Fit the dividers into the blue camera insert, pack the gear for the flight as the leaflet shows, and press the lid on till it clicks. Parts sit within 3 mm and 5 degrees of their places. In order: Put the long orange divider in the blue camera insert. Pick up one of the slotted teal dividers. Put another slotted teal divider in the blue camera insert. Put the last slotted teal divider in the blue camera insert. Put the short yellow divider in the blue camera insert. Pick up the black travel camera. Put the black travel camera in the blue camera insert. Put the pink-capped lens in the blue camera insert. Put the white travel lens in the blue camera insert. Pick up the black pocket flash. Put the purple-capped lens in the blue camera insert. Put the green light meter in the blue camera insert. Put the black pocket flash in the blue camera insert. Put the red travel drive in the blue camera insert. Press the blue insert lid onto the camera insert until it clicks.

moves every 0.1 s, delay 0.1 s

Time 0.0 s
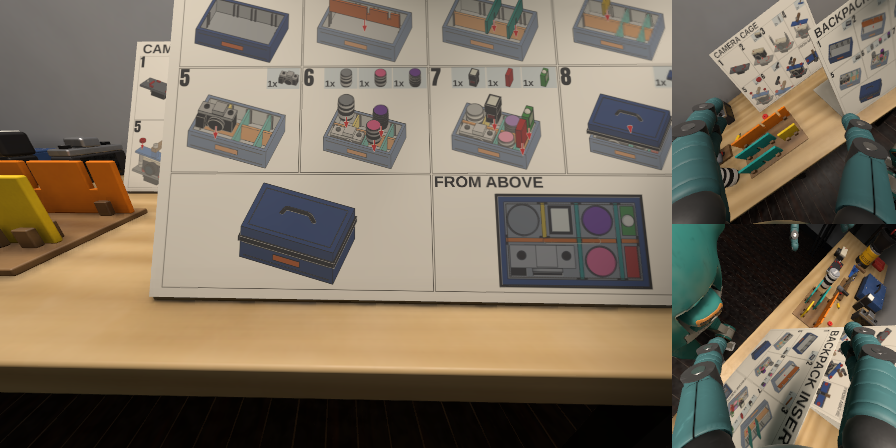C525 R506445295428566478445464575126t500425646i512574647m488574647e593466315 L424451274524554581578540451126t500575645i512426647m488426647e366454179

hold
R500497499e503495498 L500496500
R500489498501500500500e507484494 L500488499501500500500e498495504
R501479498e509473490 L500479497e497490507
R501473498501500500500e510468488 L500473497501500501500e498483506
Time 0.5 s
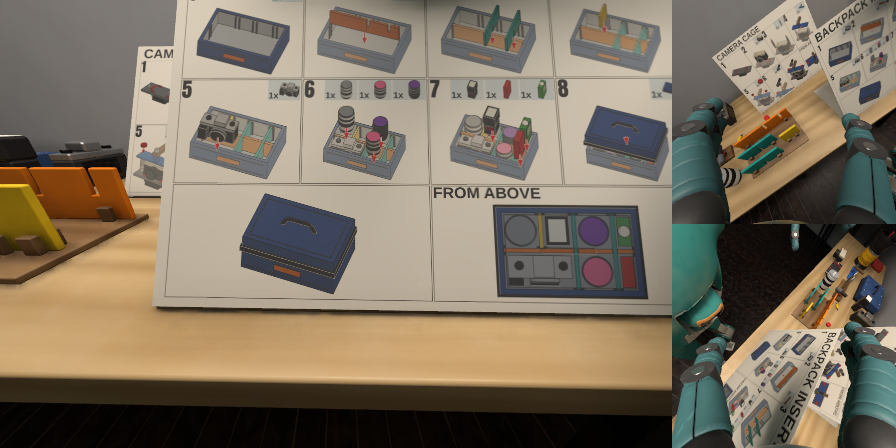C525 R506445294428566479445463575126t500425646i512574647m488574647e595464313 L425450273524553582578540451126t500575645i512426647m488426647e366457180

R501471498501500501500e508467488 L500471498501499501500e499479505
R501471499e505469489 L500472499e500478504
R500477500e504474489 L499477499e500479501
R499482501e504477488 L499481501e501479498
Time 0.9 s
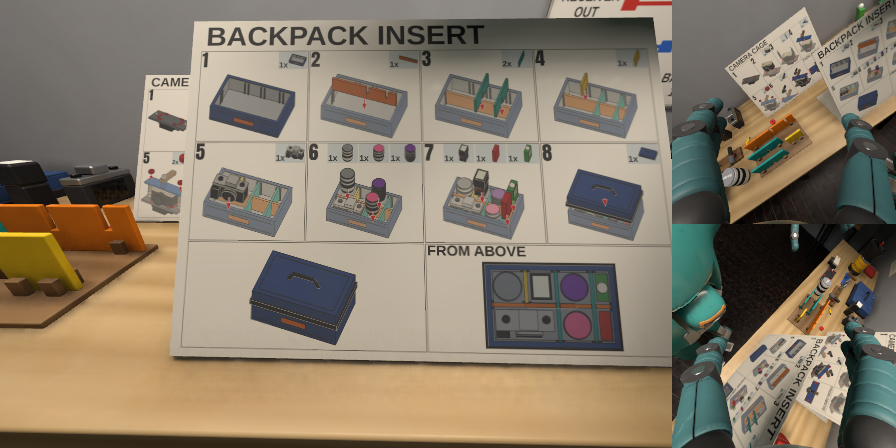C525 R507445291427565479445462575126t500425646i512574647m488574647e598464306 L425451271523552582577541452126t500575645i512426647m488426647e366461179

R499489503499500499500e504483487 L499489502499500500500e502482496
R499499505498500499500e503492490 L498499504498500499500e501491499
R499503504 L498503503e501499500
Le500503502
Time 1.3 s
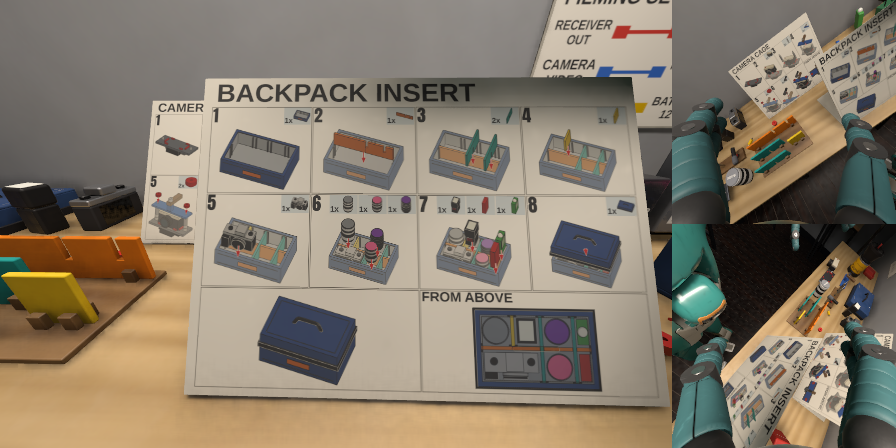C525 R506452292428565478445465575126t500425646i512574647m488574647e600467301 L425458272524554581578539451126t500575645i512426647m488426647e367464178

hold
hold
L487487507503497495500t500497500i500503500m500503500
L473476515505494489500t500489500i500511500m500511500
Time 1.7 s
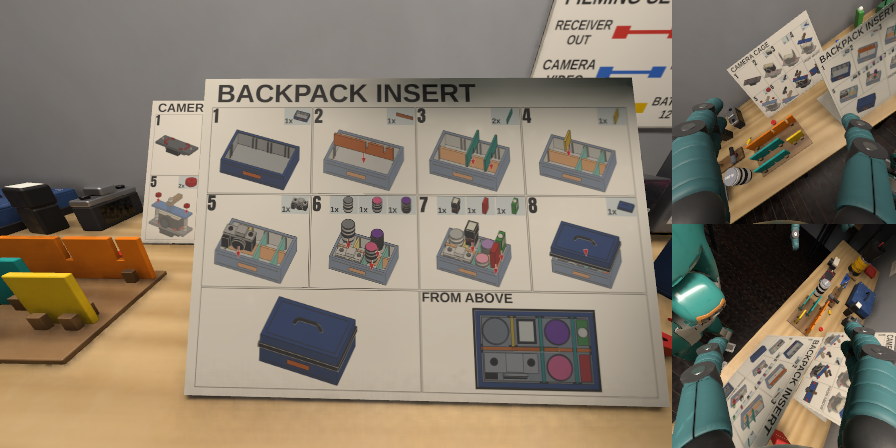C525 R506451292428565478445464575126t500425646i512574647m488574647e600467301 L423455273524551582579538453126t500575646i512427647m488427647e366465178

L465474518506492486500t500488500i500512500m500512500
L464476517506492486500t500489500i500511500m500511500
L464479517505493486500t500492500i500511500m500511500
L464482518504494486500t500494500i500511500m500511500
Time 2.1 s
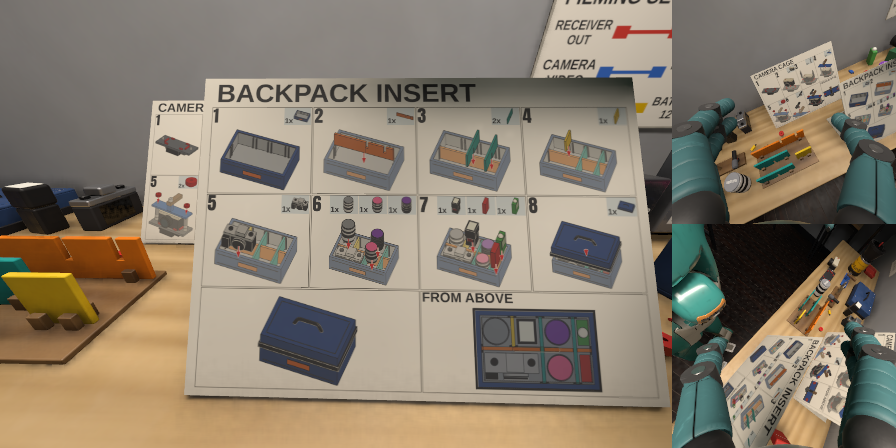C525 R506451292428566478445464575126t500425646i512574647m488574647e600467301 L408445281525540588590523464103t500561646i512441647m488441647e366469179

L464487519504494486500t500495500i500511500m500511500
L466491520503494485500t500494500i500511500m500511500
L468496523501495484500t500493500i500511500m500511500
L472499526499496484500t500492500i500511500m500511500
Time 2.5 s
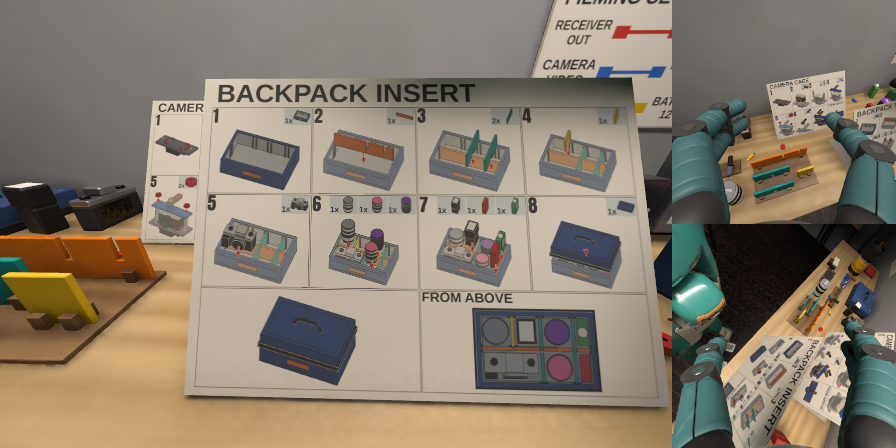C525 R506451292428566478445464575126t500425646i512574647m488574647e600467301 L393441290527531591596502471082t500554646i512454647m488454647e366470181

L479503530497496485500t500492500i500511500m500511500
L485506534495497486500t500491500i500512500m500512500
R500500500 L494508534494499488500t500491500i500512500m500512500
Re500499500 L501508531493499490500t500491500i500512500m500512500e499484525
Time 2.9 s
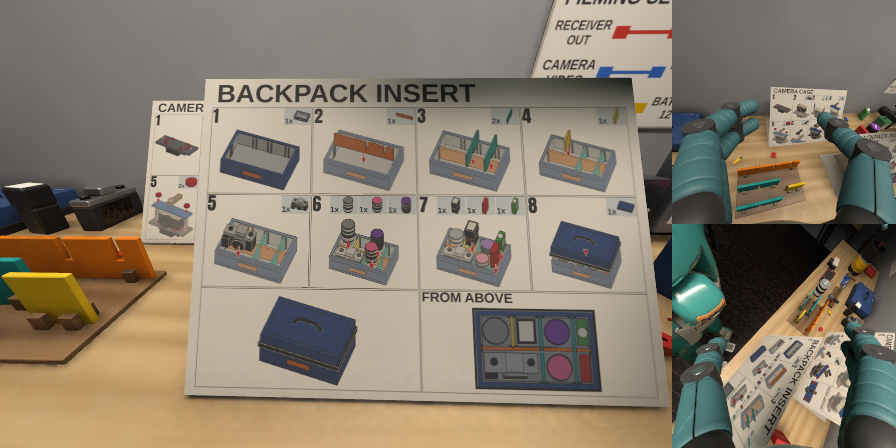C525 R506451292428566478445464575126t500425646i512574647m488574647e600467301 L387443304531532590595480475059t500544646i512468647m488468647e366462187

L507508530492499492500t500489500i500506500m500506500e499497535
L516507530490500495500t500488500i500506500m500506500e500501542
L523507530488500497500t500488500
L527508526486499500500t500497499i500505499m500505499
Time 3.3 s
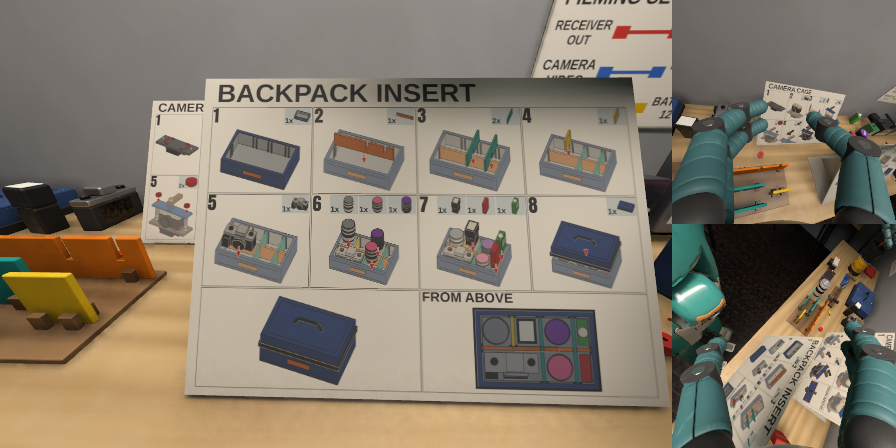C525 R506451292428566478445464575126t500425646i512574647m488574647e600466302 L396447319534545582592467480036t500529646i512476647m488476647e366460205

L530505521486498503500t500487496i500512497m500512497
L527505513486496506500t500496499i500502499m500502499
L521505507487494507500t500487497i500507498m500507498
L515505501489492508500t500501501i500494501m500494501
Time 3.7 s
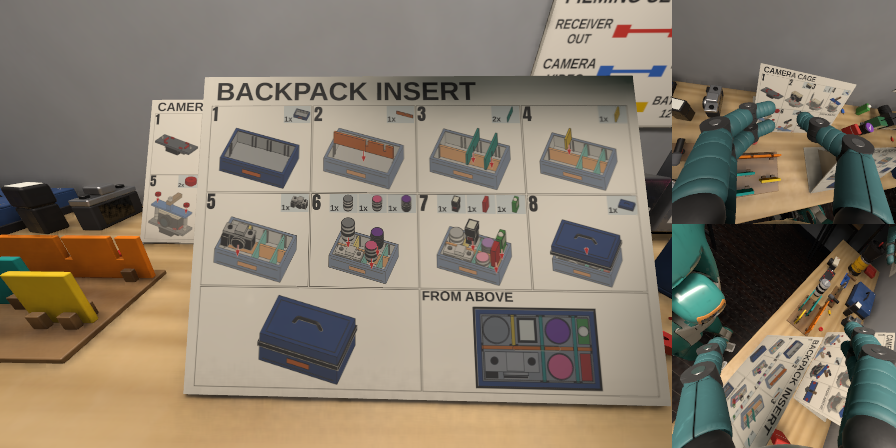C525 R506451292428566478445464575126t500425646i512574647m488574647e600466302 L406450324523564573596473492020t500520644i512483645m488483645e370456221

L509507496489491509500t500502501
L503507491490491509500t500505502
L499507488491490509500
L494508486492488508500
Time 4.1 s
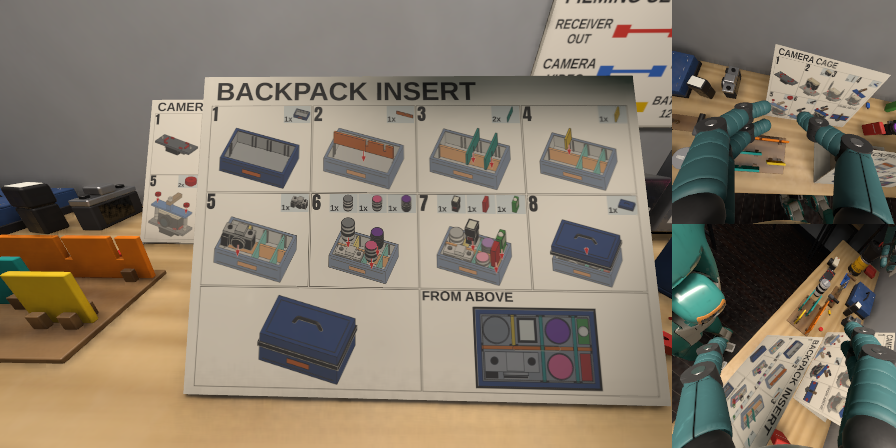C525 R506451292428566478445464575126t500425646i512574647m488574647e600466302 L406453321506575566599486508030t500524645i512477646m488477646e372450226

L490509484492488508500
L487510481493488508500
L486510479494488507500
L490507485496491504500
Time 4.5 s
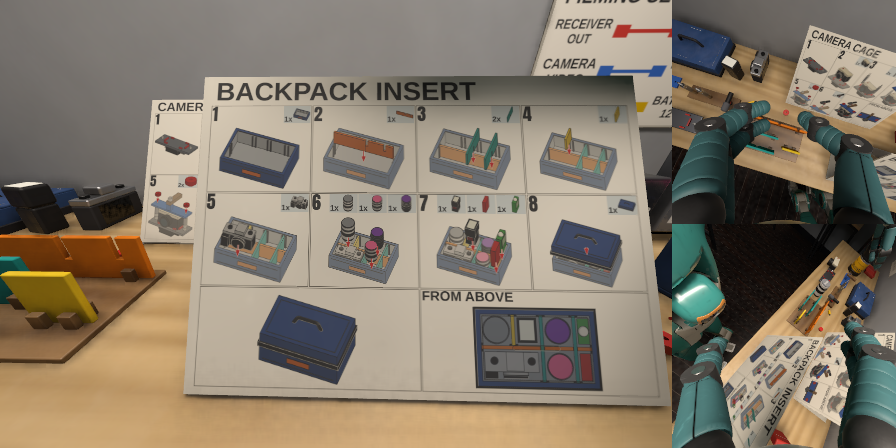C525 R506451292428565478445464575126t500425646i512574647m488574647e600466302 L401457312485580558596499527030t500524645i512477646m488477646e372448224

L496502495
hold
hold
hold
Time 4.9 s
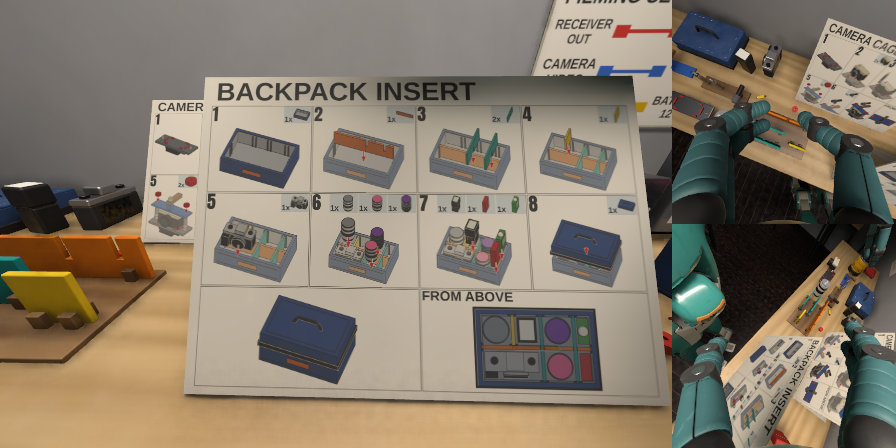C525 R506451292428566478445464575126t500425646i512574647m488574647e600466301 L400458311482581556595500530030t500524645i512477646m488477646e372447224

B499502501
B498506502
B497510504
B496514506
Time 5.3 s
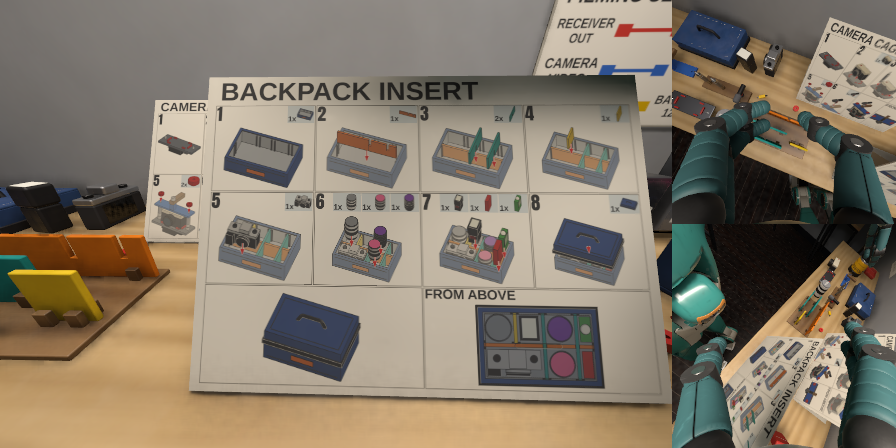C525 R506451292428565478445464575126t500425646i512574647m488574647e600466302 L400457311482581556595500530030t500524645i512477646m488477646e373447224

B495518508
B494522510
B493525511
B491528512
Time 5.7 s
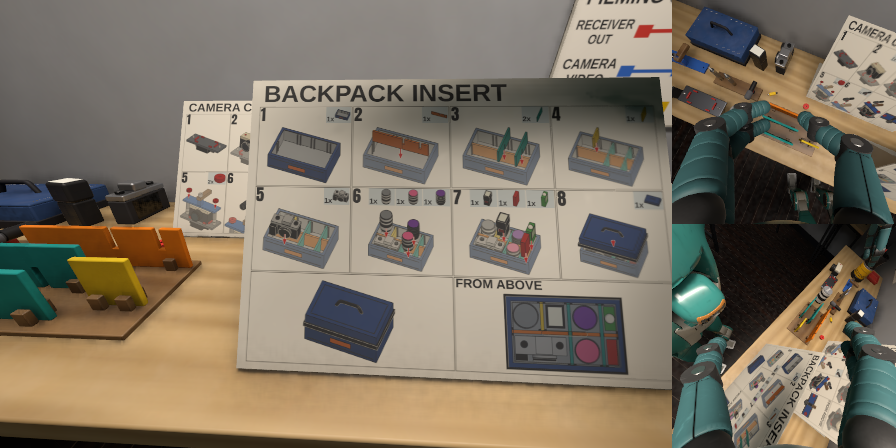C525 R506451292428565478445464575126t500425646i512574647m488574647e600466301 L400457311482581556595500530030t500524645i512477646m488477646e372447224

B490531514
B490534515
B490535515
B489537516
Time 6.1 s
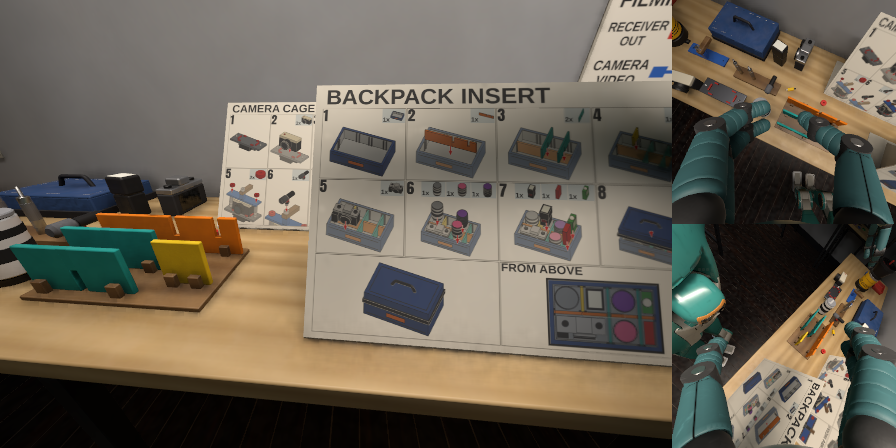C525 R506451292428566478445464575126t500425646i512574647m488574647e602466302 L400458311482581556595500530030t500524645i512477646m488477646e374447226

B488537517
B488538517
B489538516
B489537516
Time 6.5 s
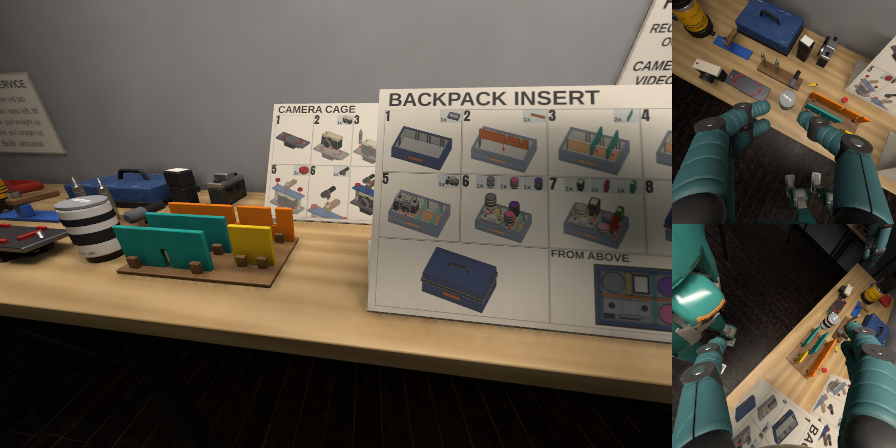C525 R506451292428566478445464575126t500425646i512574647m488574647e600466302 L400457311482581556595500530030t500524645i512477646m488477646e372447224

B489535516
B490534515
B490533514
B491530513
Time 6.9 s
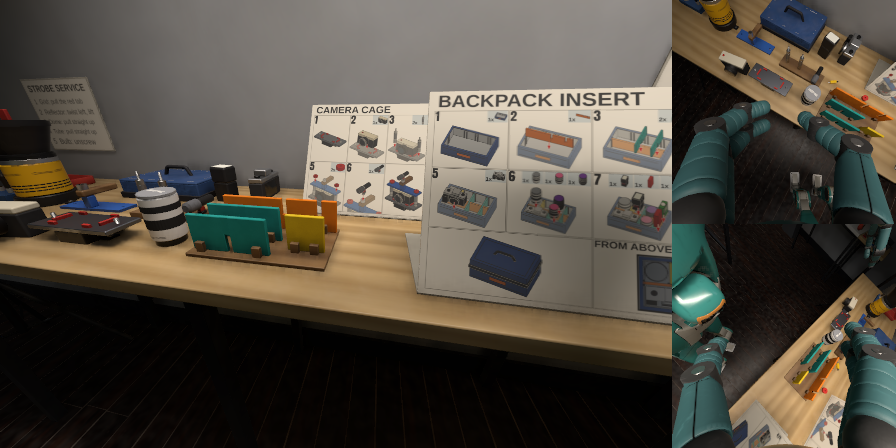C525 R506451292428566478445464575126t500425646i512574647m488574647e600466302 L400457311482581556595500530030t500524645i512477646m488477646e372447224

B492526512
B493523510
B494520508
B495516507
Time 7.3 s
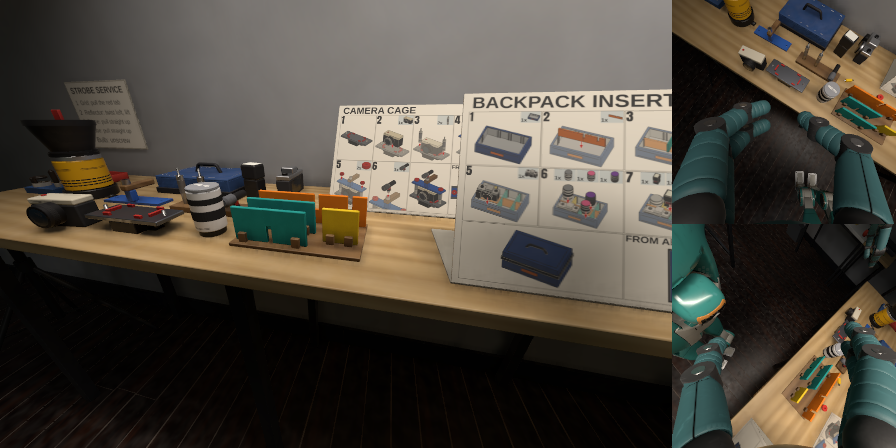C525 R506451292428566478445464575126t500425646i512574647m488574647e600466302 L400458311483581556595500530030t500524645i512477646m488477646e372447224

B497512506
B498508504
hold
hold
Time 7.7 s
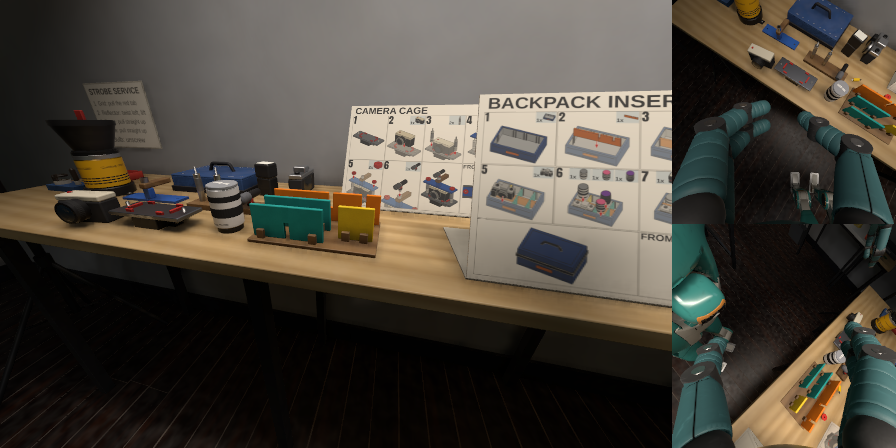C525 R506451292428566478445464575126t500425646i512574647m488574647e600466302 L400458311483581556595500530030t500524645i512477646m488477646e373447224

hold
hold
hold
R496511515499503498500t500502500i500498500m500498500
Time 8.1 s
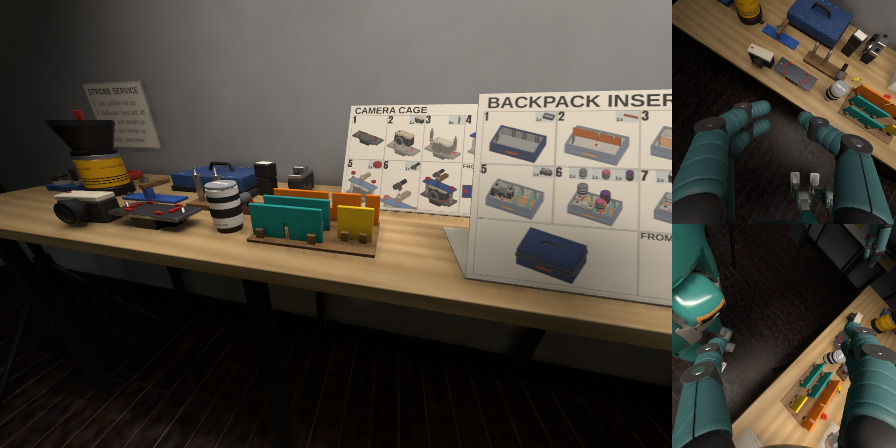C525 R506451292428566478445464575126t500425646i512574647m488574647e600466302 L400458311482581556595500530030t500524645i512477646m488477646e372447224

R494523530498507497500t500511500i500489500m500489500
R492530539497509496500t500512500i500488500m500488500
R492531542497511495500t500511499i500489499m500489499
R491532543496512494500t500508499i500490499m500490499
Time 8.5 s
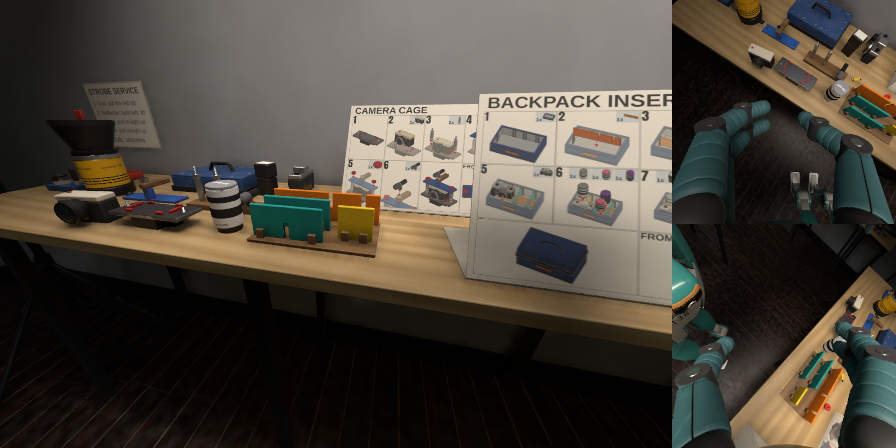C525 R503462308429569484453471583107t500437646i512561647m488561647e599471302 L400458311482581556595500530030t500524645i512477646m488477646e372447224

R491532543496513494500t500506500i500489500m500489500
R491532543496514493500t500506500i500488500m500488500
R491532543496515493500t500506500i500487500m500487500
R490532543496516493500t500507500i500488500m500488500
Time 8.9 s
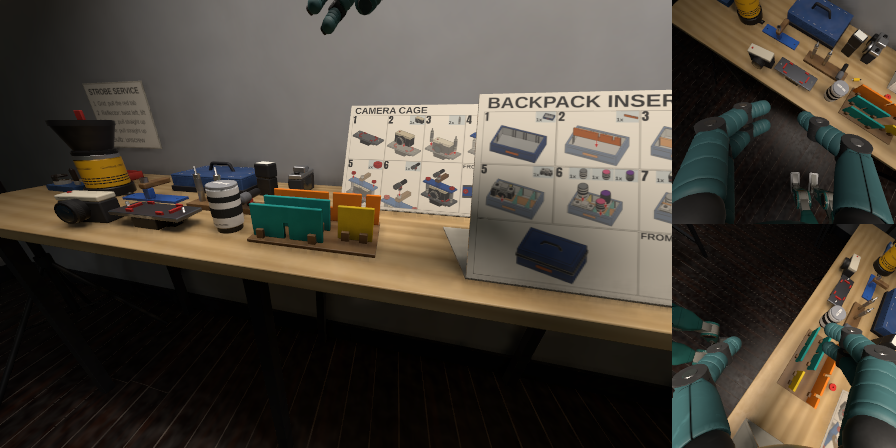C525 R499477327434575493468481593086t500445646i512548647m488548647e594473304 L400457311482581556595500530030t500524645i512477646m488477646e372447224

R490531542496516493500t500508500i500488500m500488500
R490532543496516493500t500508500i500488500m500488500
R490532543496516493500t500509500i500488500m500488500
R491531543496516493500t500509500i500488500m500488500
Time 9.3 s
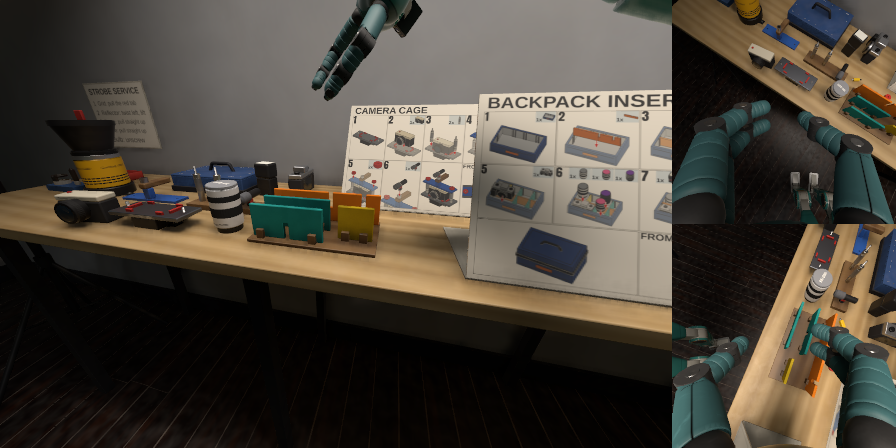C525 R495491346442581502489490599063t500454646i512534647m488534647e585475308 L400458311482581556595500530030t500524645i512477646m488477646e372447224

R491531542496515493500t500509500i500489500m500489500
R490532542496514493500t500512500i500495500m500495500
R490533541497514493500t500512500i500496500m500496500
R491536539497513494500t500512500
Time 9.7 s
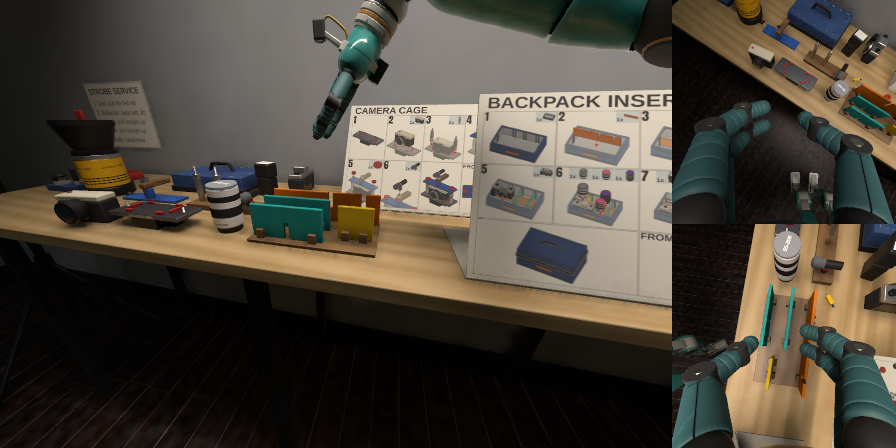C525 R491505364452587507509497600041t500467646i512525647m488525647e571476311 L400458311482581556595500530030t500524645i512477646m488477646e372447224

R492538534497512495500t500503499i500496499m500496499
R495537524498509496500t500513496i500488497m500488497
R497533515499507497500t500503500i500499500m500499500
R498520507t500513497i500493498m500493498
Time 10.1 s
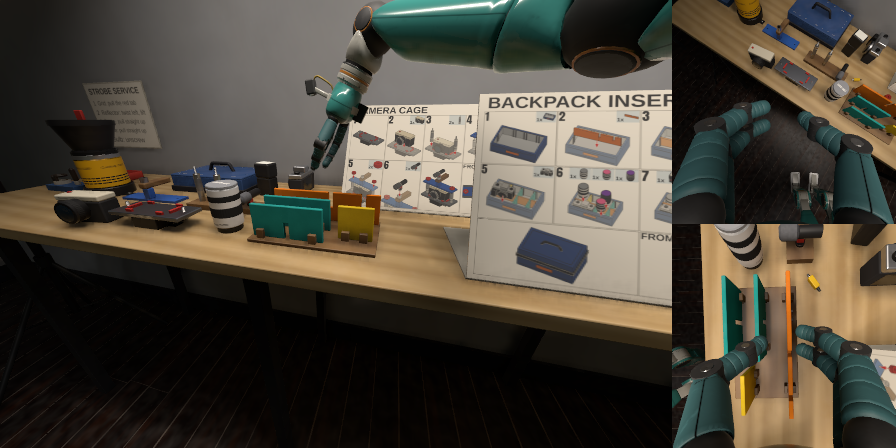C525 R489521375459591509523500597022t500478644i512517645m488517645e558478311 L400458311482581556595500530030t500524645i512477646m488477646e372447224

Rt500498502i500506502m500506502
hold
hold
R499511501i500502500m500502500
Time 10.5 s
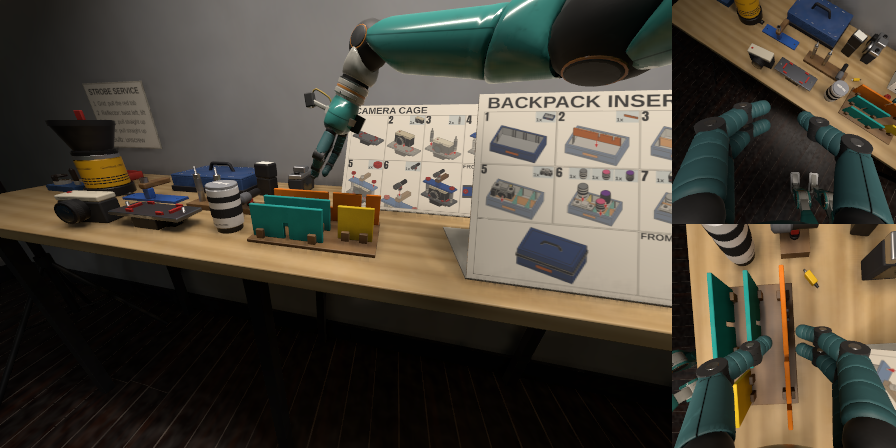C525 R489523376459591510524500597028t500477645i512522647m488522647e558479311 L400457311482581556595500530030t500524645i512477646m488477646e372447224

R498522502500500499500t500503500i500497500m500497500
R498528502500499499500t500506499i500495499m500495499
R498526501t500503500i500497500m500497500
R500523500t500506498i500495499m500495499
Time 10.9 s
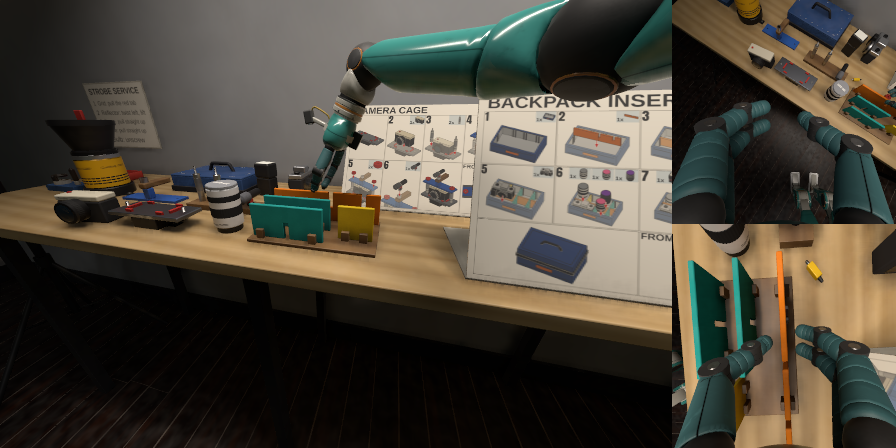C525 R488533376460591510523500597022t500480645i512519646m488519646e555483310 L400458311482581556595500530030t500524645i512477646m488477646e372447224

R500517500t500500501i500500501m500500501
R500508500
R500503500t500498501i500501500m500501500
Rt500499500
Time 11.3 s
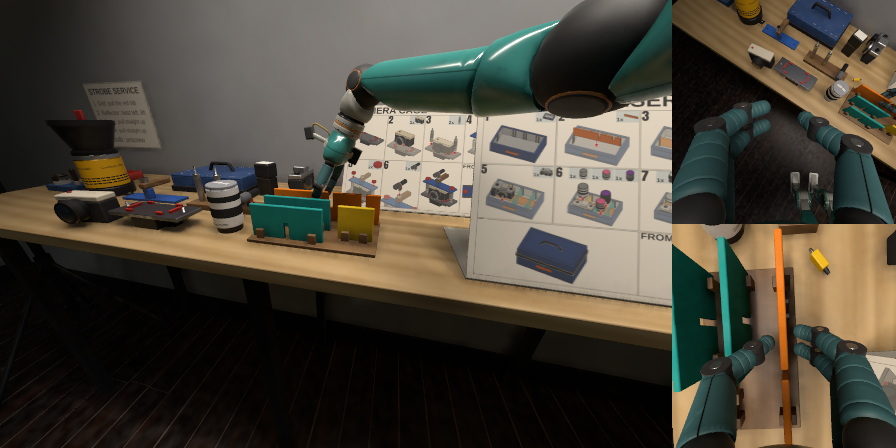C525 R488538376459591510523500597021t500480646i512519647m488519647e555486310 L400457311482581556595500530030t500524645i512477646m488477646e372447224

Rt500505500i500495500m500495500
Ri500495500m500495500
Rt500505500
Rt500505500i500494500m500494500
Rt500505500i500495500m500495500
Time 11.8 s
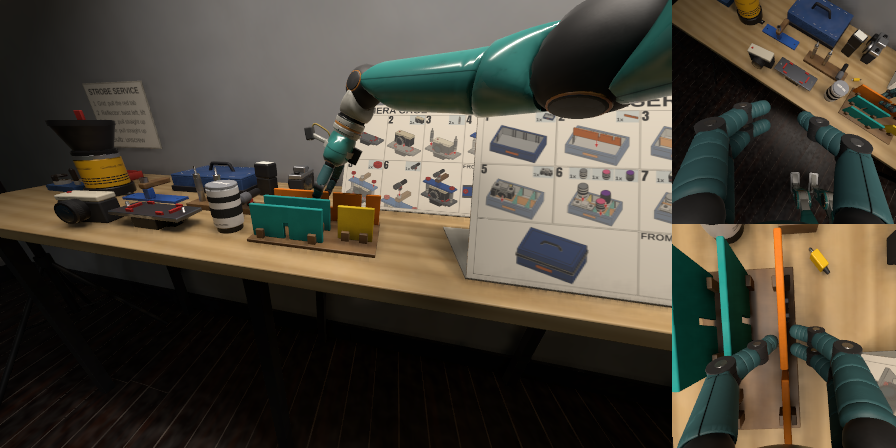C525 R488538376459591510523500597010t500486646i512513647m488513647e555486310 L400458311482581556595500530030t500524645i512477646m488477646e372447224

Rt500505500i500495500m500495500
Ri500494500m500494500
Rt500505497i500496498m500496498
Rt500514493i500490495m500490495
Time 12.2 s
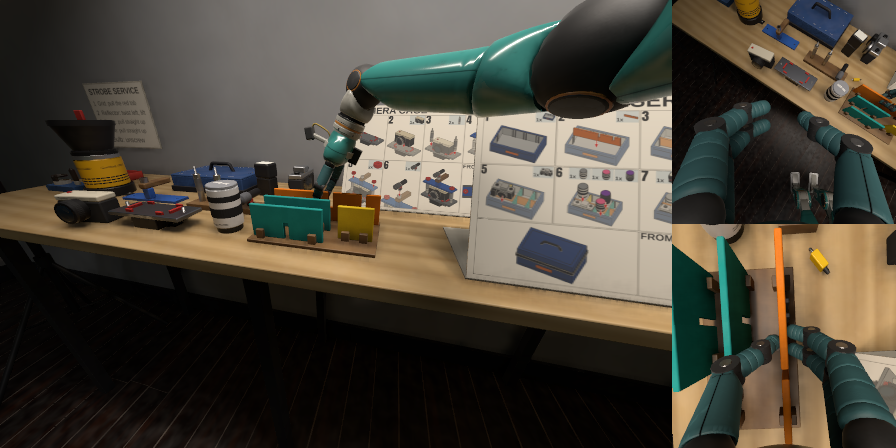C525 R488538376459591510523500597004t500488646i512510647m488510647e555486310 L400458311482581556595500530030t500524645i512477646m488477646e372447224

Rt500522488i500485492m500485492
Rt500523487i500483491m500483491
Ri500483492m500483492
Rt500522488
hold
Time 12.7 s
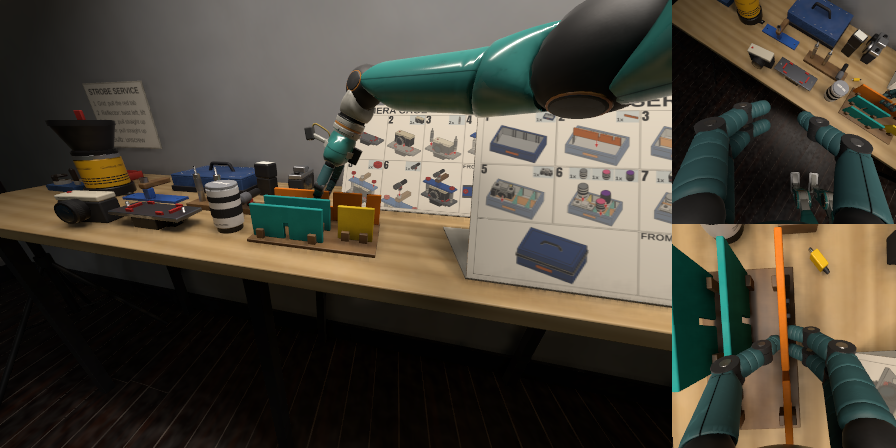C525 R488538376459591510523500597002t500490645i512509646m488509646e555486310 L400458311482581556595500530030t500524645i512477646m488477646e372447224

hold
R500485500e504490503
R500468499e506482504
R501455497
R502451492
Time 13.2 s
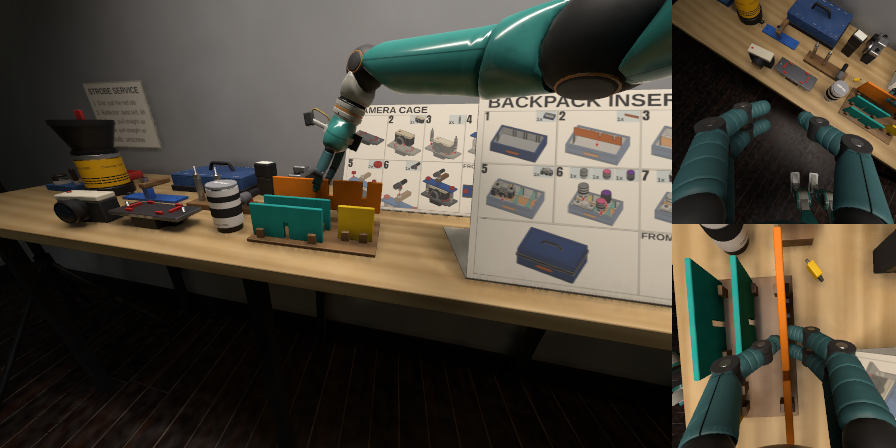C525 R489526376460591510523499597002t500490645i512509646m488509646e557480311 L400457311482581556595500530030t500524645i512477646m488477646e372447224

R503450484
R505453477
R508462468500497500500
R510470459499494500500e533494497
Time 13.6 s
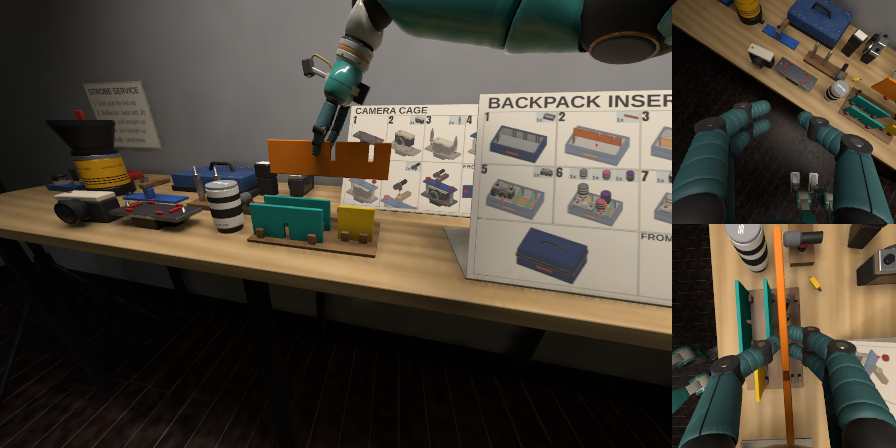C525 R491505364459591510520499598002t500490645i512509646m488509646e567474312 L400458311483581556595500530030t500524645i512477646m488477646e372447224

R511480453499492500500e534498495
R512487450499490500500e532501494
R511491449499489500500e529503493
R511492448499488500500e526502492
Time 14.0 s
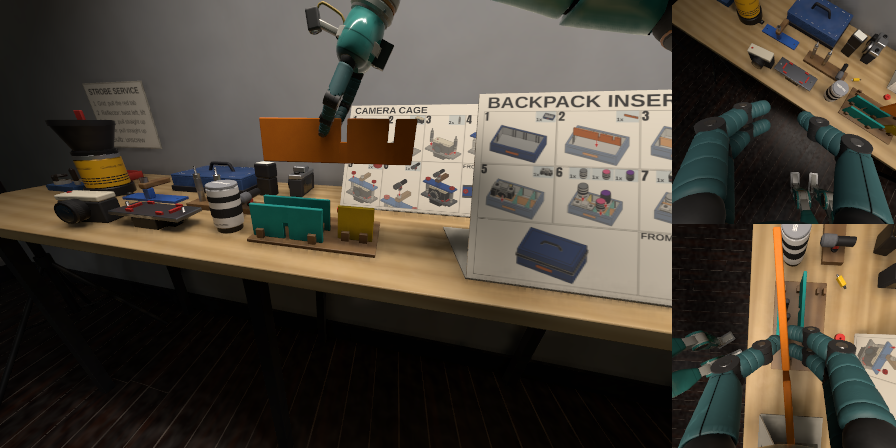C525 R496500345459591505508499600002t500490645i512509646m488509646e581473309 L400457311483581556595500530030t500524645i512477646m488477646e372447224

R511491449499487500500e523500492
R510490449499487500500
R509489449498487500500
R508486449498487500500
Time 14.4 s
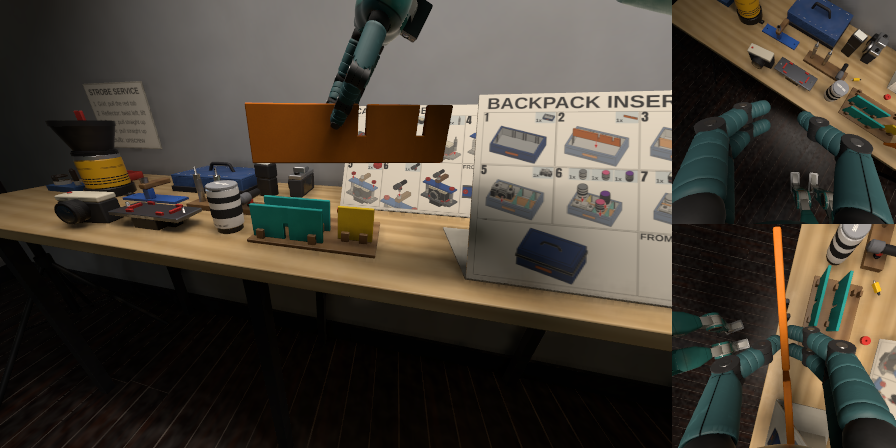C525 R500495322459591497490499599002t500490645i512509646m488509646e590473306 L400458311483581556595500530030t500524645i512477646m488477646e372447224

R507483451499489500500
R505482452499490501500
R503481458499491501500
R502483466499493500500
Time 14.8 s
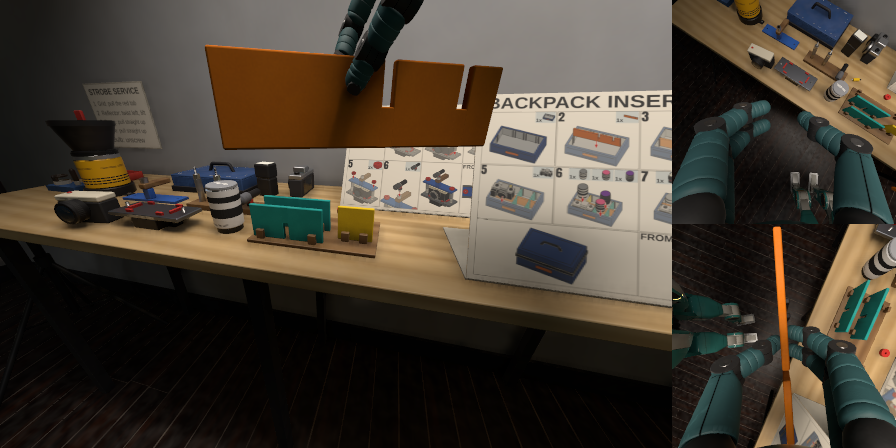C525 R503487300459591490474499597002t500490645i512509646m488509646e592470305 L400458311482581556595500530030t500524645i512477646m488477646e372447224

R501489481
hold
hold
hold
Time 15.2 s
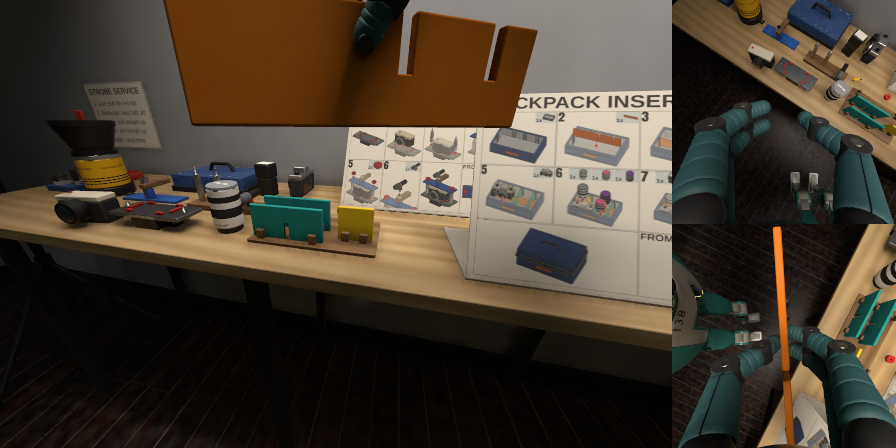C525 R504485297460591489472499596002t500490645i512509646m488509646e592468305 L400458311482581556595500530030t500524645i512477646m488477646e372447224

R499500500
B500499499
B500497498
B500494498
B500492497
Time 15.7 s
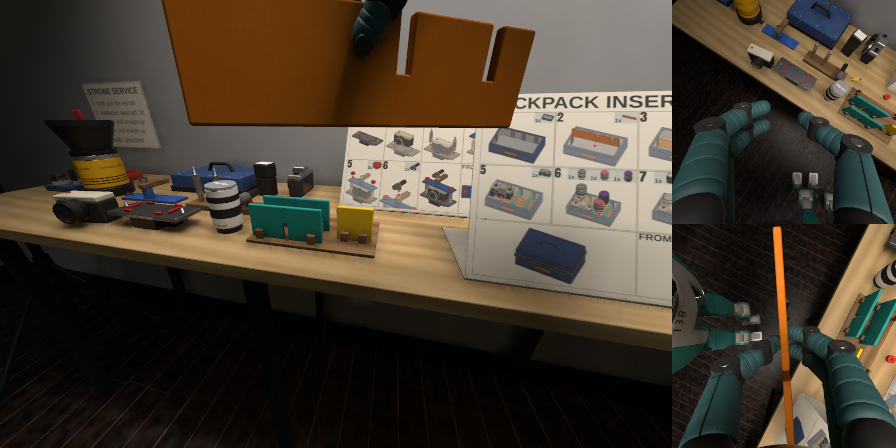C525 R503485297460591489472500596002t500490645i512509646m488509646e592468306 L400458311483581556595500530030t500524645i512477646m488477646e373447224

B499490495
B499488494
B499486493
R501500500 B499484492
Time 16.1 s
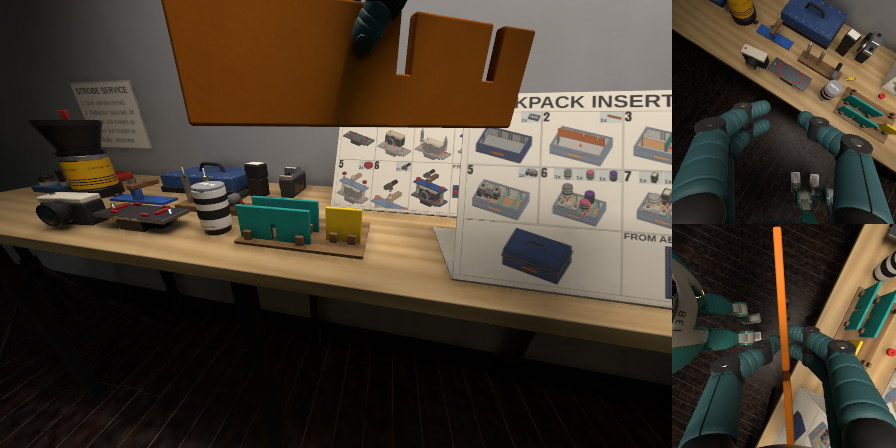C525 R503485297460591489472500596002t500490645i512509646m488509646e593468306 L400458311483581556595500530030t500524645i512477646m488477646e373447224

B499481491
B499479490
B499478489
B499477488
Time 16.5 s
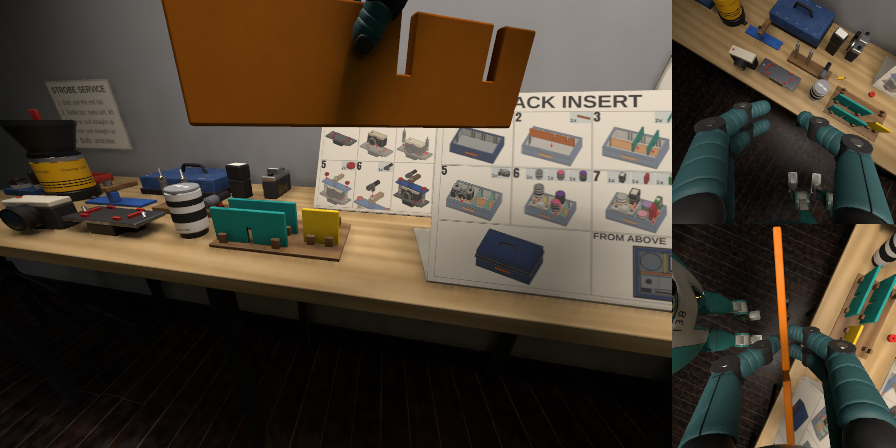C525 R503485297460591489472500596002t500490645i512509646m488509646e593468305 L400458311482581556595500530030t500524645i512477646m488477646e374447225

B499474488
B499473487
B498471486
B498469485
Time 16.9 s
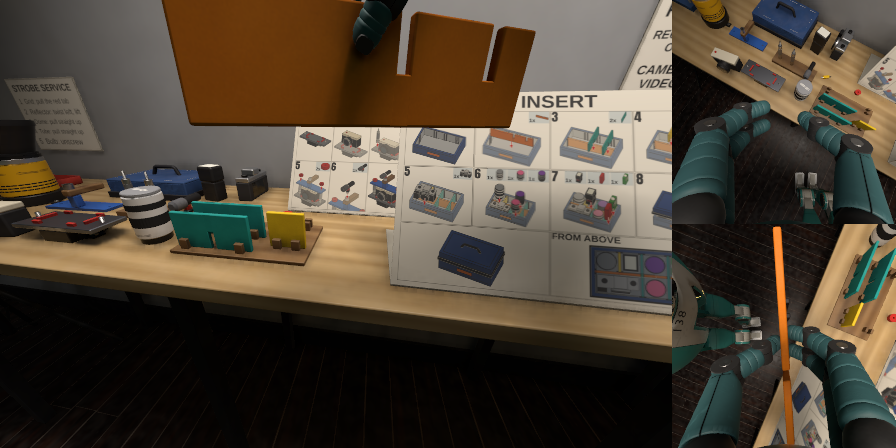C525 R503485297460591489472500596002t500490645i512509646m488509646e594468305 L400458311482581556595500530030t500524645i512477646m488477646e374447225

B498468484
B498467484
B498466483
B498464483
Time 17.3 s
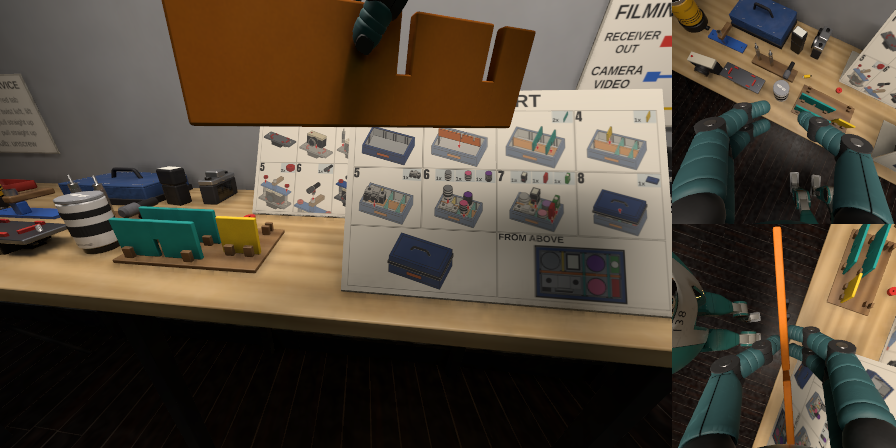C525 R503485297460591489472500596002t500490645i512509646m488509646e594468305 L400458311482581556595500530030t500524645i512477646m488477646e374447225

B498463482
B498462482
B498462481
B498461481
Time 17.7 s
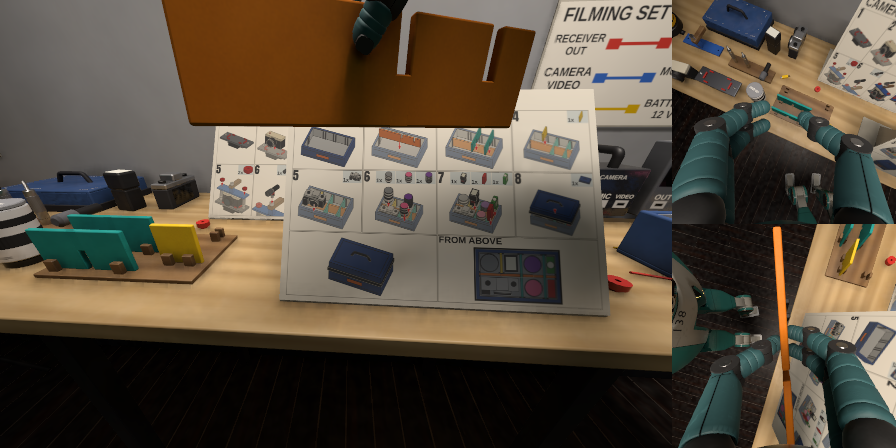C525 R503485297460591489472500596002t500490645i512509646m488509646e592468305 L400458311482581556595500530030t500524645i512477646m488477646e372447224

B497461481
B497460480
B498459480
B498459480
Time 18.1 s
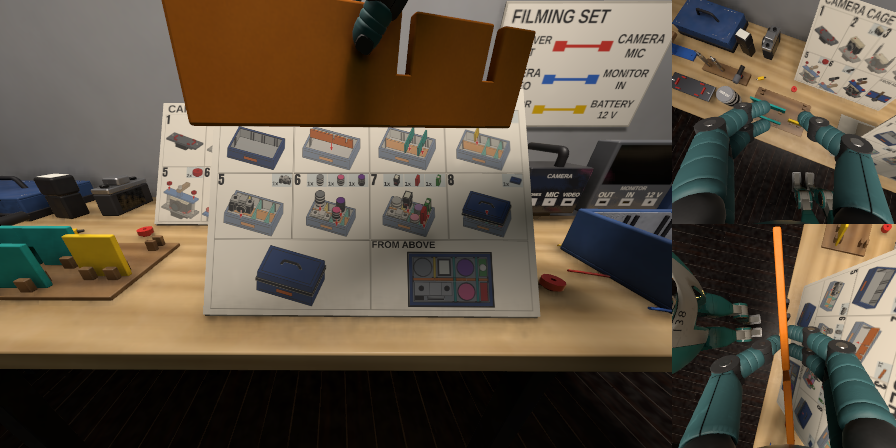C525 R503485297460591489472500596002t500490645i512509646m488509646e592468306 L400458311482581556595500530030t500524645i512477646m488477646e372447224

B497460481
B497460480
B498460481
B498460481
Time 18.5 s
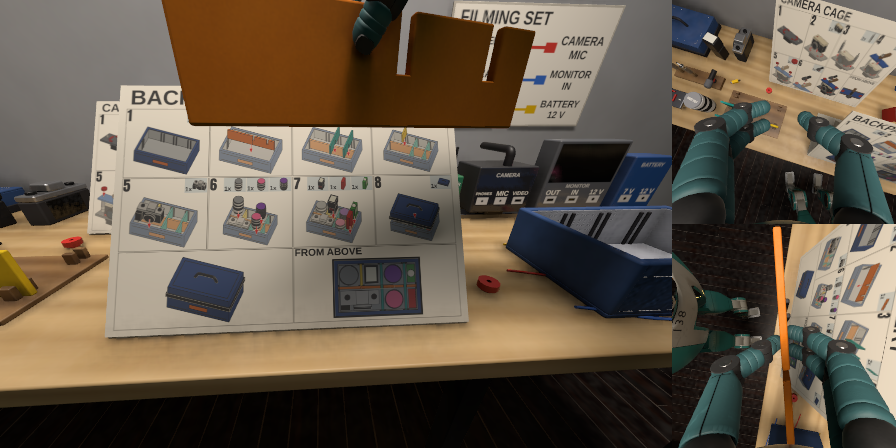C525 R503485297460591489472500596002t500490645i512509646m488509646e595468306 L400458311482581556595500530030t500524645i512477646m488477646e375447225

B498460481
B498461481
B497462481
B497463482
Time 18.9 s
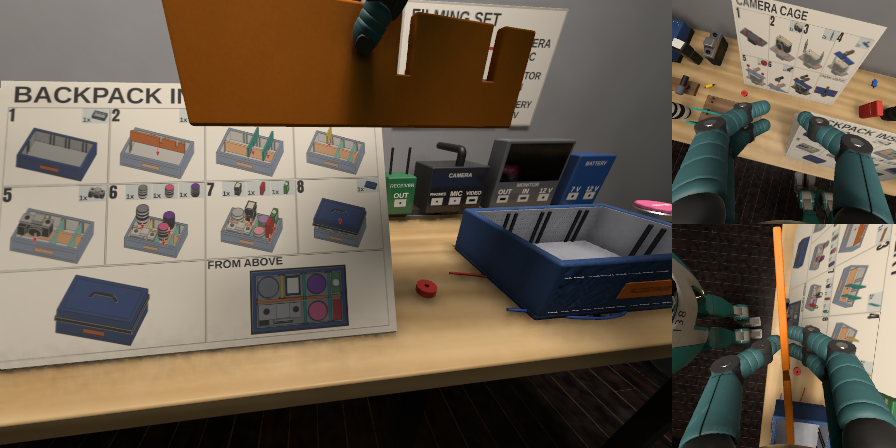C525 R503485297460591489472500596002t500490645i512509646m488509646e592468305 L400458311482581556595500530030t500524645i512477646m488477646e372447224

B498464482
B498465483
B498466483
B498467484
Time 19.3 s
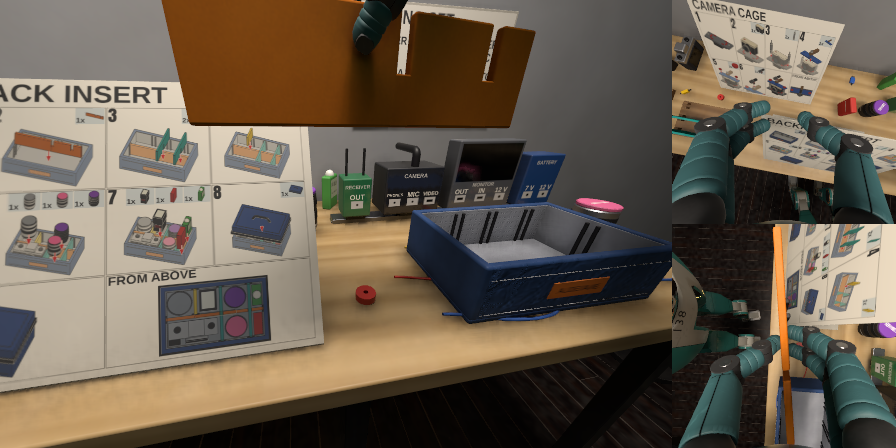C525 R503485297460591489472500596002t500490645i512509646m488509646e594468305 L400458311482581556595500530030t500524645i512477646m488477646e374447225

Rt500521489 B498468485
B499470486
B499472486
B499474487
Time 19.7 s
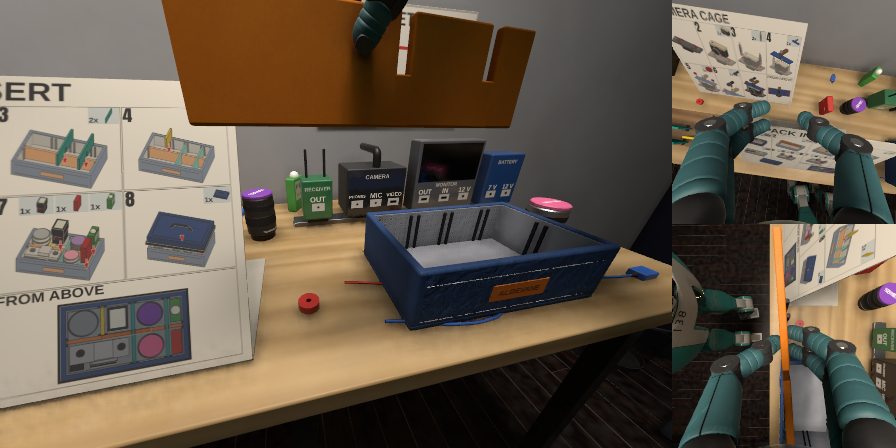C525 R503485297460591489472500596002t500490645i512509646m488509646e593468305 L400458311482581556595500530030t500524645i512477646m488477646e374447225

B498475488
B498477489
B499478489
B499480490
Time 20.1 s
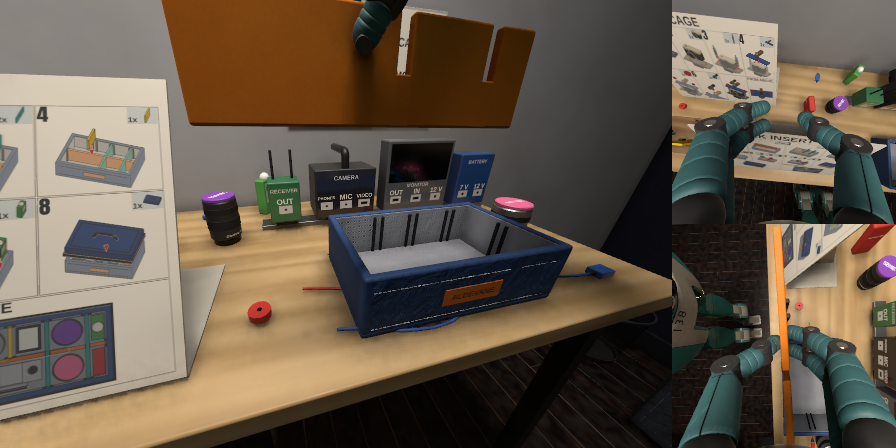C525 R503485297460591489472500596002t500490645i512509646m488509646e593468305 L400458311482581556595500530030t500524645i512477646m488477646e373447225

B499482491
B499485493
B500487494
B500489495
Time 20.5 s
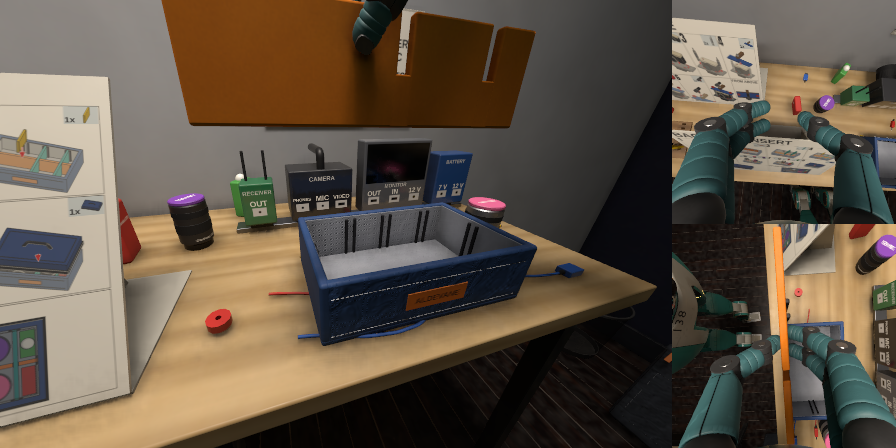C525 R503485297460591489472500596002t500490645i512509646m488509646e592468305 L400458311482581556595500530030t500524645i512477646m488477646e373447224

B500491495
B500493496
B499496498
hold
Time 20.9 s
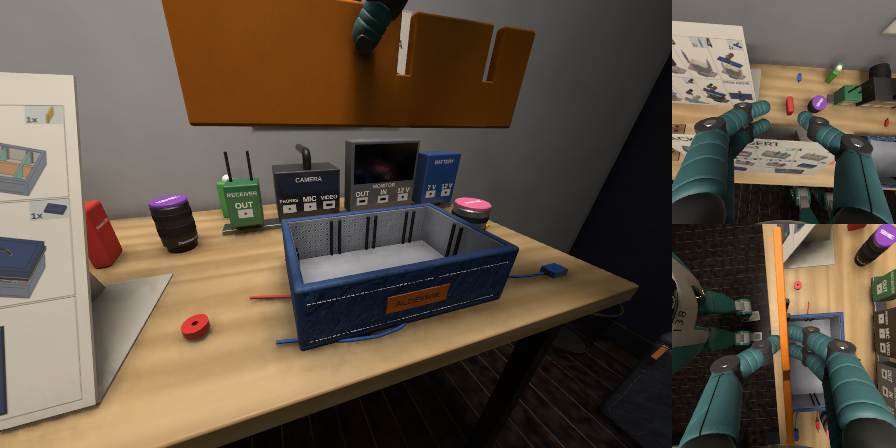C525 R503485297460591489472500596002t500490645i512509646m488509646e592468305 L400458311482581556595500530030t500524645i512477646m488477646e372447224

hold
hold
hold
hold
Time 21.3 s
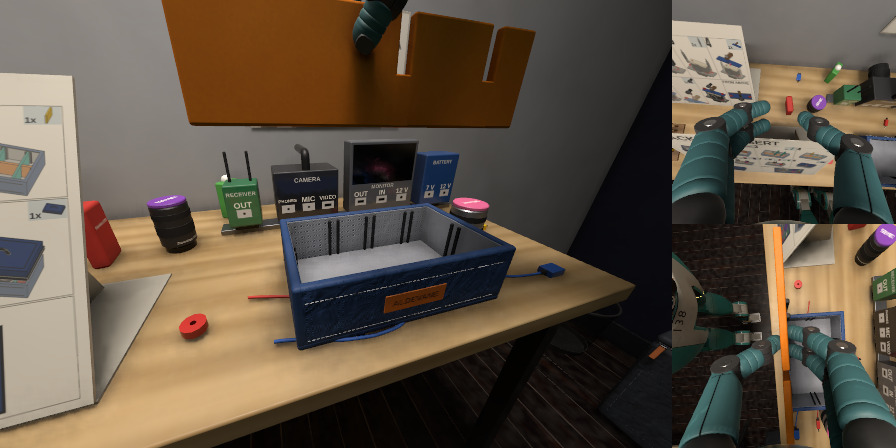C525 R503485297460591489472500596002t500490645i512509646m488509646e592468305 L400458311482581556595500530030t500524645i512477646m488477646e372447224

hold
hold
hold
hold
R504512512
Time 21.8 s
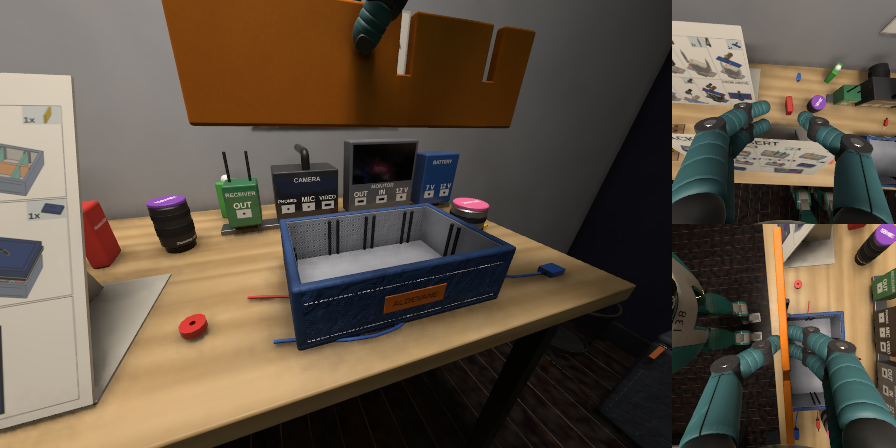C525 R503485297460591489472500596002t500490645i512509646m488509646e592468305 L400458311482581556595500530030t500524645i512477646m488477646e372447224

R509525524
R512533531
R512535533
R512536533
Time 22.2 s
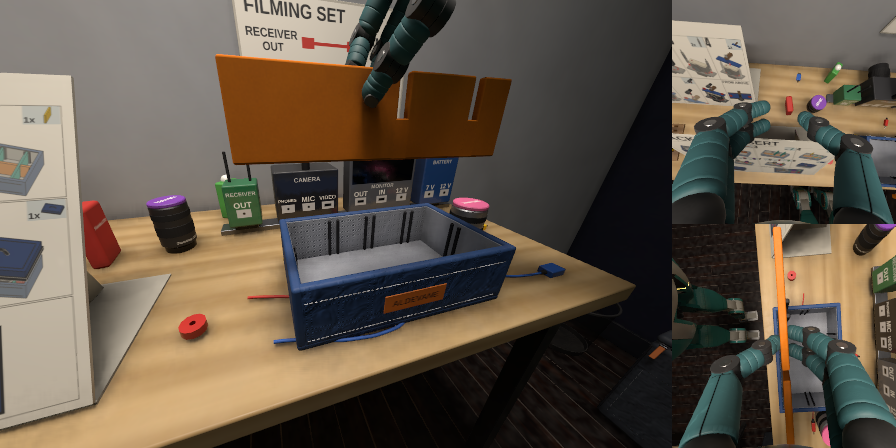C525 R507496307460591488472500596002t500490645i512509646m488509646e597476302 L400458311482581556595500530030t500524645i512477646m488477646e372447224

R511536530
R509535524
R506531516
R503518508
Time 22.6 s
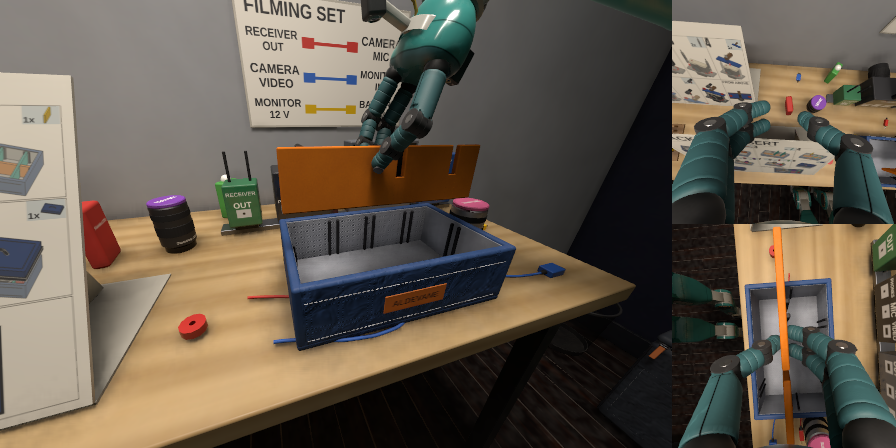C525 R511511319460591488472500596002t500490645i512509646m488509646e600483299 L400458311482581556595500530030t500524645i512477646m488477646e372447224

R501506502
hold
R500500500
R500501500
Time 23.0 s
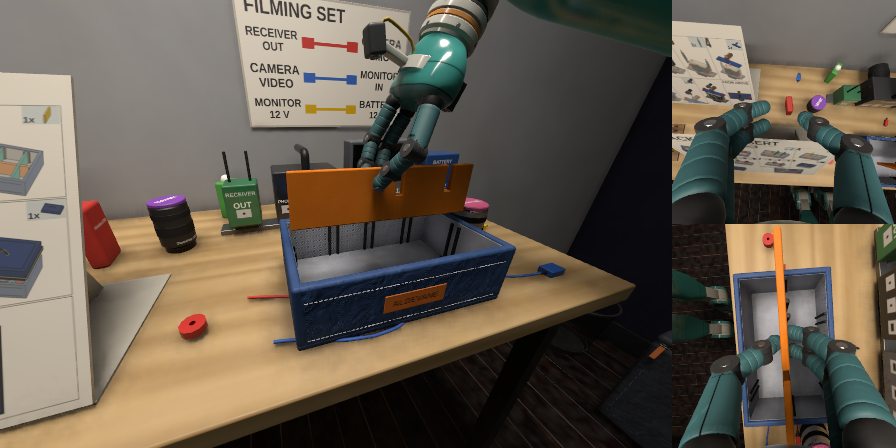C525 R512514320460591489472500596002t500490645i512509646m488509646e601483299 L400458311482581556595500530030t500524645i512477646m488477646e372447224

R500507501502500499500
R500513501505500499500
R499513500
R500511500
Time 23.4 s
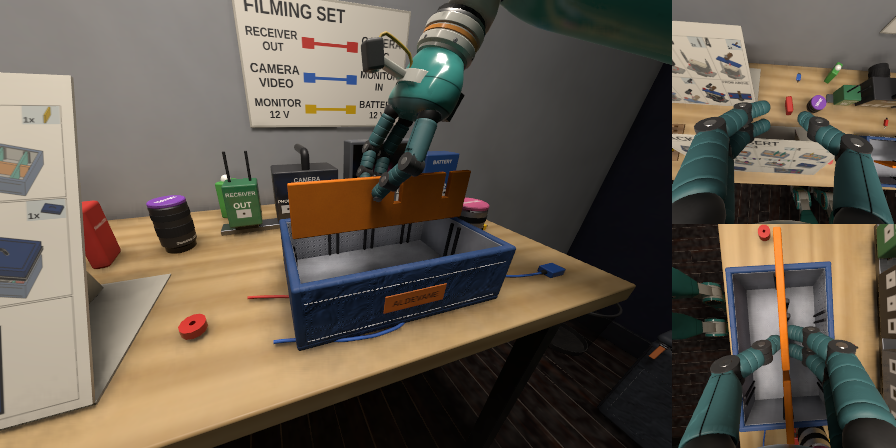C525 R512519320460592493472496596002t500490645i512509646m488509646e601485298 L400458311482581556595500530030t500524645i512477646m488477646e372447224

R500512501
R500516500i500482491m500482491
R500520500
R500523500
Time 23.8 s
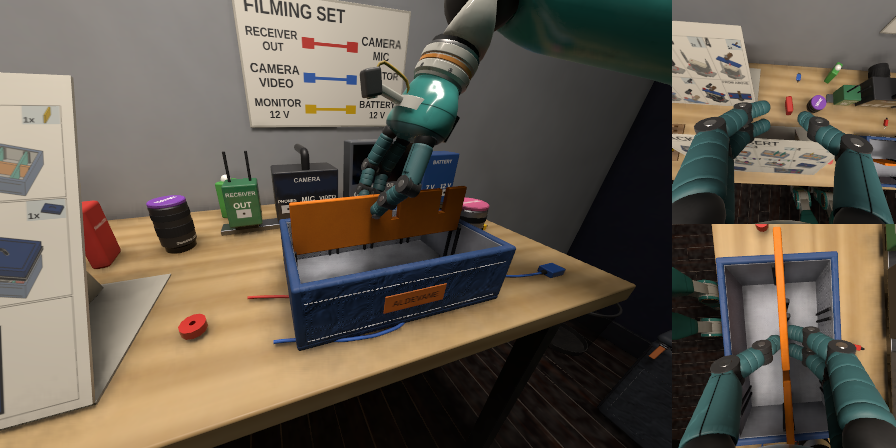C525 R512527321460591492472496596002t500490645i512509646m488509646e602488297 L400458311482581556595500530030t500524645i512477646m488477646e372447224

R500524500
R501524500
R500520500
R500515500
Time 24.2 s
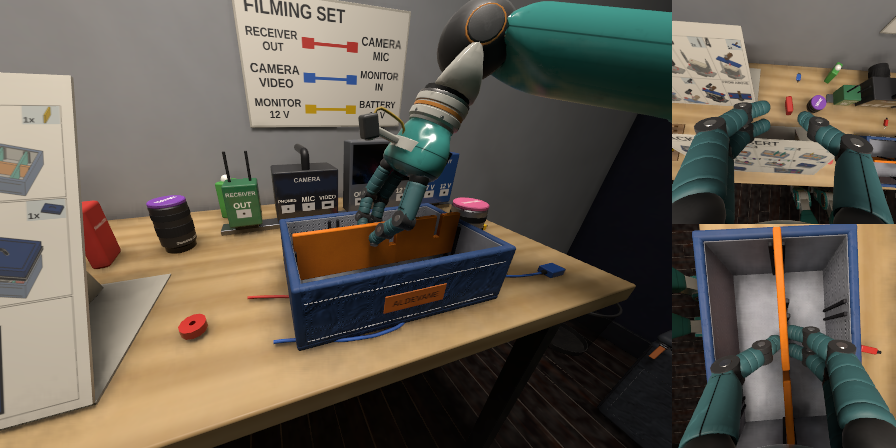C525 R512536320460591492472496596002t500490645i512509646m488509646e602493295 L400458311482581556595500530030t500524645i512477646m488477646e372447224

R501509500
hold
hold
hold
R500501500
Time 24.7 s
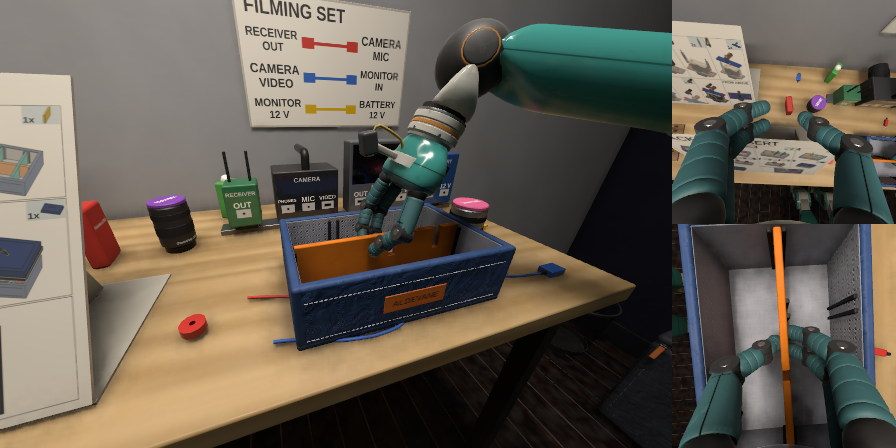C525 R512538320460591493472496596002t500490645i512509646m488509646e602494295 L400458311482581556595500530030t500524645i512477646m488477646e372447224

R500502500t500516493i500487494m500487494
R500502500t500505498i500495498m500495498
Rt500499500i500501500m500501500
Rt500498500i500502500m500502500
Rt500497500i500503500m500503500
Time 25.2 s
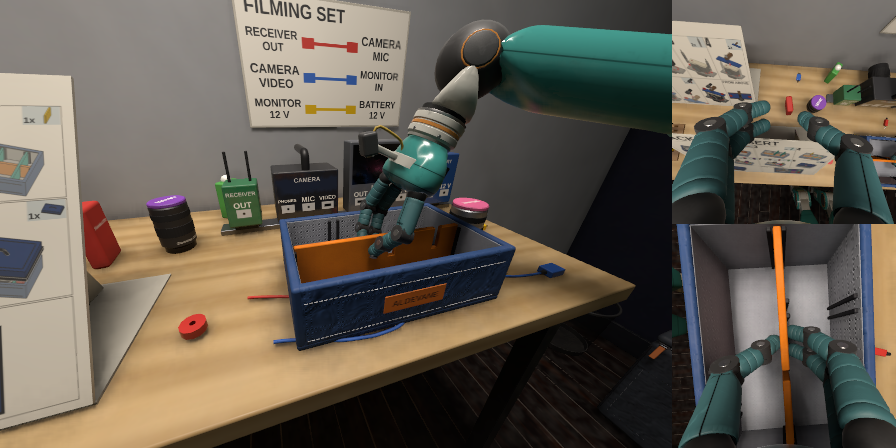C525 R512538321460591493472496596005t500488645i512511646m488511646e602494295 L400458311482581556595500530030t500524645i512477646m488477646e372447224

hold
hold
Ri500501500m500501500
R500497500i500501500m500501500 L497500498500499500500
R500485500t500499500 L484504490500496500500
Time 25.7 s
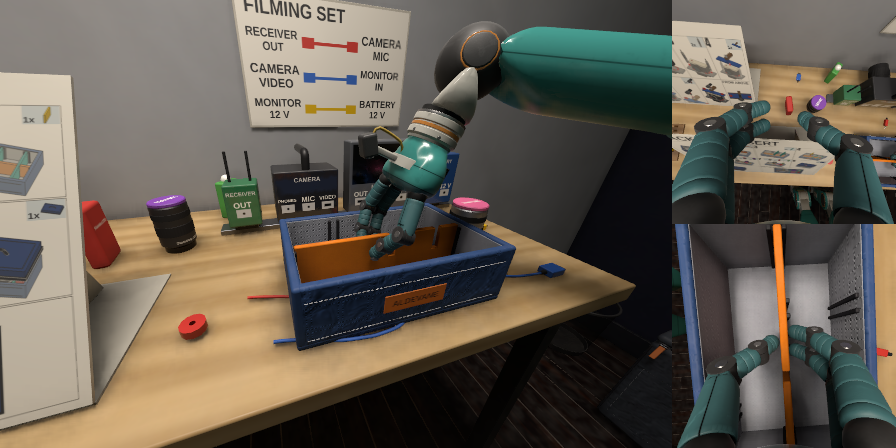C525 R512538320460591492472496596010t500486645i512513646m488513646e602494295 L399458311482581556595500530030t500524645i512477646m488477646e372447223

R501469500t500496500i500504500m500504500 L469509481499492500500
R504456501t500490500i500510500m500510500 L459511475499489500500
R508450502499499501500i500509500 L455512472499487499500
R515449505498500501500 L455512472499485499500
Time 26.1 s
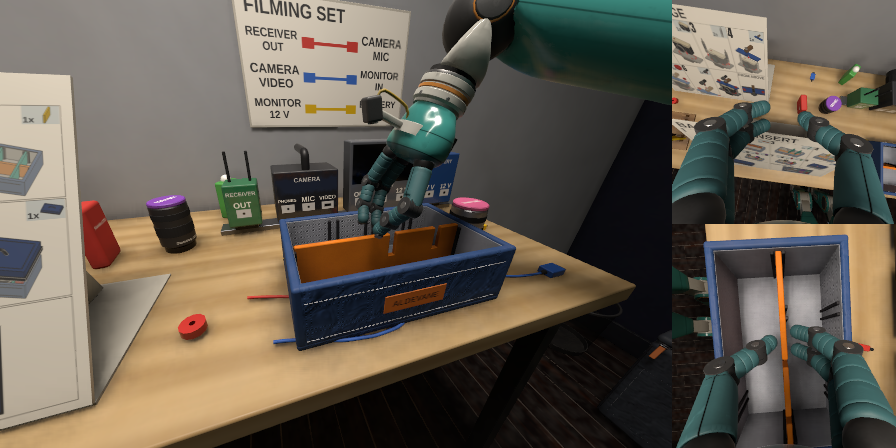C525 R514521321460591492472496596025t500478645i512520646m488520646e603486297 L383462301474582552590500545030t500524645i512477646m488477646e369447209

R521450507498500501500 L455512472498484499500
R526452508498500501500 L454512472498483499500
R529456508498500501500 L454512472498482500500
R532457509498500501500 L454512472498481500500
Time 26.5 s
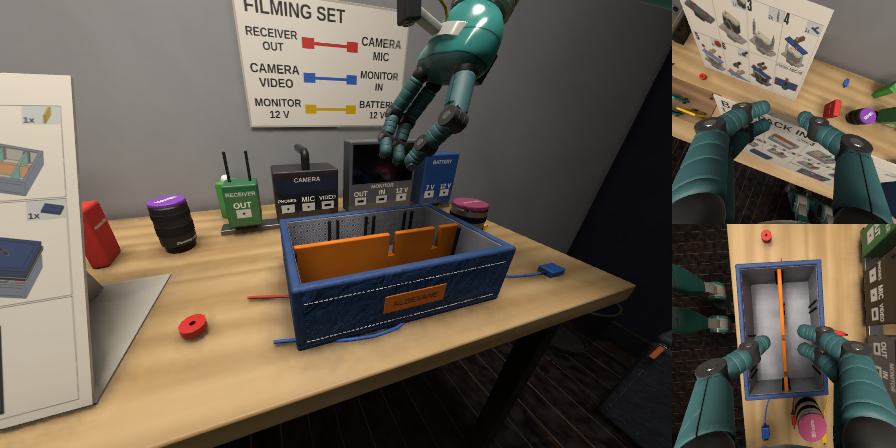C525 R523502324459590490472498596030t500476645i512523646m488523646e608475295 L365467291465583543578499563030t500524645i512477646m488477646e368445195

R533458510498499501500 L456511473499481499500
R534459511498499501500 L456511474499481499500
R533461510 L456512474499481499500
R530465509499500501500e507478494 L456512474499481499500
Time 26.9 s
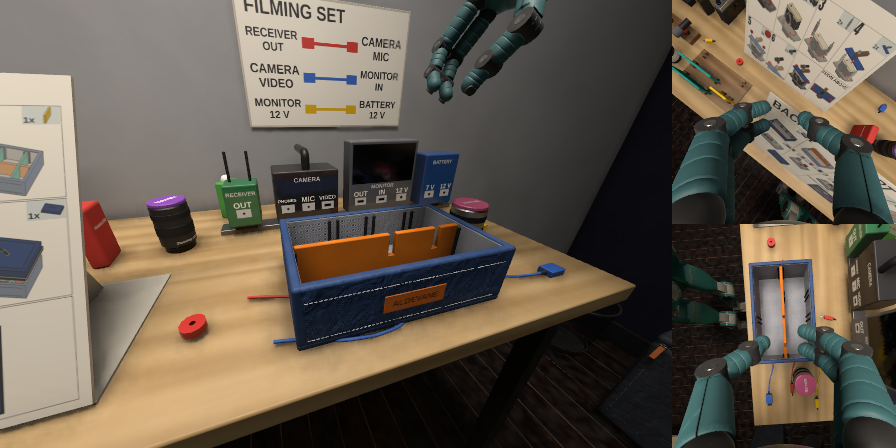C525 R537484328457589488472499596030t500476645i512523646m488523646e612466293 L345472279456585530557500582030t500524645i512477646m488477646e369443188

R524471507e506475493 L457511474499481499500
R514484504e503484496 L457511474499481499500
R505494502e501493498 L456510474499481499500
L455513474499481498500
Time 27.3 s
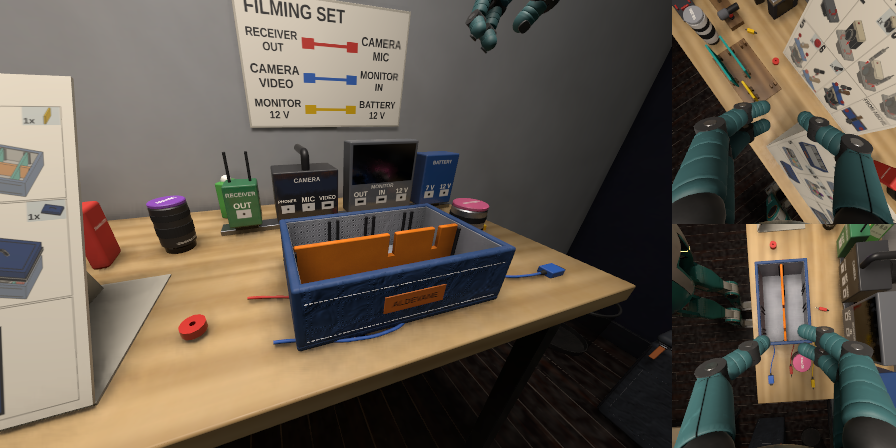C525 R546474331456589487472500596030t500476645i512523646m488523646e614460291 L326478267452586516531500595030t500524645i512477646m488477646e369444186

L454511473500481499500
L454513472500481499500
L453512472500481499500
L453512472500483499500
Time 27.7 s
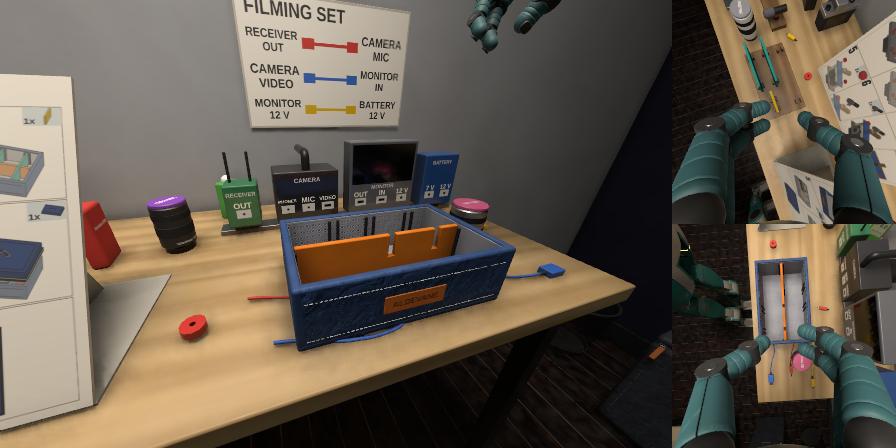C525 R546474331456589487472500596030t500476645i512523646m488523646e614460291 L306483255452588501502500600030t500524645i512477646m488477646e368447190

L454513473500484499500
L455517474500485500500
L458523475500487500500
L464532478500490500500
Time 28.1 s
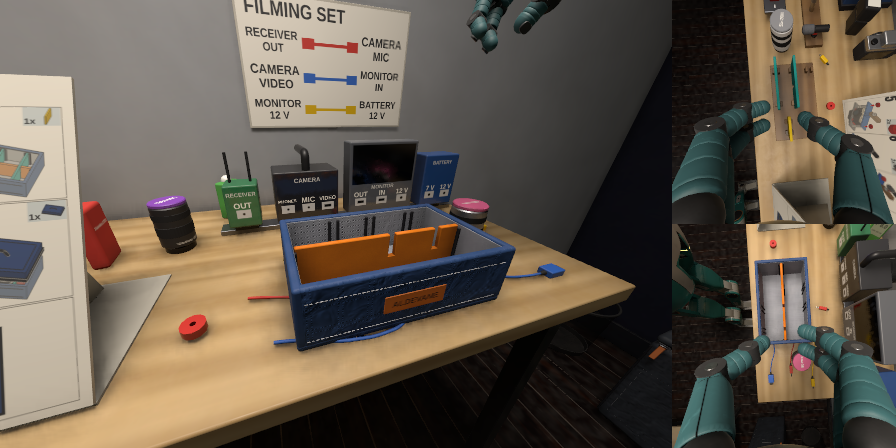C525 R546474331456589487472500596030t500476645i512523646m488523646e614460291 L286491244455589491479500598030t500524645i512477646m488477646e366454201

L471538483500493501500
L478545487
L485548492499499501500
L491547496
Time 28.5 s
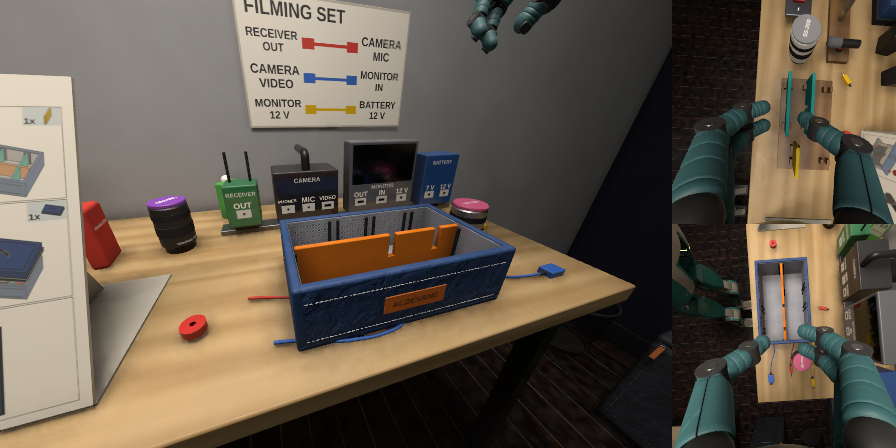C525 R546474331456589487472500596030t500476645i512523646m488523646e614460291 L275509237457589487470500595030t500524645i512477646m488477646e367463211

L496539500
L499523500
L500508500
hold
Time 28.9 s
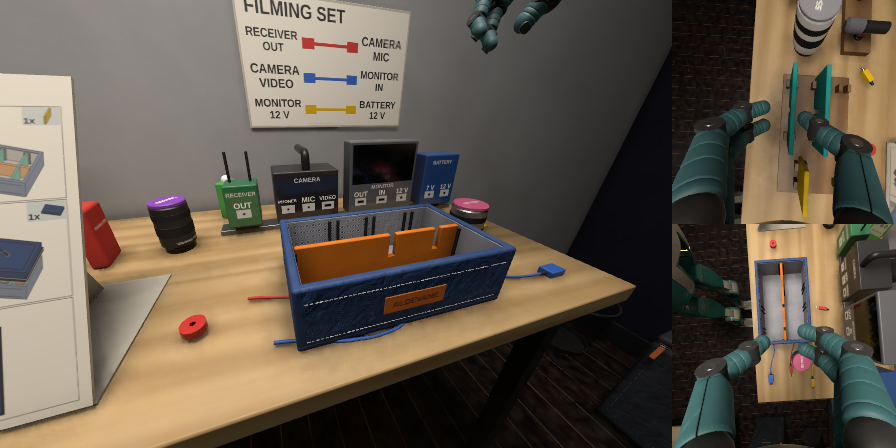C525 R546474331456589487472500596030t500476645i512523646m488523646e614460291 L274523236457589486470500595030t500524645i512477646m488477646e367469213

R500500500
L500500501
hold
L501491502500502500500
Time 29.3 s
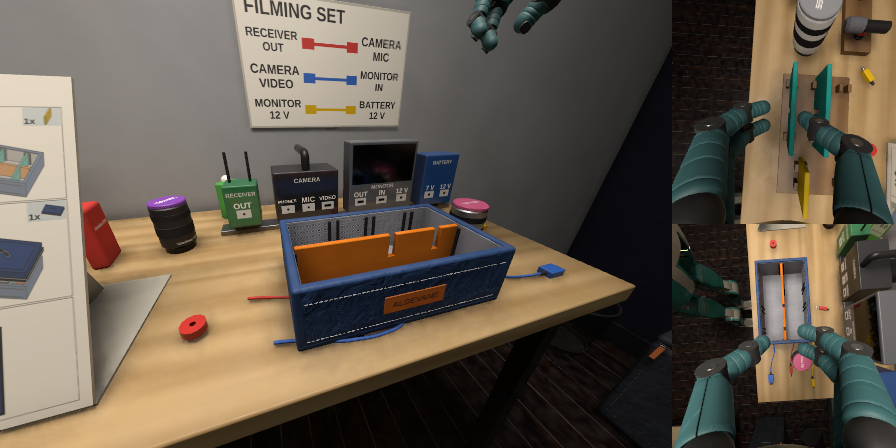C525 R546474331456589487472500596030t500476645i512523646m488523646e614460291 L273523236457589486470500595030t500524645i512477646m488477646e367469213

L504474505500505500500
L510463512500509500500
L520466526500511499500
L527474537500512499500
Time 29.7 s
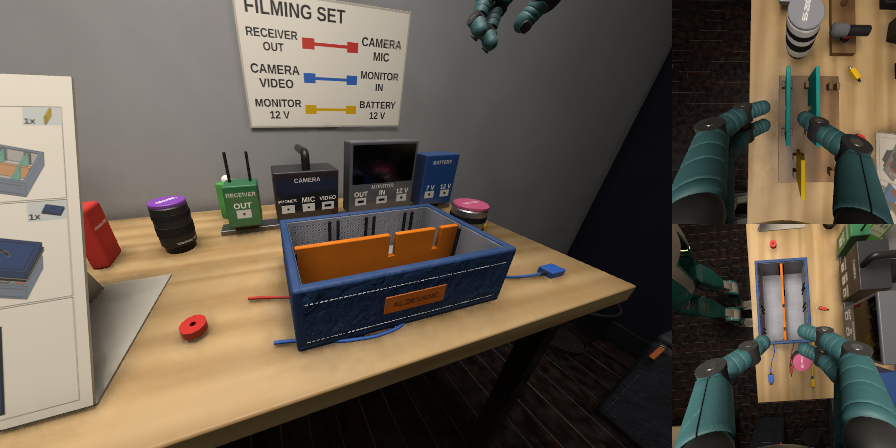C525 R546474331456589487472500596030t500476645i512523646m488523646e614460291 L276511240455589490479500598030t500524645i512477646m488477646e366462204

L530482542500514500500
L532487543501515500500
L533490543501515499500
L533490544500516499500
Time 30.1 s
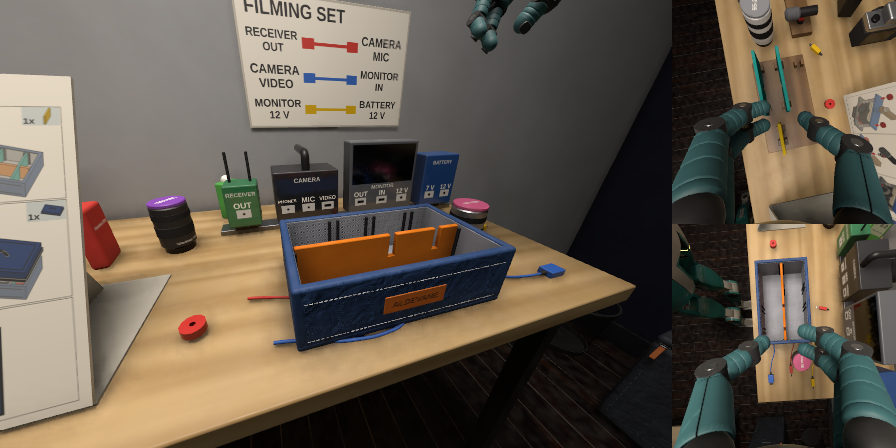C525 R546474331456589487472500596030t500476645i512523646m488523646e614460291 L292503260454589501503500600030t500524645i512477646m488477646e366458201

L533490544500517499500
L534490543500517499500
L535489541500518499500
L537489539500518499500
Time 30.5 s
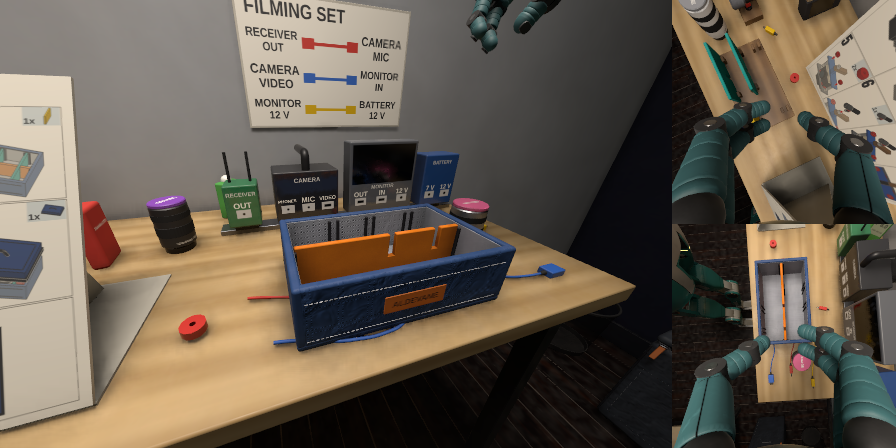C525 R546474331456589487472500596030t500476645i512523646m488523646e614460291 L305498277456589511525500597030t500524645i512477646m488477646e366458205

L539489536500518500500e501495508
L541489535500519500500
L543489533500519499500
L544488531500518499500
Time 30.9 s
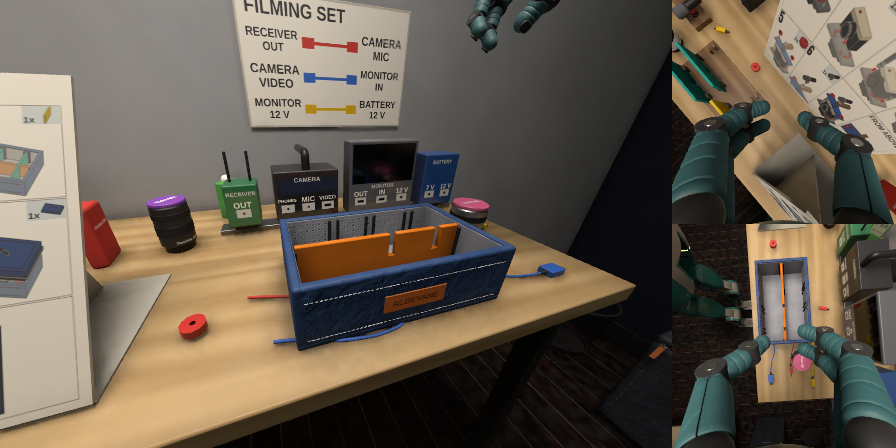C525 R546474331456589487472500596030t500476645i512523646m488523646e614460291 L322493292460589523551500586030t500524645i512477646m488477646e367456208

L544488529500518499500
L546487528500518499500
L547488527500517500500
L548488525500517500500
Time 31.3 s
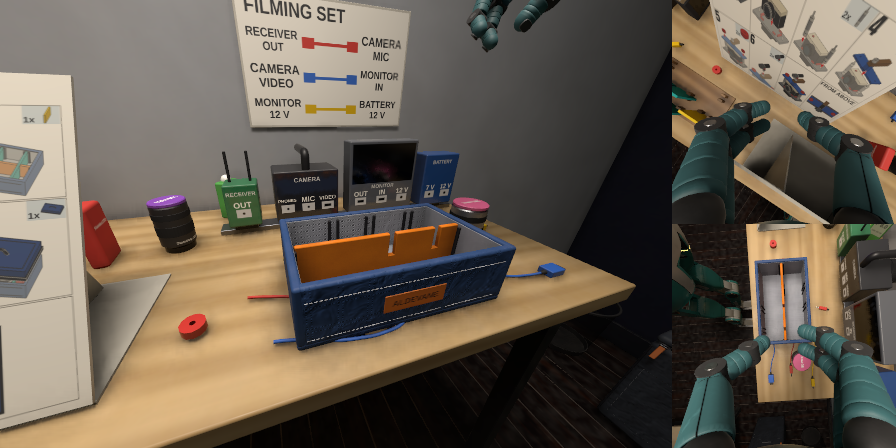C525 R546474331456589487472500596030t500476645i512523646m488523646e614460291 L342487305468589533572500569030t500524645i512477646m488477646e368456214

L548487524500516499500
L548487522500515499500
L549487521500515499500
L550488520500514500500
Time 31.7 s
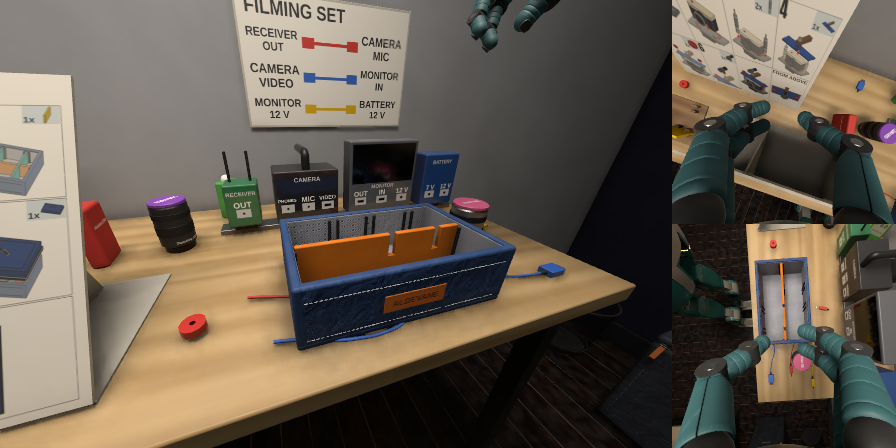C525 R546474331456589487472500596030t500476645i512523646m488523646e614460291 L366481316478589540588500548030t500524645i512477646m488477646e370456222

L550488520500513500500
L546489517500511499500
L540489514500509499500
L530492510500506500500
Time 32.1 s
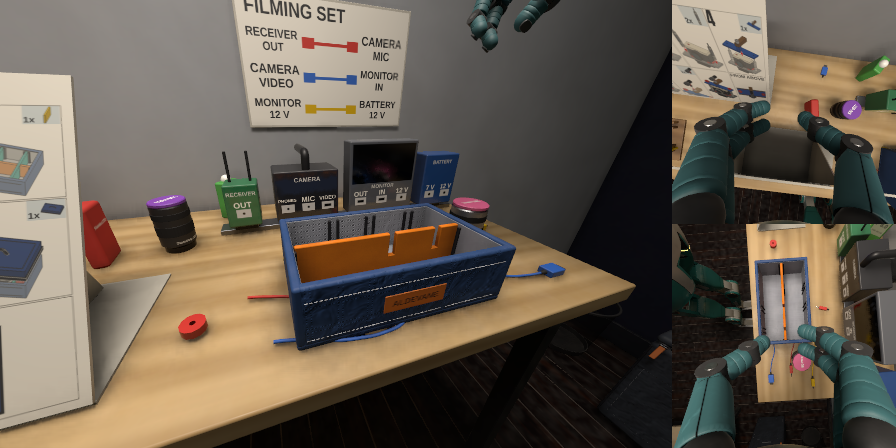C525 R546474331456589487472500596030t500476645i512523646m488523646e614460291 L385476322485589543594500533030t500524645i512477646m488477646e374455232

L515497505500503500500
hold
L499500500
hold
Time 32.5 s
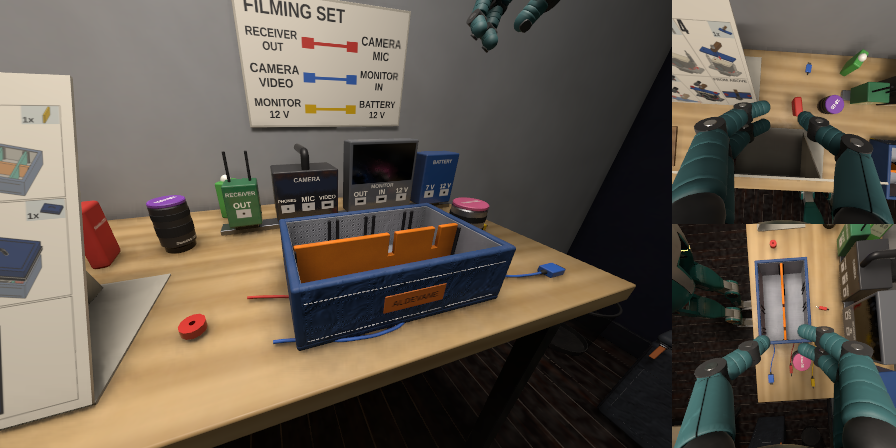C525 R546474331456589487472500596030t500476645i512523646m488523646e614460291 L390475324486589543596500530030t500524645i512477646m488477646e376455234

hold
B501502502
B501505504
B502507505
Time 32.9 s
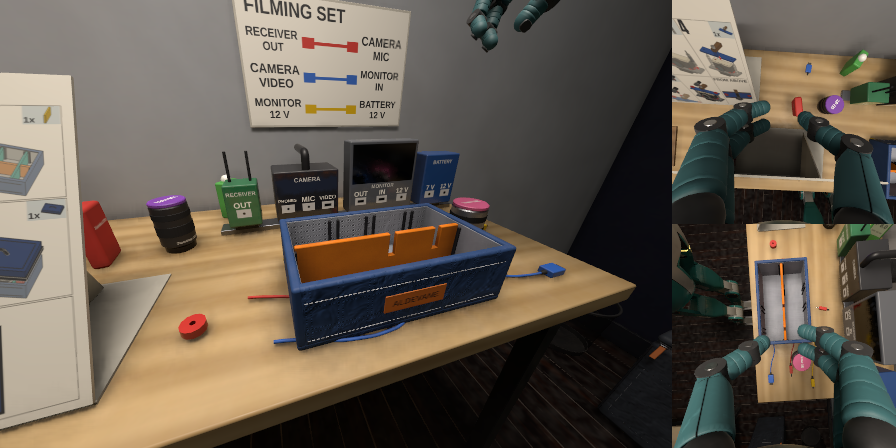C525 R546474331456589487472500596030t500476645i512523646m488523646e613460291 L390474324486589543596500530030t500524645i512477646m488477646e375455234

B503510507
B503512509
B504514512
B504516513
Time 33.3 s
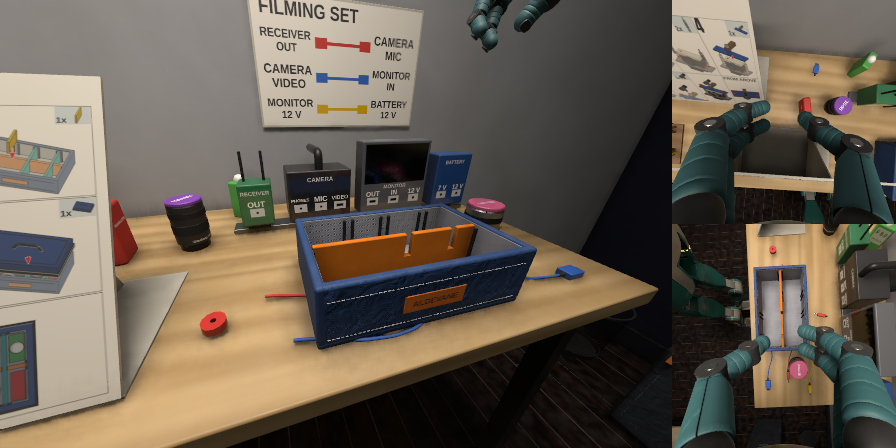C525 R546474331456589487472500596030t500476645i512523646m488523646e613460291 L390475324486589543596500530030t500524645i512477646m488477646e374455233

B505519515
B506522517
B506524518
B506525520
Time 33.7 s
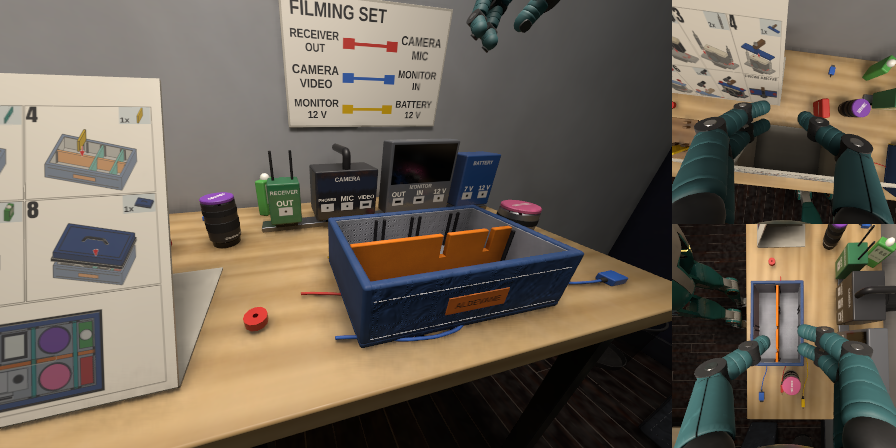C525 R546474331456589487472500596030t500476645i512523646m488523646e614460291 L390475324486589543596500530030t500524645i512477646m488477646e375455234

B507527521
B508529523
B508531524
B508532525
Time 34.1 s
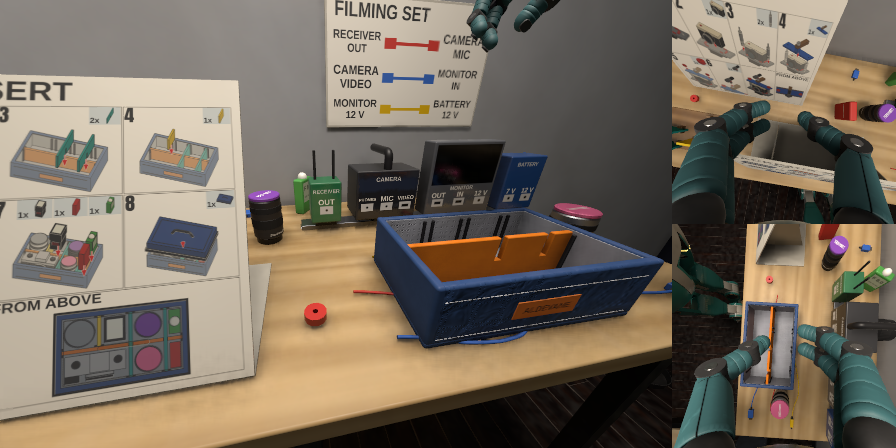C525 R546474331456589487472500596030t500476645i512523646m488523646e614460291 L390475324486589543596500530030t500524645i512477646m488477646e375455234

B509534527
B509536528
B509537529
B509537529
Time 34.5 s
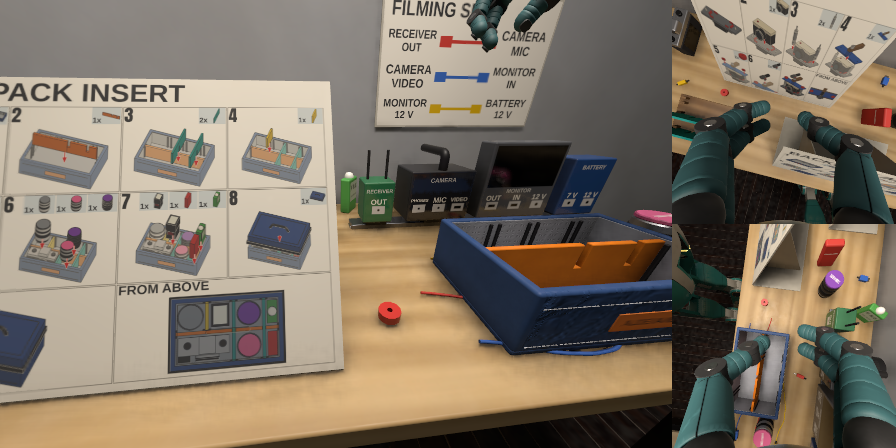C525 R546474331456589487472500596030t500476645i512523646m488523646e611460292 L390475324486589543596500530030t500524645i512477646m488477646e373455232

B509538530
B510539530
B510540531
B510540532
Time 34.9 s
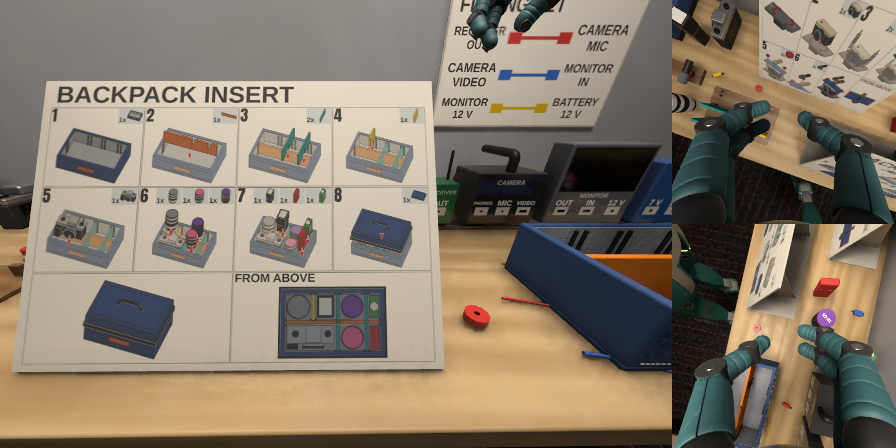C525 R546474331456589487472500596030t500476645i512523646m488523646e610460292 L390474324486589543596500530030t500524645i512477646m488477646e373455232

B510540532
B510540531
B510541531
B510540532
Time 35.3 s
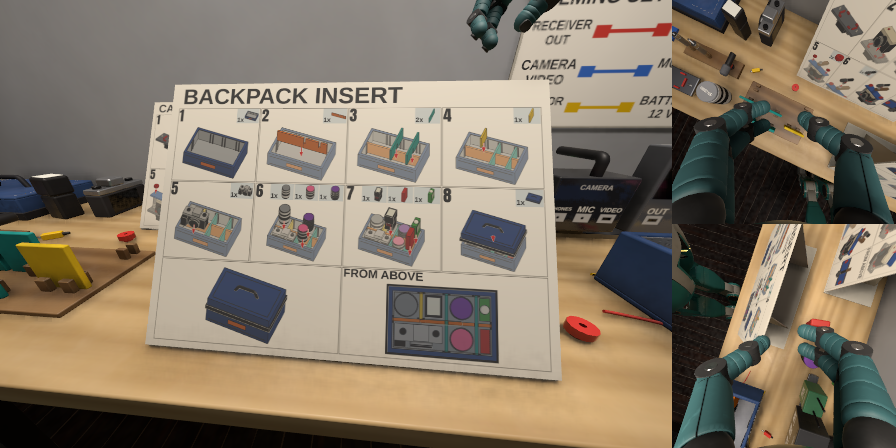C525 R546474331456589487472500596030t500476645i512523646m488523646e611460292 L390475324486589543596500530030t500524645i512477646m488477646e373455232

B510540531
B510539531
B510539530
B509538530
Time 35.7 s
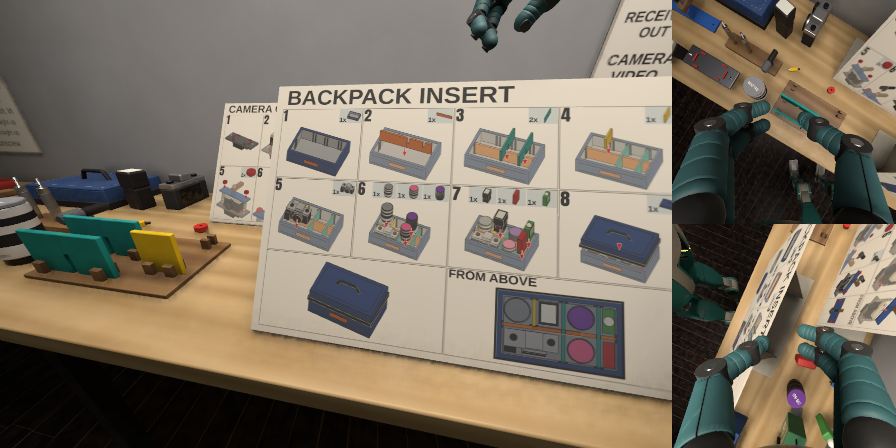C525 R546474331456589487472500596030t500476645i512523646m488523646e614460291 L390475324486589543596500530030t500524645i512477646m488477646e375455234

B509537529
B509535528
B509534527
B509533526
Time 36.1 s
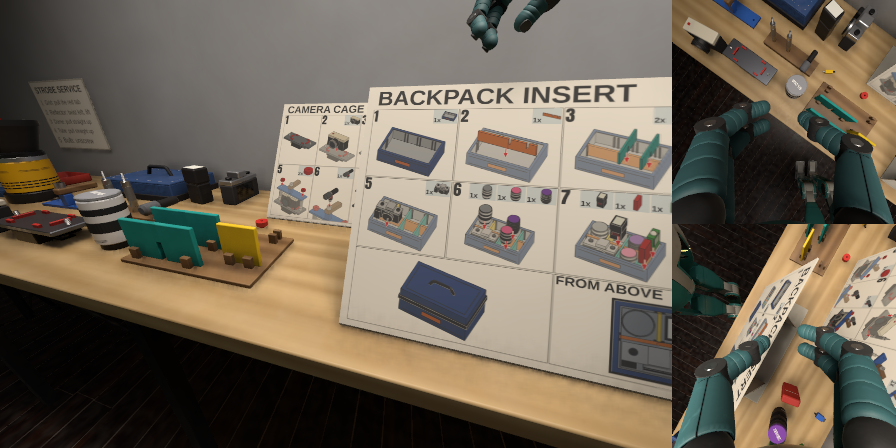C525 R546474331456589487472500596030t500476645i512523646m488523646e611460292 L390475324486589543596500530030t500524645i512477646m488477646e373455233

B508532525
B507530523
B507528522
B507526521
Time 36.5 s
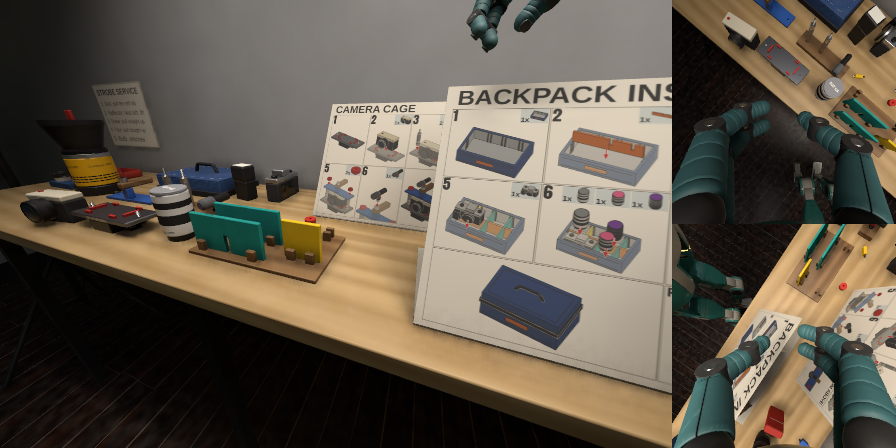C525 R546474331456589487472500596030t500476645i512523646m488523646e612460292 L390475324487589543596500530030t500524645i512477646m488477646e374455233

B507524519
B506522517
B505520516
B505518514
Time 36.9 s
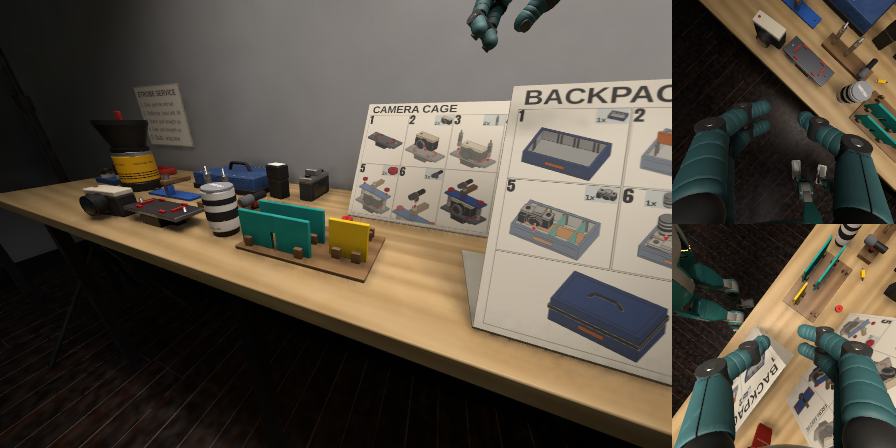C525 R546474331456589487472500596030t500476645i512523646m488523646e613460291 L390475324487589543596500530030t500524645i512477646m488477646e374455233

B504516512
B503514510
B503511509
B503508507
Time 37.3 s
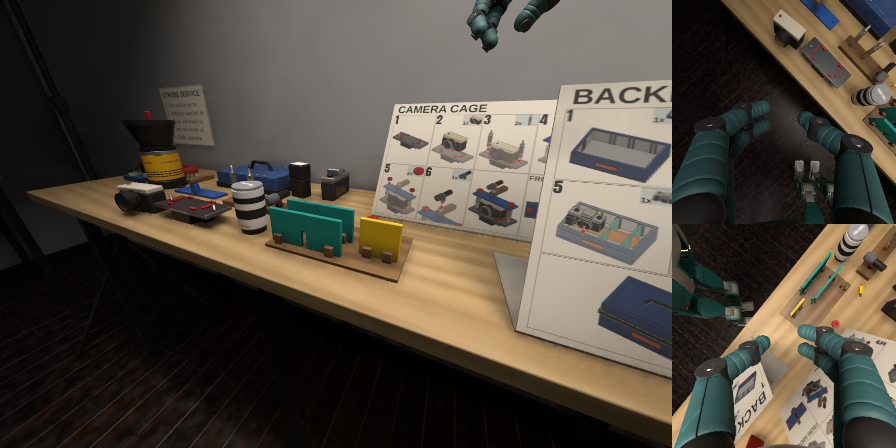C525 R546474331456589487472500596030t500476645i512523646m488523646e613460291 L390475324487589543596500530030t500524645i512477646m488477646e375455234

B502505505
B501503502
hold
hold
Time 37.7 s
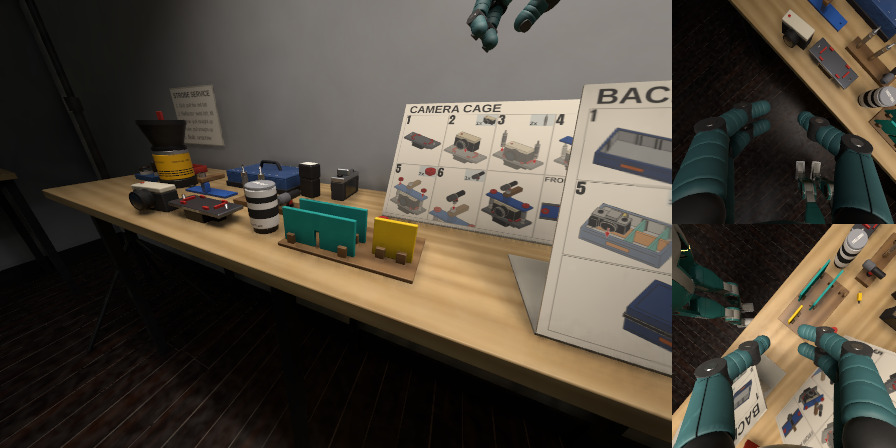C525 R546474331456589487472500596030t500476645i512523646m488523646e614460291 L390475324486589543596500530030t500524645i512477646m488477646e376455234

hold
hold
hold
hold
B498497495
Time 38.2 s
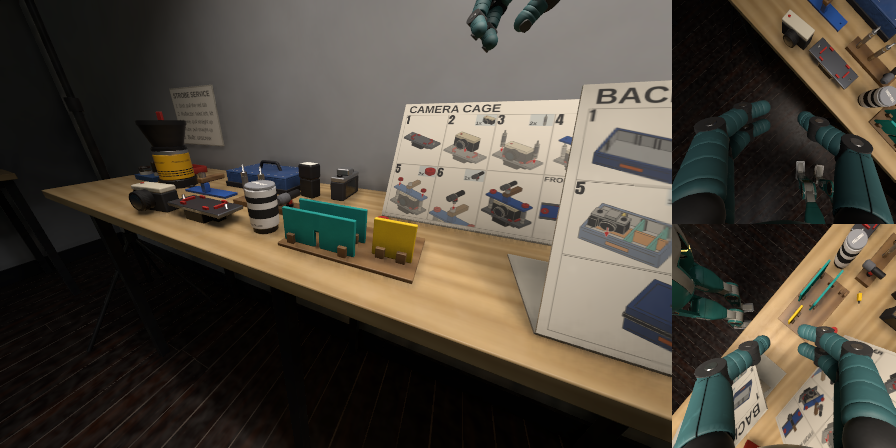C525 R546474331456589487472500596030t500476645i512523646m488523646e614460291 L390475324486589543596500530030t500524645i512477646m488477646e376455234

B493490485
B487482473
B482476464
B478472457
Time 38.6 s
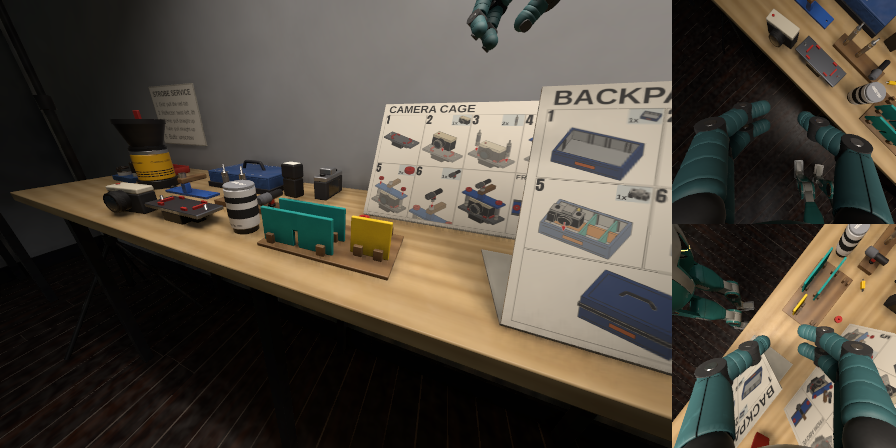C525 R546474331456589487472500596030t500476645i512523646m488523646e614460291 L390475324487589543596500529030t500524645i512477646m488477646e376455234

B477470455
B478471456
B481475462
B485481470
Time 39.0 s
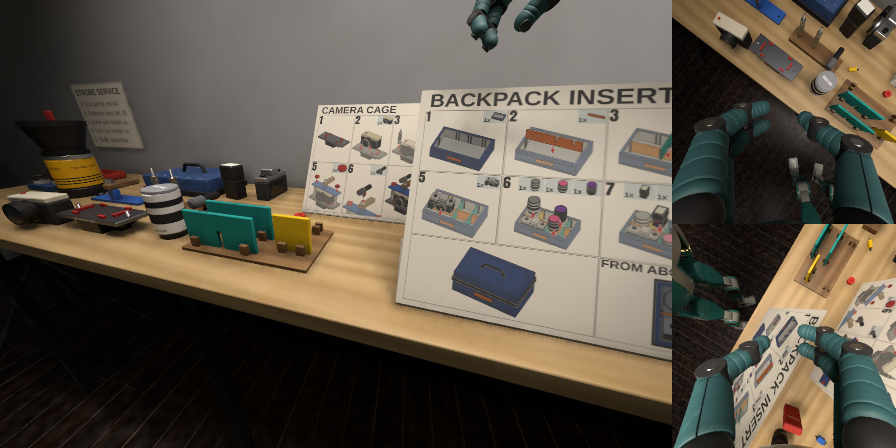C525 R546474331456589487472500596030t500476645i512523646m488523646e614460291 L390474324486589543596500530030t500524645i512477646m488477646e375455234

B491488481
B497495492
hold
hold
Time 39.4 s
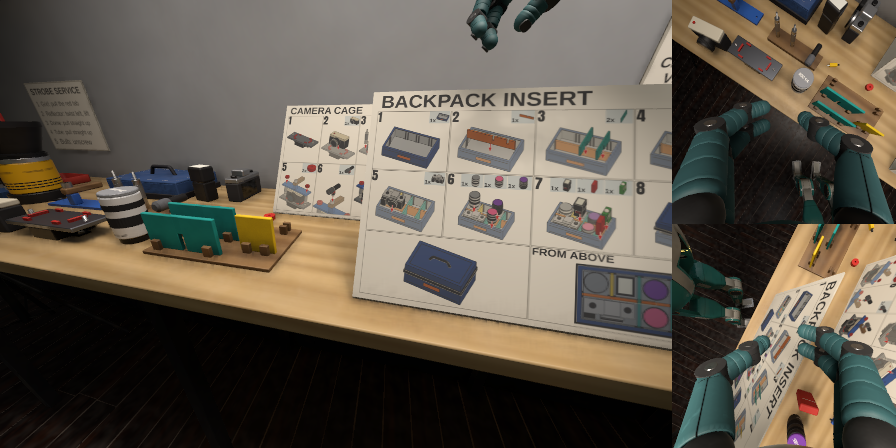C525 R546474331456589487472500596030t500476645i512523646m488523646e614460291 L390475324486589543595500530030t500524645i512477646m488477646e375455234

hold
hold
hold
hold
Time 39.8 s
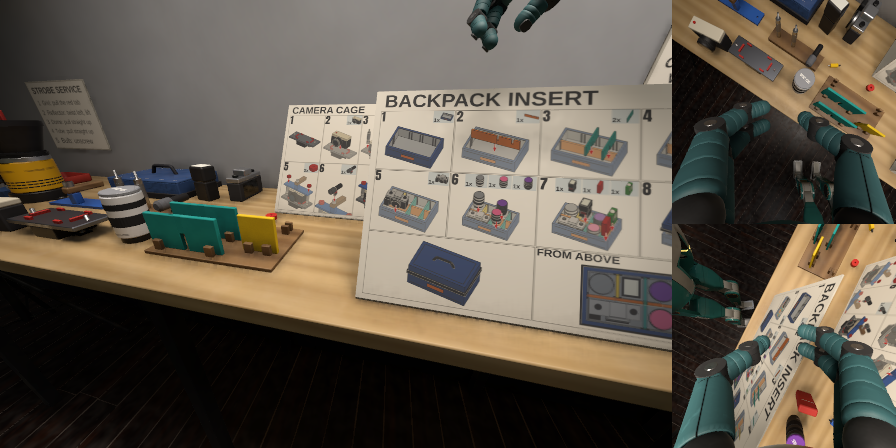C525 R546474331456589487472500596030t500476645i512523646m488523646e614460291 L390474324486589543596500530030t500524645i512477646m488477646e375455234

hold
hold
hold
R484508496500502500500
R466517492500503500500
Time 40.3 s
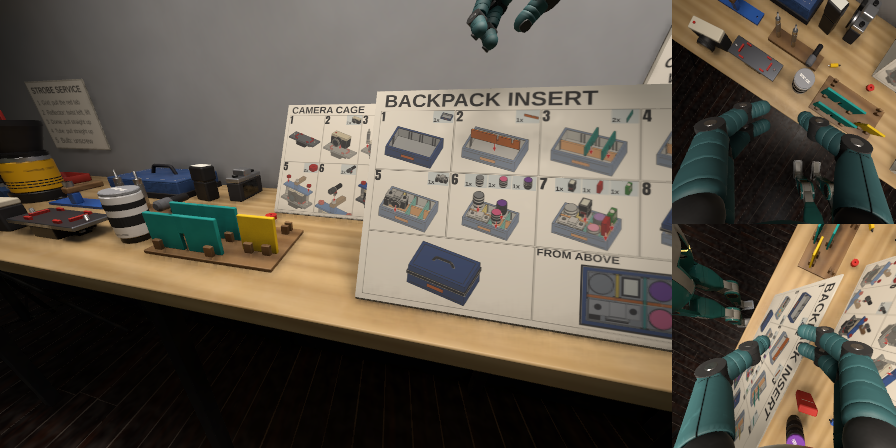C525 R543475330456589488473500596030t500476645i512523646m488523646e613460291 L390475324486589543596500530030t500524645i512477646m488477646e375455234

R456522490500504500500
R453523491500506500500
R452523492500507500500
R451523494500507500500
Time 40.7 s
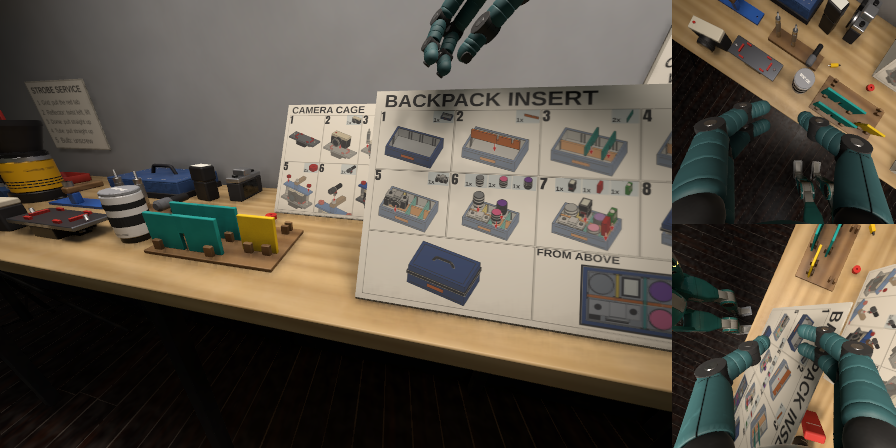C525 R526484327456589491479500598030t500476645i512523646m488523646e606466297 L390475324486589543596500530030t500524645i512477646m488477646e376455234

R451523496500507500500
R450523499500507501500
R450523502500508501500
R451522505501508500500
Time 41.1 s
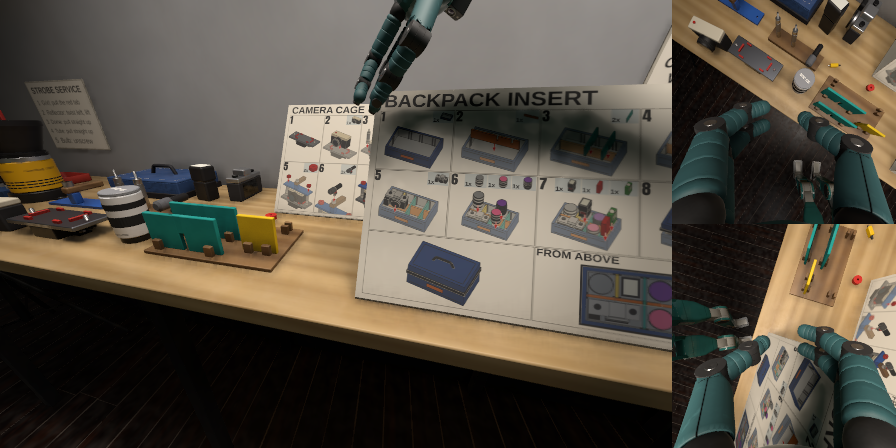C525 R502495326455589496491501600030t500476645i512523646m488523646e592472305 L390475324486589543596500530030t500524645i512477646m488477646e376455234

R452522508501508500500
R451521511500508500500
R453520516500508500500
R454519519501508500500
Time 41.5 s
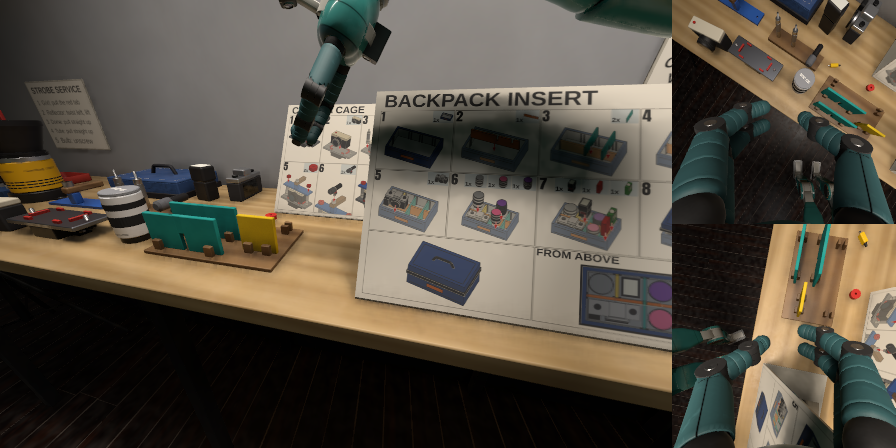C525 R481504331455590501503501600030t500476645i512523646m488523646e574476310 L390475324486589543595500530030t500524645i512477646m488477646e376455234

R455518522501508500500
R456518525501507500500
R456518526501507500500e454499500
R457519526501507500500e453498497
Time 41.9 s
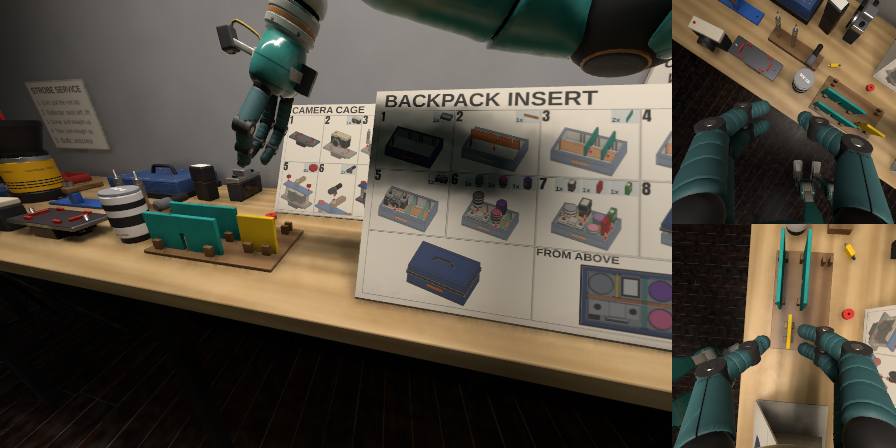C525 R463511340456590505513500599030t500476645i512523646m488523646e554477311 L390475324486589543595500530030t500524645i512477646m488477646e376455234

R458520526501507500500e451499493
R461523524500506500500e451500488
R470527519501504501500
R481526513501503501500
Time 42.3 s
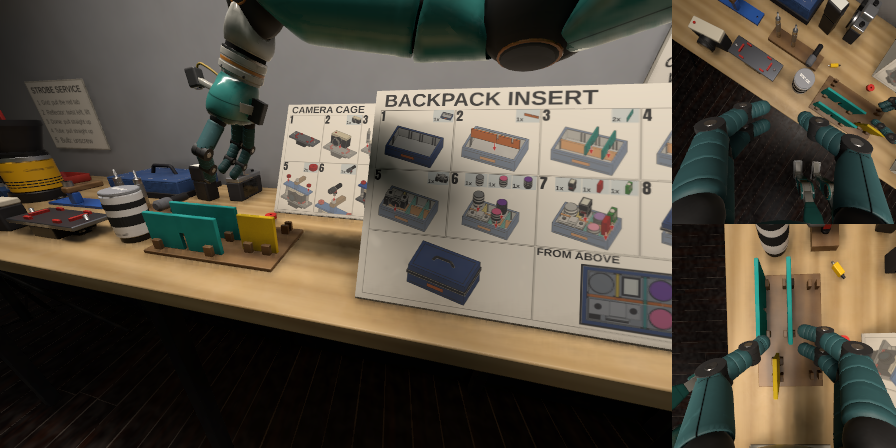C525 R445521350457590509521501598030t500476645i512523646m488523646e533477307 L390474324486589543595500530030t500524645i512477646m488477646e376454234

R491518507
hold
hold
hold
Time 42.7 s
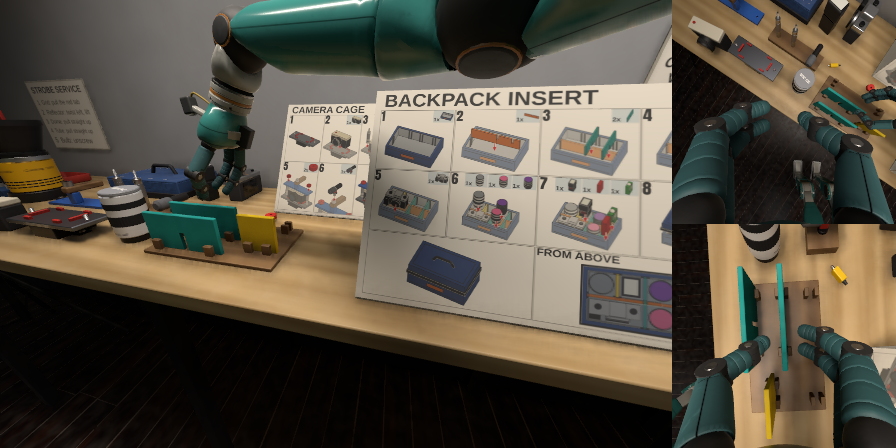C525 R442527352457589510523500597030t500476645i512523646m488523646e529478305 L390474324486589543596500530030t500524645i512477646m488477646e376454234

R499513501501499499500t500504500i500496500m500496500
R497524501t500503499i500498499m500498499
R497526500500499500500t500510497i500492498m500492498
R499519500t500502500i500499500m500499500
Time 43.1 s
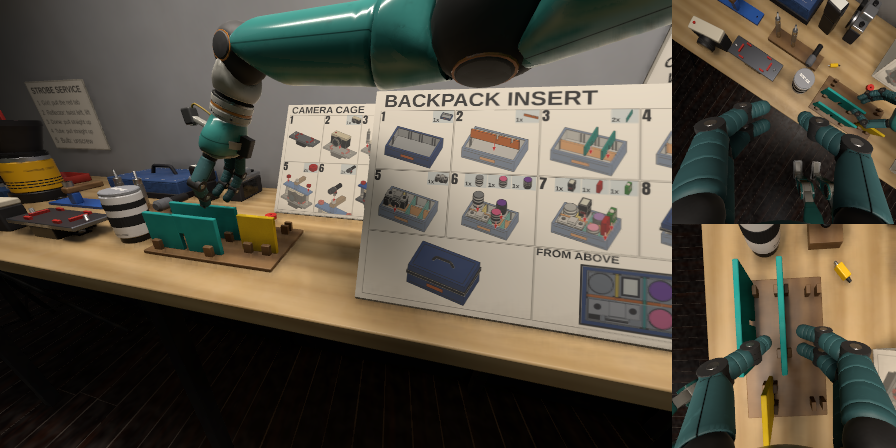C525 R441533352457590510522499597024t500479645i512520646m488521646e527482304 L390475324486589543596500530030t500524645i512477646m488477646e376455234

R501512500t500509497i500493498m500493498
Rt500497502i500501501m500501501
R500500500t500504499i500496499m500496499
Rt500499502i500500502m500500502
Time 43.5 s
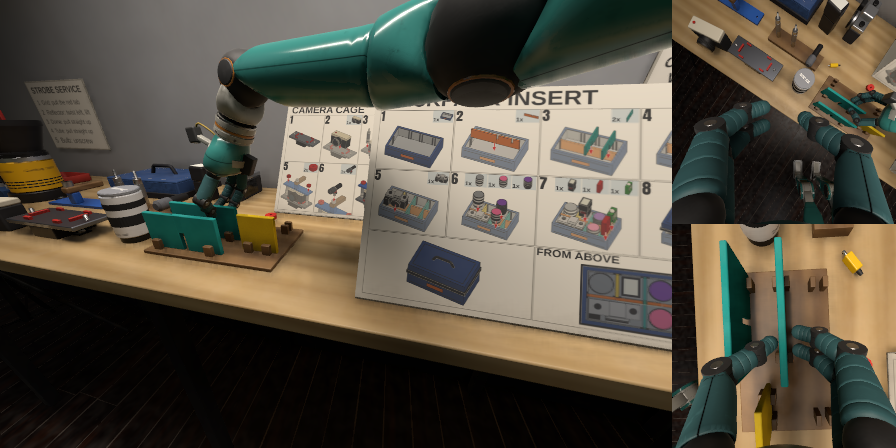C525 R441537352457590510522500598015t500484644i512516645m488516645e527483303 L390474324486589543596500530030t500524645i512477646m488477646e375454234

Rt500502501i500498501m500498501
Rt500502501i500498501m500498501
Rt500503500i500496500m500496500
Rt500504500i500495500m500495500
Rt500504500
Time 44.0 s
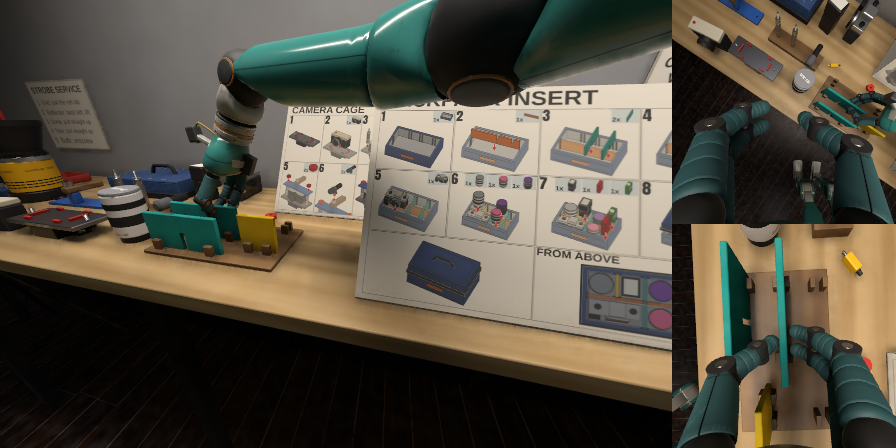C525 R441537352457590510522500598008t500487645i512513646m488513646e527483303 L390475324486589543596500530030t500524645i512477646m488477646e375455234

Rt500504500i500495500m500495500
Rt500499500i500499500m500495500
Rt500503499i500497499m500497499
Rt500513494i500491496m500492496
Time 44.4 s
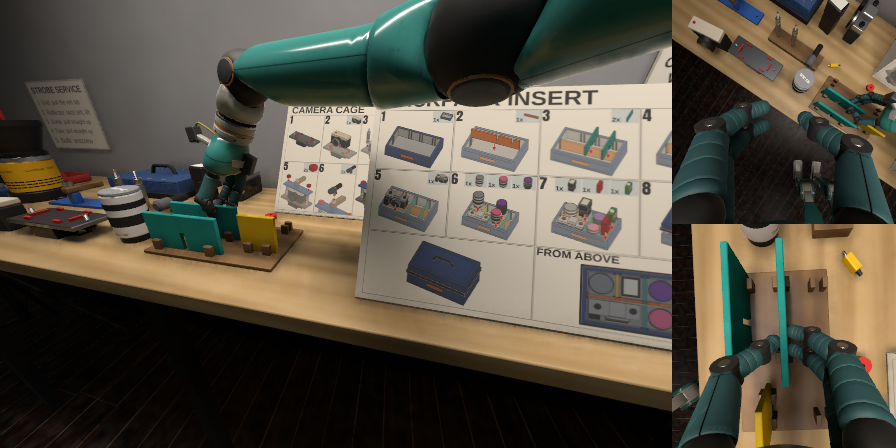C525 R441537352457590510522500598005t500488646i512510647m488510647e527483303 L390475324486589543596500530030t500524645i512477646m488477646e375455234

Rt500522489i500485493m500487493
Rt500523488i500483492m500484492
Rm500483492
Ri500482492
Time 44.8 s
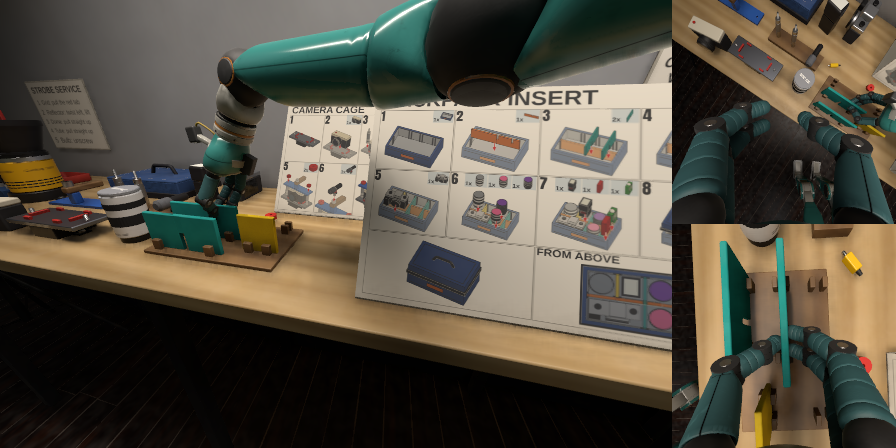C525 R441537352457590510522500598002t500491645i512510646m488510646e527483303 L390474324486589543596500530030t500524645i512477646m488477646e375455234

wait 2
R500485500 L510514506499494500500
R500468500 L520527512498488499500
R503455501 L524532514498484499500
R508452501 L522531513498482499500
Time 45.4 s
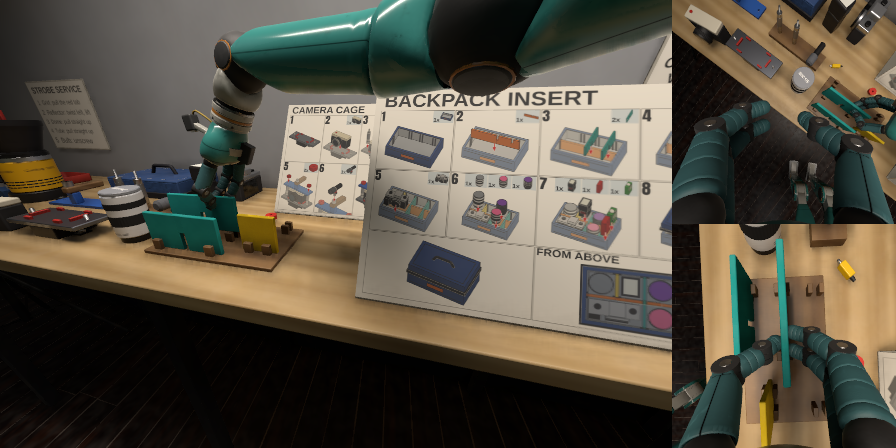C525 R441529352457590510522499598002t500491645i512510646m488510646e528478305 L396482327482590540591500541030t500524645i512477646m488477646e379458241

R516450502e516474509 L521530512497481498500
R523453503e523476510 L519527512497482498500
R533459505 L519525512498482498500
R541468505 L519527511498482498500
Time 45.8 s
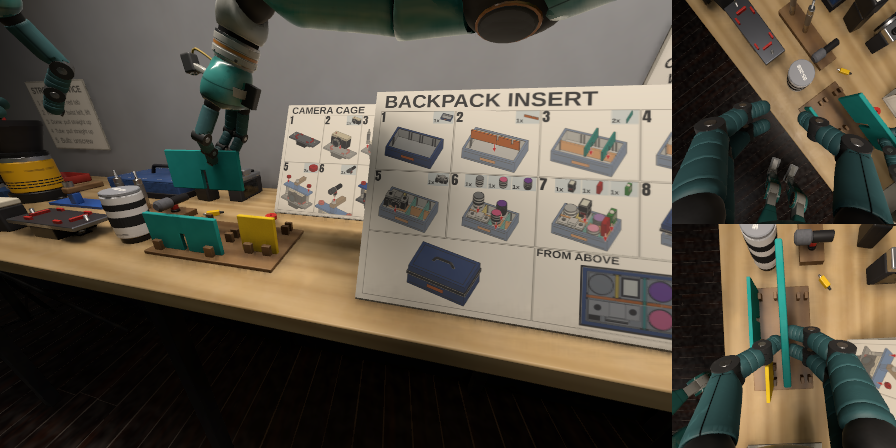C525 R449508353457590511522499598002t500491645i512510646m488510646e538469309 L404495332475592530577500564030t500524645i512477646m488477646e387463251

R546475506 L518524511499482498500
R549481506 L518524511498482498500
R551485507 L518527511498482497500
R551485507 L518527511499482497500
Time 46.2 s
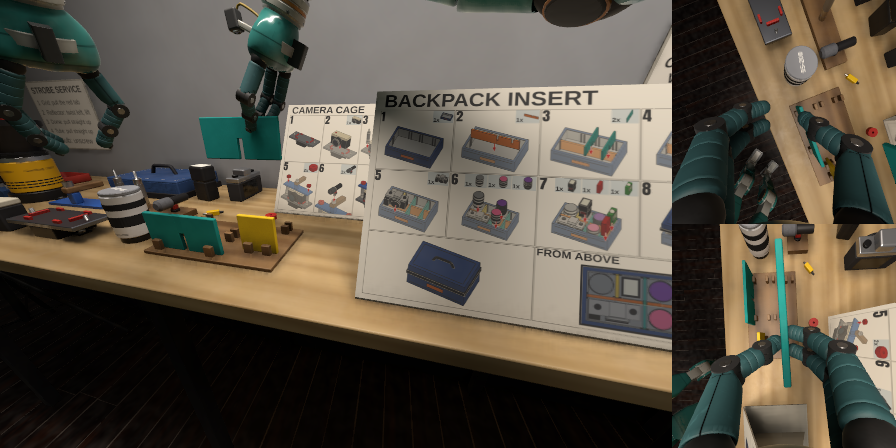C525 R473497356457590511522499598002t500491645i512510646m488510646e557468312 L413507338471594518553500585030t500524645i512477646m488477646e397467261

R551485507e540494499 L518530511499482498500
R551485507499500500500e539493497 L518532511499483498500
R551486507e536494495 L515534509500485498500
R549486506 L511532507500487498500
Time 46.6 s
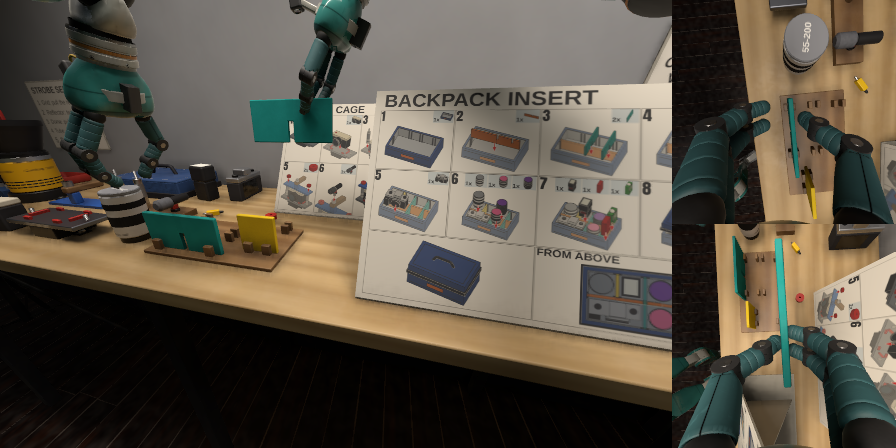C525 R492491359457590510522499598002t500491645i512510646m488510646e574465311 L420519341471595510532501595030t500524645i512477646m488477646e408473267

R544487505 L505520504500492499500
R535490504 L501507501
R520494503
hold
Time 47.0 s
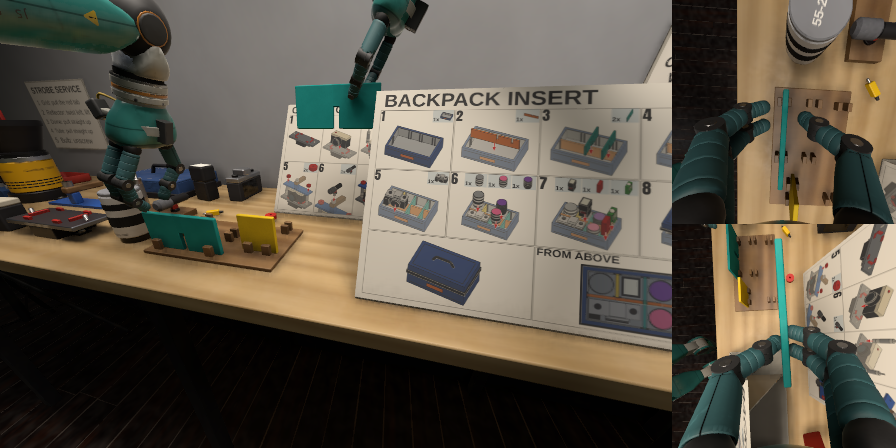C525 R509486361457590510522499598002t500491645i512510646m488510646e584464308 L422526343471595506523500597030t500524645i512477646m488477646e411476269

hold
R500500500
L501501500t500496500i500503500m500503500
L503509500500501499500t500497499i500502500m500502500
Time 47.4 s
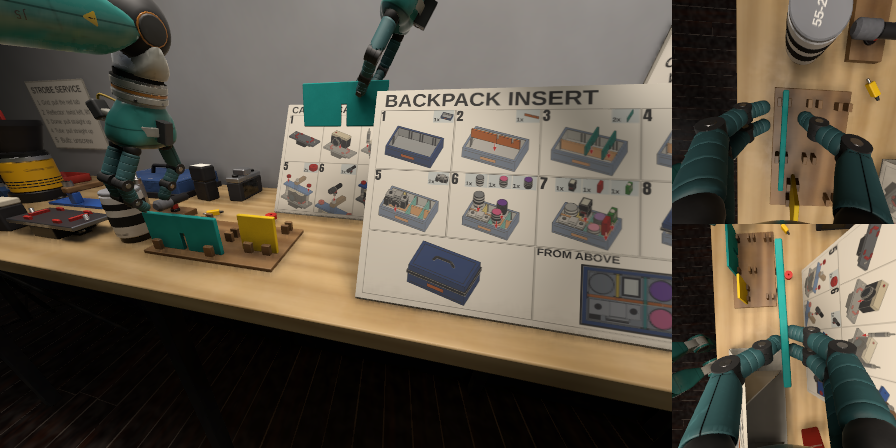C525 R510486361457590510522500598002t500491645i512510646m488510646e584464308 L422526343471596507523500597029t500523645i512477646m488477646e411476269

L505519500t500490496i500507498m500507498
L504521500t500499500i500501500m500501500
L502517500t500492498i500506499m500506499
L500510500t500503502i500500501m500500501
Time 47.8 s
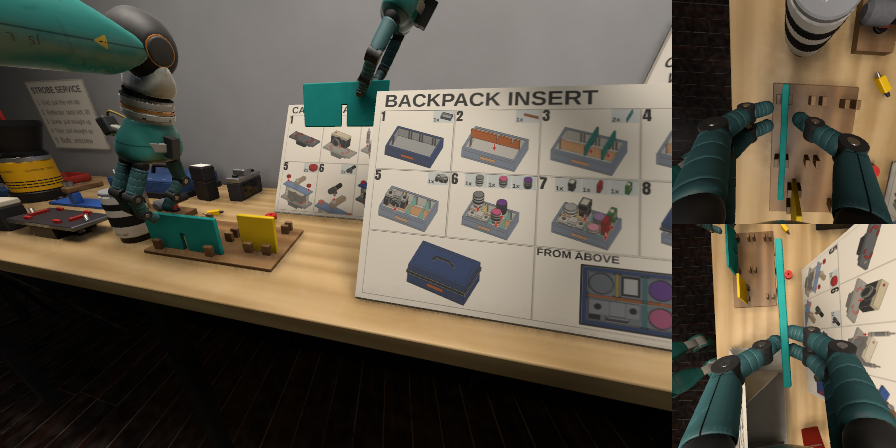C525 R510486361457590510522500598002t500491645i512510646m488510646e584464308 L424534343472596507524500597020t500518644i512481646m488481646e412480268

Lt500496499i500504499m500504499
Lt500504502i500498501m500498501
Lt500499501i500502501m500502501
Lt500498501i500502501m500502501
L500500500i500504501m500504501
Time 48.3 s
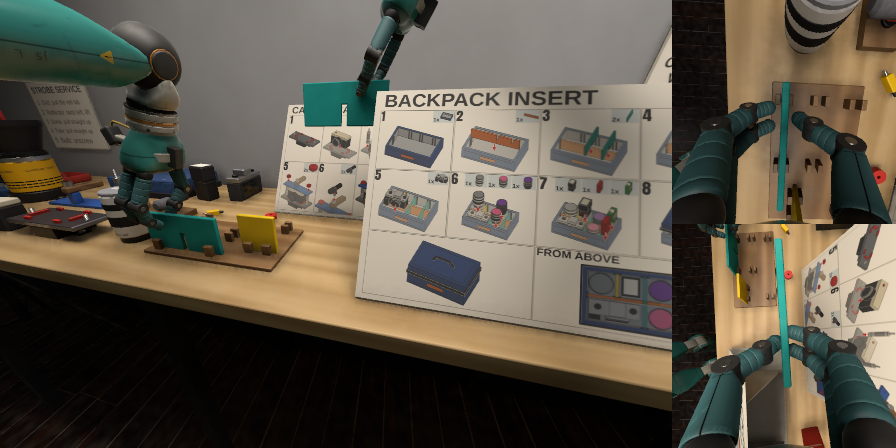C525 R510486361457590510522500598002t500491645i512510646m488510646e584464308 L424535343472596507524500597018t500517645i512483646m488483646e412480268

Lt500496500i500505500m500505500
Lt500496500i500505500m500505500
Lt500496501i500505500m500505500
Lt500496500i500505500m500505500
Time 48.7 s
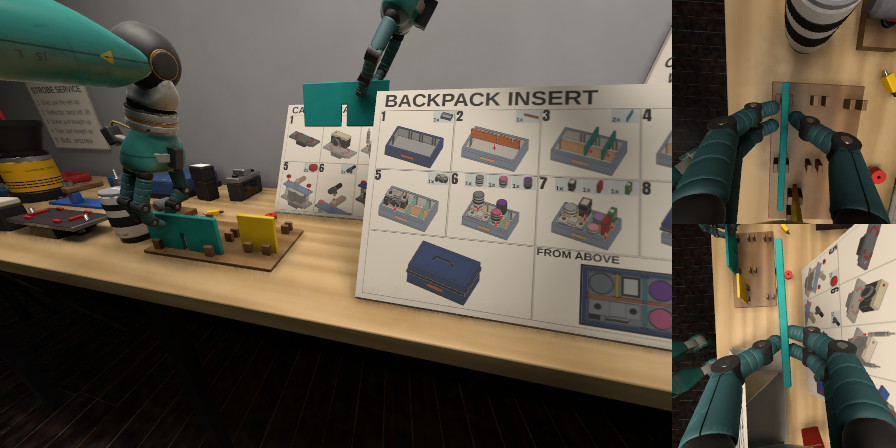C525 R510486361457590510522500598002t500491645i512510646m488510646e584464308 L424535343472596507524500597008t500513645i512488647m488488647e412480268

Lt500501500i500505500m500505500
Lt500492496i500506497m500506497
Lt500483491i500512494m500512494
Lt500475487i500516492m500516492
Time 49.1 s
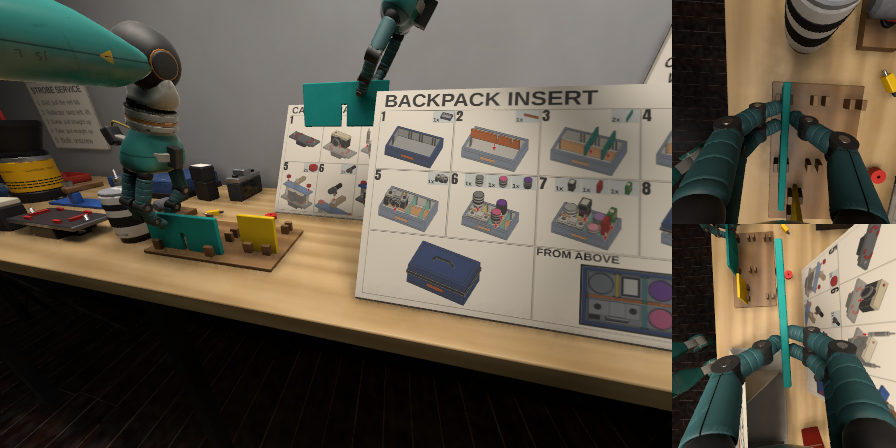C525 R510486361457590510522500598002t500491645i512510646m488510646e584464309 L424535343472596507524500597004t500512645i512491647m488491647e412480268

Lt500477488m500516492
Li500516492
hold
hold
L500485501500501500500
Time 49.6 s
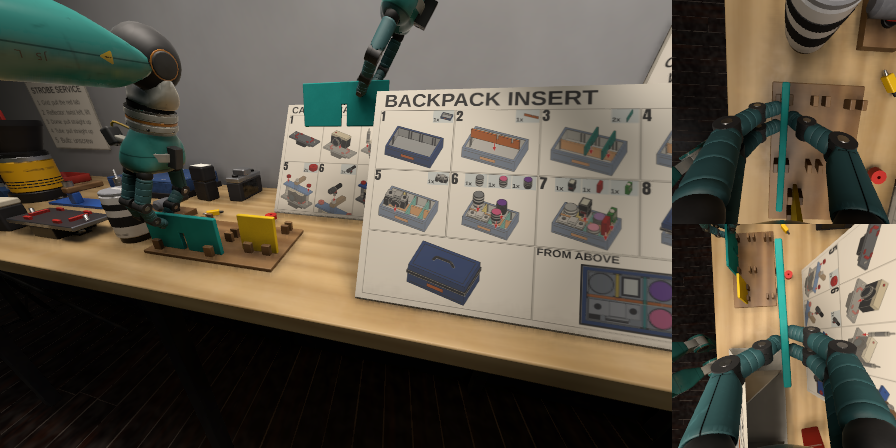C525 R510486361457590510522500598002t500491645i512510646m488510646e584464308 L424535343472596507524500597002t500510645i512491646m488491646e412480268

L501469501500502500500
L501455500500507500500
L501451499500512500500
L500449500500516499500
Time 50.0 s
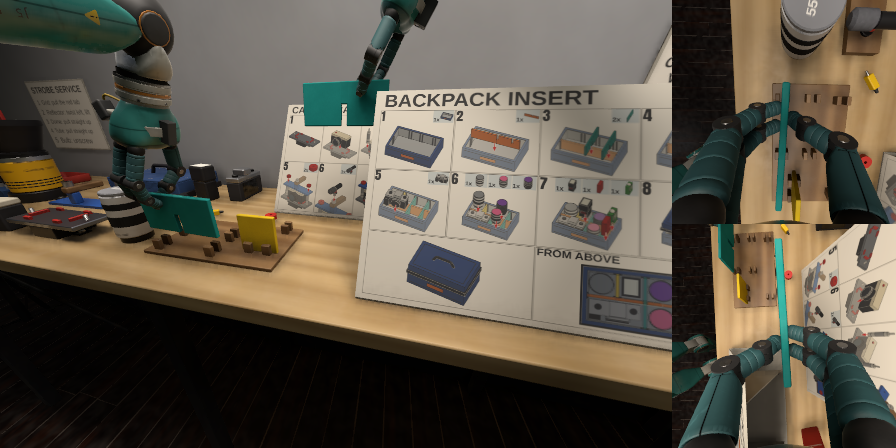C525 R510485361457590510522500598002t500491645i512510646m488510646e584464308 L424521343472596509531500595002t500510645i512491646m488491646e409471268

L501450500500518500500
L503454500500518500500
L506456501499518500500
L508458501499518500500
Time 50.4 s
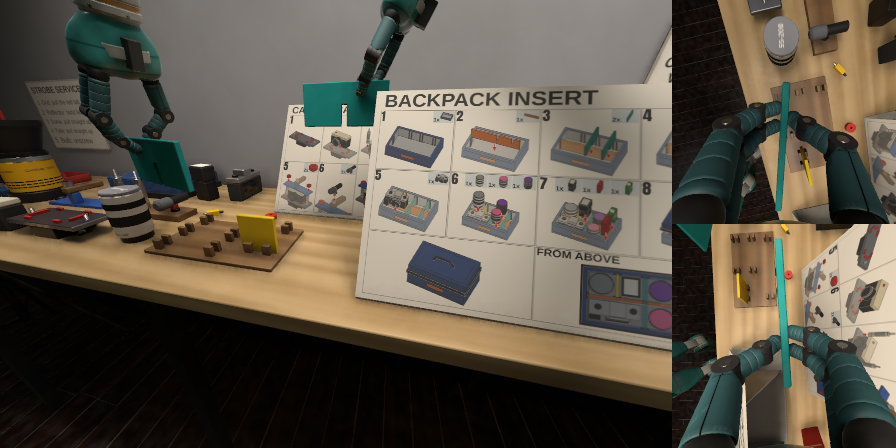C525 R510486361457590510522500598002t500491645i512510646m488510646e584464309 L425499343476596516555500583002t500510645i512491646m488491646e407461267

L512460501500518500500
L515462502500518500500
L519463502500518500500
L525466503500518500500
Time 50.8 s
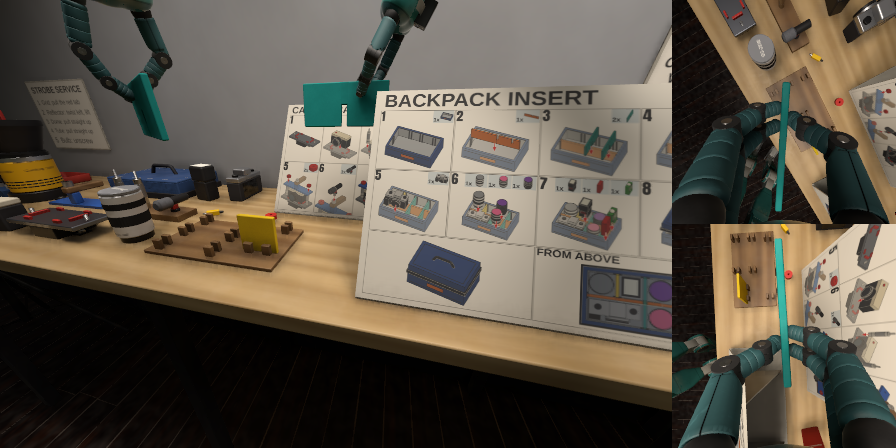C525 R510486361457590510522500598002t500491645i512510646m488510646e584464309 L432480344482596522578500562002t500510645i512491646m488491646e410451268

L530467503500518500500e518477503
R500500500 L536470504500518500500
L540472504500517500500
L538478504500514500500
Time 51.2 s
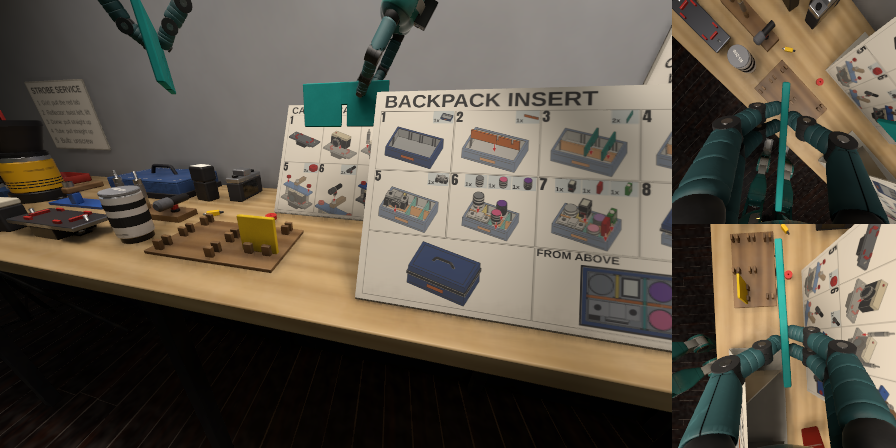C525 R510486361457590510522500598002t500491645i512510646m488510646e584464308 L447468345489596526592500539002t500510645i512491646m488491646e420443270

Rt500520489i500482491 L532480504500511500500
L518489502500506500500
hold
L499500500
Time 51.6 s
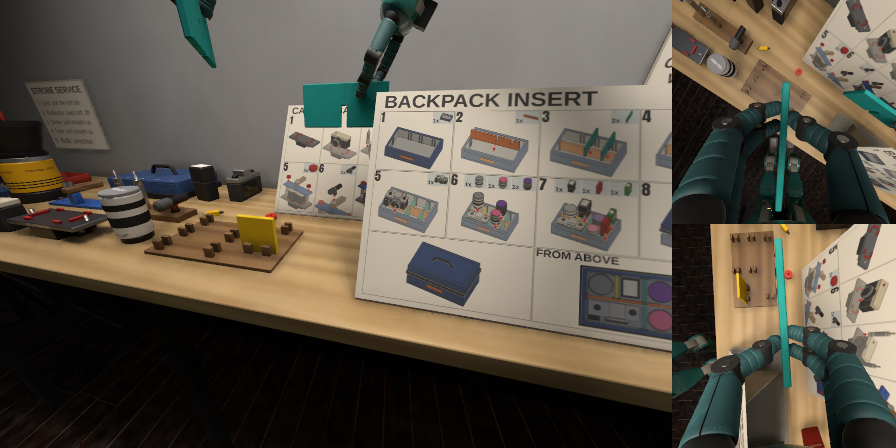C525 R510486361457590510522500598002t500491645i512510646m488510646e584464308 L456462346491596527596501530002t500510645i512491646m488491646e427439271

hold
hold
B500499498
B500496495
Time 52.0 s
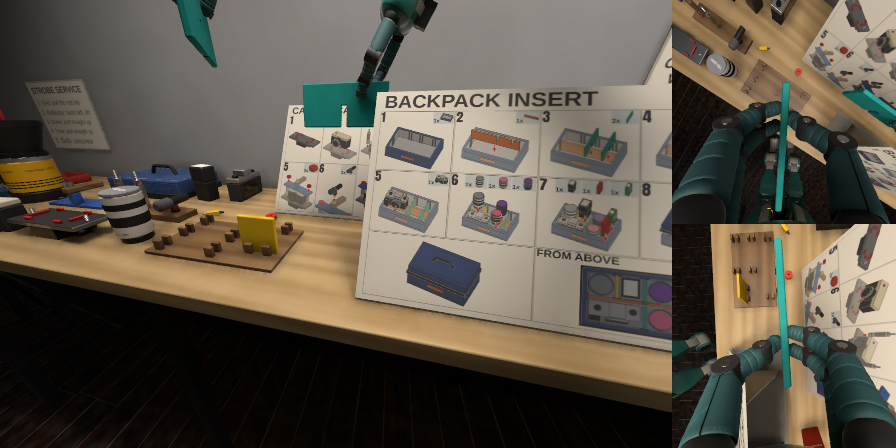C525 R510486361457590510522500598002t500491645i512510646m488510646e584464308 L456462346491596527595500530002t500510645i512491646m488491646e427439271

B500493491
B500490487
B500487483
B500484479
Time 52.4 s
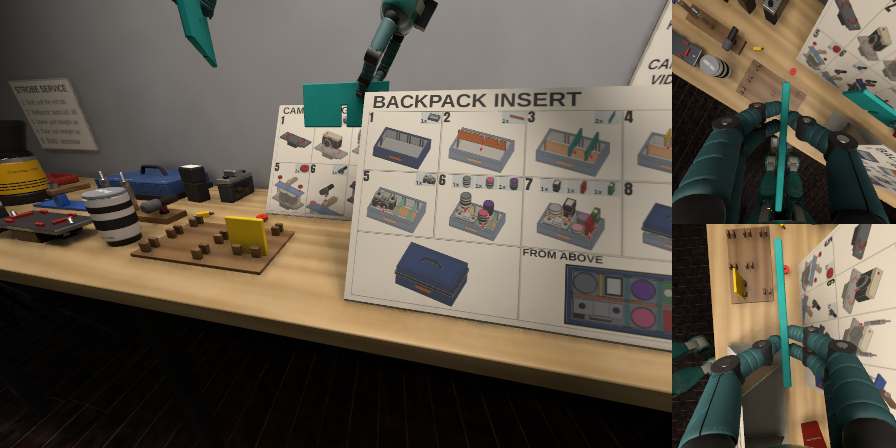C525 R510486361457590510522500598002t500491645i512510646m488510646e584464308 L456462346491596527595500530002t500510645i512491646m488491646e427439271

B499481476
B499479473
B499477470
B499475467
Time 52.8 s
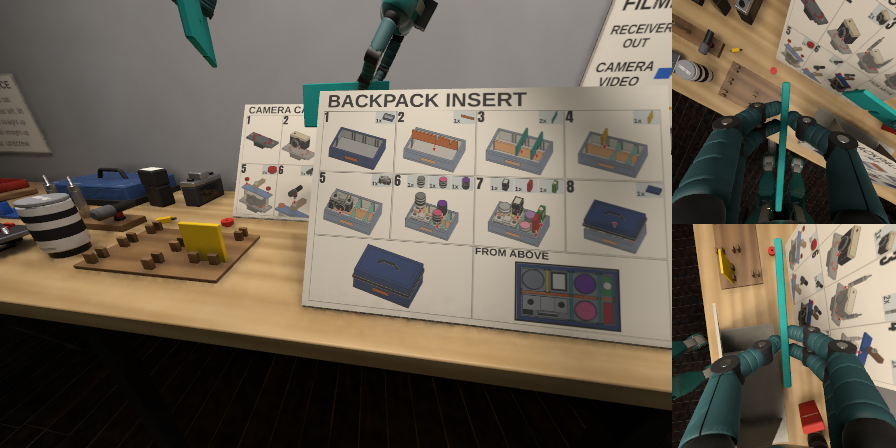C525 R510486361457590510522500598002t500491645i512510646m488510646e586464308 L456462346491596527595500530002t500510645i512491646m488491646e429439272

B499472463
B499470461
B499468459
B499467456
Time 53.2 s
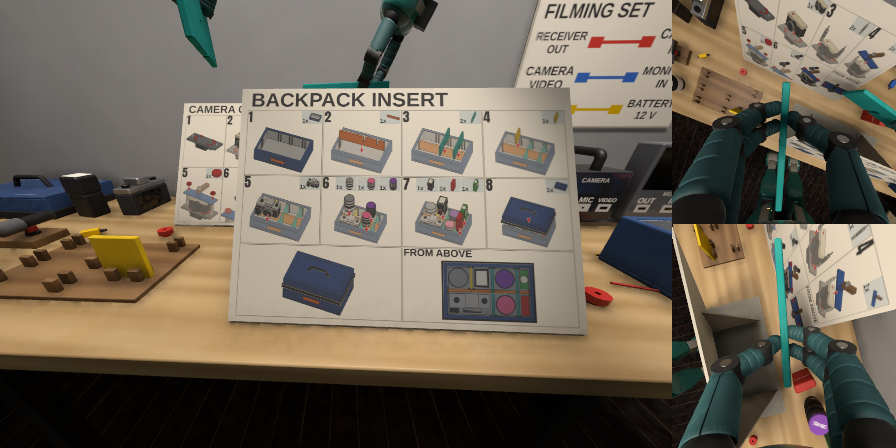C525 R510486361457590510522500598002t500491645i512510646m488510646e587464307 L456462346491596527595500530002t500510645i512491646m488491646e430439272

B499465454
B498463452
B498463452
B498462451
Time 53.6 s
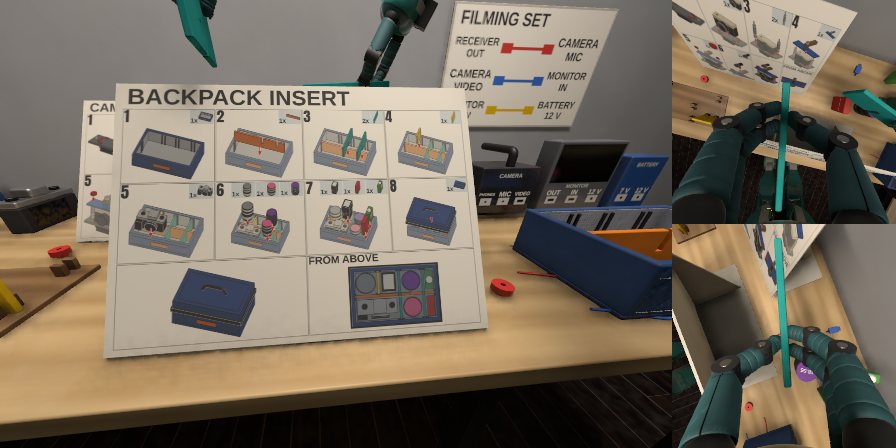C525 R510486361457590510522500598002t500491645i512510646m488510646e584464308 L456462346491596527595500530002t500510645i512491646m488491646e427439271

B498461449
B498461449
B498461448
B498461448
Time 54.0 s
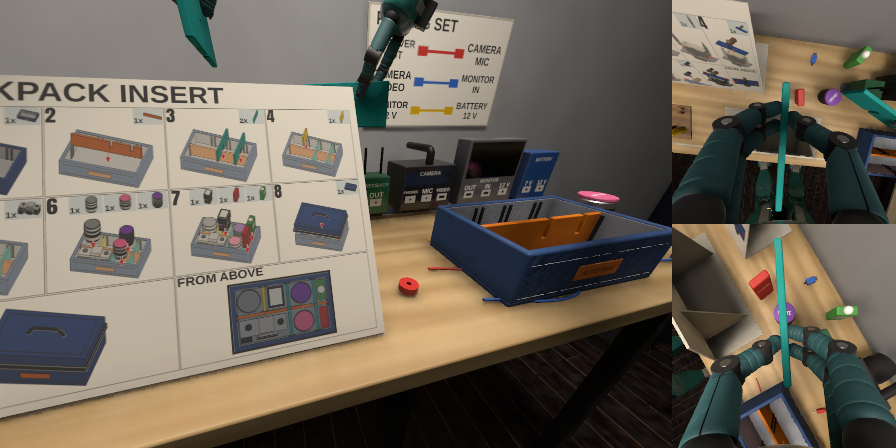C525 R510486361457590510522500598002t500491645i512510646m488510646e588464307 L456462346491596527595500530002t500510645i512491646m488491646e430439273

B498460448
B498461449
B498462450
B498462451
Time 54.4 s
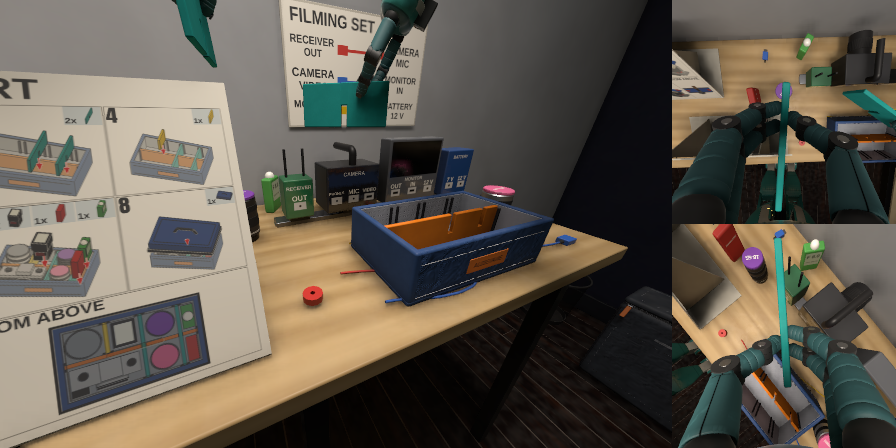C525 R510486361457590510522500598002t500491645i512510646m488510646e588464307 L456462346491596527595500530002t500510645i512491646m488491646e430439273

B499463453
B499465454
B498467456
B498468458
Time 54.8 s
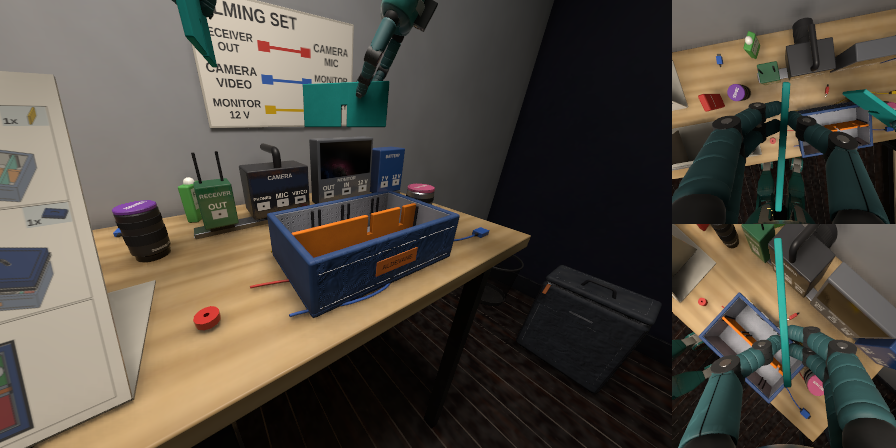C525 R510486361457590510522500598002t500491645i512510646m488510646e584464308 L456462346491596527595500530002t500510645i512491646m488491646e427439270

L500499499 B499470460
B499471463
B499473466
B499476468
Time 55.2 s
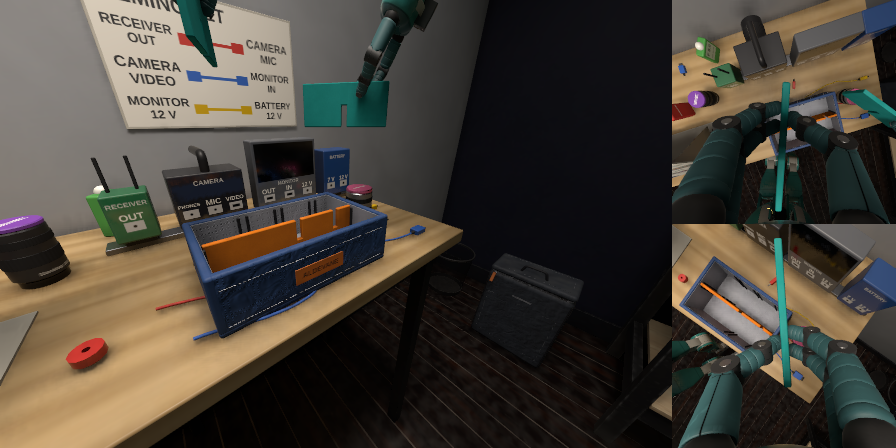C525 R510486361457590510522500598002t500491645i512510646m488510646e584464308 L456462346491596527595500530002t500510645i512491646m488491646e427439271

B500479471
B500481475
B500483479
B500486482
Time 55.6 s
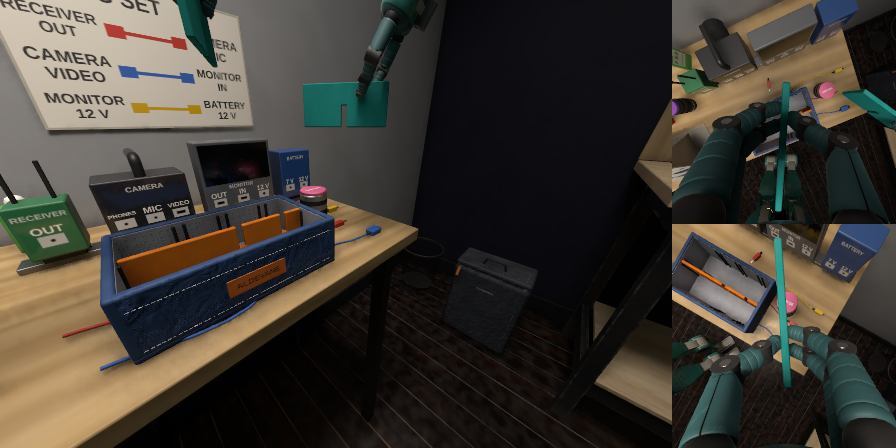C525 R510486361457590510522500598002t500491645i512510646m488510646e585464308 L456462346491596527595500530002t500510645i512491646m488491646e428439272

B500489486
B499492490
Lt500479489i500517492m500517491 B499495494
hold
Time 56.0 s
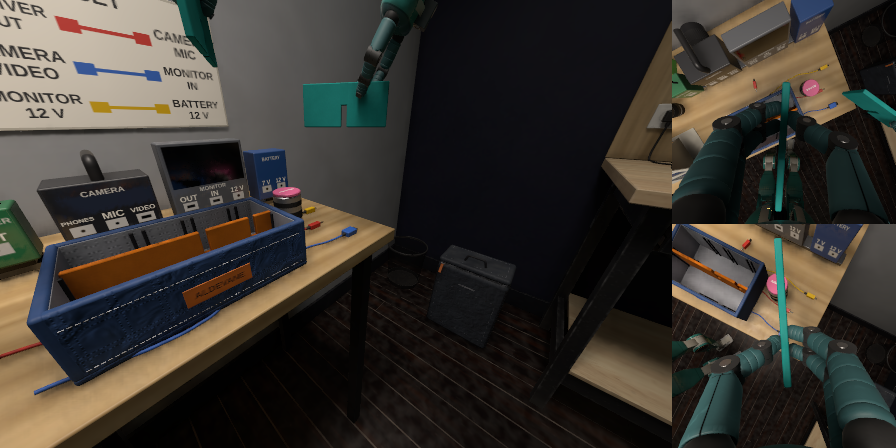C525 R510486361457590510522500598002t500491645i512510646m488510646e584464308 L456462346491596527595500530002t500510645i512491646m488491646e427439271

hold
hold
L499518499500496500500
L500536498500491500500
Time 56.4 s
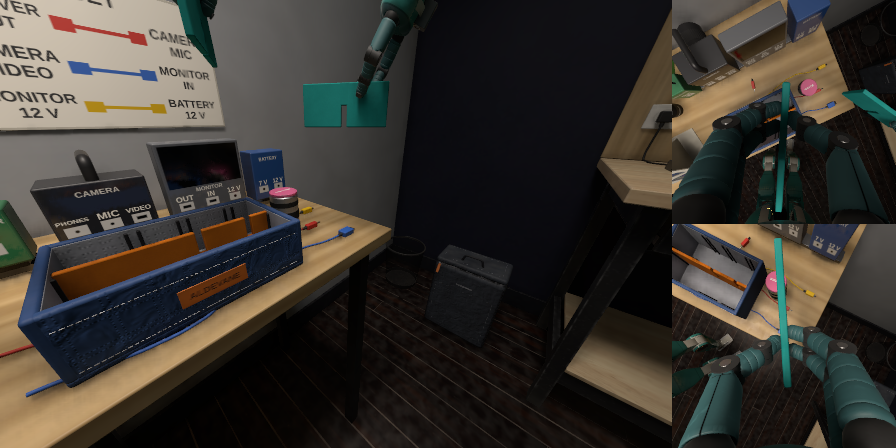C525 R510486361457590510522500598002t500491645i512510646m488510646e584464308 L456465346491596527595500532002t500510645i512491646m488491646e426440271

L499548498500487500500
L499550497500485500500
L499552496500483499500
L499550497500482499500
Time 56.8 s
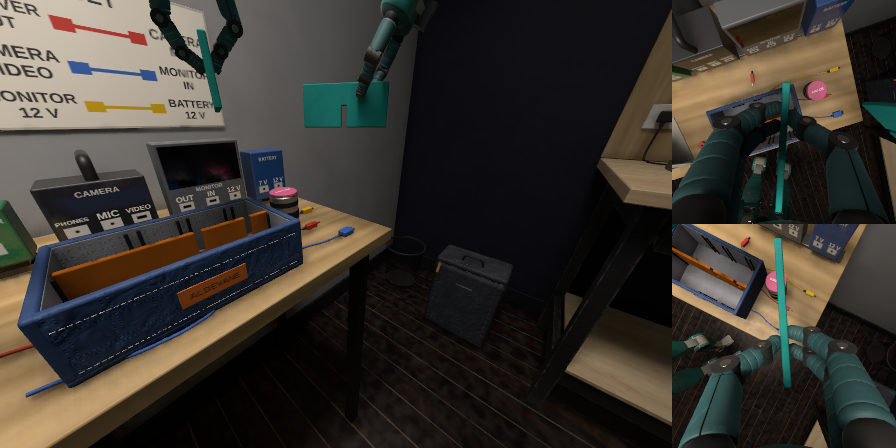C525 R510486361457590510522500598002t500491645i512510646m488510646e584464308 L455484345485596525587500549002t500510645i512491646m488491646e420453272

L498550497500483500500
L499550497500484500500
L499546497500487500500
L499536498500491500500
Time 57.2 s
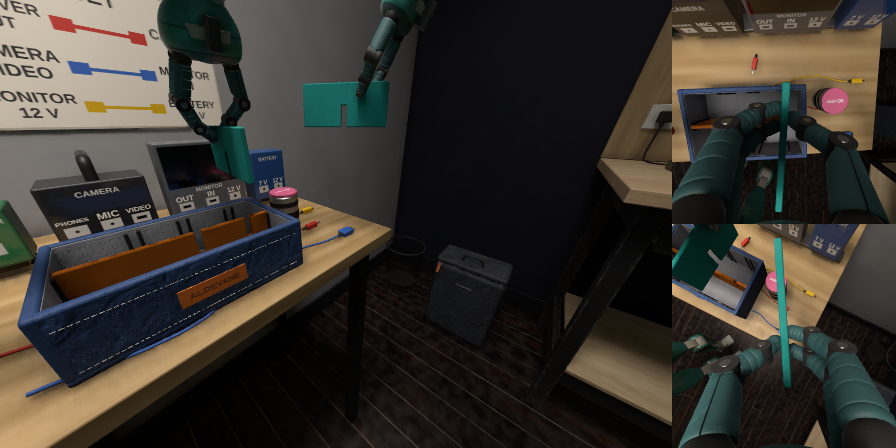C525 R510486361457590510522500598002t500491645i512510646m488510646e584464308 L454505344480596521572500569002t500510645i512491646m488491646e420464273

L499521499500495500500
hold
hold
hold
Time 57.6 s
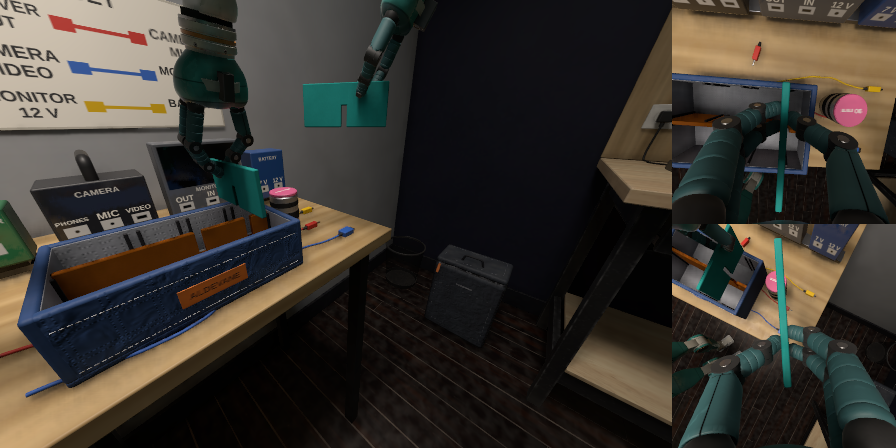C525 R510486361457590510522500598002t500491645i512510646m488510646e584464308 L454513343479596520567500574002t500510645i512491646m488491646e420466273

L504504501499501501500
L507508503498502502500
L506510502498502502500
L502510501
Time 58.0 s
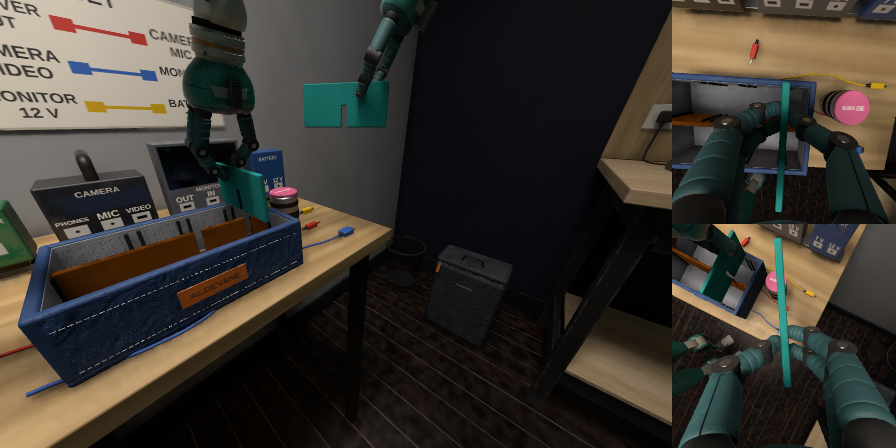C525 R510486361457590510522500598002t500491645i512510646m488510646e584464308 L456516344477596518569503573002t500510645i512491646m488491646e423467274

L500512500
L499515500
L500520500
L500523499
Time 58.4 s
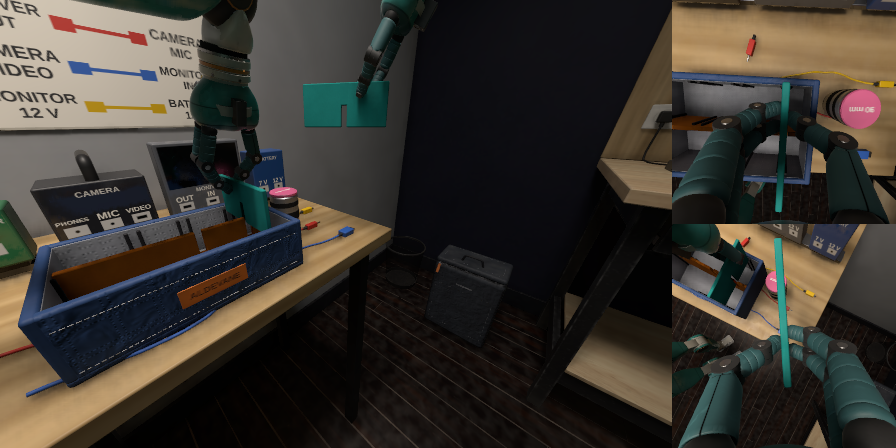C525 R510486361457590510522500598002t500491645i512510646m488510646e584464308 L456522344477596518569503572002t500510645i512491646m488491646e423471274

L500525499
L500524500
L500520500e501514499
L500516499e501512498
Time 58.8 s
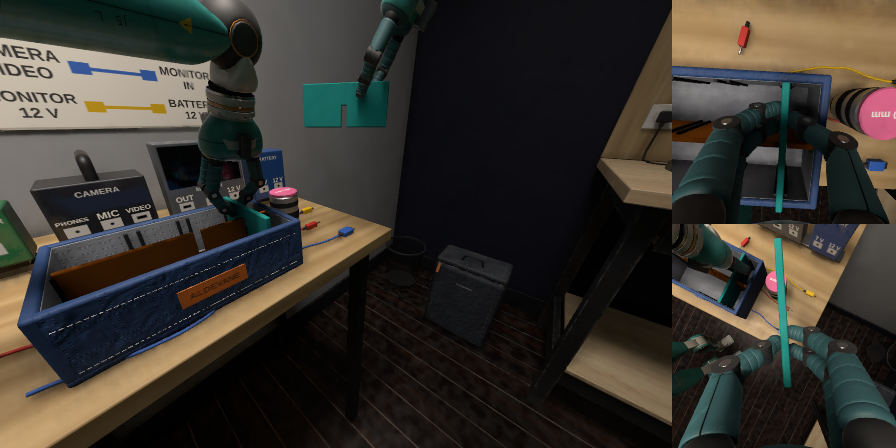C525 R510486361457590510522500598002t500491645i512510646m488510646e584464308 L456533344477596518569503573002t500510645i512491646m488491646e423476273

L500509500
L500502500
hold
hold
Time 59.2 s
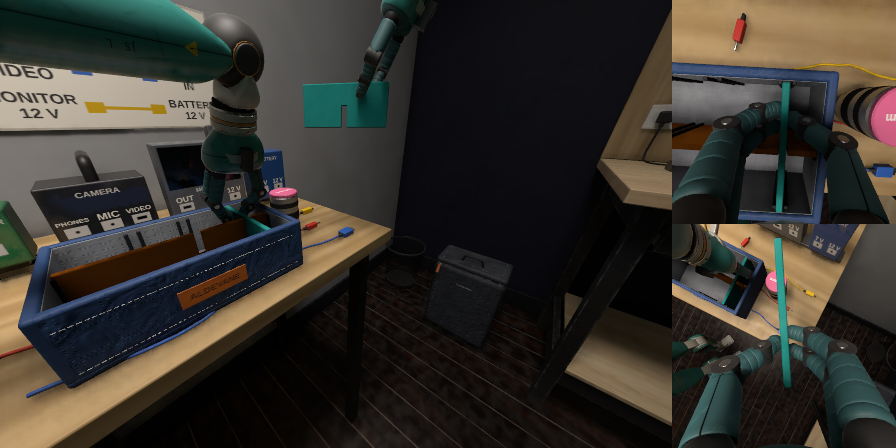C525 R510486361457590510522500598002t500491645i512510646m488510646e584464308 L456535344477596518569503573002t500510645i512491646m488491646e424478273

L500501500
L500502500t500484492i500513494m500513494
Lt500494498i500505498m500504498
Lt500501500i500499500m500499500
Lt500502500i500498500m500498500
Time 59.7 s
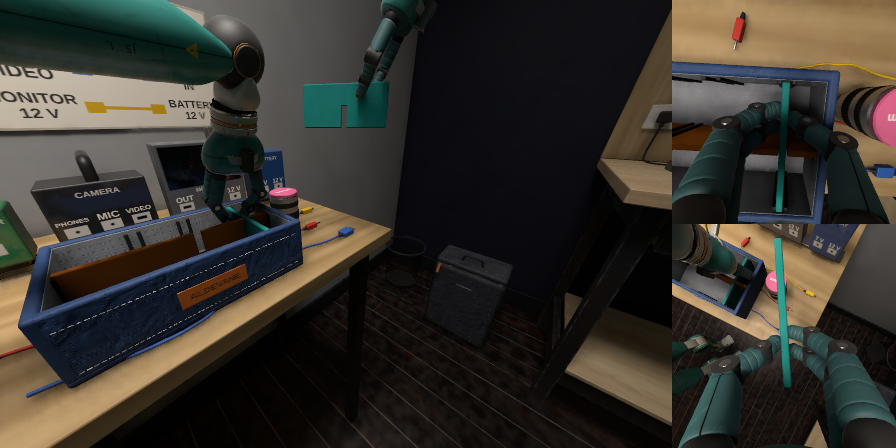C525 R510486361457590510522500598002t500491645i512510646m488510646e584464308 L456535344477596518569503573004t500511645i512490647m488490646e424478273

Lt500503500i500498500m500498500
hold
Li500499500
Li500498500m500499500
L500498500m500498500
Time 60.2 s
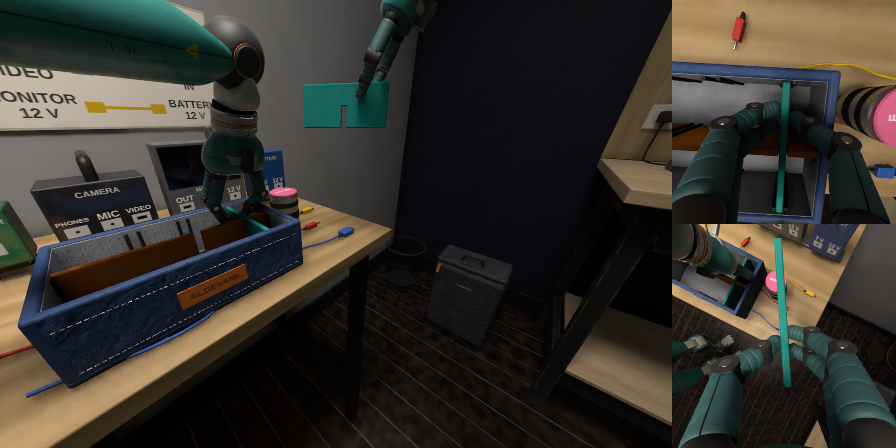C525 R510486361457590510522500598002t500491645i512510646m488510646e584464308 L456535344477596518569503573009t500514645i512488647m488488646e424478273

L499485500501501500500
L499472499501504500500t500504500i500496500m500495500
L497466497501510501500t500513500i500487500m500487500
Rt500519490m500482491 L495467495501515501500t500520500i500480500m500480500
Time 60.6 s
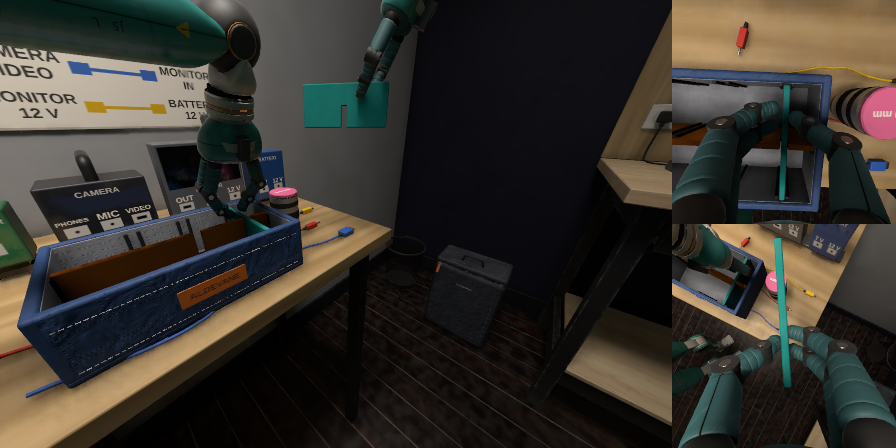C525 R510486361457590510522500598002t500491645i512510646m488510646e584464308 L456527344478595520572502569014t500516645i512485647m488485646e420473272

L493470493501518501500t500523500i500477500m500477500
L491473492501519501500
L490476491501518501500
L489478490501518500500
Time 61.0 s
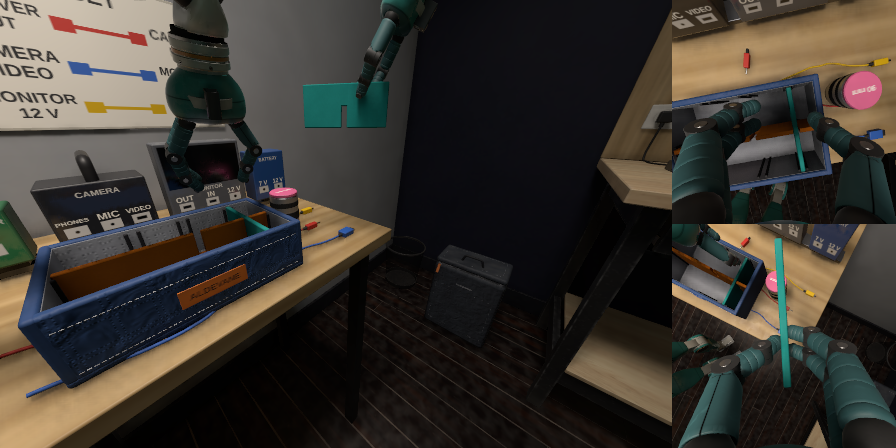C525 R510486361457590510522500598002t500490645i512510646m488509646e584464308 L452514341482594528588502548060t500539645i512463647m488462646e410467268

L489481490501518500500
R498501498 L488482490502519500500
R486505489500503500500 L488483490502519500500
R472511479500506500500 L487484489501518500500
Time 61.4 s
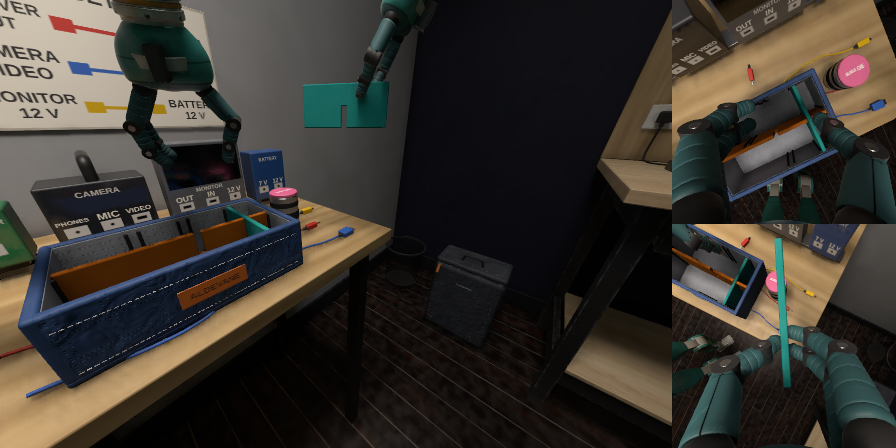C525 R509487360457590510523500597002t500490645i512510646m488509646e584465308 L447506336491594534598502522064t500541645i512461647m488460646e399464262

R463515472500508500500 L487485489501518500500
R460516469500510500500 L487485489502518500500
R459516469500512500500 L487486489502518500500
R459516468500513501500 L487486489501518499500
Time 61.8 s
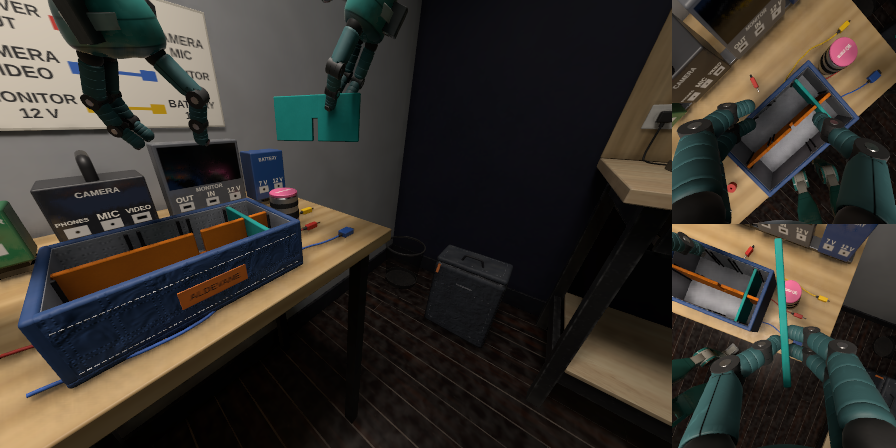C525 R491494347460590517538499593002t500490645i512510646m488509646e578469310 L441499331502592538600502491064t500541645i512461647m488460646e390462254

R458516467500513501500 L486486489501518499500
R459516468500513500500 L486486489502518499500
R459517468500513500500e465503504 L486486489502518499500
R459517469500512501500 L486485489501518499500
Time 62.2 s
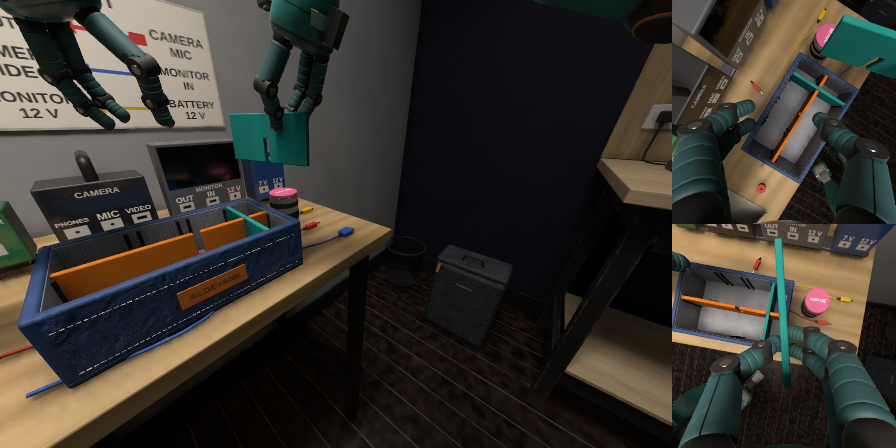C525 R475500335463590524553499585002t500490645i512510646m488509646e565471312 L436493327512592538595501467064t500541645i512461647m488460646e383461246

R460518469500511501500 L486485489501518499500
R462520471500511500500 L485485489501518499500
R470523476500509500500 L485484489501518499500
R478524483500506500500 L484483488501519499500
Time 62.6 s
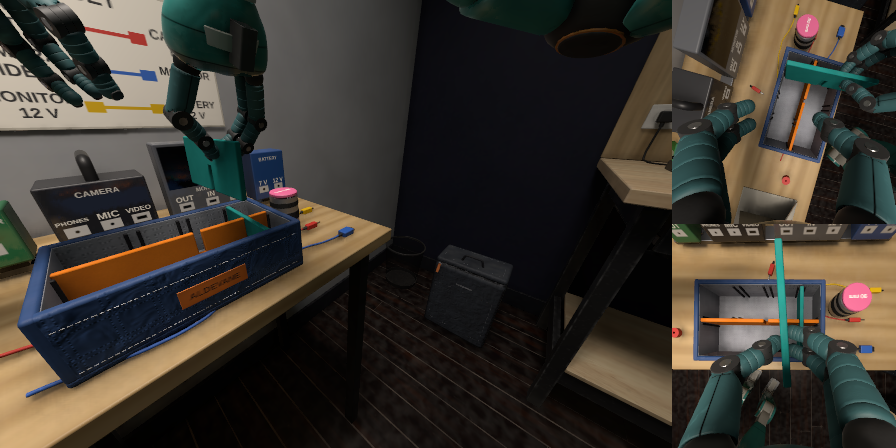C525 R458510321468590531567499574002t500490645i512510646m488509646e548475311 L430486321526590534580500440064t500541645i512461647m488460646e379460240

R489516491 L484483487501519499500
R497505497500501501500 L483482486501518499500
L482480485501517499500
L482480485501516499500
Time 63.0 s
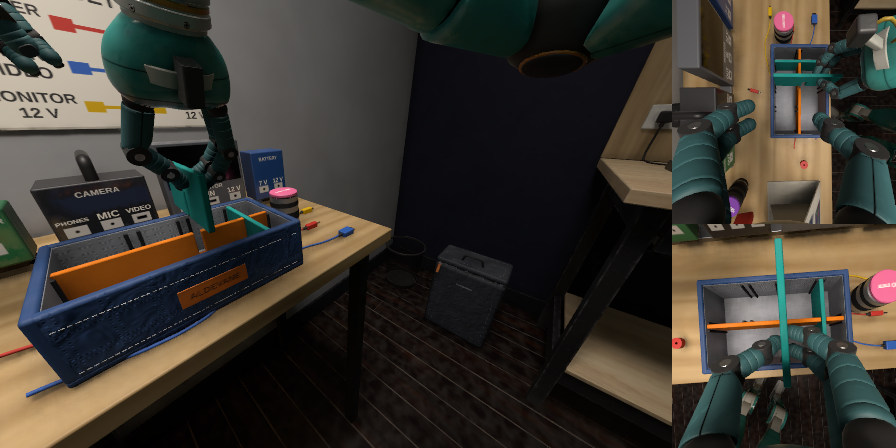C525 R455514318468589531570500572002t500490645i512510646m488509646e545478310 L423479316535589528563500422064t500541645i512461647m488460646e376458235

L488488491500510499500
L496496497
hold
hold
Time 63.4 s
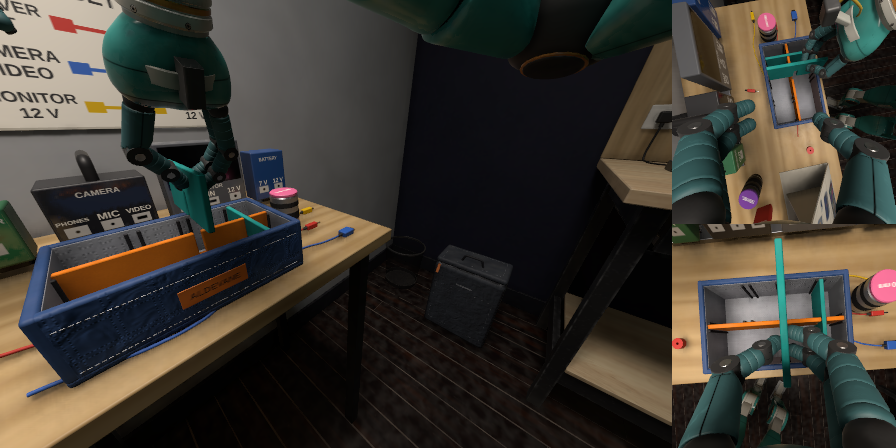C525 R455514318468589531570500572002t500490645i512510646m488509646e545478310 L419474312539589524553500415064t500541645i512461647m488460646e375457234

hold
L500500500
R498503500501500498500
R496510501503500496500
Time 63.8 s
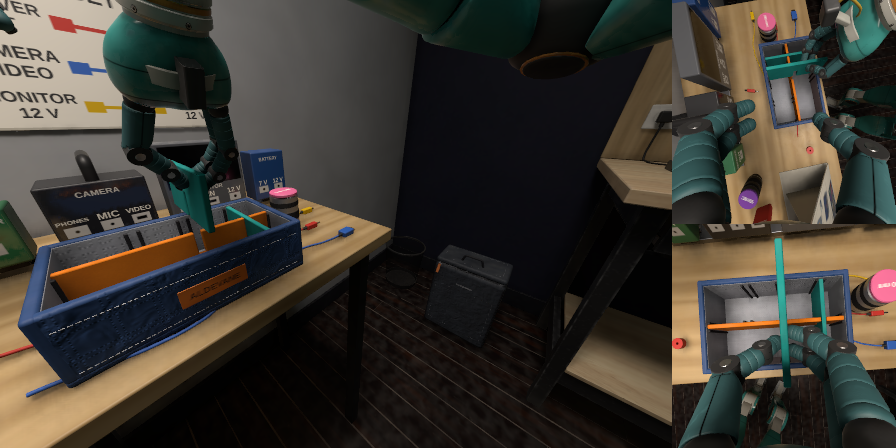C525 R454514319469589532570499572002t500490645i512510646m488509646e545477310 L419474312539589524553500415064t500541645i512461647m488460646e375457234

R496514500503500496500
R498513500e497502499
R500512500e501503500
R501514500
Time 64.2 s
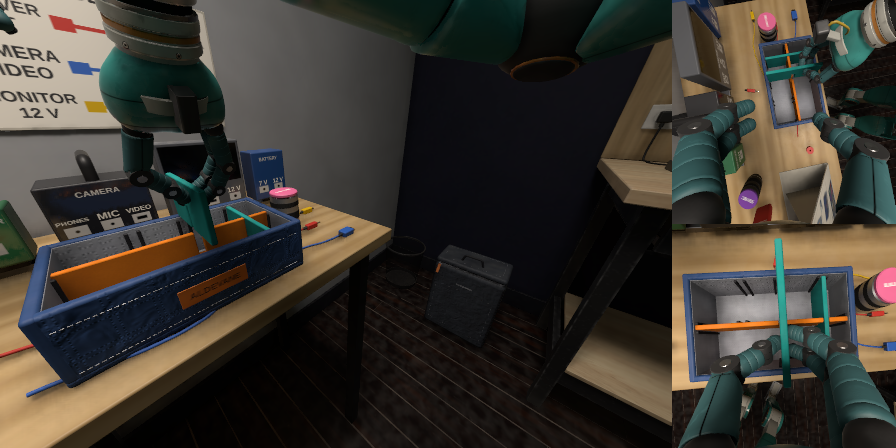C525 R454521319472590534569494572002t500490645i512510646m488509646e542478309 L420474313539589524553500415064t500541645i512461647m488460646e375457234

R500518500
R500521500
R500524500
R500525500
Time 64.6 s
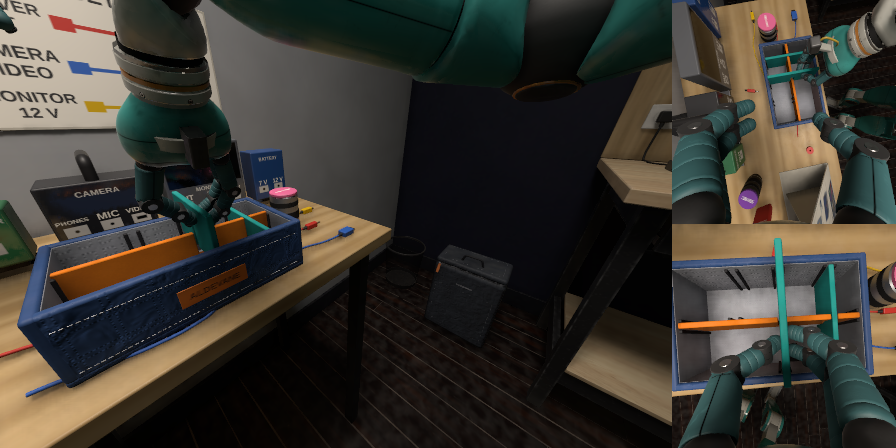C525 R454530319472590534570495572002t500490645i512510646m488509646e543484308 L420474313539589524553500415064t500541645i512461647m488460646e375457234

R500522500
R500518500
R500512500
R500505500
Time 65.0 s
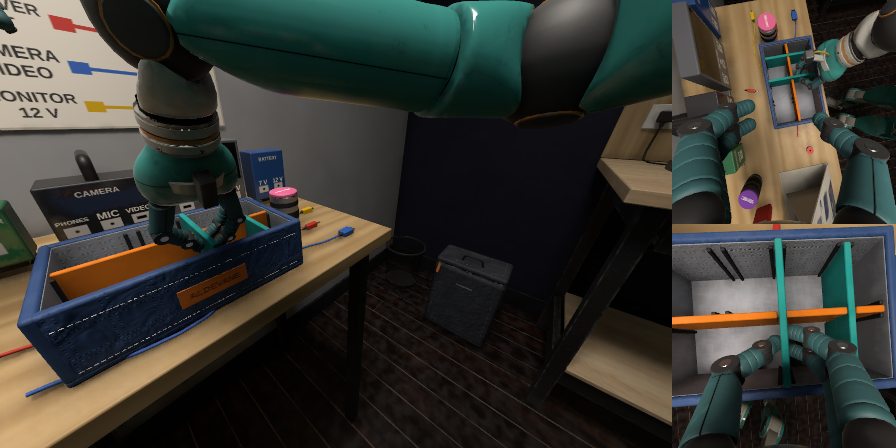C525 R453537319472590534569495572002t500490645i512510646m488509646e543488307 L419474313539589524553500415064t500541645i512461647m488460646e375457234

hold
hold
R500501500
R500503500t500515493i500486494m500487494
Rt500505498i500495498m500495498
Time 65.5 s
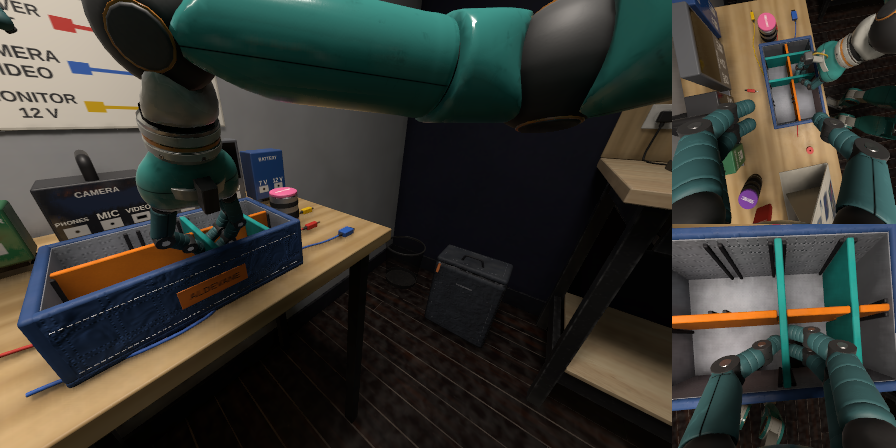C525 R453537319472590534569495572002t500490645i512510646m488510646e544489307 L419474313539589524553500415064t500541645i512461647m488460646e375457234

Rt500499500i500501500m500501500
Rt500498500i500502500m500502500
Rt500498500i500503500m500503500
hold
Rm500501500
Rt500499500
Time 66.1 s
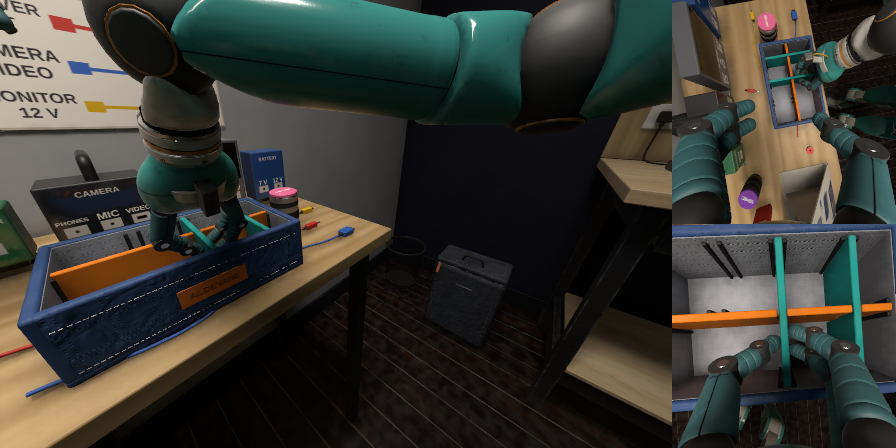C525 R454538319472590534569495572008t500487645i512513646m488513646e544489307 L419474313539589524553500415064t500541645i512461647m488460646e375457234

R500497500500499500500e500495501
R500486500t500498500m500501500e501488503
R501472500500497500500t500495500i500504500m500504500
R505464498500491500500t500490500i500510500m500510500
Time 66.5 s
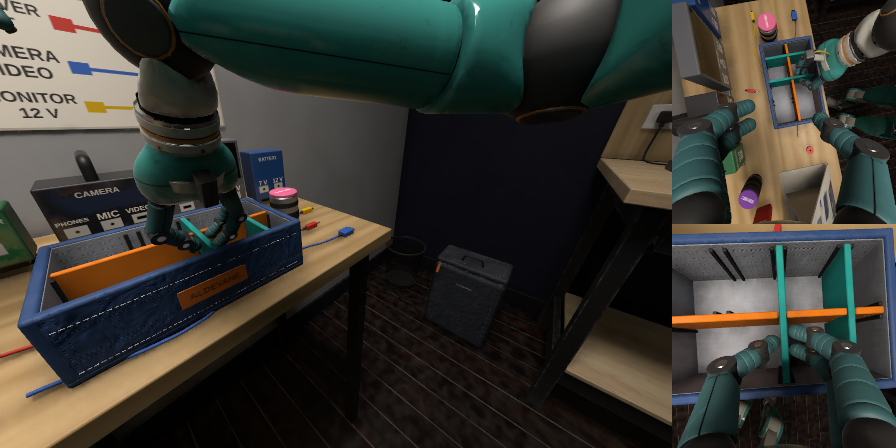C525 R454530319470590533566495575014t500484645i512515646m488515646e544485308 L419474312539589524553500415064t500541645i512461647m488460646e376457234

R509463496500486500500t500491500i500509500
R514466495499483501500
R517471494499482501500
R520477493499482500500
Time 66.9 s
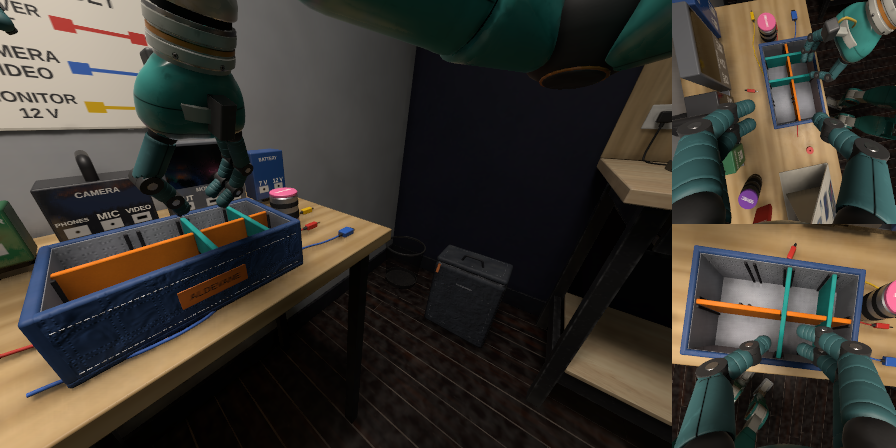C525 R459517316463589525549495587029t500476645i512522647m488523646e553478311 L419474313539589524553500415064t500541645i512461647m488460646e375457234

R521480492499482500500
R521484491499482500500e528490501
R522487491499483500500
R523488491499483500500
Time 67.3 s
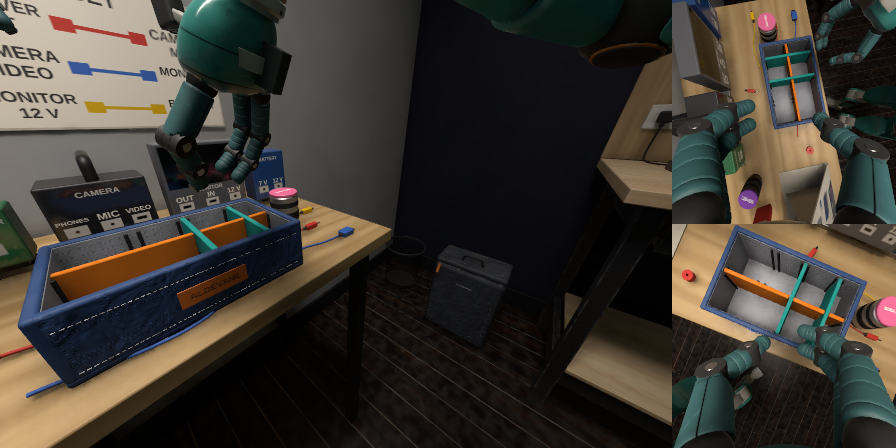C525 R468510312457589514524496597029t500476645i512523647m488523646e565474311 L419474312539589524553500415064t500541645i512461647m488460646e376457234

R523490491499482500500
R523490491499482500500
R523491491499482500500
R523491491499482500500
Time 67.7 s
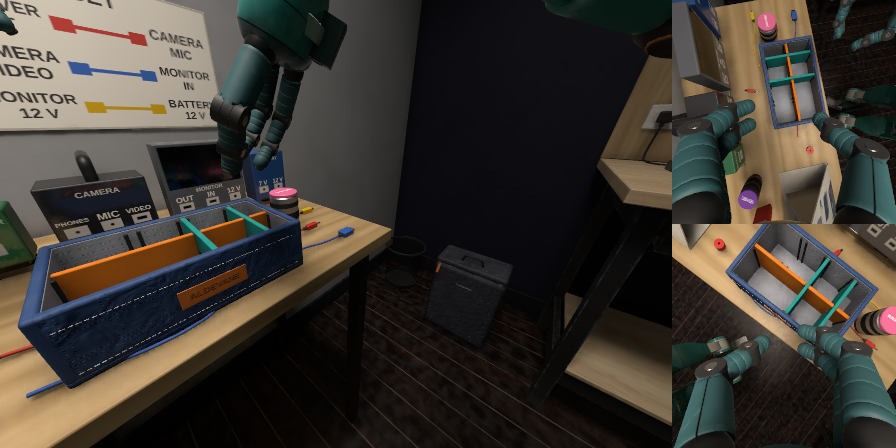C525 R479505308455589501497497600029t500476645i512523647m488523646e576473310 L419475312539589524553500415064t500541645i512461647m488460646e376457234

R524491490498482500500
R525490490498483500500
R526490490499483500500
R528489489499482499500
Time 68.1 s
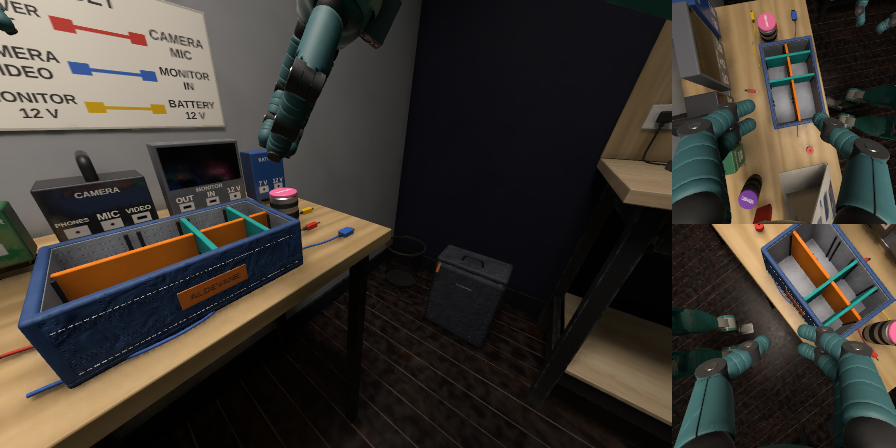C525 R489501303456589488471499596029t500476645i512523647m488523646e585473307 L419475312539589524553500415064t500541645i512461647m488460646e376457234

R529489488499482499500
R529488487499484500500
R528489488499486500500
R517493493499491499500
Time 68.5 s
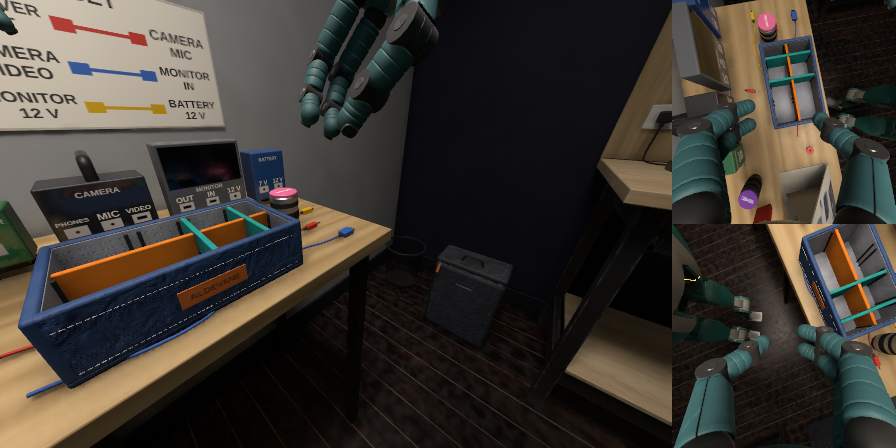C525 R502496297460589477449499586029t500476645i512523647m488523646e594471304 L419475312539589524553500415064t500541645i512461647m488460646e375457234

hold
hold
hold
hold
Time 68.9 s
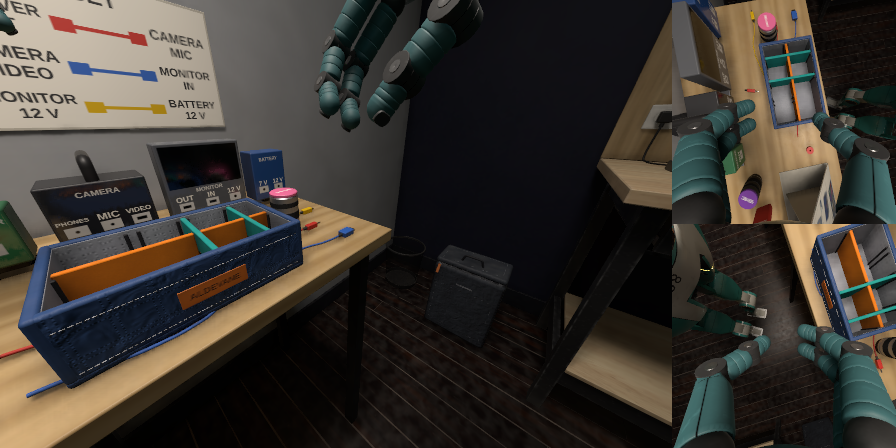C525 R503495297462589475446501584029t500476645i512523647m488523646e594471304 L419475312539589524553500415064t500541645i512461647m488460646e376457234

hold
B499502500
B499504501
B498506501
R499500499 B498508501
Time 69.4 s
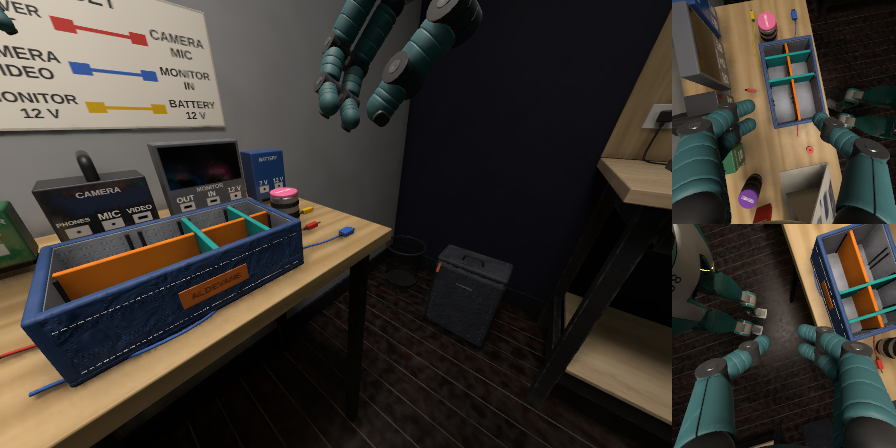C525 R503495297462589475446501584029t500476645i512523647m488523646e594470304 L420474312539589524553500415064t500541645i512461647m488460646e375457234

B497510502
B497512502
B496513502
B496514503
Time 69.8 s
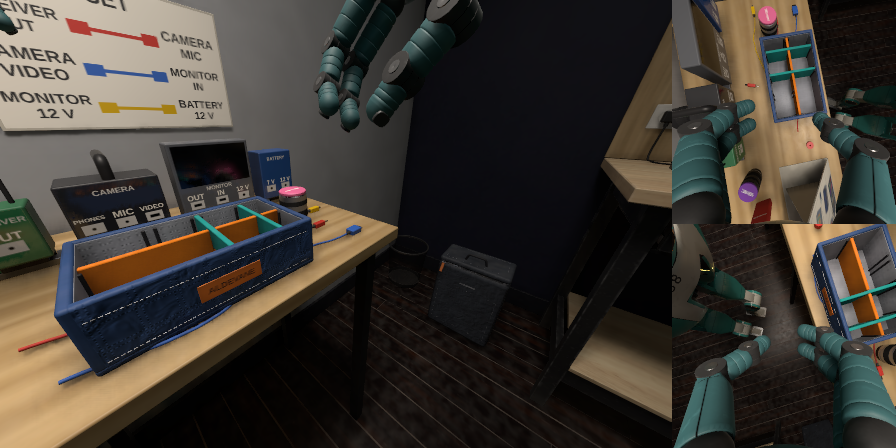C525 R503495297462589475446501584029t500476645i512523647m488523646e594471304 L420475312539589524553500415064t500541645i512461647m488460646e376457234

B495516503
B495518503
B494519503
B494520504
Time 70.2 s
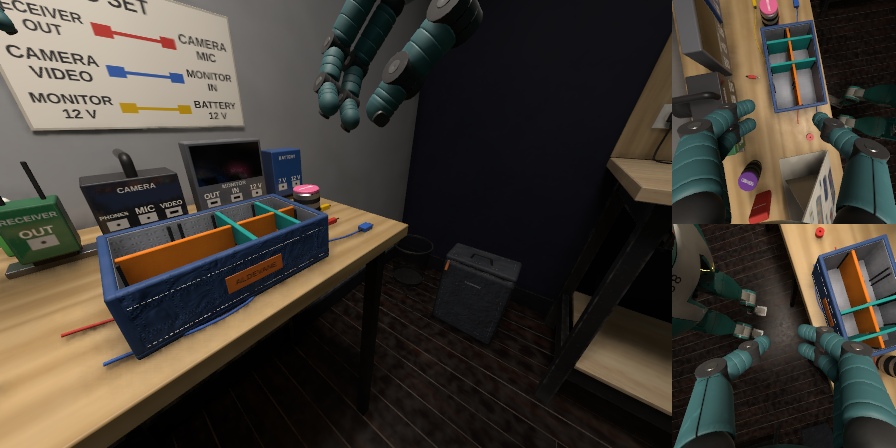C525 R503495297462589475446501584029t500476645i512523647m488523646e594471304 L419475312539589524553500415064t500541645i512461647m488460646e376457234

B494522504
B493524504
B493525505
B492527505
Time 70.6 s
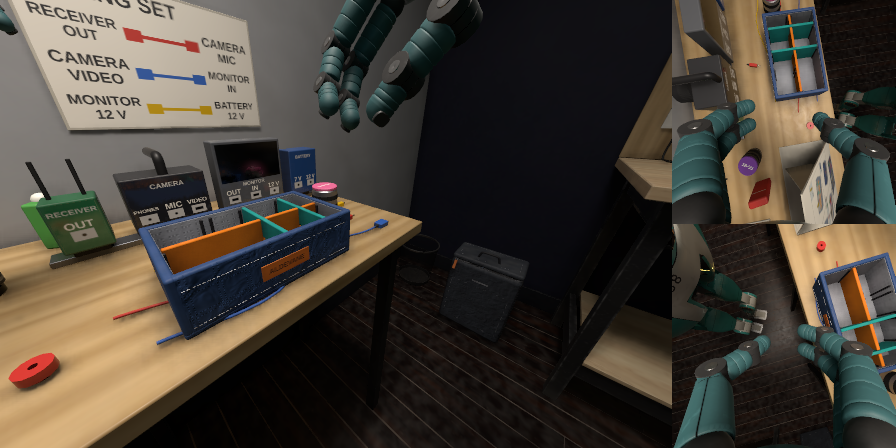C525 R503495297462589475446501584029t500476645i512523647m488523646e593471303 L419475313539589524553500415064t500541645i512461647m488460646e374457233

B492528505
B491529505
B491530506
B491531506
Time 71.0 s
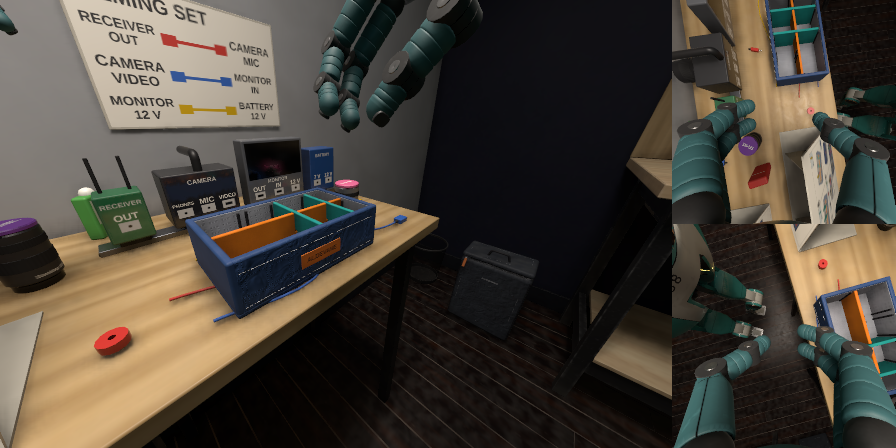C525 R503495297462589475446501584029t500476645i512523647m488523646e592471303 L419475313539589524553500415064t500541645i512461647m488460646e374457233

B491533506
B490534506
B490535506
B489535506
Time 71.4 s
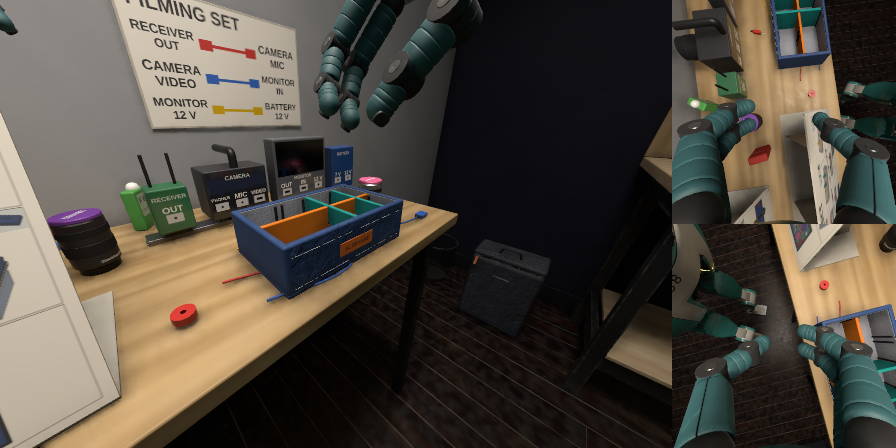C525 R503495297462589475446501584029t500476645i512523647m488523646e592471303 L419475313539589524553500415064t500541645i512461647m488460646e374457233

B489536507
B489537507
B489538507
B489539507
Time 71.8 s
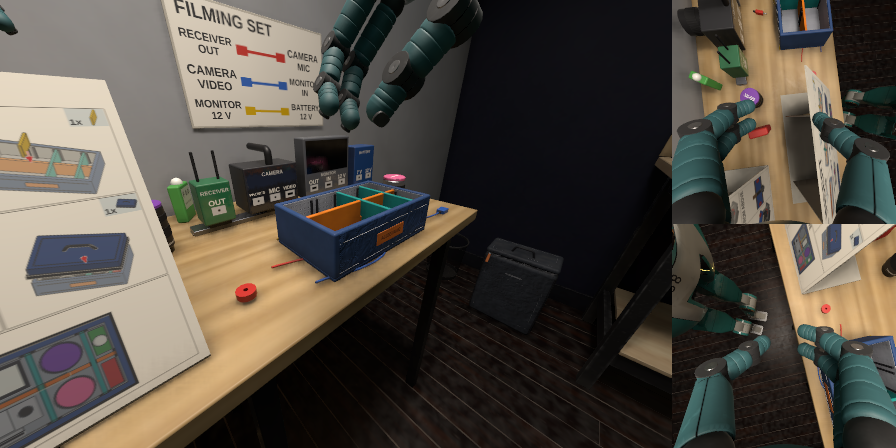C525 R503495297462589475446501584029t500476645i512523647m488523646e594471304 L419475312539589524553500415064t500541645i512461647m488460646e375457234

B488540507
B488539507
R501500500 B488540507
B488540508
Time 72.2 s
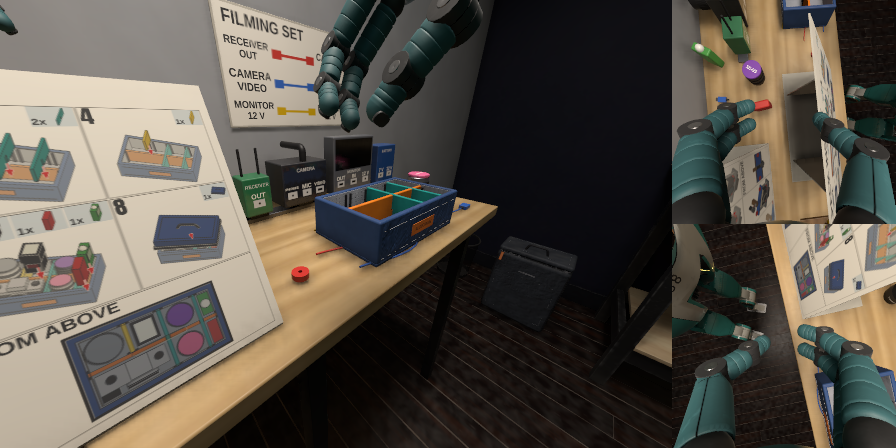C525 R503495297462589475446501584029t500476645i512523647m488523646e592471303 L419475312539589524553500415064t500541645i512461647m488460646e374457233

B488541508
B488541507
B488541507
B488541508
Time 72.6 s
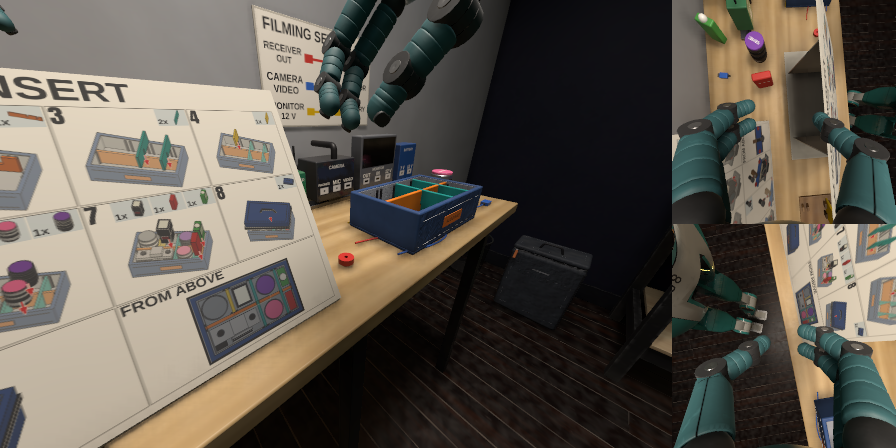C525 R503495297462589475446501584029t500476645i512523647m488523646e592471303 L419475312539589524553500415064t500541645i512461647m488460646e374457233

B488541508
B488541507
B488540507
B488540507
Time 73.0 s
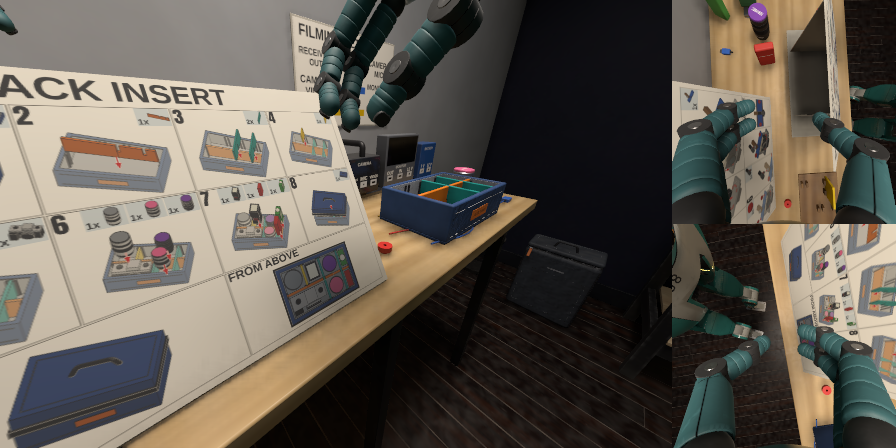C525 R503495297462589475446501584029t500476645i512523647m488523646e592471303 L419475312539589524553500415064t500541645i512461647m488460646e374457233

B488540508
B489540508
B489540507
B489539507
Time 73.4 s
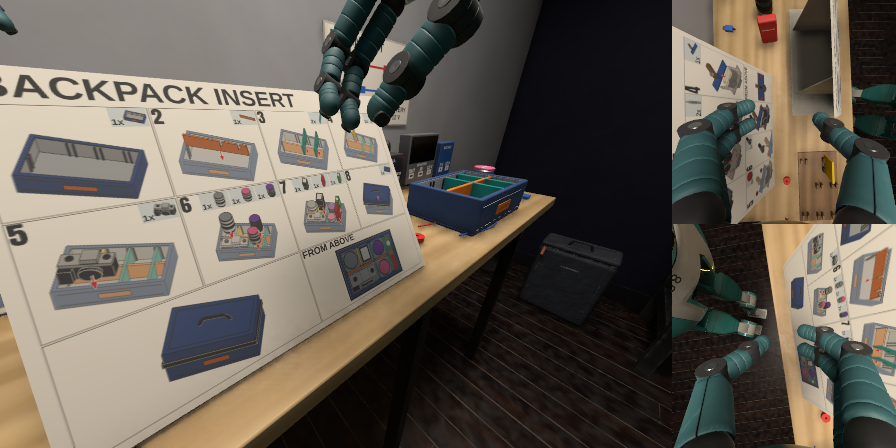C525 R503495297462589475446501584029t500476645i512523647m488523646e592471303 L419475312539589524553500415064t500541645i512461647m488460646e374457233

B488538507
B489538507
B489537506
B489536506
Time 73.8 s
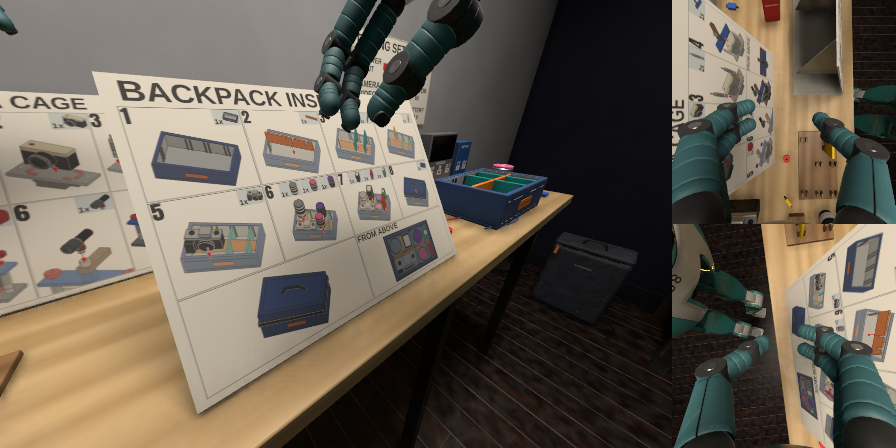C525 R503495297462589475446501584029t500476645i512523647m488523646e592471303 L420474312539589524553500415064t500541645i512461647m488460646e374457233

B490535506
B490534507
B490533506
B491532506
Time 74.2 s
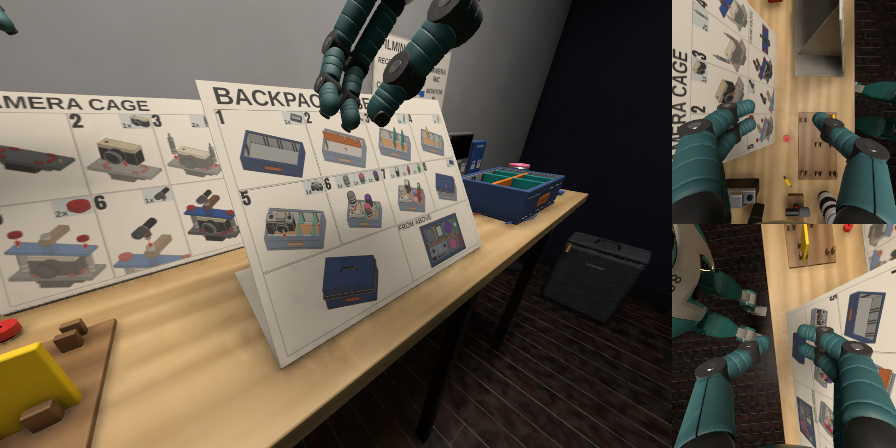C525 R503495297462589475446501584029t500476645i512523647m488523646e593471303 L419475312539589524553500415064t500541645i512461647m488460646e374457233

B491531506
B491529506
B492528505
B492528505
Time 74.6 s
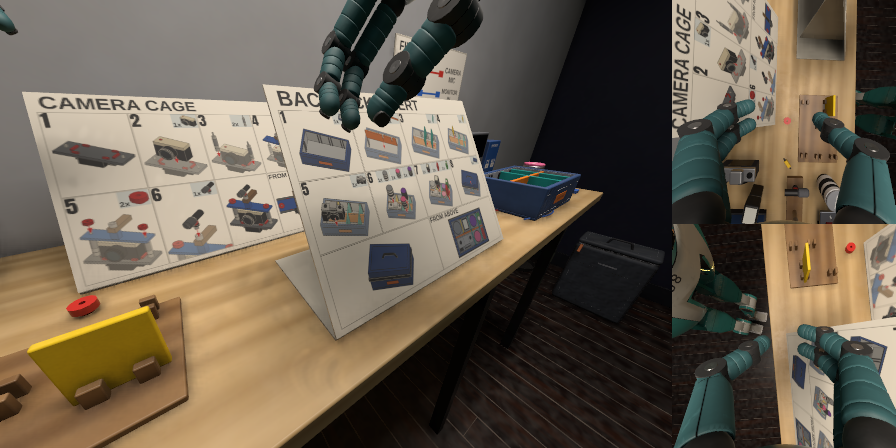C525 R503495297462589475446501584029t500476645i512523647m488523646e593471303 L419475313539589524553500415064t500541645i512461647m488460646e374457233

B492526504
B493525504
B494523504
B494522504
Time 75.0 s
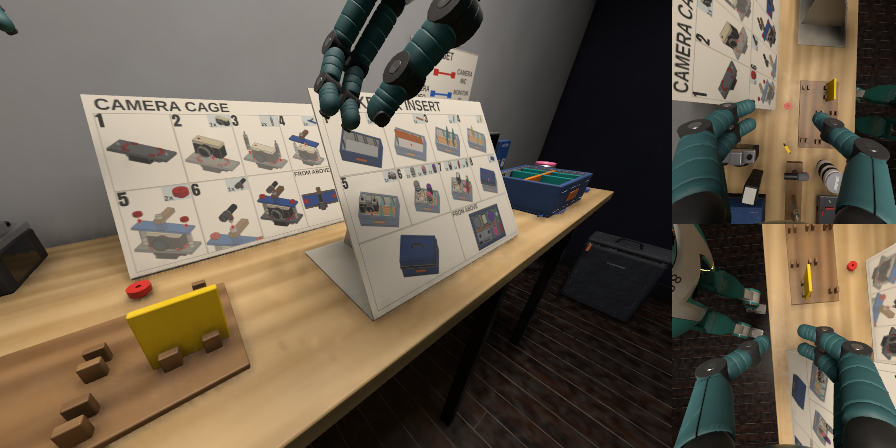C525 R503495297462589475446501584029t500476645i512523647m488523646e593471304 L419474312539589524553500415064t500541645i512461647m488460646e374457233

B494520504
B494518504
B495517503
B496516503
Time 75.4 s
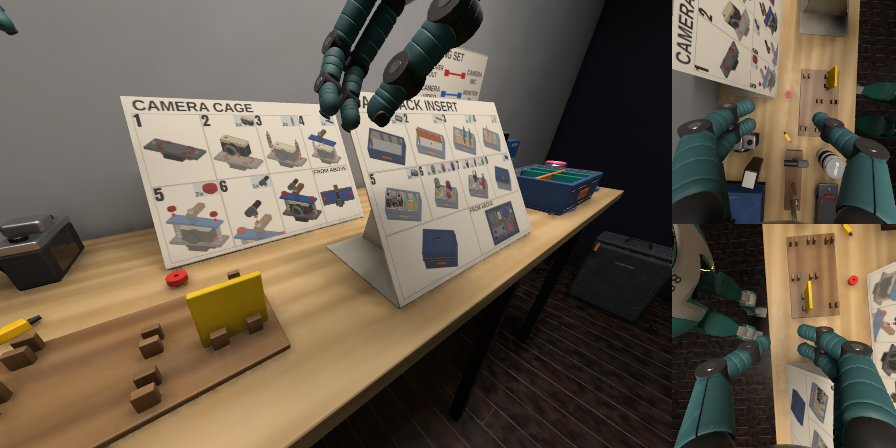C525 R503495297462589475446501584029t500476645i512523647m488523646e594471304 L420474312539589524553500415064t500541645i512461647m488460646e376457234

B496514502
B496512502
B497510502
B498508502
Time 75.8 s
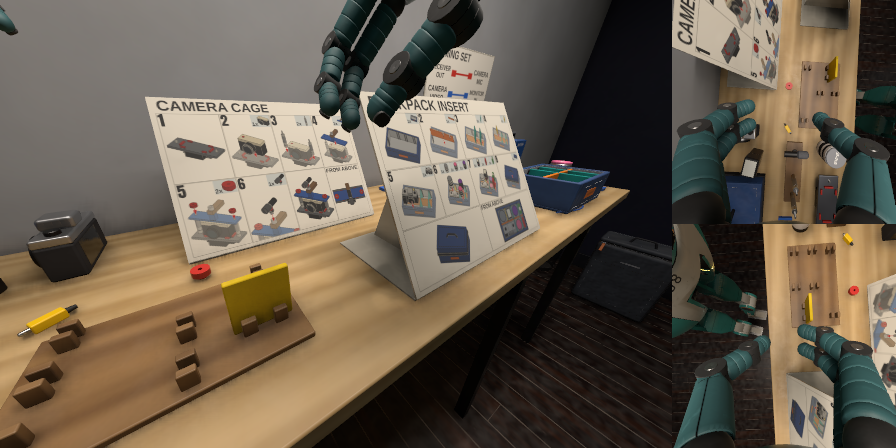C525 R503495297462589475446501584029t500476645i512523647m488523646e594471304 L419475312539589524553500415064t500541645i512461647m488460646e376457234

B498507501
B498506501
hold
B500502500
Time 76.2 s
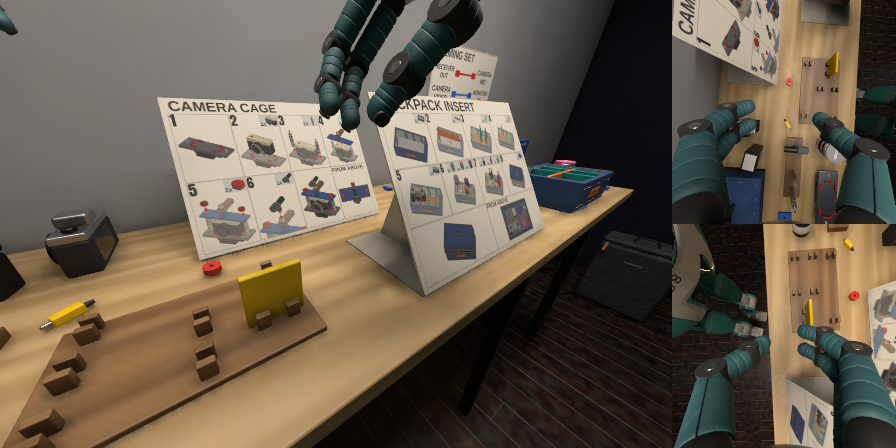C525 R503495297462589475446501584029t500476645i512523647m488523646e594470304 L419475312539589524553500415064t500541645i512461647m488460646e376457234

hold
hold
hold
hold
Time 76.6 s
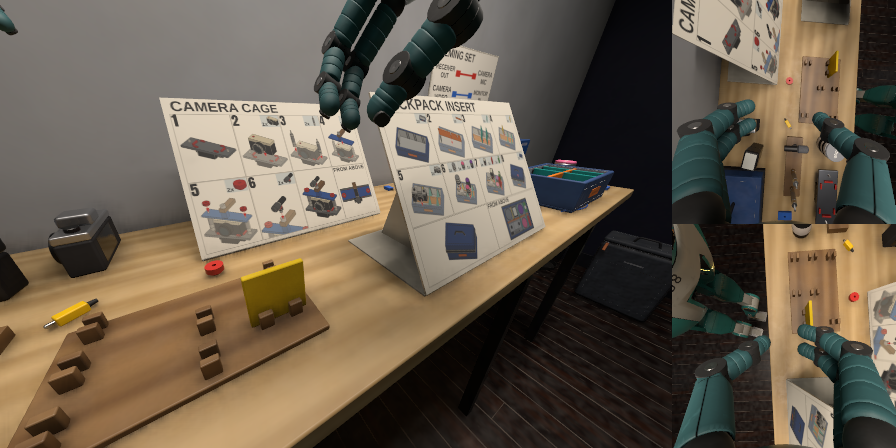C525 R503495297462589475446501584029t500476645i512523647m488523646e594471304 L419475313539589524553500415064t500541645i512461647m488460646e376457234

hold
hold
R488513503
R476526506501500499500
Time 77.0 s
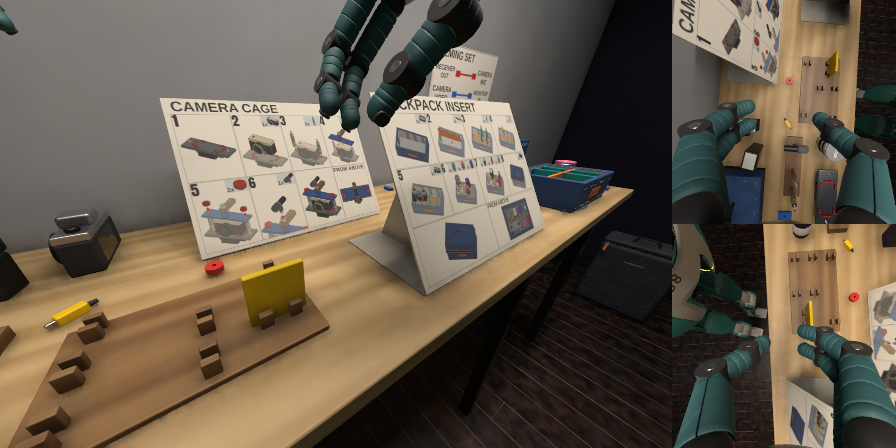C525 R502497297462589475446500584029t500476645i512523647m488523646e593472305 L420474312539589524553500415064t500541645i512461647m488460646e375457234

R469534508
R468536509502501499500
R470539508502501498500
R473539507
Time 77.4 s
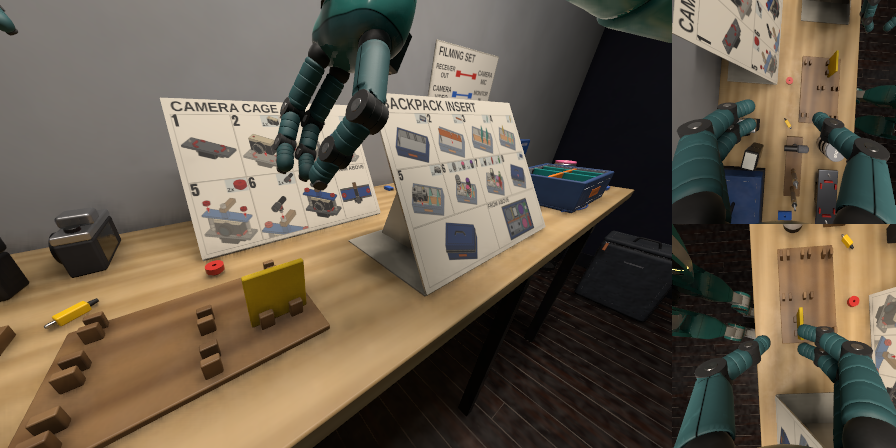C525 R488513301464590477447501585029t500476645i512523647m488523646e581480308 L420475313539589524553500415064t500541645i512461647m488460646e376457234

R479537505501500499500
R486532503
R493519502
R499506501
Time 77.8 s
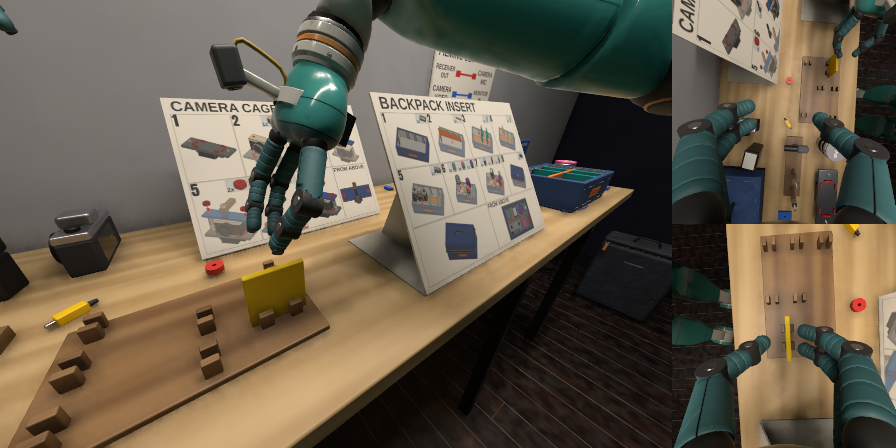C525 R482526302465591477447501585029t500476645i512523647m488523646e575487308 L420475312539589524553500415064t500541645i512461647m488460646e376457234

hold
hold
R499514500501500500500t500504500i500496500m500496500
R498527501501499500500t500502500i500498500m500498500
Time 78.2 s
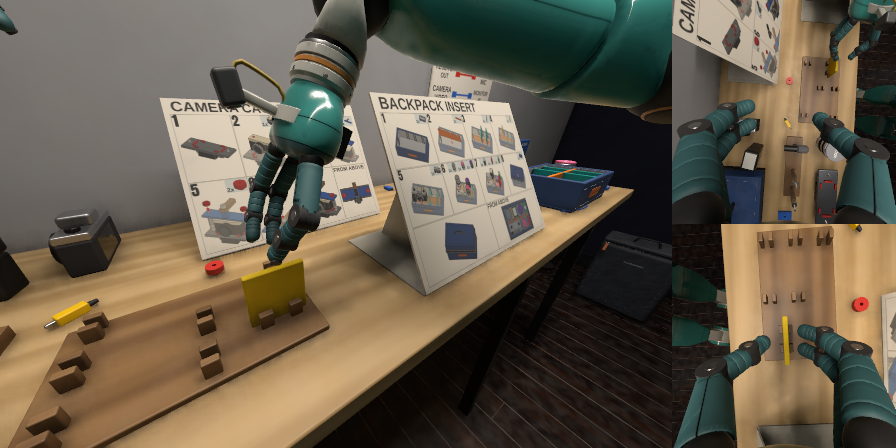C525 R482527303465591478447500585029t500476645i512523647m488523646e575488308 L419474312539589524553500415064t500541645i512461647m488460646e376457234

R499528501t500507498i500494499m500495499
R500522501t500501500i500499500m500499500
R500512499t500506499i500495499m500495499
R500504499t500498501i500501500m500501500
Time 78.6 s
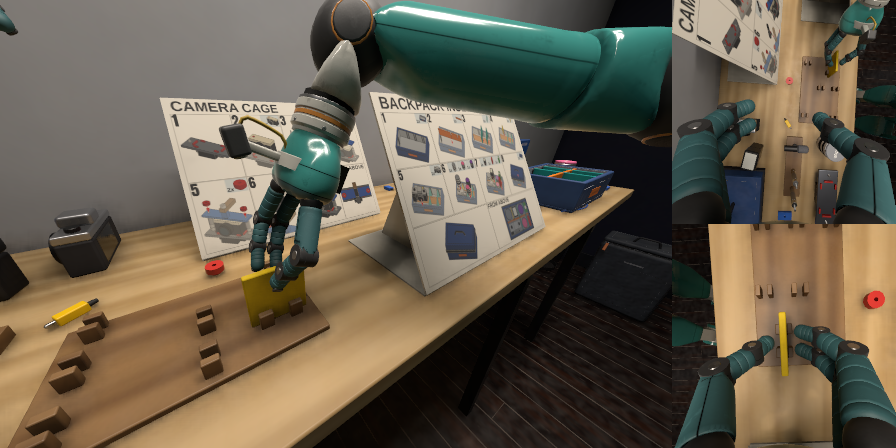C525 R481538303465591478446500584020t500481645i512518646m488519646e575493306 L420475313539589524553500415064t500541645i512461647m488460646e376457234

R500500500t500504499i500496499m500497499
Rt500502501i500497501m500498501
Rm500497501
Rt500502501i500497501m500497501
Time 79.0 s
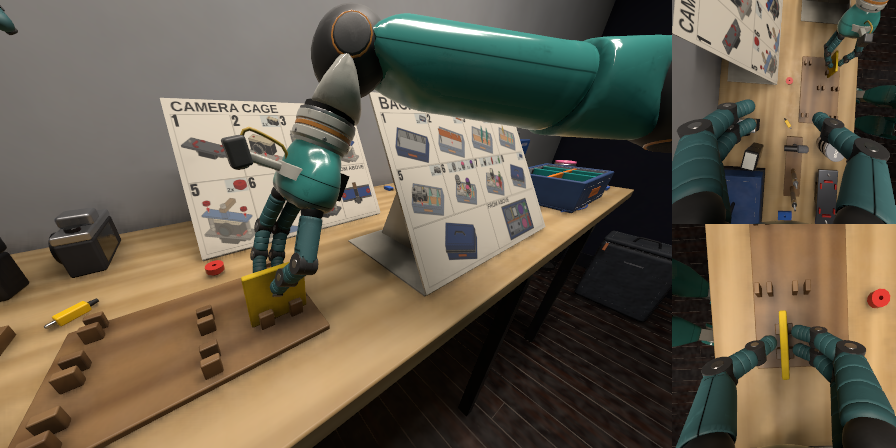C525 R481538303465591478446500584014t500484645i512515647m488516647e575493306 L419475312539589524553500415064t500541645i512461647m488460646e376457234

Rt500504500i500495500m500496500
Rt500505500i500494500m500495500
Ri500494500m500495500
Rt500504500i500494500m500495500
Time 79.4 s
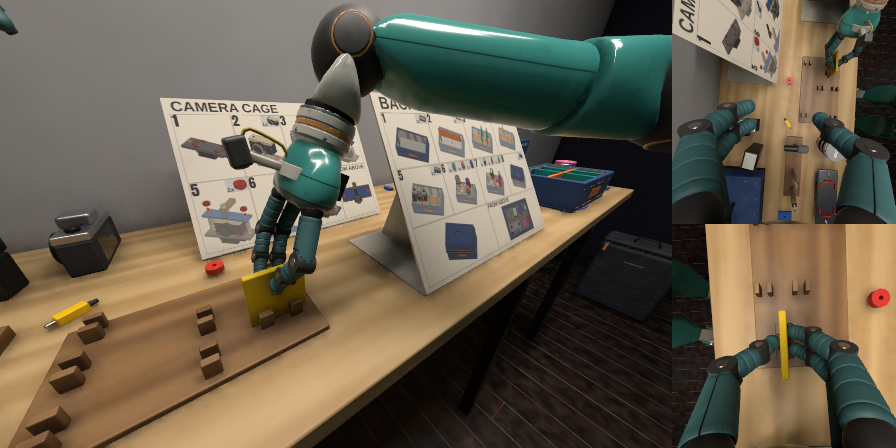C525 R481538303465591478446500584006t500488645i512511647m488512647e575493306 L419475312539589524553500415064t500541645i512461647m488460646e376457234

Rt500499500i500499499m500495500
Rt500503499i500497499m500498499
Rt500509496i500493497m500494497
Rt500516493i500489495m500491495
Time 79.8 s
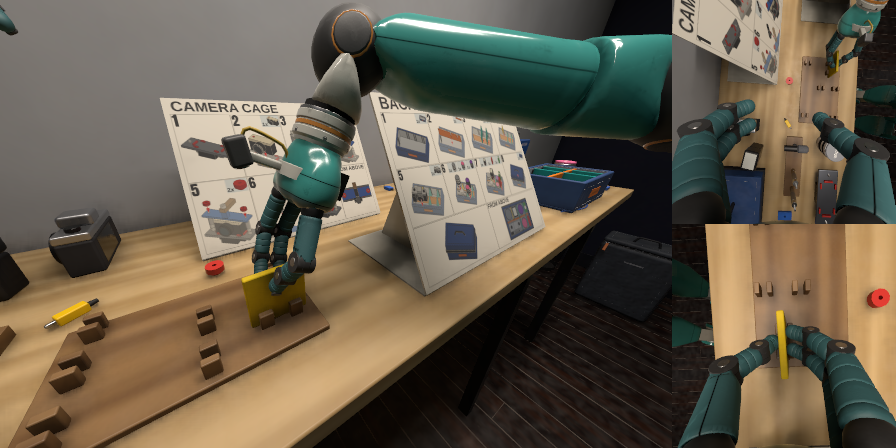C525 R481538303465591478446500584004t500488646i512509647m488510647e575493306 L419475312539589524553500415064t500541645i512461647m488460646e376457234

Rt500516492i500488494m500490495
Rt500515493m500490496
Ri500488495
Rm500489496
hold
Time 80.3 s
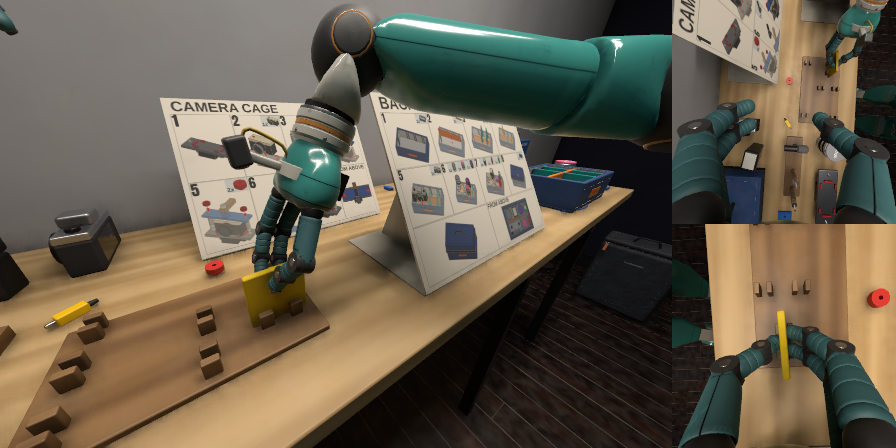C525 R481538303465591478446500584002t500490645i512509647m488510646e575493306 L420475312539589524553500415064t500541645i512461647m488460646e376457234

hold
R500486500 L490511508499500501500
R500471500 L480523516499500502500
R502459500 L474531521499500503500
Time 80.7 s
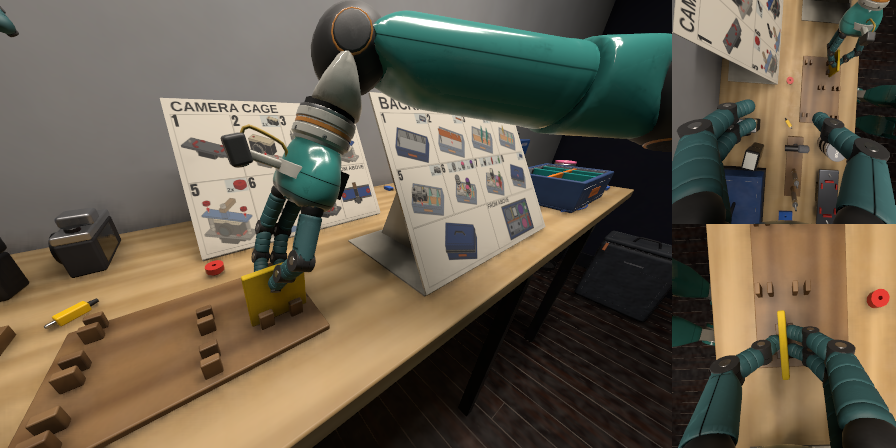C525 R481534303465591478446499584002t500490645i512509647m488510646e575490307 L417478315538589523553499415064t500541645i512461647m488460646e376459236

R506454498 L471533523498500504500
R513452496e510472504 L471534523498500504500
R521455494500500500500 L472534523498500504500
R530463492 L473535522498500505500
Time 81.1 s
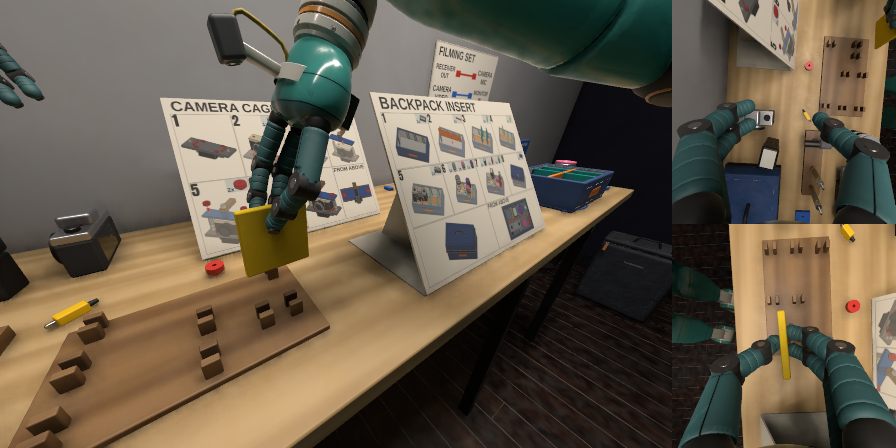C525 R485514302465591479446499584002t500490645i512509647m488510646e579479309 L405492325534592521553499415064t500541645i512461647m488460646e380463242

R536472490 L474537521498500505500
R537482490 L477539519498500505500
R532491492 L482540515498500504500
R520497495 L488539510499500504500
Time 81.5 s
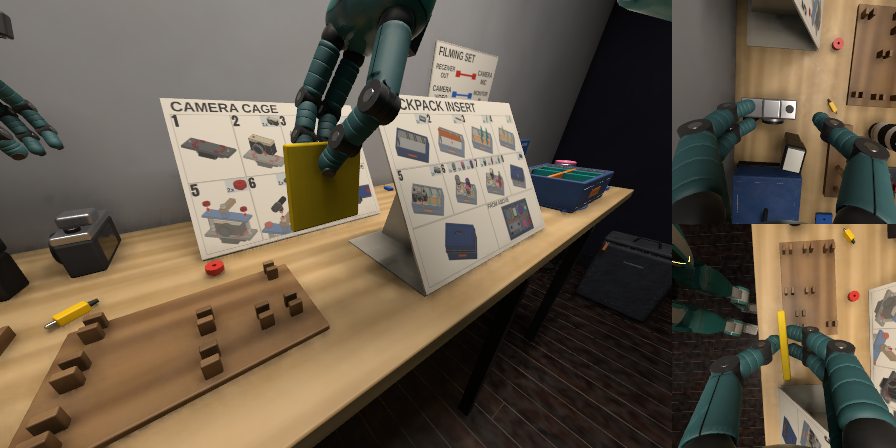C525 R500503298465591479446499584002t500490645i512509647m488510646e593474305 L394508334529594517553499415064t500541645i512461647m488460646e387468251

L493534505
L496520502500499502500
R499500500
L500499500500500500500
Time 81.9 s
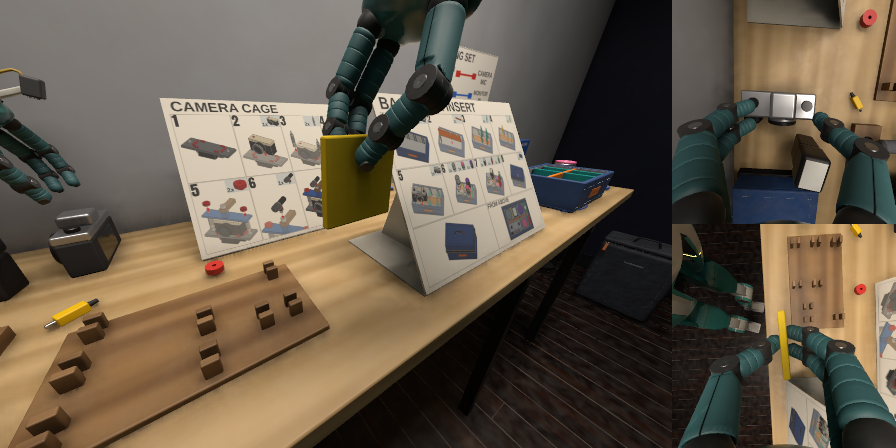C525 R504503297465591479446499584002t500490645i512509647m488510646e594473304 L392520336526595516553500415064t500541645i512461647m488460646e388472252

hold
L501500500
L501502501t500496500i500504500m500504500
L504513503i500503500m500503500
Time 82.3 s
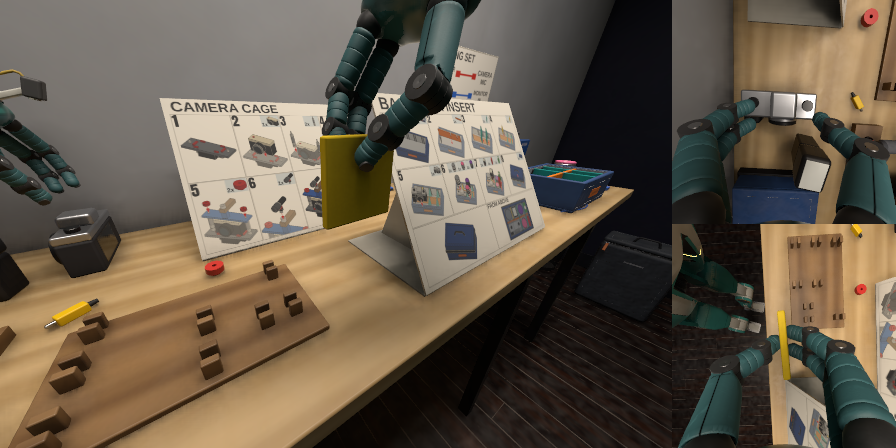C525 R504503297465591478446499584002t500490645i512509647m488510646e594473304 L392520336526595516553500415064t500541645i512461647m488460646e388472252

L507523504500501500500t500485498i500511499m500511499
L506527503t500496500i500503500m500503500
L502521501t500486497i500512498m500512498
L500513499t500505501i500497501m500498501
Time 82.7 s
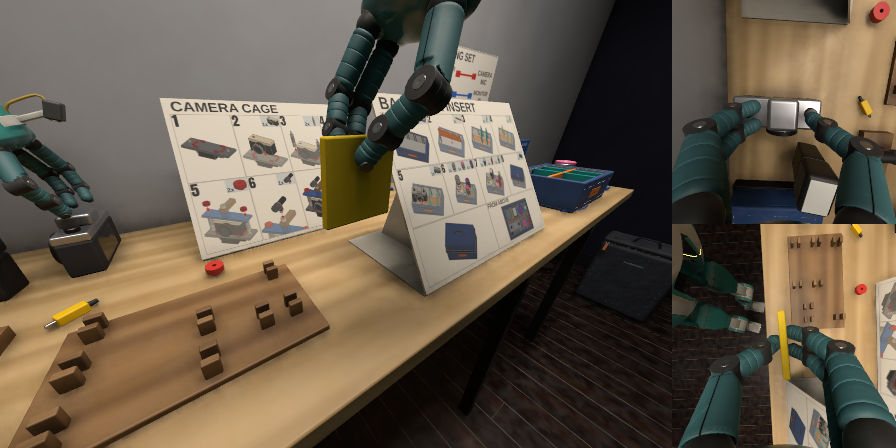C525 R504503297465591478446499584002t500490645i512509647m488510646e594473304 L394529337527595516552500415047t500531645i512468646m488467646e390476253

hold
Lt500498502i500499501m500503501
L500504500t500498502i500501500m500505500
Li500501500
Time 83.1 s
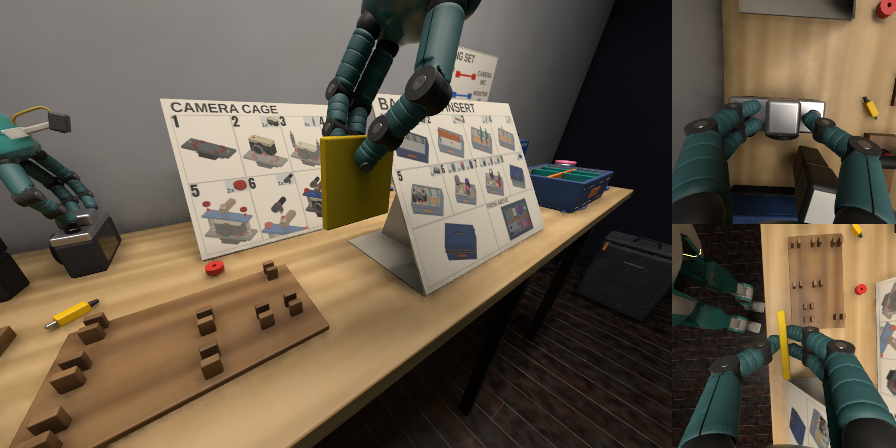C525 R504503297465591478446499584002t500490645i512509647m488510646e594473304 L394530337527595516552500415044t500529645i512467647m488469647e390477253

Lt500496501m500505500
Lt500496500m500501500
Lt500495500
hold
Lt500495500m500501500
Lt500495500
Lt500495500
Lt500495499i500505499m500506499
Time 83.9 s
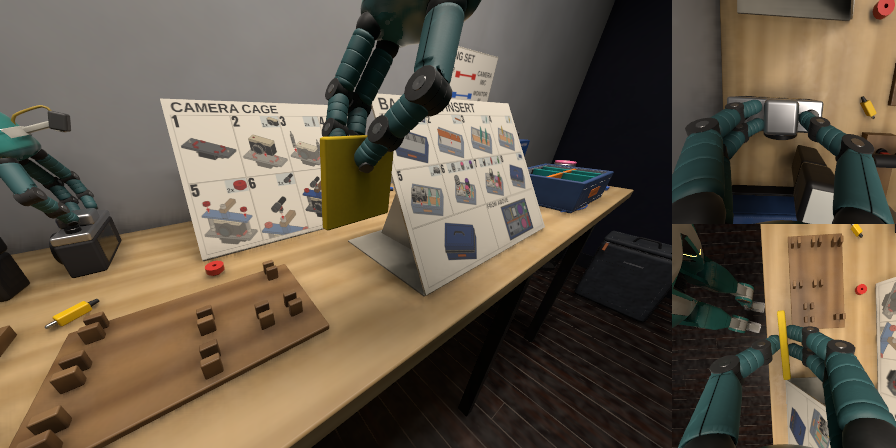C525 R504503297465591478446499584002t500490645i512509647m488510646e594473304 L394530337527595516552499415039t500524646i512468647m488470647e390476254

Lt500483494i500514497m500515496
Lt500473487i500523493m500524492
Lt500470486i500524493m500526491
Lt500470485i500523493m500526491
L499503501500500501500t500470486
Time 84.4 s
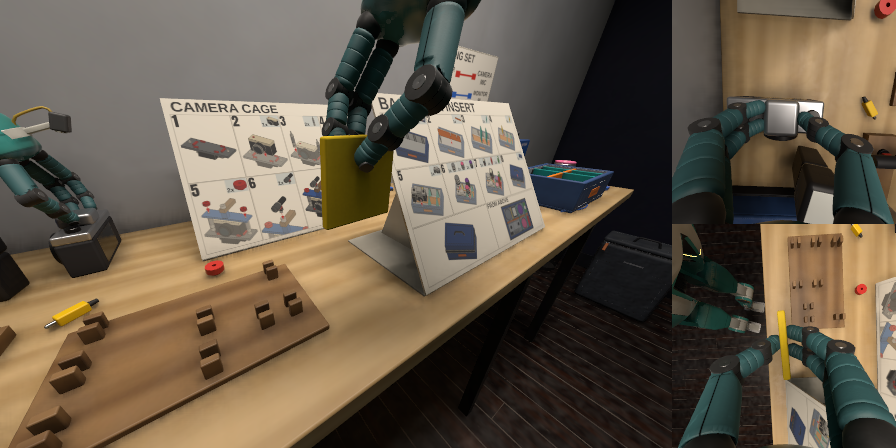C525 R504503297465591478446499584002t500490645i512509647m488510646e594473304 L394530337527595516552500415034t500523645i512472646m488472646e390477253

hold
hold
L499488501
L499471501500498500500
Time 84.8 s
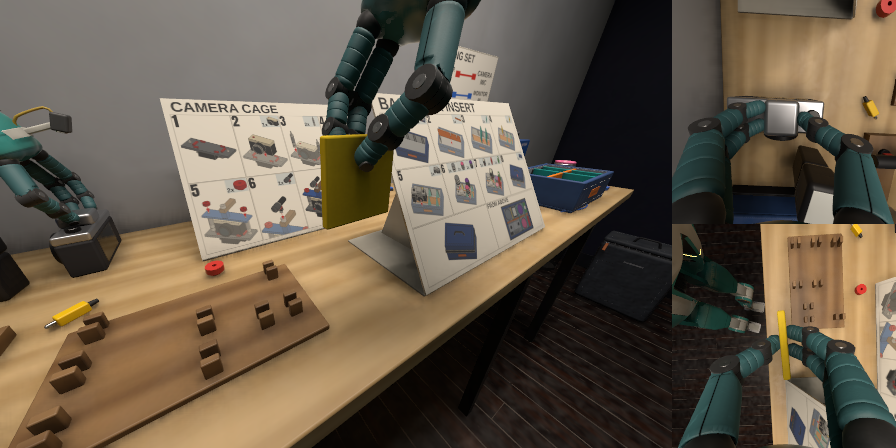C525 R504503297465591478446499584002t500490645i512509647m488510646e594473304 L394530337526595516552500415034t500523644i512472646m488472646e390476253

L501453501501493500500
L501444499501488500500
L502443499500484500500
L502445500500482499500
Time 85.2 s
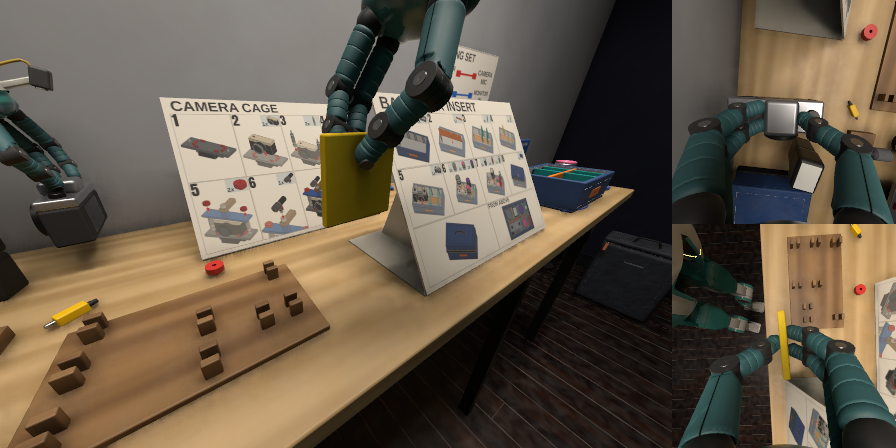C525 R504503297465591479446499584002t500490645i512509647m488510646e594473304 L394507337523595520565500424034t500522644i512472646m488472646e387466251

L504449498500481499500
L506452496500481500500
L508454494501481500500
L511457492500481500500
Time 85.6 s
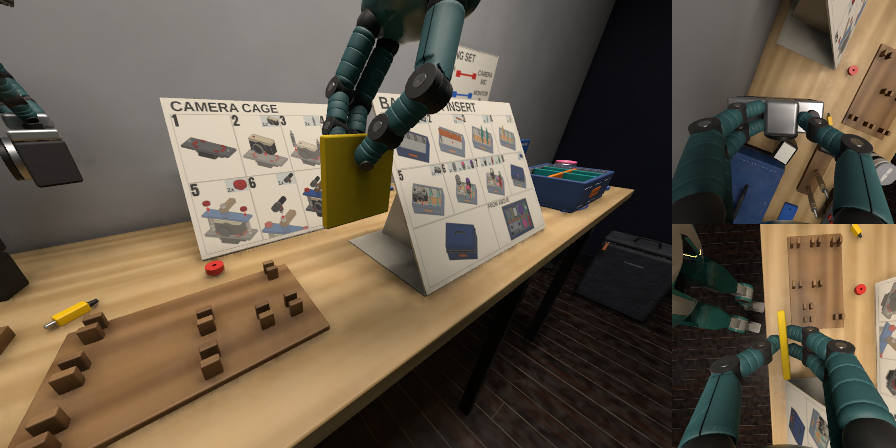C525 R504503297465591478446499584002t500490645i512509647m488510646e594473304 L396489336517595525582500443034t500522644i512472646m488472646e386456249

L515461489500481500500
L520465486500481499500
L525471481500482499500
L530477479500482500500
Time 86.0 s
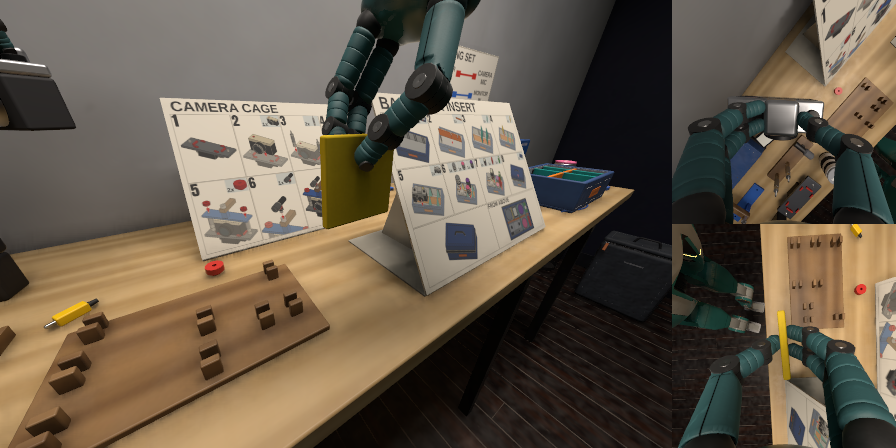C525 R504503297465591478446499584002t500490645i512509647m488510646e594473304 L404472329509595530596500471034t500522644i512472646m488472646e384449245

L534481480500481500500
L538483484500481499500
Rm500488494 L541483495499482499500
L543481509499482499500e527480523
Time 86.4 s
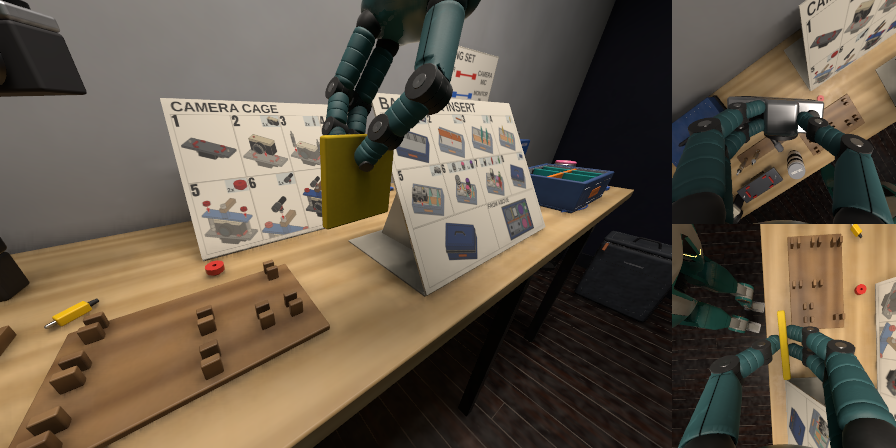C525 R504503297465591478446499584002t500490645i512509647m488510646e594473304 L417465323501595531600501496034t500522644i512472646m488472646e387444246

L541480523499482499500e538474528
L537480531500482500500e545476529
L529482532501486500500
L522486529500489500500
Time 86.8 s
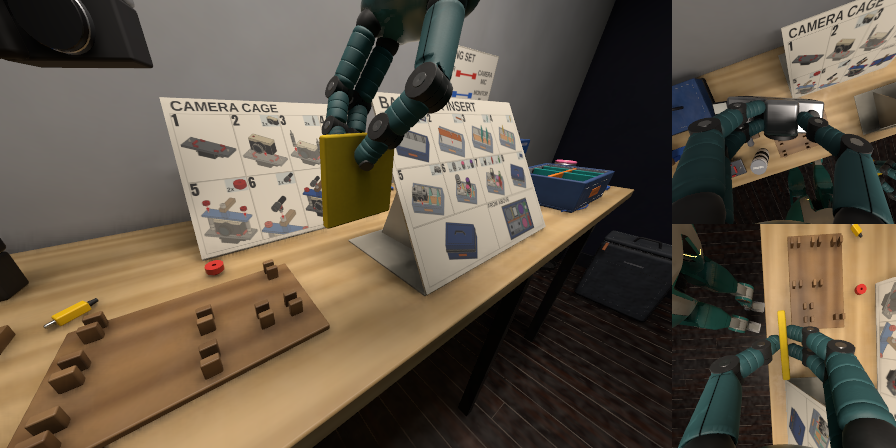C525 R504503297465591479446499584002t500490645i512509647m488509646e594473304 L434457332493595530597500522034t500522644i512472646m488472646e405435259

L511492517500494500500
hold
L499499500
hold
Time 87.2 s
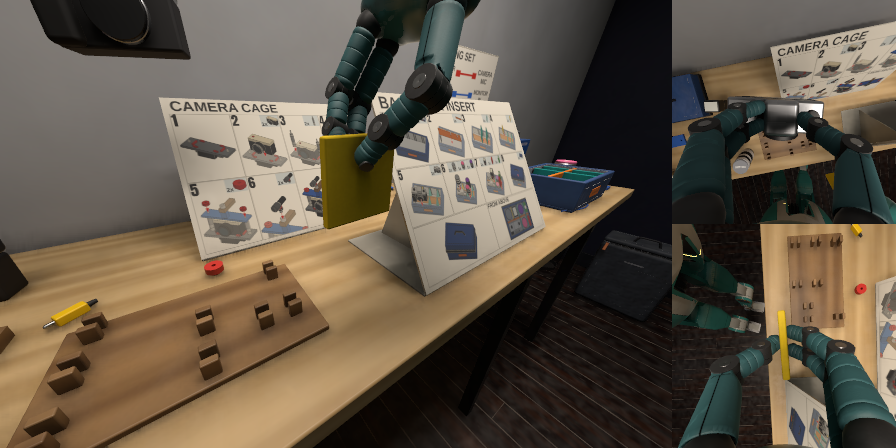C525 R504503297465591478446499584002t500490645i512509647m488509646e594473304 L438454339491595529596500530034t500522644i512472646m488472646e411433262

hold
B500499500
B501497499
B502494499
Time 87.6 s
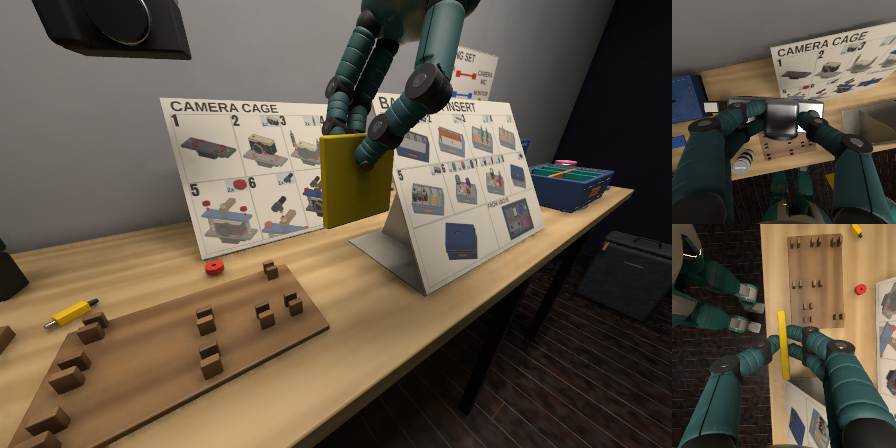C525 R504503297465591478446499584002t500490645i512509647m488509646e594473304 L438454339491595529596500529034t500522644i512472646m488472646e412433262

B503492498
B503490498
B504488497
B504486497
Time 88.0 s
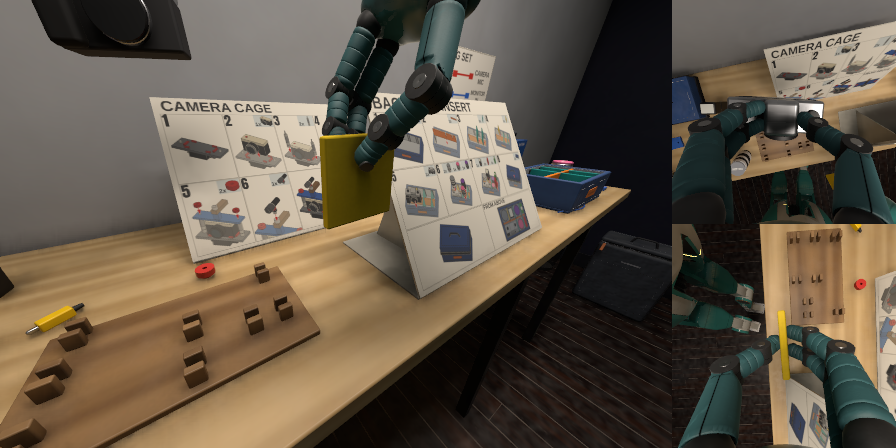C525 R504503297465591478446499584002t500490645i512509647m488509646e595473304 L438454339491595529596500529034t500522644i512472646m488472646e412433263

B505484496
B506482496
B506480495
B507478495
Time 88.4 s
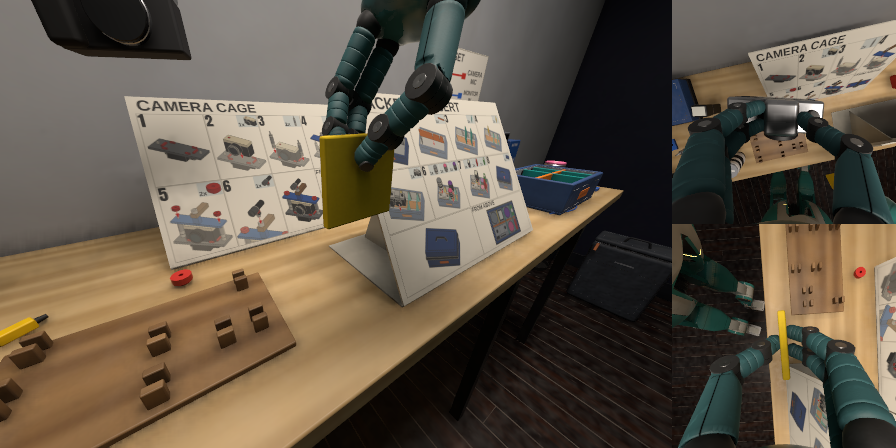C525 R504503297465591478446499584002t500490645i512509647m488509646e594473304 L438454339491595529596500529034t500522644i512472646m488472646e411433262

B507476494
Rm500489495 B508474494
B508473494
B509471493
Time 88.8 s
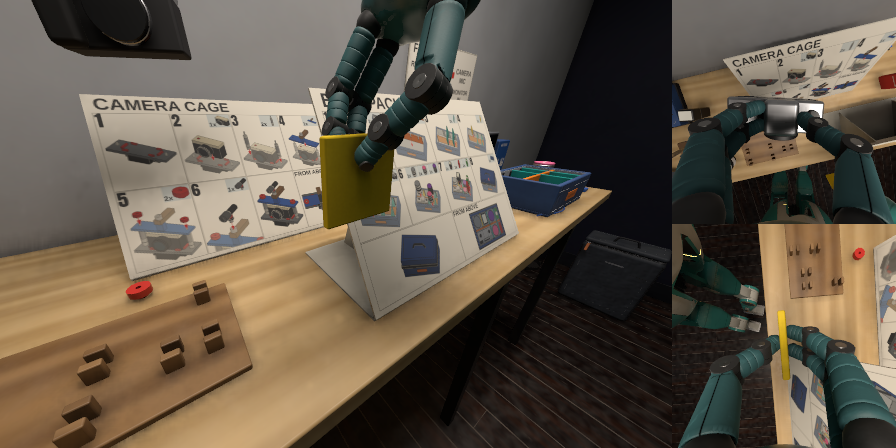C525 R504503297465591479446499584002t500490645i512509647m488510646e596473305 L438454339491595529596500529034t500522644i512472646m488472646e413433263

B510469493
B510468492
B510467492
B510466492
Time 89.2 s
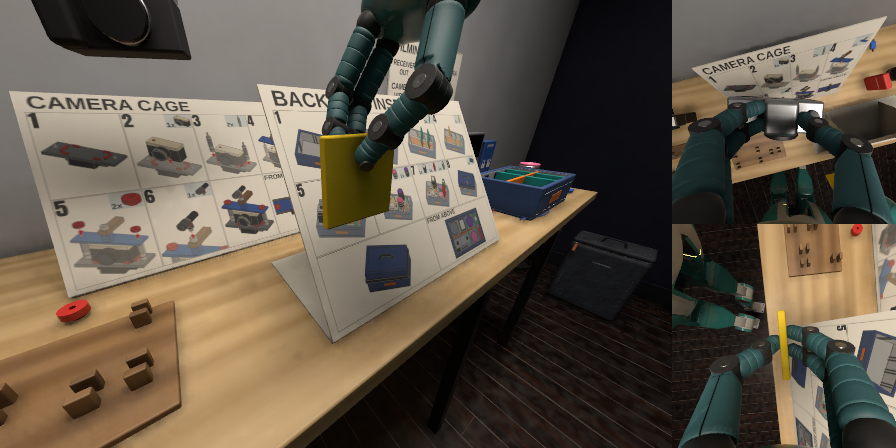C525 R504503297465591478446499584002t500490645i512509647m488510646e596473304 L438454339491595529596500529034t500522644i512472646m488472646e413433263

B511464492
B512463492
B512462491
B512462491
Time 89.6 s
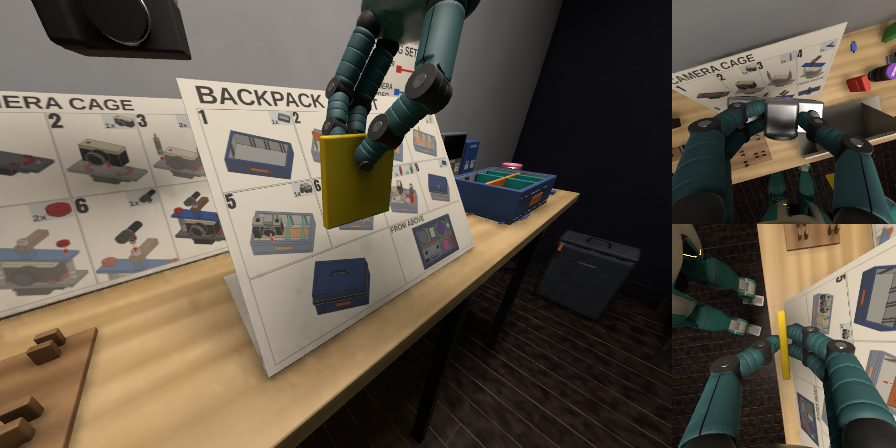C525 R504503297465591478446499584002t500490645i512509647m488510646e596473305 L438454339491595529596500529034t500522644i512472646m488472646e413433264

B512461491
B512460491
B512460490
B512460490
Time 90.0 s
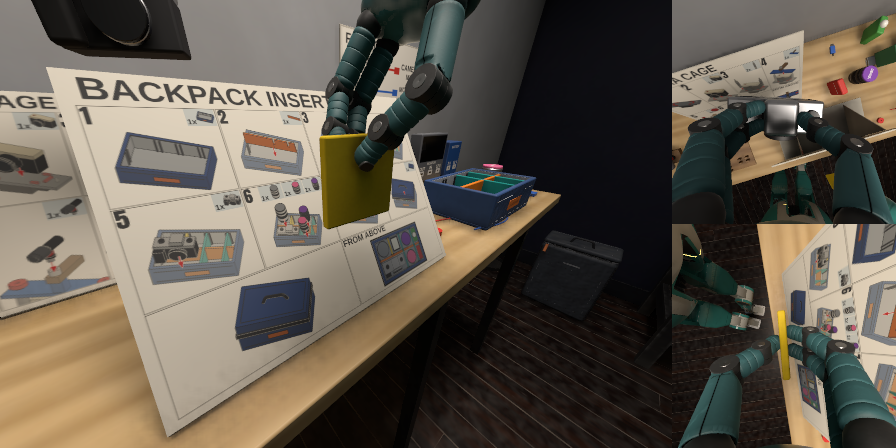C525 R504503297465591478446499584002t500490645i512509647m488510646e596473305 L438454339491595529596500529034t500522644i512472646m488472646e414433264

B512460491
B512459491
B513459491
B513459490
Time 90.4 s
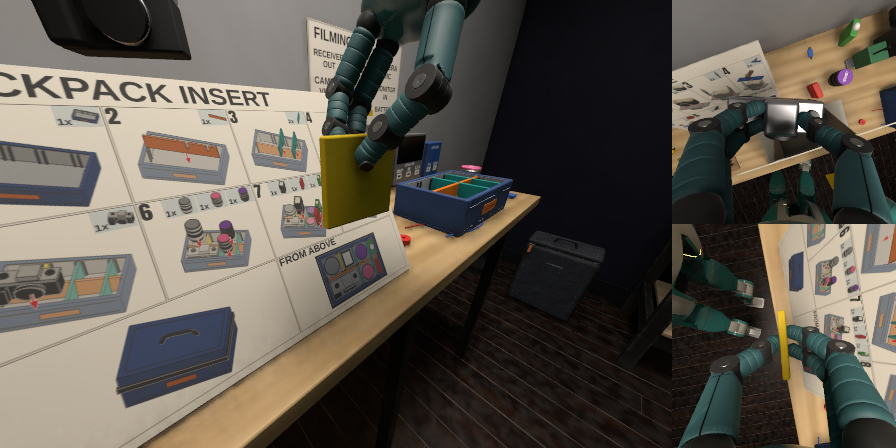C525 R504503297465591479446499584002t500490645i512509647m488510646e594473304 L438454339491595529596500529034t500522644i512472646m488472646e411433262

B512460490
B512460491
B512462491
B512462491
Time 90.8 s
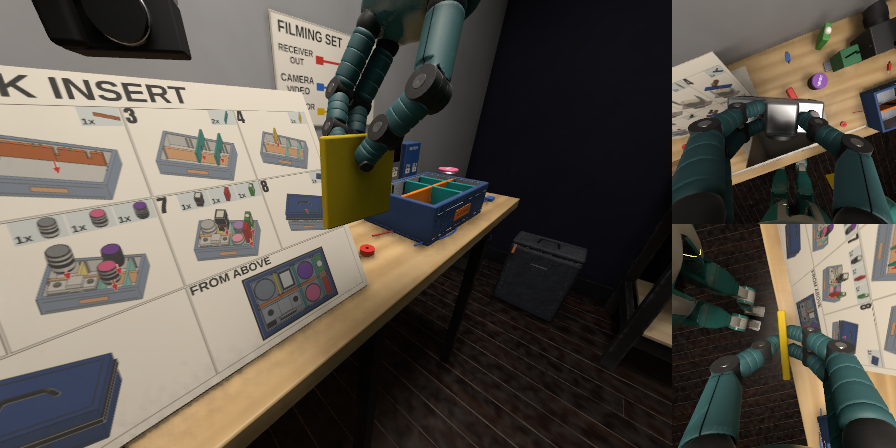C525 R504503297465591478446499584002t500490645i512509647m488510646e594473304 L438454339491595529596500529034t500522644i512472646m488472646e411433262

B512462491
B511463492
B511464492
B510466492
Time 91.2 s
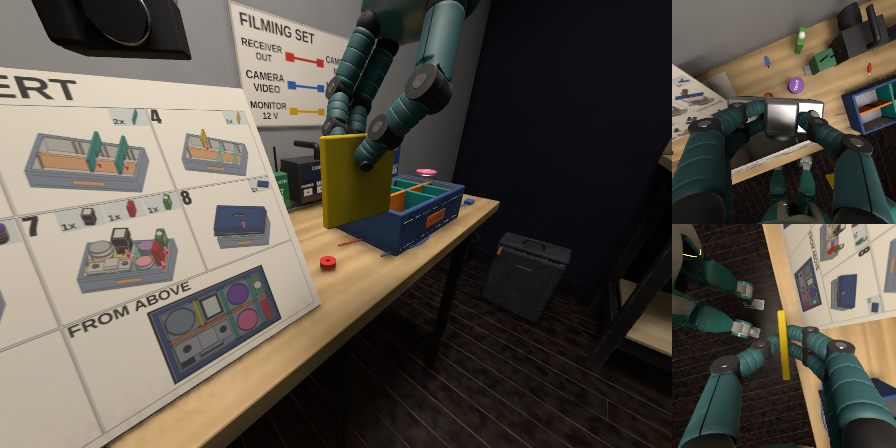C525 R504503297465591478446499584002t500490645i512509647m488510646e596473305 L438454339491595529596500529034t500522644i512472646m488472646e413433263

B510467492
B510468492
B510470493
B509471493
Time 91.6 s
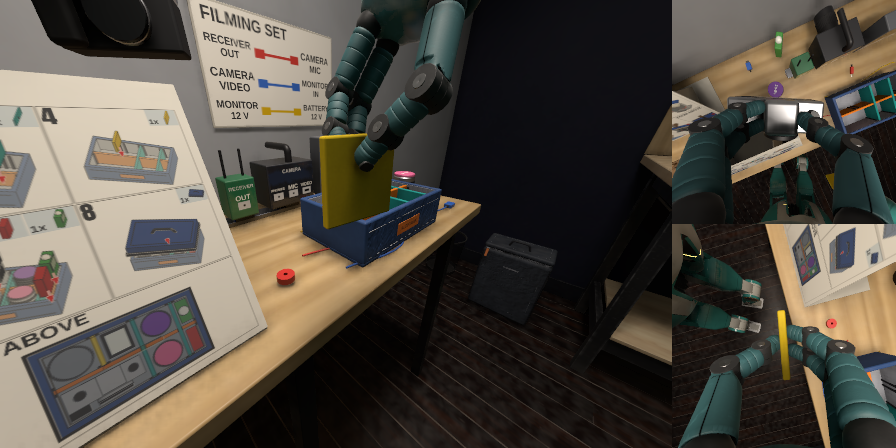C525 R504503297465591478446499584002t500490645i512509647m488510646e596473305 L438454339491595529596500529034t500522644i512472646m488472646e413433263

B508472494
B508474494
B507476494
B507478495
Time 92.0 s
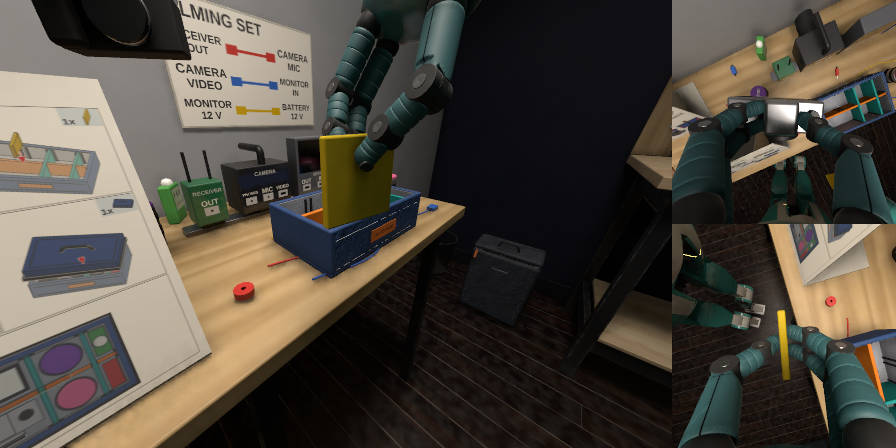C525 R504503297465591478446499584002t500490645i512509647m488510646e595473304 L438454339491595529596500529034t500522644i512472646m488472646e412433263

B506480495
B506482496
B505484496
B504486497
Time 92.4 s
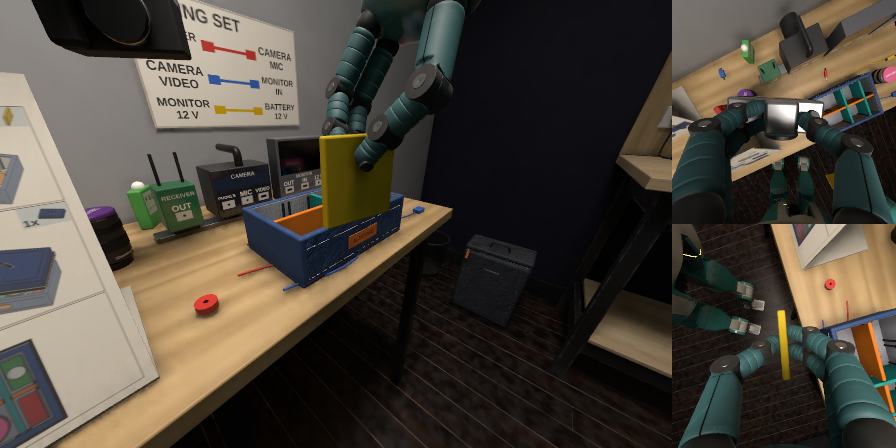C525 R504503297465591478446499584002t500490645i512509647m488510646e595473304 L438454339491595529596500529034t500522644i512472646m488472646e412433263

B504488497
B503490498
B503492498
B502495499
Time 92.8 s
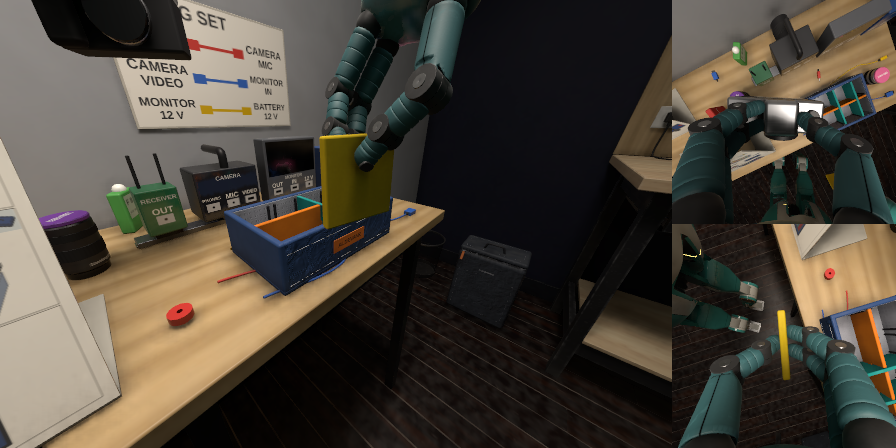C525 R504503297465591478446499584002t500490645i512509647m488510646e594473304 L438454339491595529596500529034t500522644i512472646m488472646e412433262

B501497499
hold
hold
hold
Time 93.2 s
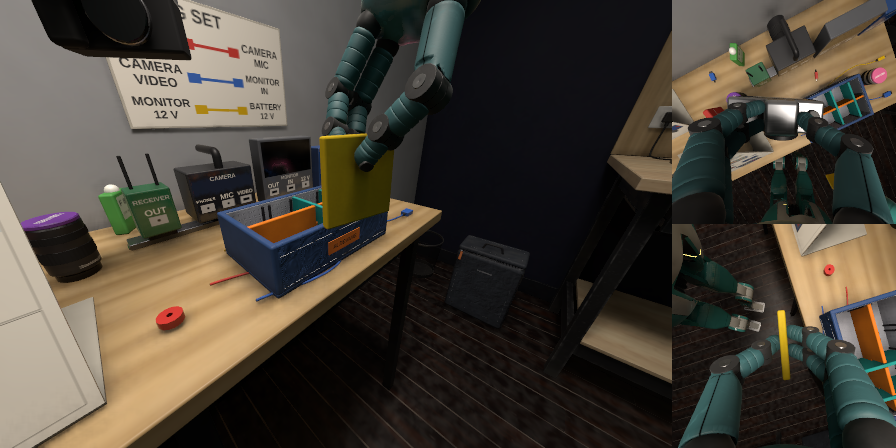C525 R504503297465591478446499584002t500490645i512509647m488510646e594473304 L438454339491595529596500529034t500522644i512472646m488472646e411433262

hold
R492501513500507500500 L490508496
R484503525500514500500 L479519493
R481504528500518500500 L470526491
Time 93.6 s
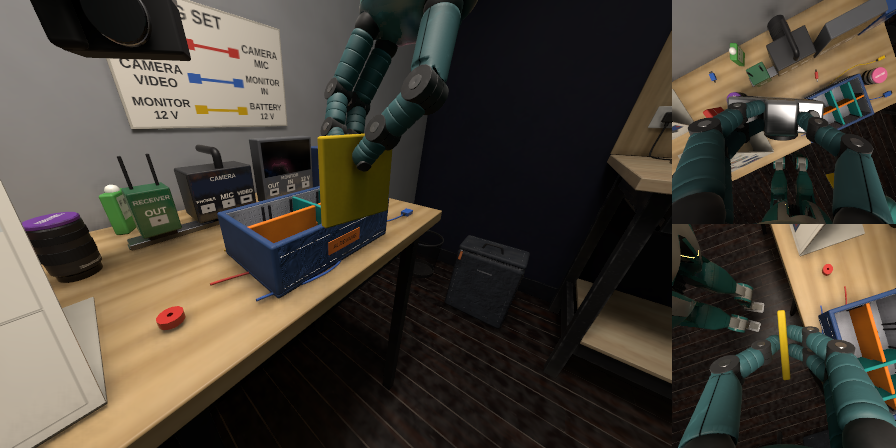C525 R501503301464591481452499588002t500490645i512509647m488510646e591474305 L435457338491595529596500529034t500522644i512472646m488472646e406436260

R482503526500519500500 L468527490
R485502524500519500500 L469527488
R486502522501518500500 L470526489
R487501521501518501500 L473523491
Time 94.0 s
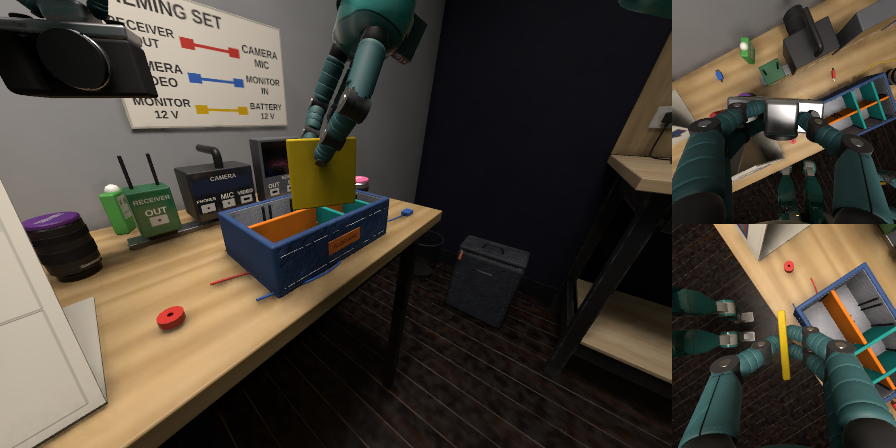C525 R494505312460591491478500598002t500490645i512509647m488510646e587473307 L422469334491595529596500529034t500522644i512472646m488472646e393443253

R487502520500519501500 L478519493
R487502520500519500500 L488510495
R487502520501519500500 L496502498
R487502519501518500500
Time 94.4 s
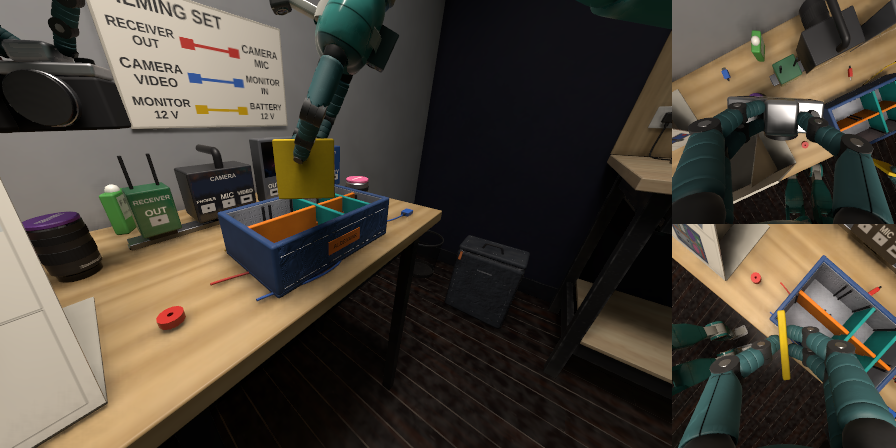C525 R487506322459591504510500600002t500490645i512509647m488510646e581473309 L414476331491595530596500529034t500522644i512472646m488472646e389446249

R487502519500518500500
R486502520500519500500
R486503520500518501500
R486503521501518501500
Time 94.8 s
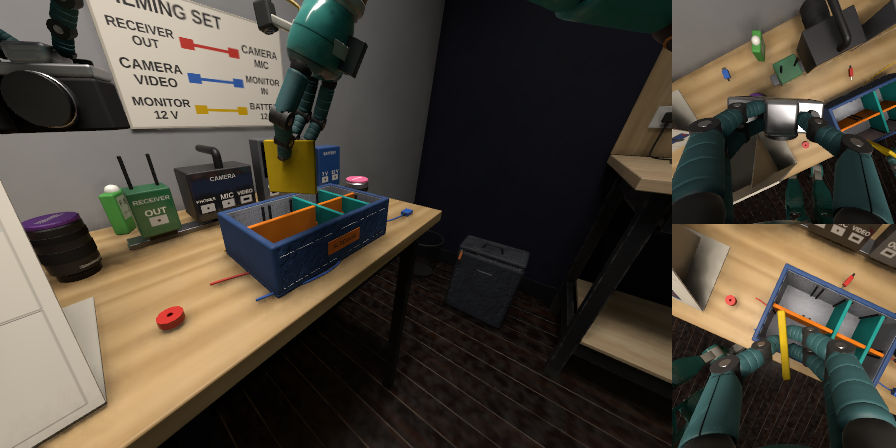C525 R482507330462591514533500594002t500490645i512509647m488510646e574473310 L414476332491595529596500529034t500522644i512472646m488472646e389446250

R486504522501519500500
R485505523500519500500
R484507523500518500500m500490496
R485512522501517500500e477500501
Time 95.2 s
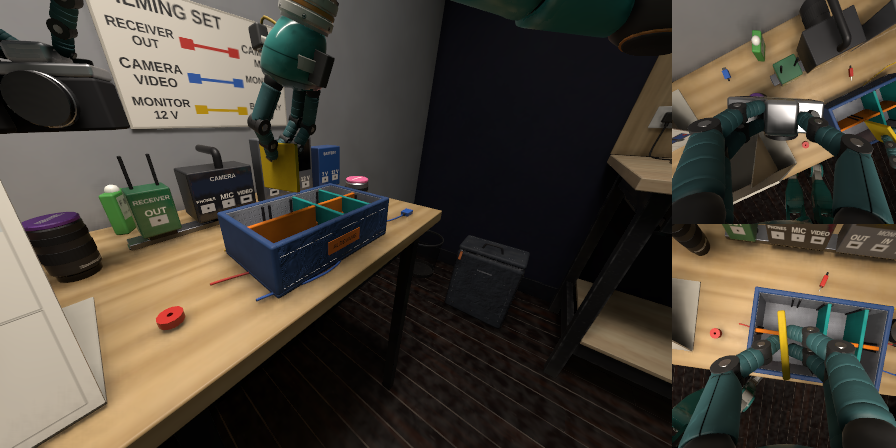C525 R475509340467591523558500581002t500490645i512509647m488510646e564473311 L414476332491595529596500529034t500522644i512472646m488472646e389446250

R487516520501515500500e480502500
R492511512501509500500
hold
hold
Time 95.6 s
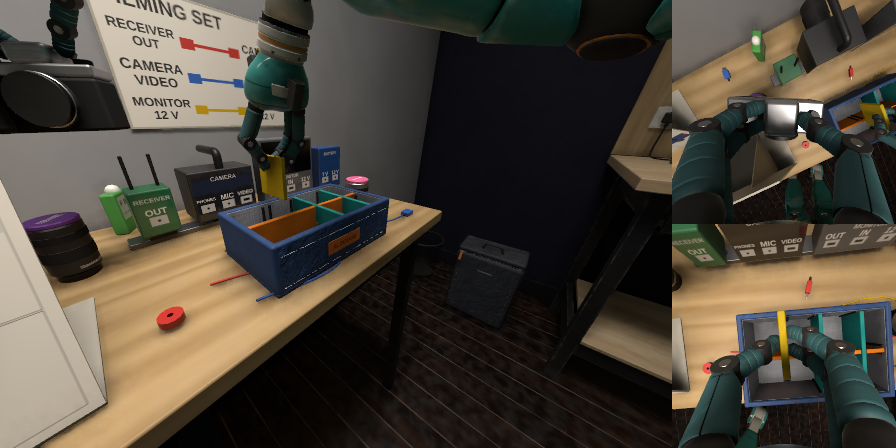C525 R471514347472591529572500570002t500490645i512509647m488510646e558474311 L414477332491595529596500529034t500522644i512472646m488472646e389446250

hold
R500507501
R499514503500500499500
R499515502
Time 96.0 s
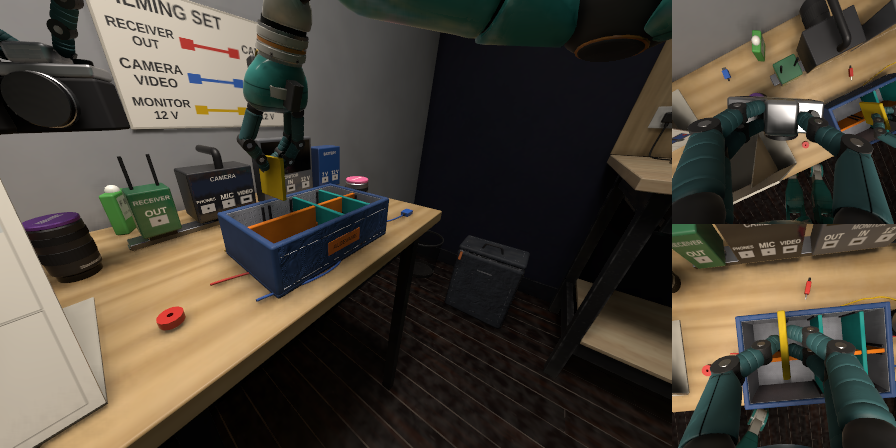C525 R471516348472591530572499570002t500490645i512509647m488510646e558475311 L414476331491595529596500529034t500522644i512472646m488472646e389446250

R499511500
R500512499
R501515500
R500520500
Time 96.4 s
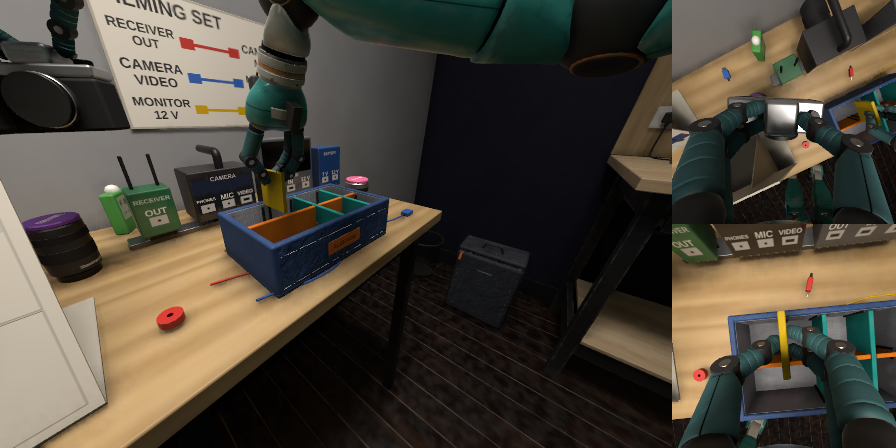C525 R471522348473591530572499570002t500490645i512509647m488510646e558479311 L414476331491595529596500529034t500522644i512472646m488472646e389446250

R500523500 Lt500471487i500524492
R500524500
R500523500
R501520499e500507499
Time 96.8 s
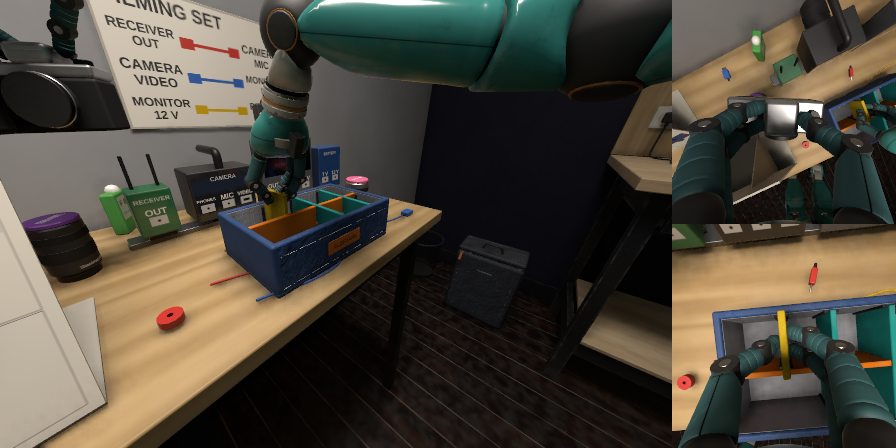C525 R470532348472591530572499570002t500490645i512509647m488510646e558484310 L414477332491595529596500529034t500522645i512472646m488472646e389446250

R501516499
R500507500501500500500
hold
R500500500
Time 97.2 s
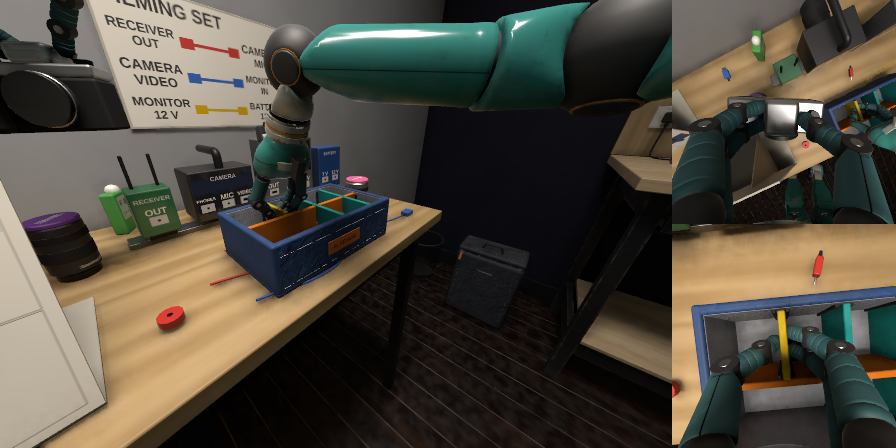C525 R471537348473591530572498570002t500490645i512509647m488510646e558485309 L414476332491595529596500529034t500522645i512472646m488472646e389446250

hold
hold
R500501500
R500503500t500511495i500491496m500492497
Rt500504499i500497499m500497499
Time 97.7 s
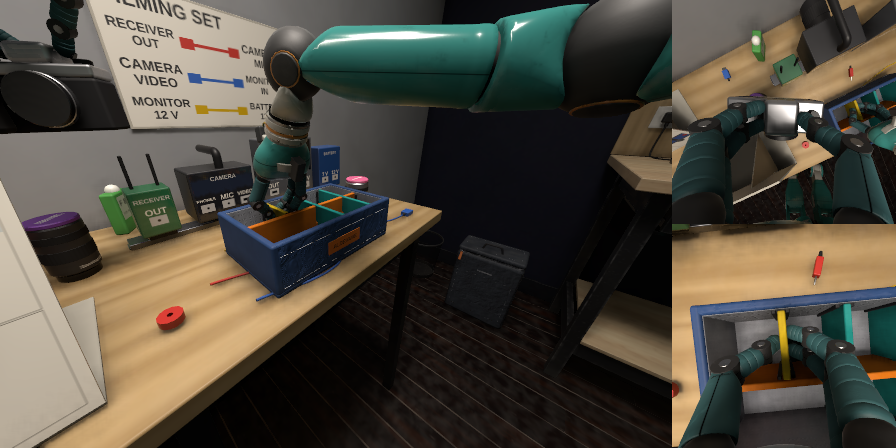C525 R470538348472591530572498570003t500490645i512509647m488510646e558486309 L414476331491595529596500529034t500522645i512472646m488472646e389446250

Rt500499500i500501500m500501500
Rt500498500i500502500m500502500
Rt500497500i500503500m500503500
hold
hold
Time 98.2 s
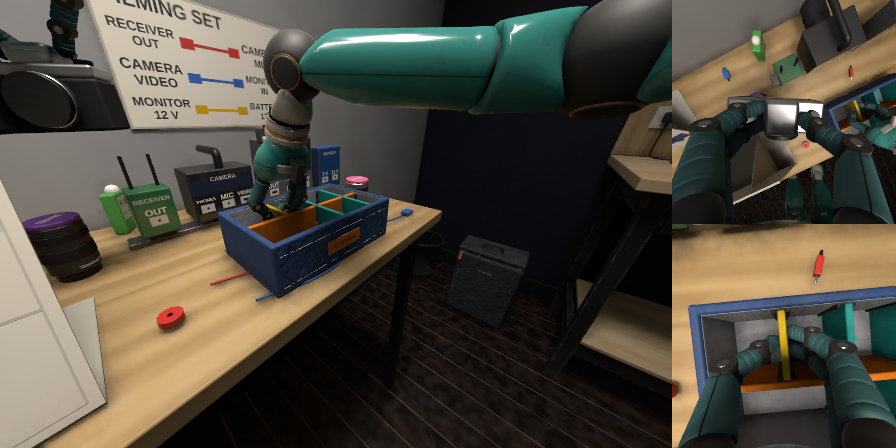C525 R471538348473591530572498570008t500487645i512512647m488512647e558486309 L414477332491595529596500529034t500522645i512472646m488472646e389446250

Ri500502500
R500497499t500499500 L503499500
R500486500 L518504501500497500500
R501473501500501500500t500496500i500504500m500504500 L535510502500495500500
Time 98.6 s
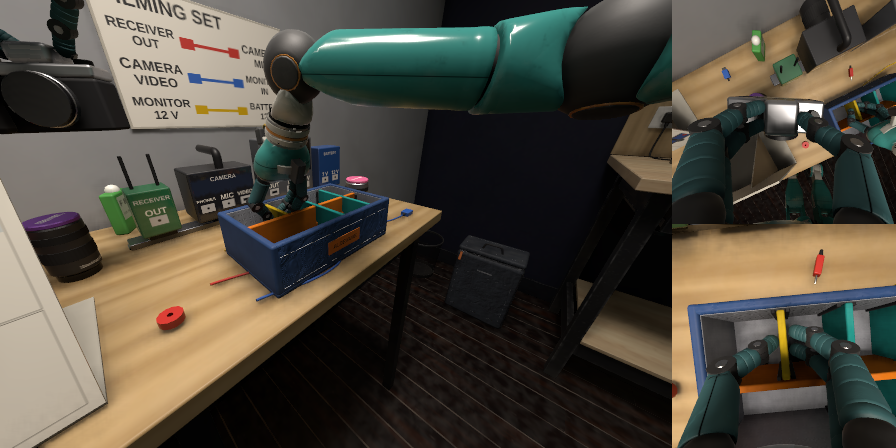C525 R471537348473591530572498570011t500486645i512514647m488514647e558485310 L415477332491595529595500530034t500522645i512472646m488472646e390446251

R505462505500503500500t500488500i500512500m500512500 L547514503500492500500
R511458510500506500500t500480500i500520500m500520500 L551515504499490500500
R519462519500508501500t500475500i500525500m500525500 L552515504499489500500
R525470526500509501500t500476500i500525500m500525500e513481502 L552515504500488500500
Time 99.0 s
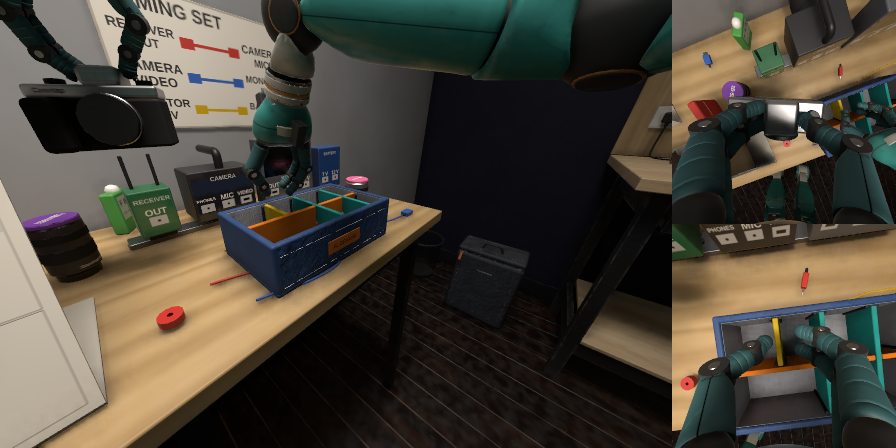C525 R474521351474591532576498565038t500471646i512527647m488527647e560477311 L435483333487595527591500542034t500522645i512472646m488472646e400448260

R531481532501510501500e515486501 L552515504500488500500
R533490534501511501500e515493500 L551515504500488500500
R534496535501511501500e514497500 L552516504500488500500
R535498536501511501500e512497500 L552516505500488500500
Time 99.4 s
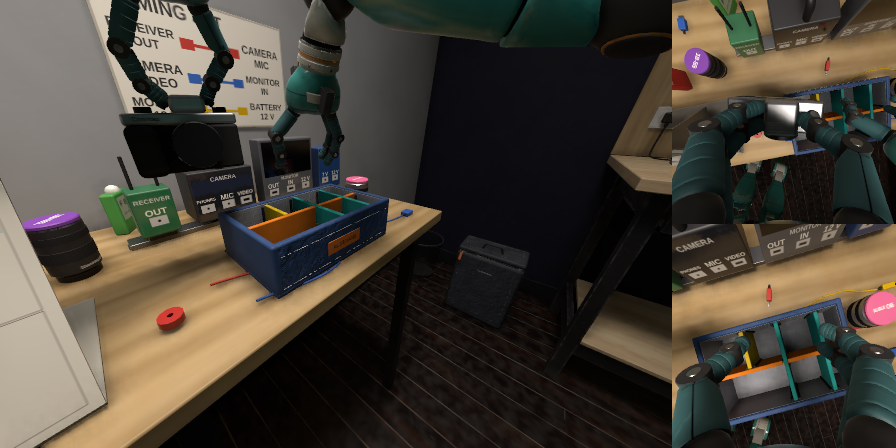C525 R489514367479590537586499551078t500452646i512548647m488547647e566473311 L460492335481595524580500560034t500522645i512472646m488472646e416450270

R535498536501511501500 L550516504500489500500
R534499535501511501500 L547518503500490500500
R534499534501510501500 L538520503500492500500
R533499534502508500500 L529520502500494500500
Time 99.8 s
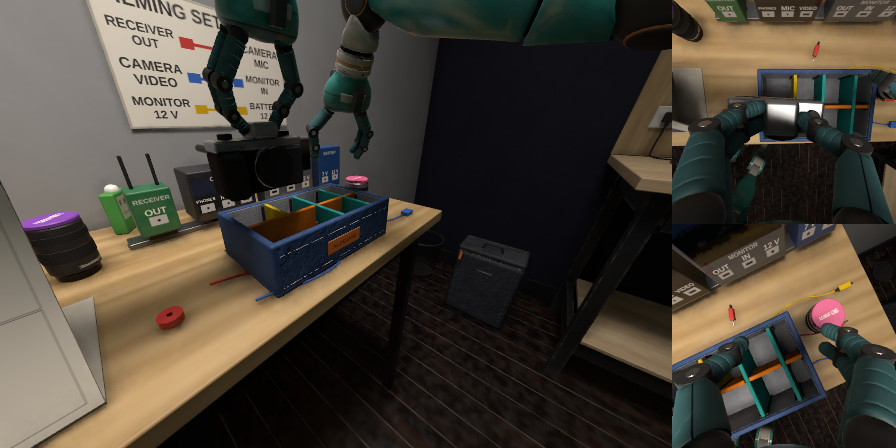C525 R502513381483590540592500538079t500451646i512548647m488548647e569472311 L478499336478595521571501571034t500522645i512472646m488472646e435453276

R529500531502507500500 L515513501
R523500524501505500500 L505504500
R513499513 L500499500501500499500
R504499504 L500498499
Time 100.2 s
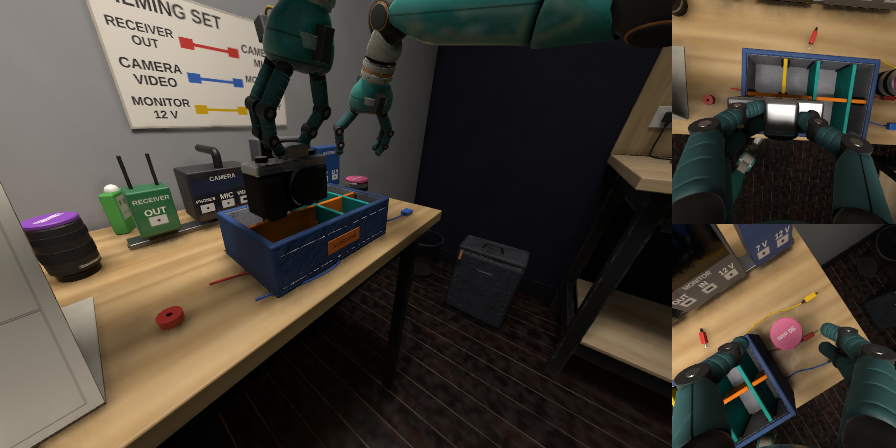C525 R514513393486589543595500530079t500451646i512548647m488548647e568471311 L484504337477595520568501573034t500522645i512472646m488472646e439455276

hold
hold
R500500500500501500500 L503504498498502501500
L505511497497503501500
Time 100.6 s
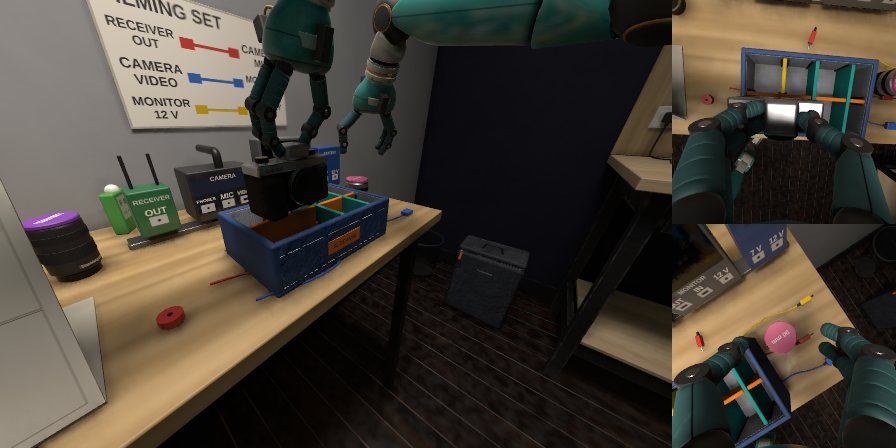C525 R514513394487589543595500530079t500451646i512548647m488548647e568471311 L484504336478595521568500573034t500522645i512472646m488472646e439456276

L505517498497502501500
L502519499
L500522499
L500525499
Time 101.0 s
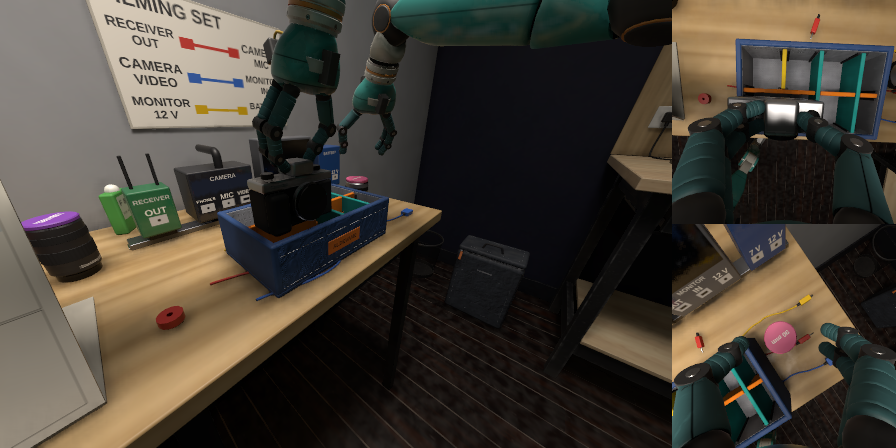C525 R514513394487589543596500529079t500451646i512548647m488548647e568471311 L485512336477596518570503572034t500522645i512472646m488472646e440460277

L500526499
L500526499
L500522500
L500517500
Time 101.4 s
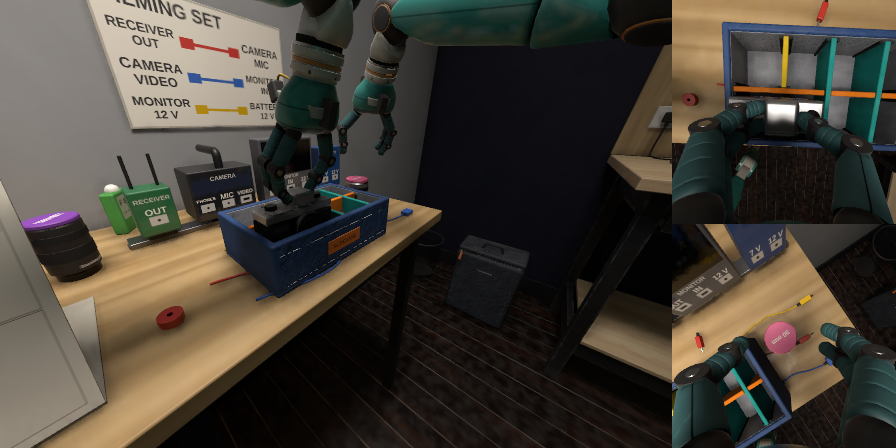C525 R514513394487589543596500529079t500451646i512548647m488548647e568471311 L485524336477596518570503572034t500522645i512472646m488472646e440467277

L500508500
hold
hold
hold
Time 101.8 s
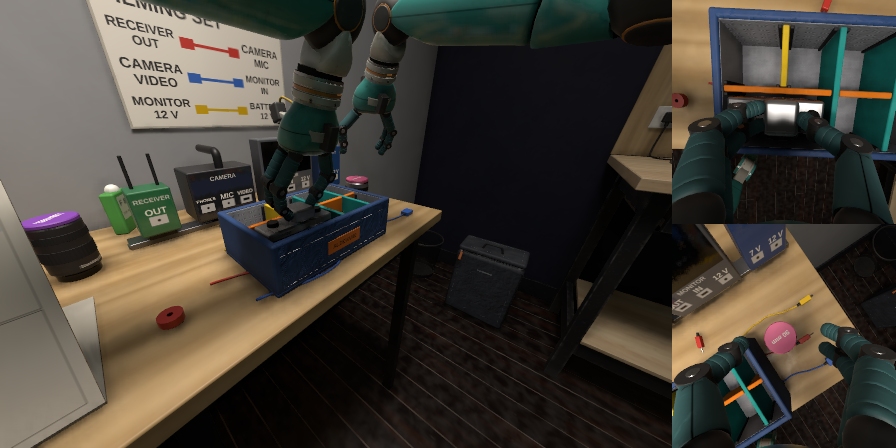C525 R514513394487589543596500529079t500451646i512548647m488548647e568471311 L486527336477596518570503572034t500522645i512472646m488472646e440468277

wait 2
L501499501500499500500
hold
L500502500t500478491i500518494m500520494
Lt500492498i500506499m500507499
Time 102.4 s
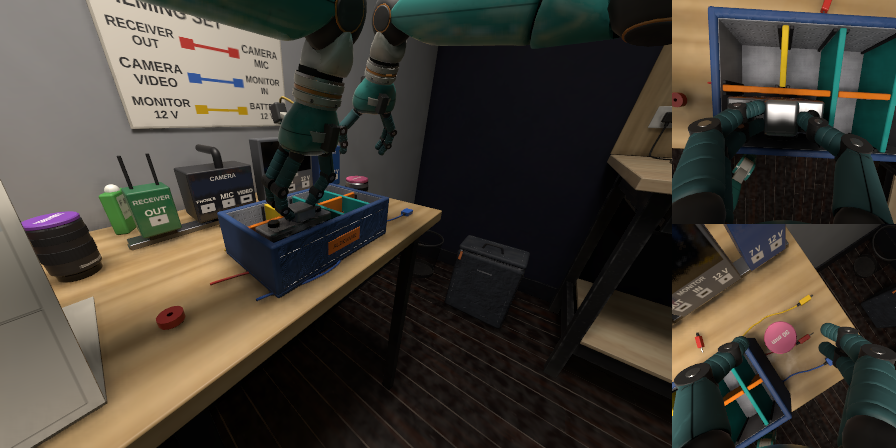C525 R514513394487589543596500529079t500451646i512548647m488548647e568471311 L486528336477596518569503572034t500523644i512472646m488472646e441468277

Lt500501500i500499500m500499500
Lt500502500i500498500m500498500
Lt500503500i500497500m500497500
Lt500502500
Lt500502500i500499500m500499500
Li500502500m500501500
R500501500 L500498500t500503501m500502500
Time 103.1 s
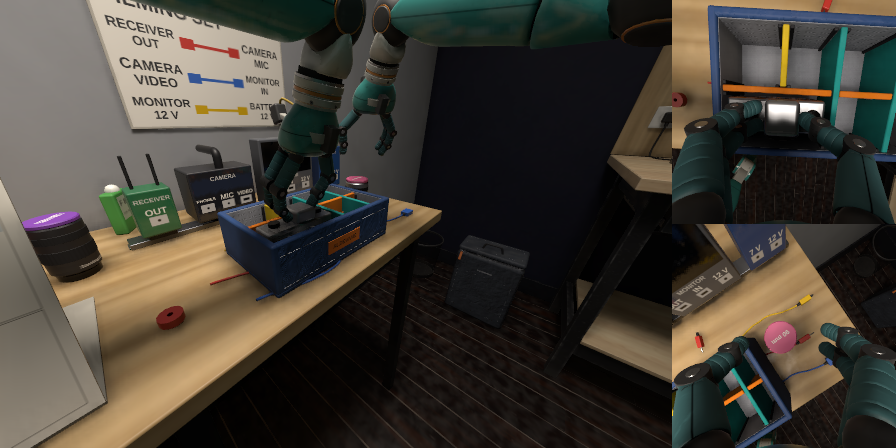C525 R514513394487589543596500529079t500451646i512548647m488548647e568471311 L486528336477596518569503572039t500525644i512469646m488469647e441468277

R500514500 L499485501
R500525501499500500500 L496470503501501500500t500508501i500498500m500498500
R500520500 L484462508502504501500t500516500i500489500m500489500
L471462514502506502500t500522500i500481500m500481500
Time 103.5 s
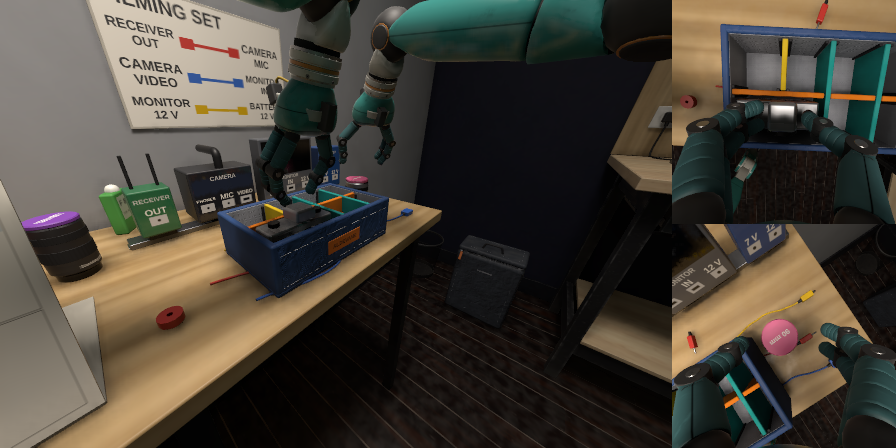C525 R514521394487590542596500529079t500451646i512548647m488548647e568475311 L482517338477595520571502570048t500533645i512468646m488467647e438462277

L462467518502507502500
L457472520502508501500t500510500
R500501500 L454476520502509501500i500496500
L454477518503509502500
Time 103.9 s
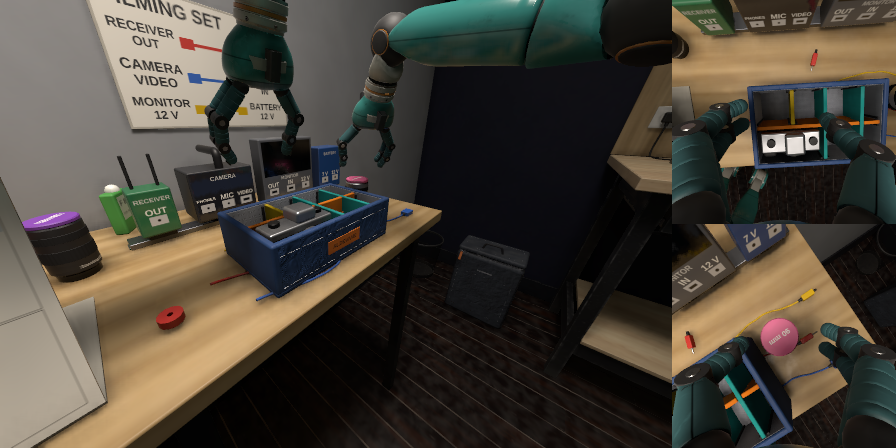C525 R514521394487590542596500529079t500451646i512548647m488548647e568475311 L465505346478594525579502561081t500549645i512452646m488452647e428455275

L452476512504510502500
L452475504504510502500
L452475496503510502500
L454474489503510501500
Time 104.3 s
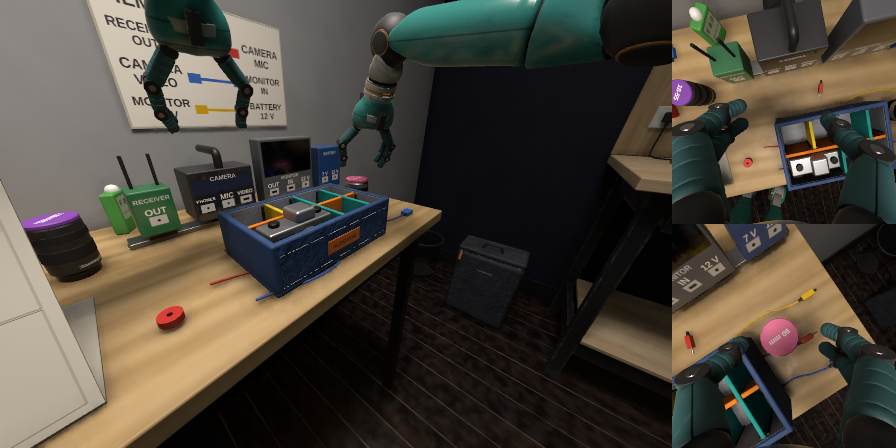C525 R514521394487590542596500529079t500451646i512548647m488548647e568475311 L442492348481592535588501547082t500550645i512451646m488451647e412451268

L456473483503509501500
L457473479503509501500
L459475475502508501500
L461475473502507501500
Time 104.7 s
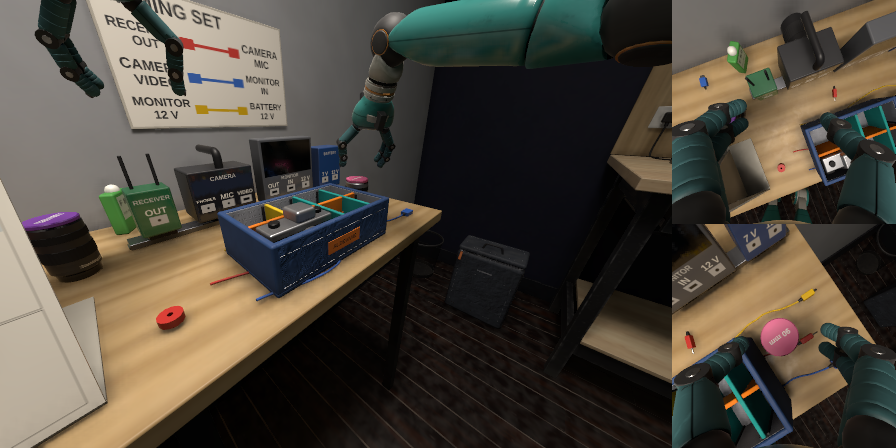C525 R514521394487590542596500529079t500451646i512548647m488548647e568475311 L426482340484590540593500536082t500550645i512451646m488451647e394446255

L467478474502506501500
L475482478501505500500
L486490487
L495496496
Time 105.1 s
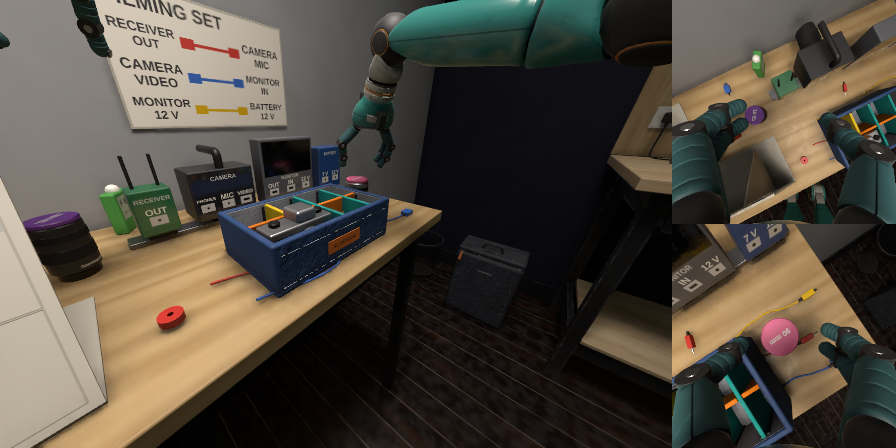C525 R514521394487590543596500529079t500451646i512548647m488548647e568475311 L414475332487589544596500529082t500550645i512451646m488451647e384444244

hold
hold
R496512501500500499500t500504500i500497500m500496500e493501500
R492525502i500496500m500495500e488507500
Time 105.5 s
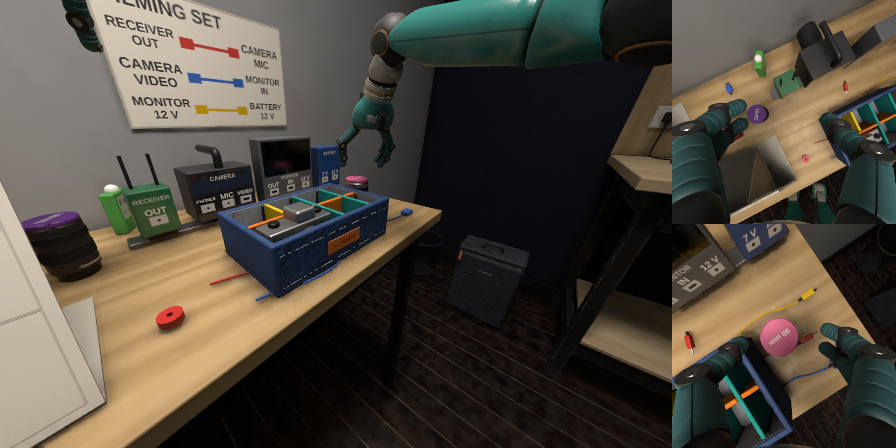C525 R513525394487590542596500529076t500453646i512547647m488546647e567476311 L414474331487589543596500530082t500550645i512451646m488451647e385444244

R493529502t500504500e491512499 L500501500
R498525501t500501500i500499500m500499500
R501513501t500510499i500493499m500493499
R500503500500499500500t500501500i500497500m500497500
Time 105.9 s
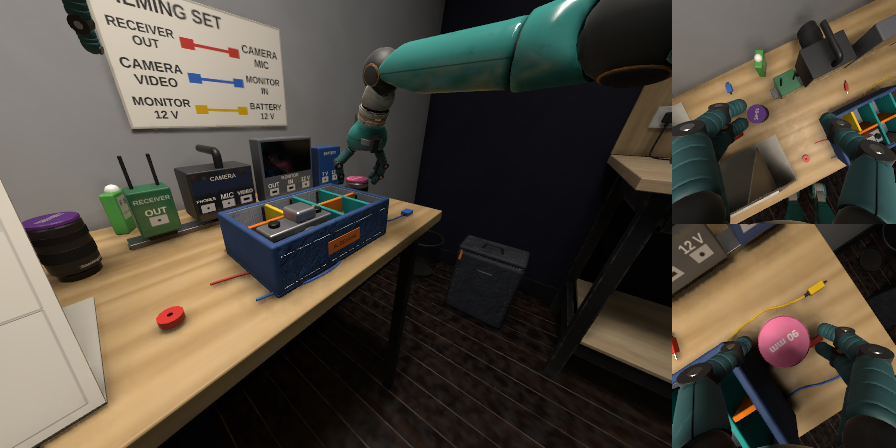C525 R512533395488590542596500529069t500457646i512544647m488543647e564479311 L414475331487589543595500530082t500550645i512451646m488451647e385444244

Rt500511499i500489499m500490499
Rt500503500i500496500m500496500
Rt500505500i500495500m500495500
Rt500499500i500495500m500495500
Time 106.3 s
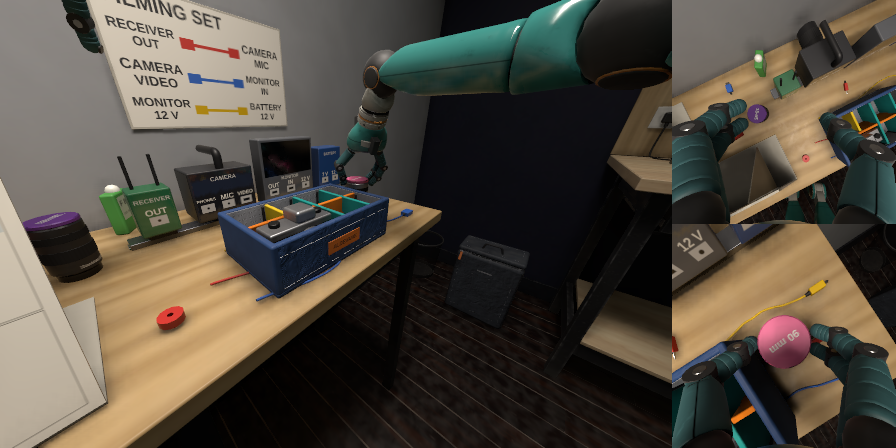C525 R512533395487590542595499530054t500462645i512534647m488534646e564480311 L414475331487589543595500530082t500550645i512451646m488451647e385444244

hold
Ri500495500m500501500
Rt500505500i500497500m500498500
Rt500516497i500491498m500490498
Rt500526493i500483496m500481496
Rt500528492i500479495m500479495
Rt500528491i500478494m500477494
Rt500527492m500477495
Ri500478494
hold
R501498500
R500485500
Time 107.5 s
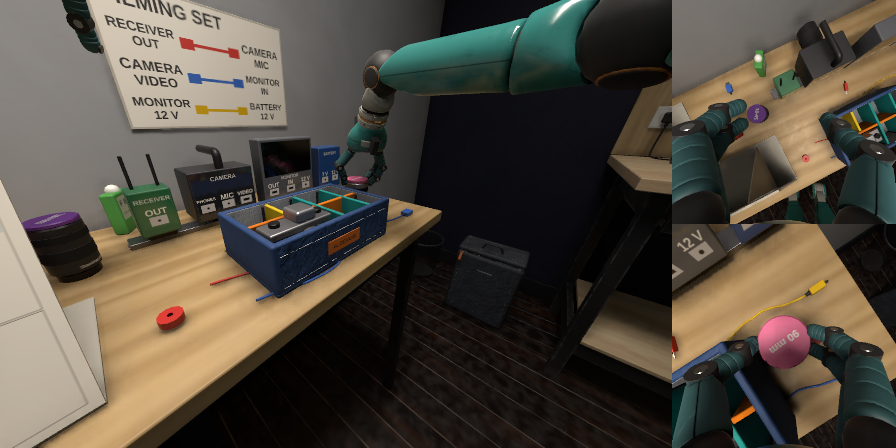C525 R512533395487590542595500530049t500466645i512532646m488533646e564480311 L414475331487589543595500530082t500550645i512451646m488451647e385444244

R500469500
R499455497
R501449492
R501447485e514475501
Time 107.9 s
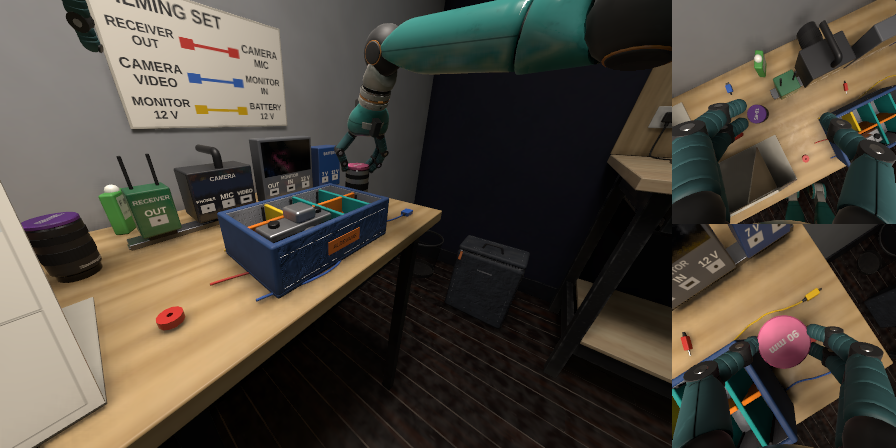C525 R512519394487590542595499530049t500466645i512532646m488533646e566472311 L414474331487589543595500530082t500550645i512451646m488451647e385444244

R502453477e519477499
R502464465500498500500e527485496
R502473456500495500500e532491493
R503486450499492500500e534498492
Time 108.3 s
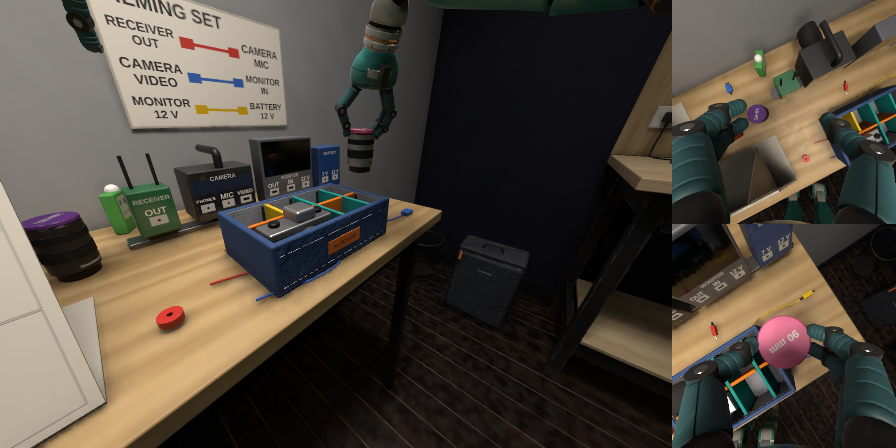C525 R513500381487590542595499532049t500466645i512532646m488533646e578465310 L414474331487589543595500530082t500550645i512451646m488451647e385444244

R501495448499490501500e533501491
R495502448499489500500e526503492
R487501453499489500500e514502495
R476503467499490500500e496503501
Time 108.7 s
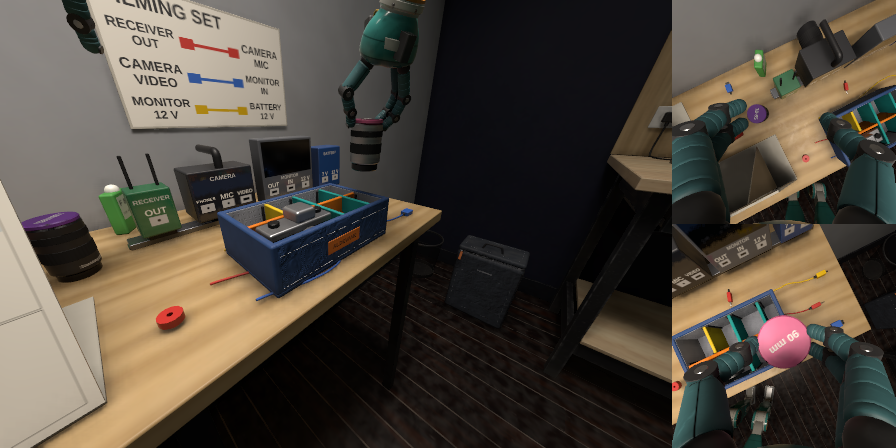C525 R512498359481590540589499546049t500466645i512532646m488533646e589466306 L414474331487589543596500530082t500550645i512451646m488451647e384444244

R471503484499493500500e483503506
R479502495499496500500e485502505
R492501499e494501502
hold
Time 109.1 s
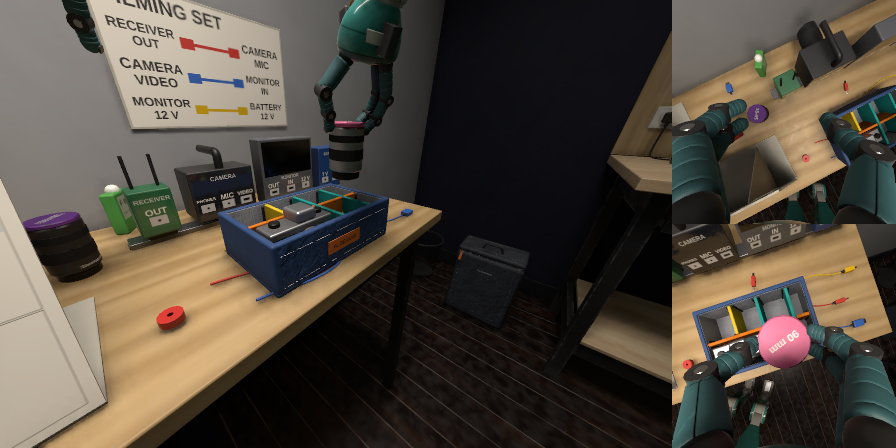C525 R503499353478590537585499553049t500466645i512532646m488533647e584466308 L414475331487589543595500530082t500550645i512451646m488451647e385444244

hold
hold
hold
hold
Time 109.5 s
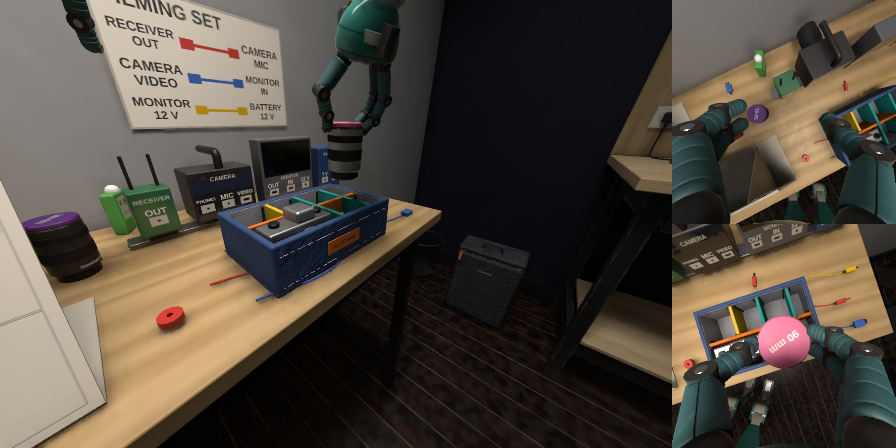C525 R503499353477590537585499553049t500466645i512532646m488533647e584467308 L414475331487589543595500530082t500550645i512451646m488451647e385444244

hold
hold
R500507499
R501514499
R501519499499500499500
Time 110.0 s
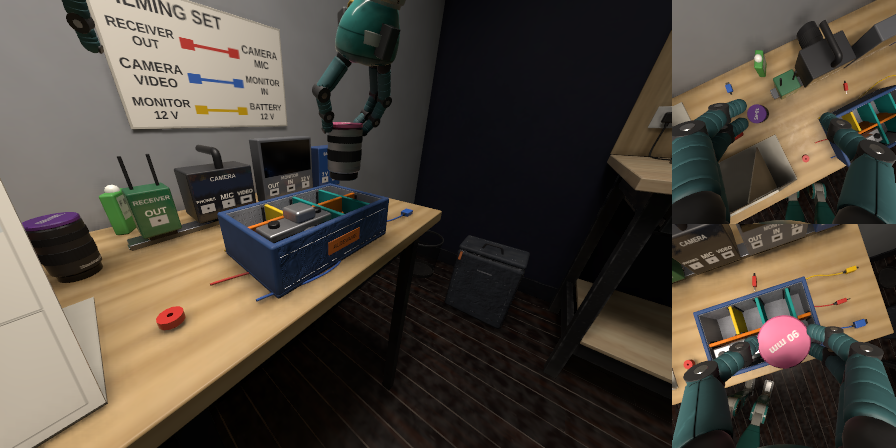C525 R503502353477590537585499553049t500466645i512532646m488533647e584468308 L414475331487589543595500530082t500550645i512451646m488451647e385444244

R501520500
R500523500500500500500
R500526500
R501527500
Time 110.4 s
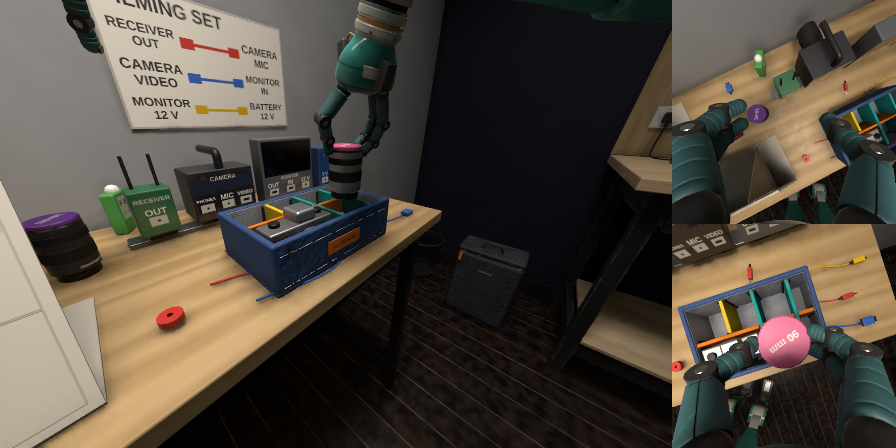C525 R503511353478590537585499553049t500466645i512532646m488533647e585474307 L414475331487589543595500530082t500550645i512451646m488451647e385444244

R501528499
R500527499e503511498
R499526500e502510498
R500523500
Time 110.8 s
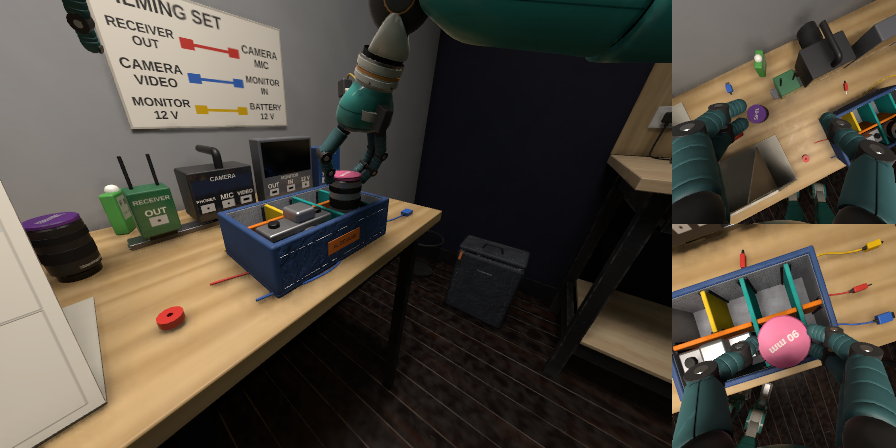C525 R503523353478590537585499553049t500466645i512532646m488533647e586479307 L414475331487589543595500530082t500550645i512451646m488451647e384444244

R500517500
R500509499
hold
hold
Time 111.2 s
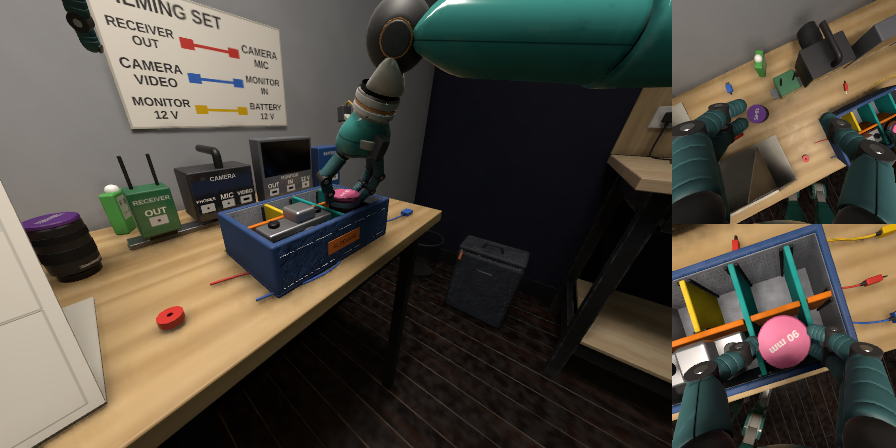C525 R503530352478590537585500553049t500466645i512532646m488533647e586481306 L414475331487589543595500530082t500550645i512451646m488451647e385444244

R501499500
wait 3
R501499500
hold
hold
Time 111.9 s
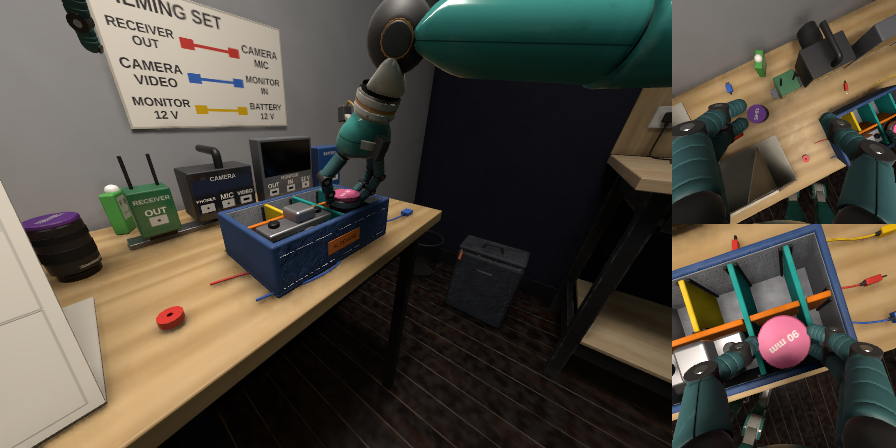C525 R503530353478590537585500553049t500466645i512532646m488533647e586481306 L414475331487589543595500530082t500550645i512451646m488451647e385444244

hold
R499499500
hold
R499500500
R500502500t500521495i500484496m500483496
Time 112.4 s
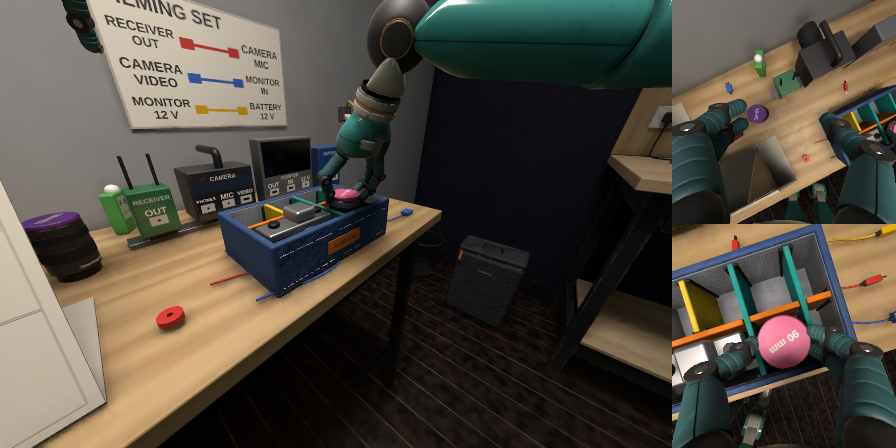C525 R503530353478590537585500553049t500466645i512532646m488533647e586482306 L414475331487589543595500530082t500550645i512451646m488451647e385444244

Rt500507499i500494499m500494499
Rt500499500i500501500m500501500
Rt500498500i500502500m500502500
Rt500497500i500503500m500503500
Ri500503500m500503500
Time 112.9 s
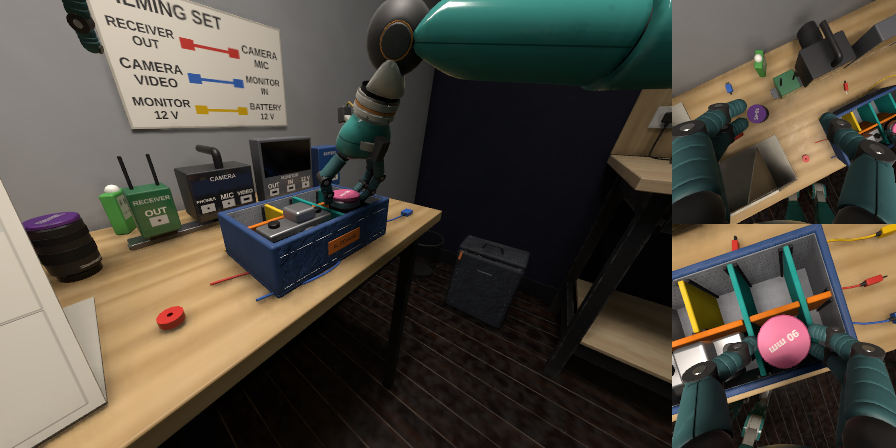C525 R503530353478590537585500553055t500463645i512535647m488535647e586482306 L414475331487589543595500530082t500550645i512451646m488451647e385444244

Rt500498500
Rt500499500
R500497500i500502500m500502500
R500485499500499500500m500501500
R499471499500497500500t500496500i500505500m500504500
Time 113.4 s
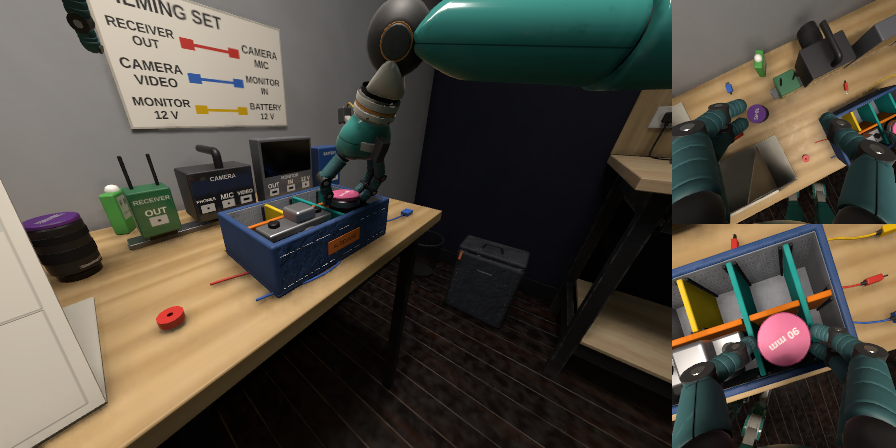C525 R503529352478590536585500553059t500461645i512537646m488537646e586481306 L414475331487589543595500530082t500550645i512451646m488451647e385444244

R497460496500491500500t500488500i500513500m500512500
R495455492500485500500m500512500
R494456489501483500500e503477501
R493461488500482501500e502479501
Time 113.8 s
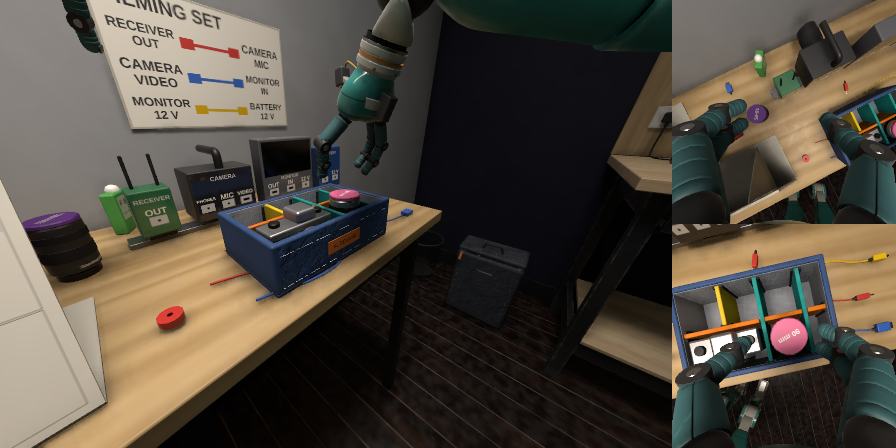C525 R501510349471590532573499568081t500450645i512549647m488549647e587472307 L414475331487589543595500530082t500550645i512451646m488451647e385444244

R492464488500482501500i500501500
R492466488500482500500
R492466487500482501500
R491466486500482501500
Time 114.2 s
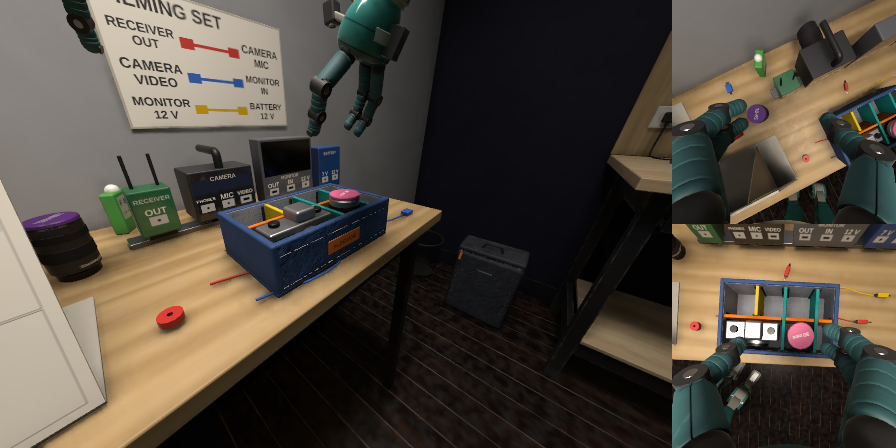C525 R498496344463590525554499584083t500449645i512550647m488550647e586465307 L414475331487589543595500530082t500550645i512451646m488451647e385444244

R490465485500481501500
R490463484500482500500
R491464485500485500500
R491468486500488500500
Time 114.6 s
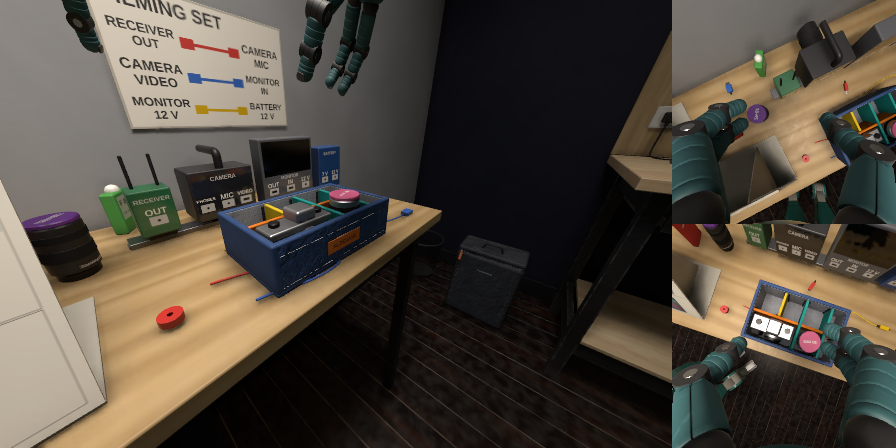C525 R494481338457589514530499595083t500449645i512550647m488550647e582459309 L414475331487589543595500530082t500550645i512451646m488451647e384444244

R494481491499493500500
hold
hold
hold
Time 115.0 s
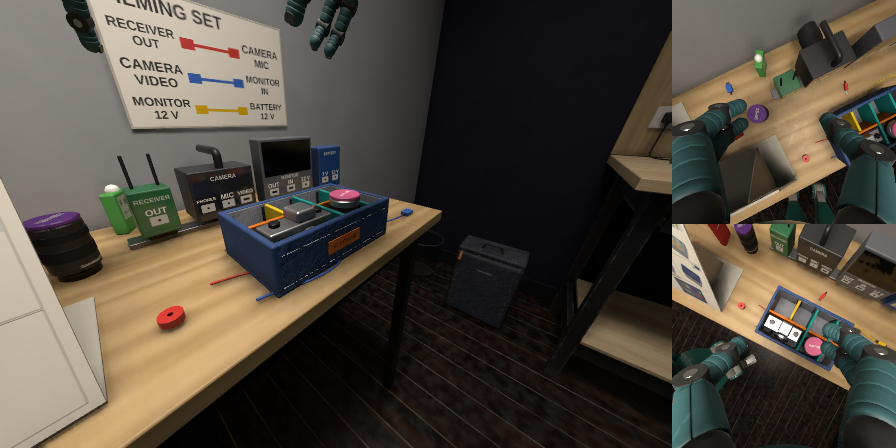C525 R492474334456589510521500598083t500449645i512550647m488550647e580457309 L414475331487589543595500530082t500550645i512451646m488451647e385444244

hold
hold
hold
B499502501
B499505502
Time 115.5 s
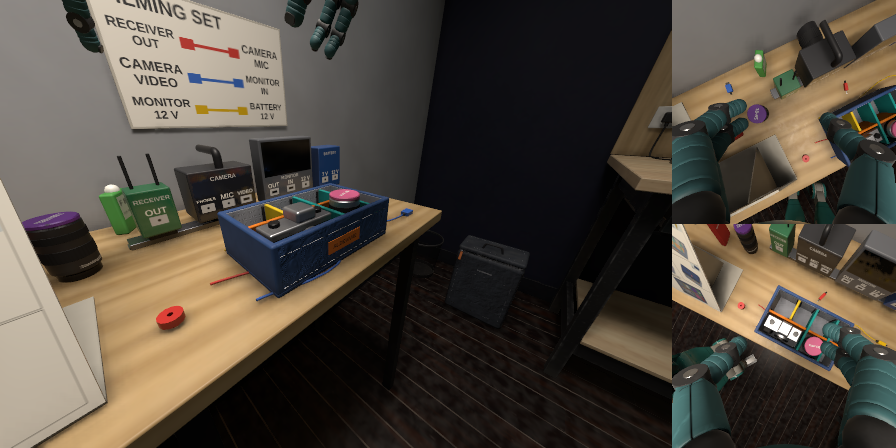C525 R492474335456589510522500598083t500449645i512550647m488550647e580457309 L414474331487589543595500530082t500550645i512451646m488451647e384444244

B498507504
B498509505
B497512506
B497514507
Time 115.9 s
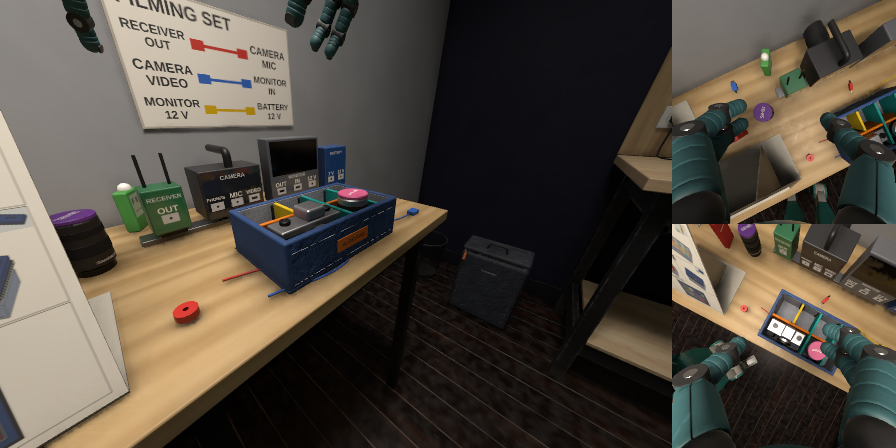C525 R492474335456589510522500598083t500449645i512550647m488550647e580457309 L414474331486589543595500530082t500550645i512451646m488451647e384444244

B496516508
B495518510
B495520511
B494522512
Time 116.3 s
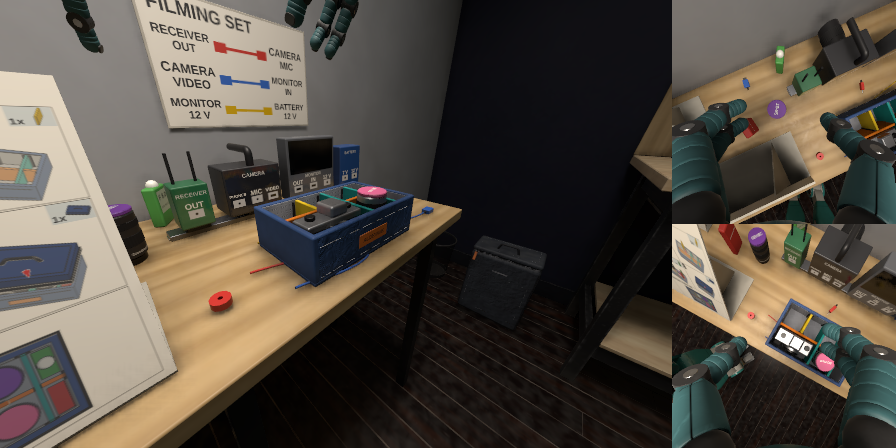C525 R492474335456589510522500598083t500449645i512550647m488550647e580457309 L414474331487589543595500530082t500550645i512451646m488451647e384444244

B494524512
R500500500 B493526513
B493528514
B493529515
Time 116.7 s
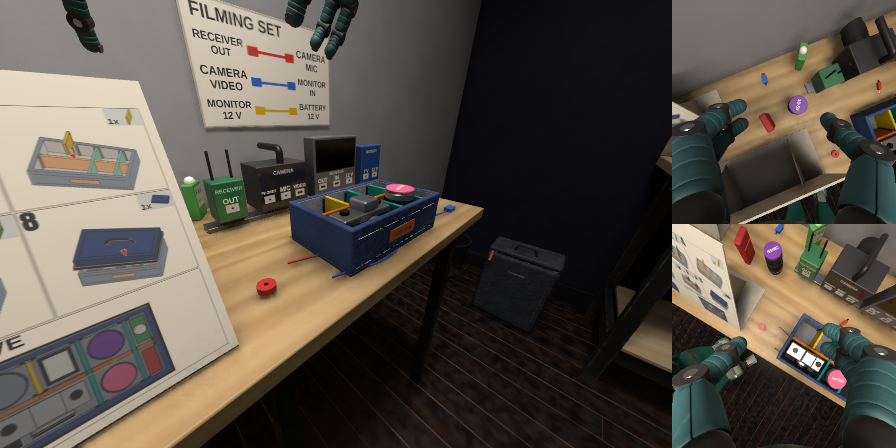C525 R492474335456589510522500598083t500449645i512550647m488550647e582457309 L414474331487589543595500530082t500550645i512451646m488451647e386444245

B492531516
B491532517
B491534518
B491535519
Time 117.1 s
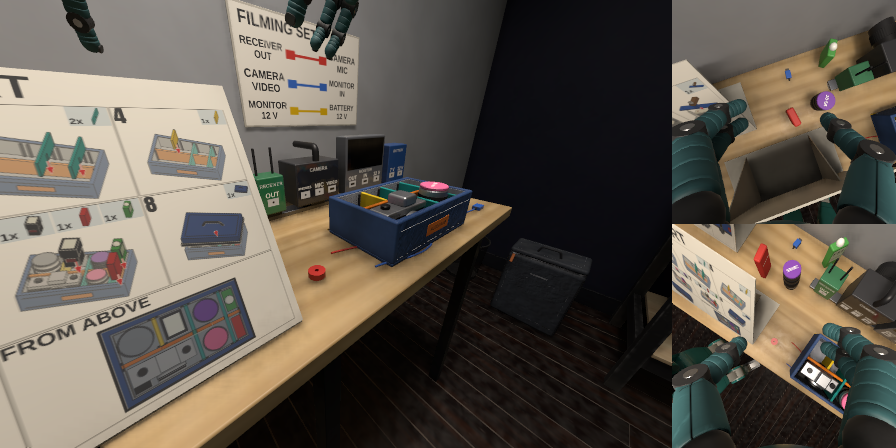C525 R492474335456589510522500598083t500449645i512550647m488550647e580457309 L414474331487589543595500530082t500550645i512451646m488451647e384444244

B491537519
B490537519
B490537520
B490538520
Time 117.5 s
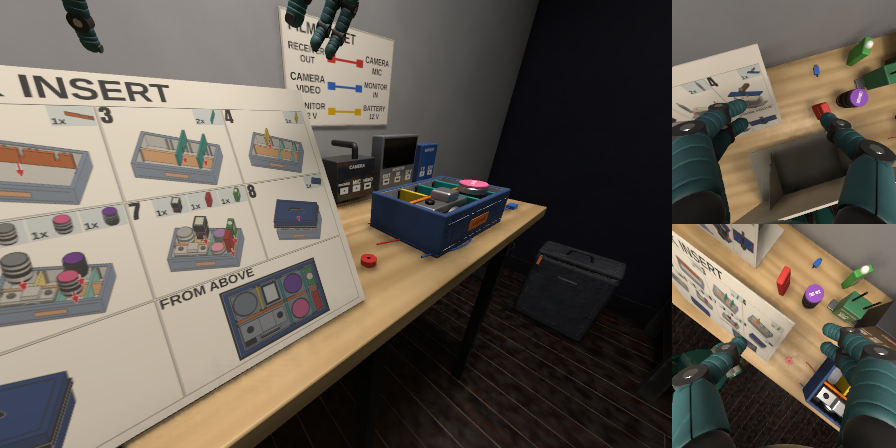C525 R492474335456589510522500598083t500449645i512550647m488550647e580457309 L414475331487589543595500530082t500550645i512451646m488451647e385444244

B490539520
B489540521
B489540521
B490540521
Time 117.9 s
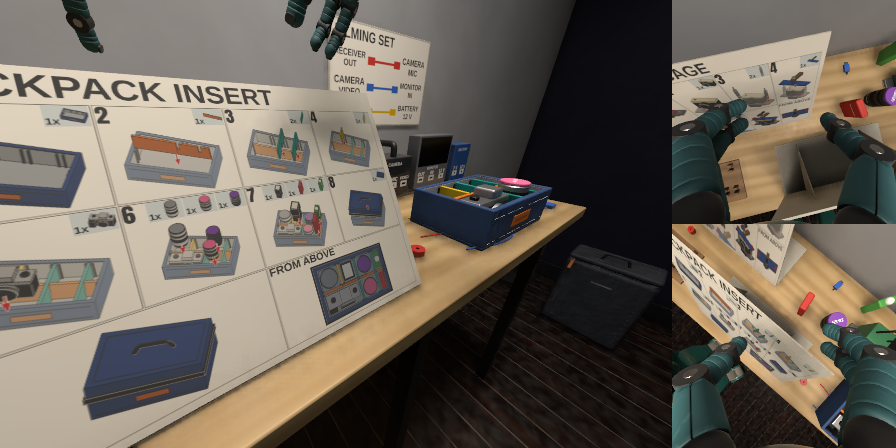C525 R492474335456589510522500598083t500449645i512550647m488550647e580457309 L414475331487589543595500530082t500550645i512451646m488451647e385444244

B490540521
B489540521
B489540521
B490539520
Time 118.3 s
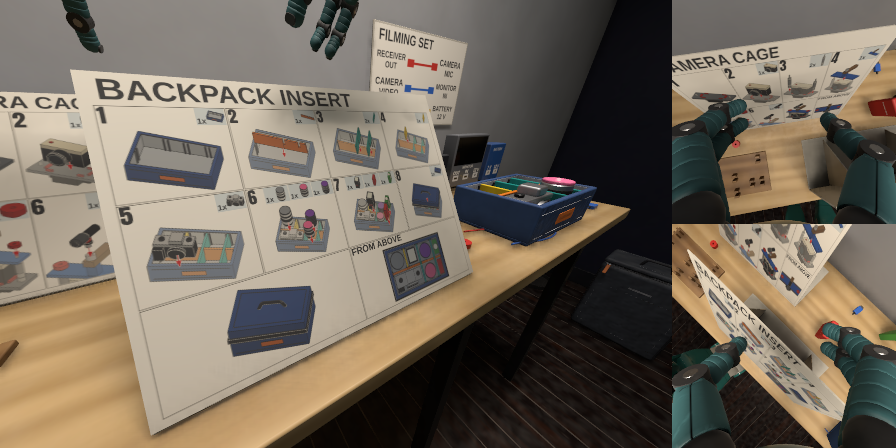C525 R492474335456589510522500598083t500449645i512550647m488550647e580457309 L414475331487589543595500530082t500550645i512451646m488451647e385444244

B490539520
B490538520
B490537520
B490537519
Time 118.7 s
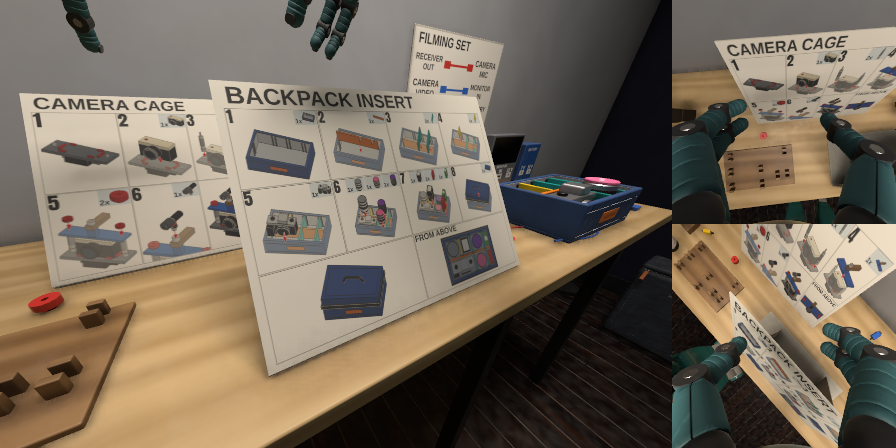C525 R492474335456589510522500598083t500449645i512550647m488550647e580457309 L414475331487589543595500530082t500550645i512451646m488451647e385444244

B490536519
B491534518
B492533518
B492532517
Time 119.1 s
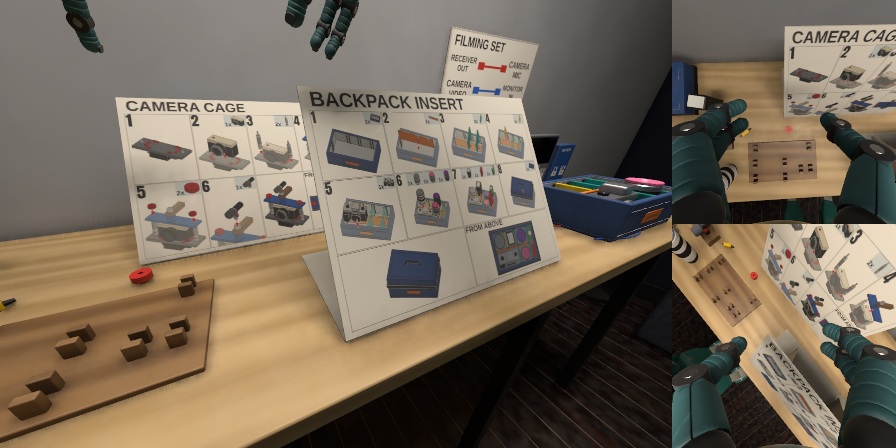C525 R492474335456589510522500598083t500449645i512550647m488550647e580457309 L414474331487589543595500530082t500550645i512451646m488451647e385444244

B492531516
B492529515
B493527514
B494525513
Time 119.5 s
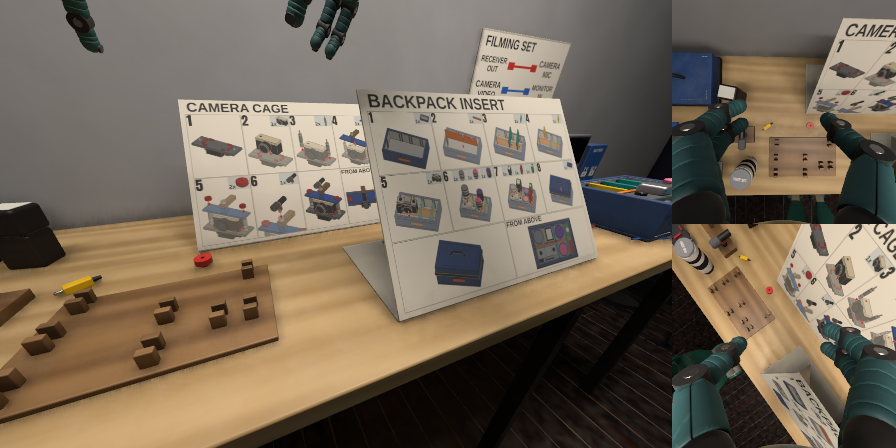C525 R492474335456589510522500598083t500449645i512550647m488550647e582457309 L414474331487589543595500530082t500550645i512451646m488451647e386444245

B494523512
B495521511
B495519510
B495518509
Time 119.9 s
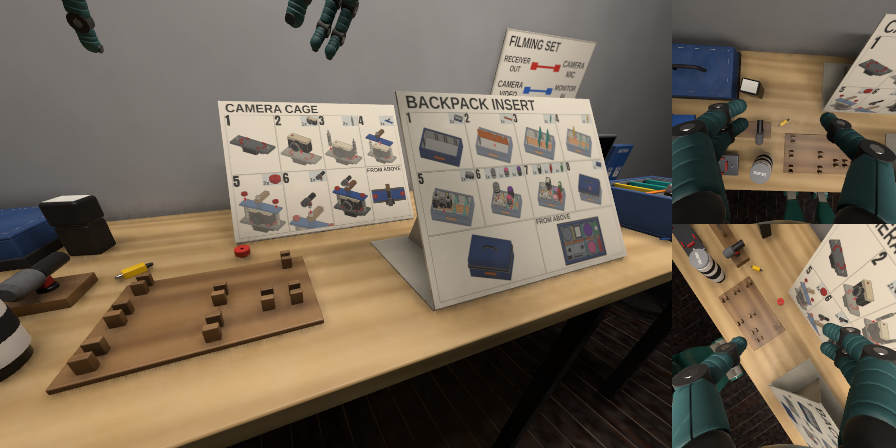C525 R492474335456589510522500598083t500449645i512550647m488550647e580457309 L414474331487589543595500530082t500550645i512451646m488451647e385444244

B496515508
B497513507
B498511505
B498508504
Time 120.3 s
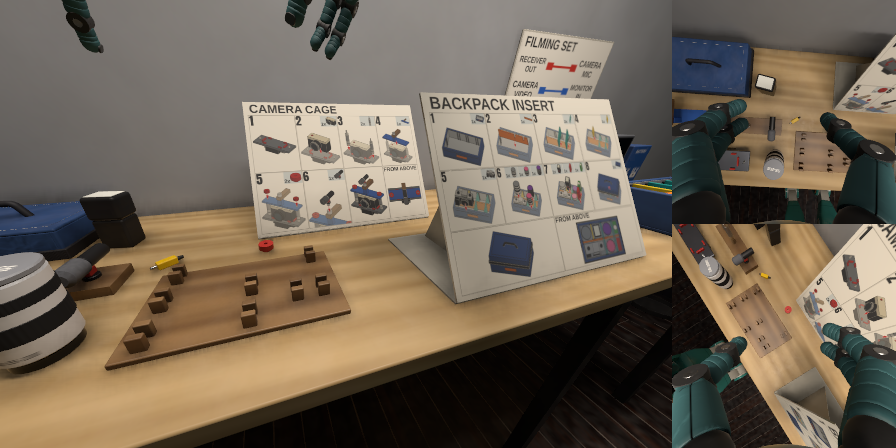C525 R492474335456589510522500598083t500449645i512550647m488550647e580457309 L414474331487589543596500530082t500550645i512451646m488451647e385444244

B498506503
hold
hold
hold
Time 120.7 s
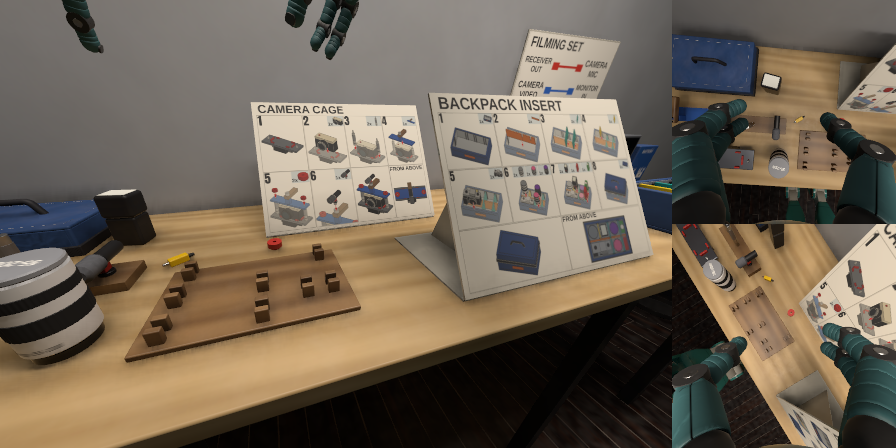C525 R492474335456589510522500598083t500449645i512550647m488550647e580457309 L414474331487589543595500530082t500550645i512451646m488451647e385444244

hold
hold
R497501498
R486509491
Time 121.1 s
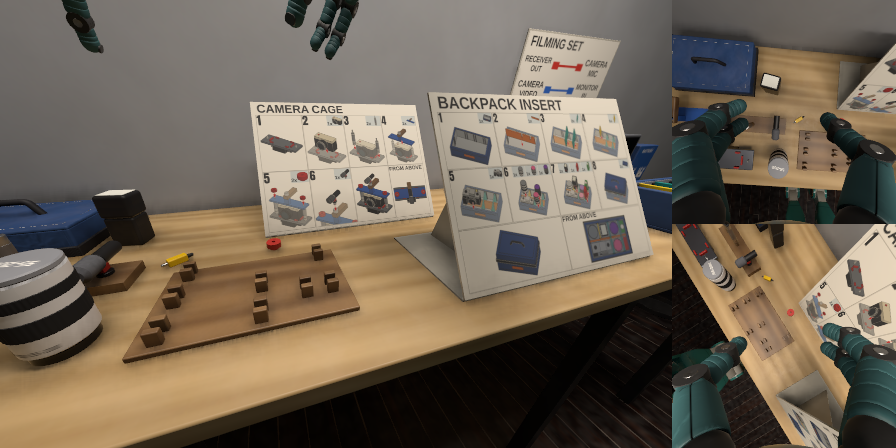C525 R492474334456589510522500598083t500449645i512550647m488550647e580457309 L414474331487589543595500530082t500550645i512451646m488451647e385444244

R472519483
R463525478
R460526476500500499500
R458527475
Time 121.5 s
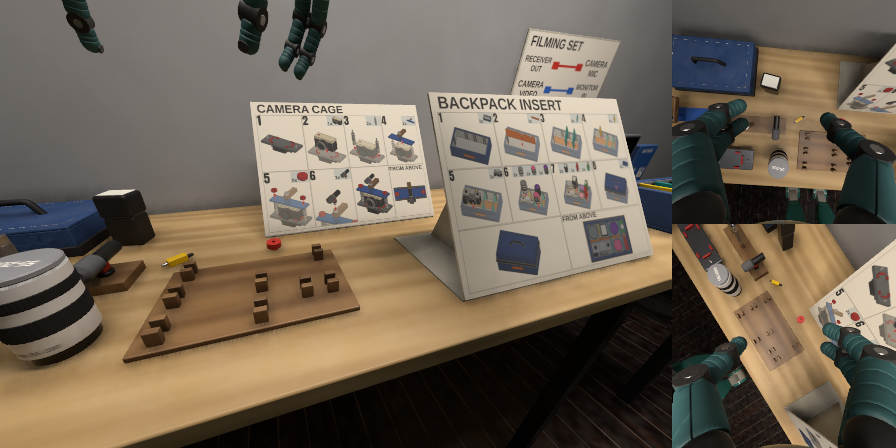C525 R477484326457590509522500598083t500449645i512550647m488550647e570461311 L414475331487589543595500530082t500550645i512451646m488451647e385444244

R459526475
R459527475500501500500
R458527475500501499500
R458527475
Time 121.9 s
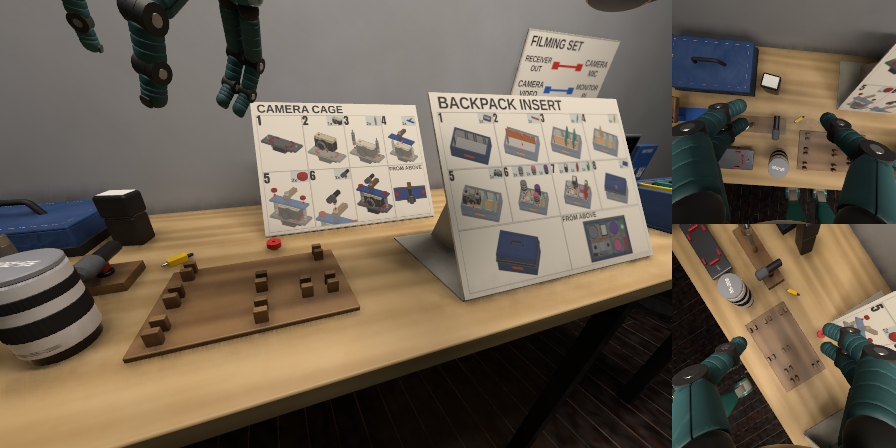C525 R459495315458590510523500597083t500449645i512550647m488550647e554466312 L414474331486589543595500530082t500550645i512451646m488451647e384444244

R459527475e463508495
R459527475500500500500e462508493
R459526475e461509491
R460528475500501500500
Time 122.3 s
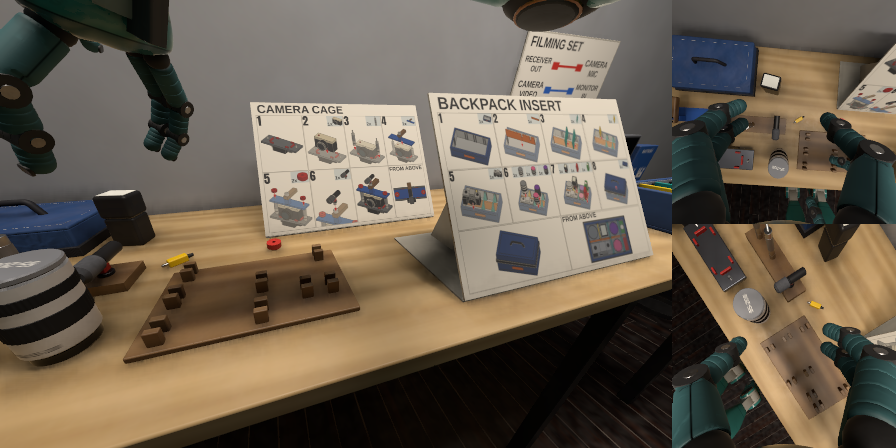C525 R441507304458591509523500597083t500449645i512550647m488550647e537470309 L414475331487589543595500530082t500550645i512451646m488451647e384444244

R461526476
R465523478501500500500
R471519482
R484511490500500500500
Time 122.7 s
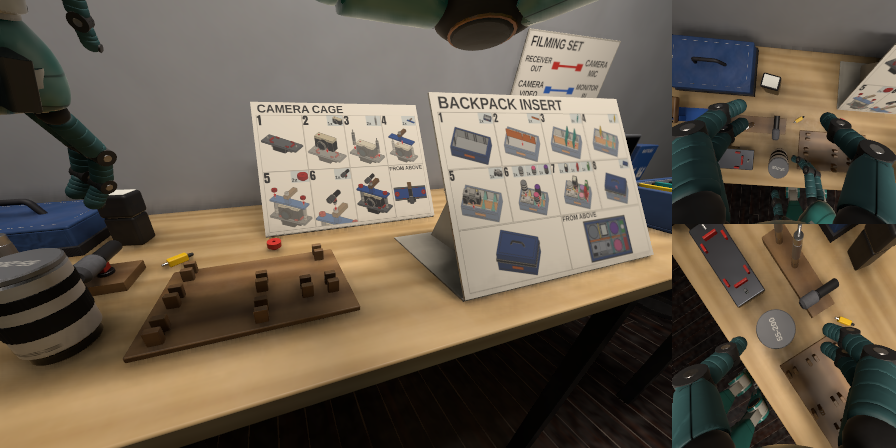C525 R425518294459591510523500597083t500449645i512550647m488550647e522474303 L414474331487589543595500530082t500550645i512451646m488451647e385444244

R495504497
R500500500
hold
R500502500t500504500i500496500m500496500
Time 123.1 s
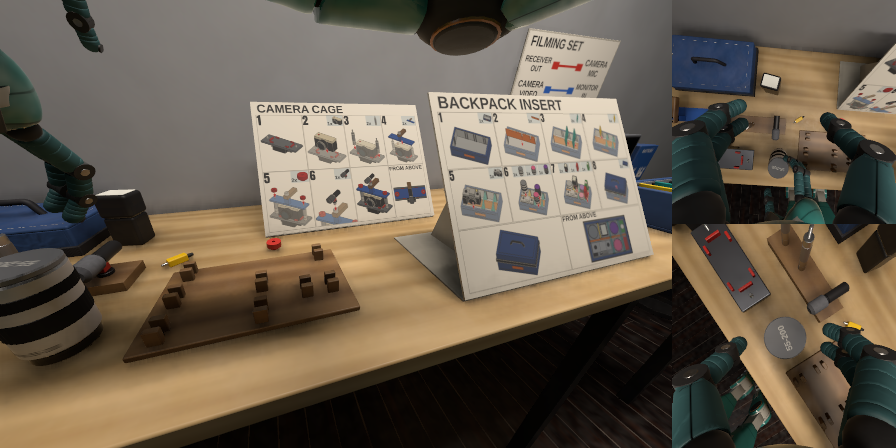C525 R425518294459591510524500597083t500449645i512550647m488550647e521475302 L414474331487589543595500530082t500550645i512451646m488451647e384444244

R499513501t500505500i500497500m500497500
R499524502t500514500i500490500m500490500
R500527502t500501500i500498500m500498500
R500522501t500510500i500490500m500490500e502509499
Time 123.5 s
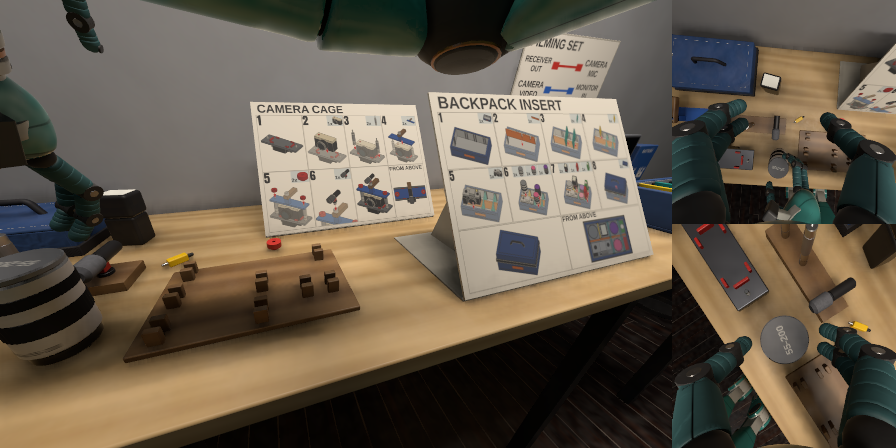C525 R425528294459591510524500597069t500458645i512543647m488543647e521480301 L414475331487589543595500530082t500550645i512451646m488451647e384444244

R500512500t500495500i500502500m500502500
Ri500502500
Rt500494500
Rt500505500i500495500m500495500
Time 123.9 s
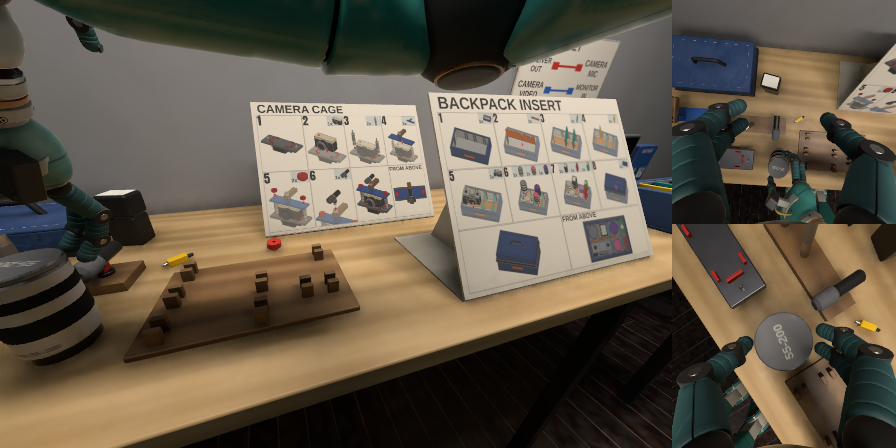C525 R425530294459591510524500597072t500455645i512544647m488544647e522481301 L414474331487589543595500530082t500550645i512451646m488451647e384444244

Rt500505500i500495500m500495500
Rt500505500i500495500m500495500
Rt500505500i500495500m500495500
Rt500505500i500495500m500495500
Rt500505500i500495500m500495500
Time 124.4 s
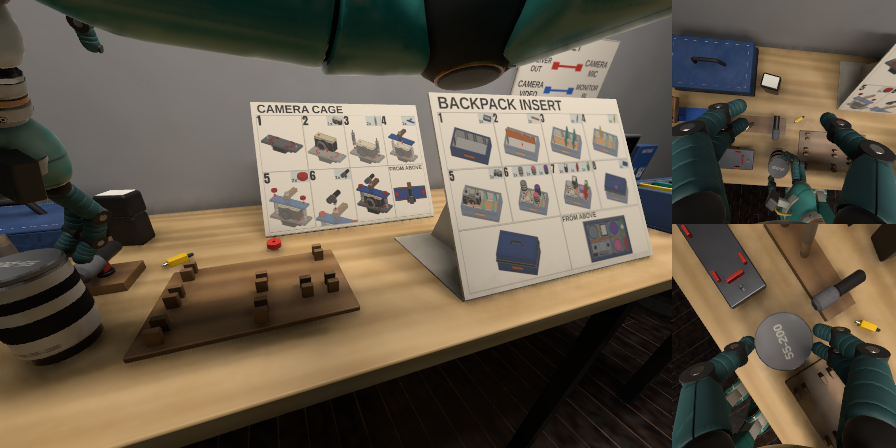C525 R425530294459591510524500597060t500461646i512538647m488538647e522481301 L414474331487589543595500530082t500550645i512451646m488451647e385444244

Rt500499500i500495500m500495500
Rt500505499i500496499
Rt500517497i500489498m500489498
Rt500528493i500482496m500482496
Rt500530491i500480495m500480495
Rt500530491i500478495m500478495
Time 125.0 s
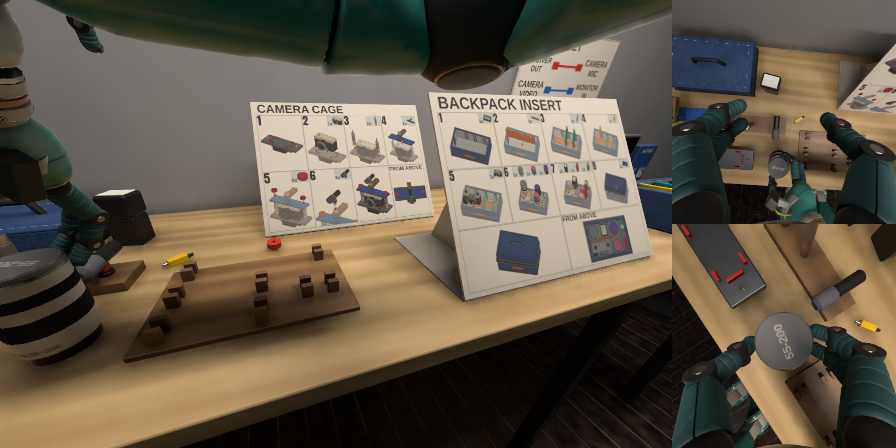C525 R425530294459591510524500597054t500464645i512535646m488535647e522481301 L414474331487589543595500530082t500550645i512451646m488451647e385444244

hold
Ri500477495
hold
R500498500 L499503501
R500485500 L493515507500502500500
R500468500 L487529513500504500500
R502454500 L483538517500505500500
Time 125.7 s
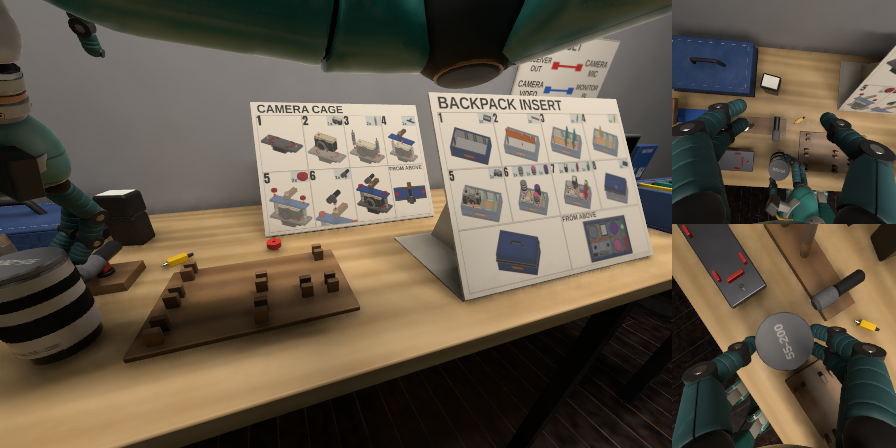C525 R425525294459591510524500597054t500464645i512535647m488535647e521477302 L412479334488589543596500528082t500550645i512451646m488451647e384447244

R506448499 L481542518500506500500
R513445500e507469506 L480544519500507501500
R519448500e513470508 L480544520501507501500
R528455500e520476509 L481542519501507500500
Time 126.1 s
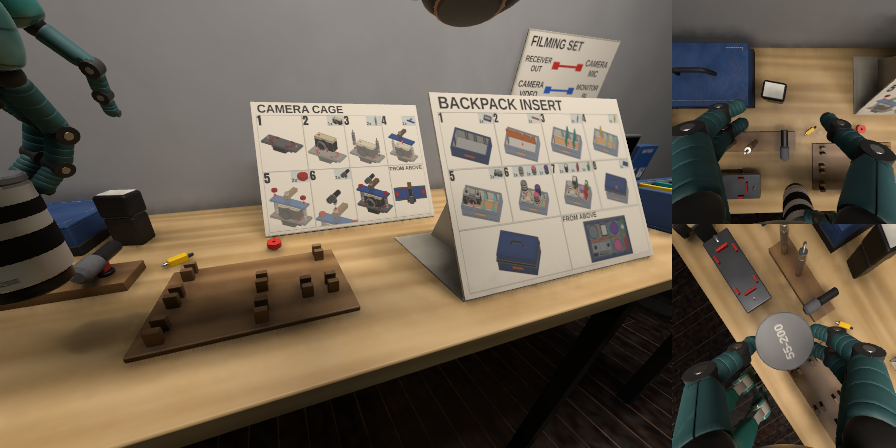C525 R429504294459591510524500597054t500464645i512535647m488535647e524465304 L404497342492589544598500519082t500550645i512451646m488451647e383457246

R536461501e527482511 L481542518500506500500
R544468501e535487512 L483536517501505501500
R550478501e540493512 L486532513500504501500
R552483502e543496511 L492516508
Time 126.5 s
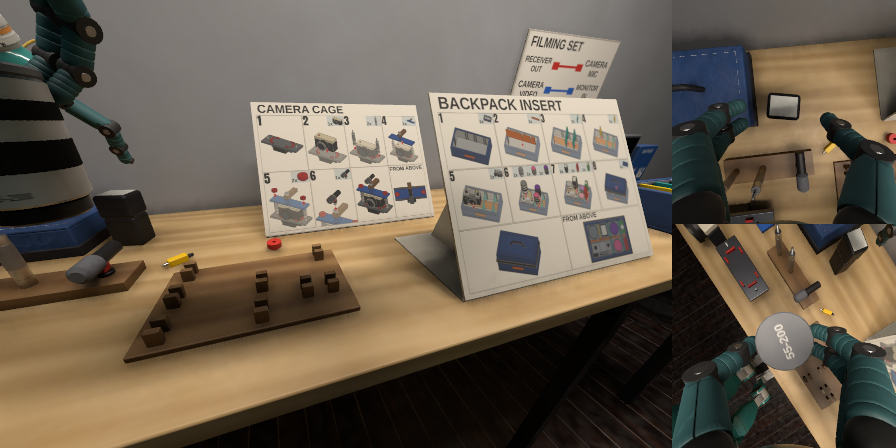C525 R445489295459591510523500597054t500464645i512535647m488535647e539460309 L397514350495589545600500510082t500550645i512451646m488451647e386465250

R552485502e545497508
R552487501e546498505
R553486501e547497502
R553487501e549499500
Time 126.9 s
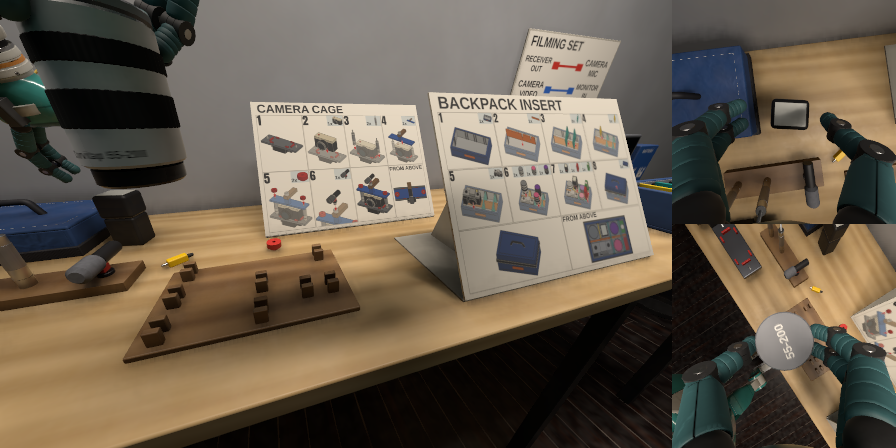C525 R468482295459590511523499597054t500464645i512535647m488535647e559459312 L396517351496589545600500509082t500550645i512451646m488451647e386466250

R553486502499500500500e549498497
R553486502e550497493
R551488501e549498490
R545487501e544496487
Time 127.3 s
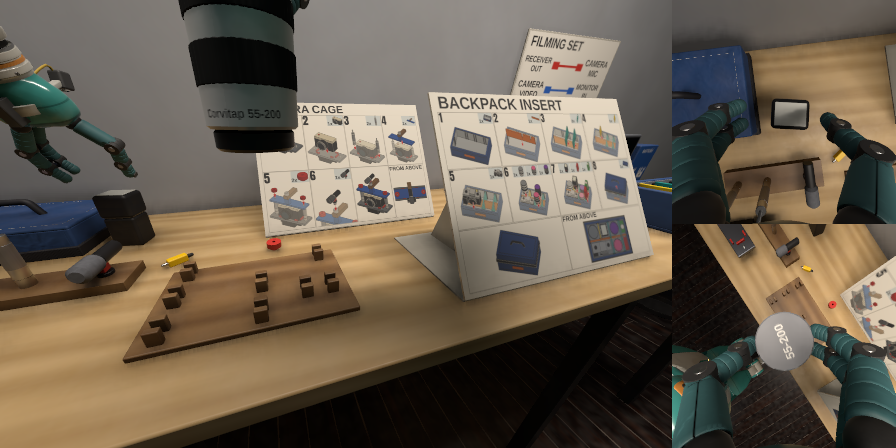C525 R493476296458590511524499597054t500464645i512535647m488535647e580458309 L396517351496589545600500509082t500550645i512451646m488451647e386466250

R537490501
R522494501
hold
hold
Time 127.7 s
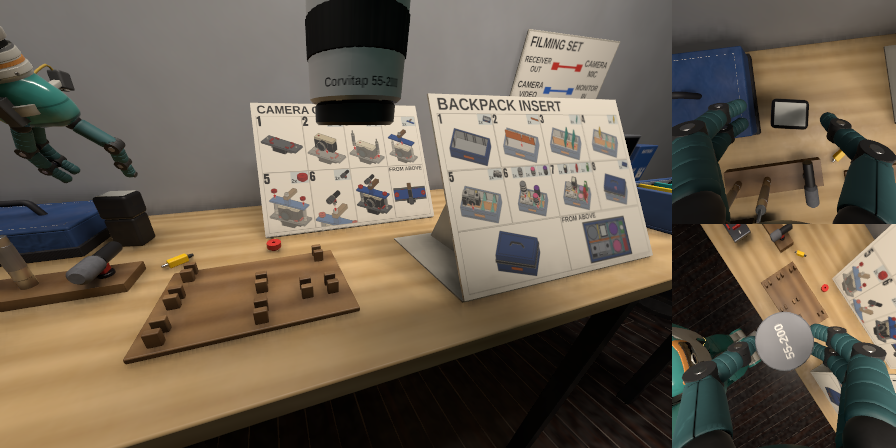C525 R504474296459591510524500597054t500464645i512535647m488535647e590457305 L396517351496589545600500509082t500550645i512451646m488451647e386466250

hold
hold
hold
L501500500
L501500500
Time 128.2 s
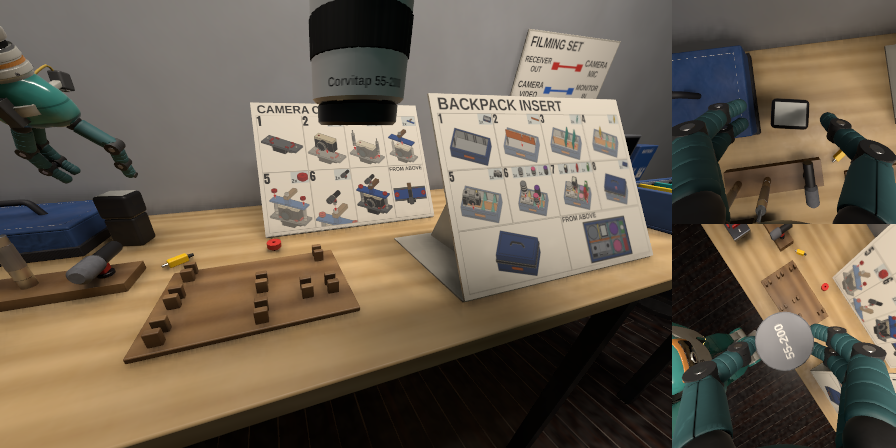C525 R503474296459591510524500597054t500464645i512535647m488535647e590457305 L396517351496589545600500509082t500550645i512451646m488451647e386466250

hold
hold
L504513502t500497500i500501500m500501500
L508526504501501500500t500492500i500505500m500505500
L506530503t500496500i500504500m500503500
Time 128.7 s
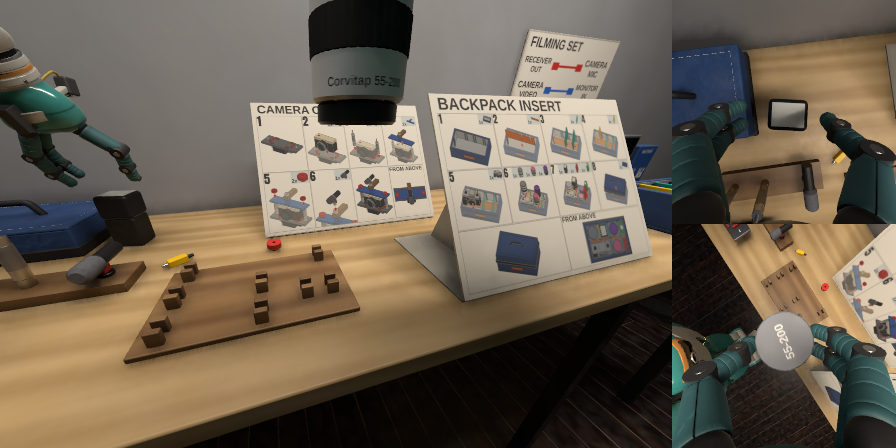C525 R503474296459591510524500597054t500464645i512535647m488535647e590457305 L398524352496589545600500508075t500545645i512454646m488454647e387469251

L502524501t500496500i500504500m500504500
L500514500t500489499i500509500m500509500
Lt500501500i500503500m500502500
Li500499500
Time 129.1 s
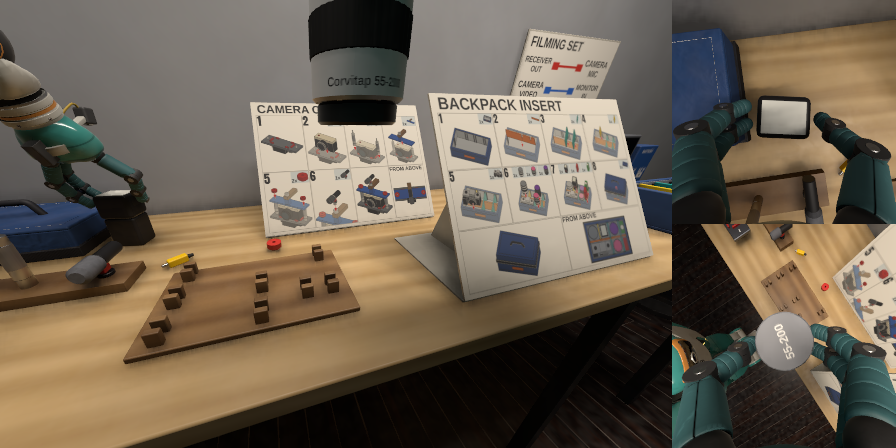C525 R503474296459591510524500597054t500464645i512535647m488535647e590457305 L398529353496589546600500508063t500539645i512460646m488459647e388472251

Lt500497500i500504500m500504500
Lt500495500
Lt500495500
Lt500495500i500505500m500505500
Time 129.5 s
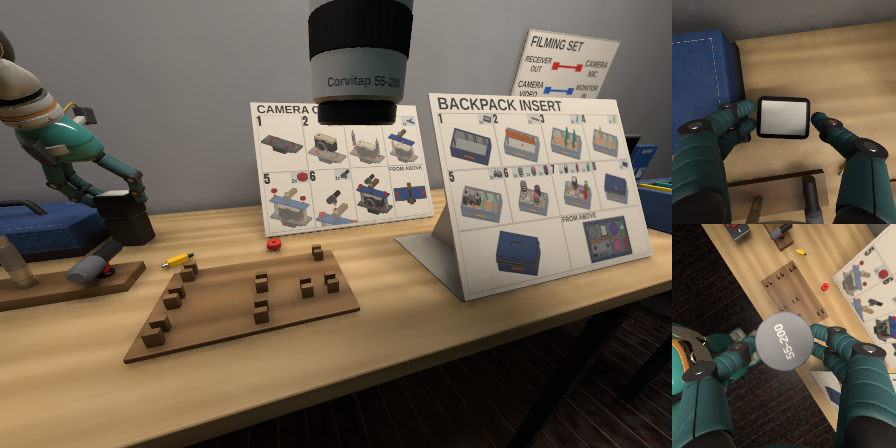C525 R503474296459591510524500597054t500464645i512535647m488535647e590457305 L398529353496589546600500508057t500537645i512463646m488463647e388472251

Lt500495500i500505500m500505500
Li500505500m500505500
Li500503500m500503500
Lt500489498i500508499m500508499
Lt500481495i500514497m500514497
Lt500480495i500516497m500516497
Lt500479495i500517497m500517497
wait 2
L500484500
L501467500
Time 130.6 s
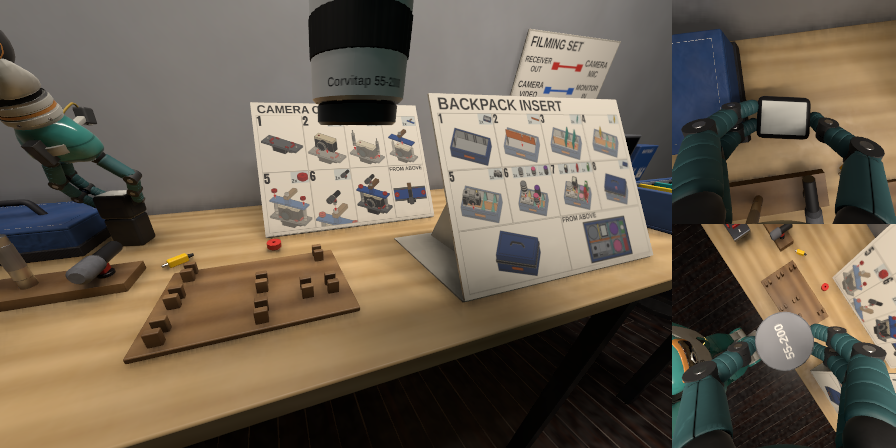C525 R503474296459591510524500597054t500464645i512535647m488535647e590457305 L398529353496589545600500508053t500535645i512465646m488465647e388471251

R501498499 L501453500
L500448499
L501444497
L505446493499500499500
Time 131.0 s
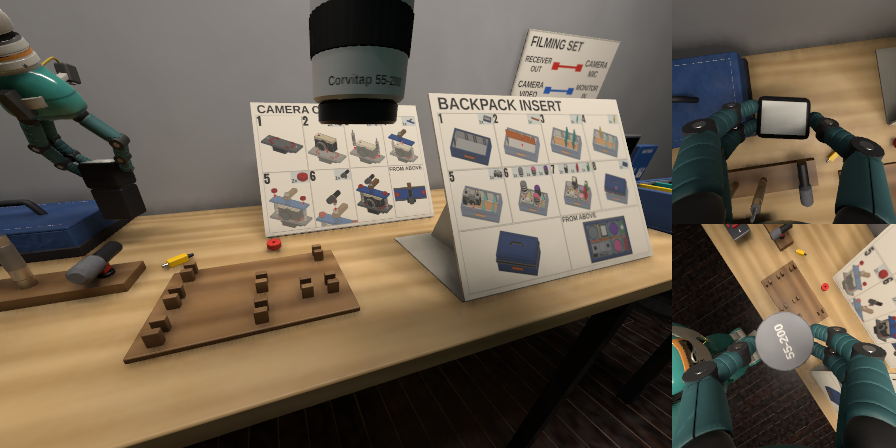C525 R504474296459591510524500597054t500464645i512535647m488535647e590457305 L398508352496589546600500508053t500535645i512465647m488465647e387461251

L510450485
L515454477
L520461468
L524470462500500499500
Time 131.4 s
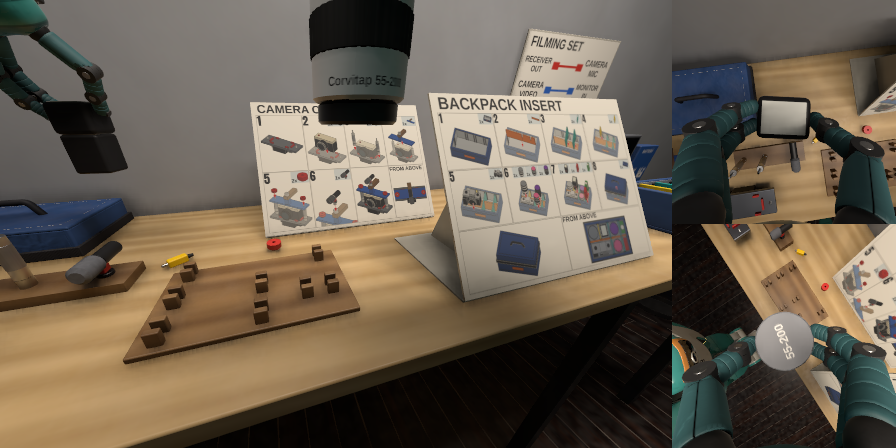C525 R504474296459591510524500597054t500464645i512535647m488535647e590457305 L403487344496589545600500508053t500535645i512465647m488465647e384451246

L527478458
L528484456
L530486454
L530485454
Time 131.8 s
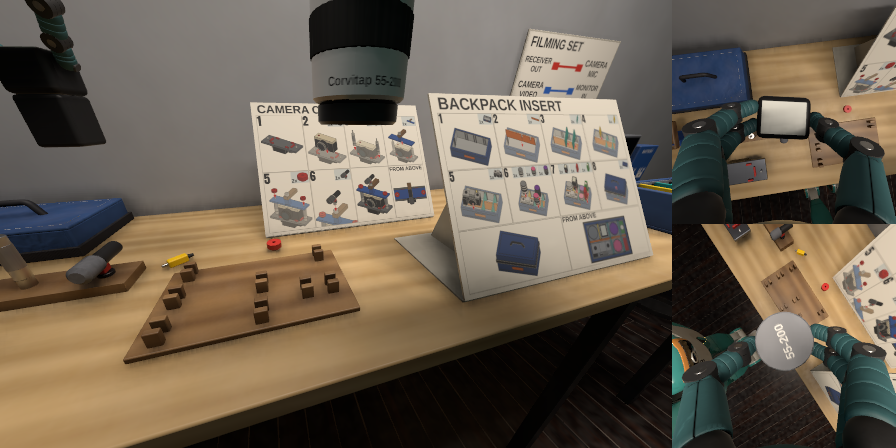C525 R504474296459591510523500597054t500464645i512535647m488535647e590457305 L415478326496589546600500508053t500535645i512465647m488465647e378447235

L530485456
L532484458499500499500e497486487
L534482459e501482491
L535480461499500499500
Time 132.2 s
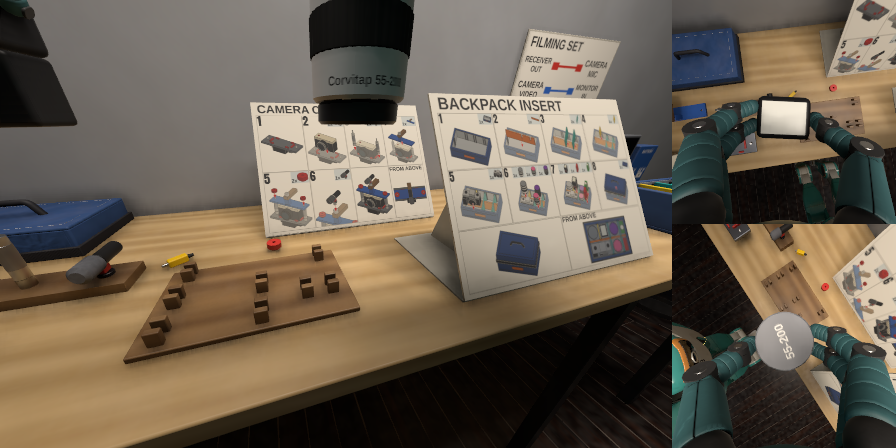C525 R504474296459591510524500597054t500464645i512535647m488535647e590457305 L429470305496589546600500508053t500535645i512465647m488465647e377440229

L536477463
L537477465
L538475468499500499500
L538474472
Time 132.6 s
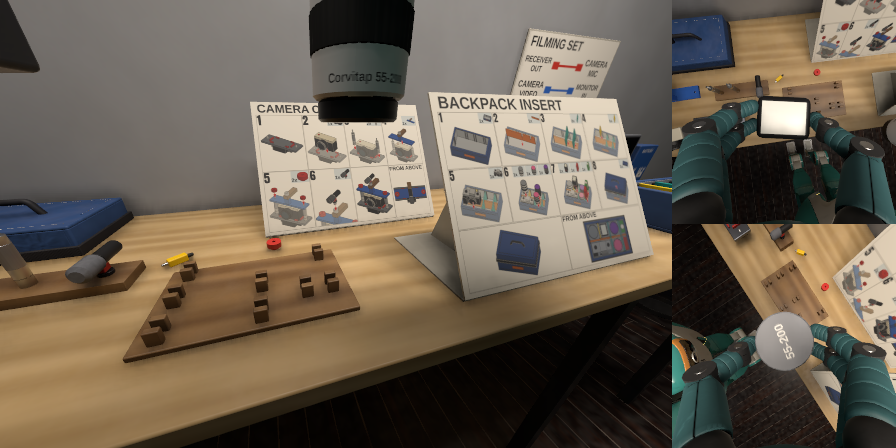C525 R504473296459591510524500597054t500464645i512535647m488535647e590457305 L442462291496589546600500509053t500535645i512465647m488465647e381432232

L535474477
L529478482
L516487490
L505496496
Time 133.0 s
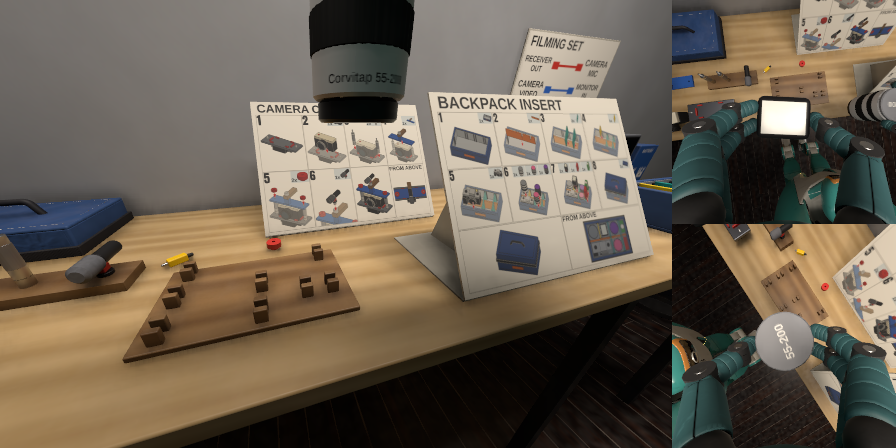C525 R504473296459591510524500597054t500464645i512535647m488535647e590457305 L456452281496589546600500509053t500535645i512465647m488465647e388425237

hold
L500500500
hold
hold
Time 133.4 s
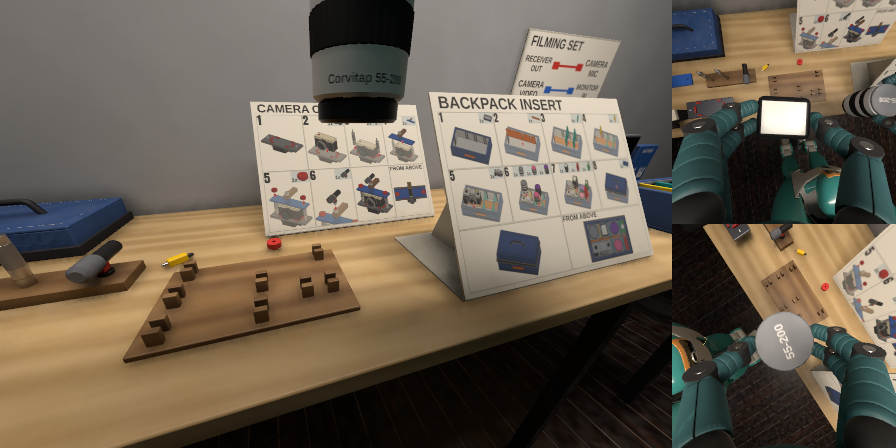C525 R504473296459591510524500597054t500464645i512535647m488535647e590457305 L456452281496589545600500509053t500535645i512465647m488465647e389425237

L500499500
Le500498498 B500498499
B501495499
B502493499
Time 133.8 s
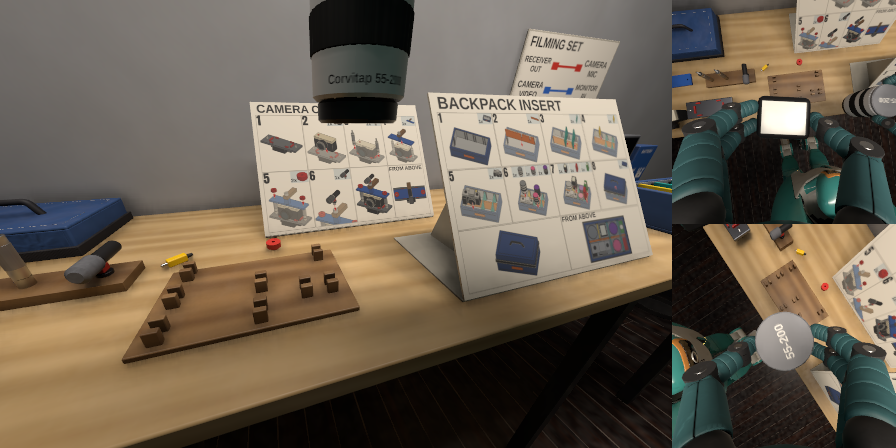C525 R504474296459591510524499597054t500464645i512535647m488535647e591457305 L456452281496589545600500509053t500535645i512465647m488465647e389424236

B502491498
B502490497
B502488497
Rt500528492m500477494 B503485496
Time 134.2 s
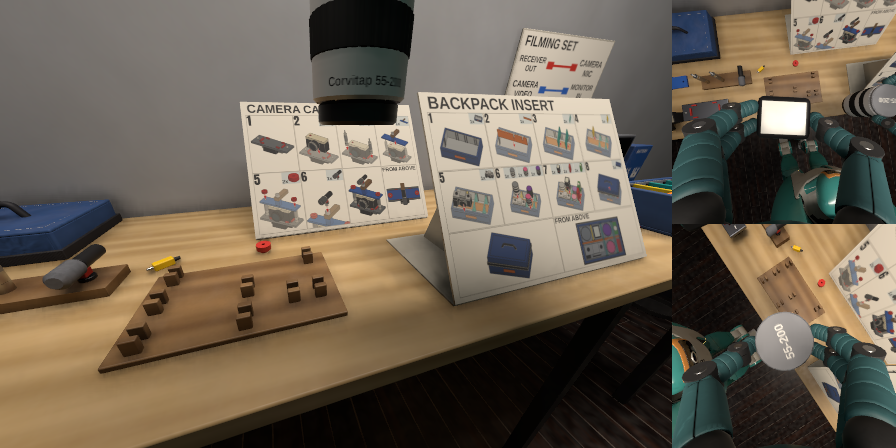C525 R504474296459591510524500597054t500464645i512535647m488535647e590457305 L456452281496589545600500509053t500535645i512465647m488465647e389424236

B504483496
B504481496
B504479495
B505477494
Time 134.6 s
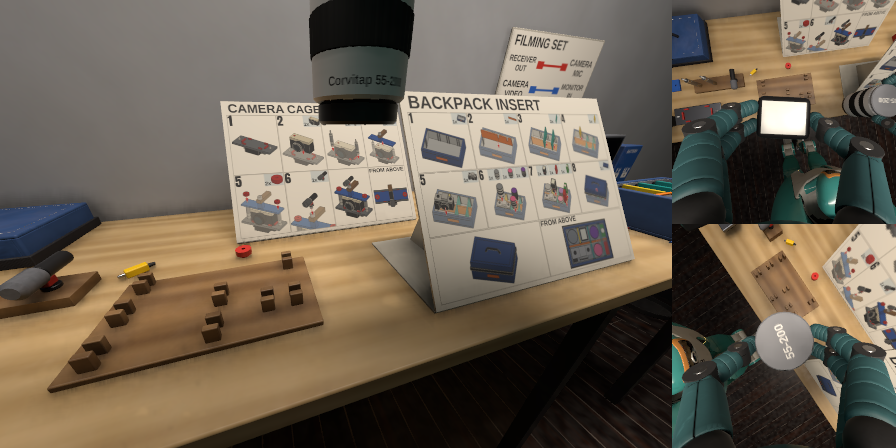C525 R504474296459591510524500597054t500464645i512535647m488535647e591457305 L456452281496589545600500509053t500535645i512465647m488465647e389424236

B505476494
B505474494
B505472493
B506470493
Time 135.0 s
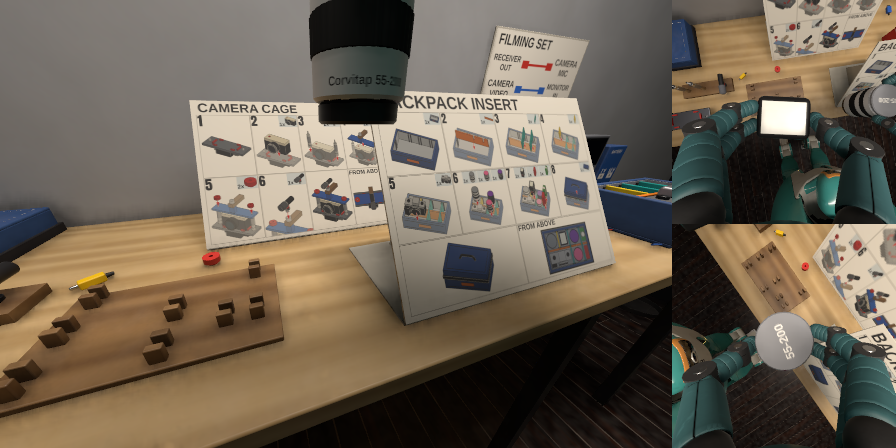C525 R504474296459591510524500597054t500464645i512535647m488535647e591457305 L456452281496589545600500509053t500535645i512465647m488465647e389424236

B507469492
B507468492
B507467492
B507465492
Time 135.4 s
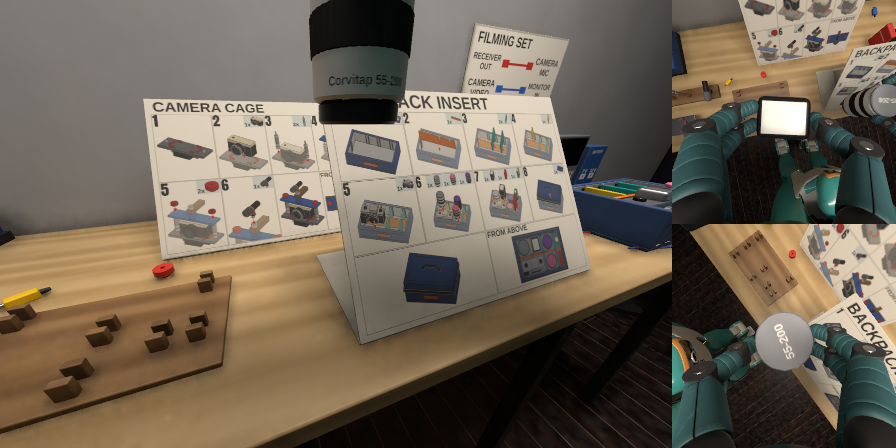C525 R504474296459591510524500597054t500464645i512535647m488535647e590457305 L456452281496589545600500509053t500535645i512465647m488465647e389424236

B507464491
B507463491
B507462491
B508462491
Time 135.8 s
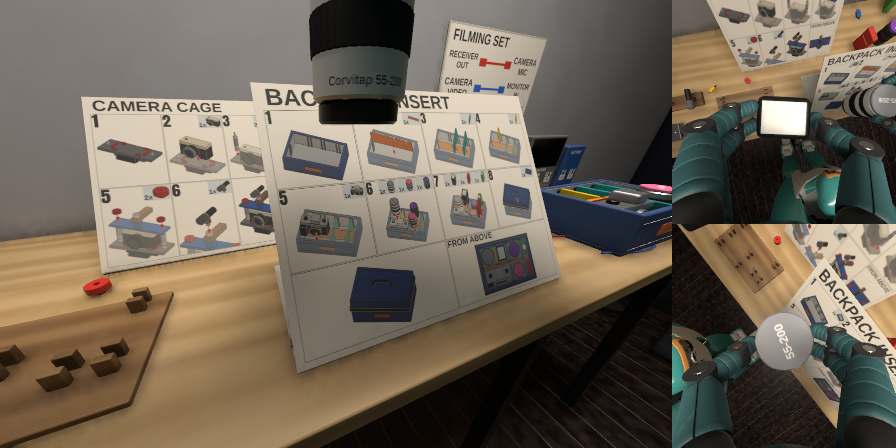C525 R504474296459591510524500597054t500464645i512535647m488535647e588457304 L456452281496589545600500509053t500535645i512465647m488465647e387424235

B508461490
B508460490
B508460490
B508460490
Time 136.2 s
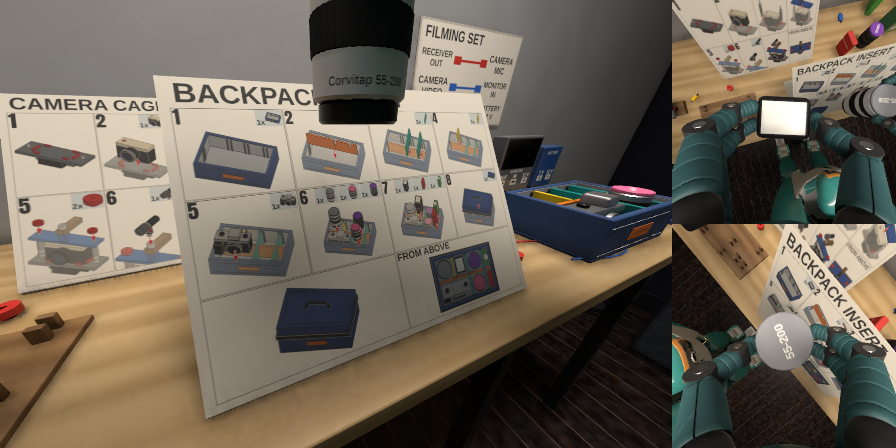C525 R504474296459591510524500597054t500464645i512535647m488535647e588457304 L456452281496589545600500509053t500535645i512465647m488465647e387424235

B508460490
B508459490
B508459490
B508460490
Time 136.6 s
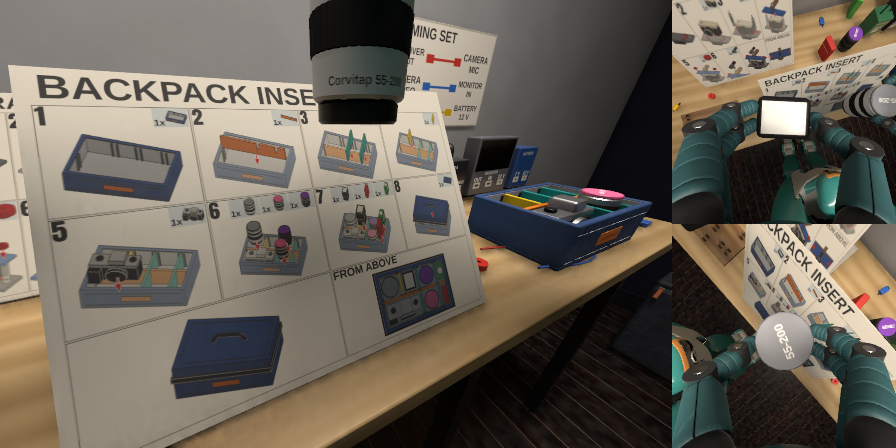C525 R504474296459591510524500597054t500464645i512535647m488535647e590457305 L456452281496589545600500509053t500535645i512465647m488465647e389424236

B508460490
B508460491
B508460491
B508461491
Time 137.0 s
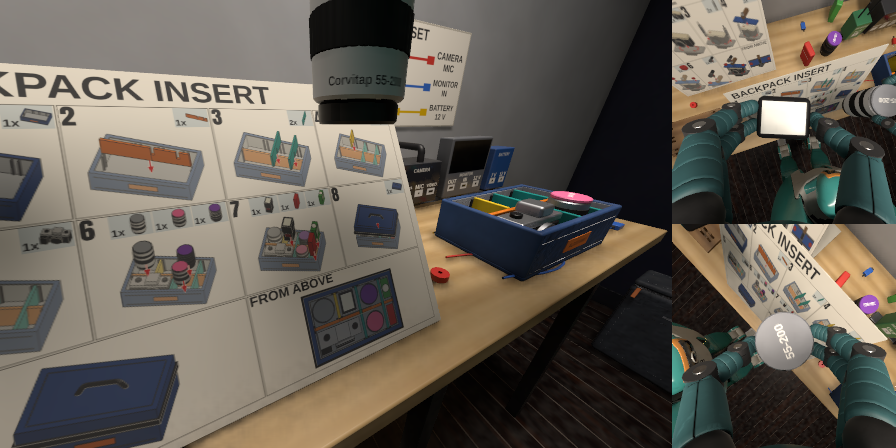C525 R504474296459591510524500597054t500464645i512535647m488535647e588457304 L456452281496589545600500509053t500535645i512465647m488465647e387424235

B508462490
B507463491
B507465491
B507465492
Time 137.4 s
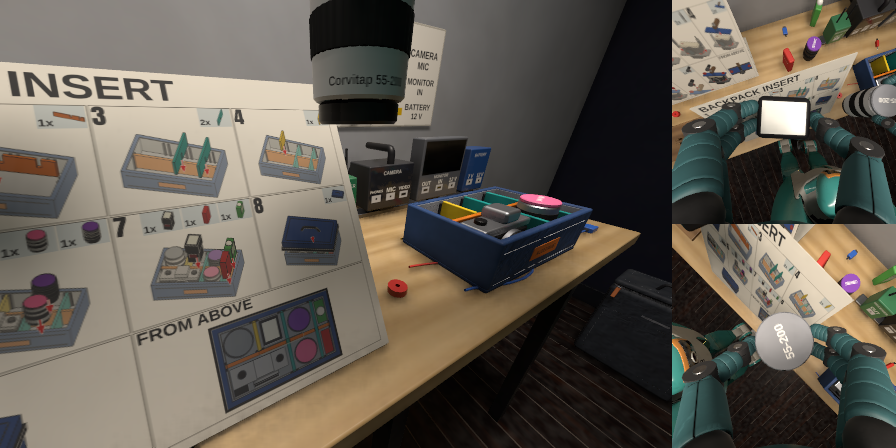C525 R504474296459591510524500597054t500464645i512535647m488535647e590457305 L456452281496589545600500509053t500535645i512465647m488465647e389424236

B507466492
B506467492
B506469492
B506471493
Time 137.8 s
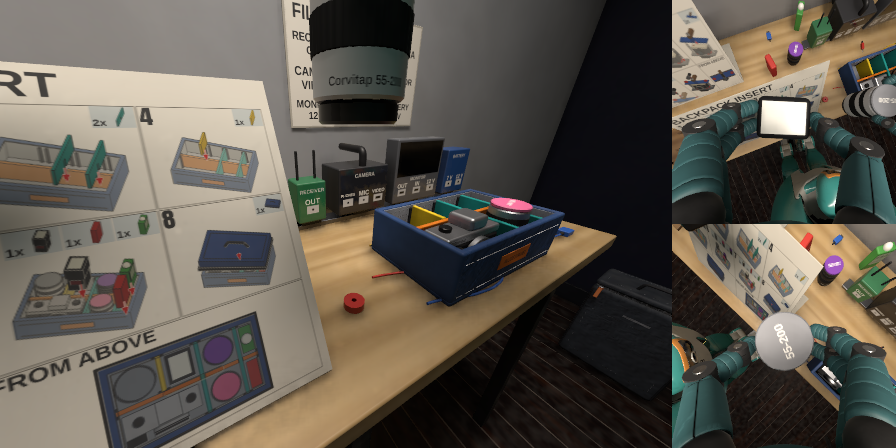C525 R504474296459591510524500597054t500464645i512535647m488535647e590457305 L456452281496589545600500509053t500535645i512465647m488465647e388424236

B506472493
B506473493
B505475494
B505477495
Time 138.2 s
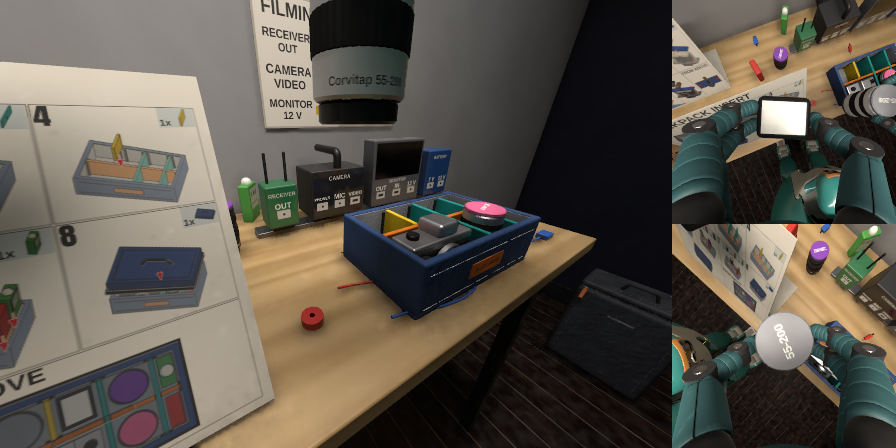C525 R504474296459591510524500597054t500464645i512535647m488535647e589457305 L456452281496589545600500509053t500535645i512465647m488465647e387424235

B504478495
B504480495
B504483495
B503485496
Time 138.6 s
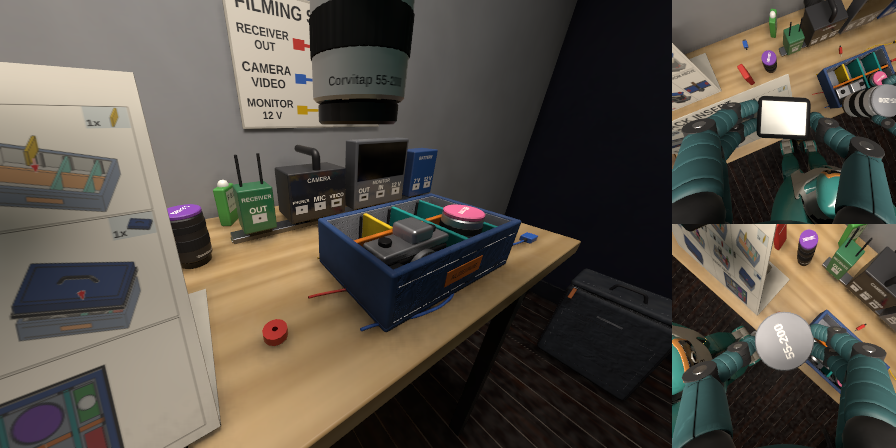C525 R504474296459591510524500597054t500464645i512535647m488535647e590457305 L456452281496589545600500509053t500535645i512465647m488465647e388424236

B502487497
B502488497
B502490498
B502493498
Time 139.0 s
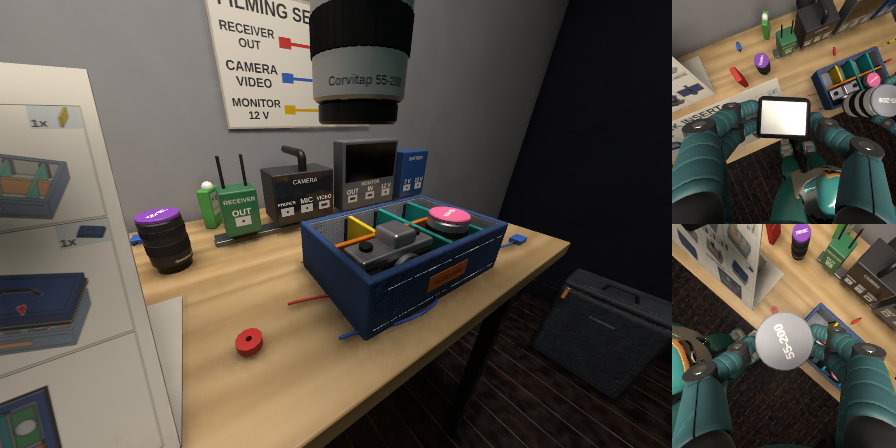C525 R504474296459591510524500597054t500464645i512535647m488535647e590457305 L456452281496589545600500509053t500535645i512465647m488465647e388424236

B501495499
hold
hold
hold
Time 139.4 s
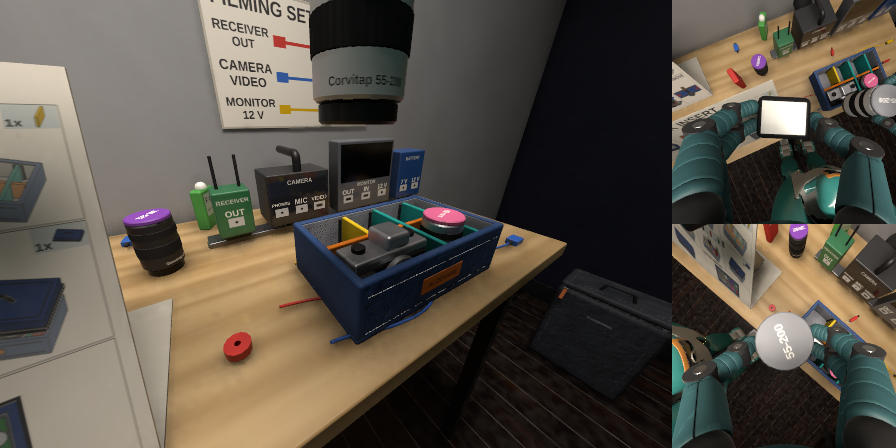C525 R504474296459591510524500597054t500464645i512535647m488535647e590457305 L456452281496589545600500509053t500535645i512465647m488465647e389424236

hold
hold
hold
hold
R497496515500504500500
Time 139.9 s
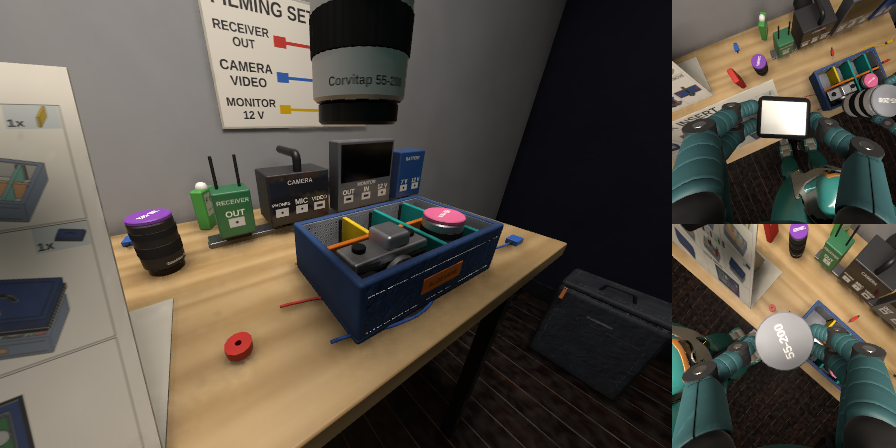C525 R504474296459591510524500597054t500464645i512535647m488535647e590457305 L456452281496589545600500509053t500535645i512465647m488465647e389424236

R494495532500509500500
R492497542500513500500
R492502545500516500500
R493512541500517500500
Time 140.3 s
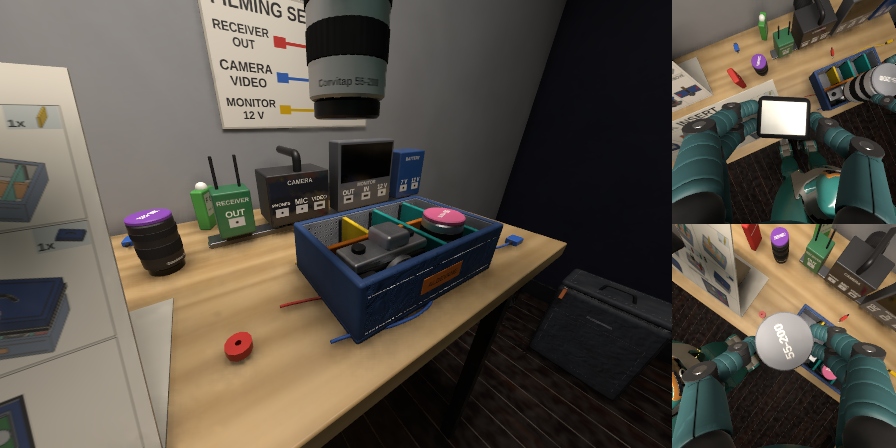C525 R501473310461591515537500593054t500464645i512535647m488535647e587457306 L456452281496589545600500509053t500535645i512465647m488465647e389424236

R494523534501517500500
R496534524501517500500
R497541515500516501500
R498540507500513501500
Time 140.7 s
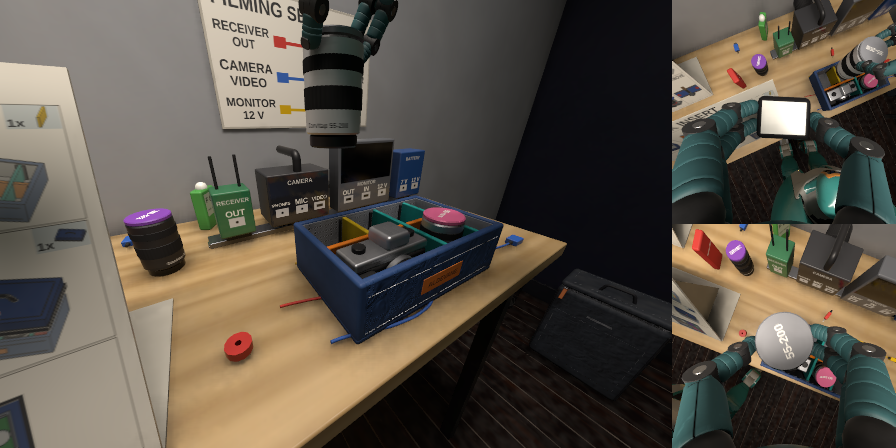C525 R498485324467591525560500580054t500464645i512535647m488535647e586463307 L456452281496589545600500509053t500535645i512465647m488465647e389424236

R499534502501510500500
R500519499
hold
R501498500
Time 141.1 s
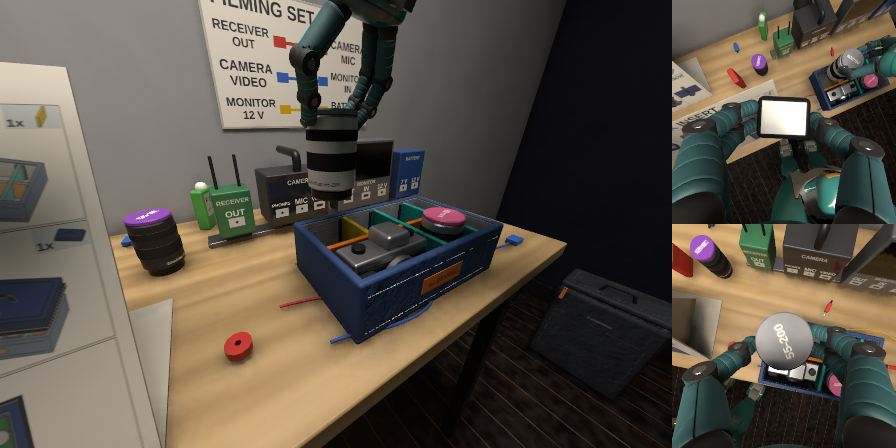C525 R498497325469591529568500573054t500464645i512535647m488535647e586468307 L456452281496589545600500509053t500535645i512465647m488465647e389424236

hold
R501500500
R501506501
R502512503499500500500
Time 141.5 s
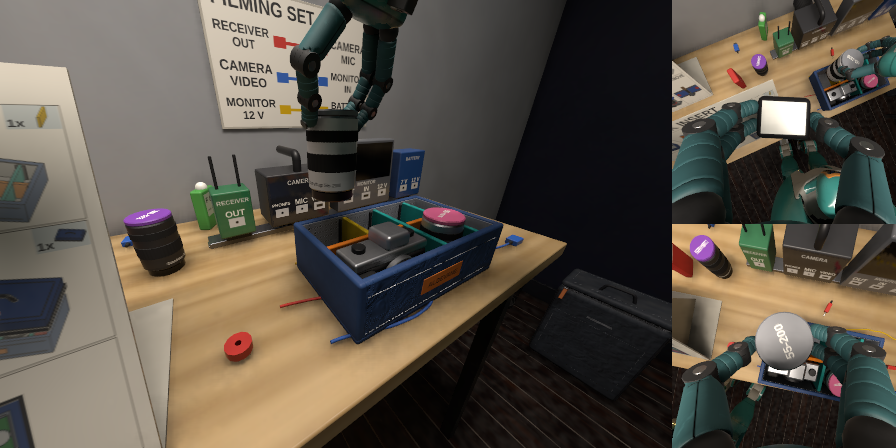C525 R498497325469591529568500573054t500464645i512535647m488535647e586469307 L456452281496589545600500509053t500535645i512465647m488465647e389424236

R502517502
R501519500
R501523499
R500525500
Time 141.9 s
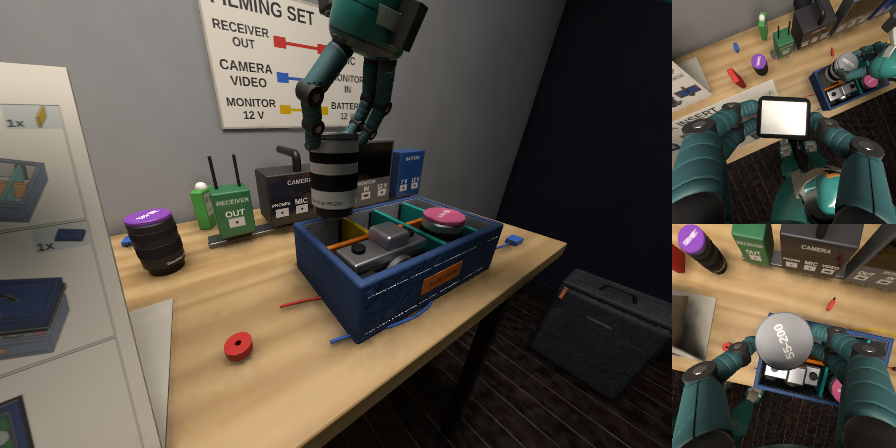C525 R499507326469591528568501573054t500464645i512535647m488535647e588474306 L456452281496589545600500509053t500535645i512465647m488465647e389424236

R500527500
R500527499
R500527499
R500526500
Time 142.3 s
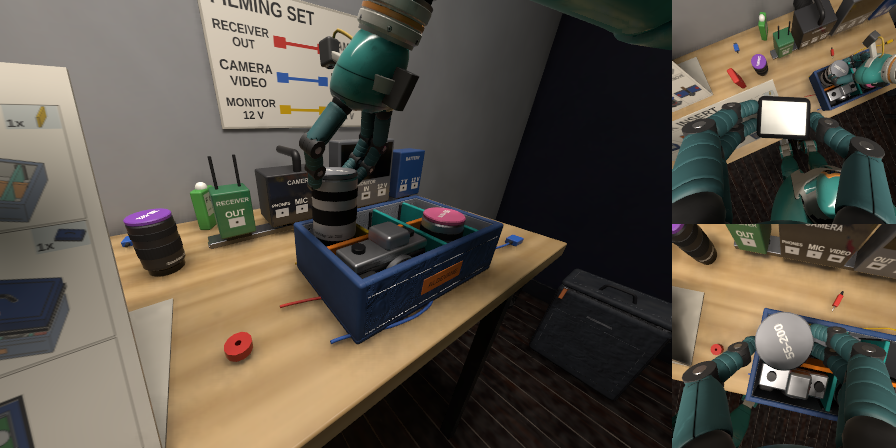C525 R499519326469591528568501573054t500464645i512535647m488535647e589481305 L456452281496589545600500509053t500535645i512465647m488465647e389424236

R501522500e503509497
R501516499e502506498
R501508499e501503499
R500502499e500501500
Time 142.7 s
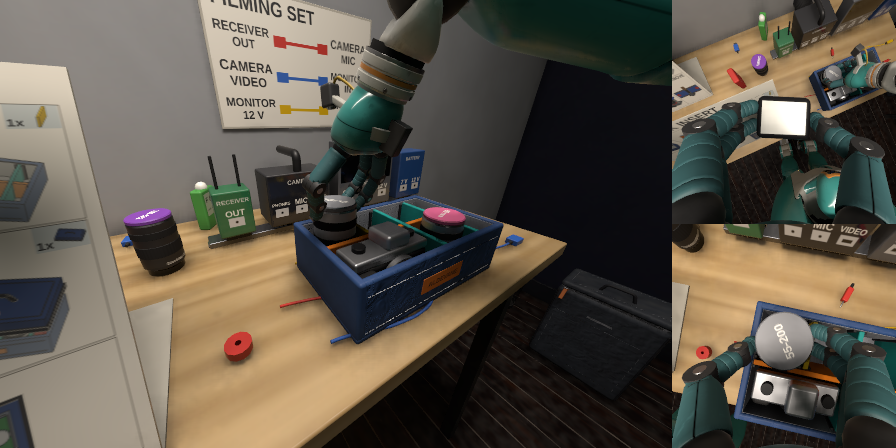C525 R499527326469591528568501573054t500464645i512535647m488535647e590484304 L456452281496589545600500509053t500535645i512465647m488465647e389424236

Re500499500
R500499500
hold
R500499499
R499499498501500500500
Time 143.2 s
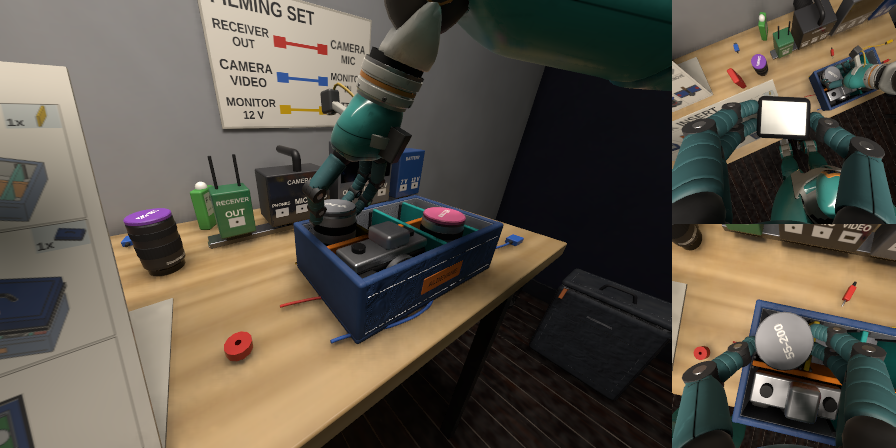C525 R499527326469591528568501573054t500464645i512535647m488535647e590484304 L456452281496589545600500509053t500535645i512465647m488465647e389424236

R499500498
R500502499t500521495i500483496m500482496
R500502500t500507499i500494499m500494499
Rt500499500i500501500m500501500
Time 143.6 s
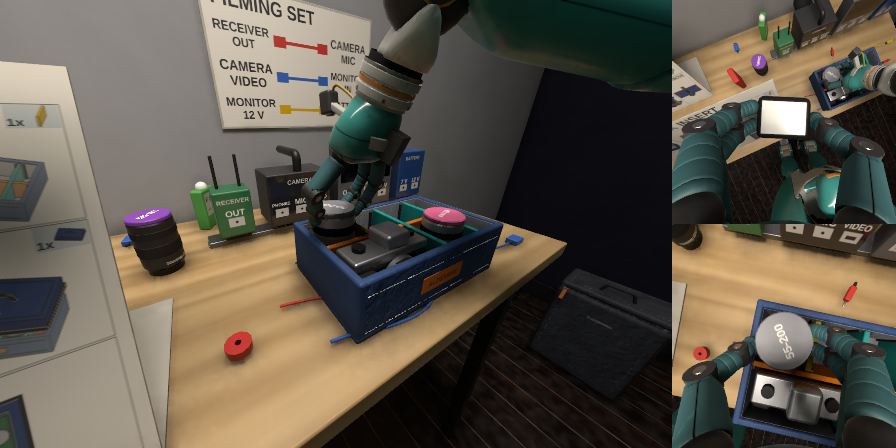C525 R498527326469591529568500573054t500463645i512535647m488535647e590485304 L456452281496589545600500509053t500535645i512465647m488465647e389424236

Rt500498500i500502500m500502500
Rt500498500i500504500m500503500
Rt500498500m500504500
Rm500503500
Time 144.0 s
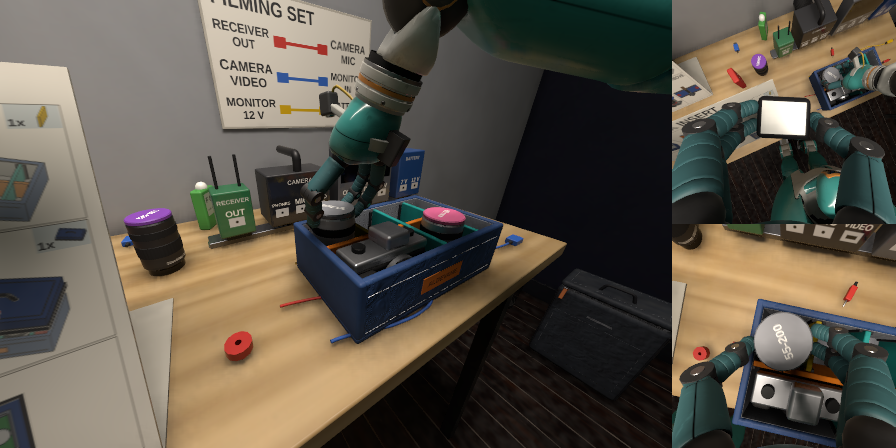C525 R498528326469591529568500573060t500460645i512538646m488537647e590485304 L456452281496589545600500509053t500535645i512465647m488465647e389424236

hold
R500497500
R499484499
R495471496500498500500t500496500i500505500m500505500
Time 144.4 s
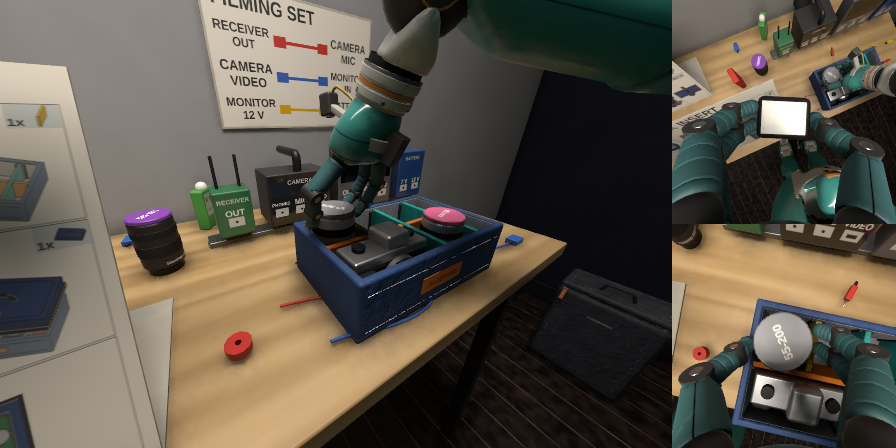C525 R498527325469591529568500573063t500459645i512539646m488539647e589483304 L456452281496589545600500509053t500535645i512465647m488465647e389424236

R482469486500494500500t500492500i500509500m500509500
R468477475500489500500
R459488471500486500500e464496511
R455498472500485500500e460499509
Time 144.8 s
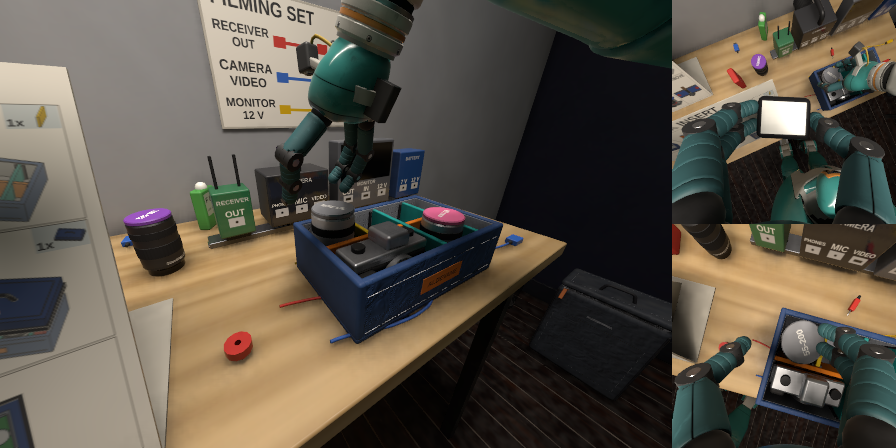C525 R489515318466591525560500580077t500452645i512547647m488547647e579480308 L456452281496589545600500509053t500535645i512465647m488465647e389424236

R450503482500483500500
R448505494500482500500
R447504505500482501500
R447504513501482501500
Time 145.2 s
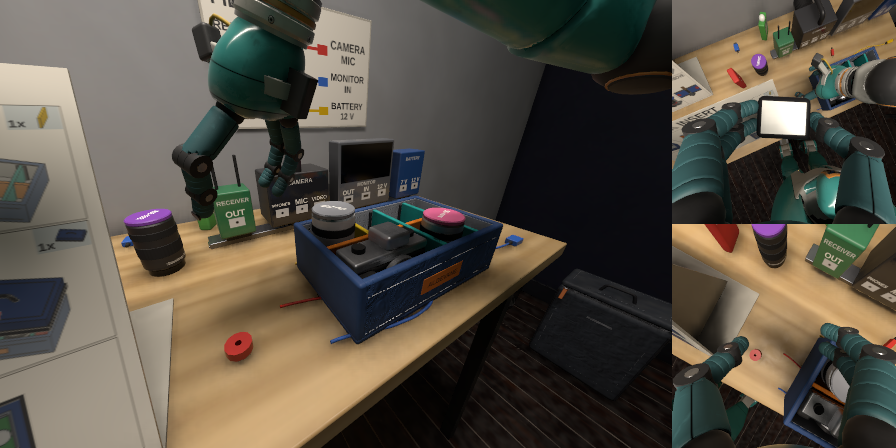C525 R464517313460591514534500594079t500451645i512548646m488548647e559481310 L456452281496589545600500509053t500535645i512465647m488465647e389424236

R449504518501482501500
R450504521500483501500
R452504524500484501500
R454503525501486500500
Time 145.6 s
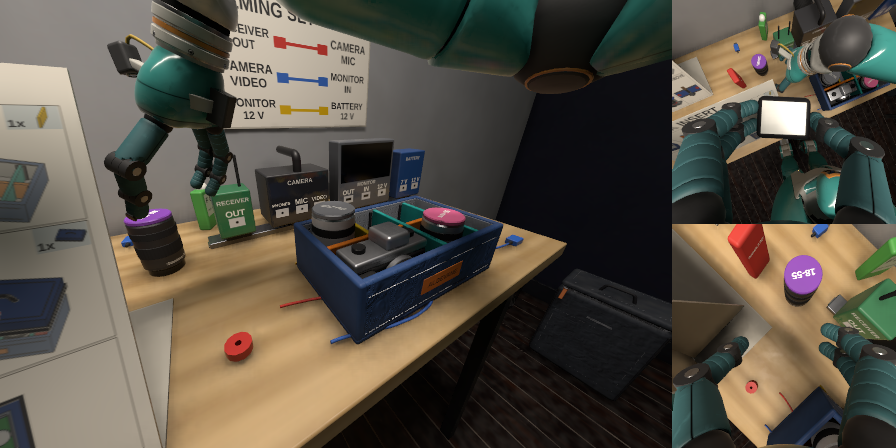C525 R445519320458591504512501599079t500451645i512548646m488548647e539480308 L456452281496589545600500509053t500535645i512465647m488465647e389424236

R459503523501489500500
R466502520501492501500
R480502513501495501500
hold
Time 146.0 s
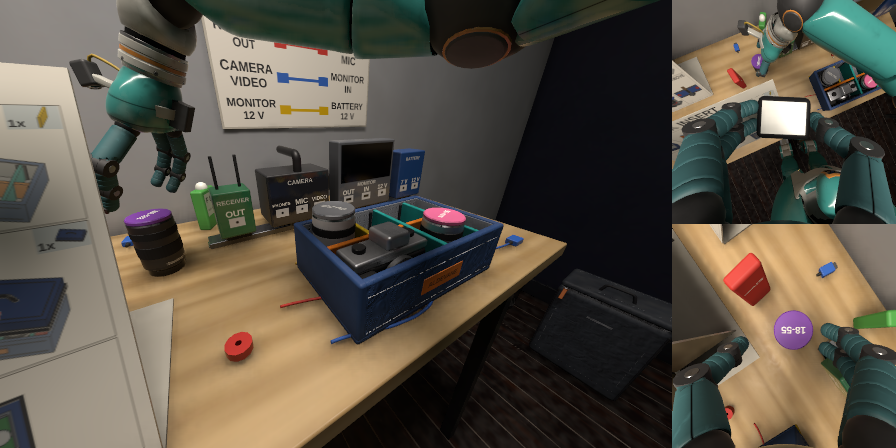C525 R428520328457590498496501600079t500451645i512548646m488548647e520475301 L456452281496589545600500509053t500535645i512465647m488465647e389424236

hold
R501499502
hold
hold
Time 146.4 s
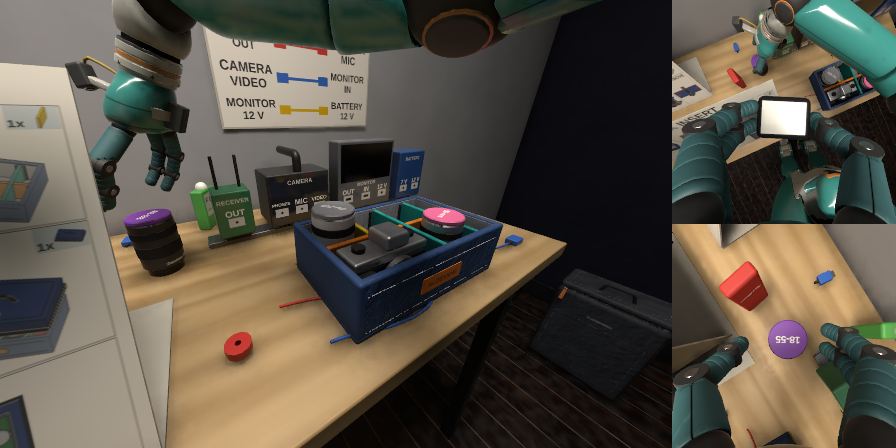C525 R427520329457590498495500600079t500451645i512548646m488548647e520475301 L456452281496589545600500509053t500535645i512465647m488465647e389424236

R500514502t500505500i500496500m500496500
R500527503500501501500i500497500m500497500
R500529502t500514499i500490500m500490500
R500522501501500500500t500502500i500497500m500497500
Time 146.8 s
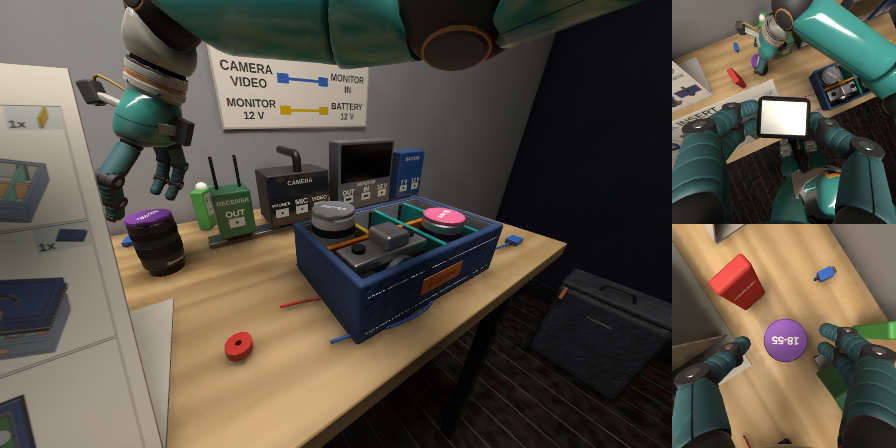C525 R427527330456590498496500600073t500455645i512545646m488545647e520480300 L456452281496589545600500509053t500535645i512465647m488465647e389425236

R500513500t500511499i500489499m500489499
Rt500495500i500502500m500502500
hold
Rt500499501i500496501m500496501
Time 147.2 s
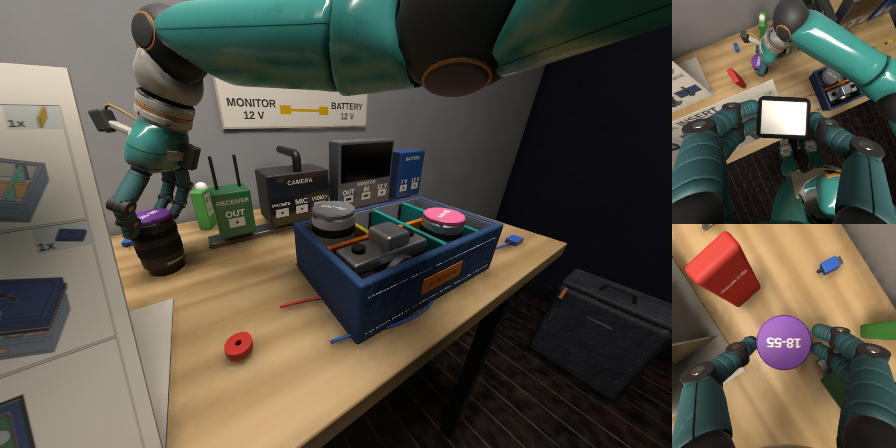C525 R427532330457590499496499600064t500459645i512541646m488541646e520482300 L456452281496589545600500509053t500535645i512465647m488465647e389424236

Rt500500501i500495500m500495500
Rt500500501i500495500m500495500
Rt500499500i500495500m500495500
Ri500495500m500495500
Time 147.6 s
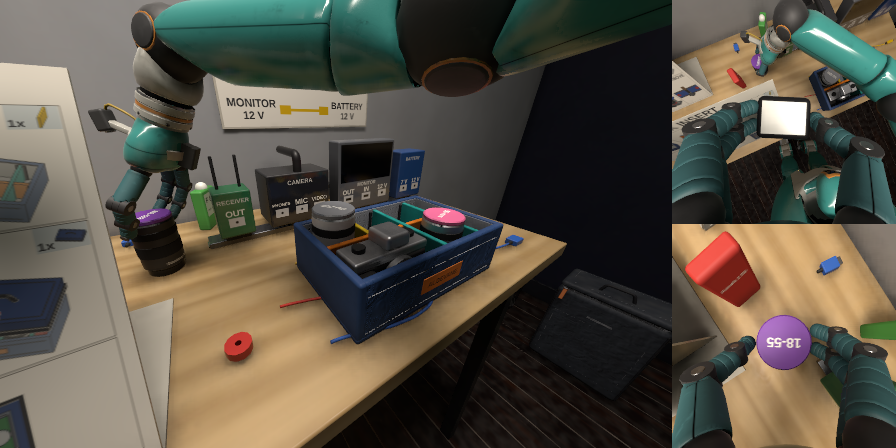C525 R427532330457590499496499600058t500459646i512534647m488534647e520482300 L456452281496589545600500509053t500535645i512465647m488465647e389424236

Ri500495500m500495500
Rt500501500i500499500m500499500
Rt500508499i500495499m500495499
Rt500517497i500489497m500489497
Rt500526493i500481495m500481495
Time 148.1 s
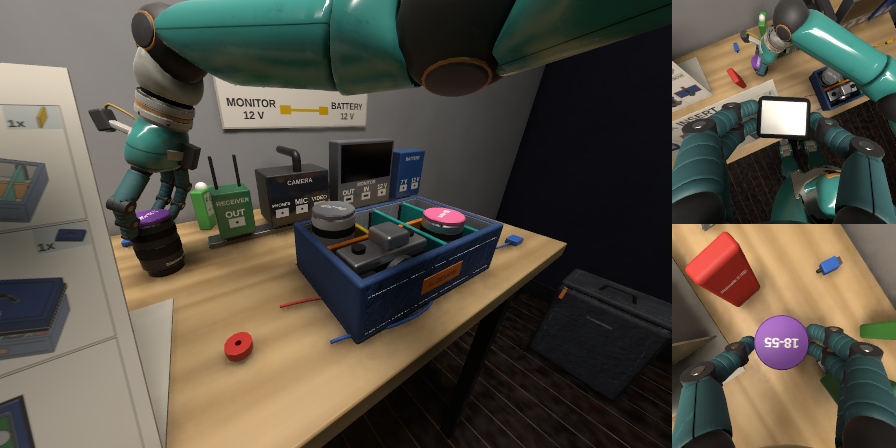C525 R427532330457590499496499600051t500462645i512531646m488531646e520482300 L456452281496589545600500509053t500535645i512465647m488465647e389424236

Rt500526493i500480495m500480495
Rt500528492i500478494m500478494
hold
Rm500478494
hold
R500497500
R500485500
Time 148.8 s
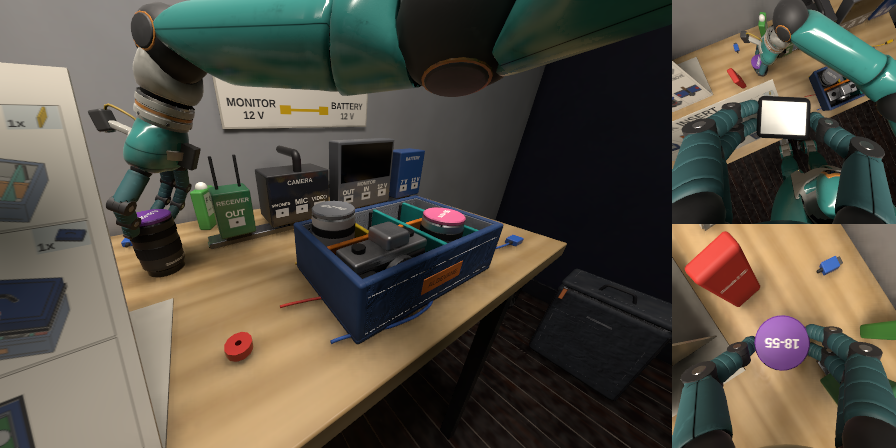C525 R427532330457590499496499600050t500463645i512530646m488531646e520482300 L456452281496589545600500509053t500535645i512465647m488465647e389424236

R500469500500501500500e502481505
R500457500500505500500
R501450499499509500500
R504446499499511500500
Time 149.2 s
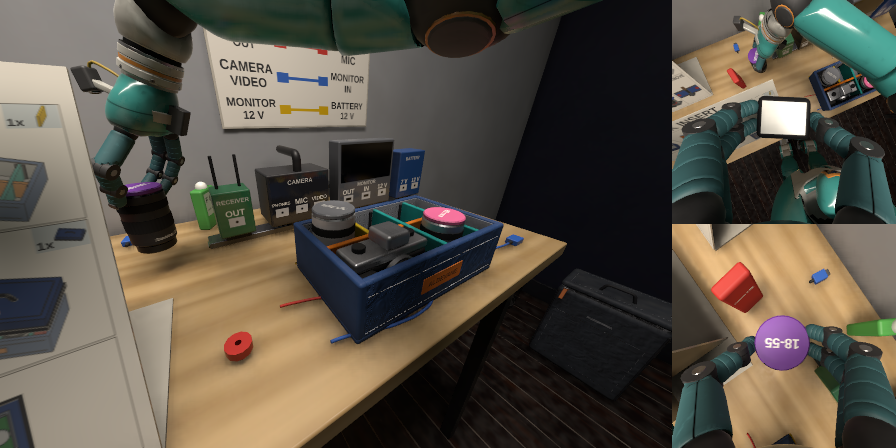C525 R428512330457590502505500600050t500463645i512530646m488531646e521472302 L456452281496589545600500509053t500535645i512465647m488465647e389424236

R508448500500512500500
R518453502500514500500
R528458503500515500500e526479512
R539469505500516500500e536485514
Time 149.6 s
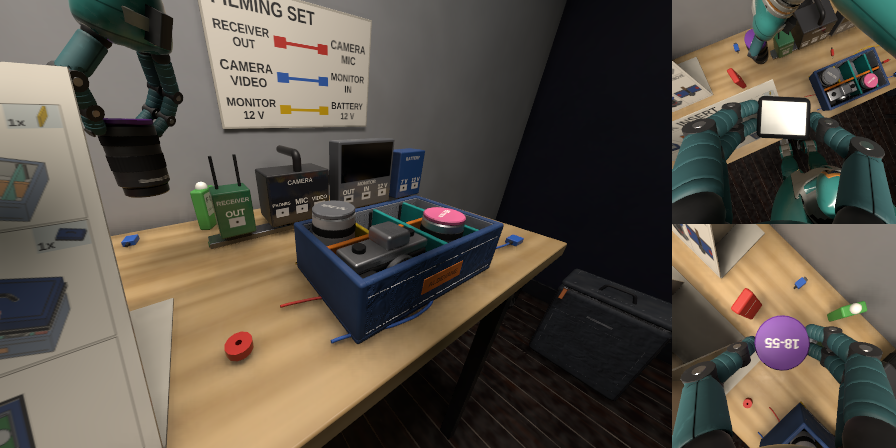C525 R435495331458590511523499597050t500463645i512530646m488531646e528462306 L456452281496589545600500509053t500535645i512465647m488465647e389424236

R545479506500516500500e542493513
R550490507500516500500e545499512
R551497507499517500500e545502509
R551499507499518500500e544503506
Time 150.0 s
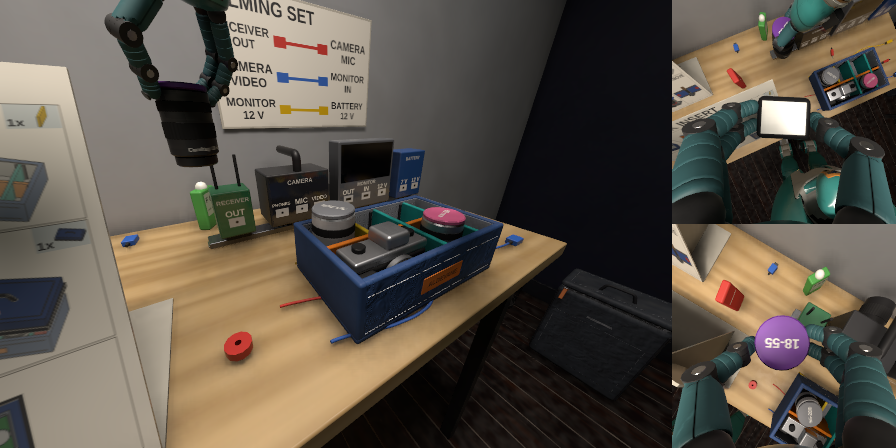C525 R456489334462590521547499588050t500463645i512530646m488531646e547461311 L456452281496589545600500509053t500535645i512465647m488465647e389424236

R551499507500518500500e543502503
R552500507500517500500e542502501
R551499507499517500500e541500499
R551499507499517500500e540499497
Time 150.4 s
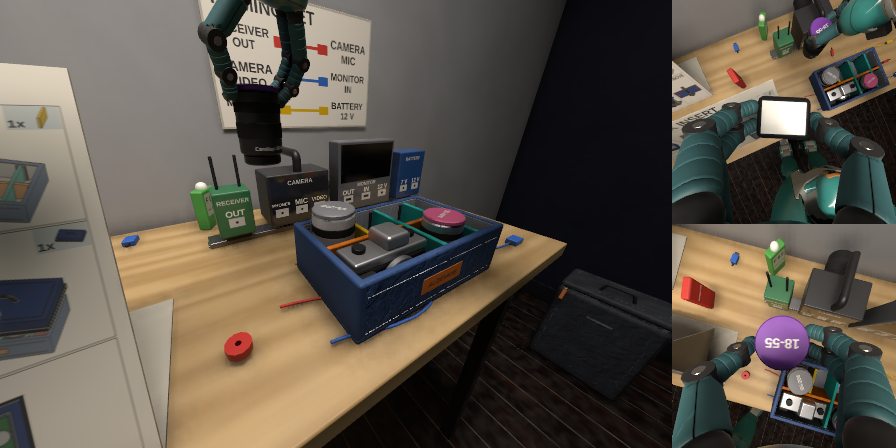C525 R479489338468590530569499573050t500463645i512530646m488531646e566462312 L456452281496589545600500509053t500535645i512465647m488465647e389424236

R551500506499517500500e539499494
R552499506500517499500e539498492
R552499507500516499500e538497490
R551501507499515500500e538498488
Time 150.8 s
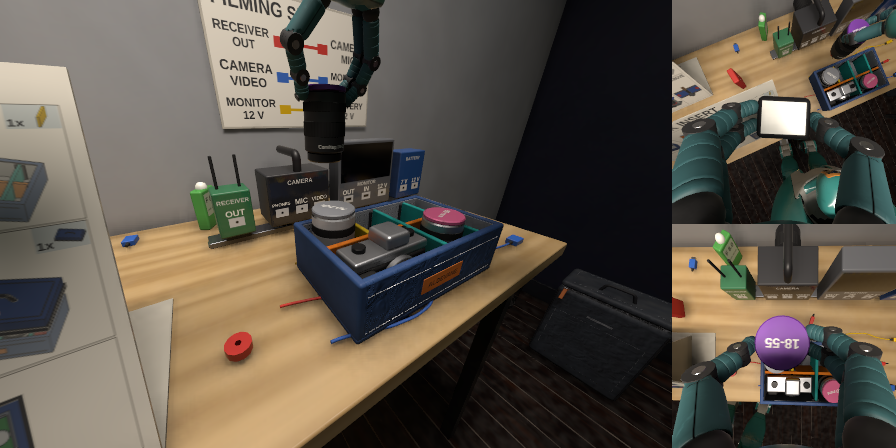C525 R504489341478590538586499551050t500463645i512530646m488531646e583462308 L456452281496589545600500509053t500535645i512465647m488465647e389424236

R550501507500514500500
R550505507500513499500
R547510507500512500500
R535518505500510500500
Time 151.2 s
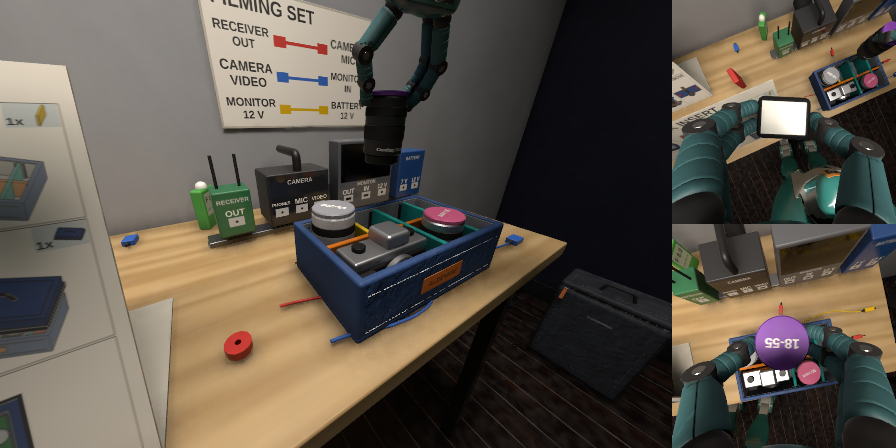C525 R522492344485590541593500536050t500463645i512530646m488531646e600462301 L456452281496589545600500509053t500535645i512465647m488465647e389424236

R523523503500507499500
R510515501500504500500
R503504500
hold
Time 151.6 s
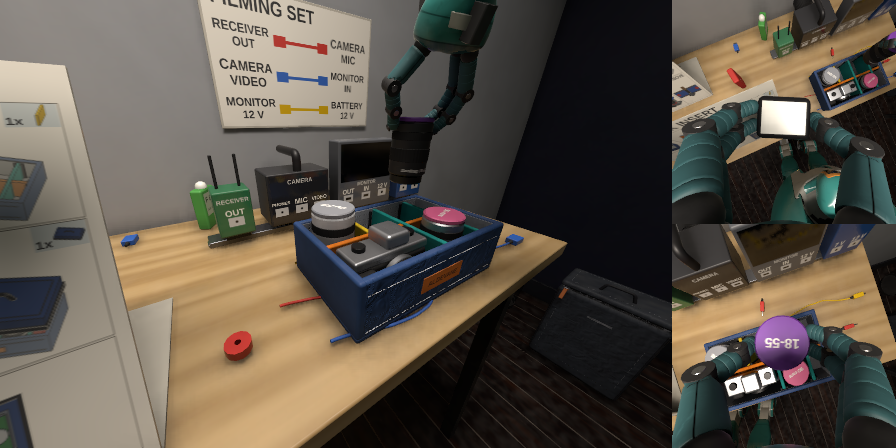C525 R529498344488590542596500529050t500463645i512530646m488531646e605464298 L456452281496589545600500509053t500535645i512465647m488465647e389424236

R500499500
R500501500
R500507500499500499500
R501513500499500498500
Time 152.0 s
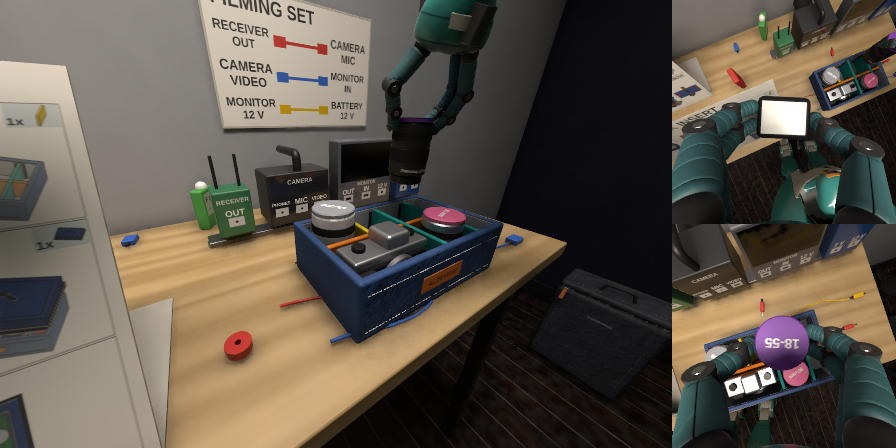C525 R529500345489590541596499529050t500463645i512530646m488531646e604464298 L456452281496589545600500509053t500535645i512465647m488465647e389424236

R501518499
R500520499
R500523500
R501526500e503509497
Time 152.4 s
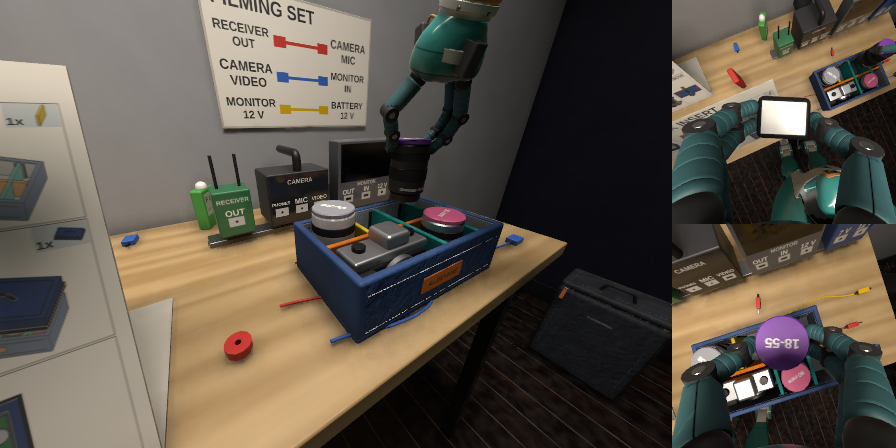C525 R529509345489591541596498529050t500463645i512530646m488531646e605469298 L456452281496589545600500509053t500535645i512465647m488465647e389424236

R500527499e501509498
R500526499e502510498
R500528499
R500526500
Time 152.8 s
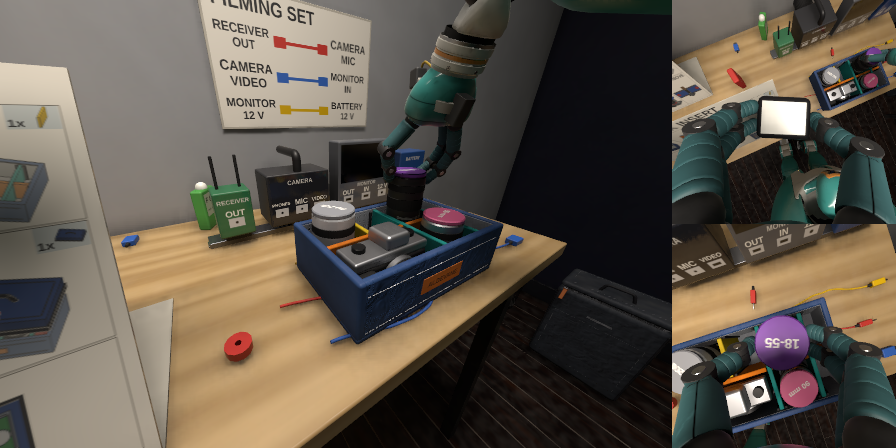C525 R529521344489591541596498529050t500463645i512530646m488531646e606473297 L456452281496589545600500509053t500535645i512465647m488465647e389424236

R500522500
R501517500
R500509500
hold
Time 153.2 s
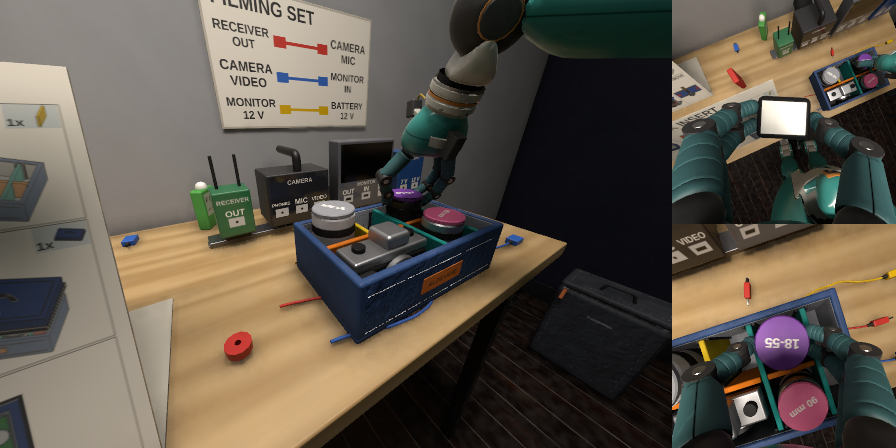C525 R529529345489591541596498529050t500463645i512530646m488531646e606477297 L456452281496589545600500509053t500535645i512465647m488465647e389424236

hold
hold
R500500499
R500502500t500521495i500484496m500483496
Rt500507499i500494499m500494499
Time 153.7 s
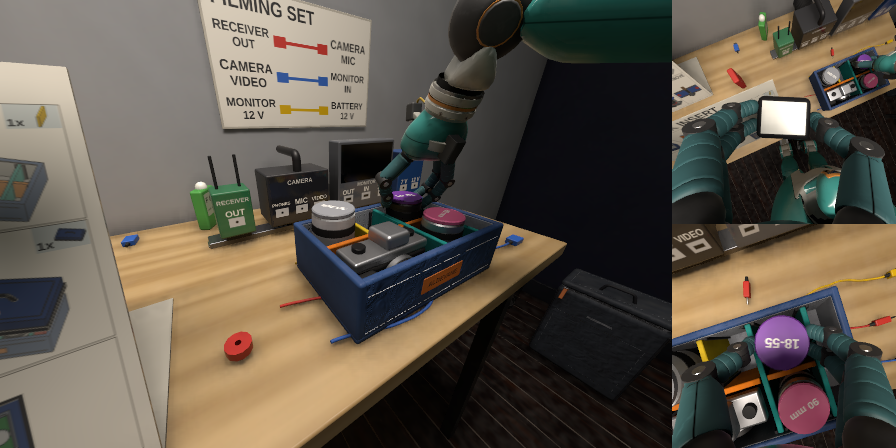C525 R529530345489591541596498529050t500463645i512530646m488531646e606478297 L456452281496589545600500509053t500535645i512465647m488465647e389424236

Rt500499500i500501500m500501500
Rt500498500i500502500m500502500
Rt500497500i500503500m500503500
Rm500503500
Ri500502500
Rt500501500i500504500m500504500
R500498500t500502500
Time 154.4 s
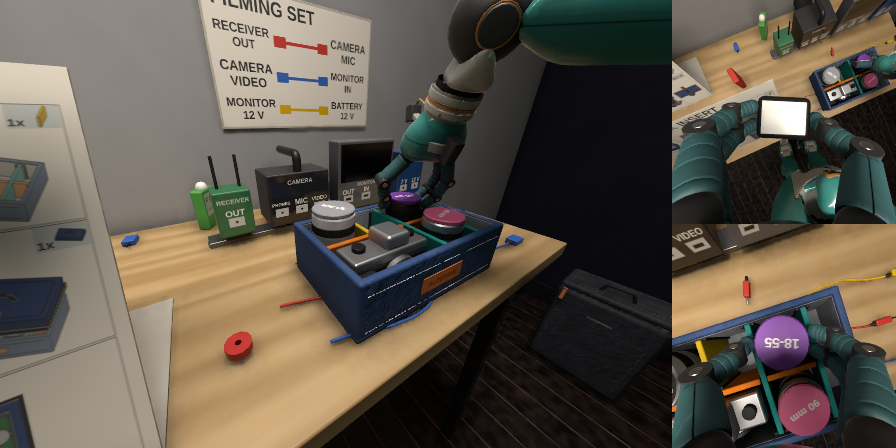C525 R529530345489591541596498529058t500459645i512535646m488535646e606478297 L456452281496589545600500509053t500535645i512465647m488465647e389424236

R500487500
R500474501t500497500i500506500m500505500
R502465508500500501500t500490500i500512500m500512500
R503461516
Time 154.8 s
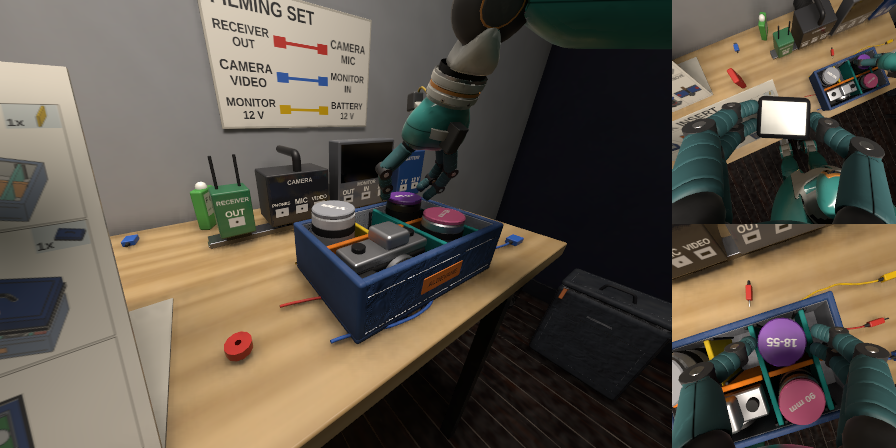C525 R529522345489590541596498529063t500459645i512539646m488539646e606474297 L456452281496589545600500509053t500535645i512465647m488465647e389424236

R505461523501500501500i500508500e496481503
R506463528e495482504
R507467532501500501500
R506471533501500501500
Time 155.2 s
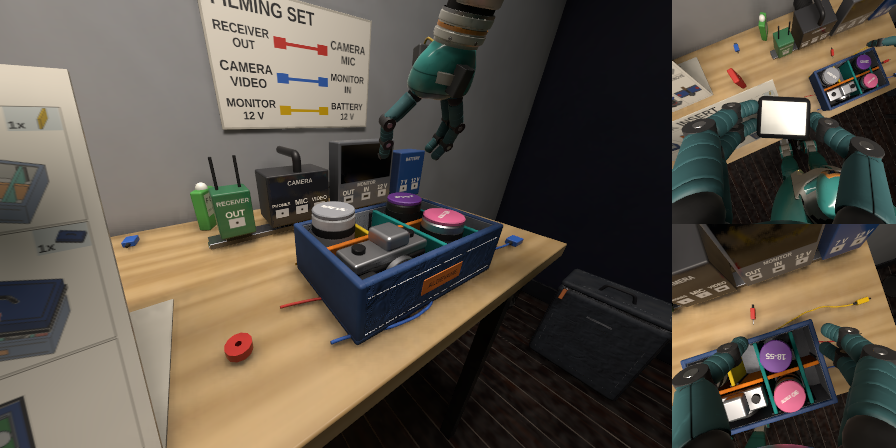C525 R532505358488590542596500529081t500451645i512549646m488548646e603467299 L456453281496589545600500509053t500535645i512465647m488465647e389425236

R506472530
R505478524
R503488514501500500500
R501496505
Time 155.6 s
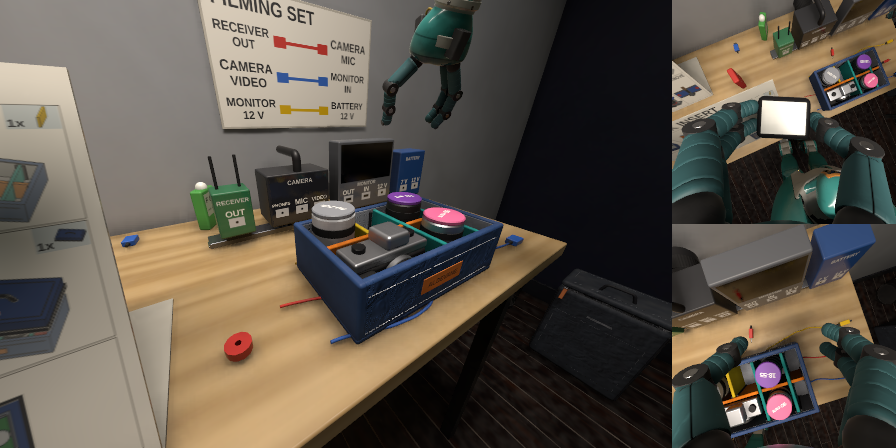C525 R534495368487589543596500529081t500451645i512549646m488549646e599464301 L456452281496589545600500509053t500535645i512465647m488465647e389424236

hold
hold
hold
B500498505
B499495513
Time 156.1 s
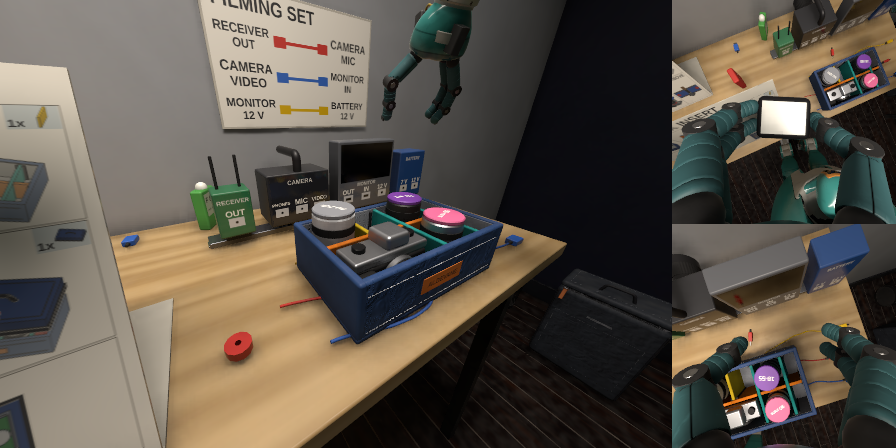C525 R534495368487589543596500529081t500451645i512549646m488549646e599464302 L456452281496589545600500509053t500535645i512465647m488465647e389424236

B498492522
B497489531
B496485539
B496482547
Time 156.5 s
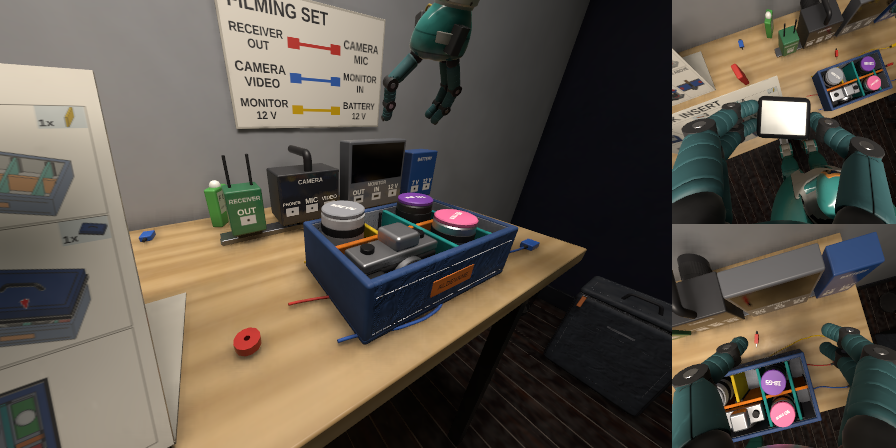C525 R534495368487589543596500529081t500451645i512549646m488549646e599464303 L456452281496589545600500509053t500535645i512465647m488465647e389424234

B496479555
B495476562
B494474567
Lt500480496i500517496m500517496 B494473571
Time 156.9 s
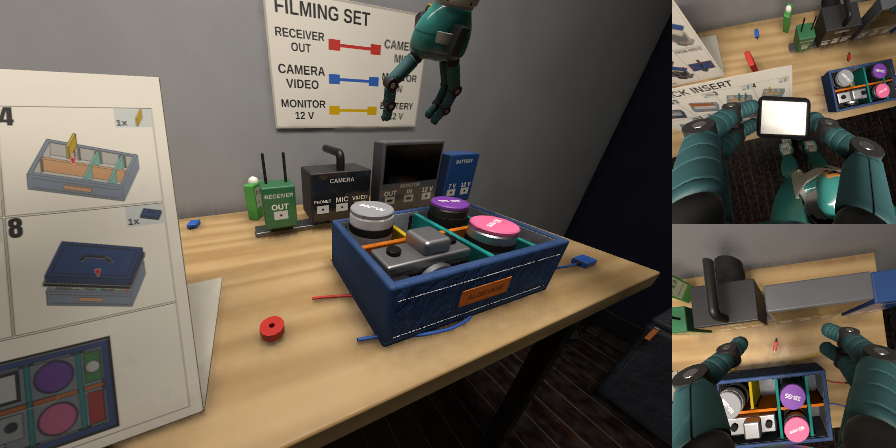C525 R534495368487589543596500529081t500451645i512549646m488549646e598464304 L456452281496589545600500509053t500535645i512465647m488465647e389424233

B495471576
B495470580
B494469581
B494469582
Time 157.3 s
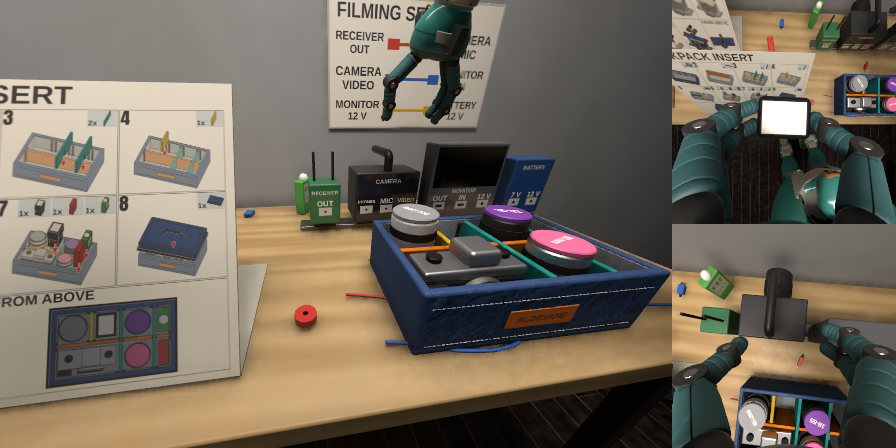C525 R534495368487589543596500529081t500451645i512549646m488549646e599464301 L456452281496589545600500509053t500535646i512466646m488466647e389424236

B494469581
B494469580
B494470578
B495472574
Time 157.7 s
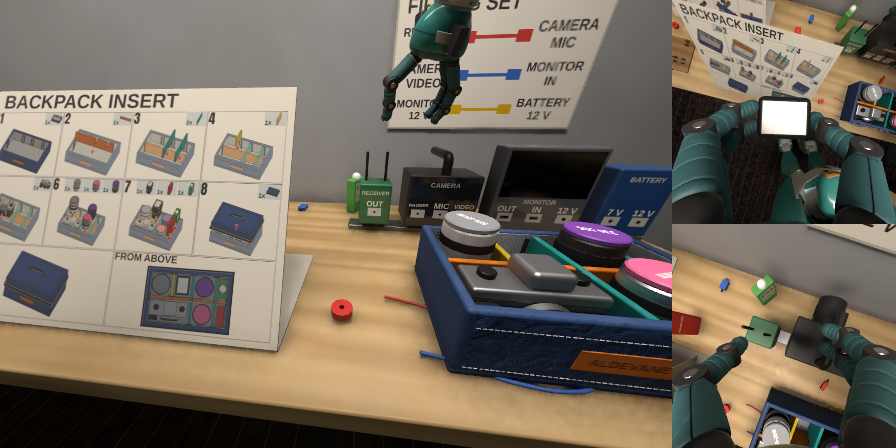C525 R534495368487589543596500529081t500451645i512549646m488549646e598464304 L456452281496589545600500509053t500535646i512466646m488466647e389425233

B495474570
B495476565
B495477560
B496480553
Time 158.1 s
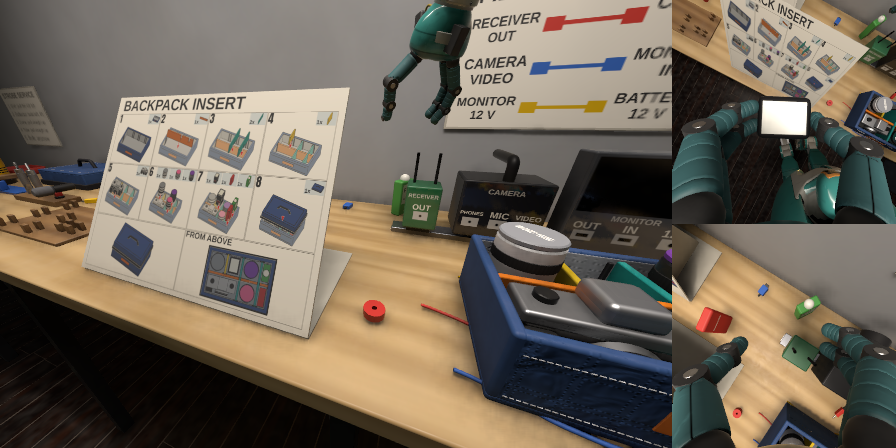C525 R534495368487589543596500529081t500451645i512549646m488549646e598464303 L456452281496589545600500509053t500535646i512466646m488466646e389424234

B496483545
B497486537
B498489528
B498493520
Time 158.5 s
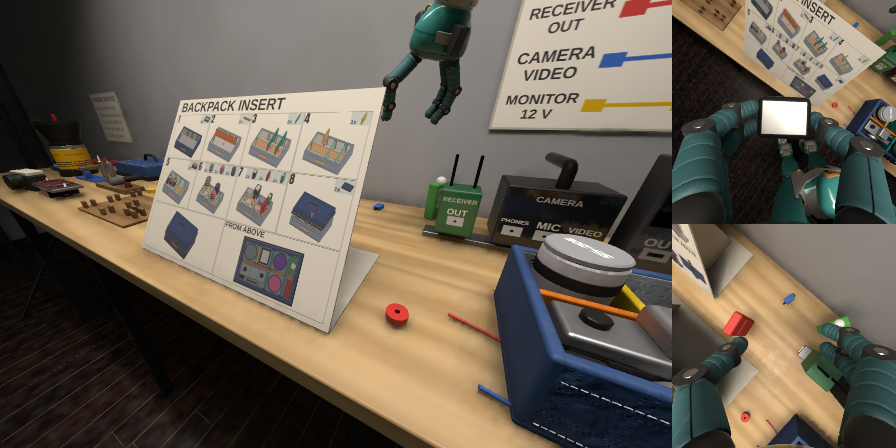C525 R534495368487589543596500529081t500451645i512549646m488549646e599464302 L456452281496589545600500509053t500535646i512466646m488466646e389425235

B499496510
hold
hold
hold
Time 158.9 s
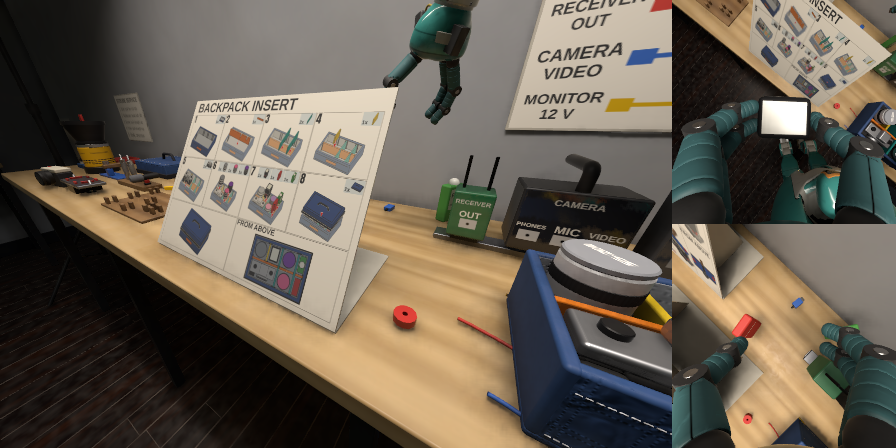C525 R534495368487589543596500529081t500451645i512549646m488549646e599464301 L456452281496589545600500509053t500535646i512466646m488466646e389424236

hold
hold
R513509505498498499500
R525518510496496499500
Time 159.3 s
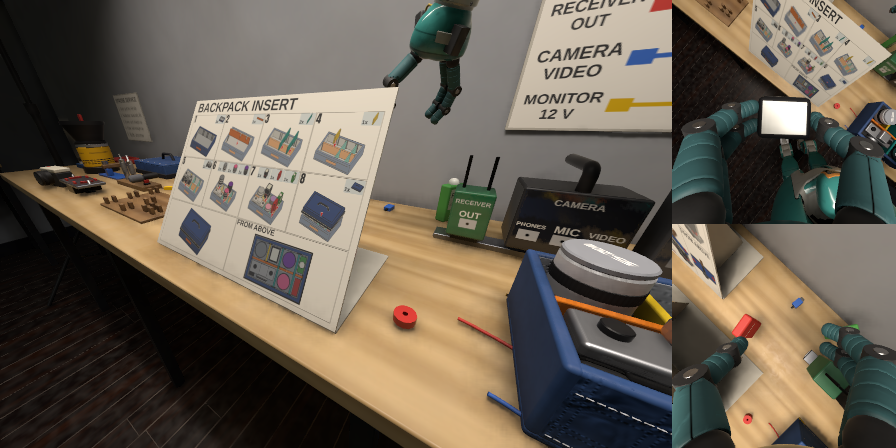C525 R536497369487590542595500530081t500450645i512549646m488549646e600464301 L456452281496589545600500509053t500535646i512466646m488466646e389424236

R533523513495495499500
R536524514494494498500
R538526514493493497500
R537526514493492497500
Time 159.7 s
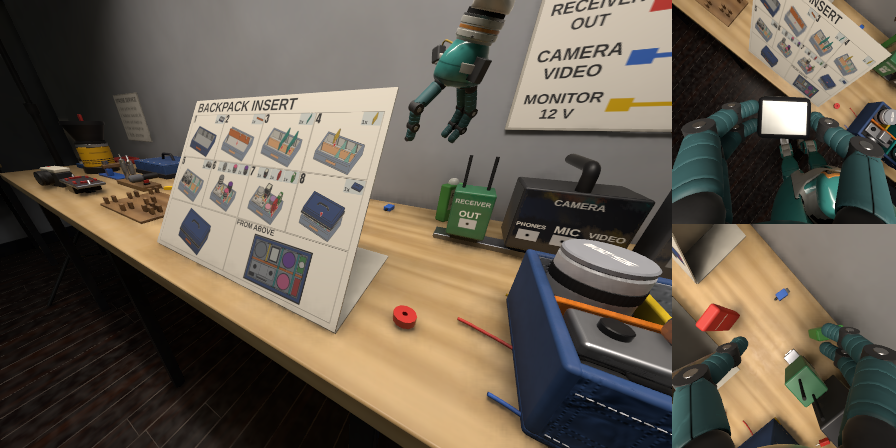C525 R551507375486593533592500539081t500450645i512549646m488549646e604468299 L456452281496589545600500509053t500535646i512466646m488466646e389424236

R535526514493493497500
R534525514494494496500
R531522512495495497500
R526518509497496498500
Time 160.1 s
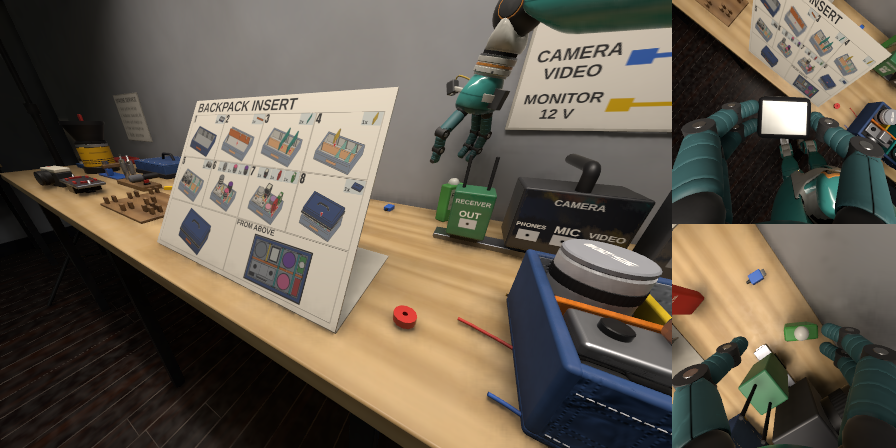C525 R565518380487597522588501547081t500450645i512549646m488549646e602471300 L456452281496589545600500509053t500535646i512466646m488466646e389424236

R515510505
R505503502500499499500
Ri500505500
Ri500506500
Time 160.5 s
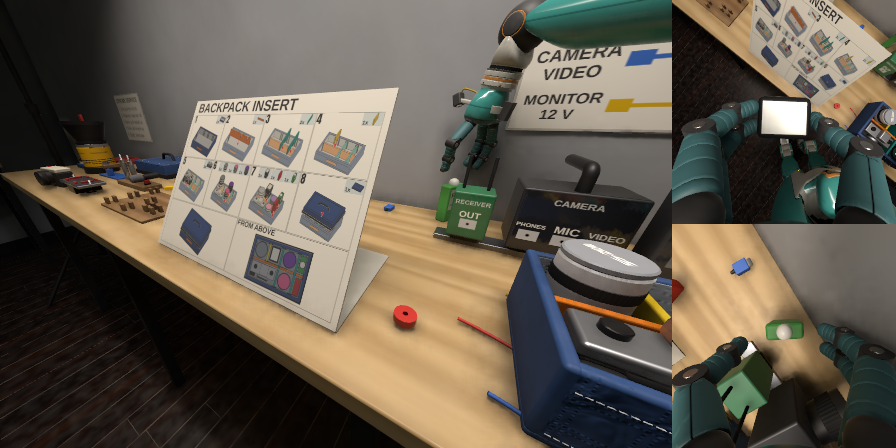C525 R569520382488597521587500550078t500451645i512544647m488549646e602472300 L456452281496589545600500509053t500535646i512466646m488466646e389425236

R501503502t500504500i500501500m500495500
R500514504t500505501i500497500m500496501
R500526505500499500500t500511500i500493499m500492500
R500529504t500516499i500491499m500489500e497509501
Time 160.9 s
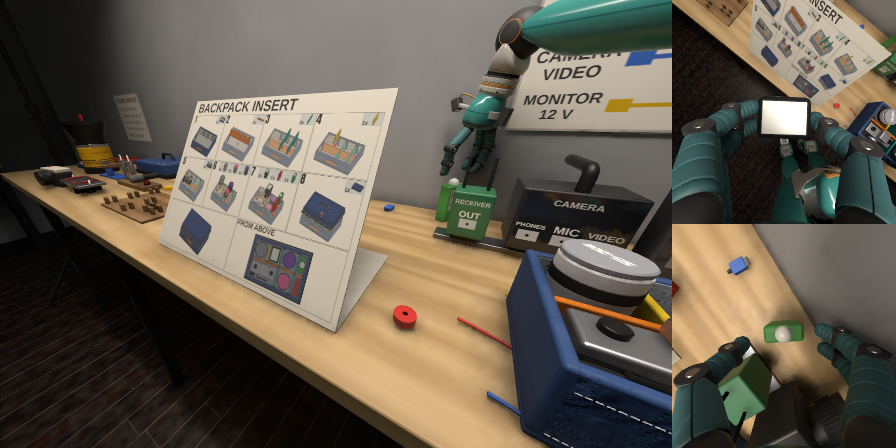C525 R569526382488597521587500550068t500456646i512538647m488544647e601474300 L456452281496589545600500509053t500535646i512466646m488466646e389425236

R500524502t500499500i500506500m500499500
R500512500i500511500m500503500
R500506499t500490500i500514500
Rt500496500i500513500
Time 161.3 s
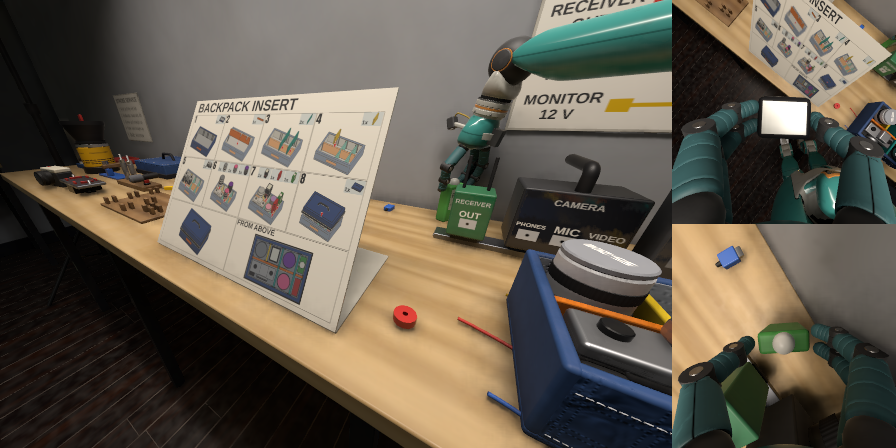C525 R569532383488597521586500550068t500456645i512539646m488543646e601476300 L456452281496589545600500509053t500535646i512466646m488466646e389425236

Rt500505500i500499500m500495500
Rt500505500i500496500m500495500
Rt500505500i500495500m500495500
Rt500505500i500495500m500495500
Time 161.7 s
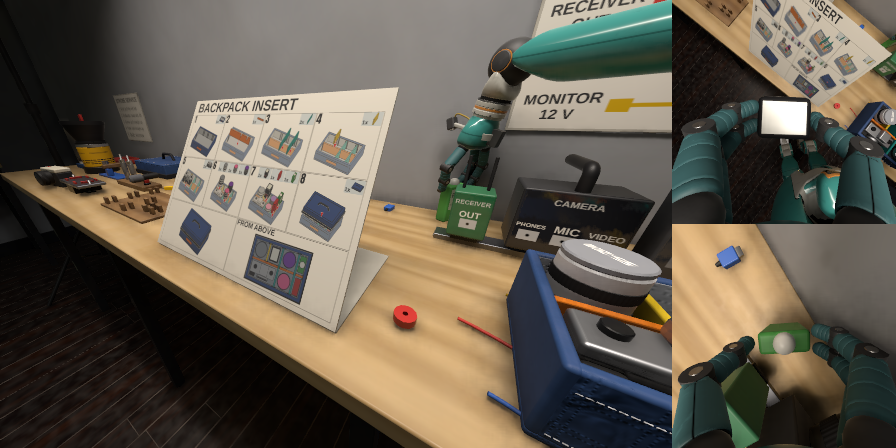C525 R569532383488597522587499550061t500459645i512536647m488539646e601476300 L456452281496589545600500509053t500535646i512466646m488466646e389424236

Rt500505500i500495500m500495500
Rt500505500i500495500m500495500
Rt500499500i500501500m500495500
Ri500501500m500495500
Rt500503500i500497500m500499500
Rt500511499i500493499m500496500
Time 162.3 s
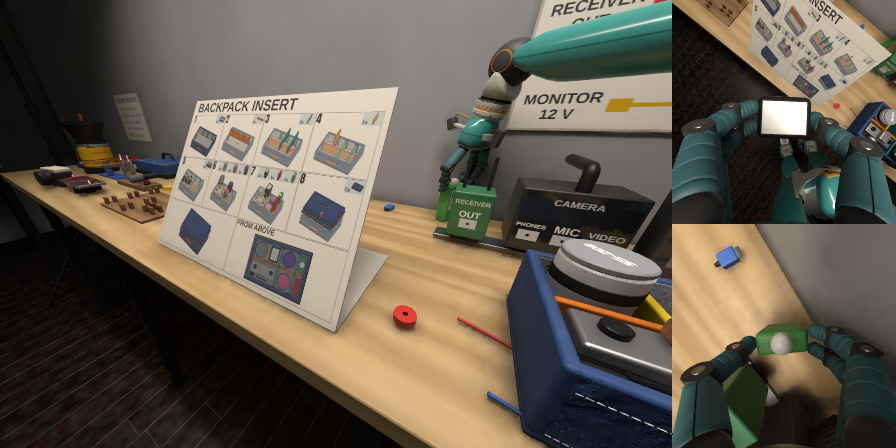C525 R569532383488597522587499550056t500460646i512533647m488533647e601476300 L456452281496589545600500509053t500535646i512466646m488466646e389424236

Rt500517497i500488497m500492498
Rt500518496i500488497m500489498
Ri500486497m500488497
Rm500488498
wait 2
R500485500
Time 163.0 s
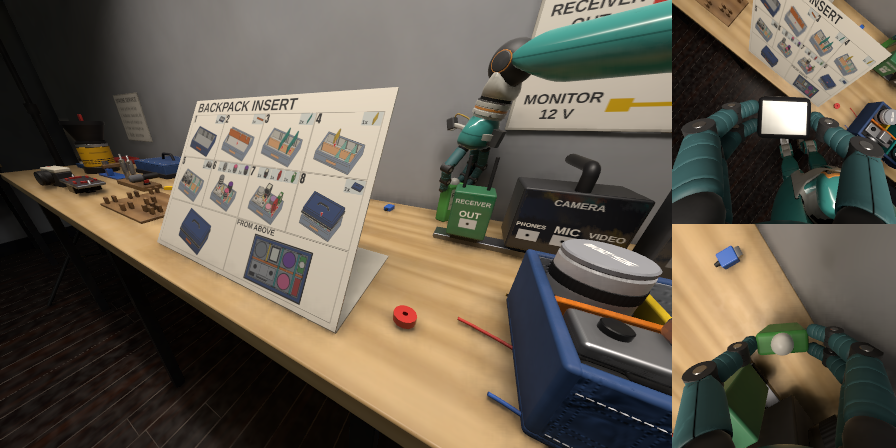C525 R569532383488597521587500550052t500463645i512533647m488533646e601476300 L456452281496589545600500509053t500535646i512466646m488466646e389424236

R499470500
R497456500500497500500
R495451498500494500500
R490449496500492500500
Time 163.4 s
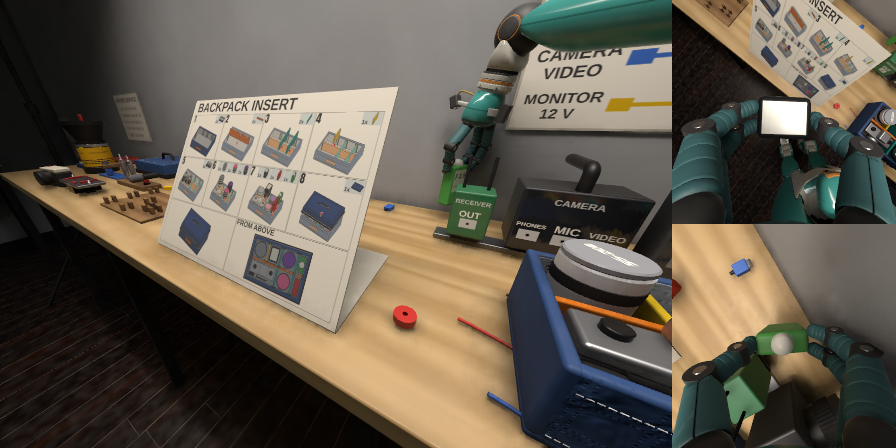C525 R568516382487597521584499554052t500463645i512533647m488533646e600469301 L456452281496589545600500509053t500535646i512466646m488466646e389424236

R484451494499491500500
R476455491499491500500
R469460489500490500500
R463469487500490500500e488485505
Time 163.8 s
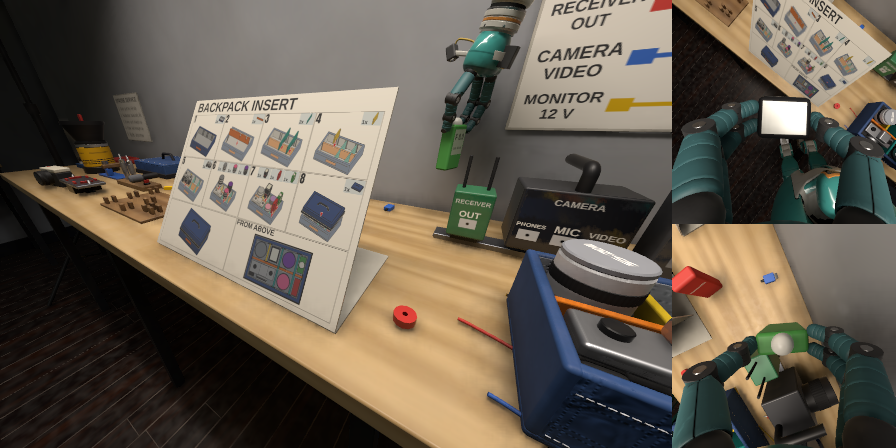C525 R558496379485597519576500565052t500463645i512533647m488533646e596462303 L456452281496589545600500509053t500535646i512466646m488466646e389424236

R458474485500490500500
R454479483500489500500
R453483483500489500500
R453484483500490500500
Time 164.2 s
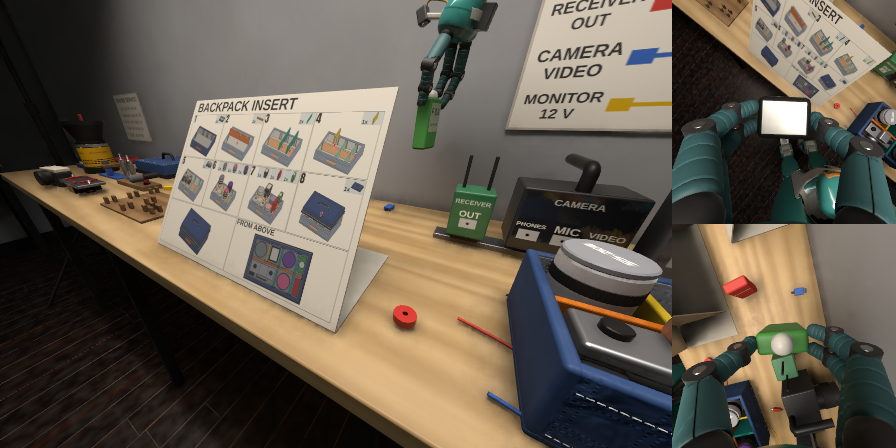C525 R539487372482597516565499576052t500463645i512533647m488533646e589458306 L456452281496589545600500509053t500535646i512466646m488466646e389424236

R454484483499491500500
R453484483499491501500
R455484483500492501500
R461486485500493500500
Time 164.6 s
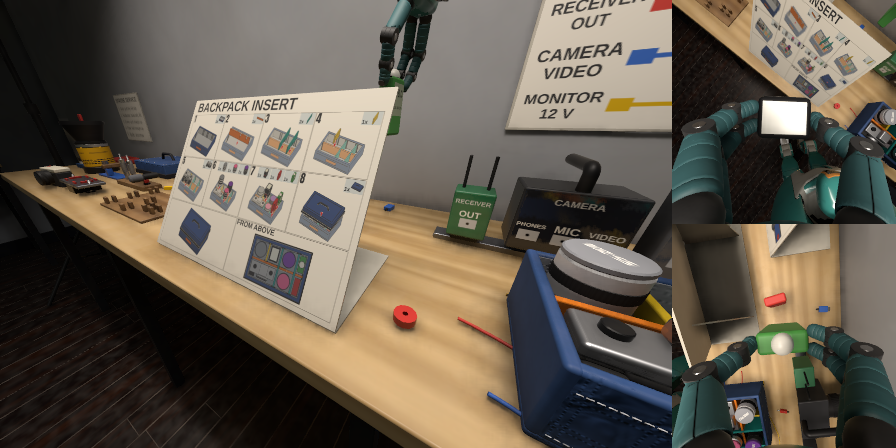C525 R519480364480597513554500584052t500463645i512533647m488533646e578455309 L456452281496589545600500509053t500535646i512466646m488466646e389424236

R468488488500495500500e479490503
R481494493
R494498498500499500500
hold
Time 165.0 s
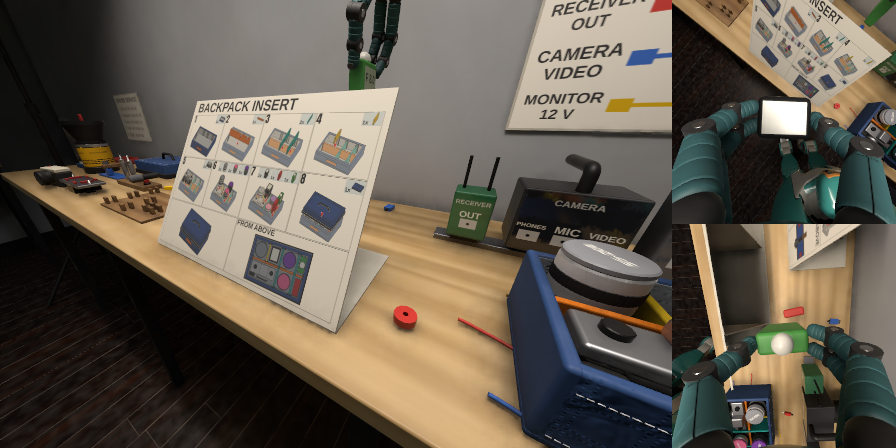C525 R510477361479597512550500587052t500463645i512533647m488533646e572453310 L456452281496589545600500509053t500535646i512466646m488466646e389425236

hold
hold
B498498500
B494494499
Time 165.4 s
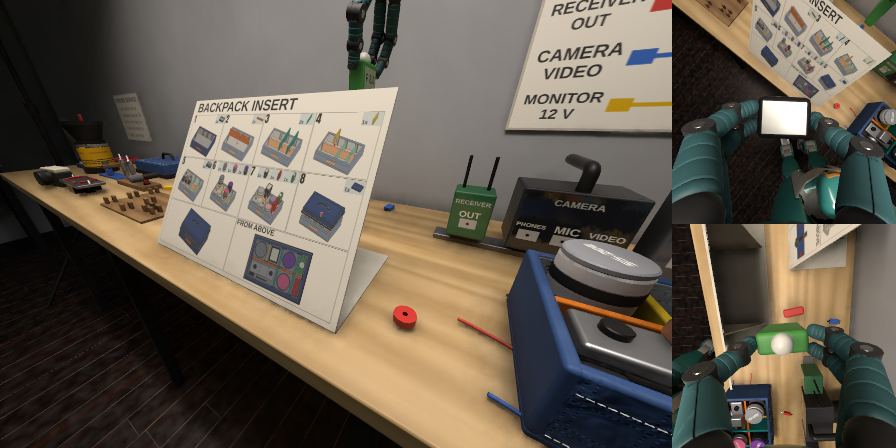C525 R510477361479597512550500587052t500463645i512533647m488533646e573453310 L456452281496589545600500509053t500535646i512466646m488466646e389424236

R501499499 B489490499
B484485499
B480481499
B476477499
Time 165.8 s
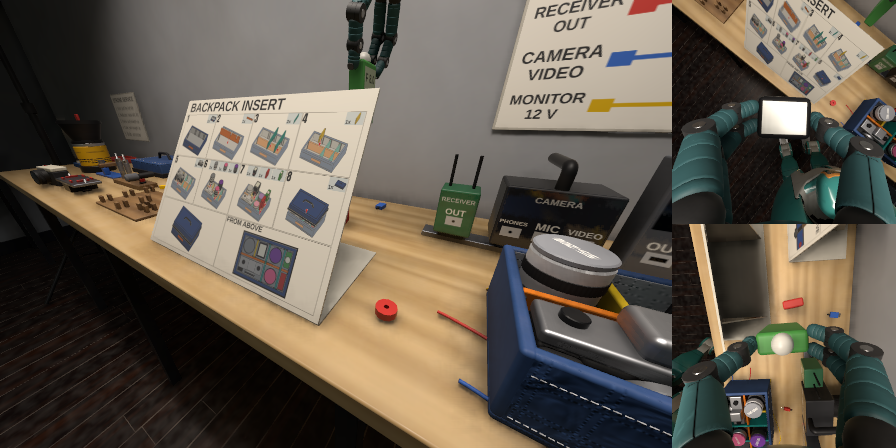C525 R510477361479597512550500587052t500463645i512533647m488533646e572453310 L456452281496589545600500509053t500535646i512466646m488466646e389424236

B472474498
B469471498
B467469498
B465466498
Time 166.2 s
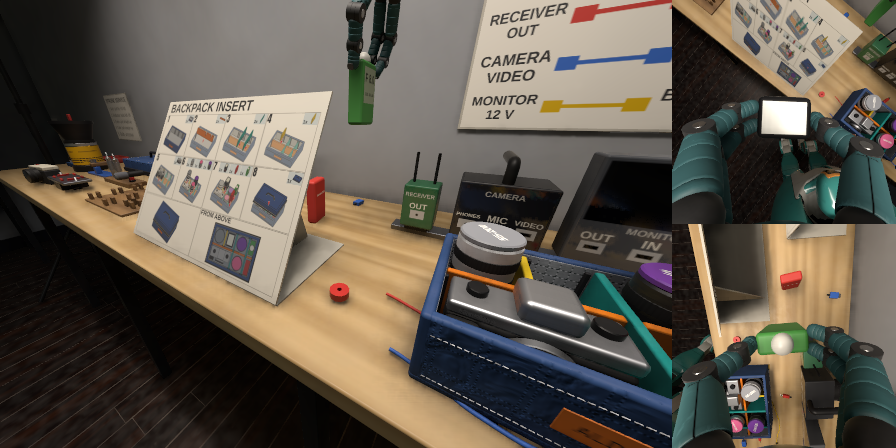C525 R510477361479597512550500587052t500463645i512533647m488533646e572453310 L456452281496589545600500509053t500535646i512466646m488466646e389424236

B463465498
B461463498
B460462498
R501499499 B460462498
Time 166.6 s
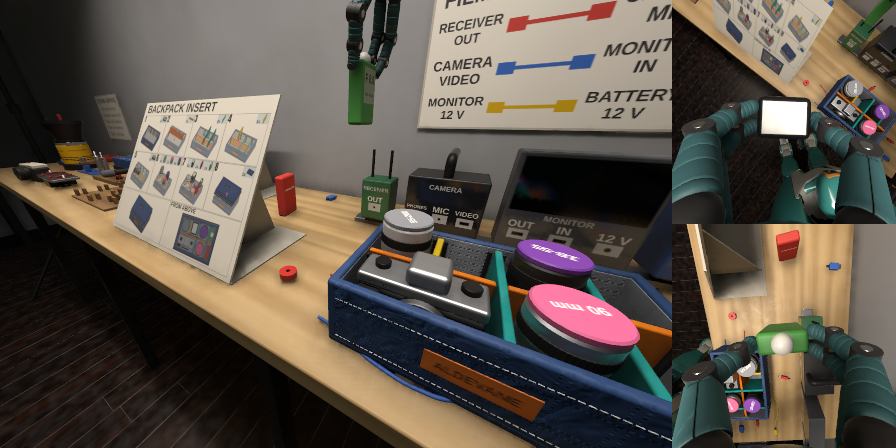C525 R510477361479597512550500587052t500463645i512533647m488533646e572453310 L456452281496589545600500509053t500535646i512466646m488466646e389424236

Lt500479494i500516497m500515497 B460463497
B461464497
B463465498
B465466498
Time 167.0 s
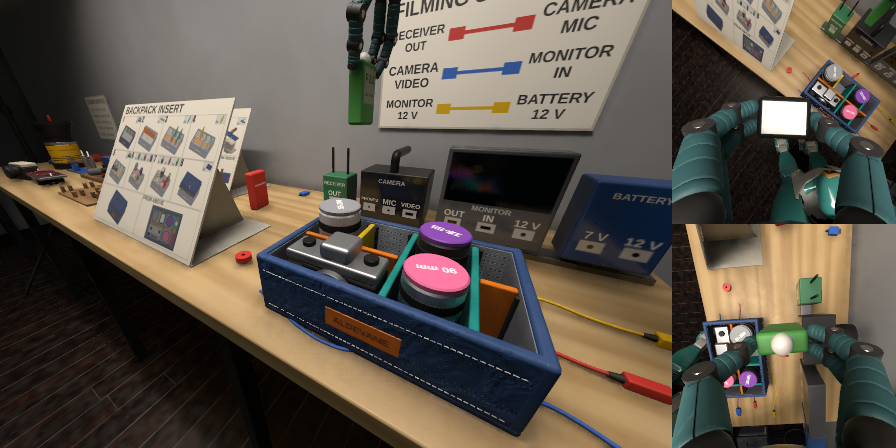C525 R510477361479597512550500587052t500463645i512533647m488533646e572453310 L456452281496589545600500509053t500535645i512466646m488466647e388425236

B467468498
B470471498
B473475499
B477478499
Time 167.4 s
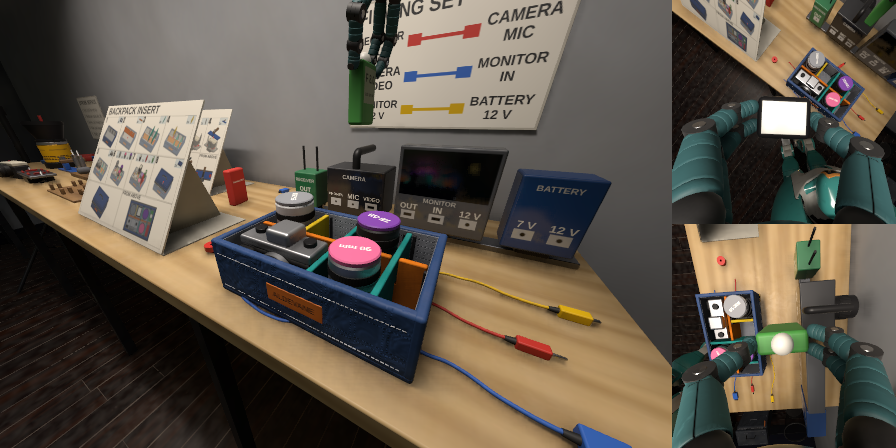C525 R510477361479597512550500587052t500463645i512533647m488533646e572453310 L456452281496589545600500509053t500535645i512465646m488466647e388425236

B481482499
B485486499
B489490499
B494494499
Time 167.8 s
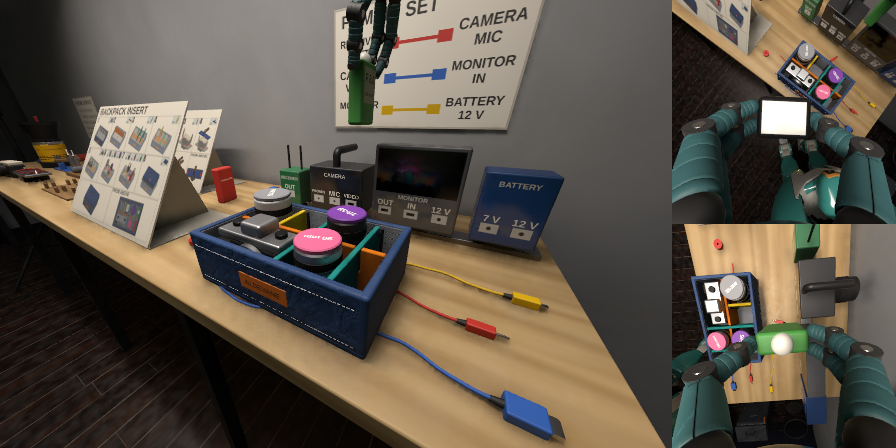C525 R510477361479597512550500587052t500463645i512533647m488533646e572453310 L456452281496589545600500509053t500535645i512465646m488466647e388424236

hold
hold
R494515496
R492528487
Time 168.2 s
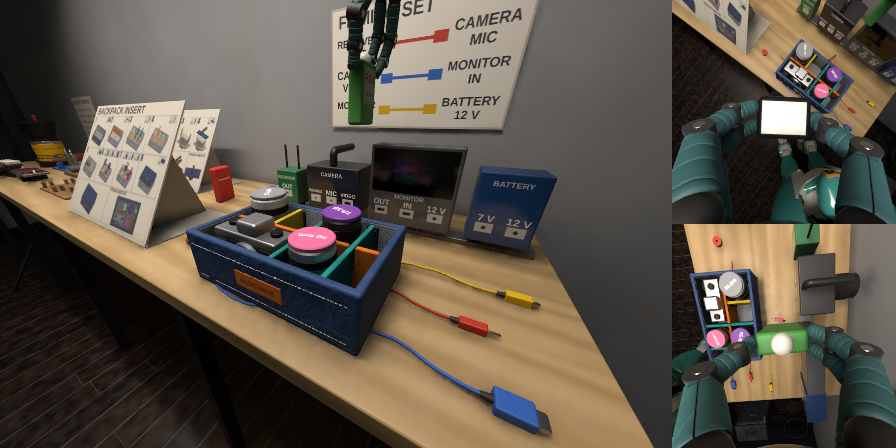C525 R509479360479597512550500587052t500463645i512533647m488533646e573454310 L456452281496589545600500509053t500535645i512465646m488466647e389424236

R496531474
R501525462500501501500
R504521456
R506519454
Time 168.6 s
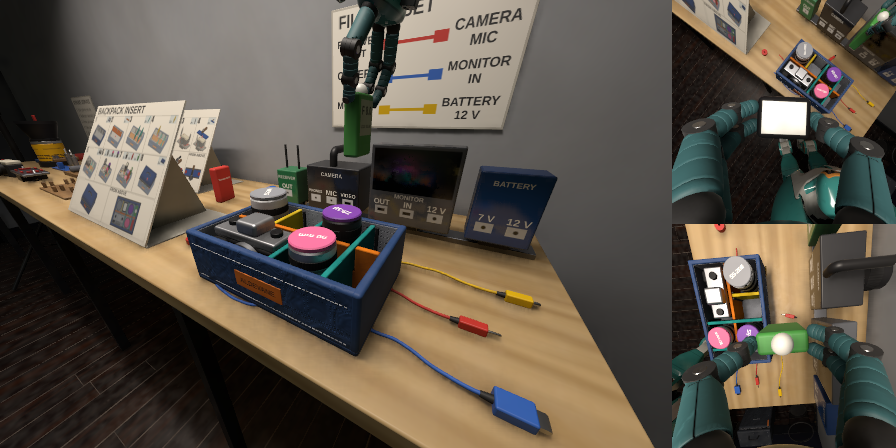C525 R509492343479597513551499586052t500463645i512533647m488533646e583462308 L456452281496589545600500509053t500535645i512465646m488466647e389424236

R508516453500501500500e527507491
R508514454e524504491
R508511459e519503492
R506508467
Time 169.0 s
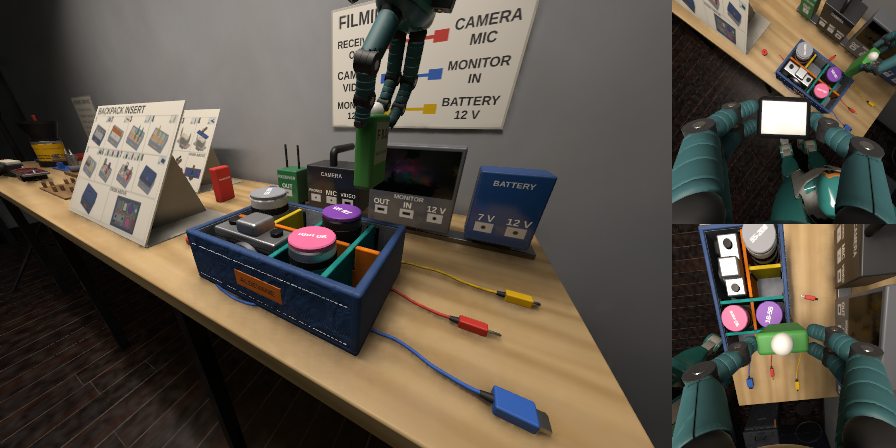C525 R512498324479597514552499586052t500463645i512533647m488533646e593465305 L456452281496589545600500509053t500535645i512465646m488466647e389424236

R504505480
hold
hold
R500499501499500500500
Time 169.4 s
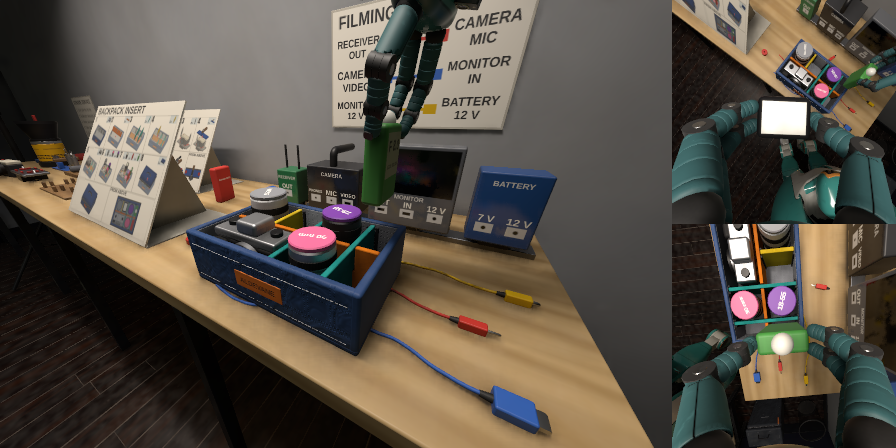C525 R513499321479597513552499586052t500463645i512533647m488533646e595465304 L456452281496589545600500509053t500535645i512465646m488466647e389424236

hold
R500501500
R502507500500499500500
R503513499500498499500
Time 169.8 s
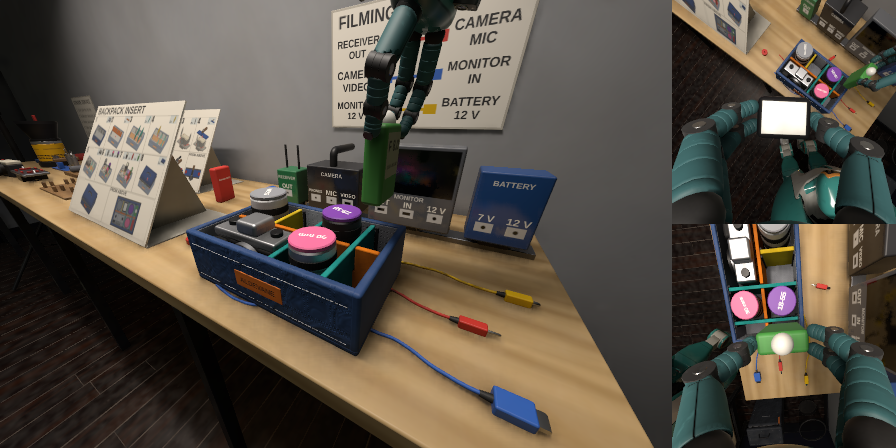C525 R513500321479597513551500586052t500463645i512533647m488533646e595466303 L456452281496589545600500509053t500535645i512465646m488466647e389424236

R503518499
R501520500
R500524500
R500526500
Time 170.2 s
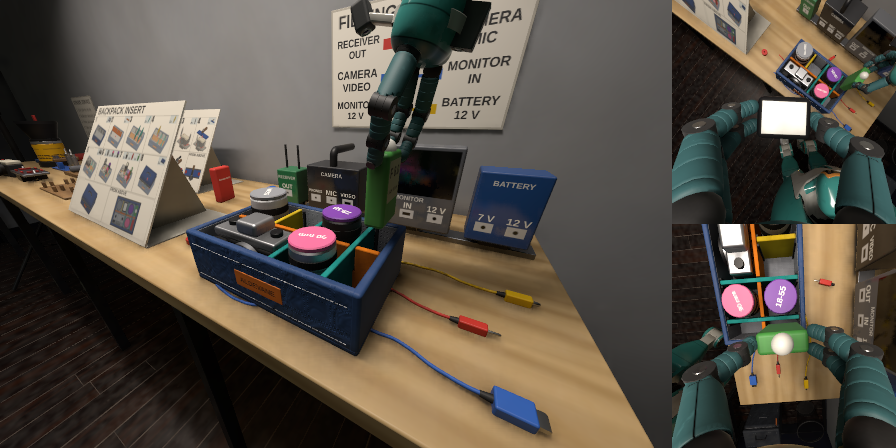C525 R514509321480597512550499587052t500463645i512533647m488533646e597470303 L456452281496589545600500509053t500535645i512465646m488466647e389424236

R500528500
R500528500
R500528500
R501527499
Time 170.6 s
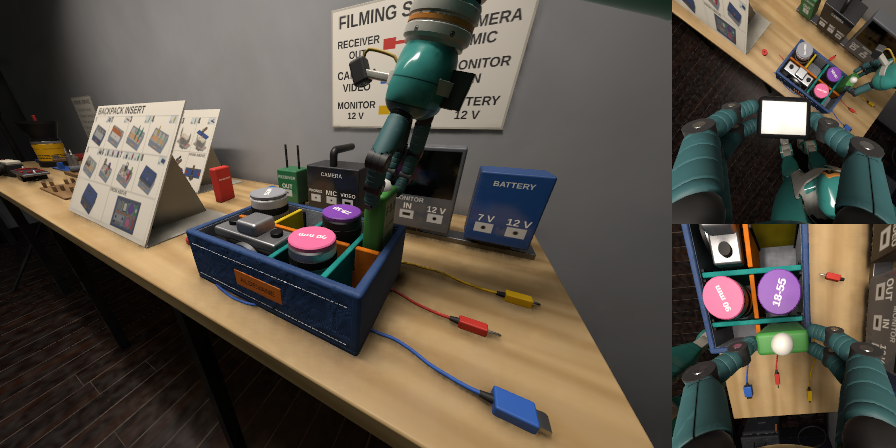C525 R514521321480597512550500587052t500463645i512533647m488533646e598477301 L456452281496589545600500509053t500535645i512465646m488466647e389424236

R501523499
R500517500
R500510501
R500503500
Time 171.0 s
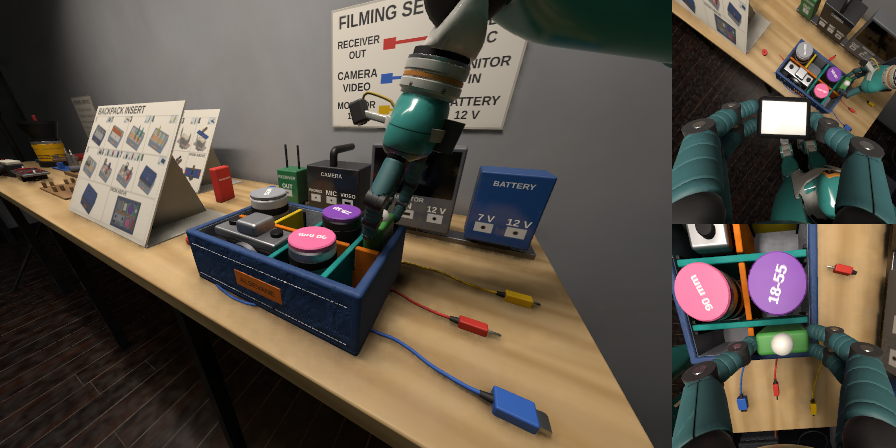C525 R514529321480597512550500586052t500463645i512533647m488533646e598481301 L456452281496589545600500509053t500535645i512465646m488466647e389424236

hold
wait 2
R500500499
R500501499
R500502500t500512498i500490498m500490498
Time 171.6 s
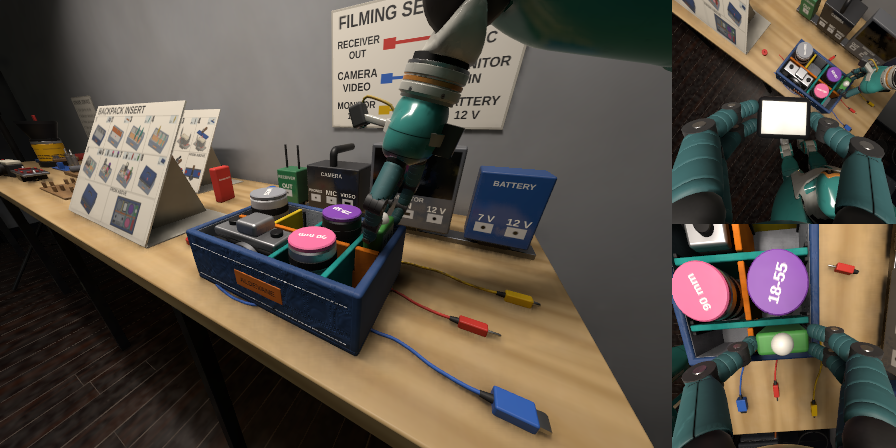C525 R514530321480597512550500586052t500463645i512533647m488533646e599481300 L456452281496589545600500509053t500535645i512465646m488466647e389424236

Rt500504500i500496500m500497500
Rt500499500i500501500m500501500
Rt500498500i500502500m500502500
Rt500497500i500503500m500504500
R500501500i500503500
Rm500504500
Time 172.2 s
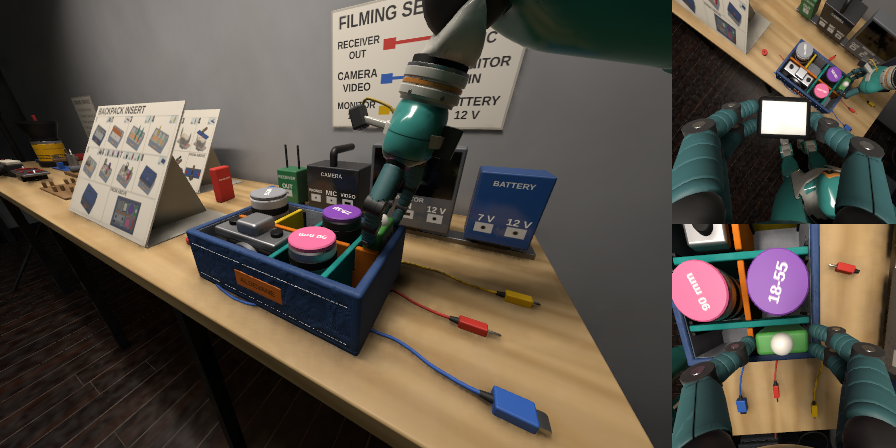C525 R514530321480597512550500586058t500460646i512536647m488535646e598481300 L456452281496589545600500509053t500535645i512465646m488466647e389425236

Rt500500499m500505500
R500498500t500501500 L502502501500499500500
R500486500m500505501 L513512504500495500500
R500471500t500497500i500505500m500509500 L525524509500491500500
R501459500t500489500i500513500m500512500e498476504 L531532516500487500500
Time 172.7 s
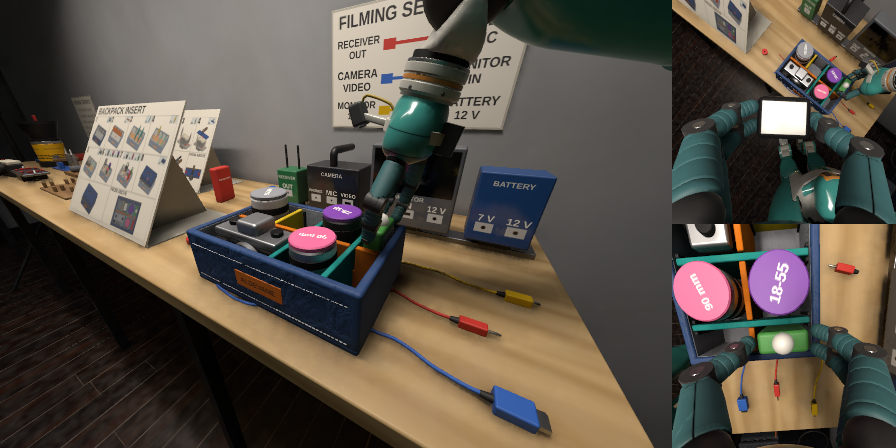C525 R514526321480597512550499586061t500460645i512537647m488539647e598478301 L459456282494589545599500514053t500535645i512465646m488466647e393424242

R501451501 L531534522499483500500
R502449505 L526532526500481500500
R505451511500499501500 L522530529500481500500
R509457522501498502500 L519526531500482500500
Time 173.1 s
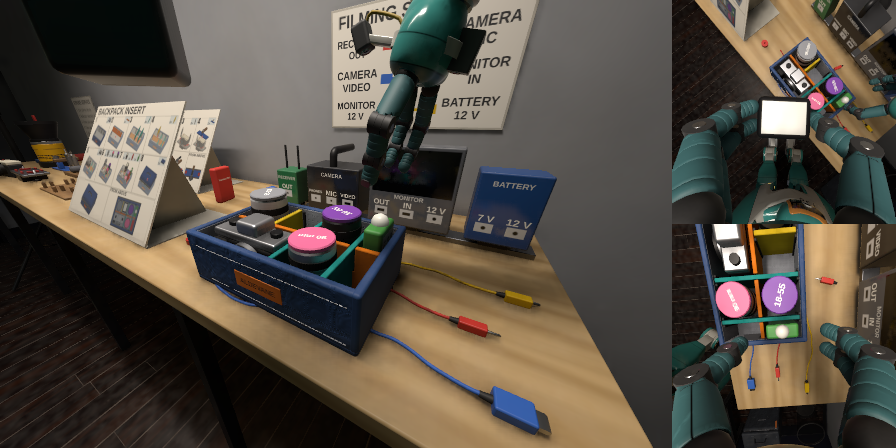C525 R515505322480597513550499587082t500450645i512549647m488550647e597467302 L471471292482589542592501538053t500535645i512465646m488466647e409426257

R513465532502496504500 L517524532500482500500
R517478540503495506500 L515523534501482500500
R520488545503495506500 L513522536501482500500
R521496547503495506500 L511521538500482500500
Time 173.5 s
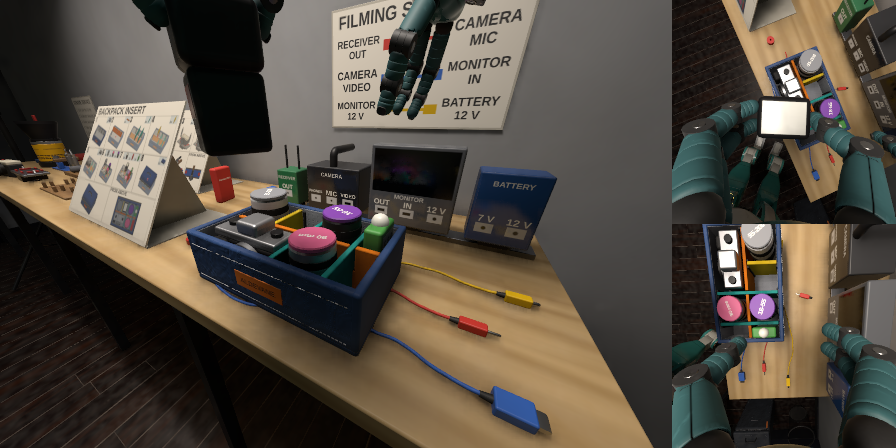C525 R521492337472595514545500589083t500449645i512549647m488550646e600464301 L478481307471589535578501562053t500535645i512465646m488466647e424431267

R521499548503494507500 L510521540500482500500
R520502547503494507500 L509521543501483500500
R519504545503495506500 L508520545501484500500
R516508539503497504500 L507518541501486500500
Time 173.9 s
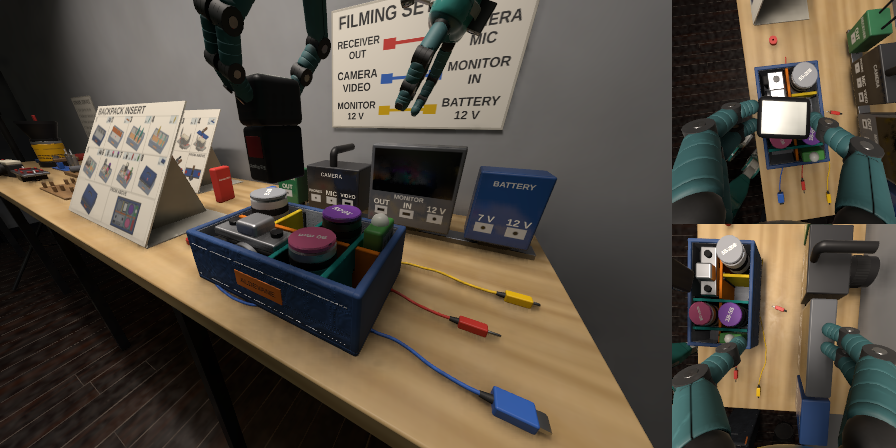C525 R529492358461591514537501593083t500449645i512549647m488550646e600467301 L483491324463589526559501581053t500535645i512465646m488466647e441439273

R512510530503498503500 L505515534501490500500
R507507517 L502508521501495500500
R502502505
hold
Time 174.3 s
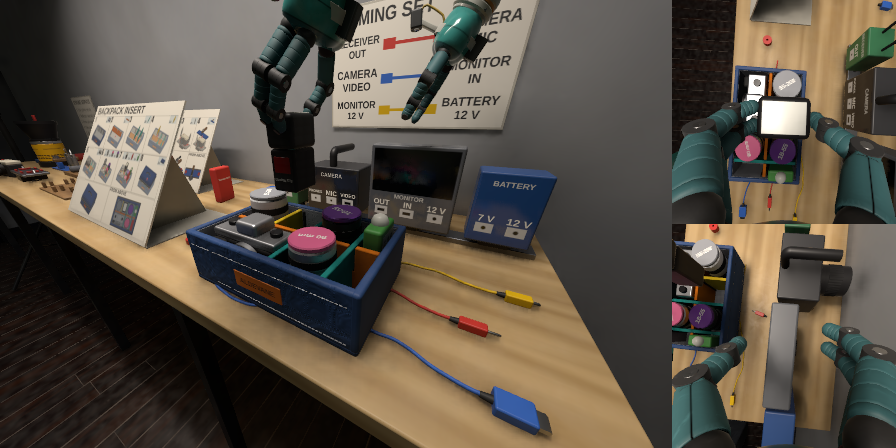C525 R533495369457589515534500594083t500449645i512549647m488550646e598468302 L485496336459589521548501588053t500535645i512465646m488466647e451444274

R500500499500500500500
hold
hold
L503503500
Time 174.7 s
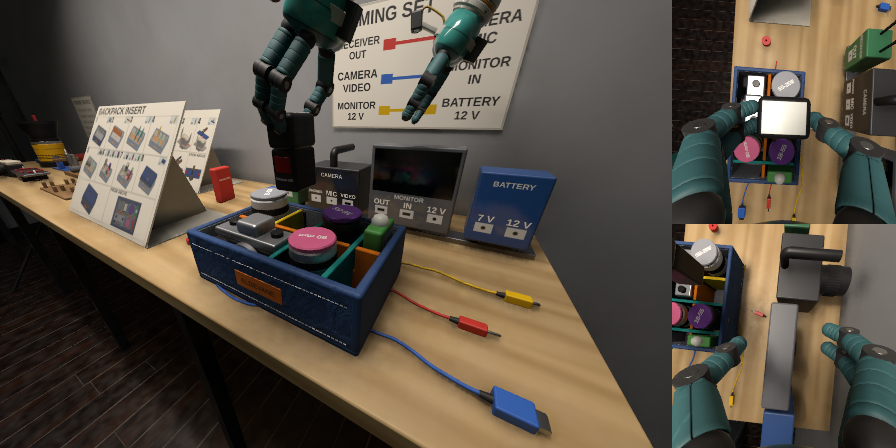C525 R534495369457589515534500594083t500449645i512549647m488550646e598469302 L485496336460589522548500588053t500535645i512465646m488466647e451444274

L505506499500501500500
L506508498500502500500
L505509498501502500500
L503514499
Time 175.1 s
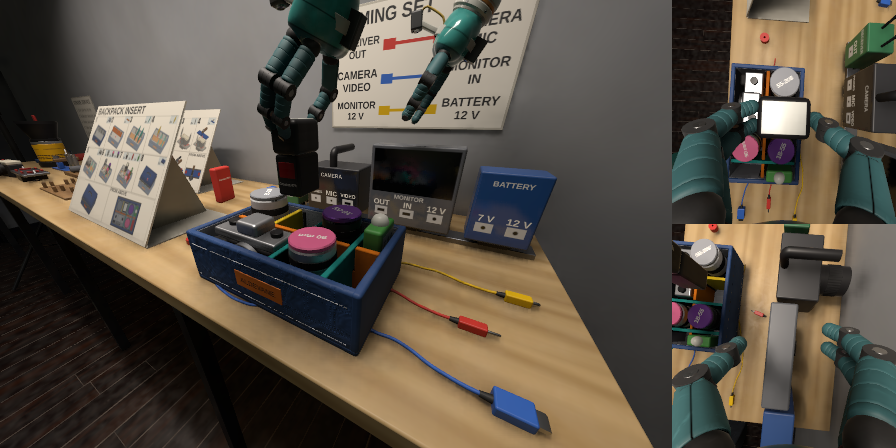C525 R533495369457589515534500594083t500449645i512549647m488550646e598468302 L487499335460589523550500587053t500535645i512465646m488466647e451446275

L501519500
L501524499499500500500
L500526499
L500528500
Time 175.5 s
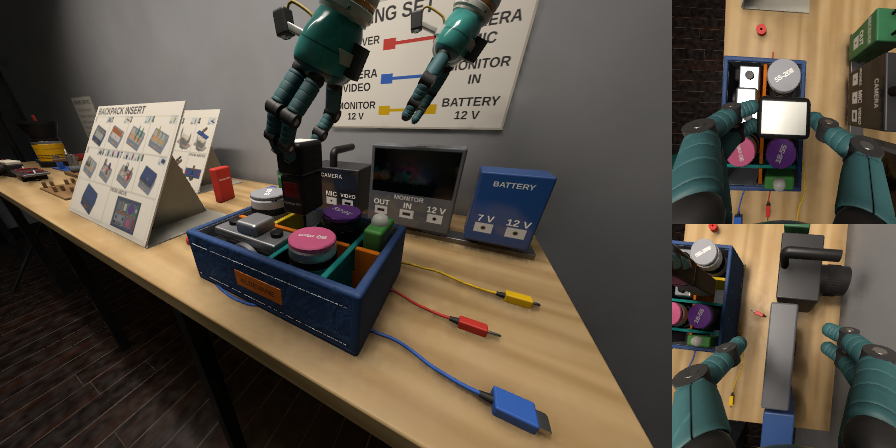C525 R533495369457589515534500594083t500449645i512549647m488550646e598468302 L487508335460589523550500587053t500535645i512465646m488466647e451451276

L500527500
L500528499
L500526499
L500523500
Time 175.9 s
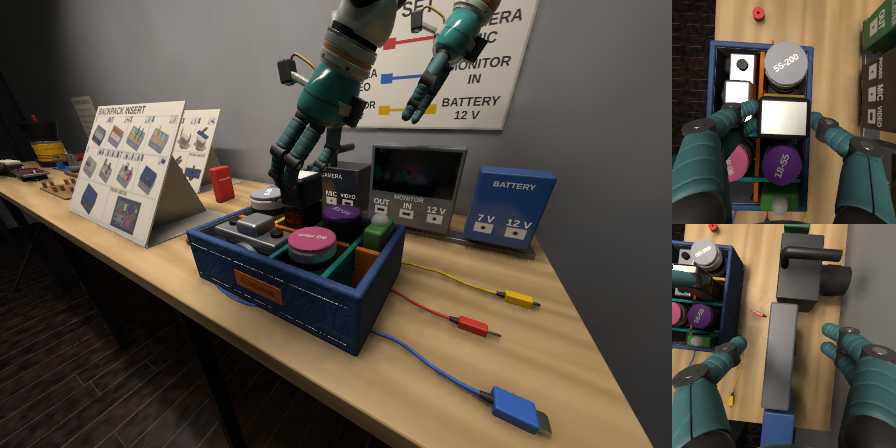C525 R533495369457589515534500594083t500449645i512549647m488550646e598468302 L487520335460589523550500587053t500535645i512465646m488466647e451458277

L500517500
L500509500
hold
L500500500
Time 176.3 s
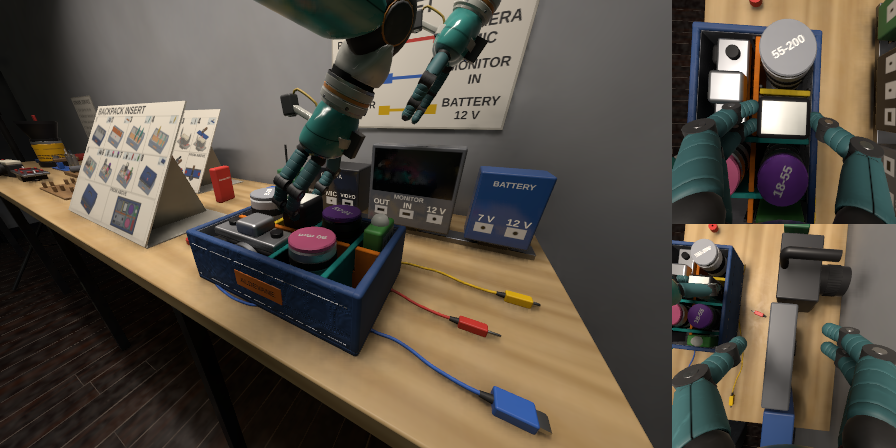C525 R533495369457589515534500594083t500449645i512549647m488550646e598468302 L487526335460589523550500587053t500535645i512465646m488466647e452460277

hold
hold
hold
L501500500500501501500
L501502500t500484496i500512498m500512498
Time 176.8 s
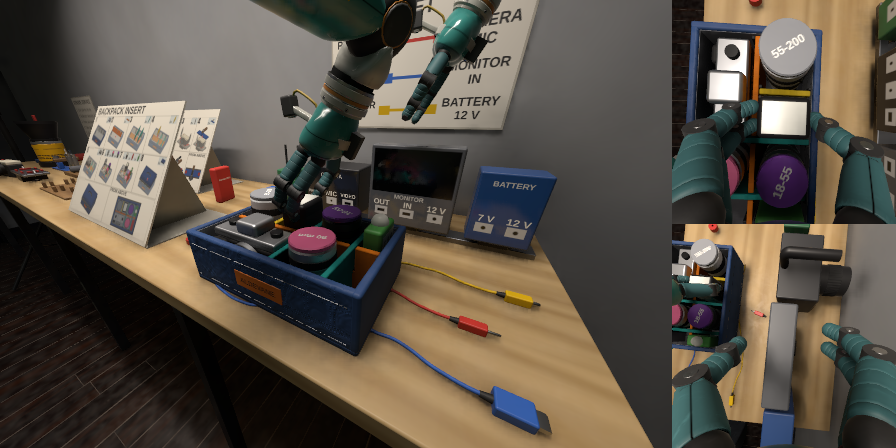C525 R533495369457589515534500594083t500449645i512549647m488550646e598468302 L487527335460589523550500586053t500535645i512465646m488466647e452461277

Lt500495499i500504499m500504499
Lt500501500i500499500m500499500
Lt500502500i500498500m500498500
Lt500503500i500497500m500497500
Li500497500m500497500
Lt500502500
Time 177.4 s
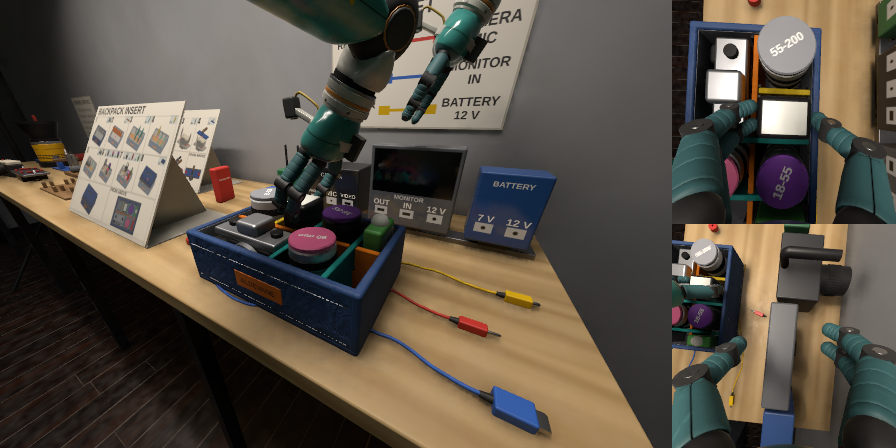C525 R533495369457589515534500594083t500449645i512549647m488550646e598469302 L487527335460589523550501586060t500539645i512462646m488462646e452461277

R500499500
L500497500
L499485500500501500500
L497470499500502500500t500496500i500504500m500504500
L488459496500507500500t500488500i500512500m500512500
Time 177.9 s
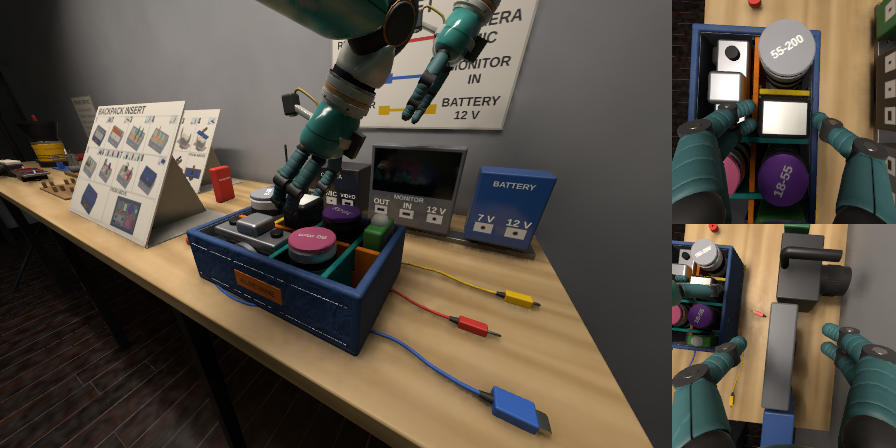C525 R533495369457589515534500594083t500449645i512549647m488550646e598468302 L487523335460588523551501586061t500540645i512461646m488461646e450457277

L478456492500512500500t500488500m500512500
L470458488500516500500t500497500i500502500m500502500
R499500500 L465460487499518500500t500491498i500507499m500507499
L464464487499518499500t500498500i500501500m500502500
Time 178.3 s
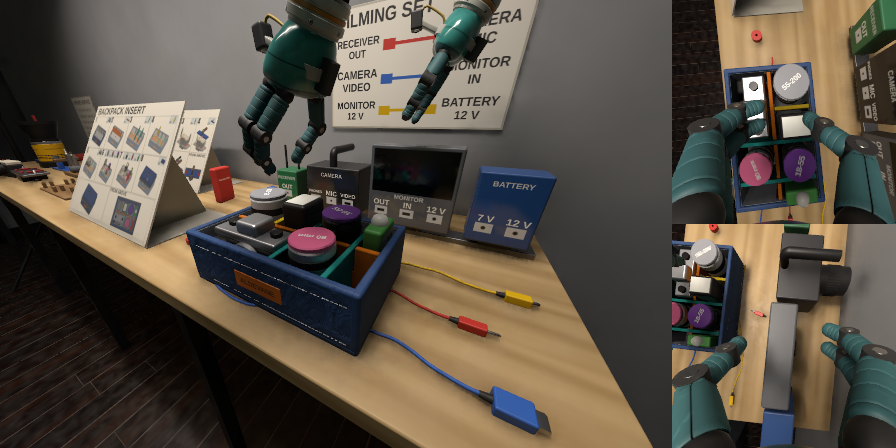C525 R533495369457589515534500594083t500449645i512549647m488550646e598468302 L477504332465588531567500574043t500530645i512470646m488470647e430444273

L464466486499518499500t500490498i500508499m500508499
L464467486500518500500t500501501i500501501m500501501
L463466486500518500500
L462466486499518500500m500498500
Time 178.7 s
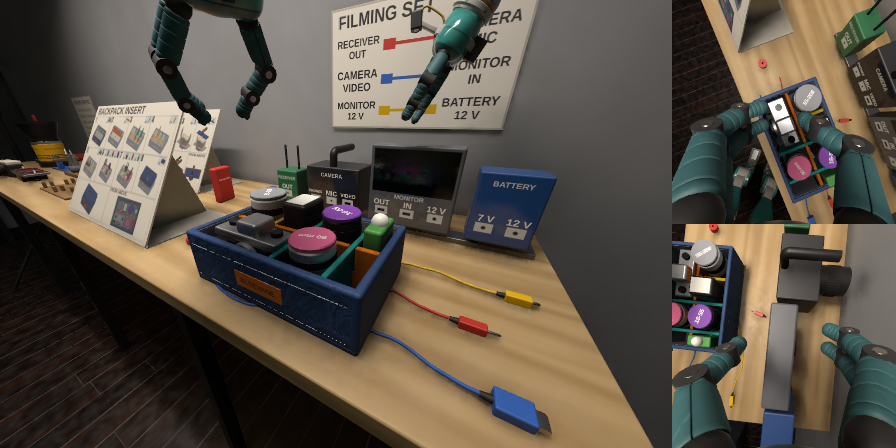C525 R533495369457589515534500594083t500449645i512549647m488550646e598468302 L461489326475589539585500553032t500524645i512475646m488475646e409436262

L461466486499517500500m500499500
L465470488499513500500
L472475490500509500500
L485486495500505500500
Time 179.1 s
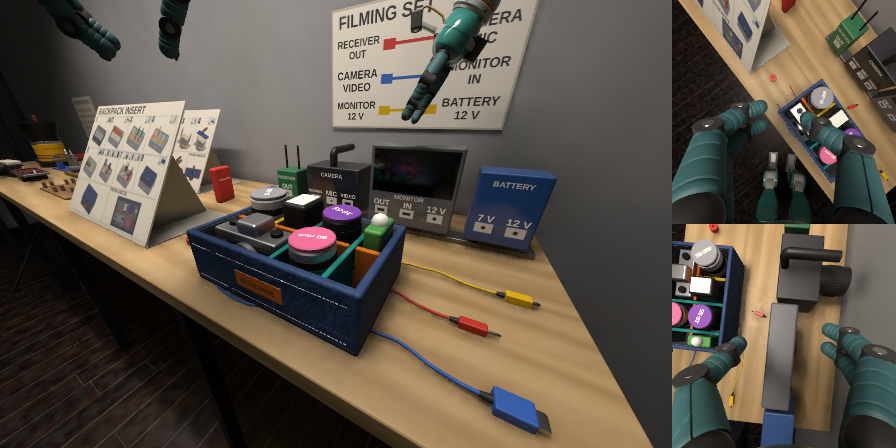C525 R533495369457589515534500594083t500449645i512549647m488550646e598468302 L446476321485589543595500532036t500527645i512474647m488474647e394433248

L495495499
hold
hold
hold
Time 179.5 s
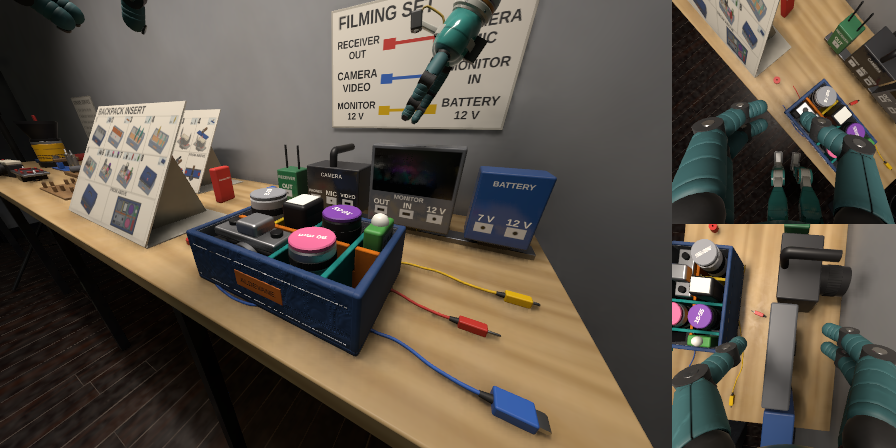C525 R533495369457589515534500594083t500449645i512549647m488550646e598468302 L444473320487589543595500530036t500527646i512474647m488474647e393432247

B502502500
B505506500
B510510500
B514514500
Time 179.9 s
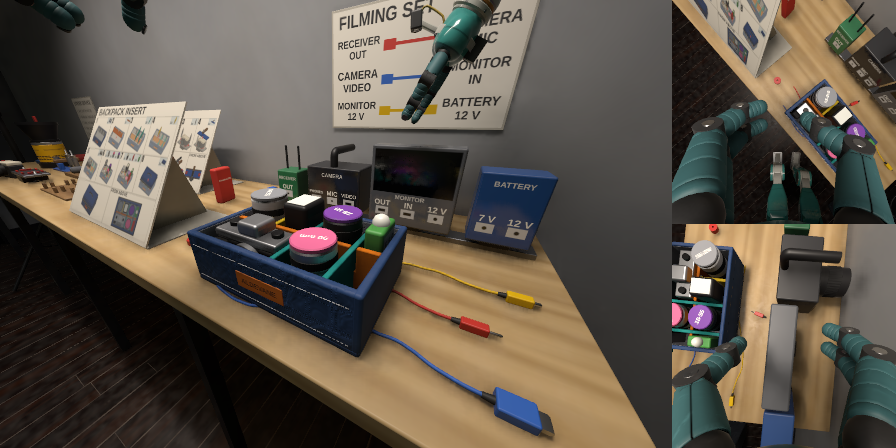C525 R533495369457589515534500594083t500449645i512549647m488550646e596468303 L444473320486589543595500530036t500527646i512474647m488474647e392432248

B519519499
B522522499
B525526499
B528529500
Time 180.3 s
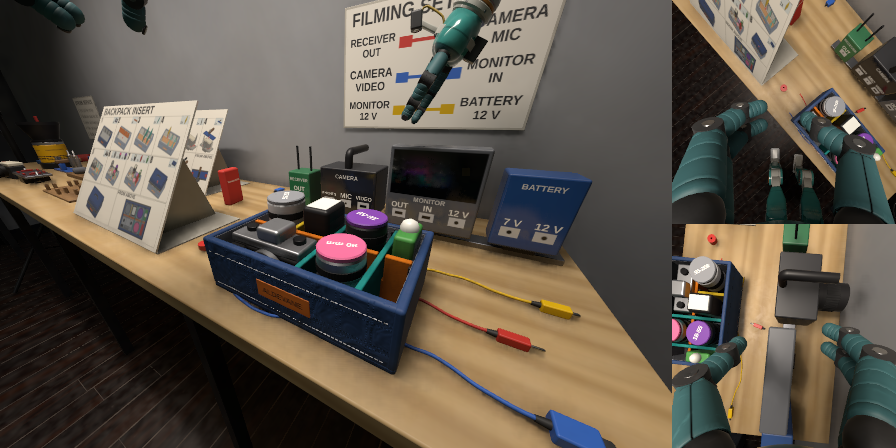C525 R533495369457589515534500594083t500449645i512549647m488550646e596468303 L444473320486589543595500530036t500527646i512474647m488474647e391432248

B531531500
B533533499
B535535499
B537537499
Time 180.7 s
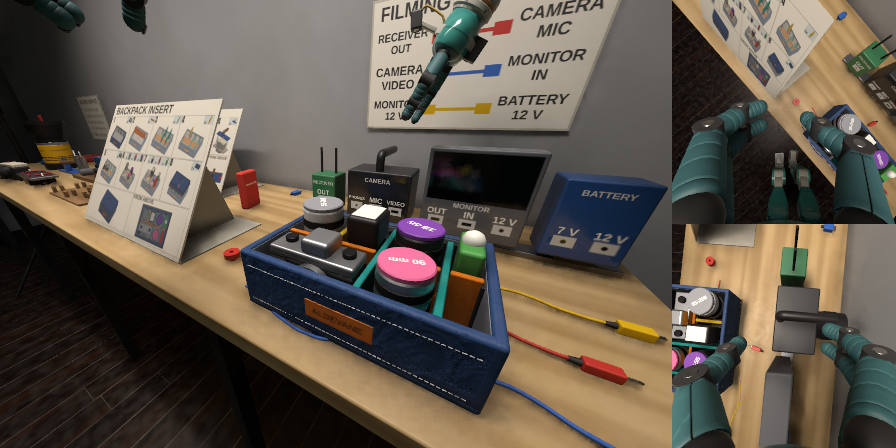C525 R533495369457589515534500594083t500449645i512549647m488550646e595468304 L444473320486589543595500530036t500527646i512474647m488474647e390432249

B537538499
B537538499
B538538499
B537537499
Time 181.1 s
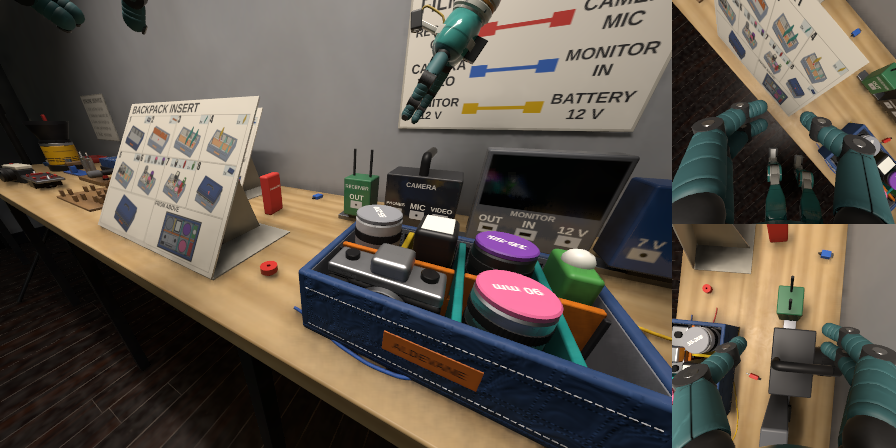C525 R533495369457589515534500594083t500449645i512549647m488550646e595468304 L444473320487589543595500530036t500527646i512474647m488474647e390432249

B536537499
B534535500
B532533500
B530530499
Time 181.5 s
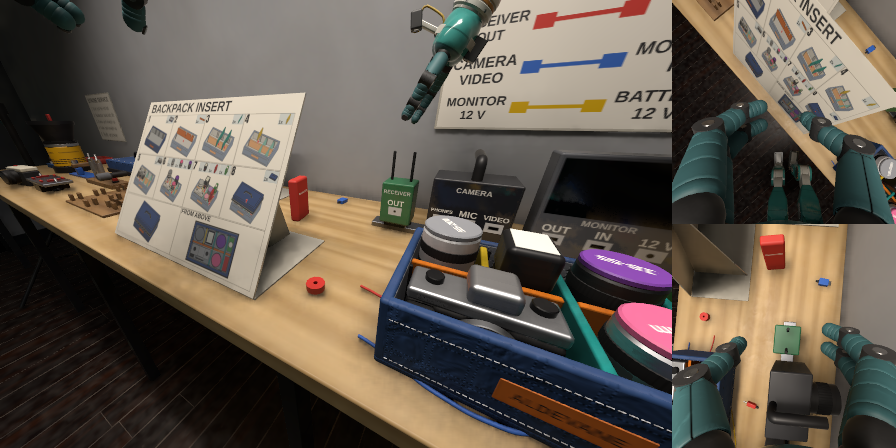C525 R533495369457589515534500594083t500449645i512549647m488550646e596468303 L444473320487589543595500530036t500527646i512474647m488474647e391432248

B528527499
B524524499
B520521500
B517517500
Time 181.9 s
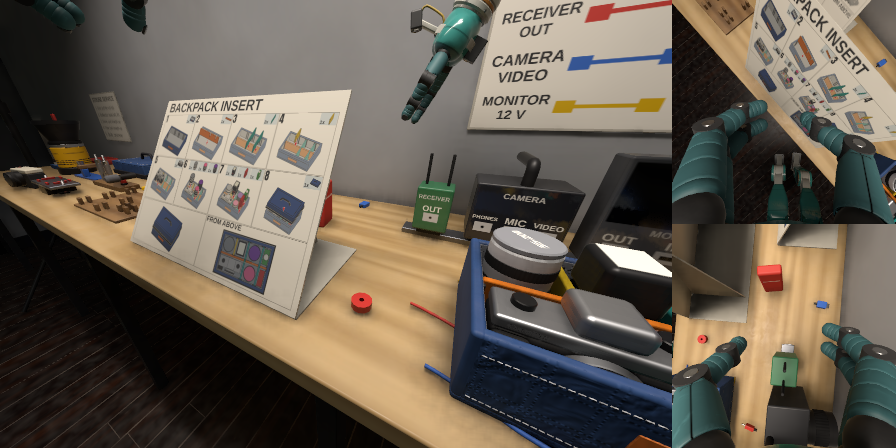C525 R533495369457589515534500594083t500449645i512549647m488550646e597468303 L444473320487589543595500530036t500527646i512474647m488474647e392432248

B513513500
B509509500
B505505500
hold
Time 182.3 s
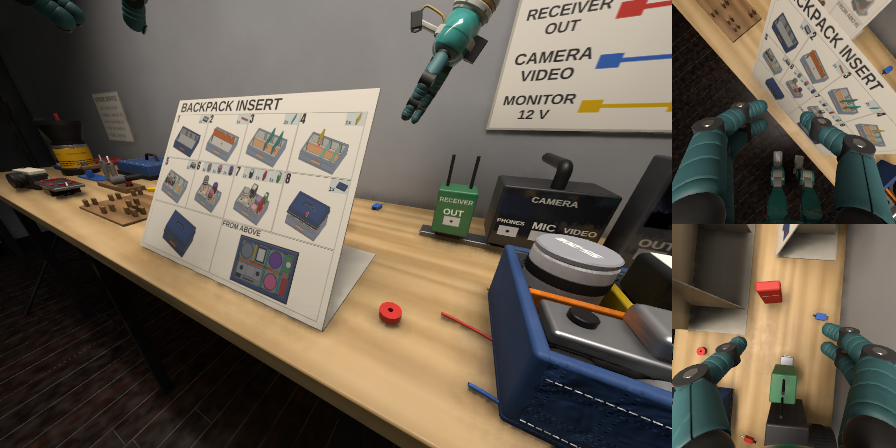C525 R533495369457589515534500594083t500449645i512549647m488550646e598468302 L444473320487589543595500530036t500527646i512474647m488474647e393432247

hold
hold
hold
hold
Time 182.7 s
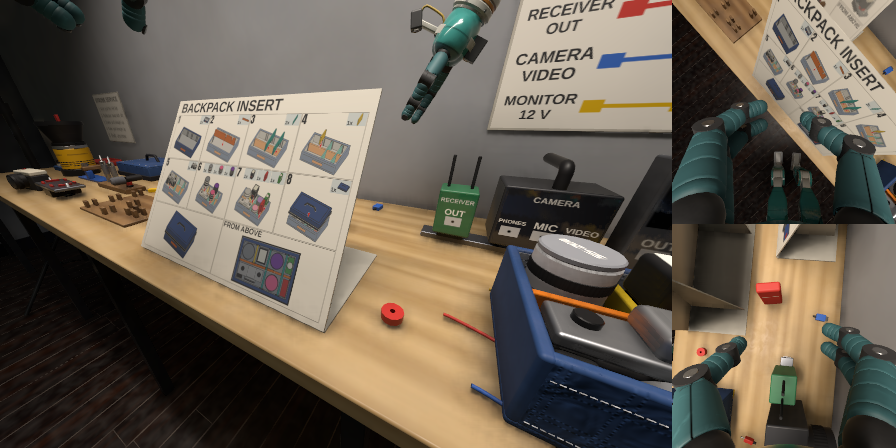C525 R533495369457589515534500594083t500449645i512549647m488550646e598468302 L444473320486589543595500530036t500527646i512474647m488474647e393432247

R484511502
R469522503
R459529504
R457529504
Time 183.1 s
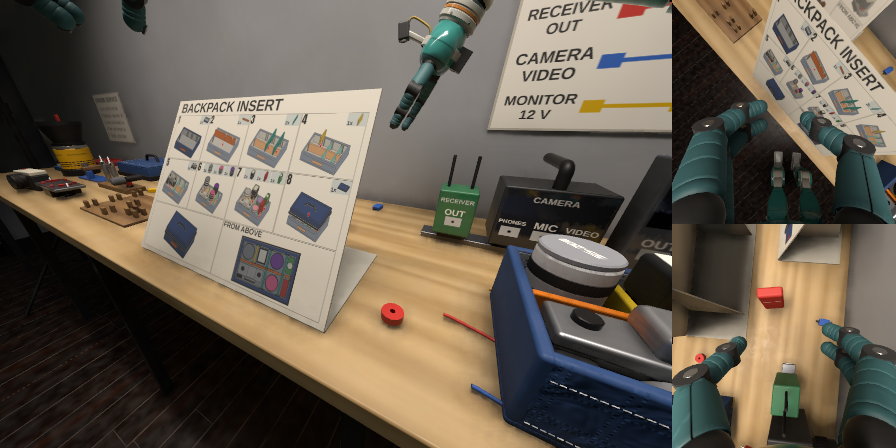C525 R525501370457589515534501594083t500449645i512549647m488550646e591473305 L444473320486589543595500530036t500527646i512474647m488474647e393432247

R455531504500499500500
R457530504
R462527504
R469522503501500499500
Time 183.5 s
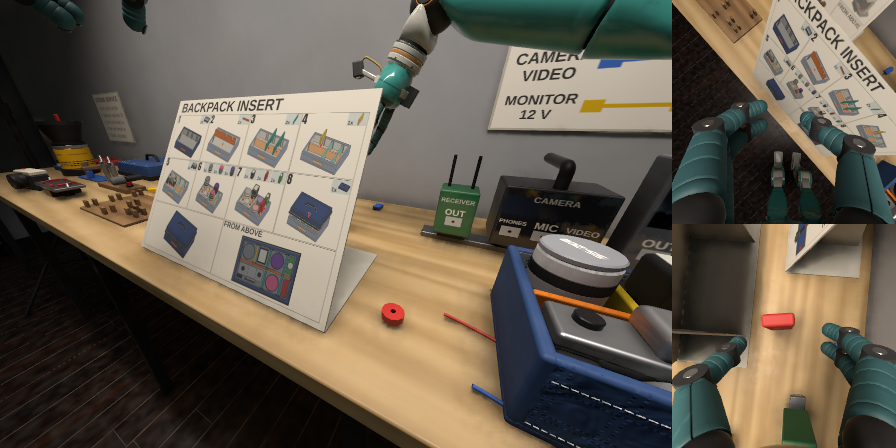C525 R504515372457589514533501594083t500449645i512549647m488550646e577479309 L444473320486589543595500530036t500527646i512474647m488474647e393432247

R482512502
R494504500
R500500500
hold
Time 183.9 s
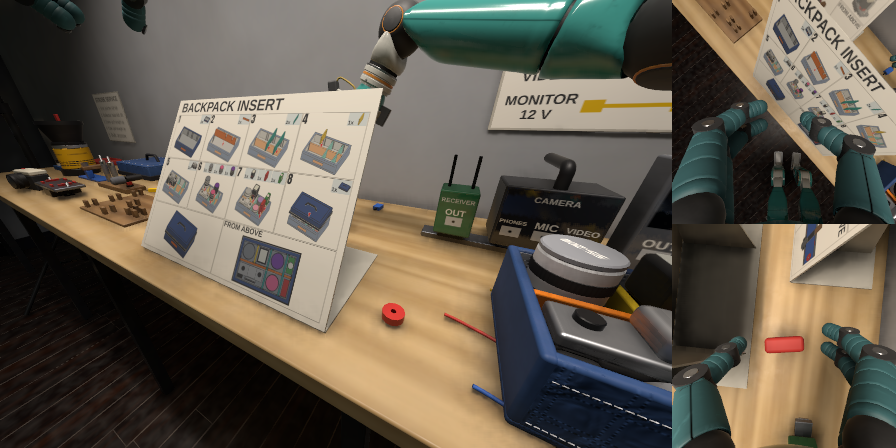C525 R500519372458589515533500594083t500449645i512549647m488550646e573480309 L444473320486589543595500530036t500527646i512474647m488474647e393432247

R501502500t500505500i500496500m500496500
R503514499i500498500m500497500
R506525498500499501500t500510500i500494500m500494500
R505528498t500500501i500499500m500499500
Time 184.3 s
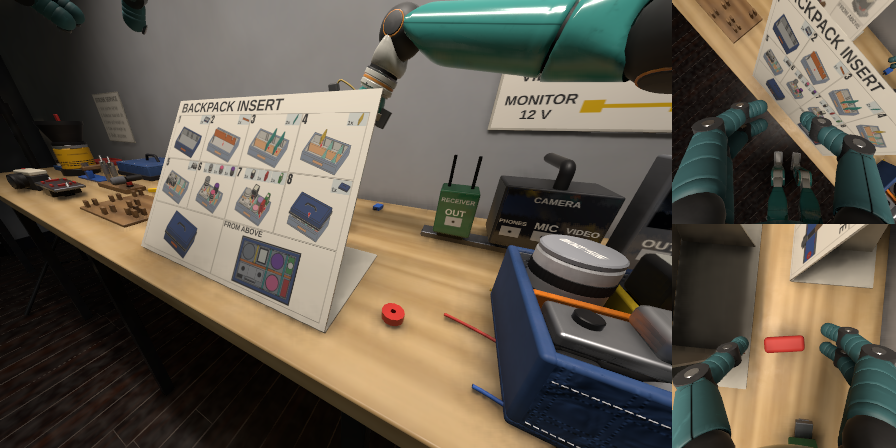C525 R501523372458589515533500594077t500453645i512547647m488548646e575483308 L444473320487589543595500530036t500527646i512474647m488474647e393432247

R502523500t500505500i500495500m500494500e504508497
R500514500t500498500i500499500m500499500
R500504500t500502500i500496500m500495500
Rt500497500i500501500m500501500
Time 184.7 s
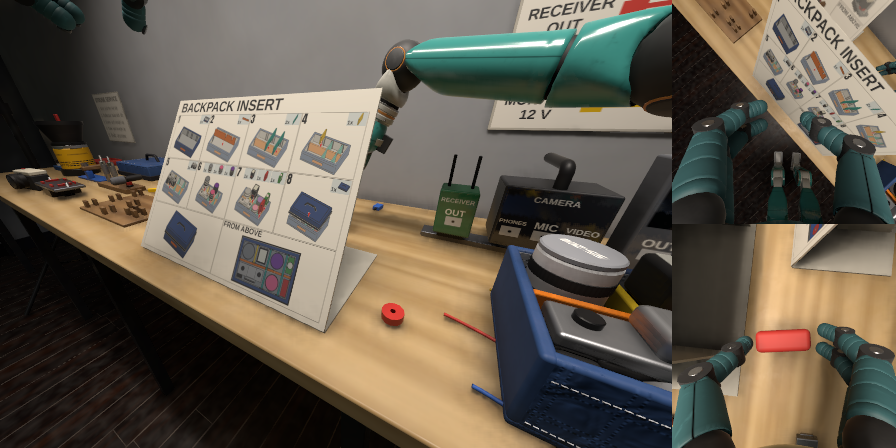C525 R501531371457589514532500595069t500456646i512543647m488543646e576485308 L444473320486589543595500530036t500527646i512474647m488474647e393432247

Rt500504500i500496500m500496500
Ri500495500m500495500
hold
Rt500505500i500495500m500495500
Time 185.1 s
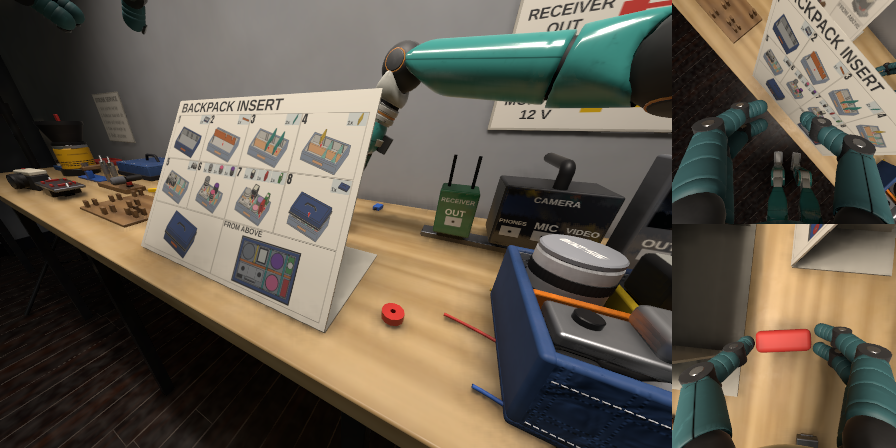C525 R501531371457589514532500595062t500459646i512539647m488539647e576485308 L444473320486589543595500530036t500527646i512474647m488474647e393432247

Rt500505500i500495500m500495500
Rt500505500i500495500m500495500
Rt500500499i500495500m500499500
Rt500504499i500497499m500498499
Rt500511498i500493499m500493499
Rt500517497i500490498m500489498
Rt500517497i500489498m500488498
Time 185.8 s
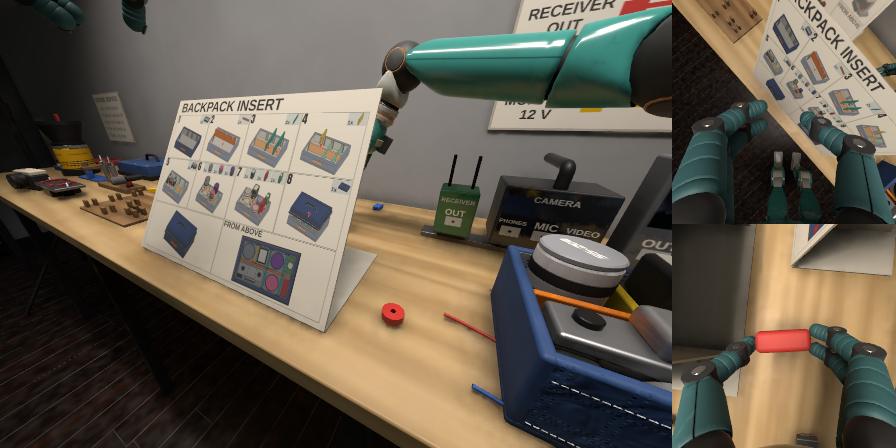C525 R501531371457589514532500595054t500464645i512535647m488535646e576485308 L444473320486589543595500530036t500527646i512474647m488474647e393432247

Rt500517497i500487498m500487498
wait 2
R500484500
R500467500500502500500
R499453500501508500500
R500448499500514500500
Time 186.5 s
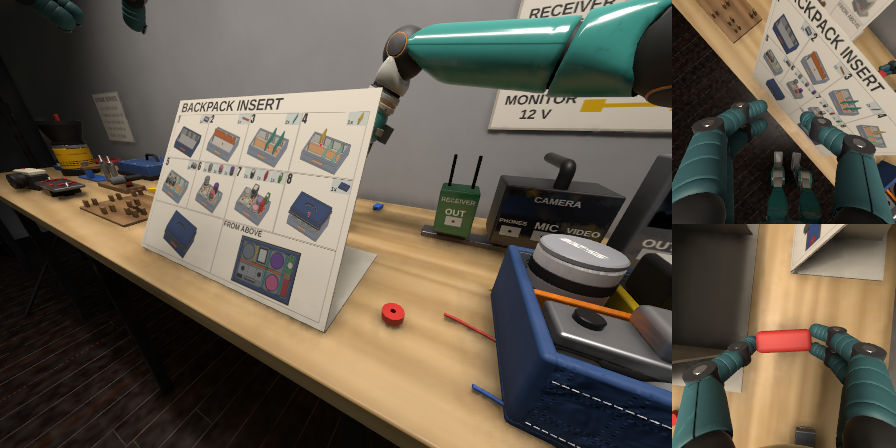C525 R501519371458589517537500593054t500464645i512535647m488535646e577480309 L444473320486589543595500530036t500527646i512474647m488474647e393432247

R500447499500518500500
R501449499500519500500
R503454499500519500500
R506456499500519500500
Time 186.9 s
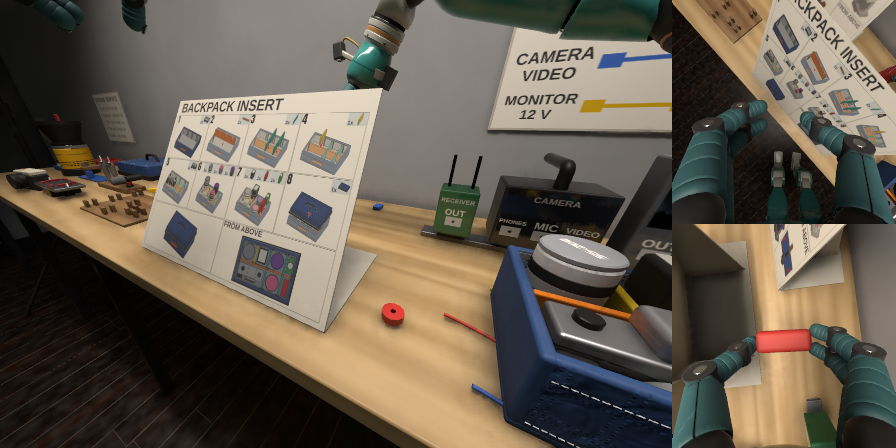C525 R502499371463589527558500581054t500464645i512535647m488535646e577470310 L444473320486589543595500530036t500527646i512474647m488474647e393432247

R511458498500519500500e502475500
R516460497500519500500e505475498
R523466497500519500500e510480496
R530471496500519501500e515484495
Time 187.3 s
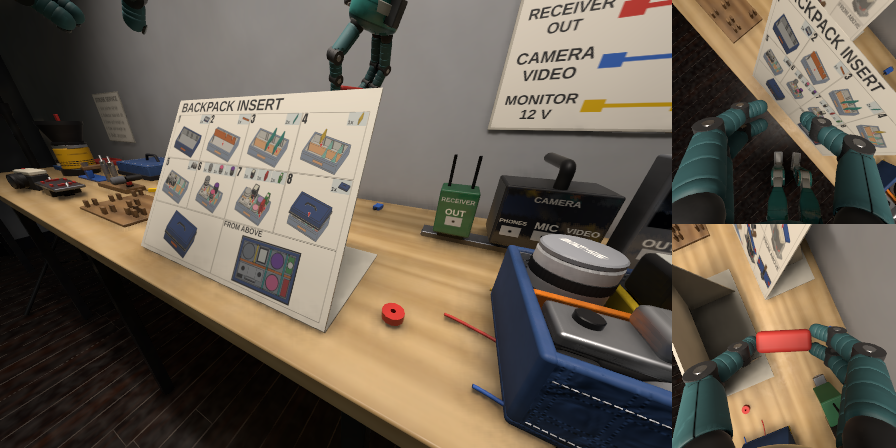C525 R508482371472589536579499561054t500464645i512535647m488535646e579460309 L444473320486589543595500530036t500527646i512474647m488474647e393432247

R540482496499519500500e523490493
R546490496499518500500e529494490
R545498496500515500500
R539500496500512500500
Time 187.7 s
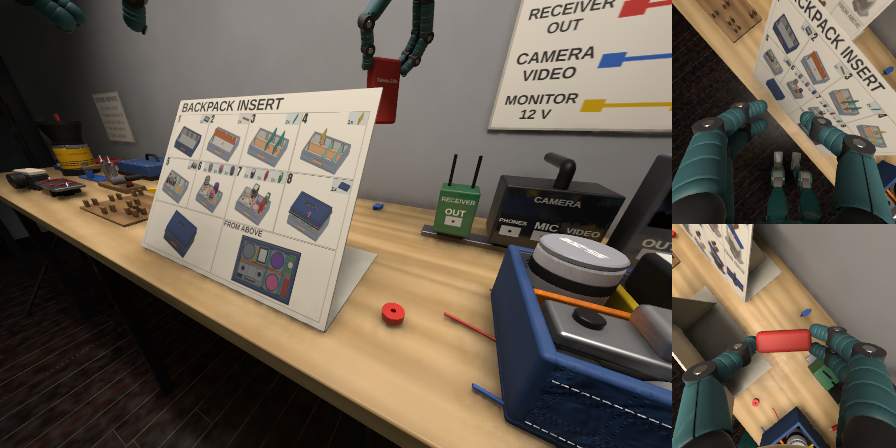C525 R525475369483589542593500537054t500464645i512535647m488535646e591457305 L444473320487589543595500530036t500527646i512474647m488474647e393432247

R522502497
R507501499500502500500
hold
hold
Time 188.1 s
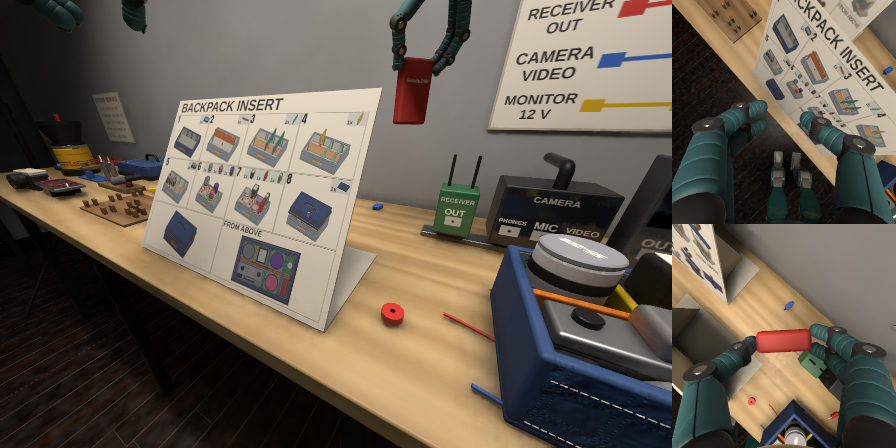C525 R534475368486589544596500529054t500464645i512535647m488535646e595457303 L444473320487589543595500530036t500527646i512474647m488474647e393432247

hold
B500501499
B501503497
B502506494
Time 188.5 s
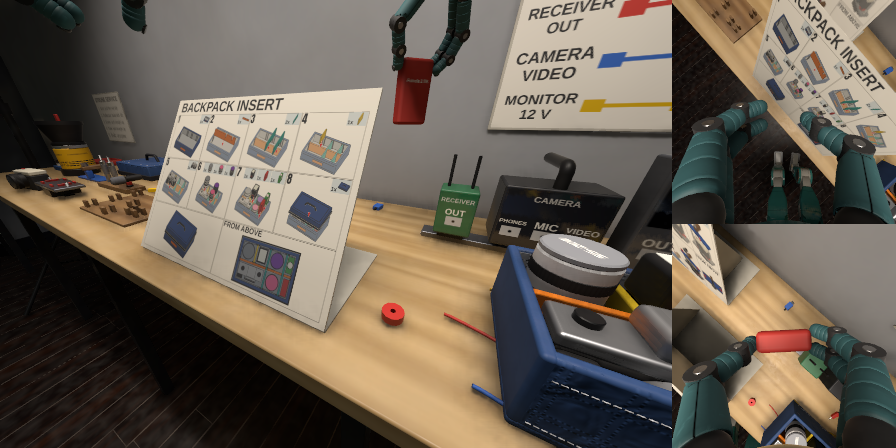C525 R534475368486589544596500529054t500464645i512535647m488535646e594457303 L444473320486589543595500530036t500527646i512474647m488474647e393432248

B502508492
B503510489
B504513487
B504515485
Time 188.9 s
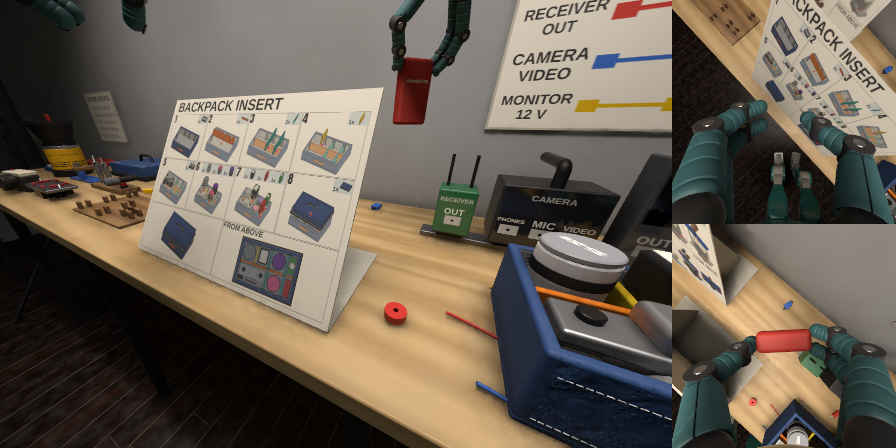C525 R533475368486589544596500530054t500464645i512535647m488535646e594457303 L444473320486589543595500530036t500527646i512474647m488474647e393432247

B505517483
B506519481
B507522478
B507523476
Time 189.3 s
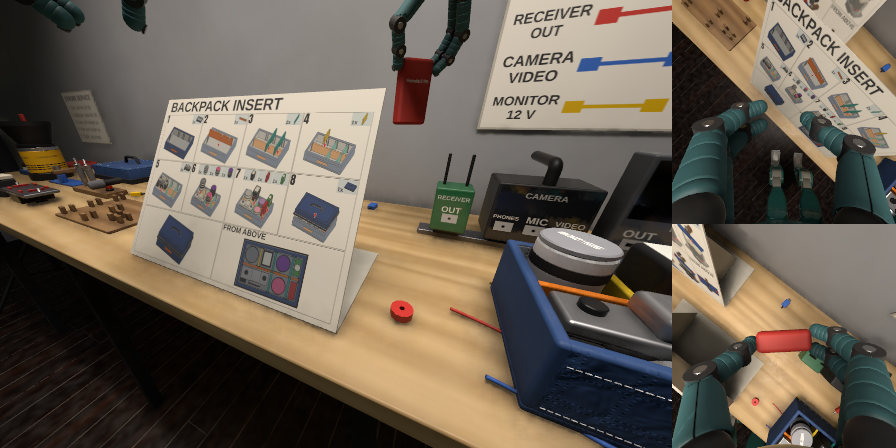C525 R533475368486589544596500530054t500464645i512535647m488535646e594457303 L444473320486589543595500530036t500527646i512474647m488474647e392432248

B507525474
B508527473
B509529471
B510530470
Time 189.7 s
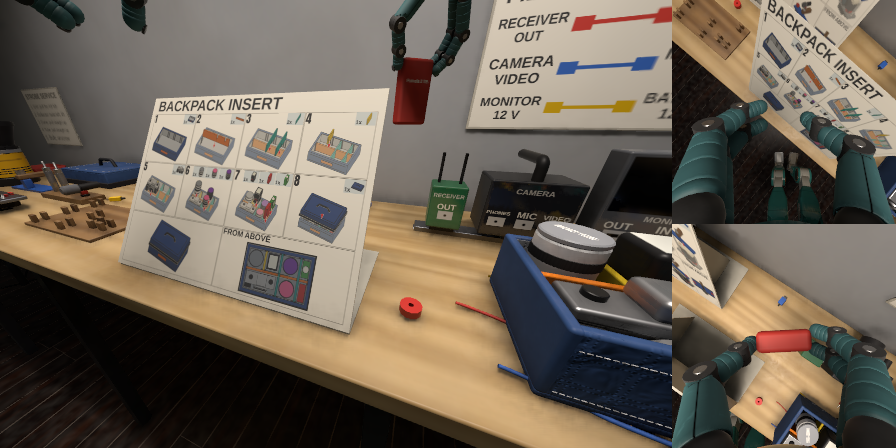C525 R534475368486589544596500530054t500464645i512535647m488535646e594457303 L444473320486589543595500530036t500527646i512474647m488474647e393432247

B510531468
B510533466
B511535465
B511535464
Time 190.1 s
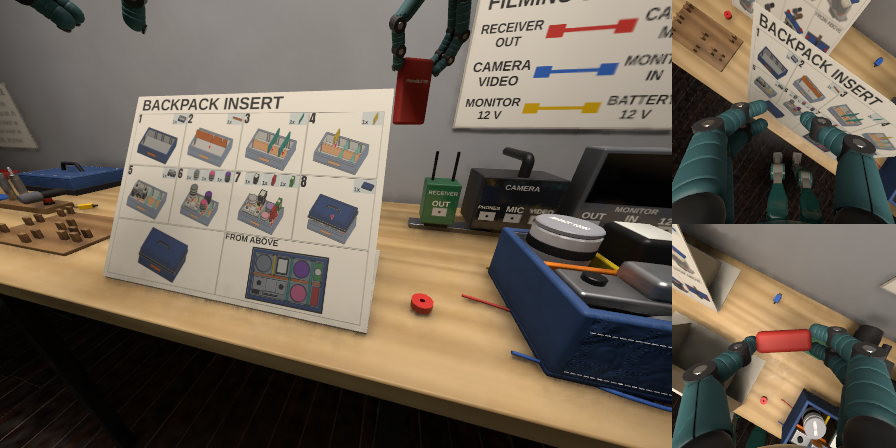C525 R533476368486589544596500530054t500464645i512535647m488535646e594457302 L444473320486589543595500530036t500527646i512474647m488474647e391432249

B512536463
B512537462
B512538462
B512539461
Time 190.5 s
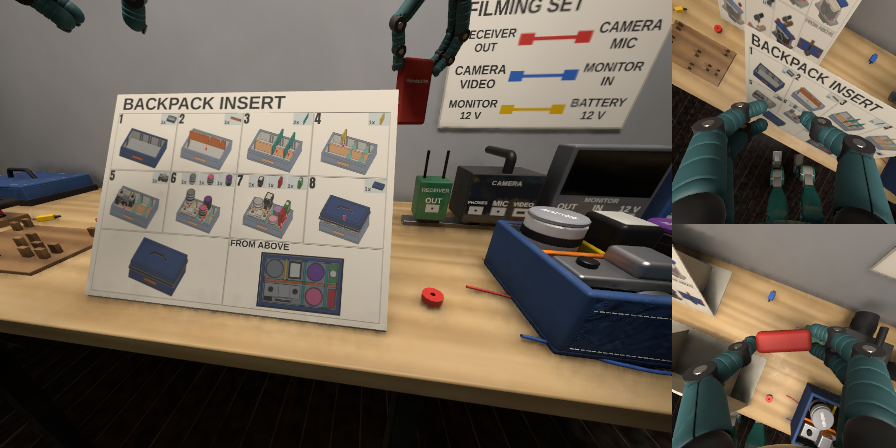C525 R533476368486589544596500530054t500464645i512535647m488535646e594457302 L444473320486589543595500530036t500527646i512474647m488474647e391432249

B513539460
B513540460
B513540459
B513540459
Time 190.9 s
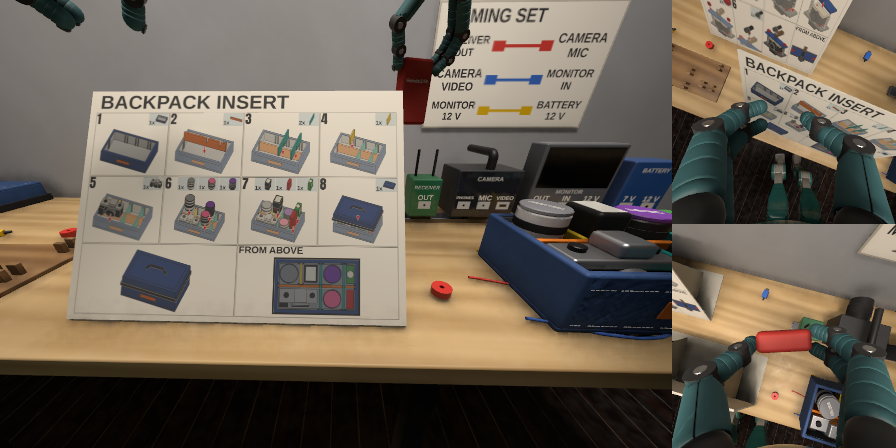C525 R533476368486589544596500530054t500464645i512535647m488535646e594457302 L444473320486589543595500530036t500527646i512474647m488474647e391432249

B513540460
B513540460
B512539460
B512538460
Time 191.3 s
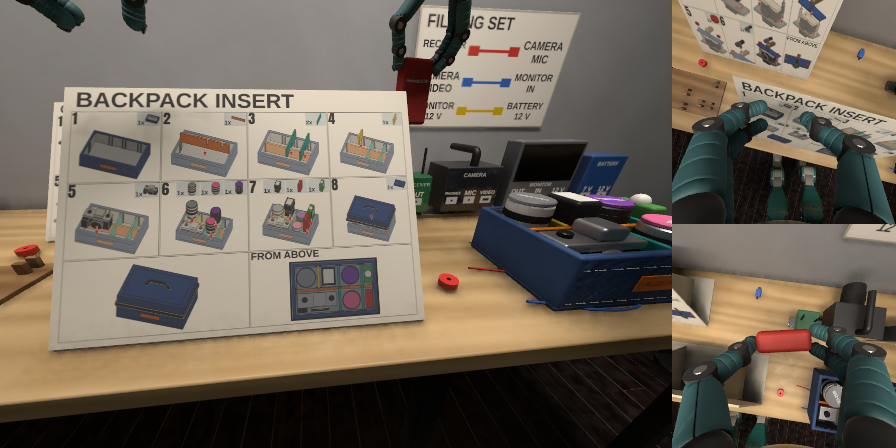C525 R533475368486589544596500530054t500464645i512535647m488535646e594457302 L444473320486589543595500530036t500527646i512474647m488474647e391432249

B512538461
B512538462
B512537463
B512535464
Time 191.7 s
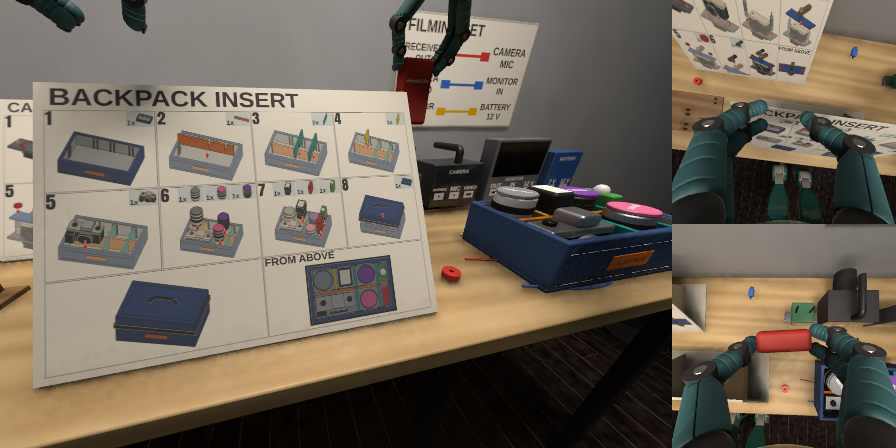C525 R533475368486589544596500530054t500464645i512535647m488535646e594457302 L444473320486589543595500530036t500527646i512474647m488474647e392432249

B511534465
B510533466
B510532468
B510531469
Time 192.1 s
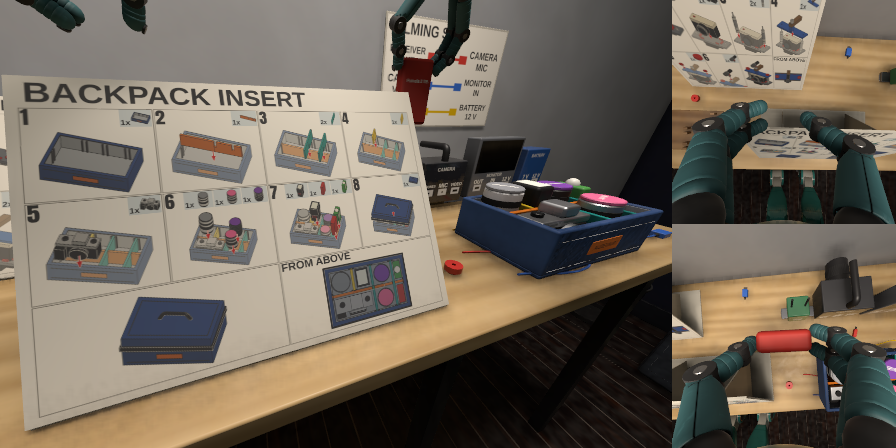C525 R533475368486589544596500530054t500464645i512535647m488535646e594457302 L444473320486589543595500530036t500527646i512474647m488474647e392432249

B509529470
B508527472
B508526474
B507524477
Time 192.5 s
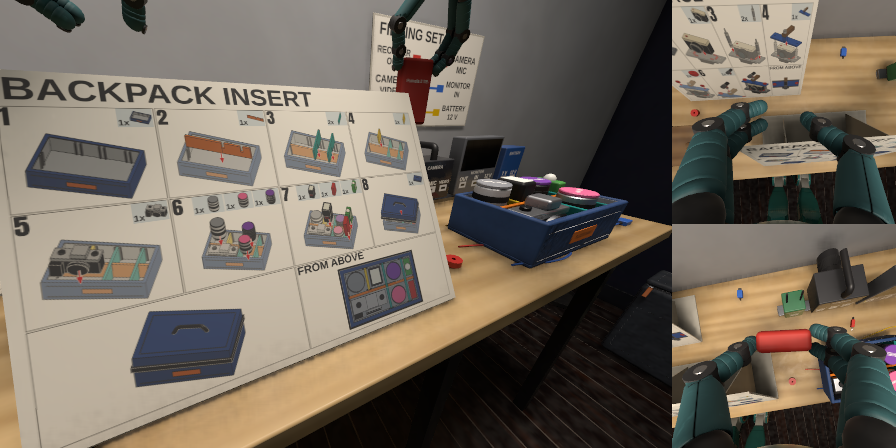C525 R533475368486589544596500530054t500464645i512535647m488535646e595457303 L444473320486589543595500530036t500527646i512474647m488474647e393432247

B507521478
B506519480
B505518482
B504516485
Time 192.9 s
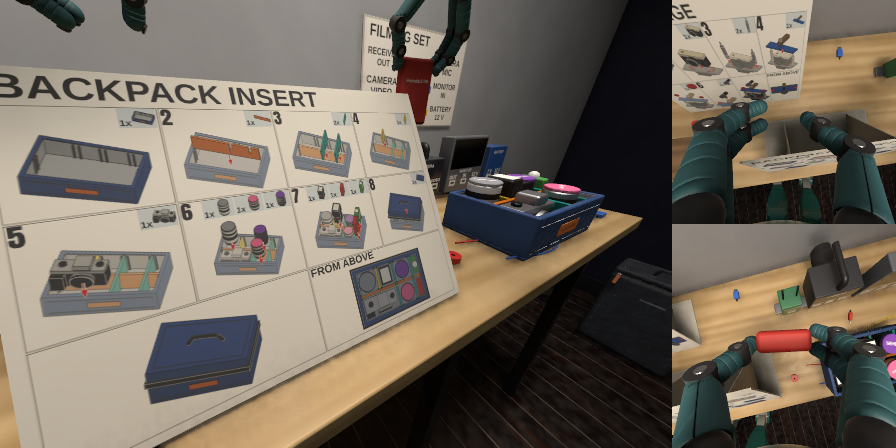C525 R533476368486589544596500530054t500464645i512535647m488535646e594457303 L444473320486589543595500530036t500527646i512474647m488474647e392432248

B504513487
B503511489
R501500501 B503508491
B502506494
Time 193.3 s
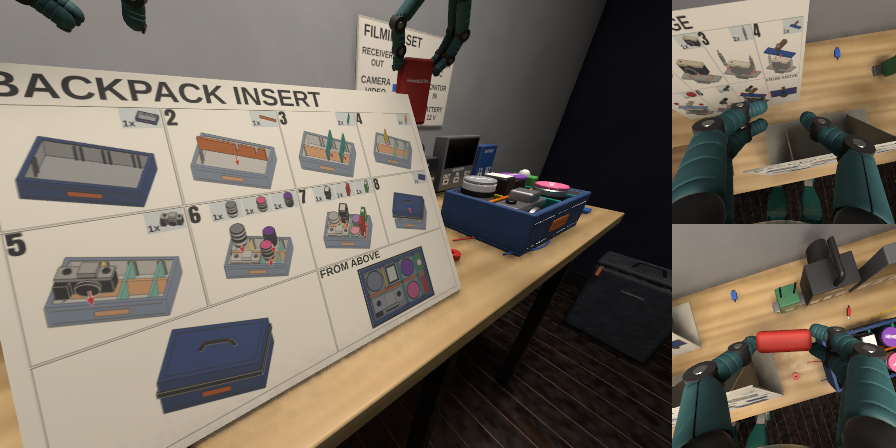C525 R533475368486589544596500529054t500464645i512535647m488535646e595457303 L444473320487589543595500530036t500527646i512474647m488474647e393432248

B501504496
hold
hold
hold
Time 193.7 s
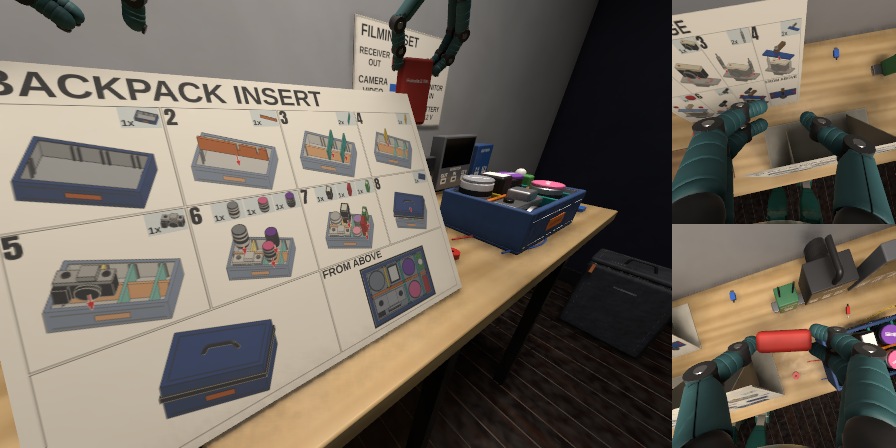C525 R533475368487589544596500529054t500464645i512535647m488535646e595457303 L444473320487589543595500530036t500527646i512474647m488474647e393432247

hold
hold
hold
R516504510500505500500
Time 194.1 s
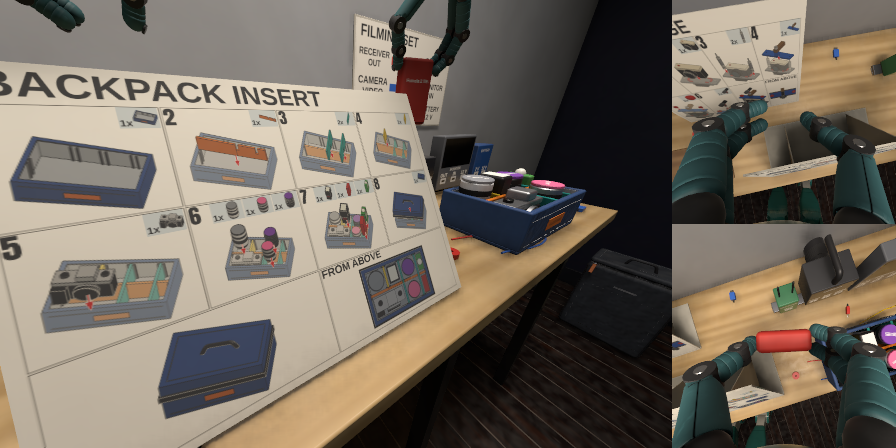C525 R533475368486589544596500529054t500464645i512535647m488535646e594457303 L444473320486589543595500530036t500527646i512474647m488474647e393432247

R532508521500511500500
R542511525500515500500
R545511524500517500500
R546511522500519500500
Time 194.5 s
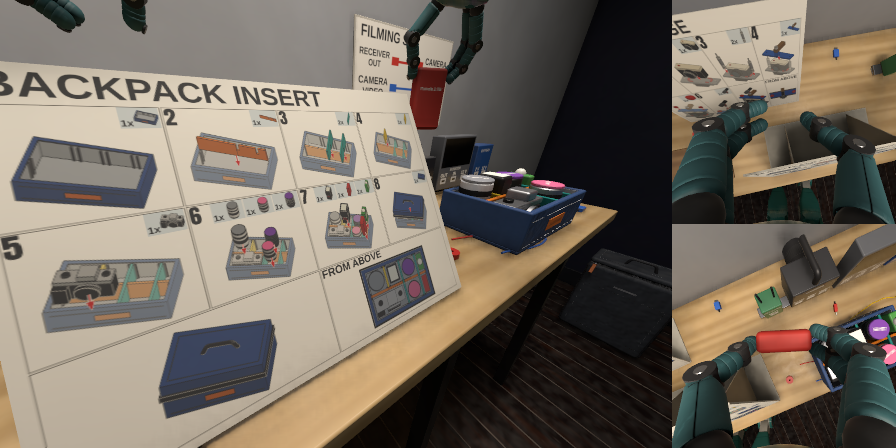C525 R547479377494589545599500513054t500464645i512535647m488535646e598459302 L444473320486589543595500530036t500527646i512474647m488474647e393432247

R544510518500520500500
R542510514501519500500
R542510512501519500500e507499496
R542509509500519500500e506498496
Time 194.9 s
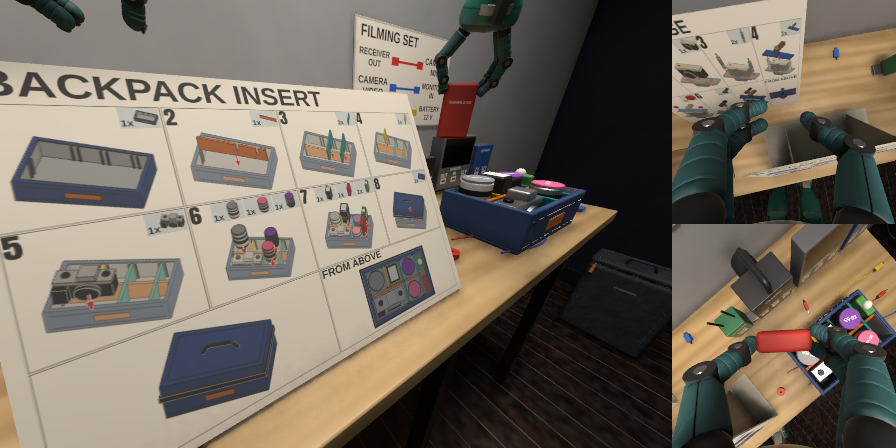C525 R566484384507589545599501484054t500464645i512535647m488535646e601460300 L444473320487589543595500530036t500527646i512474647m488474647e393432247

R541508506500520500500e505499497
R541510504500520499500
R541510503500519499500
R542509501500519500500
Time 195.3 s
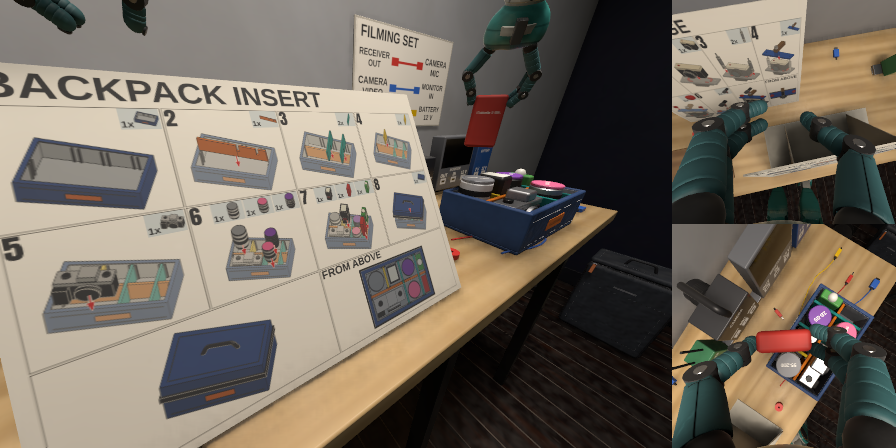C525 R585488387520589541590500456054t500464645i512535647m488535646e603460299 L444473320486589543595500530036t500527646i512474647m488474647e393432247

R543509499500519500500
R545509497500519500500
R546509495500519500500
R549510492500519500500
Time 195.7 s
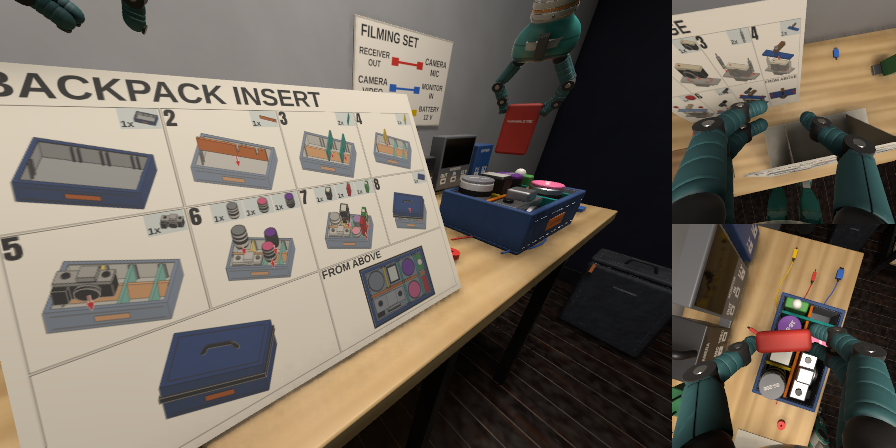C525 R604492386530589533574500432054t500464645i512535647m488535646e605461298 L444473320487589543595500530036t500527646i512474647m488474647e393432247

R549510490501518499500
R546509489501515499500e511498492
R537507490500511500500
R521502494
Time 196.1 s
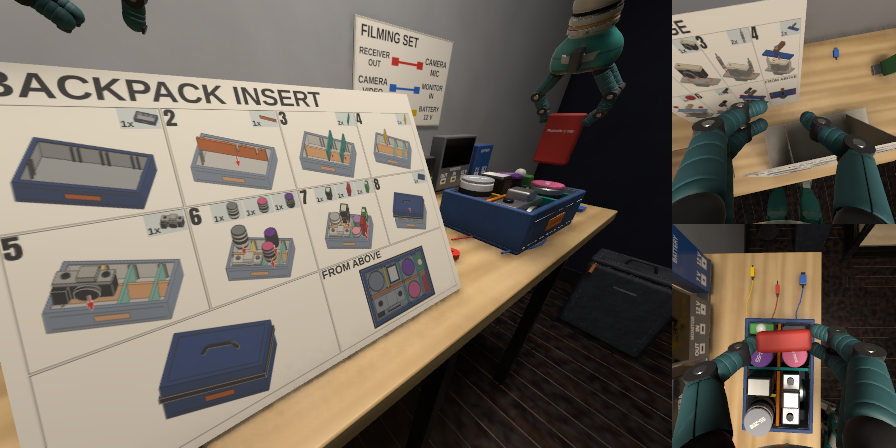C525 R625497382538589526555501416054t500464645i512535647m488535646e609461295 L444473320486589543595500530036t500527646i512474647m488474647e393432247

R506501498
R500500500
hold
R500500499
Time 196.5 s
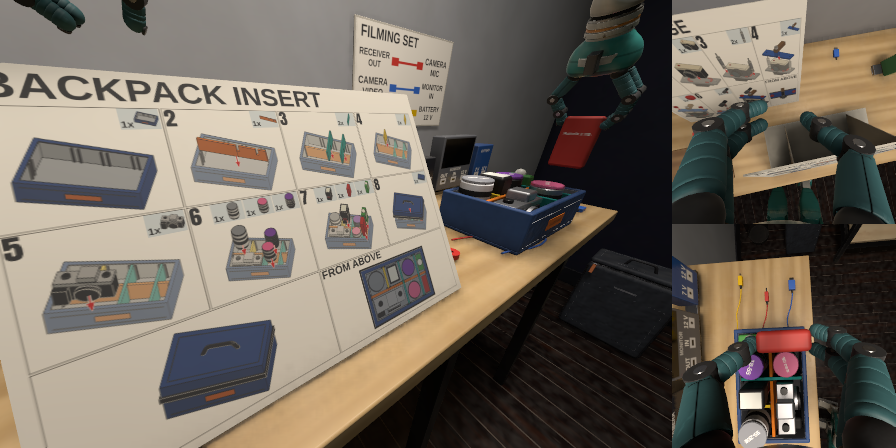C525 R628497381538589524553501415054t500464645i512535647m488535646e610461294 L444473320487589543595500530036t500527646i512474647m488474647e393432247

R500506500500501499500
R500513501
R500518501
R500520500
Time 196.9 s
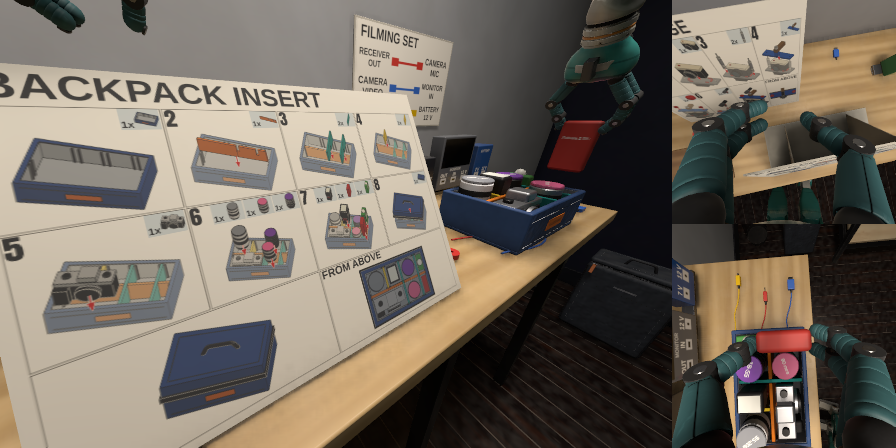C525 R629501381539589524552500415054t500464645i512535647m488535646e610463294 L444473320486589543595500530036t500527646i512474647m488474647e393432247

R499524500499500500500
R499526500
R500527500
R501528500
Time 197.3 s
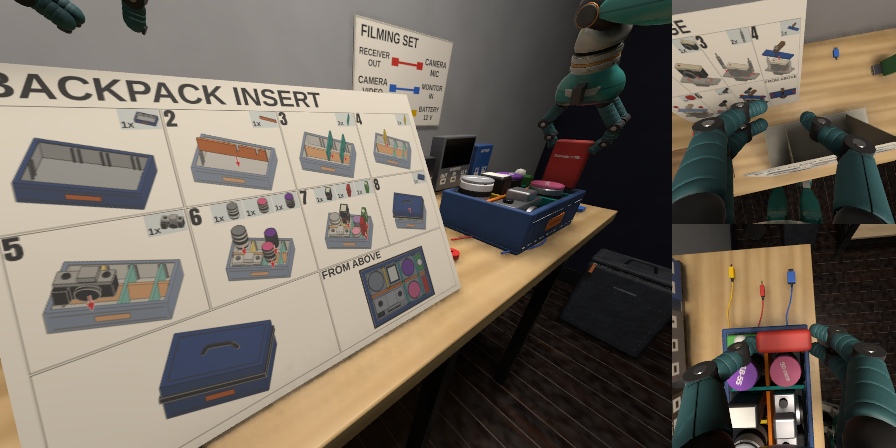C525 R628512381539589523552499415054t500464645i512535647m488535646e610468294 L444473320487589543595500530036t500527646i512474647m488474647e393432247

R500527500
R500526500
R499522500
R500517500
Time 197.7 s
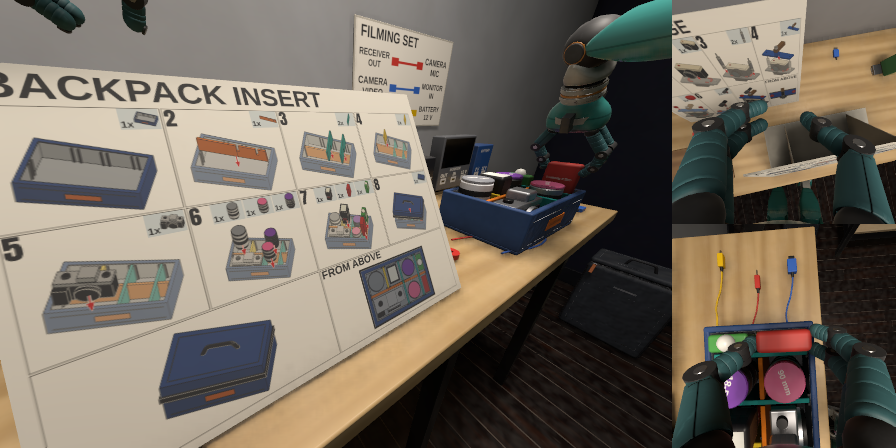C525 R628524381539589523552499415054t500464645i512535647m488535646e610473294 L444473320486589543595500530036t500527646i512474647m488474647e393432247

R500509500
R500503499
hold
hold
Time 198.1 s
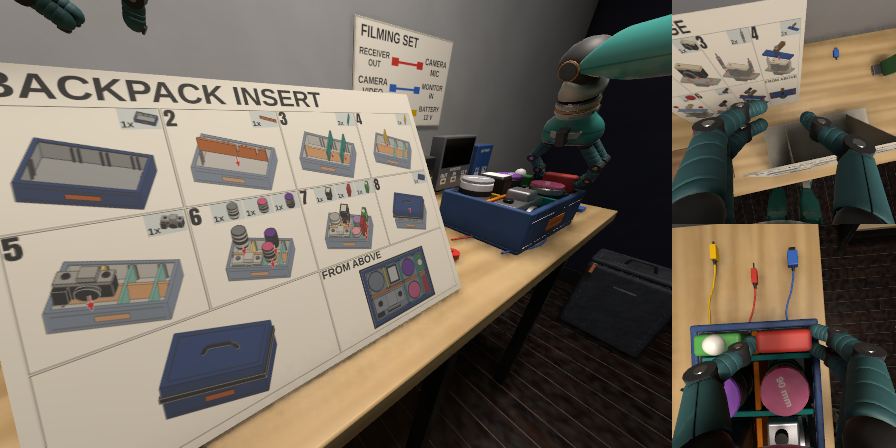C525 R628528381539589523552499415054t500464645i512535647m488535646e610475293 L444473320486589543595500530036t500527646i512474647m488474647e393432247

R499501501501500500500
R499502501t500512498i500490498m500490499
R500502500t500504500i500497500m500497500
Rt500499500i500501500m500501500
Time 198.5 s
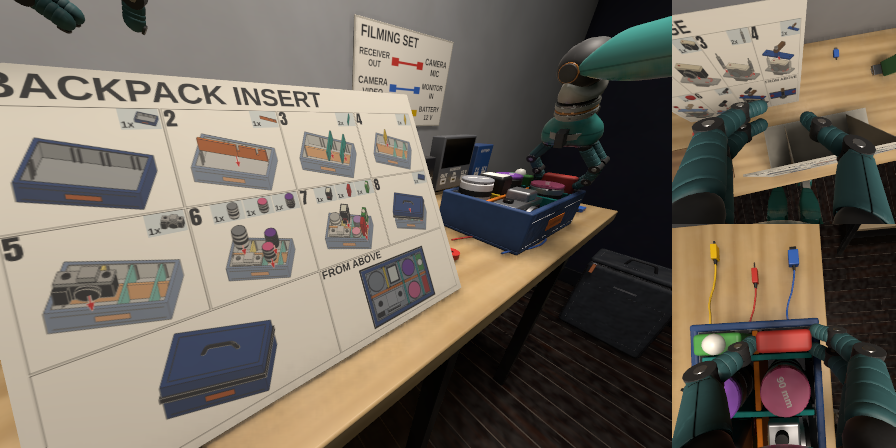C525 R628528382539589524552500415055t500463645i512536647m488536646e611475293 L444473320486589543595500530036t500527646i512474647m488474647e393432247

Rt500498500i500502500m500502500
Rt500497500i500503500m500503500
Ri500503500m500503500
Rm500502500
Rt500499500
R500497500m500501500
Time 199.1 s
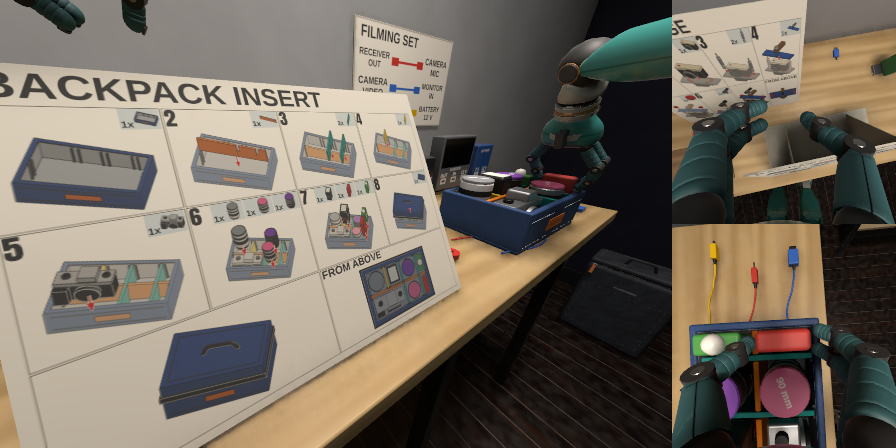C525 R628528381539589524552500415062t500460646i512539647m488539646e611475293 L444473320486589543595500530036t500527646i512474647m488474647e393432247

R500484500500499500500e502489500
R498468500500498500500t500504500i500496500m500496500
R492456498500493500500t500505500i500495500m500495500
R483454497500488500500t500505500i500495500
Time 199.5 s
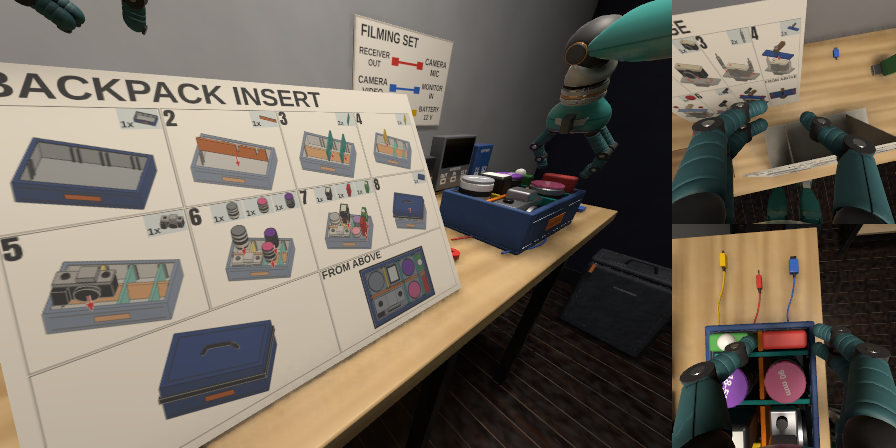C525 R627517381538589526556500417058t500462646i512537647m488537646e612469292 L444473320486589543595500530036t500527646i512474647m488474647e393432247

R470459495500484500500t500502500i500499500m500499500
R458468494500483500500t500507499i500495499m500495500
R454476493499482500500t500503500i500497500m500498500
R452480493499481500500t500509498i500493499m500493499e502490497
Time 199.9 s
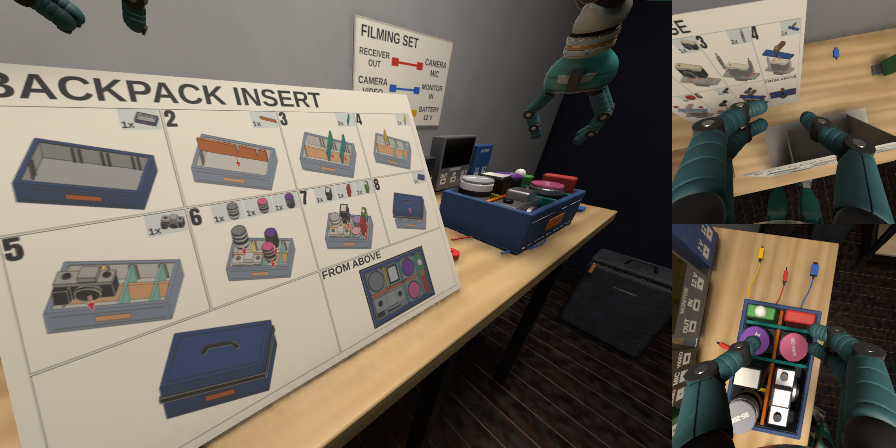C525 R608501378530589536577499437048t500468645i512532646m488533646e616463289 L444473320486589543595500530036t500527646i512474647m488474647e393432247

R454482494500481501500t500498500i500500501m500500501
R455483494500480501500i500501500m500501500
R455485494499480501500
R455484494499481500500m500501500
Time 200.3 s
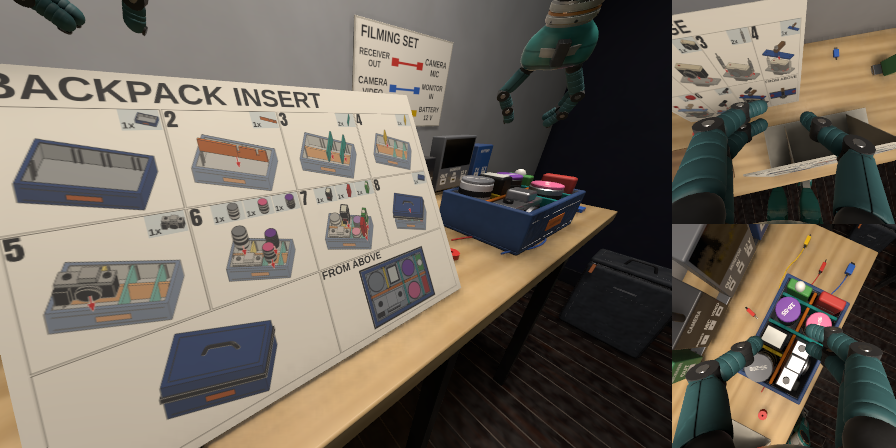C525 R590494376519589542591500459049t500466645i512532647m488533647e615461289 L444474320486589543595500530036t500527646i512474647m488474647e393432247

R456484494500481500500
R457484494500481501500
R456484494500481501500
R454484493500481500500
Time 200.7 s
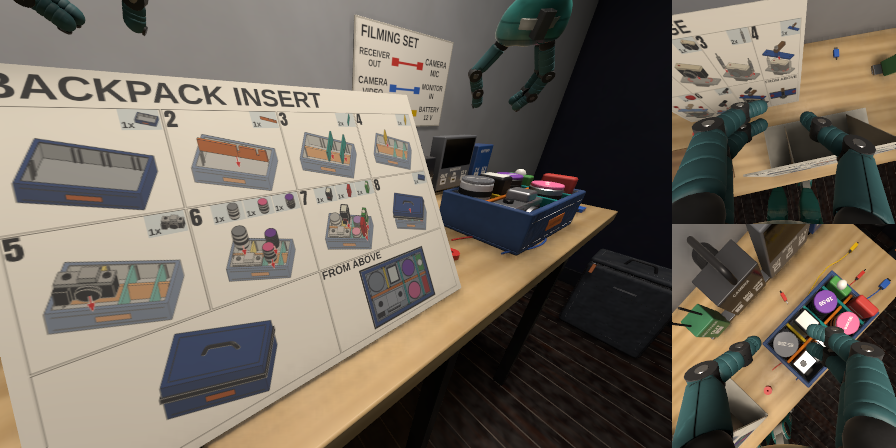C525 R568487373505589546599500490050t500466645i512533646m488533647e611460293 L444473320486589543595500530036t500527646i512474647m488474647e393432247

R452482493500481500500e485495512
R450482494499481500500e481494514
R450482493499482500500
R450481493500483500500
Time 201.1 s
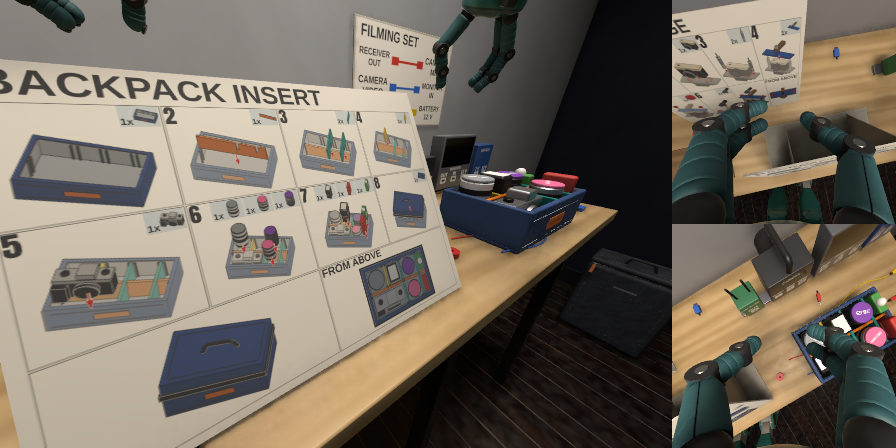C525 R549479370494589545599500514050t500466645i512533646m488533647e603458299 L444473320486589543595500530036t500527646i512474647m488474647e393432247

R455484494500487500500
R463487495500490500500
R479492497
R494498499500498501500
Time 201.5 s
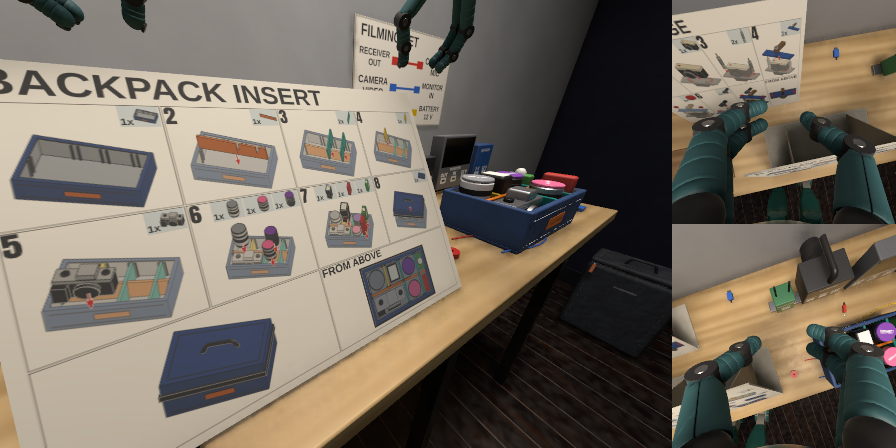C525 R534474368487589544596499529050t500466645i512533646m488533647e594456304 L444473320486589543595500530036t500527646i512474647m488474647e393432247

hold
hold
hold
hold
B499502500
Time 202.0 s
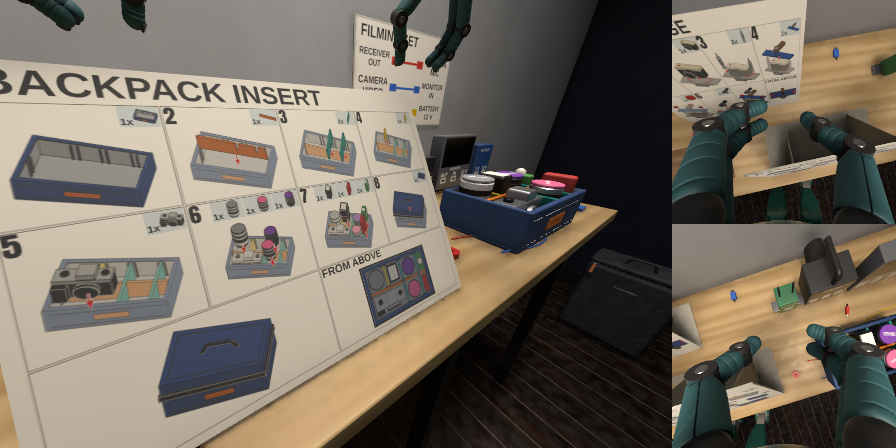C525 R534474368486589543595500530050t500466645i512533646m488533647e594457304 L444473320486589543595500530036t500527646i512474647m488474647e393432248

B497506500
B495511500
B492515500
B490519500
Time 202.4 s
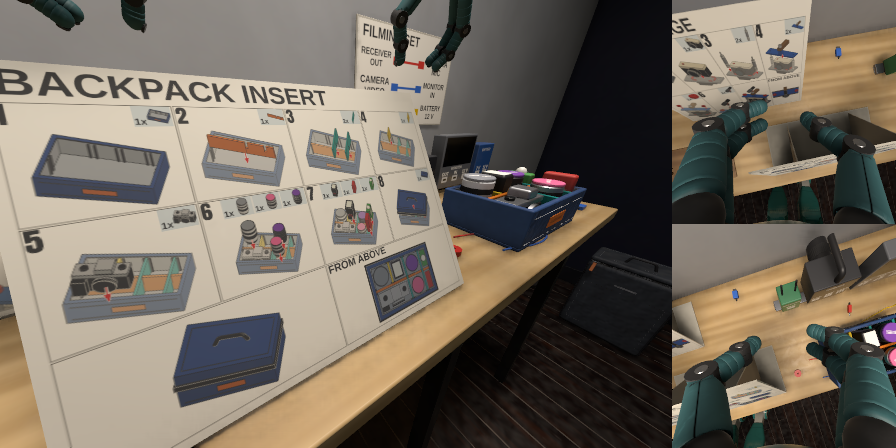C525 R534474368486589543595500530050t500466645i512533646m488533647e594457303 L444473320486589543595500530036t500527646i512474647m488474647e393432247

B489522500
B487526500
B486529500
B484532501
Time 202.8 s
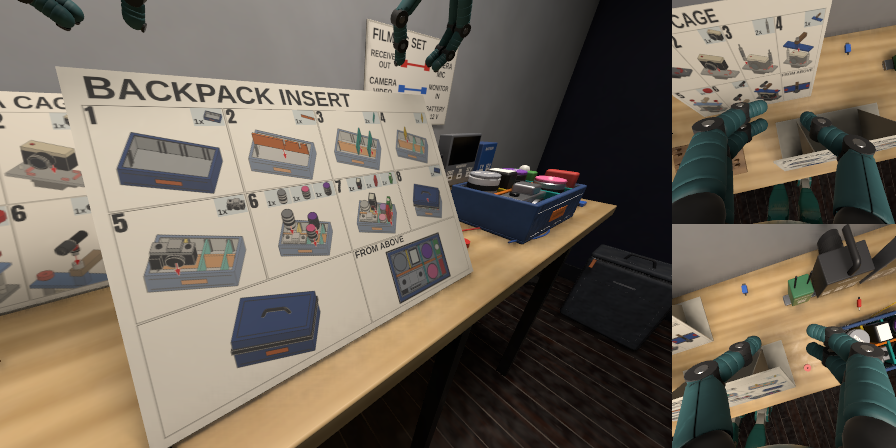C525 R534474368486589543595500530050t500466645i512533646m488533647e594457303 L444473320486589543595500530036t500527646i512474647m488474647e393432247

B483534501
B483535500
R500500500 B482537500
B481537500
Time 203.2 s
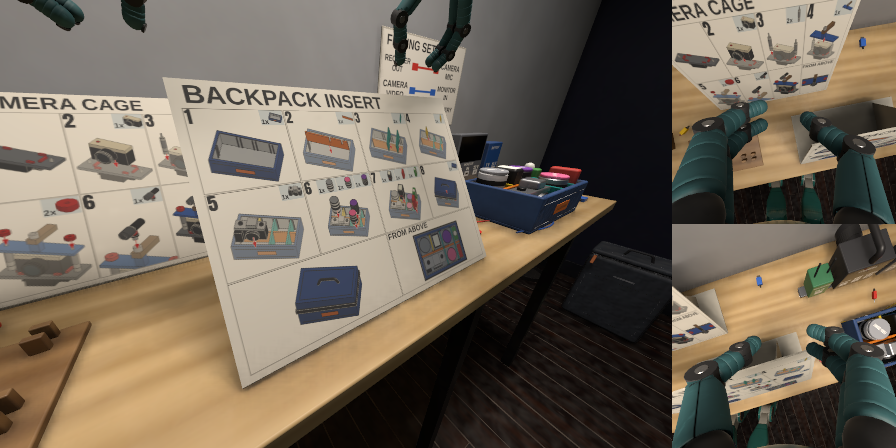C525 R534474368486589543595500530050t500466645i512533646m488533647e594457304 L444473320486589543595500530036t500527646i512474647m488474647e393432247

B481538500
B481538500
B482537500
B483535500
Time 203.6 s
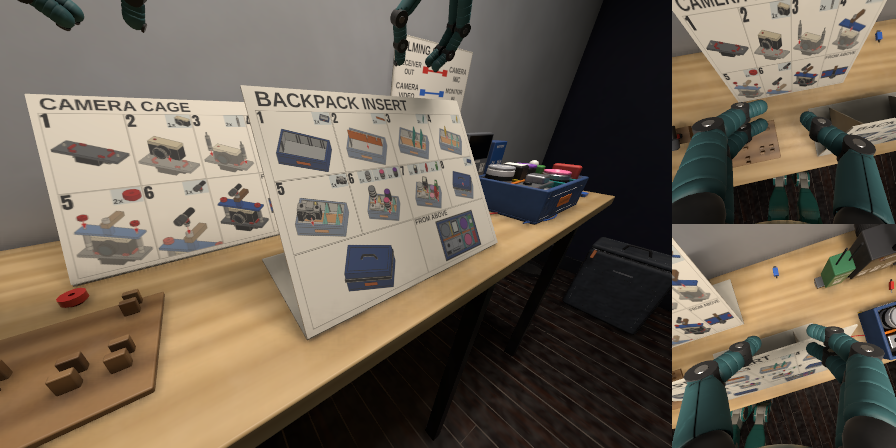C525 R534474368486589544595500530050t500466645i512533646m488533647e594457304 L444473320487589543595500530036t500527646i512474647m488474647e393432248

B484534500
B485531501
B485529501
B487525500
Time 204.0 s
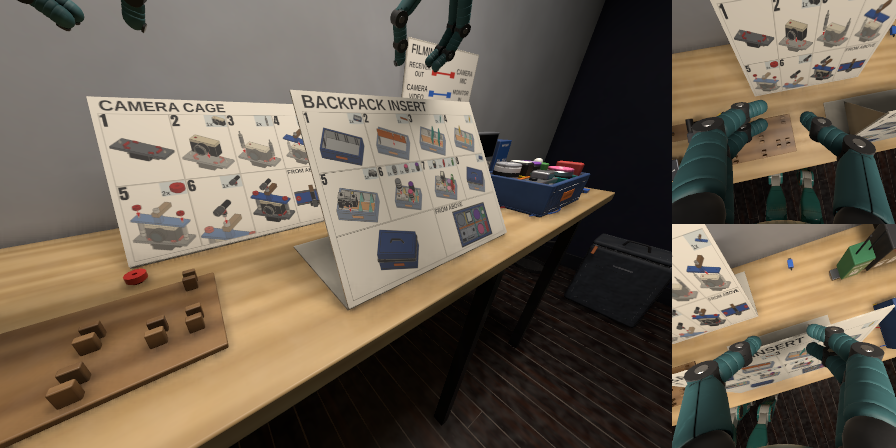C525 R534474368486589544595500530050t500466645i512533646m488533647e596457305 L444473320487589543595500530036t500527646i512474647m488474647e394432249

B489522500
B491518500
B493515500
B495510500
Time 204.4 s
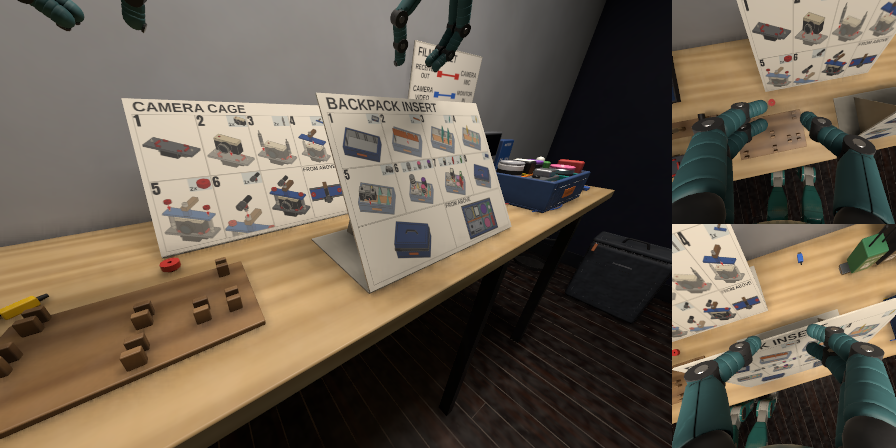C525 R534474368486589544595500530050t500466645i512533646m488533647e594457304 L444473320487589543595500530036t500527646i512474647m488474647e393432248

B497506500
hold
hold
hold
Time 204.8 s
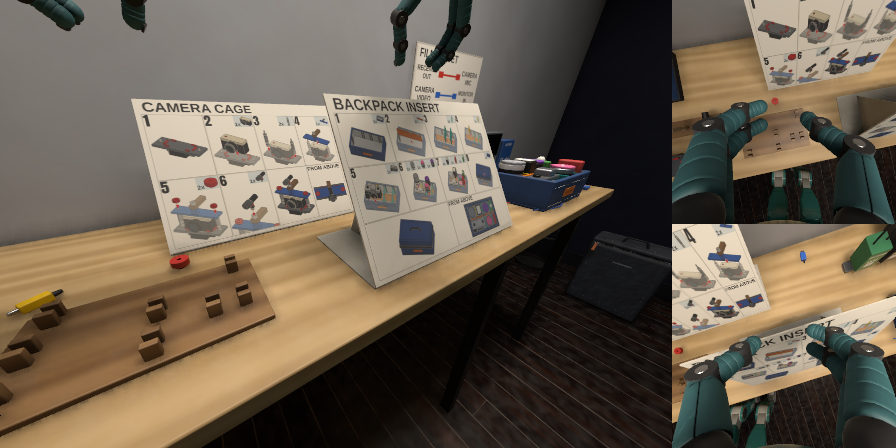C525 R534474368486589543595500530050t500466645i512533646m488533647e594457303 L444473320486589543595500530036t500527646i512474647m488474647e393432247

hold
hold
L481505503499496499500
L462511506499491497500
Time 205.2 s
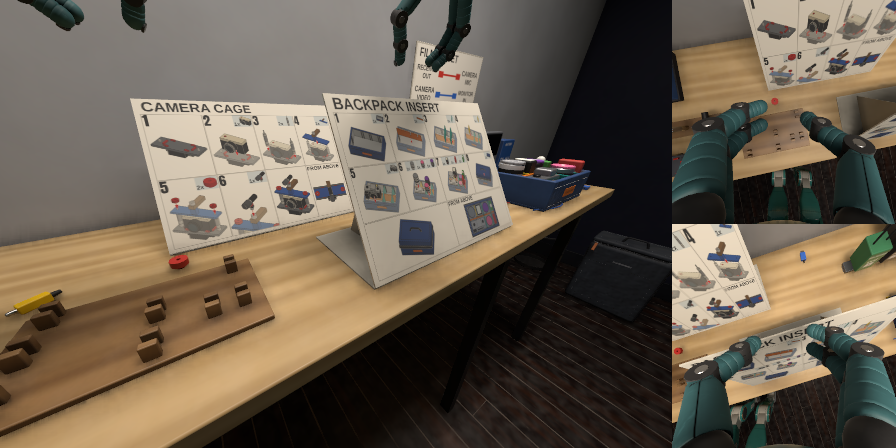C525 R534474368486589544595500530050t500466645i512533646m488533647e594457304 L441474320486589543595500532036t500527646i512474647m488474647e392433247

L452515507498487495500
L448515507498485495500
L447515506499484494500
L448515504499483494500
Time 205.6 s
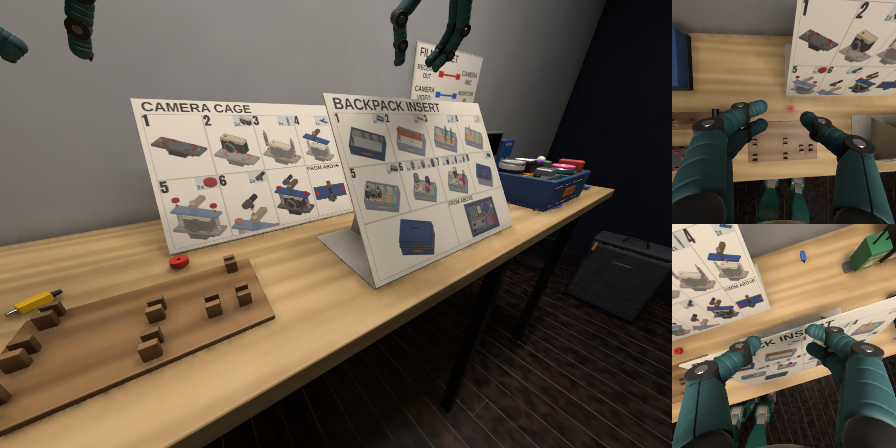C525 R534474368486589543595500530050t500466645i512533646m488533647e594457304 L416481324485592537584492554036t500527646i512474647m488474647e384439241

L450515502499483494500
L451516501500482494500
L452515500500482494500e491505488
L454514499501482493500
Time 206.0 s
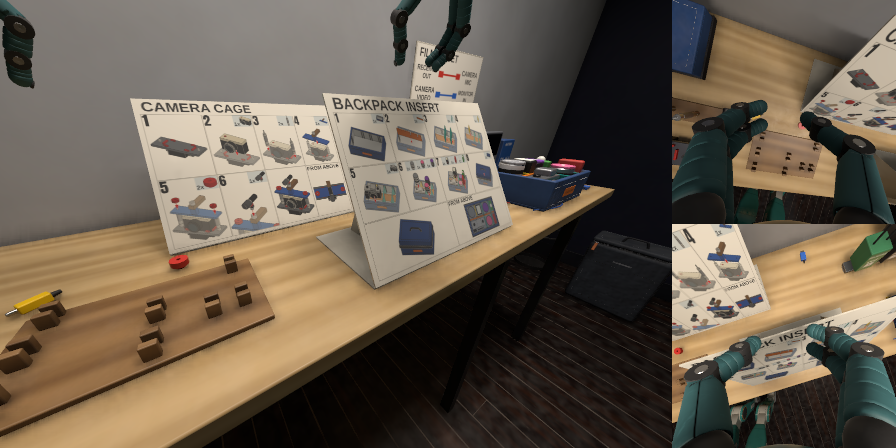C525 R534474368486589544595500530050t500466645i512533646m488533647e594457304 L398487324485594532568486572036t500527646i512474647m488474647e379442235

L456513498501483493500
L456515496501482494500
L457514496502482494500
L458513495503482494500
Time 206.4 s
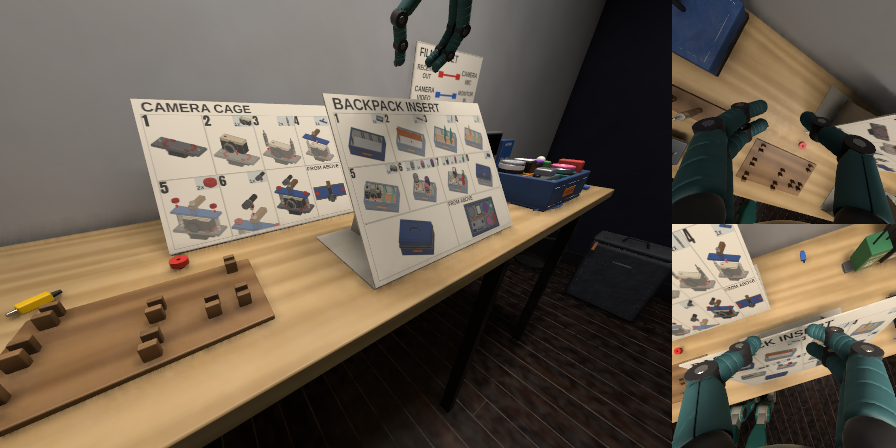C525 R534474368486589543595500530050t500466645i512533646m488533647e594457304 L377494323487594530541478588036t500527646i512474647m488474647e376446231

L457514493503482495500
L458514491504482495500
L458514490504482495500
L458514490504483495500
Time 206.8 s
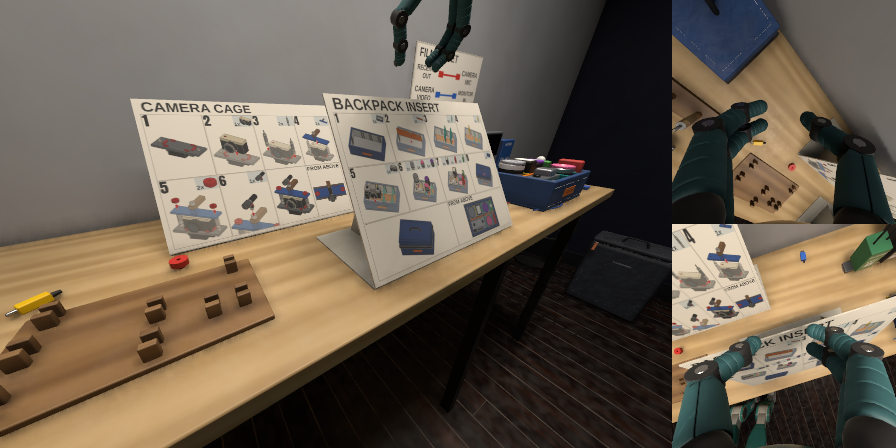C525 R534474368486589544595500530050t500466645i512533646m488533647e594457304 L358500320487594531514470595036t500527646i512474647m488474647e373450226

L458514489505483495500
L457515487505482496500
L456516485505482497500
L455517484506483497500
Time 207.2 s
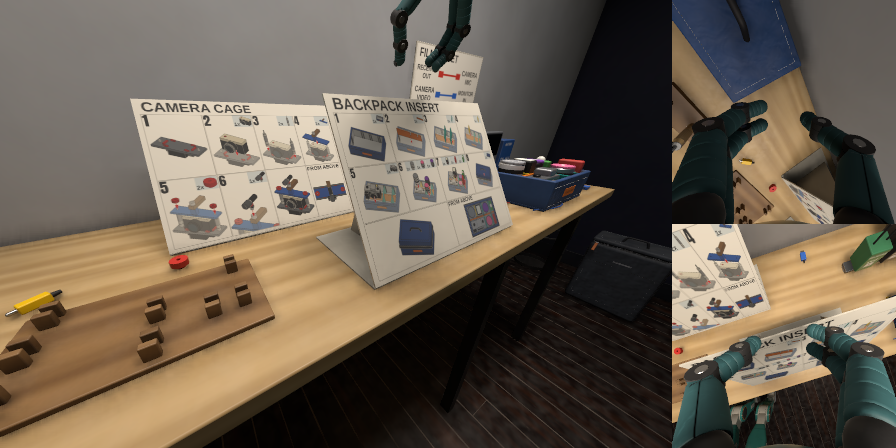C525 R534474368486589544595500530050t500466645i512533646m488533647e594457304 L340507314484593534487463592036t500527646i512474647m488474647e371454222

L454517482506483497500
L452517479506483497500
L454517478506484498500
L455517478506485499500
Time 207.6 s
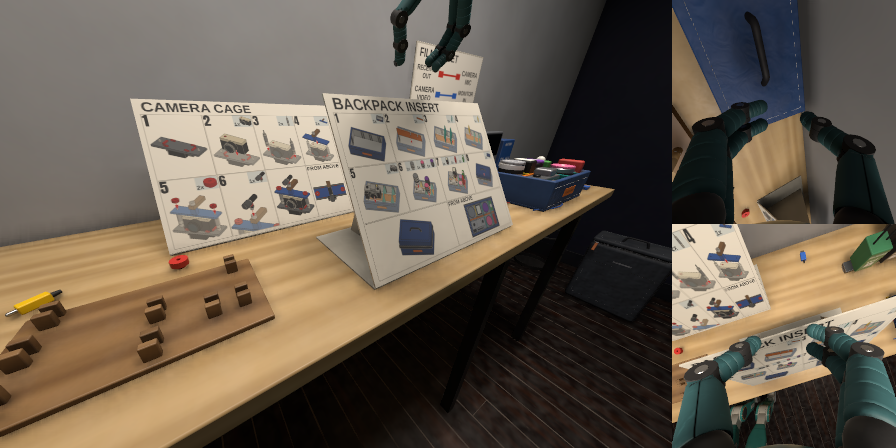C525 R534474368486589543595500530050t500466645i512533646m488533647e594457304 L321514307480590538465458584036t500527646i512474647m488474647e369458218

L461515480505488499500
L468512483503491500500
L481507490
L494502497501498500500
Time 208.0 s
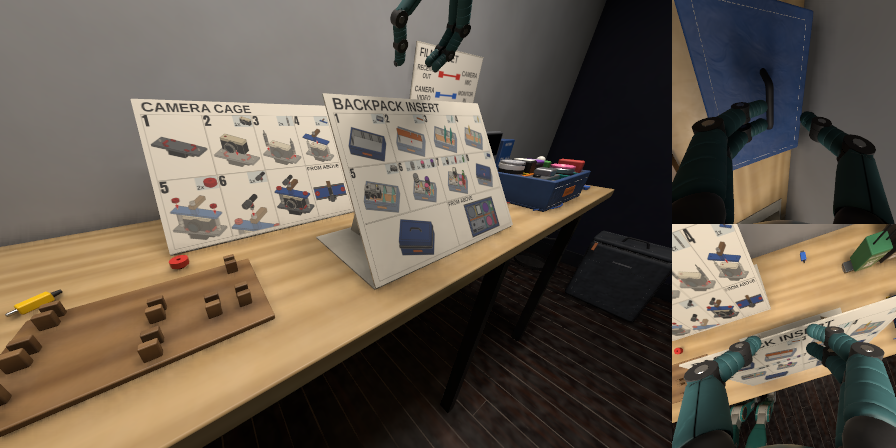C525 R534474368486589543595500530050t500466645i512533646m488533647e594457304 L308519300476589539454454576036t500527646i512474647m488474647e369462218

hold
hold
L508506506499501500500
L514513511t500496500i500505500m500505500e501499503
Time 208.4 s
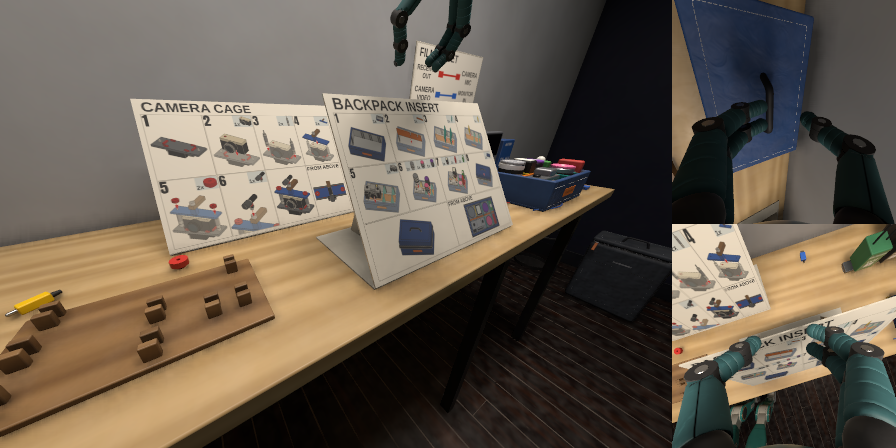C525 R534474368486589544595500530050t500466645i512533646m488533647e594457304 L310521302476589539454454576036t500527646i512474647m488474647e369462219

L511521510t500496499i500504499m500503499
L505525504500500501500t500486496i500511497m500511497
L501523500t500497499i500503499m500503499
L500518500t500488496i500510497m500510497
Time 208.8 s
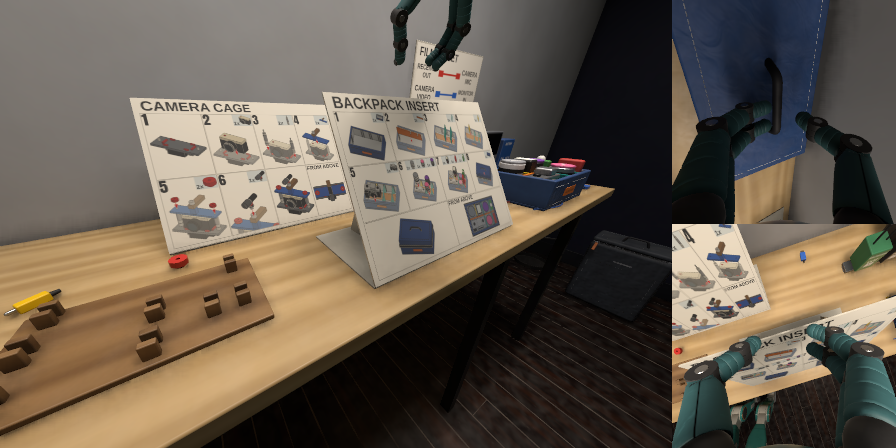C525 R534473368486589543595500530050t500466645i512533646m488533647e594456304 L312529304476589539454454576019t500517643i512482645m488481645e369465220

L500510500t500505502i500497501m500498501
hold
Lt500507503i500495502m500495502
Lt500498501i500502501m500501501
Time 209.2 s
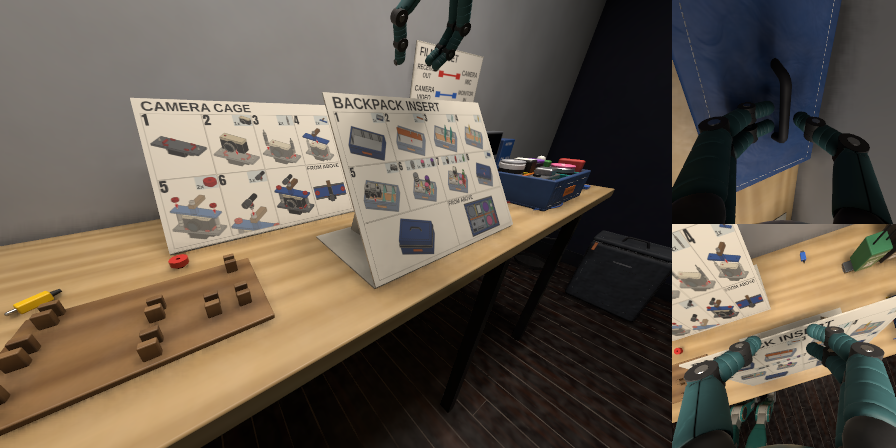C525 R534473368486589544595500530050t500466645i512533646m488533647e594456304 L312532304476589539454454576024t500521645i512480646m488480646e369466220

Lm500503501
Lt500495500i500504500
Lt500495500i500505500m500504500
Lt500496500i500505500m500505500
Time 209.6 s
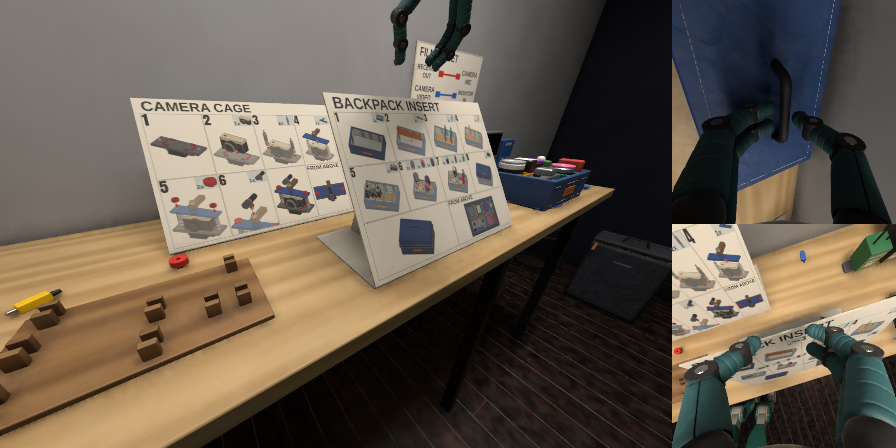C525 R534473368486589543595500530050t500466645i512533646m488533647e594456304 L312532304476589539454454576016t500516645i512484646m488483647e369466220

Lt500495500m500505500
Lt500498500i500505500m500505500
Lt500501500i500505500m500505500
Lt500499500i500501500m500501500
Lt500487494i500508496m500508496
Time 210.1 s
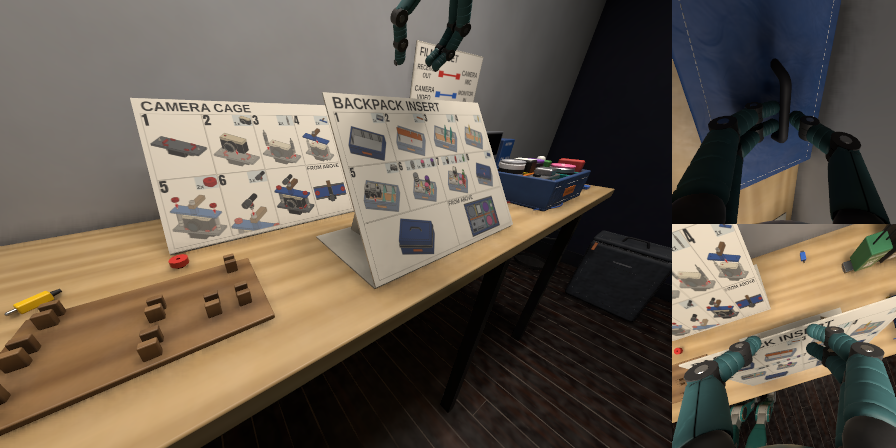C525 R534474368486589543595500530050t500466645i512533646m488533647e594457304 L312531304476589539454454576010t500515646i512488647m488488647e369466220

Lt500475487i500516492m500516492
Lt500469481i500522488m500522488
hold
Lt500472483i500522489m500522489
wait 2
L500484500
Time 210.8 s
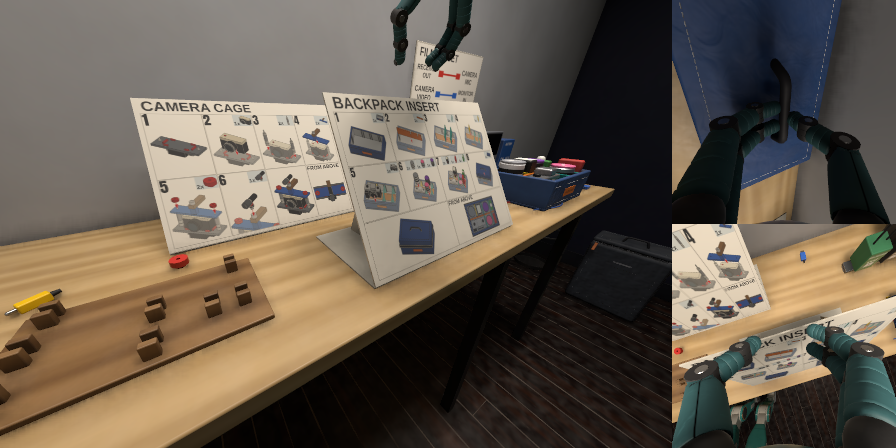C525 R534473368486589543595500530050t500466645i512533646m488533647e594456304 L312532304476589539454454576006t500512644i512489646m488489646e369466220

L500468500
L500454500
L501449500
L501445501500500499500
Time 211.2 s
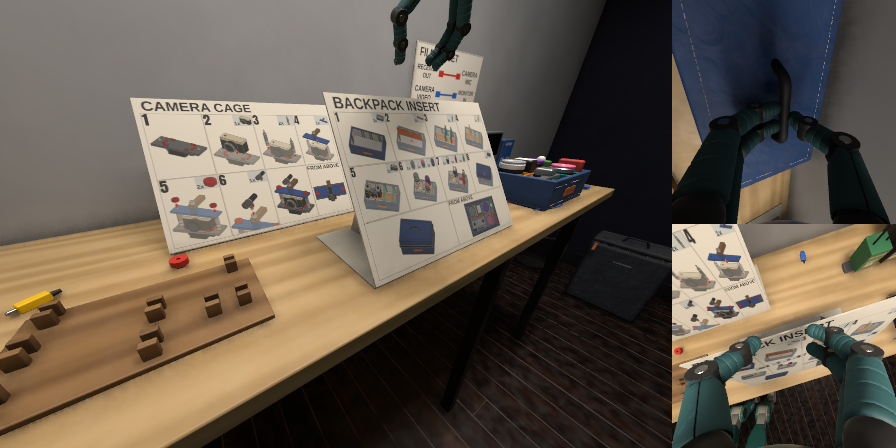C525 R534473368486589544595500530050t500466645i512533646m488533647e594456304 L312514304475589539454454576006t500511644i512489646m488489646e369458218

L502446501
L505447502
L508448502
L515448505
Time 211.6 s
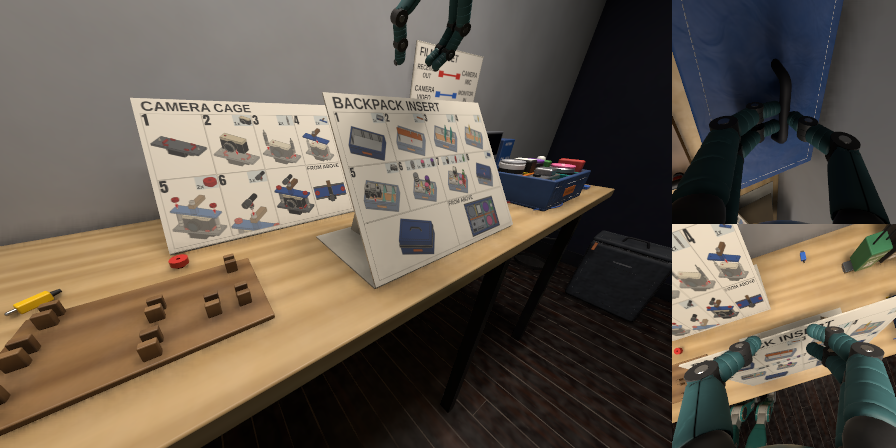C525 R534474368486589543595500530050t500466645i512533646m488533647e594456304 L313493304476589539454454576006t500511644i512489646m488489646e371450220

L521452507
L530458510
L538465512
L545475513
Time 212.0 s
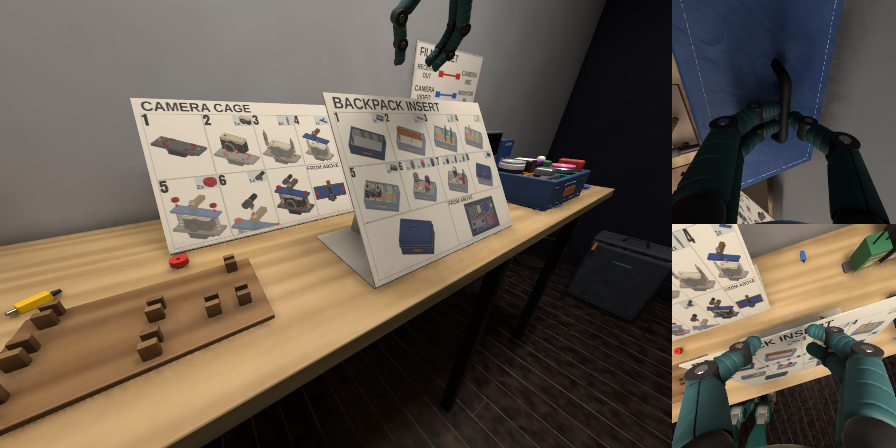C525 R534474368486589543595500530050t500466645i512533646m488533647e594456304 L324473307476589539454454576006t500511644i512489646m488489646e373442220

L549485514500500499500e503488496
L551489516
L553489516
L552492516500500499500
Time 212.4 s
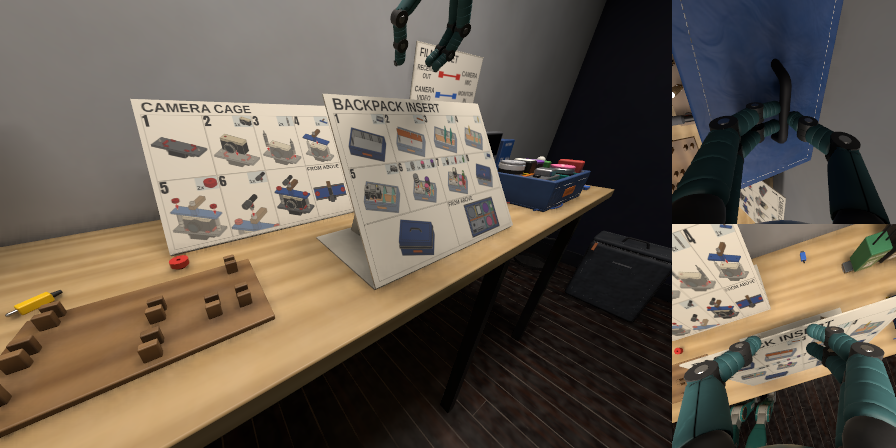C525 R534474368486589544595500530050t500466645i512533646m488533647e594457303 L345467313475589539454454576006t500511644i512489646m488489646e374439220

L552491516
L552490515
L552490515
L552490515
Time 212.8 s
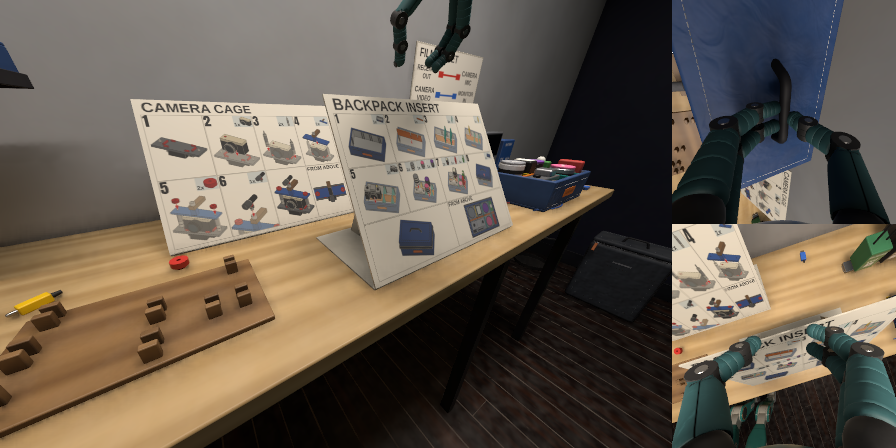C525 R534474368486589543595500530050t500466645i512533646m488533647e594457303 L371462320475589539454454576006t500511644i512489646m488489646e377436226

L551491515500501499500
L551490515e516489522
L552490515t500473484i500523488m500523488e518489522
L552490515e521489524
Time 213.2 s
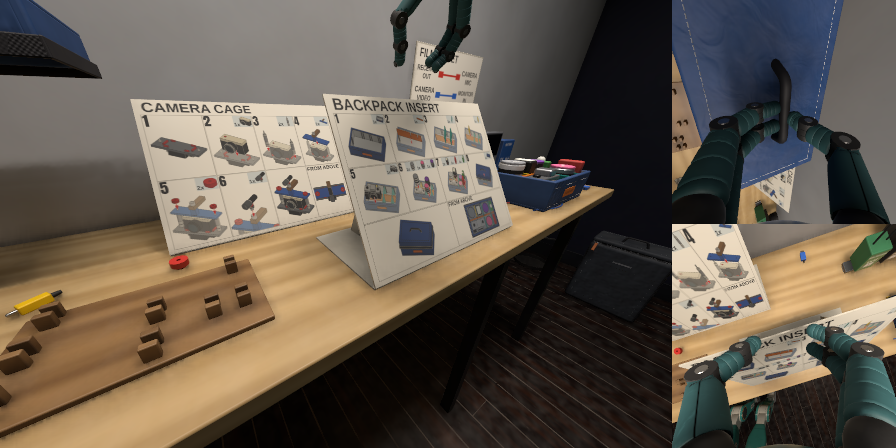C525 R534474368486589543595500530050t500466645i512533646m488533647e594457304 L390458325476589539454454576006t500511644i512489646m488489646e384432236

L550490514
L544491512
L536494510500500499500
L521496506
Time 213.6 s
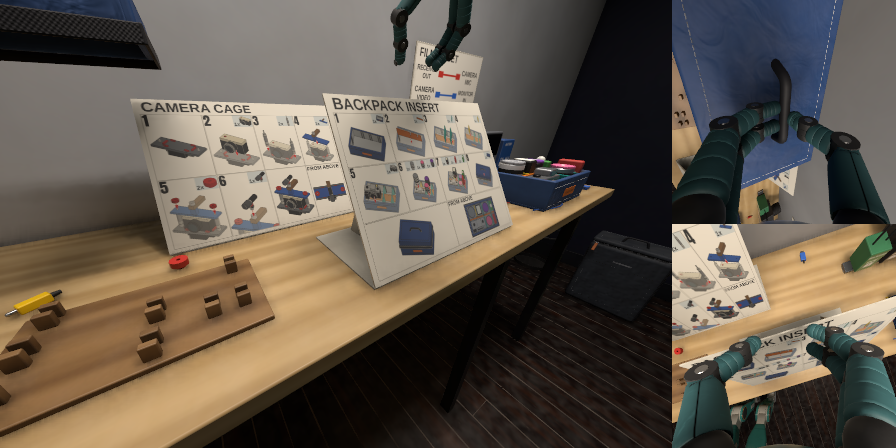C525 R534474368486589543595500530050t500466645i512533646m488533647e594457304 L411455330476589539454454576006t500511644i512489646m488489646e393428245

L506498502
hold
hold
hold
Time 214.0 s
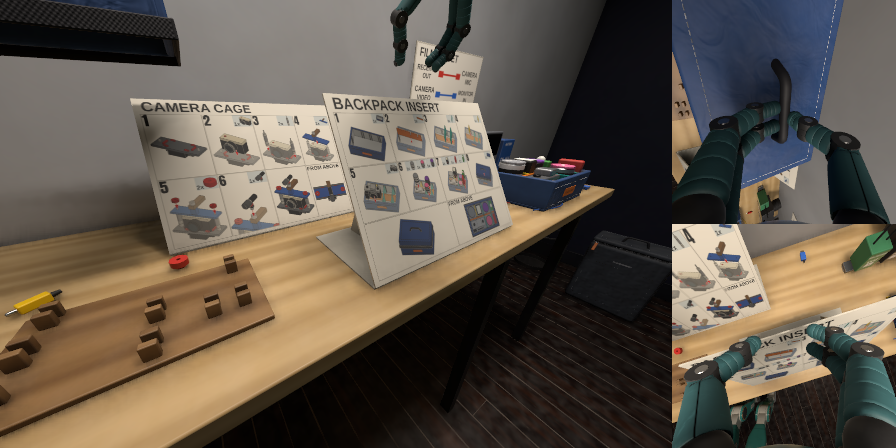C525 R534474368486589543595500530050t500466645i512533646m488533647e594457304 L414454331476589539454454576006t500512644i512489646m488489646e394428246

hold
L500501500
hold
hold
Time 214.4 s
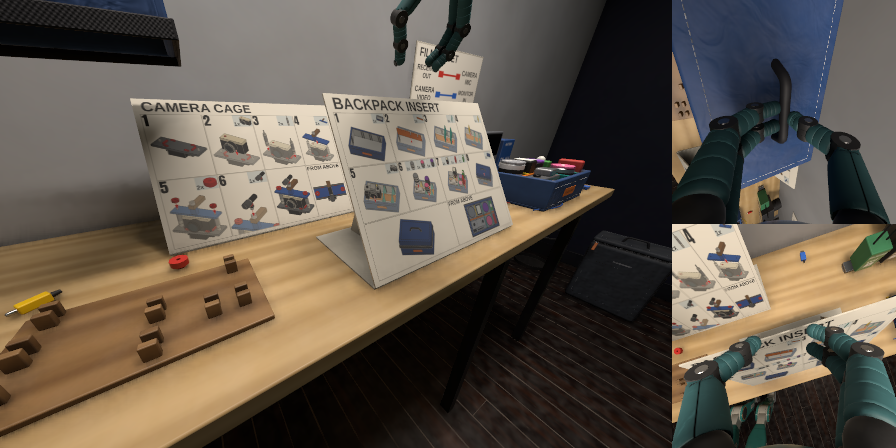C525 R534474368486589543595500530050t500466645i512533646m488533647e594457304 L414454332476589539454454576006t500512644i512489646m488489646e394428246

hold
B500499500
B501498500
B501496499
B501494498
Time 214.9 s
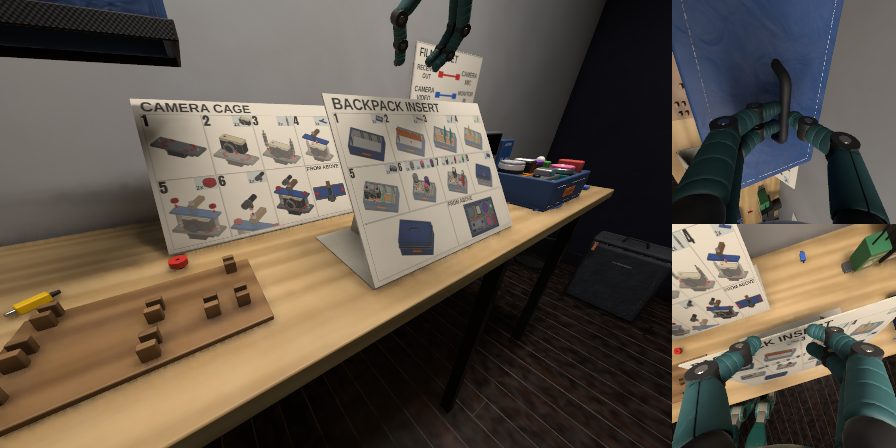C525 R534474368486589544595500530050t500466645i512533646m488533647e594457304 L414454331476589539454454576006t500512644i512489646m488489646e394428246

B501492498
B502490498
B503488497
B503486497
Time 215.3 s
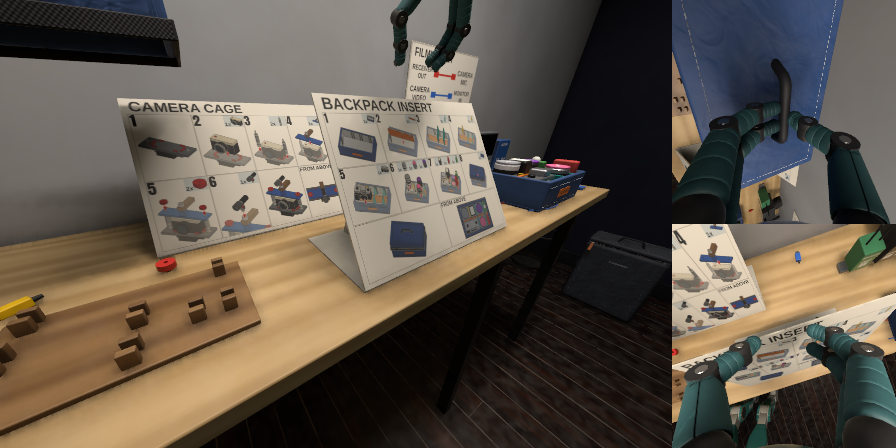C525 R534474368486589544595500530050t500466645i512533646m488533647e594457304 L414454331476589539454454576006t500511644i512489646m488489646e394428246

B503484496
B504482496
B504480496
B504479495
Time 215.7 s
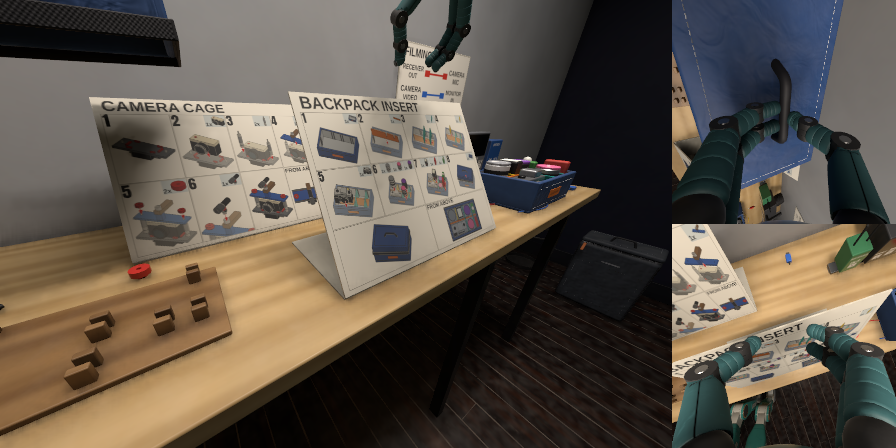C525 R534474368486589544595500530050t500466645i512533646m488533647e594457304 L414454331476589539454454576006t500511644i512489646m488489646e394428246

B505477494
B506475494
Lt500473485 B506474494
B506472494
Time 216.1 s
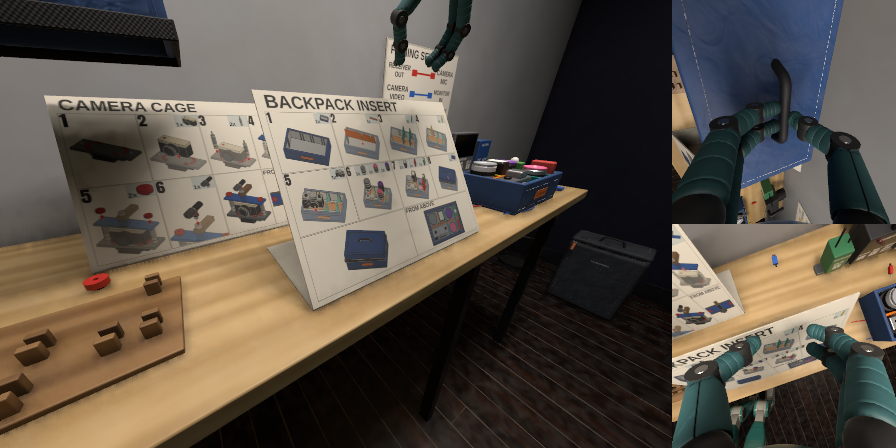C525 R534474368486589543595500530050t500466645i512533646m488533647e594457304 L414454332476589539454454576006t500512644i512489646m488489646e394428246

B506470494
B506469493
B506468492
B507467492
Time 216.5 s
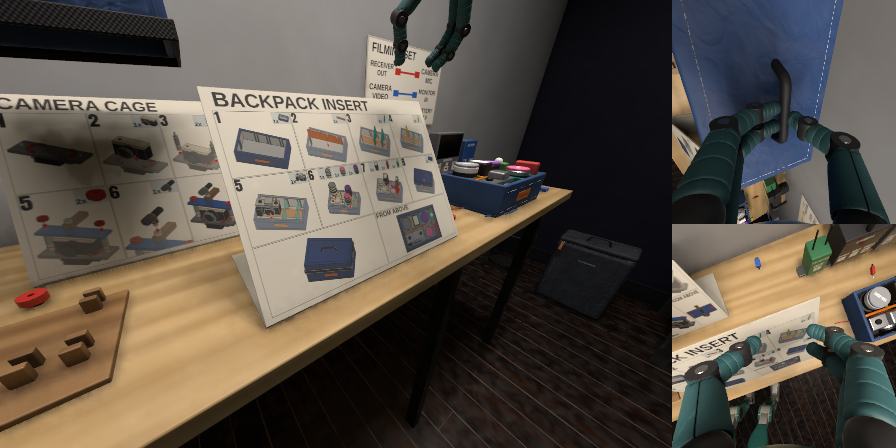C525 R534474368486589543595500530050t500466645i512533646m488533647e594457304 L414454331476589539454454576006t500512644i512489646m488489646e394428246

B507466492
B507464492
B507463492
B508463492
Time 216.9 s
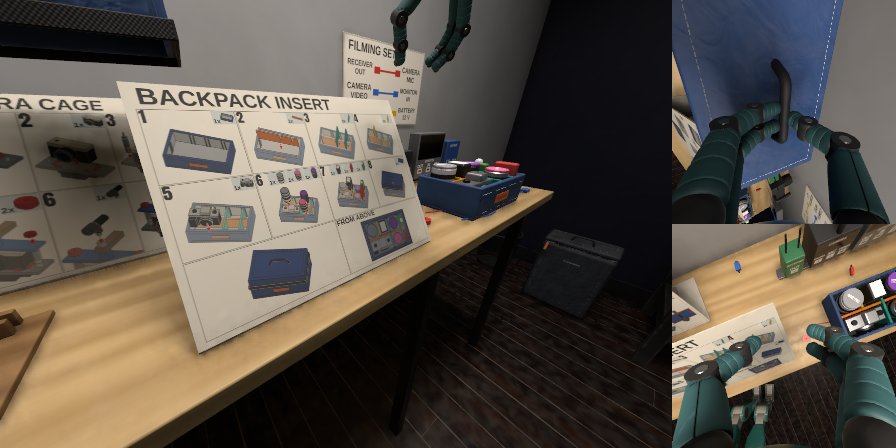C525 R534474368486589543595500530050t500466645i512533646m488533647e594457304 L414454332476589539454454576006t500512644i512489646m488489646e394428246

B508462491
B508461491
B508461491
B508461491
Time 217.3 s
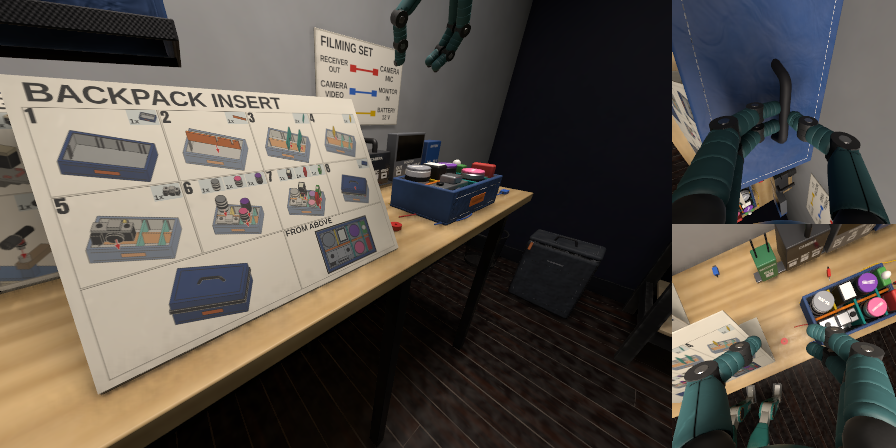C525 R534474368486589543595500530050t500466645i512533646m488533647e594457304 L414454332476589539454454576006t500512644i512489646m488489646e394428246

B508460491
B508459491
B508459490
B508459490
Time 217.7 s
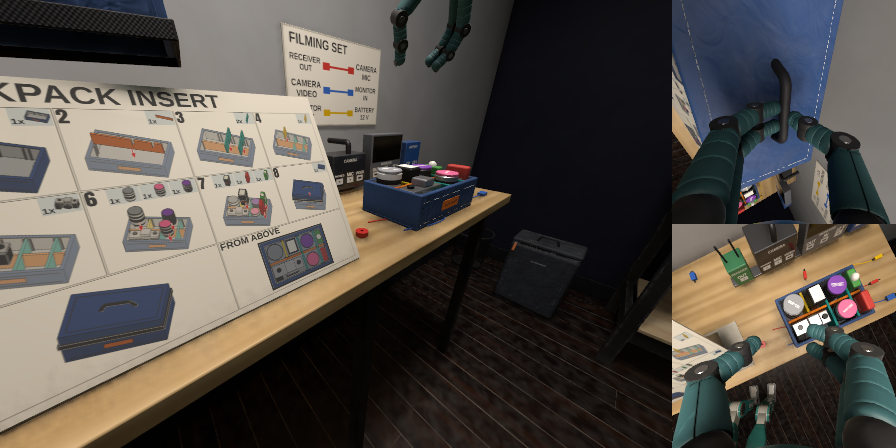C525 R534474368486589543595500530050t500466645i512533646m488533647e592457303 L414454332476589539454454576006t500512644i512489646m488489646e392428244

B509459491
B509460491
B508460491
B508460491
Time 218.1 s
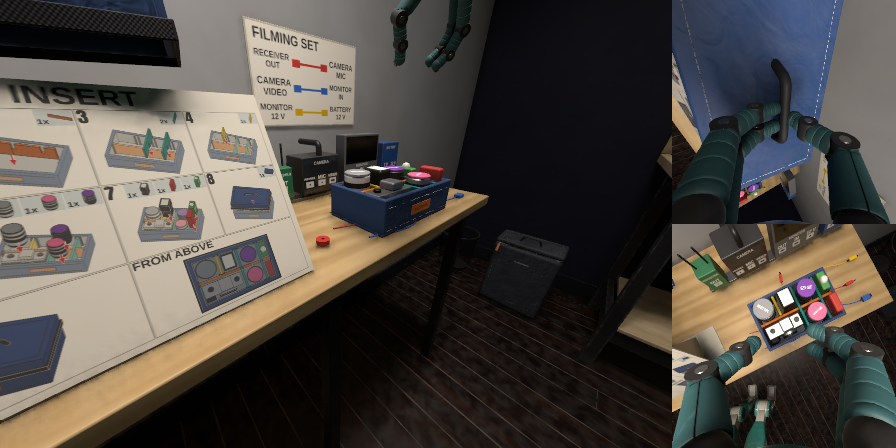C525 R534474368486589543595500530050t500466645i512533646m488533647e592457303 L414455332476589539454454576006t500512644i512489646m488489646e392428244

B508460491
B508461491
B508462491
Lt500474486i500524487 B508463491
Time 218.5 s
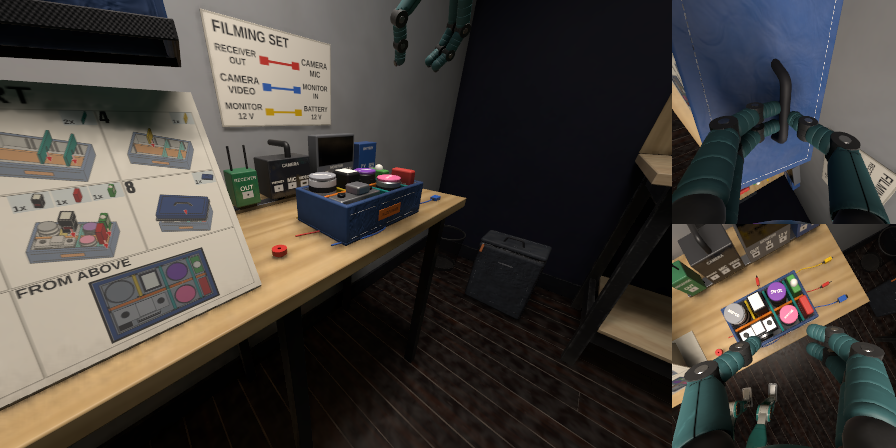C525 R534474368486589543595500530050t500466645i512533646m488533647e592457303 L414454332476589539454454576006t500512644i512489646m488489646e392428244

B507464491
B507464492
B507465492
B507466492
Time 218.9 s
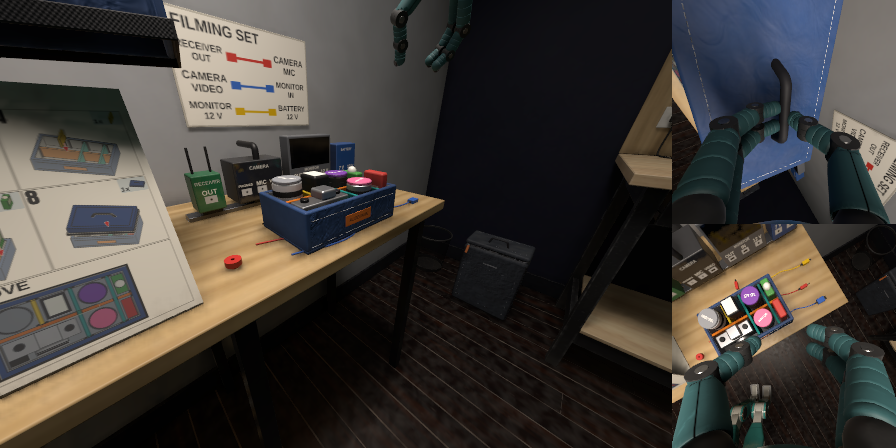C525 R534474368486589544595500530050t500466645i512533646m488533647e594457304 L414454331476589539454454576006t500512645i512489646m488489646e394428246

B507468493
B506469493
B506471493
B506472493
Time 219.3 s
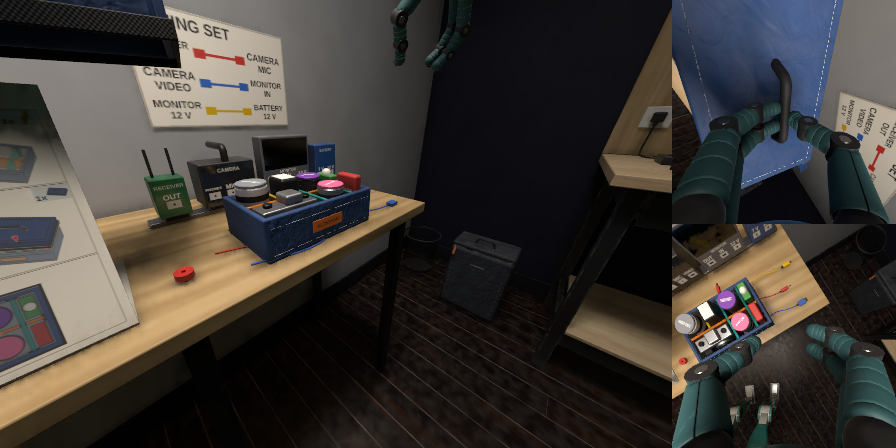C525 R534474368486589543595500530050t500466645i512533646m488533647e594457304 L414454332476589539454454576006t500512645i512489646m488489646e394428246

B506473494
B505475495
B505476495
B504478495
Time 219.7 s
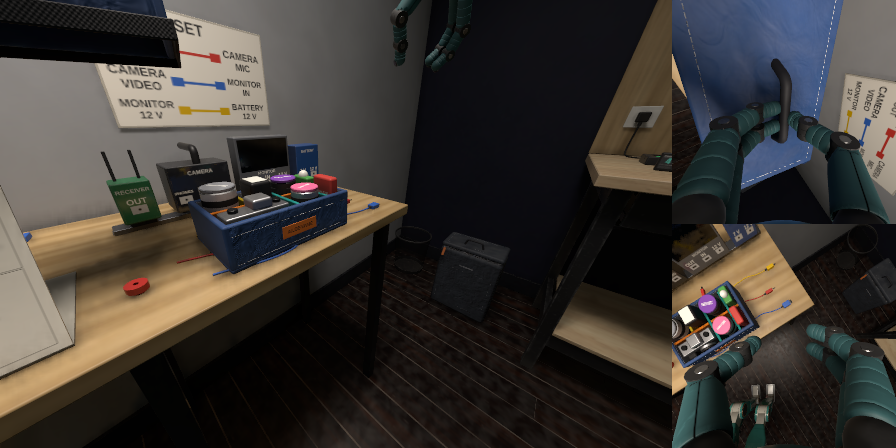C525 R534474368486589543595500530050t500466645i512533646m488533647e594457304 L414454332476589539454454576006t500512645i512489646m488489646e394428246

B504480495
B504482496
B503484496
B503486497
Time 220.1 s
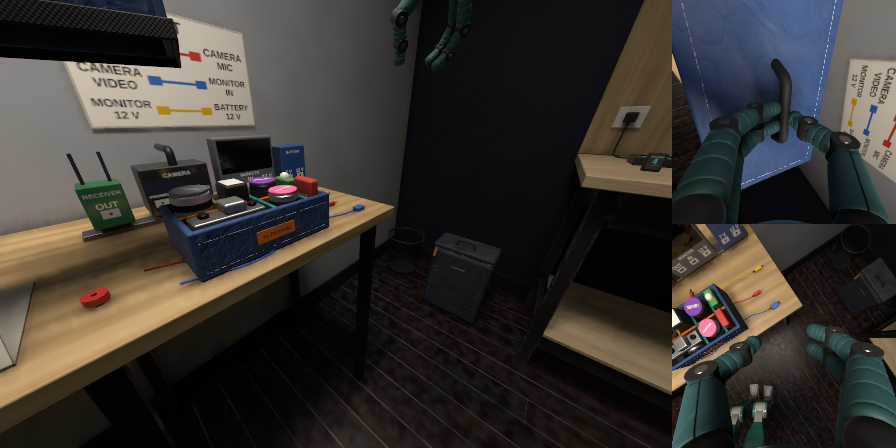C525 R534474368486589543595500530050t500466645i512533646m488533647e594457303 L414454332476589539454454576006t500512645i512489646m488489646e394428246

B503488497
B502490498
B501492498
B501494499
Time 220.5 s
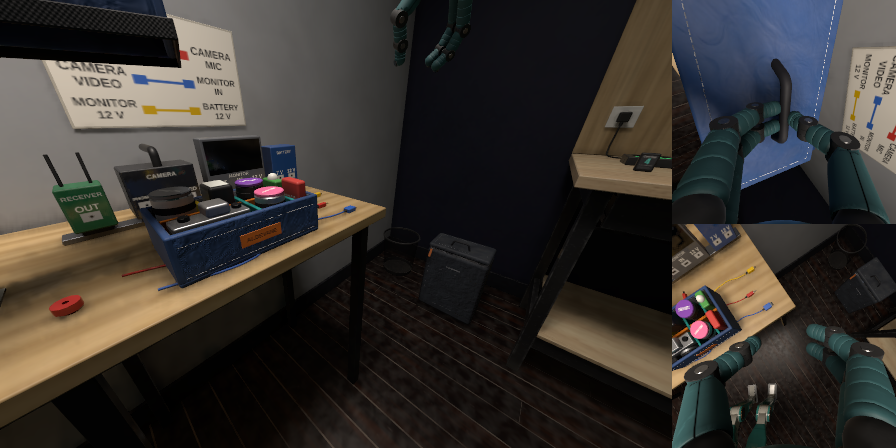C525 R534474368486589543595500530050t500466645i512533646m488533647e594457303 L414454332476589539454454576006t500512645i512489646m488489646e393428245

B501496499
hold
hold
hold
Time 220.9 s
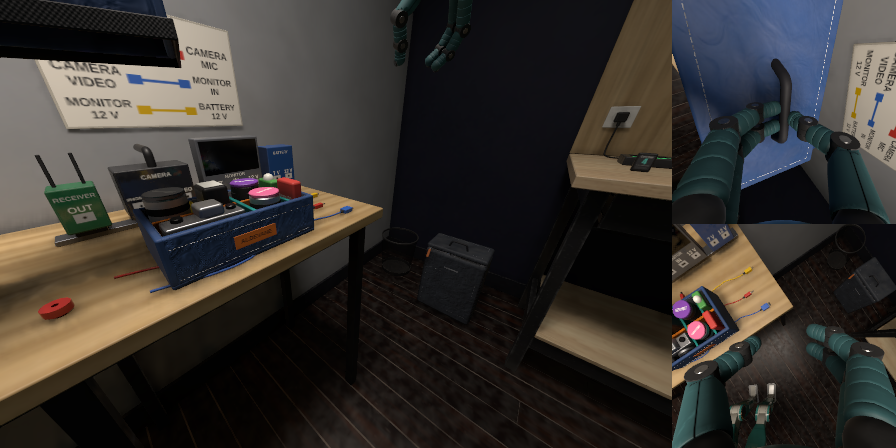C525 R534474368486589543595500530050t500466645i512533646m488533647e594457304 L414454332476589539454454576006t500512645i512489646m488489646e394428246

hold
hold
L501501503
L505510515500498500500
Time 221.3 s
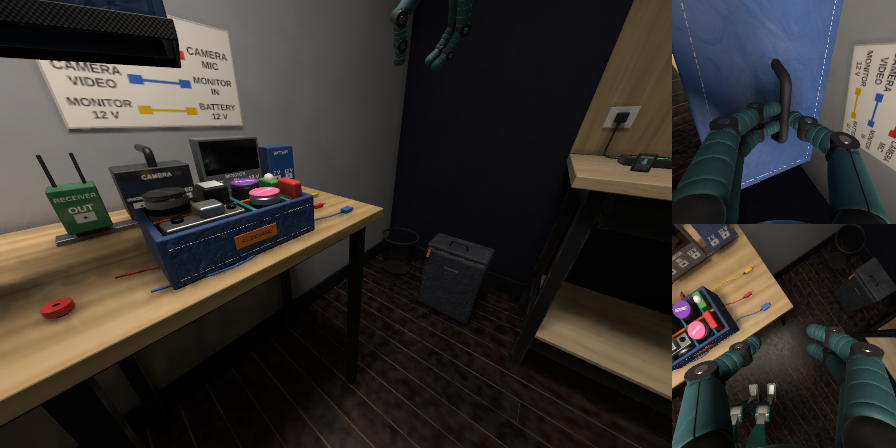C525 R534474368486589544595500530050t500466645i512533646m488533647e594457304 L414454332476589539454454576006t500512645i512489646m488489646e394428246

L510520528500496500500
L515527537500495501500
L519530539500494501500
L523533535501493501500
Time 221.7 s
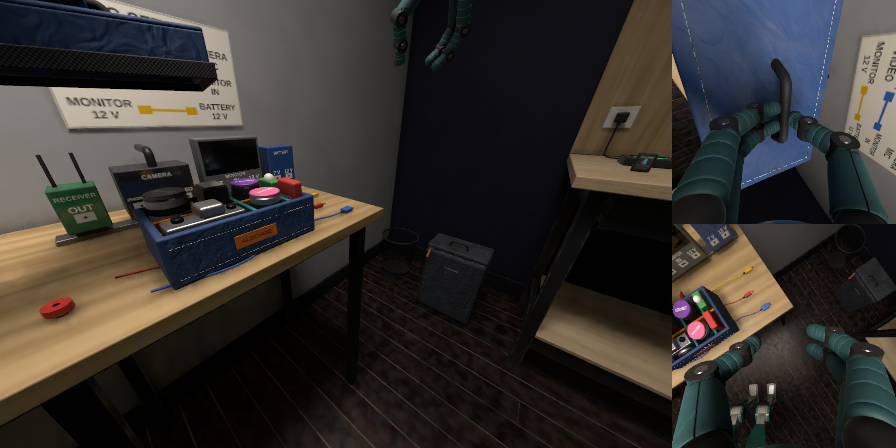C525 R534474368486589543595500530050t500466645i512533646m488533647e594457303 L421467348473589536448455572006t500512645i512489646m488489646e405433258

L527536529501492500500
L531538523501492500500
L534538516501492501500
L536538507500493501500
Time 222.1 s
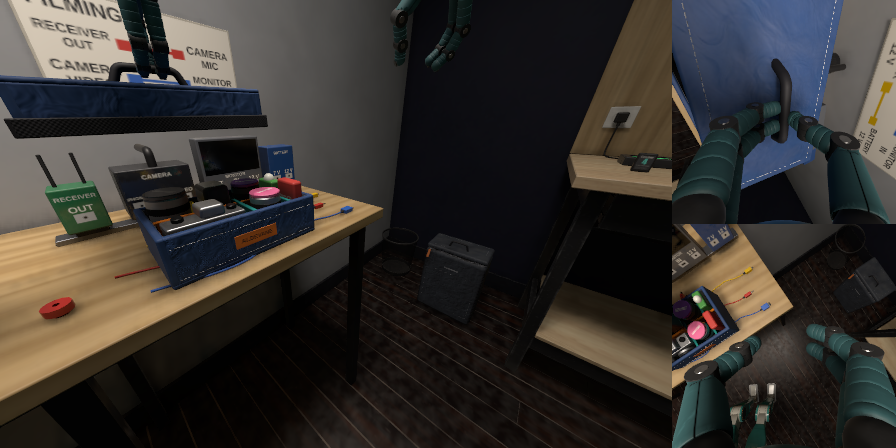C525 R534474368486589544595500530050t500466645i512533646m488533647e594457304 L433482356469589533440454566006t500512645i512489646m488489646e420441269

L537536499500494500500
L534531493500495500500
L527525491501496500500
L516514494
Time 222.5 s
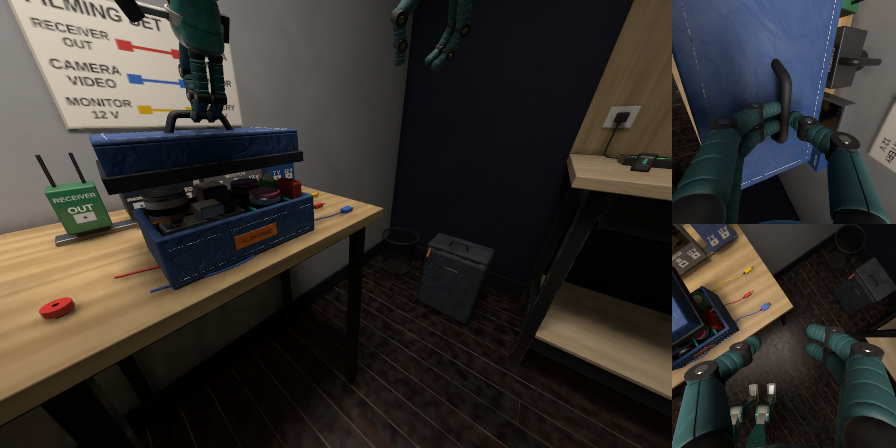C525 R534474368486589543595500530050t500466645i512533646m488533647e594457304 L447495354465588531436453561006t500512645i512489646m488489646e426447272

hold
hold
hold
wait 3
L499499499
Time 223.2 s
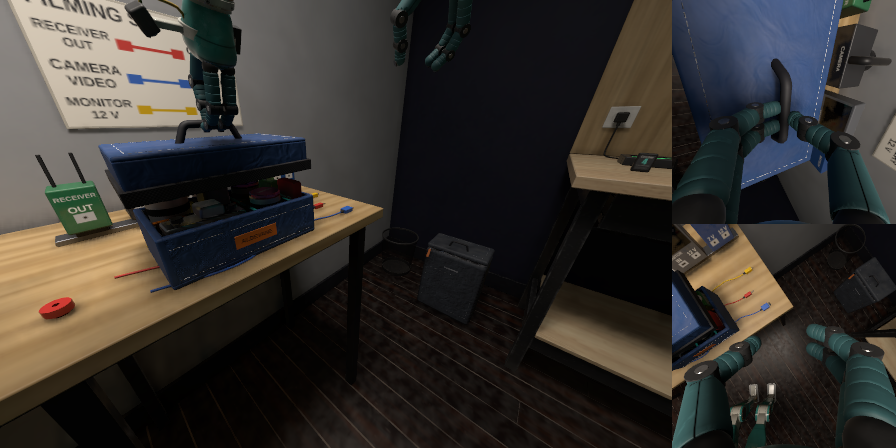C525 R534474368486589543595500530050t500466645i512533646m488533647e594457304 L448497354465588531435453560006t500512645i512489646m488489646e426447273

hold
hold
hold
L503504501499500500500
L506509502499500501500m500524487
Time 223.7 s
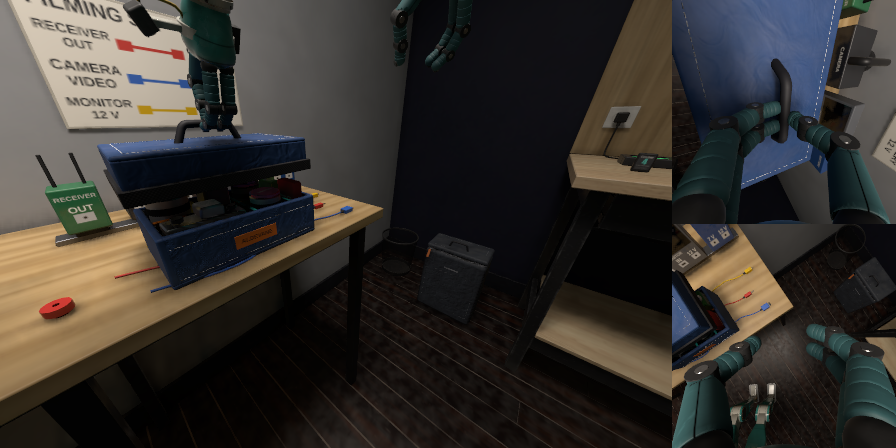C525 R534474368486589543595500530050t500466645i512533646m488533647e594457304 L448497354465588531435453560006t500512645i512489646m488489646e426447273

L507511503499499501500
L506510503
L504513502
L501517500
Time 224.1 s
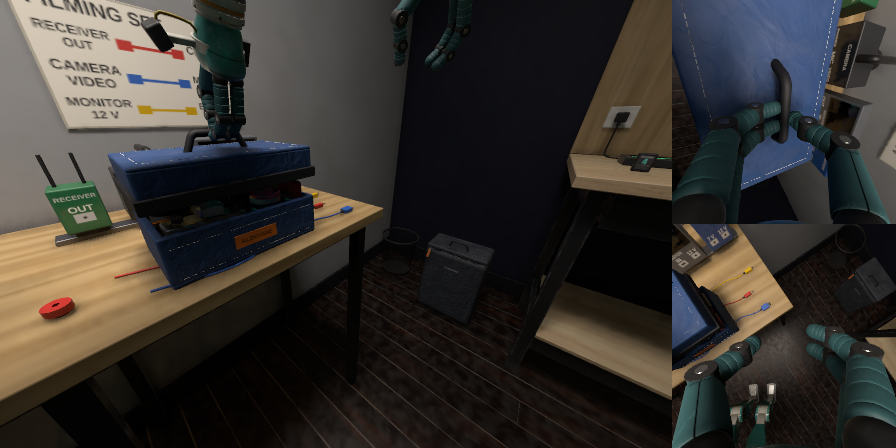C525 R534474368486589543595500530050t500466645i512533646m488533647e594457304 L451502355465589530435454560006t500512645i512489646m488489646e430450274

L499517500
L500515500
L501512500
L501509499
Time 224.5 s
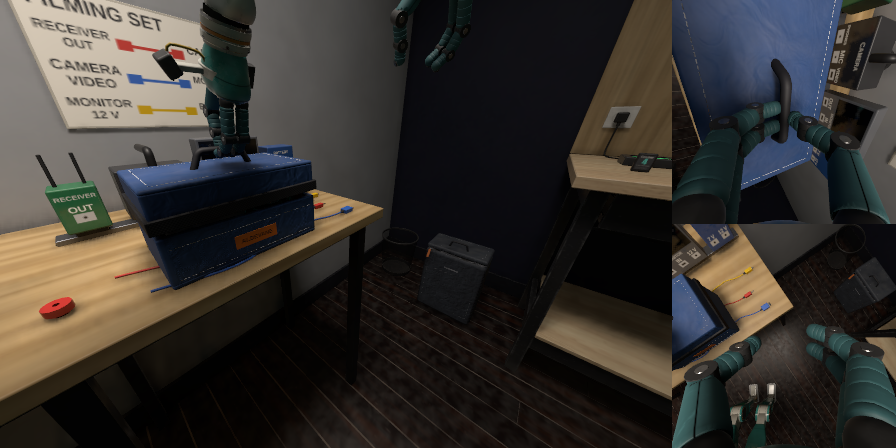C525 R534474368486589543595500530050t500466645i512533646m488533647e594457304 L451509355464589530435454560006t500512645i512489646m488489646e430454275

L500505500
L500501500
hold
hold
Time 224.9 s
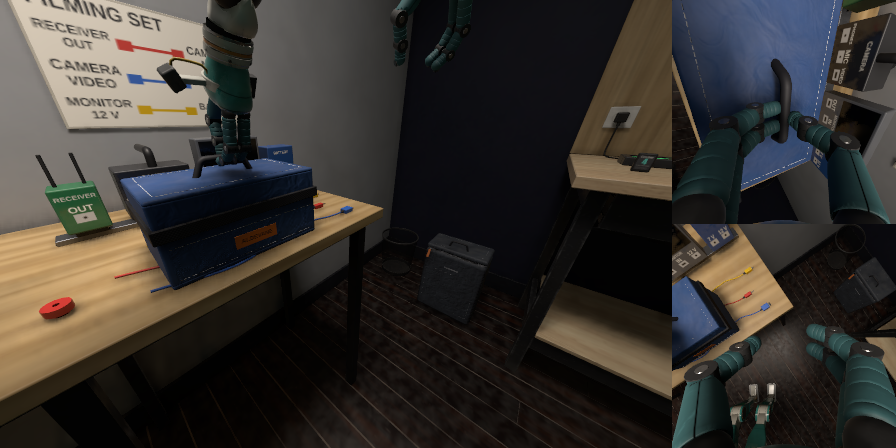C525 R534474368486589543595500530050t500466645i512533646m488533647e594457304 L451511355464589530435454560006t500512645i512489646m488489646e429454275

L499501500
L499504499
L499505499
L499505500
L499505500
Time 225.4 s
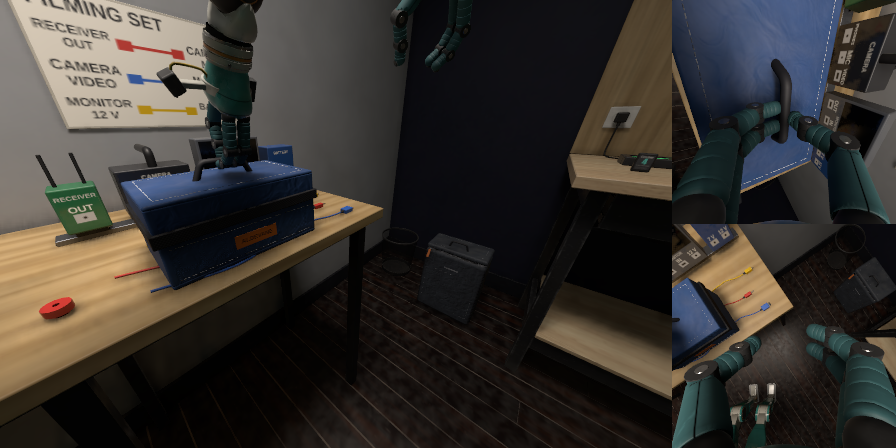C525 R534474368486589543595500530050t500466645i512533646m488533647e594457304 L451512355465589530435454560006t500512645i512489646m488489646e429455275

L499506499
L499508498
L499509498499500500500
L499509499
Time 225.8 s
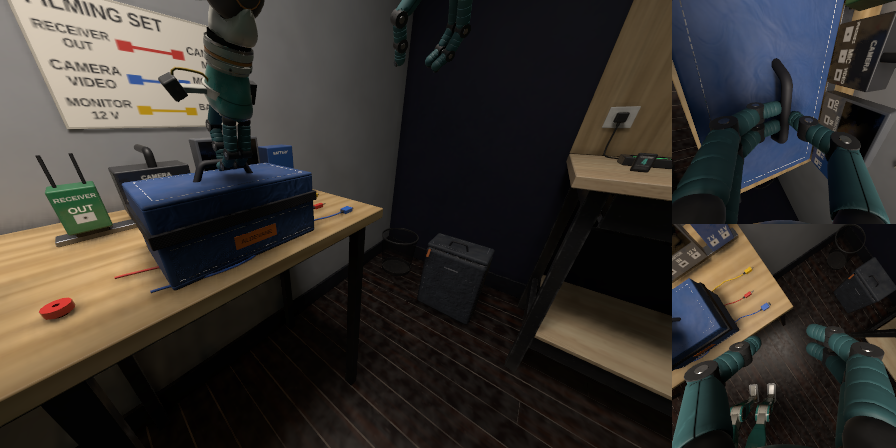C525 R534474368486589544595500530050t500466645i512533646m488533647e594457304 L451513355464588531435453560006t500512645i512490645m488490645e429456275

L499509499
hold
Li500522488m500522488
L499507498
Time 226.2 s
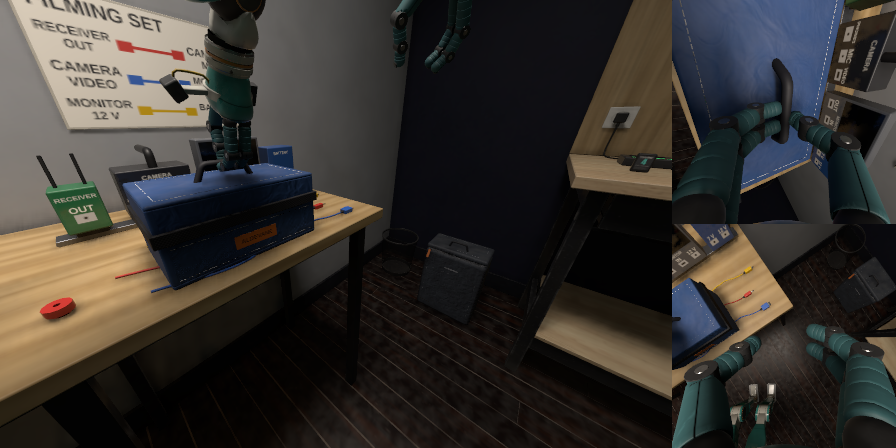C525 R534474368486589543595500530050t500466645i512533646m488533647e594457304 L451513355464588531435453560006t500513645i512490645m488490645e429456275

L499505498
L499502498
L499499498
L499497498
hold
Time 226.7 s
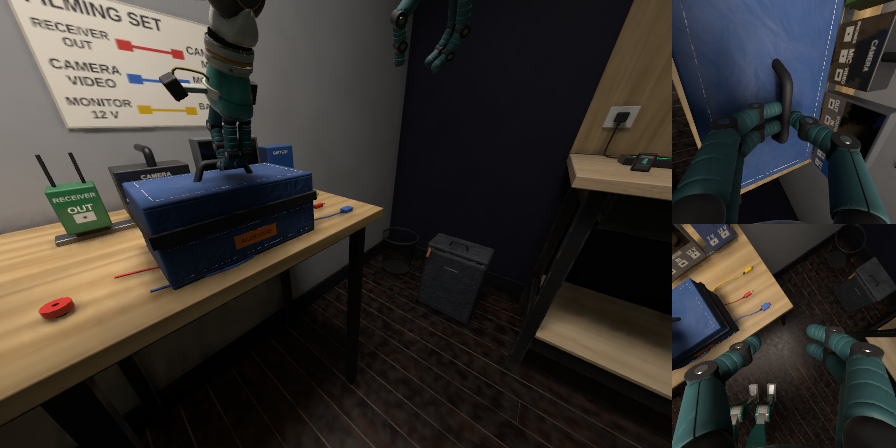C525 R534474368486589543595500530050t500466645i512533646m488533647e594457304 L451513355465589530435454561006t500513645i512490645m488490645e429455275

hold
hold
hold
L499499498
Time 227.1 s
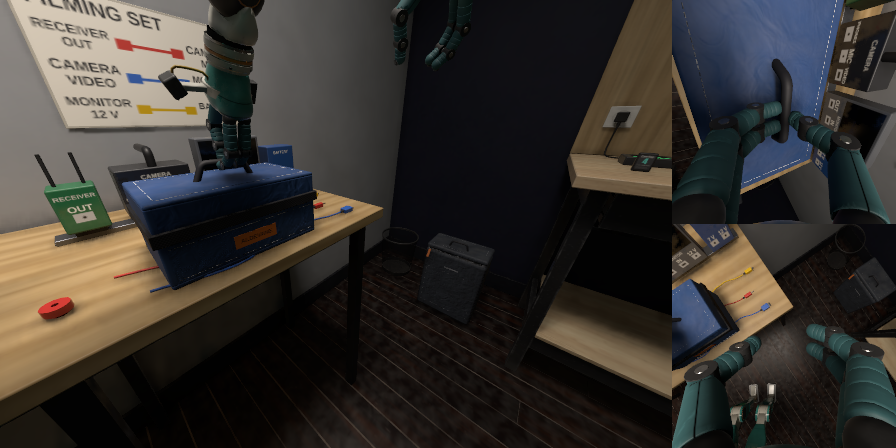C525 R534474368486589544595500530050t500466645i512533646m488533647e594457303 L451513355465589530435454561006t500513645i512490645m488490646e429456275

L499501498t500479490i500517492m500517492
Lt500493497i500506498m500506498
Lt500501500i500499500m500499500
Lt500502500i500498500m500498500
Lt500503500i500497500m500497500
Lt500503500i500496500m500496500
Lt500507500i500493500m500493500
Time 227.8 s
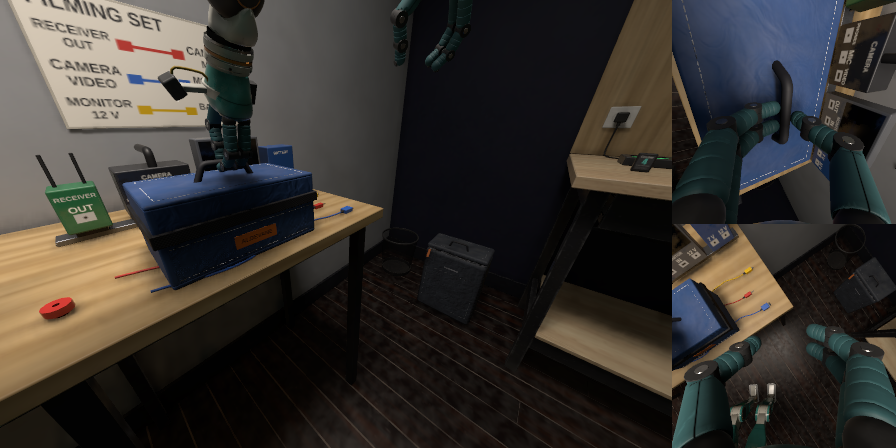C525 R534474368486589543595500530050t500466645i512533646m488533647e594457304 L450513355464589530435454561015t500517645i512486646m488486646e429456275

Li500493500m500493500
Lt500504500i500495501
Li500497501
L500498500
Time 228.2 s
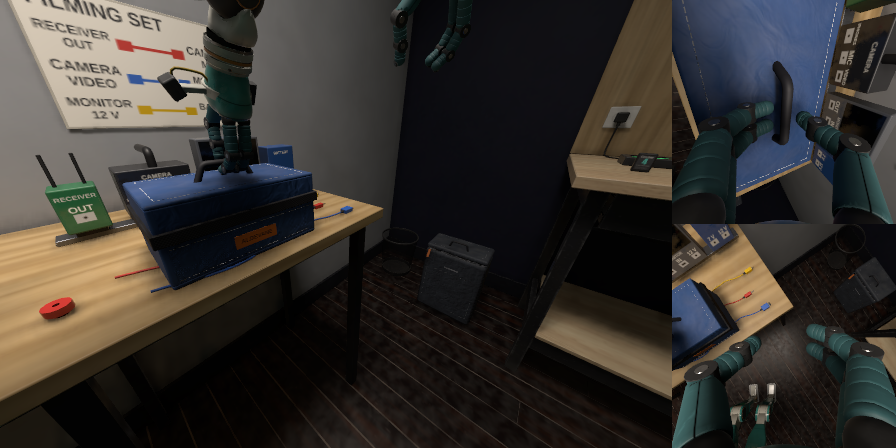C525 R534474368486589543595500530050t500466645i512533646m488533647e594457304 L450513355464589530435454561025t500522645i512480646m488480646e429456275

L500488499
L499476496t500504500i500495500m500495501
L499468486t500512500i500487500m500487501
L498468474t500520500i500479500m500479500
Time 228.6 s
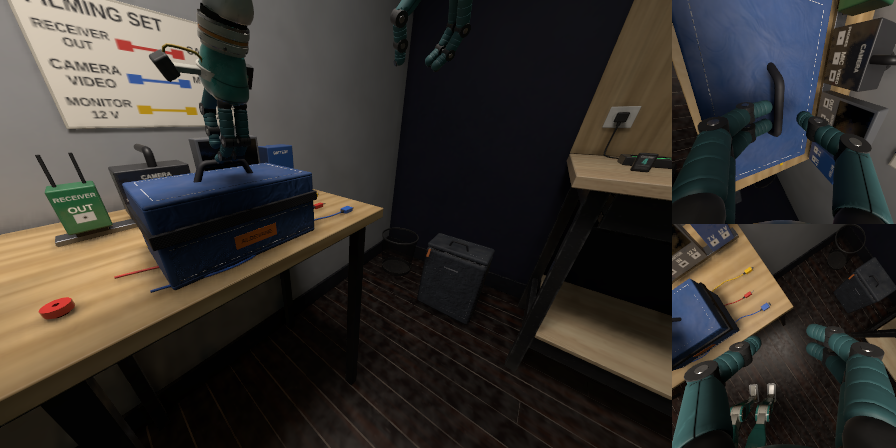C525 R534474368486589544595500530050t500466645i512533646m488533647e594457304 L450504352464589530435454561034t500526646i512475647m488476647e426450273

L497471464t500518500i500482500m500481500
L496476460
L497480458
L497483458m500498500e475482482
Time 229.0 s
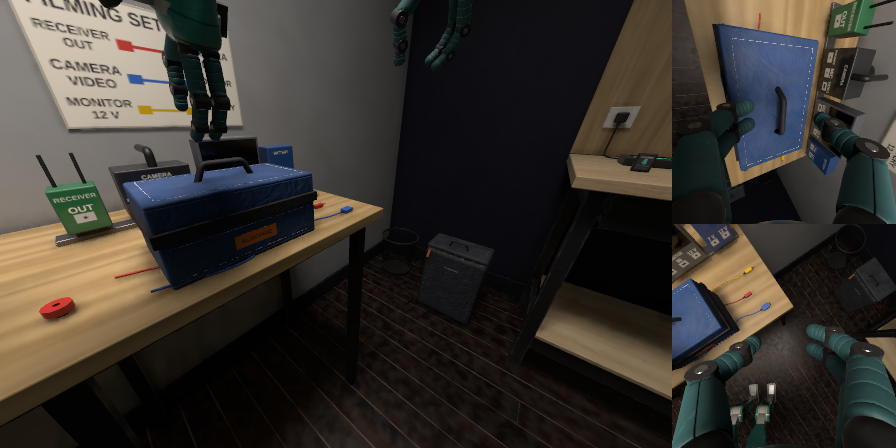C525 R534474368486589543595500530050t500466645i512533646m488533647e594457304 L449493335464588531436453560069t500543646i512458647m488458647e413442266

L497486462
L498488469i500499500
L499494482
L499498494
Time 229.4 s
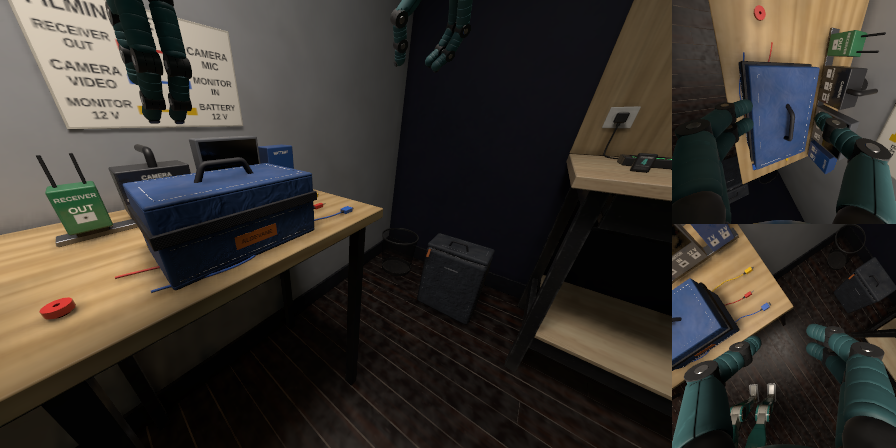C525 R534474368486589544595500530050t500466645i512533646m488533647e594457304 L447488322464588531436453560070t500544646i512458647m488457647e406437261

hold
hold
hold
hold
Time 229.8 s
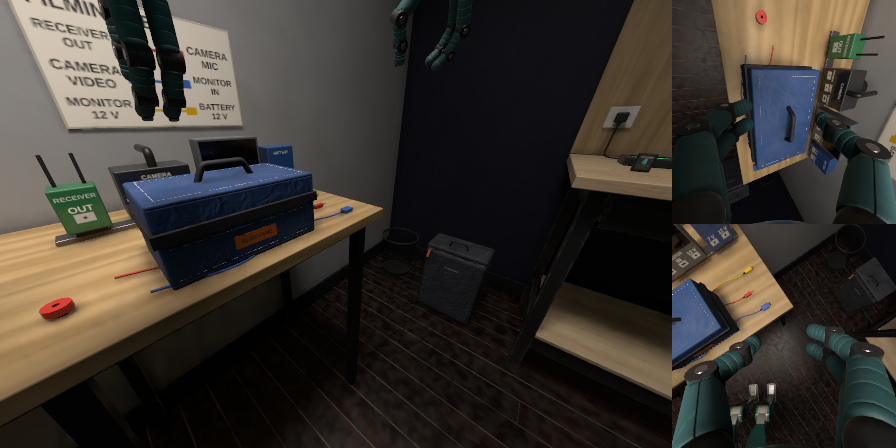C525 R534474368486589543595500530050t500466645i512533646m488533647e594457304 L447488322464588530436453561070t500544646i512457647m488457647e406437261

hold
hold
hold
hold
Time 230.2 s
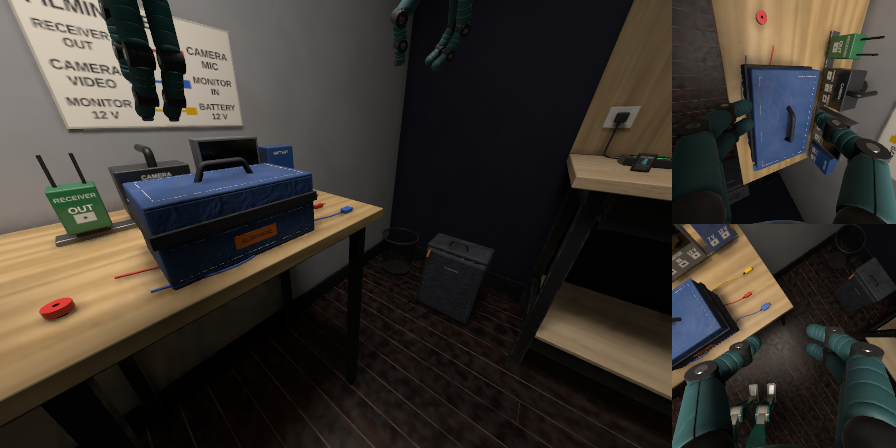C525 R534474368486589543595500530050t500466645i512533646m488533647e594457304 L447488322464588530436453561070t500544646i512457647m488457647e406437261

hold
hold
hold
hold
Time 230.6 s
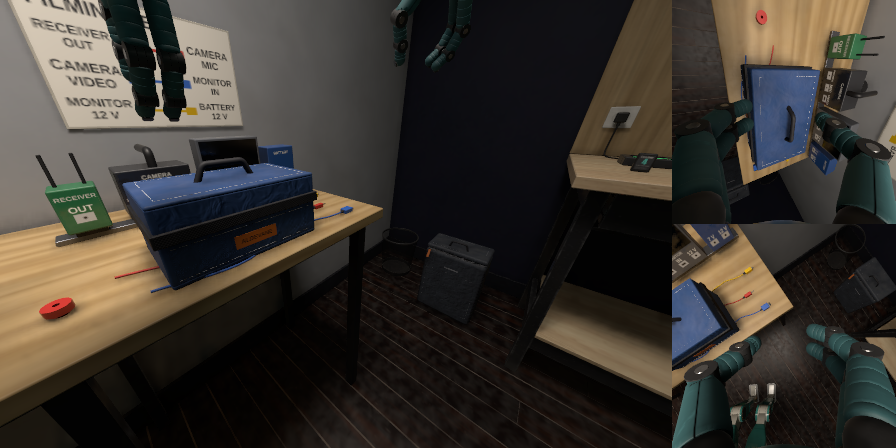C525 R534474368486589543595500530050t500466645i512533646m488533647e594457304 L447488322464588530436453561070t500544646i512457647m488457647e406437261

done
